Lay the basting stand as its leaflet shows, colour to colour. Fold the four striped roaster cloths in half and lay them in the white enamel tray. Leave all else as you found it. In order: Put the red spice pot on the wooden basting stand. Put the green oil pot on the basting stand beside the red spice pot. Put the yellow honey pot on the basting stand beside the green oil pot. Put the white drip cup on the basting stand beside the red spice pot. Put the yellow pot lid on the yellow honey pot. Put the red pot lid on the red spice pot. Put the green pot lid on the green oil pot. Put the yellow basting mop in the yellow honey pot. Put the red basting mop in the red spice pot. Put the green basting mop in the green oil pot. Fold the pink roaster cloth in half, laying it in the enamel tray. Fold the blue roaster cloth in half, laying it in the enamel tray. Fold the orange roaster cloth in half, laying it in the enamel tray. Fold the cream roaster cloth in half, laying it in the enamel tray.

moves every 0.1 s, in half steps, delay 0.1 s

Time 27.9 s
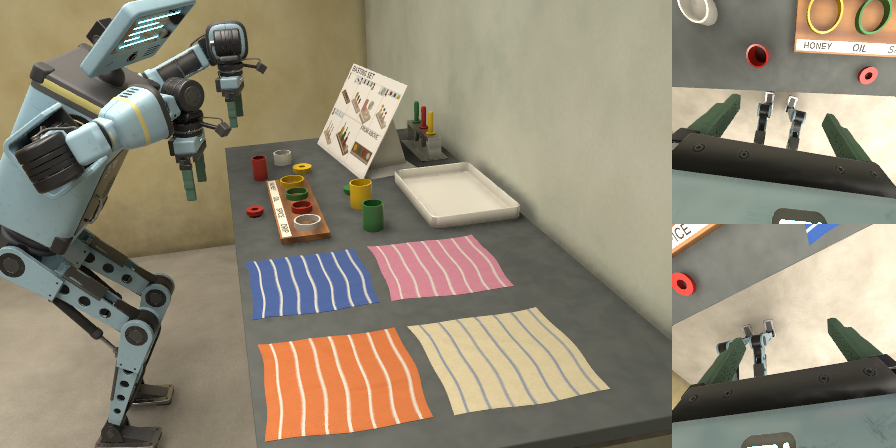C524 R413630592500600500502500400110e358594540 L420619695500600500502500400110e399578769

hold
B502498501
B507494504
B514488508
B521481512
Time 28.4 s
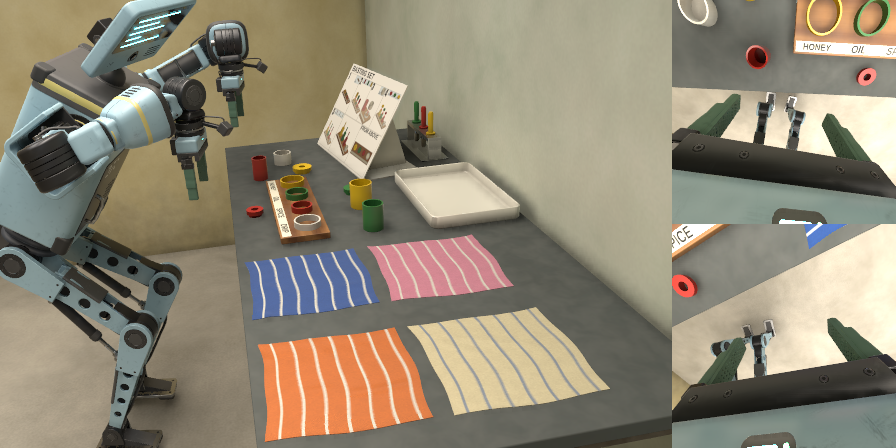C524 R415630591501600500503500400110e360594540 L422619695500600500502500400110e400578768

B527476516
B532472519
B535469521
B538467522
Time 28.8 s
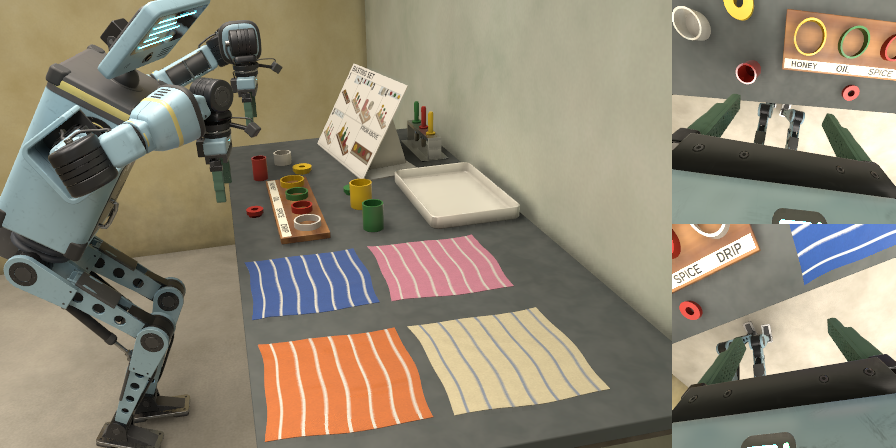C524 R435630586501600500508500400110e384594530 L436619689500600500508500400110e410578761

B539466523
B539466522
B537467522
B534470520
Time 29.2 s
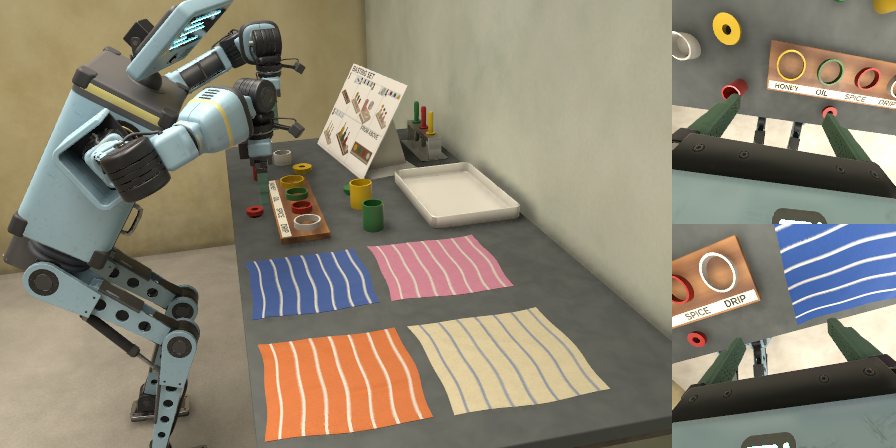C524 R455630580500600500514500401110e404594524 L450619684500600500514500401110e418578755

B530474518
B525479514
B519484511
B512489507
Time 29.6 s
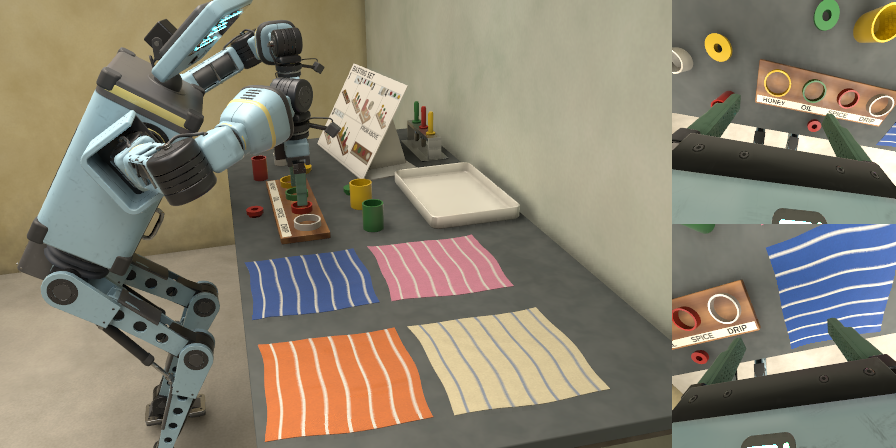C524 R474630577500600500520500402110e430594517 L464619680500600500520500402110e429578749

hold
hold
hold
hold
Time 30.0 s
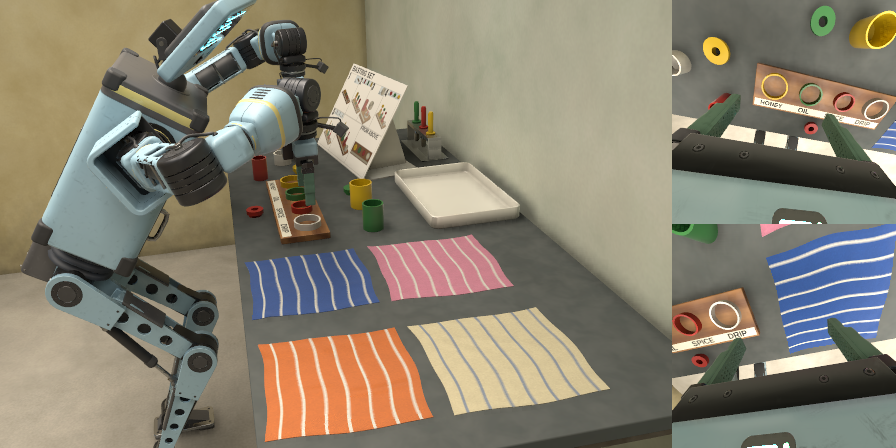C524 R475630577500600500520500402110e432594516 L464619680500600500520500402110e430578749

hold
L493506507500500500497
L480510518500500500492
L468516530
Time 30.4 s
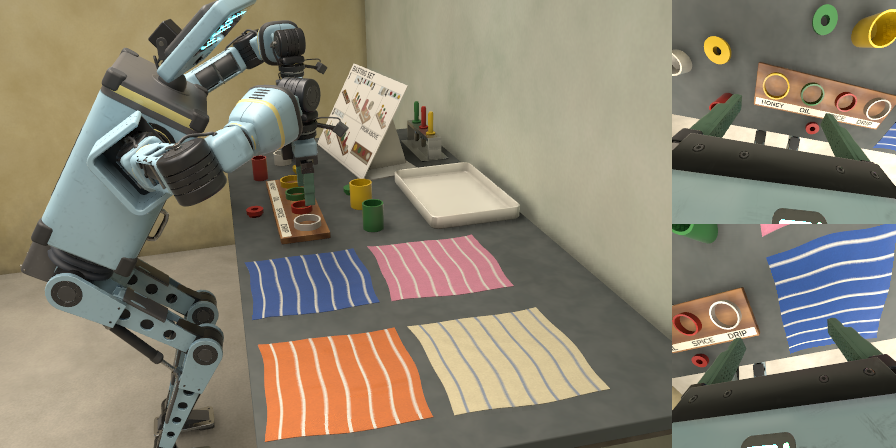C524 R476630577500600500520500402110e431594517 L463620681500600500520500402102e429578749

L458522538500500500492
L448528546
L443530552500500500493
L440530555e452514560
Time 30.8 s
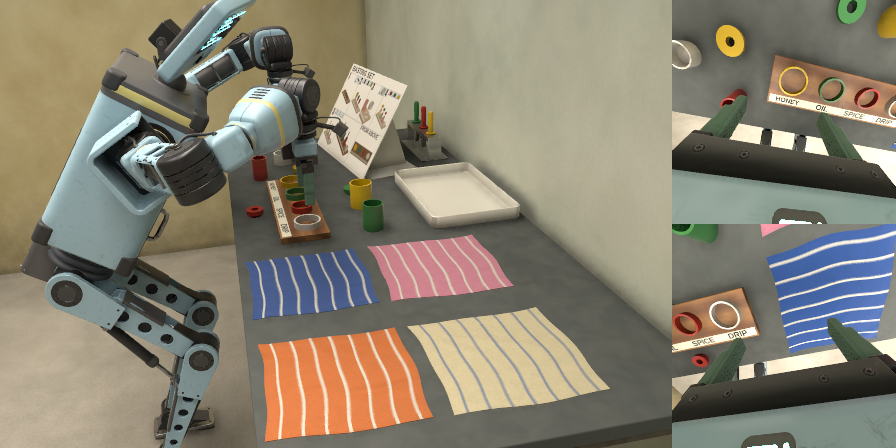C524 R476630577500600500520500402110e431594516 L452626692500600500520500402087e422582763

L440532555501500503492
L440532555
L441534553500500500493
L444540550
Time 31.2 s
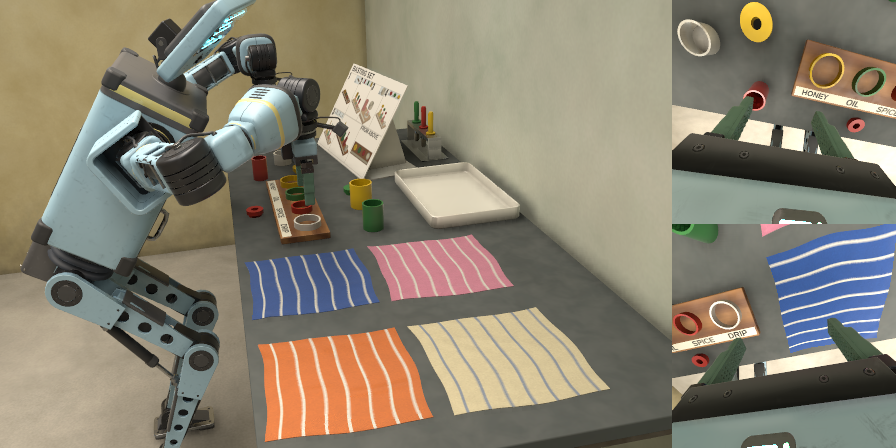C524 R476630577500600500520500402110e431594516 L441632702500600500520500402073e413585772

L449548544
L465552530
L481552516e480526518
L493540507e489514510
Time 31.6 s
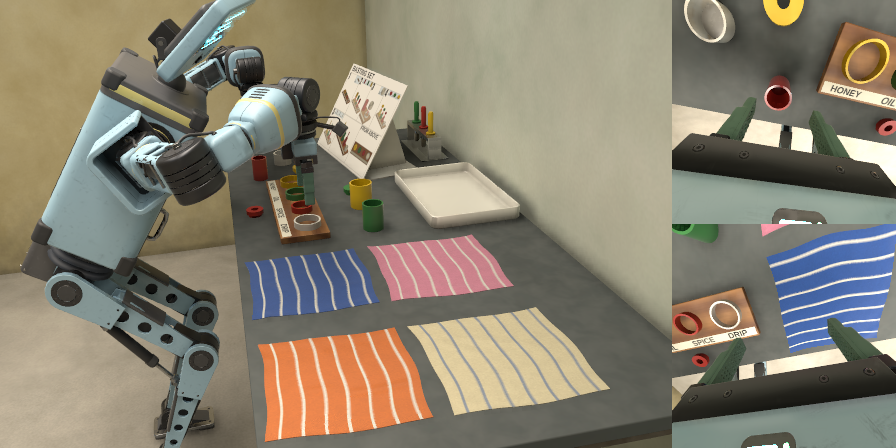C524 R475630577500600500520500402110e431594516 L431644711501600500520500402072e402594782

L498526503
L500512500
hold
hold
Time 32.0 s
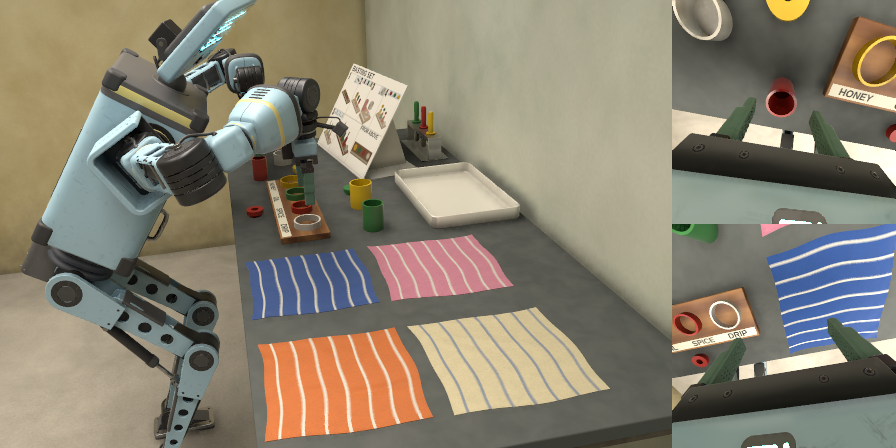C524 R476630577500600500520500402110e431594516 L431647711500600500520500402072e401595783

L500500500
L500502500
L499510502
L499520502
L501532503
L501538503
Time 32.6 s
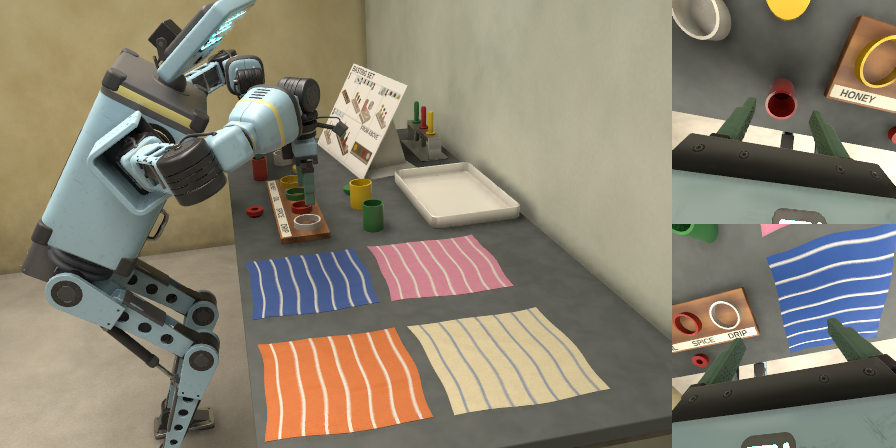C524 R476630577500600500520500402110e431594517 L431650711500600500520500402072e401597783

L500540504
L498538503
L499532502
L500520500
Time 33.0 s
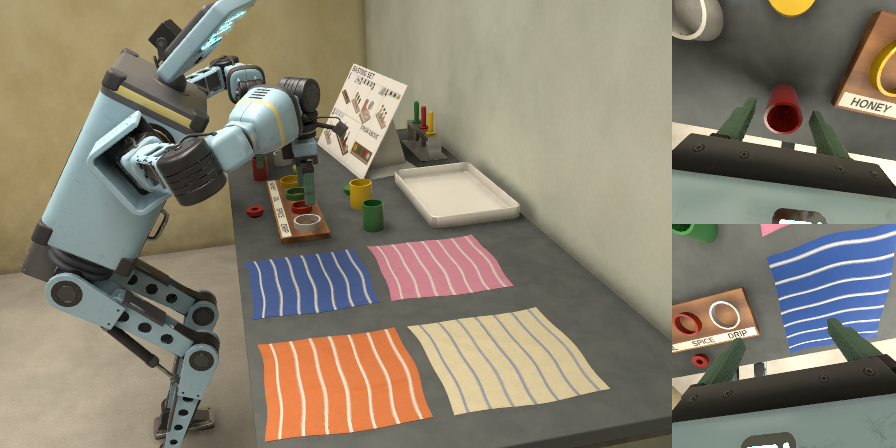C524 R476630577500600500520500402110e431594517 L431658712500600500520500402072e401601784

L500510500
hold
L500500500499500502500
L500498500499500502460
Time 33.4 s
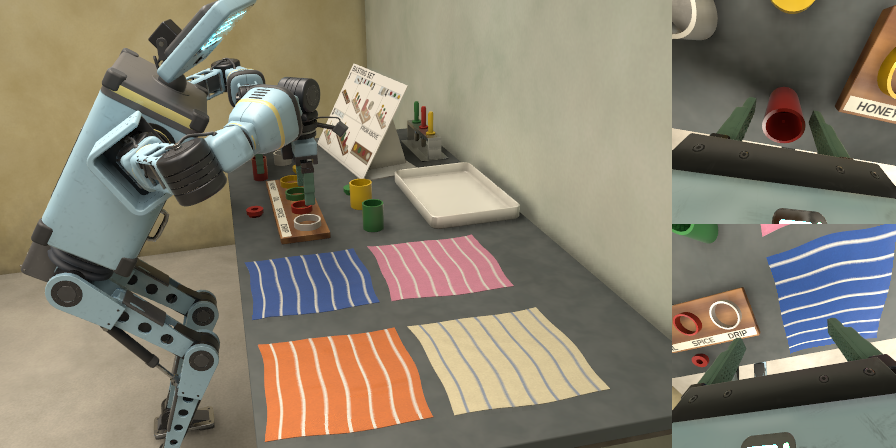C524 R476630577500600500520500402110e431594517 L431661712500600500520500402072e401603784

L500500500500500500460
L500500500500500500460
L500500500500500500460
L500500500500500500490
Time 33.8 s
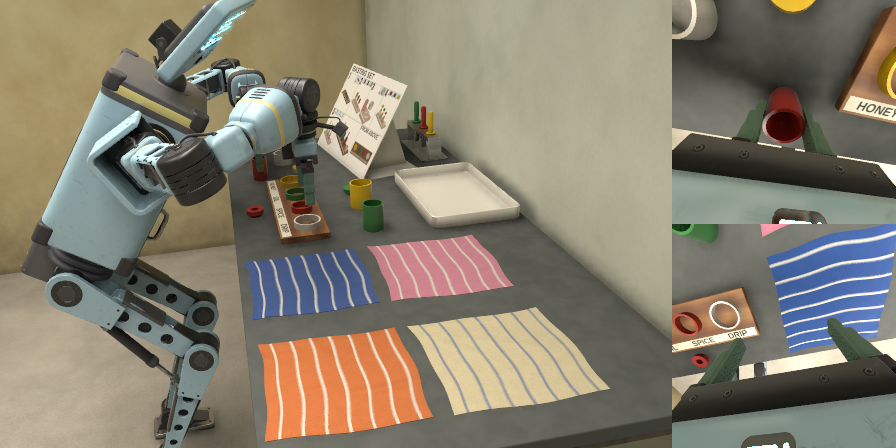C524 R476630577500600500520500402110e431594517 L431661712500600500520500402045e401603784

L500500500500500500490
L500500500500500500490
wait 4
L500488500
L500472500e501480498
Re500498500 L501454498e500470496
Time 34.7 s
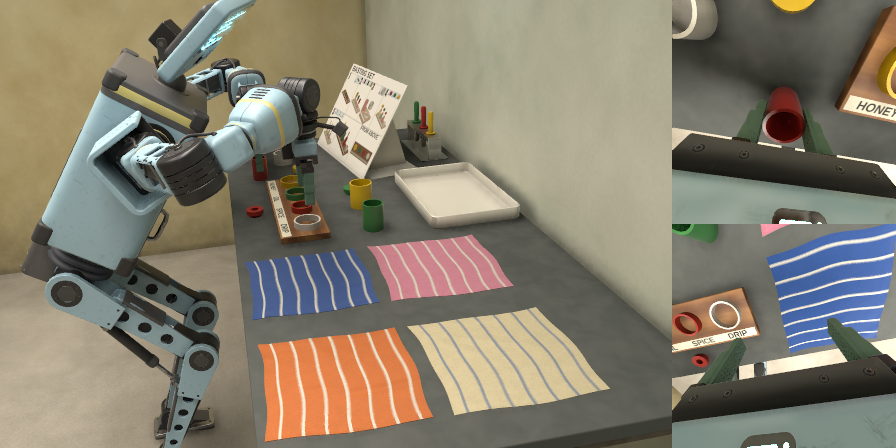C524 R476630577500600500520500402110e431594517 L431660712500600500520500402045e401603784

L504442493e505468491
L513440475e528468477
L524446454e550464465
L532466437502500501500e569468449
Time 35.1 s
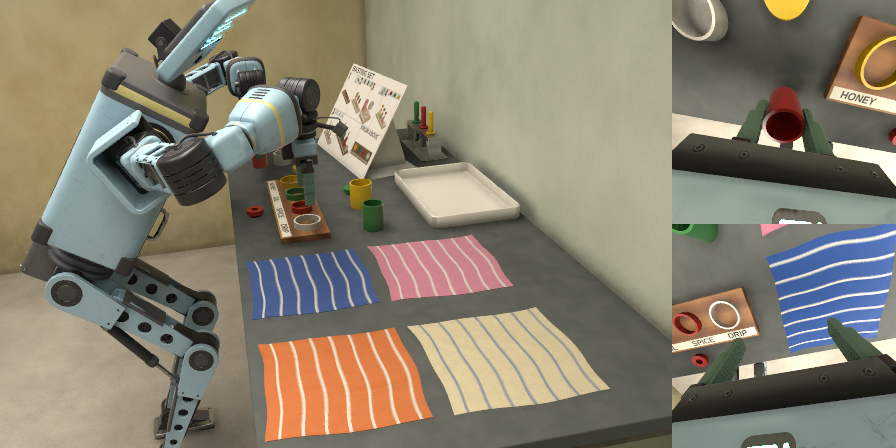C524 R475630577500600500520500402110e432594516 L432649710500600500520500402045e403596782

L535486428e574476440
L537498424e572486436
L537498424e564484434
L537498424
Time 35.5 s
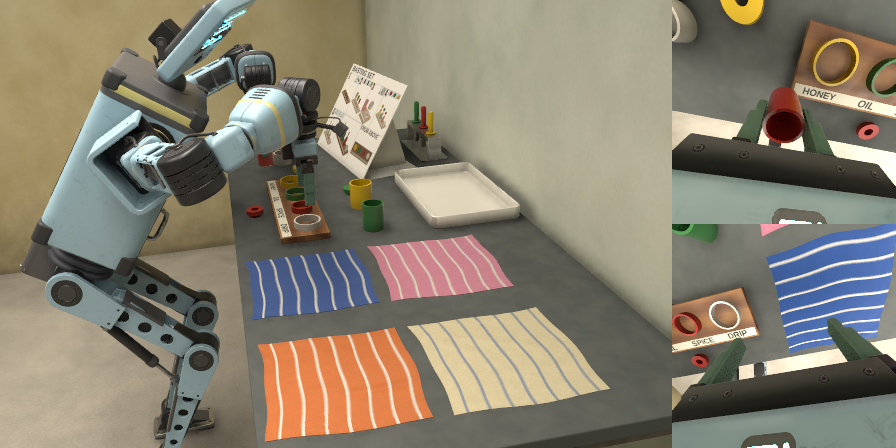C524 R476630577500600500520500402110e432594517 L439644695499600501520501402045e419590769

L537498424
L537500424
L537500424499500497500
L537500424
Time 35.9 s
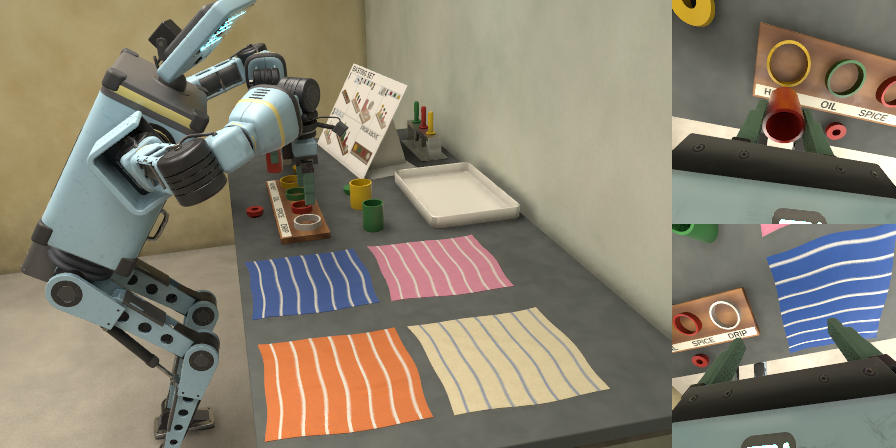C524 R476630577500600500520500402110e432594517 L447644678499600500520501402045e431589754

L537500424e534492425
L537500424
L537498424
L537498424
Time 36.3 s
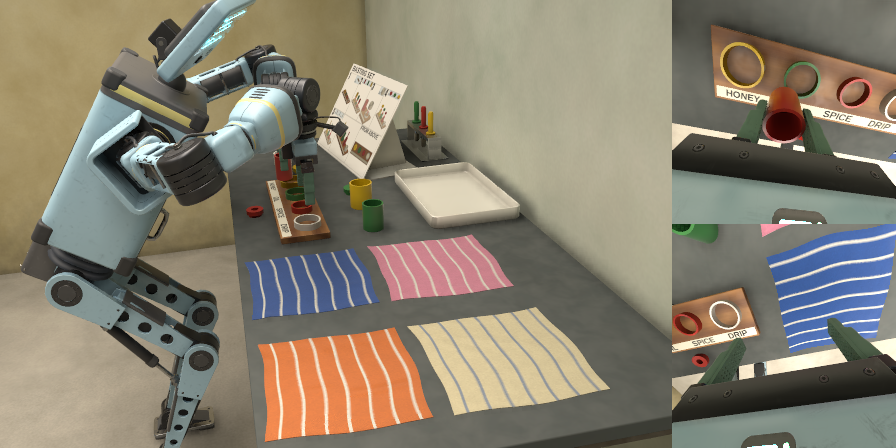C524 R476630577500600500520500402110e432594516 L455644661500600500520500402045e439588737

L538498423
L537502424
L535506428
L528518442
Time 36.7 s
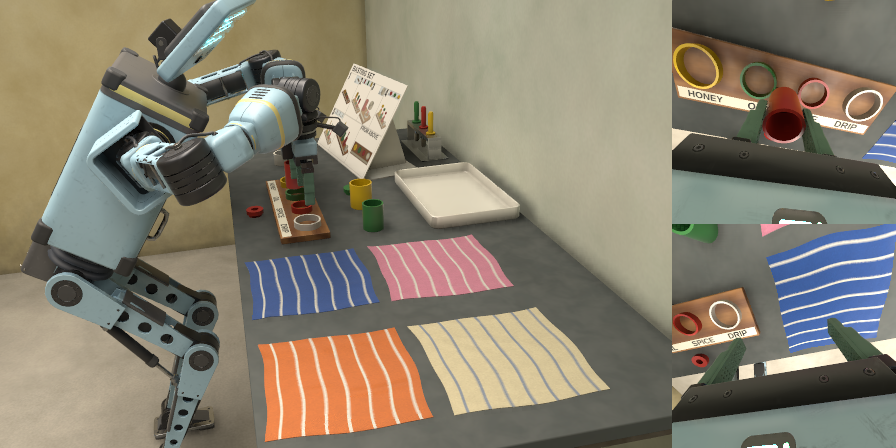C524 R476630577500600500520500402110e432594516 L464644642499600500520500402045e444590715

L520530460
L510530480e503510476
L503522495
L500510500
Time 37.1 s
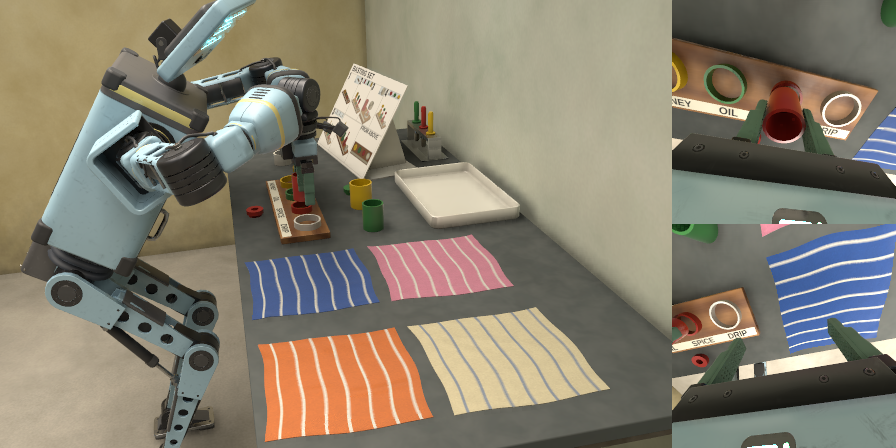C524 R476630577500600500520500402110e432594517 L467650635499600500520500402045e445592709

hold
hold
L500500500
L499504497
L496506495
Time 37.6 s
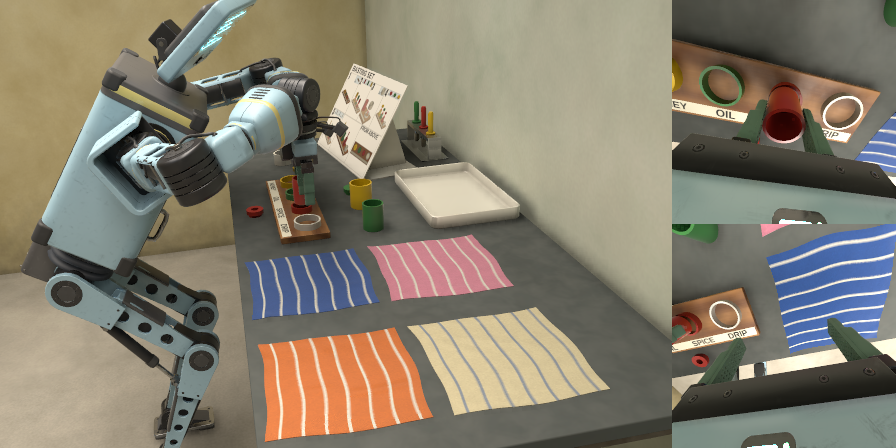C524 R476630577500600500520500402110e432594517 L467651635500600500520500402045e445593709

L496508495
L498508499
L500508500
L500508500
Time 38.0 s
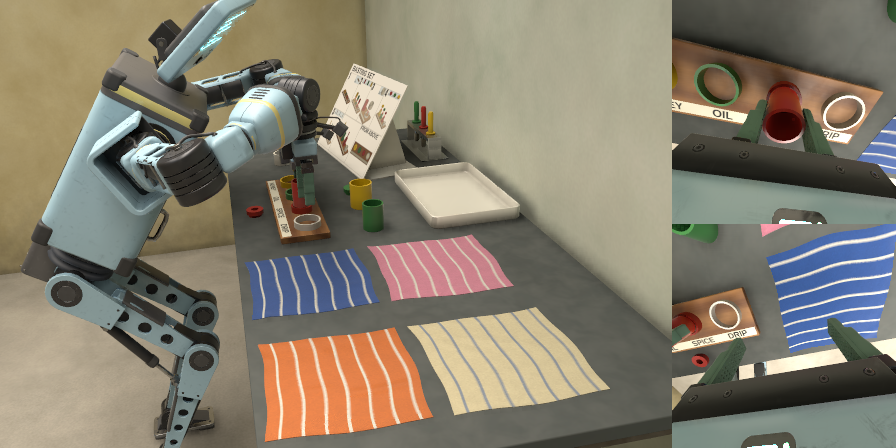C524 R476630577500600500520500402110e432594517 L467652634500600500520500402045e445593709

L500510500
L500510500
L500510500
L500510500
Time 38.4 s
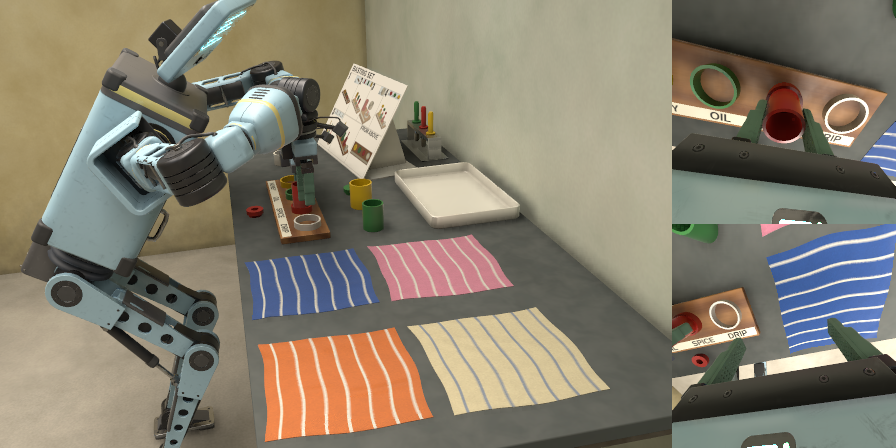C524 R476630577500600500520500402110e432594517 L467655634500600500520500402045e445595709

L500508500
L500508500
L500510500
L500500500
hold
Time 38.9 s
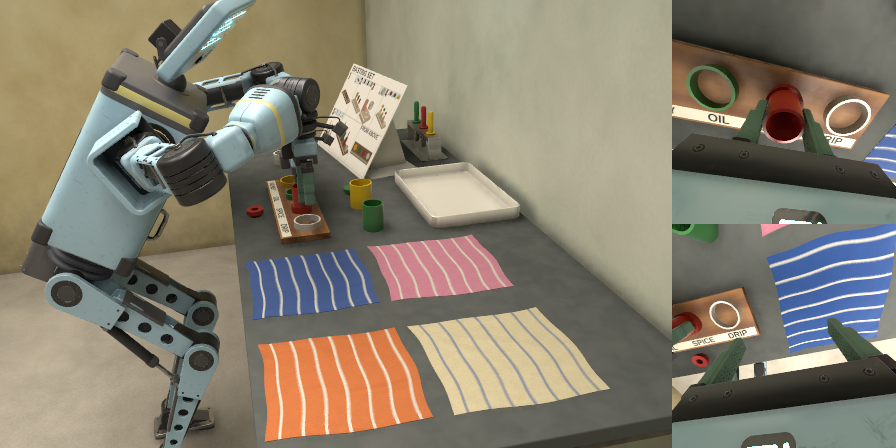C524 R475630577501600500520500402110e432594517 L467656634500600500520500402045e445595709

hold
hold
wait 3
L499504502
L499508502
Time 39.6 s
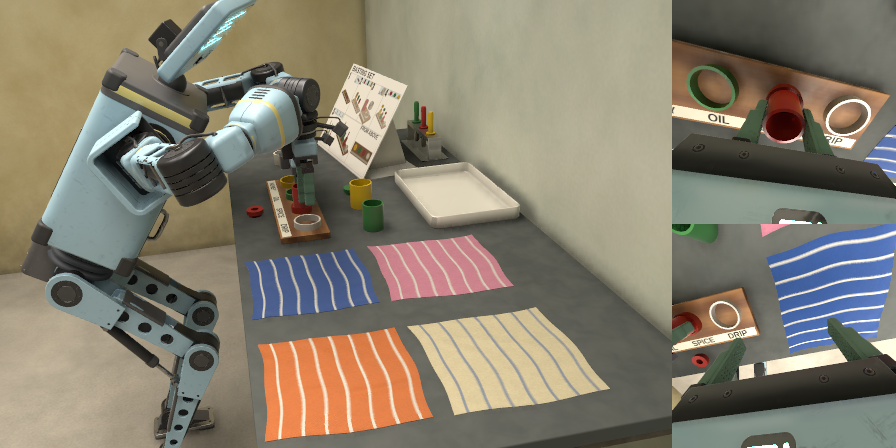C524 R476630577500600500520500402110e432594517 L467656634500600500520500402045e445595709

L499512502
hold
L500514500503500499500
hold
hold
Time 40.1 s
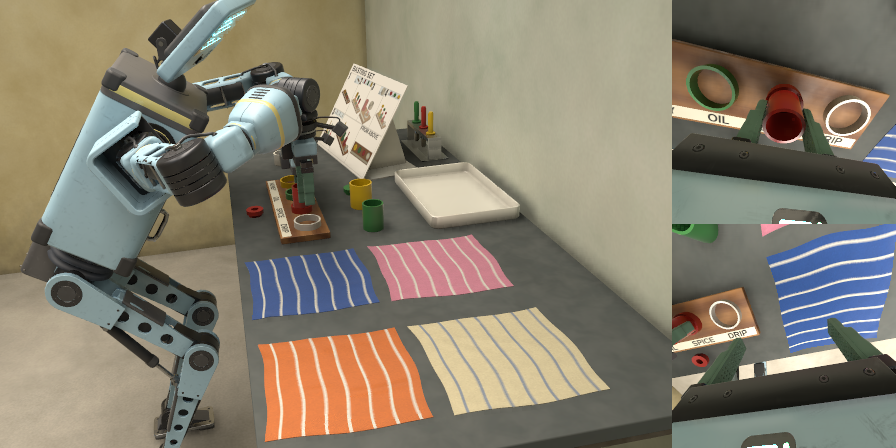C524 R475630577501600500520500402110e432594517 L467656634500600500520500402045e446596709

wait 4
L500500500500500500500
hold
hold
hold
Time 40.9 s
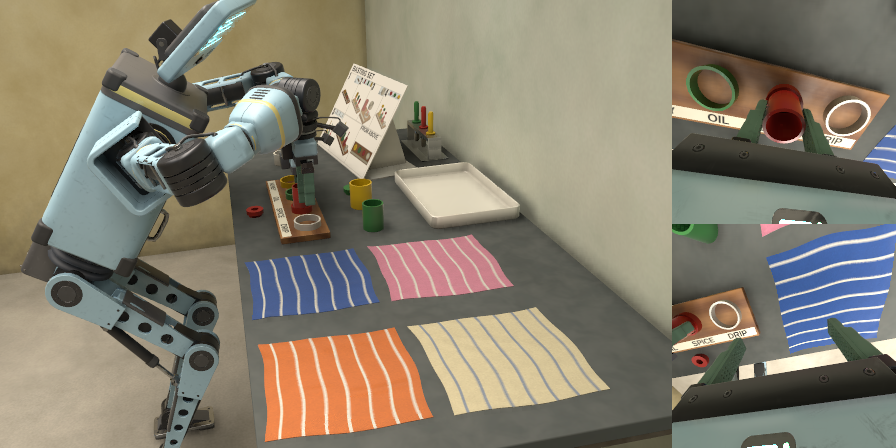C524 R476630577500600500520500402110e432594517 L467656634500600500520500402045e446595709

L500500500500500500521
hold
hold
hold
hold
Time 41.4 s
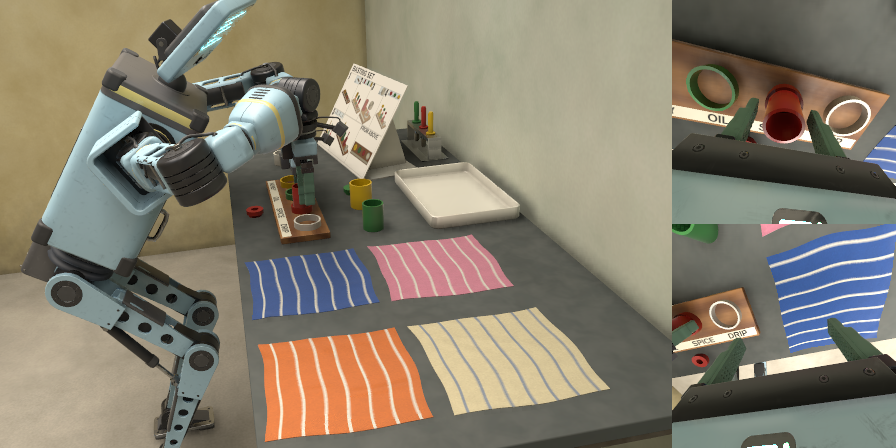C524 R476630577500600500520500402110e432594517 L467656634500600500520500402066e445595709

hold
R504500505 L500494500
R509502508500500500497 L500484500
R515502514 L500464500
R519502519500500500496 L498444503
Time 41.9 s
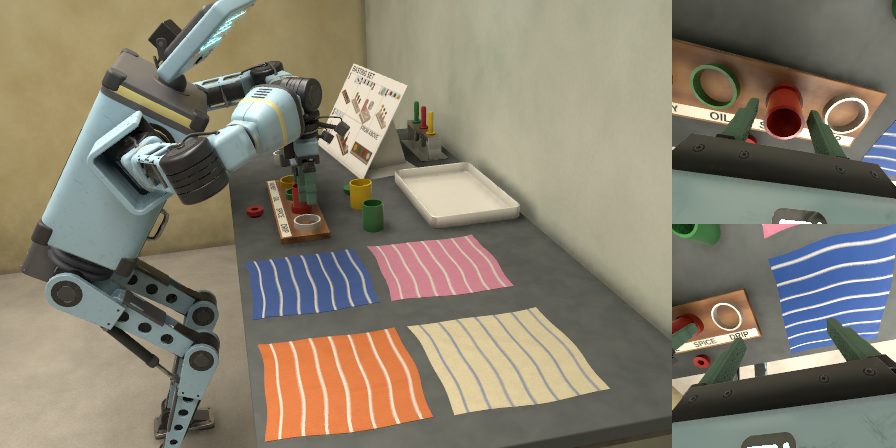C524 R477630578500600500520500402107e433594517 L467653634500600500520500402066e445595709

R524502522 L496434518503500499500
R526502526 L492434535502500501503
R528502527 L488456558500500500500
R528502527500500500495 L484480575
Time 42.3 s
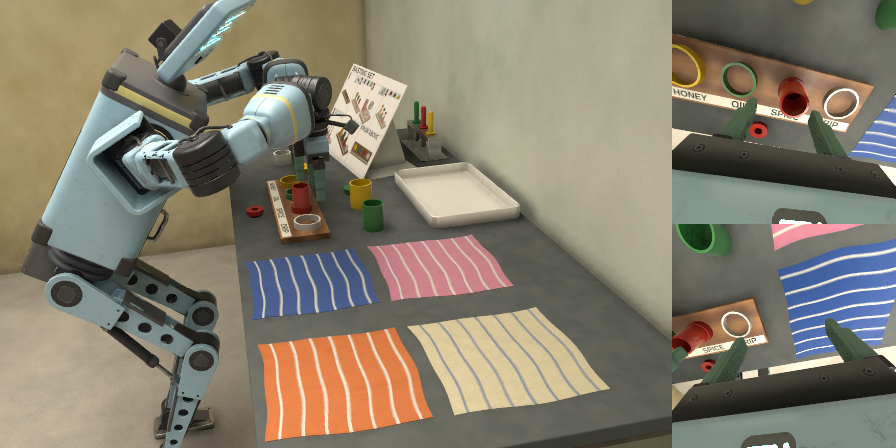C524 R482630583500600500520500402104e438592521 L466640639500600500520500402069e444588712

R528504527 L484496584
R528504527500500500497 L481500585e482496583
R529502525 L481502585e478498582
R526502526 L481502585501500503503e474502580
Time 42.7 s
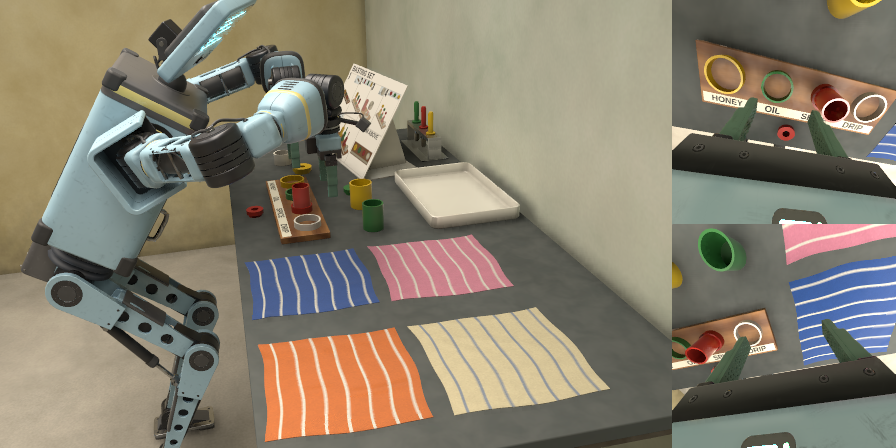C524 R489631590500600500520500402096e445590528 L461639660501600500520500402069e440586734

R526504526 L483502586
R528504527501500498495 L484502584500500500503
R528502527e519490526 L484502584500500500500
R526502526500500500500e520488529 L481502585
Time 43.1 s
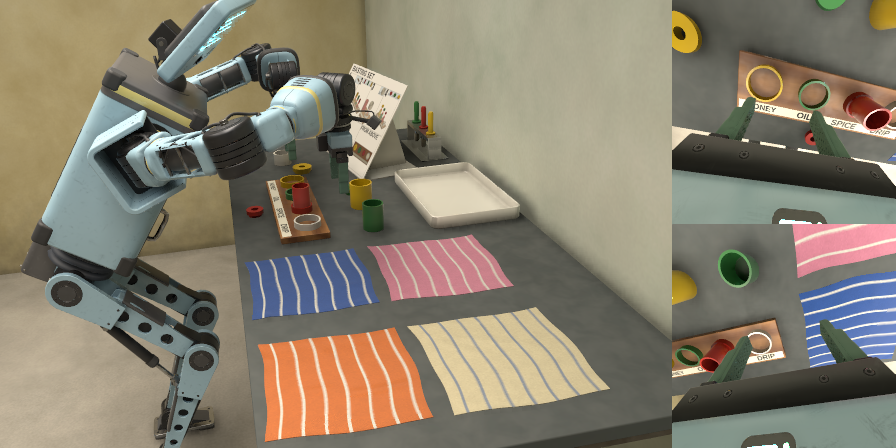C524 R494632595500600500520500402091e449589532 L458639676501600500520500402073e434588748

R526502526 L481502585
R529502525500500500495 L484502584502500501503
R529502525 L484502584e446510565
R528504527500500500497 L482500583e442506560
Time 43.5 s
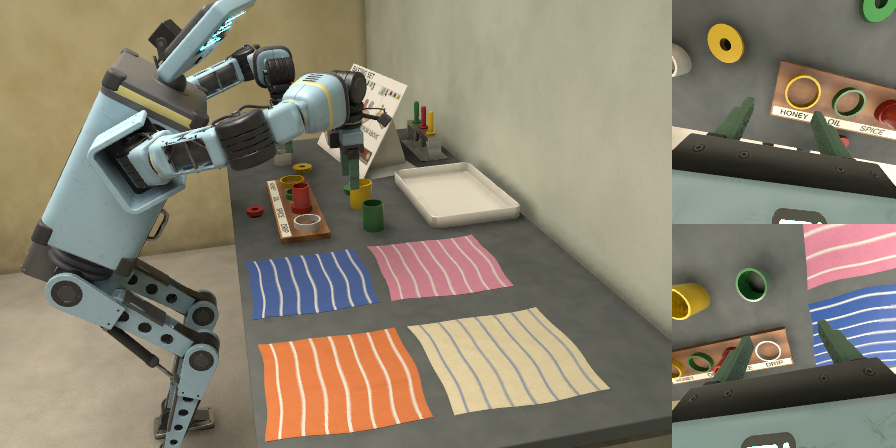C524 R500632601500600500520500402086e453587539 L455640695500600500520500402076e424590763

R526504526 L481500585e437512560
R526504526500500500496 L483502586e434516558
R526504526 L484502584e434514551
R528510524 L482502583500500500504e432516545
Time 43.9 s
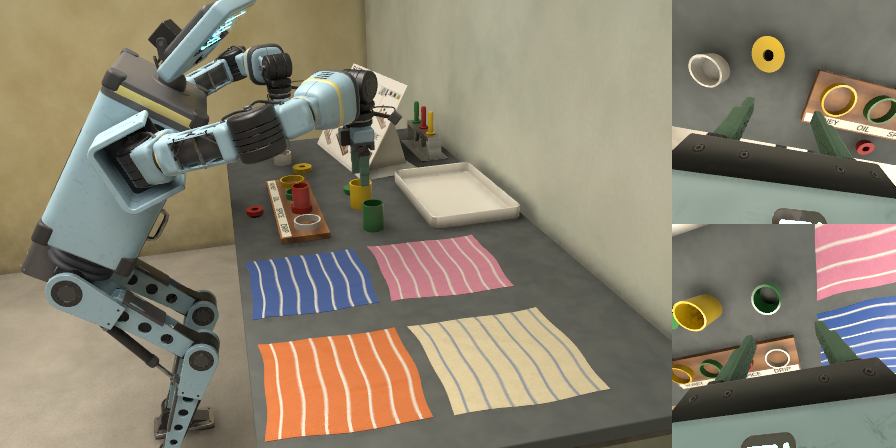C524 R507633607499600500520500402079e459587548 L451640715500600501520501402076e407594779

R526516523 L484500584e429516543
R522522521 L484502584500500500505
R517528515 L484504584
R513534510 L483510581
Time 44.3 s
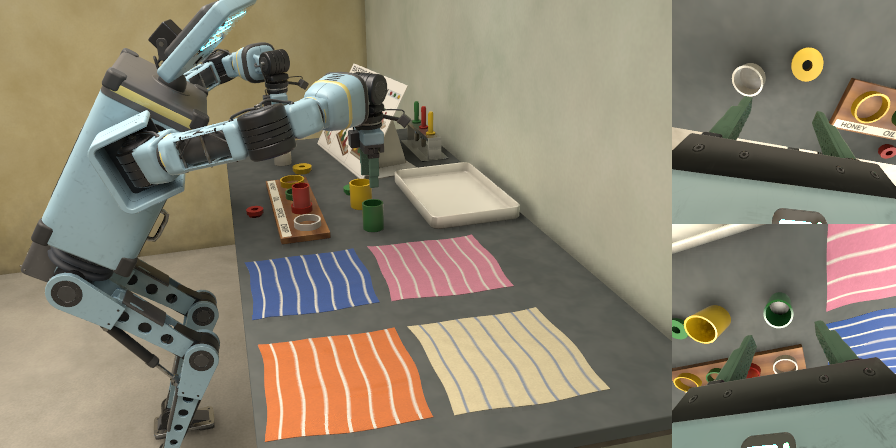C524 R511637611499600500520500402079e461588552 L447640732501600500520500402082e396597786

R507536507 L486530569
R502536504 L489552552
R500532500 L494560529
R500526500 L498556511
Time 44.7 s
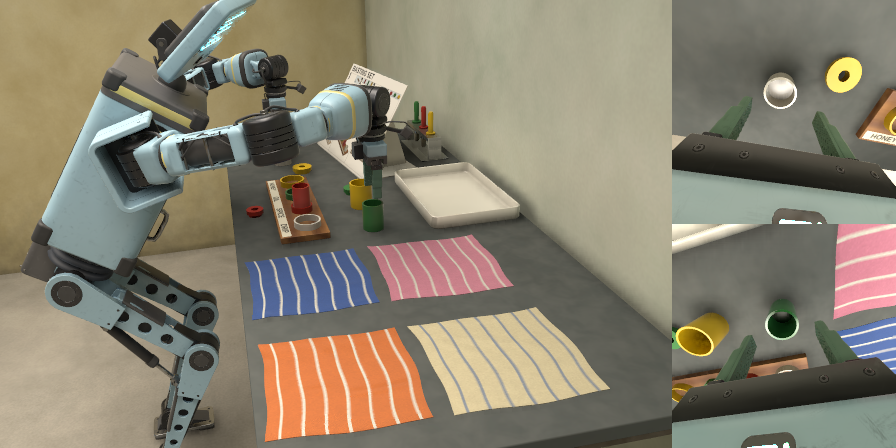C524 R513644612500600500520500402079e463591554 L445648745500600500520500402082e383602790

R500518500 L499542502
R500512500 L500526500e499498502
L500512500e501494498
L501504498500500500500e504502498
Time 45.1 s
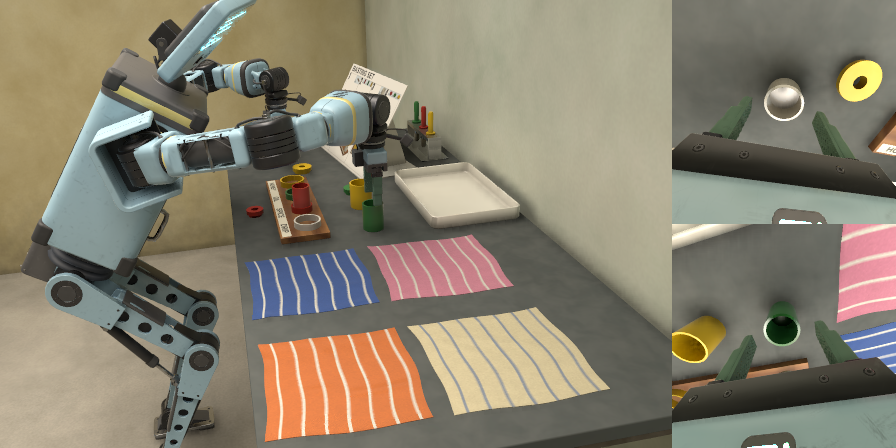C524 R513648612500600500520500402079e463593553 L444656746500600501520501402082e381605791

Le503504499
R500500500
R500502500
R500510500 L502504501
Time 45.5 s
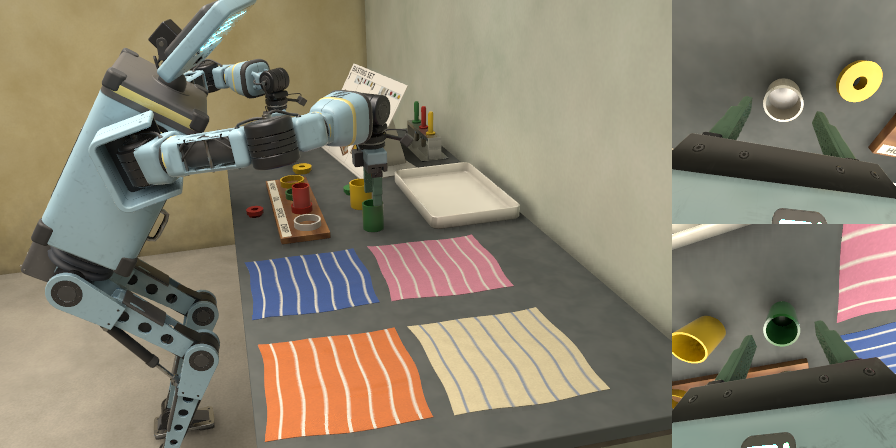C524 R513648612500600500520500402079e463593553 L445656746500600501520501402082e382605791

R499520502 L502510501
R499528502 L501518503
R499534502 L501522503
R499536502e502508501 L502522501
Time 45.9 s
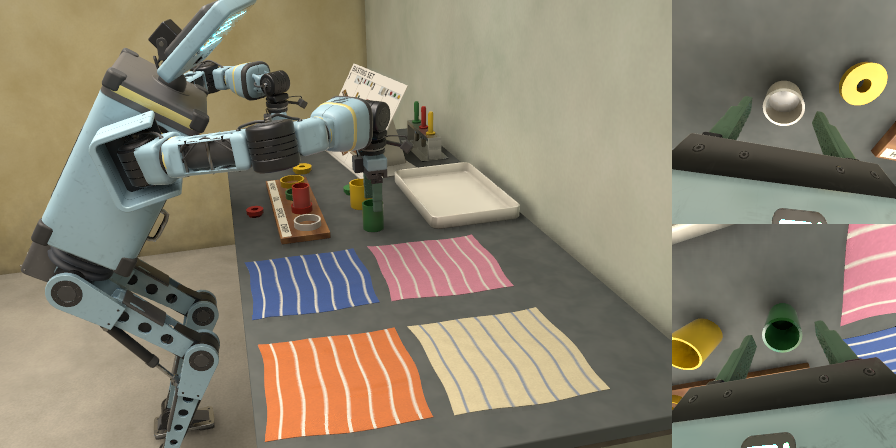C524 R513654613500600500520500402079e464596553 L445660746500600501520501402082e382606791

R499536502 L502520501498500499500
R501526503 L502516501
R499518502498500499500 L502510501
R501508503
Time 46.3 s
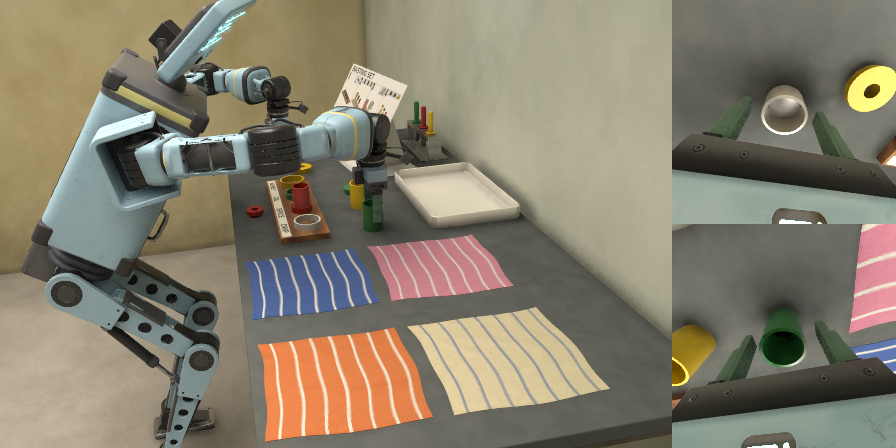C524 R513660613500600500520500402079e464597554 L445663746500600500520500402082e382607791

R500504500
hold
R500500500500500500460 L500500500500500500460
R500500500500500500460 L500500500500500500460
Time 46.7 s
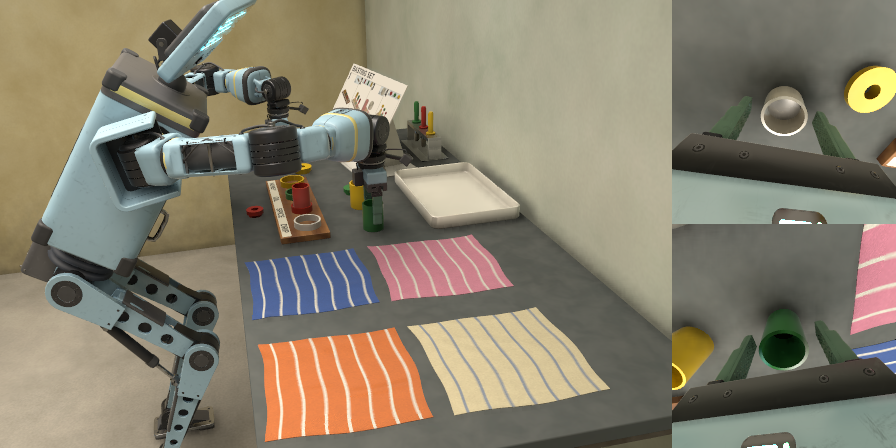C524 R513660613500600499520499402079e464598554 L445663746500600500520500402082e382607791

R500500500500500500460 L500500500500500500460
R500500500500500500460
R500500500500500500460
R500500500500500500490 L500500500500500500460
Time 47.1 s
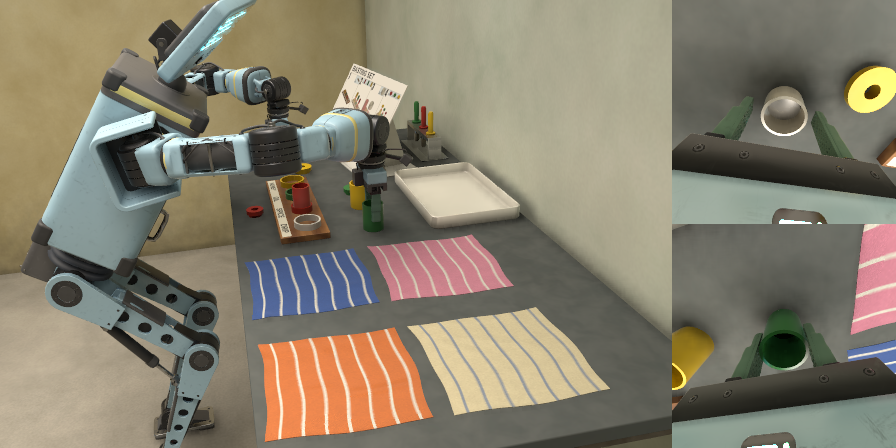C524 R513660613500600499520499402051e464598554 L445663746500600500520500402064e382607791

R500500500500500500490 L500500500500500500460
R500500500500500500490 L500500500500500500490
L500500500500500500490
L500500500500500500490
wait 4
R500486500
R500472500
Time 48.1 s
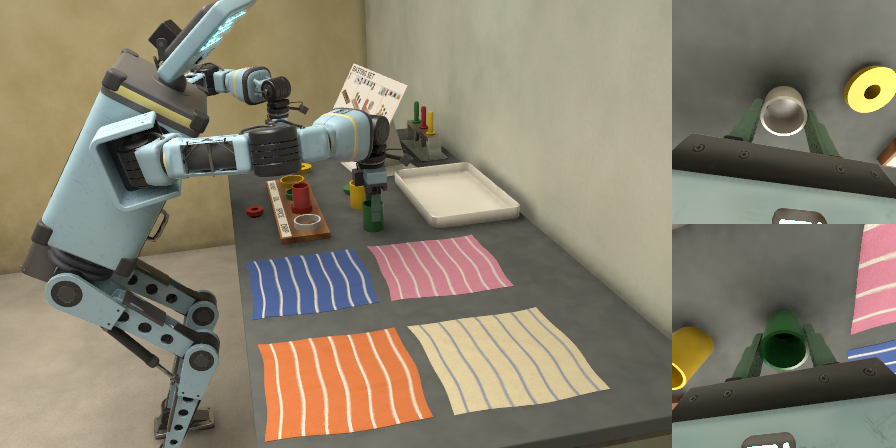C524 R513660613500600499520499402051e464598554 L445663746500600500520500402055e382607791

R502454501
R500440500
R498426503502500501500
R493420507
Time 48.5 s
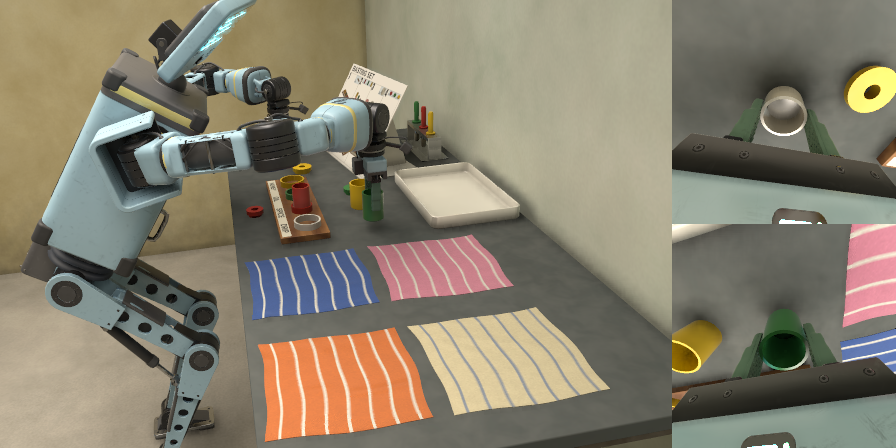C524 R513651613500600500520499402051e464594554 L445663746500600500520500402055e382607791

R479428520e493462507
R462442535
R447464547
R440482555
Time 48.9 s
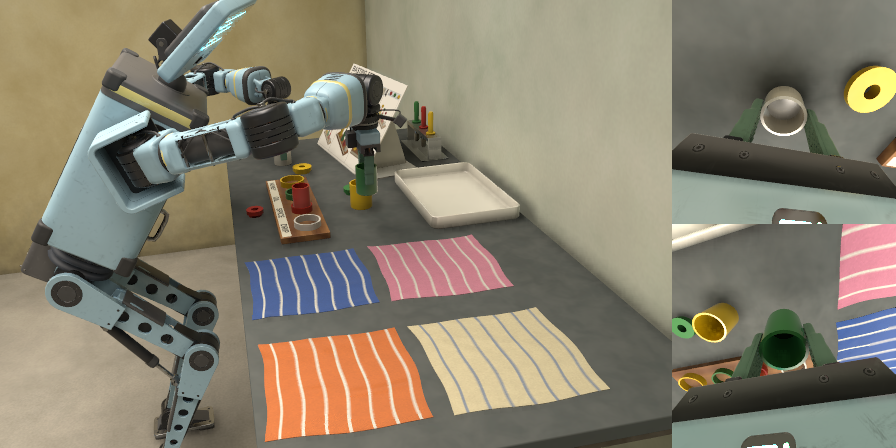C524 R507635619500600500520500402051e462586556 L445663746500600500520500402055e382607791

R438494558
R438498558
R438498558e503484523
R437498557e502480527
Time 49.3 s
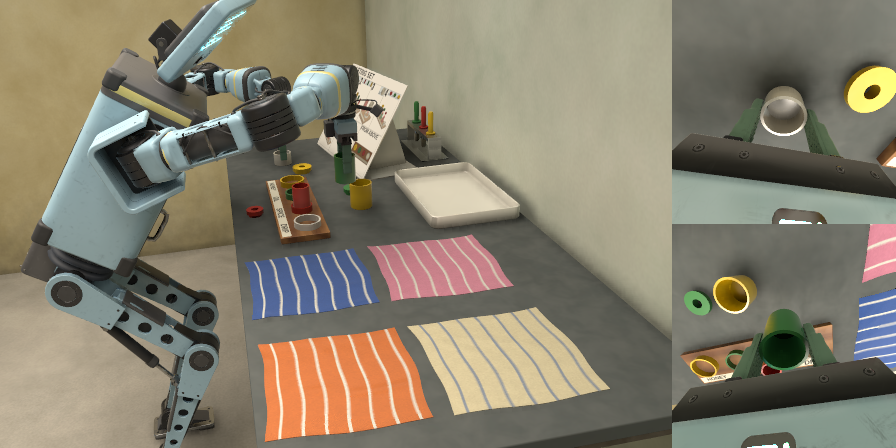C524 R495634629500600500520500402051e463584559 L445663746500600500520500402055e382607791

R437498557e503482530
R438498558
R438498558
R438498558
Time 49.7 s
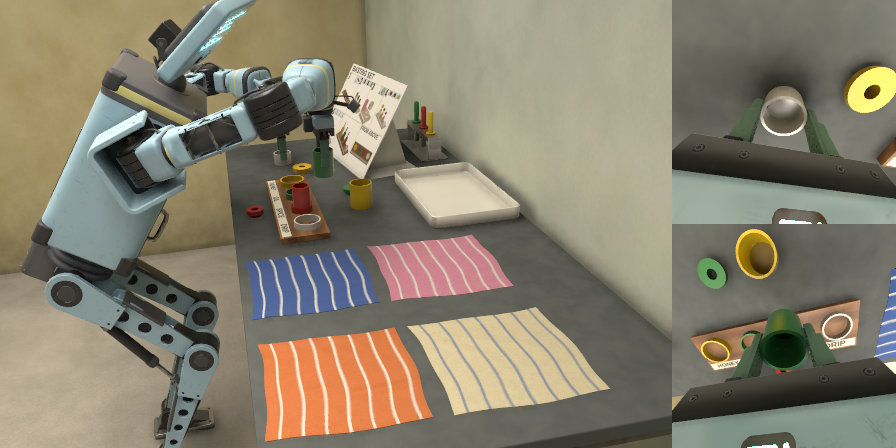C524 R481634642500600500520500402051e464580567 L445663746500600500520500402055e382607791

R437500557503500499500
R440506555e502488546
R449528549e504496547
R461550537e508512540
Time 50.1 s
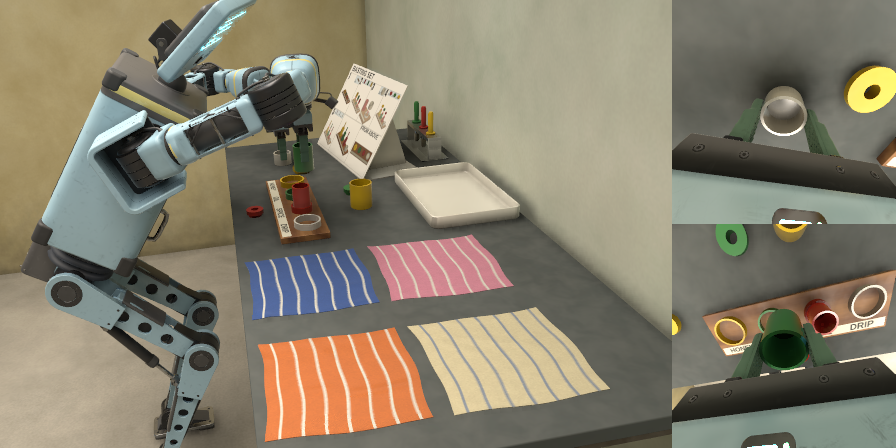C524 R466635655501600501520500402051e465578579 L445663746500600500520500402055e382607791

R476558520e510520522
R493554507
R499540502
R500526500
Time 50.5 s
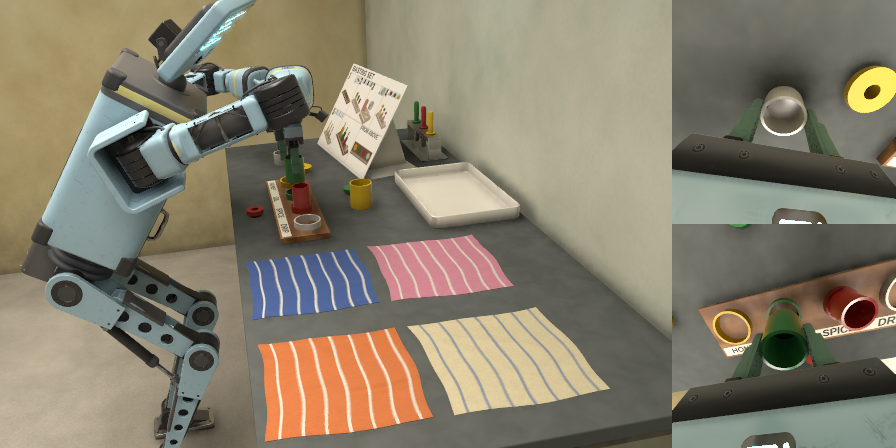C524 R462647659500600500520500402051e467582583 L445663746500600500520500402055e382607791

R500512500
hold
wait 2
R500500500
R500506500
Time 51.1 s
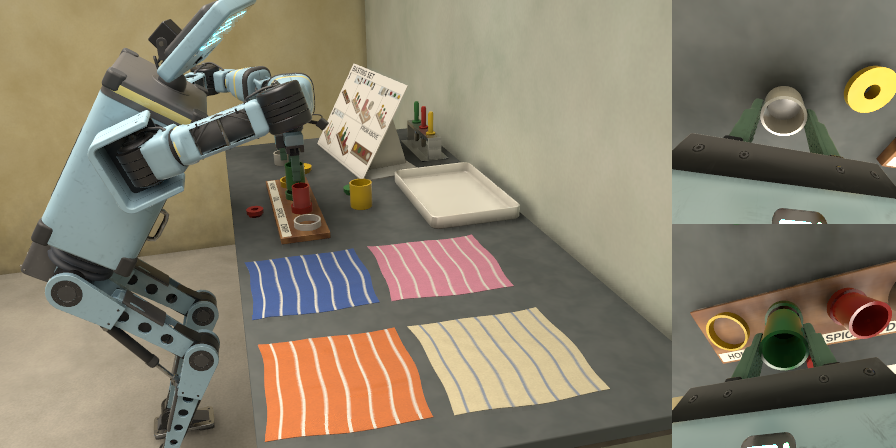C524 R462649659500600501520501402051e468583583 L445663746500600500520500402055e382607791

R500510500
R500510500
R500510500
R500510500
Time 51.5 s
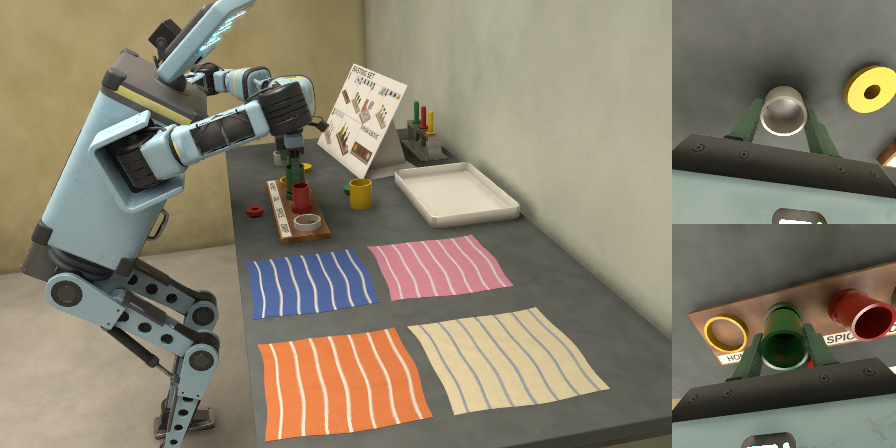C524 R462651659500600501520501402051e468584583 L445663746500600500520500402055e382607791

R500510500
R500510500
R500508500
R500508500
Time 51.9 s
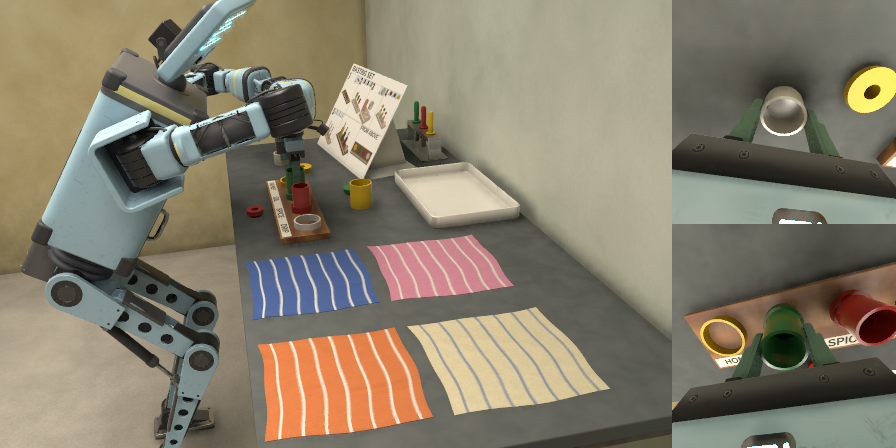C524 R462653659500600501520501402051e468586583 L445663746500600500520500402055e382607791

R500510500
R500510500
R500508500
R498508499
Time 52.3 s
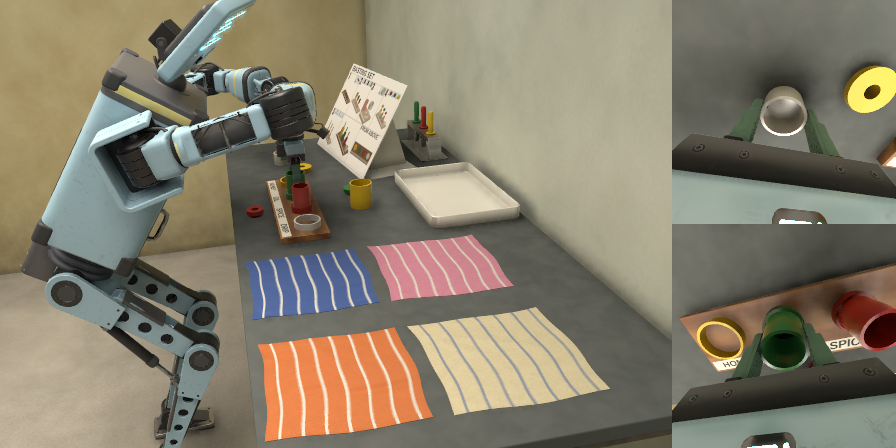C524 R462655659500600501520501402051e469587583 L445663746500600500520500402055e382607791

R498510499
R500500500
hold
hold
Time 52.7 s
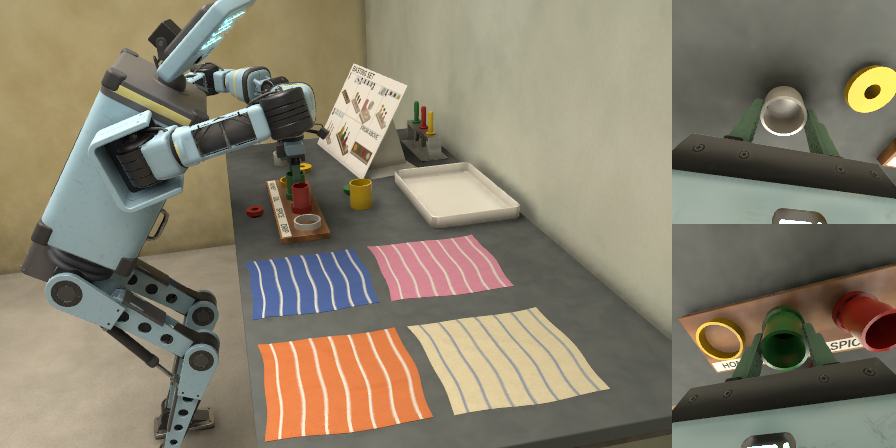C524 R462655659501600500520500402051e469587583 L445663746500600500520500402055e382607791

hold
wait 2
R500500500500500500521
R498500499
hold
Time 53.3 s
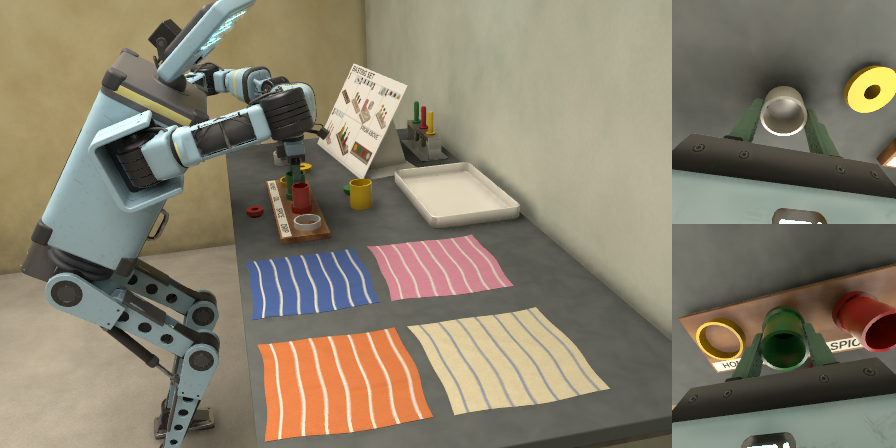C524 R462655659500600501520501402057e469587583 L445663746500600500520500402055e382607791

hold
hold
hold
R502486501
R502472501
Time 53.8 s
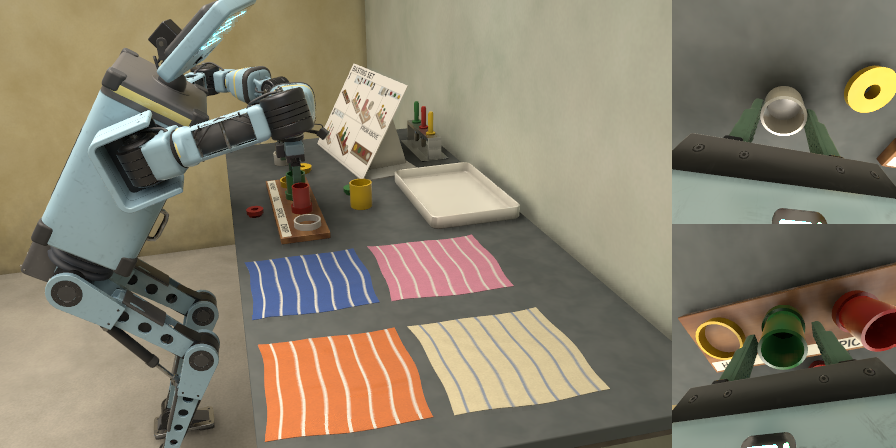C524 R462654659500600501520501402072e469587583 L445663746500600500520500402055e382607791

R502454501
R503440499499498502500
R519432495
R540436492497500501504
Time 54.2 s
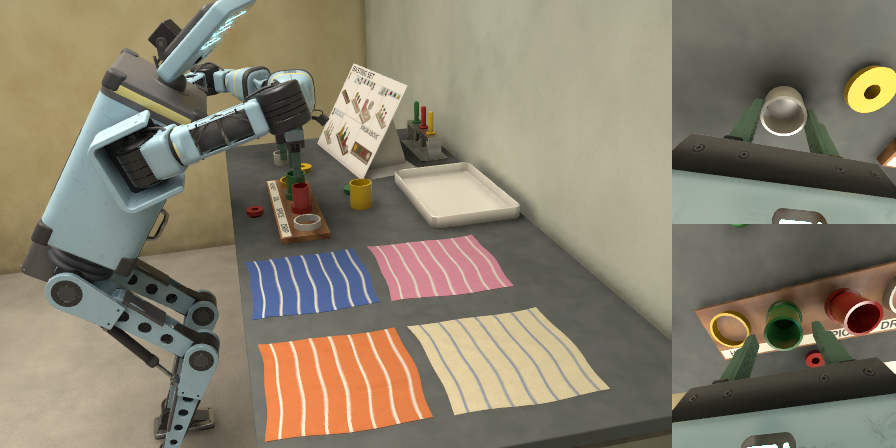C524 R463644659500600500521500402072e467583582 L445663746500600500520500402055e382607791

R562458487e495486490
R579484483500500500504e498498487
R588498479
R588502479500500500503
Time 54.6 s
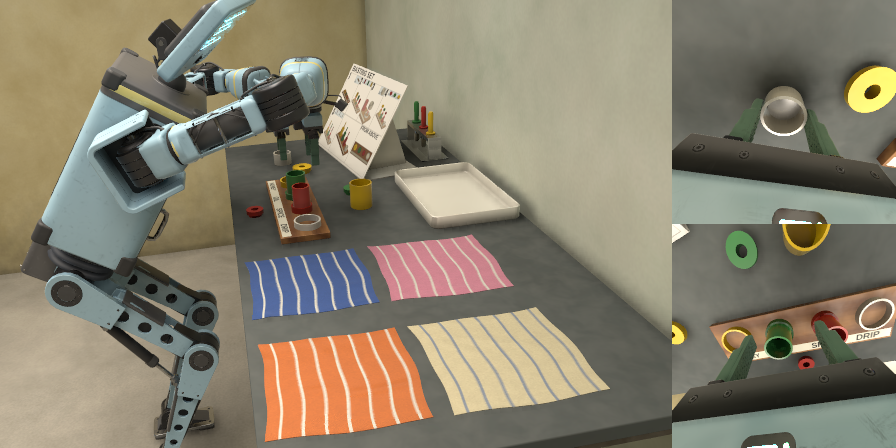C524 R480637656499600500521500402079e467581580 L445663746500600500520500402055e382607791

R587502481
R585504480499500497503
R583512480499500497500
R575522481
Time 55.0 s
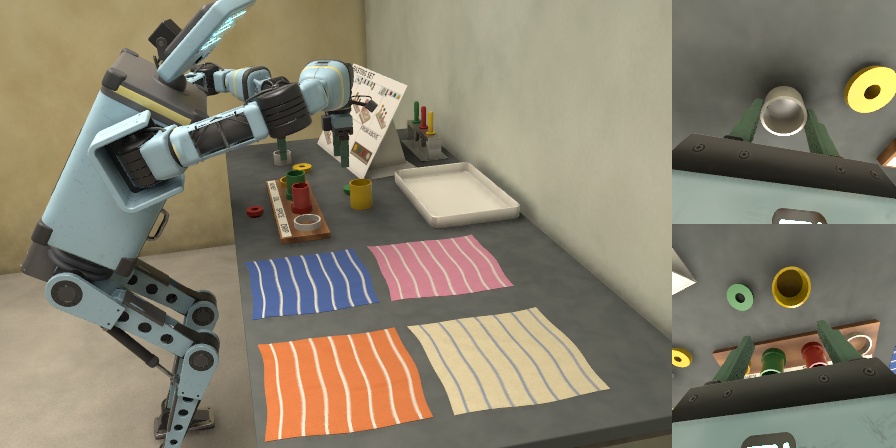C524 R498638651500600500521500402085e468586580 L445663746500600500520500402055e382607791

R552538487
R528546493
R510540499
R503528499e501506498
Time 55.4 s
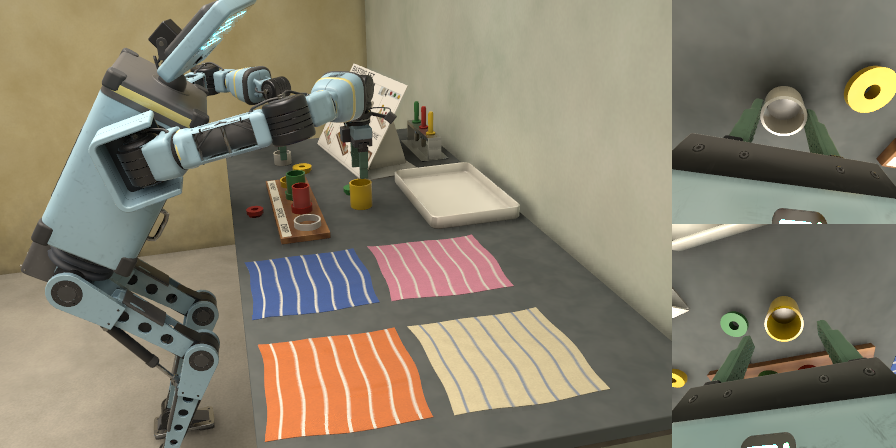C524 R506645650500600500521500402085e469590582 L445663746500600500520500402055e382607791

hold
R499502502
hold
R500500500
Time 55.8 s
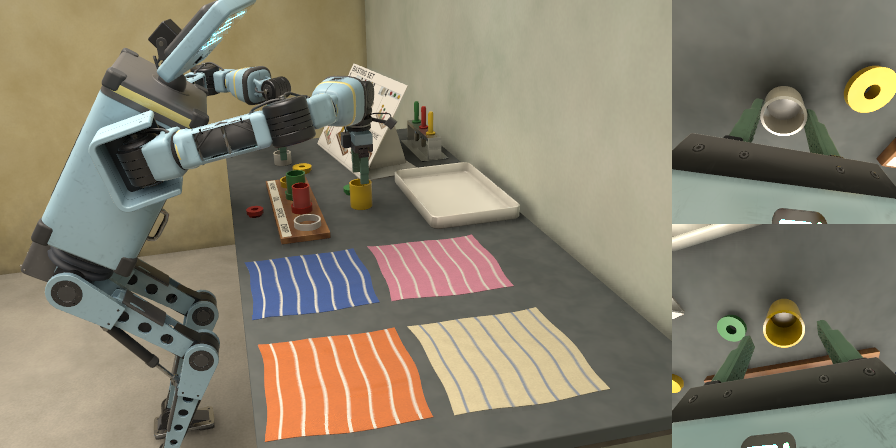C524 R506648650500600500521500402085e470591582 L445663746500600500520500402055e382607791

R500502500
R500510500
R500520500
R498530499
R498536499
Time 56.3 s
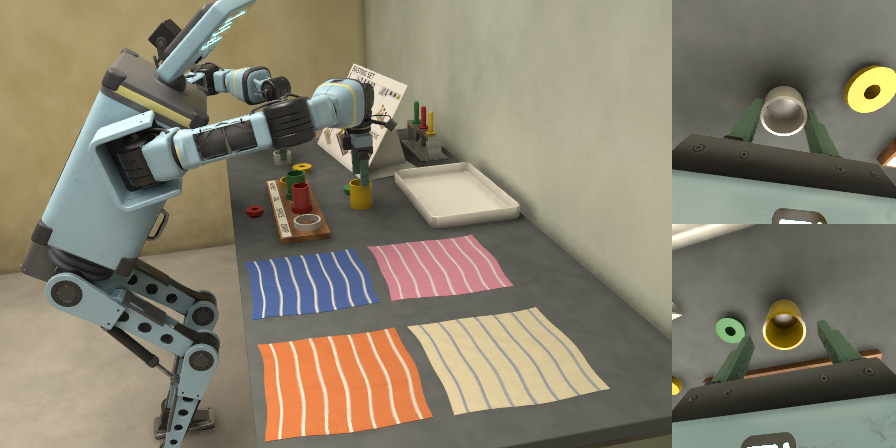C524 R506650650500600500521500402085e470592582 L445663746500600500520500402055e382607791

R500538500
R500536500
R500528500
R500518500
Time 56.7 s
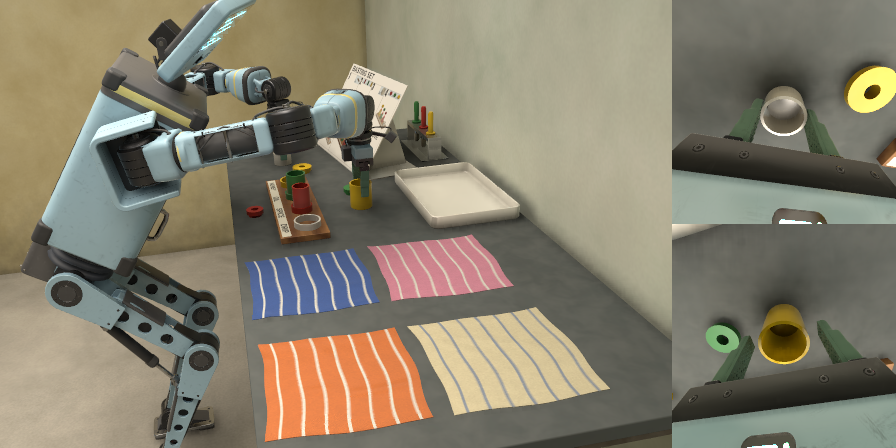C524 R506658650500600500521500402085e471596581 L445663746500600500520500402055e382607791

R500508500
hold
hold
R500500500500500500460
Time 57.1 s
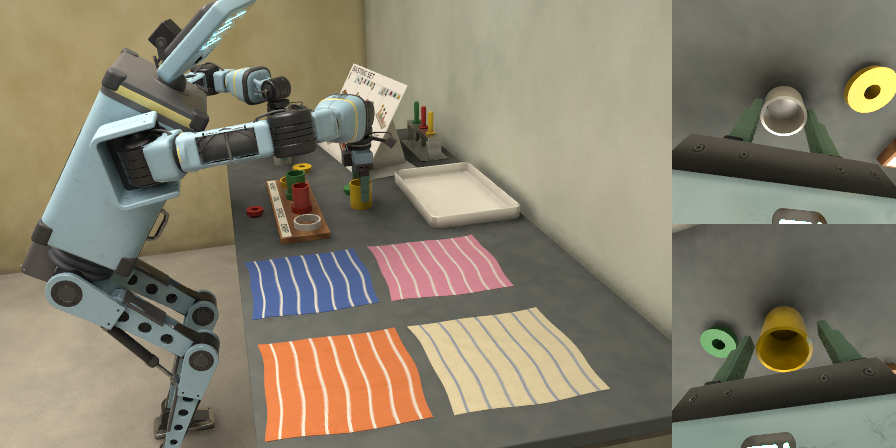C524 R506660650500600500521500402085e471597581 L445663746500600500520500402055e382607791

R500500500500500500460
R500500500500500500460
R500500500500500500460
R500500500500500500490
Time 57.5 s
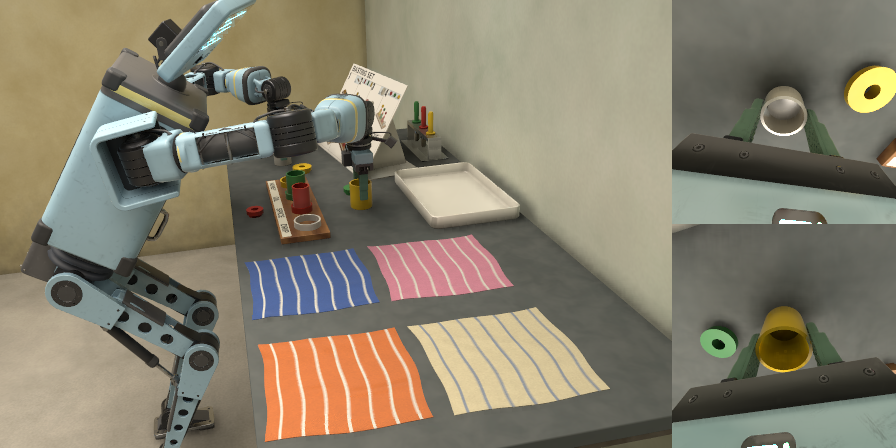C524 R506660650500600500521500402058e471597581 L445663746500600500520500402055e382607791

R500500500500500500490
R500500500500500500490
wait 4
R500488500
R500472500
R500452500
R500438500
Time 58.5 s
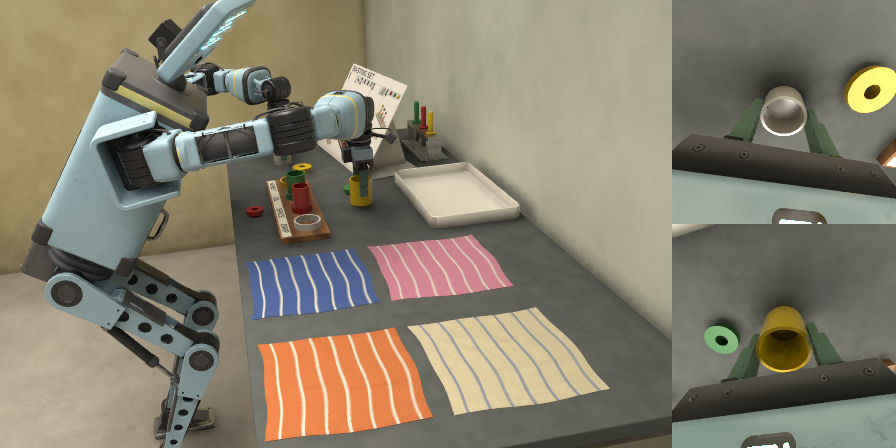C524 R506655650500600500521500402058e470595581 L445663746500600500520500402055e382607791

R499426502
R493422507e490458505
R475428518502502501500e490460508
R458440530e490464513
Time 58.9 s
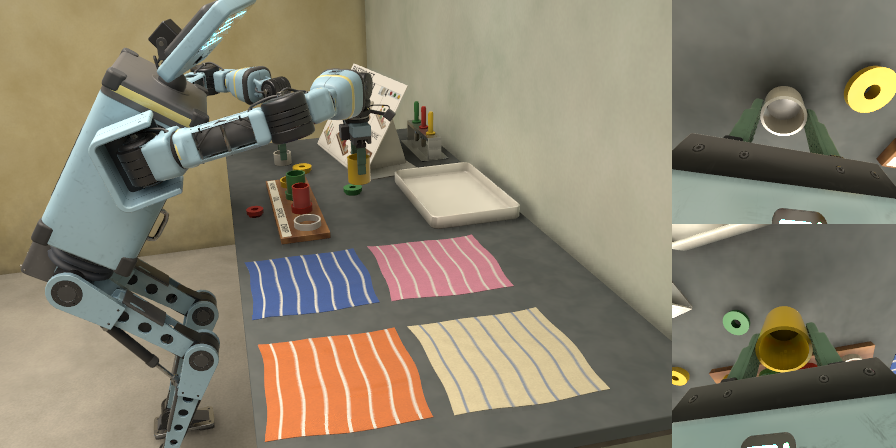C524 R503639651500600500520500402058e468587582 L445663746500600500520500402055e382607791

R443464540
R434482546
R432494550
R432496550
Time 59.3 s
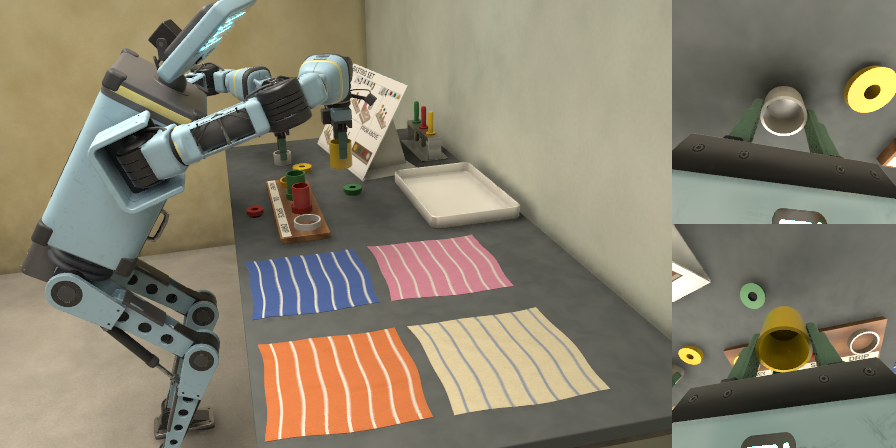C524 R492634659500600500520500402058e467583585 L445663746500600500520500402055e382607791

R429498550
R430498549
R432498550e492486540
R432498550e490484543
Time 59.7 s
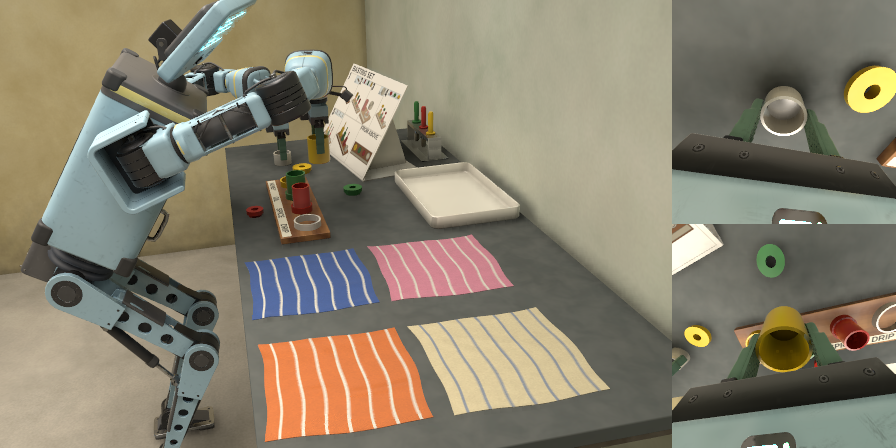C524 R475633671500600500520500402058e466580594 L445663746500600500520500402055e382607791

R430500549e488486542
R431506547
R442528542
R457548532
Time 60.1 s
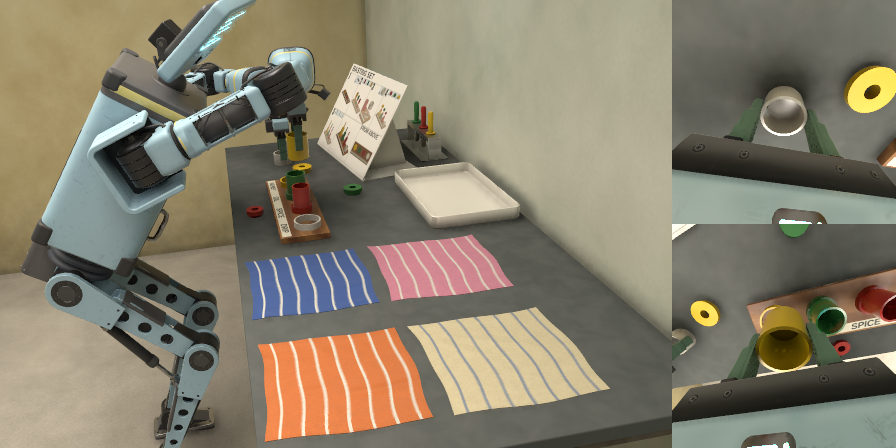C524 R462635680500600500520500402058e464578602 L445663746500600500520500402055e382607791

R477558519
R491554506
R497542501
R500526500
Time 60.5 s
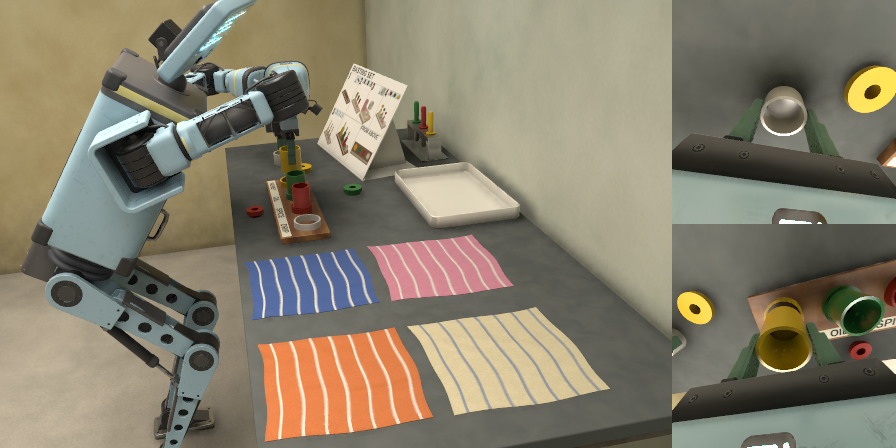C524 R457647684500600500520500402058e465584607 L445663746500600500520500402055e382607791

R500512500
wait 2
R500498500
hold
R500504500
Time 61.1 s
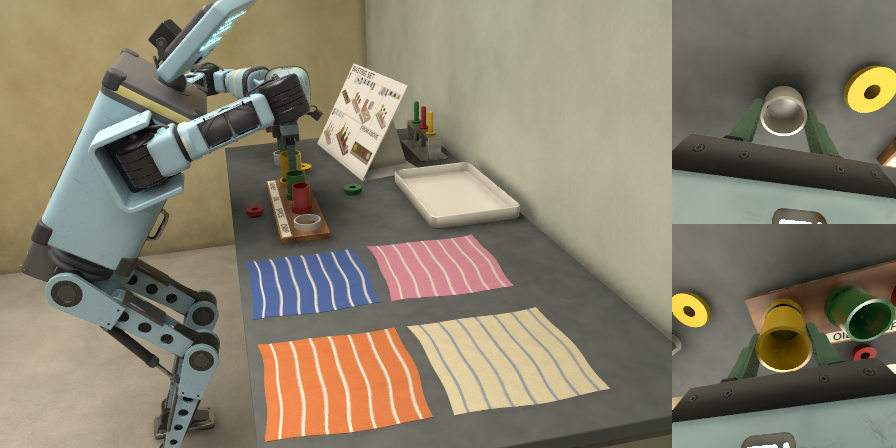C524 R457649684500600500520500402058e465585607 L445663746500600500520500402055e382607791

R499508502
R497510501
R500510500e499498502
R500510500
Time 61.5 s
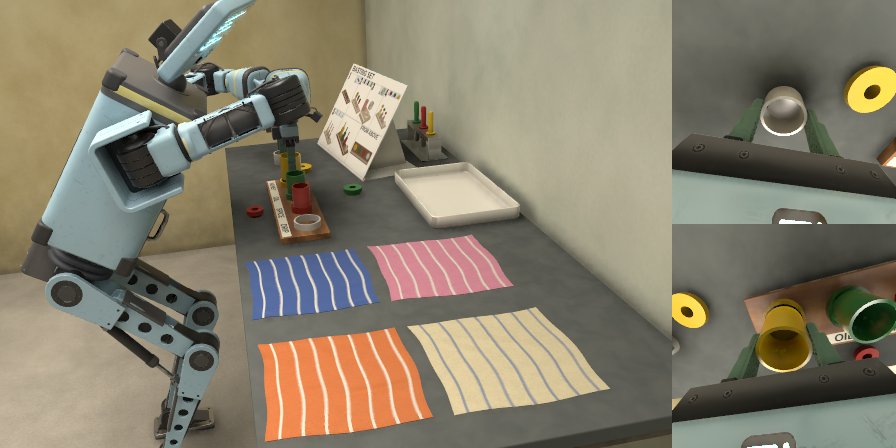C524 R457651684500600500520500402058e465586608 L445663746500600500520500402055e382607791

R500508500
R500510500
R500510500
R500510500
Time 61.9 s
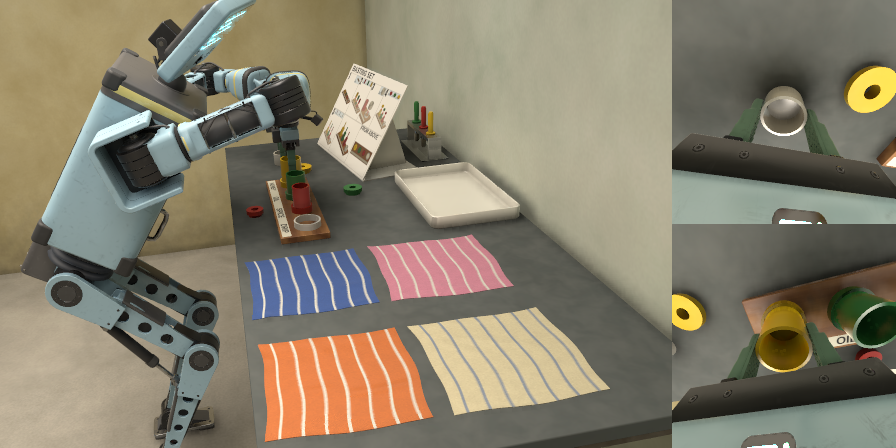C524 R457653684500600500520500402058e465586608 L445663746500600500520500402055e382607791

R500508500
R500508500
R500510500
R500510500
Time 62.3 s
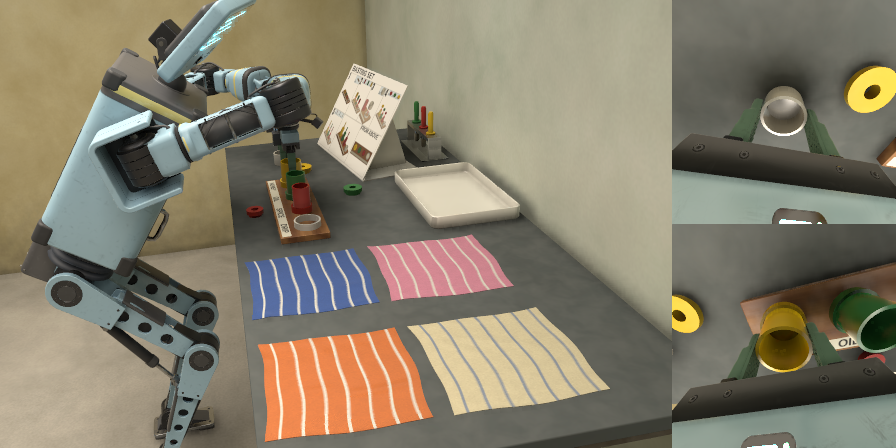C524 R457655684500600500520500402058e466587608 L445663746500600500520500402055e382607791

R498508499
R500508500
R500500500
hold
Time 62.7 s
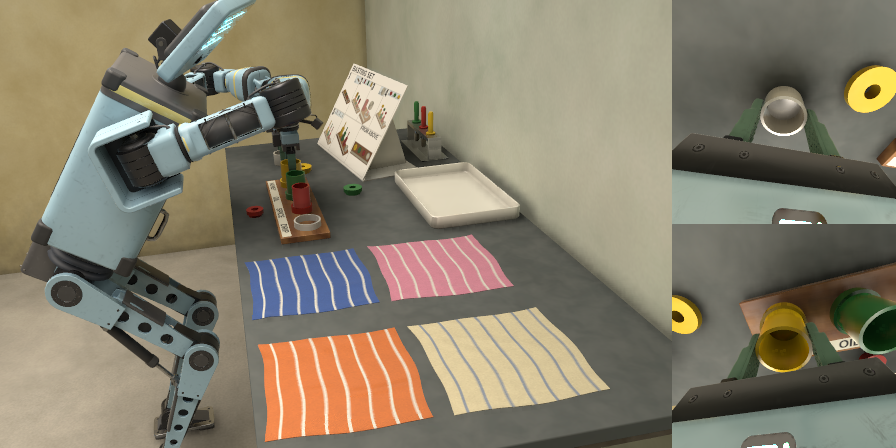C524 R457655684500600500520500402058e466587608 L445663746500600500520500402055e382607791

hold
hold
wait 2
R500500500500500500520
hold
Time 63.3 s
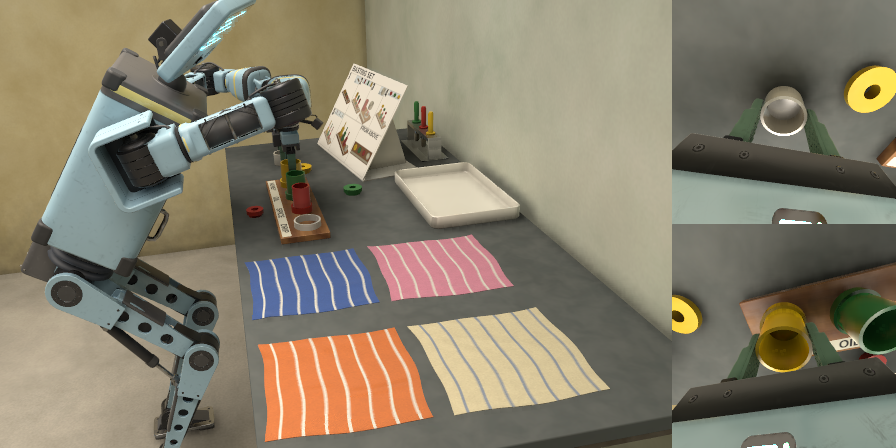C524 R457655684500600500520500402064e466587608 L445663746500600500520500402055e382607791

hold
hold
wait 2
R500488500
R500472500 L500498500
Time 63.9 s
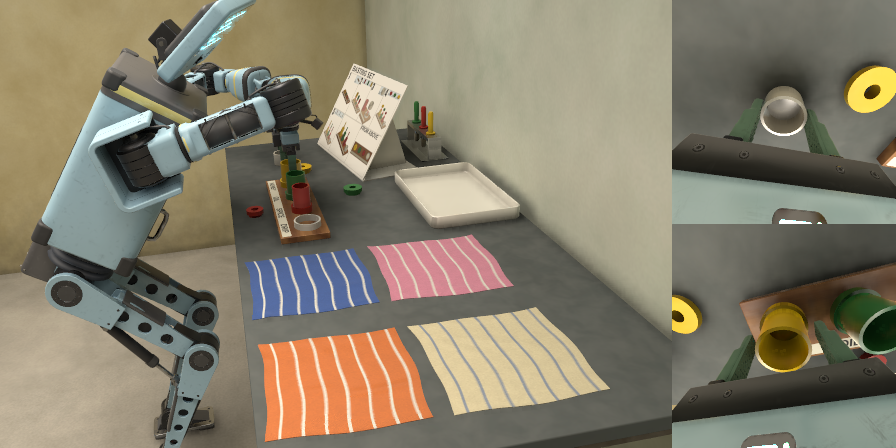C524 R457655684500600500520500402078e466587608 L445663746500600500520500402055e382607791

R500452500 L500486500
R501438498 L500472500
R501426487 L500454500
R503426472 L500438500
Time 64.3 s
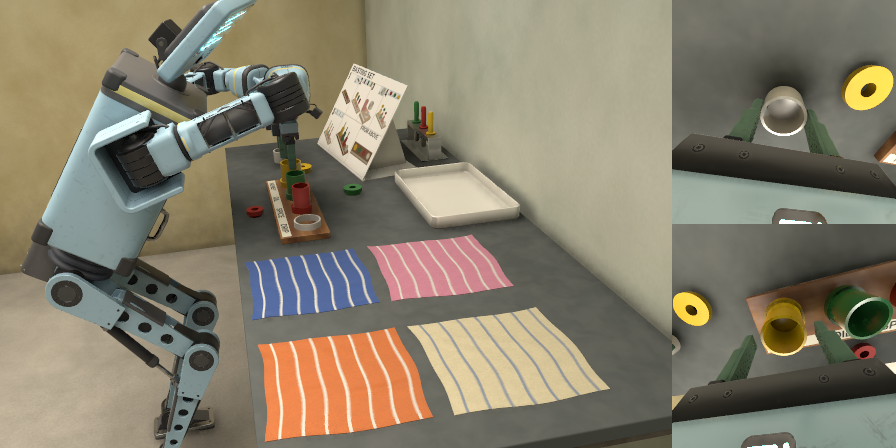C524 R457644684500600500520500402078e464581606 L445659746500600500520500402055e381606791

R506446445499498502500 L500422496
R508472423499498502497e504478425 L504416490
R507490413 L507424469
R506498410 L511442448
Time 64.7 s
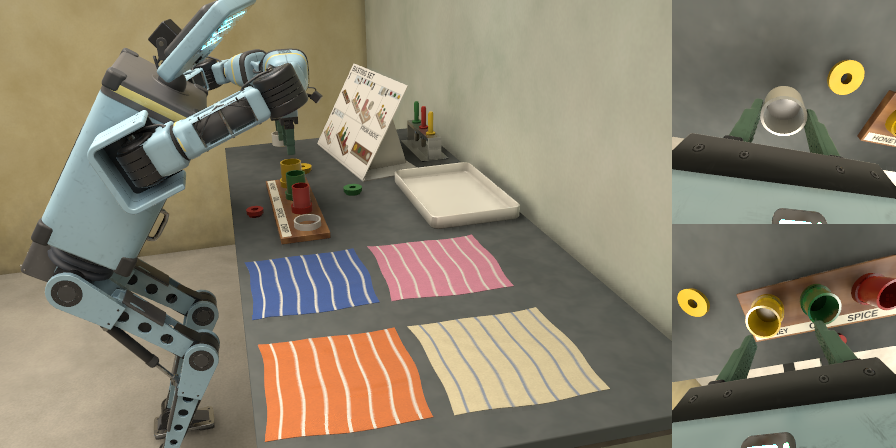C524 R458634673500600500521500402075e465577596 L445645745501600500520500402055e383602791

R507502408 L514468427e560468476
R509500409 L516488416
R508500411 L518498413
R508500411498500499497e483504412 L518500413
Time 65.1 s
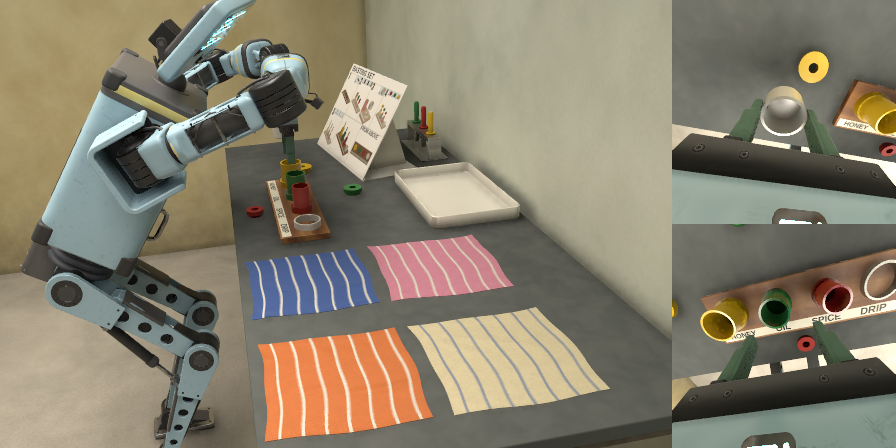C524 R460634651500600501521501402075e464579571 L449636729500600500520500402055e399595784

R508500411e478504414 L518500413
R506498410e473510413 L518500410500500500500
R507500408e469516413 L518500410
R509500409e465520415 L518500413
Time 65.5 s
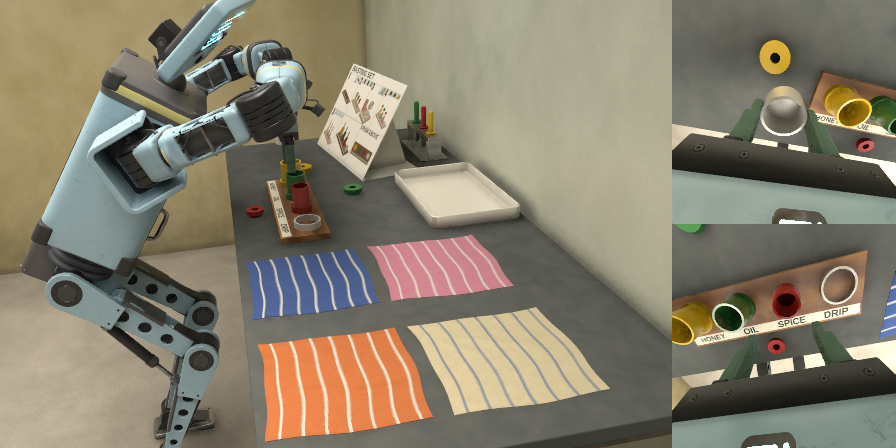C524 R461634634500600500521500402072e460580556 L452637712500600500520500402055e411592776

R508500411e461524418 L518500413
R508500411500500500497e455524421 L518500413
R508500411e449526422 L518500413
R506500410e447528430 L518500413
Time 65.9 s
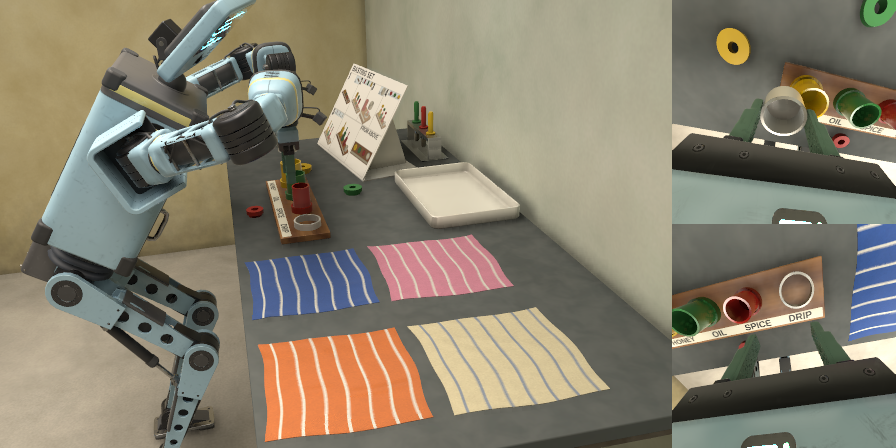C524 R463634614500600500521500402069e452585538 L456637692500600500520500402055e424589763

R506500410e443530432 L517500412
R508500411 L518500413
R509500409 L518500413
R508500411497500501497 L518500413e532490417
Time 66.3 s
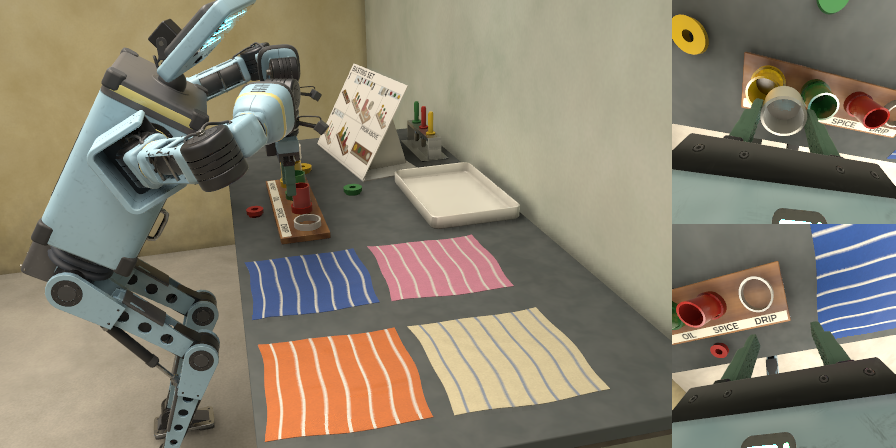C524 R465634595500600501521501402069e439591522 L460637673500600500520500402055e435587746

R507500424 L519500411
R504500439 L518498413
R503500457 L518498413
R502500473 L517500414
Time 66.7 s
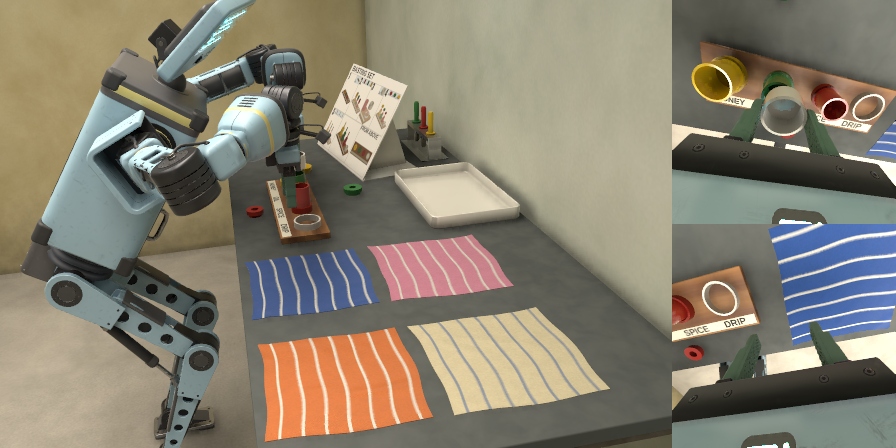C524 R466634577500600500521500402066e427599513 L464637651499600500520500402055e442586723

R501500487 L516500425
L513500440
L509500459
L505500473
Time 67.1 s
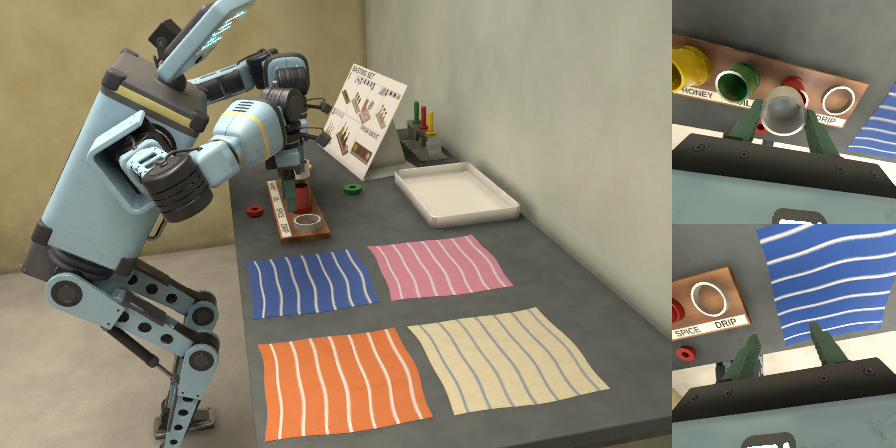C524 R466634574500600500521500402066e425599512 L467637636499600500520500402055e444587709

L503498488501500498500
hold
hold
hold
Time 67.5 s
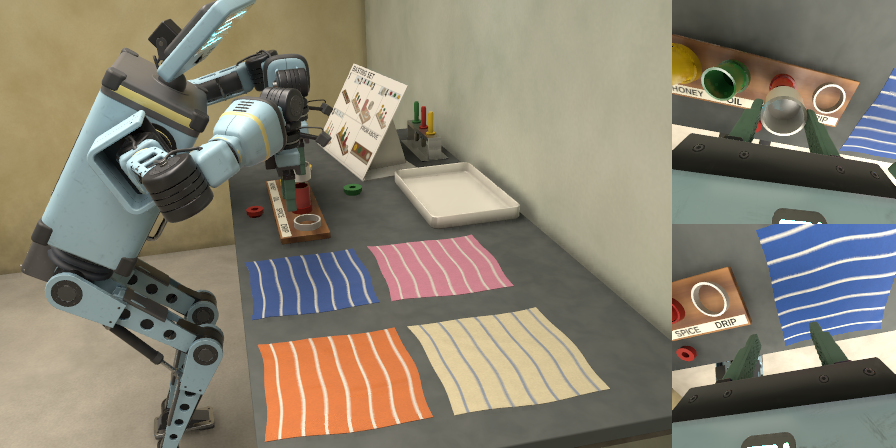C524 R466634574500600499521499402066e426599512 L467637634500600500520500402055e443587707

L500500500
hold
B500496500
B500488500
B500480500
R501502494 L501500494500500500500 B500474500
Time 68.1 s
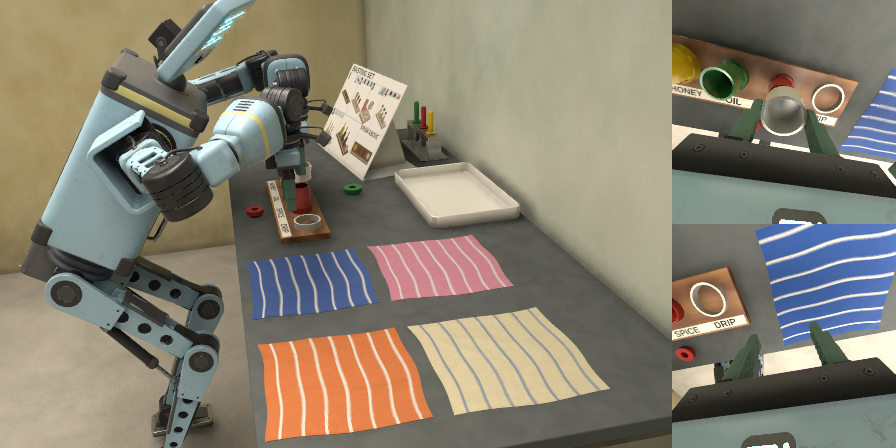C524 R467634573500600499521499402066e426599510 L468637632500600500520500402055e444587705

B500470500
L500500500 B500469500
B500470500
B500473500
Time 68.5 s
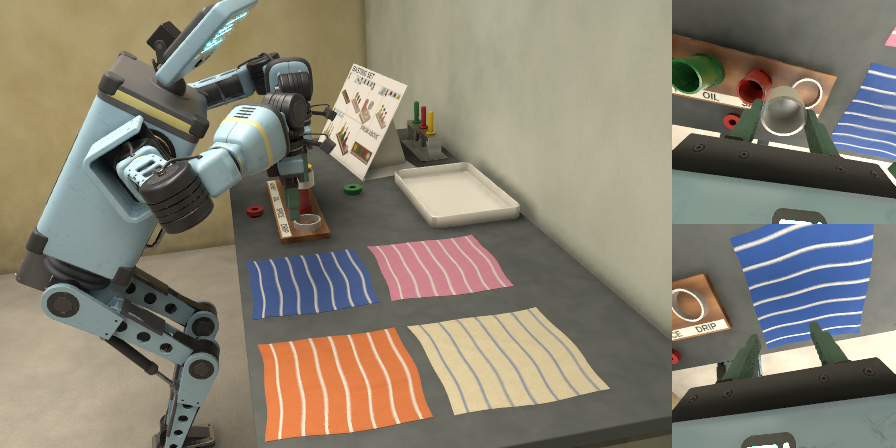C524 R469634560500600499521499402066e428599498 L470637620500600500520500402055e446587693

B500478500
B500485500
hold
hold
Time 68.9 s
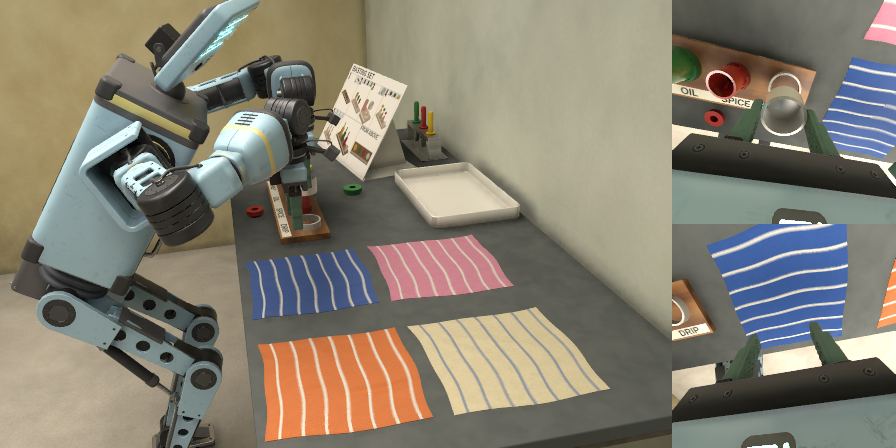C524 R471634550500600500521500402066e430599488 L472637609500600500520500402055e448587683

hold
hold
hold
hold
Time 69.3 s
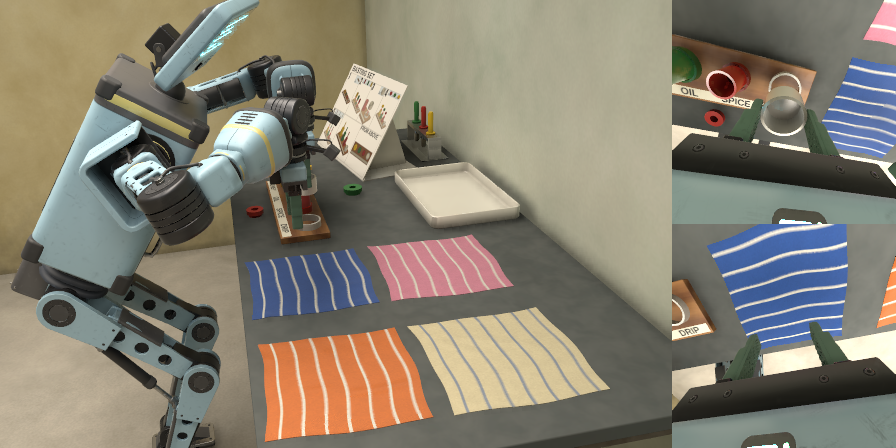C524 R471634551500600499521499402066e430599489 L472637610500600500520500402055e448587684

hold
L500506500
L500516500
L498526499
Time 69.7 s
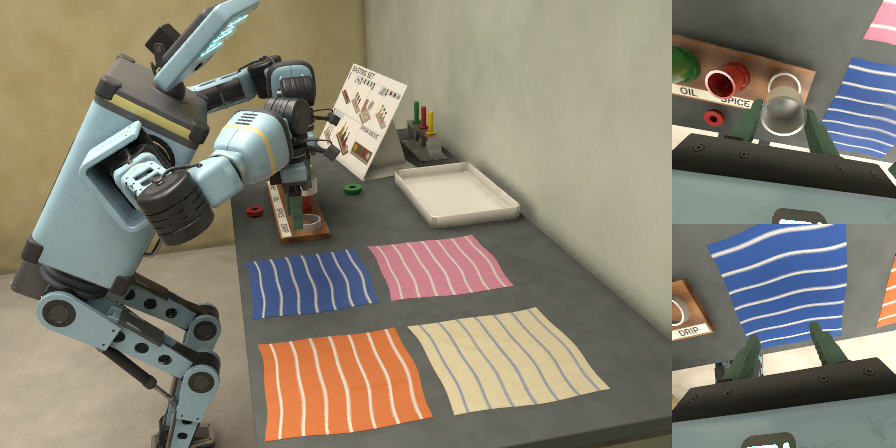C524 R471634551500600499521499402066e430599488 L472637610500600500520500402055e448587684

L498534499499500502500
L498540499
L497544501499500502500
L497542501
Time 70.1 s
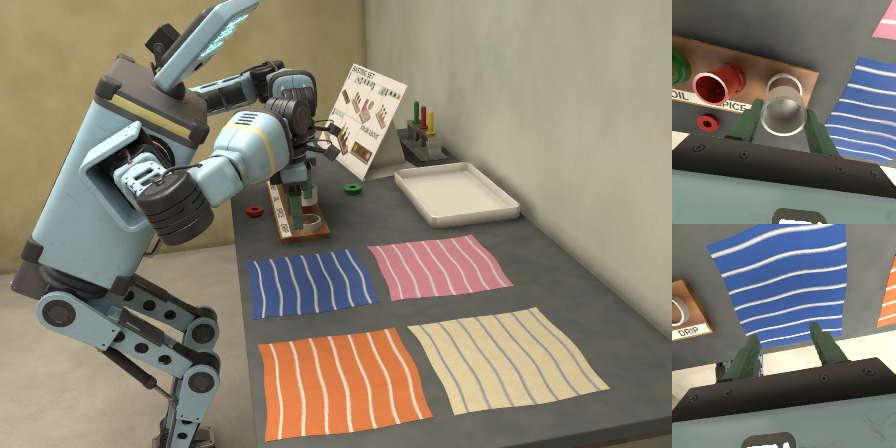C524 R471634550500600499521500402066e430599488 L472644610499600500520500402055e449591684

L500534500
L500524500
L498514499
L498506499
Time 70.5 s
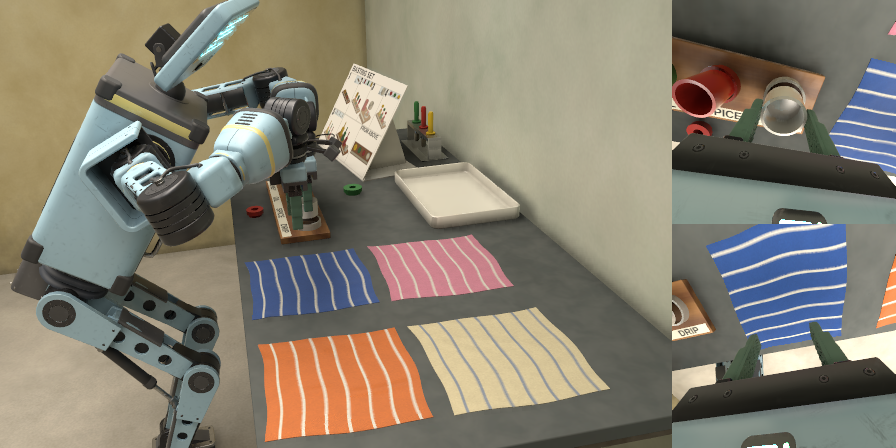C524 R471634550500600499521500402066e430599488 L472652610499600499520500402055e450595685

hold
hold
hold
L503502499
L504506500
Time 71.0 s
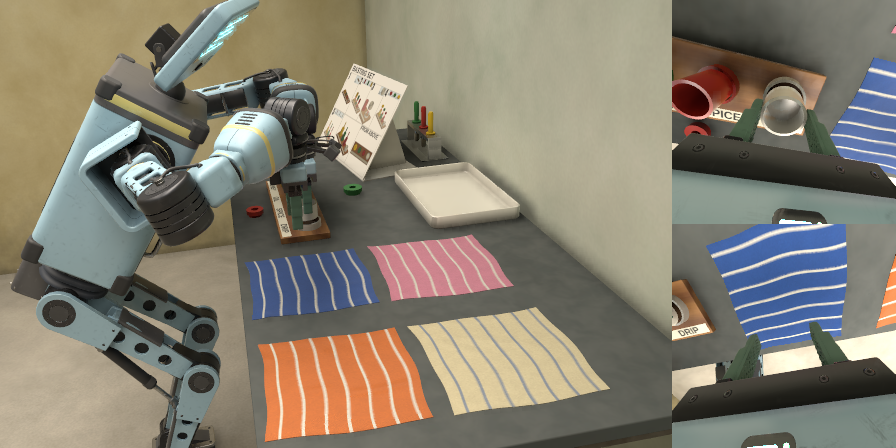C524 R471634550500600499521500402066e430599488 L471653610499600499520500402055e450595685

L503508499
L500508500
L500510500
L500510500
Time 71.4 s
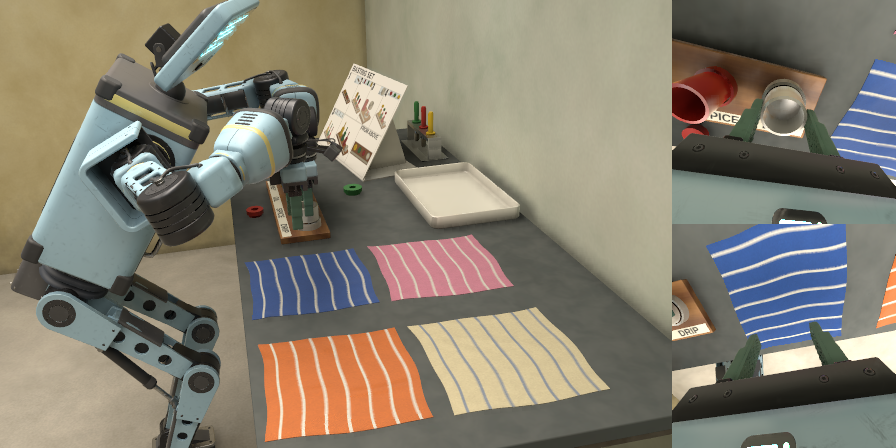C524 R471634550500600499521500402066e430599488 L472654610499600499520500402055e450596684

L500510500
L500510500
L500510500
L500508500
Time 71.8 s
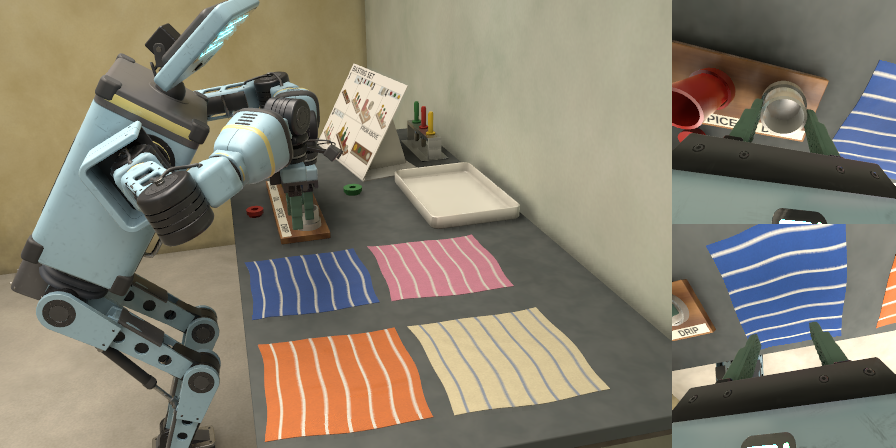C524 R471634550500600499521500402066e430599488 L472657609499600499520500402055e451598684

L500508500
L500510500
L500510500
L500510500
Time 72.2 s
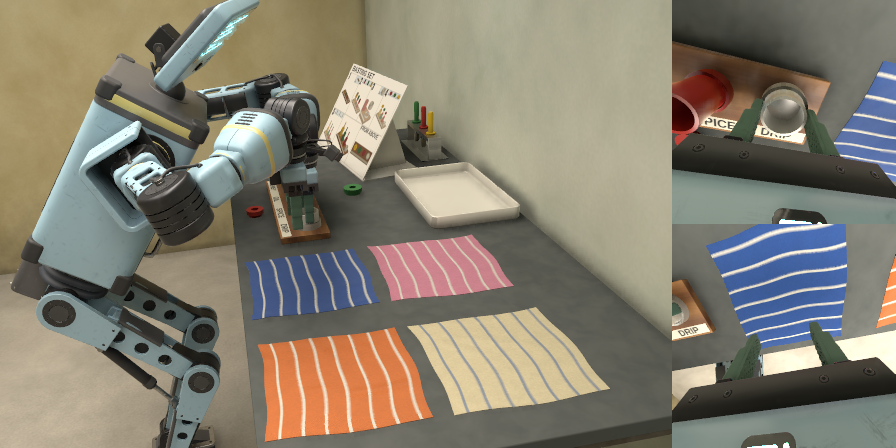C524 R471634550500600499521499402066e430599488 L472658610499600499520500402055e451599684

hold
L500500500
hold
hold
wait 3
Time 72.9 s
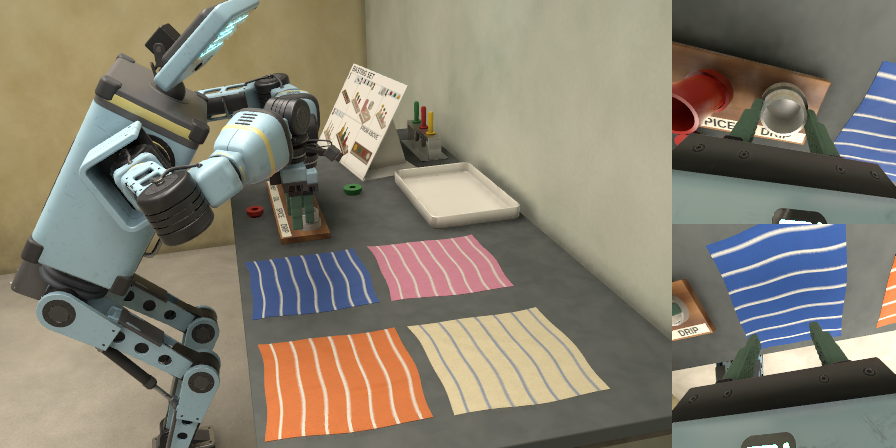C524 R471634550500600499521500402066e430599488 L472658609499600499520500402055e451599684

L500500500499500502517
hold
hold
hold
hold
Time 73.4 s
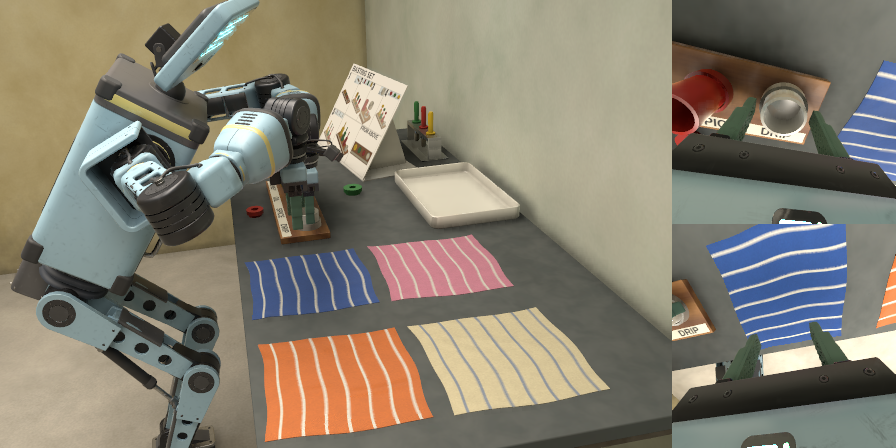C524 R471634550500600499521500402066e430599488 L472658610498600499520499402072e451599685

hold
L500486500
L500470500501500498500
L500452500
L499440502501500498500
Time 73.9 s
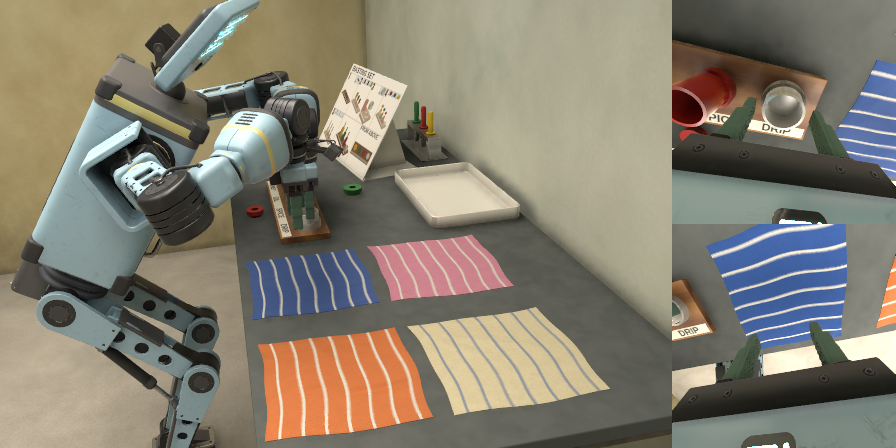C524 R471634550500600499521500402066e430599488 L472654610499600499520500402072e451597685

L499428513
L496428533501500498500
L495450558
L491478579500500500503
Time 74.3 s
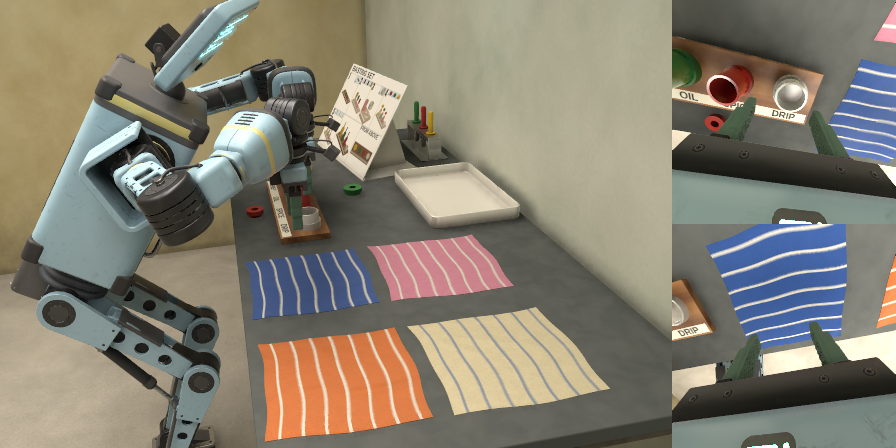C524 R471634550500600500521500402066e430599488 L471639616500600500520500402072e449589691

L492494589
L491500591
L489500590e477498587
R499500502 L489500590e472496584
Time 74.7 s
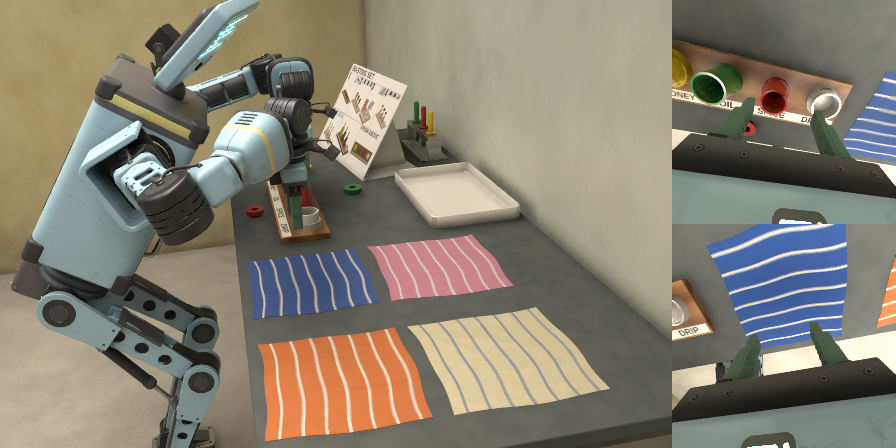C524 R471634550500600500521500402066e430599488 L470638634501600499520499402075e447589705

R495502511 L491500591
R492506525 L491502591502500501503
R486510543 L491500591
R479512557 L491500588
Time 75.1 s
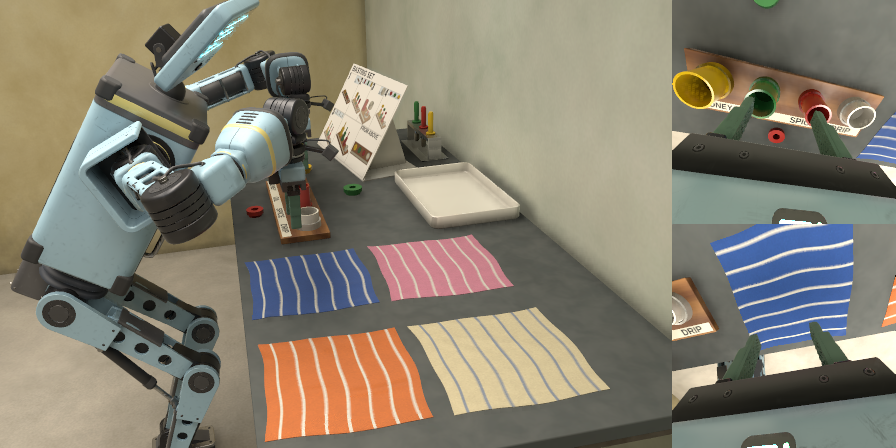C524 R469635556500600499521499402066e433598490 L468638656501600500520500402078e438590727

R473514570 L489500590
R471516578500500500503e548474537 L491500591e451506568
R471518581 L491500591e447506564
R471518581502500501500 L492500589500500500503e445508560
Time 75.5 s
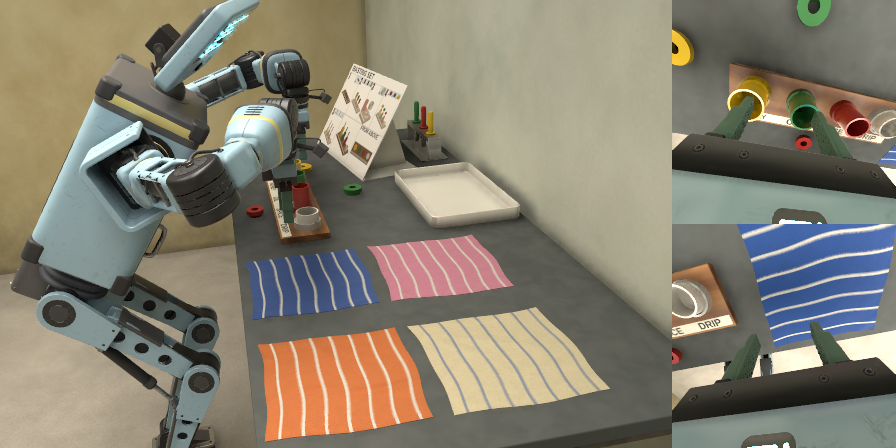C524 R464638570500600499521499402069e441595495 L466638673501600500520500402078e430592739

R469518582 L492502589
R469518582 L491500591
R470516583 L489500590
R471518581e553478577 L489500590
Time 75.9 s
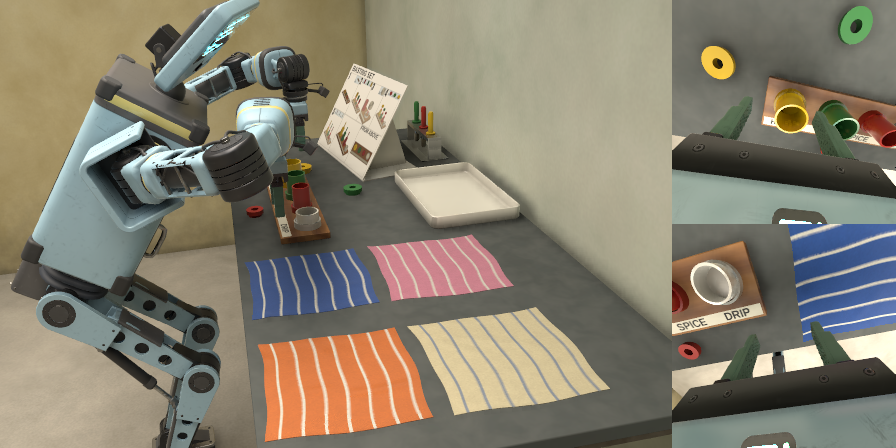C524 R458642587500600499521499402069e454590508 L464638693501600500520500402081e418594751

R470518580e548474583 L492500589
R470516580 L492502589500500500503
R469514582 L492514586
R469512582 L493528580
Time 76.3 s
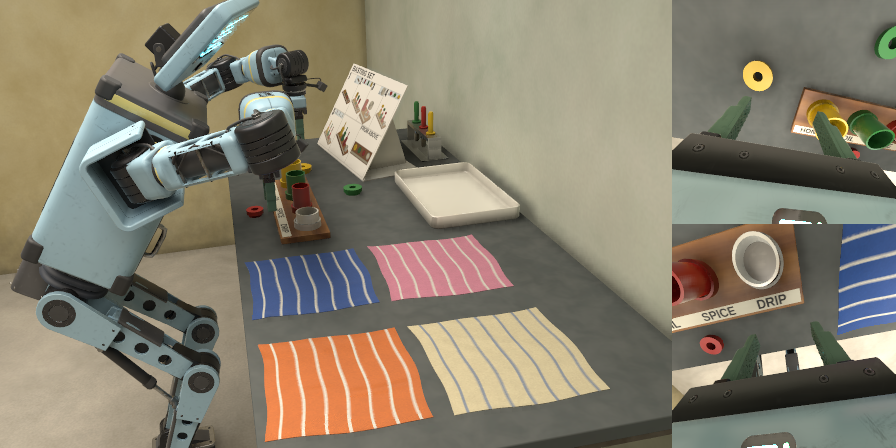C524 R451646605500600499521499402069e465585527 L463639712501600500520500402084e405598760

R469510582503500499500e526490598 L494552560
R469510582e520486594 L496570537
R467508581e513490597 L499572516
R467510581e508494599 L500562504e496516502
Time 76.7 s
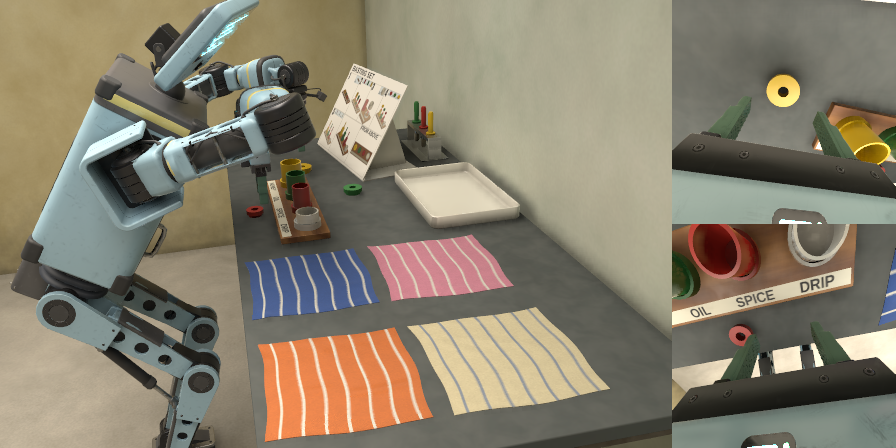C524 R443648625500600500521500402069e472582554 L462652724501600500520500402084e396605765

R465514580 L500544500e500510500
R468520574 L500528500e500508500
R475530555 Le500504500
R484538534
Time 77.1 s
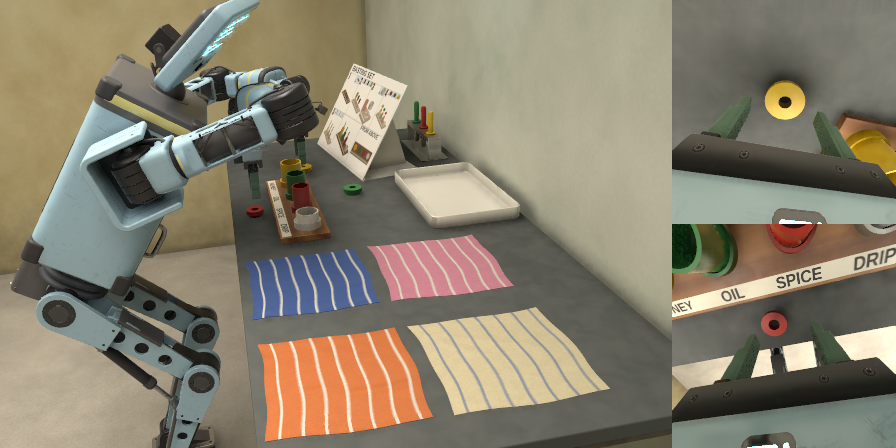C524 R437652639500600500521500402069e472583570 L461659724501600500520500402084e395606765

R491536515 L501500498
R495526504
R497512501
R500504500
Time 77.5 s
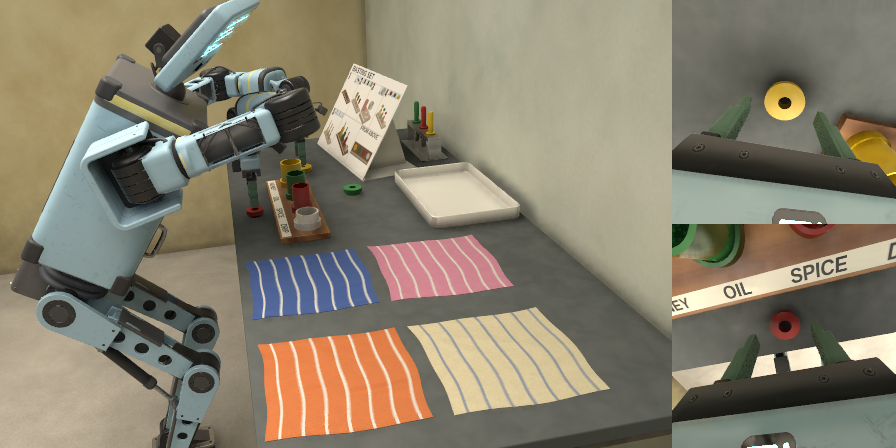C524 R435659642500600500521500402069e472586576 L462659724501600500520500402084e395606765

hold
hold
R501508498 L500508500
R501518498 L500518500
R501528498 L503528499499500502500
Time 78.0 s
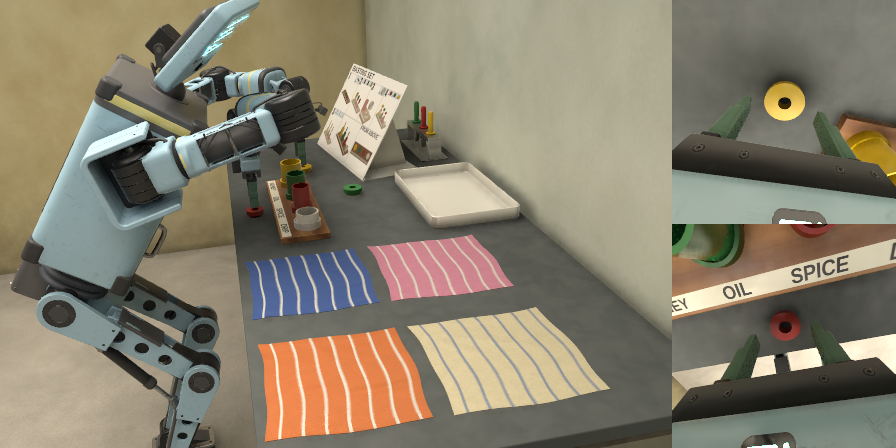C524 R435659642500600500521500402069e472587577 L462660724501600500520500402084e395606765

R501532498497502501500 L503532499
R501528498 L503528499
R501518498 L502520501
R500508500
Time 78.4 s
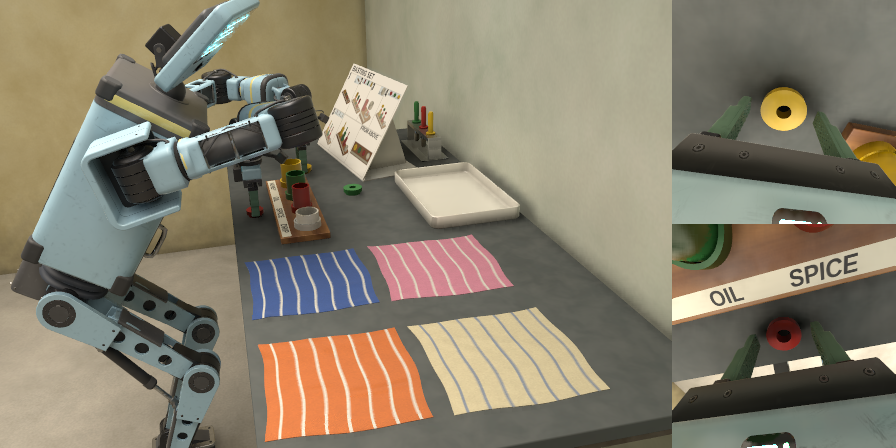C524 R436666642500600499520499402069e473591578 L462666724500600499520499402084e396609765

hold
hold
R500500500500500500460 L500500500502500501460
R500500500500500500460 L500500500502500501460
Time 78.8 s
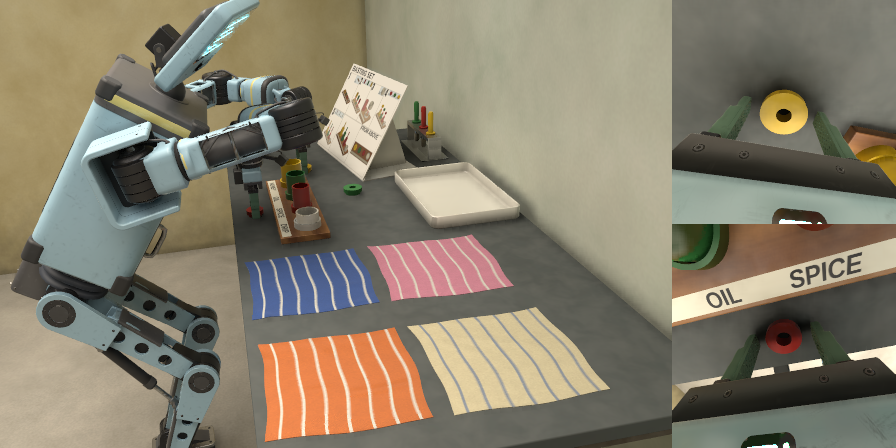C524 R436667642500600499520499402068e473591578 L462667724500600500520500402083e396609765

R500500500500500500460 L500500500500500500460
R500500500500500500460 L500500500500500500460
R500500500500500500490 L498500499500500500490
R500500500500500500490 L500500500500500500490
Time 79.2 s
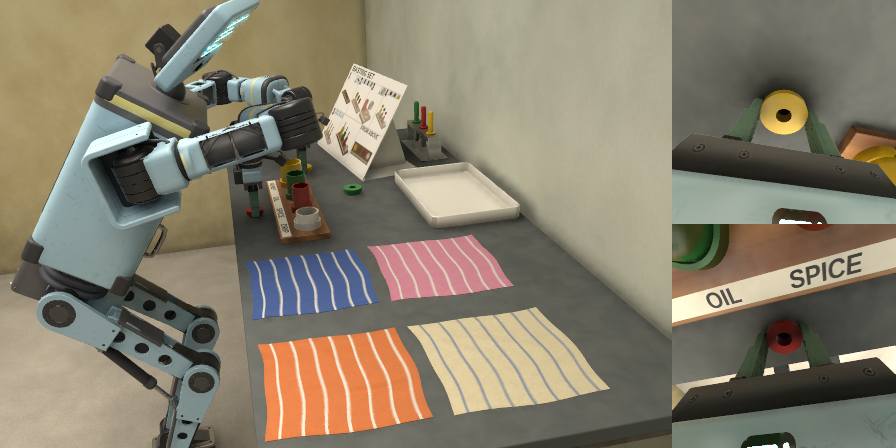C524 R436667642500600499520499402044e473591578 L462667724500600500520500402056e396609765

R500500500500500500490 L500500500500500500490
hold
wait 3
R500490500 L500486500
R500478500 L500472500
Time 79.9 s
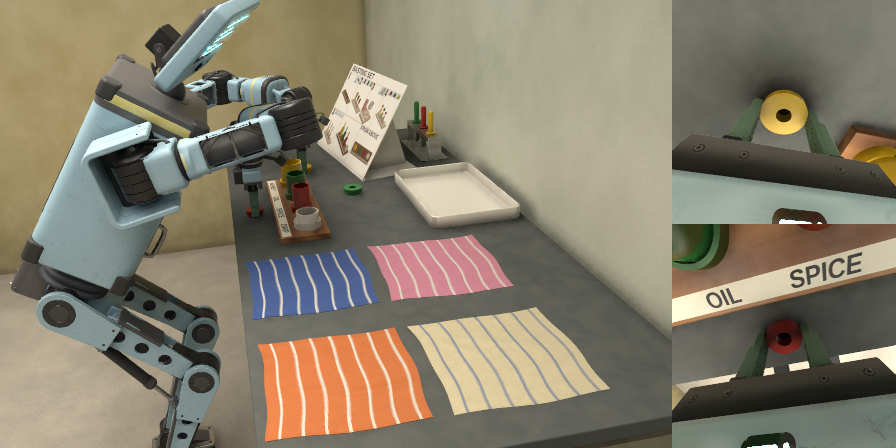C524 R436667642500600499520499402044e473591578 L462667724500600500520500402056e396609765

R503462499503498499500e495474490 L500454500
R506450499 L500438500
R511440497 L500424500
R519434495 L500418493
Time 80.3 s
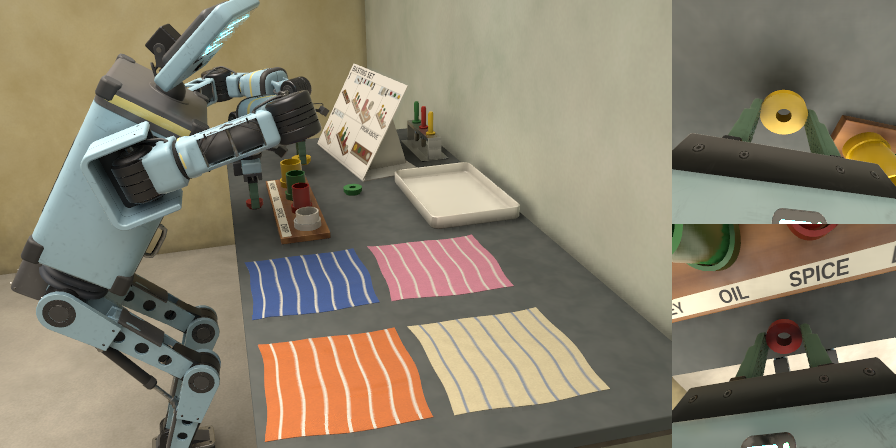C524 R436659642500600500521500402044e472587576 L462658724500600500520500402056e396606765

R528434493 L497422475498498499500
R533438492 L495434455e520464486
R541446490 L493456435
R552456487 L491476419
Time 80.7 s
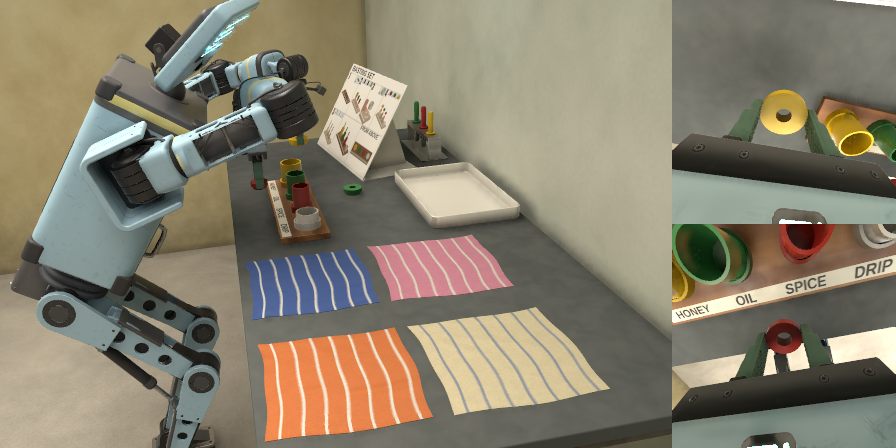C524 R441645640500600500521500402044e471581569 L462642719501600499521499402056e399600763

R562474487e499494467 L490490414
R568488485 L490494414
R569496486 L490496414
R569500486 L489500416
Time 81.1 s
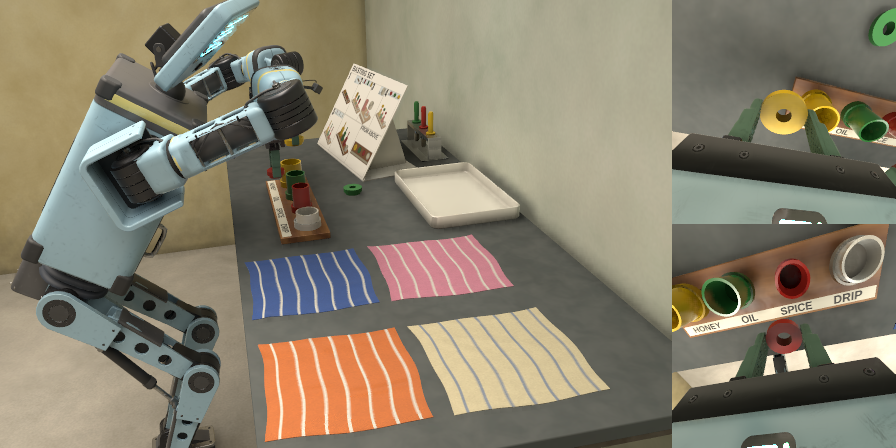C524 R454638638499600500521500402044e471580562 L459638701501600500521500402056e408596758

R558508489 L492510429e544488466
R542518493 L495520447
R523520497 L497522470
R507518500 L497520489
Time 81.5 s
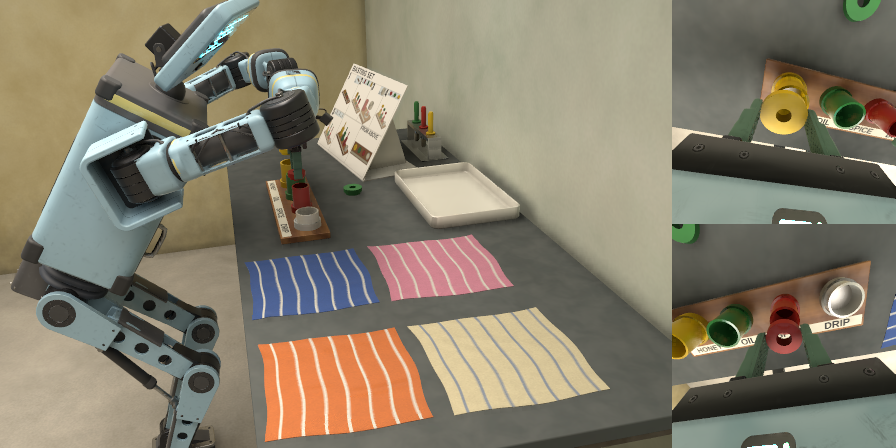C524 R466640635499600500521501402044e472584558 L457640685500600500521500402056e417594752

R502510501 L499512497
L500504500
hold
hold
L502502501
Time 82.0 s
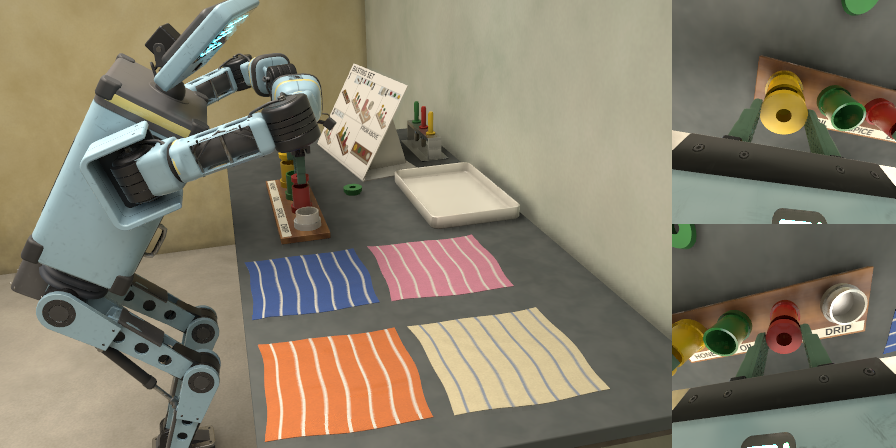C524 R468643635500600500521500402044e473585558 L457643684500600499521499402056e418595751

L504506500
L504510500
L502510501
L500508500
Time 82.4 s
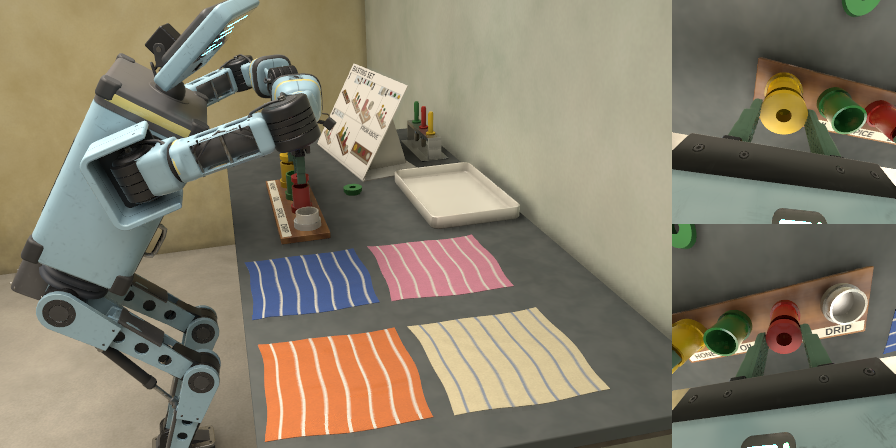C524 R467643635500600500521500402044e473585558 L458644684500600499521499402056e419596751

L500508500
L500508500
L500508500
L500508500
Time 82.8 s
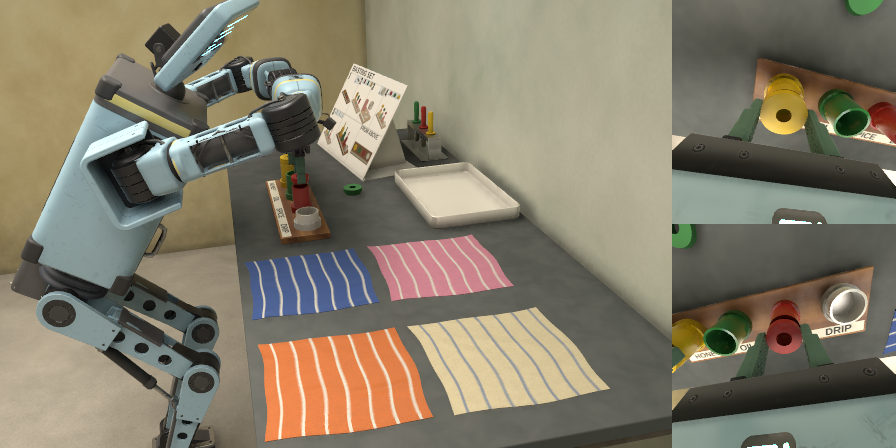C524 R467642635500600500521500402044e473585558 L458646684500600499521499402056e419597751

L500508500
L500508500
L500510500
L500514500
L500500500
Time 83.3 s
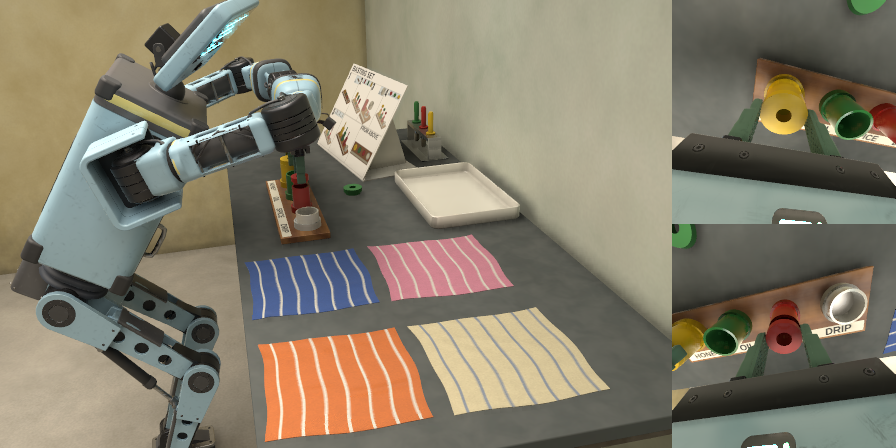C524 R467642635500600500521500402044e473585558 L458647684500600500521500402056e419598751

hold
L500500500500500500500
hold
hold
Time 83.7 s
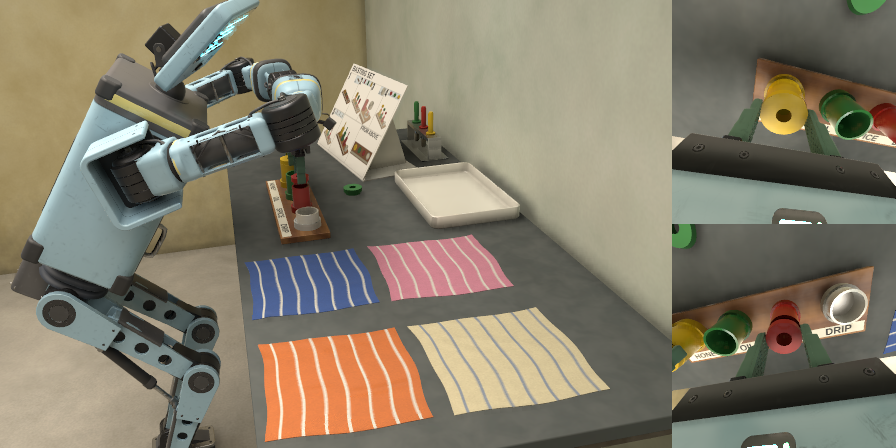C524 R467642635500600500521500402044e473585558 L458647684500600500521500402056e419598751

hold
R500502500
R500506500
R501508498
R501508498
R500508500
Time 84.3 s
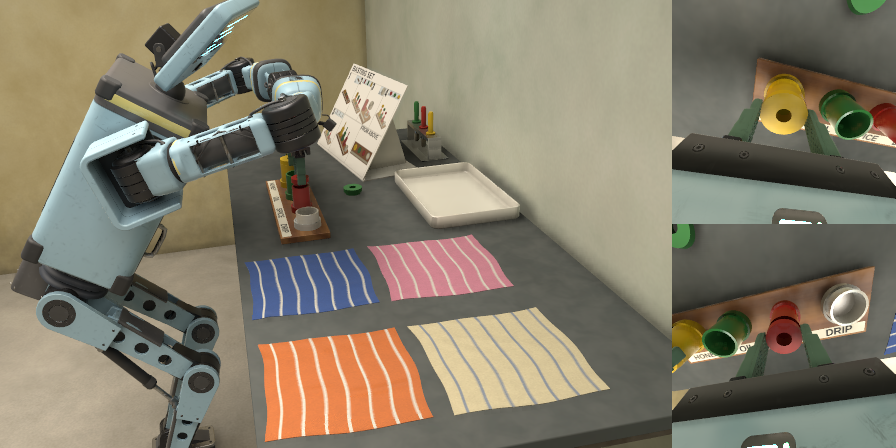C524 R468643635500600500521500402044e473586558 L458647684500600500521500402056e419598751

R499510502
R499510502
R500508500
R499508497
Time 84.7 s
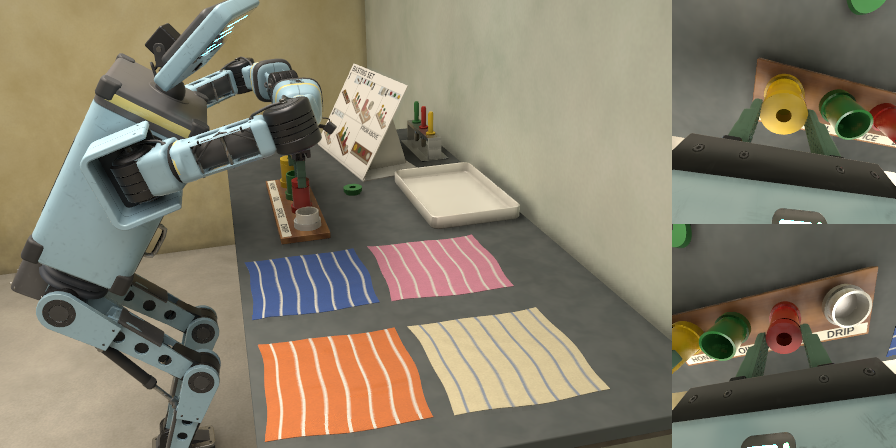C524 R468646635500600500521500402044e473587558 L458647684500600500521500402056e419598751

R499508497
R500508500
R500510500
R500500500
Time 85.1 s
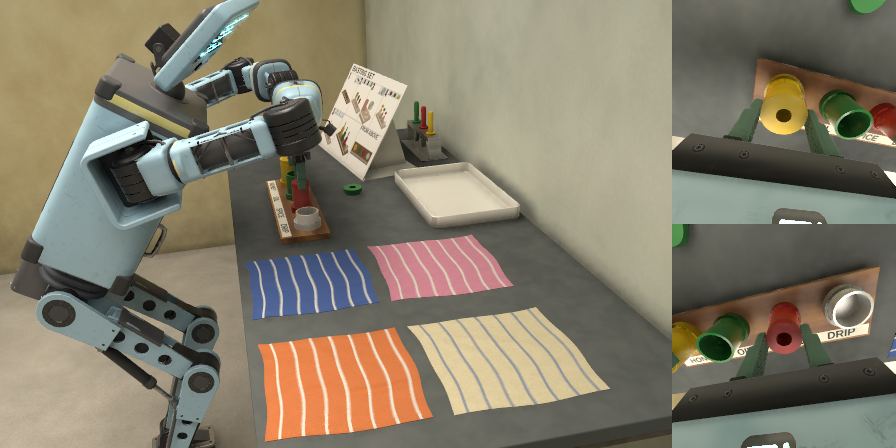C524 R467646635500600500521500402044e474587558 L458647684500600500521500402056e419598751

hold
hold
hold
hold
hold
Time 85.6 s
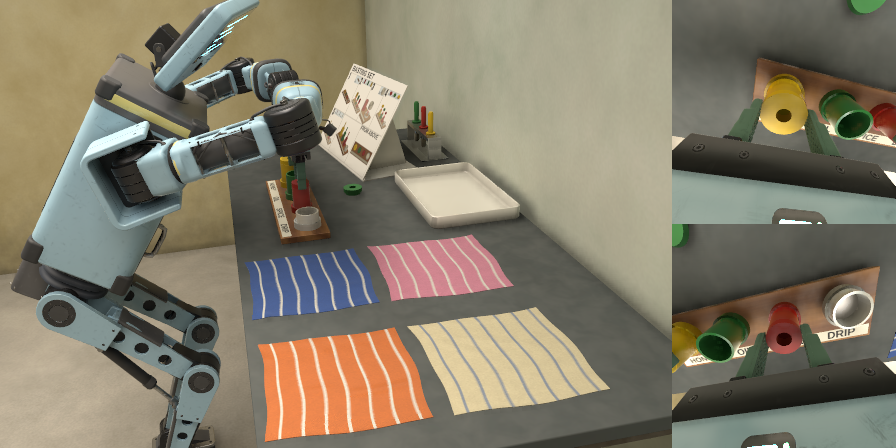C524 R467646635500600500521500402044e474587558 L458647684500600500521500402056e419598751

R500500500500500500520 L500500500500500500520
hold
hold
hold
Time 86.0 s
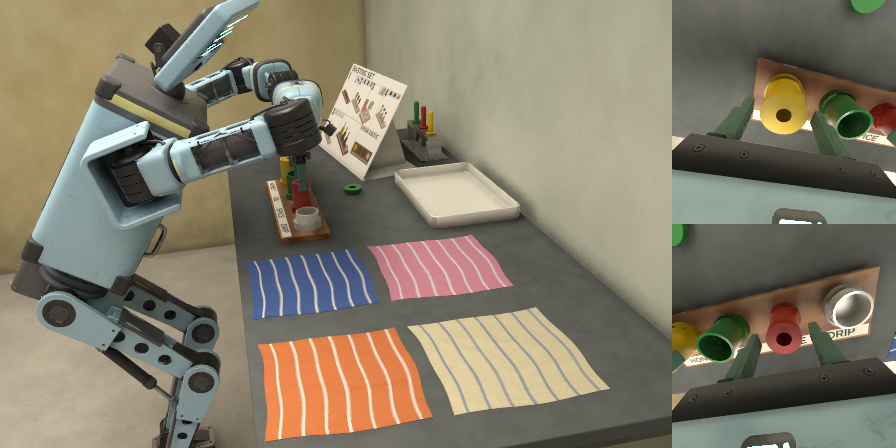C524 R467646635500600500521500402064e474587558 L458647684500600500521500402076e419598751

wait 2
R500488500 L500486500
R500472500 L503472499
R502454497 L508456498
R501446487 L522448495
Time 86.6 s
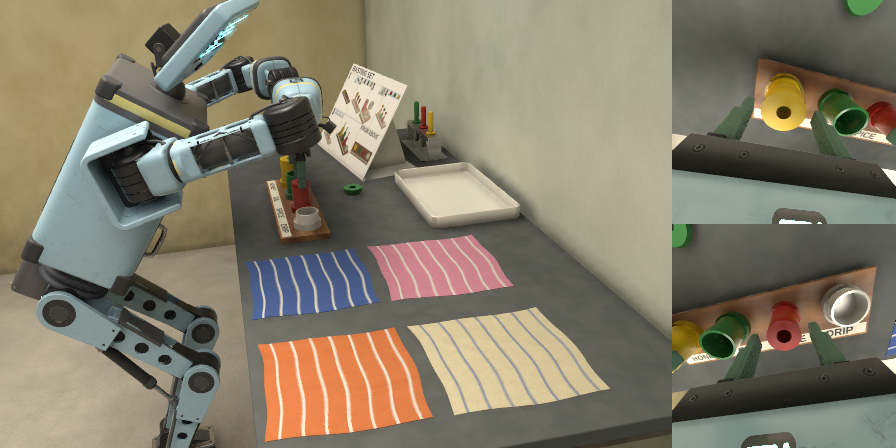C524 R468643635500600500521500402064e473586558 L458644684500600500521500402076e419597751

R503456460 L550462488
R506474433 L576486483
R508490418e485496421 L587500481e546496451
R506498414 L590504480e545492450
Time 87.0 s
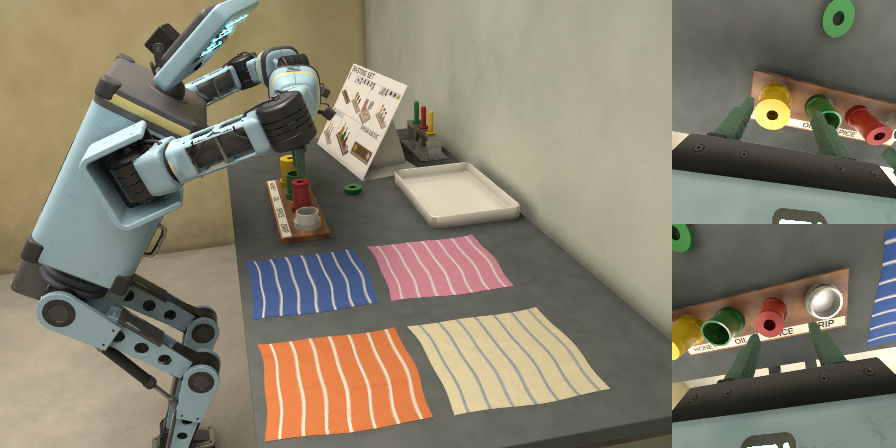C524 R468635627500600500521500402064e471583550 L468636681500600499521499402076e425594745

R503500415 L589504482501502498500
R504500413 L589506482
R506500414 L586518482501500498500
R506500414 L579534483
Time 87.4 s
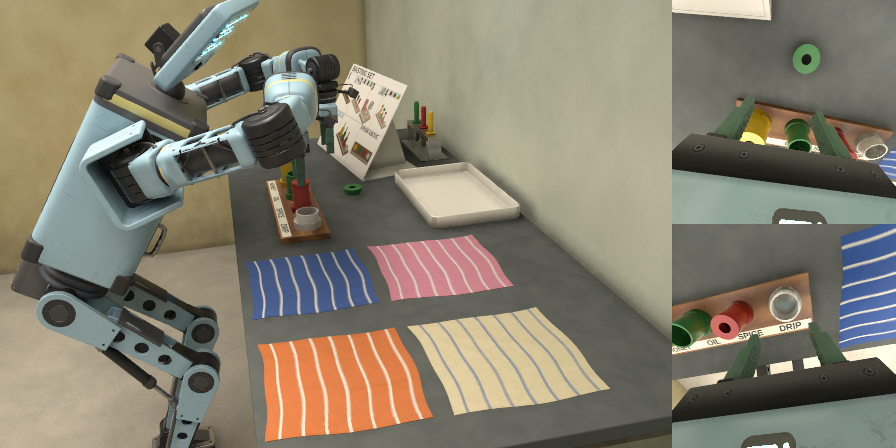C524 R469634606500600501521501402064e465586527 L489638676499600500520500402076e437594730

R507500415e458512423 L558558486
R507500415 L536574491
R505500416 L515576498
R505500416 L506564499
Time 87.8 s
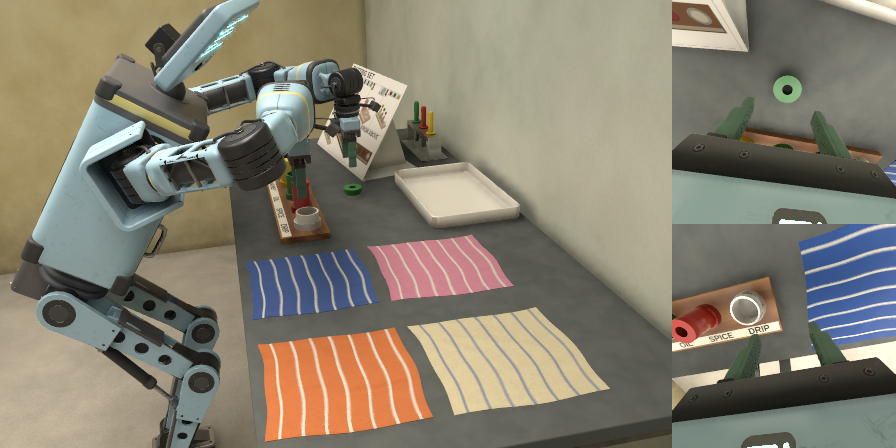C524 R471634590500600501521501402064e458588514 L500649674499600500520500402076e441599725

R506500426 L500544500
R503500441 L500528500
R502500459 L500514500
R501500475
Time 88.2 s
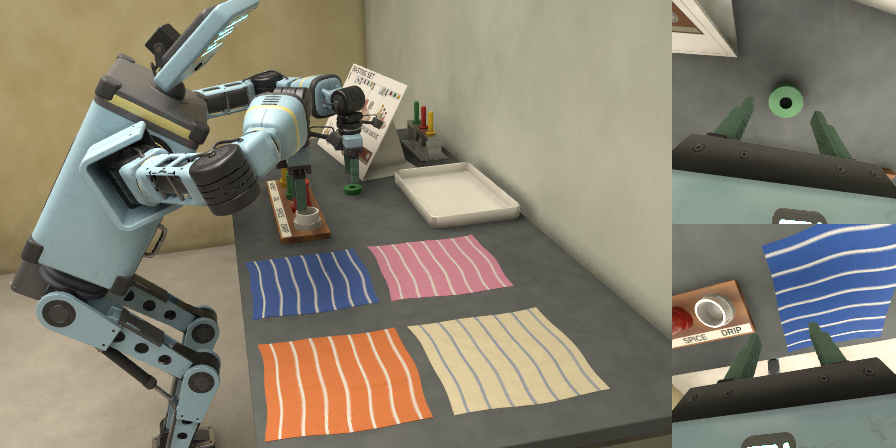C524 R472634574500600501521501402064e448594502 L500659674500600500520500402076e442604725

R503500488
hold
R500500500
hold
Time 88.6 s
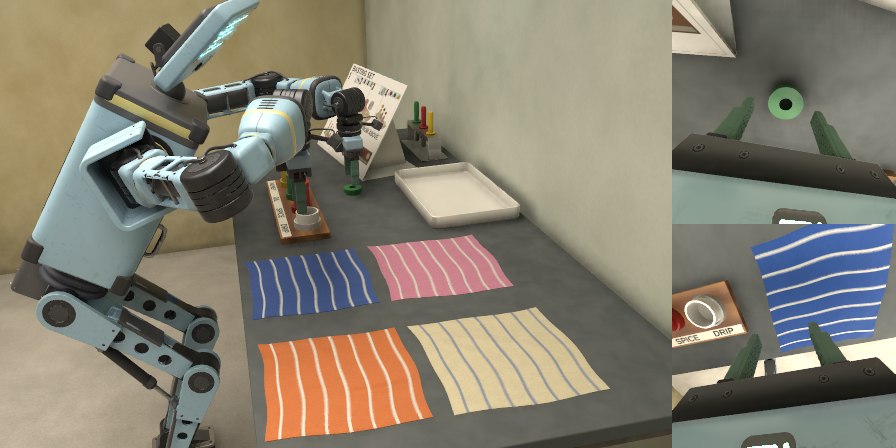C524 R472634571500600500521501402064e446595499 L500659674500600500520500402076e442605725

L500502500
L500510500
L500520500
L501528498
L502534497
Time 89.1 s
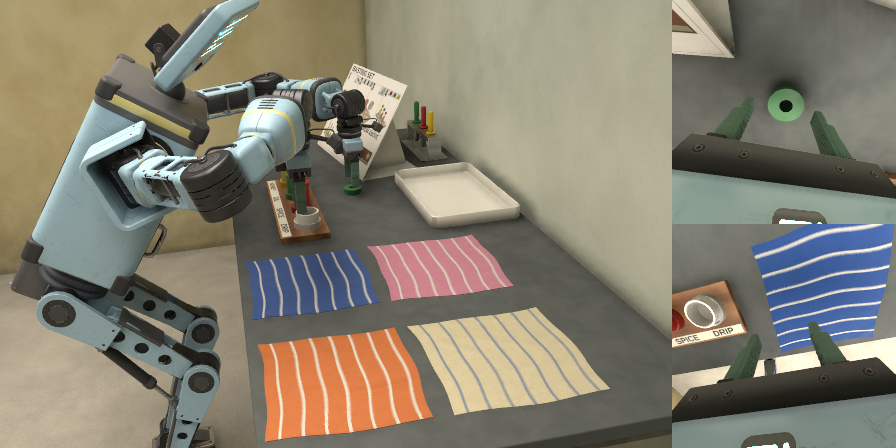C524 R472634571500600500521500402064e446595499 L500661674500600500520500402076e442606725

L500528496
L501518498
L500508500
hold
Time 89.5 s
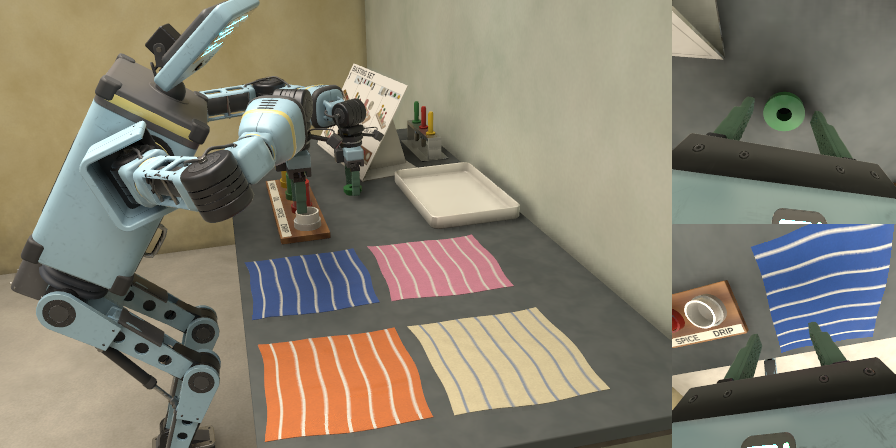C524 R472634571500600500521500402064e446595499 L501667673500600500520500402076e442609724

hold
L500500500502500501460
L500500500502500501460
L500500500500500500460
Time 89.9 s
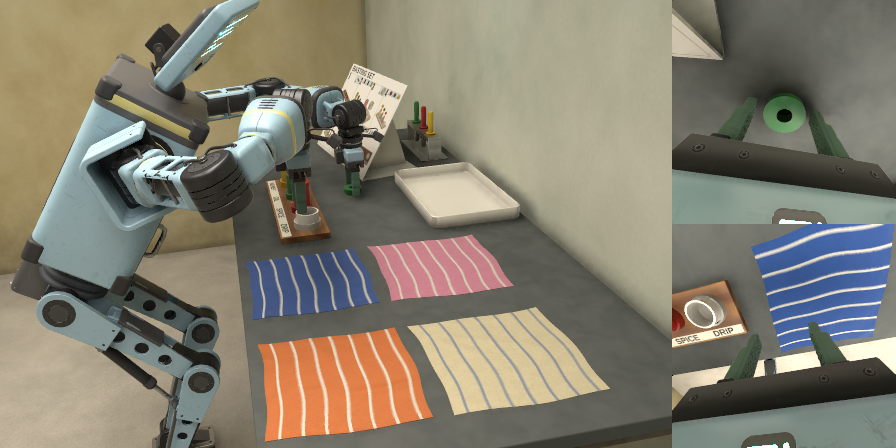C524 R472634571500600500521500402064e446595499 L500668673500600500520501402064e442609724

L500500500500500500460
L500500500500500500490
L500500500500500500490
L500500500500500500490
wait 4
L500486500
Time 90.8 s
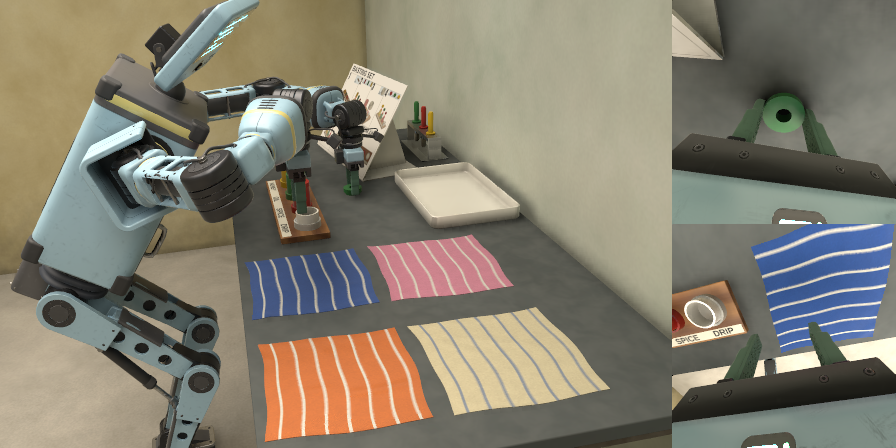C524 R472634571500600500521500402064e446595499 L501668673500600500520501402051e442609724

L500470500e500480500
Re499492502 L500452500e496468502
L500438500
L498424499498500499500
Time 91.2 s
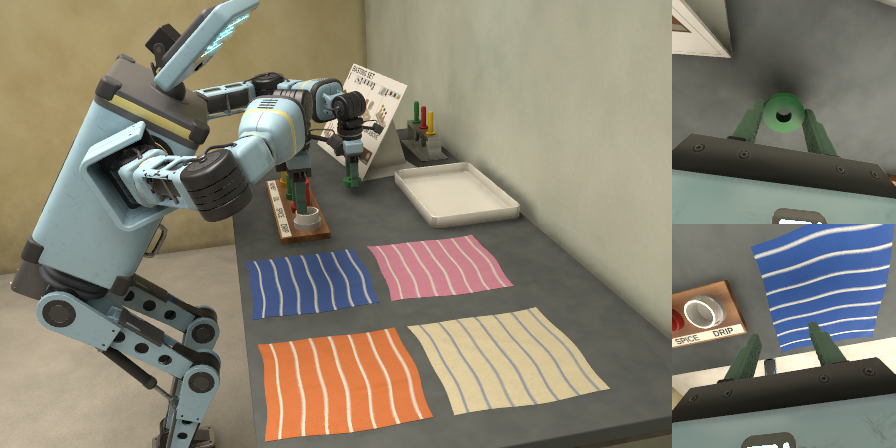C524 R472634571500600500521500402064e445594499 L501658673500600500520500402051e442603724

L492418498
L476420493
L457432483
L436456477
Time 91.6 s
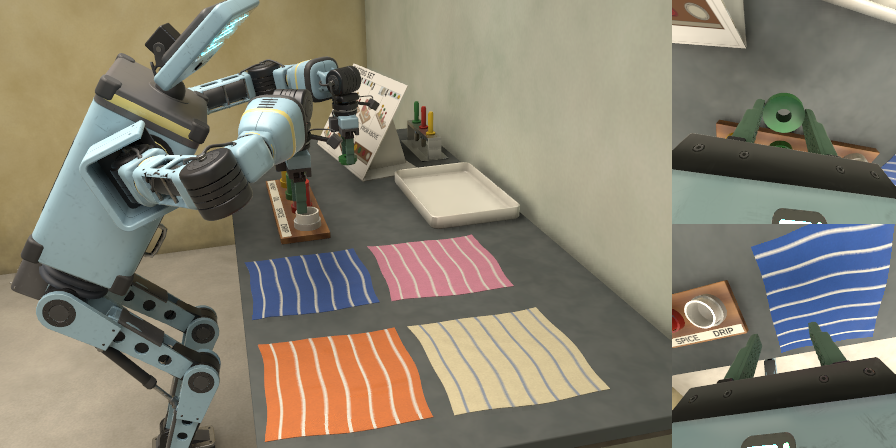C524 R472634571500600500521500402064e445594499 L495641671501600500520500402051e440595726

L423476472
L417490470499500502500
L416496469e486490519
L416498469e487484513
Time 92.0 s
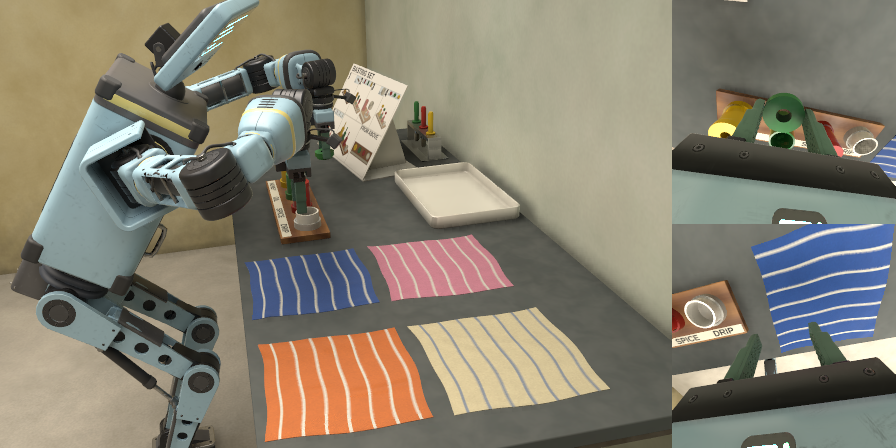C524 R472634571500600500521501402064e445594499 L480638666501600500520500402051e437593729

L417500470
L433510475
L451518480
L473524486
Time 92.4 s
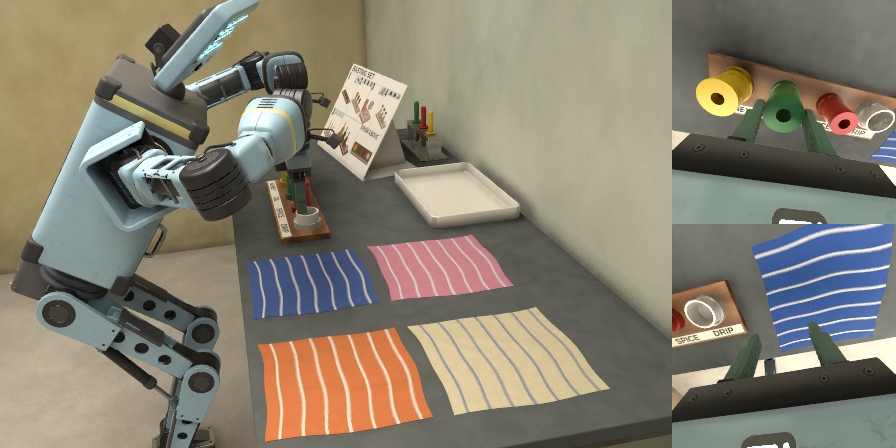C524 R472634571500600501521501402064e445594499 L465639660501600500520500402051e435591732

L493522493
L499514497
hold
L500500500
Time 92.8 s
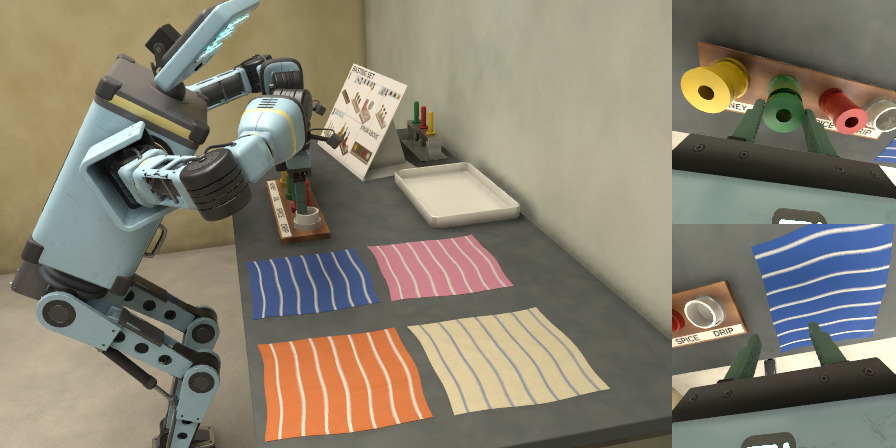C524 R472634571500600500521500402064e446594499 L462643659500600500520500402051e436593732

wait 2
L502504501
L503508499
L501510498
L500510500
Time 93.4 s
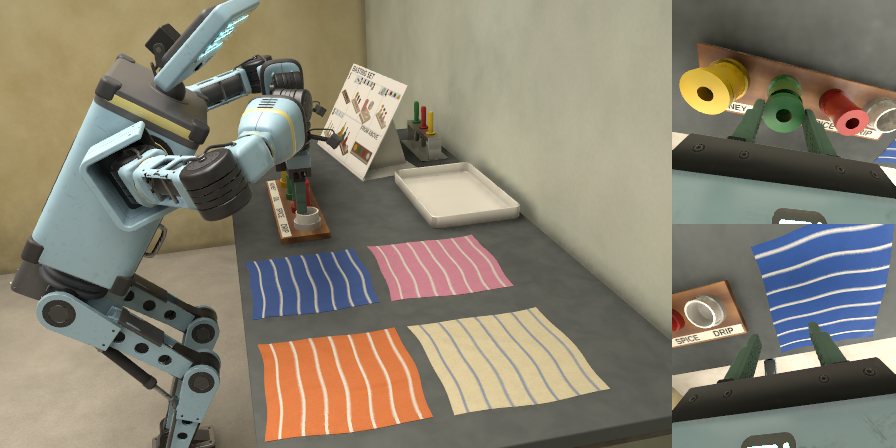C524 R472634571500600500521500402064e446594499 L463644659500600500520500402051e436594732

L500508500
L500508500
L500508500
L500508500
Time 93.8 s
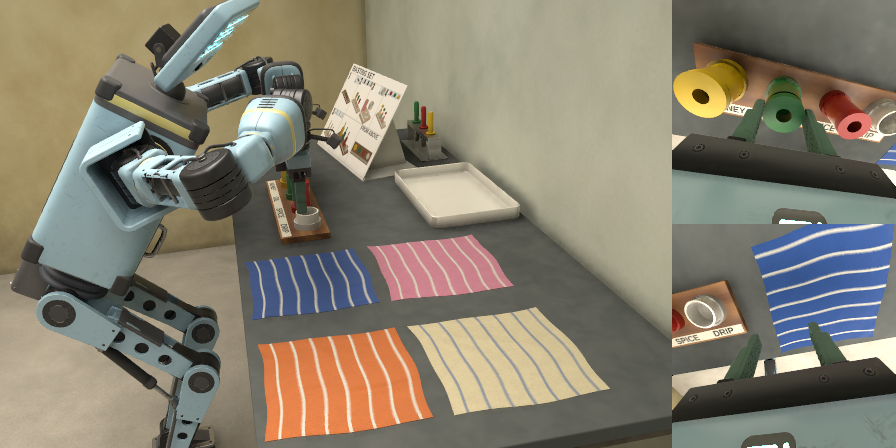C524 R472634571500600500521500402064e446594499 L463645659500600500520500402051e436595732

L500508500
L500508500
L500508500
L500510500
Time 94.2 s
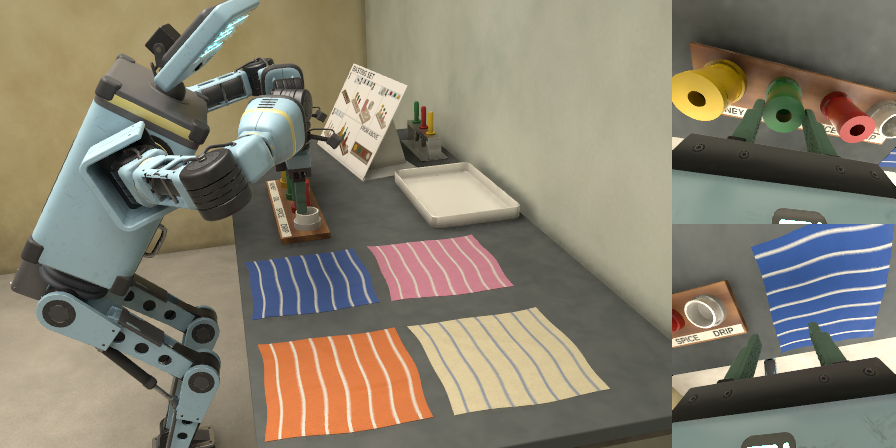C524 R472634571500600500521500402064e446594499 L463647659500600500520500402051e436596732

L500500500
hold
hold
hold
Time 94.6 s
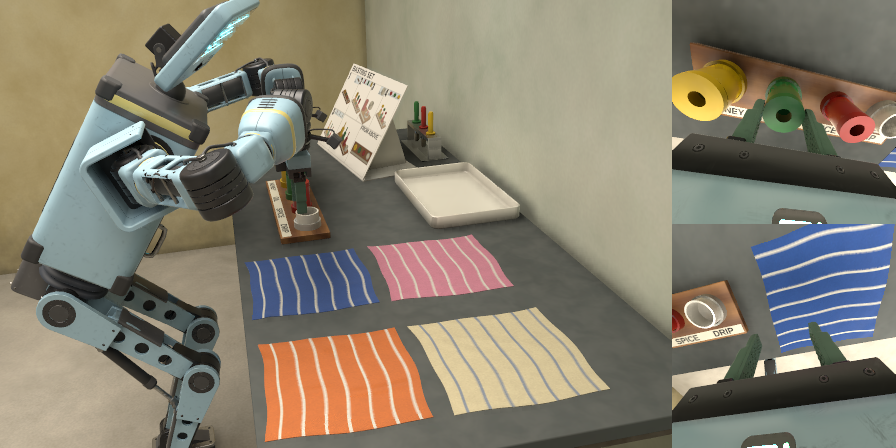C524 R472634571500600500521500402064e446594499 L463647659500600500520500402051e436596732

hold
hold
L500500500500500500519
hold
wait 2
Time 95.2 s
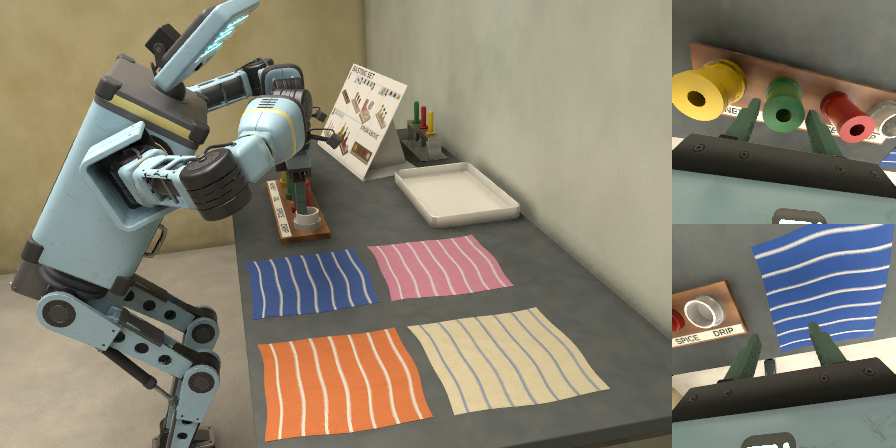C524 R472634571500600500521500402064e446594499 L463647659500600500520499402069e436596732

hold
hold
L500486500
L500470500
L501452503
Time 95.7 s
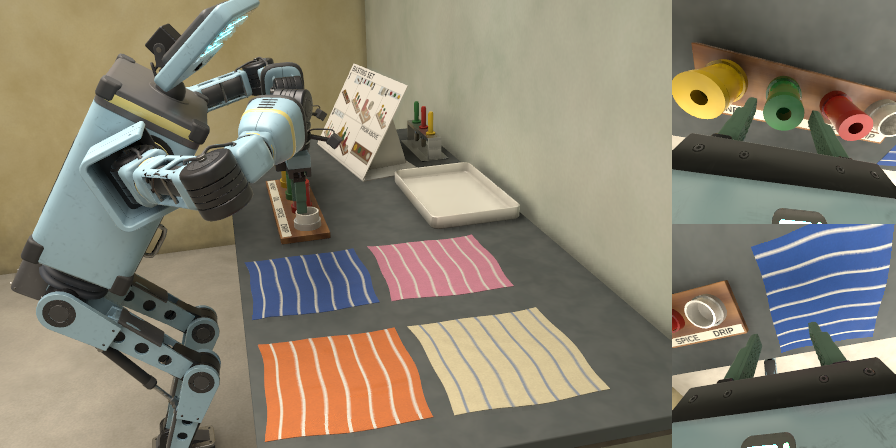C524 R472634571500600500521500402064e446594499 L463645659500600500520500402070e436596732

L505440508501500498495
L517440529503500495500
L531446552505500489490
L543458568502500485500
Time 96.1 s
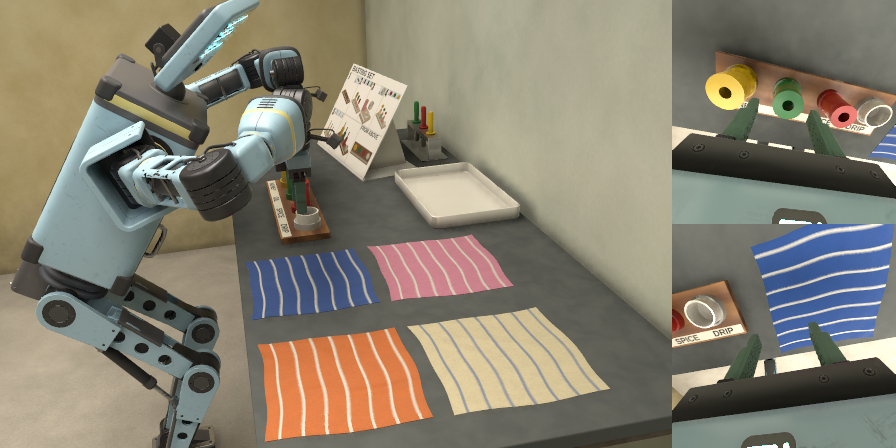C524 R472634570500600500521501402064e445594499 L465633663503600501520500402060e434590733

L546468575503500483494e463488541
L546474578503500483500
L549472577504500482494
L548474579504500482500
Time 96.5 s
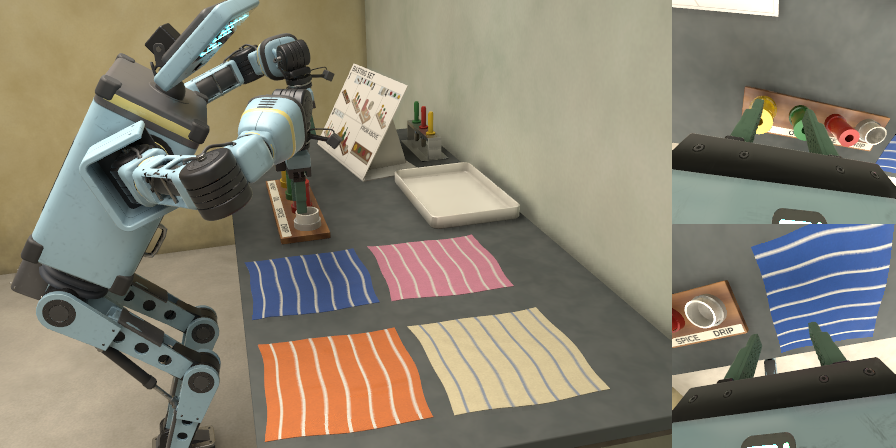C524 R472634571500600500521501402064e445594499 L477625681517598503520500402047e425588743

L546474578504500482494
L546472578503500483500
L546472575505500484496
L540478565505500484500
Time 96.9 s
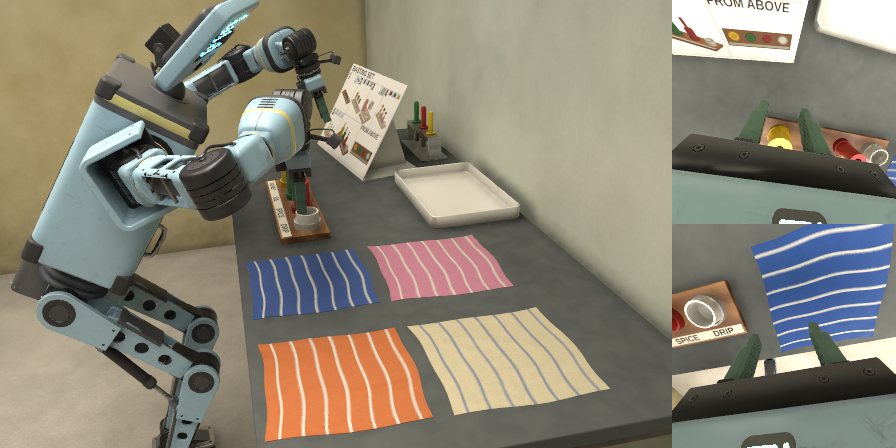C524 R472634571500600500521500402064e445594499 L487619698529595506520500402037e419589749

L533482553503500488500
L524486538501500491500
L515492526501500494500
hold
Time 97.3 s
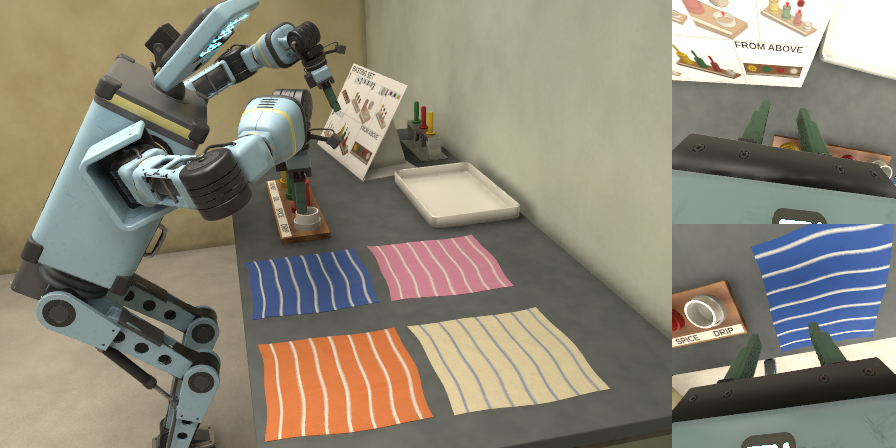C524 R472634571500600500521500402064e445594499 L492616707536593507520500402037e417589751

hold
L500500500
hold
L500498500
R500492500e503506499 L500492500
R500480500e510512504 L499478497e504492498
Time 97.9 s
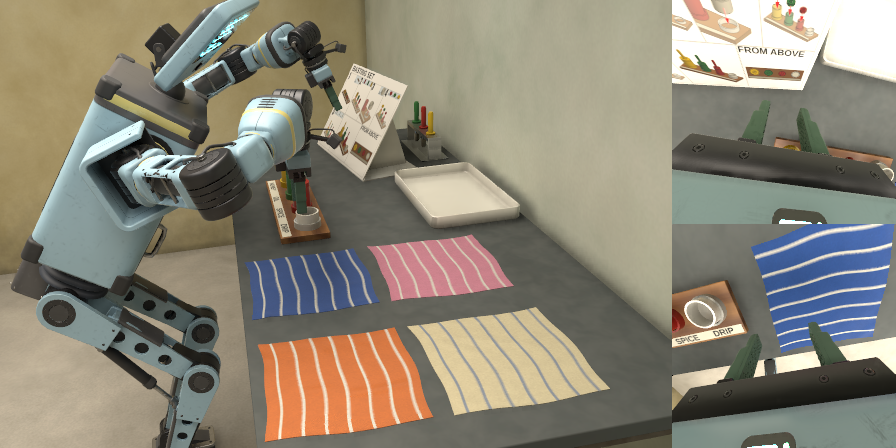C524 R472634571500600500521500402064e446594499 L492616708536593508520500402037e416589751

R500466500e511506505 L499464497501500498500e505486496
R500456500e510496506 L500456500e506480494
R500450500e509490508 L500450500e507474493
R500452500501500498500e507482507 L500448500e504468493
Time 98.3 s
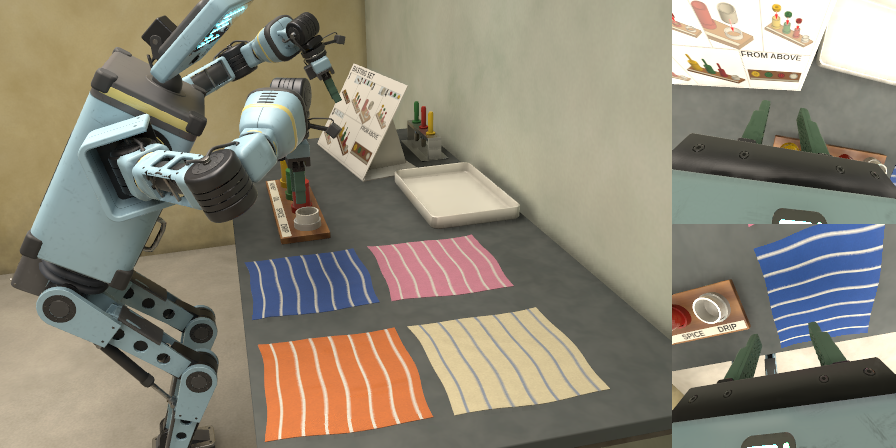C524 R472627571500600501521501402064e448595500 L492609707537592508520500402037e417586750

R500454500e503476507 L500452500e500464496
R500456500e503472507 L500456500e498462496
R500458500e503472507 L500456500e500466496
R500458500e503474507 L500458500501500498500e500464496
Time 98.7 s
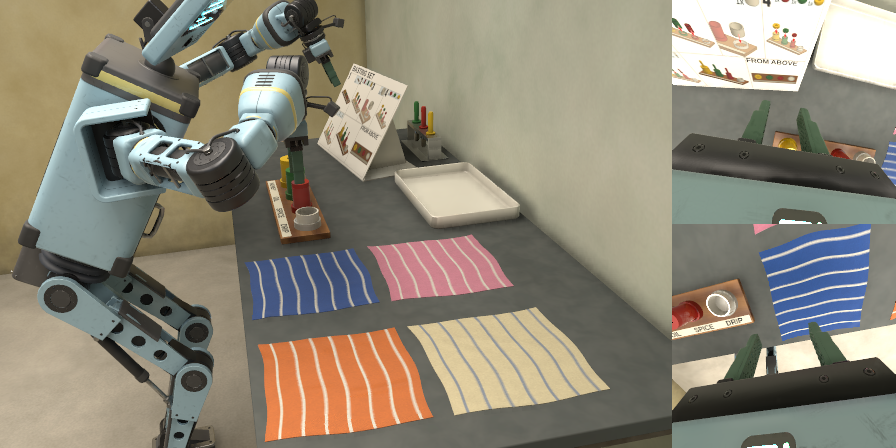C524 R472616571501600501521501402064e448590502 L492598707537592508520500402037e418578749

R500458500498500499500e501472506 L500458500e496462495
R500466500e500474504 L498464499e496466495
R498466499e498476503 L498466499e498468496
R500462500e497472505 L500462500e496464495
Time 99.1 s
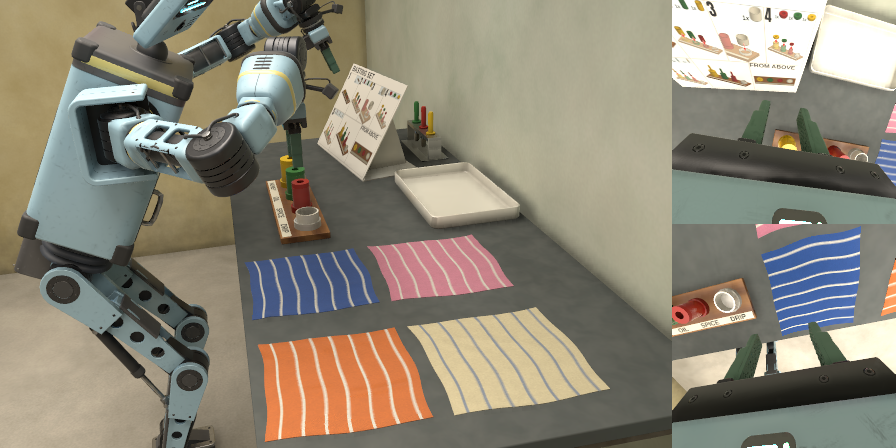C524 R472608571501600501521500402064e449584503 L492589707538592508520500402037e417571748

R500458500e498470508 L502458501e494458494
R500458500e498472508 L500458500e494458491
R500468500e495476509 L500468500499500502500e494464491
R500482500501500503500e491482506 L502484501e493472493
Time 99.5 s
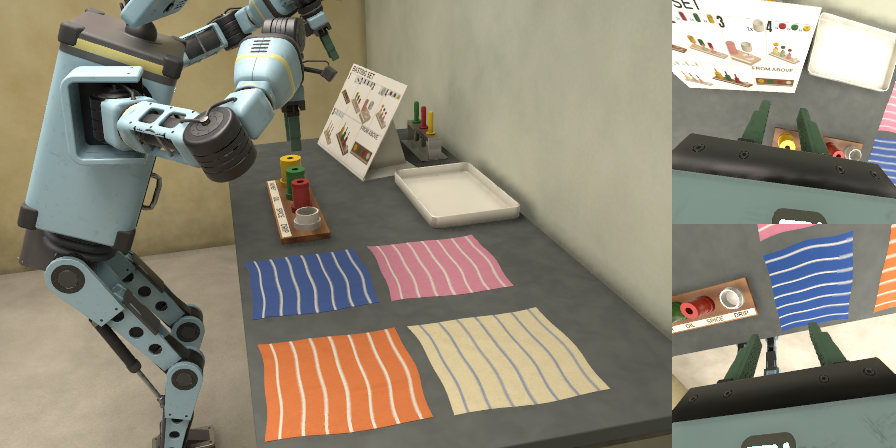C524 R472599571501600500521500402064e448578505 L492580707538592508520500402037e416562746

R500496500e495494504 L503500502499500502500
R502504501499500502500 L502508501
L500506500
hold
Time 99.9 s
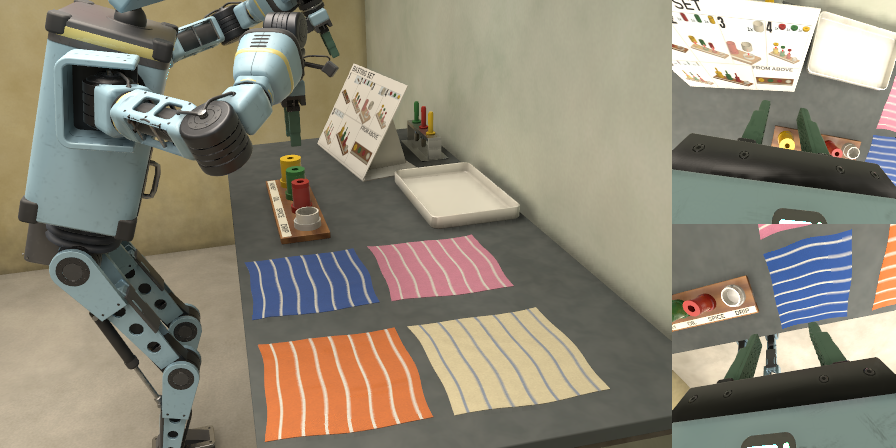C524 R472598571499600500521500402064e447576505 L493580708536593507520500402037e415560746

hold
R498498499
B500502498
B501505494
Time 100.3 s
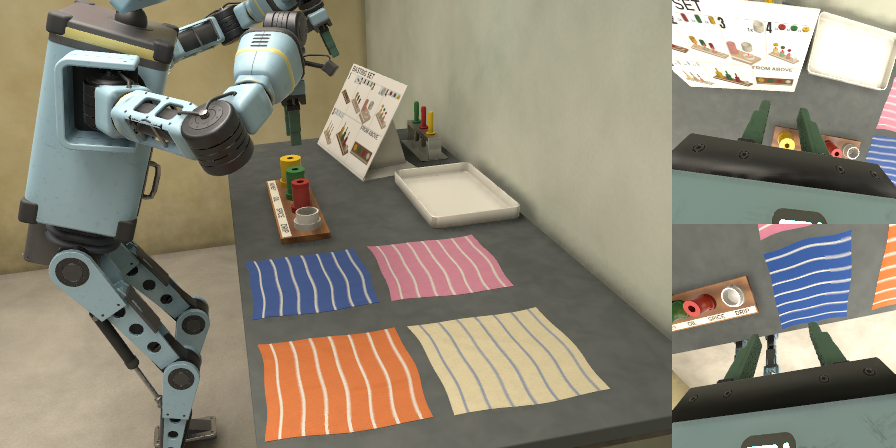C524 R472597571500600500521500402064e447576506 L492579707537593507520500402037e415559746

B502510488
B503514483
B504519478
B504523473
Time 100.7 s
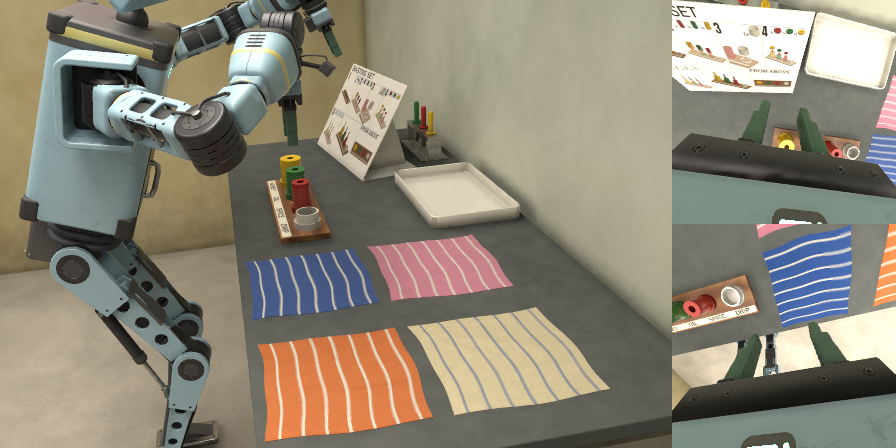C524 R470597571500600500518500402064e444576507 L495579707537593506517500401037e419559748

B505526468
B506529465
B507531462
B507533459
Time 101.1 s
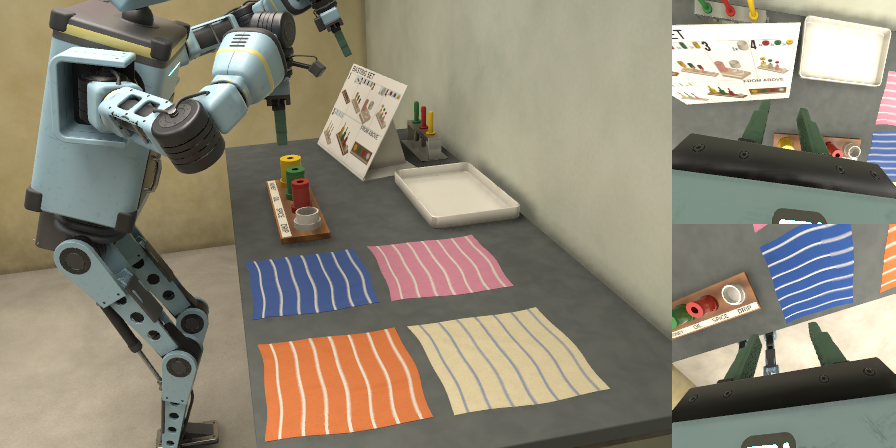C524 R465597572500600500508500400064e433576511 L503578705537593503508500400037e431559753

B508535457
B508537456
B508538455
B508538454
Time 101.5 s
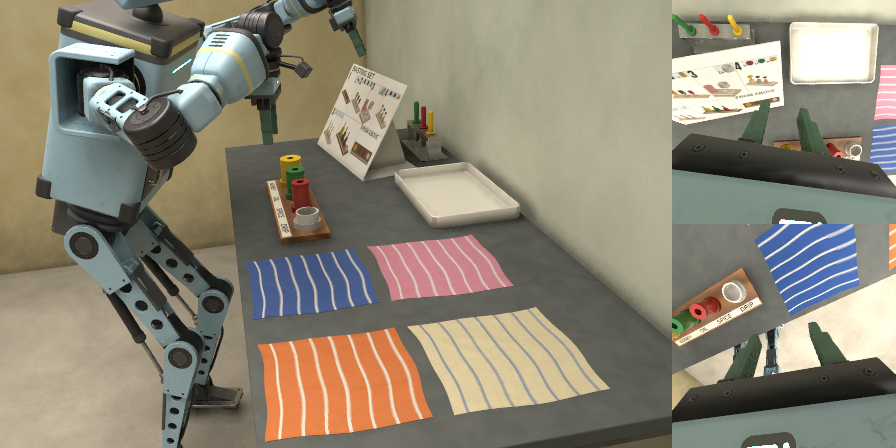C524 R458597575500600500494500400064e415576520 L514579702537593497493500400037e453559760

B508537455
B508535456
B508534458
B507532461
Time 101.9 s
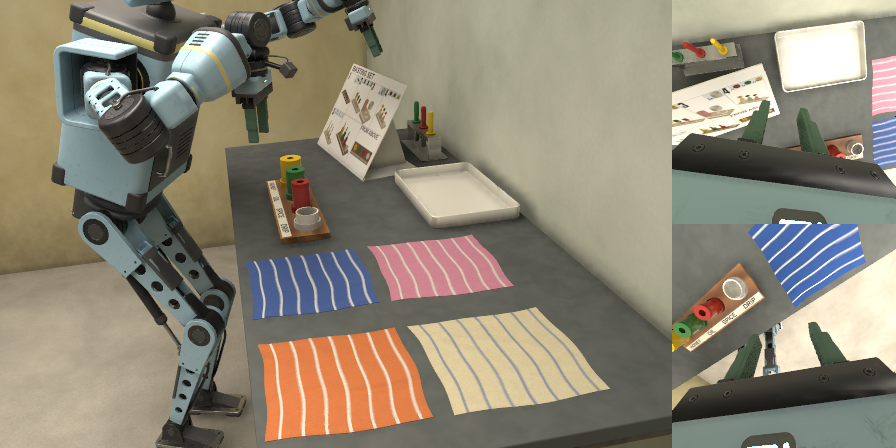C524 R452597578500600500482500402064e405576527 L524579697537593493481500402037e467559762

B506530464
B505527467
B505524471
B504520476
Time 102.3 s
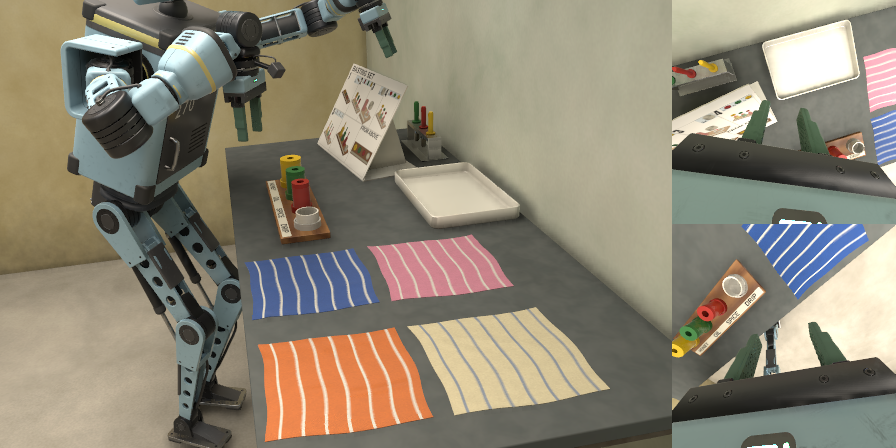C524 R448597582500600500471500404064e395576536 L532579692536593489470500405037e482559762

B503516481
B502511486
B501507491
hold
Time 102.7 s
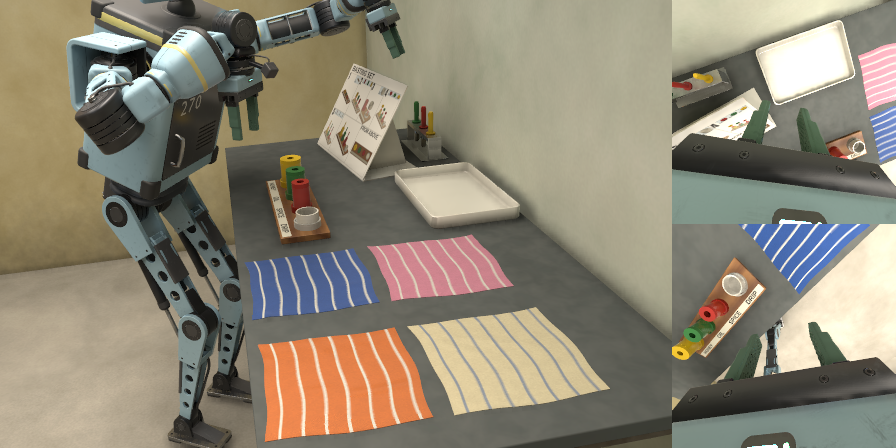C524 R445597584500600500465500406064e390576542 L536579689535593487465500406037e491559762

hold
hold
L504504512501496503500
L509510527500492504500
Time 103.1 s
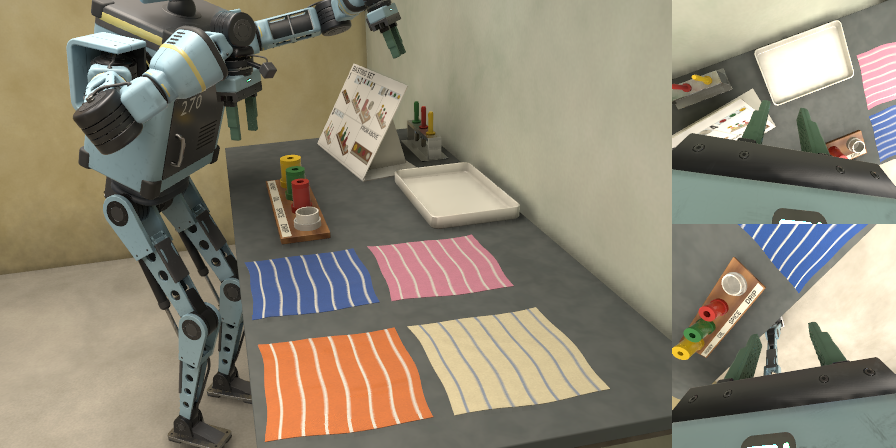C524 R445597584500600500465500406064e389576542 L536579688535593486464500407037e491559762

L515516544500486507500
L517518557501482510500
L522522572502478513500
L524526580502476513500
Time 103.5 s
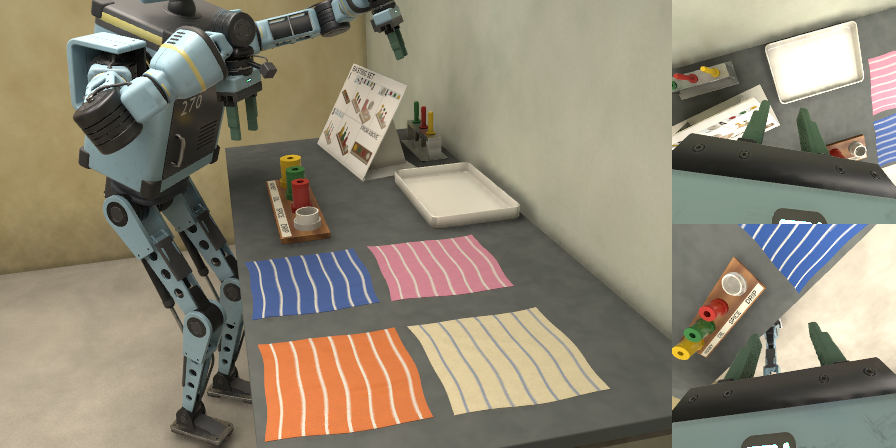C524 R445597584500600500465500406064e389576542 L539582697531595490473499404037e490561766

L524530583502476513500
L524530583501476514500
L527528582501474514500
L525526581502474513500
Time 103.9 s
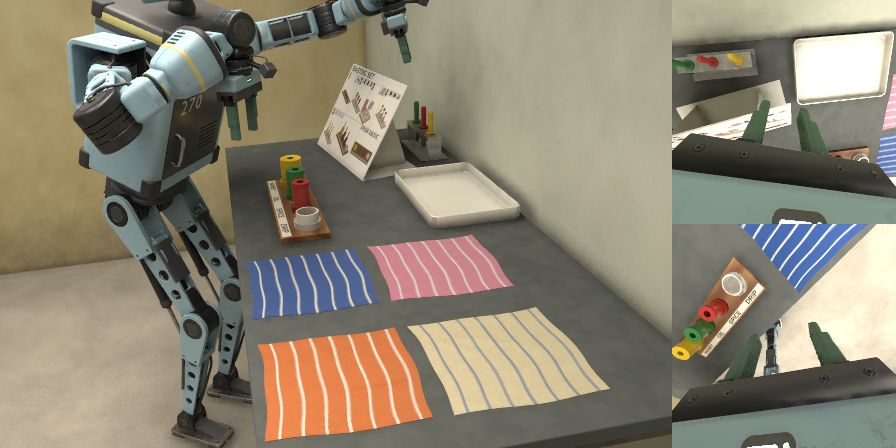C524 R445597584500600500465500406064e389576542 L544588715522597495491497400037e488564774

L525526581502474513500
L525526581502476513500
L521524569502478513500
L517520557501482510500
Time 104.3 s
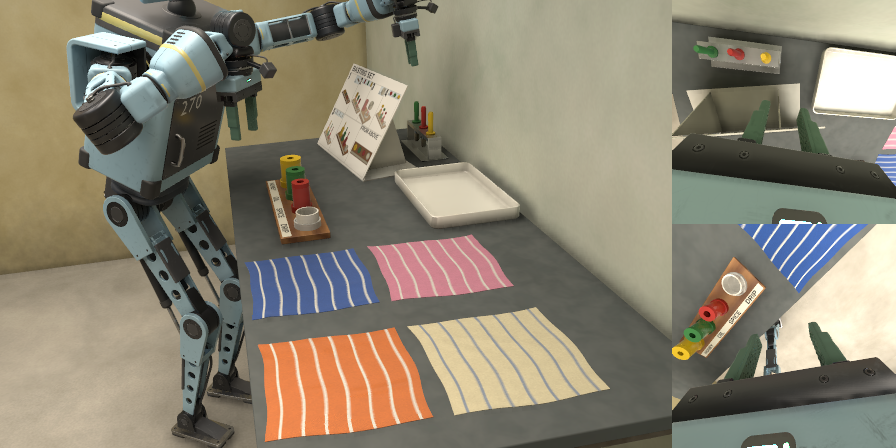C524 R445597584500600500465500406064e389576542 L550593732513599500510498401037e486565778

L511512540501488506500
L508508526502492504500
hold
hold
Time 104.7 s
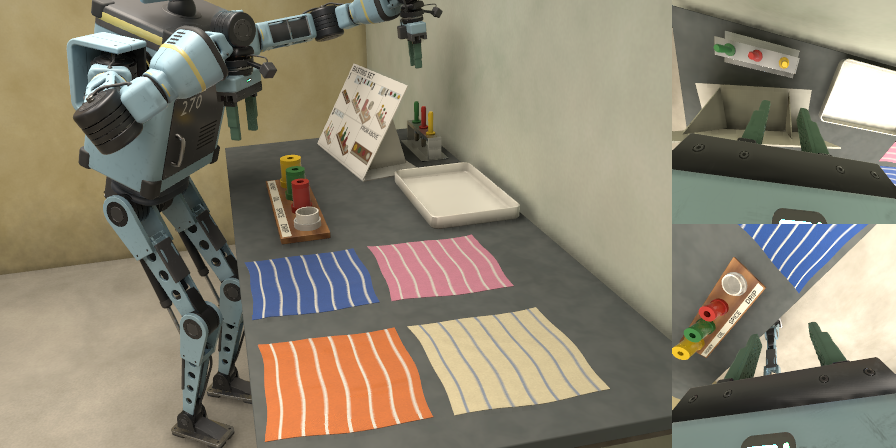C524 R445597584500600500465500406064e389576543 L552597742507600501521500402037e486566779

hold
hold
hold
hold
Le499490502
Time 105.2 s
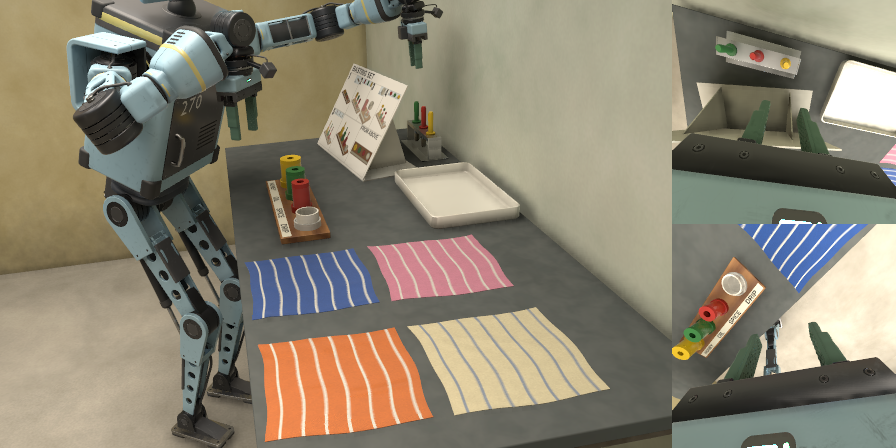C524 R445597584500600500465500406064e389576543 L553597742507600502521500402037e486566779

Le494480506
Le494472506
Le495472504
Le492472505
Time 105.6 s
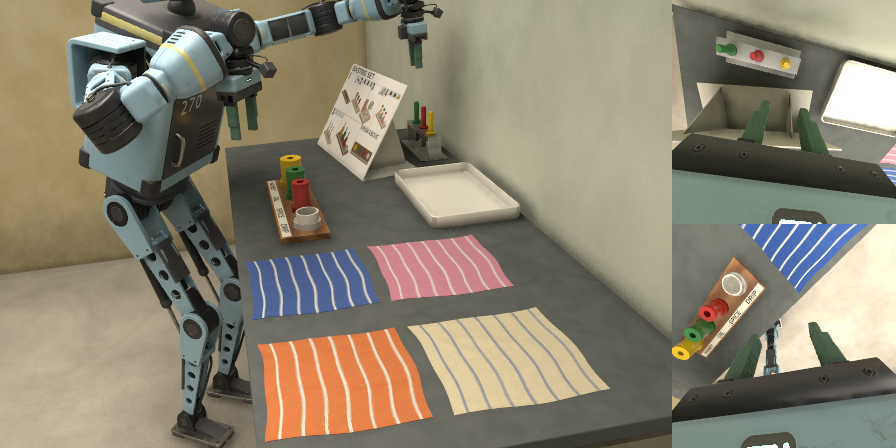C524 R445597584500600500465500406064e389576543 L553597742507600502521501402037e485561780

L502500501e493474503
Le494474501
Le496474500
Le493470500
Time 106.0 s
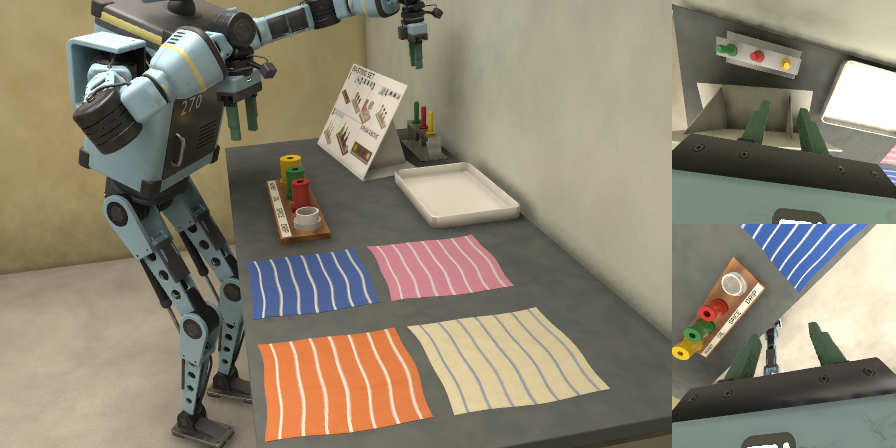C524 R445597584500600500465500406064e389576543 L553597742507600502521501402037e484557780

L498500499e496472500
Le493474500
Re498496499 L499502502e494480499
Le496486500
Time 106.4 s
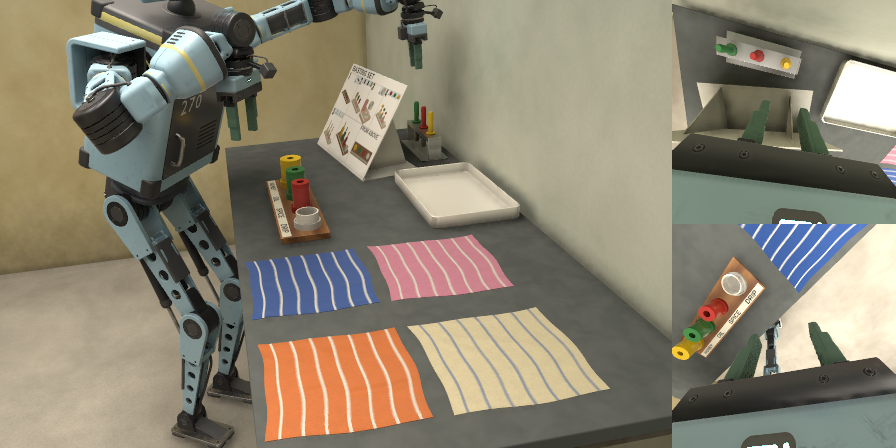C524 R445596584500600500465500406064e389576543 L553597742507600502521501402037e482551780

hold
hold
hold
hold
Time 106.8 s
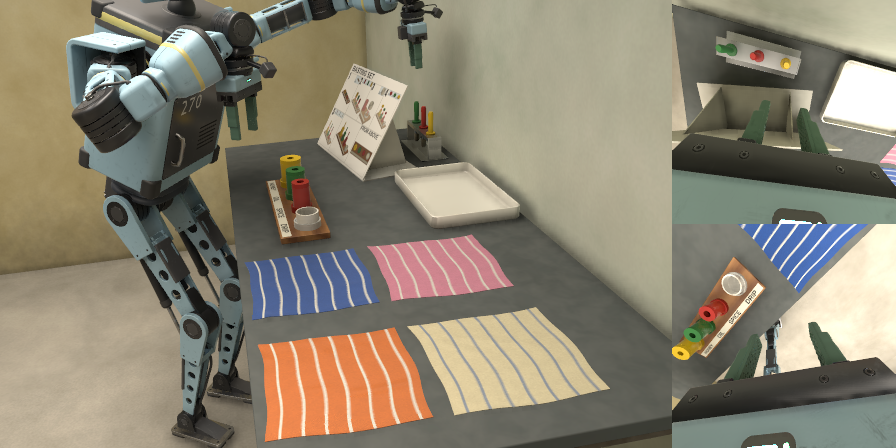C524 R445597584500600500465500406064e389575542 L553597742507600502521501402037e482549780

L508506502499500502500
L516514505498500503500
L524524507498500503500
L530530509499500506500
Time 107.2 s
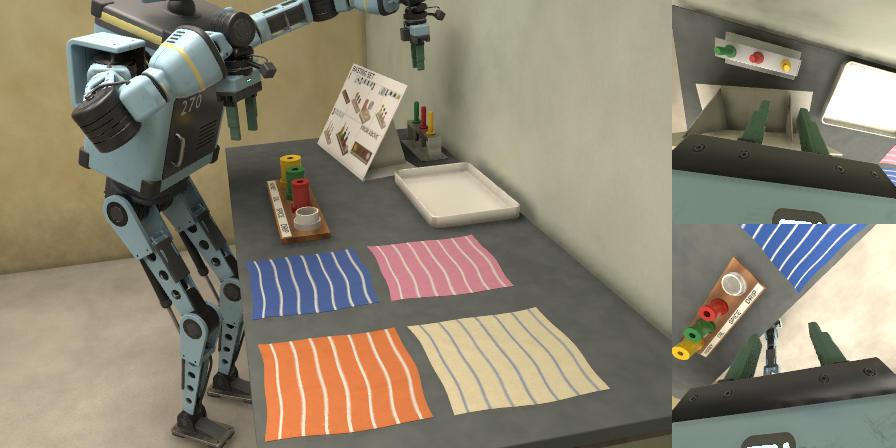C524 R445597584500600500465500406064e389575542 L555599743505600501521500402037e483550778

L534540509498498508500
L533548508499500506500
L525556506500500504500
L516560505
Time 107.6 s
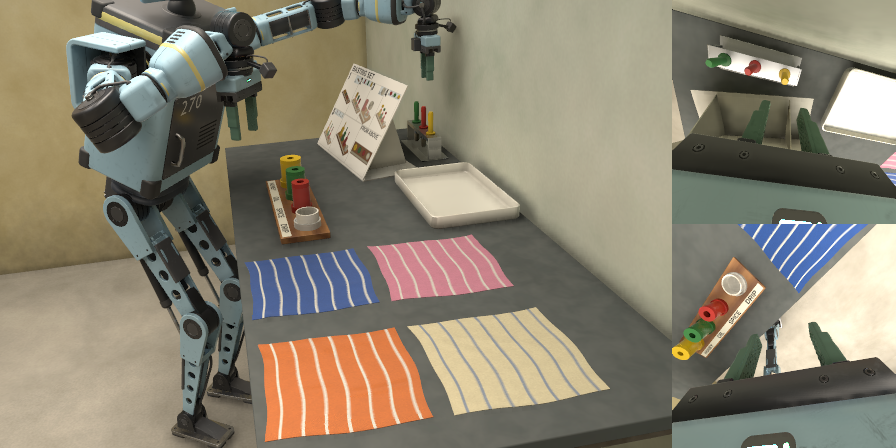C524 R445597584500600500465500406064e389575542 L562608744500600500521500402037e488555771

L507564504
L502564501
L500556500
L500544500
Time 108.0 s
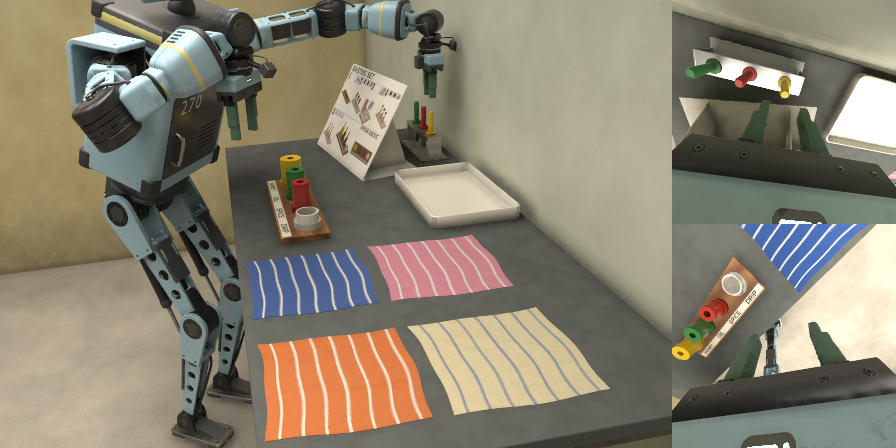C524 R445597584500600500465500406064e389575542 L563622745499600500521500402037e489561769

L500530500
L500520500
L500510500
hold
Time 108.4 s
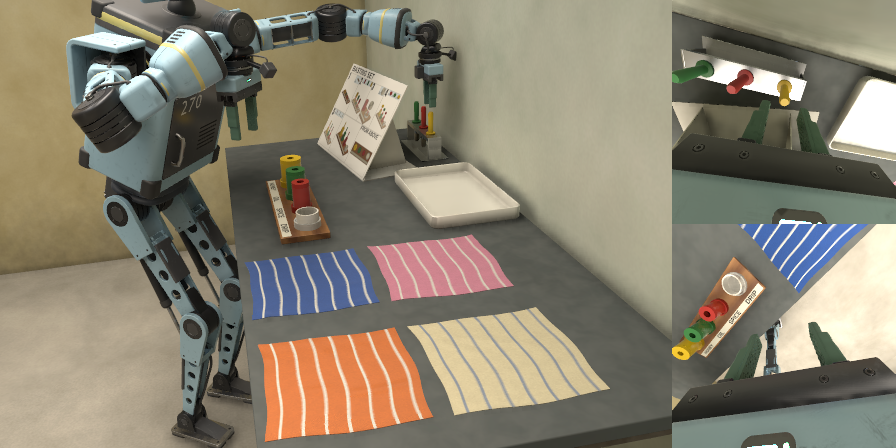C524 R445597584500600500465500406064e389575542 L563628745500600500521500402037e490564769

hold
hold
L500506500
L502512501
L504522500
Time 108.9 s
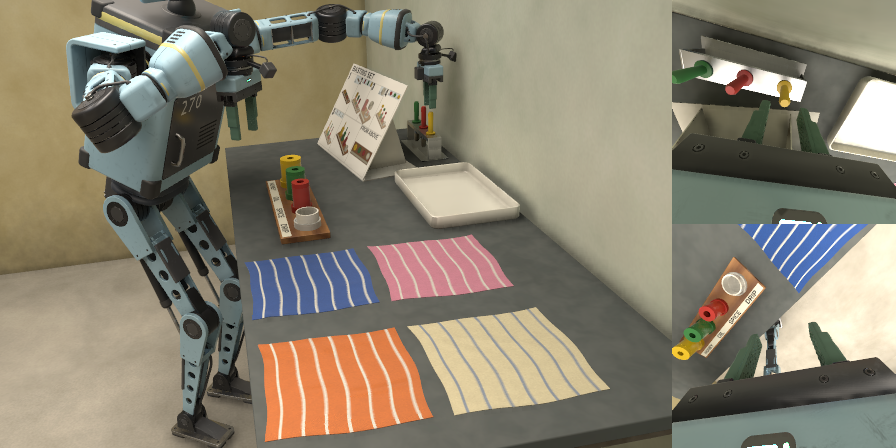C524 R445597584500600500465500406064e389575542 L563630745500600500522500402037e490565769

L506528499501502498500
L503534499
L502538501
L502534501
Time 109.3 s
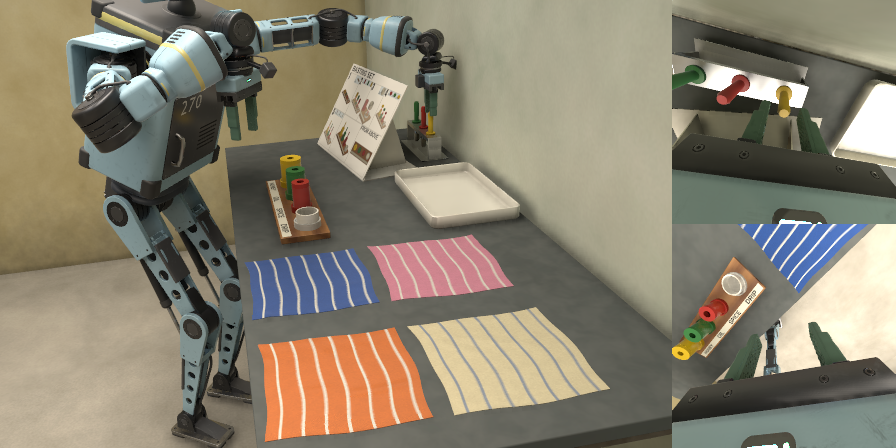C524 R445597584500600500465500406064e389575542 L564637745500600500521500402037e491569768

L500528500
L501520498
L500514500
L500506500
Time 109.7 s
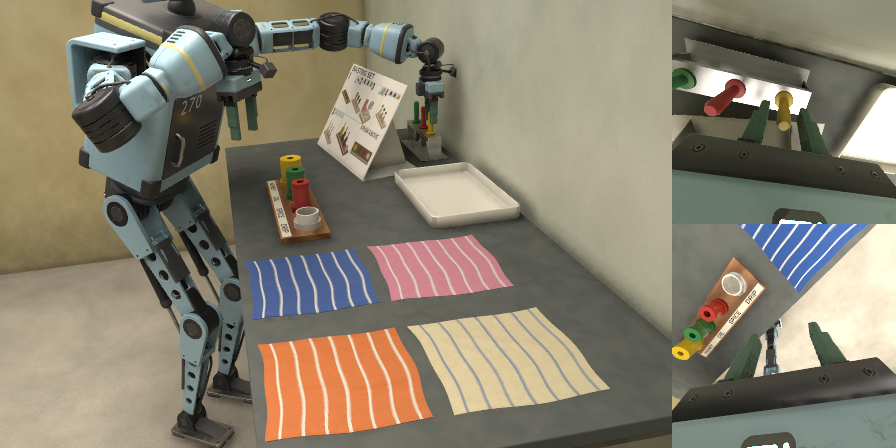C524 R445597584500600500465500406064e389575542 L564641745500600500521500402037e491571767

hold
L500500500500500500463
hold
hold
hold
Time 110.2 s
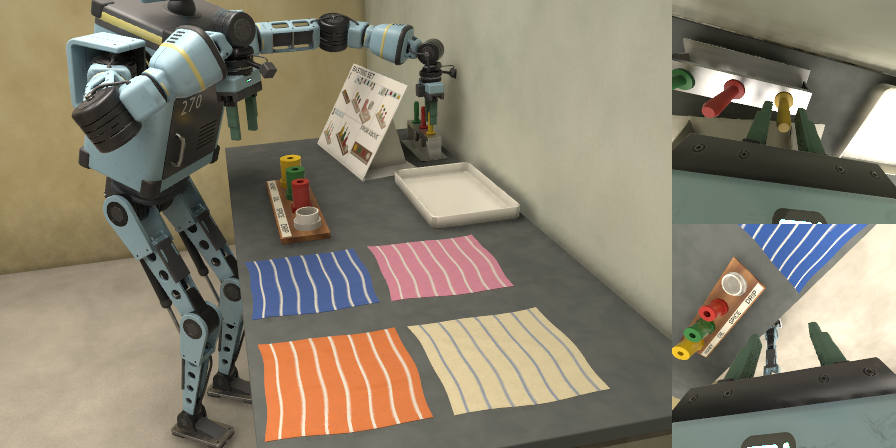C524 R445597584500600500465500406064e389575542 L564642745500600500521500402024e491571767

hold
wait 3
L500492500
L500482500
L500472500
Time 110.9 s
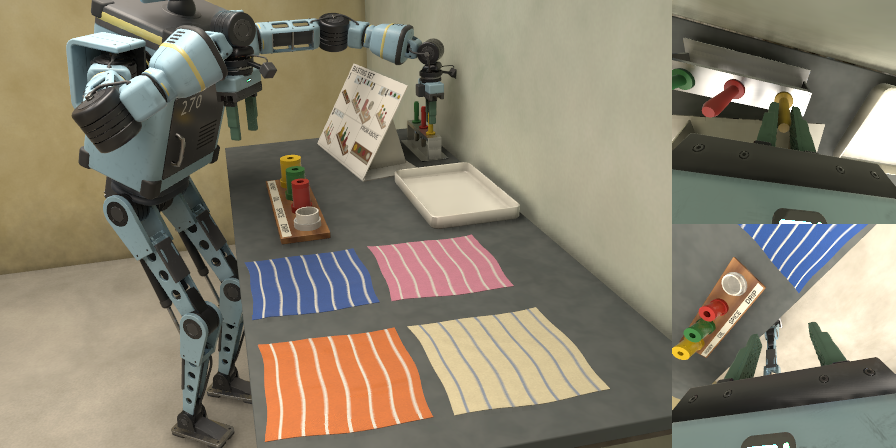C524 R445597584500600500465500406064e389575542 L564641745500600500521500402016e491571767

L500464500
L500456500e498472503
L498450499
L498448499
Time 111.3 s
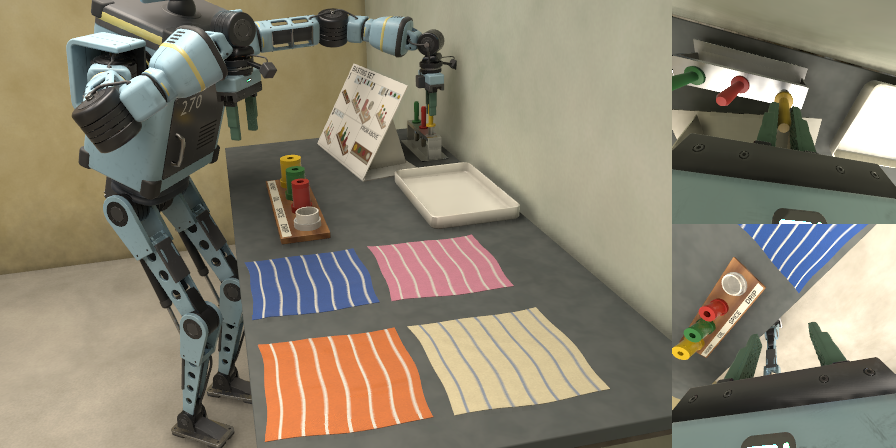C524 R445597584500600500465500406064e389576542 L564632745500600500521500402016e490565768

L500448500
L500458500
L500466500
L500474500
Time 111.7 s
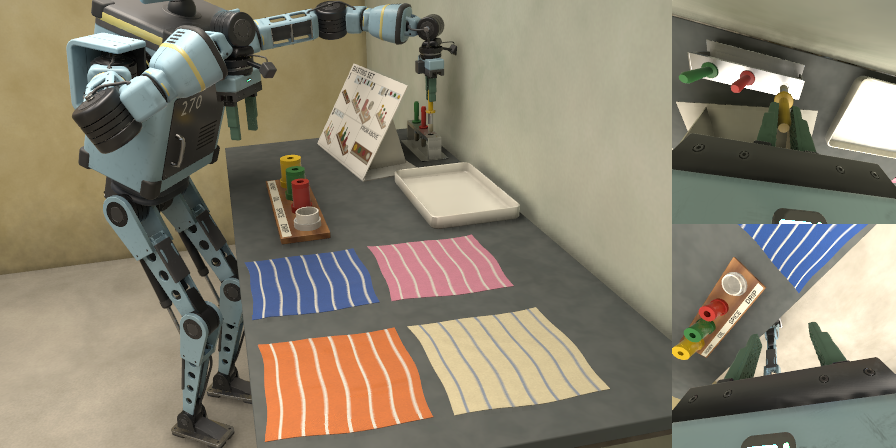C524 R445597584500600500465500406064e389575542 L564623745500600500521500402016e490562768

L500484500
L500494500
hold
hold
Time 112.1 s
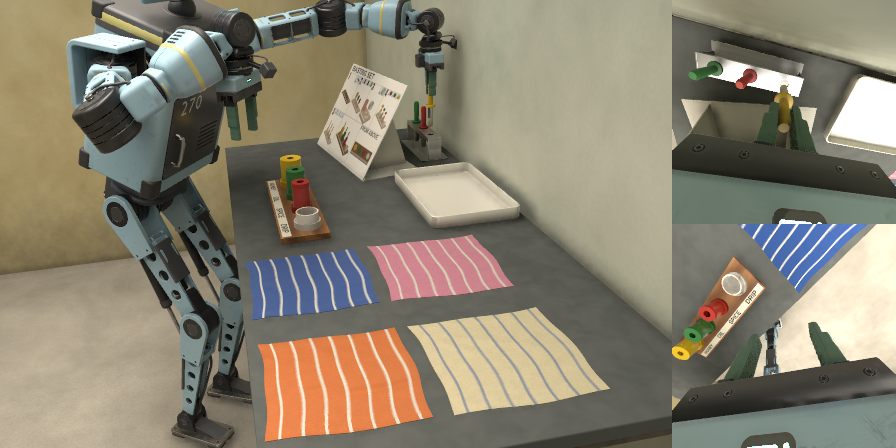C524 R445597584500600500465500406064e389575542 L564619745500600500521500402016e490560768

L499498486
L498496468500504500500
L496494449500508500500
L496494434500510500500
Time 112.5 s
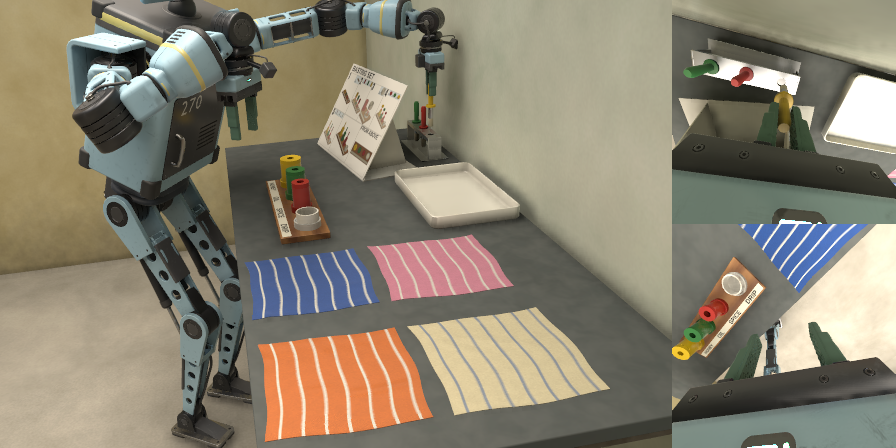C524 R445597584500600500465500406064e389575542 L564619742500600500520500402016e490560767

L496492418499510502500
L495492408499512502500
L496490404500514500500
L496490404500514500500
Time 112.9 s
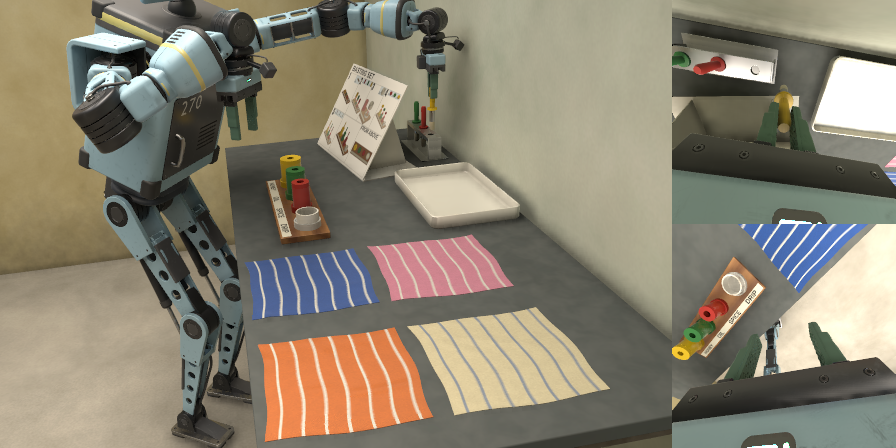C524 R445597584500600500465500406064e389575542 L563617725500600500512500401016e493560758

L493490404500514500500
L488490406498514499500e505490438
L476490410498514499500
L461490415500514500500
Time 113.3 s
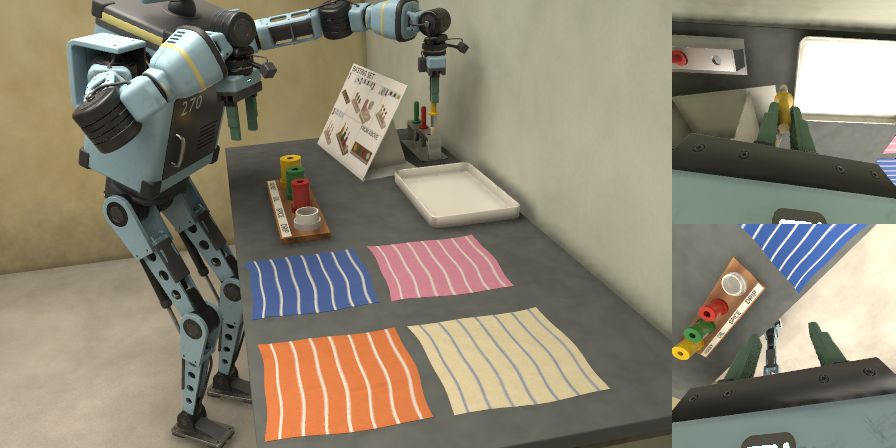C524 R445597584500600500465500406064e389575542 L560615701500600499499499400016e494558742

L441494428500514500500
L427492443500514500500
L416494458499512502500
L410496463499512502500
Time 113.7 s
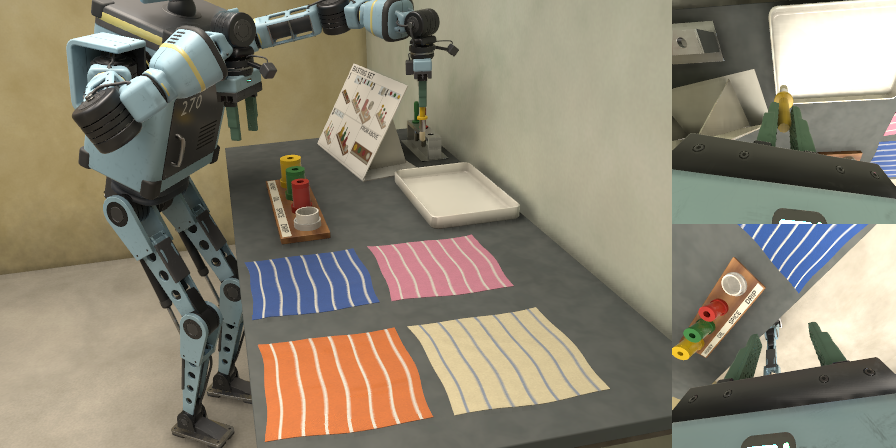C524 R445597584500600500465500406064e389575542 L549613688500600500490500400016e494555743

L408496470499510502500
L405496475499510502500e491478530
L405496479499510502500e490478527
L403496485499510502500e492480521
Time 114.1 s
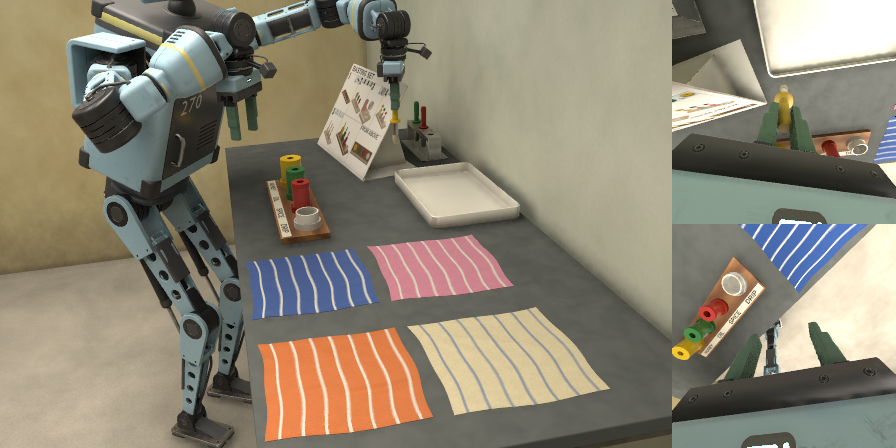C524 R445597584500600500465500406064e389575542 L529613681500600499482500402016e492551750

Re504508500 L405498491499508502500
L404498495500506500500
L403500501502506501500
L403494501499508502500e492480514
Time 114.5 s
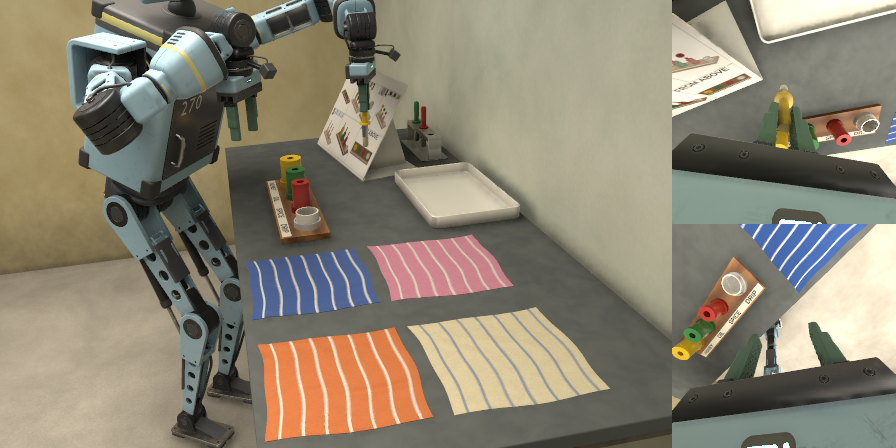C524 R445597584500600501465500406064e389576542 L508612679500600499476499403016e490547755

L404500504501506503500
L404500507502506501500
L403502509500506500500
L404498507499506502500e493482496
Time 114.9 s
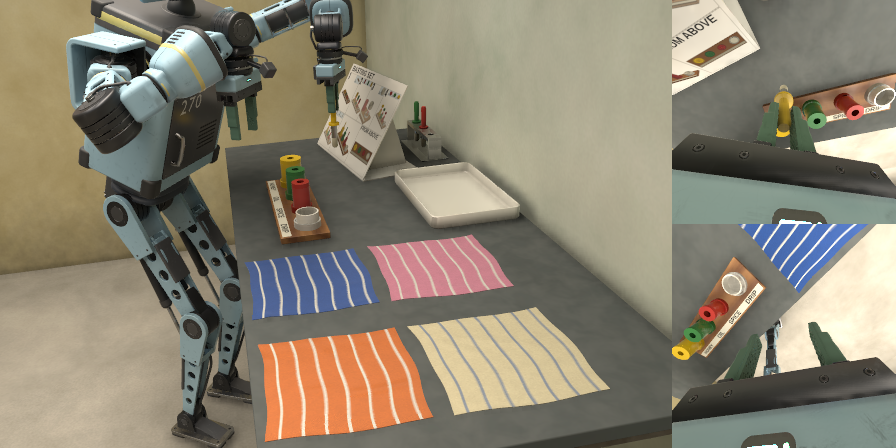C524 R445597584500600500465500406064e389576543 L487612680500600500471500404016e489544757

L404498507499506502500e494478491
L406498508502506501500e497482482
L420504505502506501500e500488477
L439514505499504502500e499492476
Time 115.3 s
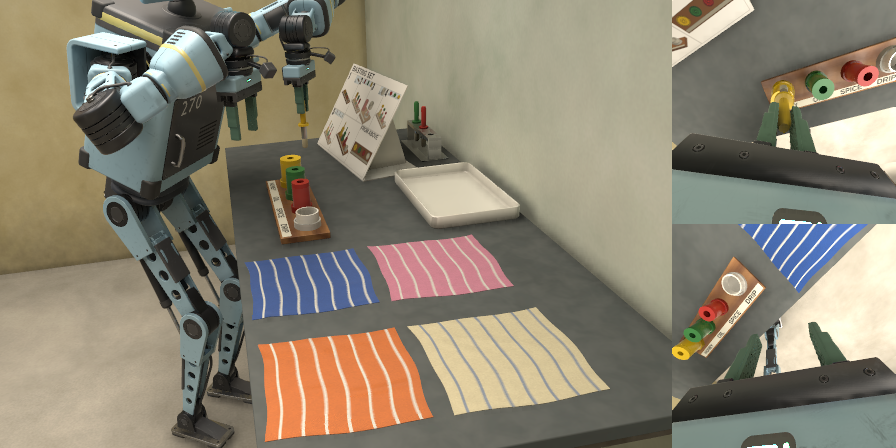C524 R445596584500600500465500406064e389576543 L466611682500600500467500406016e488540755

L465520504499502502500
L486518501
hold
L501504498
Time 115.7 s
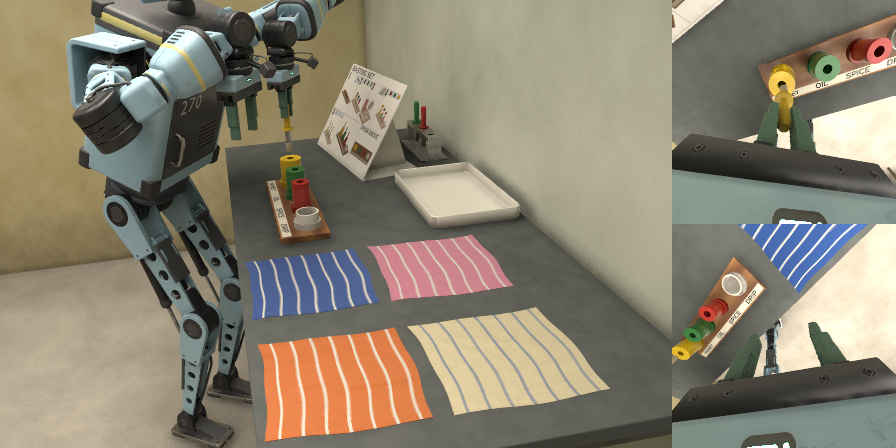C524 R445597584500600500465500406064e389576542 L457615683500600499465499406016e488540751

hold
hold
L501510506502502501500
L502518508
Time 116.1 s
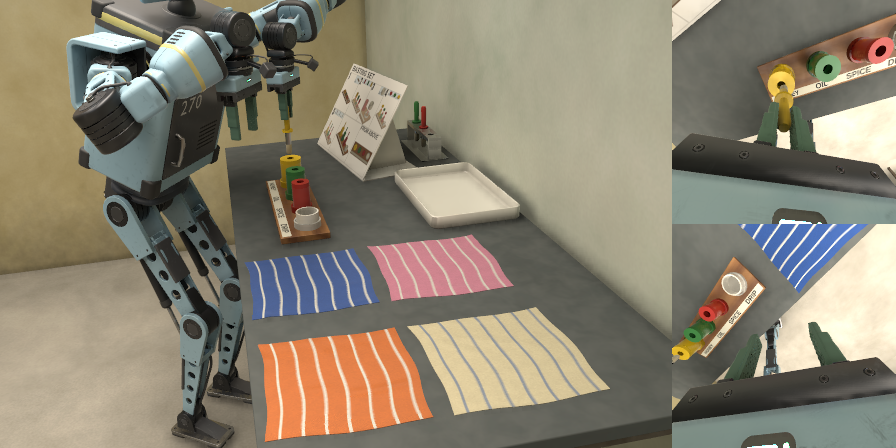C524 R445597584500600500465500406064e389576542 L457615683500600499465499406016e488540751

L501514506
hold
hold
L500500500
L500502500
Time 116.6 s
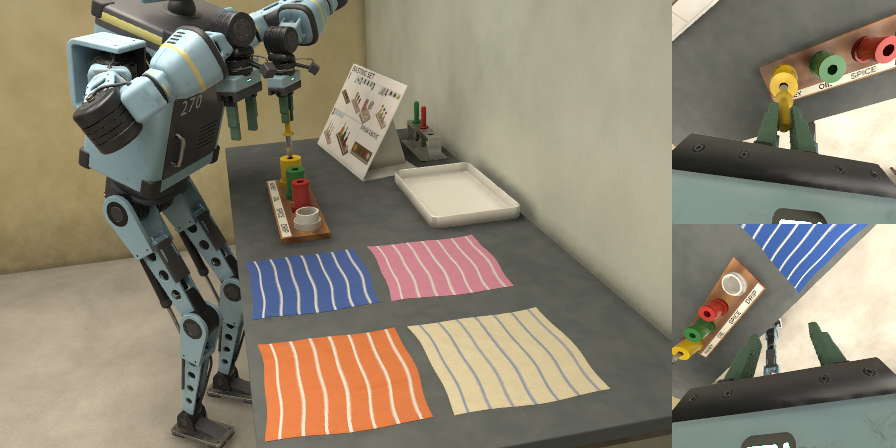C524 R445597584500600500465500406064e389576542 L458618684499600500464500407016e489542752

L500506500
L500510500
L500512500
L500512500
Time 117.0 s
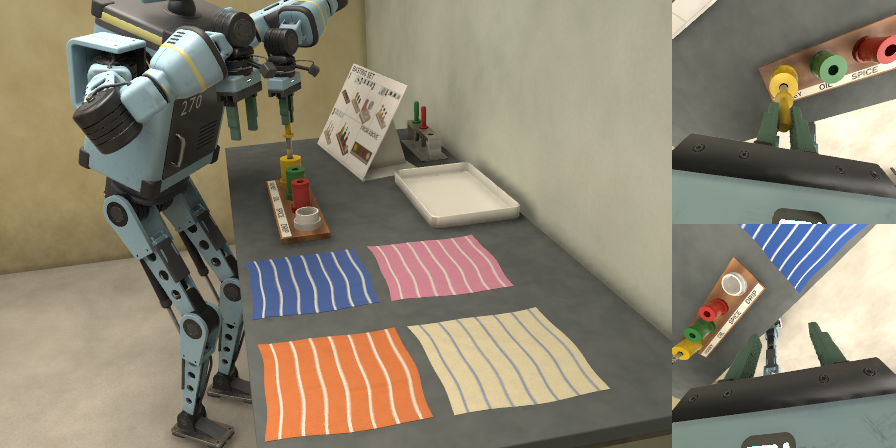C524 R445597584500600500465500406064e389576542 L458620684499600500464500407016e489542751

L500510500
L500510500
L500510500
L500512500
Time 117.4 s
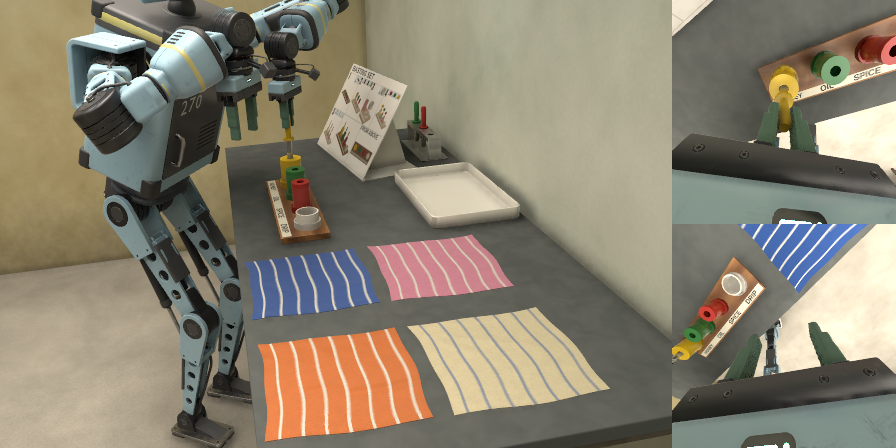C524 R445597584500600500465500406064e389576542 L458622684499600500464500407016e490544750

L500512500
L500512500
L500510500
L500510500
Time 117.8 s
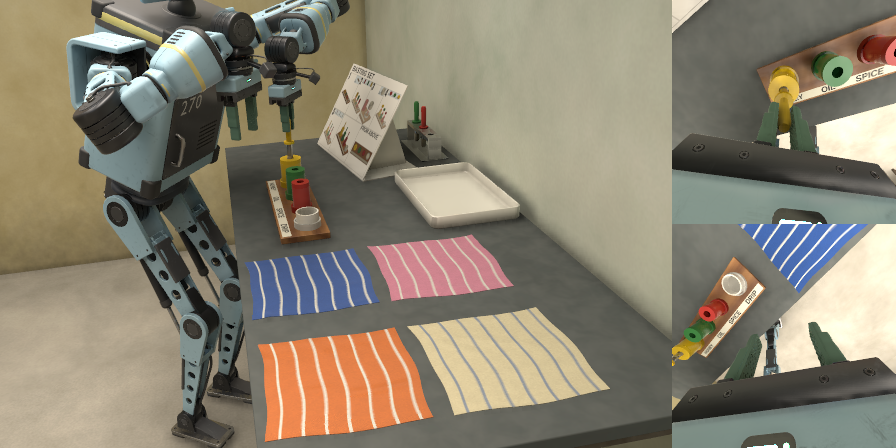C524 R445597584500600500465500406064e389576542 L458625684499600500464500407016e491545750

L500512500
L500512500
L500510500
L500510500e500500496
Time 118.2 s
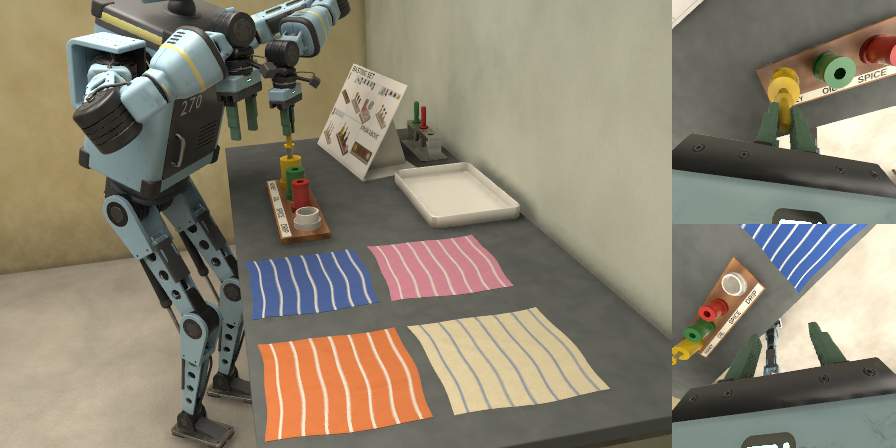C524 R445597584500600500465500406064e389576542 L458627684499600500464500407016e491547749

L499512502e498496492
L500512500e500500493
L500512500e502508497
L502512501e503508499
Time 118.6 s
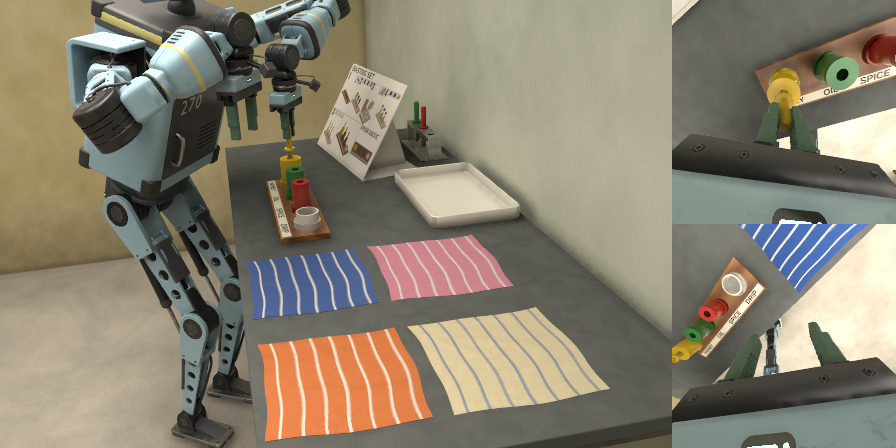C524 R445597584500600500465500406064e389576543 L457630684499600500464500407016e491547748

L502510501e500506496
L500510500e501510494
L500510500
L500512500
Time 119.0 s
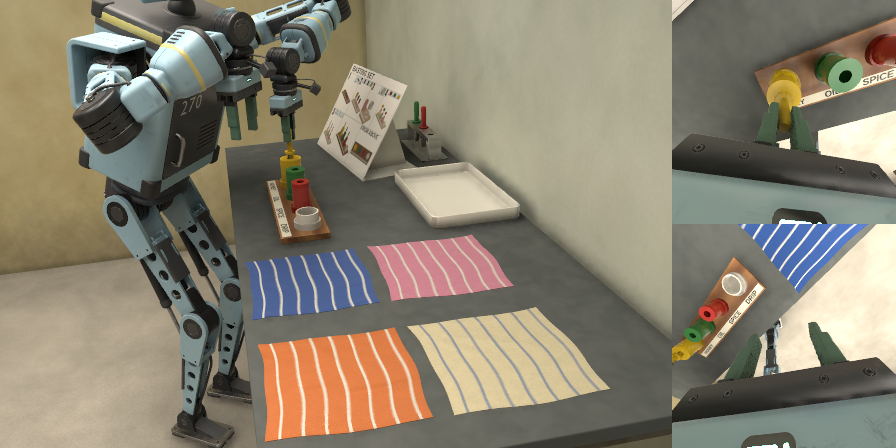C524 R445597584500600500465500406064e389576542 L458632684499600500464500407016e492549748

L500510500
L500512500
L500512500
L500510500
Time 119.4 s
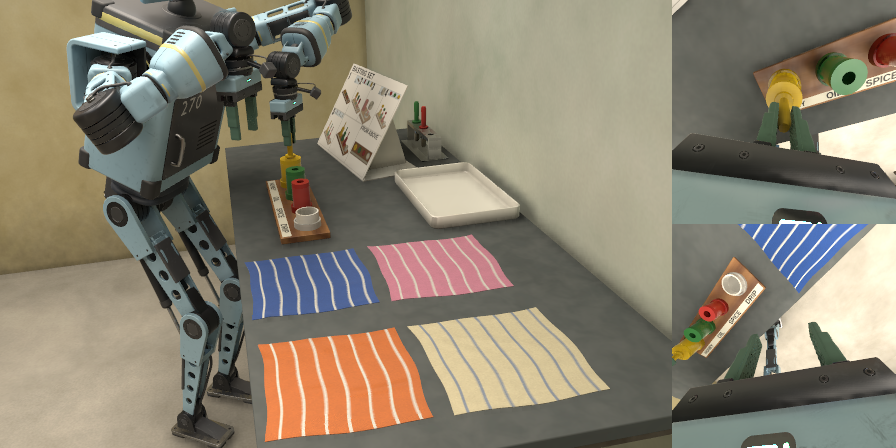C524 R445597584500600500465500406064e389576542 L458635684499600500464500407016e492550747

L500510500
L500500500
hold
hold
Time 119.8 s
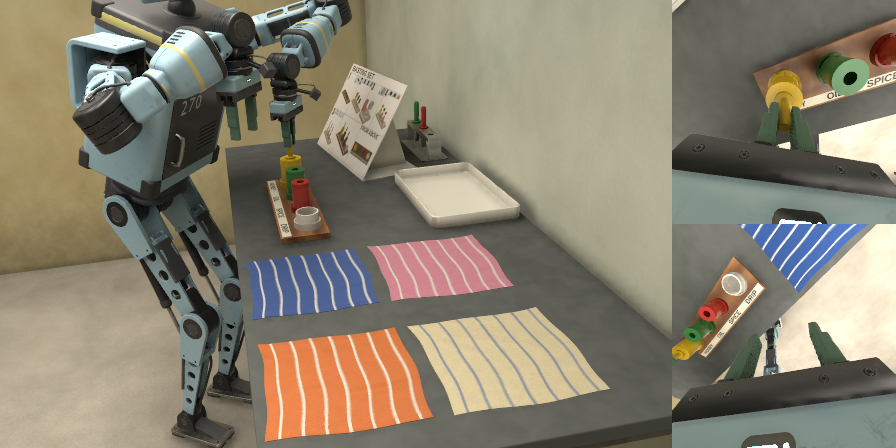C524 R445597584500600500465500406064e389576542 L458635684499600500464500407016e493551747

hold
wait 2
L500500500500500500520
hold
hold
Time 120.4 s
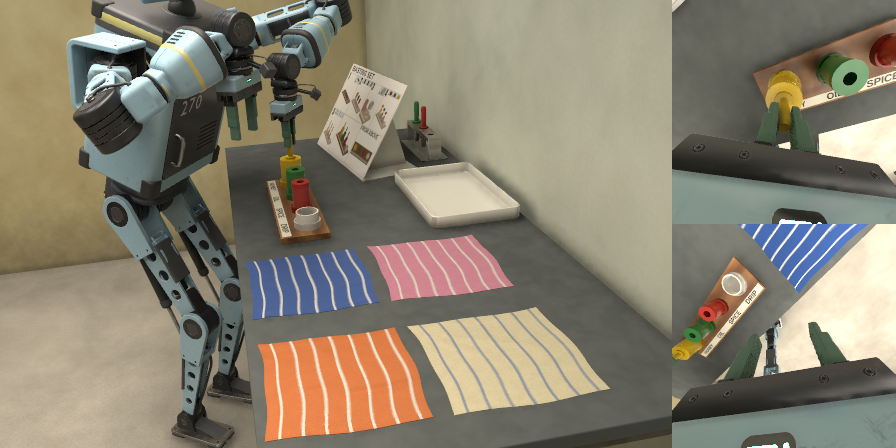C524 R445597584500600500465500406064e389576542 L458635684499600500464500407021e493551747

hold
hold
hold
L500486500
L500468500
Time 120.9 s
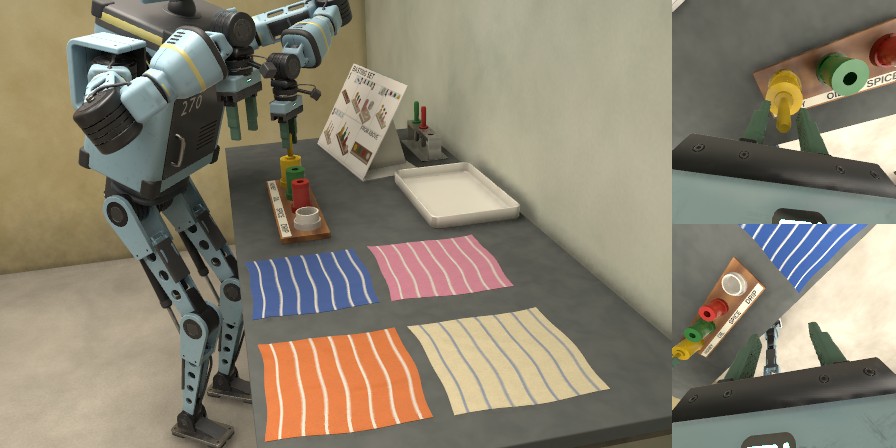C524 R445597584500600500465500406064e389576542 L458635684499600500464500407036e493551747

L500446500
L504432505
L521428520500496500500
L538434537500492500500e475468576
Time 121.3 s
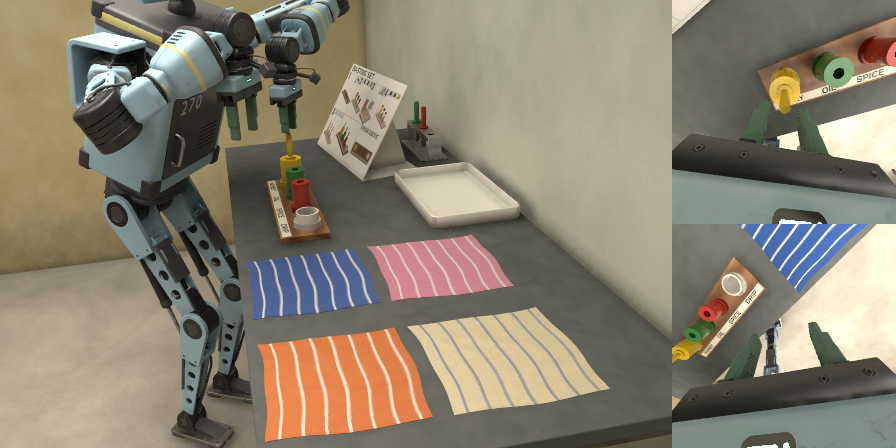C524 R445597584500600500465500406064e389576542 L459623685500600500464500407036e491546751

L554448554500488500500
L565464563500486500500
L570472566502486501500
L570472566503486499500
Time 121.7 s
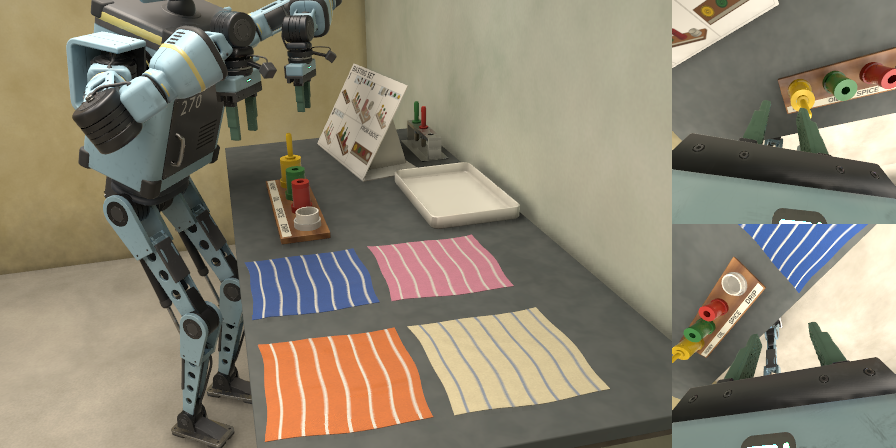C524 R445597584500600500465500406064e389576543 L471612697499600499473499404036e485543770

L570470566501486498500
L567470567501486498500e462512566
L569472568500486500500e464512555
L570472566500486500500
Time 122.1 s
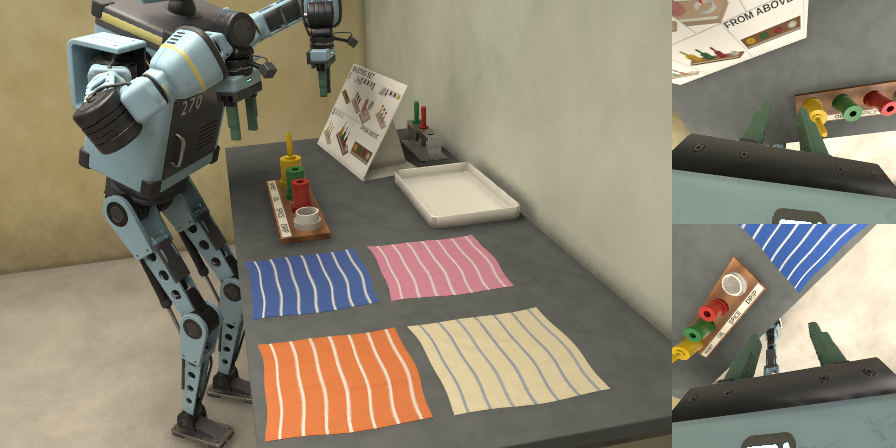C524 R445597584500600501465500406064e389576542 L486606711500600500483500401036e477547787

L570470566501486498500
L570474566501486498500
L572474566501484498500
L573476564501484498500
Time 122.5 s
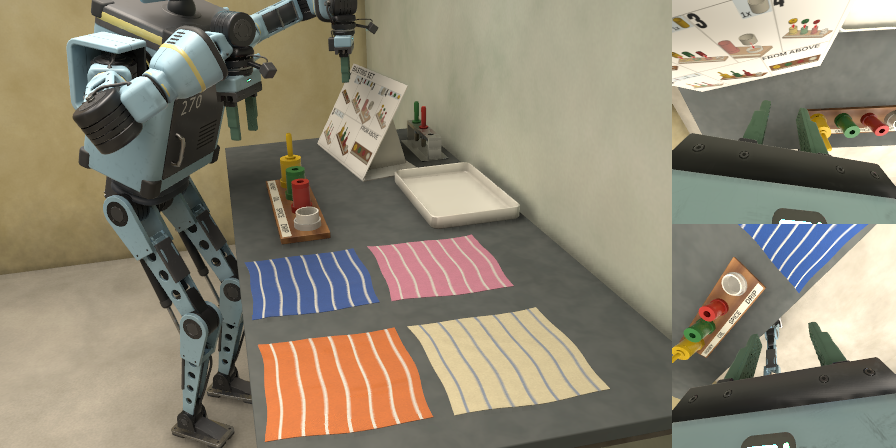C524 R445597584500600500465500406064e389576543 L501599726500600500494500400036e471551796

L577480561503484499500e494500506
L580484561503486499500e497494501
L582486557501490498500
L583490556501492498500
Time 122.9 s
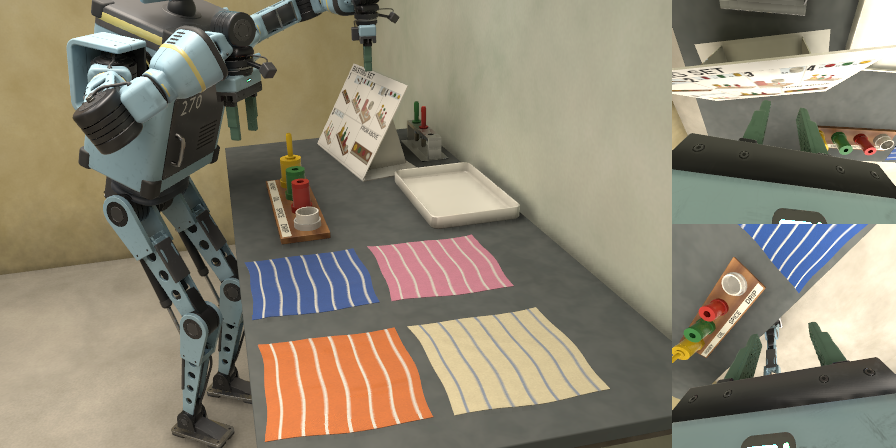C524 R445597584500600500465500406064e389576542 L520595741500600500506500400036e469552798

L585494552501490498500
L587496549501490498500
L590498548501490498500
L588502547501490498500
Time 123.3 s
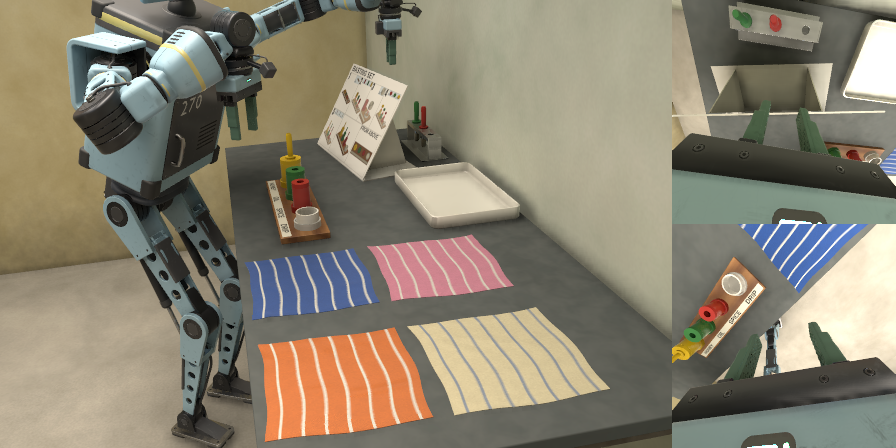C524 R445597584500600500465500406064e389576542 L539594752500600500513500401036e474551792

L587516546501490498500e534494453
L582532543501488498500
L568556535
L553578525
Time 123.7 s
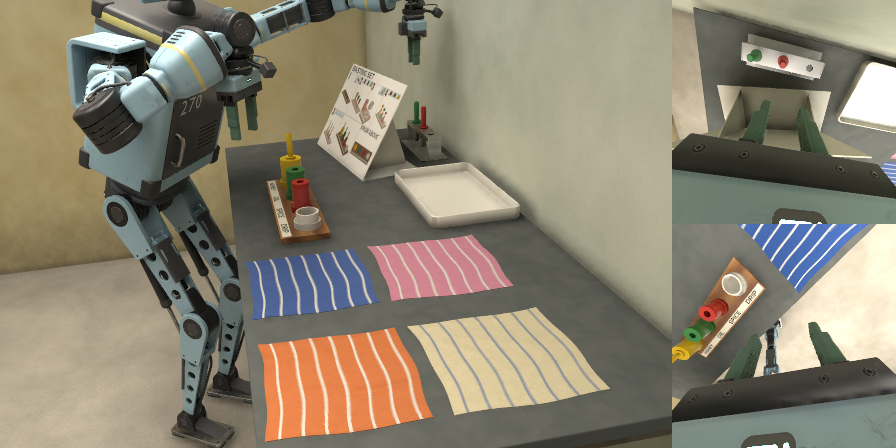C524 R445597584500600500465500406064e389576543 L554599760500600500520500402036e480551784

L534592514
L517596503
L504586500
L502570501
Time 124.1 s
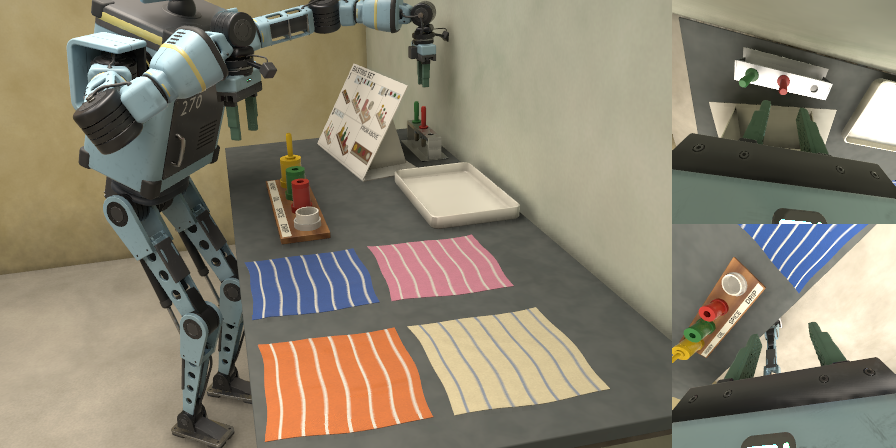C524 R445597584500600500465500406064e389576542 L560618763500600500520500402036e484559779

L502548501
L501532498
hold
L498504499
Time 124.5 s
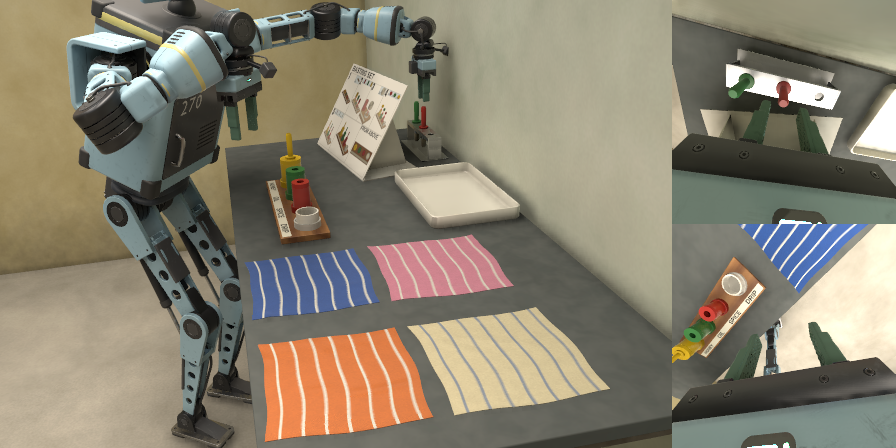C524 R445597584500600500465500406064e389576542 L560628763500600500520500402036e485564780

L500500500
hold
hold
L500506500
L500514500
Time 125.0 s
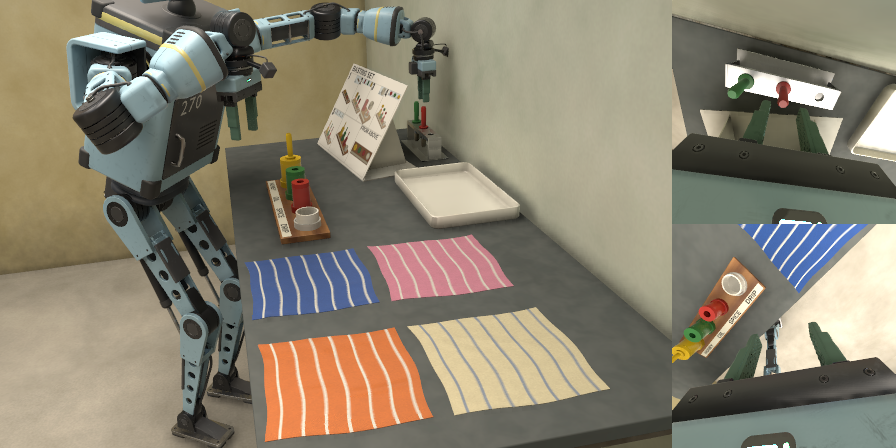C524 R445597584500600500465500406064e389576542 L560628763500600500520500402036e485564780

L502522501
L503528502500498500500
L503536502
L502540501
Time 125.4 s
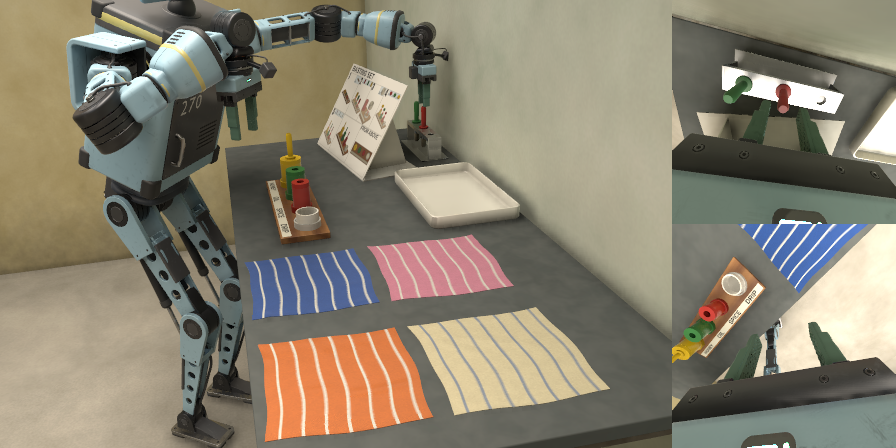C524 R445597584500600500465500406064e389576542 L561632763500600500521500402036e486566779

L500536500
L499530502
L500520500e502502497
L500512500
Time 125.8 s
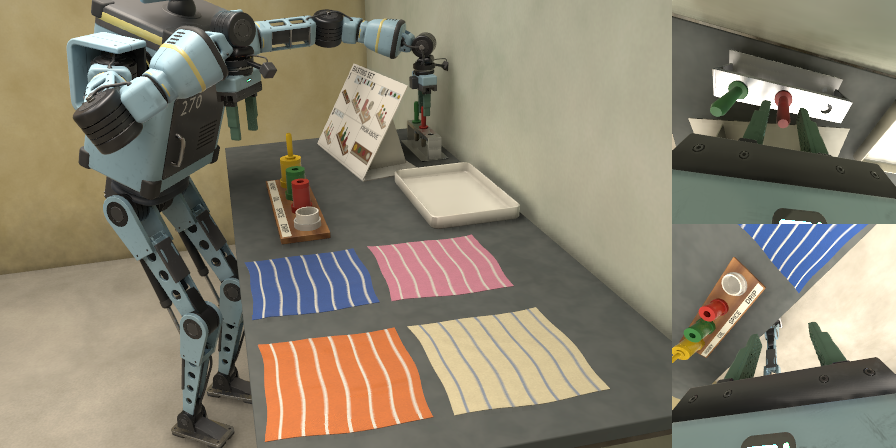C524 R445597584500600500465500406064e389576542 L561640764500600500521500402036e486570778

L500506500
L500502500
hold
L500500500500500500464
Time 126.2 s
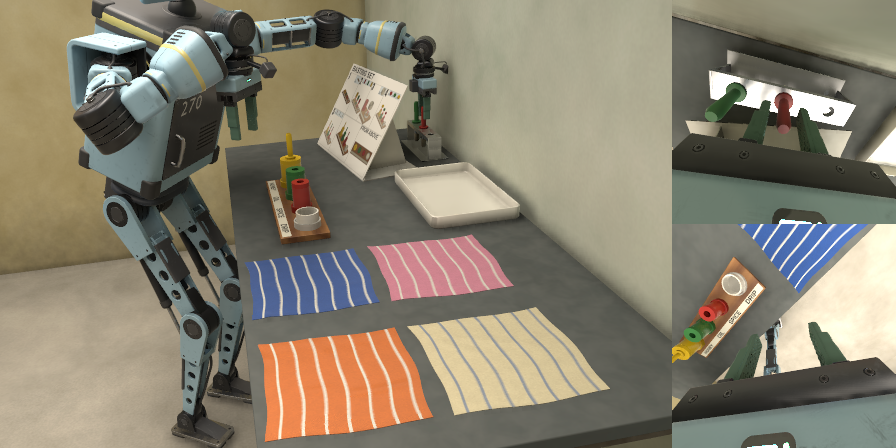C524 R445597584500600500465500406064e389576542 L561642764500600500521500402036e486570778

hold
hold
hold
hold
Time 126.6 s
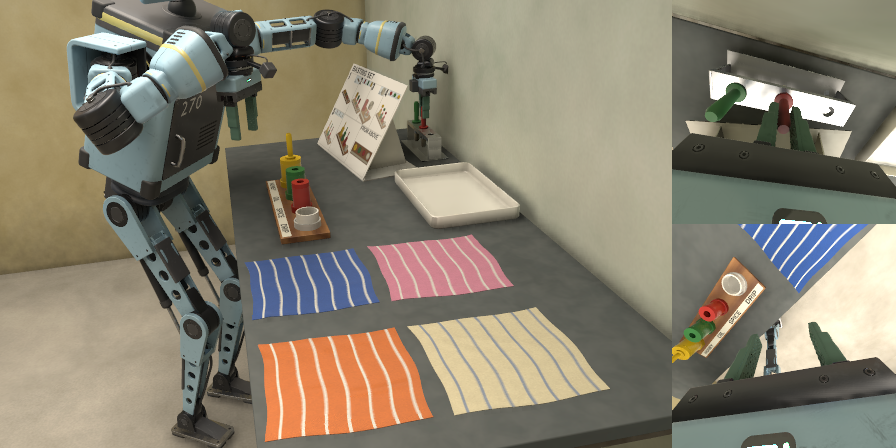C524 R445597584500600500465500406064e389576542 L561642764500600500521500402016e486570778

hold
L500480500
L500460500
L500450500
L498454499
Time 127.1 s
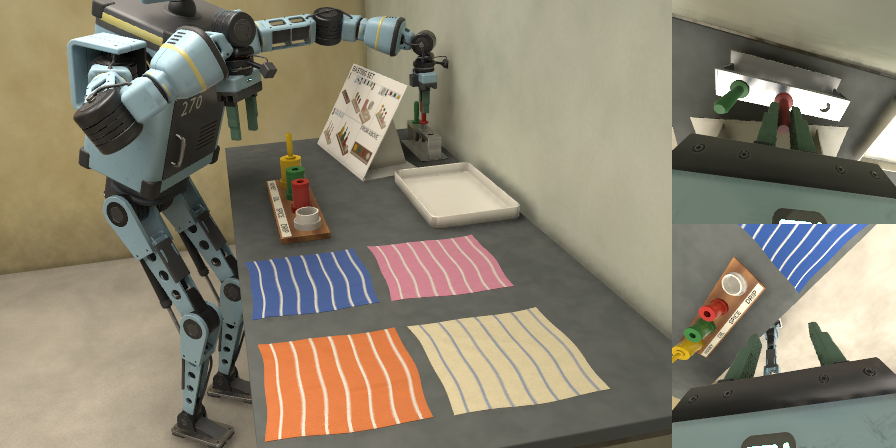C524 R445597584500600500465500406064e389576542 L561635764500600500521500402016e486567779

L500454500
L500454500
L500452500
L499452497
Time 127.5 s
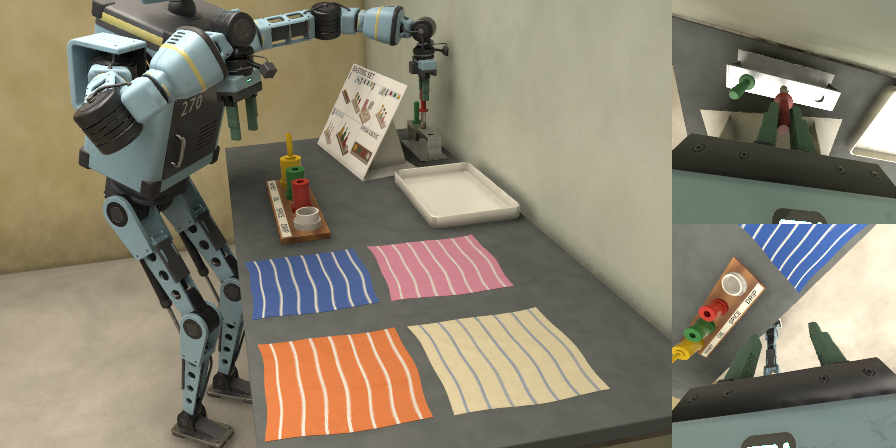C524 R445597584500600500465500406064e389576542 L561626764500600500521500402016e485564779

L500458496
L500466488
L500478465500502500500
L501486437500506500500
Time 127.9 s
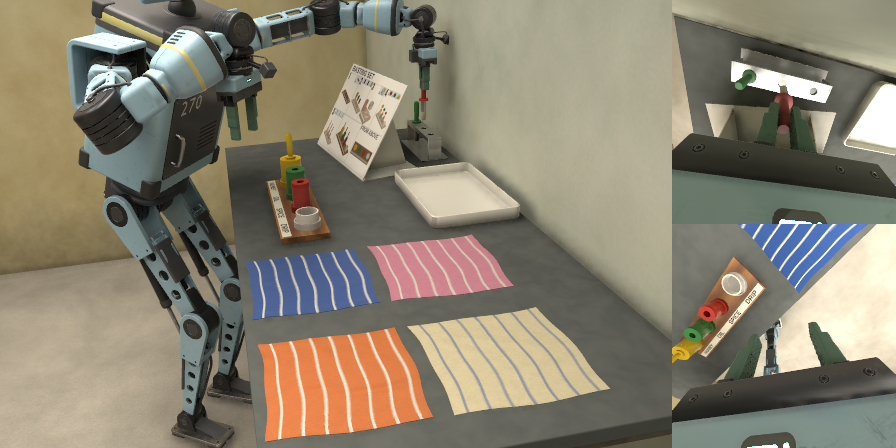C524 R445597584500600500465500406064e389576542 L561617760500600500521500402016e485560778

L500492416500508500500
L500494404500508500500e517486457
L501496400500506500500
L499496398500506500500
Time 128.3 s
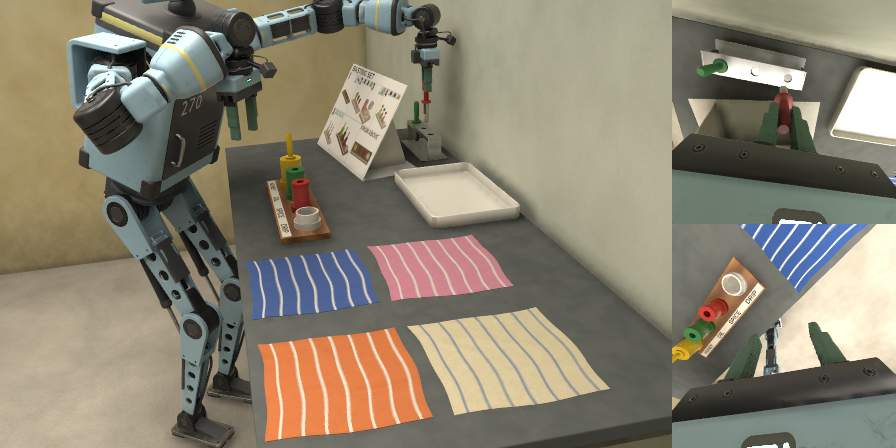C524 R445596584500600500465500406064e389576542 L561616743500600500516500401016e488558772

L499498398500508500500
L501494400500510500500
L500496401500512500500
L498498400500512500500
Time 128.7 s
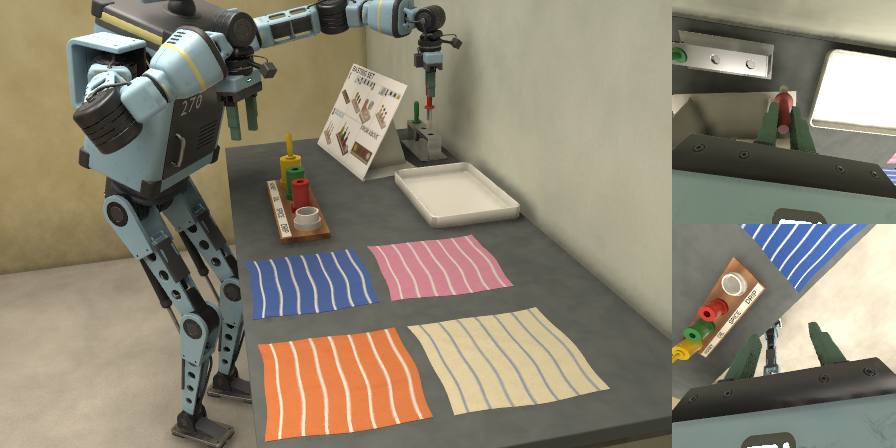C524 R445597584500600500465500406064e389576542 L561615721500600501509501400016e492557760

L495496401498514499500
L491494400498514499500
L481496401500514500500
L469498406500514500500e500488446
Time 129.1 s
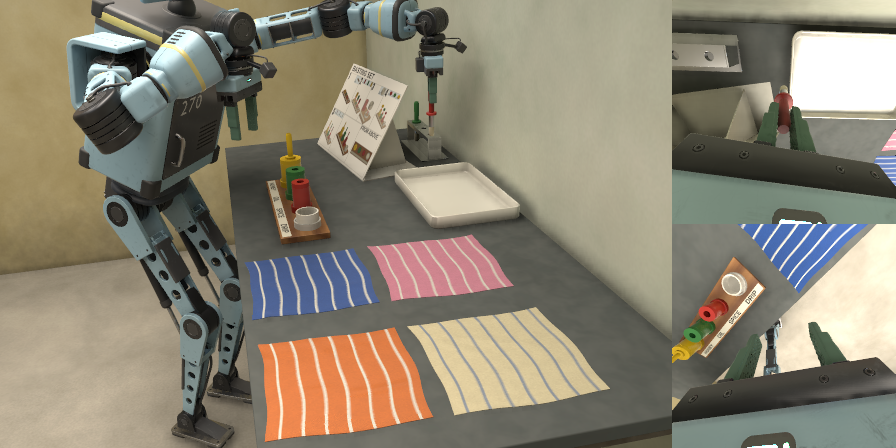C524 R445597584500600500465500406064e389576543 L559615699500600500499500400016e494558745

L456496412500514500500e497486467
L443496421500512500500e497486482
L433498426500512500500e496484491
L427496432500512500500
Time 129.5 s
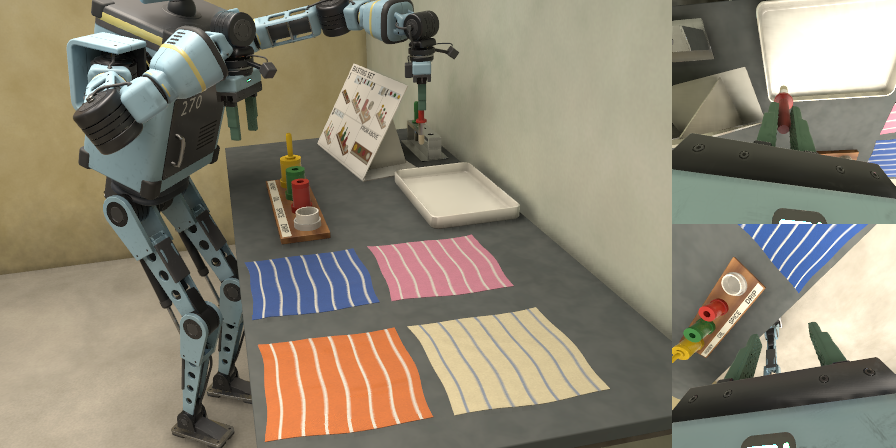C524 R445597584500600500465500406064e389576542 L548614681500600501489501401016e494556736

L423498434499510502500
L424496437499510502500
L420498439499510502500
L419498441500510500500
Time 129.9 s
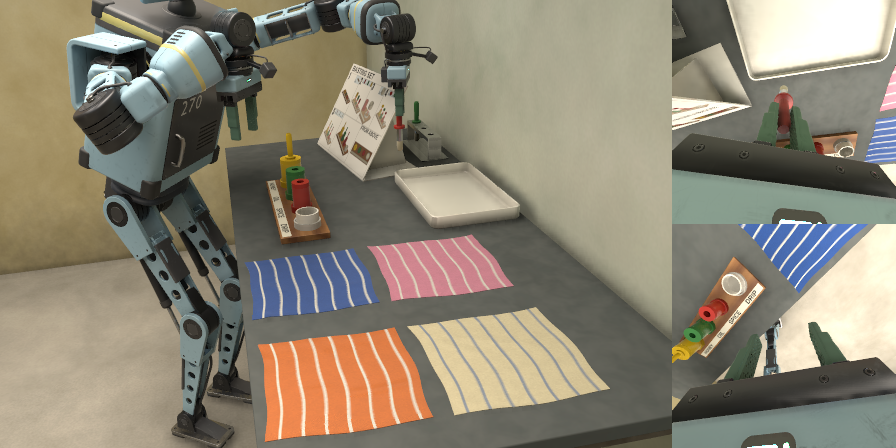C524 R445597584500600500465500406064e389576542 L531613667500600500481501402016e493552734

L416498446500508500500
L414498449499508502500e493482477
L413498451499508502500e491482476
L411500454500506500500e492486471
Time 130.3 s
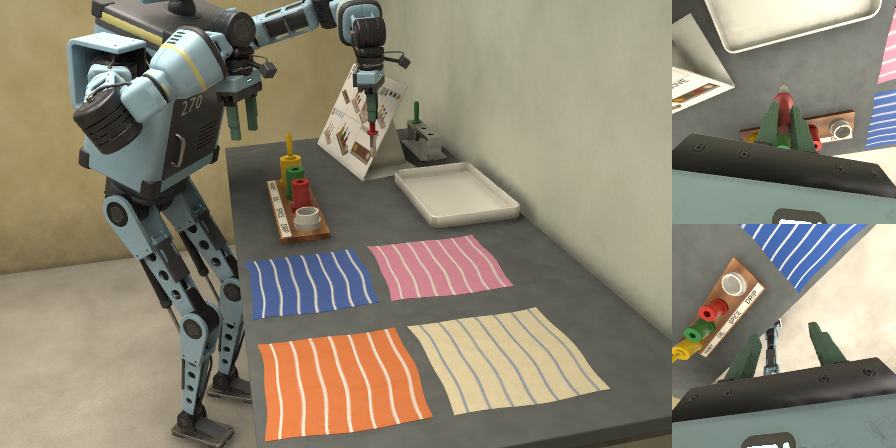C524 R445597584500600500465500406064e389576542 L513613655500600500475500403016e492549730

L410500456500506500500e490484470
L408500458499506502500
L409498461499508502500
L409498461500508500500
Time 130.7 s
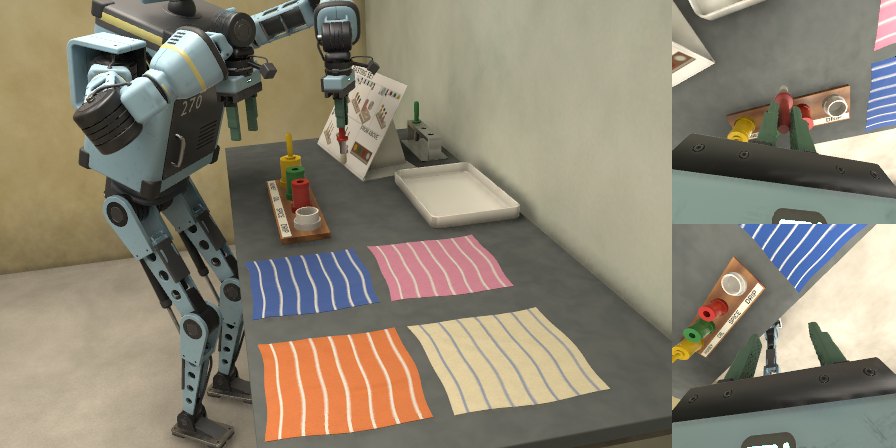C524 R445597584500600500465500406064e389576542 L493613646500600500470500404016e489546724

L408500458500506500500
L410502459500506500500
L425506466500506500500
L443514474e486498466
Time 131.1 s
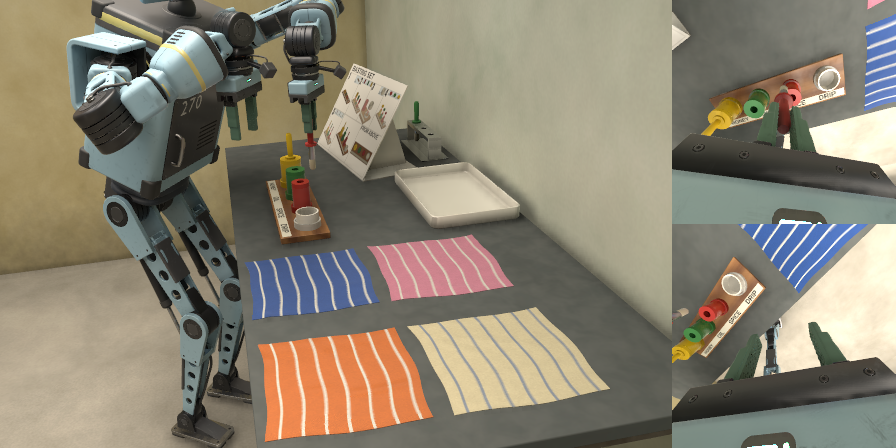C524 R445597584500600500465500406064e389576543 L473613637501600500465500406016e486544714

L466520486499502502500e492502479
L487522494
hold
L502506501
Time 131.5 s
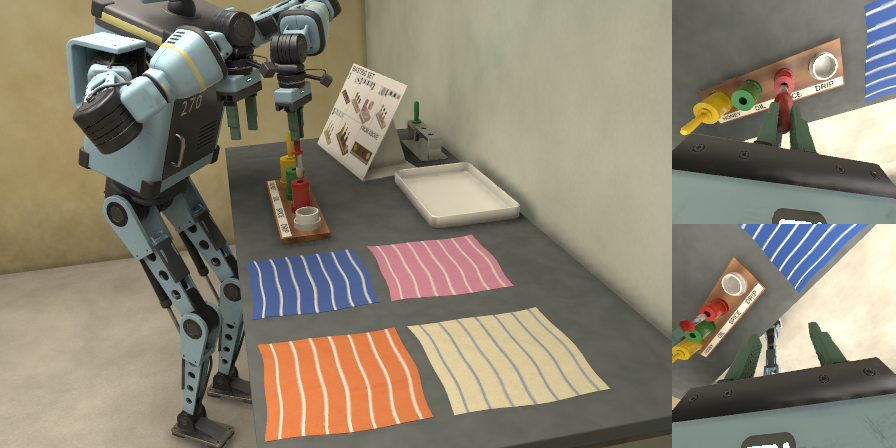C524 R445596584500600500465500406064e389576542 L467617635500600500464500407016e484544709

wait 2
L500500500
L501502498
L499506497
L499508497
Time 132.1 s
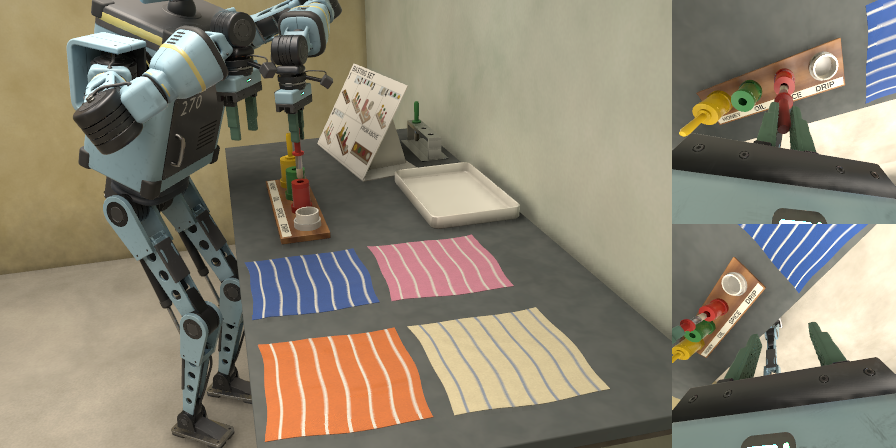C524 R445597584500600500465500406064e389576542 L467618635500600500464500407016e484545708

L500510500
L500512500
L500512500
L500512500
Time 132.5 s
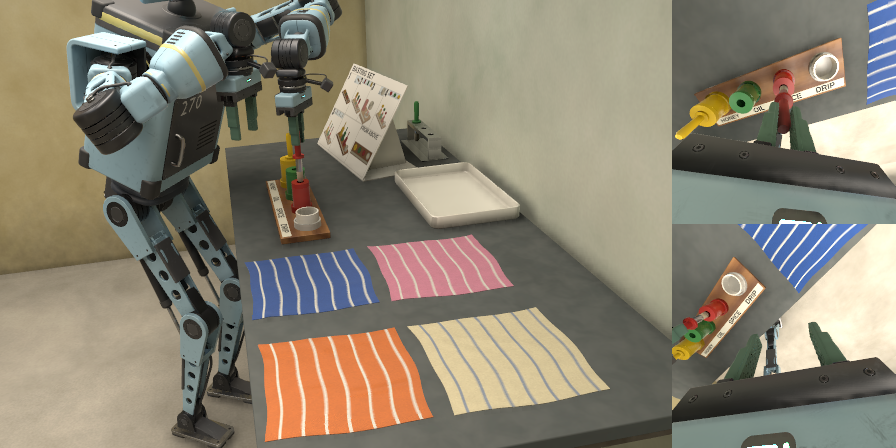C524 R445597584500600500465500406064e389576542 L467620634500600500464500407016e484546708

L499512502
L499512502
L500510500
L500510500
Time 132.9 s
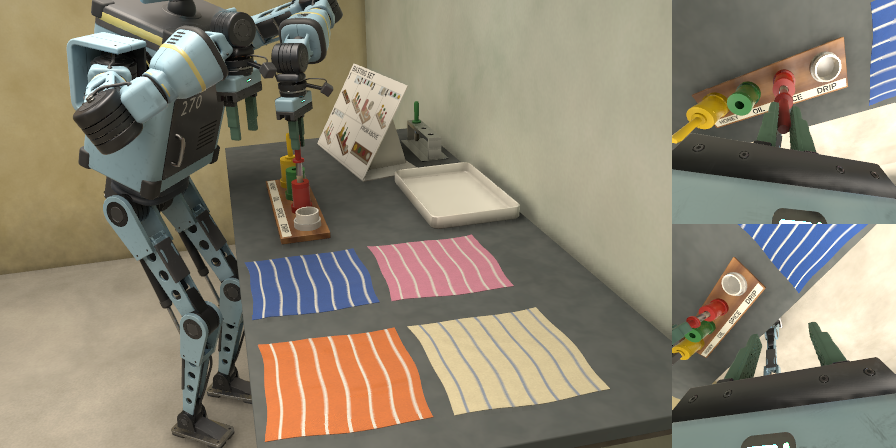C524 R445597584500600500465500406064e389576542 L467622634500600500464500407016e485547708

L500512500
L500512500
L498512499
L500510500
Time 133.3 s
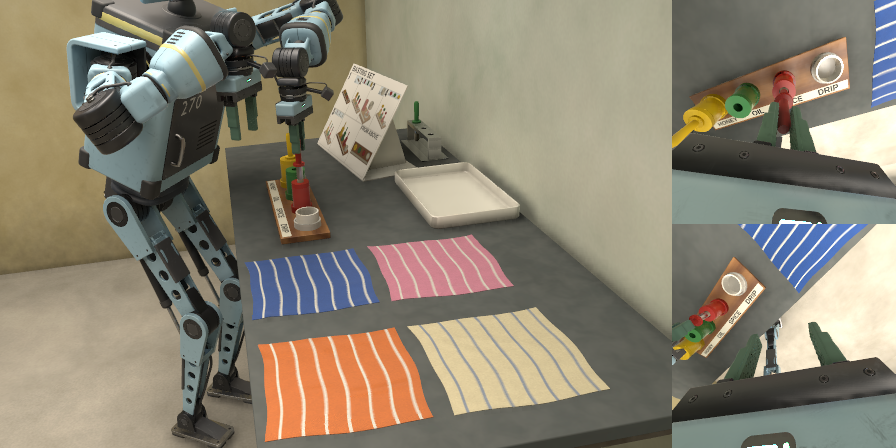C524 R445597584500600500465500406064e389576542 L467625634500600500464500407016e485549707

L500510500
L500512500
L500512500
L500512500
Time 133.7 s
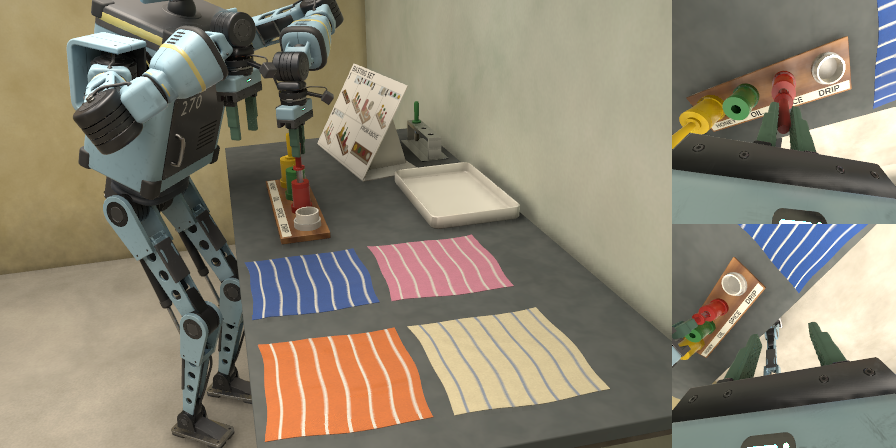C524 R445597584500600500465500406064e389576542 L467627634500600500464500407016e485550707

L500510500
L500512500
L500512500
L500512500
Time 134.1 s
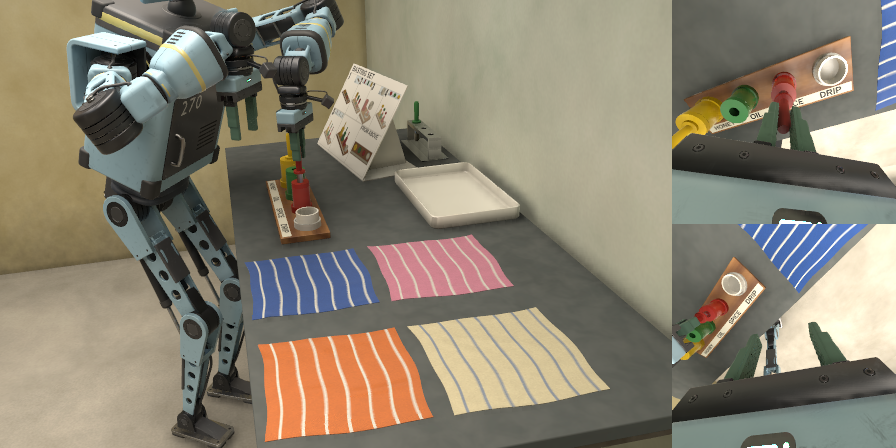C524 R445597584500600500465500406064e389576542 L467630634500600500464500407016e486552706

L500510500
L500510500
L500510500
L500512500
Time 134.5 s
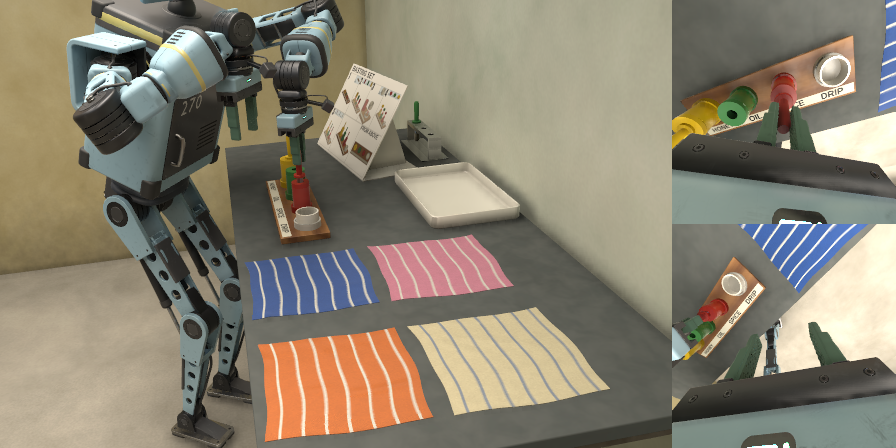C524 R445597584500600500465500406064e389576542 L467632634500600500464500407016e486553706

L499512502
L499512502
L500512500e498498496
L500512500e497500493
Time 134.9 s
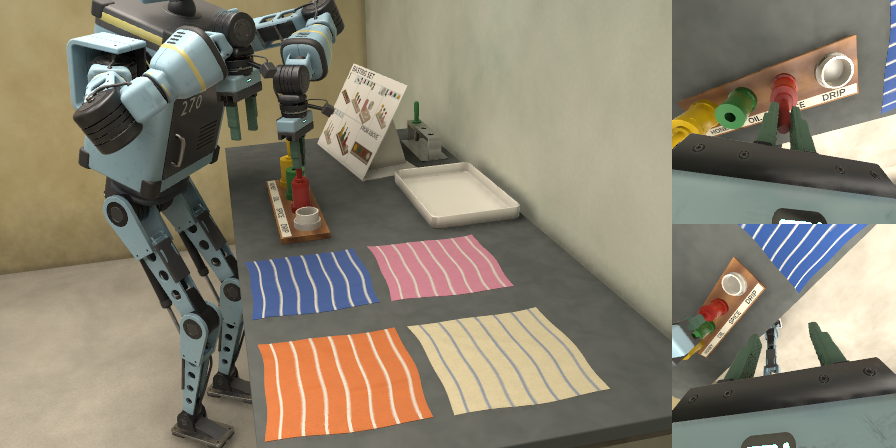C524 R445597584500600500465500406064e389576542 L467635635500600500464500407016e486554706

L500508500
L500500500
hold
hold
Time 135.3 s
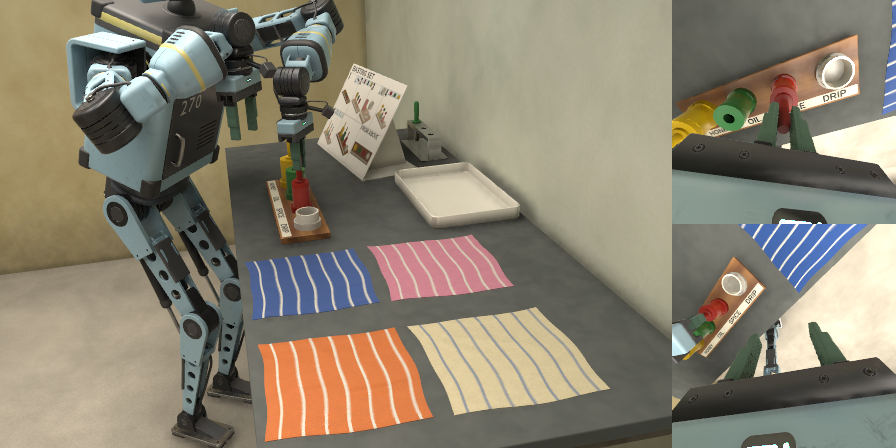C524 R445597584500600500465500406064e389576543 L467635634500600500464500407016e486554705

hold
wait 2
L500500500502500501520
hold
hold
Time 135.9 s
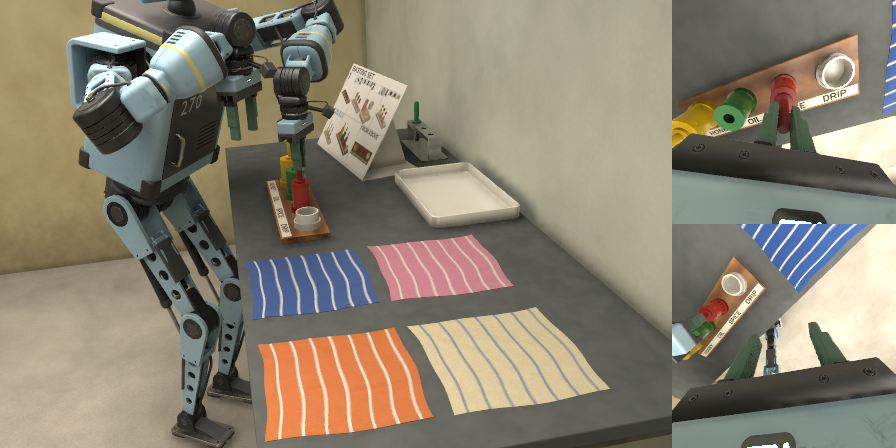C524 R445597584500600500465500406064e389576542 L467635634500600500464500407016e485554705

hold
hold
hold
hold
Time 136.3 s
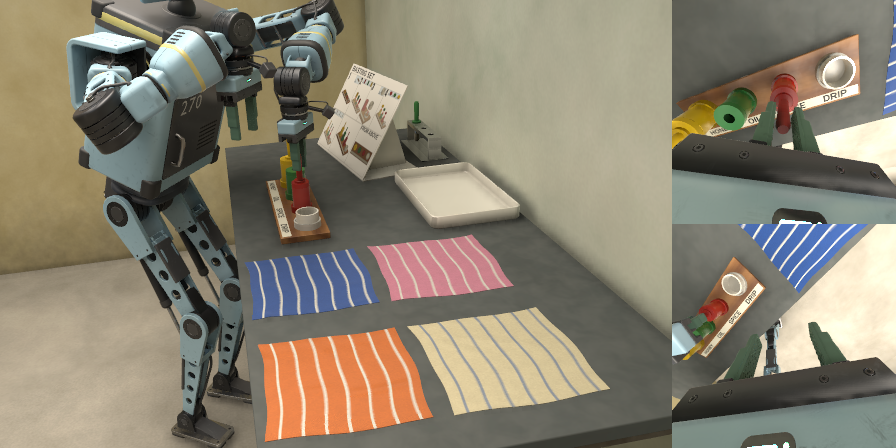C524 R445597584500600500465500406064e389576542 L467635634500600500464500407036e485554705

hold
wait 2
L500486500
L500468500
L500448500
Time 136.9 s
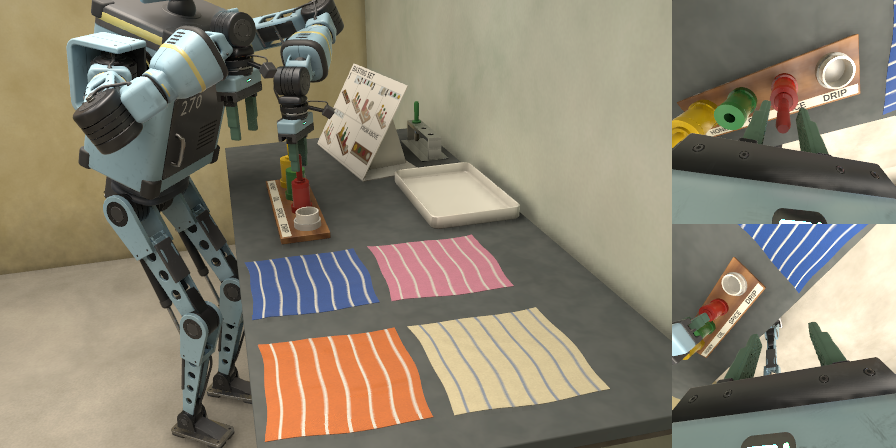C524 R445597584500600500465500406064e389576542 L467634634500600500464500407036e485553705

L502434504
L506428520500498500500
L514430542500496500500
L523448566500494500500e511460570
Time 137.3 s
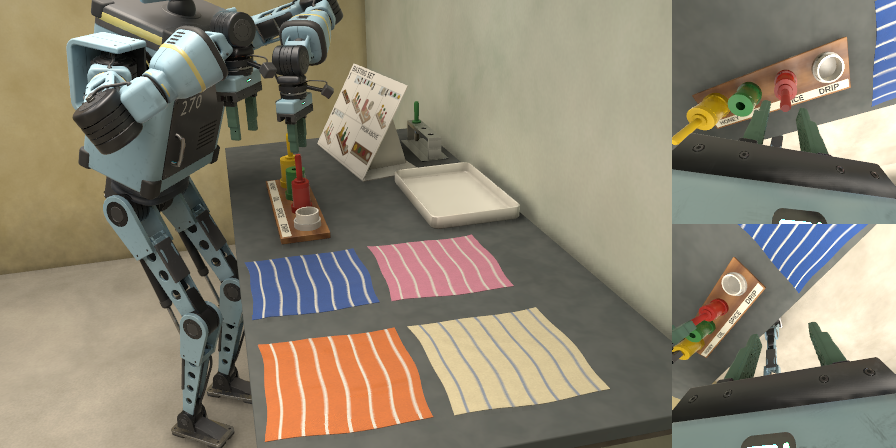C524 R445597584500600500465500406064e389576543 L467621636500600500465500406036e485547709

L530470582500490500500
L533482588500490500500
L534484589500490500500
L534482589502490501500
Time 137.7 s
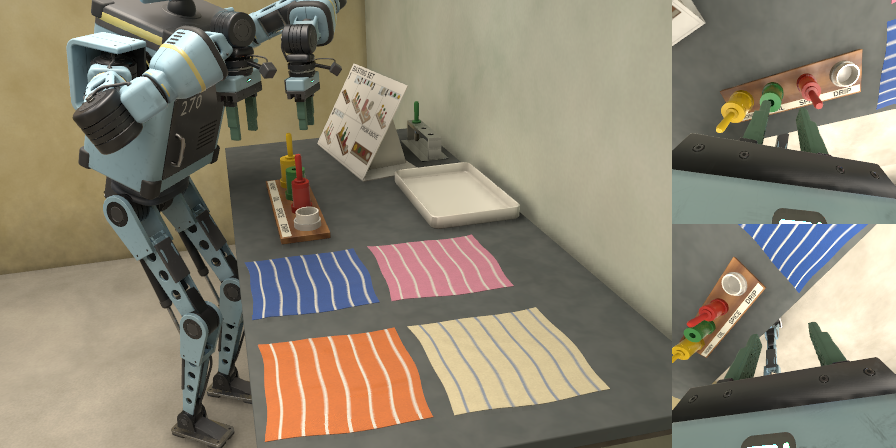C524 R445597584500600501465500406064e389576542 L473613652500600500470500404036e488541727

L532482590502492501500e499492593
L532484590500492500500e493492596
L533482588500490500500e488496596
L533482588502490501500
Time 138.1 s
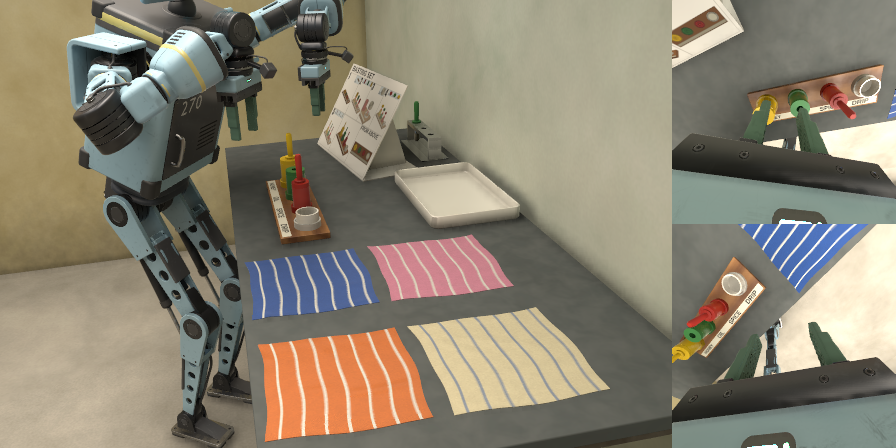C524 R445597584500600501465500406064e389576542 L482609674500600499478499402036e488539754

L533482588502492501500
L533484588500492500500
L533482588500490500500e469510589
L532482590502490501500e466512582
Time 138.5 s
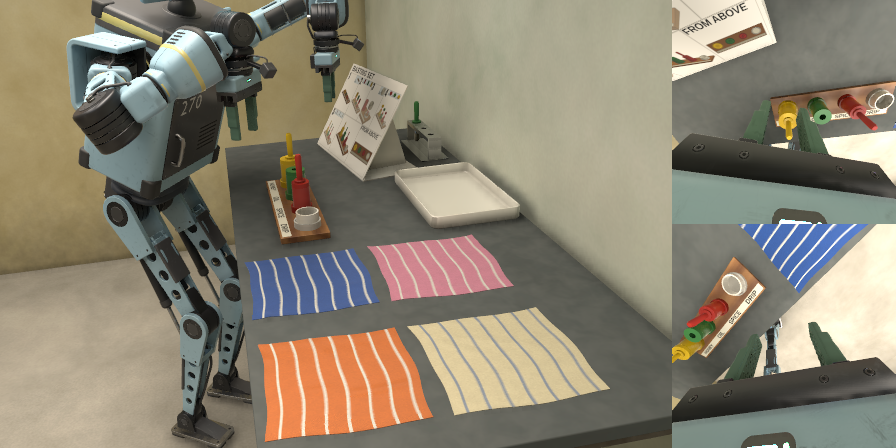C524 R445597584500600501465500406064e389576542 L488605691500600499484499401036e484541769

L533482588502490501500e466518575
L533482588501490498500e462522573
L534484589501492498500e460524569
L534484589500492500500e459524564
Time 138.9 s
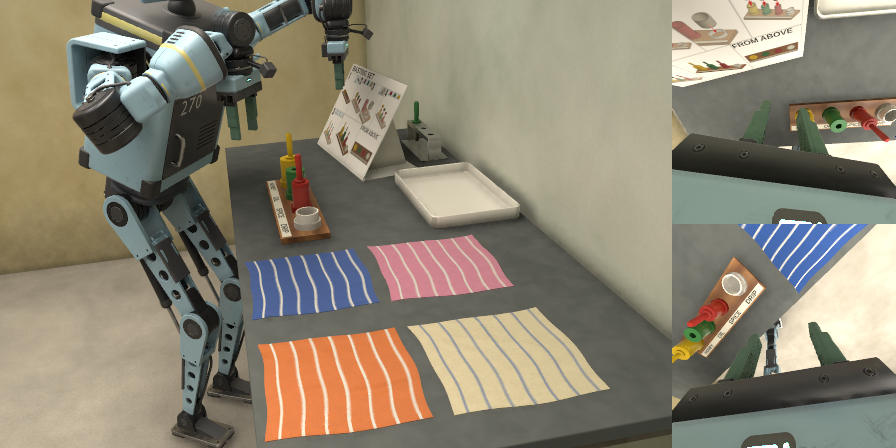C524 R445597584500600501465500406064e389576542 L497601713500600500492500400036e474547790

R500498500 L535482587500490500500e461526556
L538484587502488501500
L542486584502488501500
L549488581501490498500
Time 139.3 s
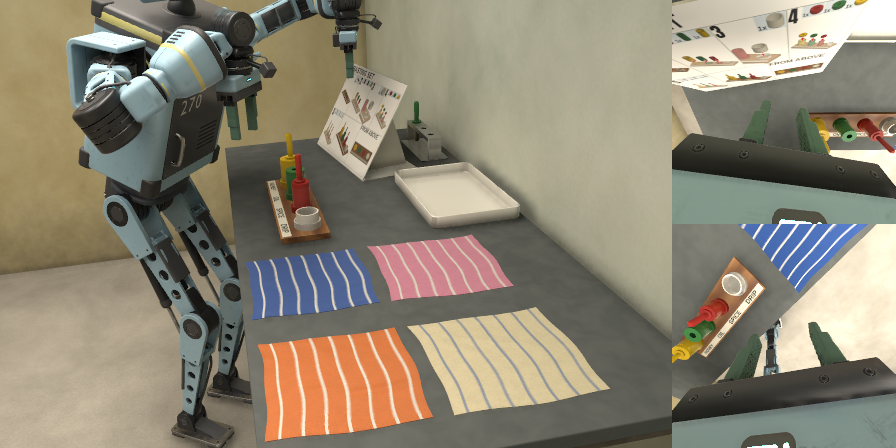C524 R445596584500600500465500406064e389576543 L504598730500600499499499400036e468551799

L552490579501492498500
L558492578503492499500
L563492574502492501500e495502504
L569494568500492500500e502494497
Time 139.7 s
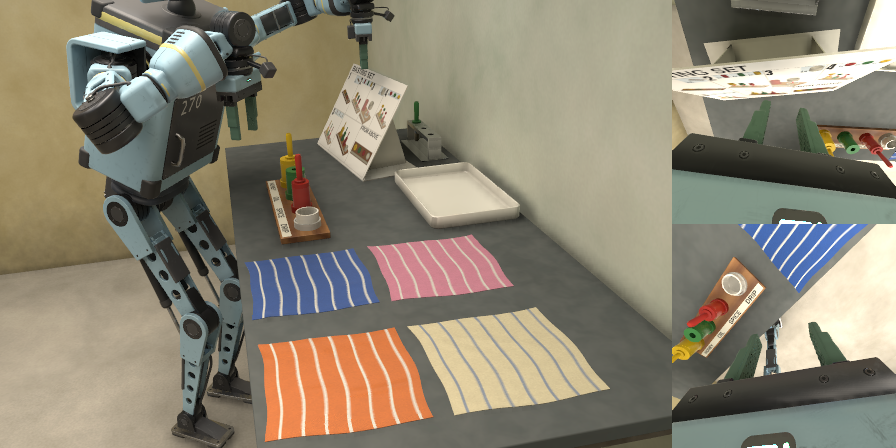C524 R445596584500600500465500406064e389576543 L515595748500600500506500400036e464556804

L571496565501492498500
L574498562501492498500
L578500560501492498500
L579502558501492498500
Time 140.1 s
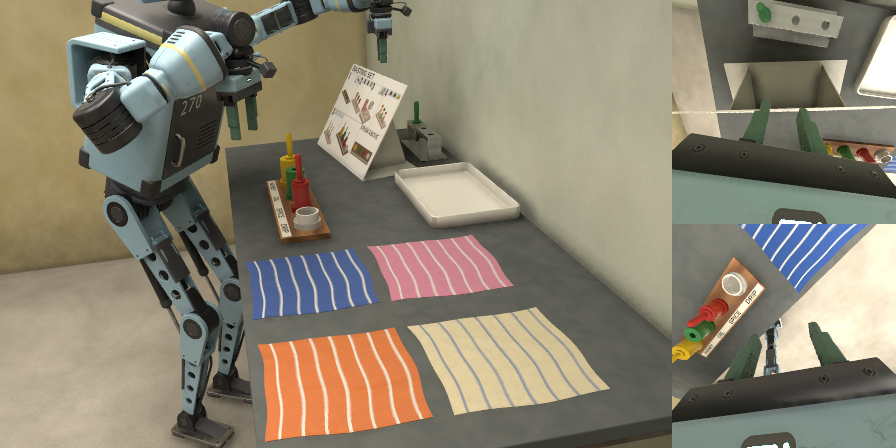C524 R445596584500600500465500406064e389576543 L530594762500600499512499401036e465555802

L578506557501490498500
L574520555501490498500
L569536552501490498500e536496456
L558560540
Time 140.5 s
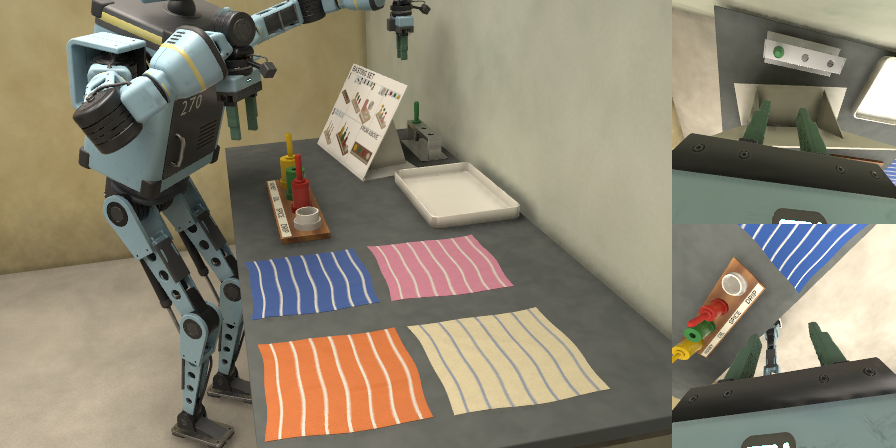C524 R445596584500600500465500406064e389576543 L546596775500600499519499402036e472554795

L543576526
L525590513
L513592506
L505582503501500498500
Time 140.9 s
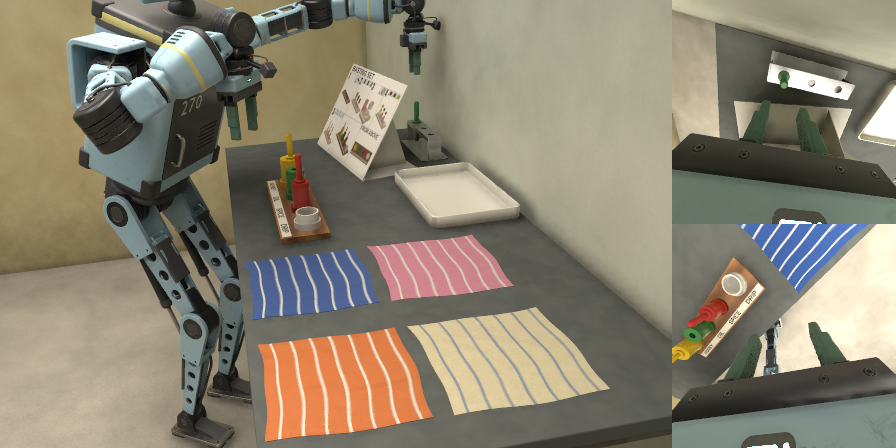C524 R445597584500600500465500406064e389576542 L556612781500600499521499402036e478558789

L502568501
L501548498
L501530498
L501512498
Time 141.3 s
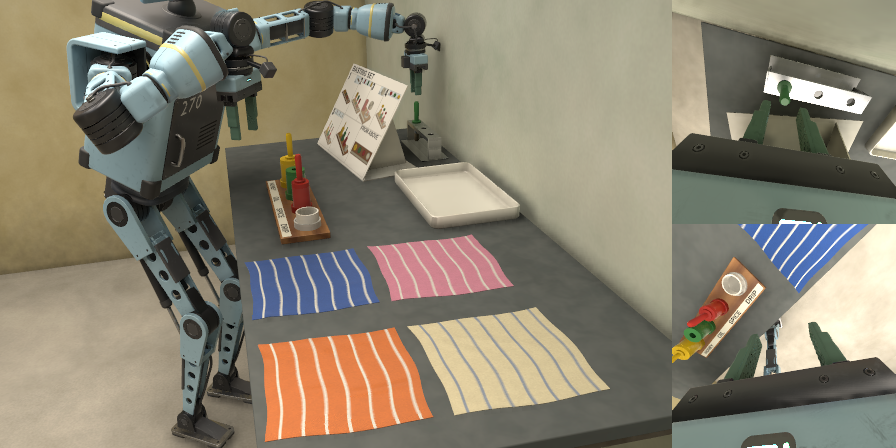C524 R445596584500600500465500406064e389576543 L556627781500600500521500402036e479564789

hold
L500500500
hold
hold
L500506500
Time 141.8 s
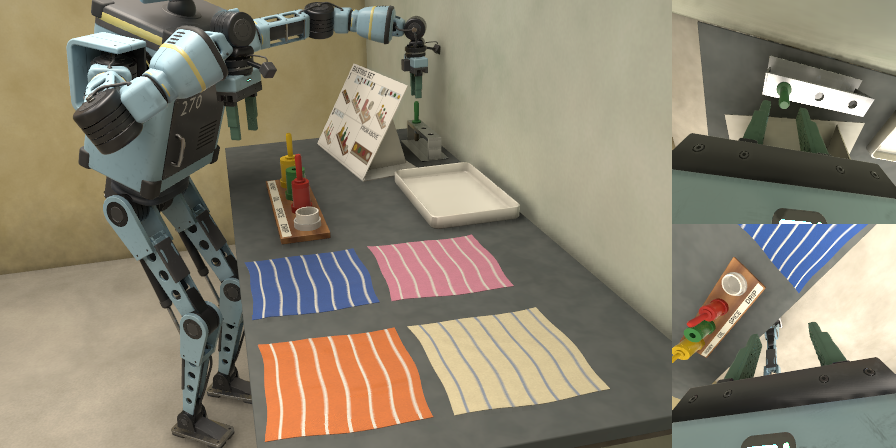C524 R445597584500600500465500406064e389576543 L556629781500600499521499402036e479564789

L500512500502500501500
L503520499
L503528499
L502536501
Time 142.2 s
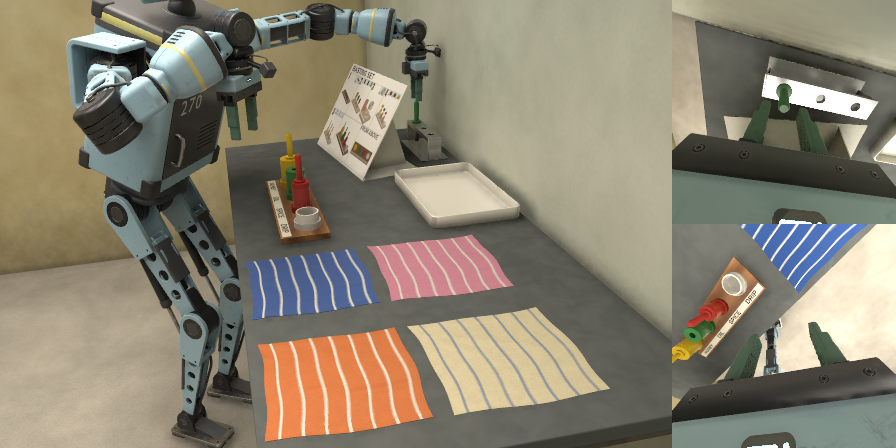C524 R445597584500600500465500406064e389576543 L557632781500600500521500402036e480565788

L502538501
L500534500
L500528500
L500518500
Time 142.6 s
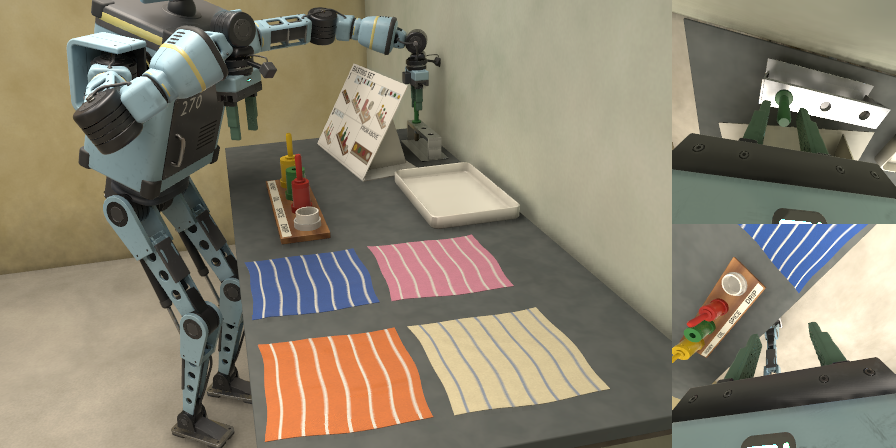C524 R445597584500600500465500406064e389576543 L557640781500600500521500402036e481569787

L500512500
L502506501
hold
hold
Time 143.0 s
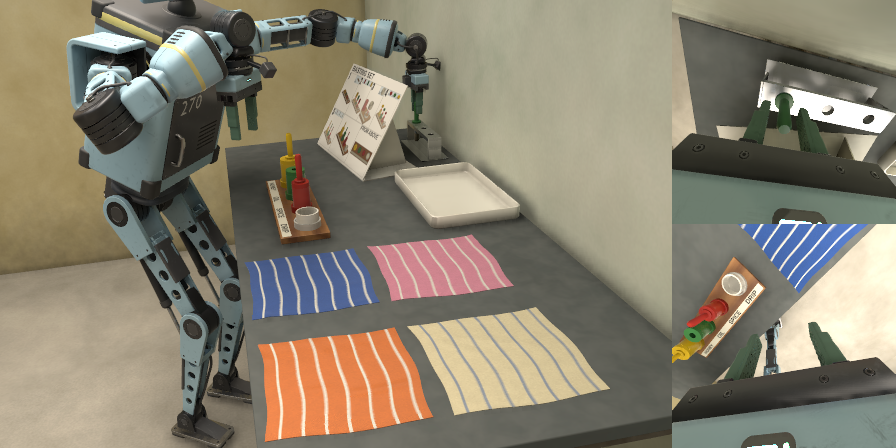C524 R445596584500600500465500406064e389576543 L557642781500600500521500402036e481570786

L498500499500500500464
hold
hold
hold
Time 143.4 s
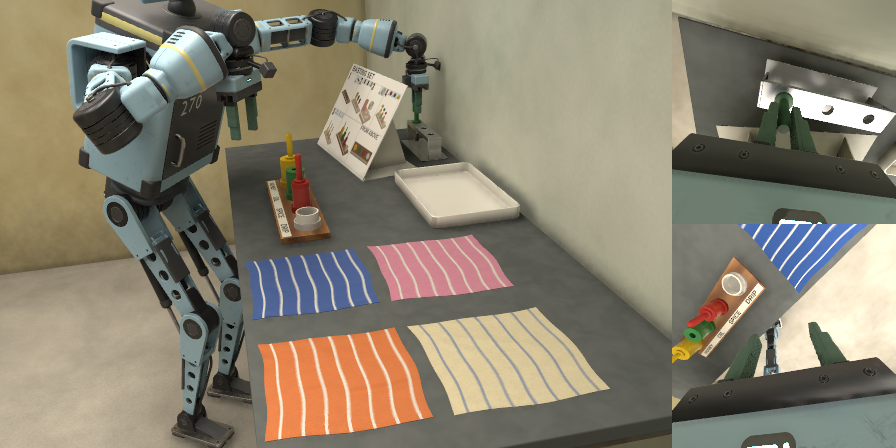C524 R445596584500600500465500406064e389576543 L557642781500600500521500402016e481570787

hold
hold
L500480500
L500460500
L500450500
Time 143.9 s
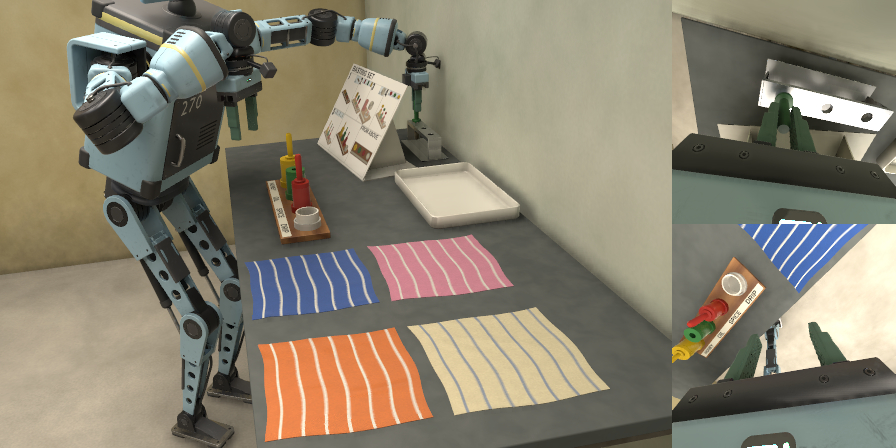C524 R445597584500600500465500406064e389576542 L557639781500600500521500402016e481569787

L498454499
L500454500e500476500
L500454500
L501452498
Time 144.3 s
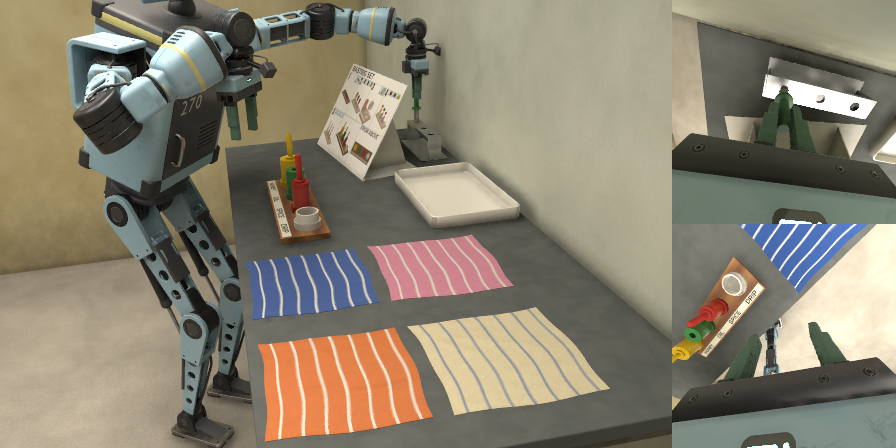C524 R445597584500600500465500406064e389576543 L557628781500600500521500402016e480564788

L501454498
L500458496
L500466488
L503476464500502500500
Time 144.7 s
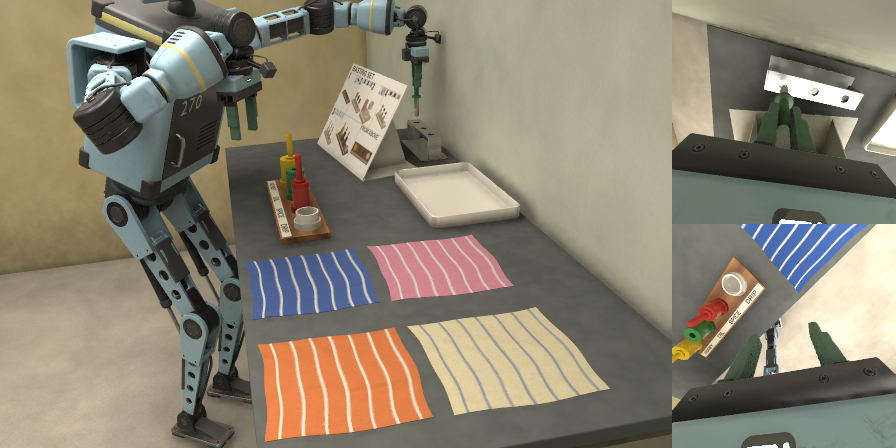C524 R445597584500600500465500406064e389576543 L557619781500600500521500402016e480561788

L504486439500504500500
L506494417500506500500
L507496404
L508498399500504500500
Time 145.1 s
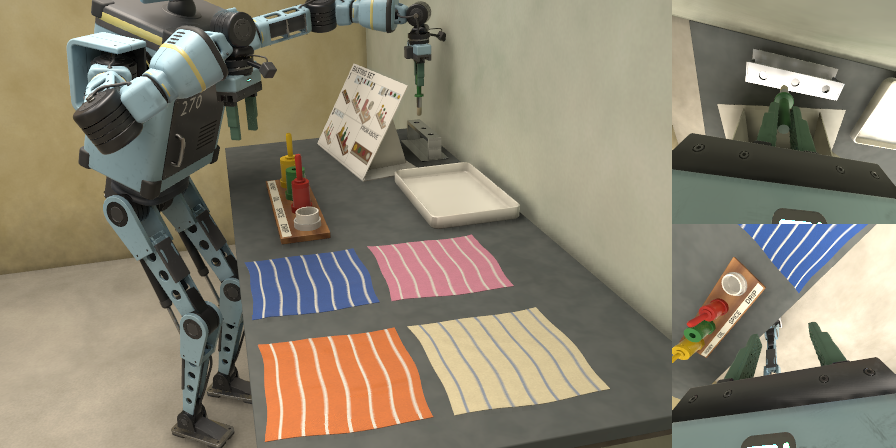C524 R445597584500600500465500406064e389576543 L558617766500600500518500402016e481559785

L507498401500506500500e525484452
L507496401500506500500e522484448
L508494399500504500500
L508496399500504500500
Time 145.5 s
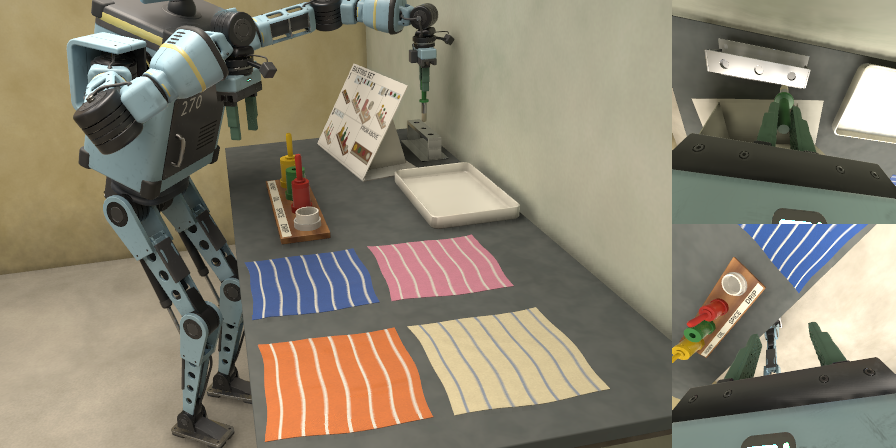C524 R445596584500600500465500406064e389576542 L559616745500600501514501401016e487557774

L507500401500506500500
L507496401498508499500
L504496402498510499500
L501496400500510500500
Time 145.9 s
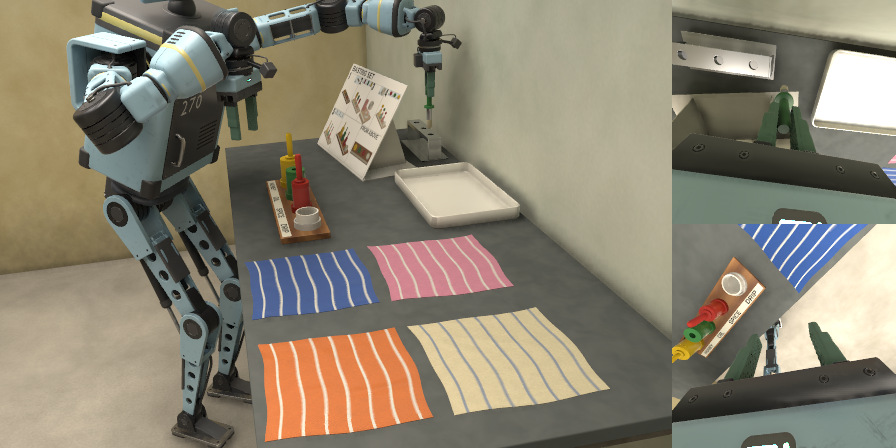C524 R445597584500600500465500406064e389576543 L560615723500600500510500400016e491557761

L496496399500512500500
L491496400500514500500
L481496404500516500500
L463496411500516500500
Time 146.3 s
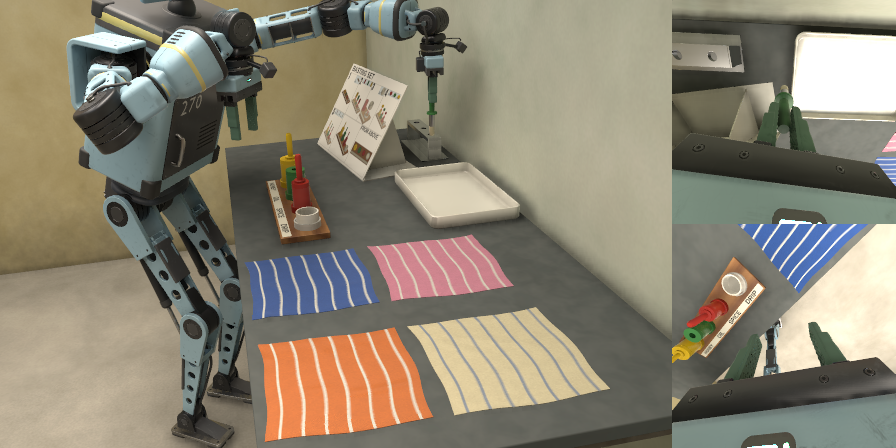C524 R445597584500600500465500406064e389576543 L559615701500600500500500400016e494557745

L445496422498514499500e496476491
L427496439498514499500e496472514
L415496450500514500500e494476525
L410498459499512502500e493476526
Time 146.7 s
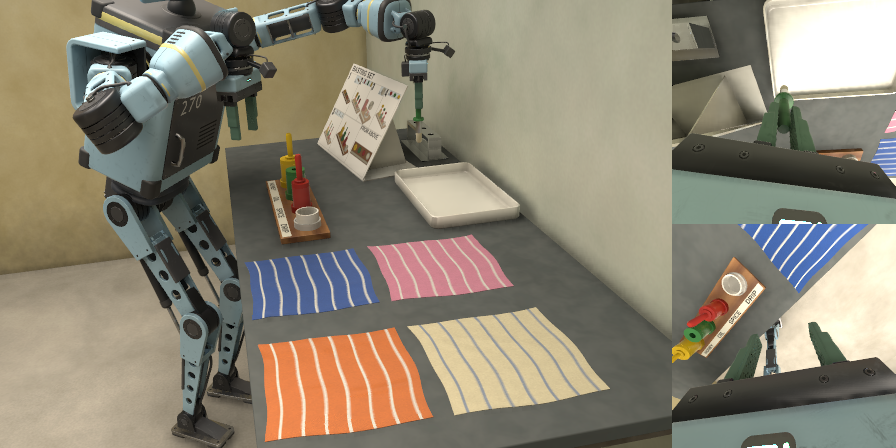C524 R445596584500600500465500406064e389576543 L543614684501600500487501401016e493552743

L406498461499512502500e494478522
L407498464499512502500
L406496466499510502500
L405496467499508502500
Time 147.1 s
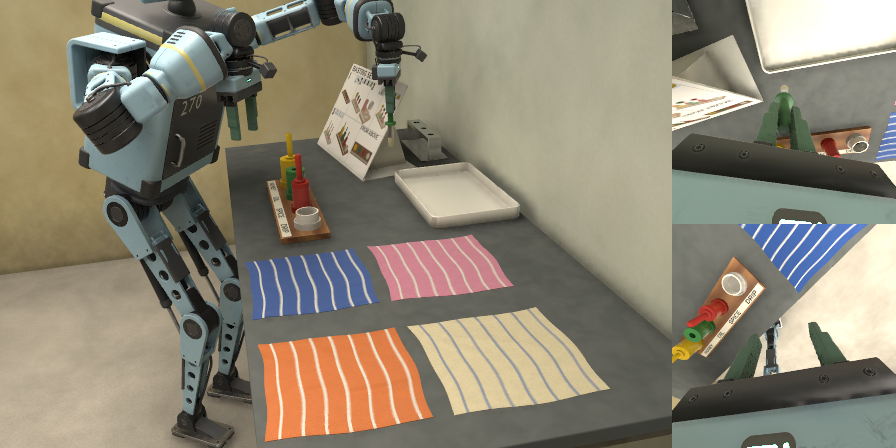C524 R445597584500600500465500406064e389576542 L523613676501600500479500402016e492548747

L406498470502508501500
L406500470502508501500
L404500469499508502500e495480485
L403498471499508502500
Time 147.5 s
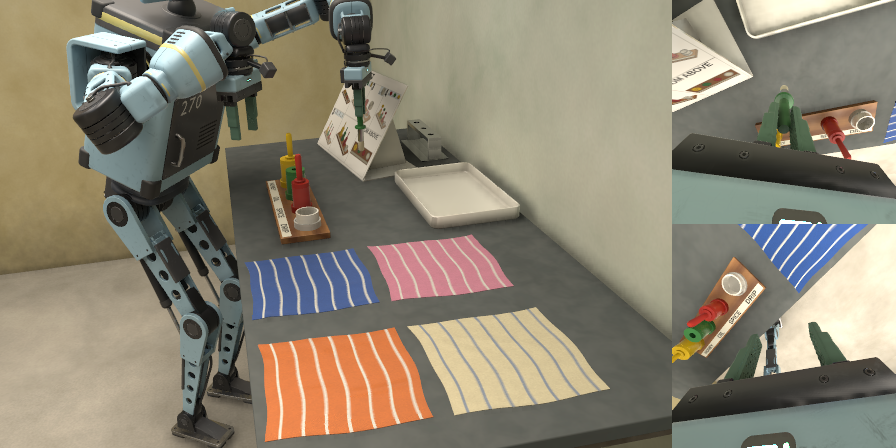C524 R445597584500600500465500406064e389576542 L502613670501600500473500404016e491544746

L404498474500506500500
L404500474500506500500
L405500472499506502500
L405498472499506502500e490478459
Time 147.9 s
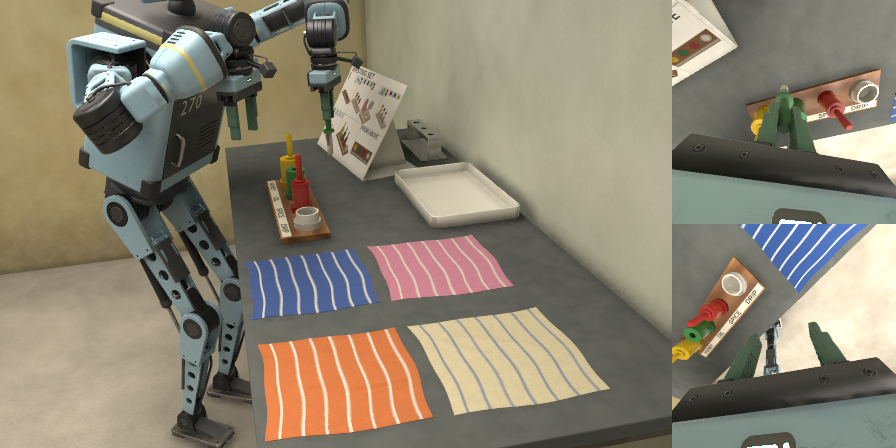C524 R445597584500600500465500406064e389576543 L484613665501600500469500405016e490542742

L408500474502508501500
L419506479502506501500
L439514484499504502500
L466520491
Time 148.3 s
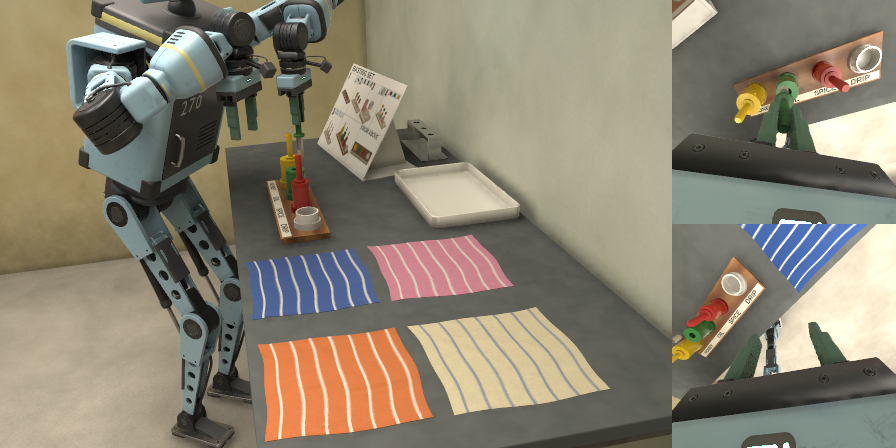C524 R445596584500600500465500406064e389576542 L465614660501600501465501406016e488538732

L488522497
L497514501
hold
hold
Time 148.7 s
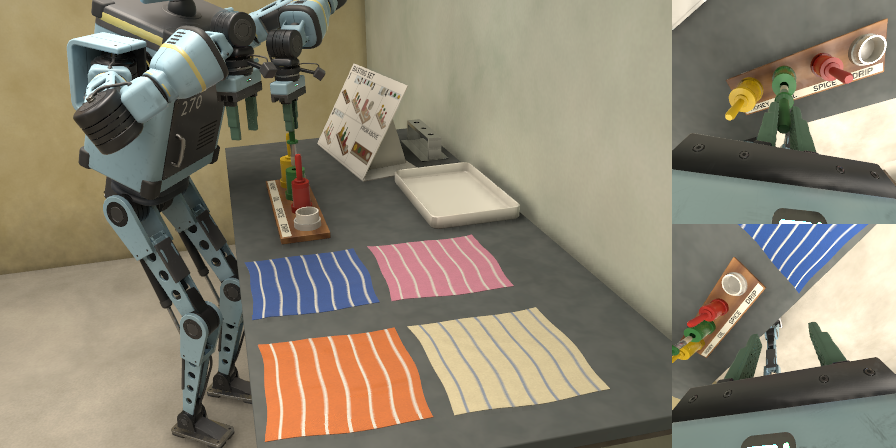C524 R445596584500600500465500406064e389576542 L462617659500600500464500407016e488539729

L501500498
L503502499
L503506499
L503510499
L501510498
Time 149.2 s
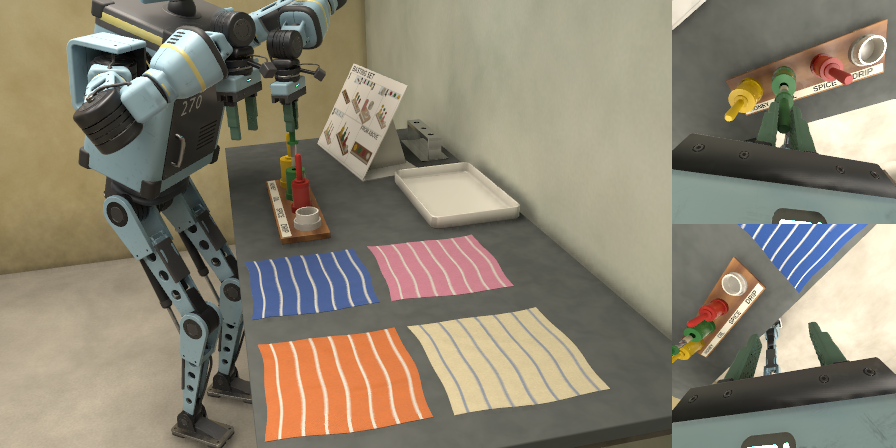C524 R445596584500600500465500406064e389576542 L462618659500600500464500407016e488540729

L500510500
L500512500
L500512500
L500512500
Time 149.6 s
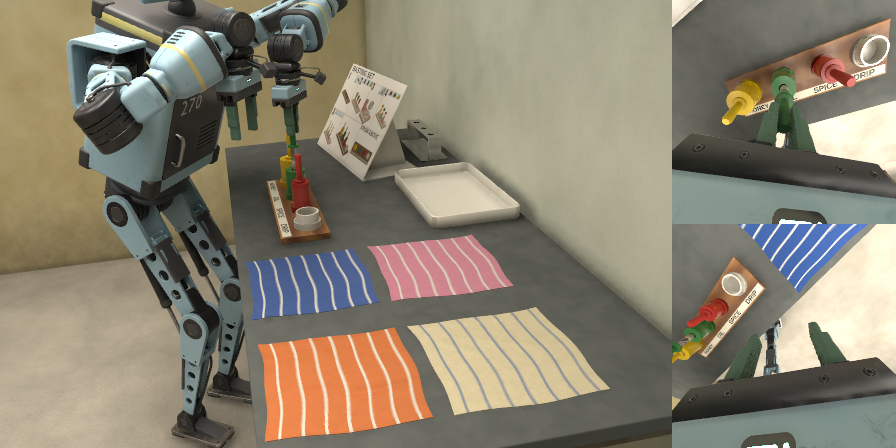C524 R445597584500600500465500406064e389576542 L462620659500600500464500407016e489542728

L499512502
L499512502
L500510500
L500510500e497496493
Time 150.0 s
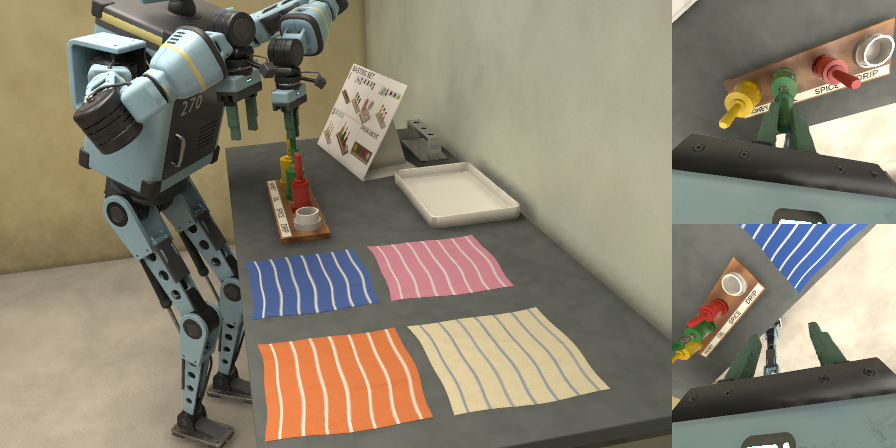C524 R445597584500600500465500406064e389576542 L462623659500600500464500407016e489543728

L500510500e497498493
L500510500
L500512500
L500512500
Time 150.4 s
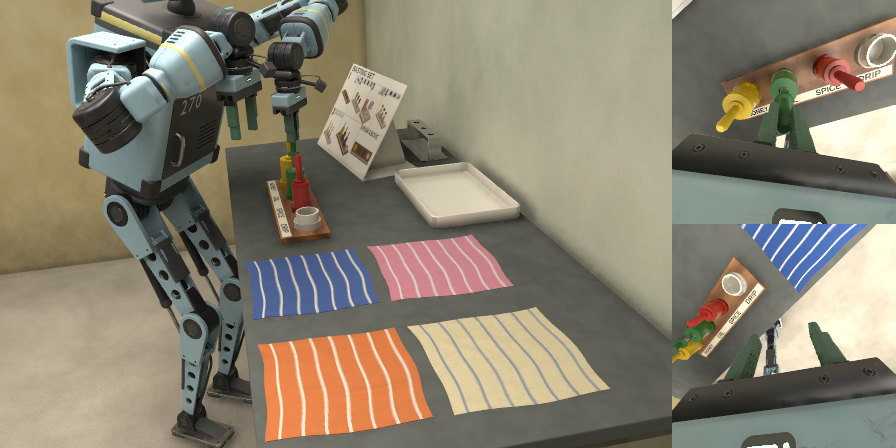C524 R445596584500600500465500406064e389576543 L462625659500600500464500407016e489543727

L500512500
L500512500
L500512500
L500510500
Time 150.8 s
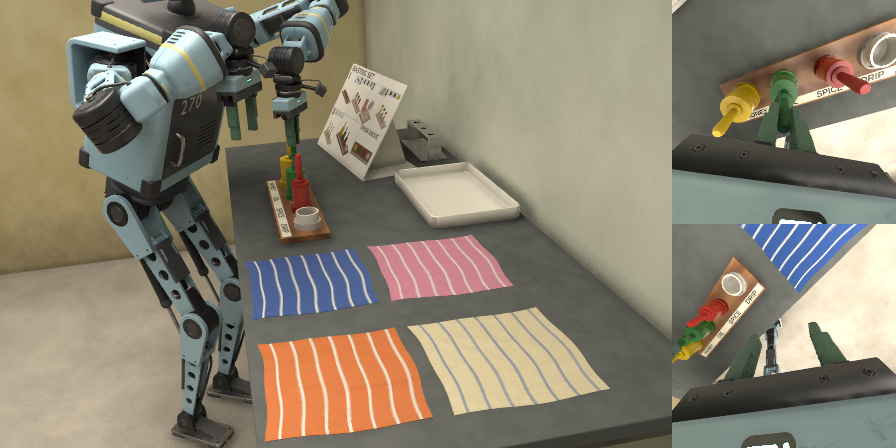C524 R445597584500600500465500406064e389576543 L462628659500600500464500407016e490544726

L500510500
L500512500
L500512500
L500510500
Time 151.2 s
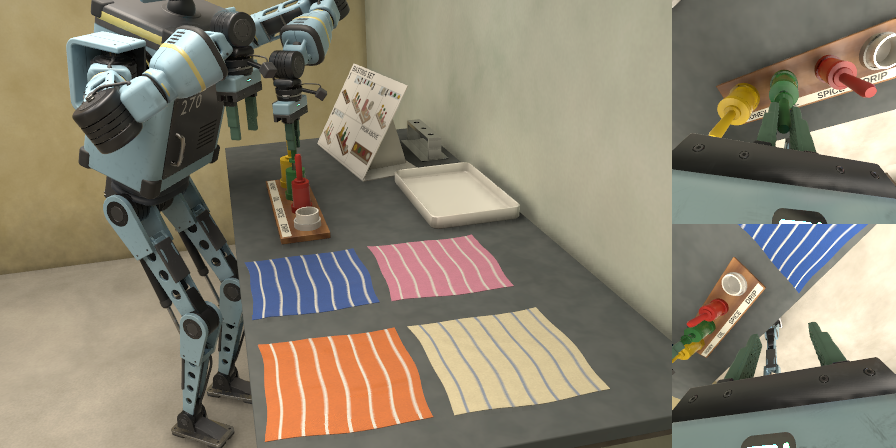C524 R445596584500600500465500406064e389576543 L462630659500600500464500407016e490546726

L499510502
L499512502
L500512500
L500512500
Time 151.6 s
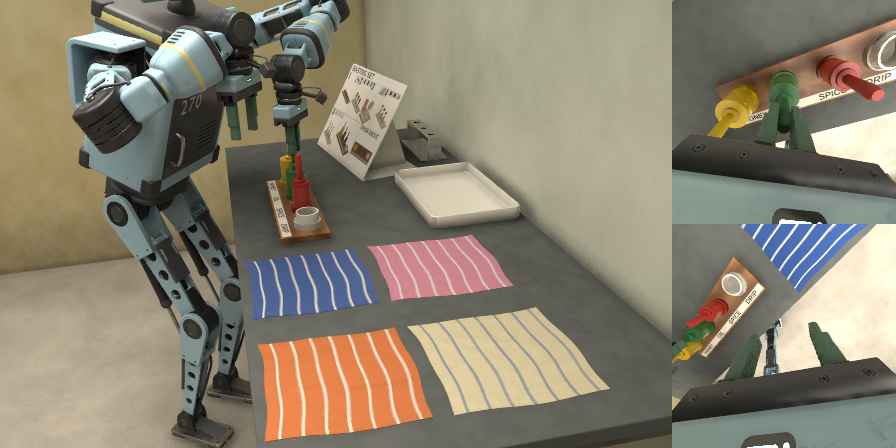C524 R445596584500600500465500406064e389576543 L462633659500600500464500407016e490547725

L500512500
L500510500
L500510500
L500510500
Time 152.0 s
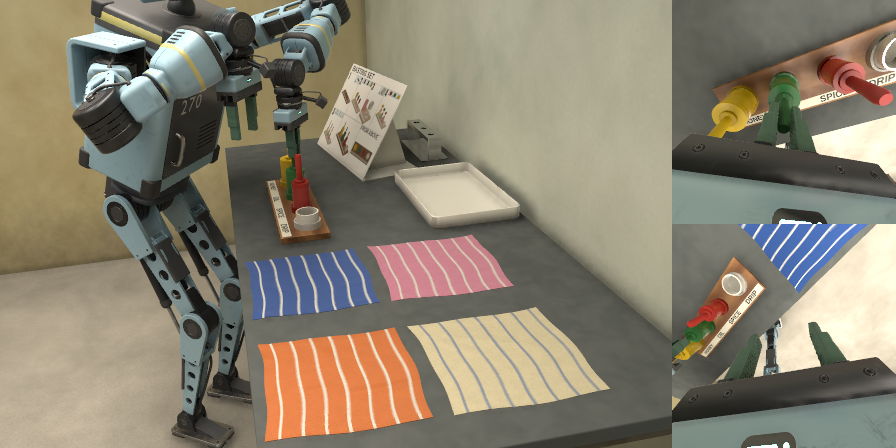C524 R445597584500600500465500406064e389576543 L462635659500600500464500407016e491549725

L500500500
hold
hold
hold
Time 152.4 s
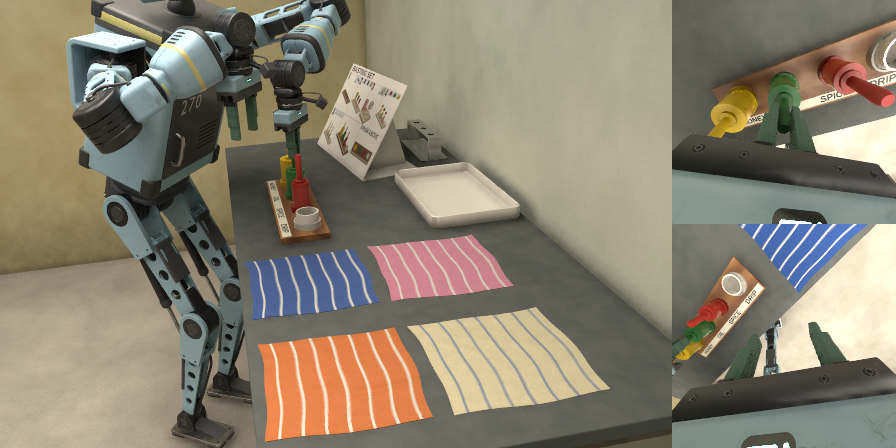C524 R445597584500600500465500406064e389576543 L462636659500600500464500407016e491549725

hold
hold
L500500500500500500522
hold
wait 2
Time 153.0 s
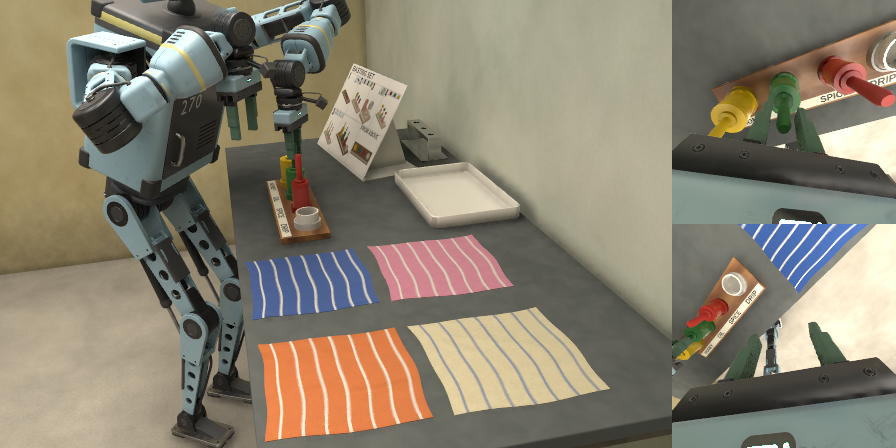C524 R445596584500600500465500406064e389576543 L462636659500600500464500407038e491549725

hold
hold
R505502503500504500500 L500486500
R507504507500510500500e504492500 L500470500
R513508513500518500500e506482501 L500452500
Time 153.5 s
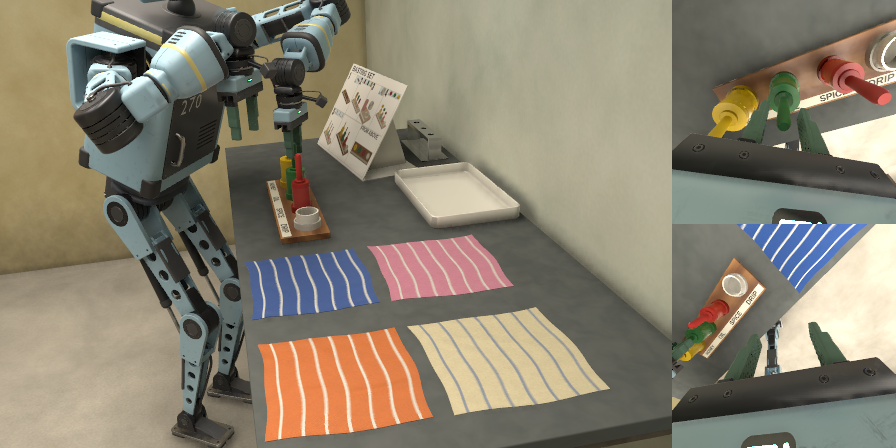C524 R446597585500600500463500407064e389576543 L462633659500600500464500407038e491549725

R518510516500522500497e511480502 L500440500
R523512519500526500500e517478506 L509436501500496500500
R524514522500530500500e520484505 L517446503502488501500
R526512523500532500500e521480508 L522462502500476500500
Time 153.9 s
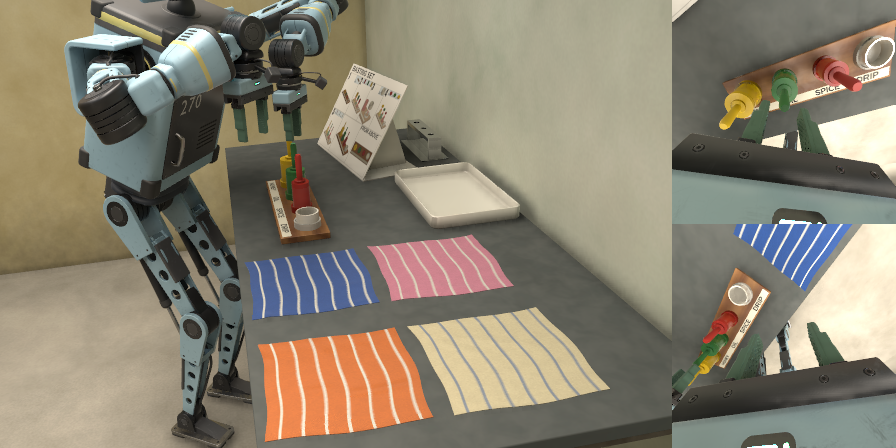C524 R450599588500600500447500415061e392572543 L463621659500600500467500406038e489543728

R526516523500532500500e523480509 L523486505500468500503
R529512522499532497500 L527494505500464500500
R526518523500532500496 L530502509502462501500
R526514523500532500500 L534498507501464498500
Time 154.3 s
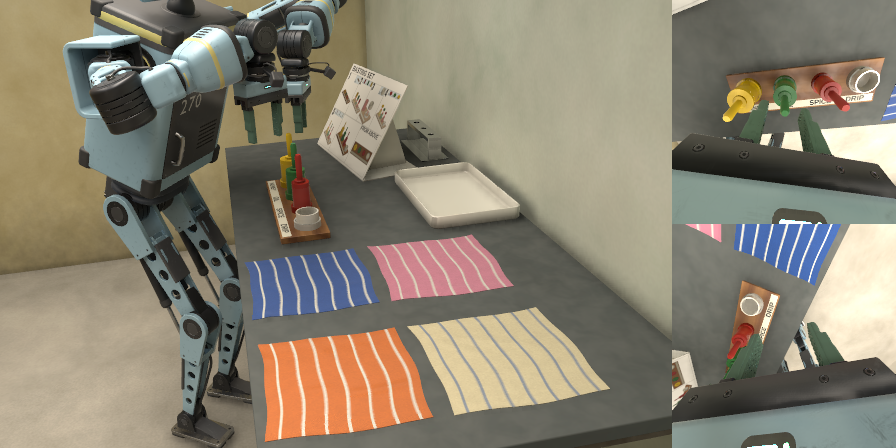C524 R455602593500600500428500431061e397568545 L469618660499600500490500401041e488540732

R527514521500532500500 L534498507499464497500
R526514523500532500500 L533500508500464500500
R526514523500532500500 L533498508500462500500
R526514523500532500500 L534500507500462500500
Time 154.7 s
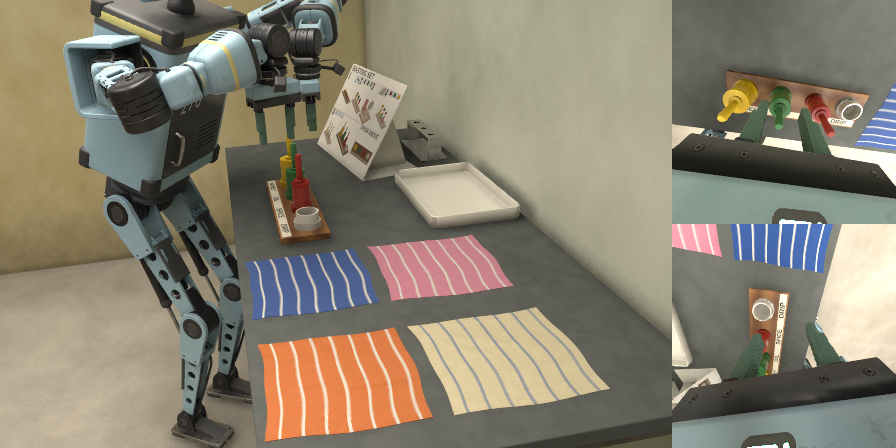C524 R461605598500600500413500450057e404569548 L476617662500600501518501402041e489539735

R526514523500532500496 L532500505500464500500e496490510
R526514523500532500500e528500515 L531500507500464500500e500492507
R527514521500530500500e526498516 L531498507498464499503e499496509
R527512521498530499500 L534496507498464499500
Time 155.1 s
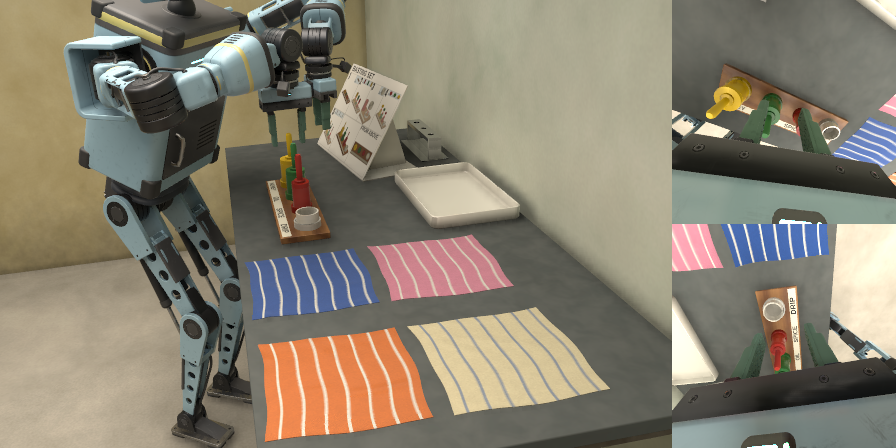C524 R467608603499600500404500473053e410570552 L483617663500600501544501410041e489539737

R526516523498532499497 L534498507500464500500
R526516523500532500500 L533500508502464501500
R527514521500532500500 L533500508500464500500
R526514523500532500500 L534498507499464497500
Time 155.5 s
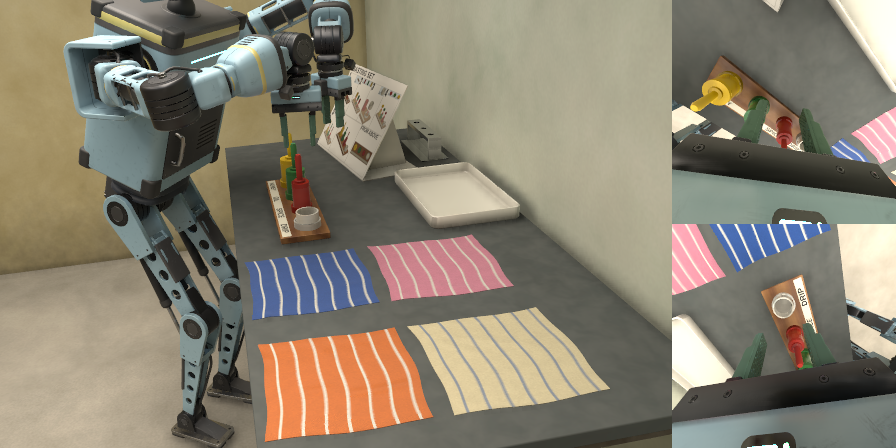C524 R473611608499600500400499496050e416571556 L490617665499600501567501426044e489539739

R526514523501532498500 L533498508501462498500
R526514523501532498500 L531500507500462500500
R526514523500530500497 L532500505500464500503
R523512519500526500500 L527500505500470500500
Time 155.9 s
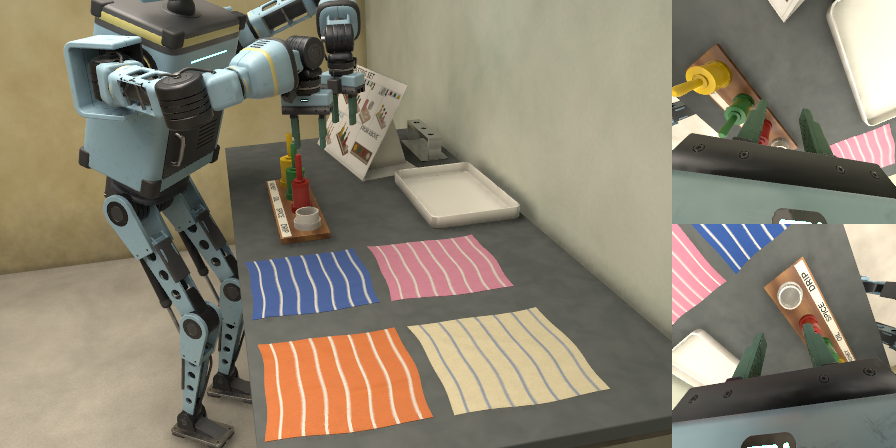C524 R479615613500600500403500523047e423572562 L498617666500600501587500450044e489539740

R518510516500522500500 L523498505500476500500e498496499
R513506510500516500500 L514500504500482500500e497492498
R507504507500510500500 L511498502500488500500e498496499
hold
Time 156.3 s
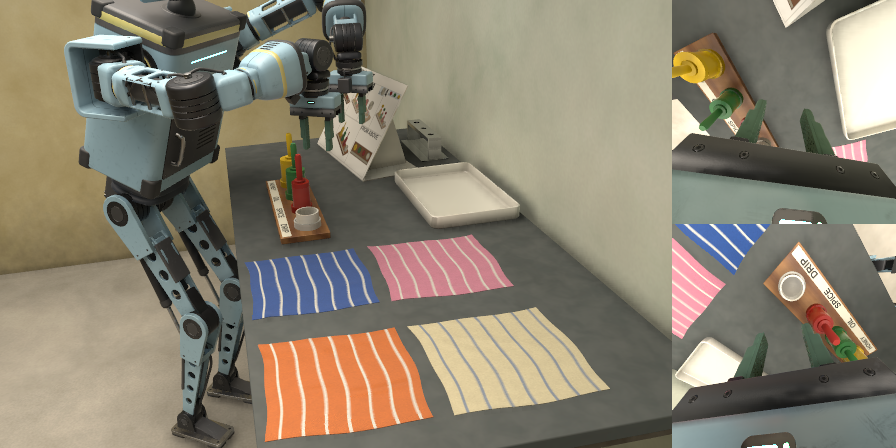C524 R482616616500600500407499536047e426573564 L502617667500600501593501463047e488538740

hold
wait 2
B500499501
B501497502
B502494503
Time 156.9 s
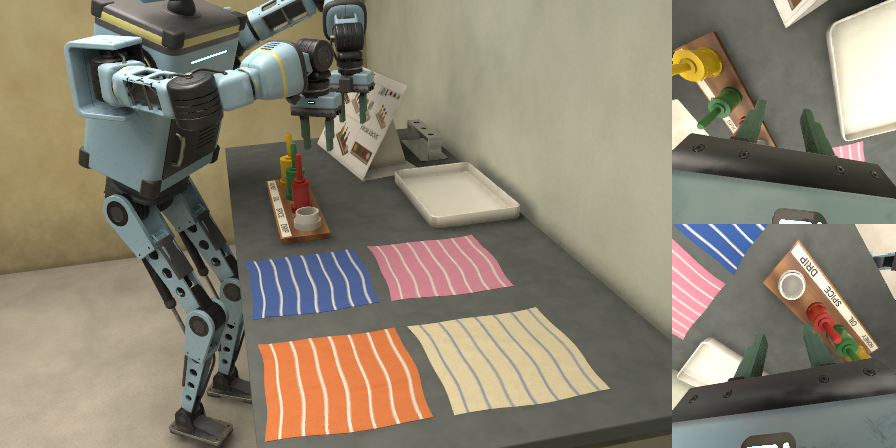C524 R482617616500600500407500536047e426573564 L502616667500600501593501464047e488538740

B503492504
B504489506
B505487507
B506485508
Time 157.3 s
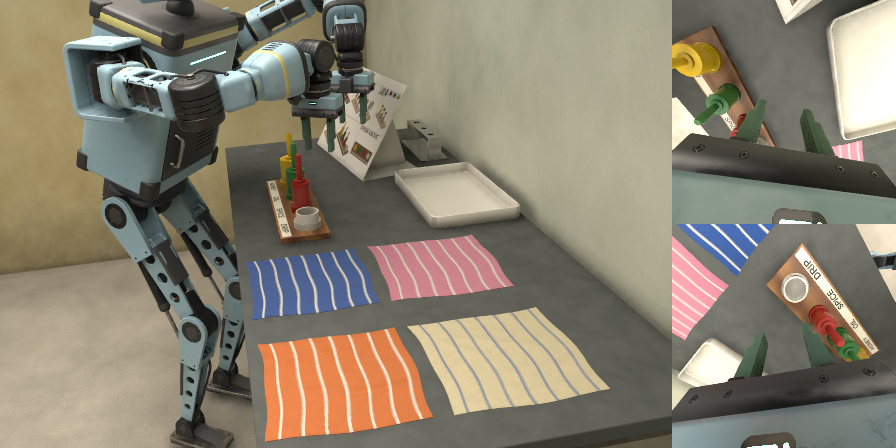C524 R483616614500600500406500534047e427573561 L502616665500600501594501465047e488538738

B507483509
B508481511
B508479512
B509477513
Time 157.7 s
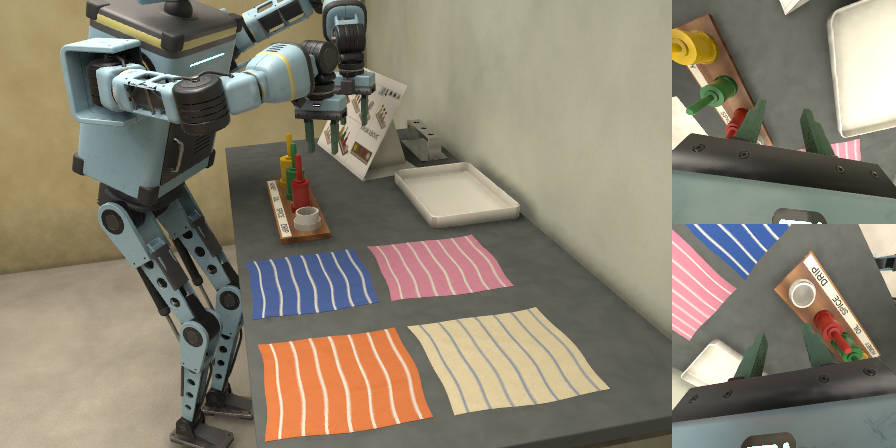C524 R486617608500600500405500531047e432573553 L503617660499600501595501468047e486538731

B510475514
B510473515
B511472515
B512470516
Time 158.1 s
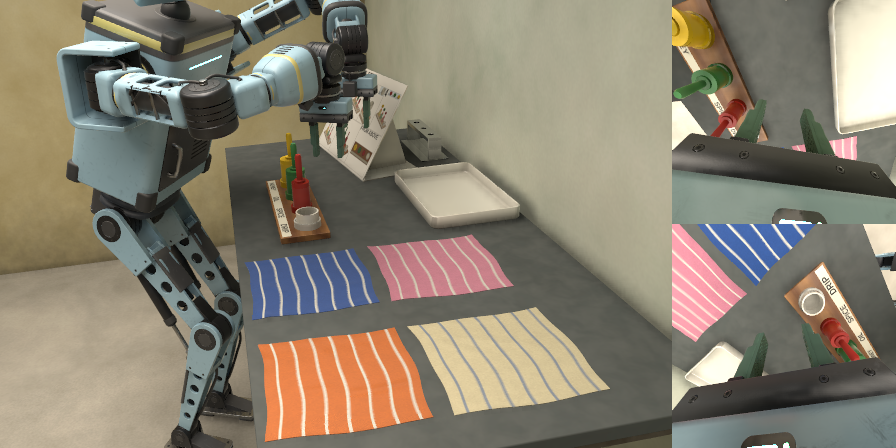C524 R489617601500600500404500527047e436573546 L504617654499600501596501472047e484538726

B512468518
B513467519
B514466519
B514465519
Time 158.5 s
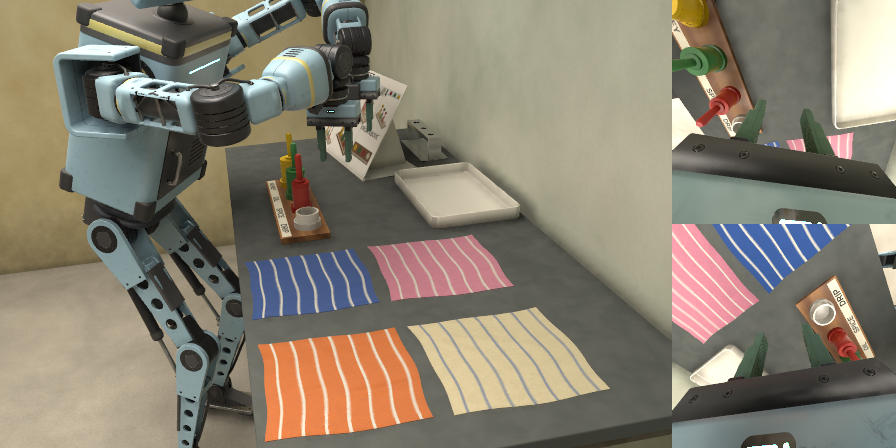C524 R493616592500600500402500522047e444573534 L506616646499600501597501477047e482538717

B514463520
B515462521
B515462522
B515462522
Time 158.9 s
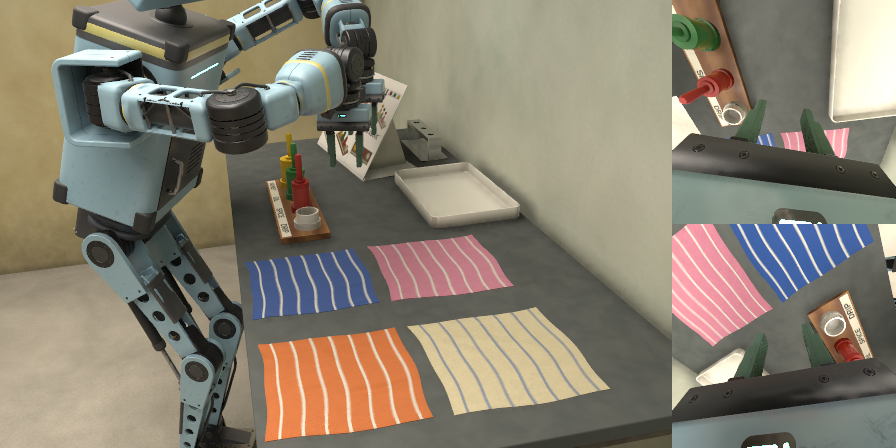C524 R500616581500600500401500515047e456573518 L509616635499600501599501484047e480538703

B516461522
B516460522
B516460522
B516460522
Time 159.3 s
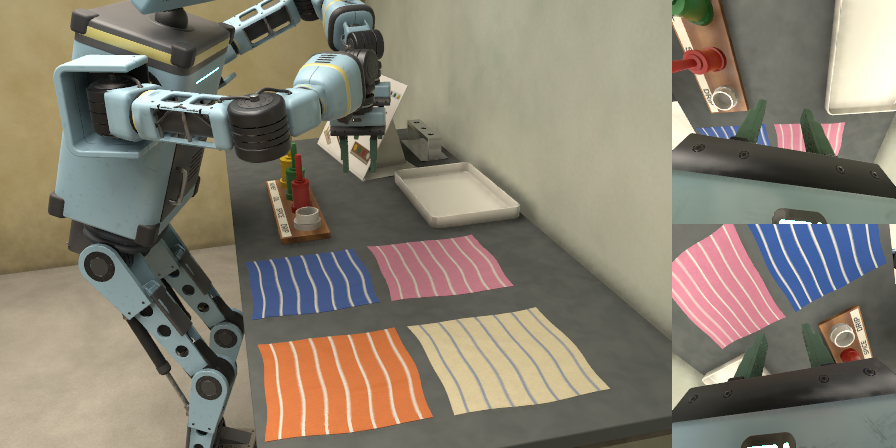C524 R506617572500600500400500509047e465573509 L512617627499600501600501490047e479538695

B516460522
B516460522
B516460522
B516461522
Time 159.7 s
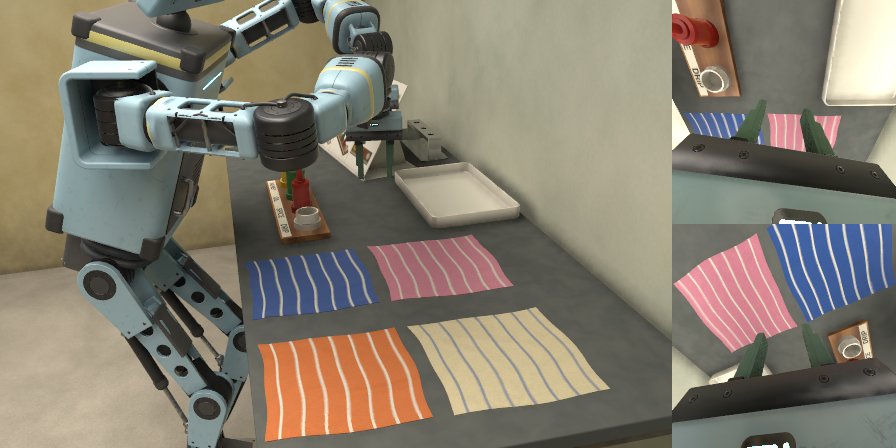C524 R514617562500600500400500502047e477573496 L516616617499600500600501497047e479538683

B515461522
B515462521
R500500500 B515463520
B514464520
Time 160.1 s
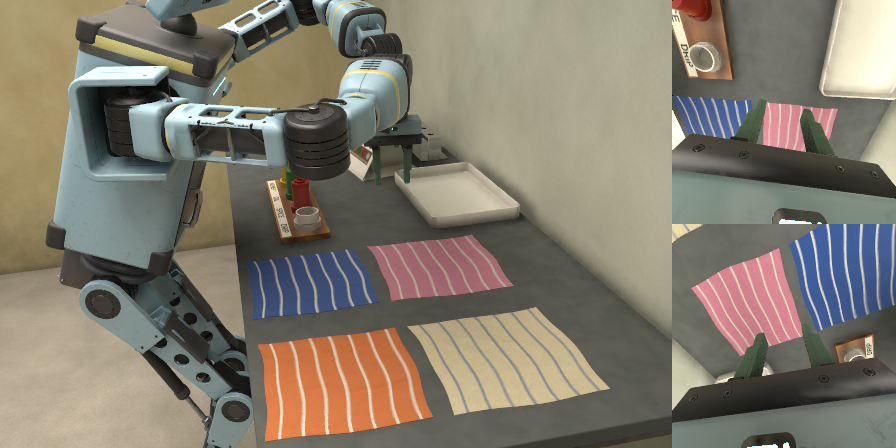C524 R523616552500600500400500495047e493573482 L521616607499600500600501504047e480538668

B514465520
B513466519
B513467518
B512469517
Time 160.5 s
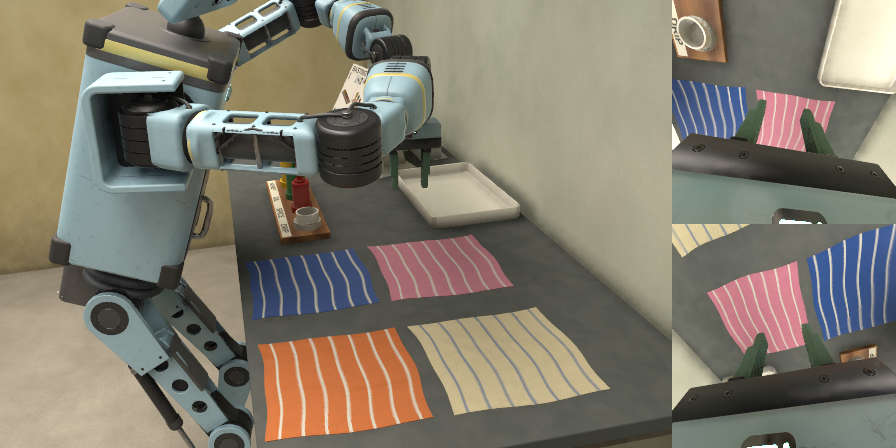C524 R530617546499600500400500490047e502573475 L525617600499600500600501509047e480538661

B512471516
B511472516
B510474515
B509476514
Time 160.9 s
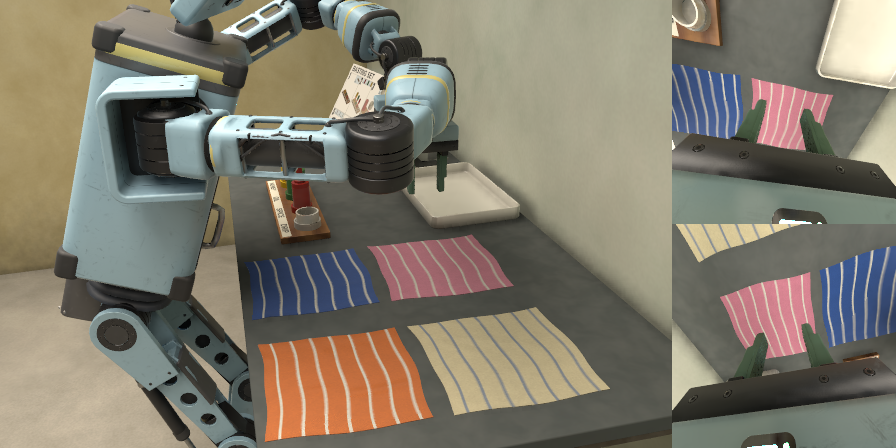C524 R538617539499600500401499485047e515573466 L530617594499600500599501515047e482538650

B509477512
B508479511
B507482510
B506484509
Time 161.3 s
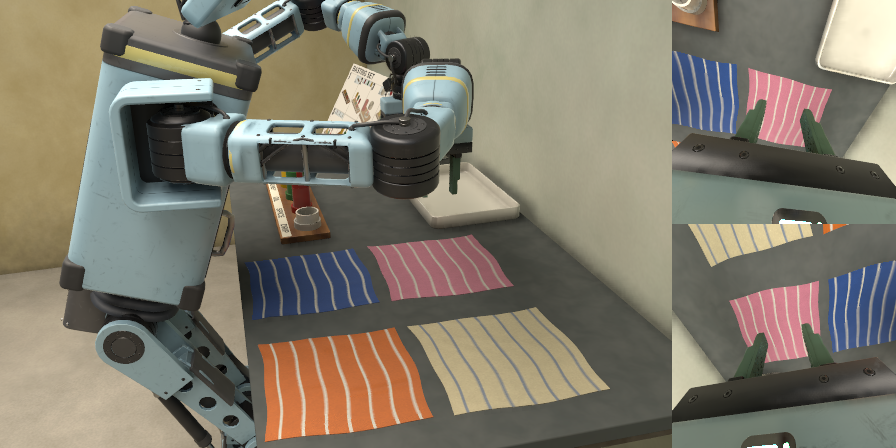C524 R543617535499600500402499482047e521573462 L533617589499600500598501518047e483538645

B505486508
B505488507
B504490505
B503492504
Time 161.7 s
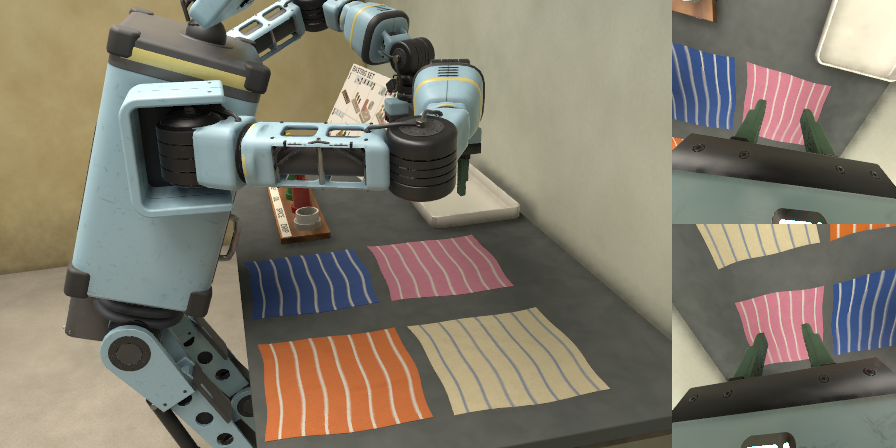C524 R546617533500600500402500479047e526573459 L535616587499600500598501520047e484538641

B502495503
hold
hold
hold
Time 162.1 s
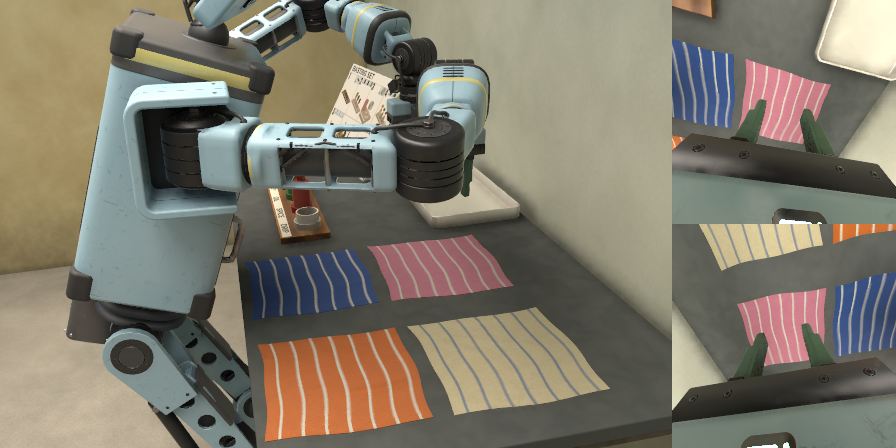C524 R547617532499600500402500479047e528573458 L536617586499600500598501521047e484538639

R500512500 L500512500
R502526501 L503526499
R503542502500502500500 L506542499500502500500
R503552502 L507554500
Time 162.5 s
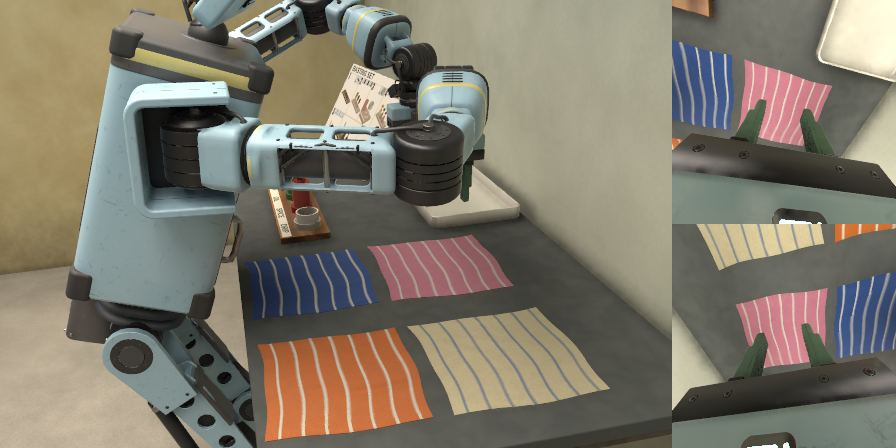C524 R547620533500600500402500479047e528575458 L536620586499600500598501520047e485540639

R503566502500502500500 L510566499500502500500
R505572503500502500500 L510574499
R505576503500504500500 L510578499500502500500e520536486
R505576503 L510578499499504497500
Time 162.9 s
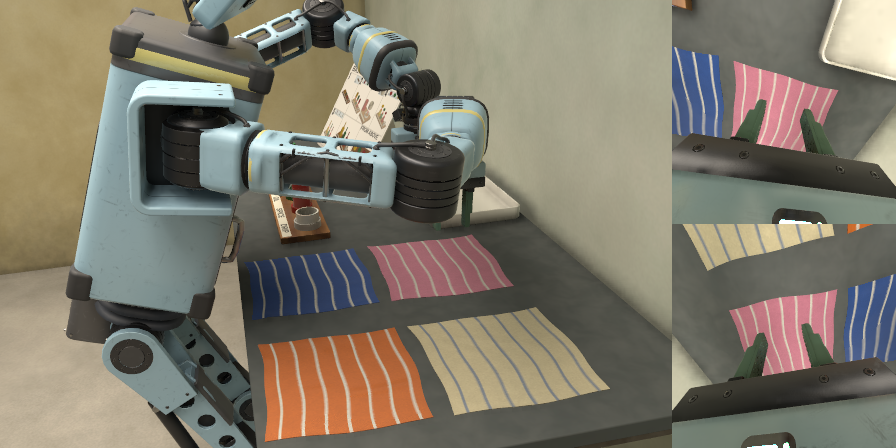C524 R548637533499600500402499481047e527583459 L538637586499600500598501519047e490549637

R503578502501502498500 L510576499
R503578502501502498500 L507578500500502500500
R502576501 L507578500500502500500
R502574501500502500500 L504576500
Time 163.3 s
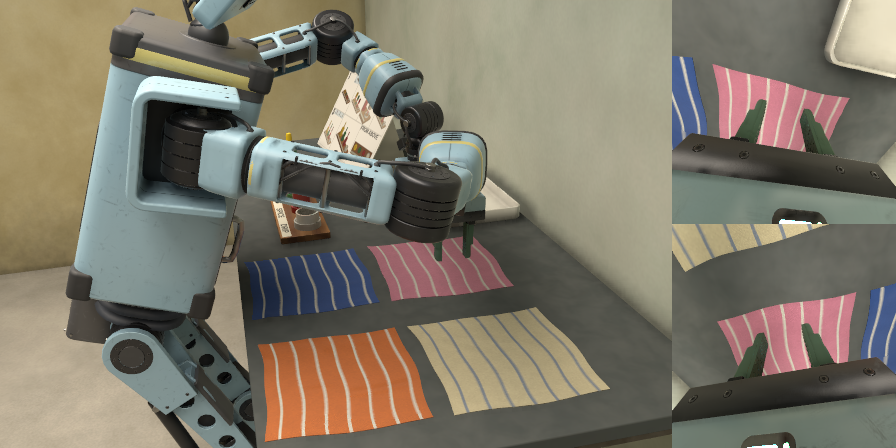C524 R549652534500600500402500483047e526590460 L540652585499600500599501517047e493557635

R500566500 L503566499
R500554500 L501552498e504550500
R500536500 L500536500
R499524502 L499524502
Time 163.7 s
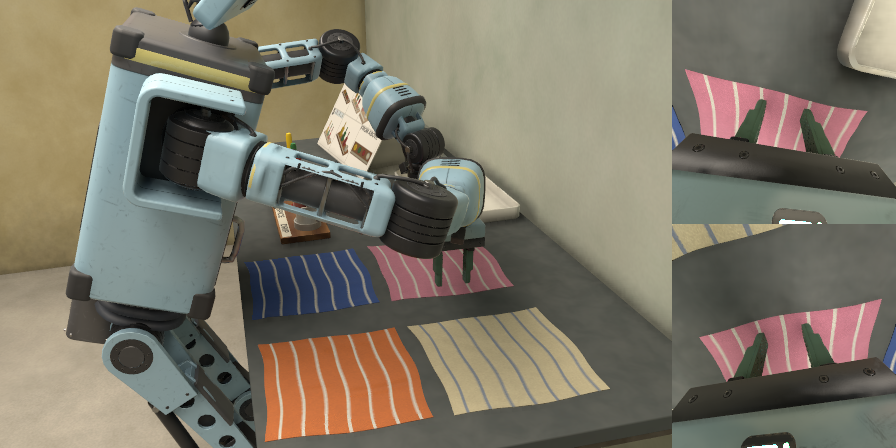C524 R549666534499600500401499483047e525598462 L540666585499600500599501517047e496569633

L502510501
R500504500
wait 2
L500500500
R500502500 L500502500
R500504500 L500506500
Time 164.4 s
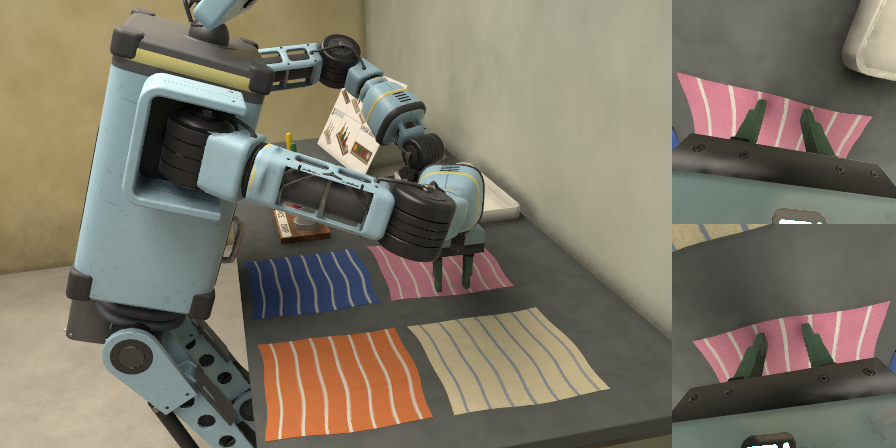C524 R549667534500600500401500483047e524598462 L540668585500600500599500517047e496570633

R498506499 L500508500
R500508500 L500506500
R500508500 L500506500
R498508499 L500508500500500500497
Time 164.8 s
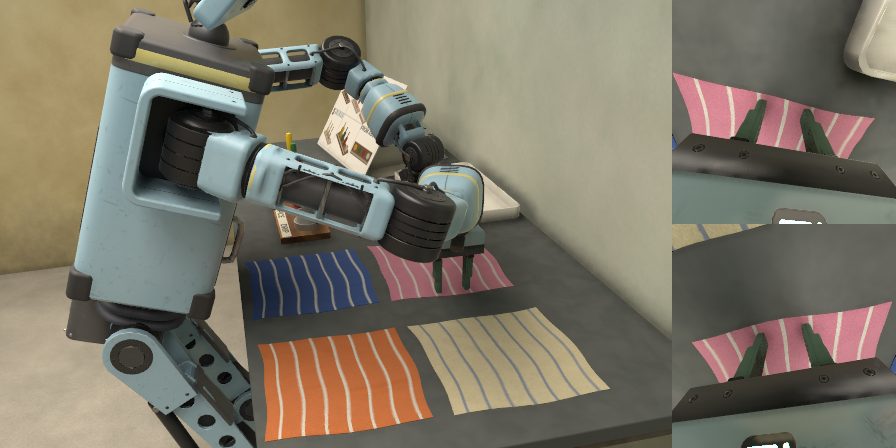C524 R549668534500600500401500483047e524598462 L540669585500600500599500517047e496571633

L500508500
R498508499500500500494 L500510500500500500496
L500508500
hold
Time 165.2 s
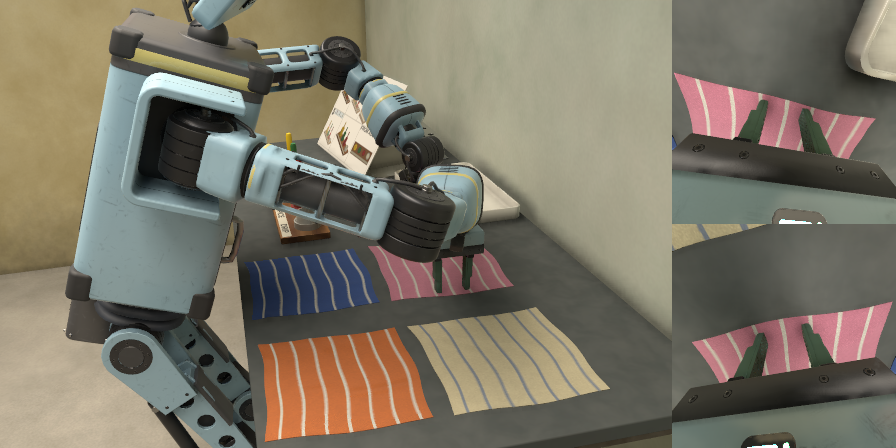C524 R549668534500600500401500483043e524599462 L540669585500600500599500517043e496571633

L502506501
R503506499500500500494 L502506501500500500494
hold
R503506499500500500494 L502504501500500500494
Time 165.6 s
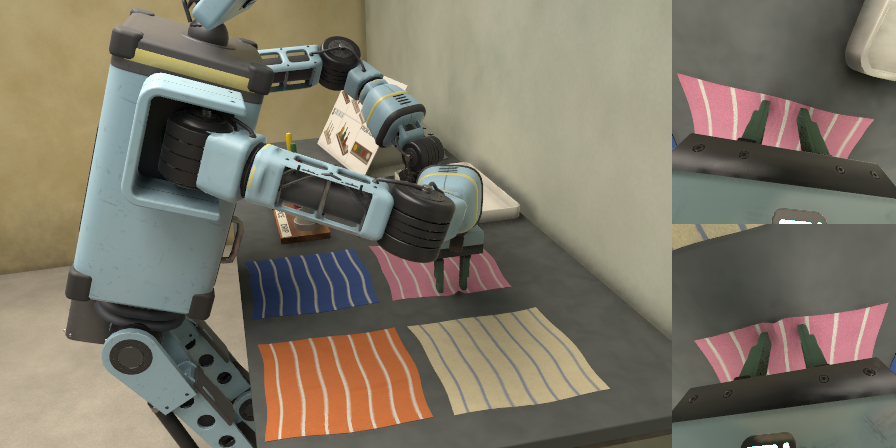C524 R549668534500600500401500483037e524599462 L540669585500600500599500517037e496571633

hold
R501506498500500500494 L500506500500500500494
hold
R500506500500500500494 L500506500500500500494
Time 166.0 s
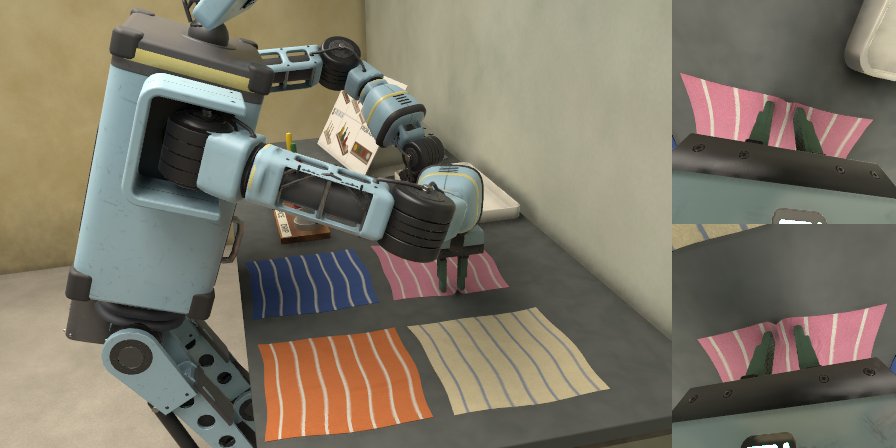C524 R549668534500600500401500483027e524598462 L540669585500600500599500517027e496571633

hold
R501506498500500500494 L500506500500500500494
hold
R501506498500500500492 L500506500500500500492
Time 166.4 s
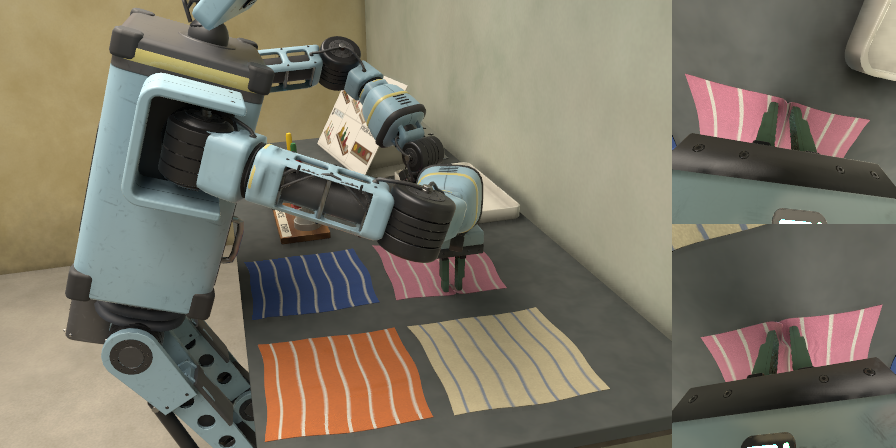C524 R549668534500600500401500483017e524598462 L540669585500600500599500517017e496571633

R501506498500500500492 L500506500500500500492
R500508500499500502495
hold
L501508503500500500495
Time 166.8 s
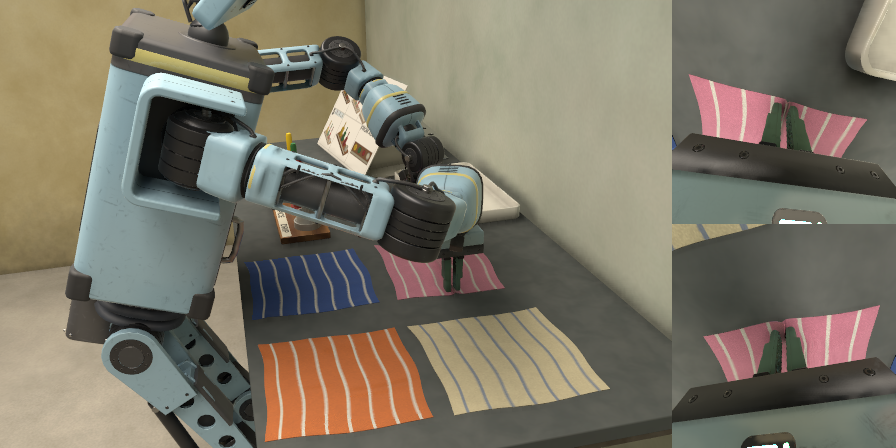C524 R549668534500600500401500483004e524598462 L540669585500600500599500517009e496571633

R499506497
L499506502
hold
R499508497
hold
hold
L499508502
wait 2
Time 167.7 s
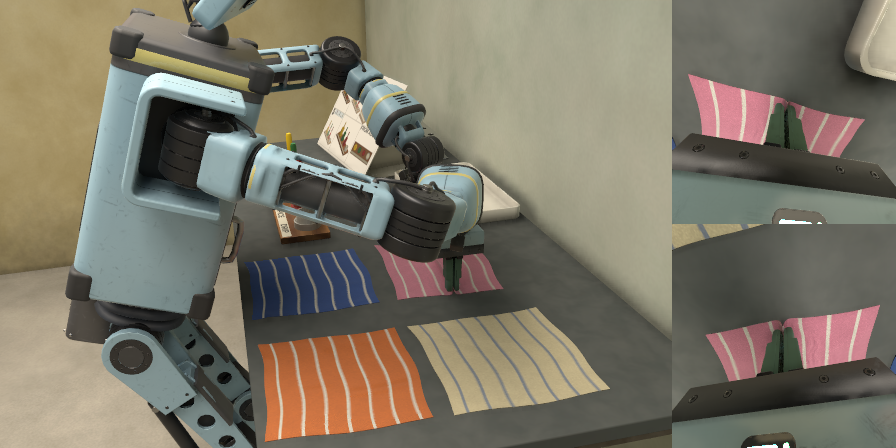C524 R549668534500600500401500483003e524598462 L540669585500600500599500517003e496571633

hold
L499506502
R499506497
hold
R499508497 L499508502
hold
L499506502
hold
L499508502
hold
hold
L499506502
hold
L499508502
R499506497
hold
R499508497 L499506502
hold
hold
L499508502
hold
hold
hold
L499506502
hold
L499508502
hold
hold
L499506502
hold
L499508502
hold
hold
L499506502
hold
L499508502
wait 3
L499506502
hold
hold
R499500497 L499500502
R499492497 L499492502
R501478498 L499478502
R500466500 L500466500
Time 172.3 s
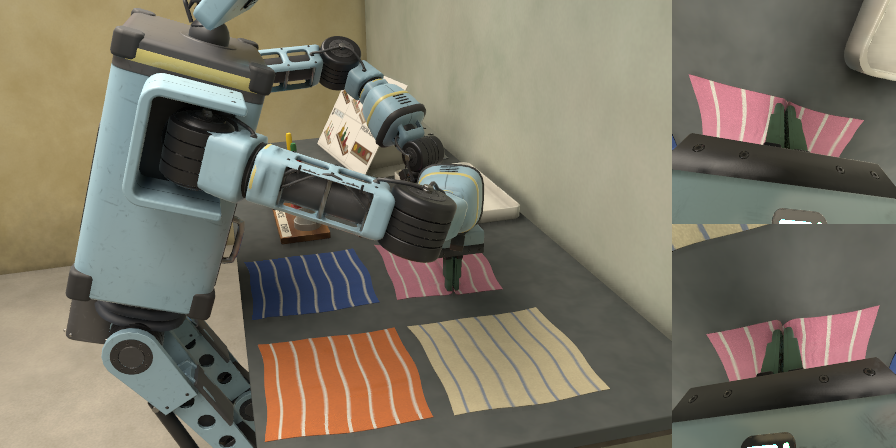C524 R549666534500600500401500483003e525598462 L540668585500600500599500517003e496570634

R500458500 L500458500
R500456500 L498454499
R503454499 L500452500
R503452499 L500452500
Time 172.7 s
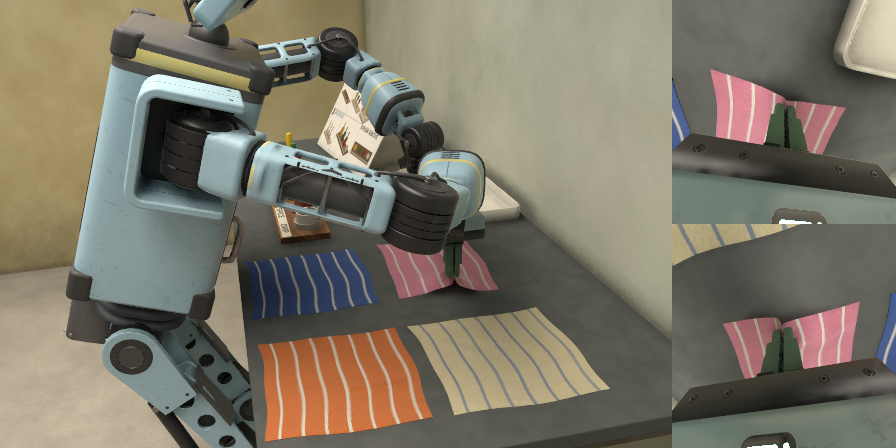C524 R549657534500600500401500483003e526593461 L540658585500600500599500517003e494564636

R500452500 L500452500
R500452500 L498452499
R502454501500498500500 L498452499500498500500e494470501
R504454500 L498452499e491466504
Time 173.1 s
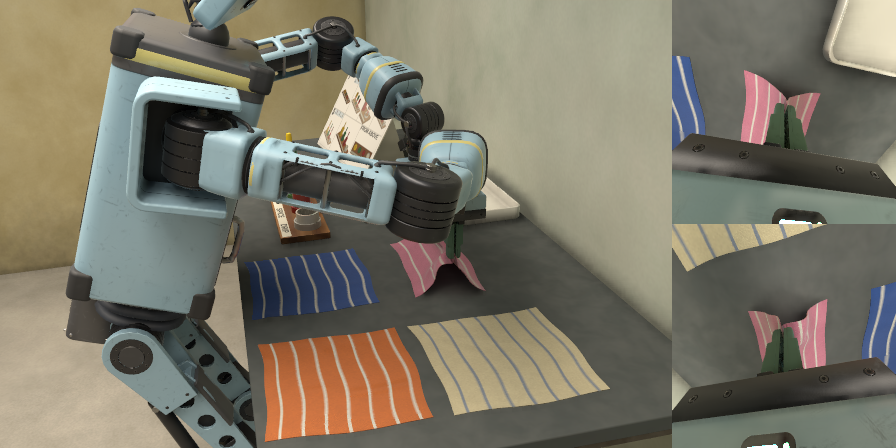C524 R549648534500600500401500483003e527589460 L540649585500600500599500517003e493560637

R504454500500496500500 L496454500500496500500
R502454501 L496454500
R502452501500496500500 L497452501501496503500
R504452500 L498452499
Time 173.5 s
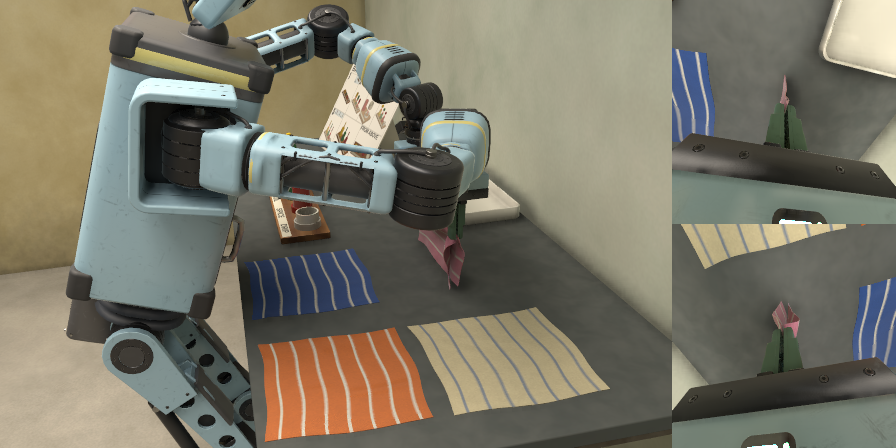C524 R550638534500600500402500481003e527584460 L539638585500600500598500519003e491553638

R504460500500498500500 L497460498500496500500
R502468501499498502500 L498468499
R502478501 L497478501500498500500
R502486501500498500500 L500486500
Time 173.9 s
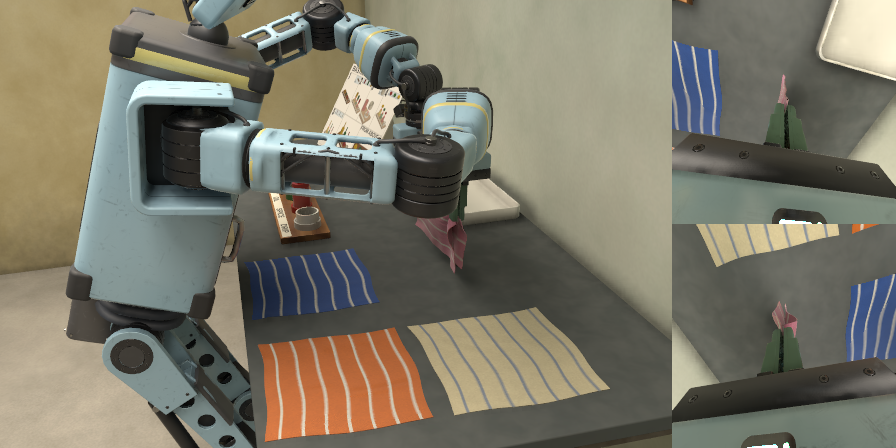C524 R551628534500600500402500479003e528579461 L539629585500600500598500522003e489548639

L500494500
hold
L500500500
R500500500
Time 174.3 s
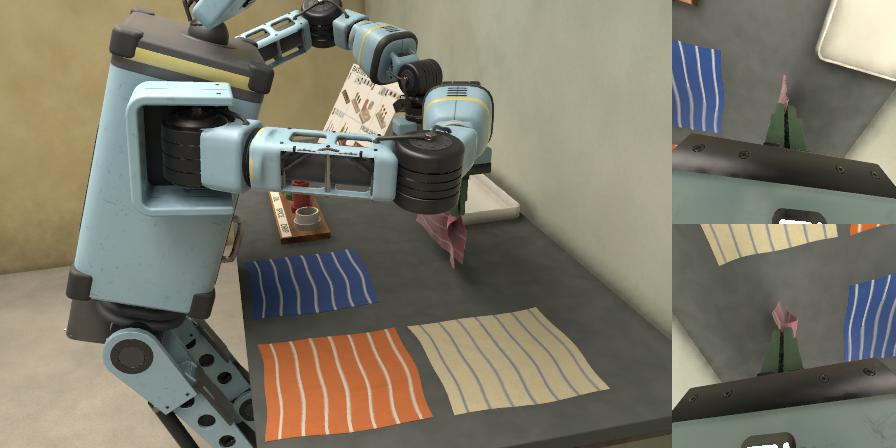C524 R551627534500600500403500478003e528579461 L539627585500600500598500522003e489548639

hold
hold
hold
hold
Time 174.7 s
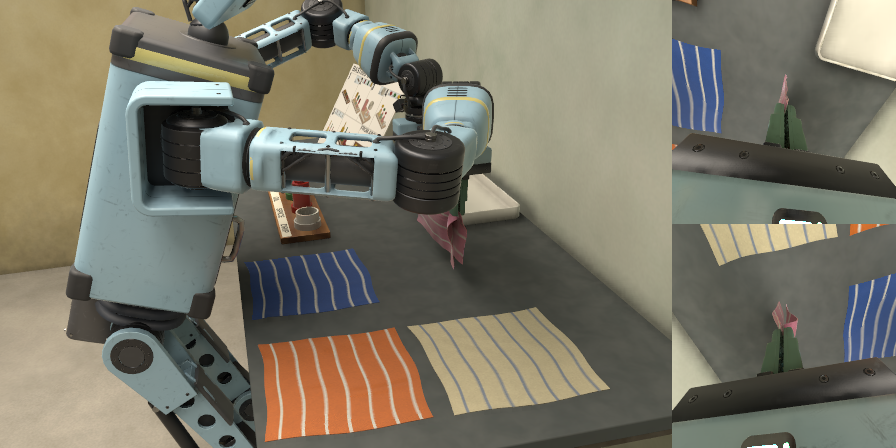C524 R551627534500600500402500478003e528579461 L539627585500600500598500522003e489548639

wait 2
B500501500
B500504500
B500508500
B500512501
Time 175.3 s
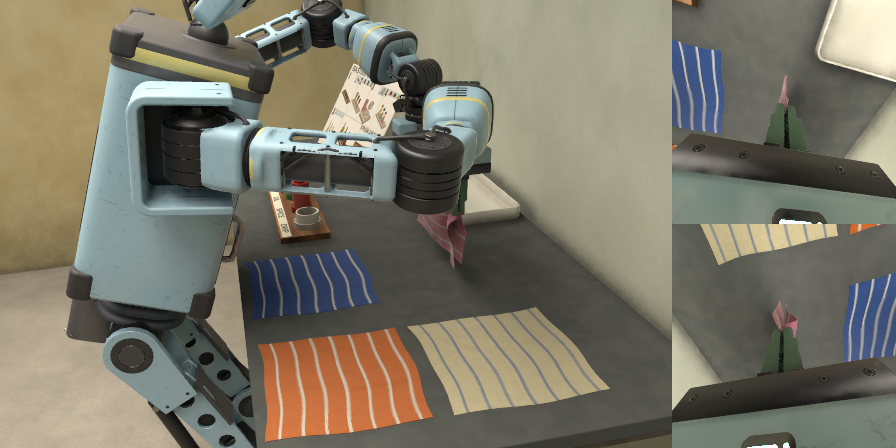C524 R551627536500600500402500478003e528579462 L539627586500600500598500522003e488548641

B500516501
B500520501
B500523501
B500525501
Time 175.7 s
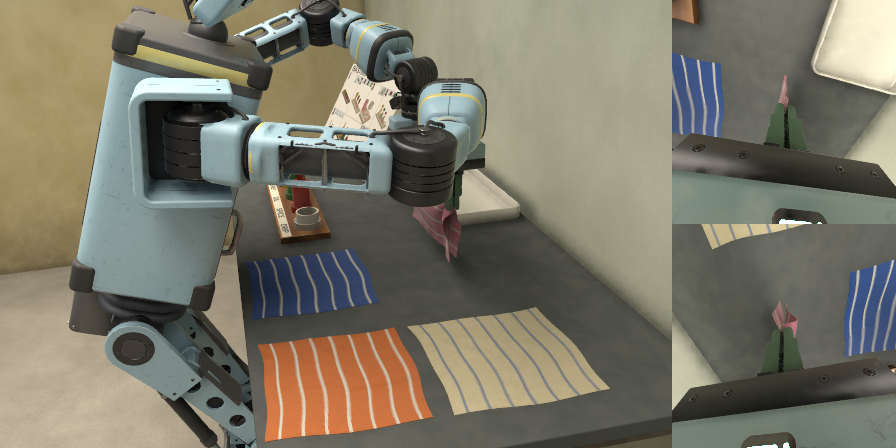C524 R549627543500600500403500478003e527579468 L537627593500600500598500522003e487548646

B500528501
B500531501
B500533501
B500534501
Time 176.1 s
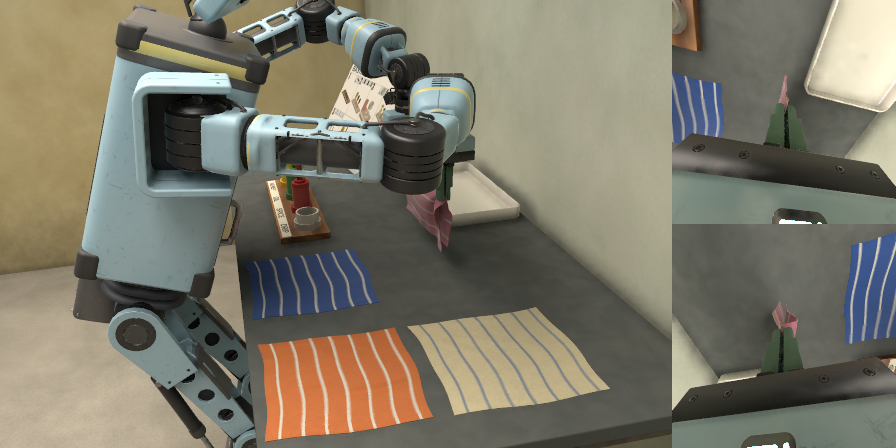C524 R546627558500600500403500477003e524579484 L534627608500600500597500523003e483548662

B500536501
B500538501
B500538501
B500539501
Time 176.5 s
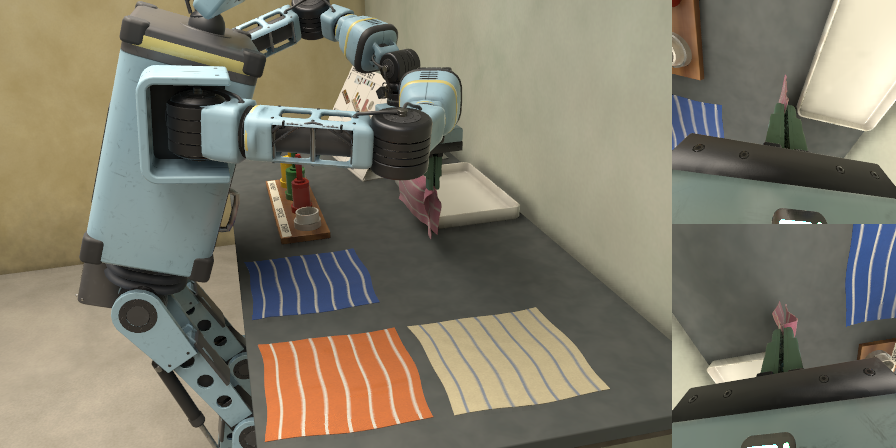C524 R543627572500600500403500477003e521579496 L531627622500600500597500523003e480548674

B500539502
B500538502
B500537501
B500537501
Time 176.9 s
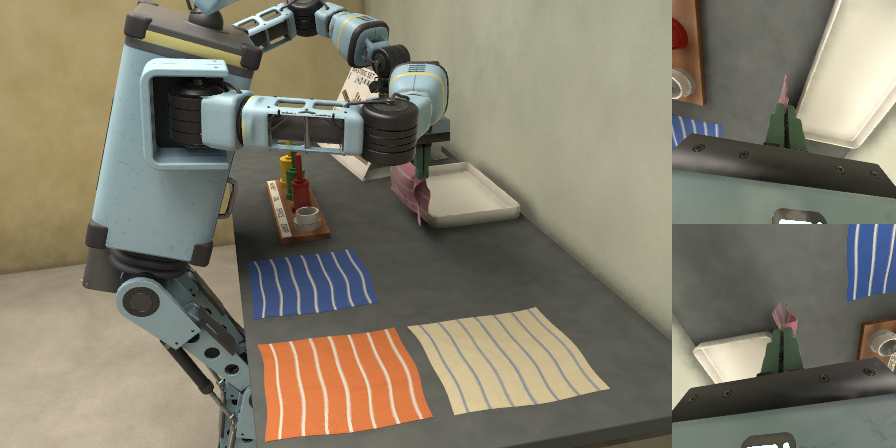C524 R539627589500600500403500476003e518579513 L527627639500600500597500523003e476548690

B500536501
B499534501
B499531501
B500529501
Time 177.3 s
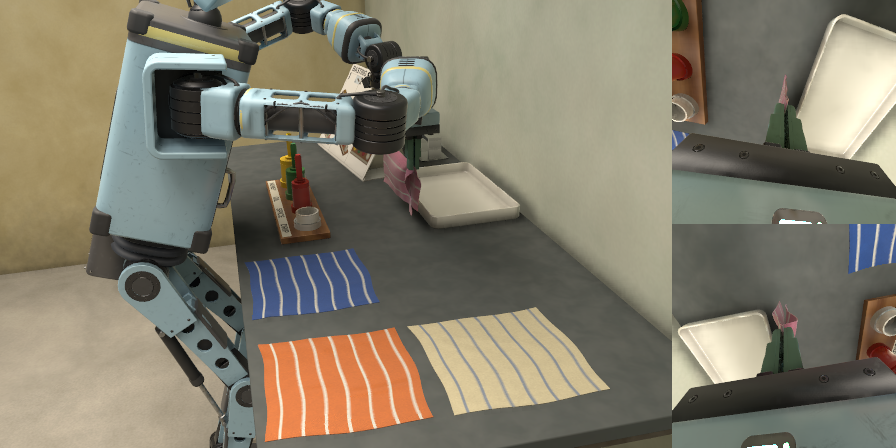C524 R535627606500600500403500476003e514579531 L522627656500600500597500524003e471548709

B500526501
B500523501
B500520501
B500517501
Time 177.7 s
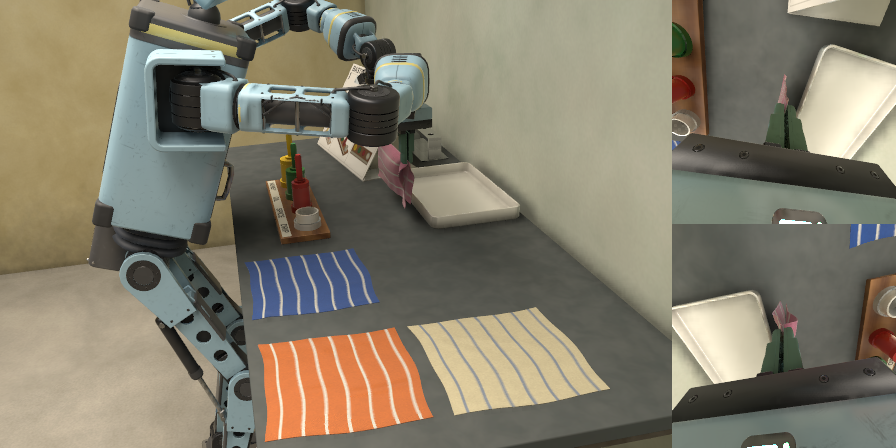C524 R533627615500600500403500476003e512579540 L520627666500600500597500524003e469548717

B500514500
B500510500
B500506500
hold
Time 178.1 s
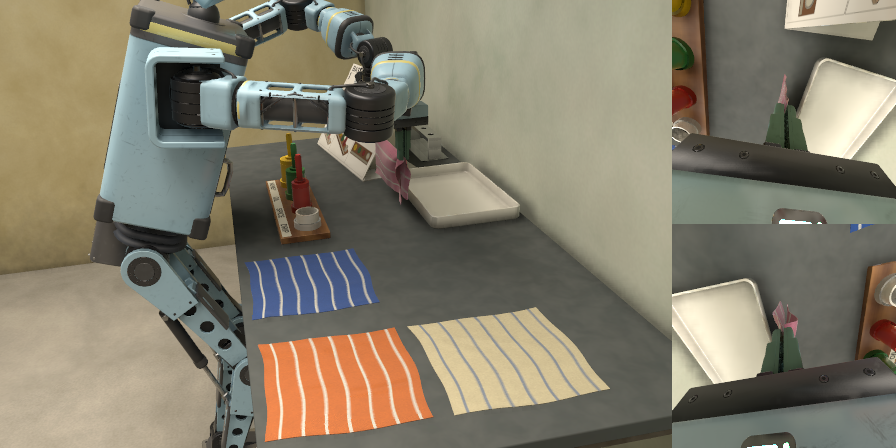C524 R532627621500600500403500476003e511579546 L519627671500600500597500524003e468548723

hold
hold
hold
hold
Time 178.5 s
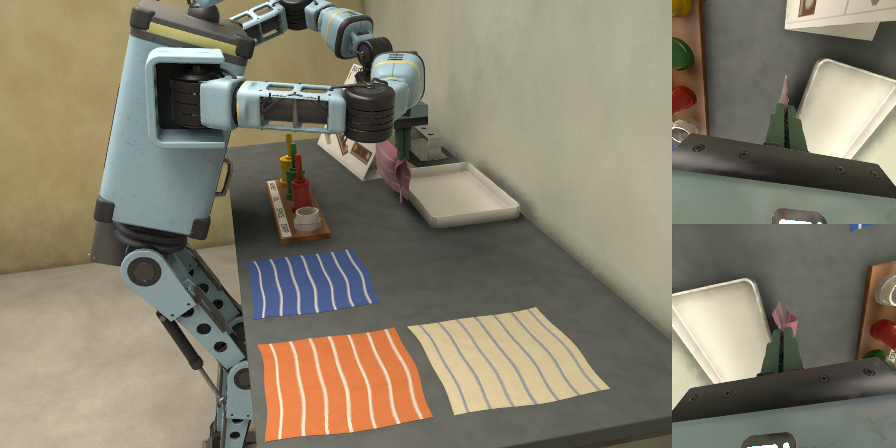C524 R532627620500600500403500476003e511579546 L519627671500600500597500524003e468548724

hold
hold
R511500502501500498500 L511500502501500498500
R523500505501500494500 L523500505501500494500
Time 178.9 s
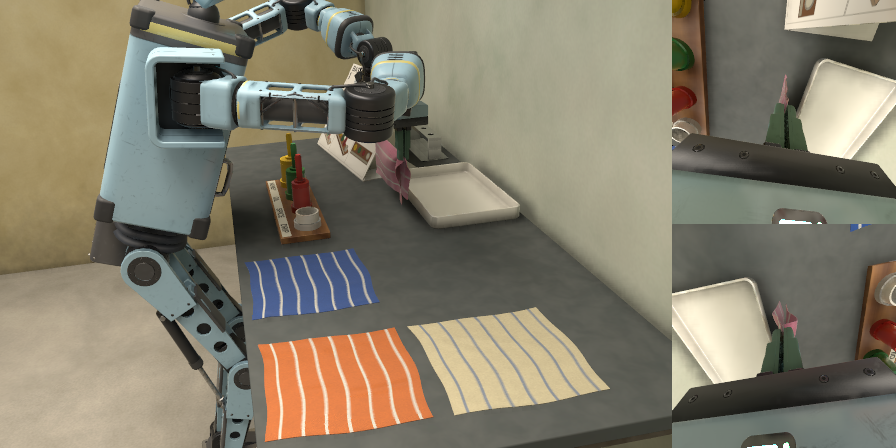C524 R532627621500600500403500476003e511579547 L519627671500600500597500524003e468548724

R538500507502500489500 L538500507501500491500
R549500509503502488500 L550498510503502488500
R559500511504502486500 L561498512504502486500
R565500512503502483500 L567498513505502484500
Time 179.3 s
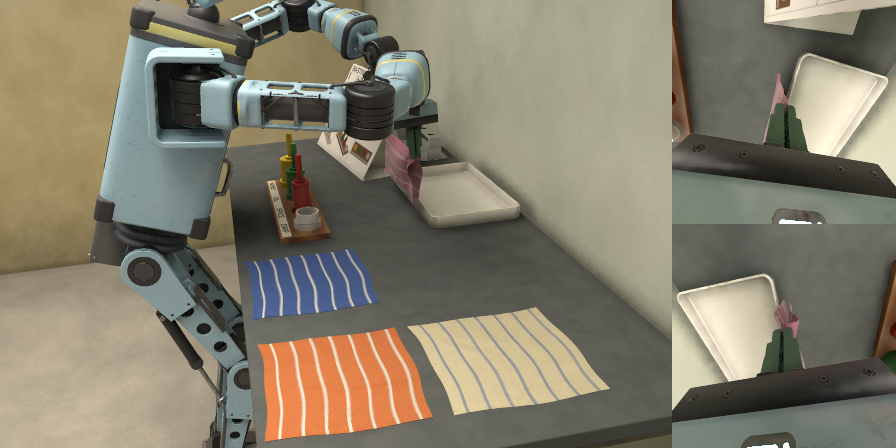C524 R543627623508600502403509477003e511578549 L530627673509600502597491523003e470549721

R569498514504502482500 L571498515503502483500
R570498512504502482500 L572498513504502482500
R570500512504502482500 L572498516504502482500
R569500514503502480500 L572498513504502482500e516510474
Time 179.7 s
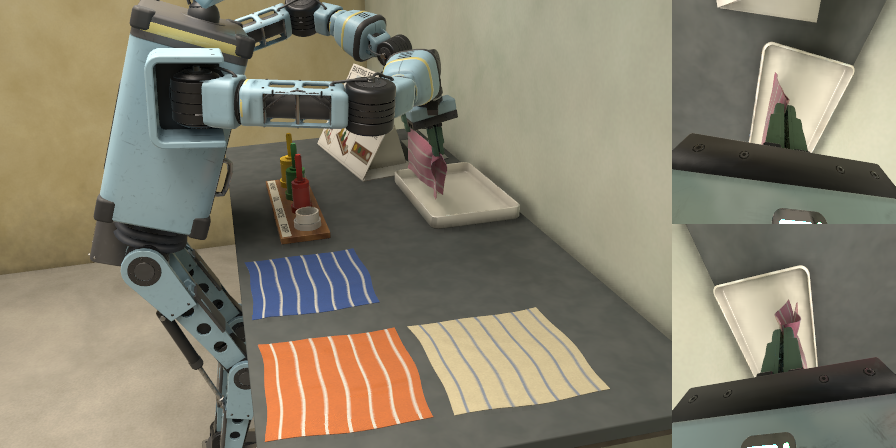C524 R556626625520598505404520478003e512578552 L543627675520598504596480521003e472551718

R571498515503502480500 L572498513504500482500e514510473
R571498515504500482500 L571498515504502482500e518514471
R569500514505500484500 L571498515504502486500
R567504513503500488500 L571502515503500488500
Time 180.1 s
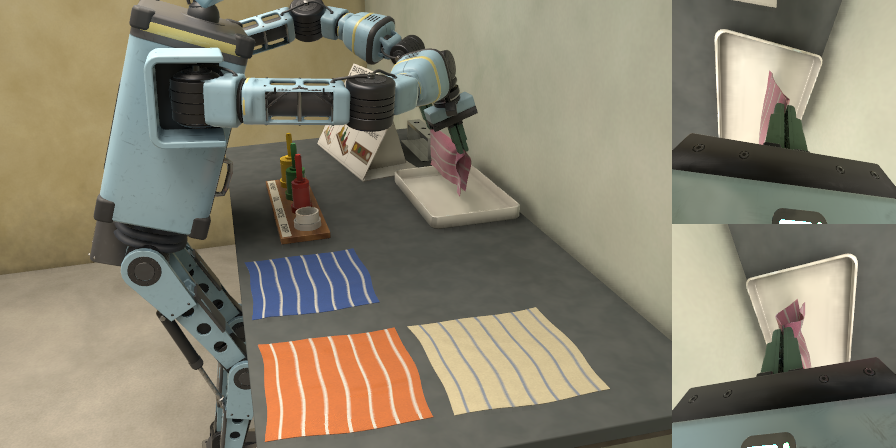C524 R571626629532594507408533480003e512577559 L559627679532595507593468520003e475554712

R566504515501500491500 L571502515502500489500
R566506515501500491500 L568506516502500489500
R562514514502500489500 L565514516504500490500
R555524513502500492500 L559522515504500490500
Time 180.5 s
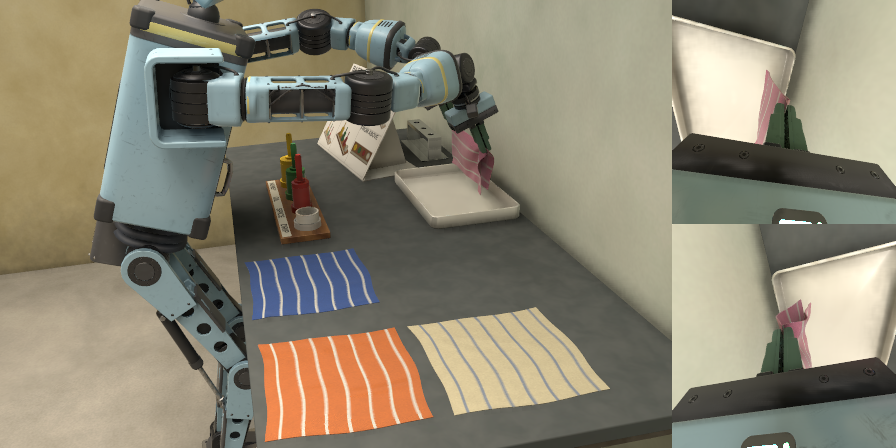C524 R587628632539592508410540481003e511578573 L576628682539592508590460519003e481565700

R535534508501500494500 L540532508
R517538503 L518536504
R504532500 L506530501
R500520500 L502520501
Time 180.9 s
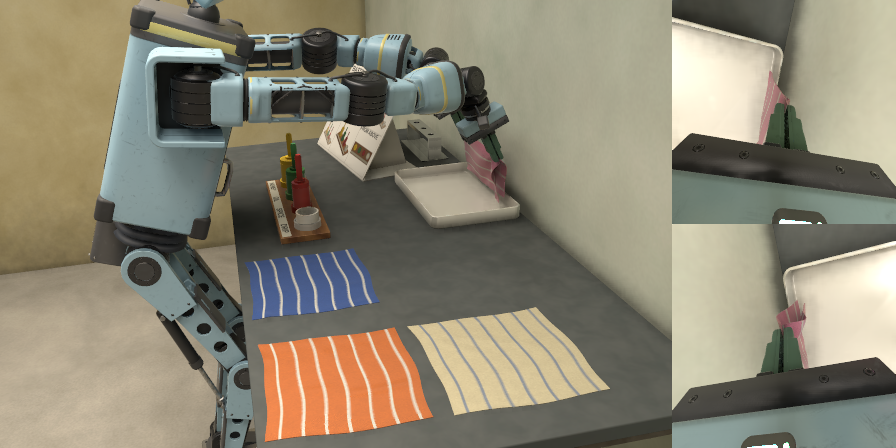C524 R592635633542590509412543481003e509580580 L581635684541591509589458519003e483573691

R498514499 L497514501
R494514499 L496514500
R489514498 L493514500
R486516496 L486516496
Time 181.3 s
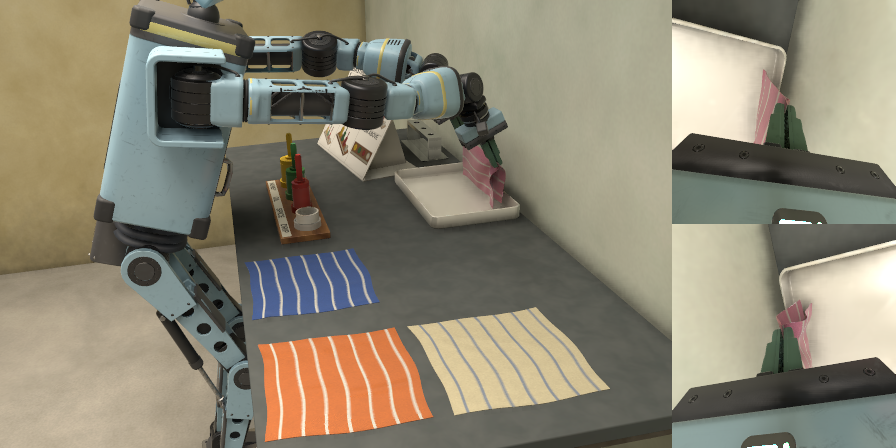C524 R591638633542590509412543481003e508582580 L580638684541591509589458519003e482575691

R480516495 L480516495
R475516494 L475516494
R474514493 L473514495
R471514494 L471514494
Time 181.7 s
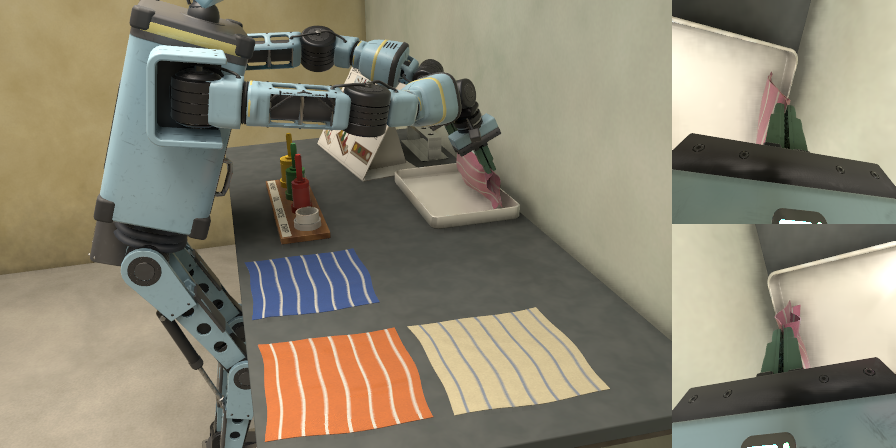C524 R587641632542590509412543481003e510584573 L576642682541591509589458519003e481572698

R471514494 L471516494
R474514493 L471516494
R474514493 L474516493
R474518493 L475516494
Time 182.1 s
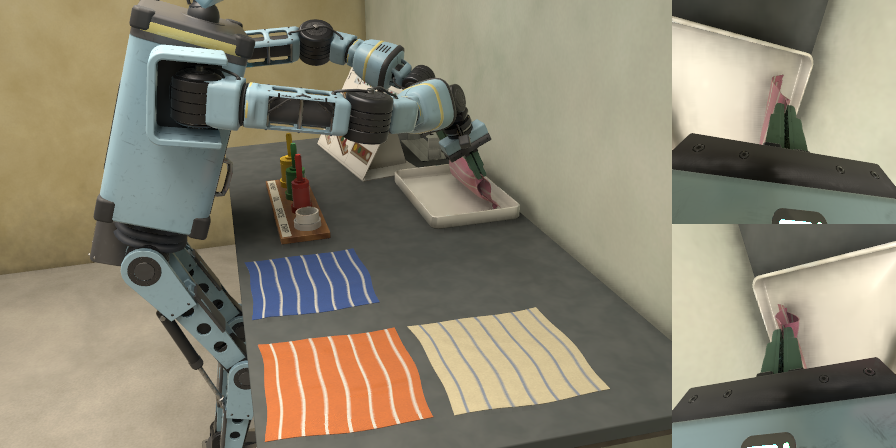C524 R580644631542590509412543481003e510587564 L569645681542590509588457519003e480569706

R475520494 L474518496
R477520495 L477520495
R482516496 L480518495
R483514497 L483514497499500502500
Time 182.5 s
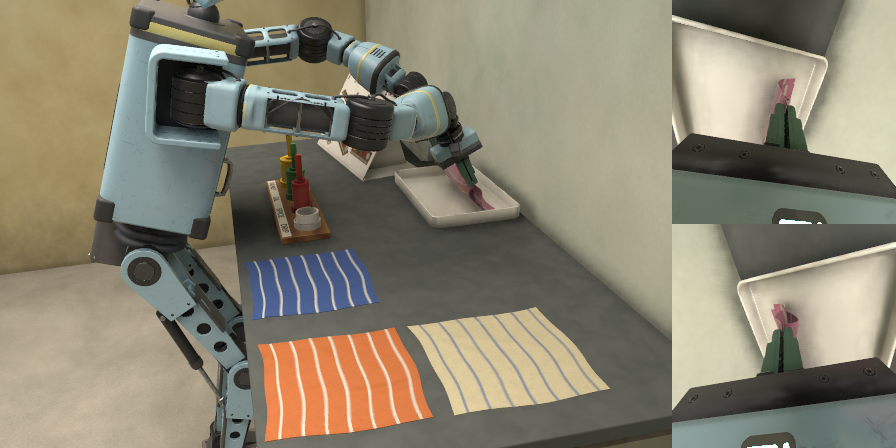C524 R575648629542590509412543481003e510588561 L565649680542590509588457519003e479568708

R488510497 L489510498
R492506498 L492508498
Le498492499
R500502500
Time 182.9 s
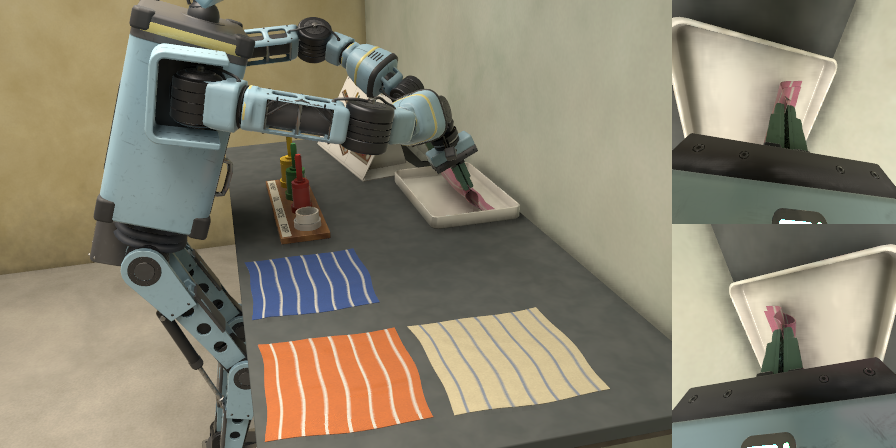C524 R573650629542590509412543481003e510589559 L562651679541591509589458519003e478568709

hold
hold
hold
R498502499 L497502501
R494506499 L494506499
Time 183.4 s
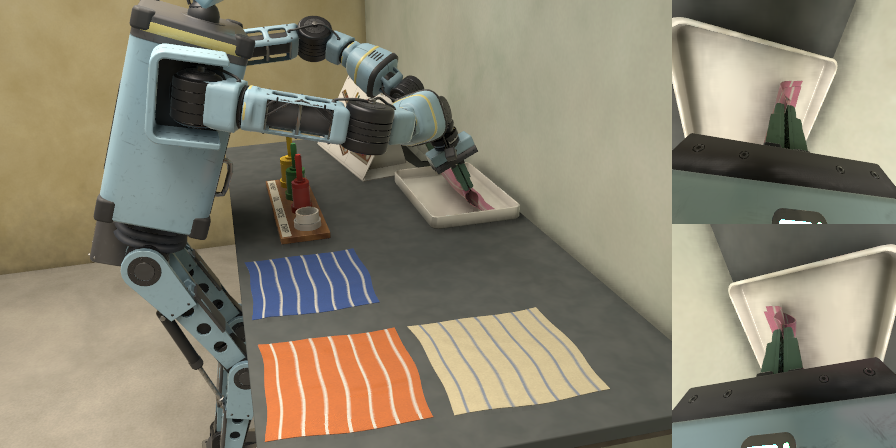C524 R573650629542590509412543481003e510590559 L562651679541591509589458519003e478567709

R488510497 L489512498
R486514496 L486516496
R484518495 L482518496e495510511
R482520496 L480520495e495516516
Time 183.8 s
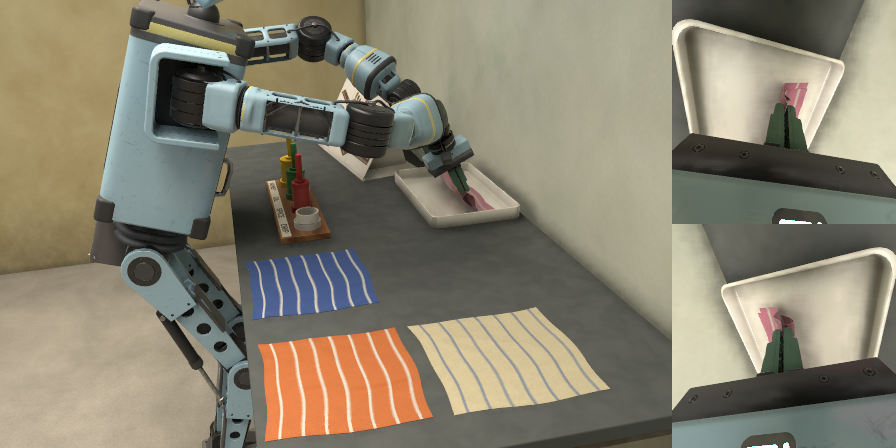C524 R571653628542590509412543481003e510591558 L560653679541591509589458519003e478567710

R480520495 L482522496e494514513
R478522494499500502500 L482522496
R482520496 L482518496
R482524496 L482526496
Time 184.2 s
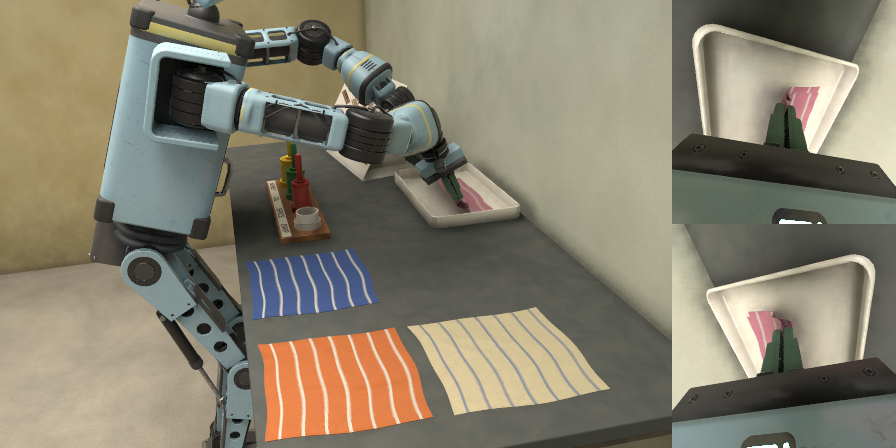C524 R566658627541591509411542481003e509593555 L555658677541591509589458519003e477570712

R483524497 L483526497
R486524496 L486524496
R488522497 L488520497
R490516496 L489516498
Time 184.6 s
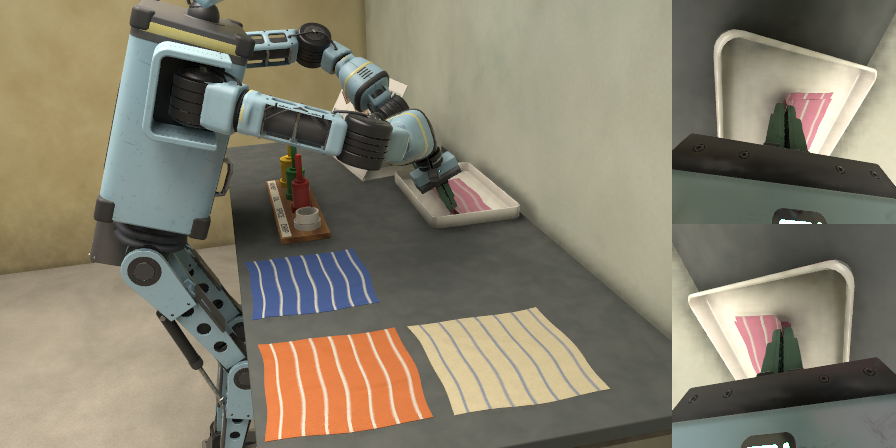C524 R563662626541591509411542481003e508595554 L552663677541591509589458519003e477572713

R492512498 L491512499
R496508500 L496508500
R498504499 L498504499
L500502500
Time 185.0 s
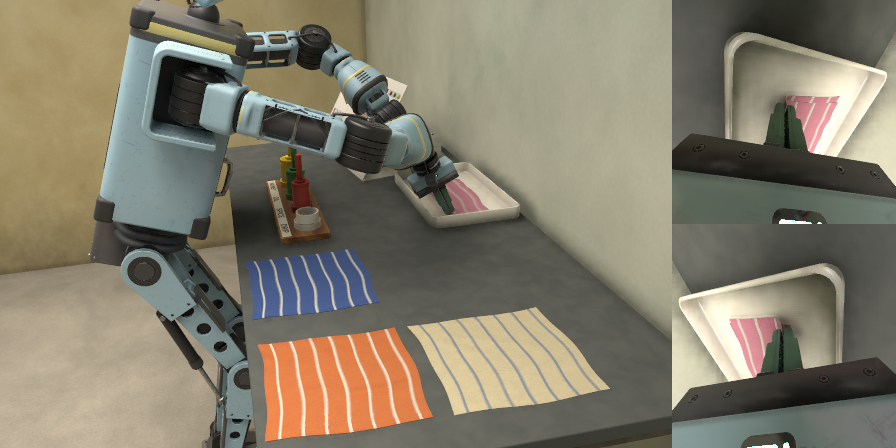C524 R562665626541591509411542481003e508597553 L551665676541591509589458519003e477573713

hold
hold
R500500500502500501517 L500500500500500500517
hold
R500500500500500500500
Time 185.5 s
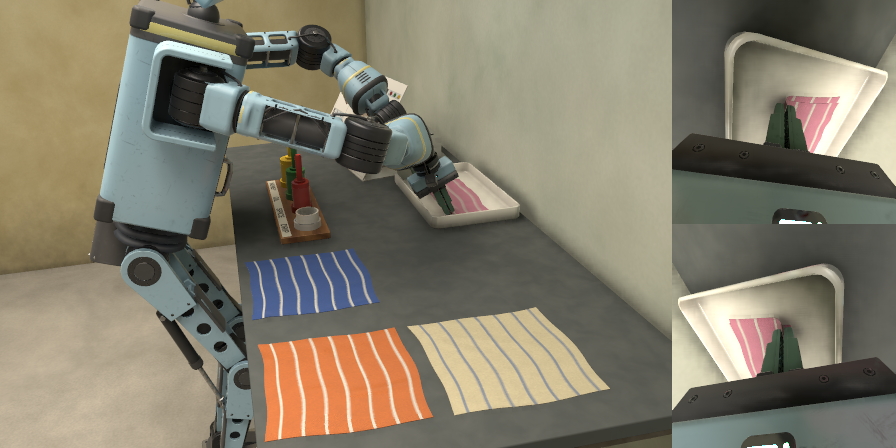C524 R562665626541591509411542481007e508597553 L551665676541591509589458519007e477574713

hold
hold
hold
R497500501 L500498500
R496494500 L496492500
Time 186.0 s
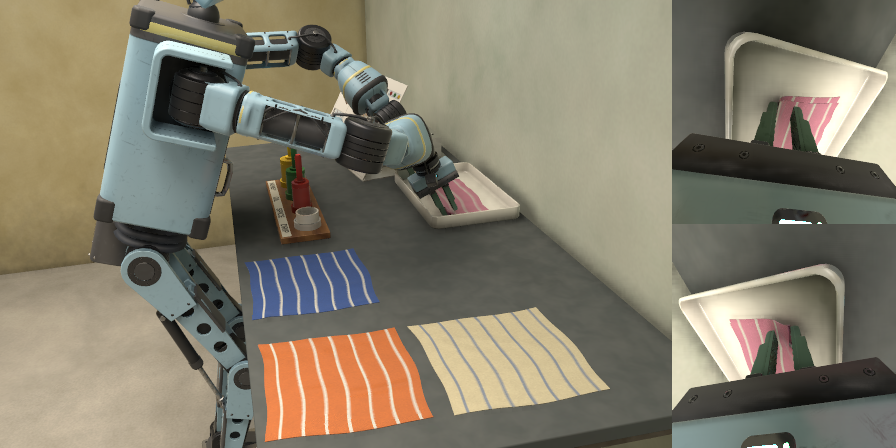C524 R562665626541591509411542481019e508597553 L551666676541591509589458519020e477574713

R491486499 L492484498
R488474497 L486474496
R483466494 L482466496
R480456495 L480458495
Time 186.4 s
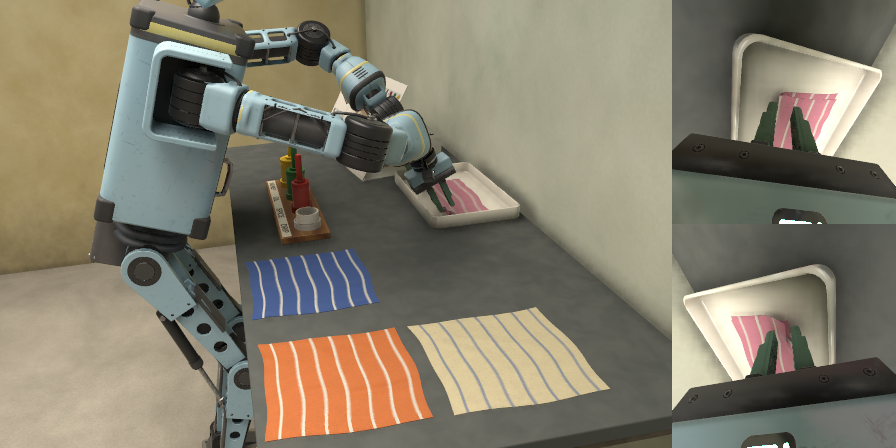C524 R559660625541591509411542481020e508595550 L548660676541591509589458519020e476569715

R480452495501502503509 L478452494499500502509
R480450495499502509500 L479450496498500508500
R479448496498500515512 L478450494498500515506
R482448496497500517500 L480448495497500517500
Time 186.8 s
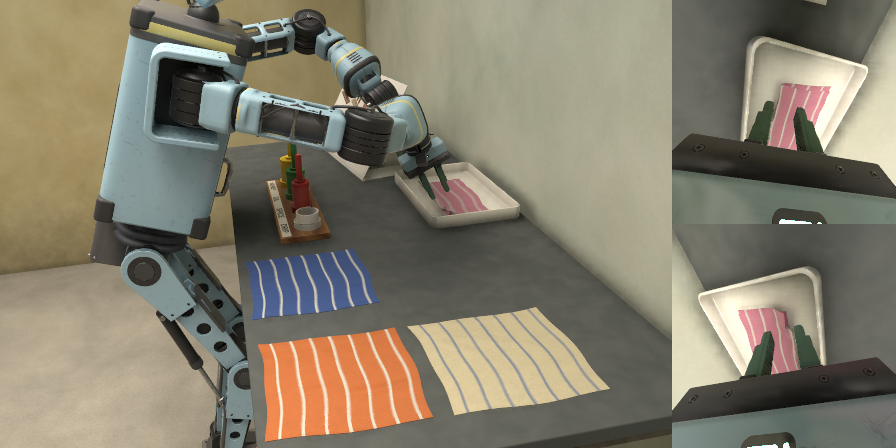C524 R554649624536593508409537481035e509589547 L543649675536593508591463519034e474562719

R482448496496500514506 L481448493496500514506e492466505
R482448496496500514500 L482448496496500514500
R483448497496500514504 L482450496498500515504
R486456496497500512500 L484456495497500512500
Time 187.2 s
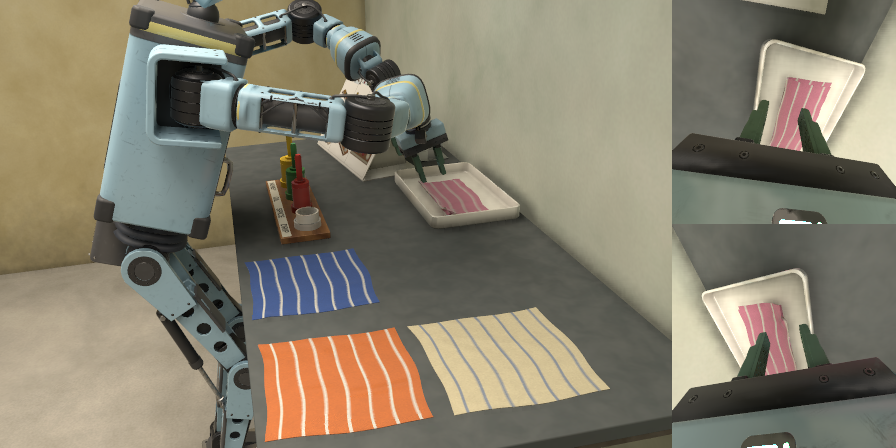C524 R550639623527596506406528480045e510585547 L539639674528596505594472520044e472556720

R488464497499500509500 L488464497499500509500
R490476496499500506500 L491476499499500506500
R494484499500500504500 L494484499500500504500
L498492499
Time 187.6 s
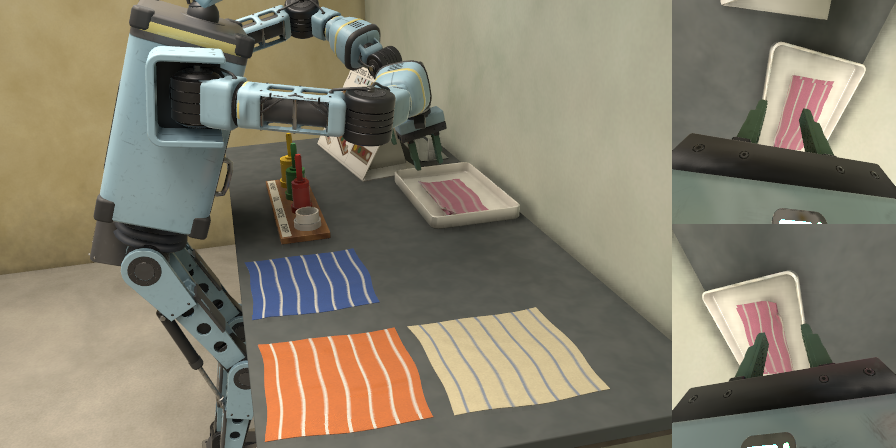C524 R548632623521598505404522480045e511581547 L537633673521598504596478520044e471553721

R500498500
hold
L500500500
hold
B499498500
B497494500
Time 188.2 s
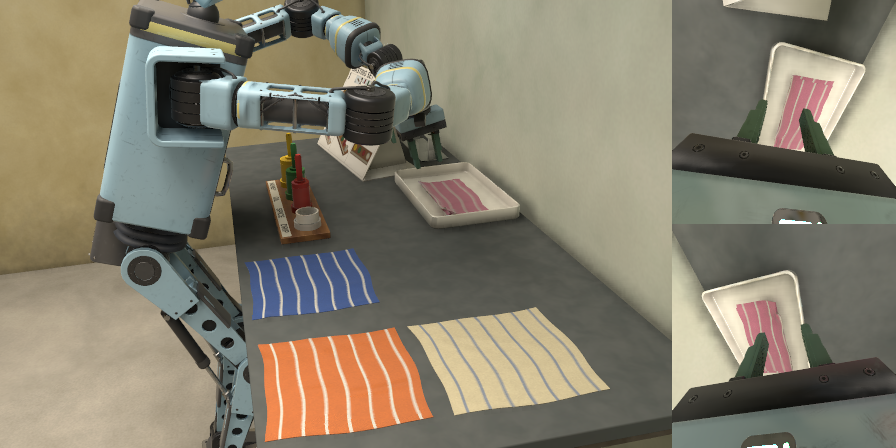C524 R548631623520598505404521480045e511580547 L537632673521598505596479520044e471552720

B495490500
B493487500
B491484499
B489480499
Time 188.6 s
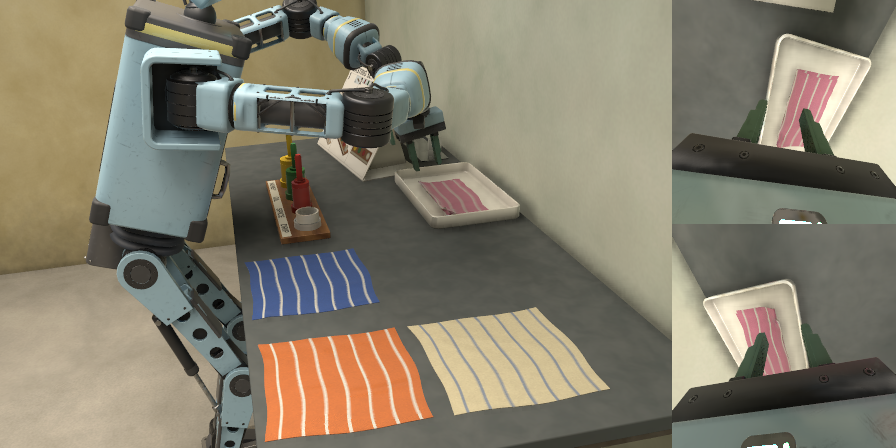C524 R546631617520598505404521480045e509580541 L535632667521598505596479520044e470552714

B487477500
B486474500
B485471499
B483468499
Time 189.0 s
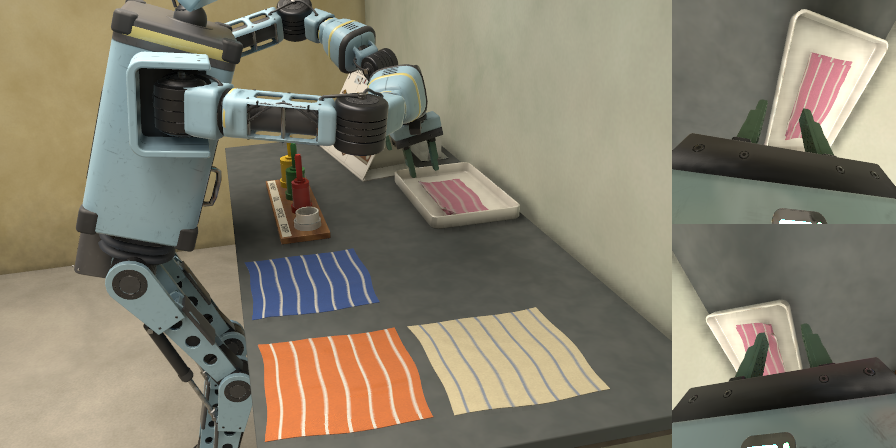C524 R543631606520598505404521480045e506580532 L532632656521598505596479520044e467552706

R501500498 B482466500
B481465500
B480464499
B480462499
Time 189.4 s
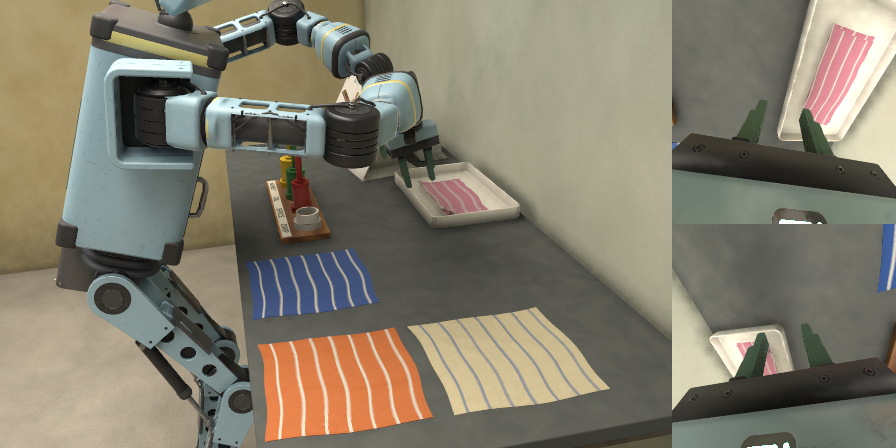C524 R538631587520598505404521480045e501580511 L527632638521598505596479520044e462552685

B479461499
B479461500
B479462500
B480462499
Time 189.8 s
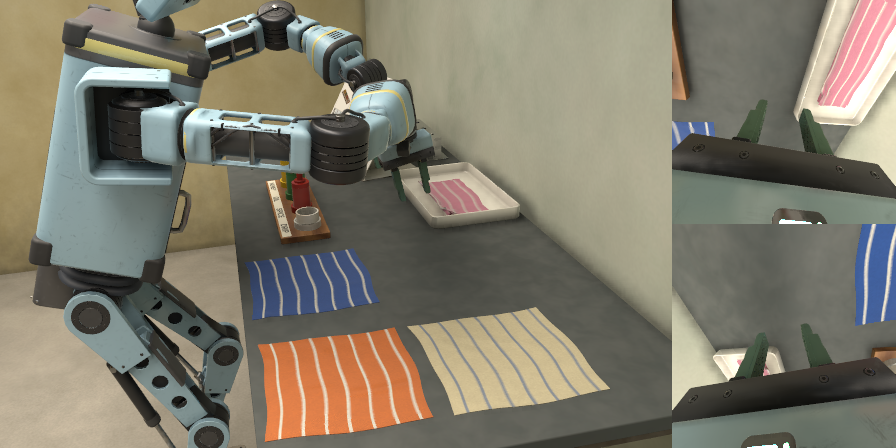C524 R534631570520598505404521481045e497580497 L523632621521598505596479519044e458552671

B480463499
B481464499
B481465499
B482467499
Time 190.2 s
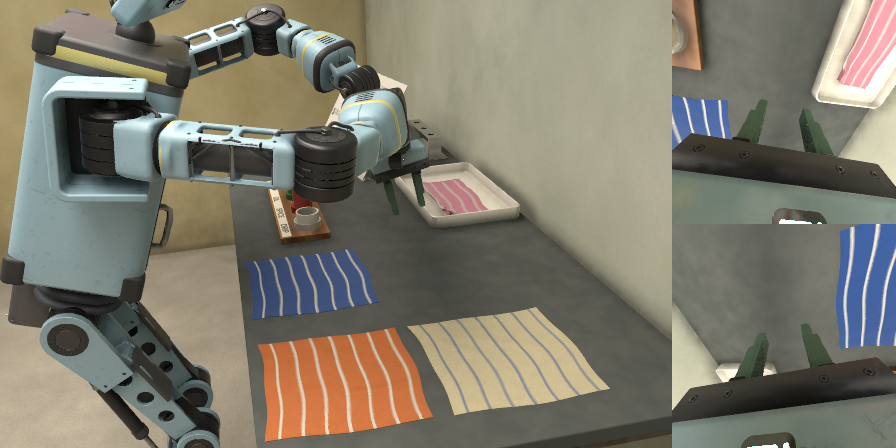C524 R529631553520598505404521481045e492580479 L518632603521598505596479519044e454552653

B484470500
B485473500
B487475500
B488478500
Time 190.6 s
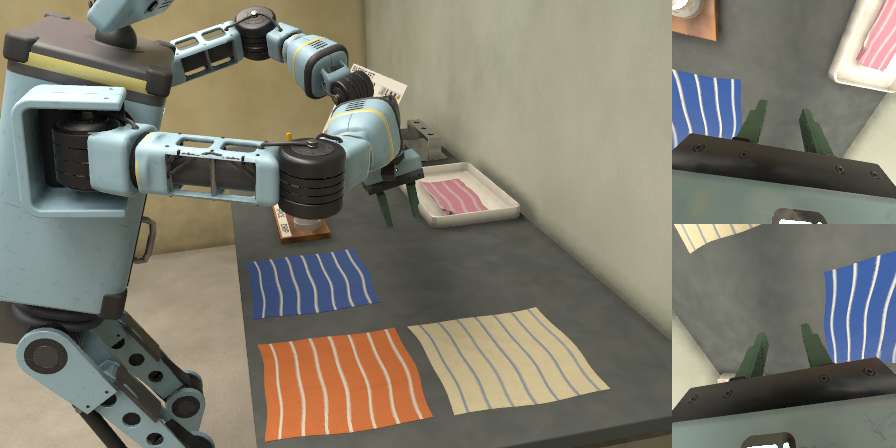C524 R525631538520598505404521481045e488580465 L515632589521598505596479519044e450552638

B490481500
B492485499
B494489499
B496493500
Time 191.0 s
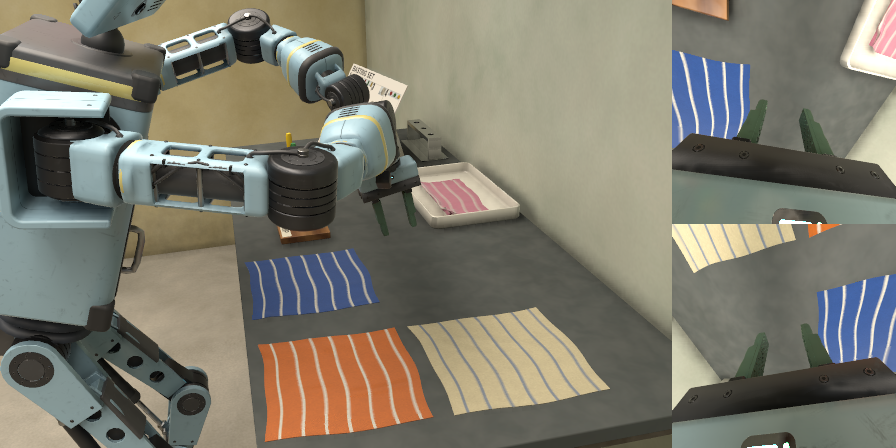C524 R523631530520598505404521481045e485580455 L512632580521598505596478519044e447552629

B498496500
hold
hold
L499502502
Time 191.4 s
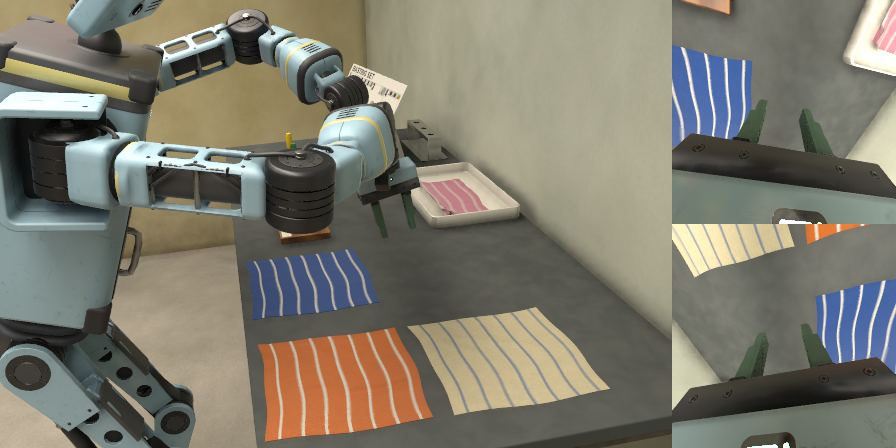C524 R522631528520598505404521481045e484580453 L512632579521598505596479519044e447552627

R489504498499500502500 L489506498499500502500
R477510495 L477510495500500504500
R464518494500500504500 L464518494499500506500
R452524494499500509500 L450524493499500506500
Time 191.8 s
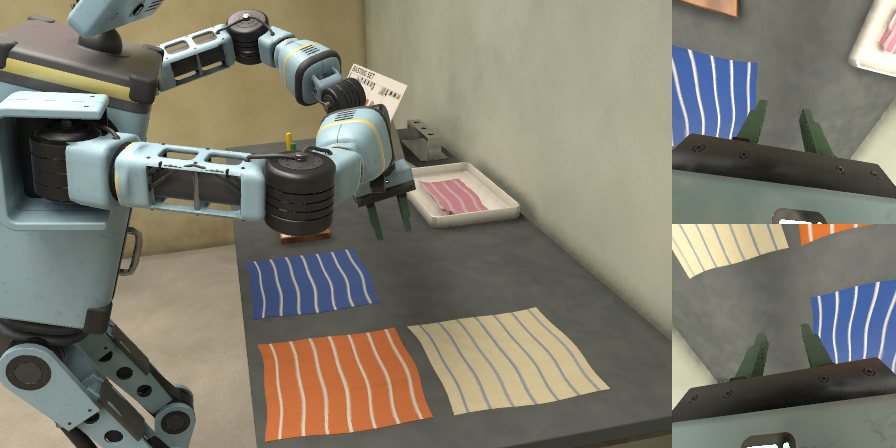C524 R519633528519598505404520481045e484581452 L509633578519598504596481519044e447553627

R439530493498500511500 L440530491498500508500
R431534490496500510500 L434534490498500511500
R429534489496500510500 L431536490498500511500
R431534490498500511500 L428534491498500511500e493504512
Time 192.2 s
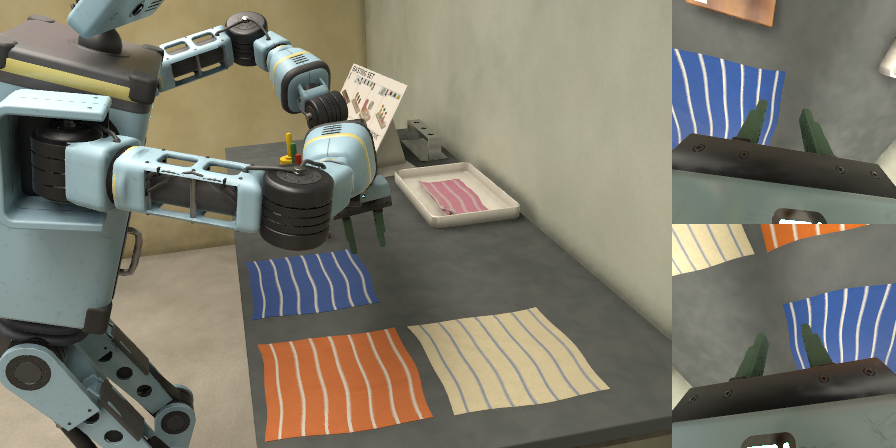C524 R506639526513599503403513481045e483585449 L495640576513599503597487519044e445554631

R431534490498500511500 L429534489497500512500e495504509
R431534490498500511500 L432536489497500512500
R432542489497500512500 L433544491497500512500
R438546490497500512500 L440546491497500512500
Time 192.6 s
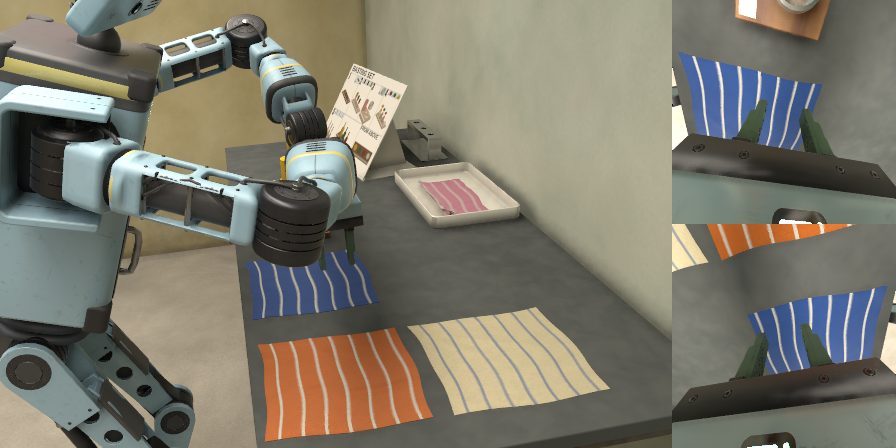C524 R491647523505600501402505481045e481589446 L480648574505600501598495519044e444556633

R452556494498500508500 L453558492
R467564496 L470566496
R482560498 L485562498
R494550499 L496552500
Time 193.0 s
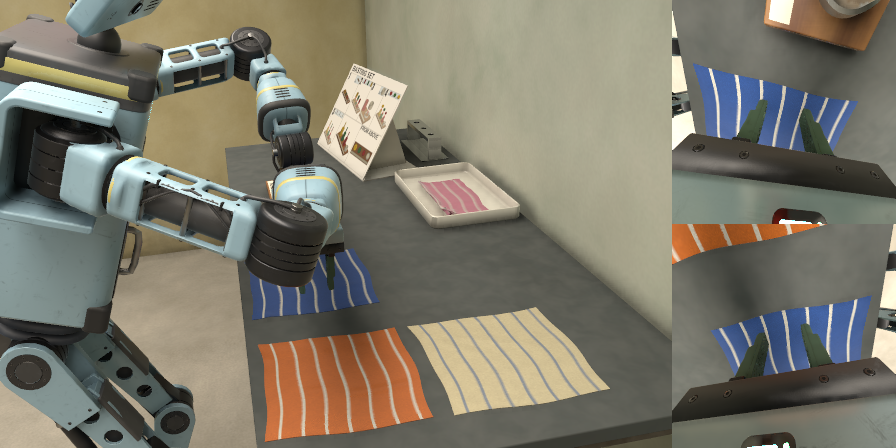C524 R481661522500600500402500481045e478598445 L471662573500600500598500519044e445565633

R500536500 L500536500e508518491
R500524500 L502522501
R500512500 L500510500
hold
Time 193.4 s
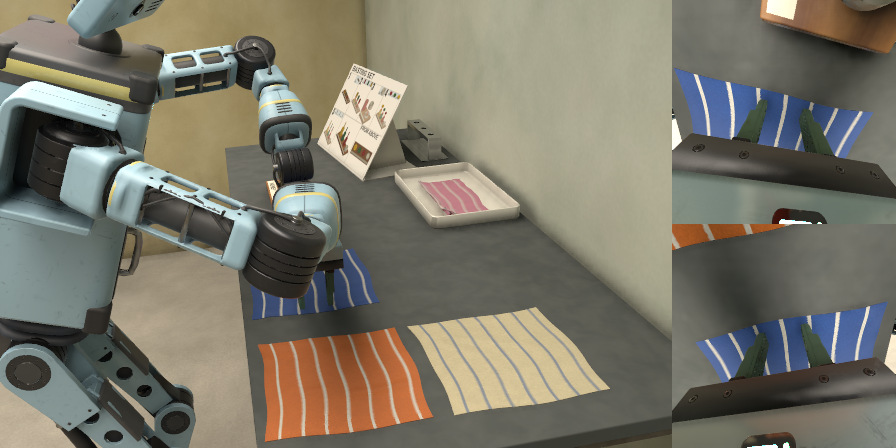C524 R481667522500600500402500481045e478601446 L471668573500600500598500519044e446568632

R500500500
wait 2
R500502500 L502502501
R500504500 L502504501
R500506500 L500506500
R500508500 L500506500
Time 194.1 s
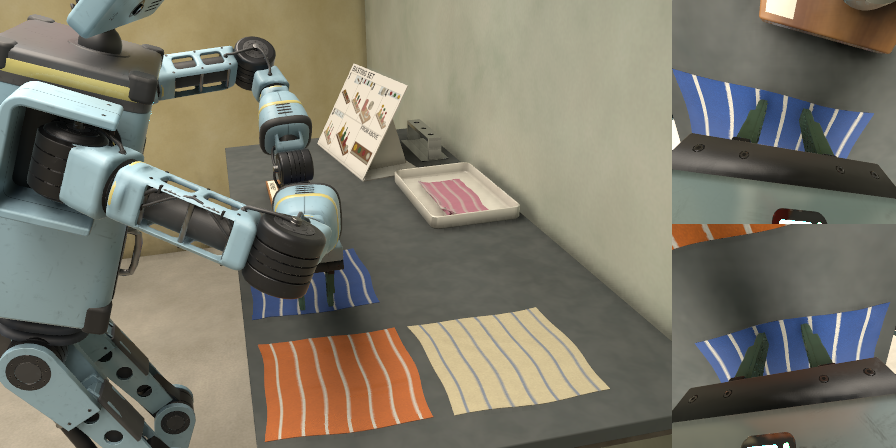C524 R481667522500600500402500481045e477601446 L471668573500600500598500519044e446569632

R500508500 L500506500
R500508500500500500495 L500508500500500500496
hold
R500506500 L502506501
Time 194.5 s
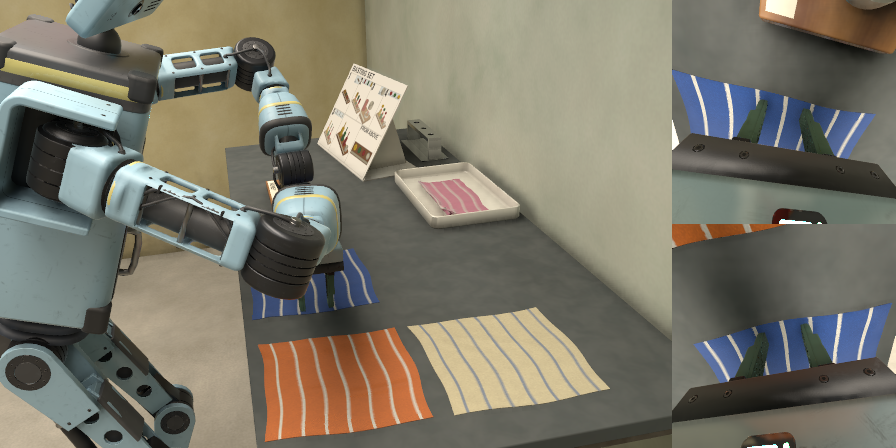C524 R481668522500600500402500481041e477601446 L471669573500600500598500519043e446569632

hold
R501506498500500500492 L502504501500500500492
hold
R501504498
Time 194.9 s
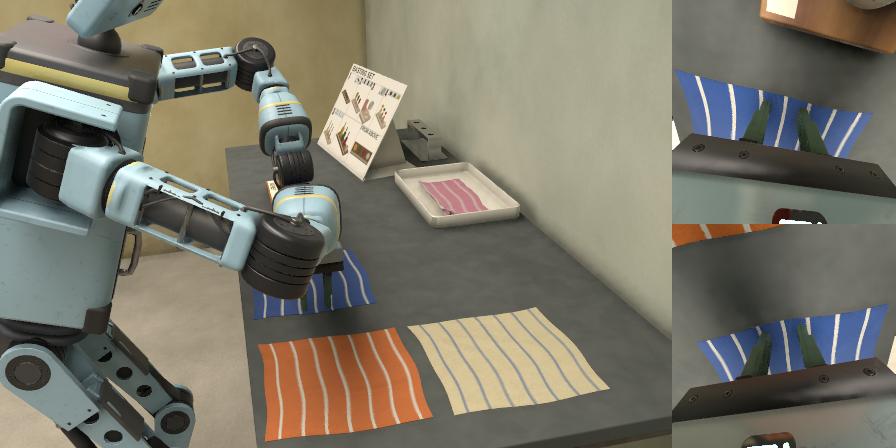C524 R481668522500600500402500481034e477602446 L471669573500600500598500519035e446569632

hold
R501504498500500500493 L502504501500500500492
hold
R500506500
L502506501
R501506498500500500493 L502506501500500500493
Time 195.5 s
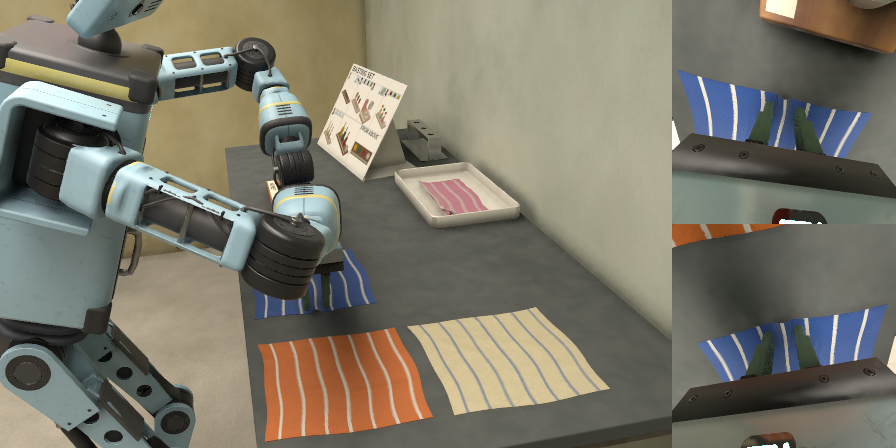C524 R481668522501600500402501481028e477602446 L471669573500600500598500519027e446569632

hold
R501506498499500502492 L500506500500500500492
hold
R500504500500500500493 L500504500500500500493
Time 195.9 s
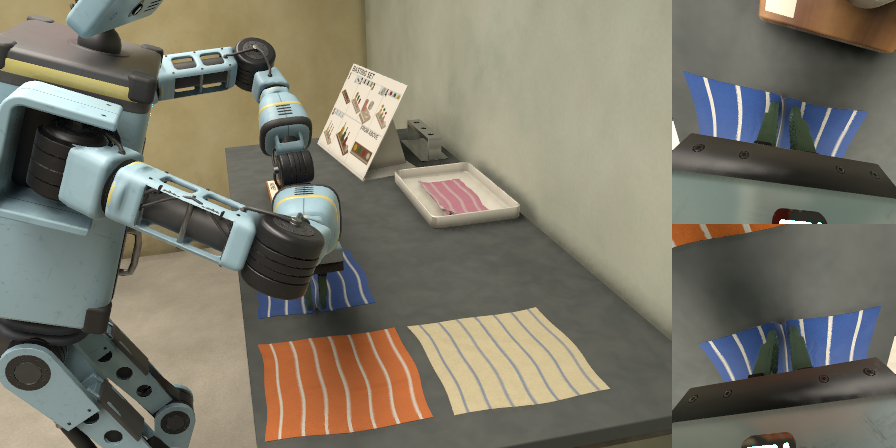C524 R481668522500600500402500481015e477602446 L471669573500600500598500519015e446569631

R500506500500500500493 L500506500500500500493
hold
R498506499500500500495 L502504501
hold
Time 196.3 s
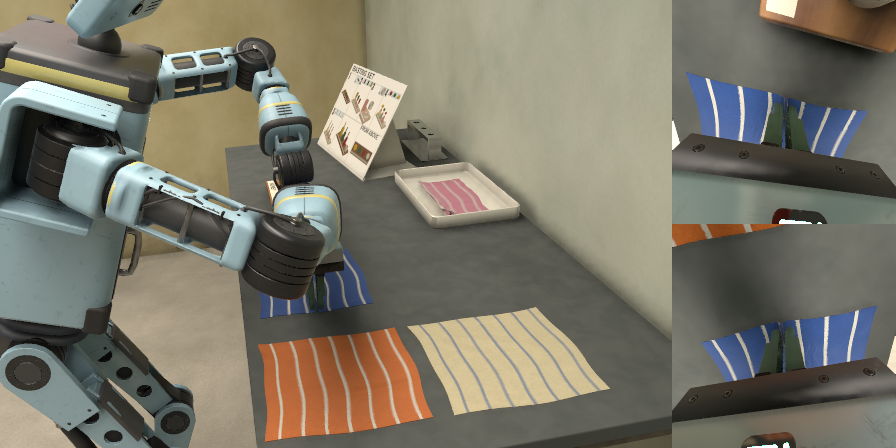C524 R481668522500600500402500481006e477602446 L471669573500600500598500519006e446569631

R501506498 L502506501500500500495
hold
hold
hold
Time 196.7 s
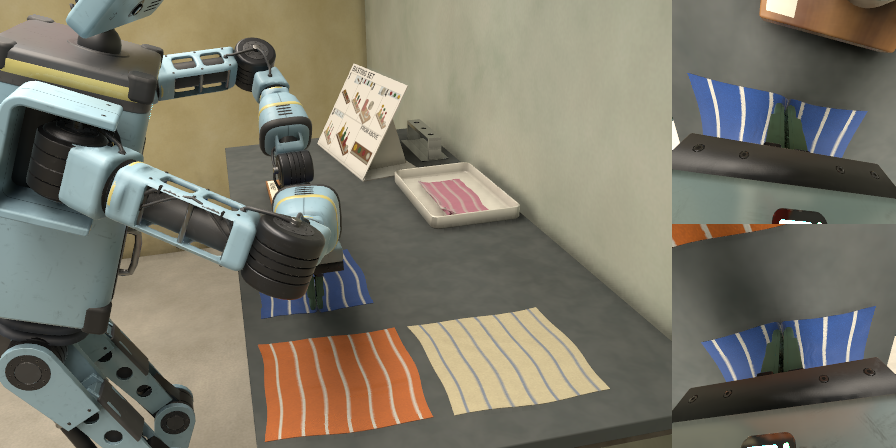C524 R481668522500600500402500480003e477602446 L471669573500600500598500519002e446569631

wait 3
R501498498 L502496501
R501488498 L502486501
R500472500 L502472501
R500458500 L498460499
R500448500 L498450499
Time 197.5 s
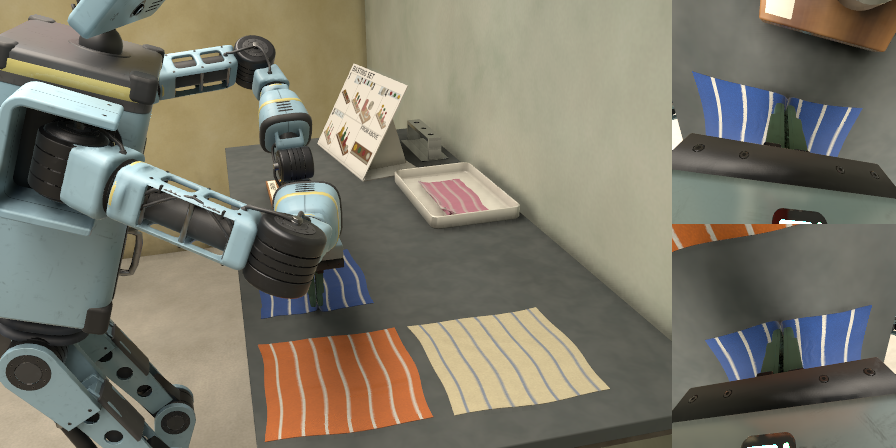C524 R481664522500600500402500480002e478599445 L471664573500600500598500519002e446566633

R500444500 L500444500500498500500
R500442500 L500442500
R500442500 L499444502499500502500
R500442500 L500444500e489462507
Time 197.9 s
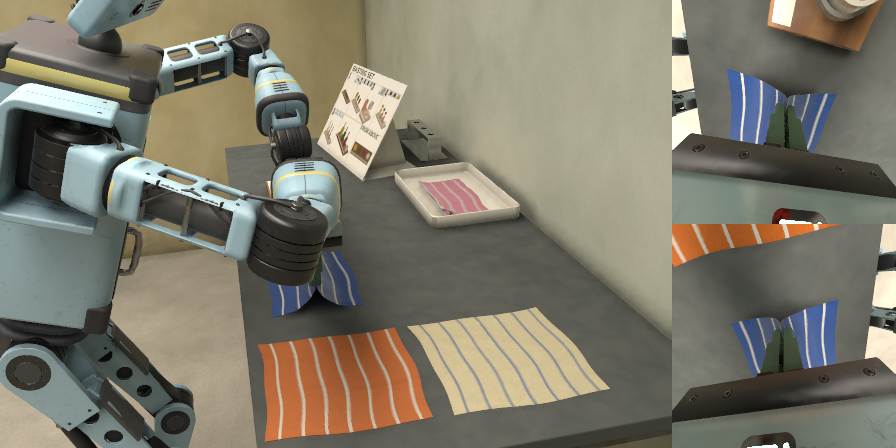C524 R481653522500600500402500480002e480595445 L471654573500600500598500520002e444560635

R502442501 L500444500
R511444502499502502500 L504444500
R520446505500502500500 L514446504
R533458508501500498500 L530456509500498496500
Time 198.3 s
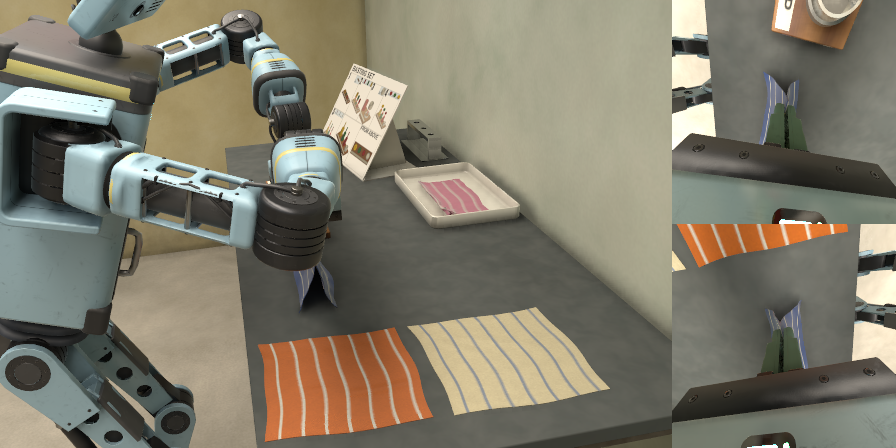C524 R482640522500600500402500481002e481589445 L472641573500600500598500519002e441553636

R547470512501498494500 L542464512501498494500
R554480515501498491500 L550476514502498492500
R556484516501498491500 L556482516502500492500
R556486516502498492500 L558484517502500492500e504492490
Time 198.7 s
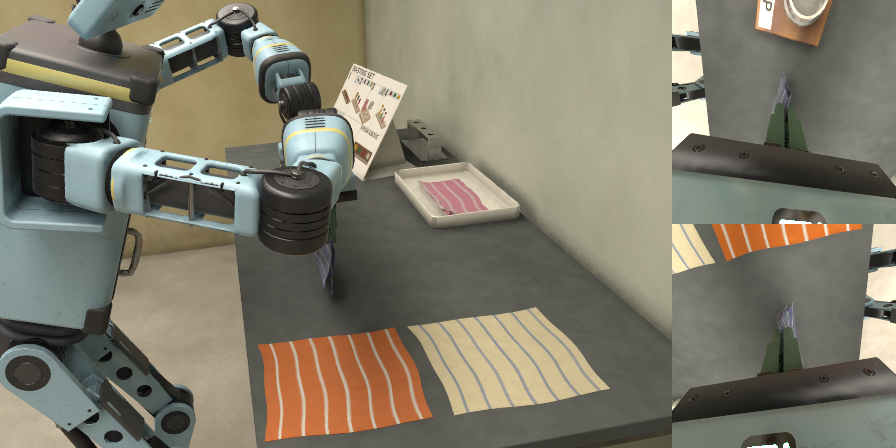C524 R491633525504600501402504480002e483585447 L480633575504600501598496520002e440549637

R559486515502498492500 L556484516501498491500
R559484515502500492500 L556484516501498491500
R556490516501500491500 L553490516502498492500
R557484514501498491500 L555484517502498492500
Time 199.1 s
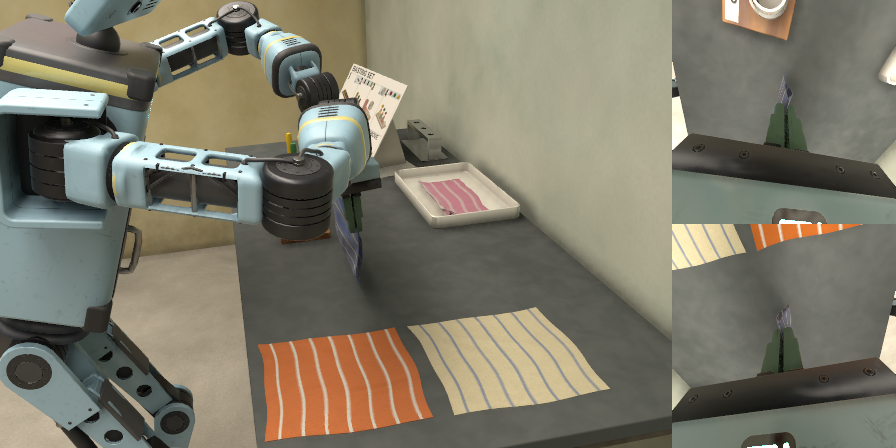C524 R503630528509600502403509480002e484582451 L492630579509600502597490521002e441549635

R555486513501498491500 L555484517502498492500
R549486511 L548486513501500494500
R540490511501500494500 L538490511501500494500
R528494508 L527492510
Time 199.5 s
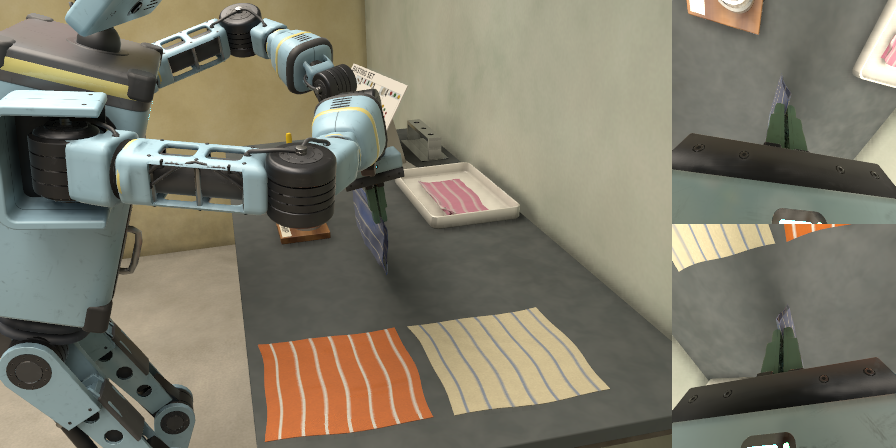C524 R516626531515599503403515479002e485579457 L504626582515599503596485522002e443550632

R517496503 L517494506502500497500
hold
R503500499 L502500501
hold
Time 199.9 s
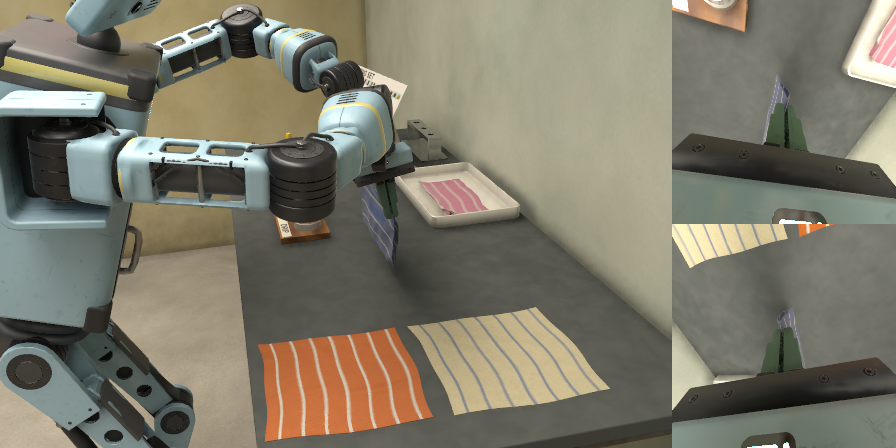C524 R519625532516599504404516479002e485578458 L508625583517599504596483522002e443550632

hold
hold
hold
hold
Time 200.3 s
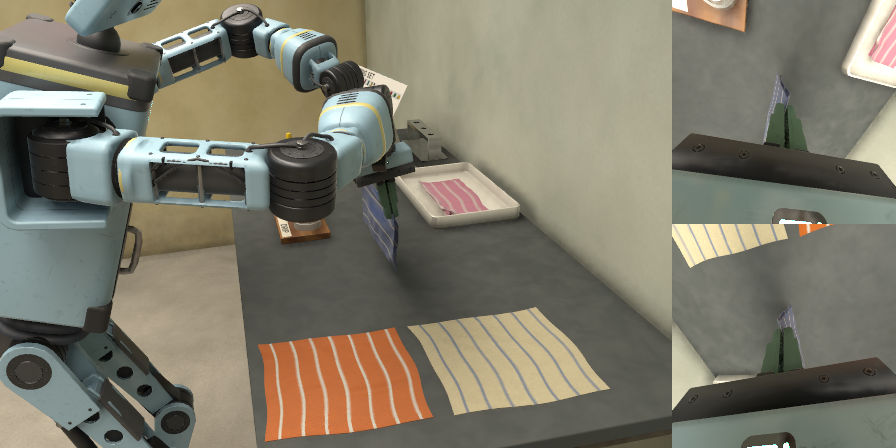C524 R519625532516599504404517479002e485578458 L508625583517598504596483522002e443550632

hold
hold
B501503500
B503506500
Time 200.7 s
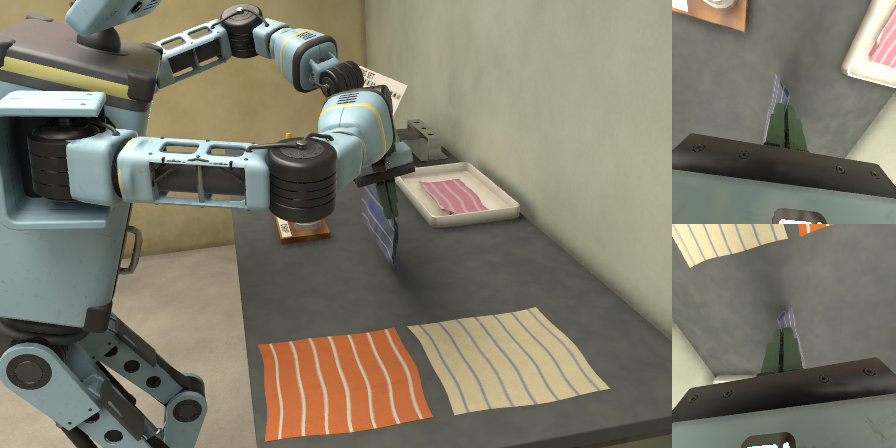C524 R519625532516599504404517479002e485578458 L508625583517598504596483522002e443550632

B506510500
B508514500
B509518499
B511522499
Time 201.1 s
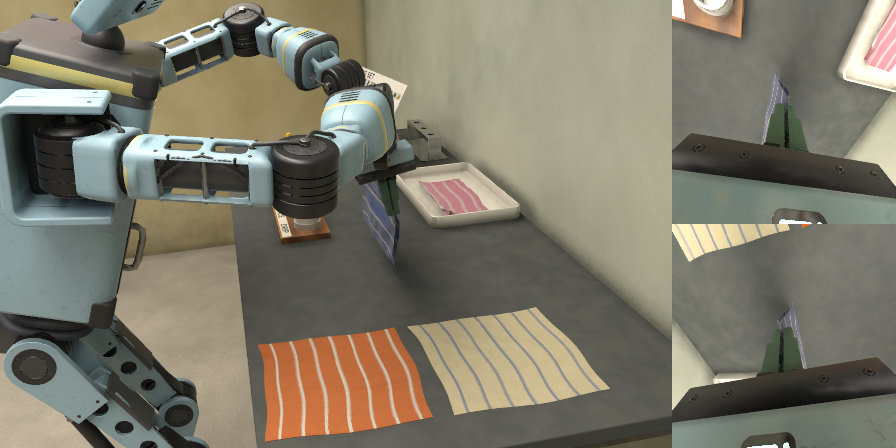C524 R521625537516599504404517479002e486578462 L509625587517598504596483522002e444550636

B513525500
B514527500
B516530499
B517532499
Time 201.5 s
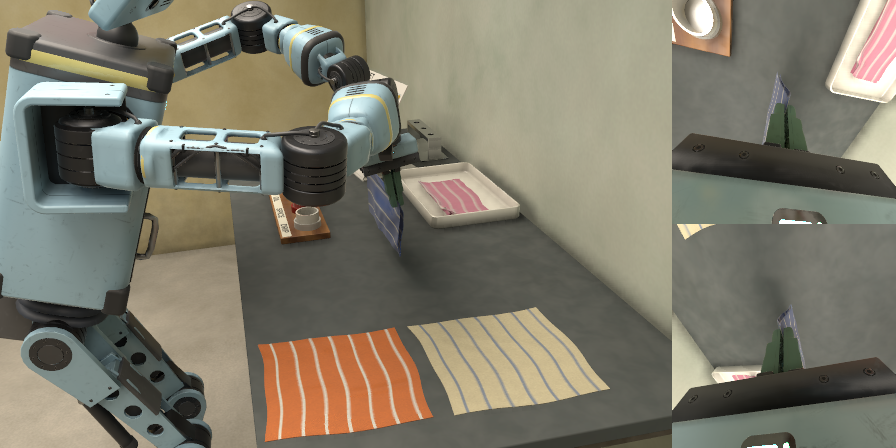C524 R524625548516599504404517479002e489578473 L512625599517598504596483522002e447550647

B518534500
B518536500
B519537499
B520538499
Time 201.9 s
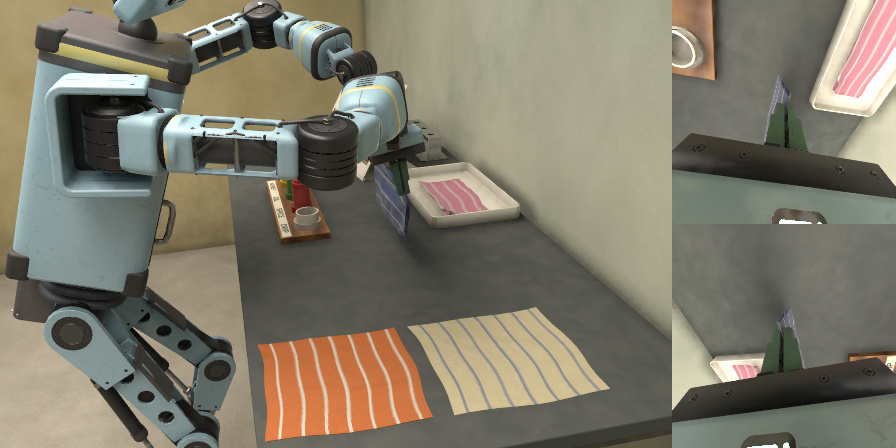C524 R528625564516599504404517479002e493578489 L516625614517598504596483521002e452550663

B520538499
B520539499
B520538499
B520538500
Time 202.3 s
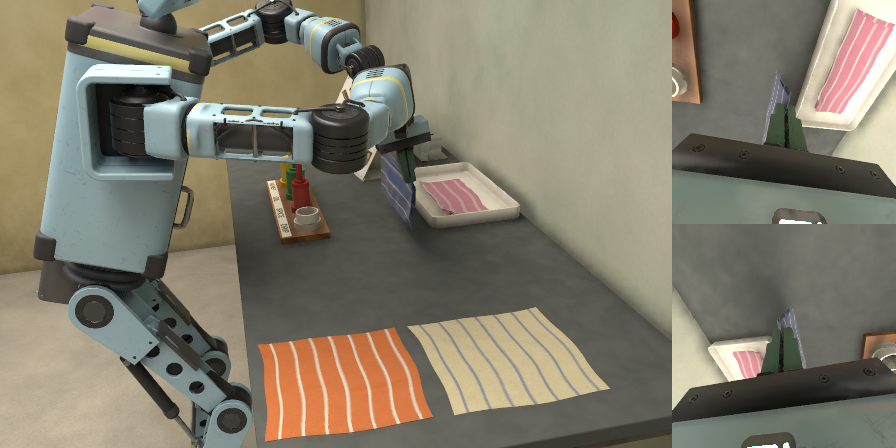C524 R533625581516599504404516479002e498578507 L521625632517599504596483521002e457550681

B519537500
B519535499
B518533499
R499500497501498498500 B516531499
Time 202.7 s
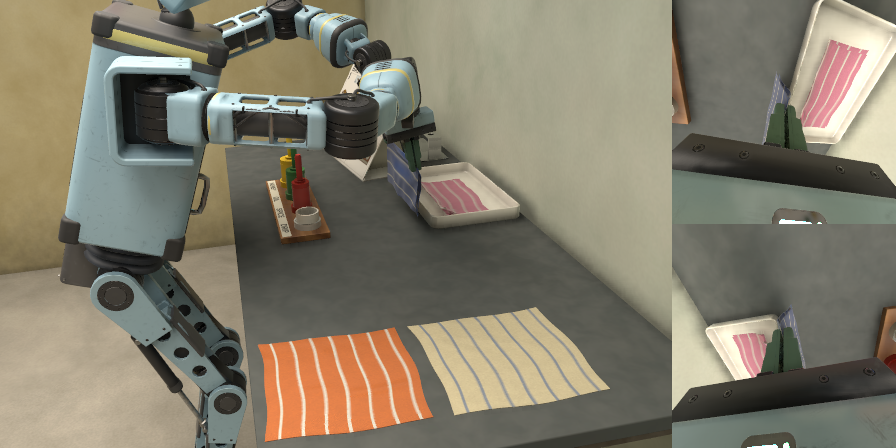C524 R538625599516599503403516480002e503578524 L526625650517599504596483521002e462550699

B515529500
B514526500
B512523500
B510520499
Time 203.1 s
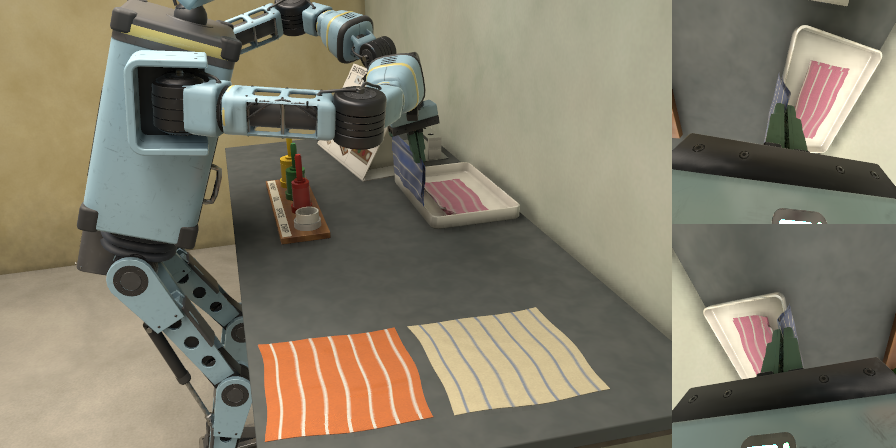C524 R542625614517599504404517479002e507579540 L531625665517598503596483521002e467550715

B509517499
B507513500
R501500498 B505509500
B503506500
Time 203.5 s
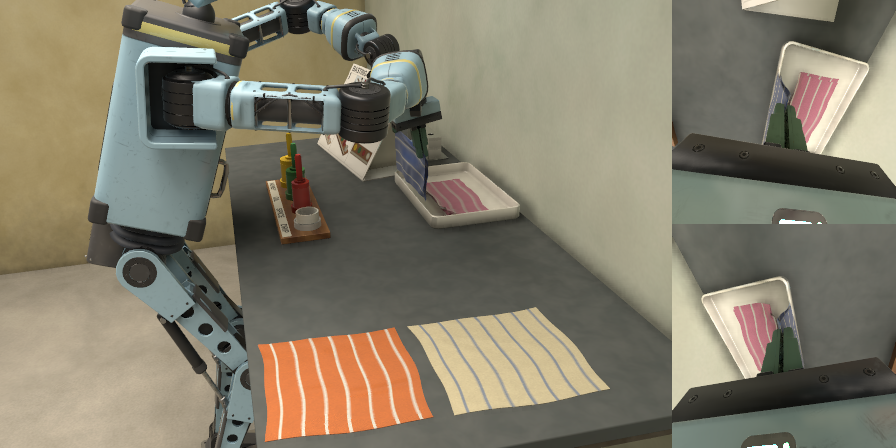C524 R544625621517599504404517479002e509579546 L533625671517599503596483521002e469550720

hold
hold
hold
hold
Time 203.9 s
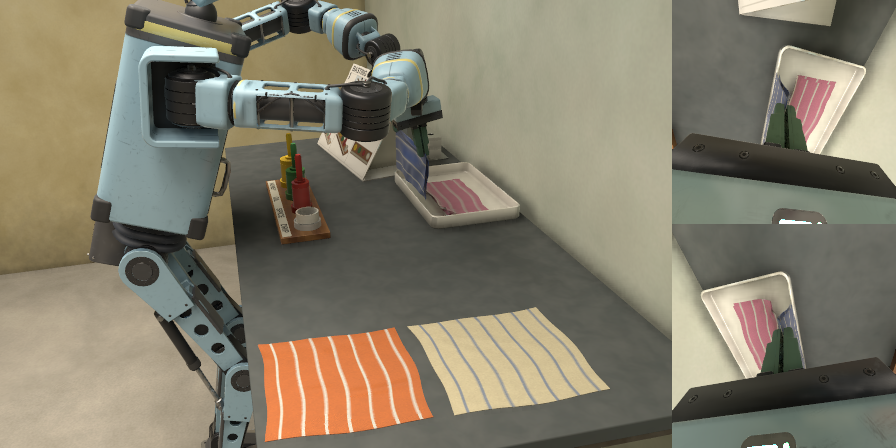C524 R544625622517599504404517479002e509579547 L533625673517599503596483521002e469550722

hold
hold
R500500500 L500500500
hold
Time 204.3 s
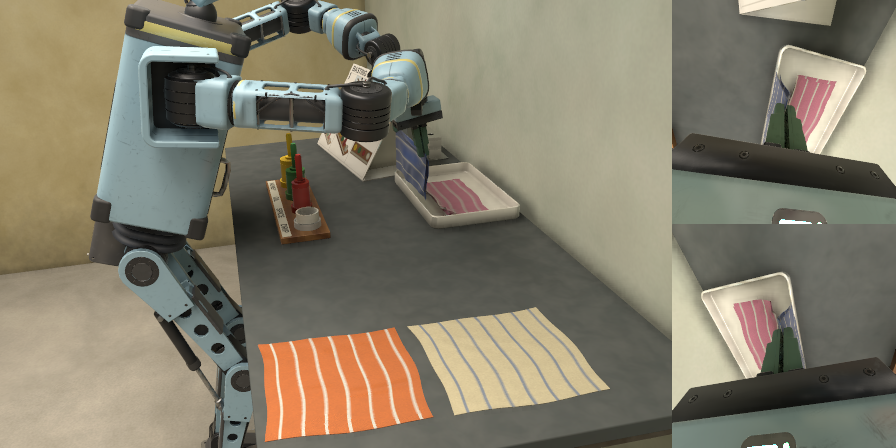C524 R544625622517599504404517479002e509579547 L533625673517598504596483521002e469550722

hold
R506500501 L506500501
R515500502501500498500 L516500505501500498500
R527500505500500496500 L528500508500500496500
R540500508500500493500 L539500510501500494500
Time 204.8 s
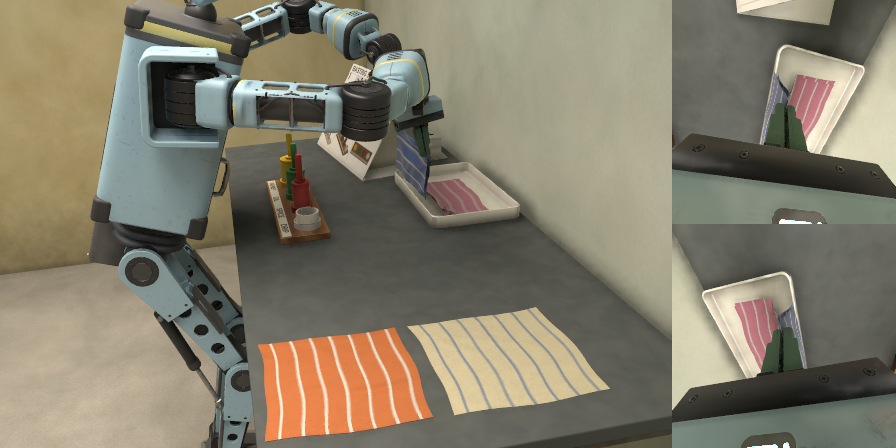C524 R546625622517598504404518479002e509578548 L535625673517598504596482521002e470550721

R549500511501500491500 L549502511502500492500
R555500513502500489500 L555502513502500489500
R561500512502502489500 L560500513503500488500
R560500513502502489500 L562500514505500489500
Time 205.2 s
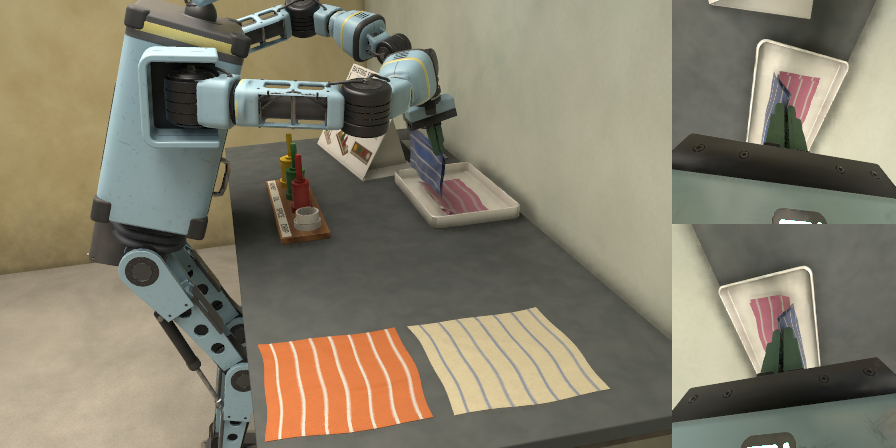C524 R556625625523597505405523479002e509578553 L545626675523597505595477520002e472553718

R560500513502500489500 L562500514504500490500
R562500514503500488500 L562498514502500489500
R562500514503500488500 L560500513503502488500
R560502513500500488500 L560502513503502488500
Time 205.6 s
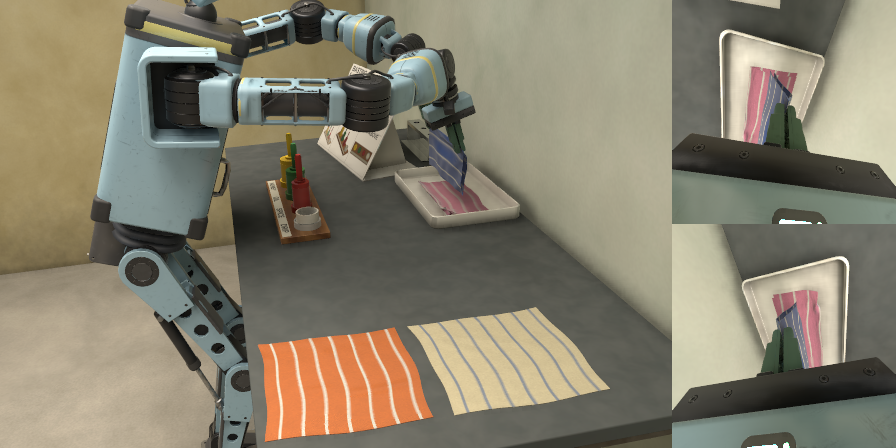C524 R571625628531595507407531481002e509577562 L560626678531595506593469520002e477558711

R560504513502500489500 L561504516502500489500
R560506513502500489500 L561504516504500490500
R558512512502500489500 L557510514504500490500
R554520512502500489500 L554518512502500489500
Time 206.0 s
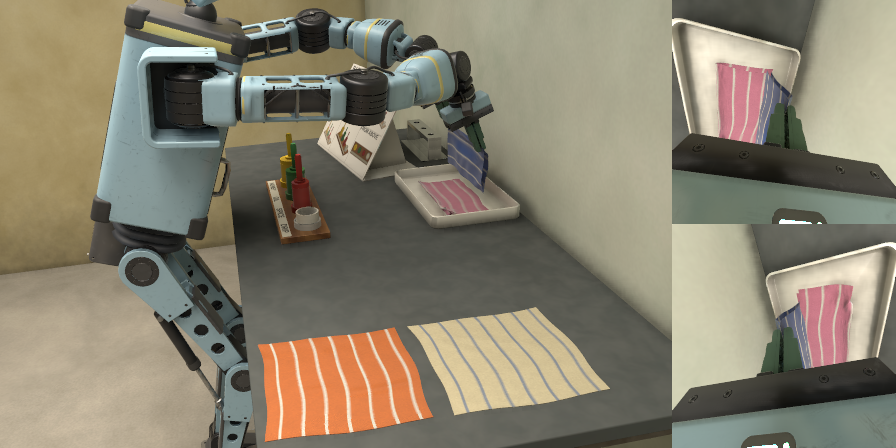C524 R582626631536593508409537481002e508577571 L571627681537593507591463519002e479562705

R537530509501500491500 L539528510502500492500
R518536504 L520534505
R507532500 L508530502
R503522499 L502522501
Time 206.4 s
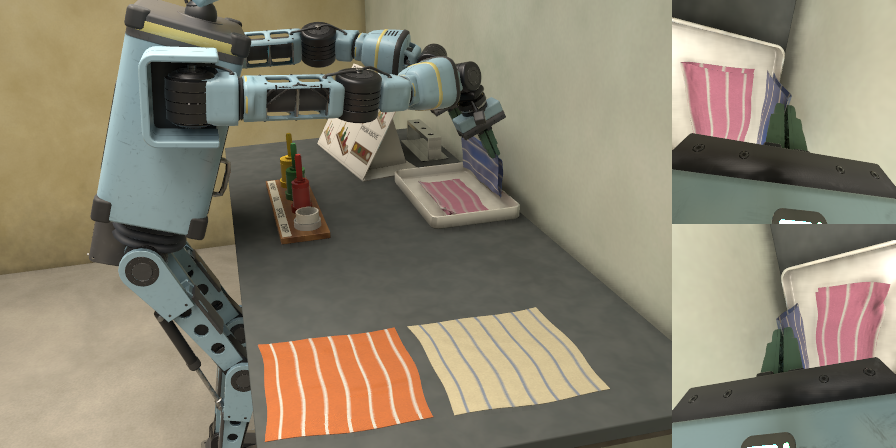C524 R590632633541591509411542481002e506579582 L579633683541591509589458518002e482570696

R498514499 L498514499
R497512498 L497512501
R495514497 L493514500
R490516496 L489518498
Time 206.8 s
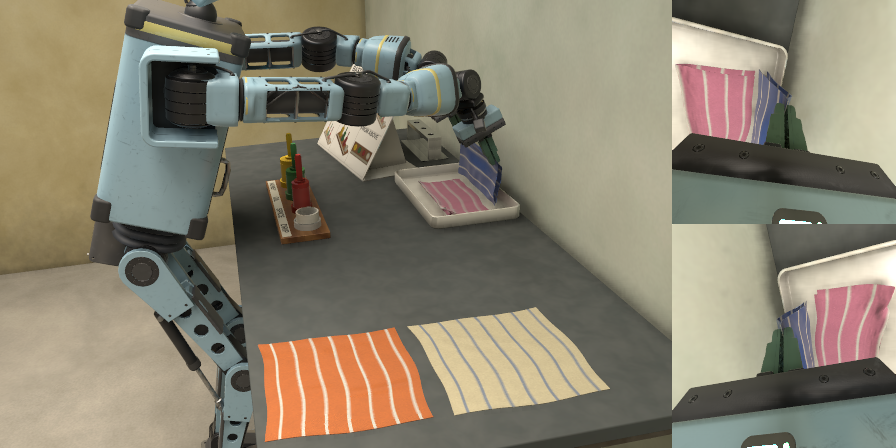C524 R590636633542591509411542481002e505581582 L579636683541591509589458518002e482572695

R484518495 L483520497
R478520494 L477520495
R474520493 L474518496
R474518493 L473516495e492484528
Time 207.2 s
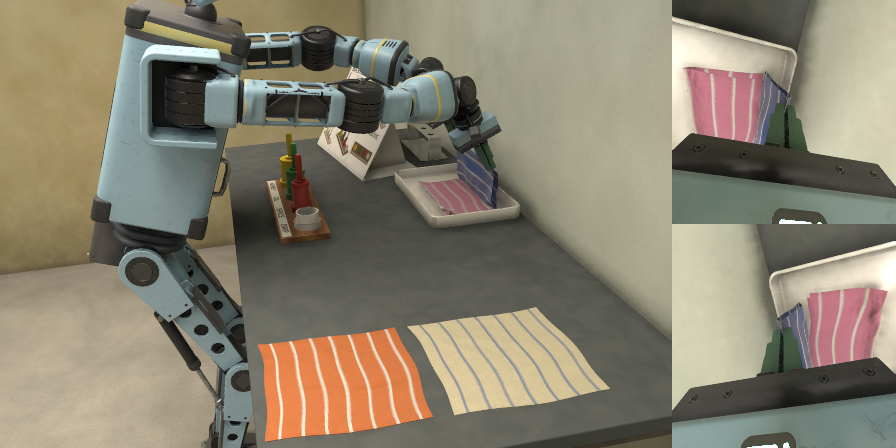C524 R587640632542591509411543481002e507584576 L576640682541591509589458518002e481572700

R474518493 L473516495e493484524
R472518492 L473518495
R474518493 L475520494
R475520494 L475520494
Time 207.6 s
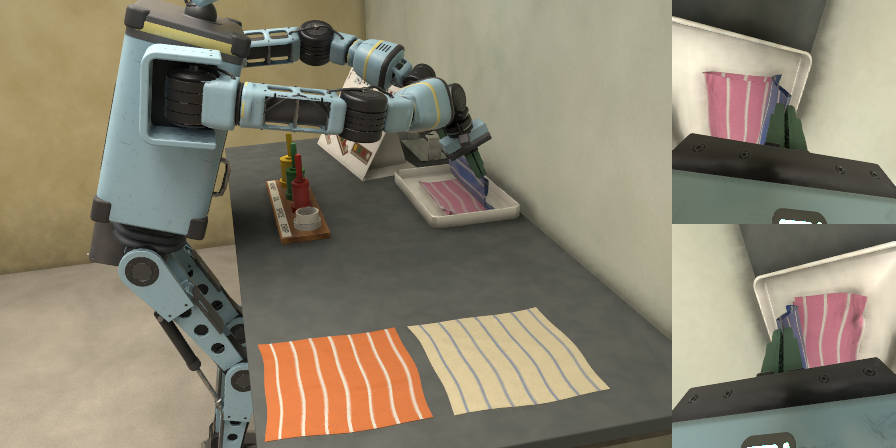C524 R581643631542590509411543481002e508586568 L570644681541591509589458518002e480569705

R476518493 L475518494
R475518494 L475518494
R475520494 L475520494
R475522494 L475522494
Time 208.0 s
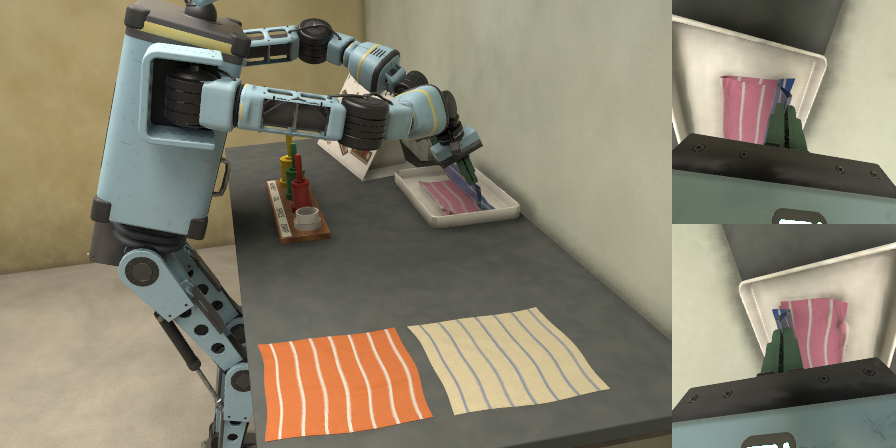C524 R575648629542590508411543481002e508588562 L565648679541591509589458518002e478569709

R476520493 L475522494
R478522494 L477522495
R477522495 L477522495
R478522494 L477524495
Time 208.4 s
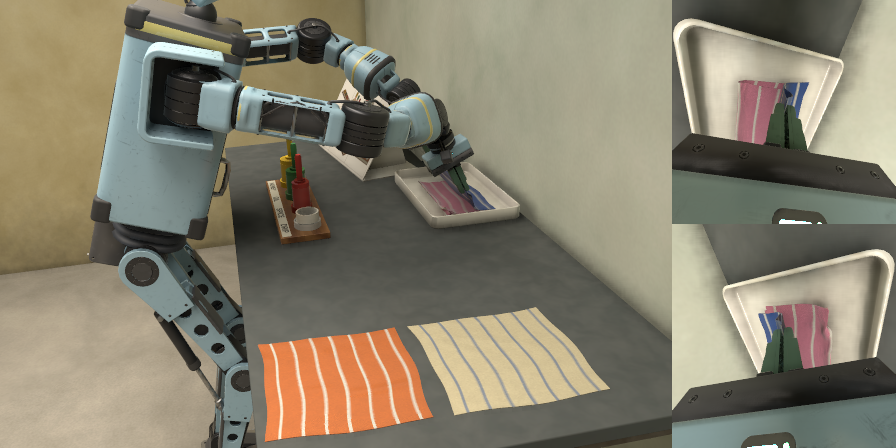C524 R570652628542591508411543481002e507591558 L560653678542591509589458518002e478569711

R478522494 L477524495
R480524495 L480524495
R480526495 L482524496
R482526496 L482526496
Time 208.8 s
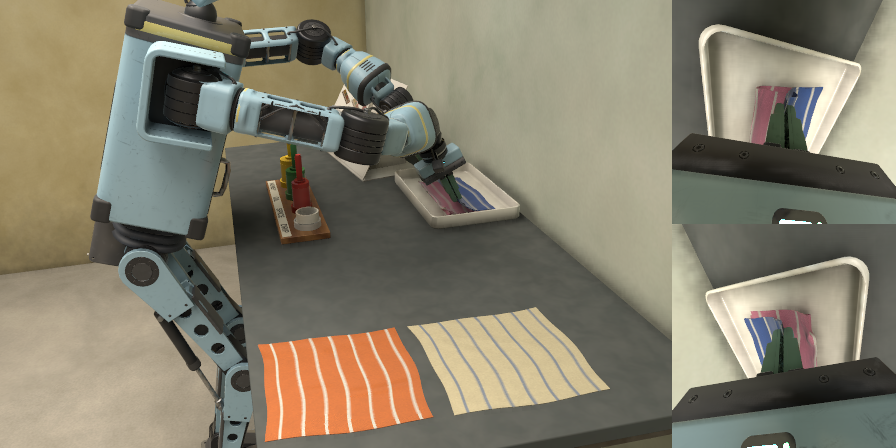C524 R566657627542590508411543481002e507594555 L555658677541591509589458518002e477570712

R484524495 L483524497
R488520497 L488522497
R492516498 L492516498
R494510499 L494510499
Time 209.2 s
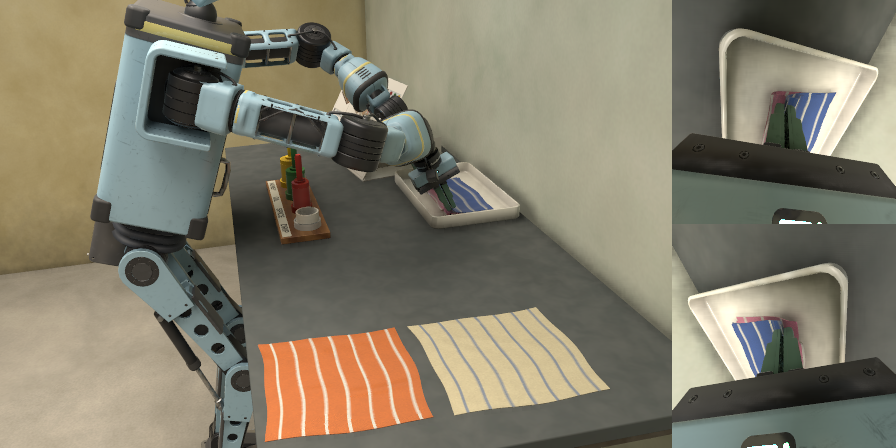C524 R562663626542591508411542481002e506597554 L551664676541591509589458518002e477573713

hold
hold
L500500500
hold
R500500500500500500518 L500500500500500500518
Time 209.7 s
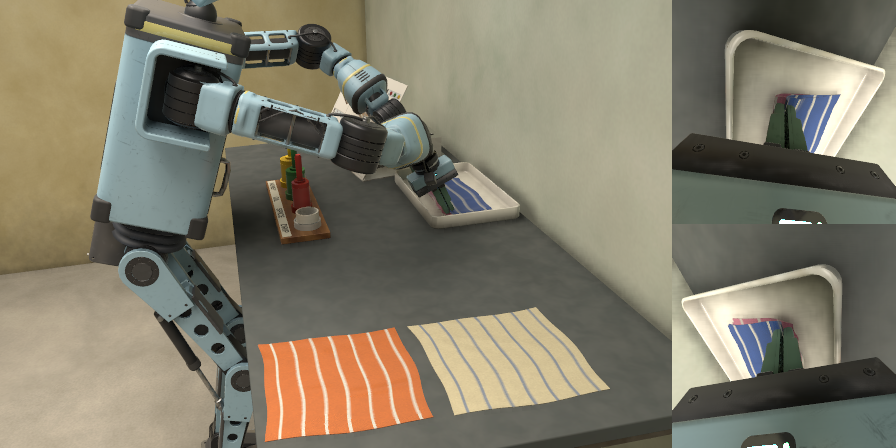C524 R561664626542591508411542481002e505597553 L550664676541591509589458518002e477573713

hold
hold
hold
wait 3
R498496499 L498496499
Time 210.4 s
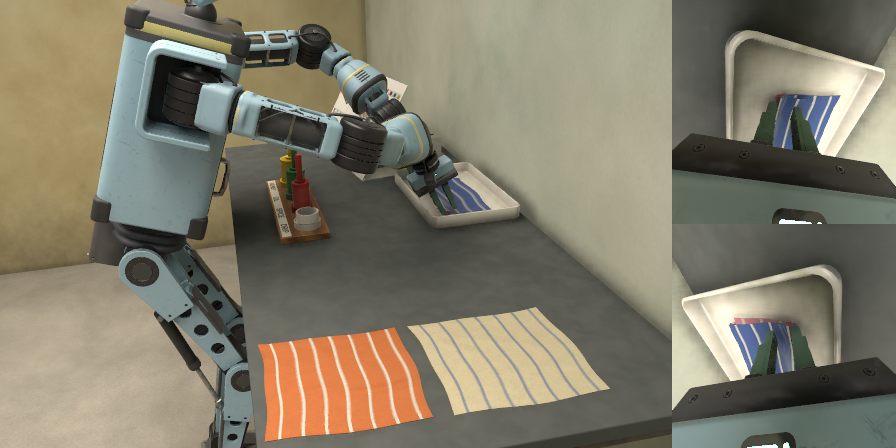C524 R561664626542591508411542481020e505597553 L550664676541591509589458518020e477573713

R494488499 L494488499
R489478495 L488476497498500499500e496476510
R484468495502500501500 L483468497e495468511
R480460495 L480462495499498502500
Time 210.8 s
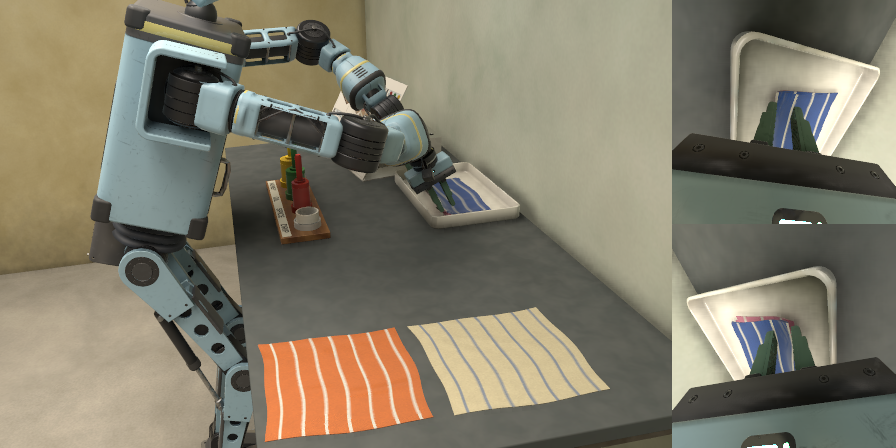C524 R560660625542591508411542481020e506596552 L549661676542590508588457518020e476570714

R478454494501500503508 L477456495498498503508
R479450496498500508500 L480450495498500508500
R480448497497500512514 L482448496497500512506
R482448496498500515500 L482448496498500515500
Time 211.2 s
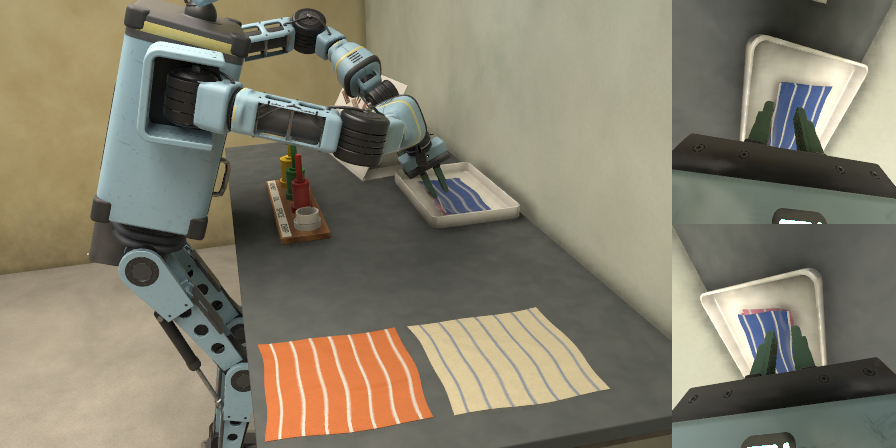C524 R554649624537593508409538481020e507590547 L544649674537593507590462520035e474561718

R483448494498500515520 L482448496498500515506
R484448495496500514500 L483448494496500514500
R483448497496500514508 L484448495496500514504
R485454498496500514500 L486452496497500512500
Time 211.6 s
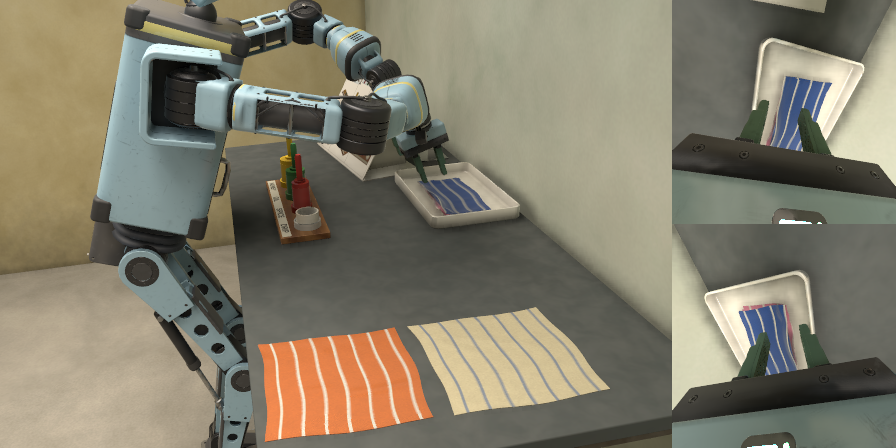C524 R551639623528596506406529480045e508585547 L540639673528596505594471520045e472557719

R488462497498500511500 L488462497498500511500
R492472498498500508500 L490472496498500508500
R496480500499500506500 L494482499499500506500
R497488501 L497490501
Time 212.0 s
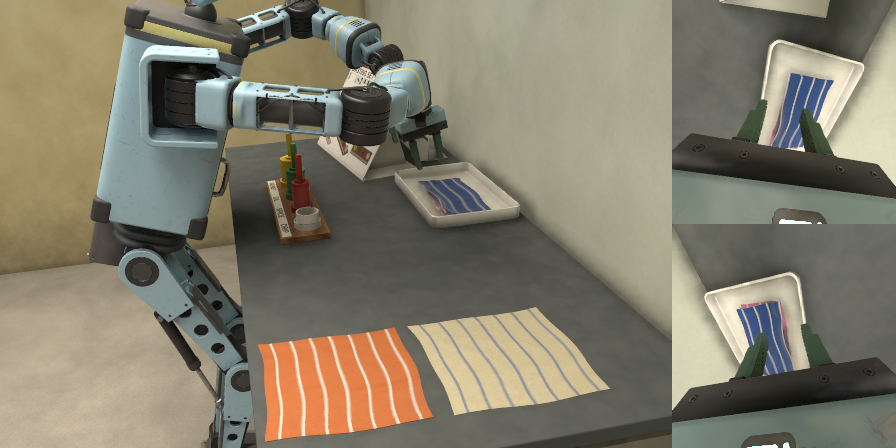C524 R548631622521598504404521480045e509581548 L538631673521598504595478520044e471553720

hold
hold
hold
B500499500
B499497500
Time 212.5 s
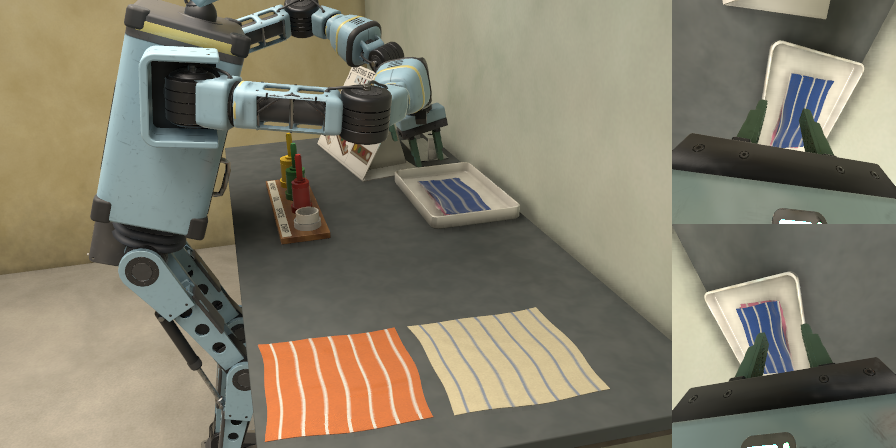C524 R548630622520598504404521480045e509580548 L538631673520598504596479520044e471553720

B499495500
B498494500
B498491500
B497489500
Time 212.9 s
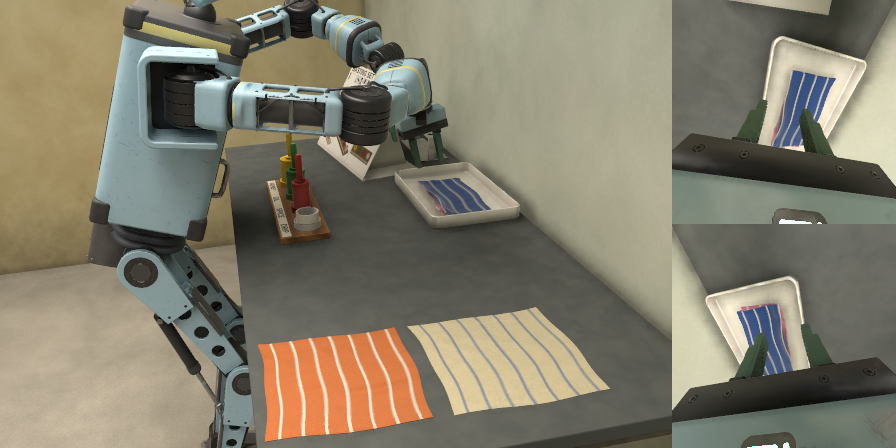C524 R548630619520598504404521480045e509580545 L537631670520598504596479520044e471553717

B497487500
B496485500
B495483500
B495481500
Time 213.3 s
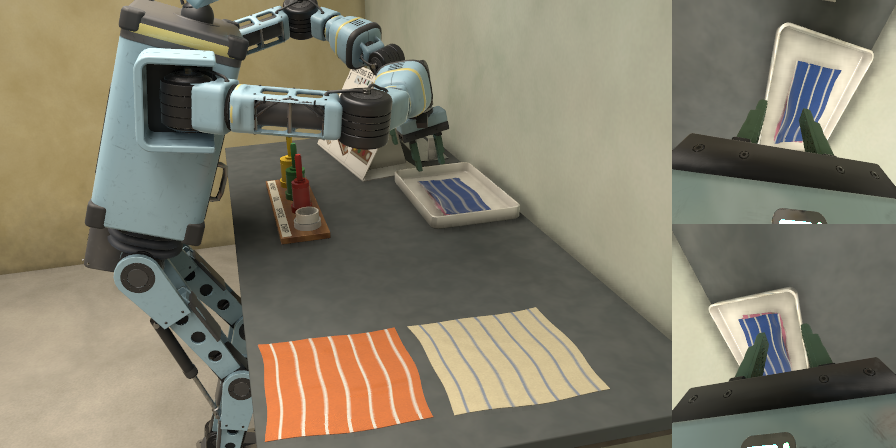C524 R548630614520598504404521480045e509580540 L537631665520598504596479520044e471553713

B495479500
B494477500
B494475500
B493474500
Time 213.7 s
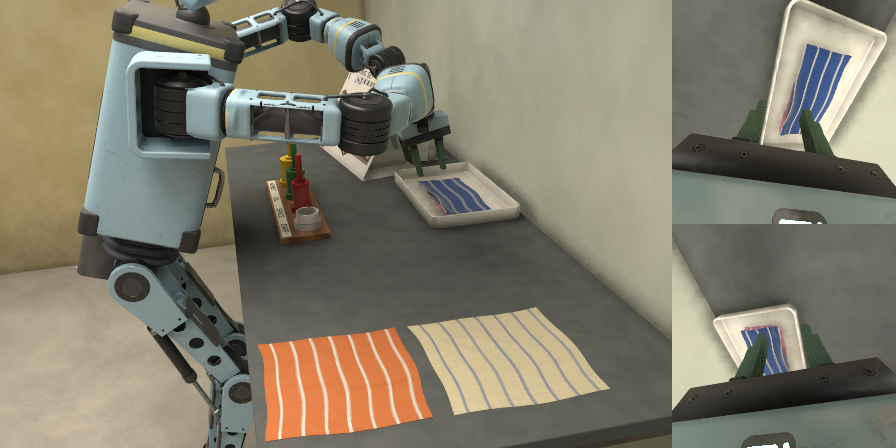C524 R548630604520598504404521480045e508580531 L537631655520598504596479520044e470553703

B493472500
B492471500
B492469500
B492468500
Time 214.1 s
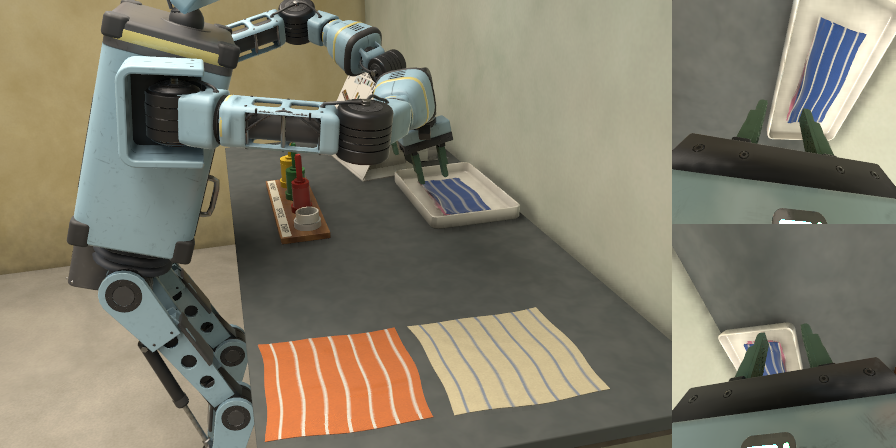C524 R547630590520598504404521480045e507580515 L536631640520598504596479520044e470553687

B492467500
B491465500
B490464500
B490463500
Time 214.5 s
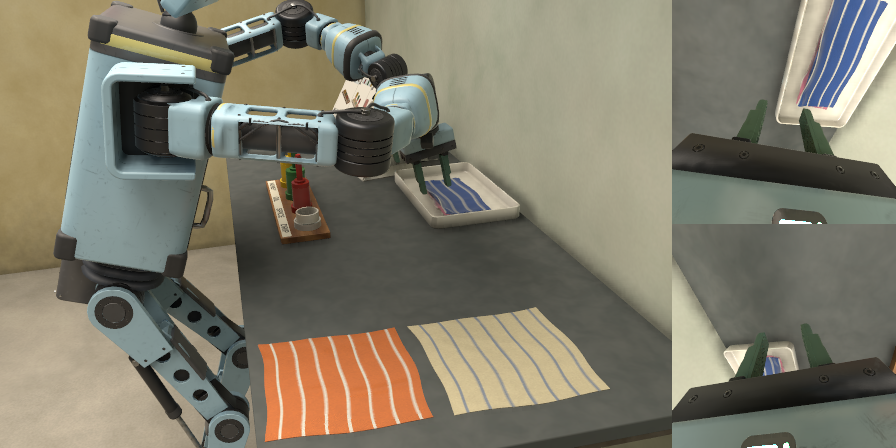C524 R546630576520598504404521480045e507580504 L536631627520598504596479520044e469553676

B491463500
B491462500
B490461500
B489460500
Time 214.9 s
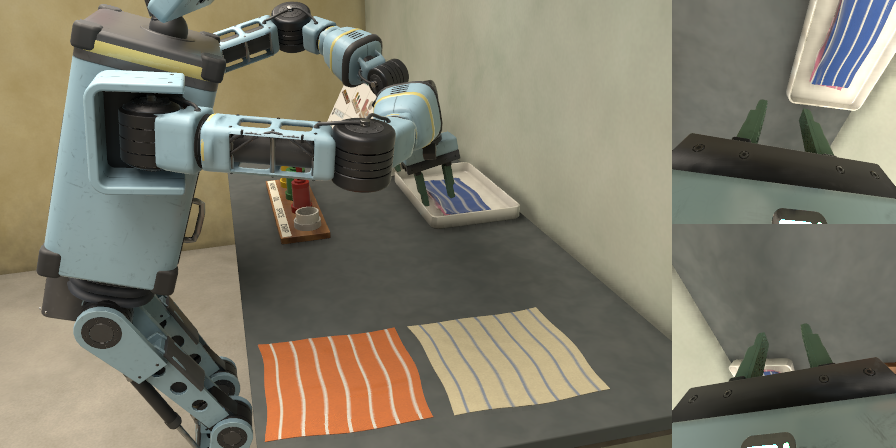C524 R546630559520598504404521480045e506580487 L535631610520598504596479520044e469553659

B489460500
B490460500
B490459500
B490459500
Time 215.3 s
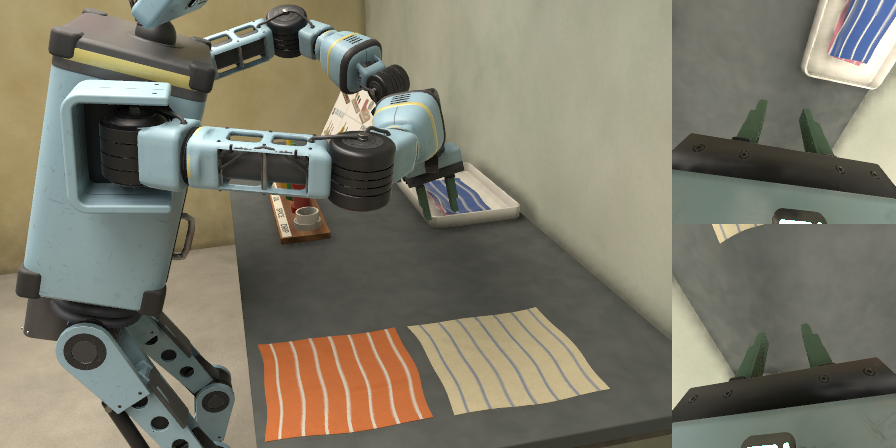C524 R545630539520598504404521480045e505580464 L534631590520598504596479520044e467553637

B489459500
B489460500
B490460500
B490460500
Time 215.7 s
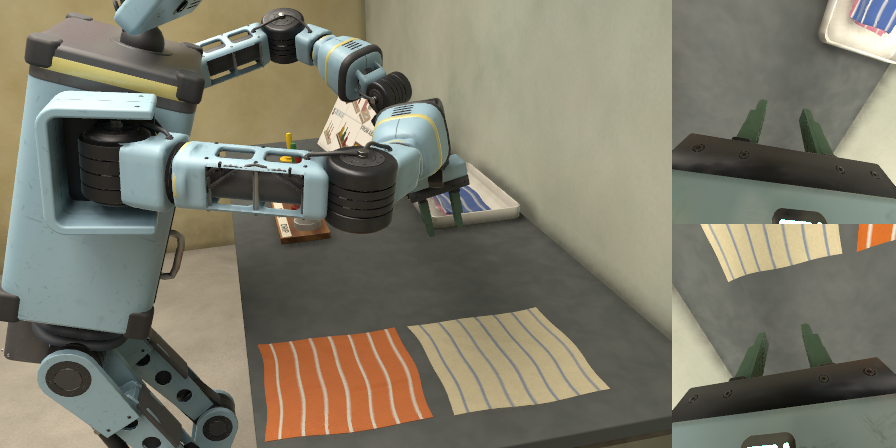C524 R544630520520598504404521480045e505580446 L533631571520598504596479520044e467553618

B490461500
B490461500
B490462500
B490463501
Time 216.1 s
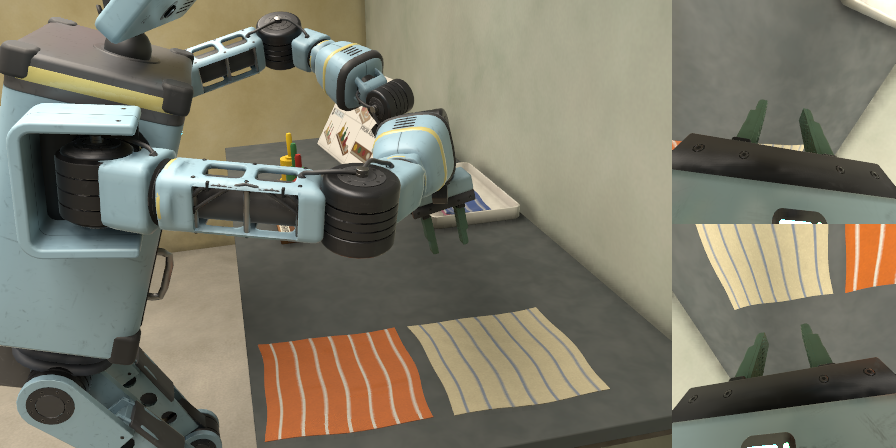C524 R543630505520598504404521480045e504580433 L532631556520598504596479520044e466553605

B491464500
B491464500
B491466500
B492467500
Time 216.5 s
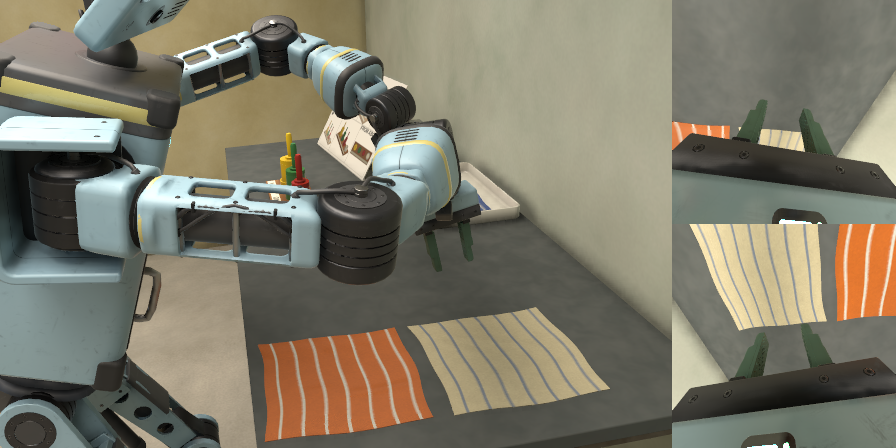C524 R543630489520598504404521480045e503580416 L532631540520598504596479521044e465553589

B492468500
B492470500
B492471500
B493473500
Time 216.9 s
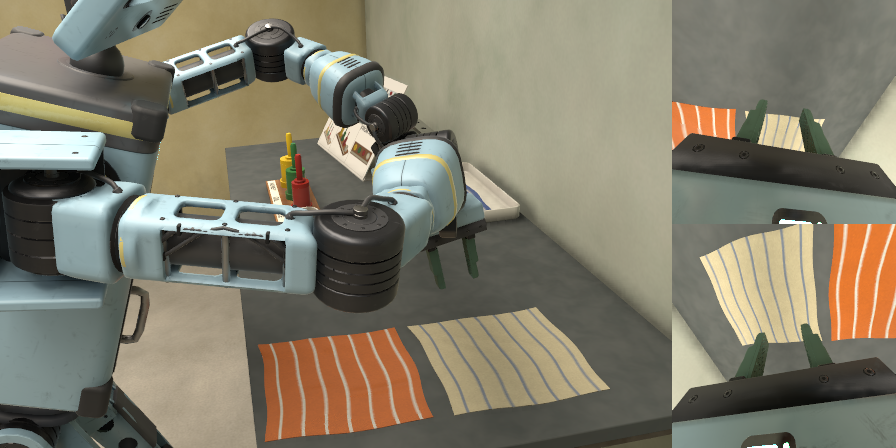C524 R542630473520598505404521480045e503580399 L531631524520598504596479520044e465553571

B494475500
B494476500
B494478500
B495480500
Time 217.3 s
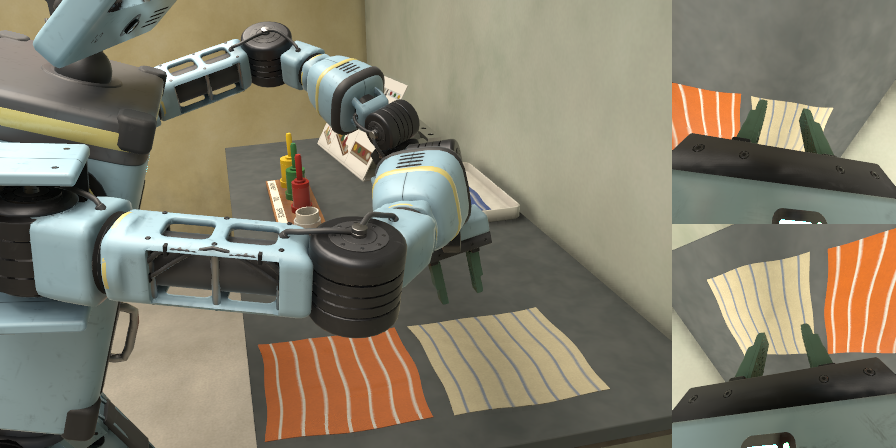C524 R542630464520598504404521480045e502580390 L531631514520598504596479521044e464553563

B495482500
B496484500
B497486500
B497487500
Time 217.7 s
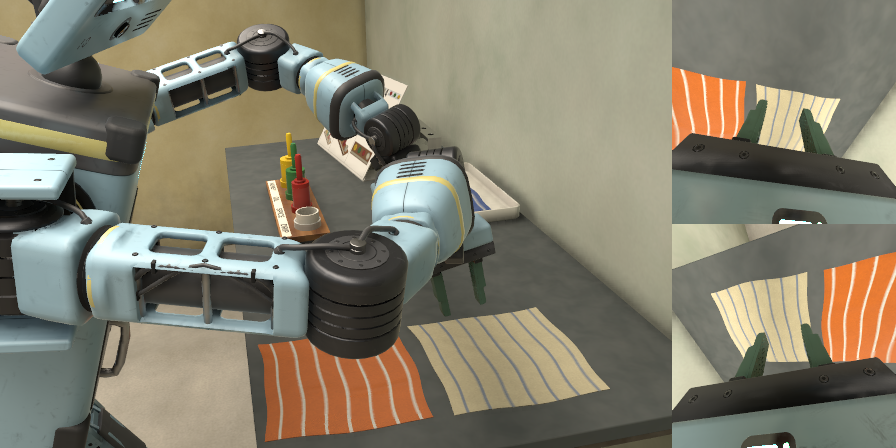C524 R541630456520598505404521480045e502580382 L530631507520598504596479520044e464553555

B497489500
B498492500
B499495500
B499497500
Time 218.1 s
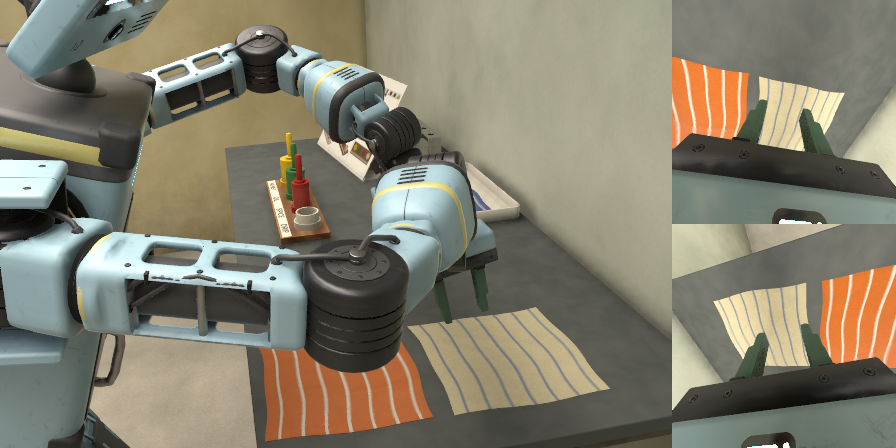C524 R541630451520598505404521480045e502580377 L530631502520598504596479520044e464553550

hold
hold
R488504497499500502500 L489506498499500502500
R475512494 L478512494
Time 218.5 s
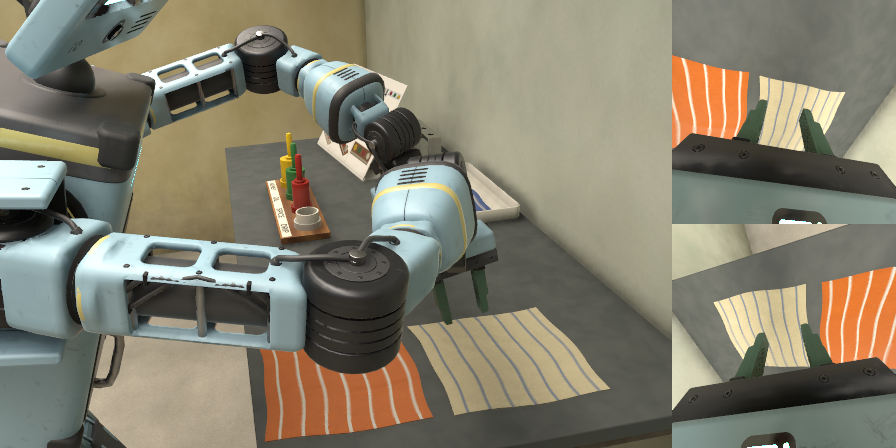C524 R541630451520598504404521480045e502580376 L530631502520598504596479521044e464553549

R462520489500502504500 L462520489500502504500
R450524486500502507500 L451524484500502507500
R436530482498502511500 L440532482498502511500
R430534480498502511500 L433536480498502511500
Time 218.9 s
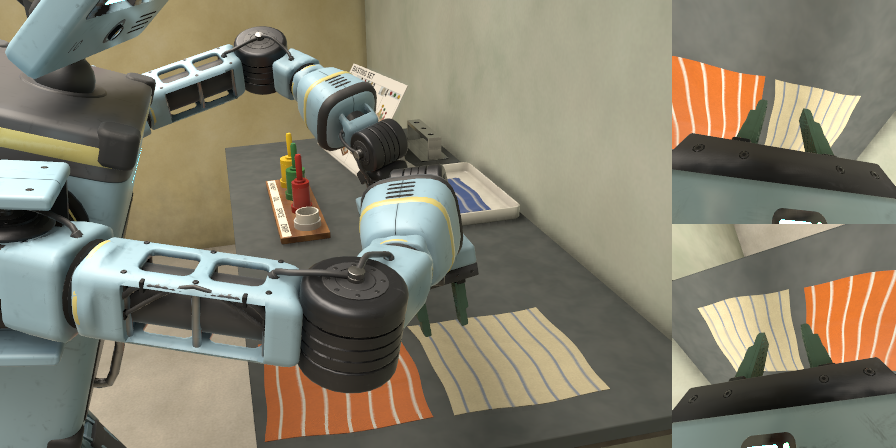C524 R529636448515599503403515481045e500584371 L519636498515599503597485519044e463554551

R427534481498504511500 L430536480498504511500
R425534480498504511500 L429536478498504511500e499508506
R425536480498502511500 L428536479498502511500e500508504
R426536478498502511500 L430536480498502511500e501512503
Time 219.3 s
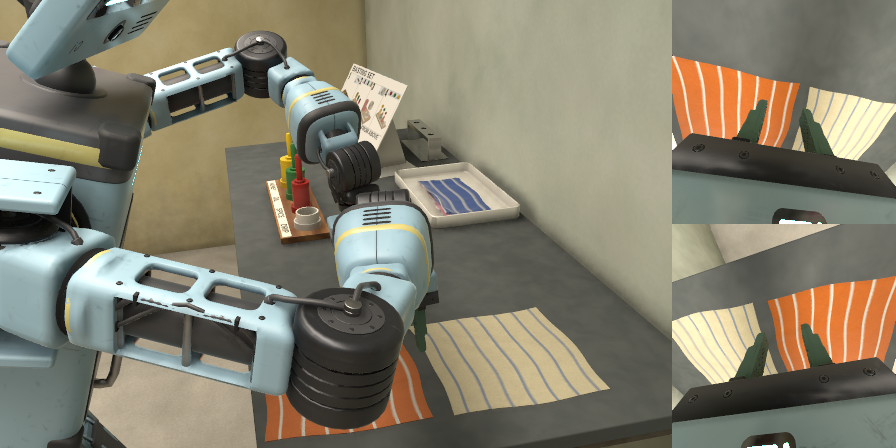C524 R515642444509600502402509483045e499587367 L506643495509600502598491517044e462555553

R430538480497504512500 L434540481498502511500e503516499
R433544483497504512500 L439548481497504512500e507524493
R446558485498502508500 L453560485
R461566490 L469566490
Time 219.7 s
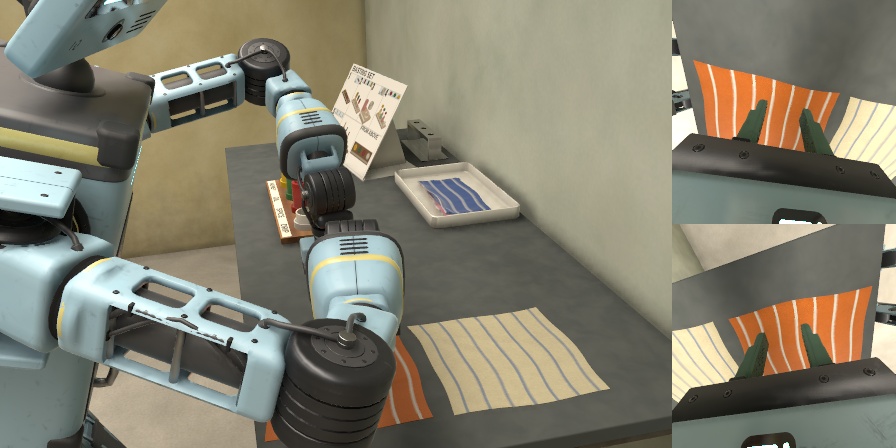C524 R501651440501600500401501485045e496593363 L492653491501600500599499515044e463559552

R478564494 L482566496501500503500
R494552499 L496552500
R500540500 L500538500
R499526502 L500524500
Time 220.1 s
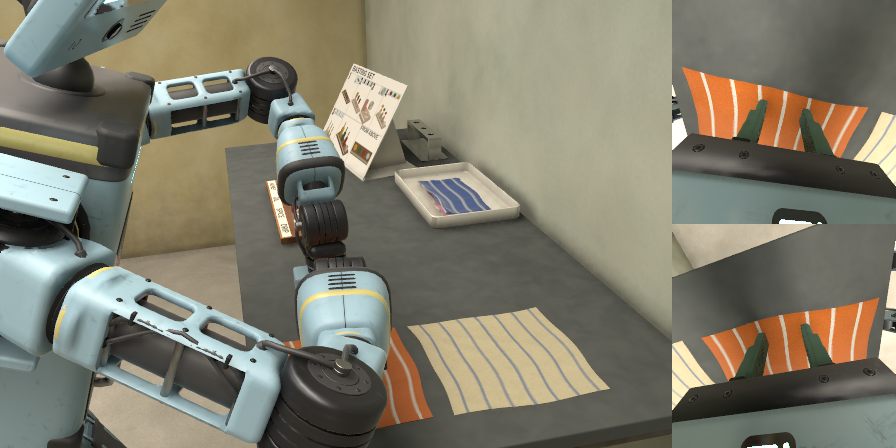C524 R497664439500600500401500485045e494600362 L489666490500600500599500515044e465567550

R500512500 L500512500
hold
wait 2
L502500501
R503502499 L502502501
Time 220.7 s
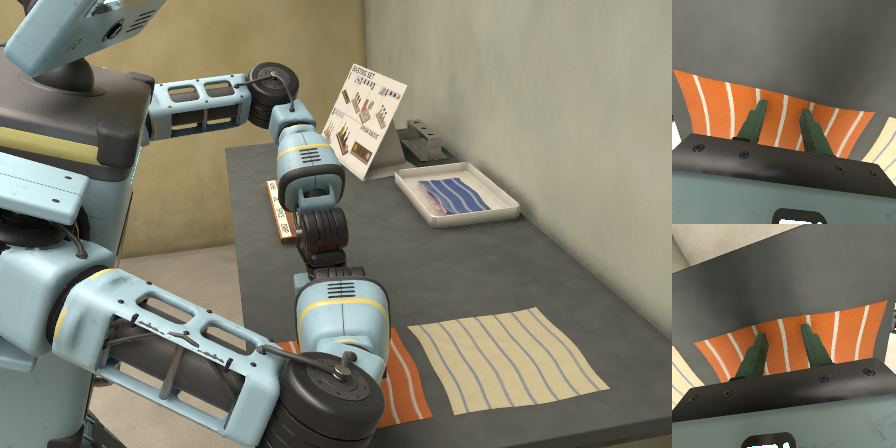C524 R497667439500600500401500485045e493601362 L489668490500600500599500515044e465570550

R503506499 L502504501
R501508498 L500506500
R500506500 L500506500
R500506500 L500506500
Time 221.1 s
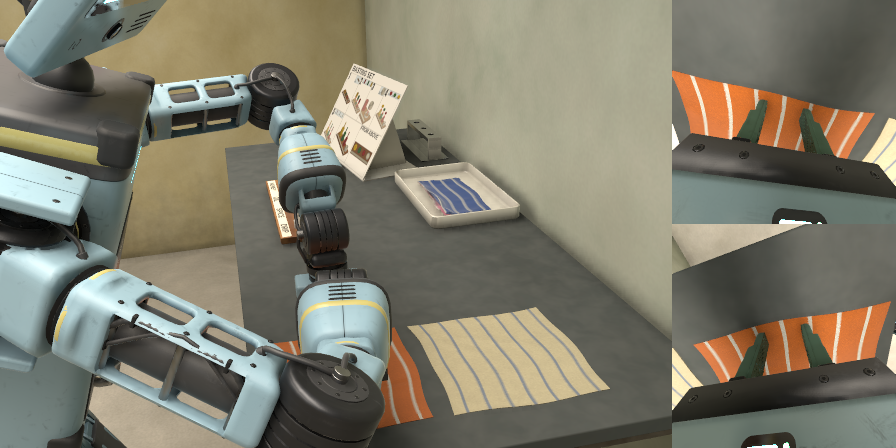C524 R497668439500600500401500485045e493602362 L489669490500600500599500515044e465570550

R500506500500500500495 L500508500500500500496
hold
R500506500 L500506500
L500506500
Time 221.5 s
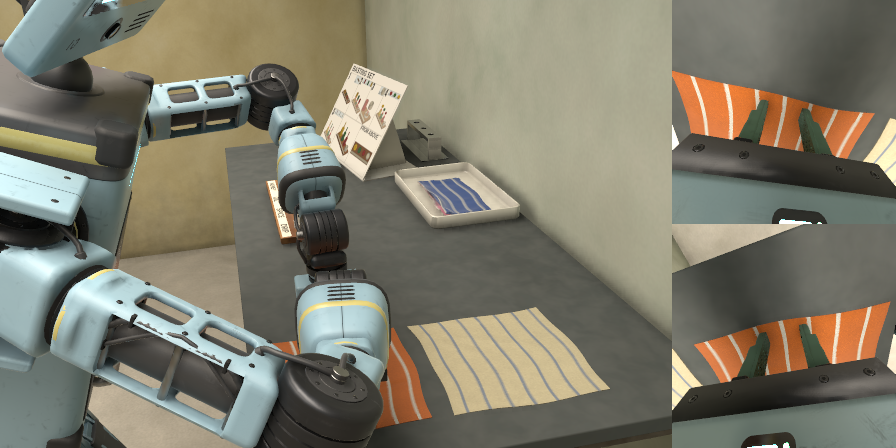C524 R497668439500600500401500485041e493602362 L489669490500600500599500515042e465570550

R500506500499500502492 L500506500500500500492
hold
L500504500
hold
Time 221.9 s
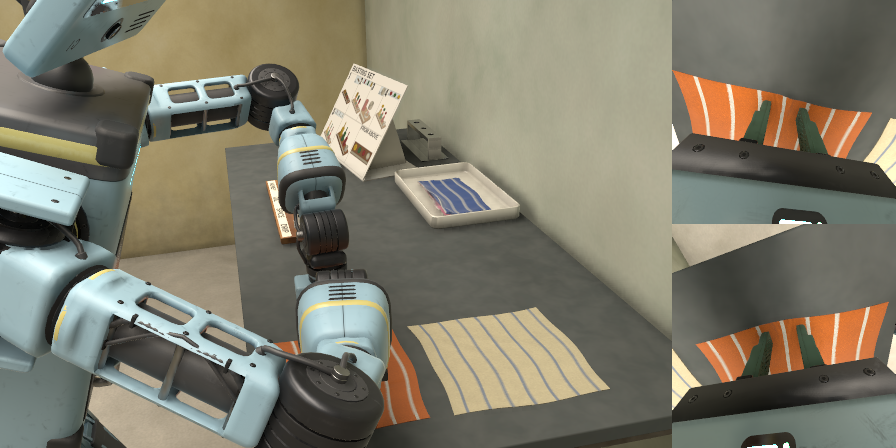C524 R497668439500600500401500485034e493602363 L489669490500600500599500515035e465570550

R500504500502500501493 L500504500498500499492
hold
L500506500500500500500
R498506499
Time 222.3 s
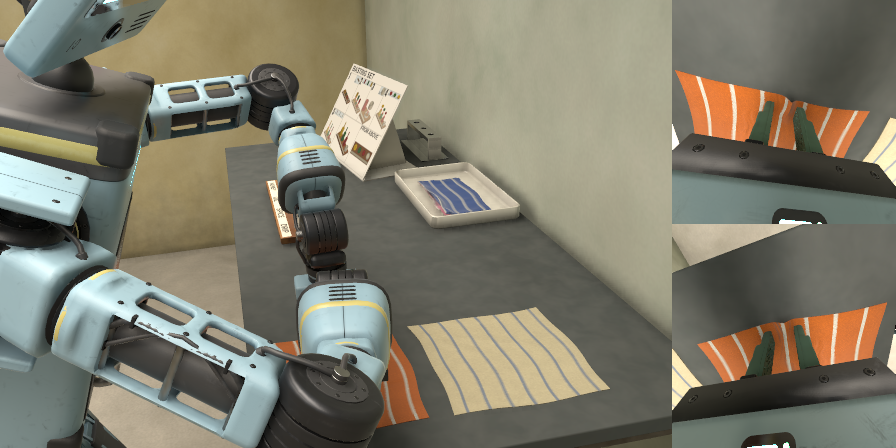C524 R497668439500600500401500485027e493602362 L489669490500600500599500515028e465570550

R500506500500500500493 L500506500500500500493
hold
L499504502
hold
R498506499499500502492 L500506500500500500492
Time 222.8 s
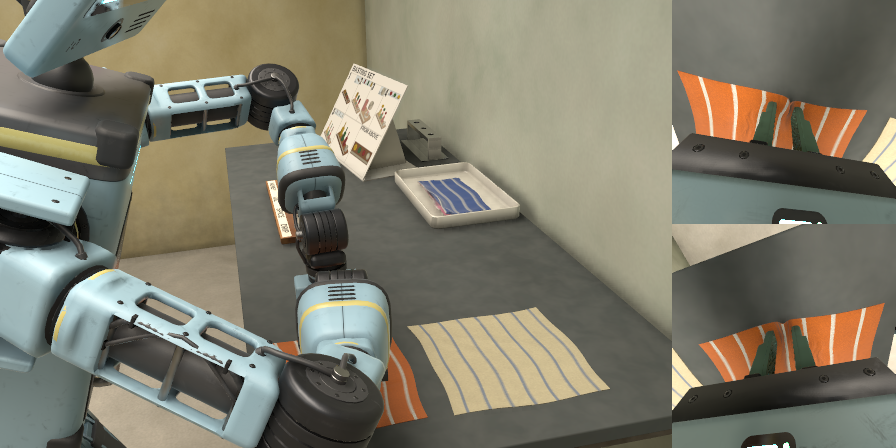C524 R497668439500600500401500485021e493602362 L489669490500600500599500515021e465570550

hold
L499506502
hold
R500504500500500500493 L499506502500500500493
R500506500500500500493 L499506502502500501493
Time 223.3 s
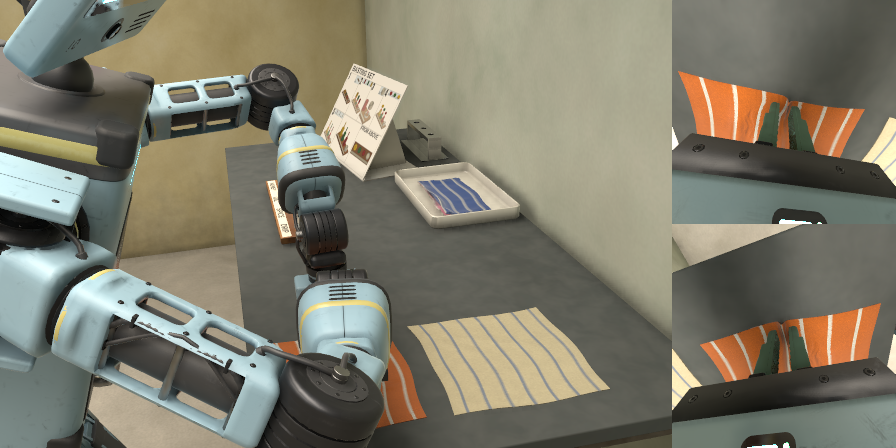C524 R497668439500600500401500485008e493602363 L489669490501600500599499515008e465570550

R498506499500500500495
hold
R501506498 L497506501499500502500
hold
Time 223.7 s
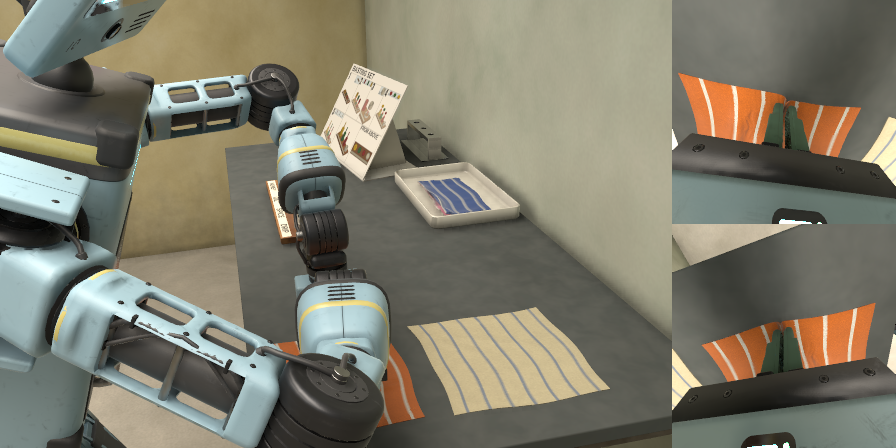C524 R497668439500600500401500485002e493602362 L489669490501600500599499515005e465570550

hold
hold
hold
hold
hold
hold
L497508501
hold
L497506501
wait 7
L497508501
hold
L497506501
hold
hold
hold
hold
hold
L497508501
hold
L497506501
hold
hold
hold
hold
hold
L497508501
hold
hold
L497506501
hold
hold
hold
hold
hold
L497508501
hold
hold
L497506501
hold
hold
hold
R501496498 L497498501
R501486498 L497488501
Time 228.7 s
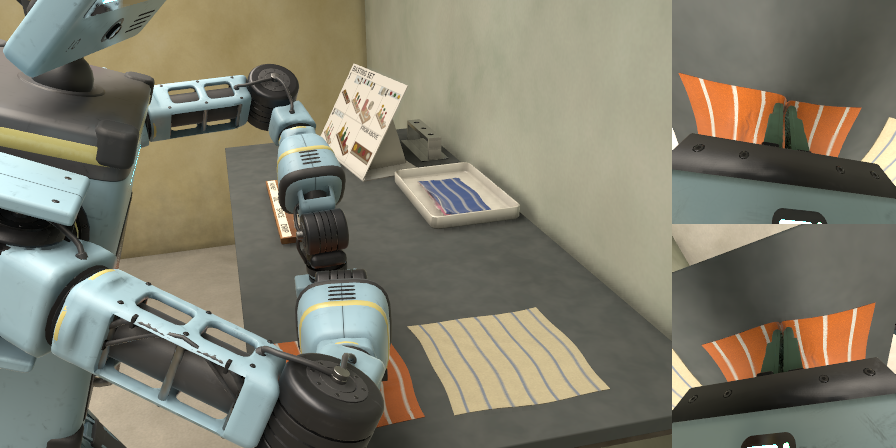C524 R497668439500600500401500485002e493602362 L489669490500600500599500515004e465570550

R502470501 L500472500500500500495
R499458502 L500460500
R500450500 L500452500
R500444500 L500446500
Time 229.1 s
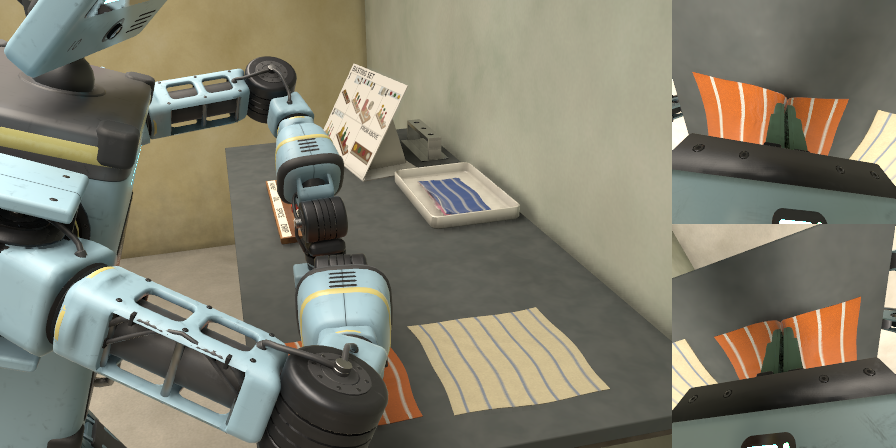C524 R497661439500600500401500485002e494599362 L489662490500600500599500515002e464567551

R502442501 L501442498
R502442501 L498444499
R502442501 L498444499
R502442501 L500444500e492464502
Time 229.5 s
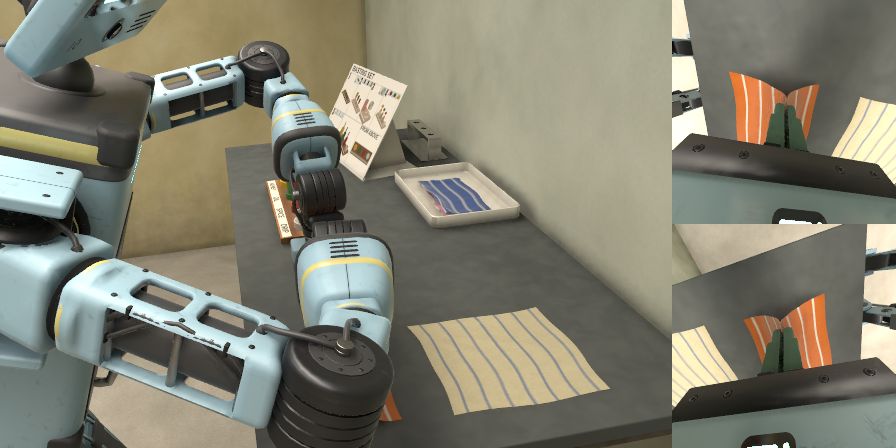C524 R498648439500600500401500485002e496594361 L489649490500600500599500515002e462560554

R510442504 L506444501501500503500
R520448505 L512448503
R536458510501498498500 L528456508501498498500
R548470513501496494500 L542464512501498494500
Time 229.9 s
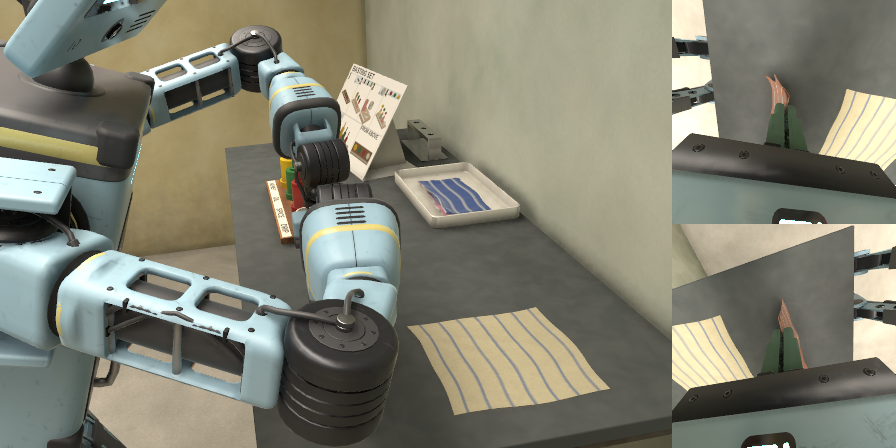C524 R500636440500600500401500485002e497588362 L491638490500600500599500515002e460553555

R554480515501496491500 L550474514501498491500
R556484516501498491500 L554482515502498489500
R558486517502498492500 L556486516502498492500
R559486515502498492500 L556484516502498492500e505490489
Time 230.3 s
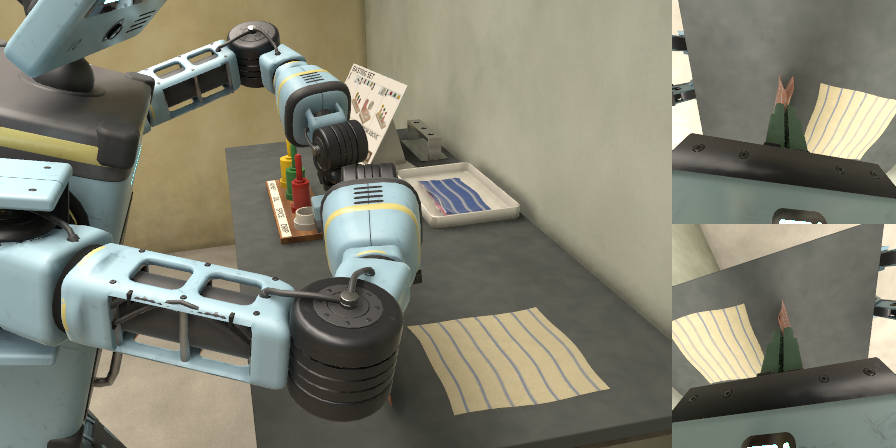C524 R512631443506600501402506482002e499584366 L502632493506600501598494517002e460551555

R559486515501498491500 L556484516502496492500
R559486515501498491500 L556484516501496491500
R558486517502498492500 L554486515501498491500
R556484516502498492500 L554486515502498492500
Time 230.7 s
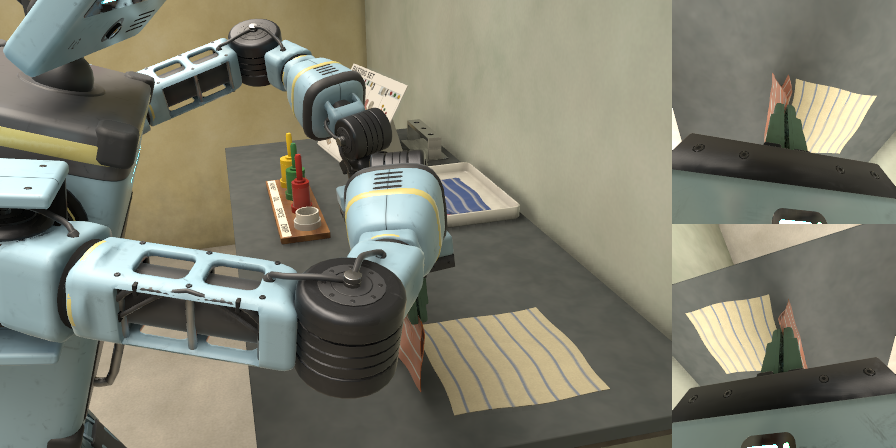C524 R525628446511599502403512481002e500581370 L514629496511599502597489519002e461550552

R548486513500498493500 L548486513502498492500
R540490508501498494500 L538488511
R528494508 L525492508500500496500
R518496504 L516496505
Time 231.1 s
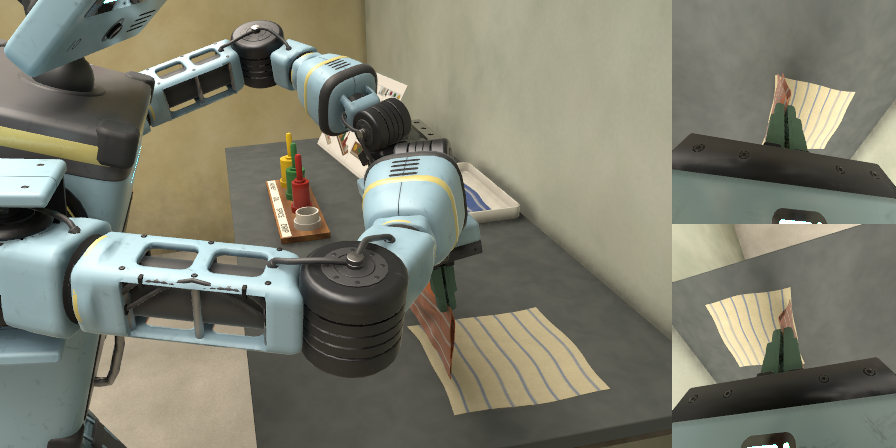C524 R535625449516599503403516480002e501579374 L524626499515599504597484520002e462550550

R508498502499500497500 L509498501
hold
R500500500 L500500500
hold
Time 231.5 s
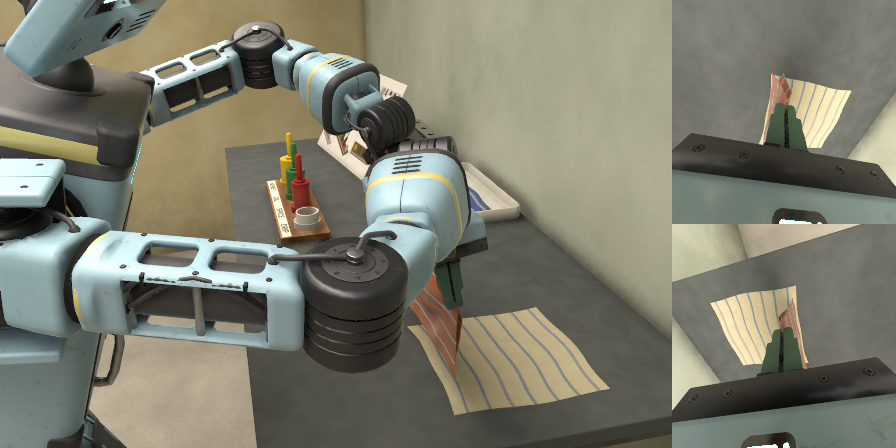C524 R536625450517598503404517480002e501579375 L525626499516599504597483520002e463551550

hold
hold
hold
hold
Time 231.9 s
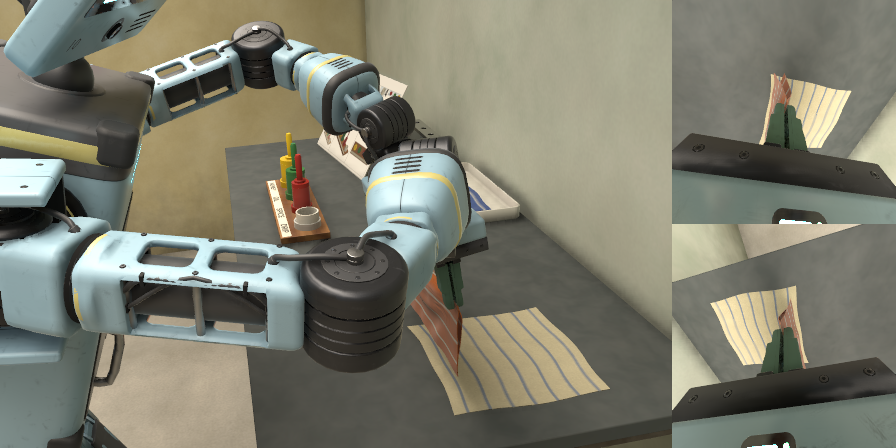C524 R536625450517598503404517480002e501579375 L525626499516599504597483520002e463551550

hold
hold
hold
hold
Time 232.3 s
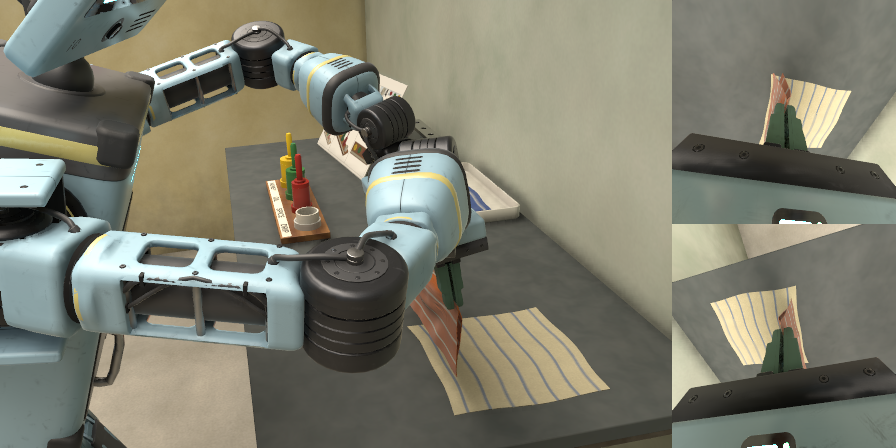C524 R536625449517599503404517480002e501579375 L525626499516599504597483520002e463551550

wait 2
B500501500
B501504500
B502506500
B502508500
B503510500
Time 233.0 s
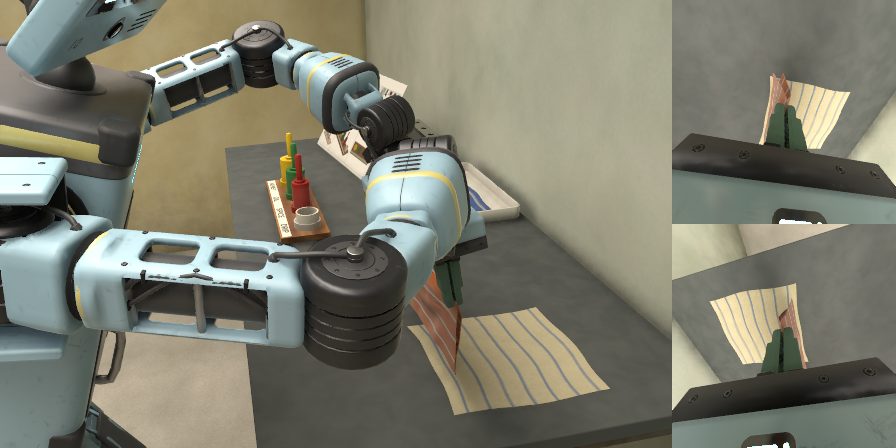C524 R536625451517599503404517480002e501579376 L525626501516599504597483520002e463550551

B503513500
B504515500
B504516500
B505518500
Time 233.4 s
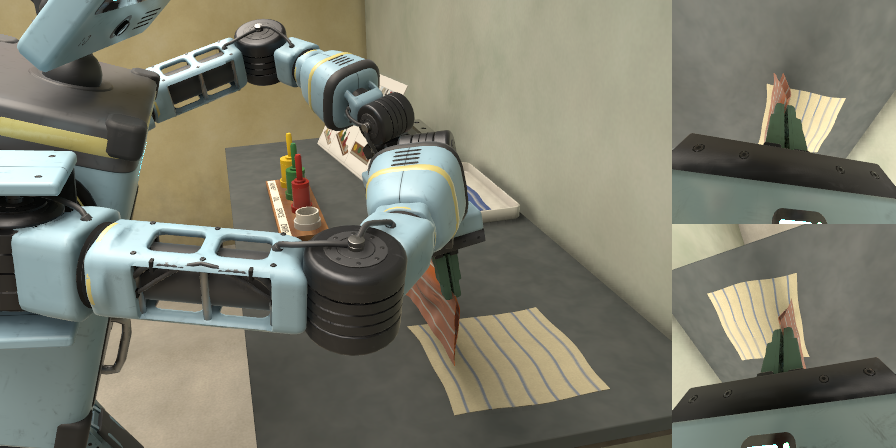C524 R537625458517599503404517480002e502579384 L526626508516599504597483520002e463551558

B505520500
B506522500
B506524500
B507526500
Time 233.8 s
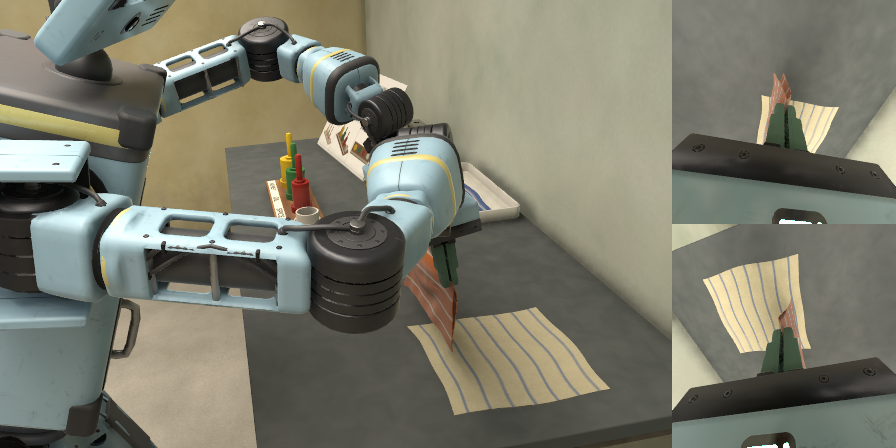C524 R537625466517599503404517480002e502579391 L526626516516599504597483520002e463551565

B507528500
B508529501
B508530501
B508532500
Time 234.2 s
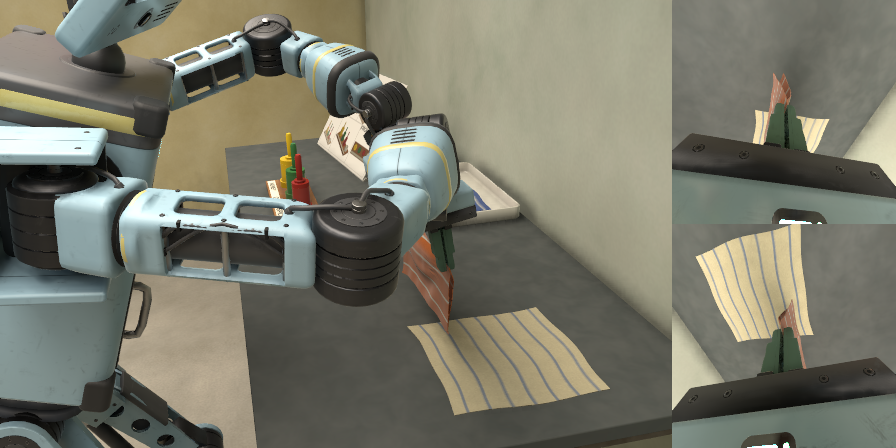C524 R538625481517599503404517479002e503579407 L527626531516599504597483520002e464551581

B508533500
B509534500
B510535500
B510537500
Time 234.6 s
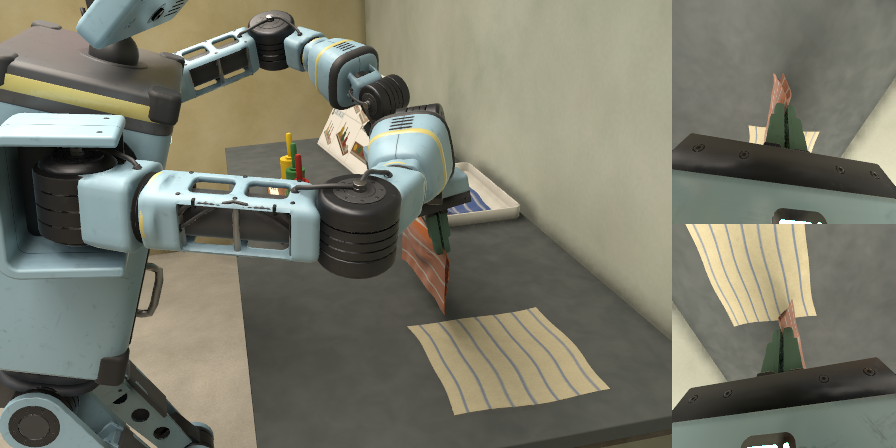C524 R538625494517598503404517479002e503579418 L527626544516599504597483520002e464551593

B510538500
B510538500
B510539500
B510539500
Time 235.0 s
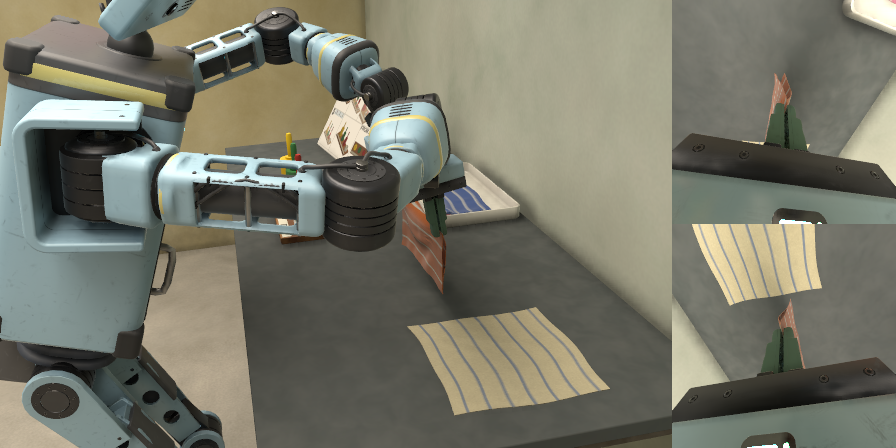C524 R539625511517599503404517479002e504579435 L528626561516599504597483520002e465551609

B510540500
B510540501
B510540501
B511541500
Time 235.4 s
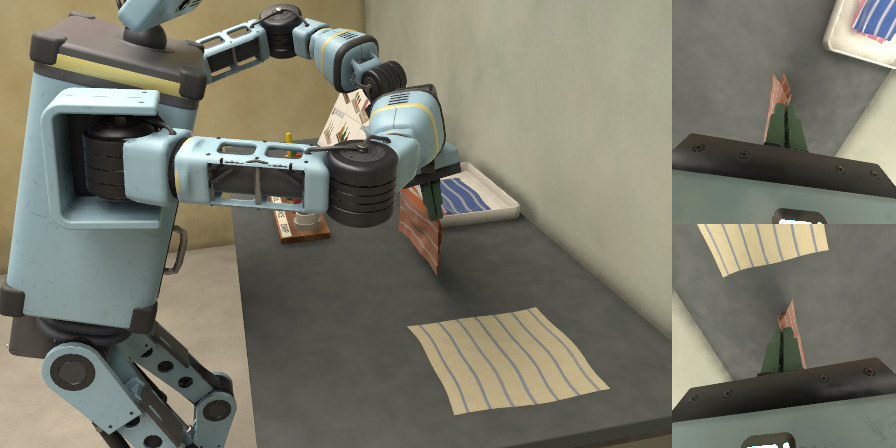C524 R540625532517599503404517479002e505579457 L529626582516599504597483520002e466551632

B511541500
B511540500
B510540500
B510540500
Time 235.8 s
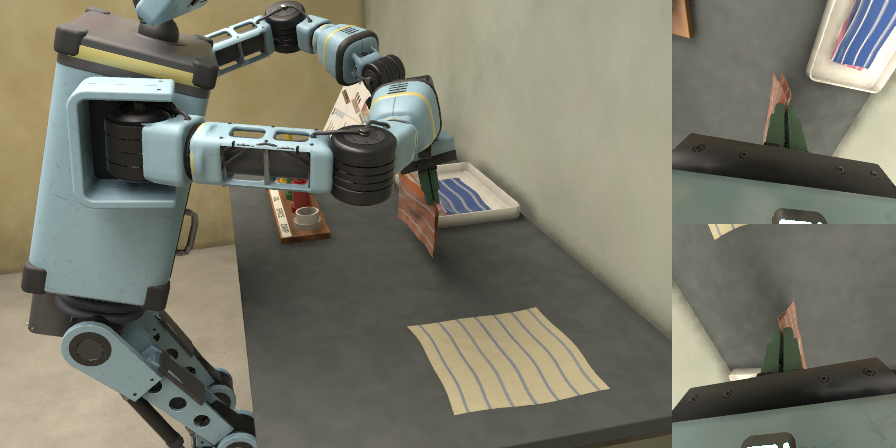C524 R541625548517599503404517479002e506579471 L529626598516599504597484520002e466551646

B510540500
B510539500
B510538500
B510537501
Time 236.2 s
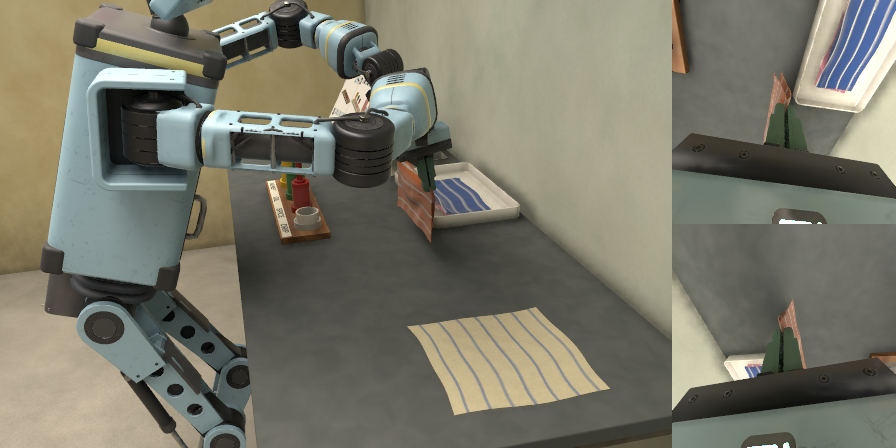C524 R541625568517599503404517479002e507579493 L530626618516599504597483520002e467551668

B510536501
B509535500
B509534500
B509533500
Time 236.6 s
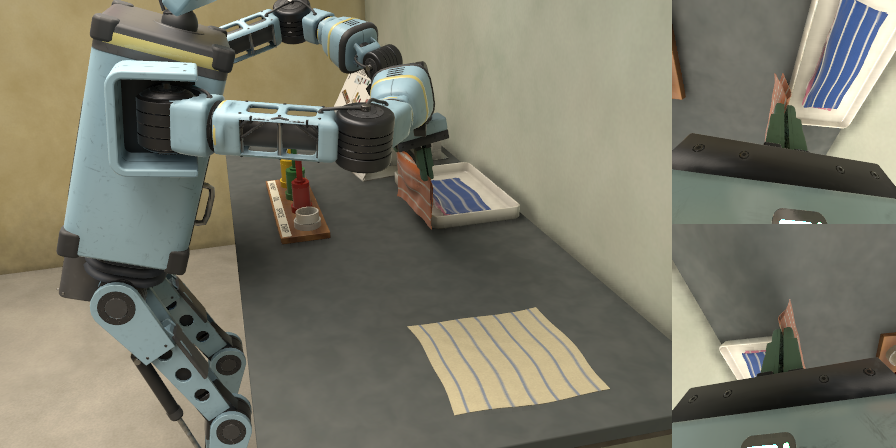C524 R542625582517599503404517479002e507579505 L531626632516599504597484520002e468551680

B508532500
B508530500
B508529500
B507527500
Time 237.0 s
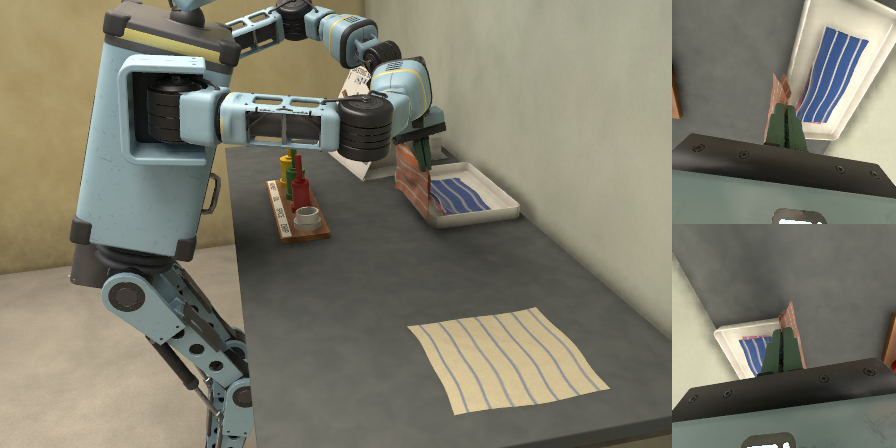C524 R543625598517599503404517479002e508579523 L531626648516599504597483520002e469551698

B506526500
B506524500
B506522500
B505520500
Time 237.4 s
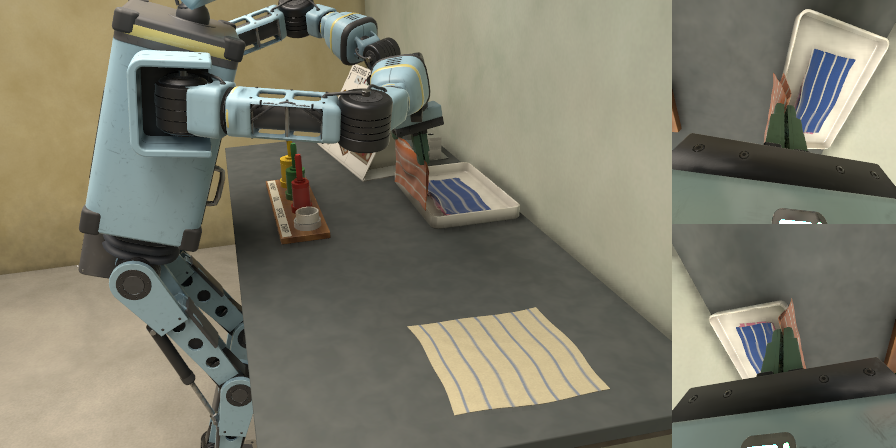C524 R543625607517599503404517479002e508579531 L532626657516599504597483520002e469551706

B505518500
B504516500
B504514500
B503512500
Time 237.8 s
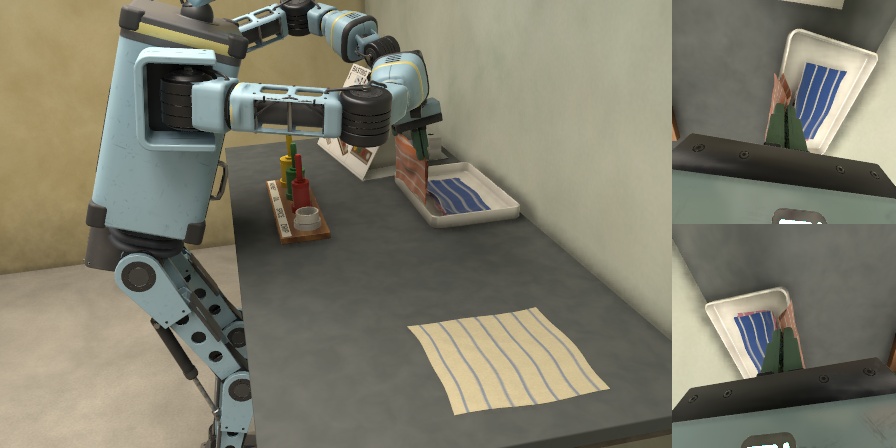C524 R543625615517599503404517479002e509579540 L532626665516599504597483520002e469551714

B503510500
B502508500
B501506500
hold
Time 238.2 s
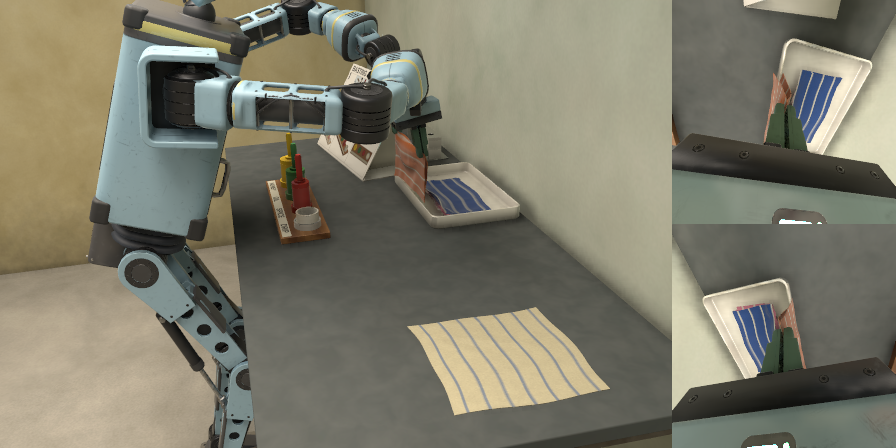C524 R544625620517599503404517479002e509579544 L532626669516599504597484520002e469551719

hold
hold
hold
hold
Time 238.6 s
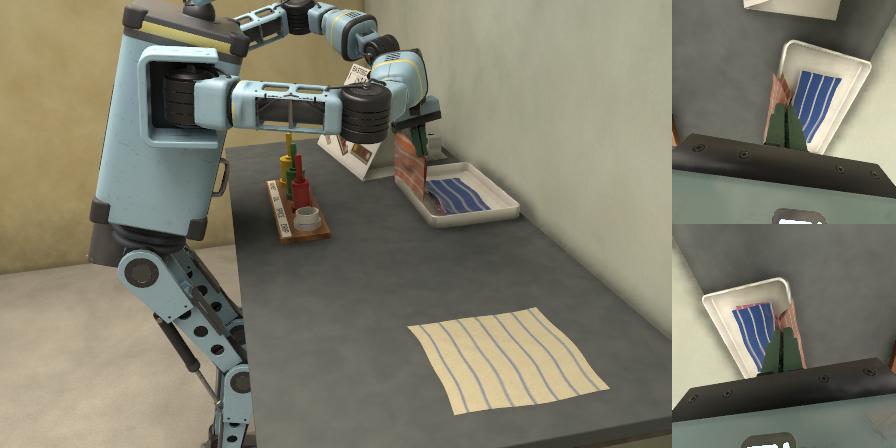C524 R543625620517599503404517479002e509579545 L532626669516599504597483520002e469551720

hold
hold
hold
hold
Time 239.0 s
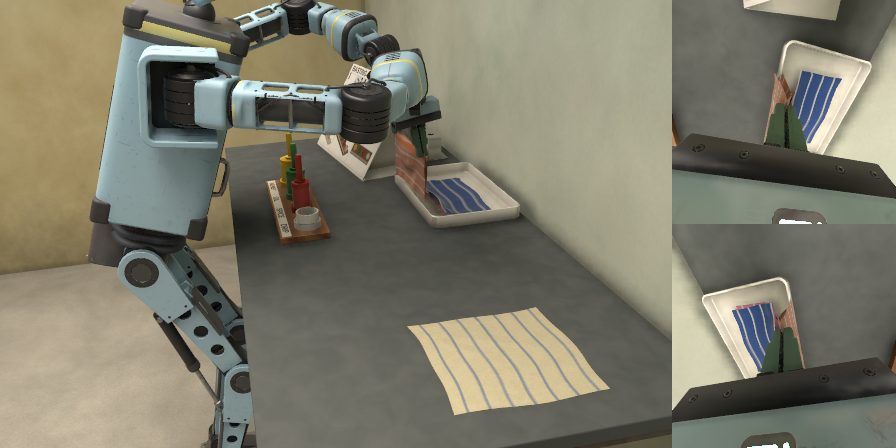C524 R543625620517599503404517479002e509579545 L532626670516599504597483520002e469551720

hold
hold
hold
hold
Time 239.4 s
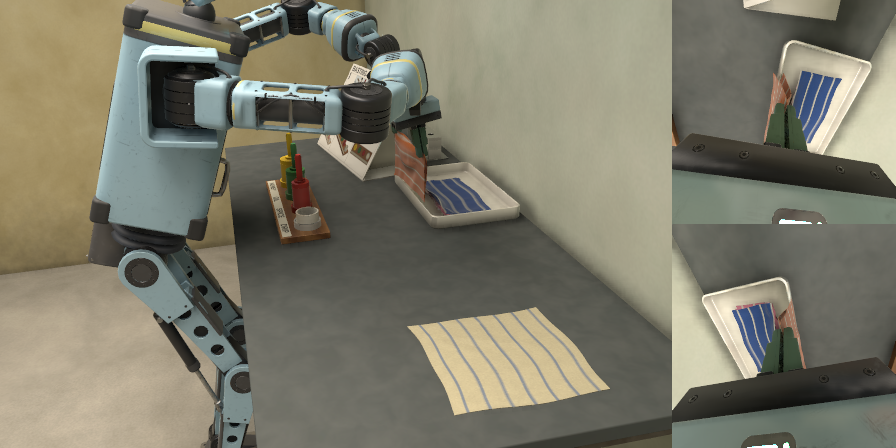C524 R543625620517599503404517479002e509579545 L532626670516599504597483520002e469551720

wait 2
R508500502501500498500 L508500502501500498500
R518500504 L519500507
R533500508500500496500 L531500510500500496500
R542502512501500491500 L542500512501500491500
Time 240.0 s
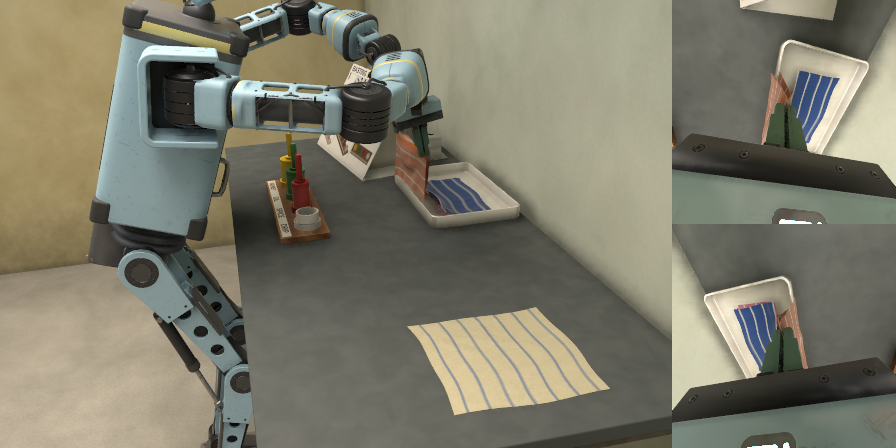C524 R546625620518598504404518479002e509579547 L535626671517598504596483520002e470551719

R550502514501500491500 L550500514502500489500
R554502515502500492500 L556502516502500489500
R558500517504500490500 L560500518502500489500
R559502515502500489500 L558500519504500490500
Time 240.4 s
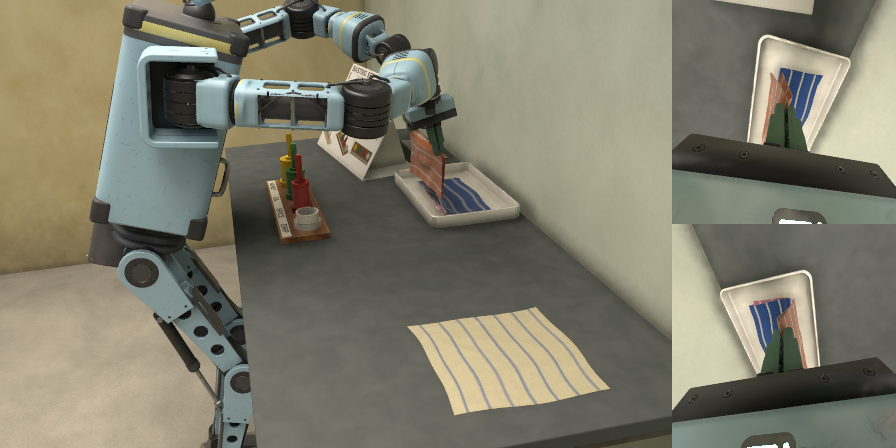C524 R557625624523597505405524480002e510578553 L546626674524597505595476520002e473554715

R559500515502502489500 L558500517504500490500
R558500517502502489500 L560500518502500489500
R558500517503500488500 L560500518502500489500
R559502515503500488500 L560502518503500488500
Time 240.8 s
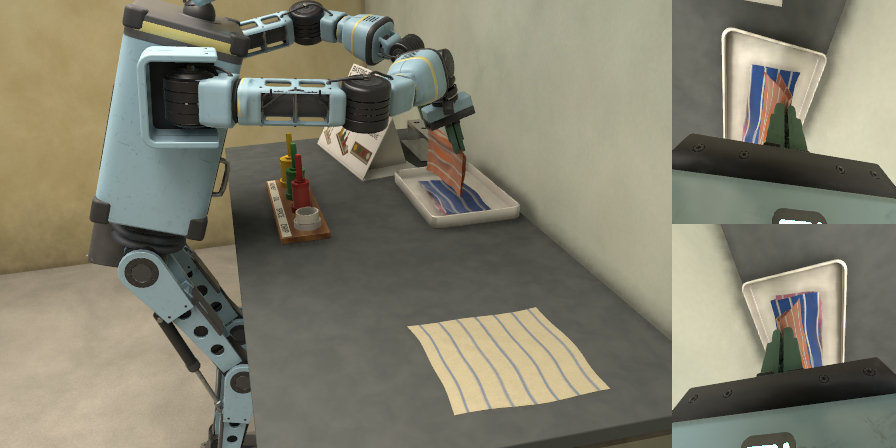C524 R570625627530595506407531481002e509577561 L559626678530595506593469520002e476558710

R560504513502500489500 L560502518503500488500
R559506515502500489500 L558504517502500489500
R556512516502500489500 L556510516502500489500
R551518513502500489500 L553518514505500489500
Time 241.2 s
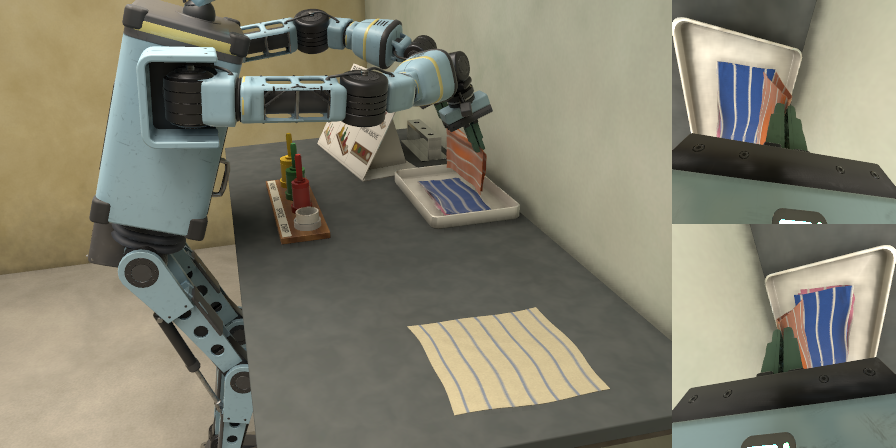C524 R583626631537592508410538481002e508577573 L571627681537592507590462519002e479564702

R534528507501500491500 L537526509502500492500
R518532502 L518530504
R506528501 L508526502
R502518501 L502518501
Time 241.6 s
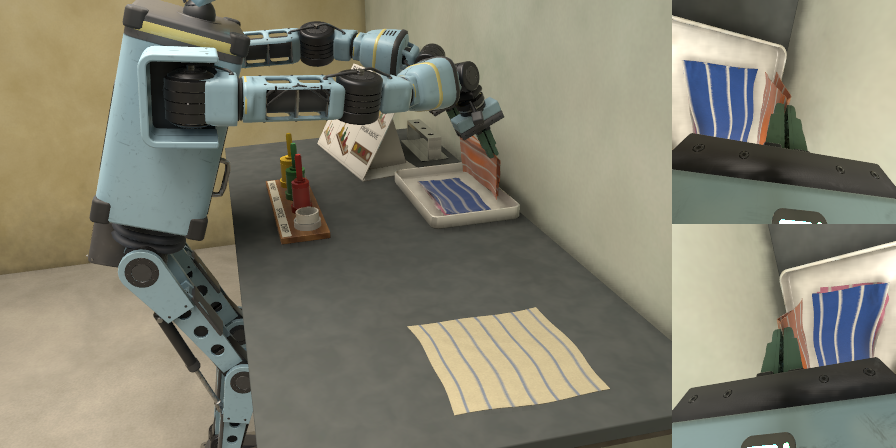C524 R589632632542591509411542481002e506579579 L578632683541591508589458519002e481570696

R498512499 L497512501
R496512500 L496512500
R492514498 L493514500
R489518495 L488518497
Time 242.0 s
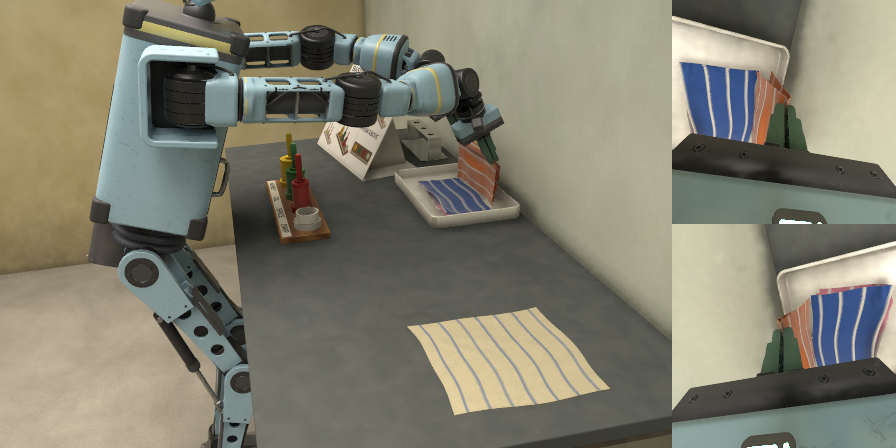C524 R589635632542590509411543481002e505581579 L578635683541591508589458519002e481571696

R483520494 L482520496
R478520494 L477520495
R475516494 L475518494
R474516493 L474516493e495486520
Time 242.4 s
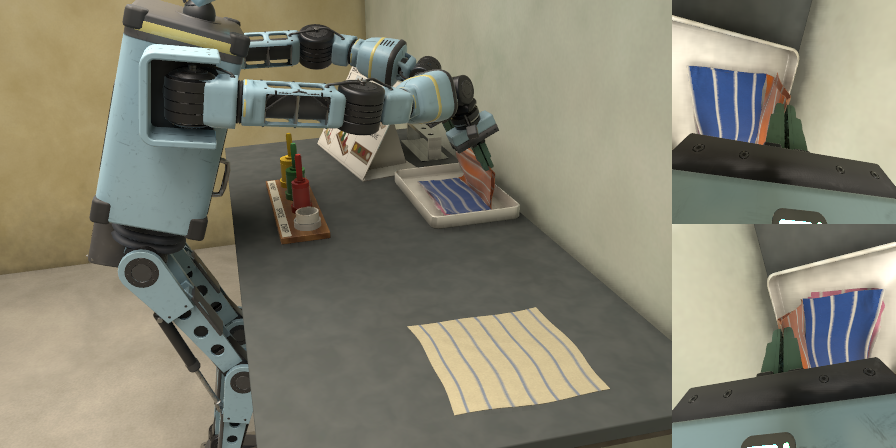C524 R585639631542590509411543482002e507584571 L574640682542591509589458519002e479571702

R474518493 L474516493
R475520494 L475518494
R475522494 L475522494
R478518494 L477522495
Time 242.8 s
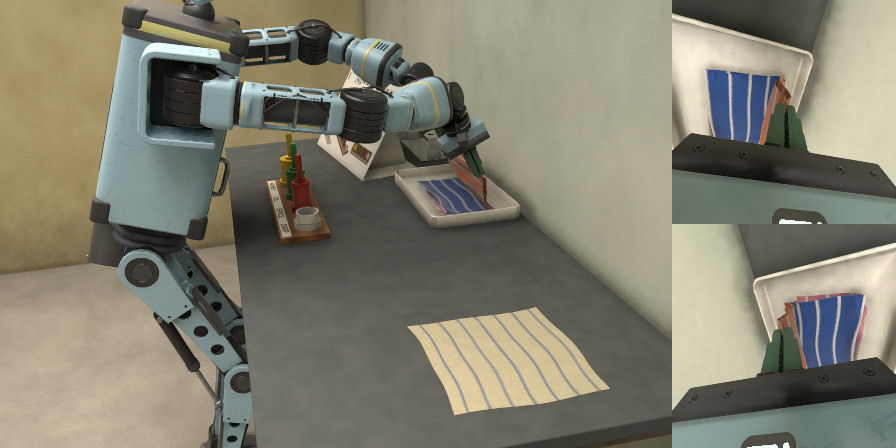C524 R579643630542590509411543482002e508586565 L568644680542591509589457519002e478569706

R478520494 L479520496
R477522495 L478522494
R478522494 L478522494
R478520494 L477522495
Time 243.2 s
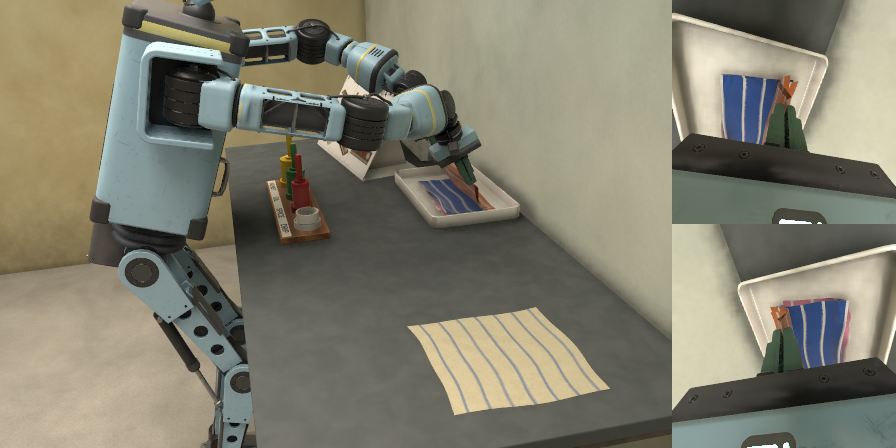C524 R575647629542590508411543482002e507588561 L564648679542590509588457519002e477569708

R477522495 L477522495
R478522494 L478522494
R480522495 L478522494
R480522495 L480522495
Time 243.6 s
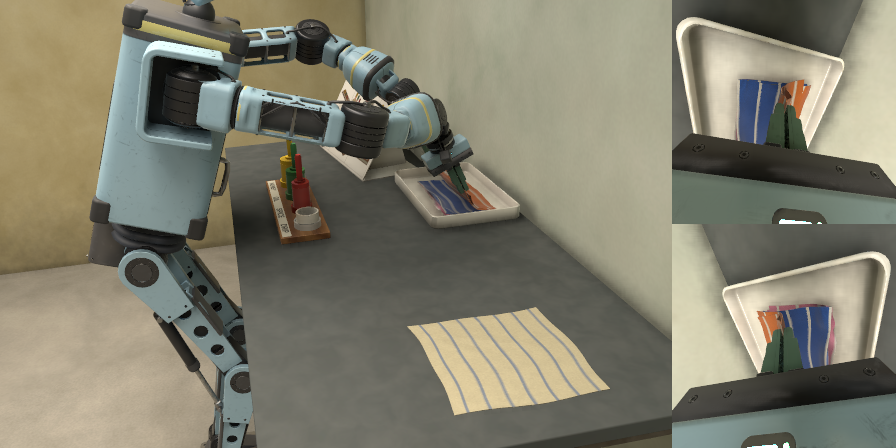C524 R569652627542590508411543482002e507592557 L559653678542590509588457519002e476570711

R477522495 L479522496
R480522495 L480524495
R482524496 L482524496
R484526495 L483526497
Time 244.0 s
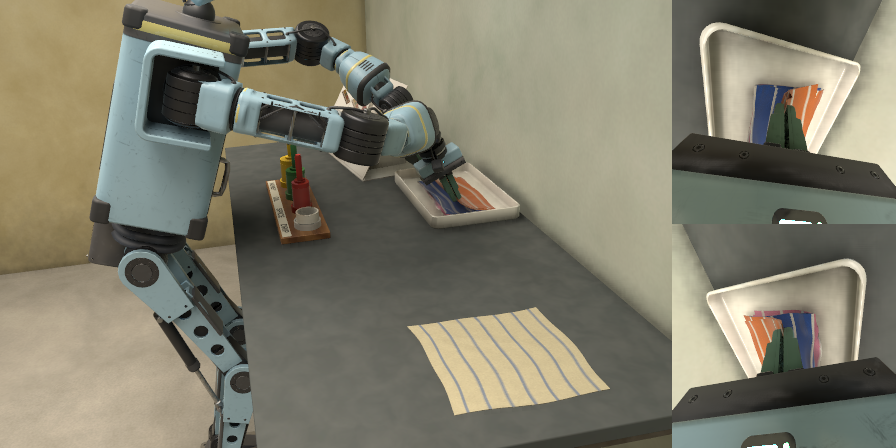C524 R565657626542590508411543482002e506593555 L555657677542590509588457519002e476571712

R486522496 L488522497
R489518498 L489518495
R492512498 L492512498
R494508499 L496510500
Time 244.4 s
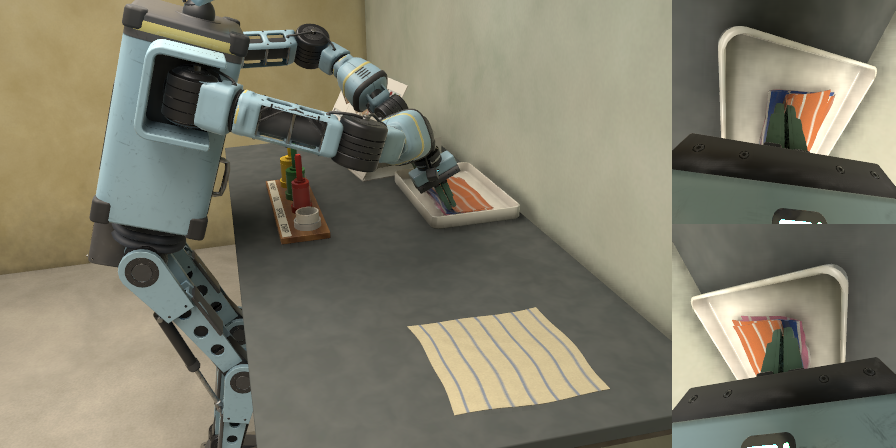C524 R562661626542590508411543482002e506596553 L552662676542590509588457519002e476573712

R498504499
hold
L500498500
hold
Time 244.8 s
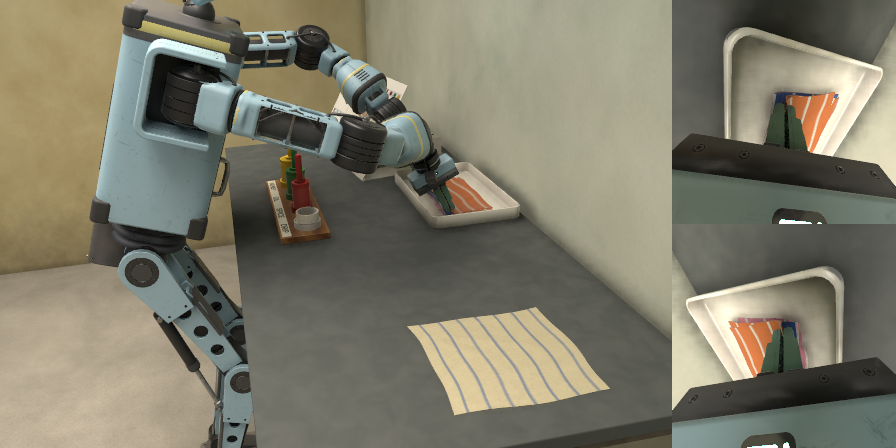C524 R562663625542590508411543482002e505597553 L551663676542590509588457519002e475573712

R500500500500500500518 L500500500500500500518
hold
hold
hold
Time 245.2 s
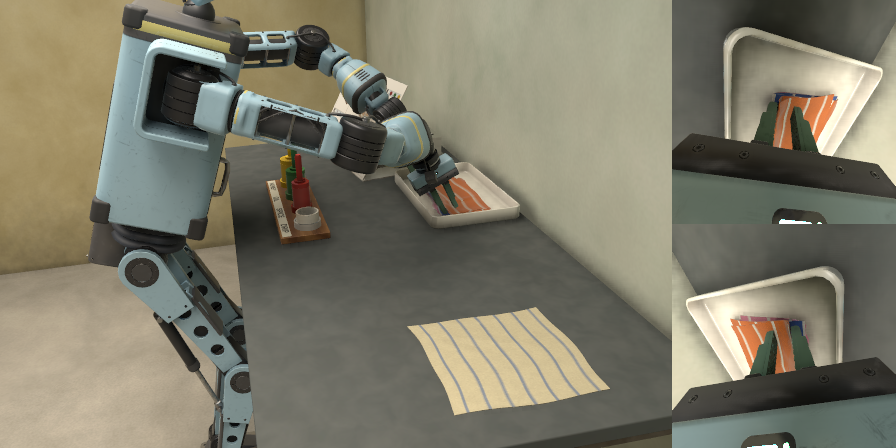C524 R562663625542590508411543482020e505597553 L551663676542590509588457519020e475573712

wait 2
L500498500
R496494500 L497492498
R490486496 L492484498
R486474496 L486476496
R484466495 L483468494
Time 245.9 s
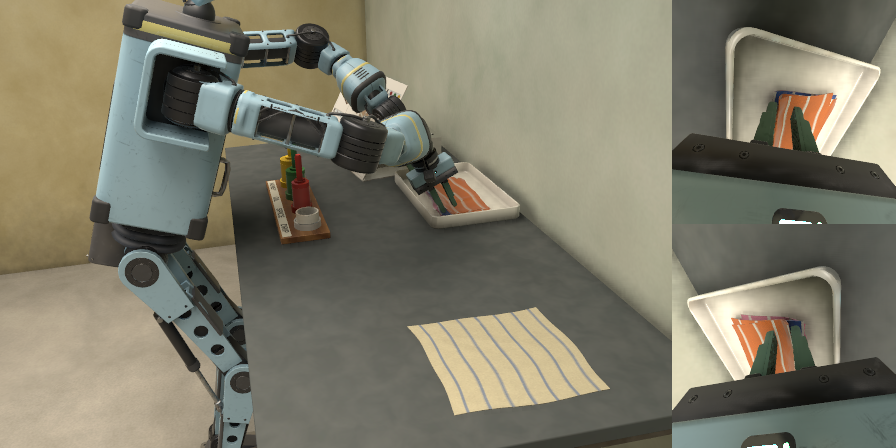C524 R561661625542590508411543482020e506596552 L550662675542590509588457519020e475572713

R482458496501500503500 L480458495501500503500e495462511
R480454495500498504508 L478454494500500504508
R478452494499500509500 L478450494499500509500
R480448495496500514507 L480448495496500514509
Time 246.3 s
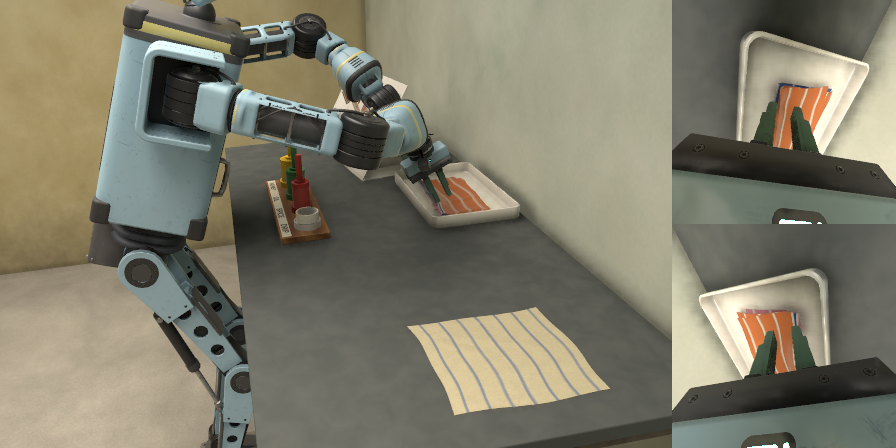C524 R556651624540591509411541481028e507591547 L545652674540591509589459519029e473563717

R480450495495500516500 L481450493495500516500
R482450496498500515506 L483452494498500515506
R482450496498500515500 L483450494498500515500
R484450495496500514504 L482450496496500514504
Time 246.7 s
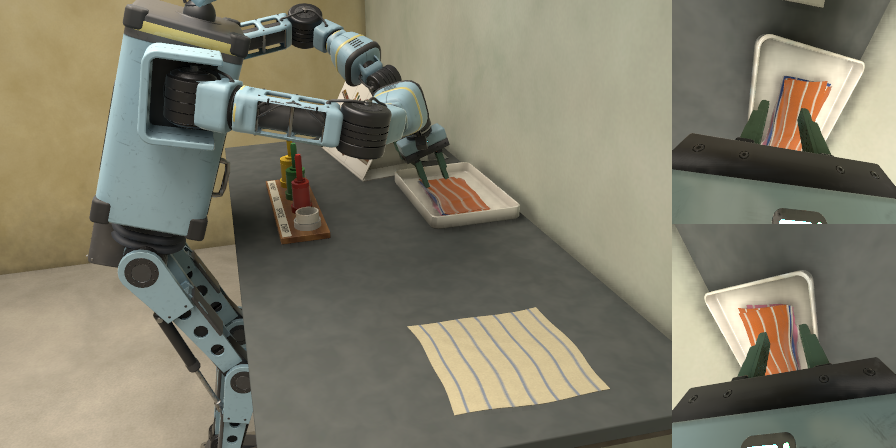C524 R552642623531595507407532480041e508587547 L542642673531595507593468519040e472559718

R486456496497500512500 L483456497497500512500
R488466497498500511500 L488464497498500511500
R492476498499500506500 L492476498
R496484500500500504500 L495486497500500504500
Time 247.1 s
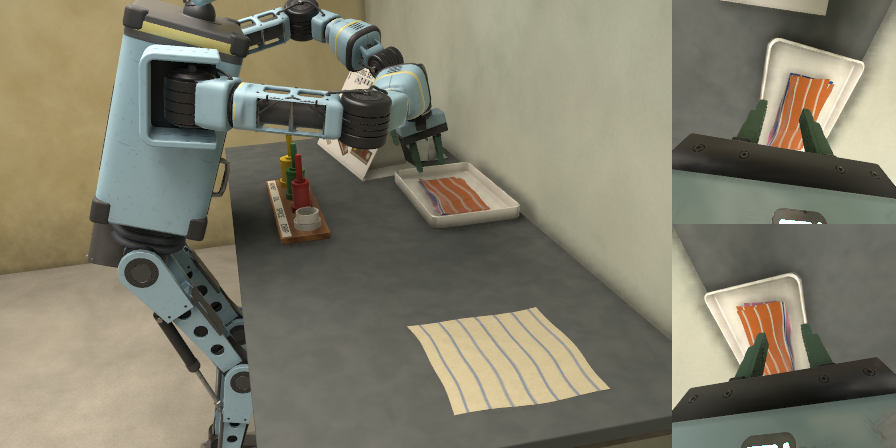C524 R549632622522597505405522480045e509582547 L538632672522597505595478520044e471554719

R497492501 L498492499
L500496500499500502503
L500500500
hold
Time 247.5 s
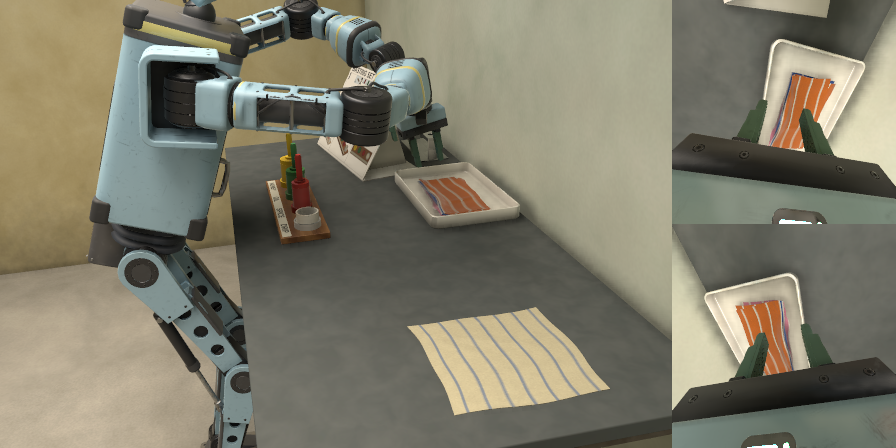C524 R548630622520598505404520480045e509581547 L537630672520598504596480520047e471554719

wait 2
B500499500
B500497500
B499495500
B499492500
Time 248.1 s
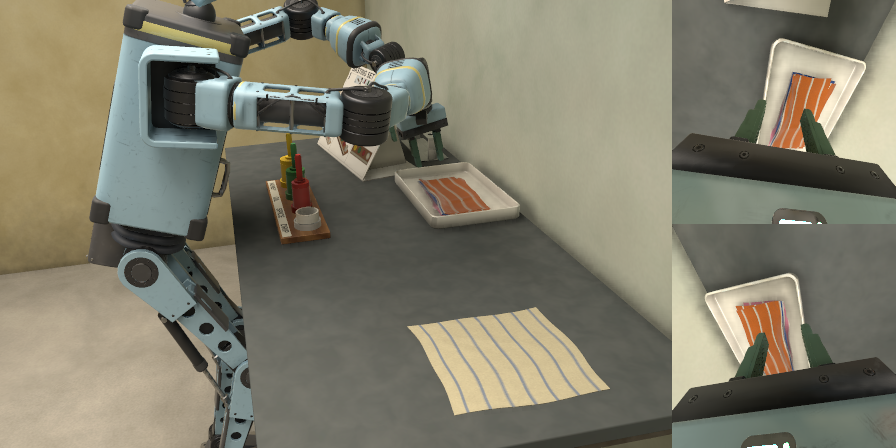C524 R548630621520598505404521480045e509581547 L537630672520598504596480520047e471554718

B499488500
B499485500
B498483500
B498481499
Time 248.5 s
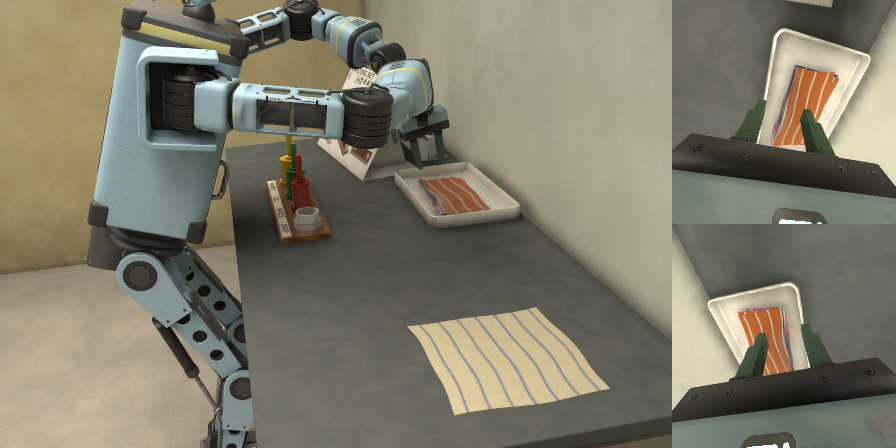C524 R549630616520598505404520480045e510581540 L538630666520598504596480520047e471554712

B497478499
B497476500
B497474500
B497471500
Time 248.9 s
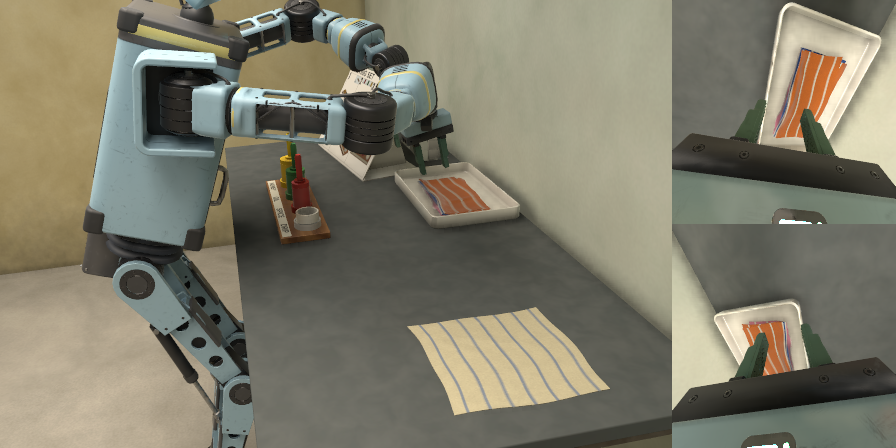C524 R550630607520598505404521480045e510581532 L539630657520598504596480520047e472554704

B497469499
B497468499
B496466499
B496465500
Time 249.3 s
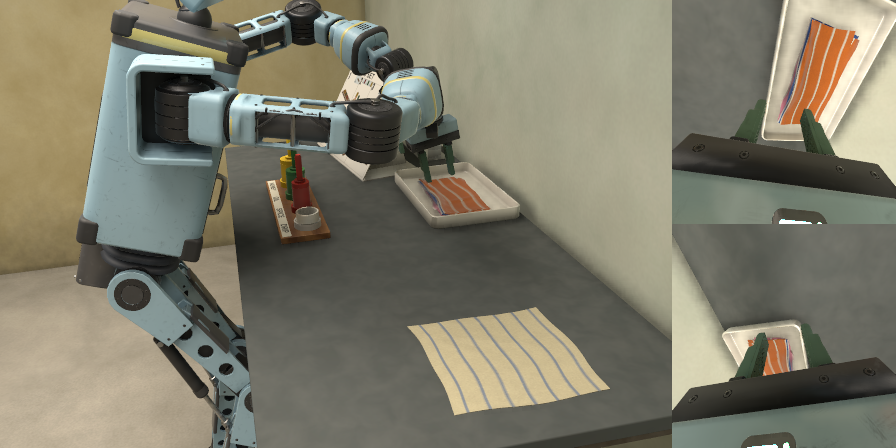C524 R551630593520598505404521480045e512581519 L541630644520598504596480519047e474554691

B496463500
B496462500
B496461499
B496461499
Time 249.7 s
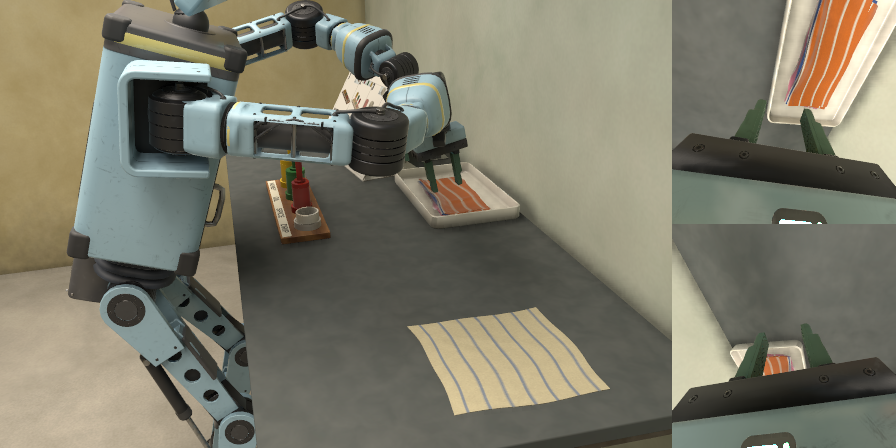C524 R553630578520598505404521480045e513581503 L542630628520598504596480519047e476554675

B496461499
B496461500
B495460500
B495460500
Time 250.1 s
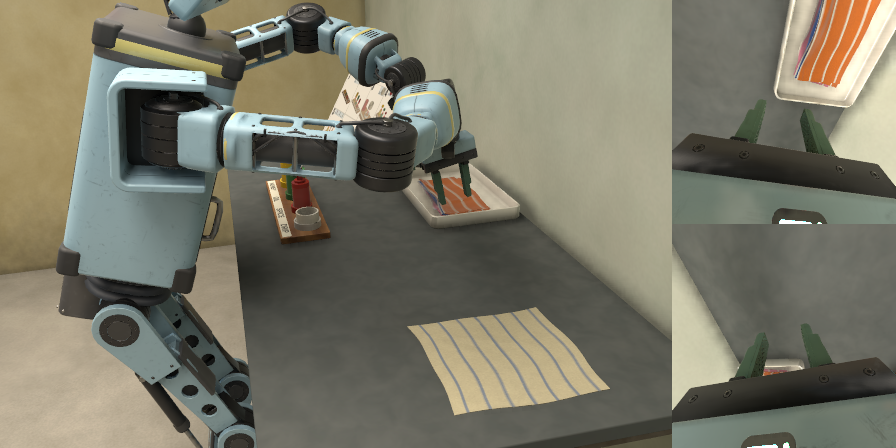C524 R555630560520598505404521480045e515581486 L544630610520598504596480519047e478554658

B496461499
B496462499
B496462499
B496463500
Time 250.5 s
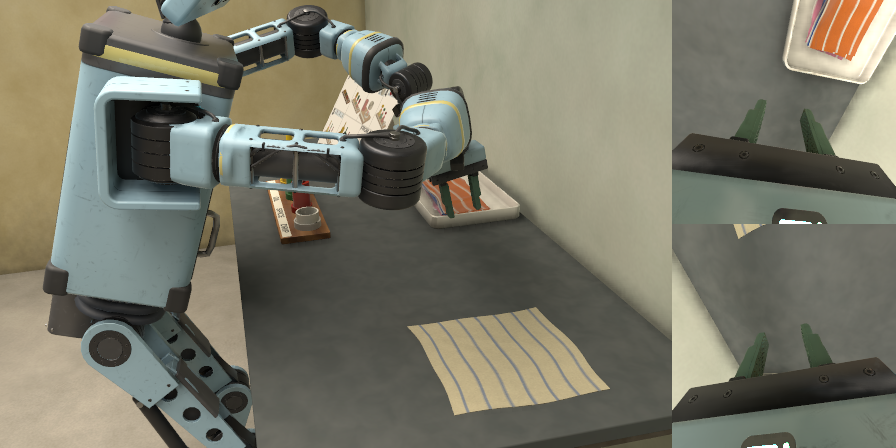C524 R557630541520598505404520480045e517581464 L546630591520598504596480519047e480554636

B496465500
B496467499
B497468499
B497469500
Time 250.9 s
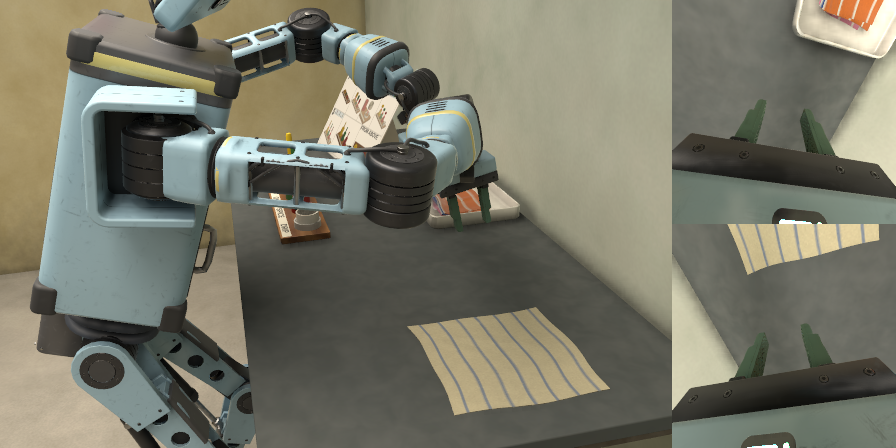C524 R558630527520598505404521481045e518581453 L547630577520598504596480519047e481554625

B497471500
B497474499
B497476499
B498479500
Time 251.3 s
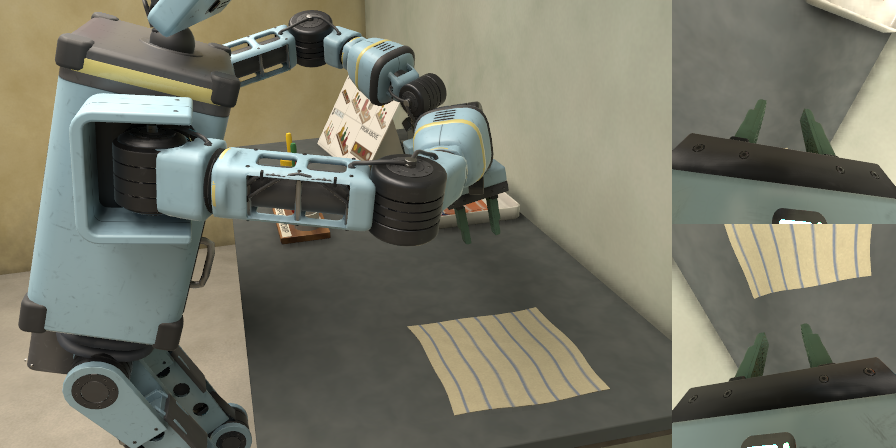C524 R559630513520598505404521481045e519581437 L549630563520598504596480519047e483554609

B498481500
B498484500
B498486500
B499489500
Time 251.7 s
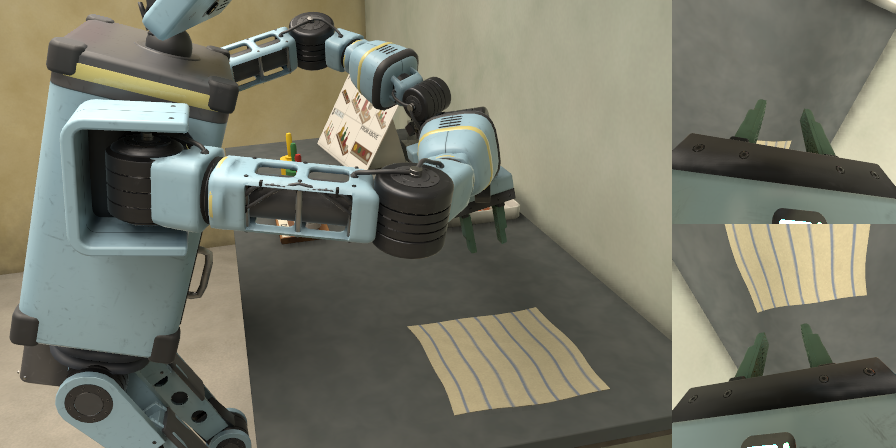C524 R560630505520598505404520481045e520581431 L550630556520598504596480519047e483554604

B500492500
B500495500
hold
B500499500
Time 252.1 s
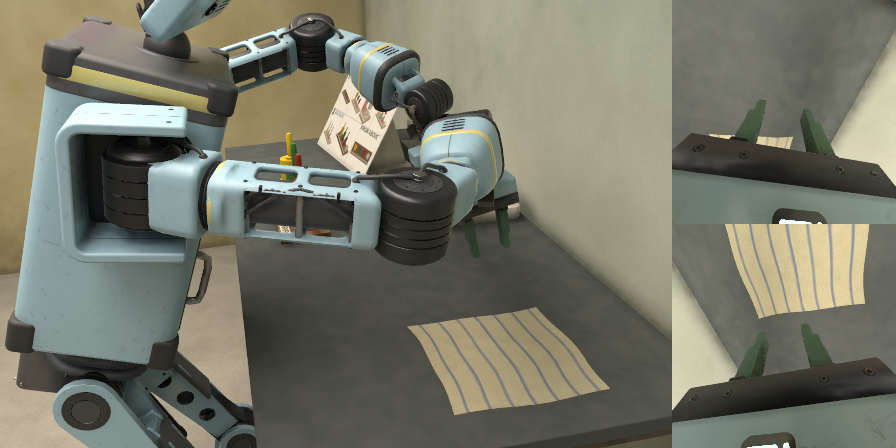C524 R560630502520598505404520481045e520581428 L550630552520598504596480519047e484554600

hold
B499498500
B499496500
B499495500
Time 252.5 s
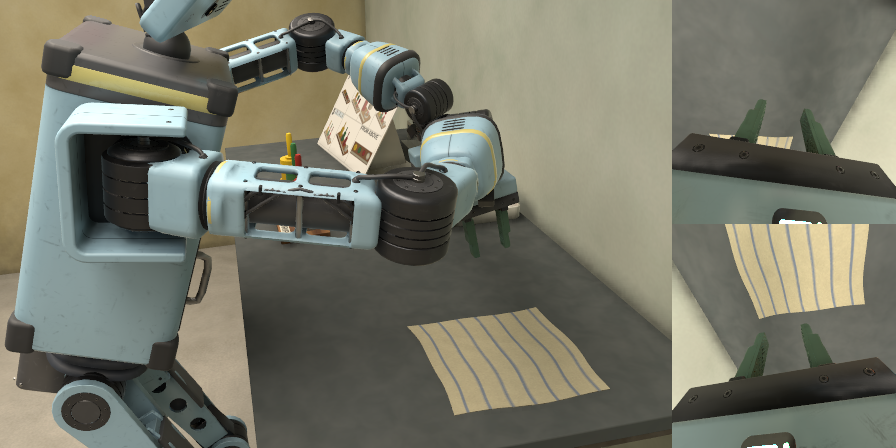C524 R560630501520598504404520481045e520581427 L550631552520598504596480519047e484554599

B500495500
B500495500
B499494500
B499493500
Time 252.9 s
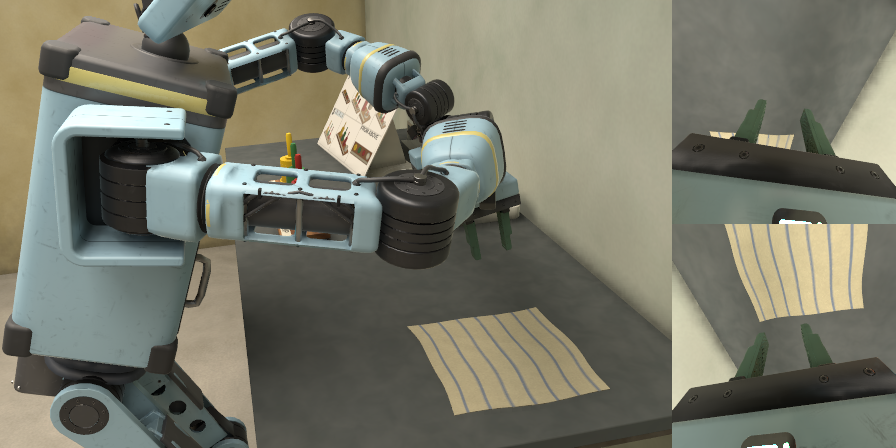C524 R561630499520598505404521481045e521581425 L550630550520598504596480519047e484554597

B499492499
B499491499
B499491500
B499491500
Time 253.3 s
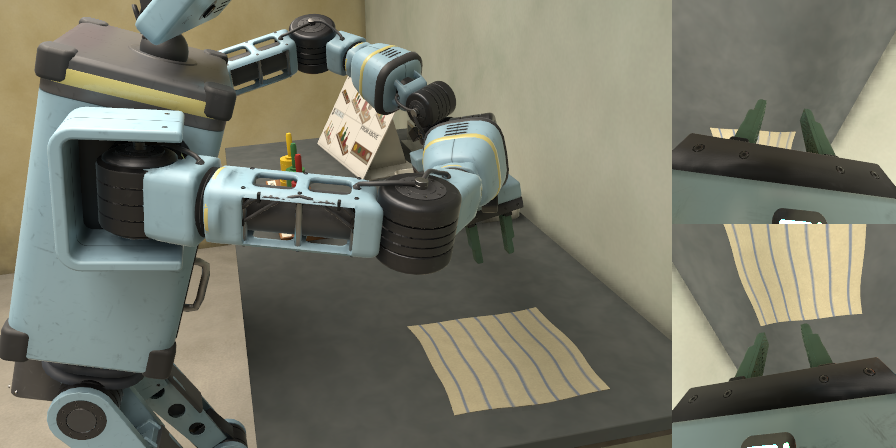C524 R561630496520598505404521481045e521581421 L551630546520598504596480519047e485554594

B499490500
B499490500
B499490500
B499489500
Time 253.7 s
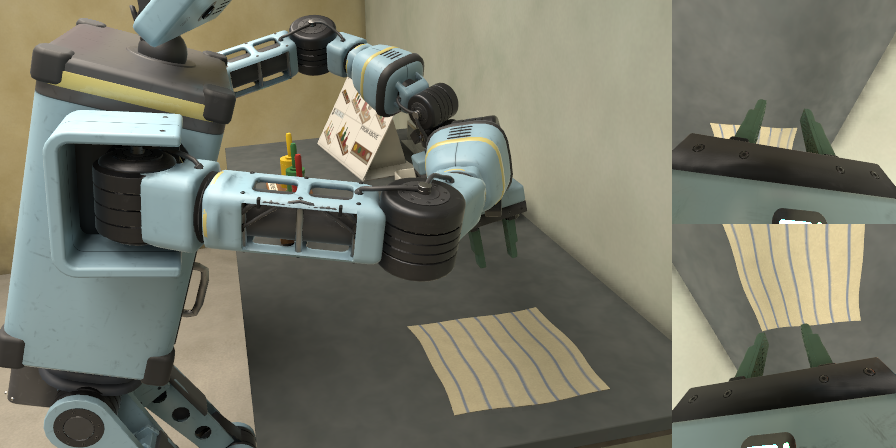C524 R561630491520598505404521481045e521581417 L551630542520598504596480519047e485554590

B499489500
B499489500
B499489500
B499490500
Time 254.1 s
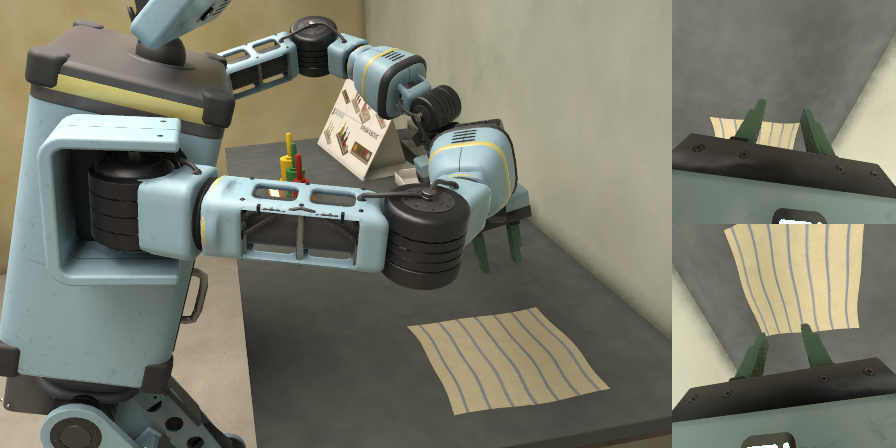C524 R562630487520598505404521481045e522581413 L552630537520598504596480519047e485554585

B499490500
B499490500
B499490500
B499491499
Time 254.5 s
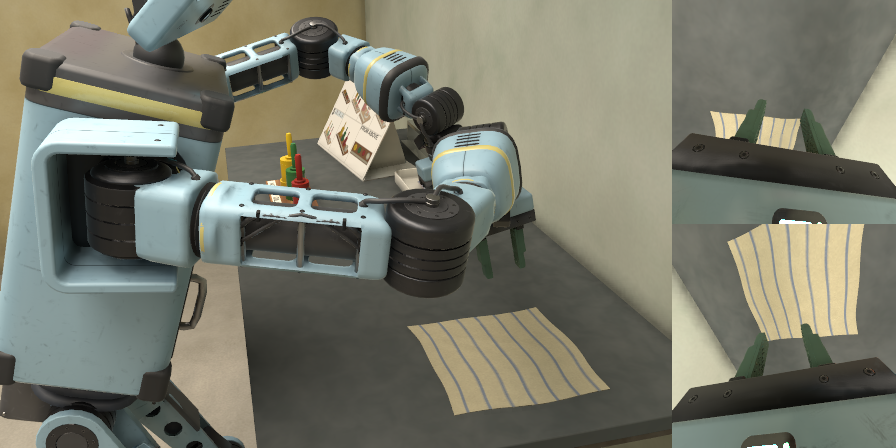C524 R562630482520598505404521481045e522581408 L552630533520598504596480519047e486554580

B499492499
B499492500
B499493500
B499493500
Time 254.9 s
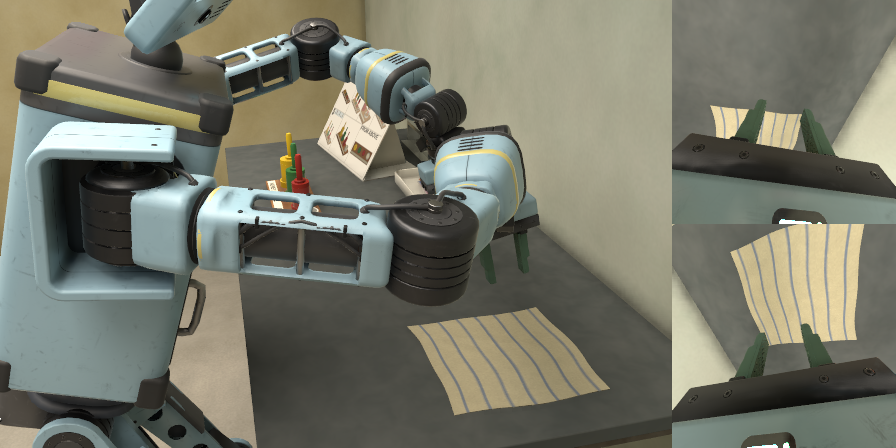C524 R563630478520598504404521481045e522581403 L552630528520598504596480518047e486554576

B499494500
B500495500
B500496500
B500497500
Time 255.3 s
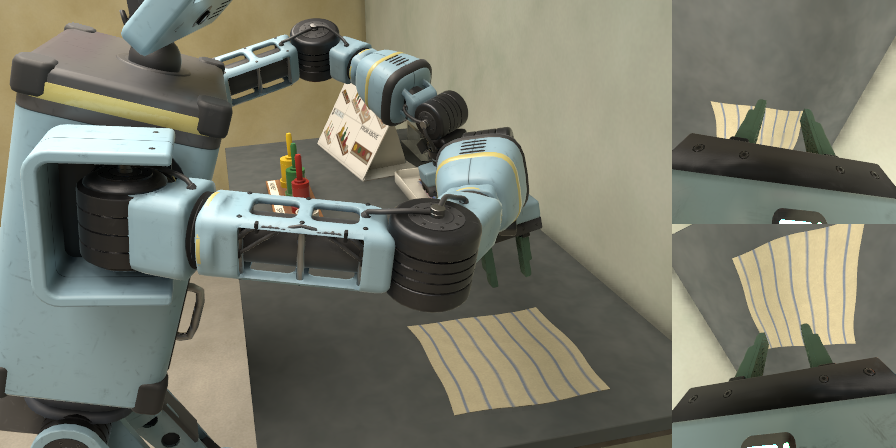C524 R563630475520598505404521481045e522581402 L553630526520598504596480518047e487554574

hold
B499499500
hold
hold
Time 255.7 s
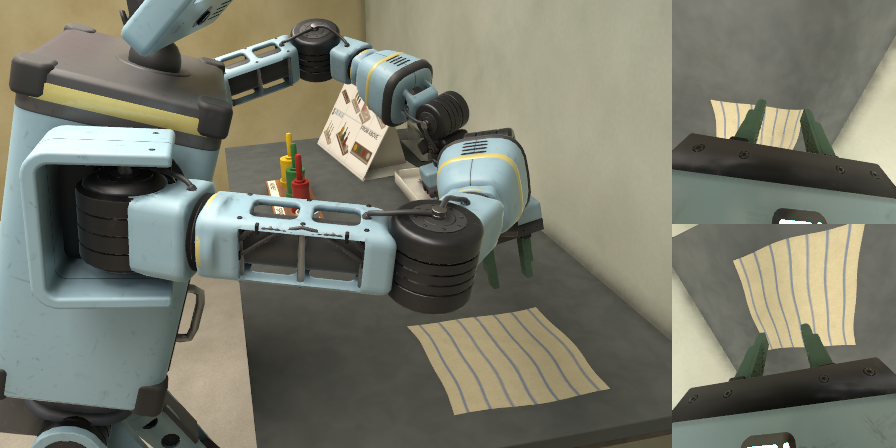C524 R563630475520598505404520481045e523581401 L553630525520598504596480518047e487554573

hold
hold
hold
hold
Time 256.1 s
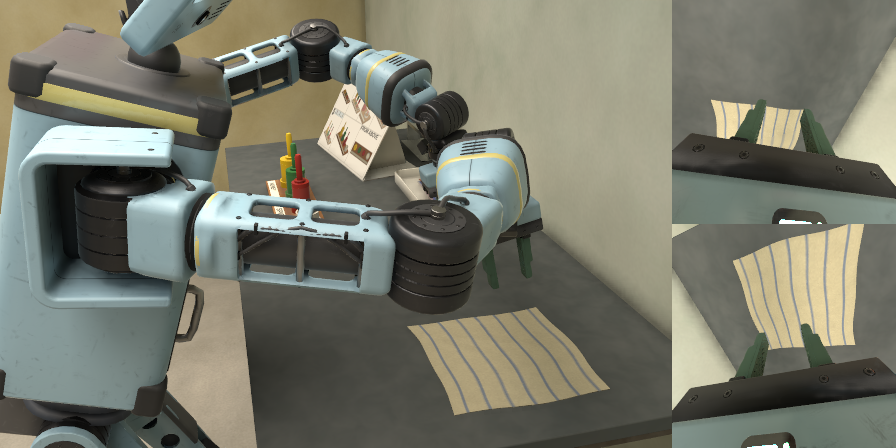C524 R563630475520598504404521481045e522581401 L553630525520598504596480518047e487554573

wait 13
R501508491499500502500 L502508492499500502500
R503516483500500504500 L503516483500500504500
R505526473499500506500 L506526471499500506500
R507532462499500509500 L507532462499500509500
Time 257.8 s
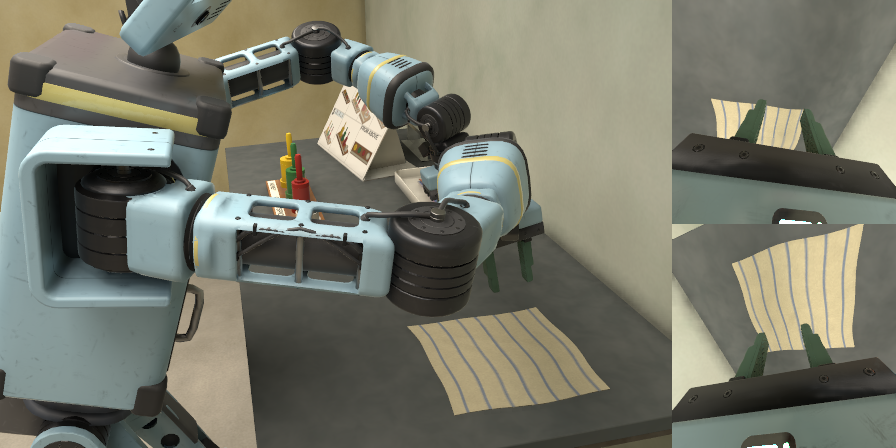C524 R563632473519598504404519481045e522581400 L553632523518598503597482519047e488555571

R508540453498500511500 L507540455498500511500
R511544448497500512500 L510546450497500512500
R509548447496500514500 L511548448497500512500
R509548447497500512500 L511548448497500512500
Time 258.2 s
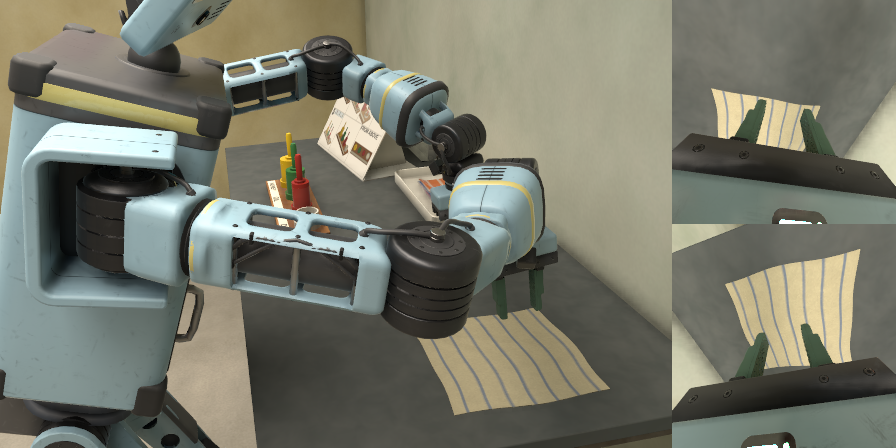C524 R565640464511599503403511480045e521585395 L555640514510599502598490519047e493562562

R508552453497500512500 L510552452498500511500
R506556459497500512500 L508558460498500511500
R504562470498500508500 L506564471
R503564480 L504566482
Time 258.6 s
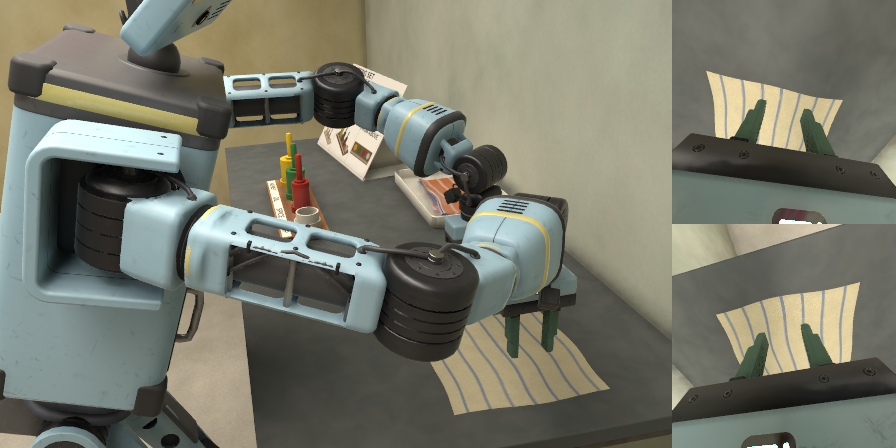C524 R567653452500600500402500480045e519591392 L557654503500600500598500519047e497575546

R501560491 L502560492500500500500
R501548498 L501548498
R500534500 L500534500
R500522500 L499522502
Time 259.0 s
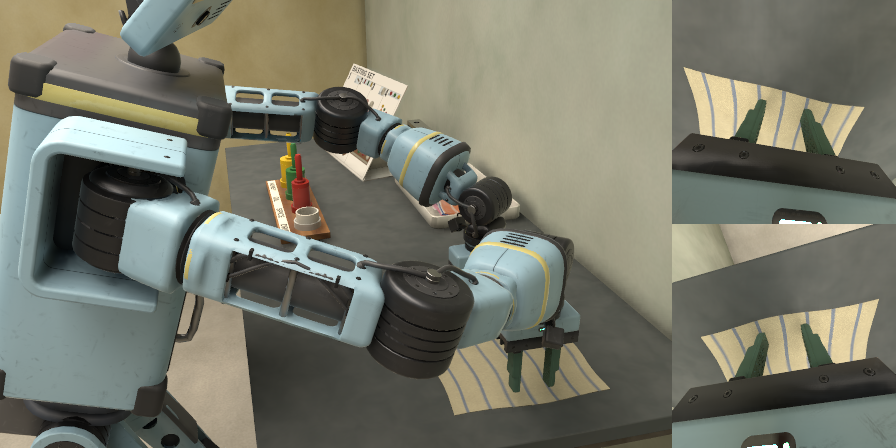C524 R567665451500600500402500481045e518596393 L557666501499600500598501519047e497583541

R500510500 L502512501
L502504501
hold
R500500500
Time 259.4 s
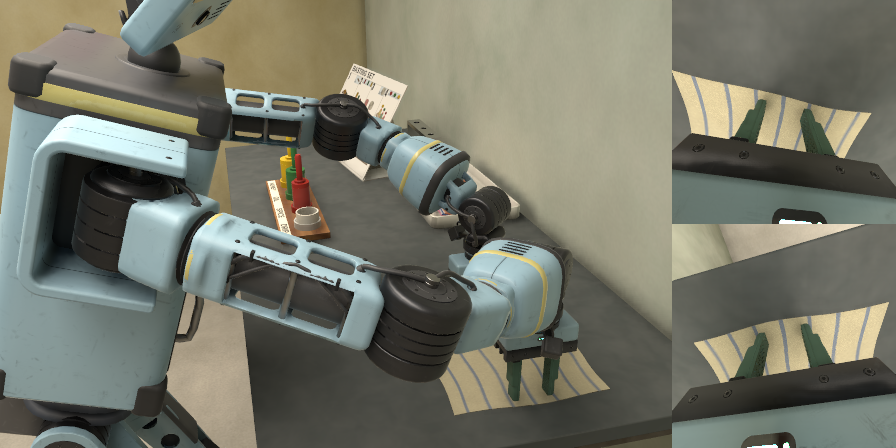C524 R567667451500600500402500480045e518596393 L557668501500600500598500519047e497584541

hold
R500502500 L500502500
R500506500 L500506500
R500508500 L498508499
R500506500 L500506500
R500508500 L500506500
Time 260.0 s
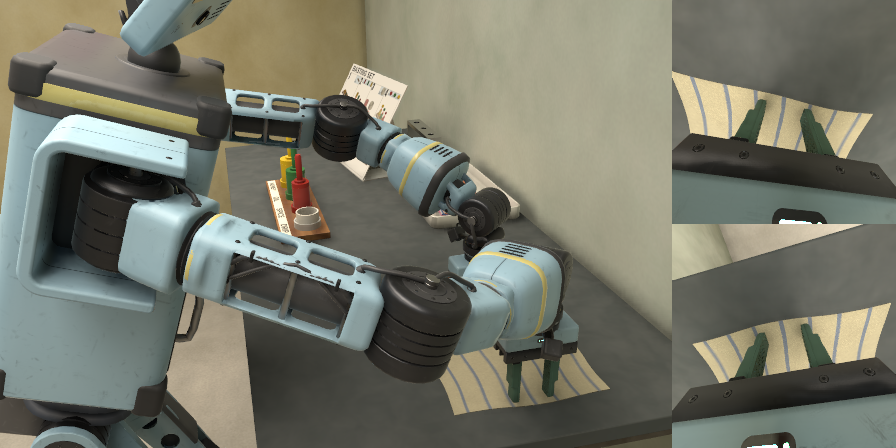C524 R567667451500600500402500481045e517597393 L557669501500600500598500519047e497585541

L500508500500500500497
L500510500500500500496
R500506500500500500496 L502508501500500500495
R500508500
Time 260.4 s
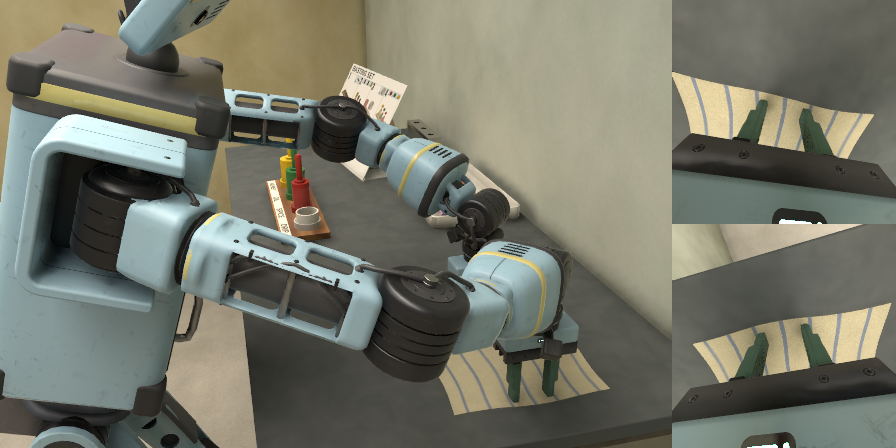C524 R567668451500600500402500481045e517597394 L557669501500600500598500519044e497585540

hold
hold
R501506498500500500493 L503506502501500498494
hold
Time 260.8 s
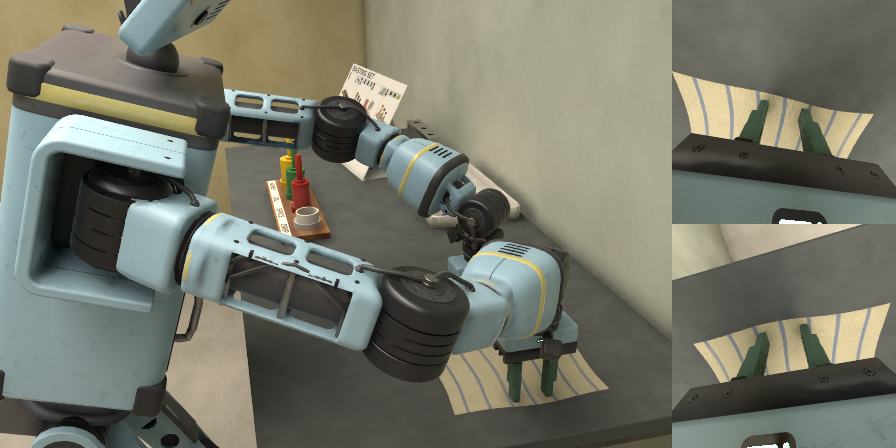C524 R567668451500600500402500481037e517597394 L557669501499600500598501519037e497585540

R503506499500500500493 L502506501500500500493
hold
R500506500500500500494 L502506501501500498494
hold
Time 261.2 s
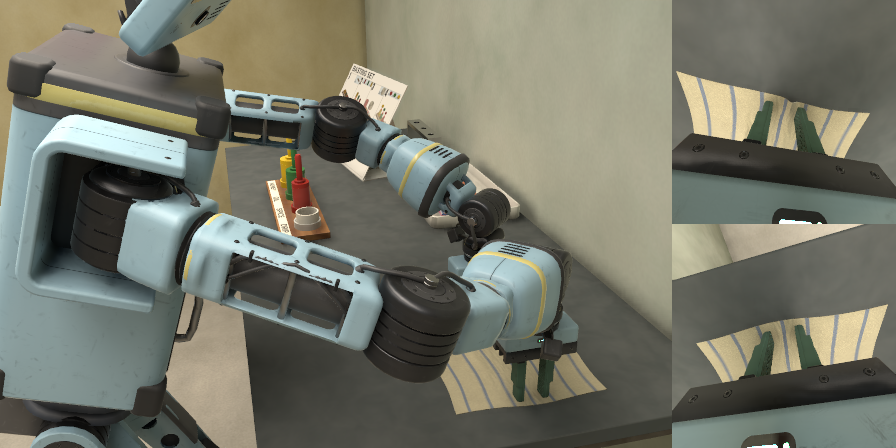C524 R567667451500600500402500480025e518597393 L557669501500600500598500519025e497585540

R500506500500500500494 L502506501500500500493
hold
hold
hold
R500508500500500500493 L500508500500500500494
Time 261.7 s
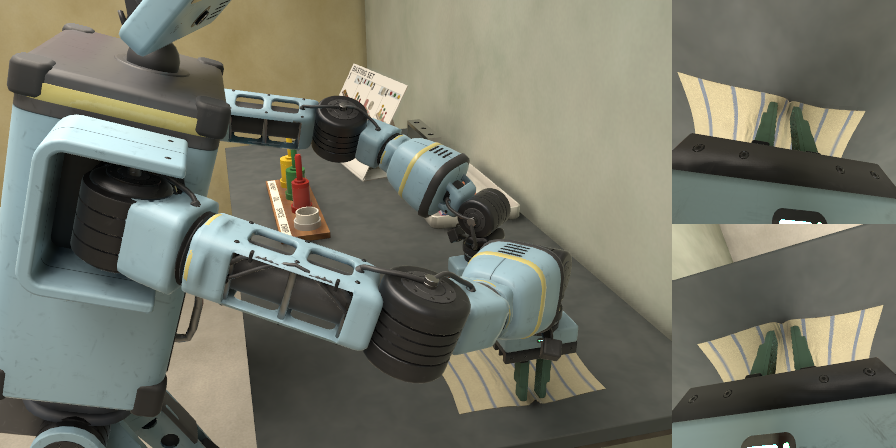C524 R567668451501600500402501481020e517597393 L557669501500600500598500519019e497585540

hold
R501506498502500501493 L497508501500500500493
R501508498502500501493 L498508499499500502493
hold
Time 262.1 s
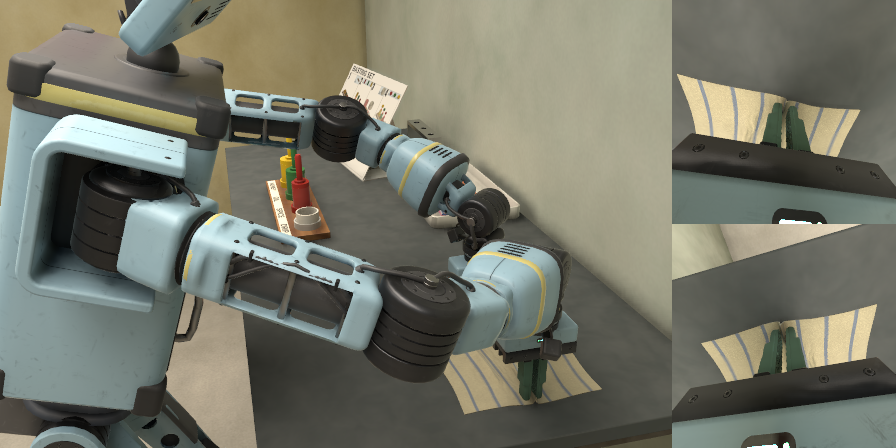C524 R567667451500600500402500480004e517597393 L557669501501600500598499519004e497585541

L500506500502500501500
R501506498
L500508500
R501508498
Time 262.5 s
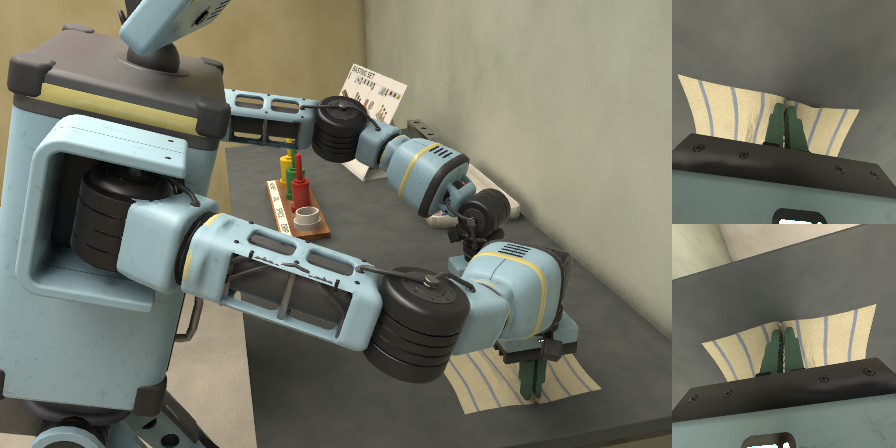C524 R567667451500600501402500480004e517597393 L557669501500600500598500519004e497585540

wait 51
L500508500500500500510
hold
L497508501499500502500
hold
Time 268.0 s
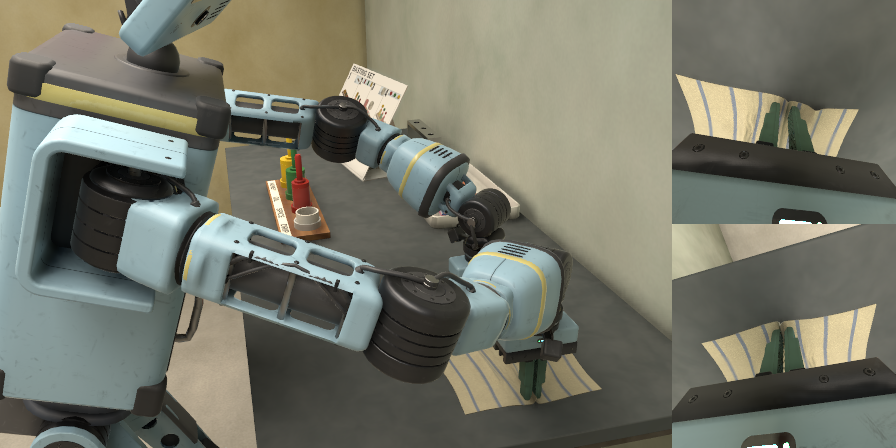C524 R567667451500600501402500480004e517597393 L557669501501600500598499519013e497585540

L497508501499500502509
hold
hold
hold
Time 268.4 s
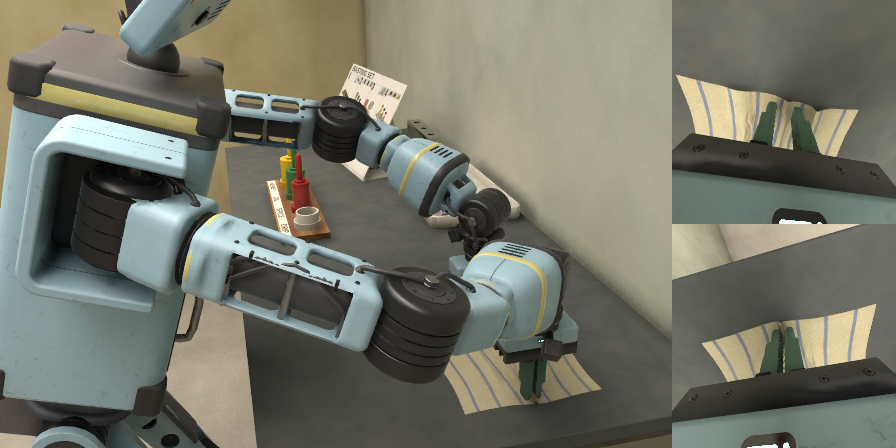C524 R567667451500600501402500480004e517597393 L557669501500600500598500519021e497585540

L496510500502500501509
hold
L497508498
L497508498499500502500
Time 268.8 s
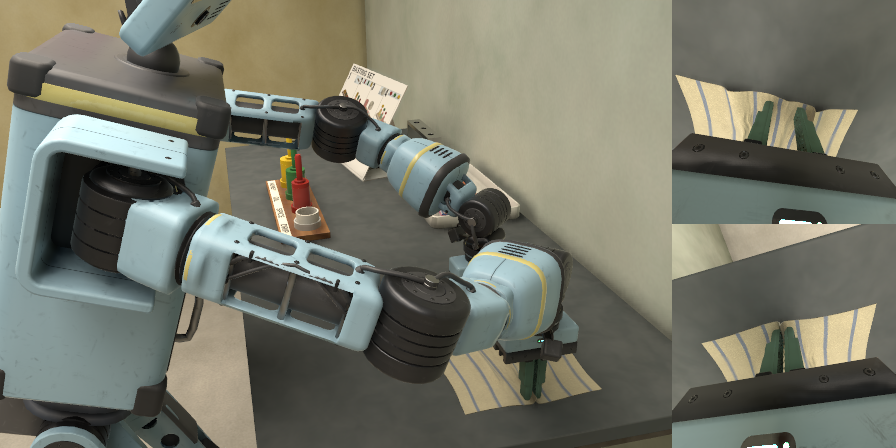C524 R567667451500600501402500480004e517597393 L557669501500600500598500519029e497585540

L497510498499500502509
hold
L494508499
hold
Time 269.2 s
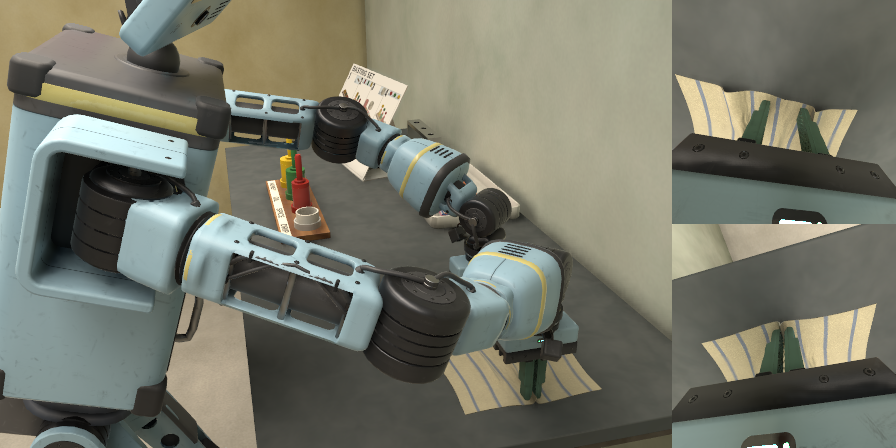C524 R567667451500600501402500480004e517597393 L557669501500600500598500519037e497585540

L497510498500500500508
hold
hold
L496508500
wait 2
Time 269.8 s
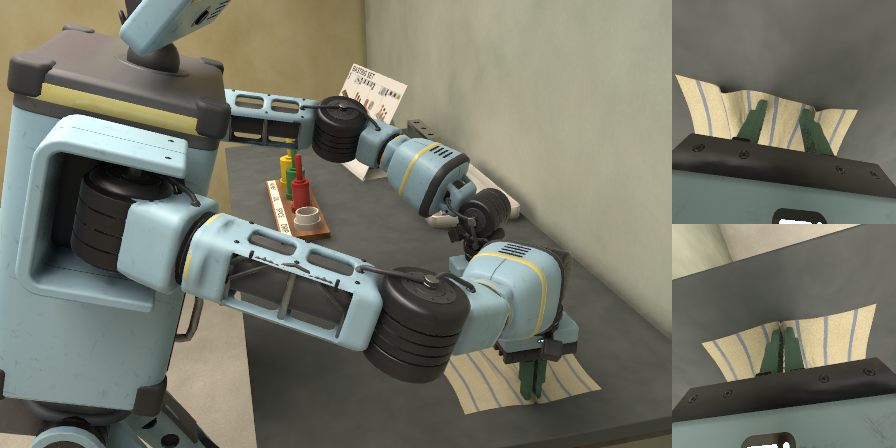C524 R567668451500600501402500480004e517597393 L557669501500600500598500519045e497585540

L497510498
hold
L497508498
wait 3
L500496500
L497492498499500502497
L492490498
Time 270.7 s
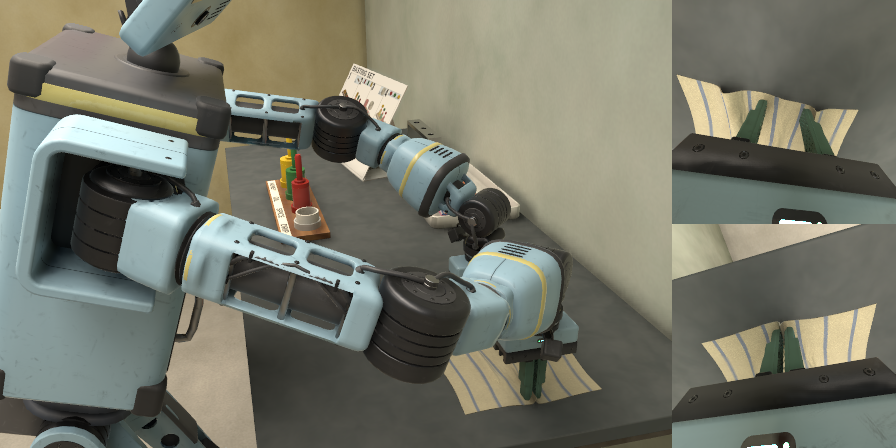C524 R567668451500600501402500480004e517597393 L557669501500600500598500519046e497585540

L488496497
L485500498
L485504498
L491506499
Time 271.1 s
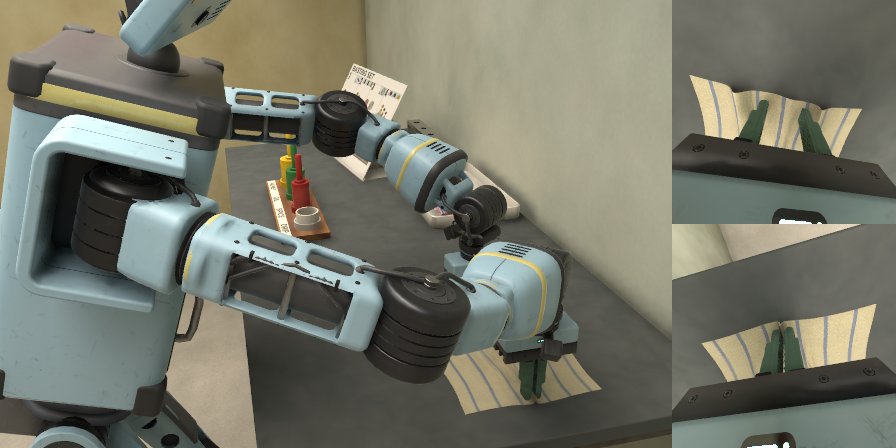C524 R567667451500600501402500480004e517597393 L555667501500600500598500519042e497583543

L498508499
hold
hold
hold
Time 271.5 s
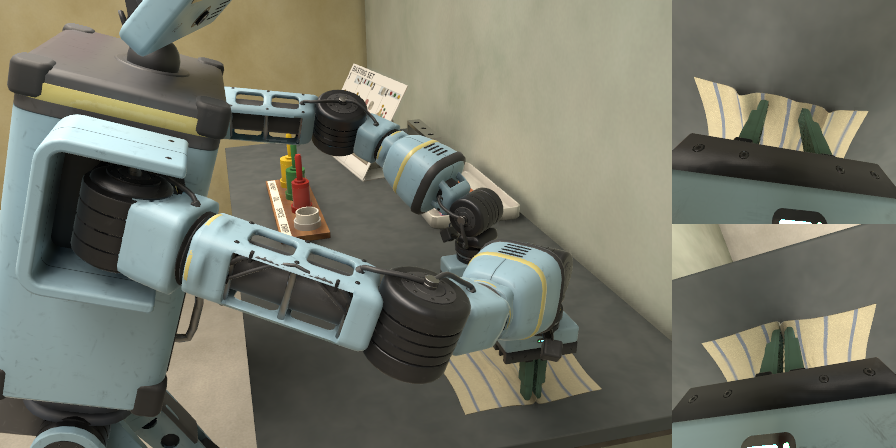C524 R567667451500600501402500480004e517597393 L553668501500600500598500519042e497583544

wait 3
L500504500
hold
hold
L503500499
hold
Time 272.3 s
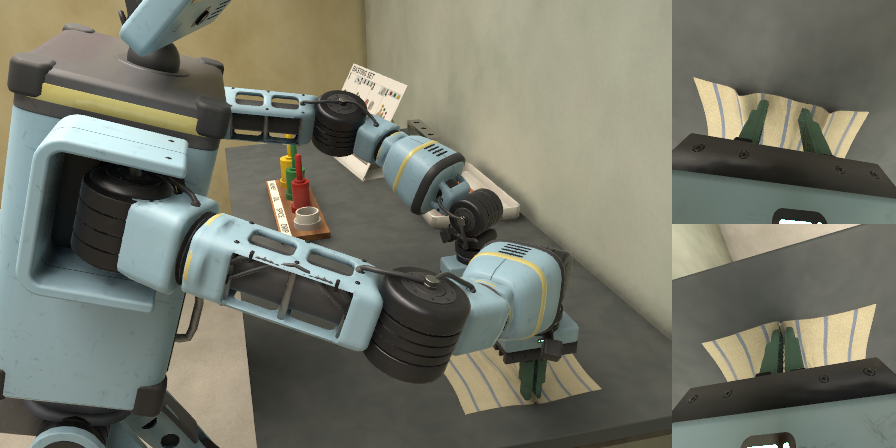C524 R567667451500600501402500480004e517597393 L553668501500600500598500519042e497583544

L503504499
L503506502
L503508502
hold
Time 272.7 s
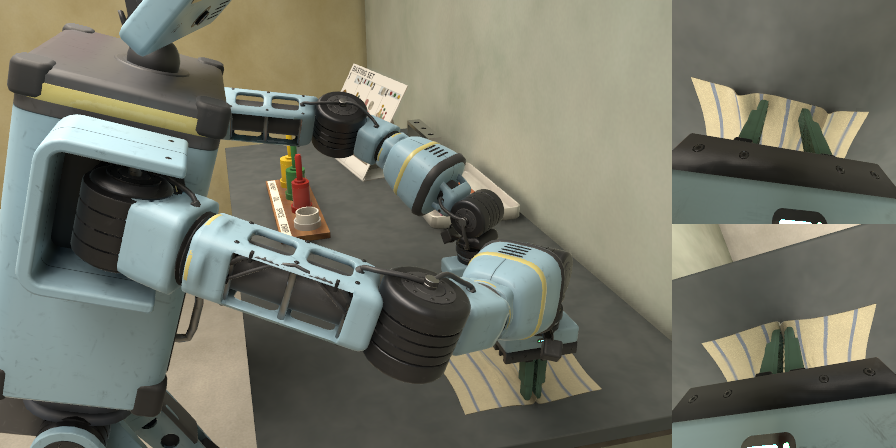C524 R567667451500600501402500480004e517597393 L554669501500600500598500519042e497583543

L502508501
hold
L502506501
L502506501501500498494
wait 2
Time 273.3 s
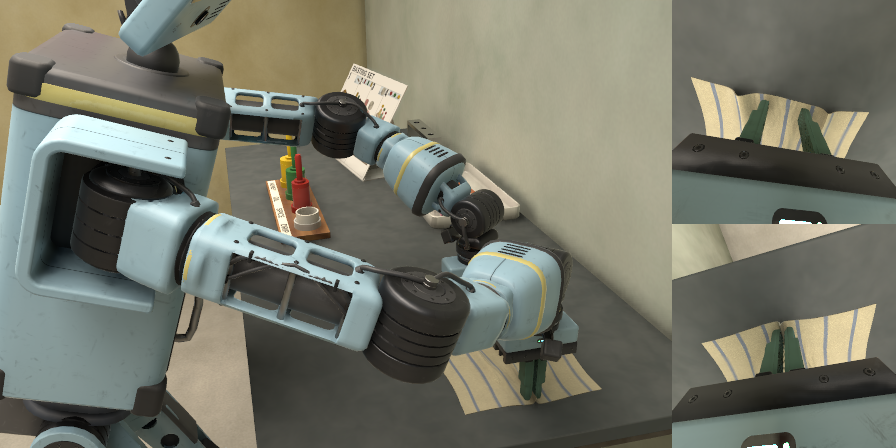C524 R567667451500600501402500480004e517597393 L554669501500600500598500519037e497584543

L504506500500500500500
L504506500500500500493
hold
L502506501500500500493
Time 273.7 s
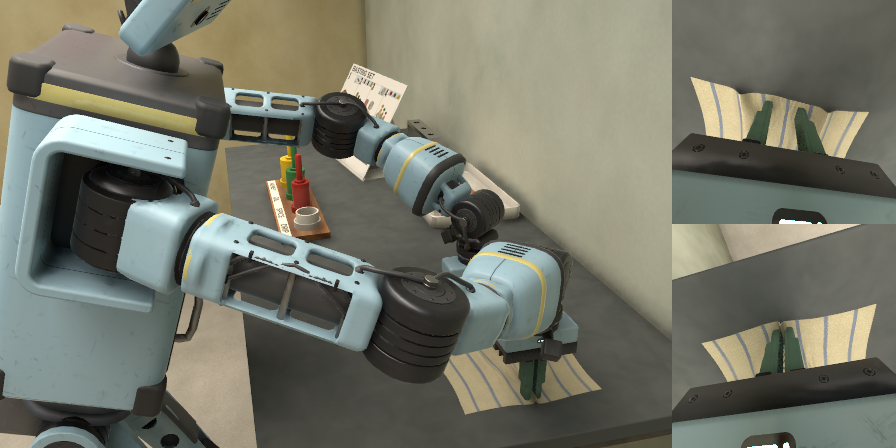C524 R567667451500600501402500480004e517597393 L554669501500600500598500520031e497584543

hold
L502506501501500498494
hold
L502506501500500500494
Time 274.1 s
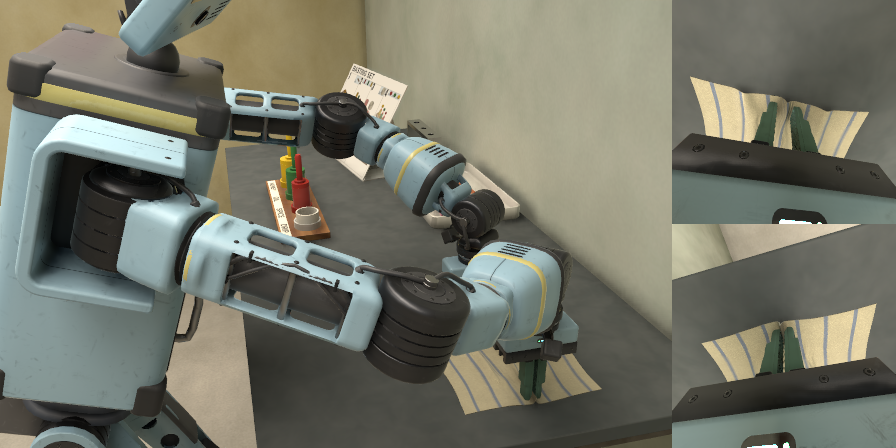C524 R567667451500600501402500480004e517597393 L554669501500600500598500520019e497584543

hold
L502506501500500500493
L502506501500500500493
hold
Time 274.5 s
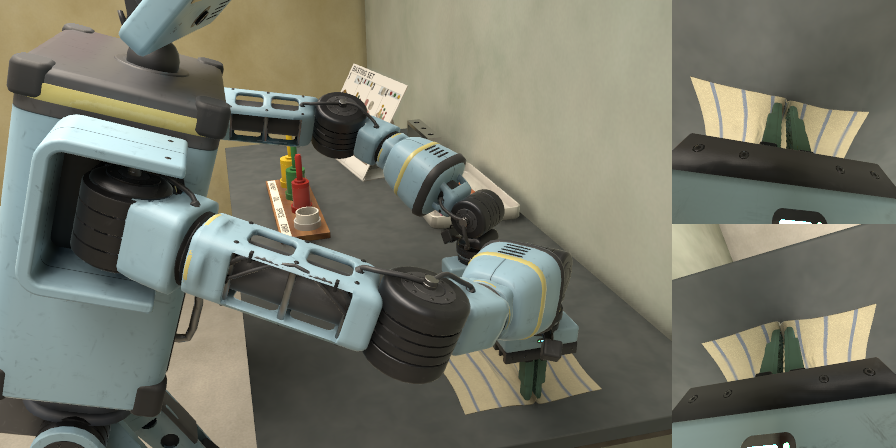C524 R567667451500600501402500480004e517597393 L554669501500600500598500520005e497584543

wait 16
L500508500
hold
L500506500
hold
hold
hold
hold
hold
hold
hold
hold
hold
hold
L500508500
hold
L500506500
hold
hold
hold
hold
hold
hold
hold
hold
L500508500
hold
L500506500
hold
hold
hold
hold
hold
hold
hold
hold
hold
hold
R501506498
R501504498 L502504501
hold
L500502500500500500495
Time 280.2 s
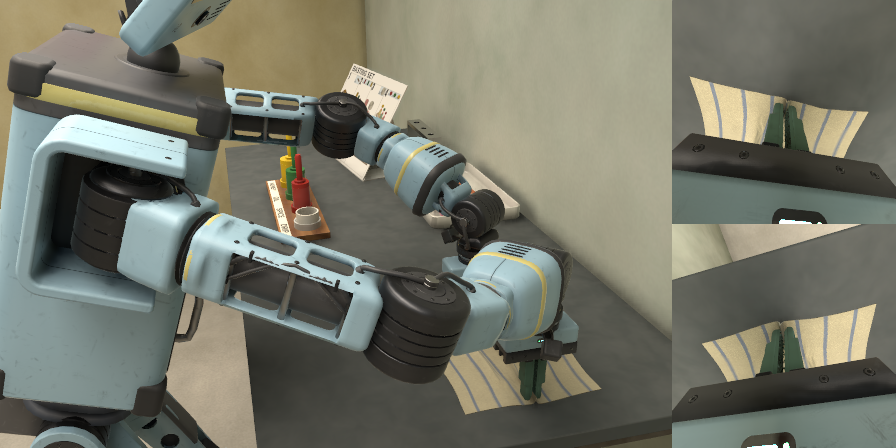C524 R567667451500600501402500480004e517597393 L554669501500600500598500520005e497584543

R501504498499500502495
hold
hold
hold
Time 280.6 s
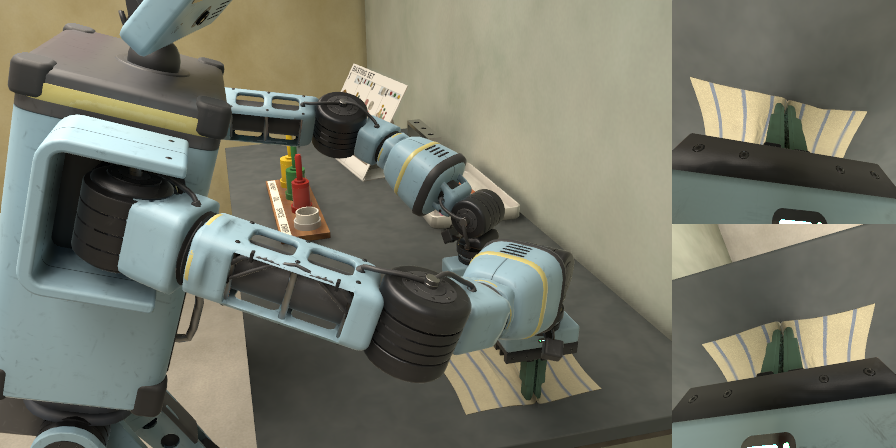C524 R567667451500600500402500480002e518597394 L554669501500600500598500520002e497584543

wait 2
R500496500 L500494500
R500486500 L500486500
R500472500 L500472500
R500462500500498500500 L500462500500498500500
R500454500 L500452500
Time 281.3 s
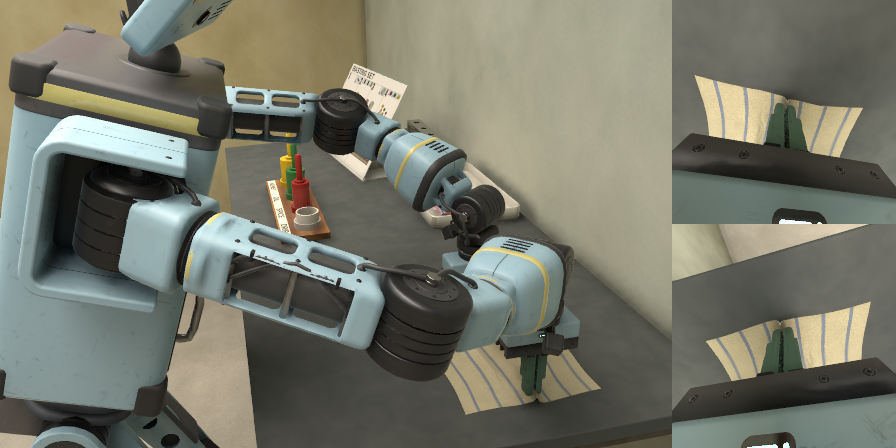C524 R567664451500600500402500480002e518595393 L554666501500600500598500520002e497581544

R500450500500498500500 L498450499500498500500
R500448500500498500500 L500448500500496500500
R499448502500498500500 L500448500
R499446502500496500500 L500446500500498500500
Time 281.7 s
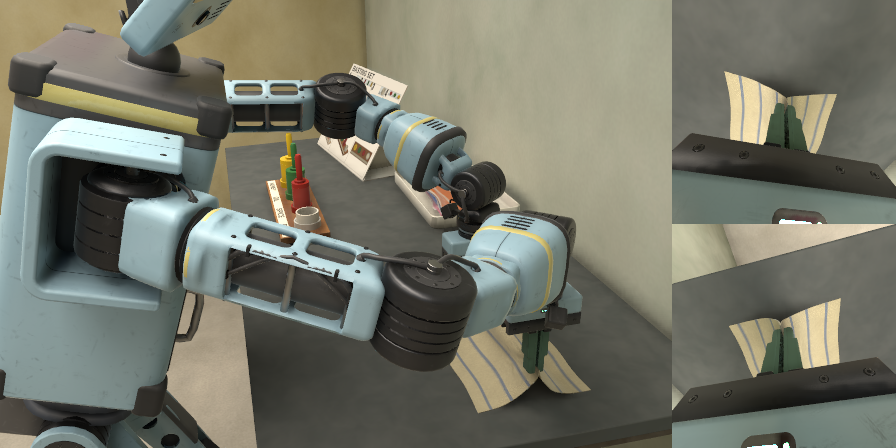C524 R567654451500600500402500479002e519591391 L554655501500600500598500522002e497574547

R500448500 L500446500500498500500
R499448502500498500500 L499446502500496500500
R497448505498498499500 L498446503
R494448513500500496500 L498448511500500496500
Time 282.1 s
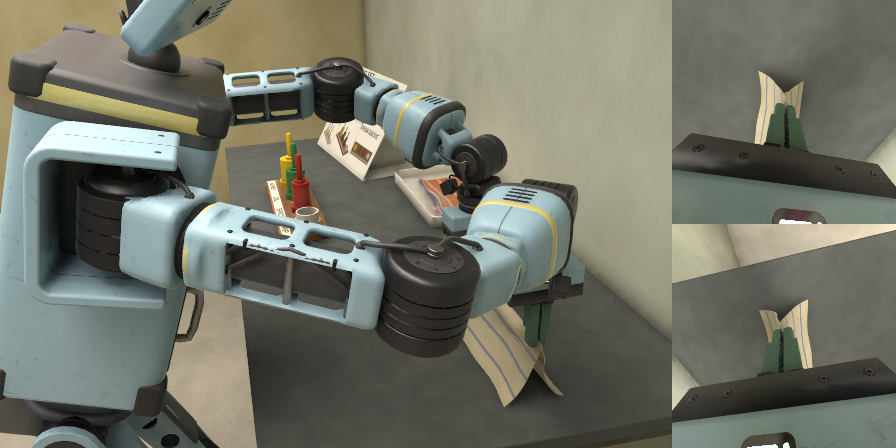C524 R567640451501600500403501476002e520584389 L554641501501600500597499524002e497566550

R493452519502502492500 L496452518502502492500
R492456525504504486500 L496454526503504488500
R488460530503504483500 L496458530502504485500
R488466528502504485500 L496466530504504486500
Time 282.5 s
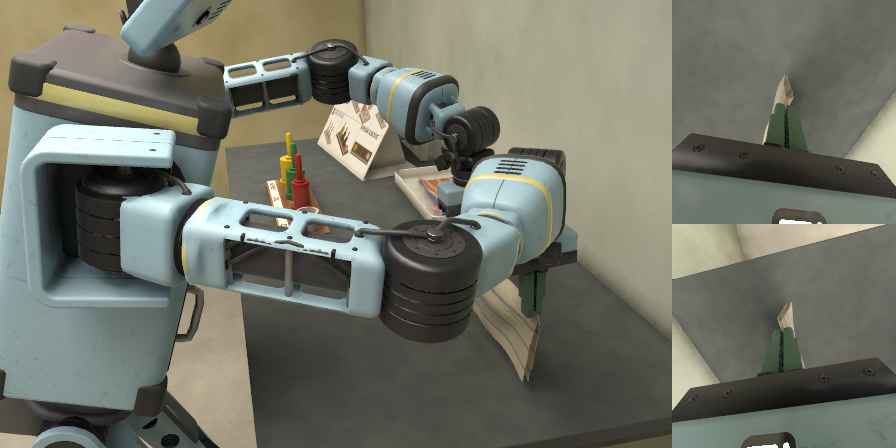C524 R565630455509600502403509478002e520580388 L553631505508600502597492522002e494558558

R491474523502504489500 L497472524503504488500e485468528
R495482516502502492500 L499482516504504490500
R496488510503500495500 L498488511
R497494505 L499494506501500498500
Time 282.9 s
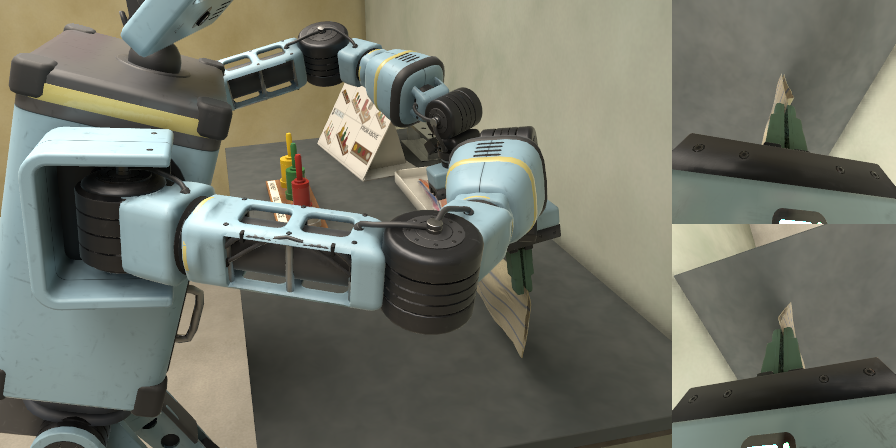C524 R563625460516599503403516480002e521579389 L553626510516599503597484519002e491553562

hold
hold
hold
hold
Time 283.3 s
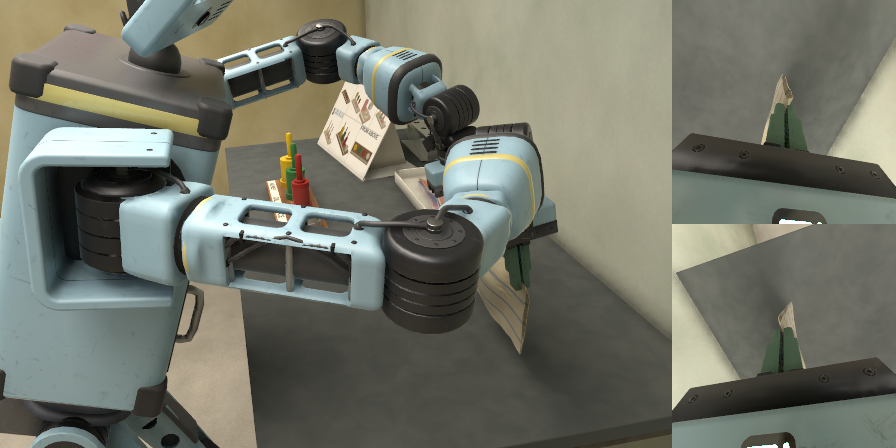C524 R563624460517598504403517481002e521579388 L553625511517599504597483519002e491553563

hold
hold
hold
hold
hold
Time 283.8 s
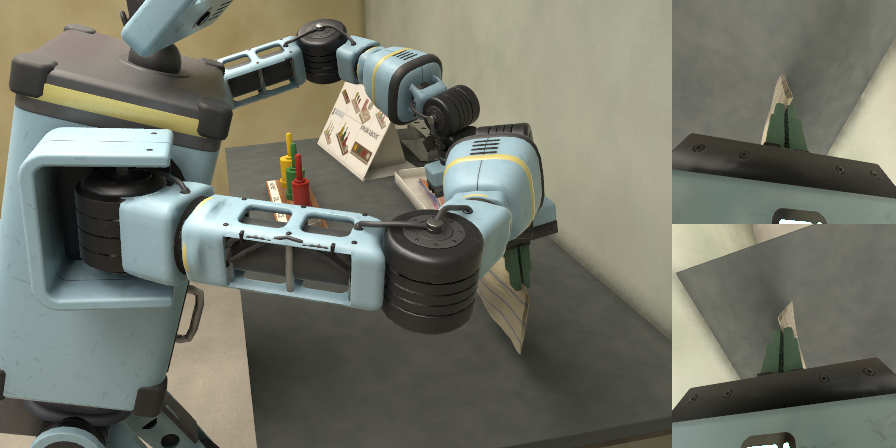C524 R563625460517598504403517481002e521579389 L553625511517599504597483519002e491553563

hold
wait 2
B500502500
B500505500
R502500501498502499500 B501507500
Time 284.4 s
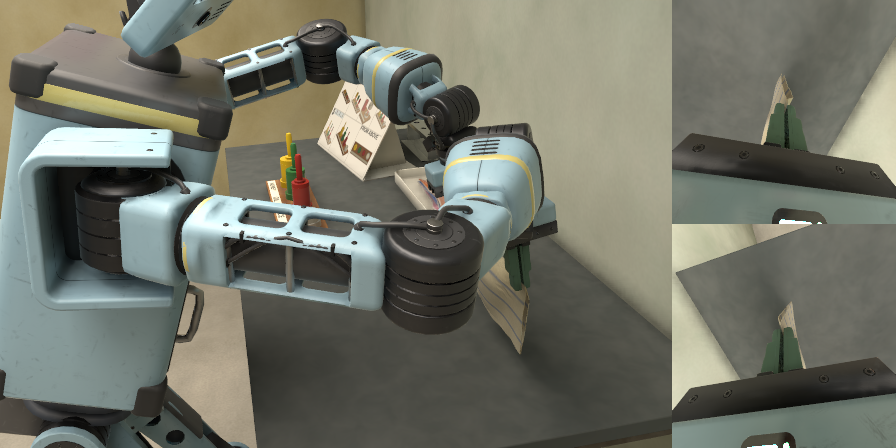C524 R563625460517598504403517481002e521579389 L553625511517599504597483519002e491553563

L501500503498500499500 B501509500
B501512500
R500500500 B501514500
B502516501
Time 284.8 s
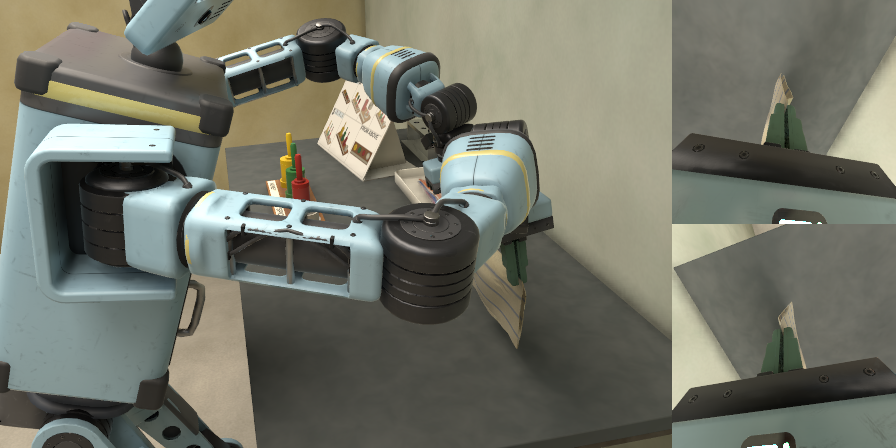C524 R563625465517598503403517481002e520578393 L552625515517598503597483519002e490553568

B502518501
B502520500
B502523500
B502525500
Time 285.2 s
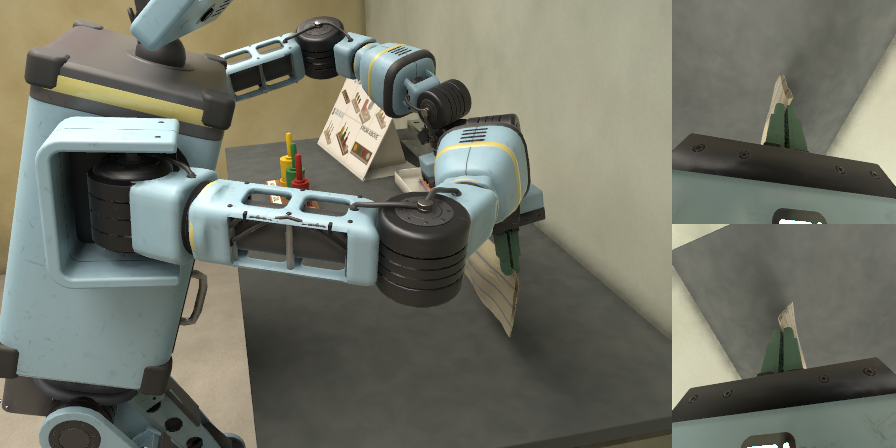C524 R562625475517598503403518481002e519578403 L551625525517598503597483519002e489553578

B503526500
B503528501
B503529501
B503531500
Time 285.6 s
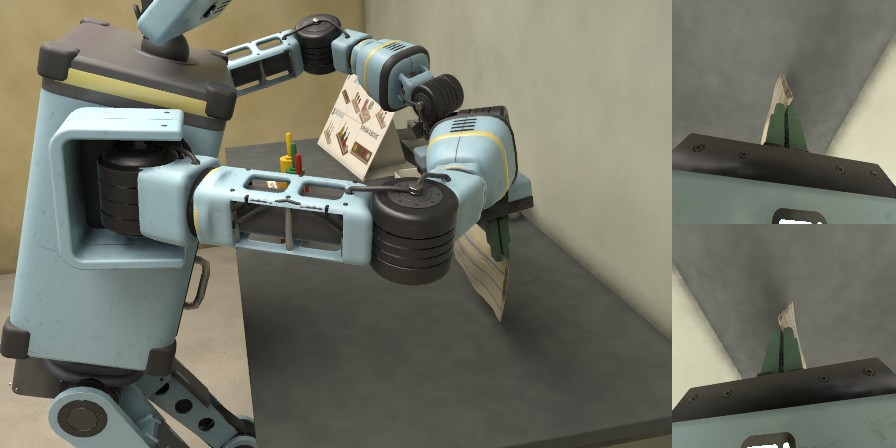C524 R561625485517598503403518481002e518578412 L550625536517598503597483519002e488553587

B503533500
B503534501
B503535501
B504536501
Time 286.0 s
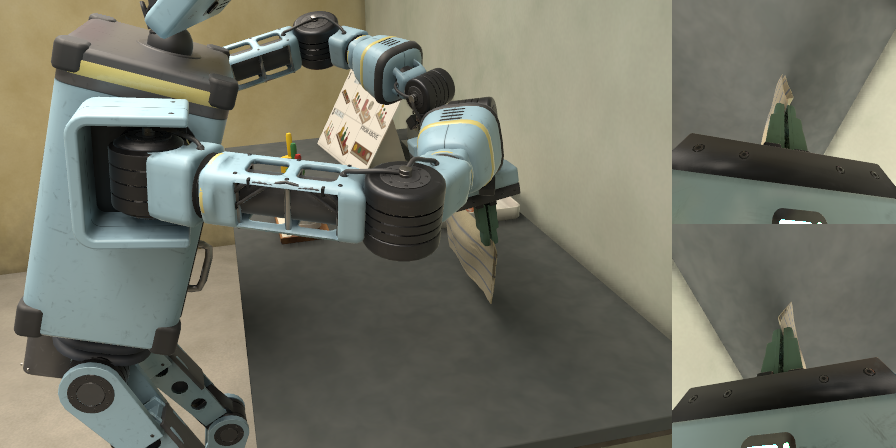C524 R559624500517598503403518481002e517578427 L548625550517598503597483520002e487553601

B504537500
L500500500 B504538500
B504539501
B504540501
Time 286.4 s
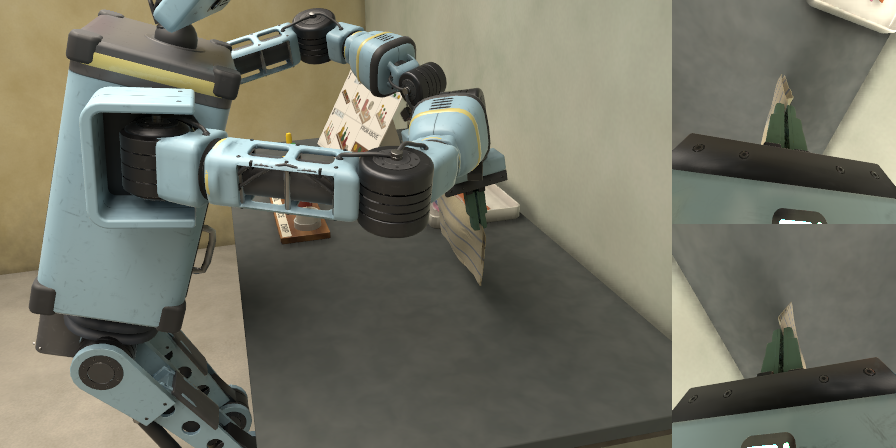C524 R557625516517598503403518481002e516578443 L547625567517598503597483520002e485553617

B504540501
B503540500
B503540500
B504541501
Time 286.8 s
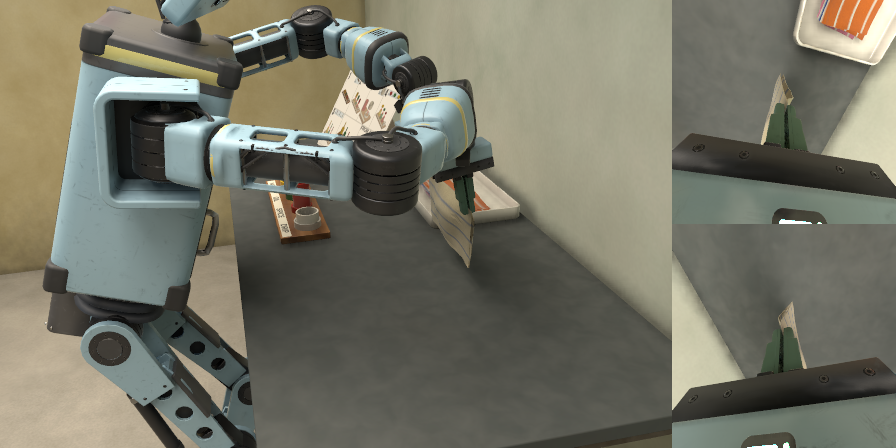C524 R555625536517598503403517481002e513578465 L544625587517598503596483520002e482553639

B504541501
B504540501
B504539500
B504539500
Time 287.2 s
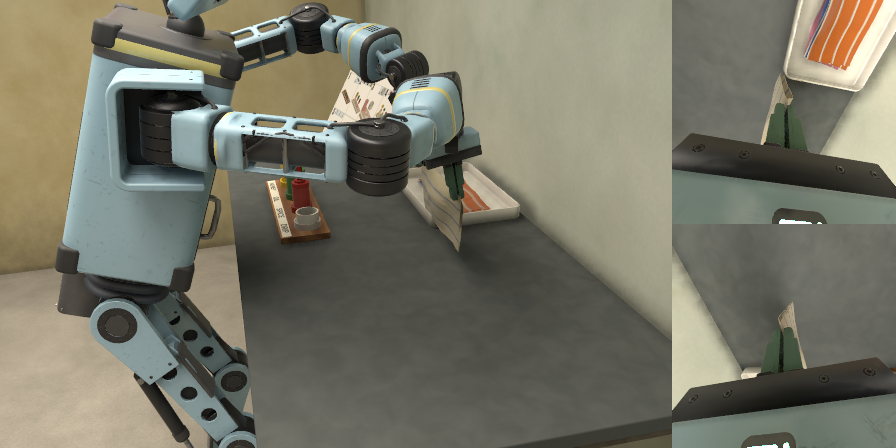C524 R553625554517598503404517480002e511578483 L542625605517598503596483520002e480553657

B504538501
B504538501
B503537501
B503536500
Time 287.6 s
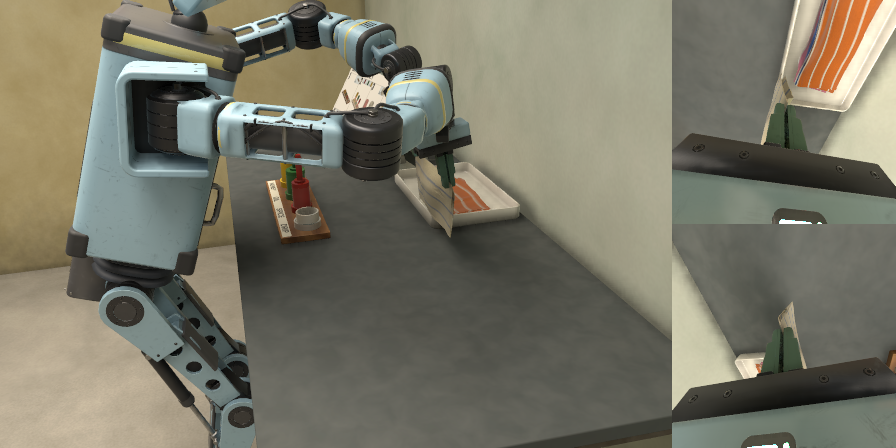C524 R551625569517598503404518480002e510578495 L541625619517598503596483520002e478553669

B503534500
B504533500
B503531501
B503530501
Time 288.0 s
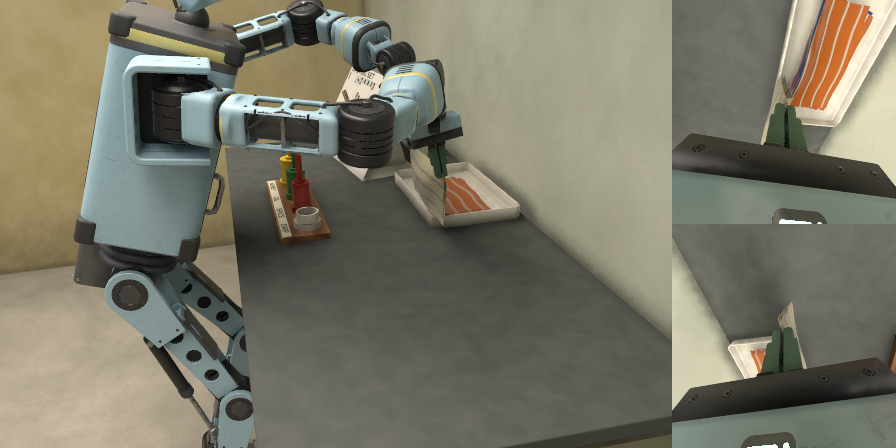C524 R550624584517598503404518480002e508578510 L539625634517598503596483520002e477553685

B503529501
B503527500
R500500500 B502525500
B502523500
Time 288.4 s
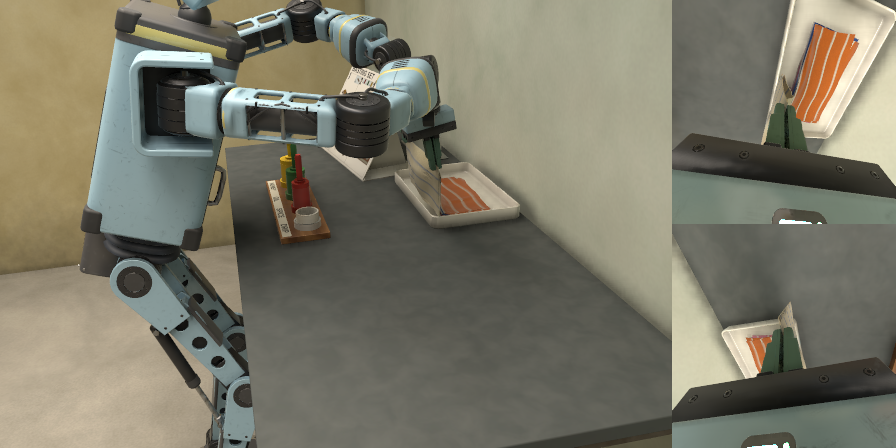C524 R548624597517598503404518480002e507578523 L537625647517598503596483521002e475553697

B502521501
B502518501
B502516500
B501514500
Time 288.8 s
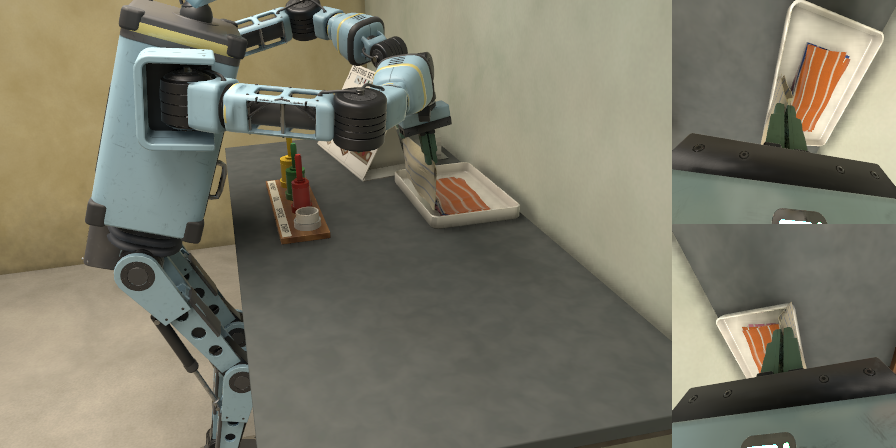C524 R547624606517598503404518480002e506578533 L536625656517598503596483521002e474553707

B501513500
B501510500
B501508500
B500505500
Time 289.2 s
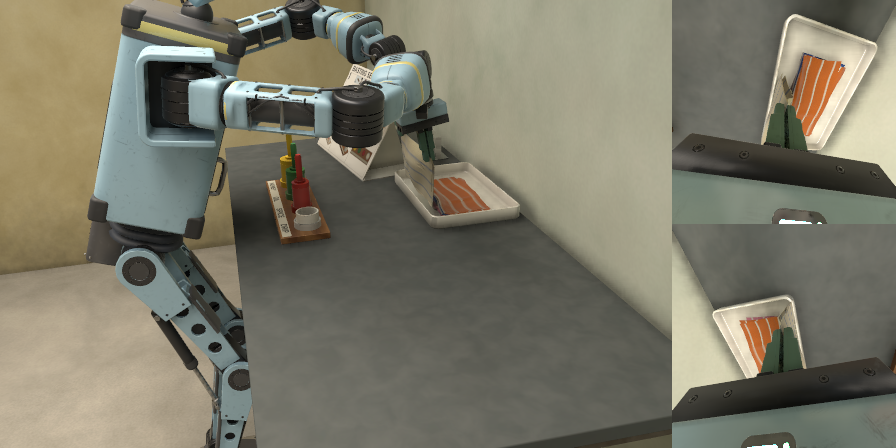C524 R546624611517598503404518480002e506578538 L536625661517598503596483521002e473553712

B500503500
hold
hold
hold
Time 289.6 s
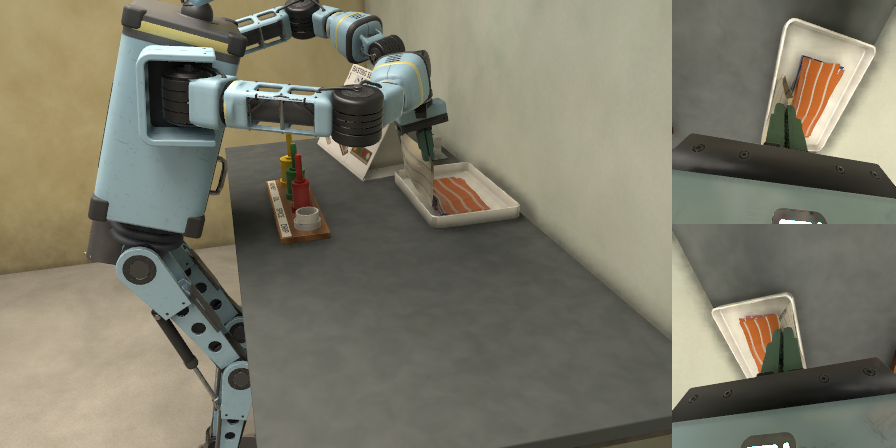C524 R546624612517598503404518480002e505578540 L535625662517598503596483521002e473553714

hold
hold
R507500504501500498500 L507500504501500498500
R517500510 L517500510
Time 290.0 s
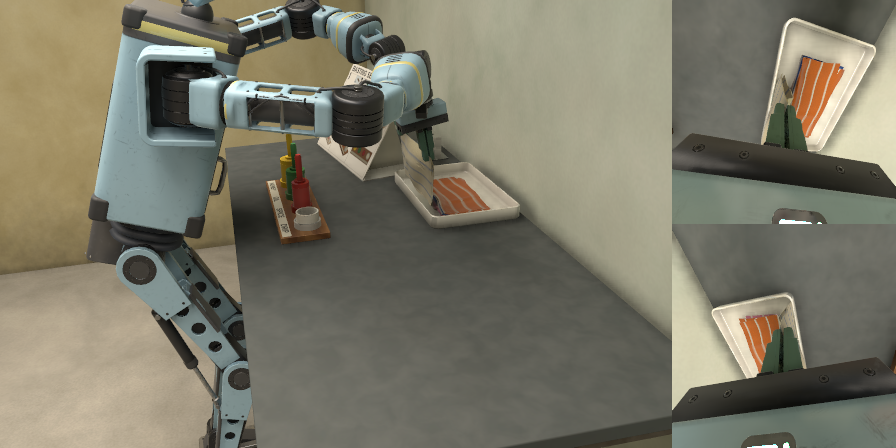C524 R546624611517598503404518480002e505578539 L536625662517598503596483521002e473553714

R528502515500500496500 L527502517500500496500
R537502520500500493500 L537502520500500493500
R545502526501500491500 L544502527502500492500
R550502529504500490500 L550500529504500490500
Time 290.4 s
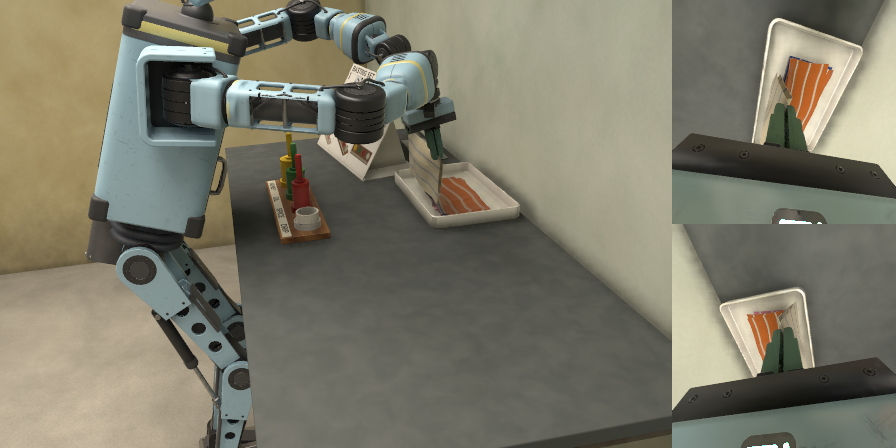C524 R554625616522598504404522480002e507578546 L543625666521598504595478521002e474555713

R552502530504500490500 L552502530502500489500
R552502530502500489500 L554500531502500489500
R553500528502500489500 L553500532504500490500
R553500528502500489500 L552502530504502490500
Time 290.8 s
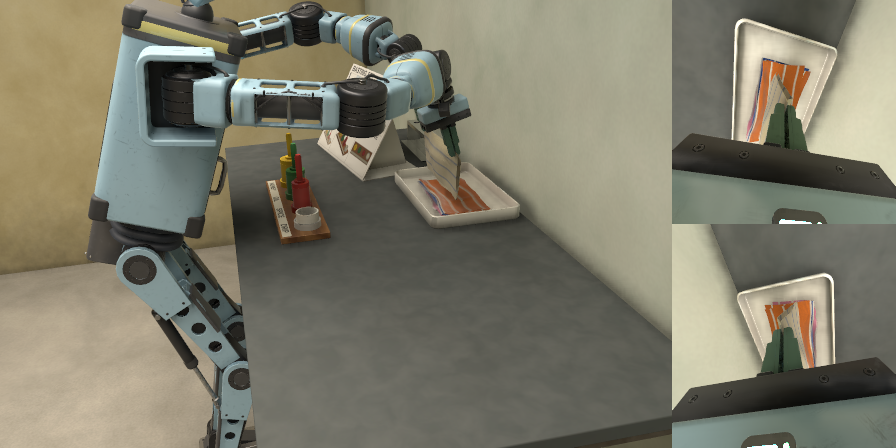C524 R564625622527596505406528480002e507578553 L554625672527596506594472520002e475557711

R554502526502500489500 L553502528502502489500
R554504526502500489500 L556500527502500489500
R556504523502500489500 L556502523502500489500
R557504518502500489500 L556504520502500489500
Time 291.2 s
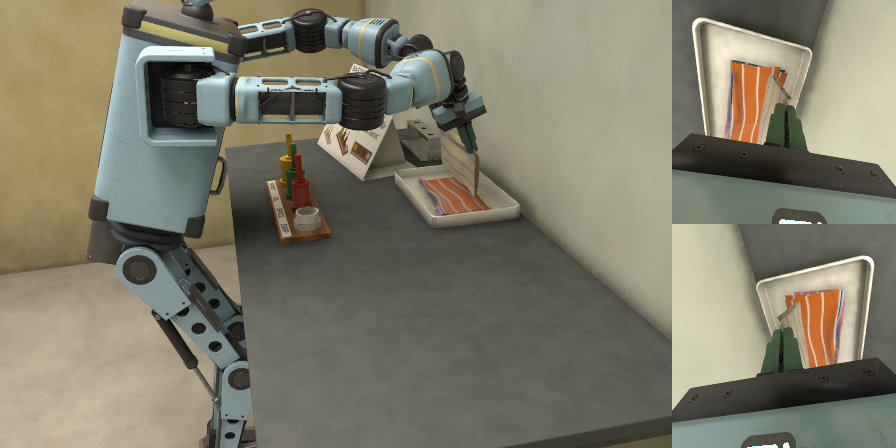C524 R576626628534594507408534481002e508578564 L565626678534594507592466519002e477561707

R556508516503500488500 L557510518503500488500
R553514514503500488500 L556512516505500489500
R539524510 L541520509502500492500
R523530505 L523528505
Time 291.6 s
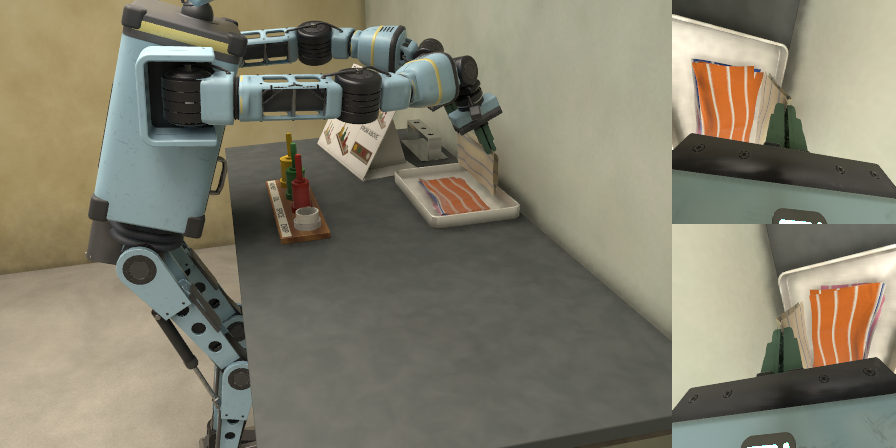C524 R588628631541591508411542482002e506578576 L577629682540591508589459519002e480568697

R510526504 L510526504
R502518501 L503516502501500498500
R498512499 L500510500
R497512498 L497512498
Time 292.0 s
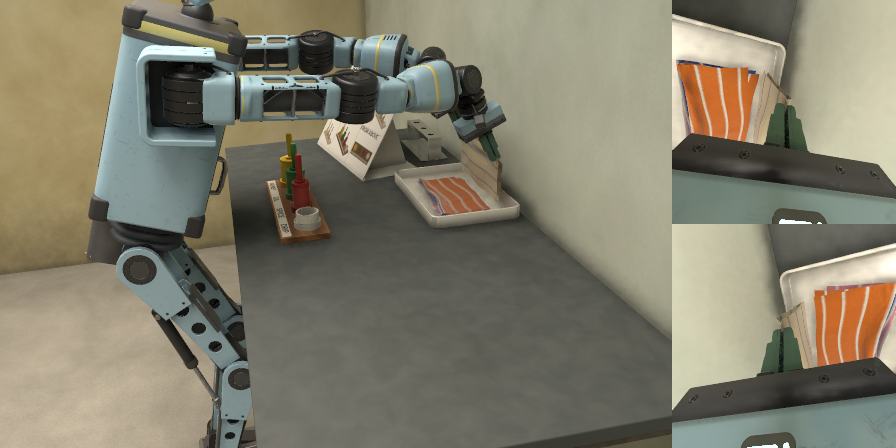C524 R590633632541591509411542482002e504580583 L579633682542591508589458518002e480573690

R492514498 L492516498
R488518497 L488518497
R482520496 L482520496
R478520494 L475518494
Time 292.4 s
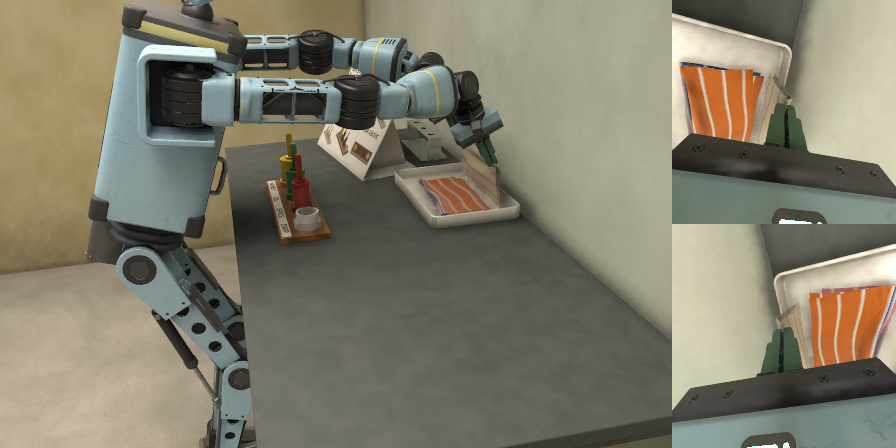C524 R587637631541591508411542482002e505582577 L576638681542590509589457518002e480573696

R474518493 L474518493
R474516493 L474518493
R474516493 L474520493
R474518493 L475518494
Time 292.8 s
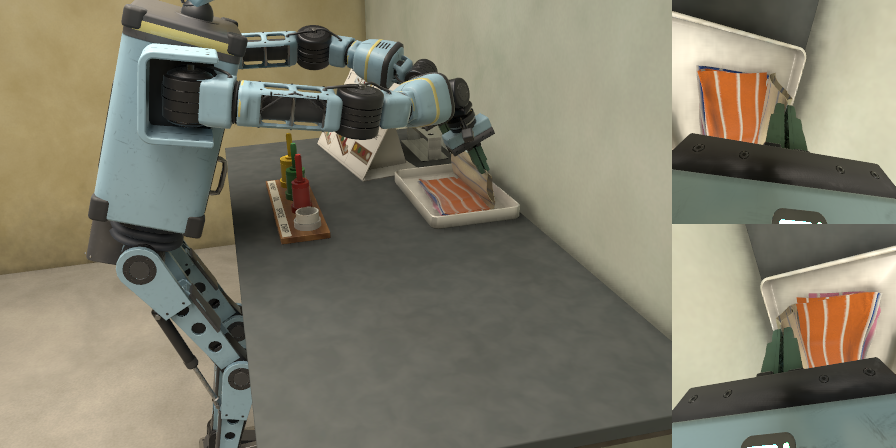C524 R582640630541591508411542482002e506584570 L571641680542590509589457518002e478572702

R476520493 L475518494499500502500
R476520493 L475520494e496492514
R475520494 L475522494
R476520493 L476520493
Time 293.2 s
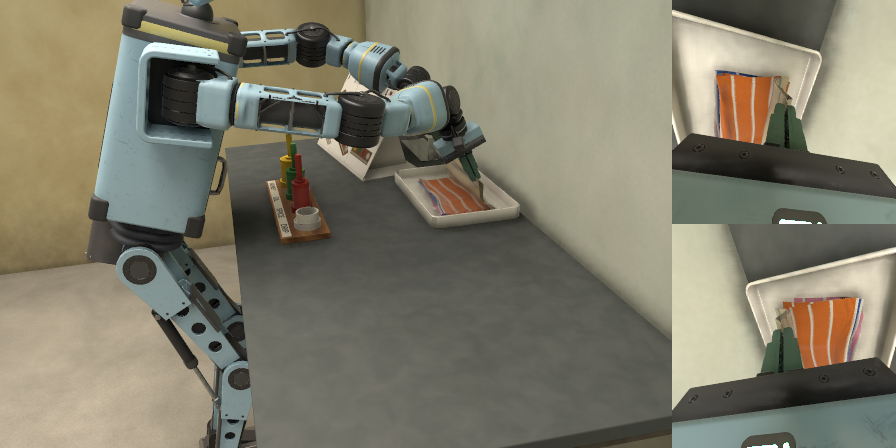C524 R577644628541591508411542482002e506587564 L566645679541591508589458519002e477571706

R477522495 L476522493
R477520495 L477522495
R478520494 L477522495
R478522494 L478522494
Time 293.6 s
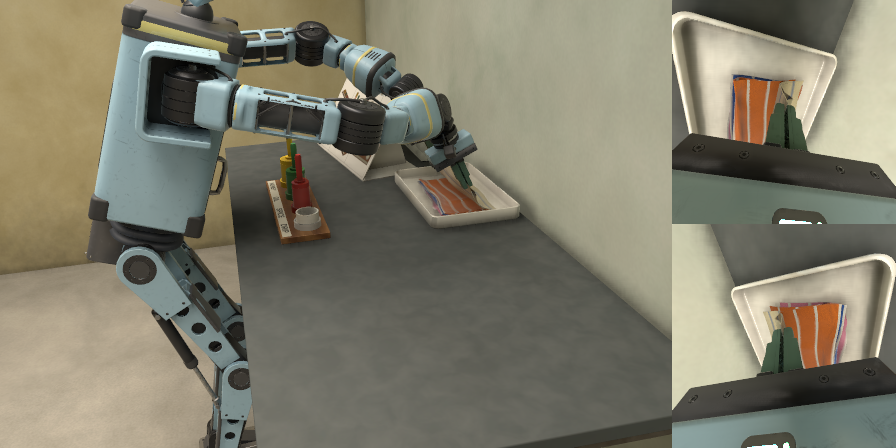C524 R572649627541591508411542482002e506589560 L561650677541591509589458518002e476570709

R478524494 L478522494
R477522495 L477522495
R480522495 L480524495
R480524495 L480524495
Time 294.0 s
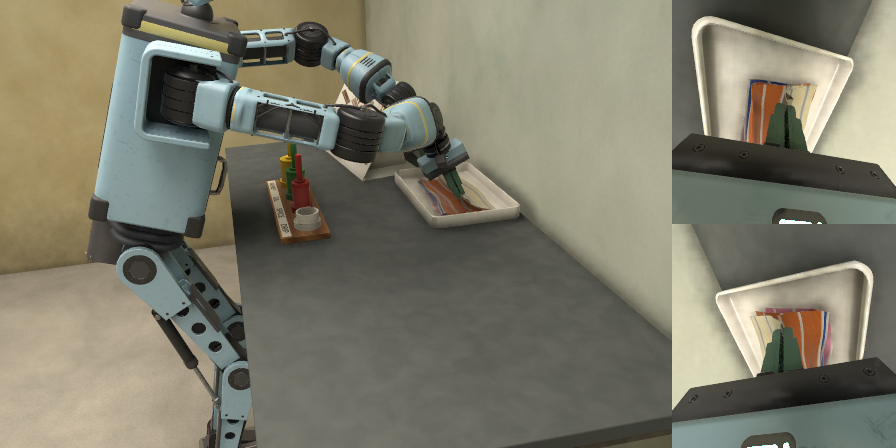C524 R567654626541591508411542482002e505592556 L556654676541591509589458519002e476571711

R480526495 L480526495
R483524497 L484524495
R486522496 L486522496
R489518495 L488518497
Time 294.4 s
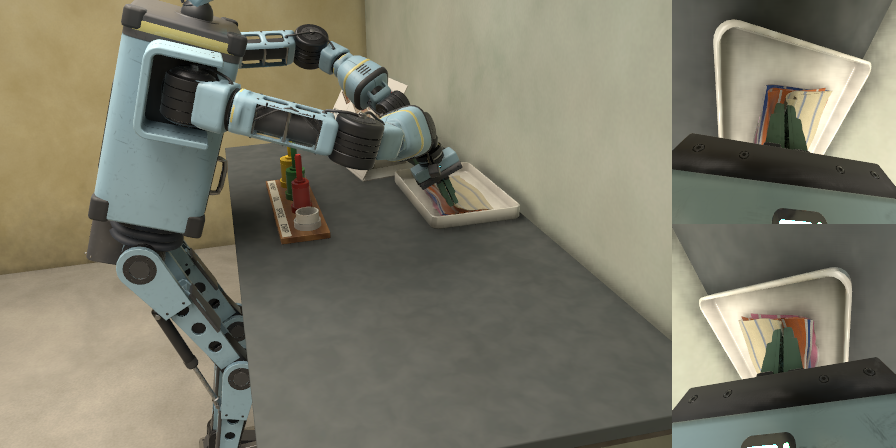C524 R563659625541591508411542482002e504595554 L552660675541591509589458518002e475573712

R492514498500498500500 L492514498
R496508500 L496510500
hold
L500500500
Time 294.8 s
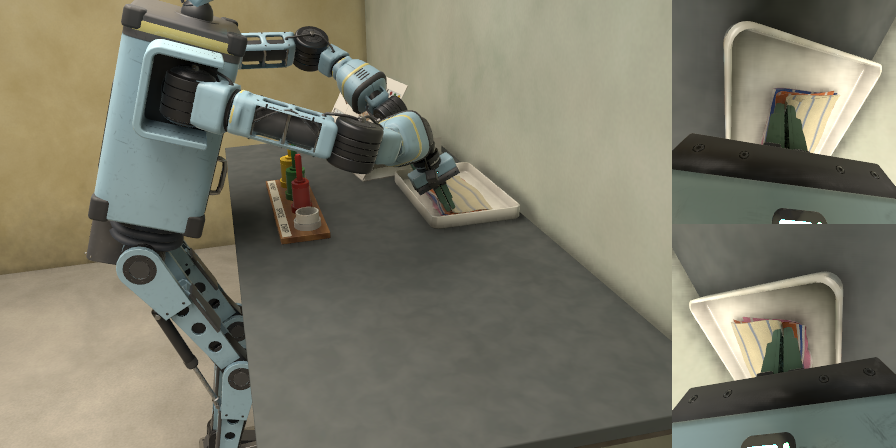C524 R562662624541591509411542481002e503596553 L551662675541591509589458519002e475574712

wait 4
L500498500
hold
hold
hold
R500500500500500500518 L500500500500500500518
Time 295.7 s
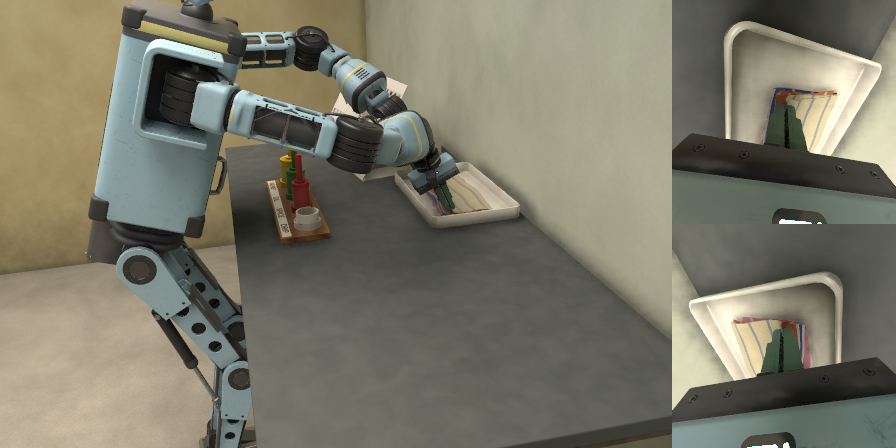C524 R562662624541591509411542481002e503596553 L551662675541591509589458518002e475574712

hold
hold
hold
hold
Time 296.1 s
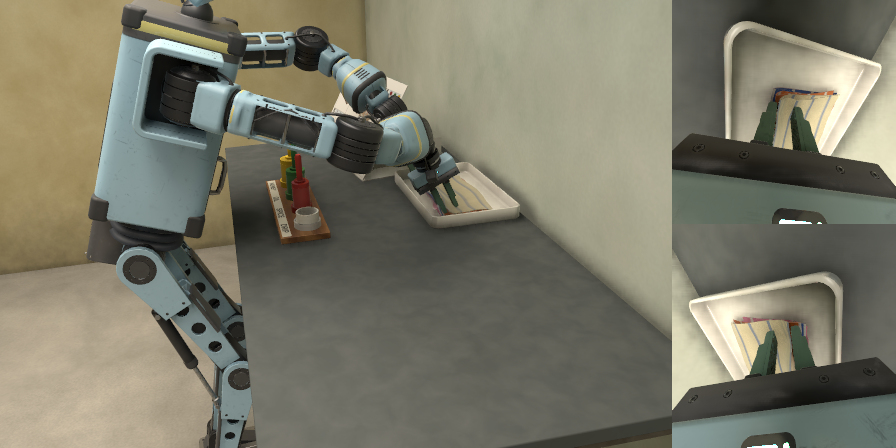C524 R562662624541591509411542481020e503596553 L551662675541591509589458519020e475574712

hold
R498498499 L497496501
R494492499 L494490499
R489480498 L489482498
R485470498 L484474495
R482464496 L482464496
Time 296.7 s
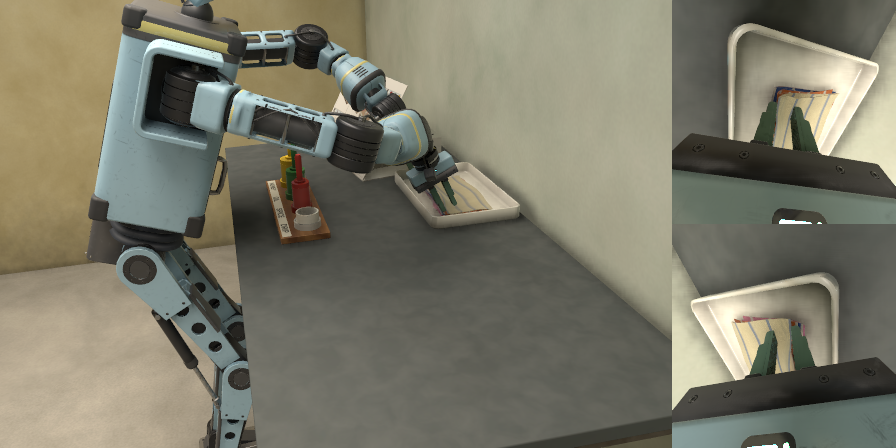C524 R560659624541591509411542481020e504595550 L549659674541591509589458518020e474571714

R478458494 L480456495
R478454494500502504508 L478454494500498504508e494460510
R480452495498500511500 L478452494497500512500
R482452496498500515506 L480452495497500517514
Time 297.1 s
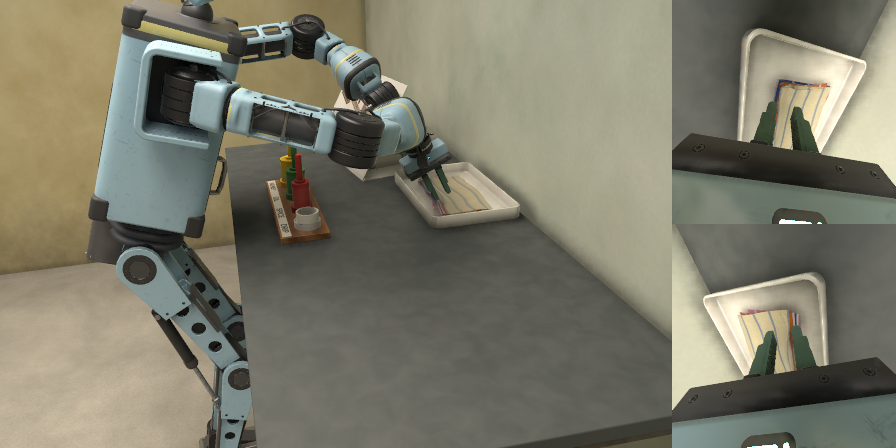C524 R556651623540591508411541481029e504591547 L545651673541591509589459519020e473565717

R483450497498500515500 L482452496497500517500
R482452496496500514506 L483452494496500514506
R482452496496500514500 L483452494496500514500
R483454497498500515504 L484456495497500512504
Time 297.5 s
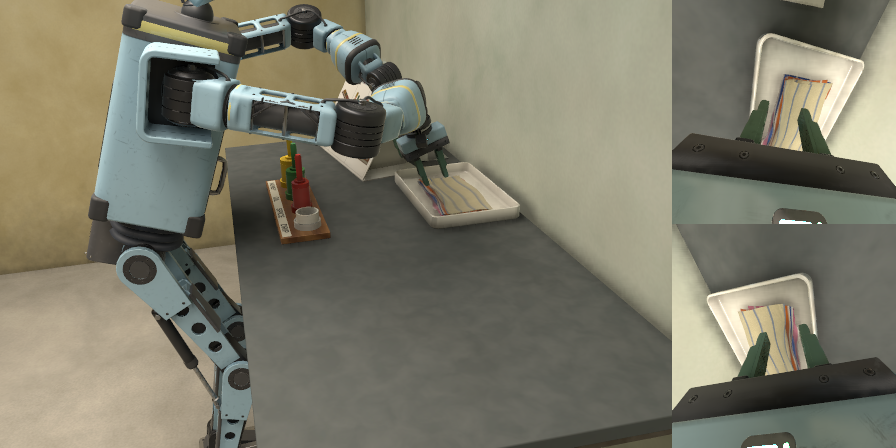C524 R552640622531595506407531480041e506586547 L541640672530595506593469520040e472559718

R488460497497500512500 L488462497498498511500
R489472498498500508500 L489472498499500509500
R494482499499500506500 L494480499499500506500
R497490498 L496490500
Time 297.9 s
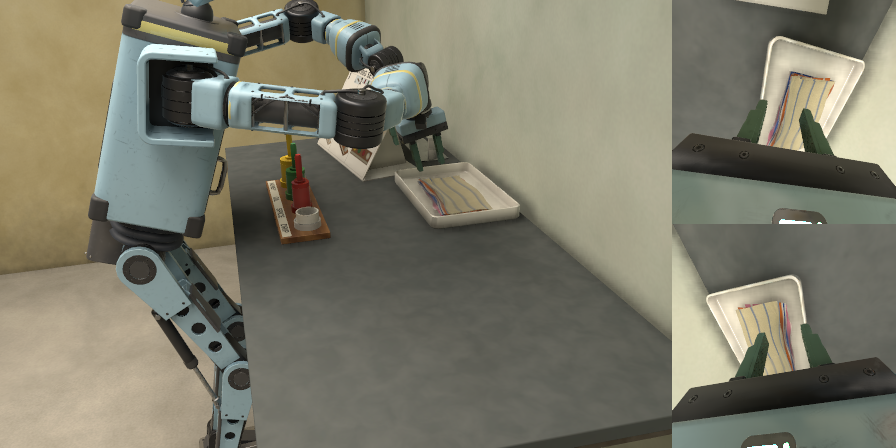C524 R549632621522597505405523480045e506581547 L538632671522597505595477520044e471555719

L498496499
hold
R500500500
hold
R498496499500500500507 L498496499501500503507
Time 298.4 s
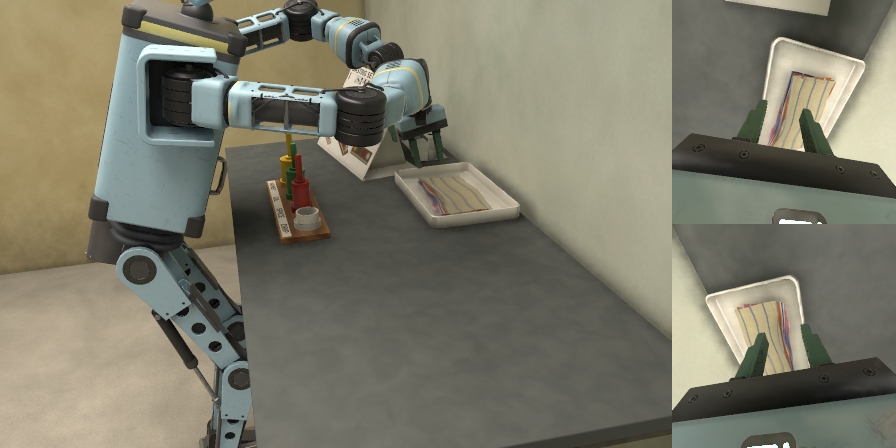C524 R548630621521598504404521480045e506581547 L537631671521598504596479520044e471555719

R493490496 L493490496
R488482493499500502516 L488482493499500502517
R482474487 L482474491
R477466484501502503514 L477466488501500503532
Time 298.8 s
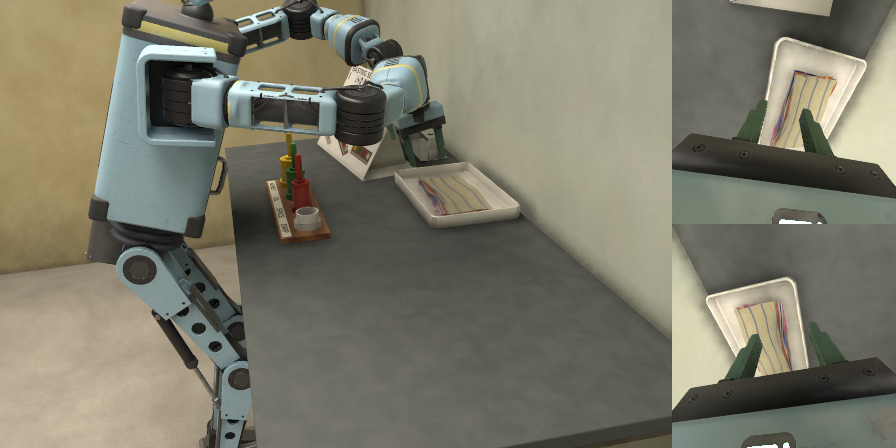C524 R546627619520598504404520480062e506579545 L535627670519598504596480520058e470553720

R474460482501500503500 L472462485500500504500
R470458479500500504515 L469460481500500504518
R469458481 L468458483500500504500e491468499
R468460480500500504511 L467460482500500504511
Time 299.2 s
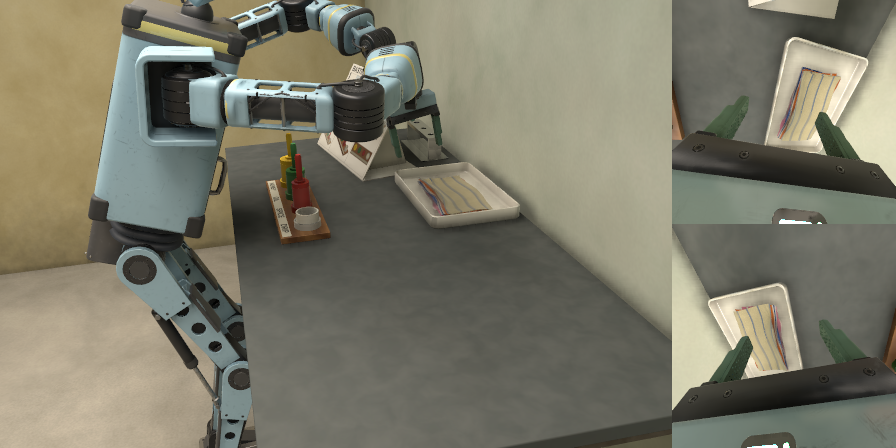C524 R540618615518598504404518480091e506576540 L529618666517599504596483520090e468547720

R464464478499500506500 L463464480500500504500
R465466481497500505506 L466468479500500504507
R470474484498500503500 L471474482498500503500
R477482488501500503503 L477482488
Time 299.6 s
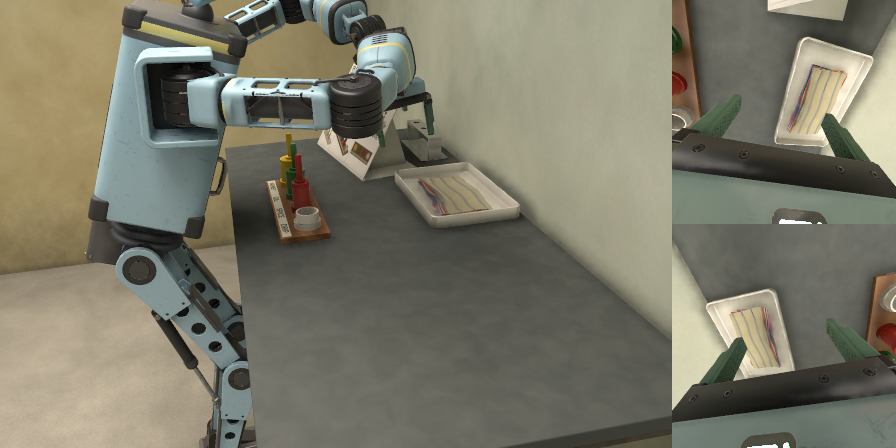C524 R533611611515599503403515480107e505573537 L522612663514599504597485520108e466543720

R485486491501500503500 L485488493499500502500
R491492495 L491492495
hold
hold
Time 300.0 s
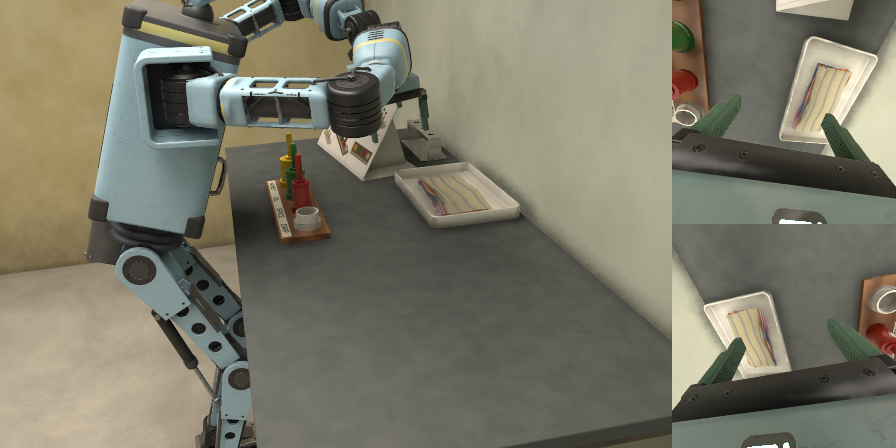C524 R530609609514599503403514480110e504572534 L519609661513599503597486520108e465541721

hold
B498499500
B492494500
B483487500
B474481500
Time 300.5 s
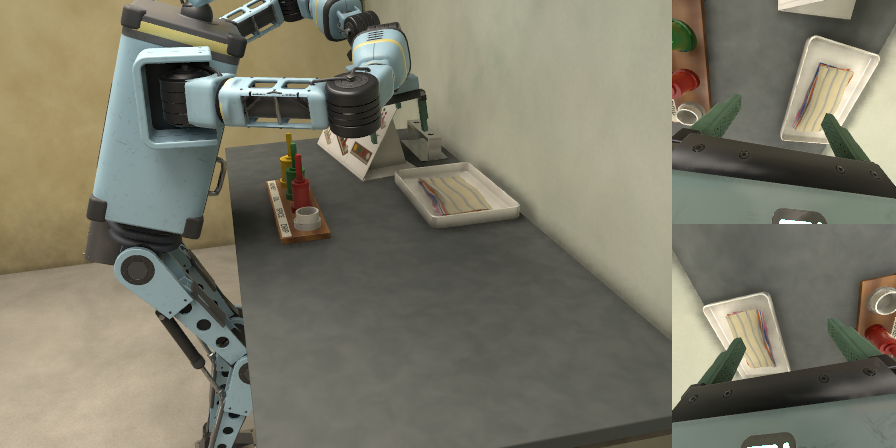C524 R529609608513599503403514480110e503572533 L518610660513599503597487520108e464541720

B467476499
B461471499
B456468499
B453466499
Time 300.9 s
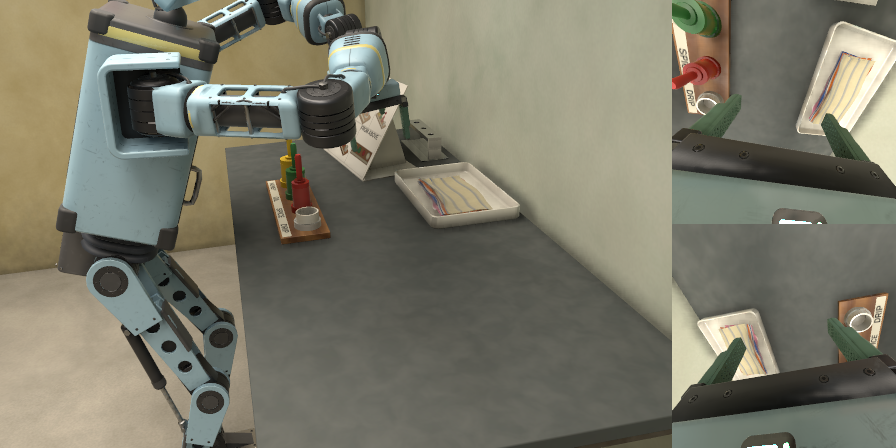C524 R516609593514599503403514480110e492572520 L505609645513599503597487520108e454541707

B453466499
B454466500
B457468500
B462472499
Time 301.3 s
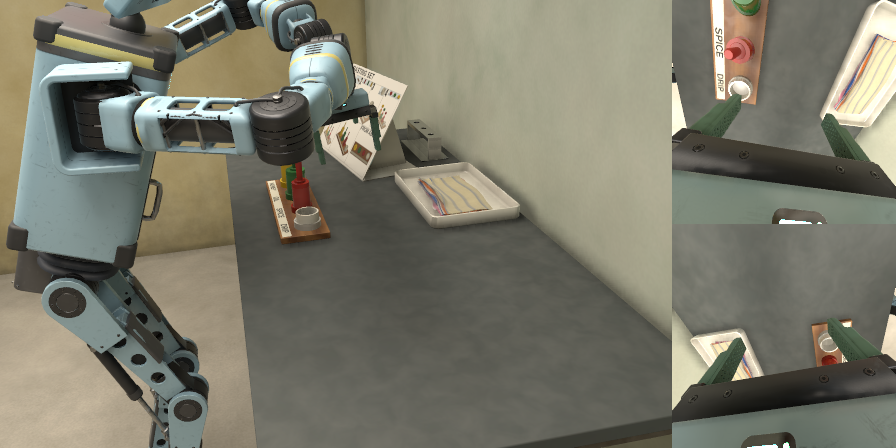C524 R497609572514599503403514480110e471572497 L486609624513599503597486520108e433541683

B468476499
B475481500
B483488500
B492495500
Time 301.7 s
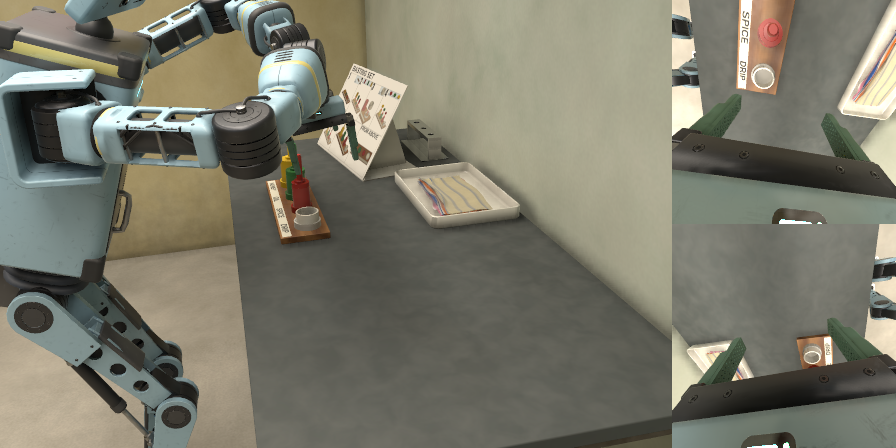C524 R488609561514599503403514480110e463572487 L477609613513599503597486520108e425541674

hold
hold
hold
hold
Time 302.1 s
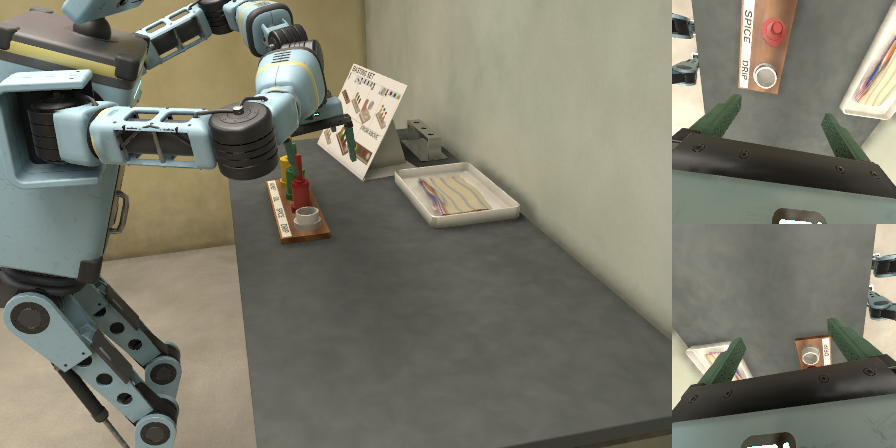C524 R488609561514599503403514480110e461572486 L477610613513599503597487520108e423541672

hold
hold
hold
hold
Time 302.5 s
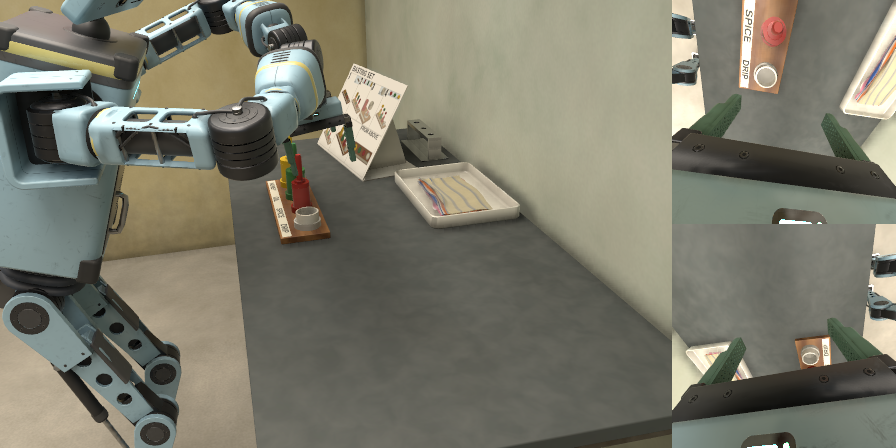C524 R487609561514599503403514480110e461572486 L477609613513599503597487520108e423541672

hold
hold
hold
hold
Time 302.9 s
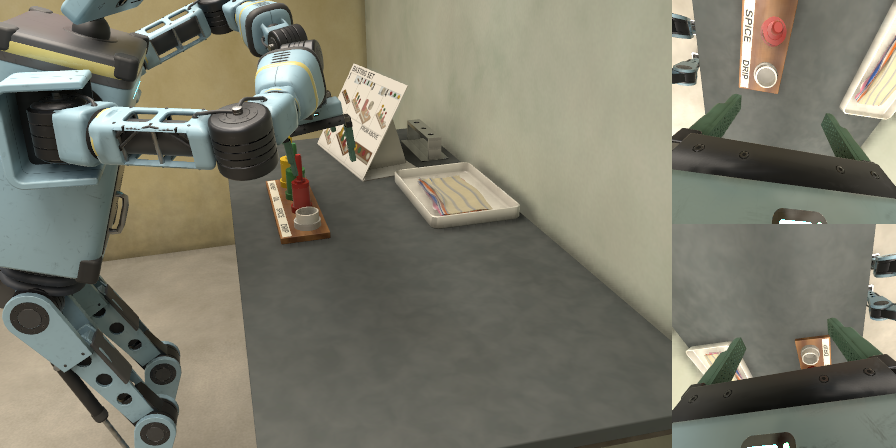C524 R487609561514599503403514480110e461572486 L477609613513599503597487520108e423541672

hold
hold
hold
hold
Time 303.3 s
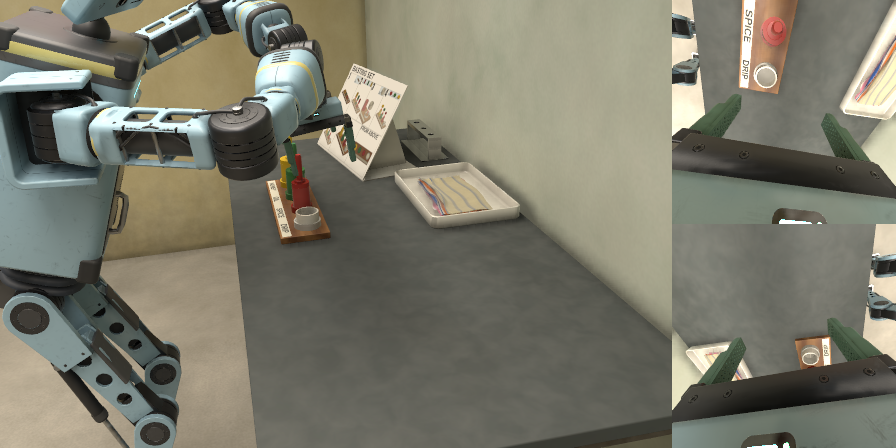C524 R487609561514599503403514480110e461572486 L477609613513599503597487520108e423541672

done
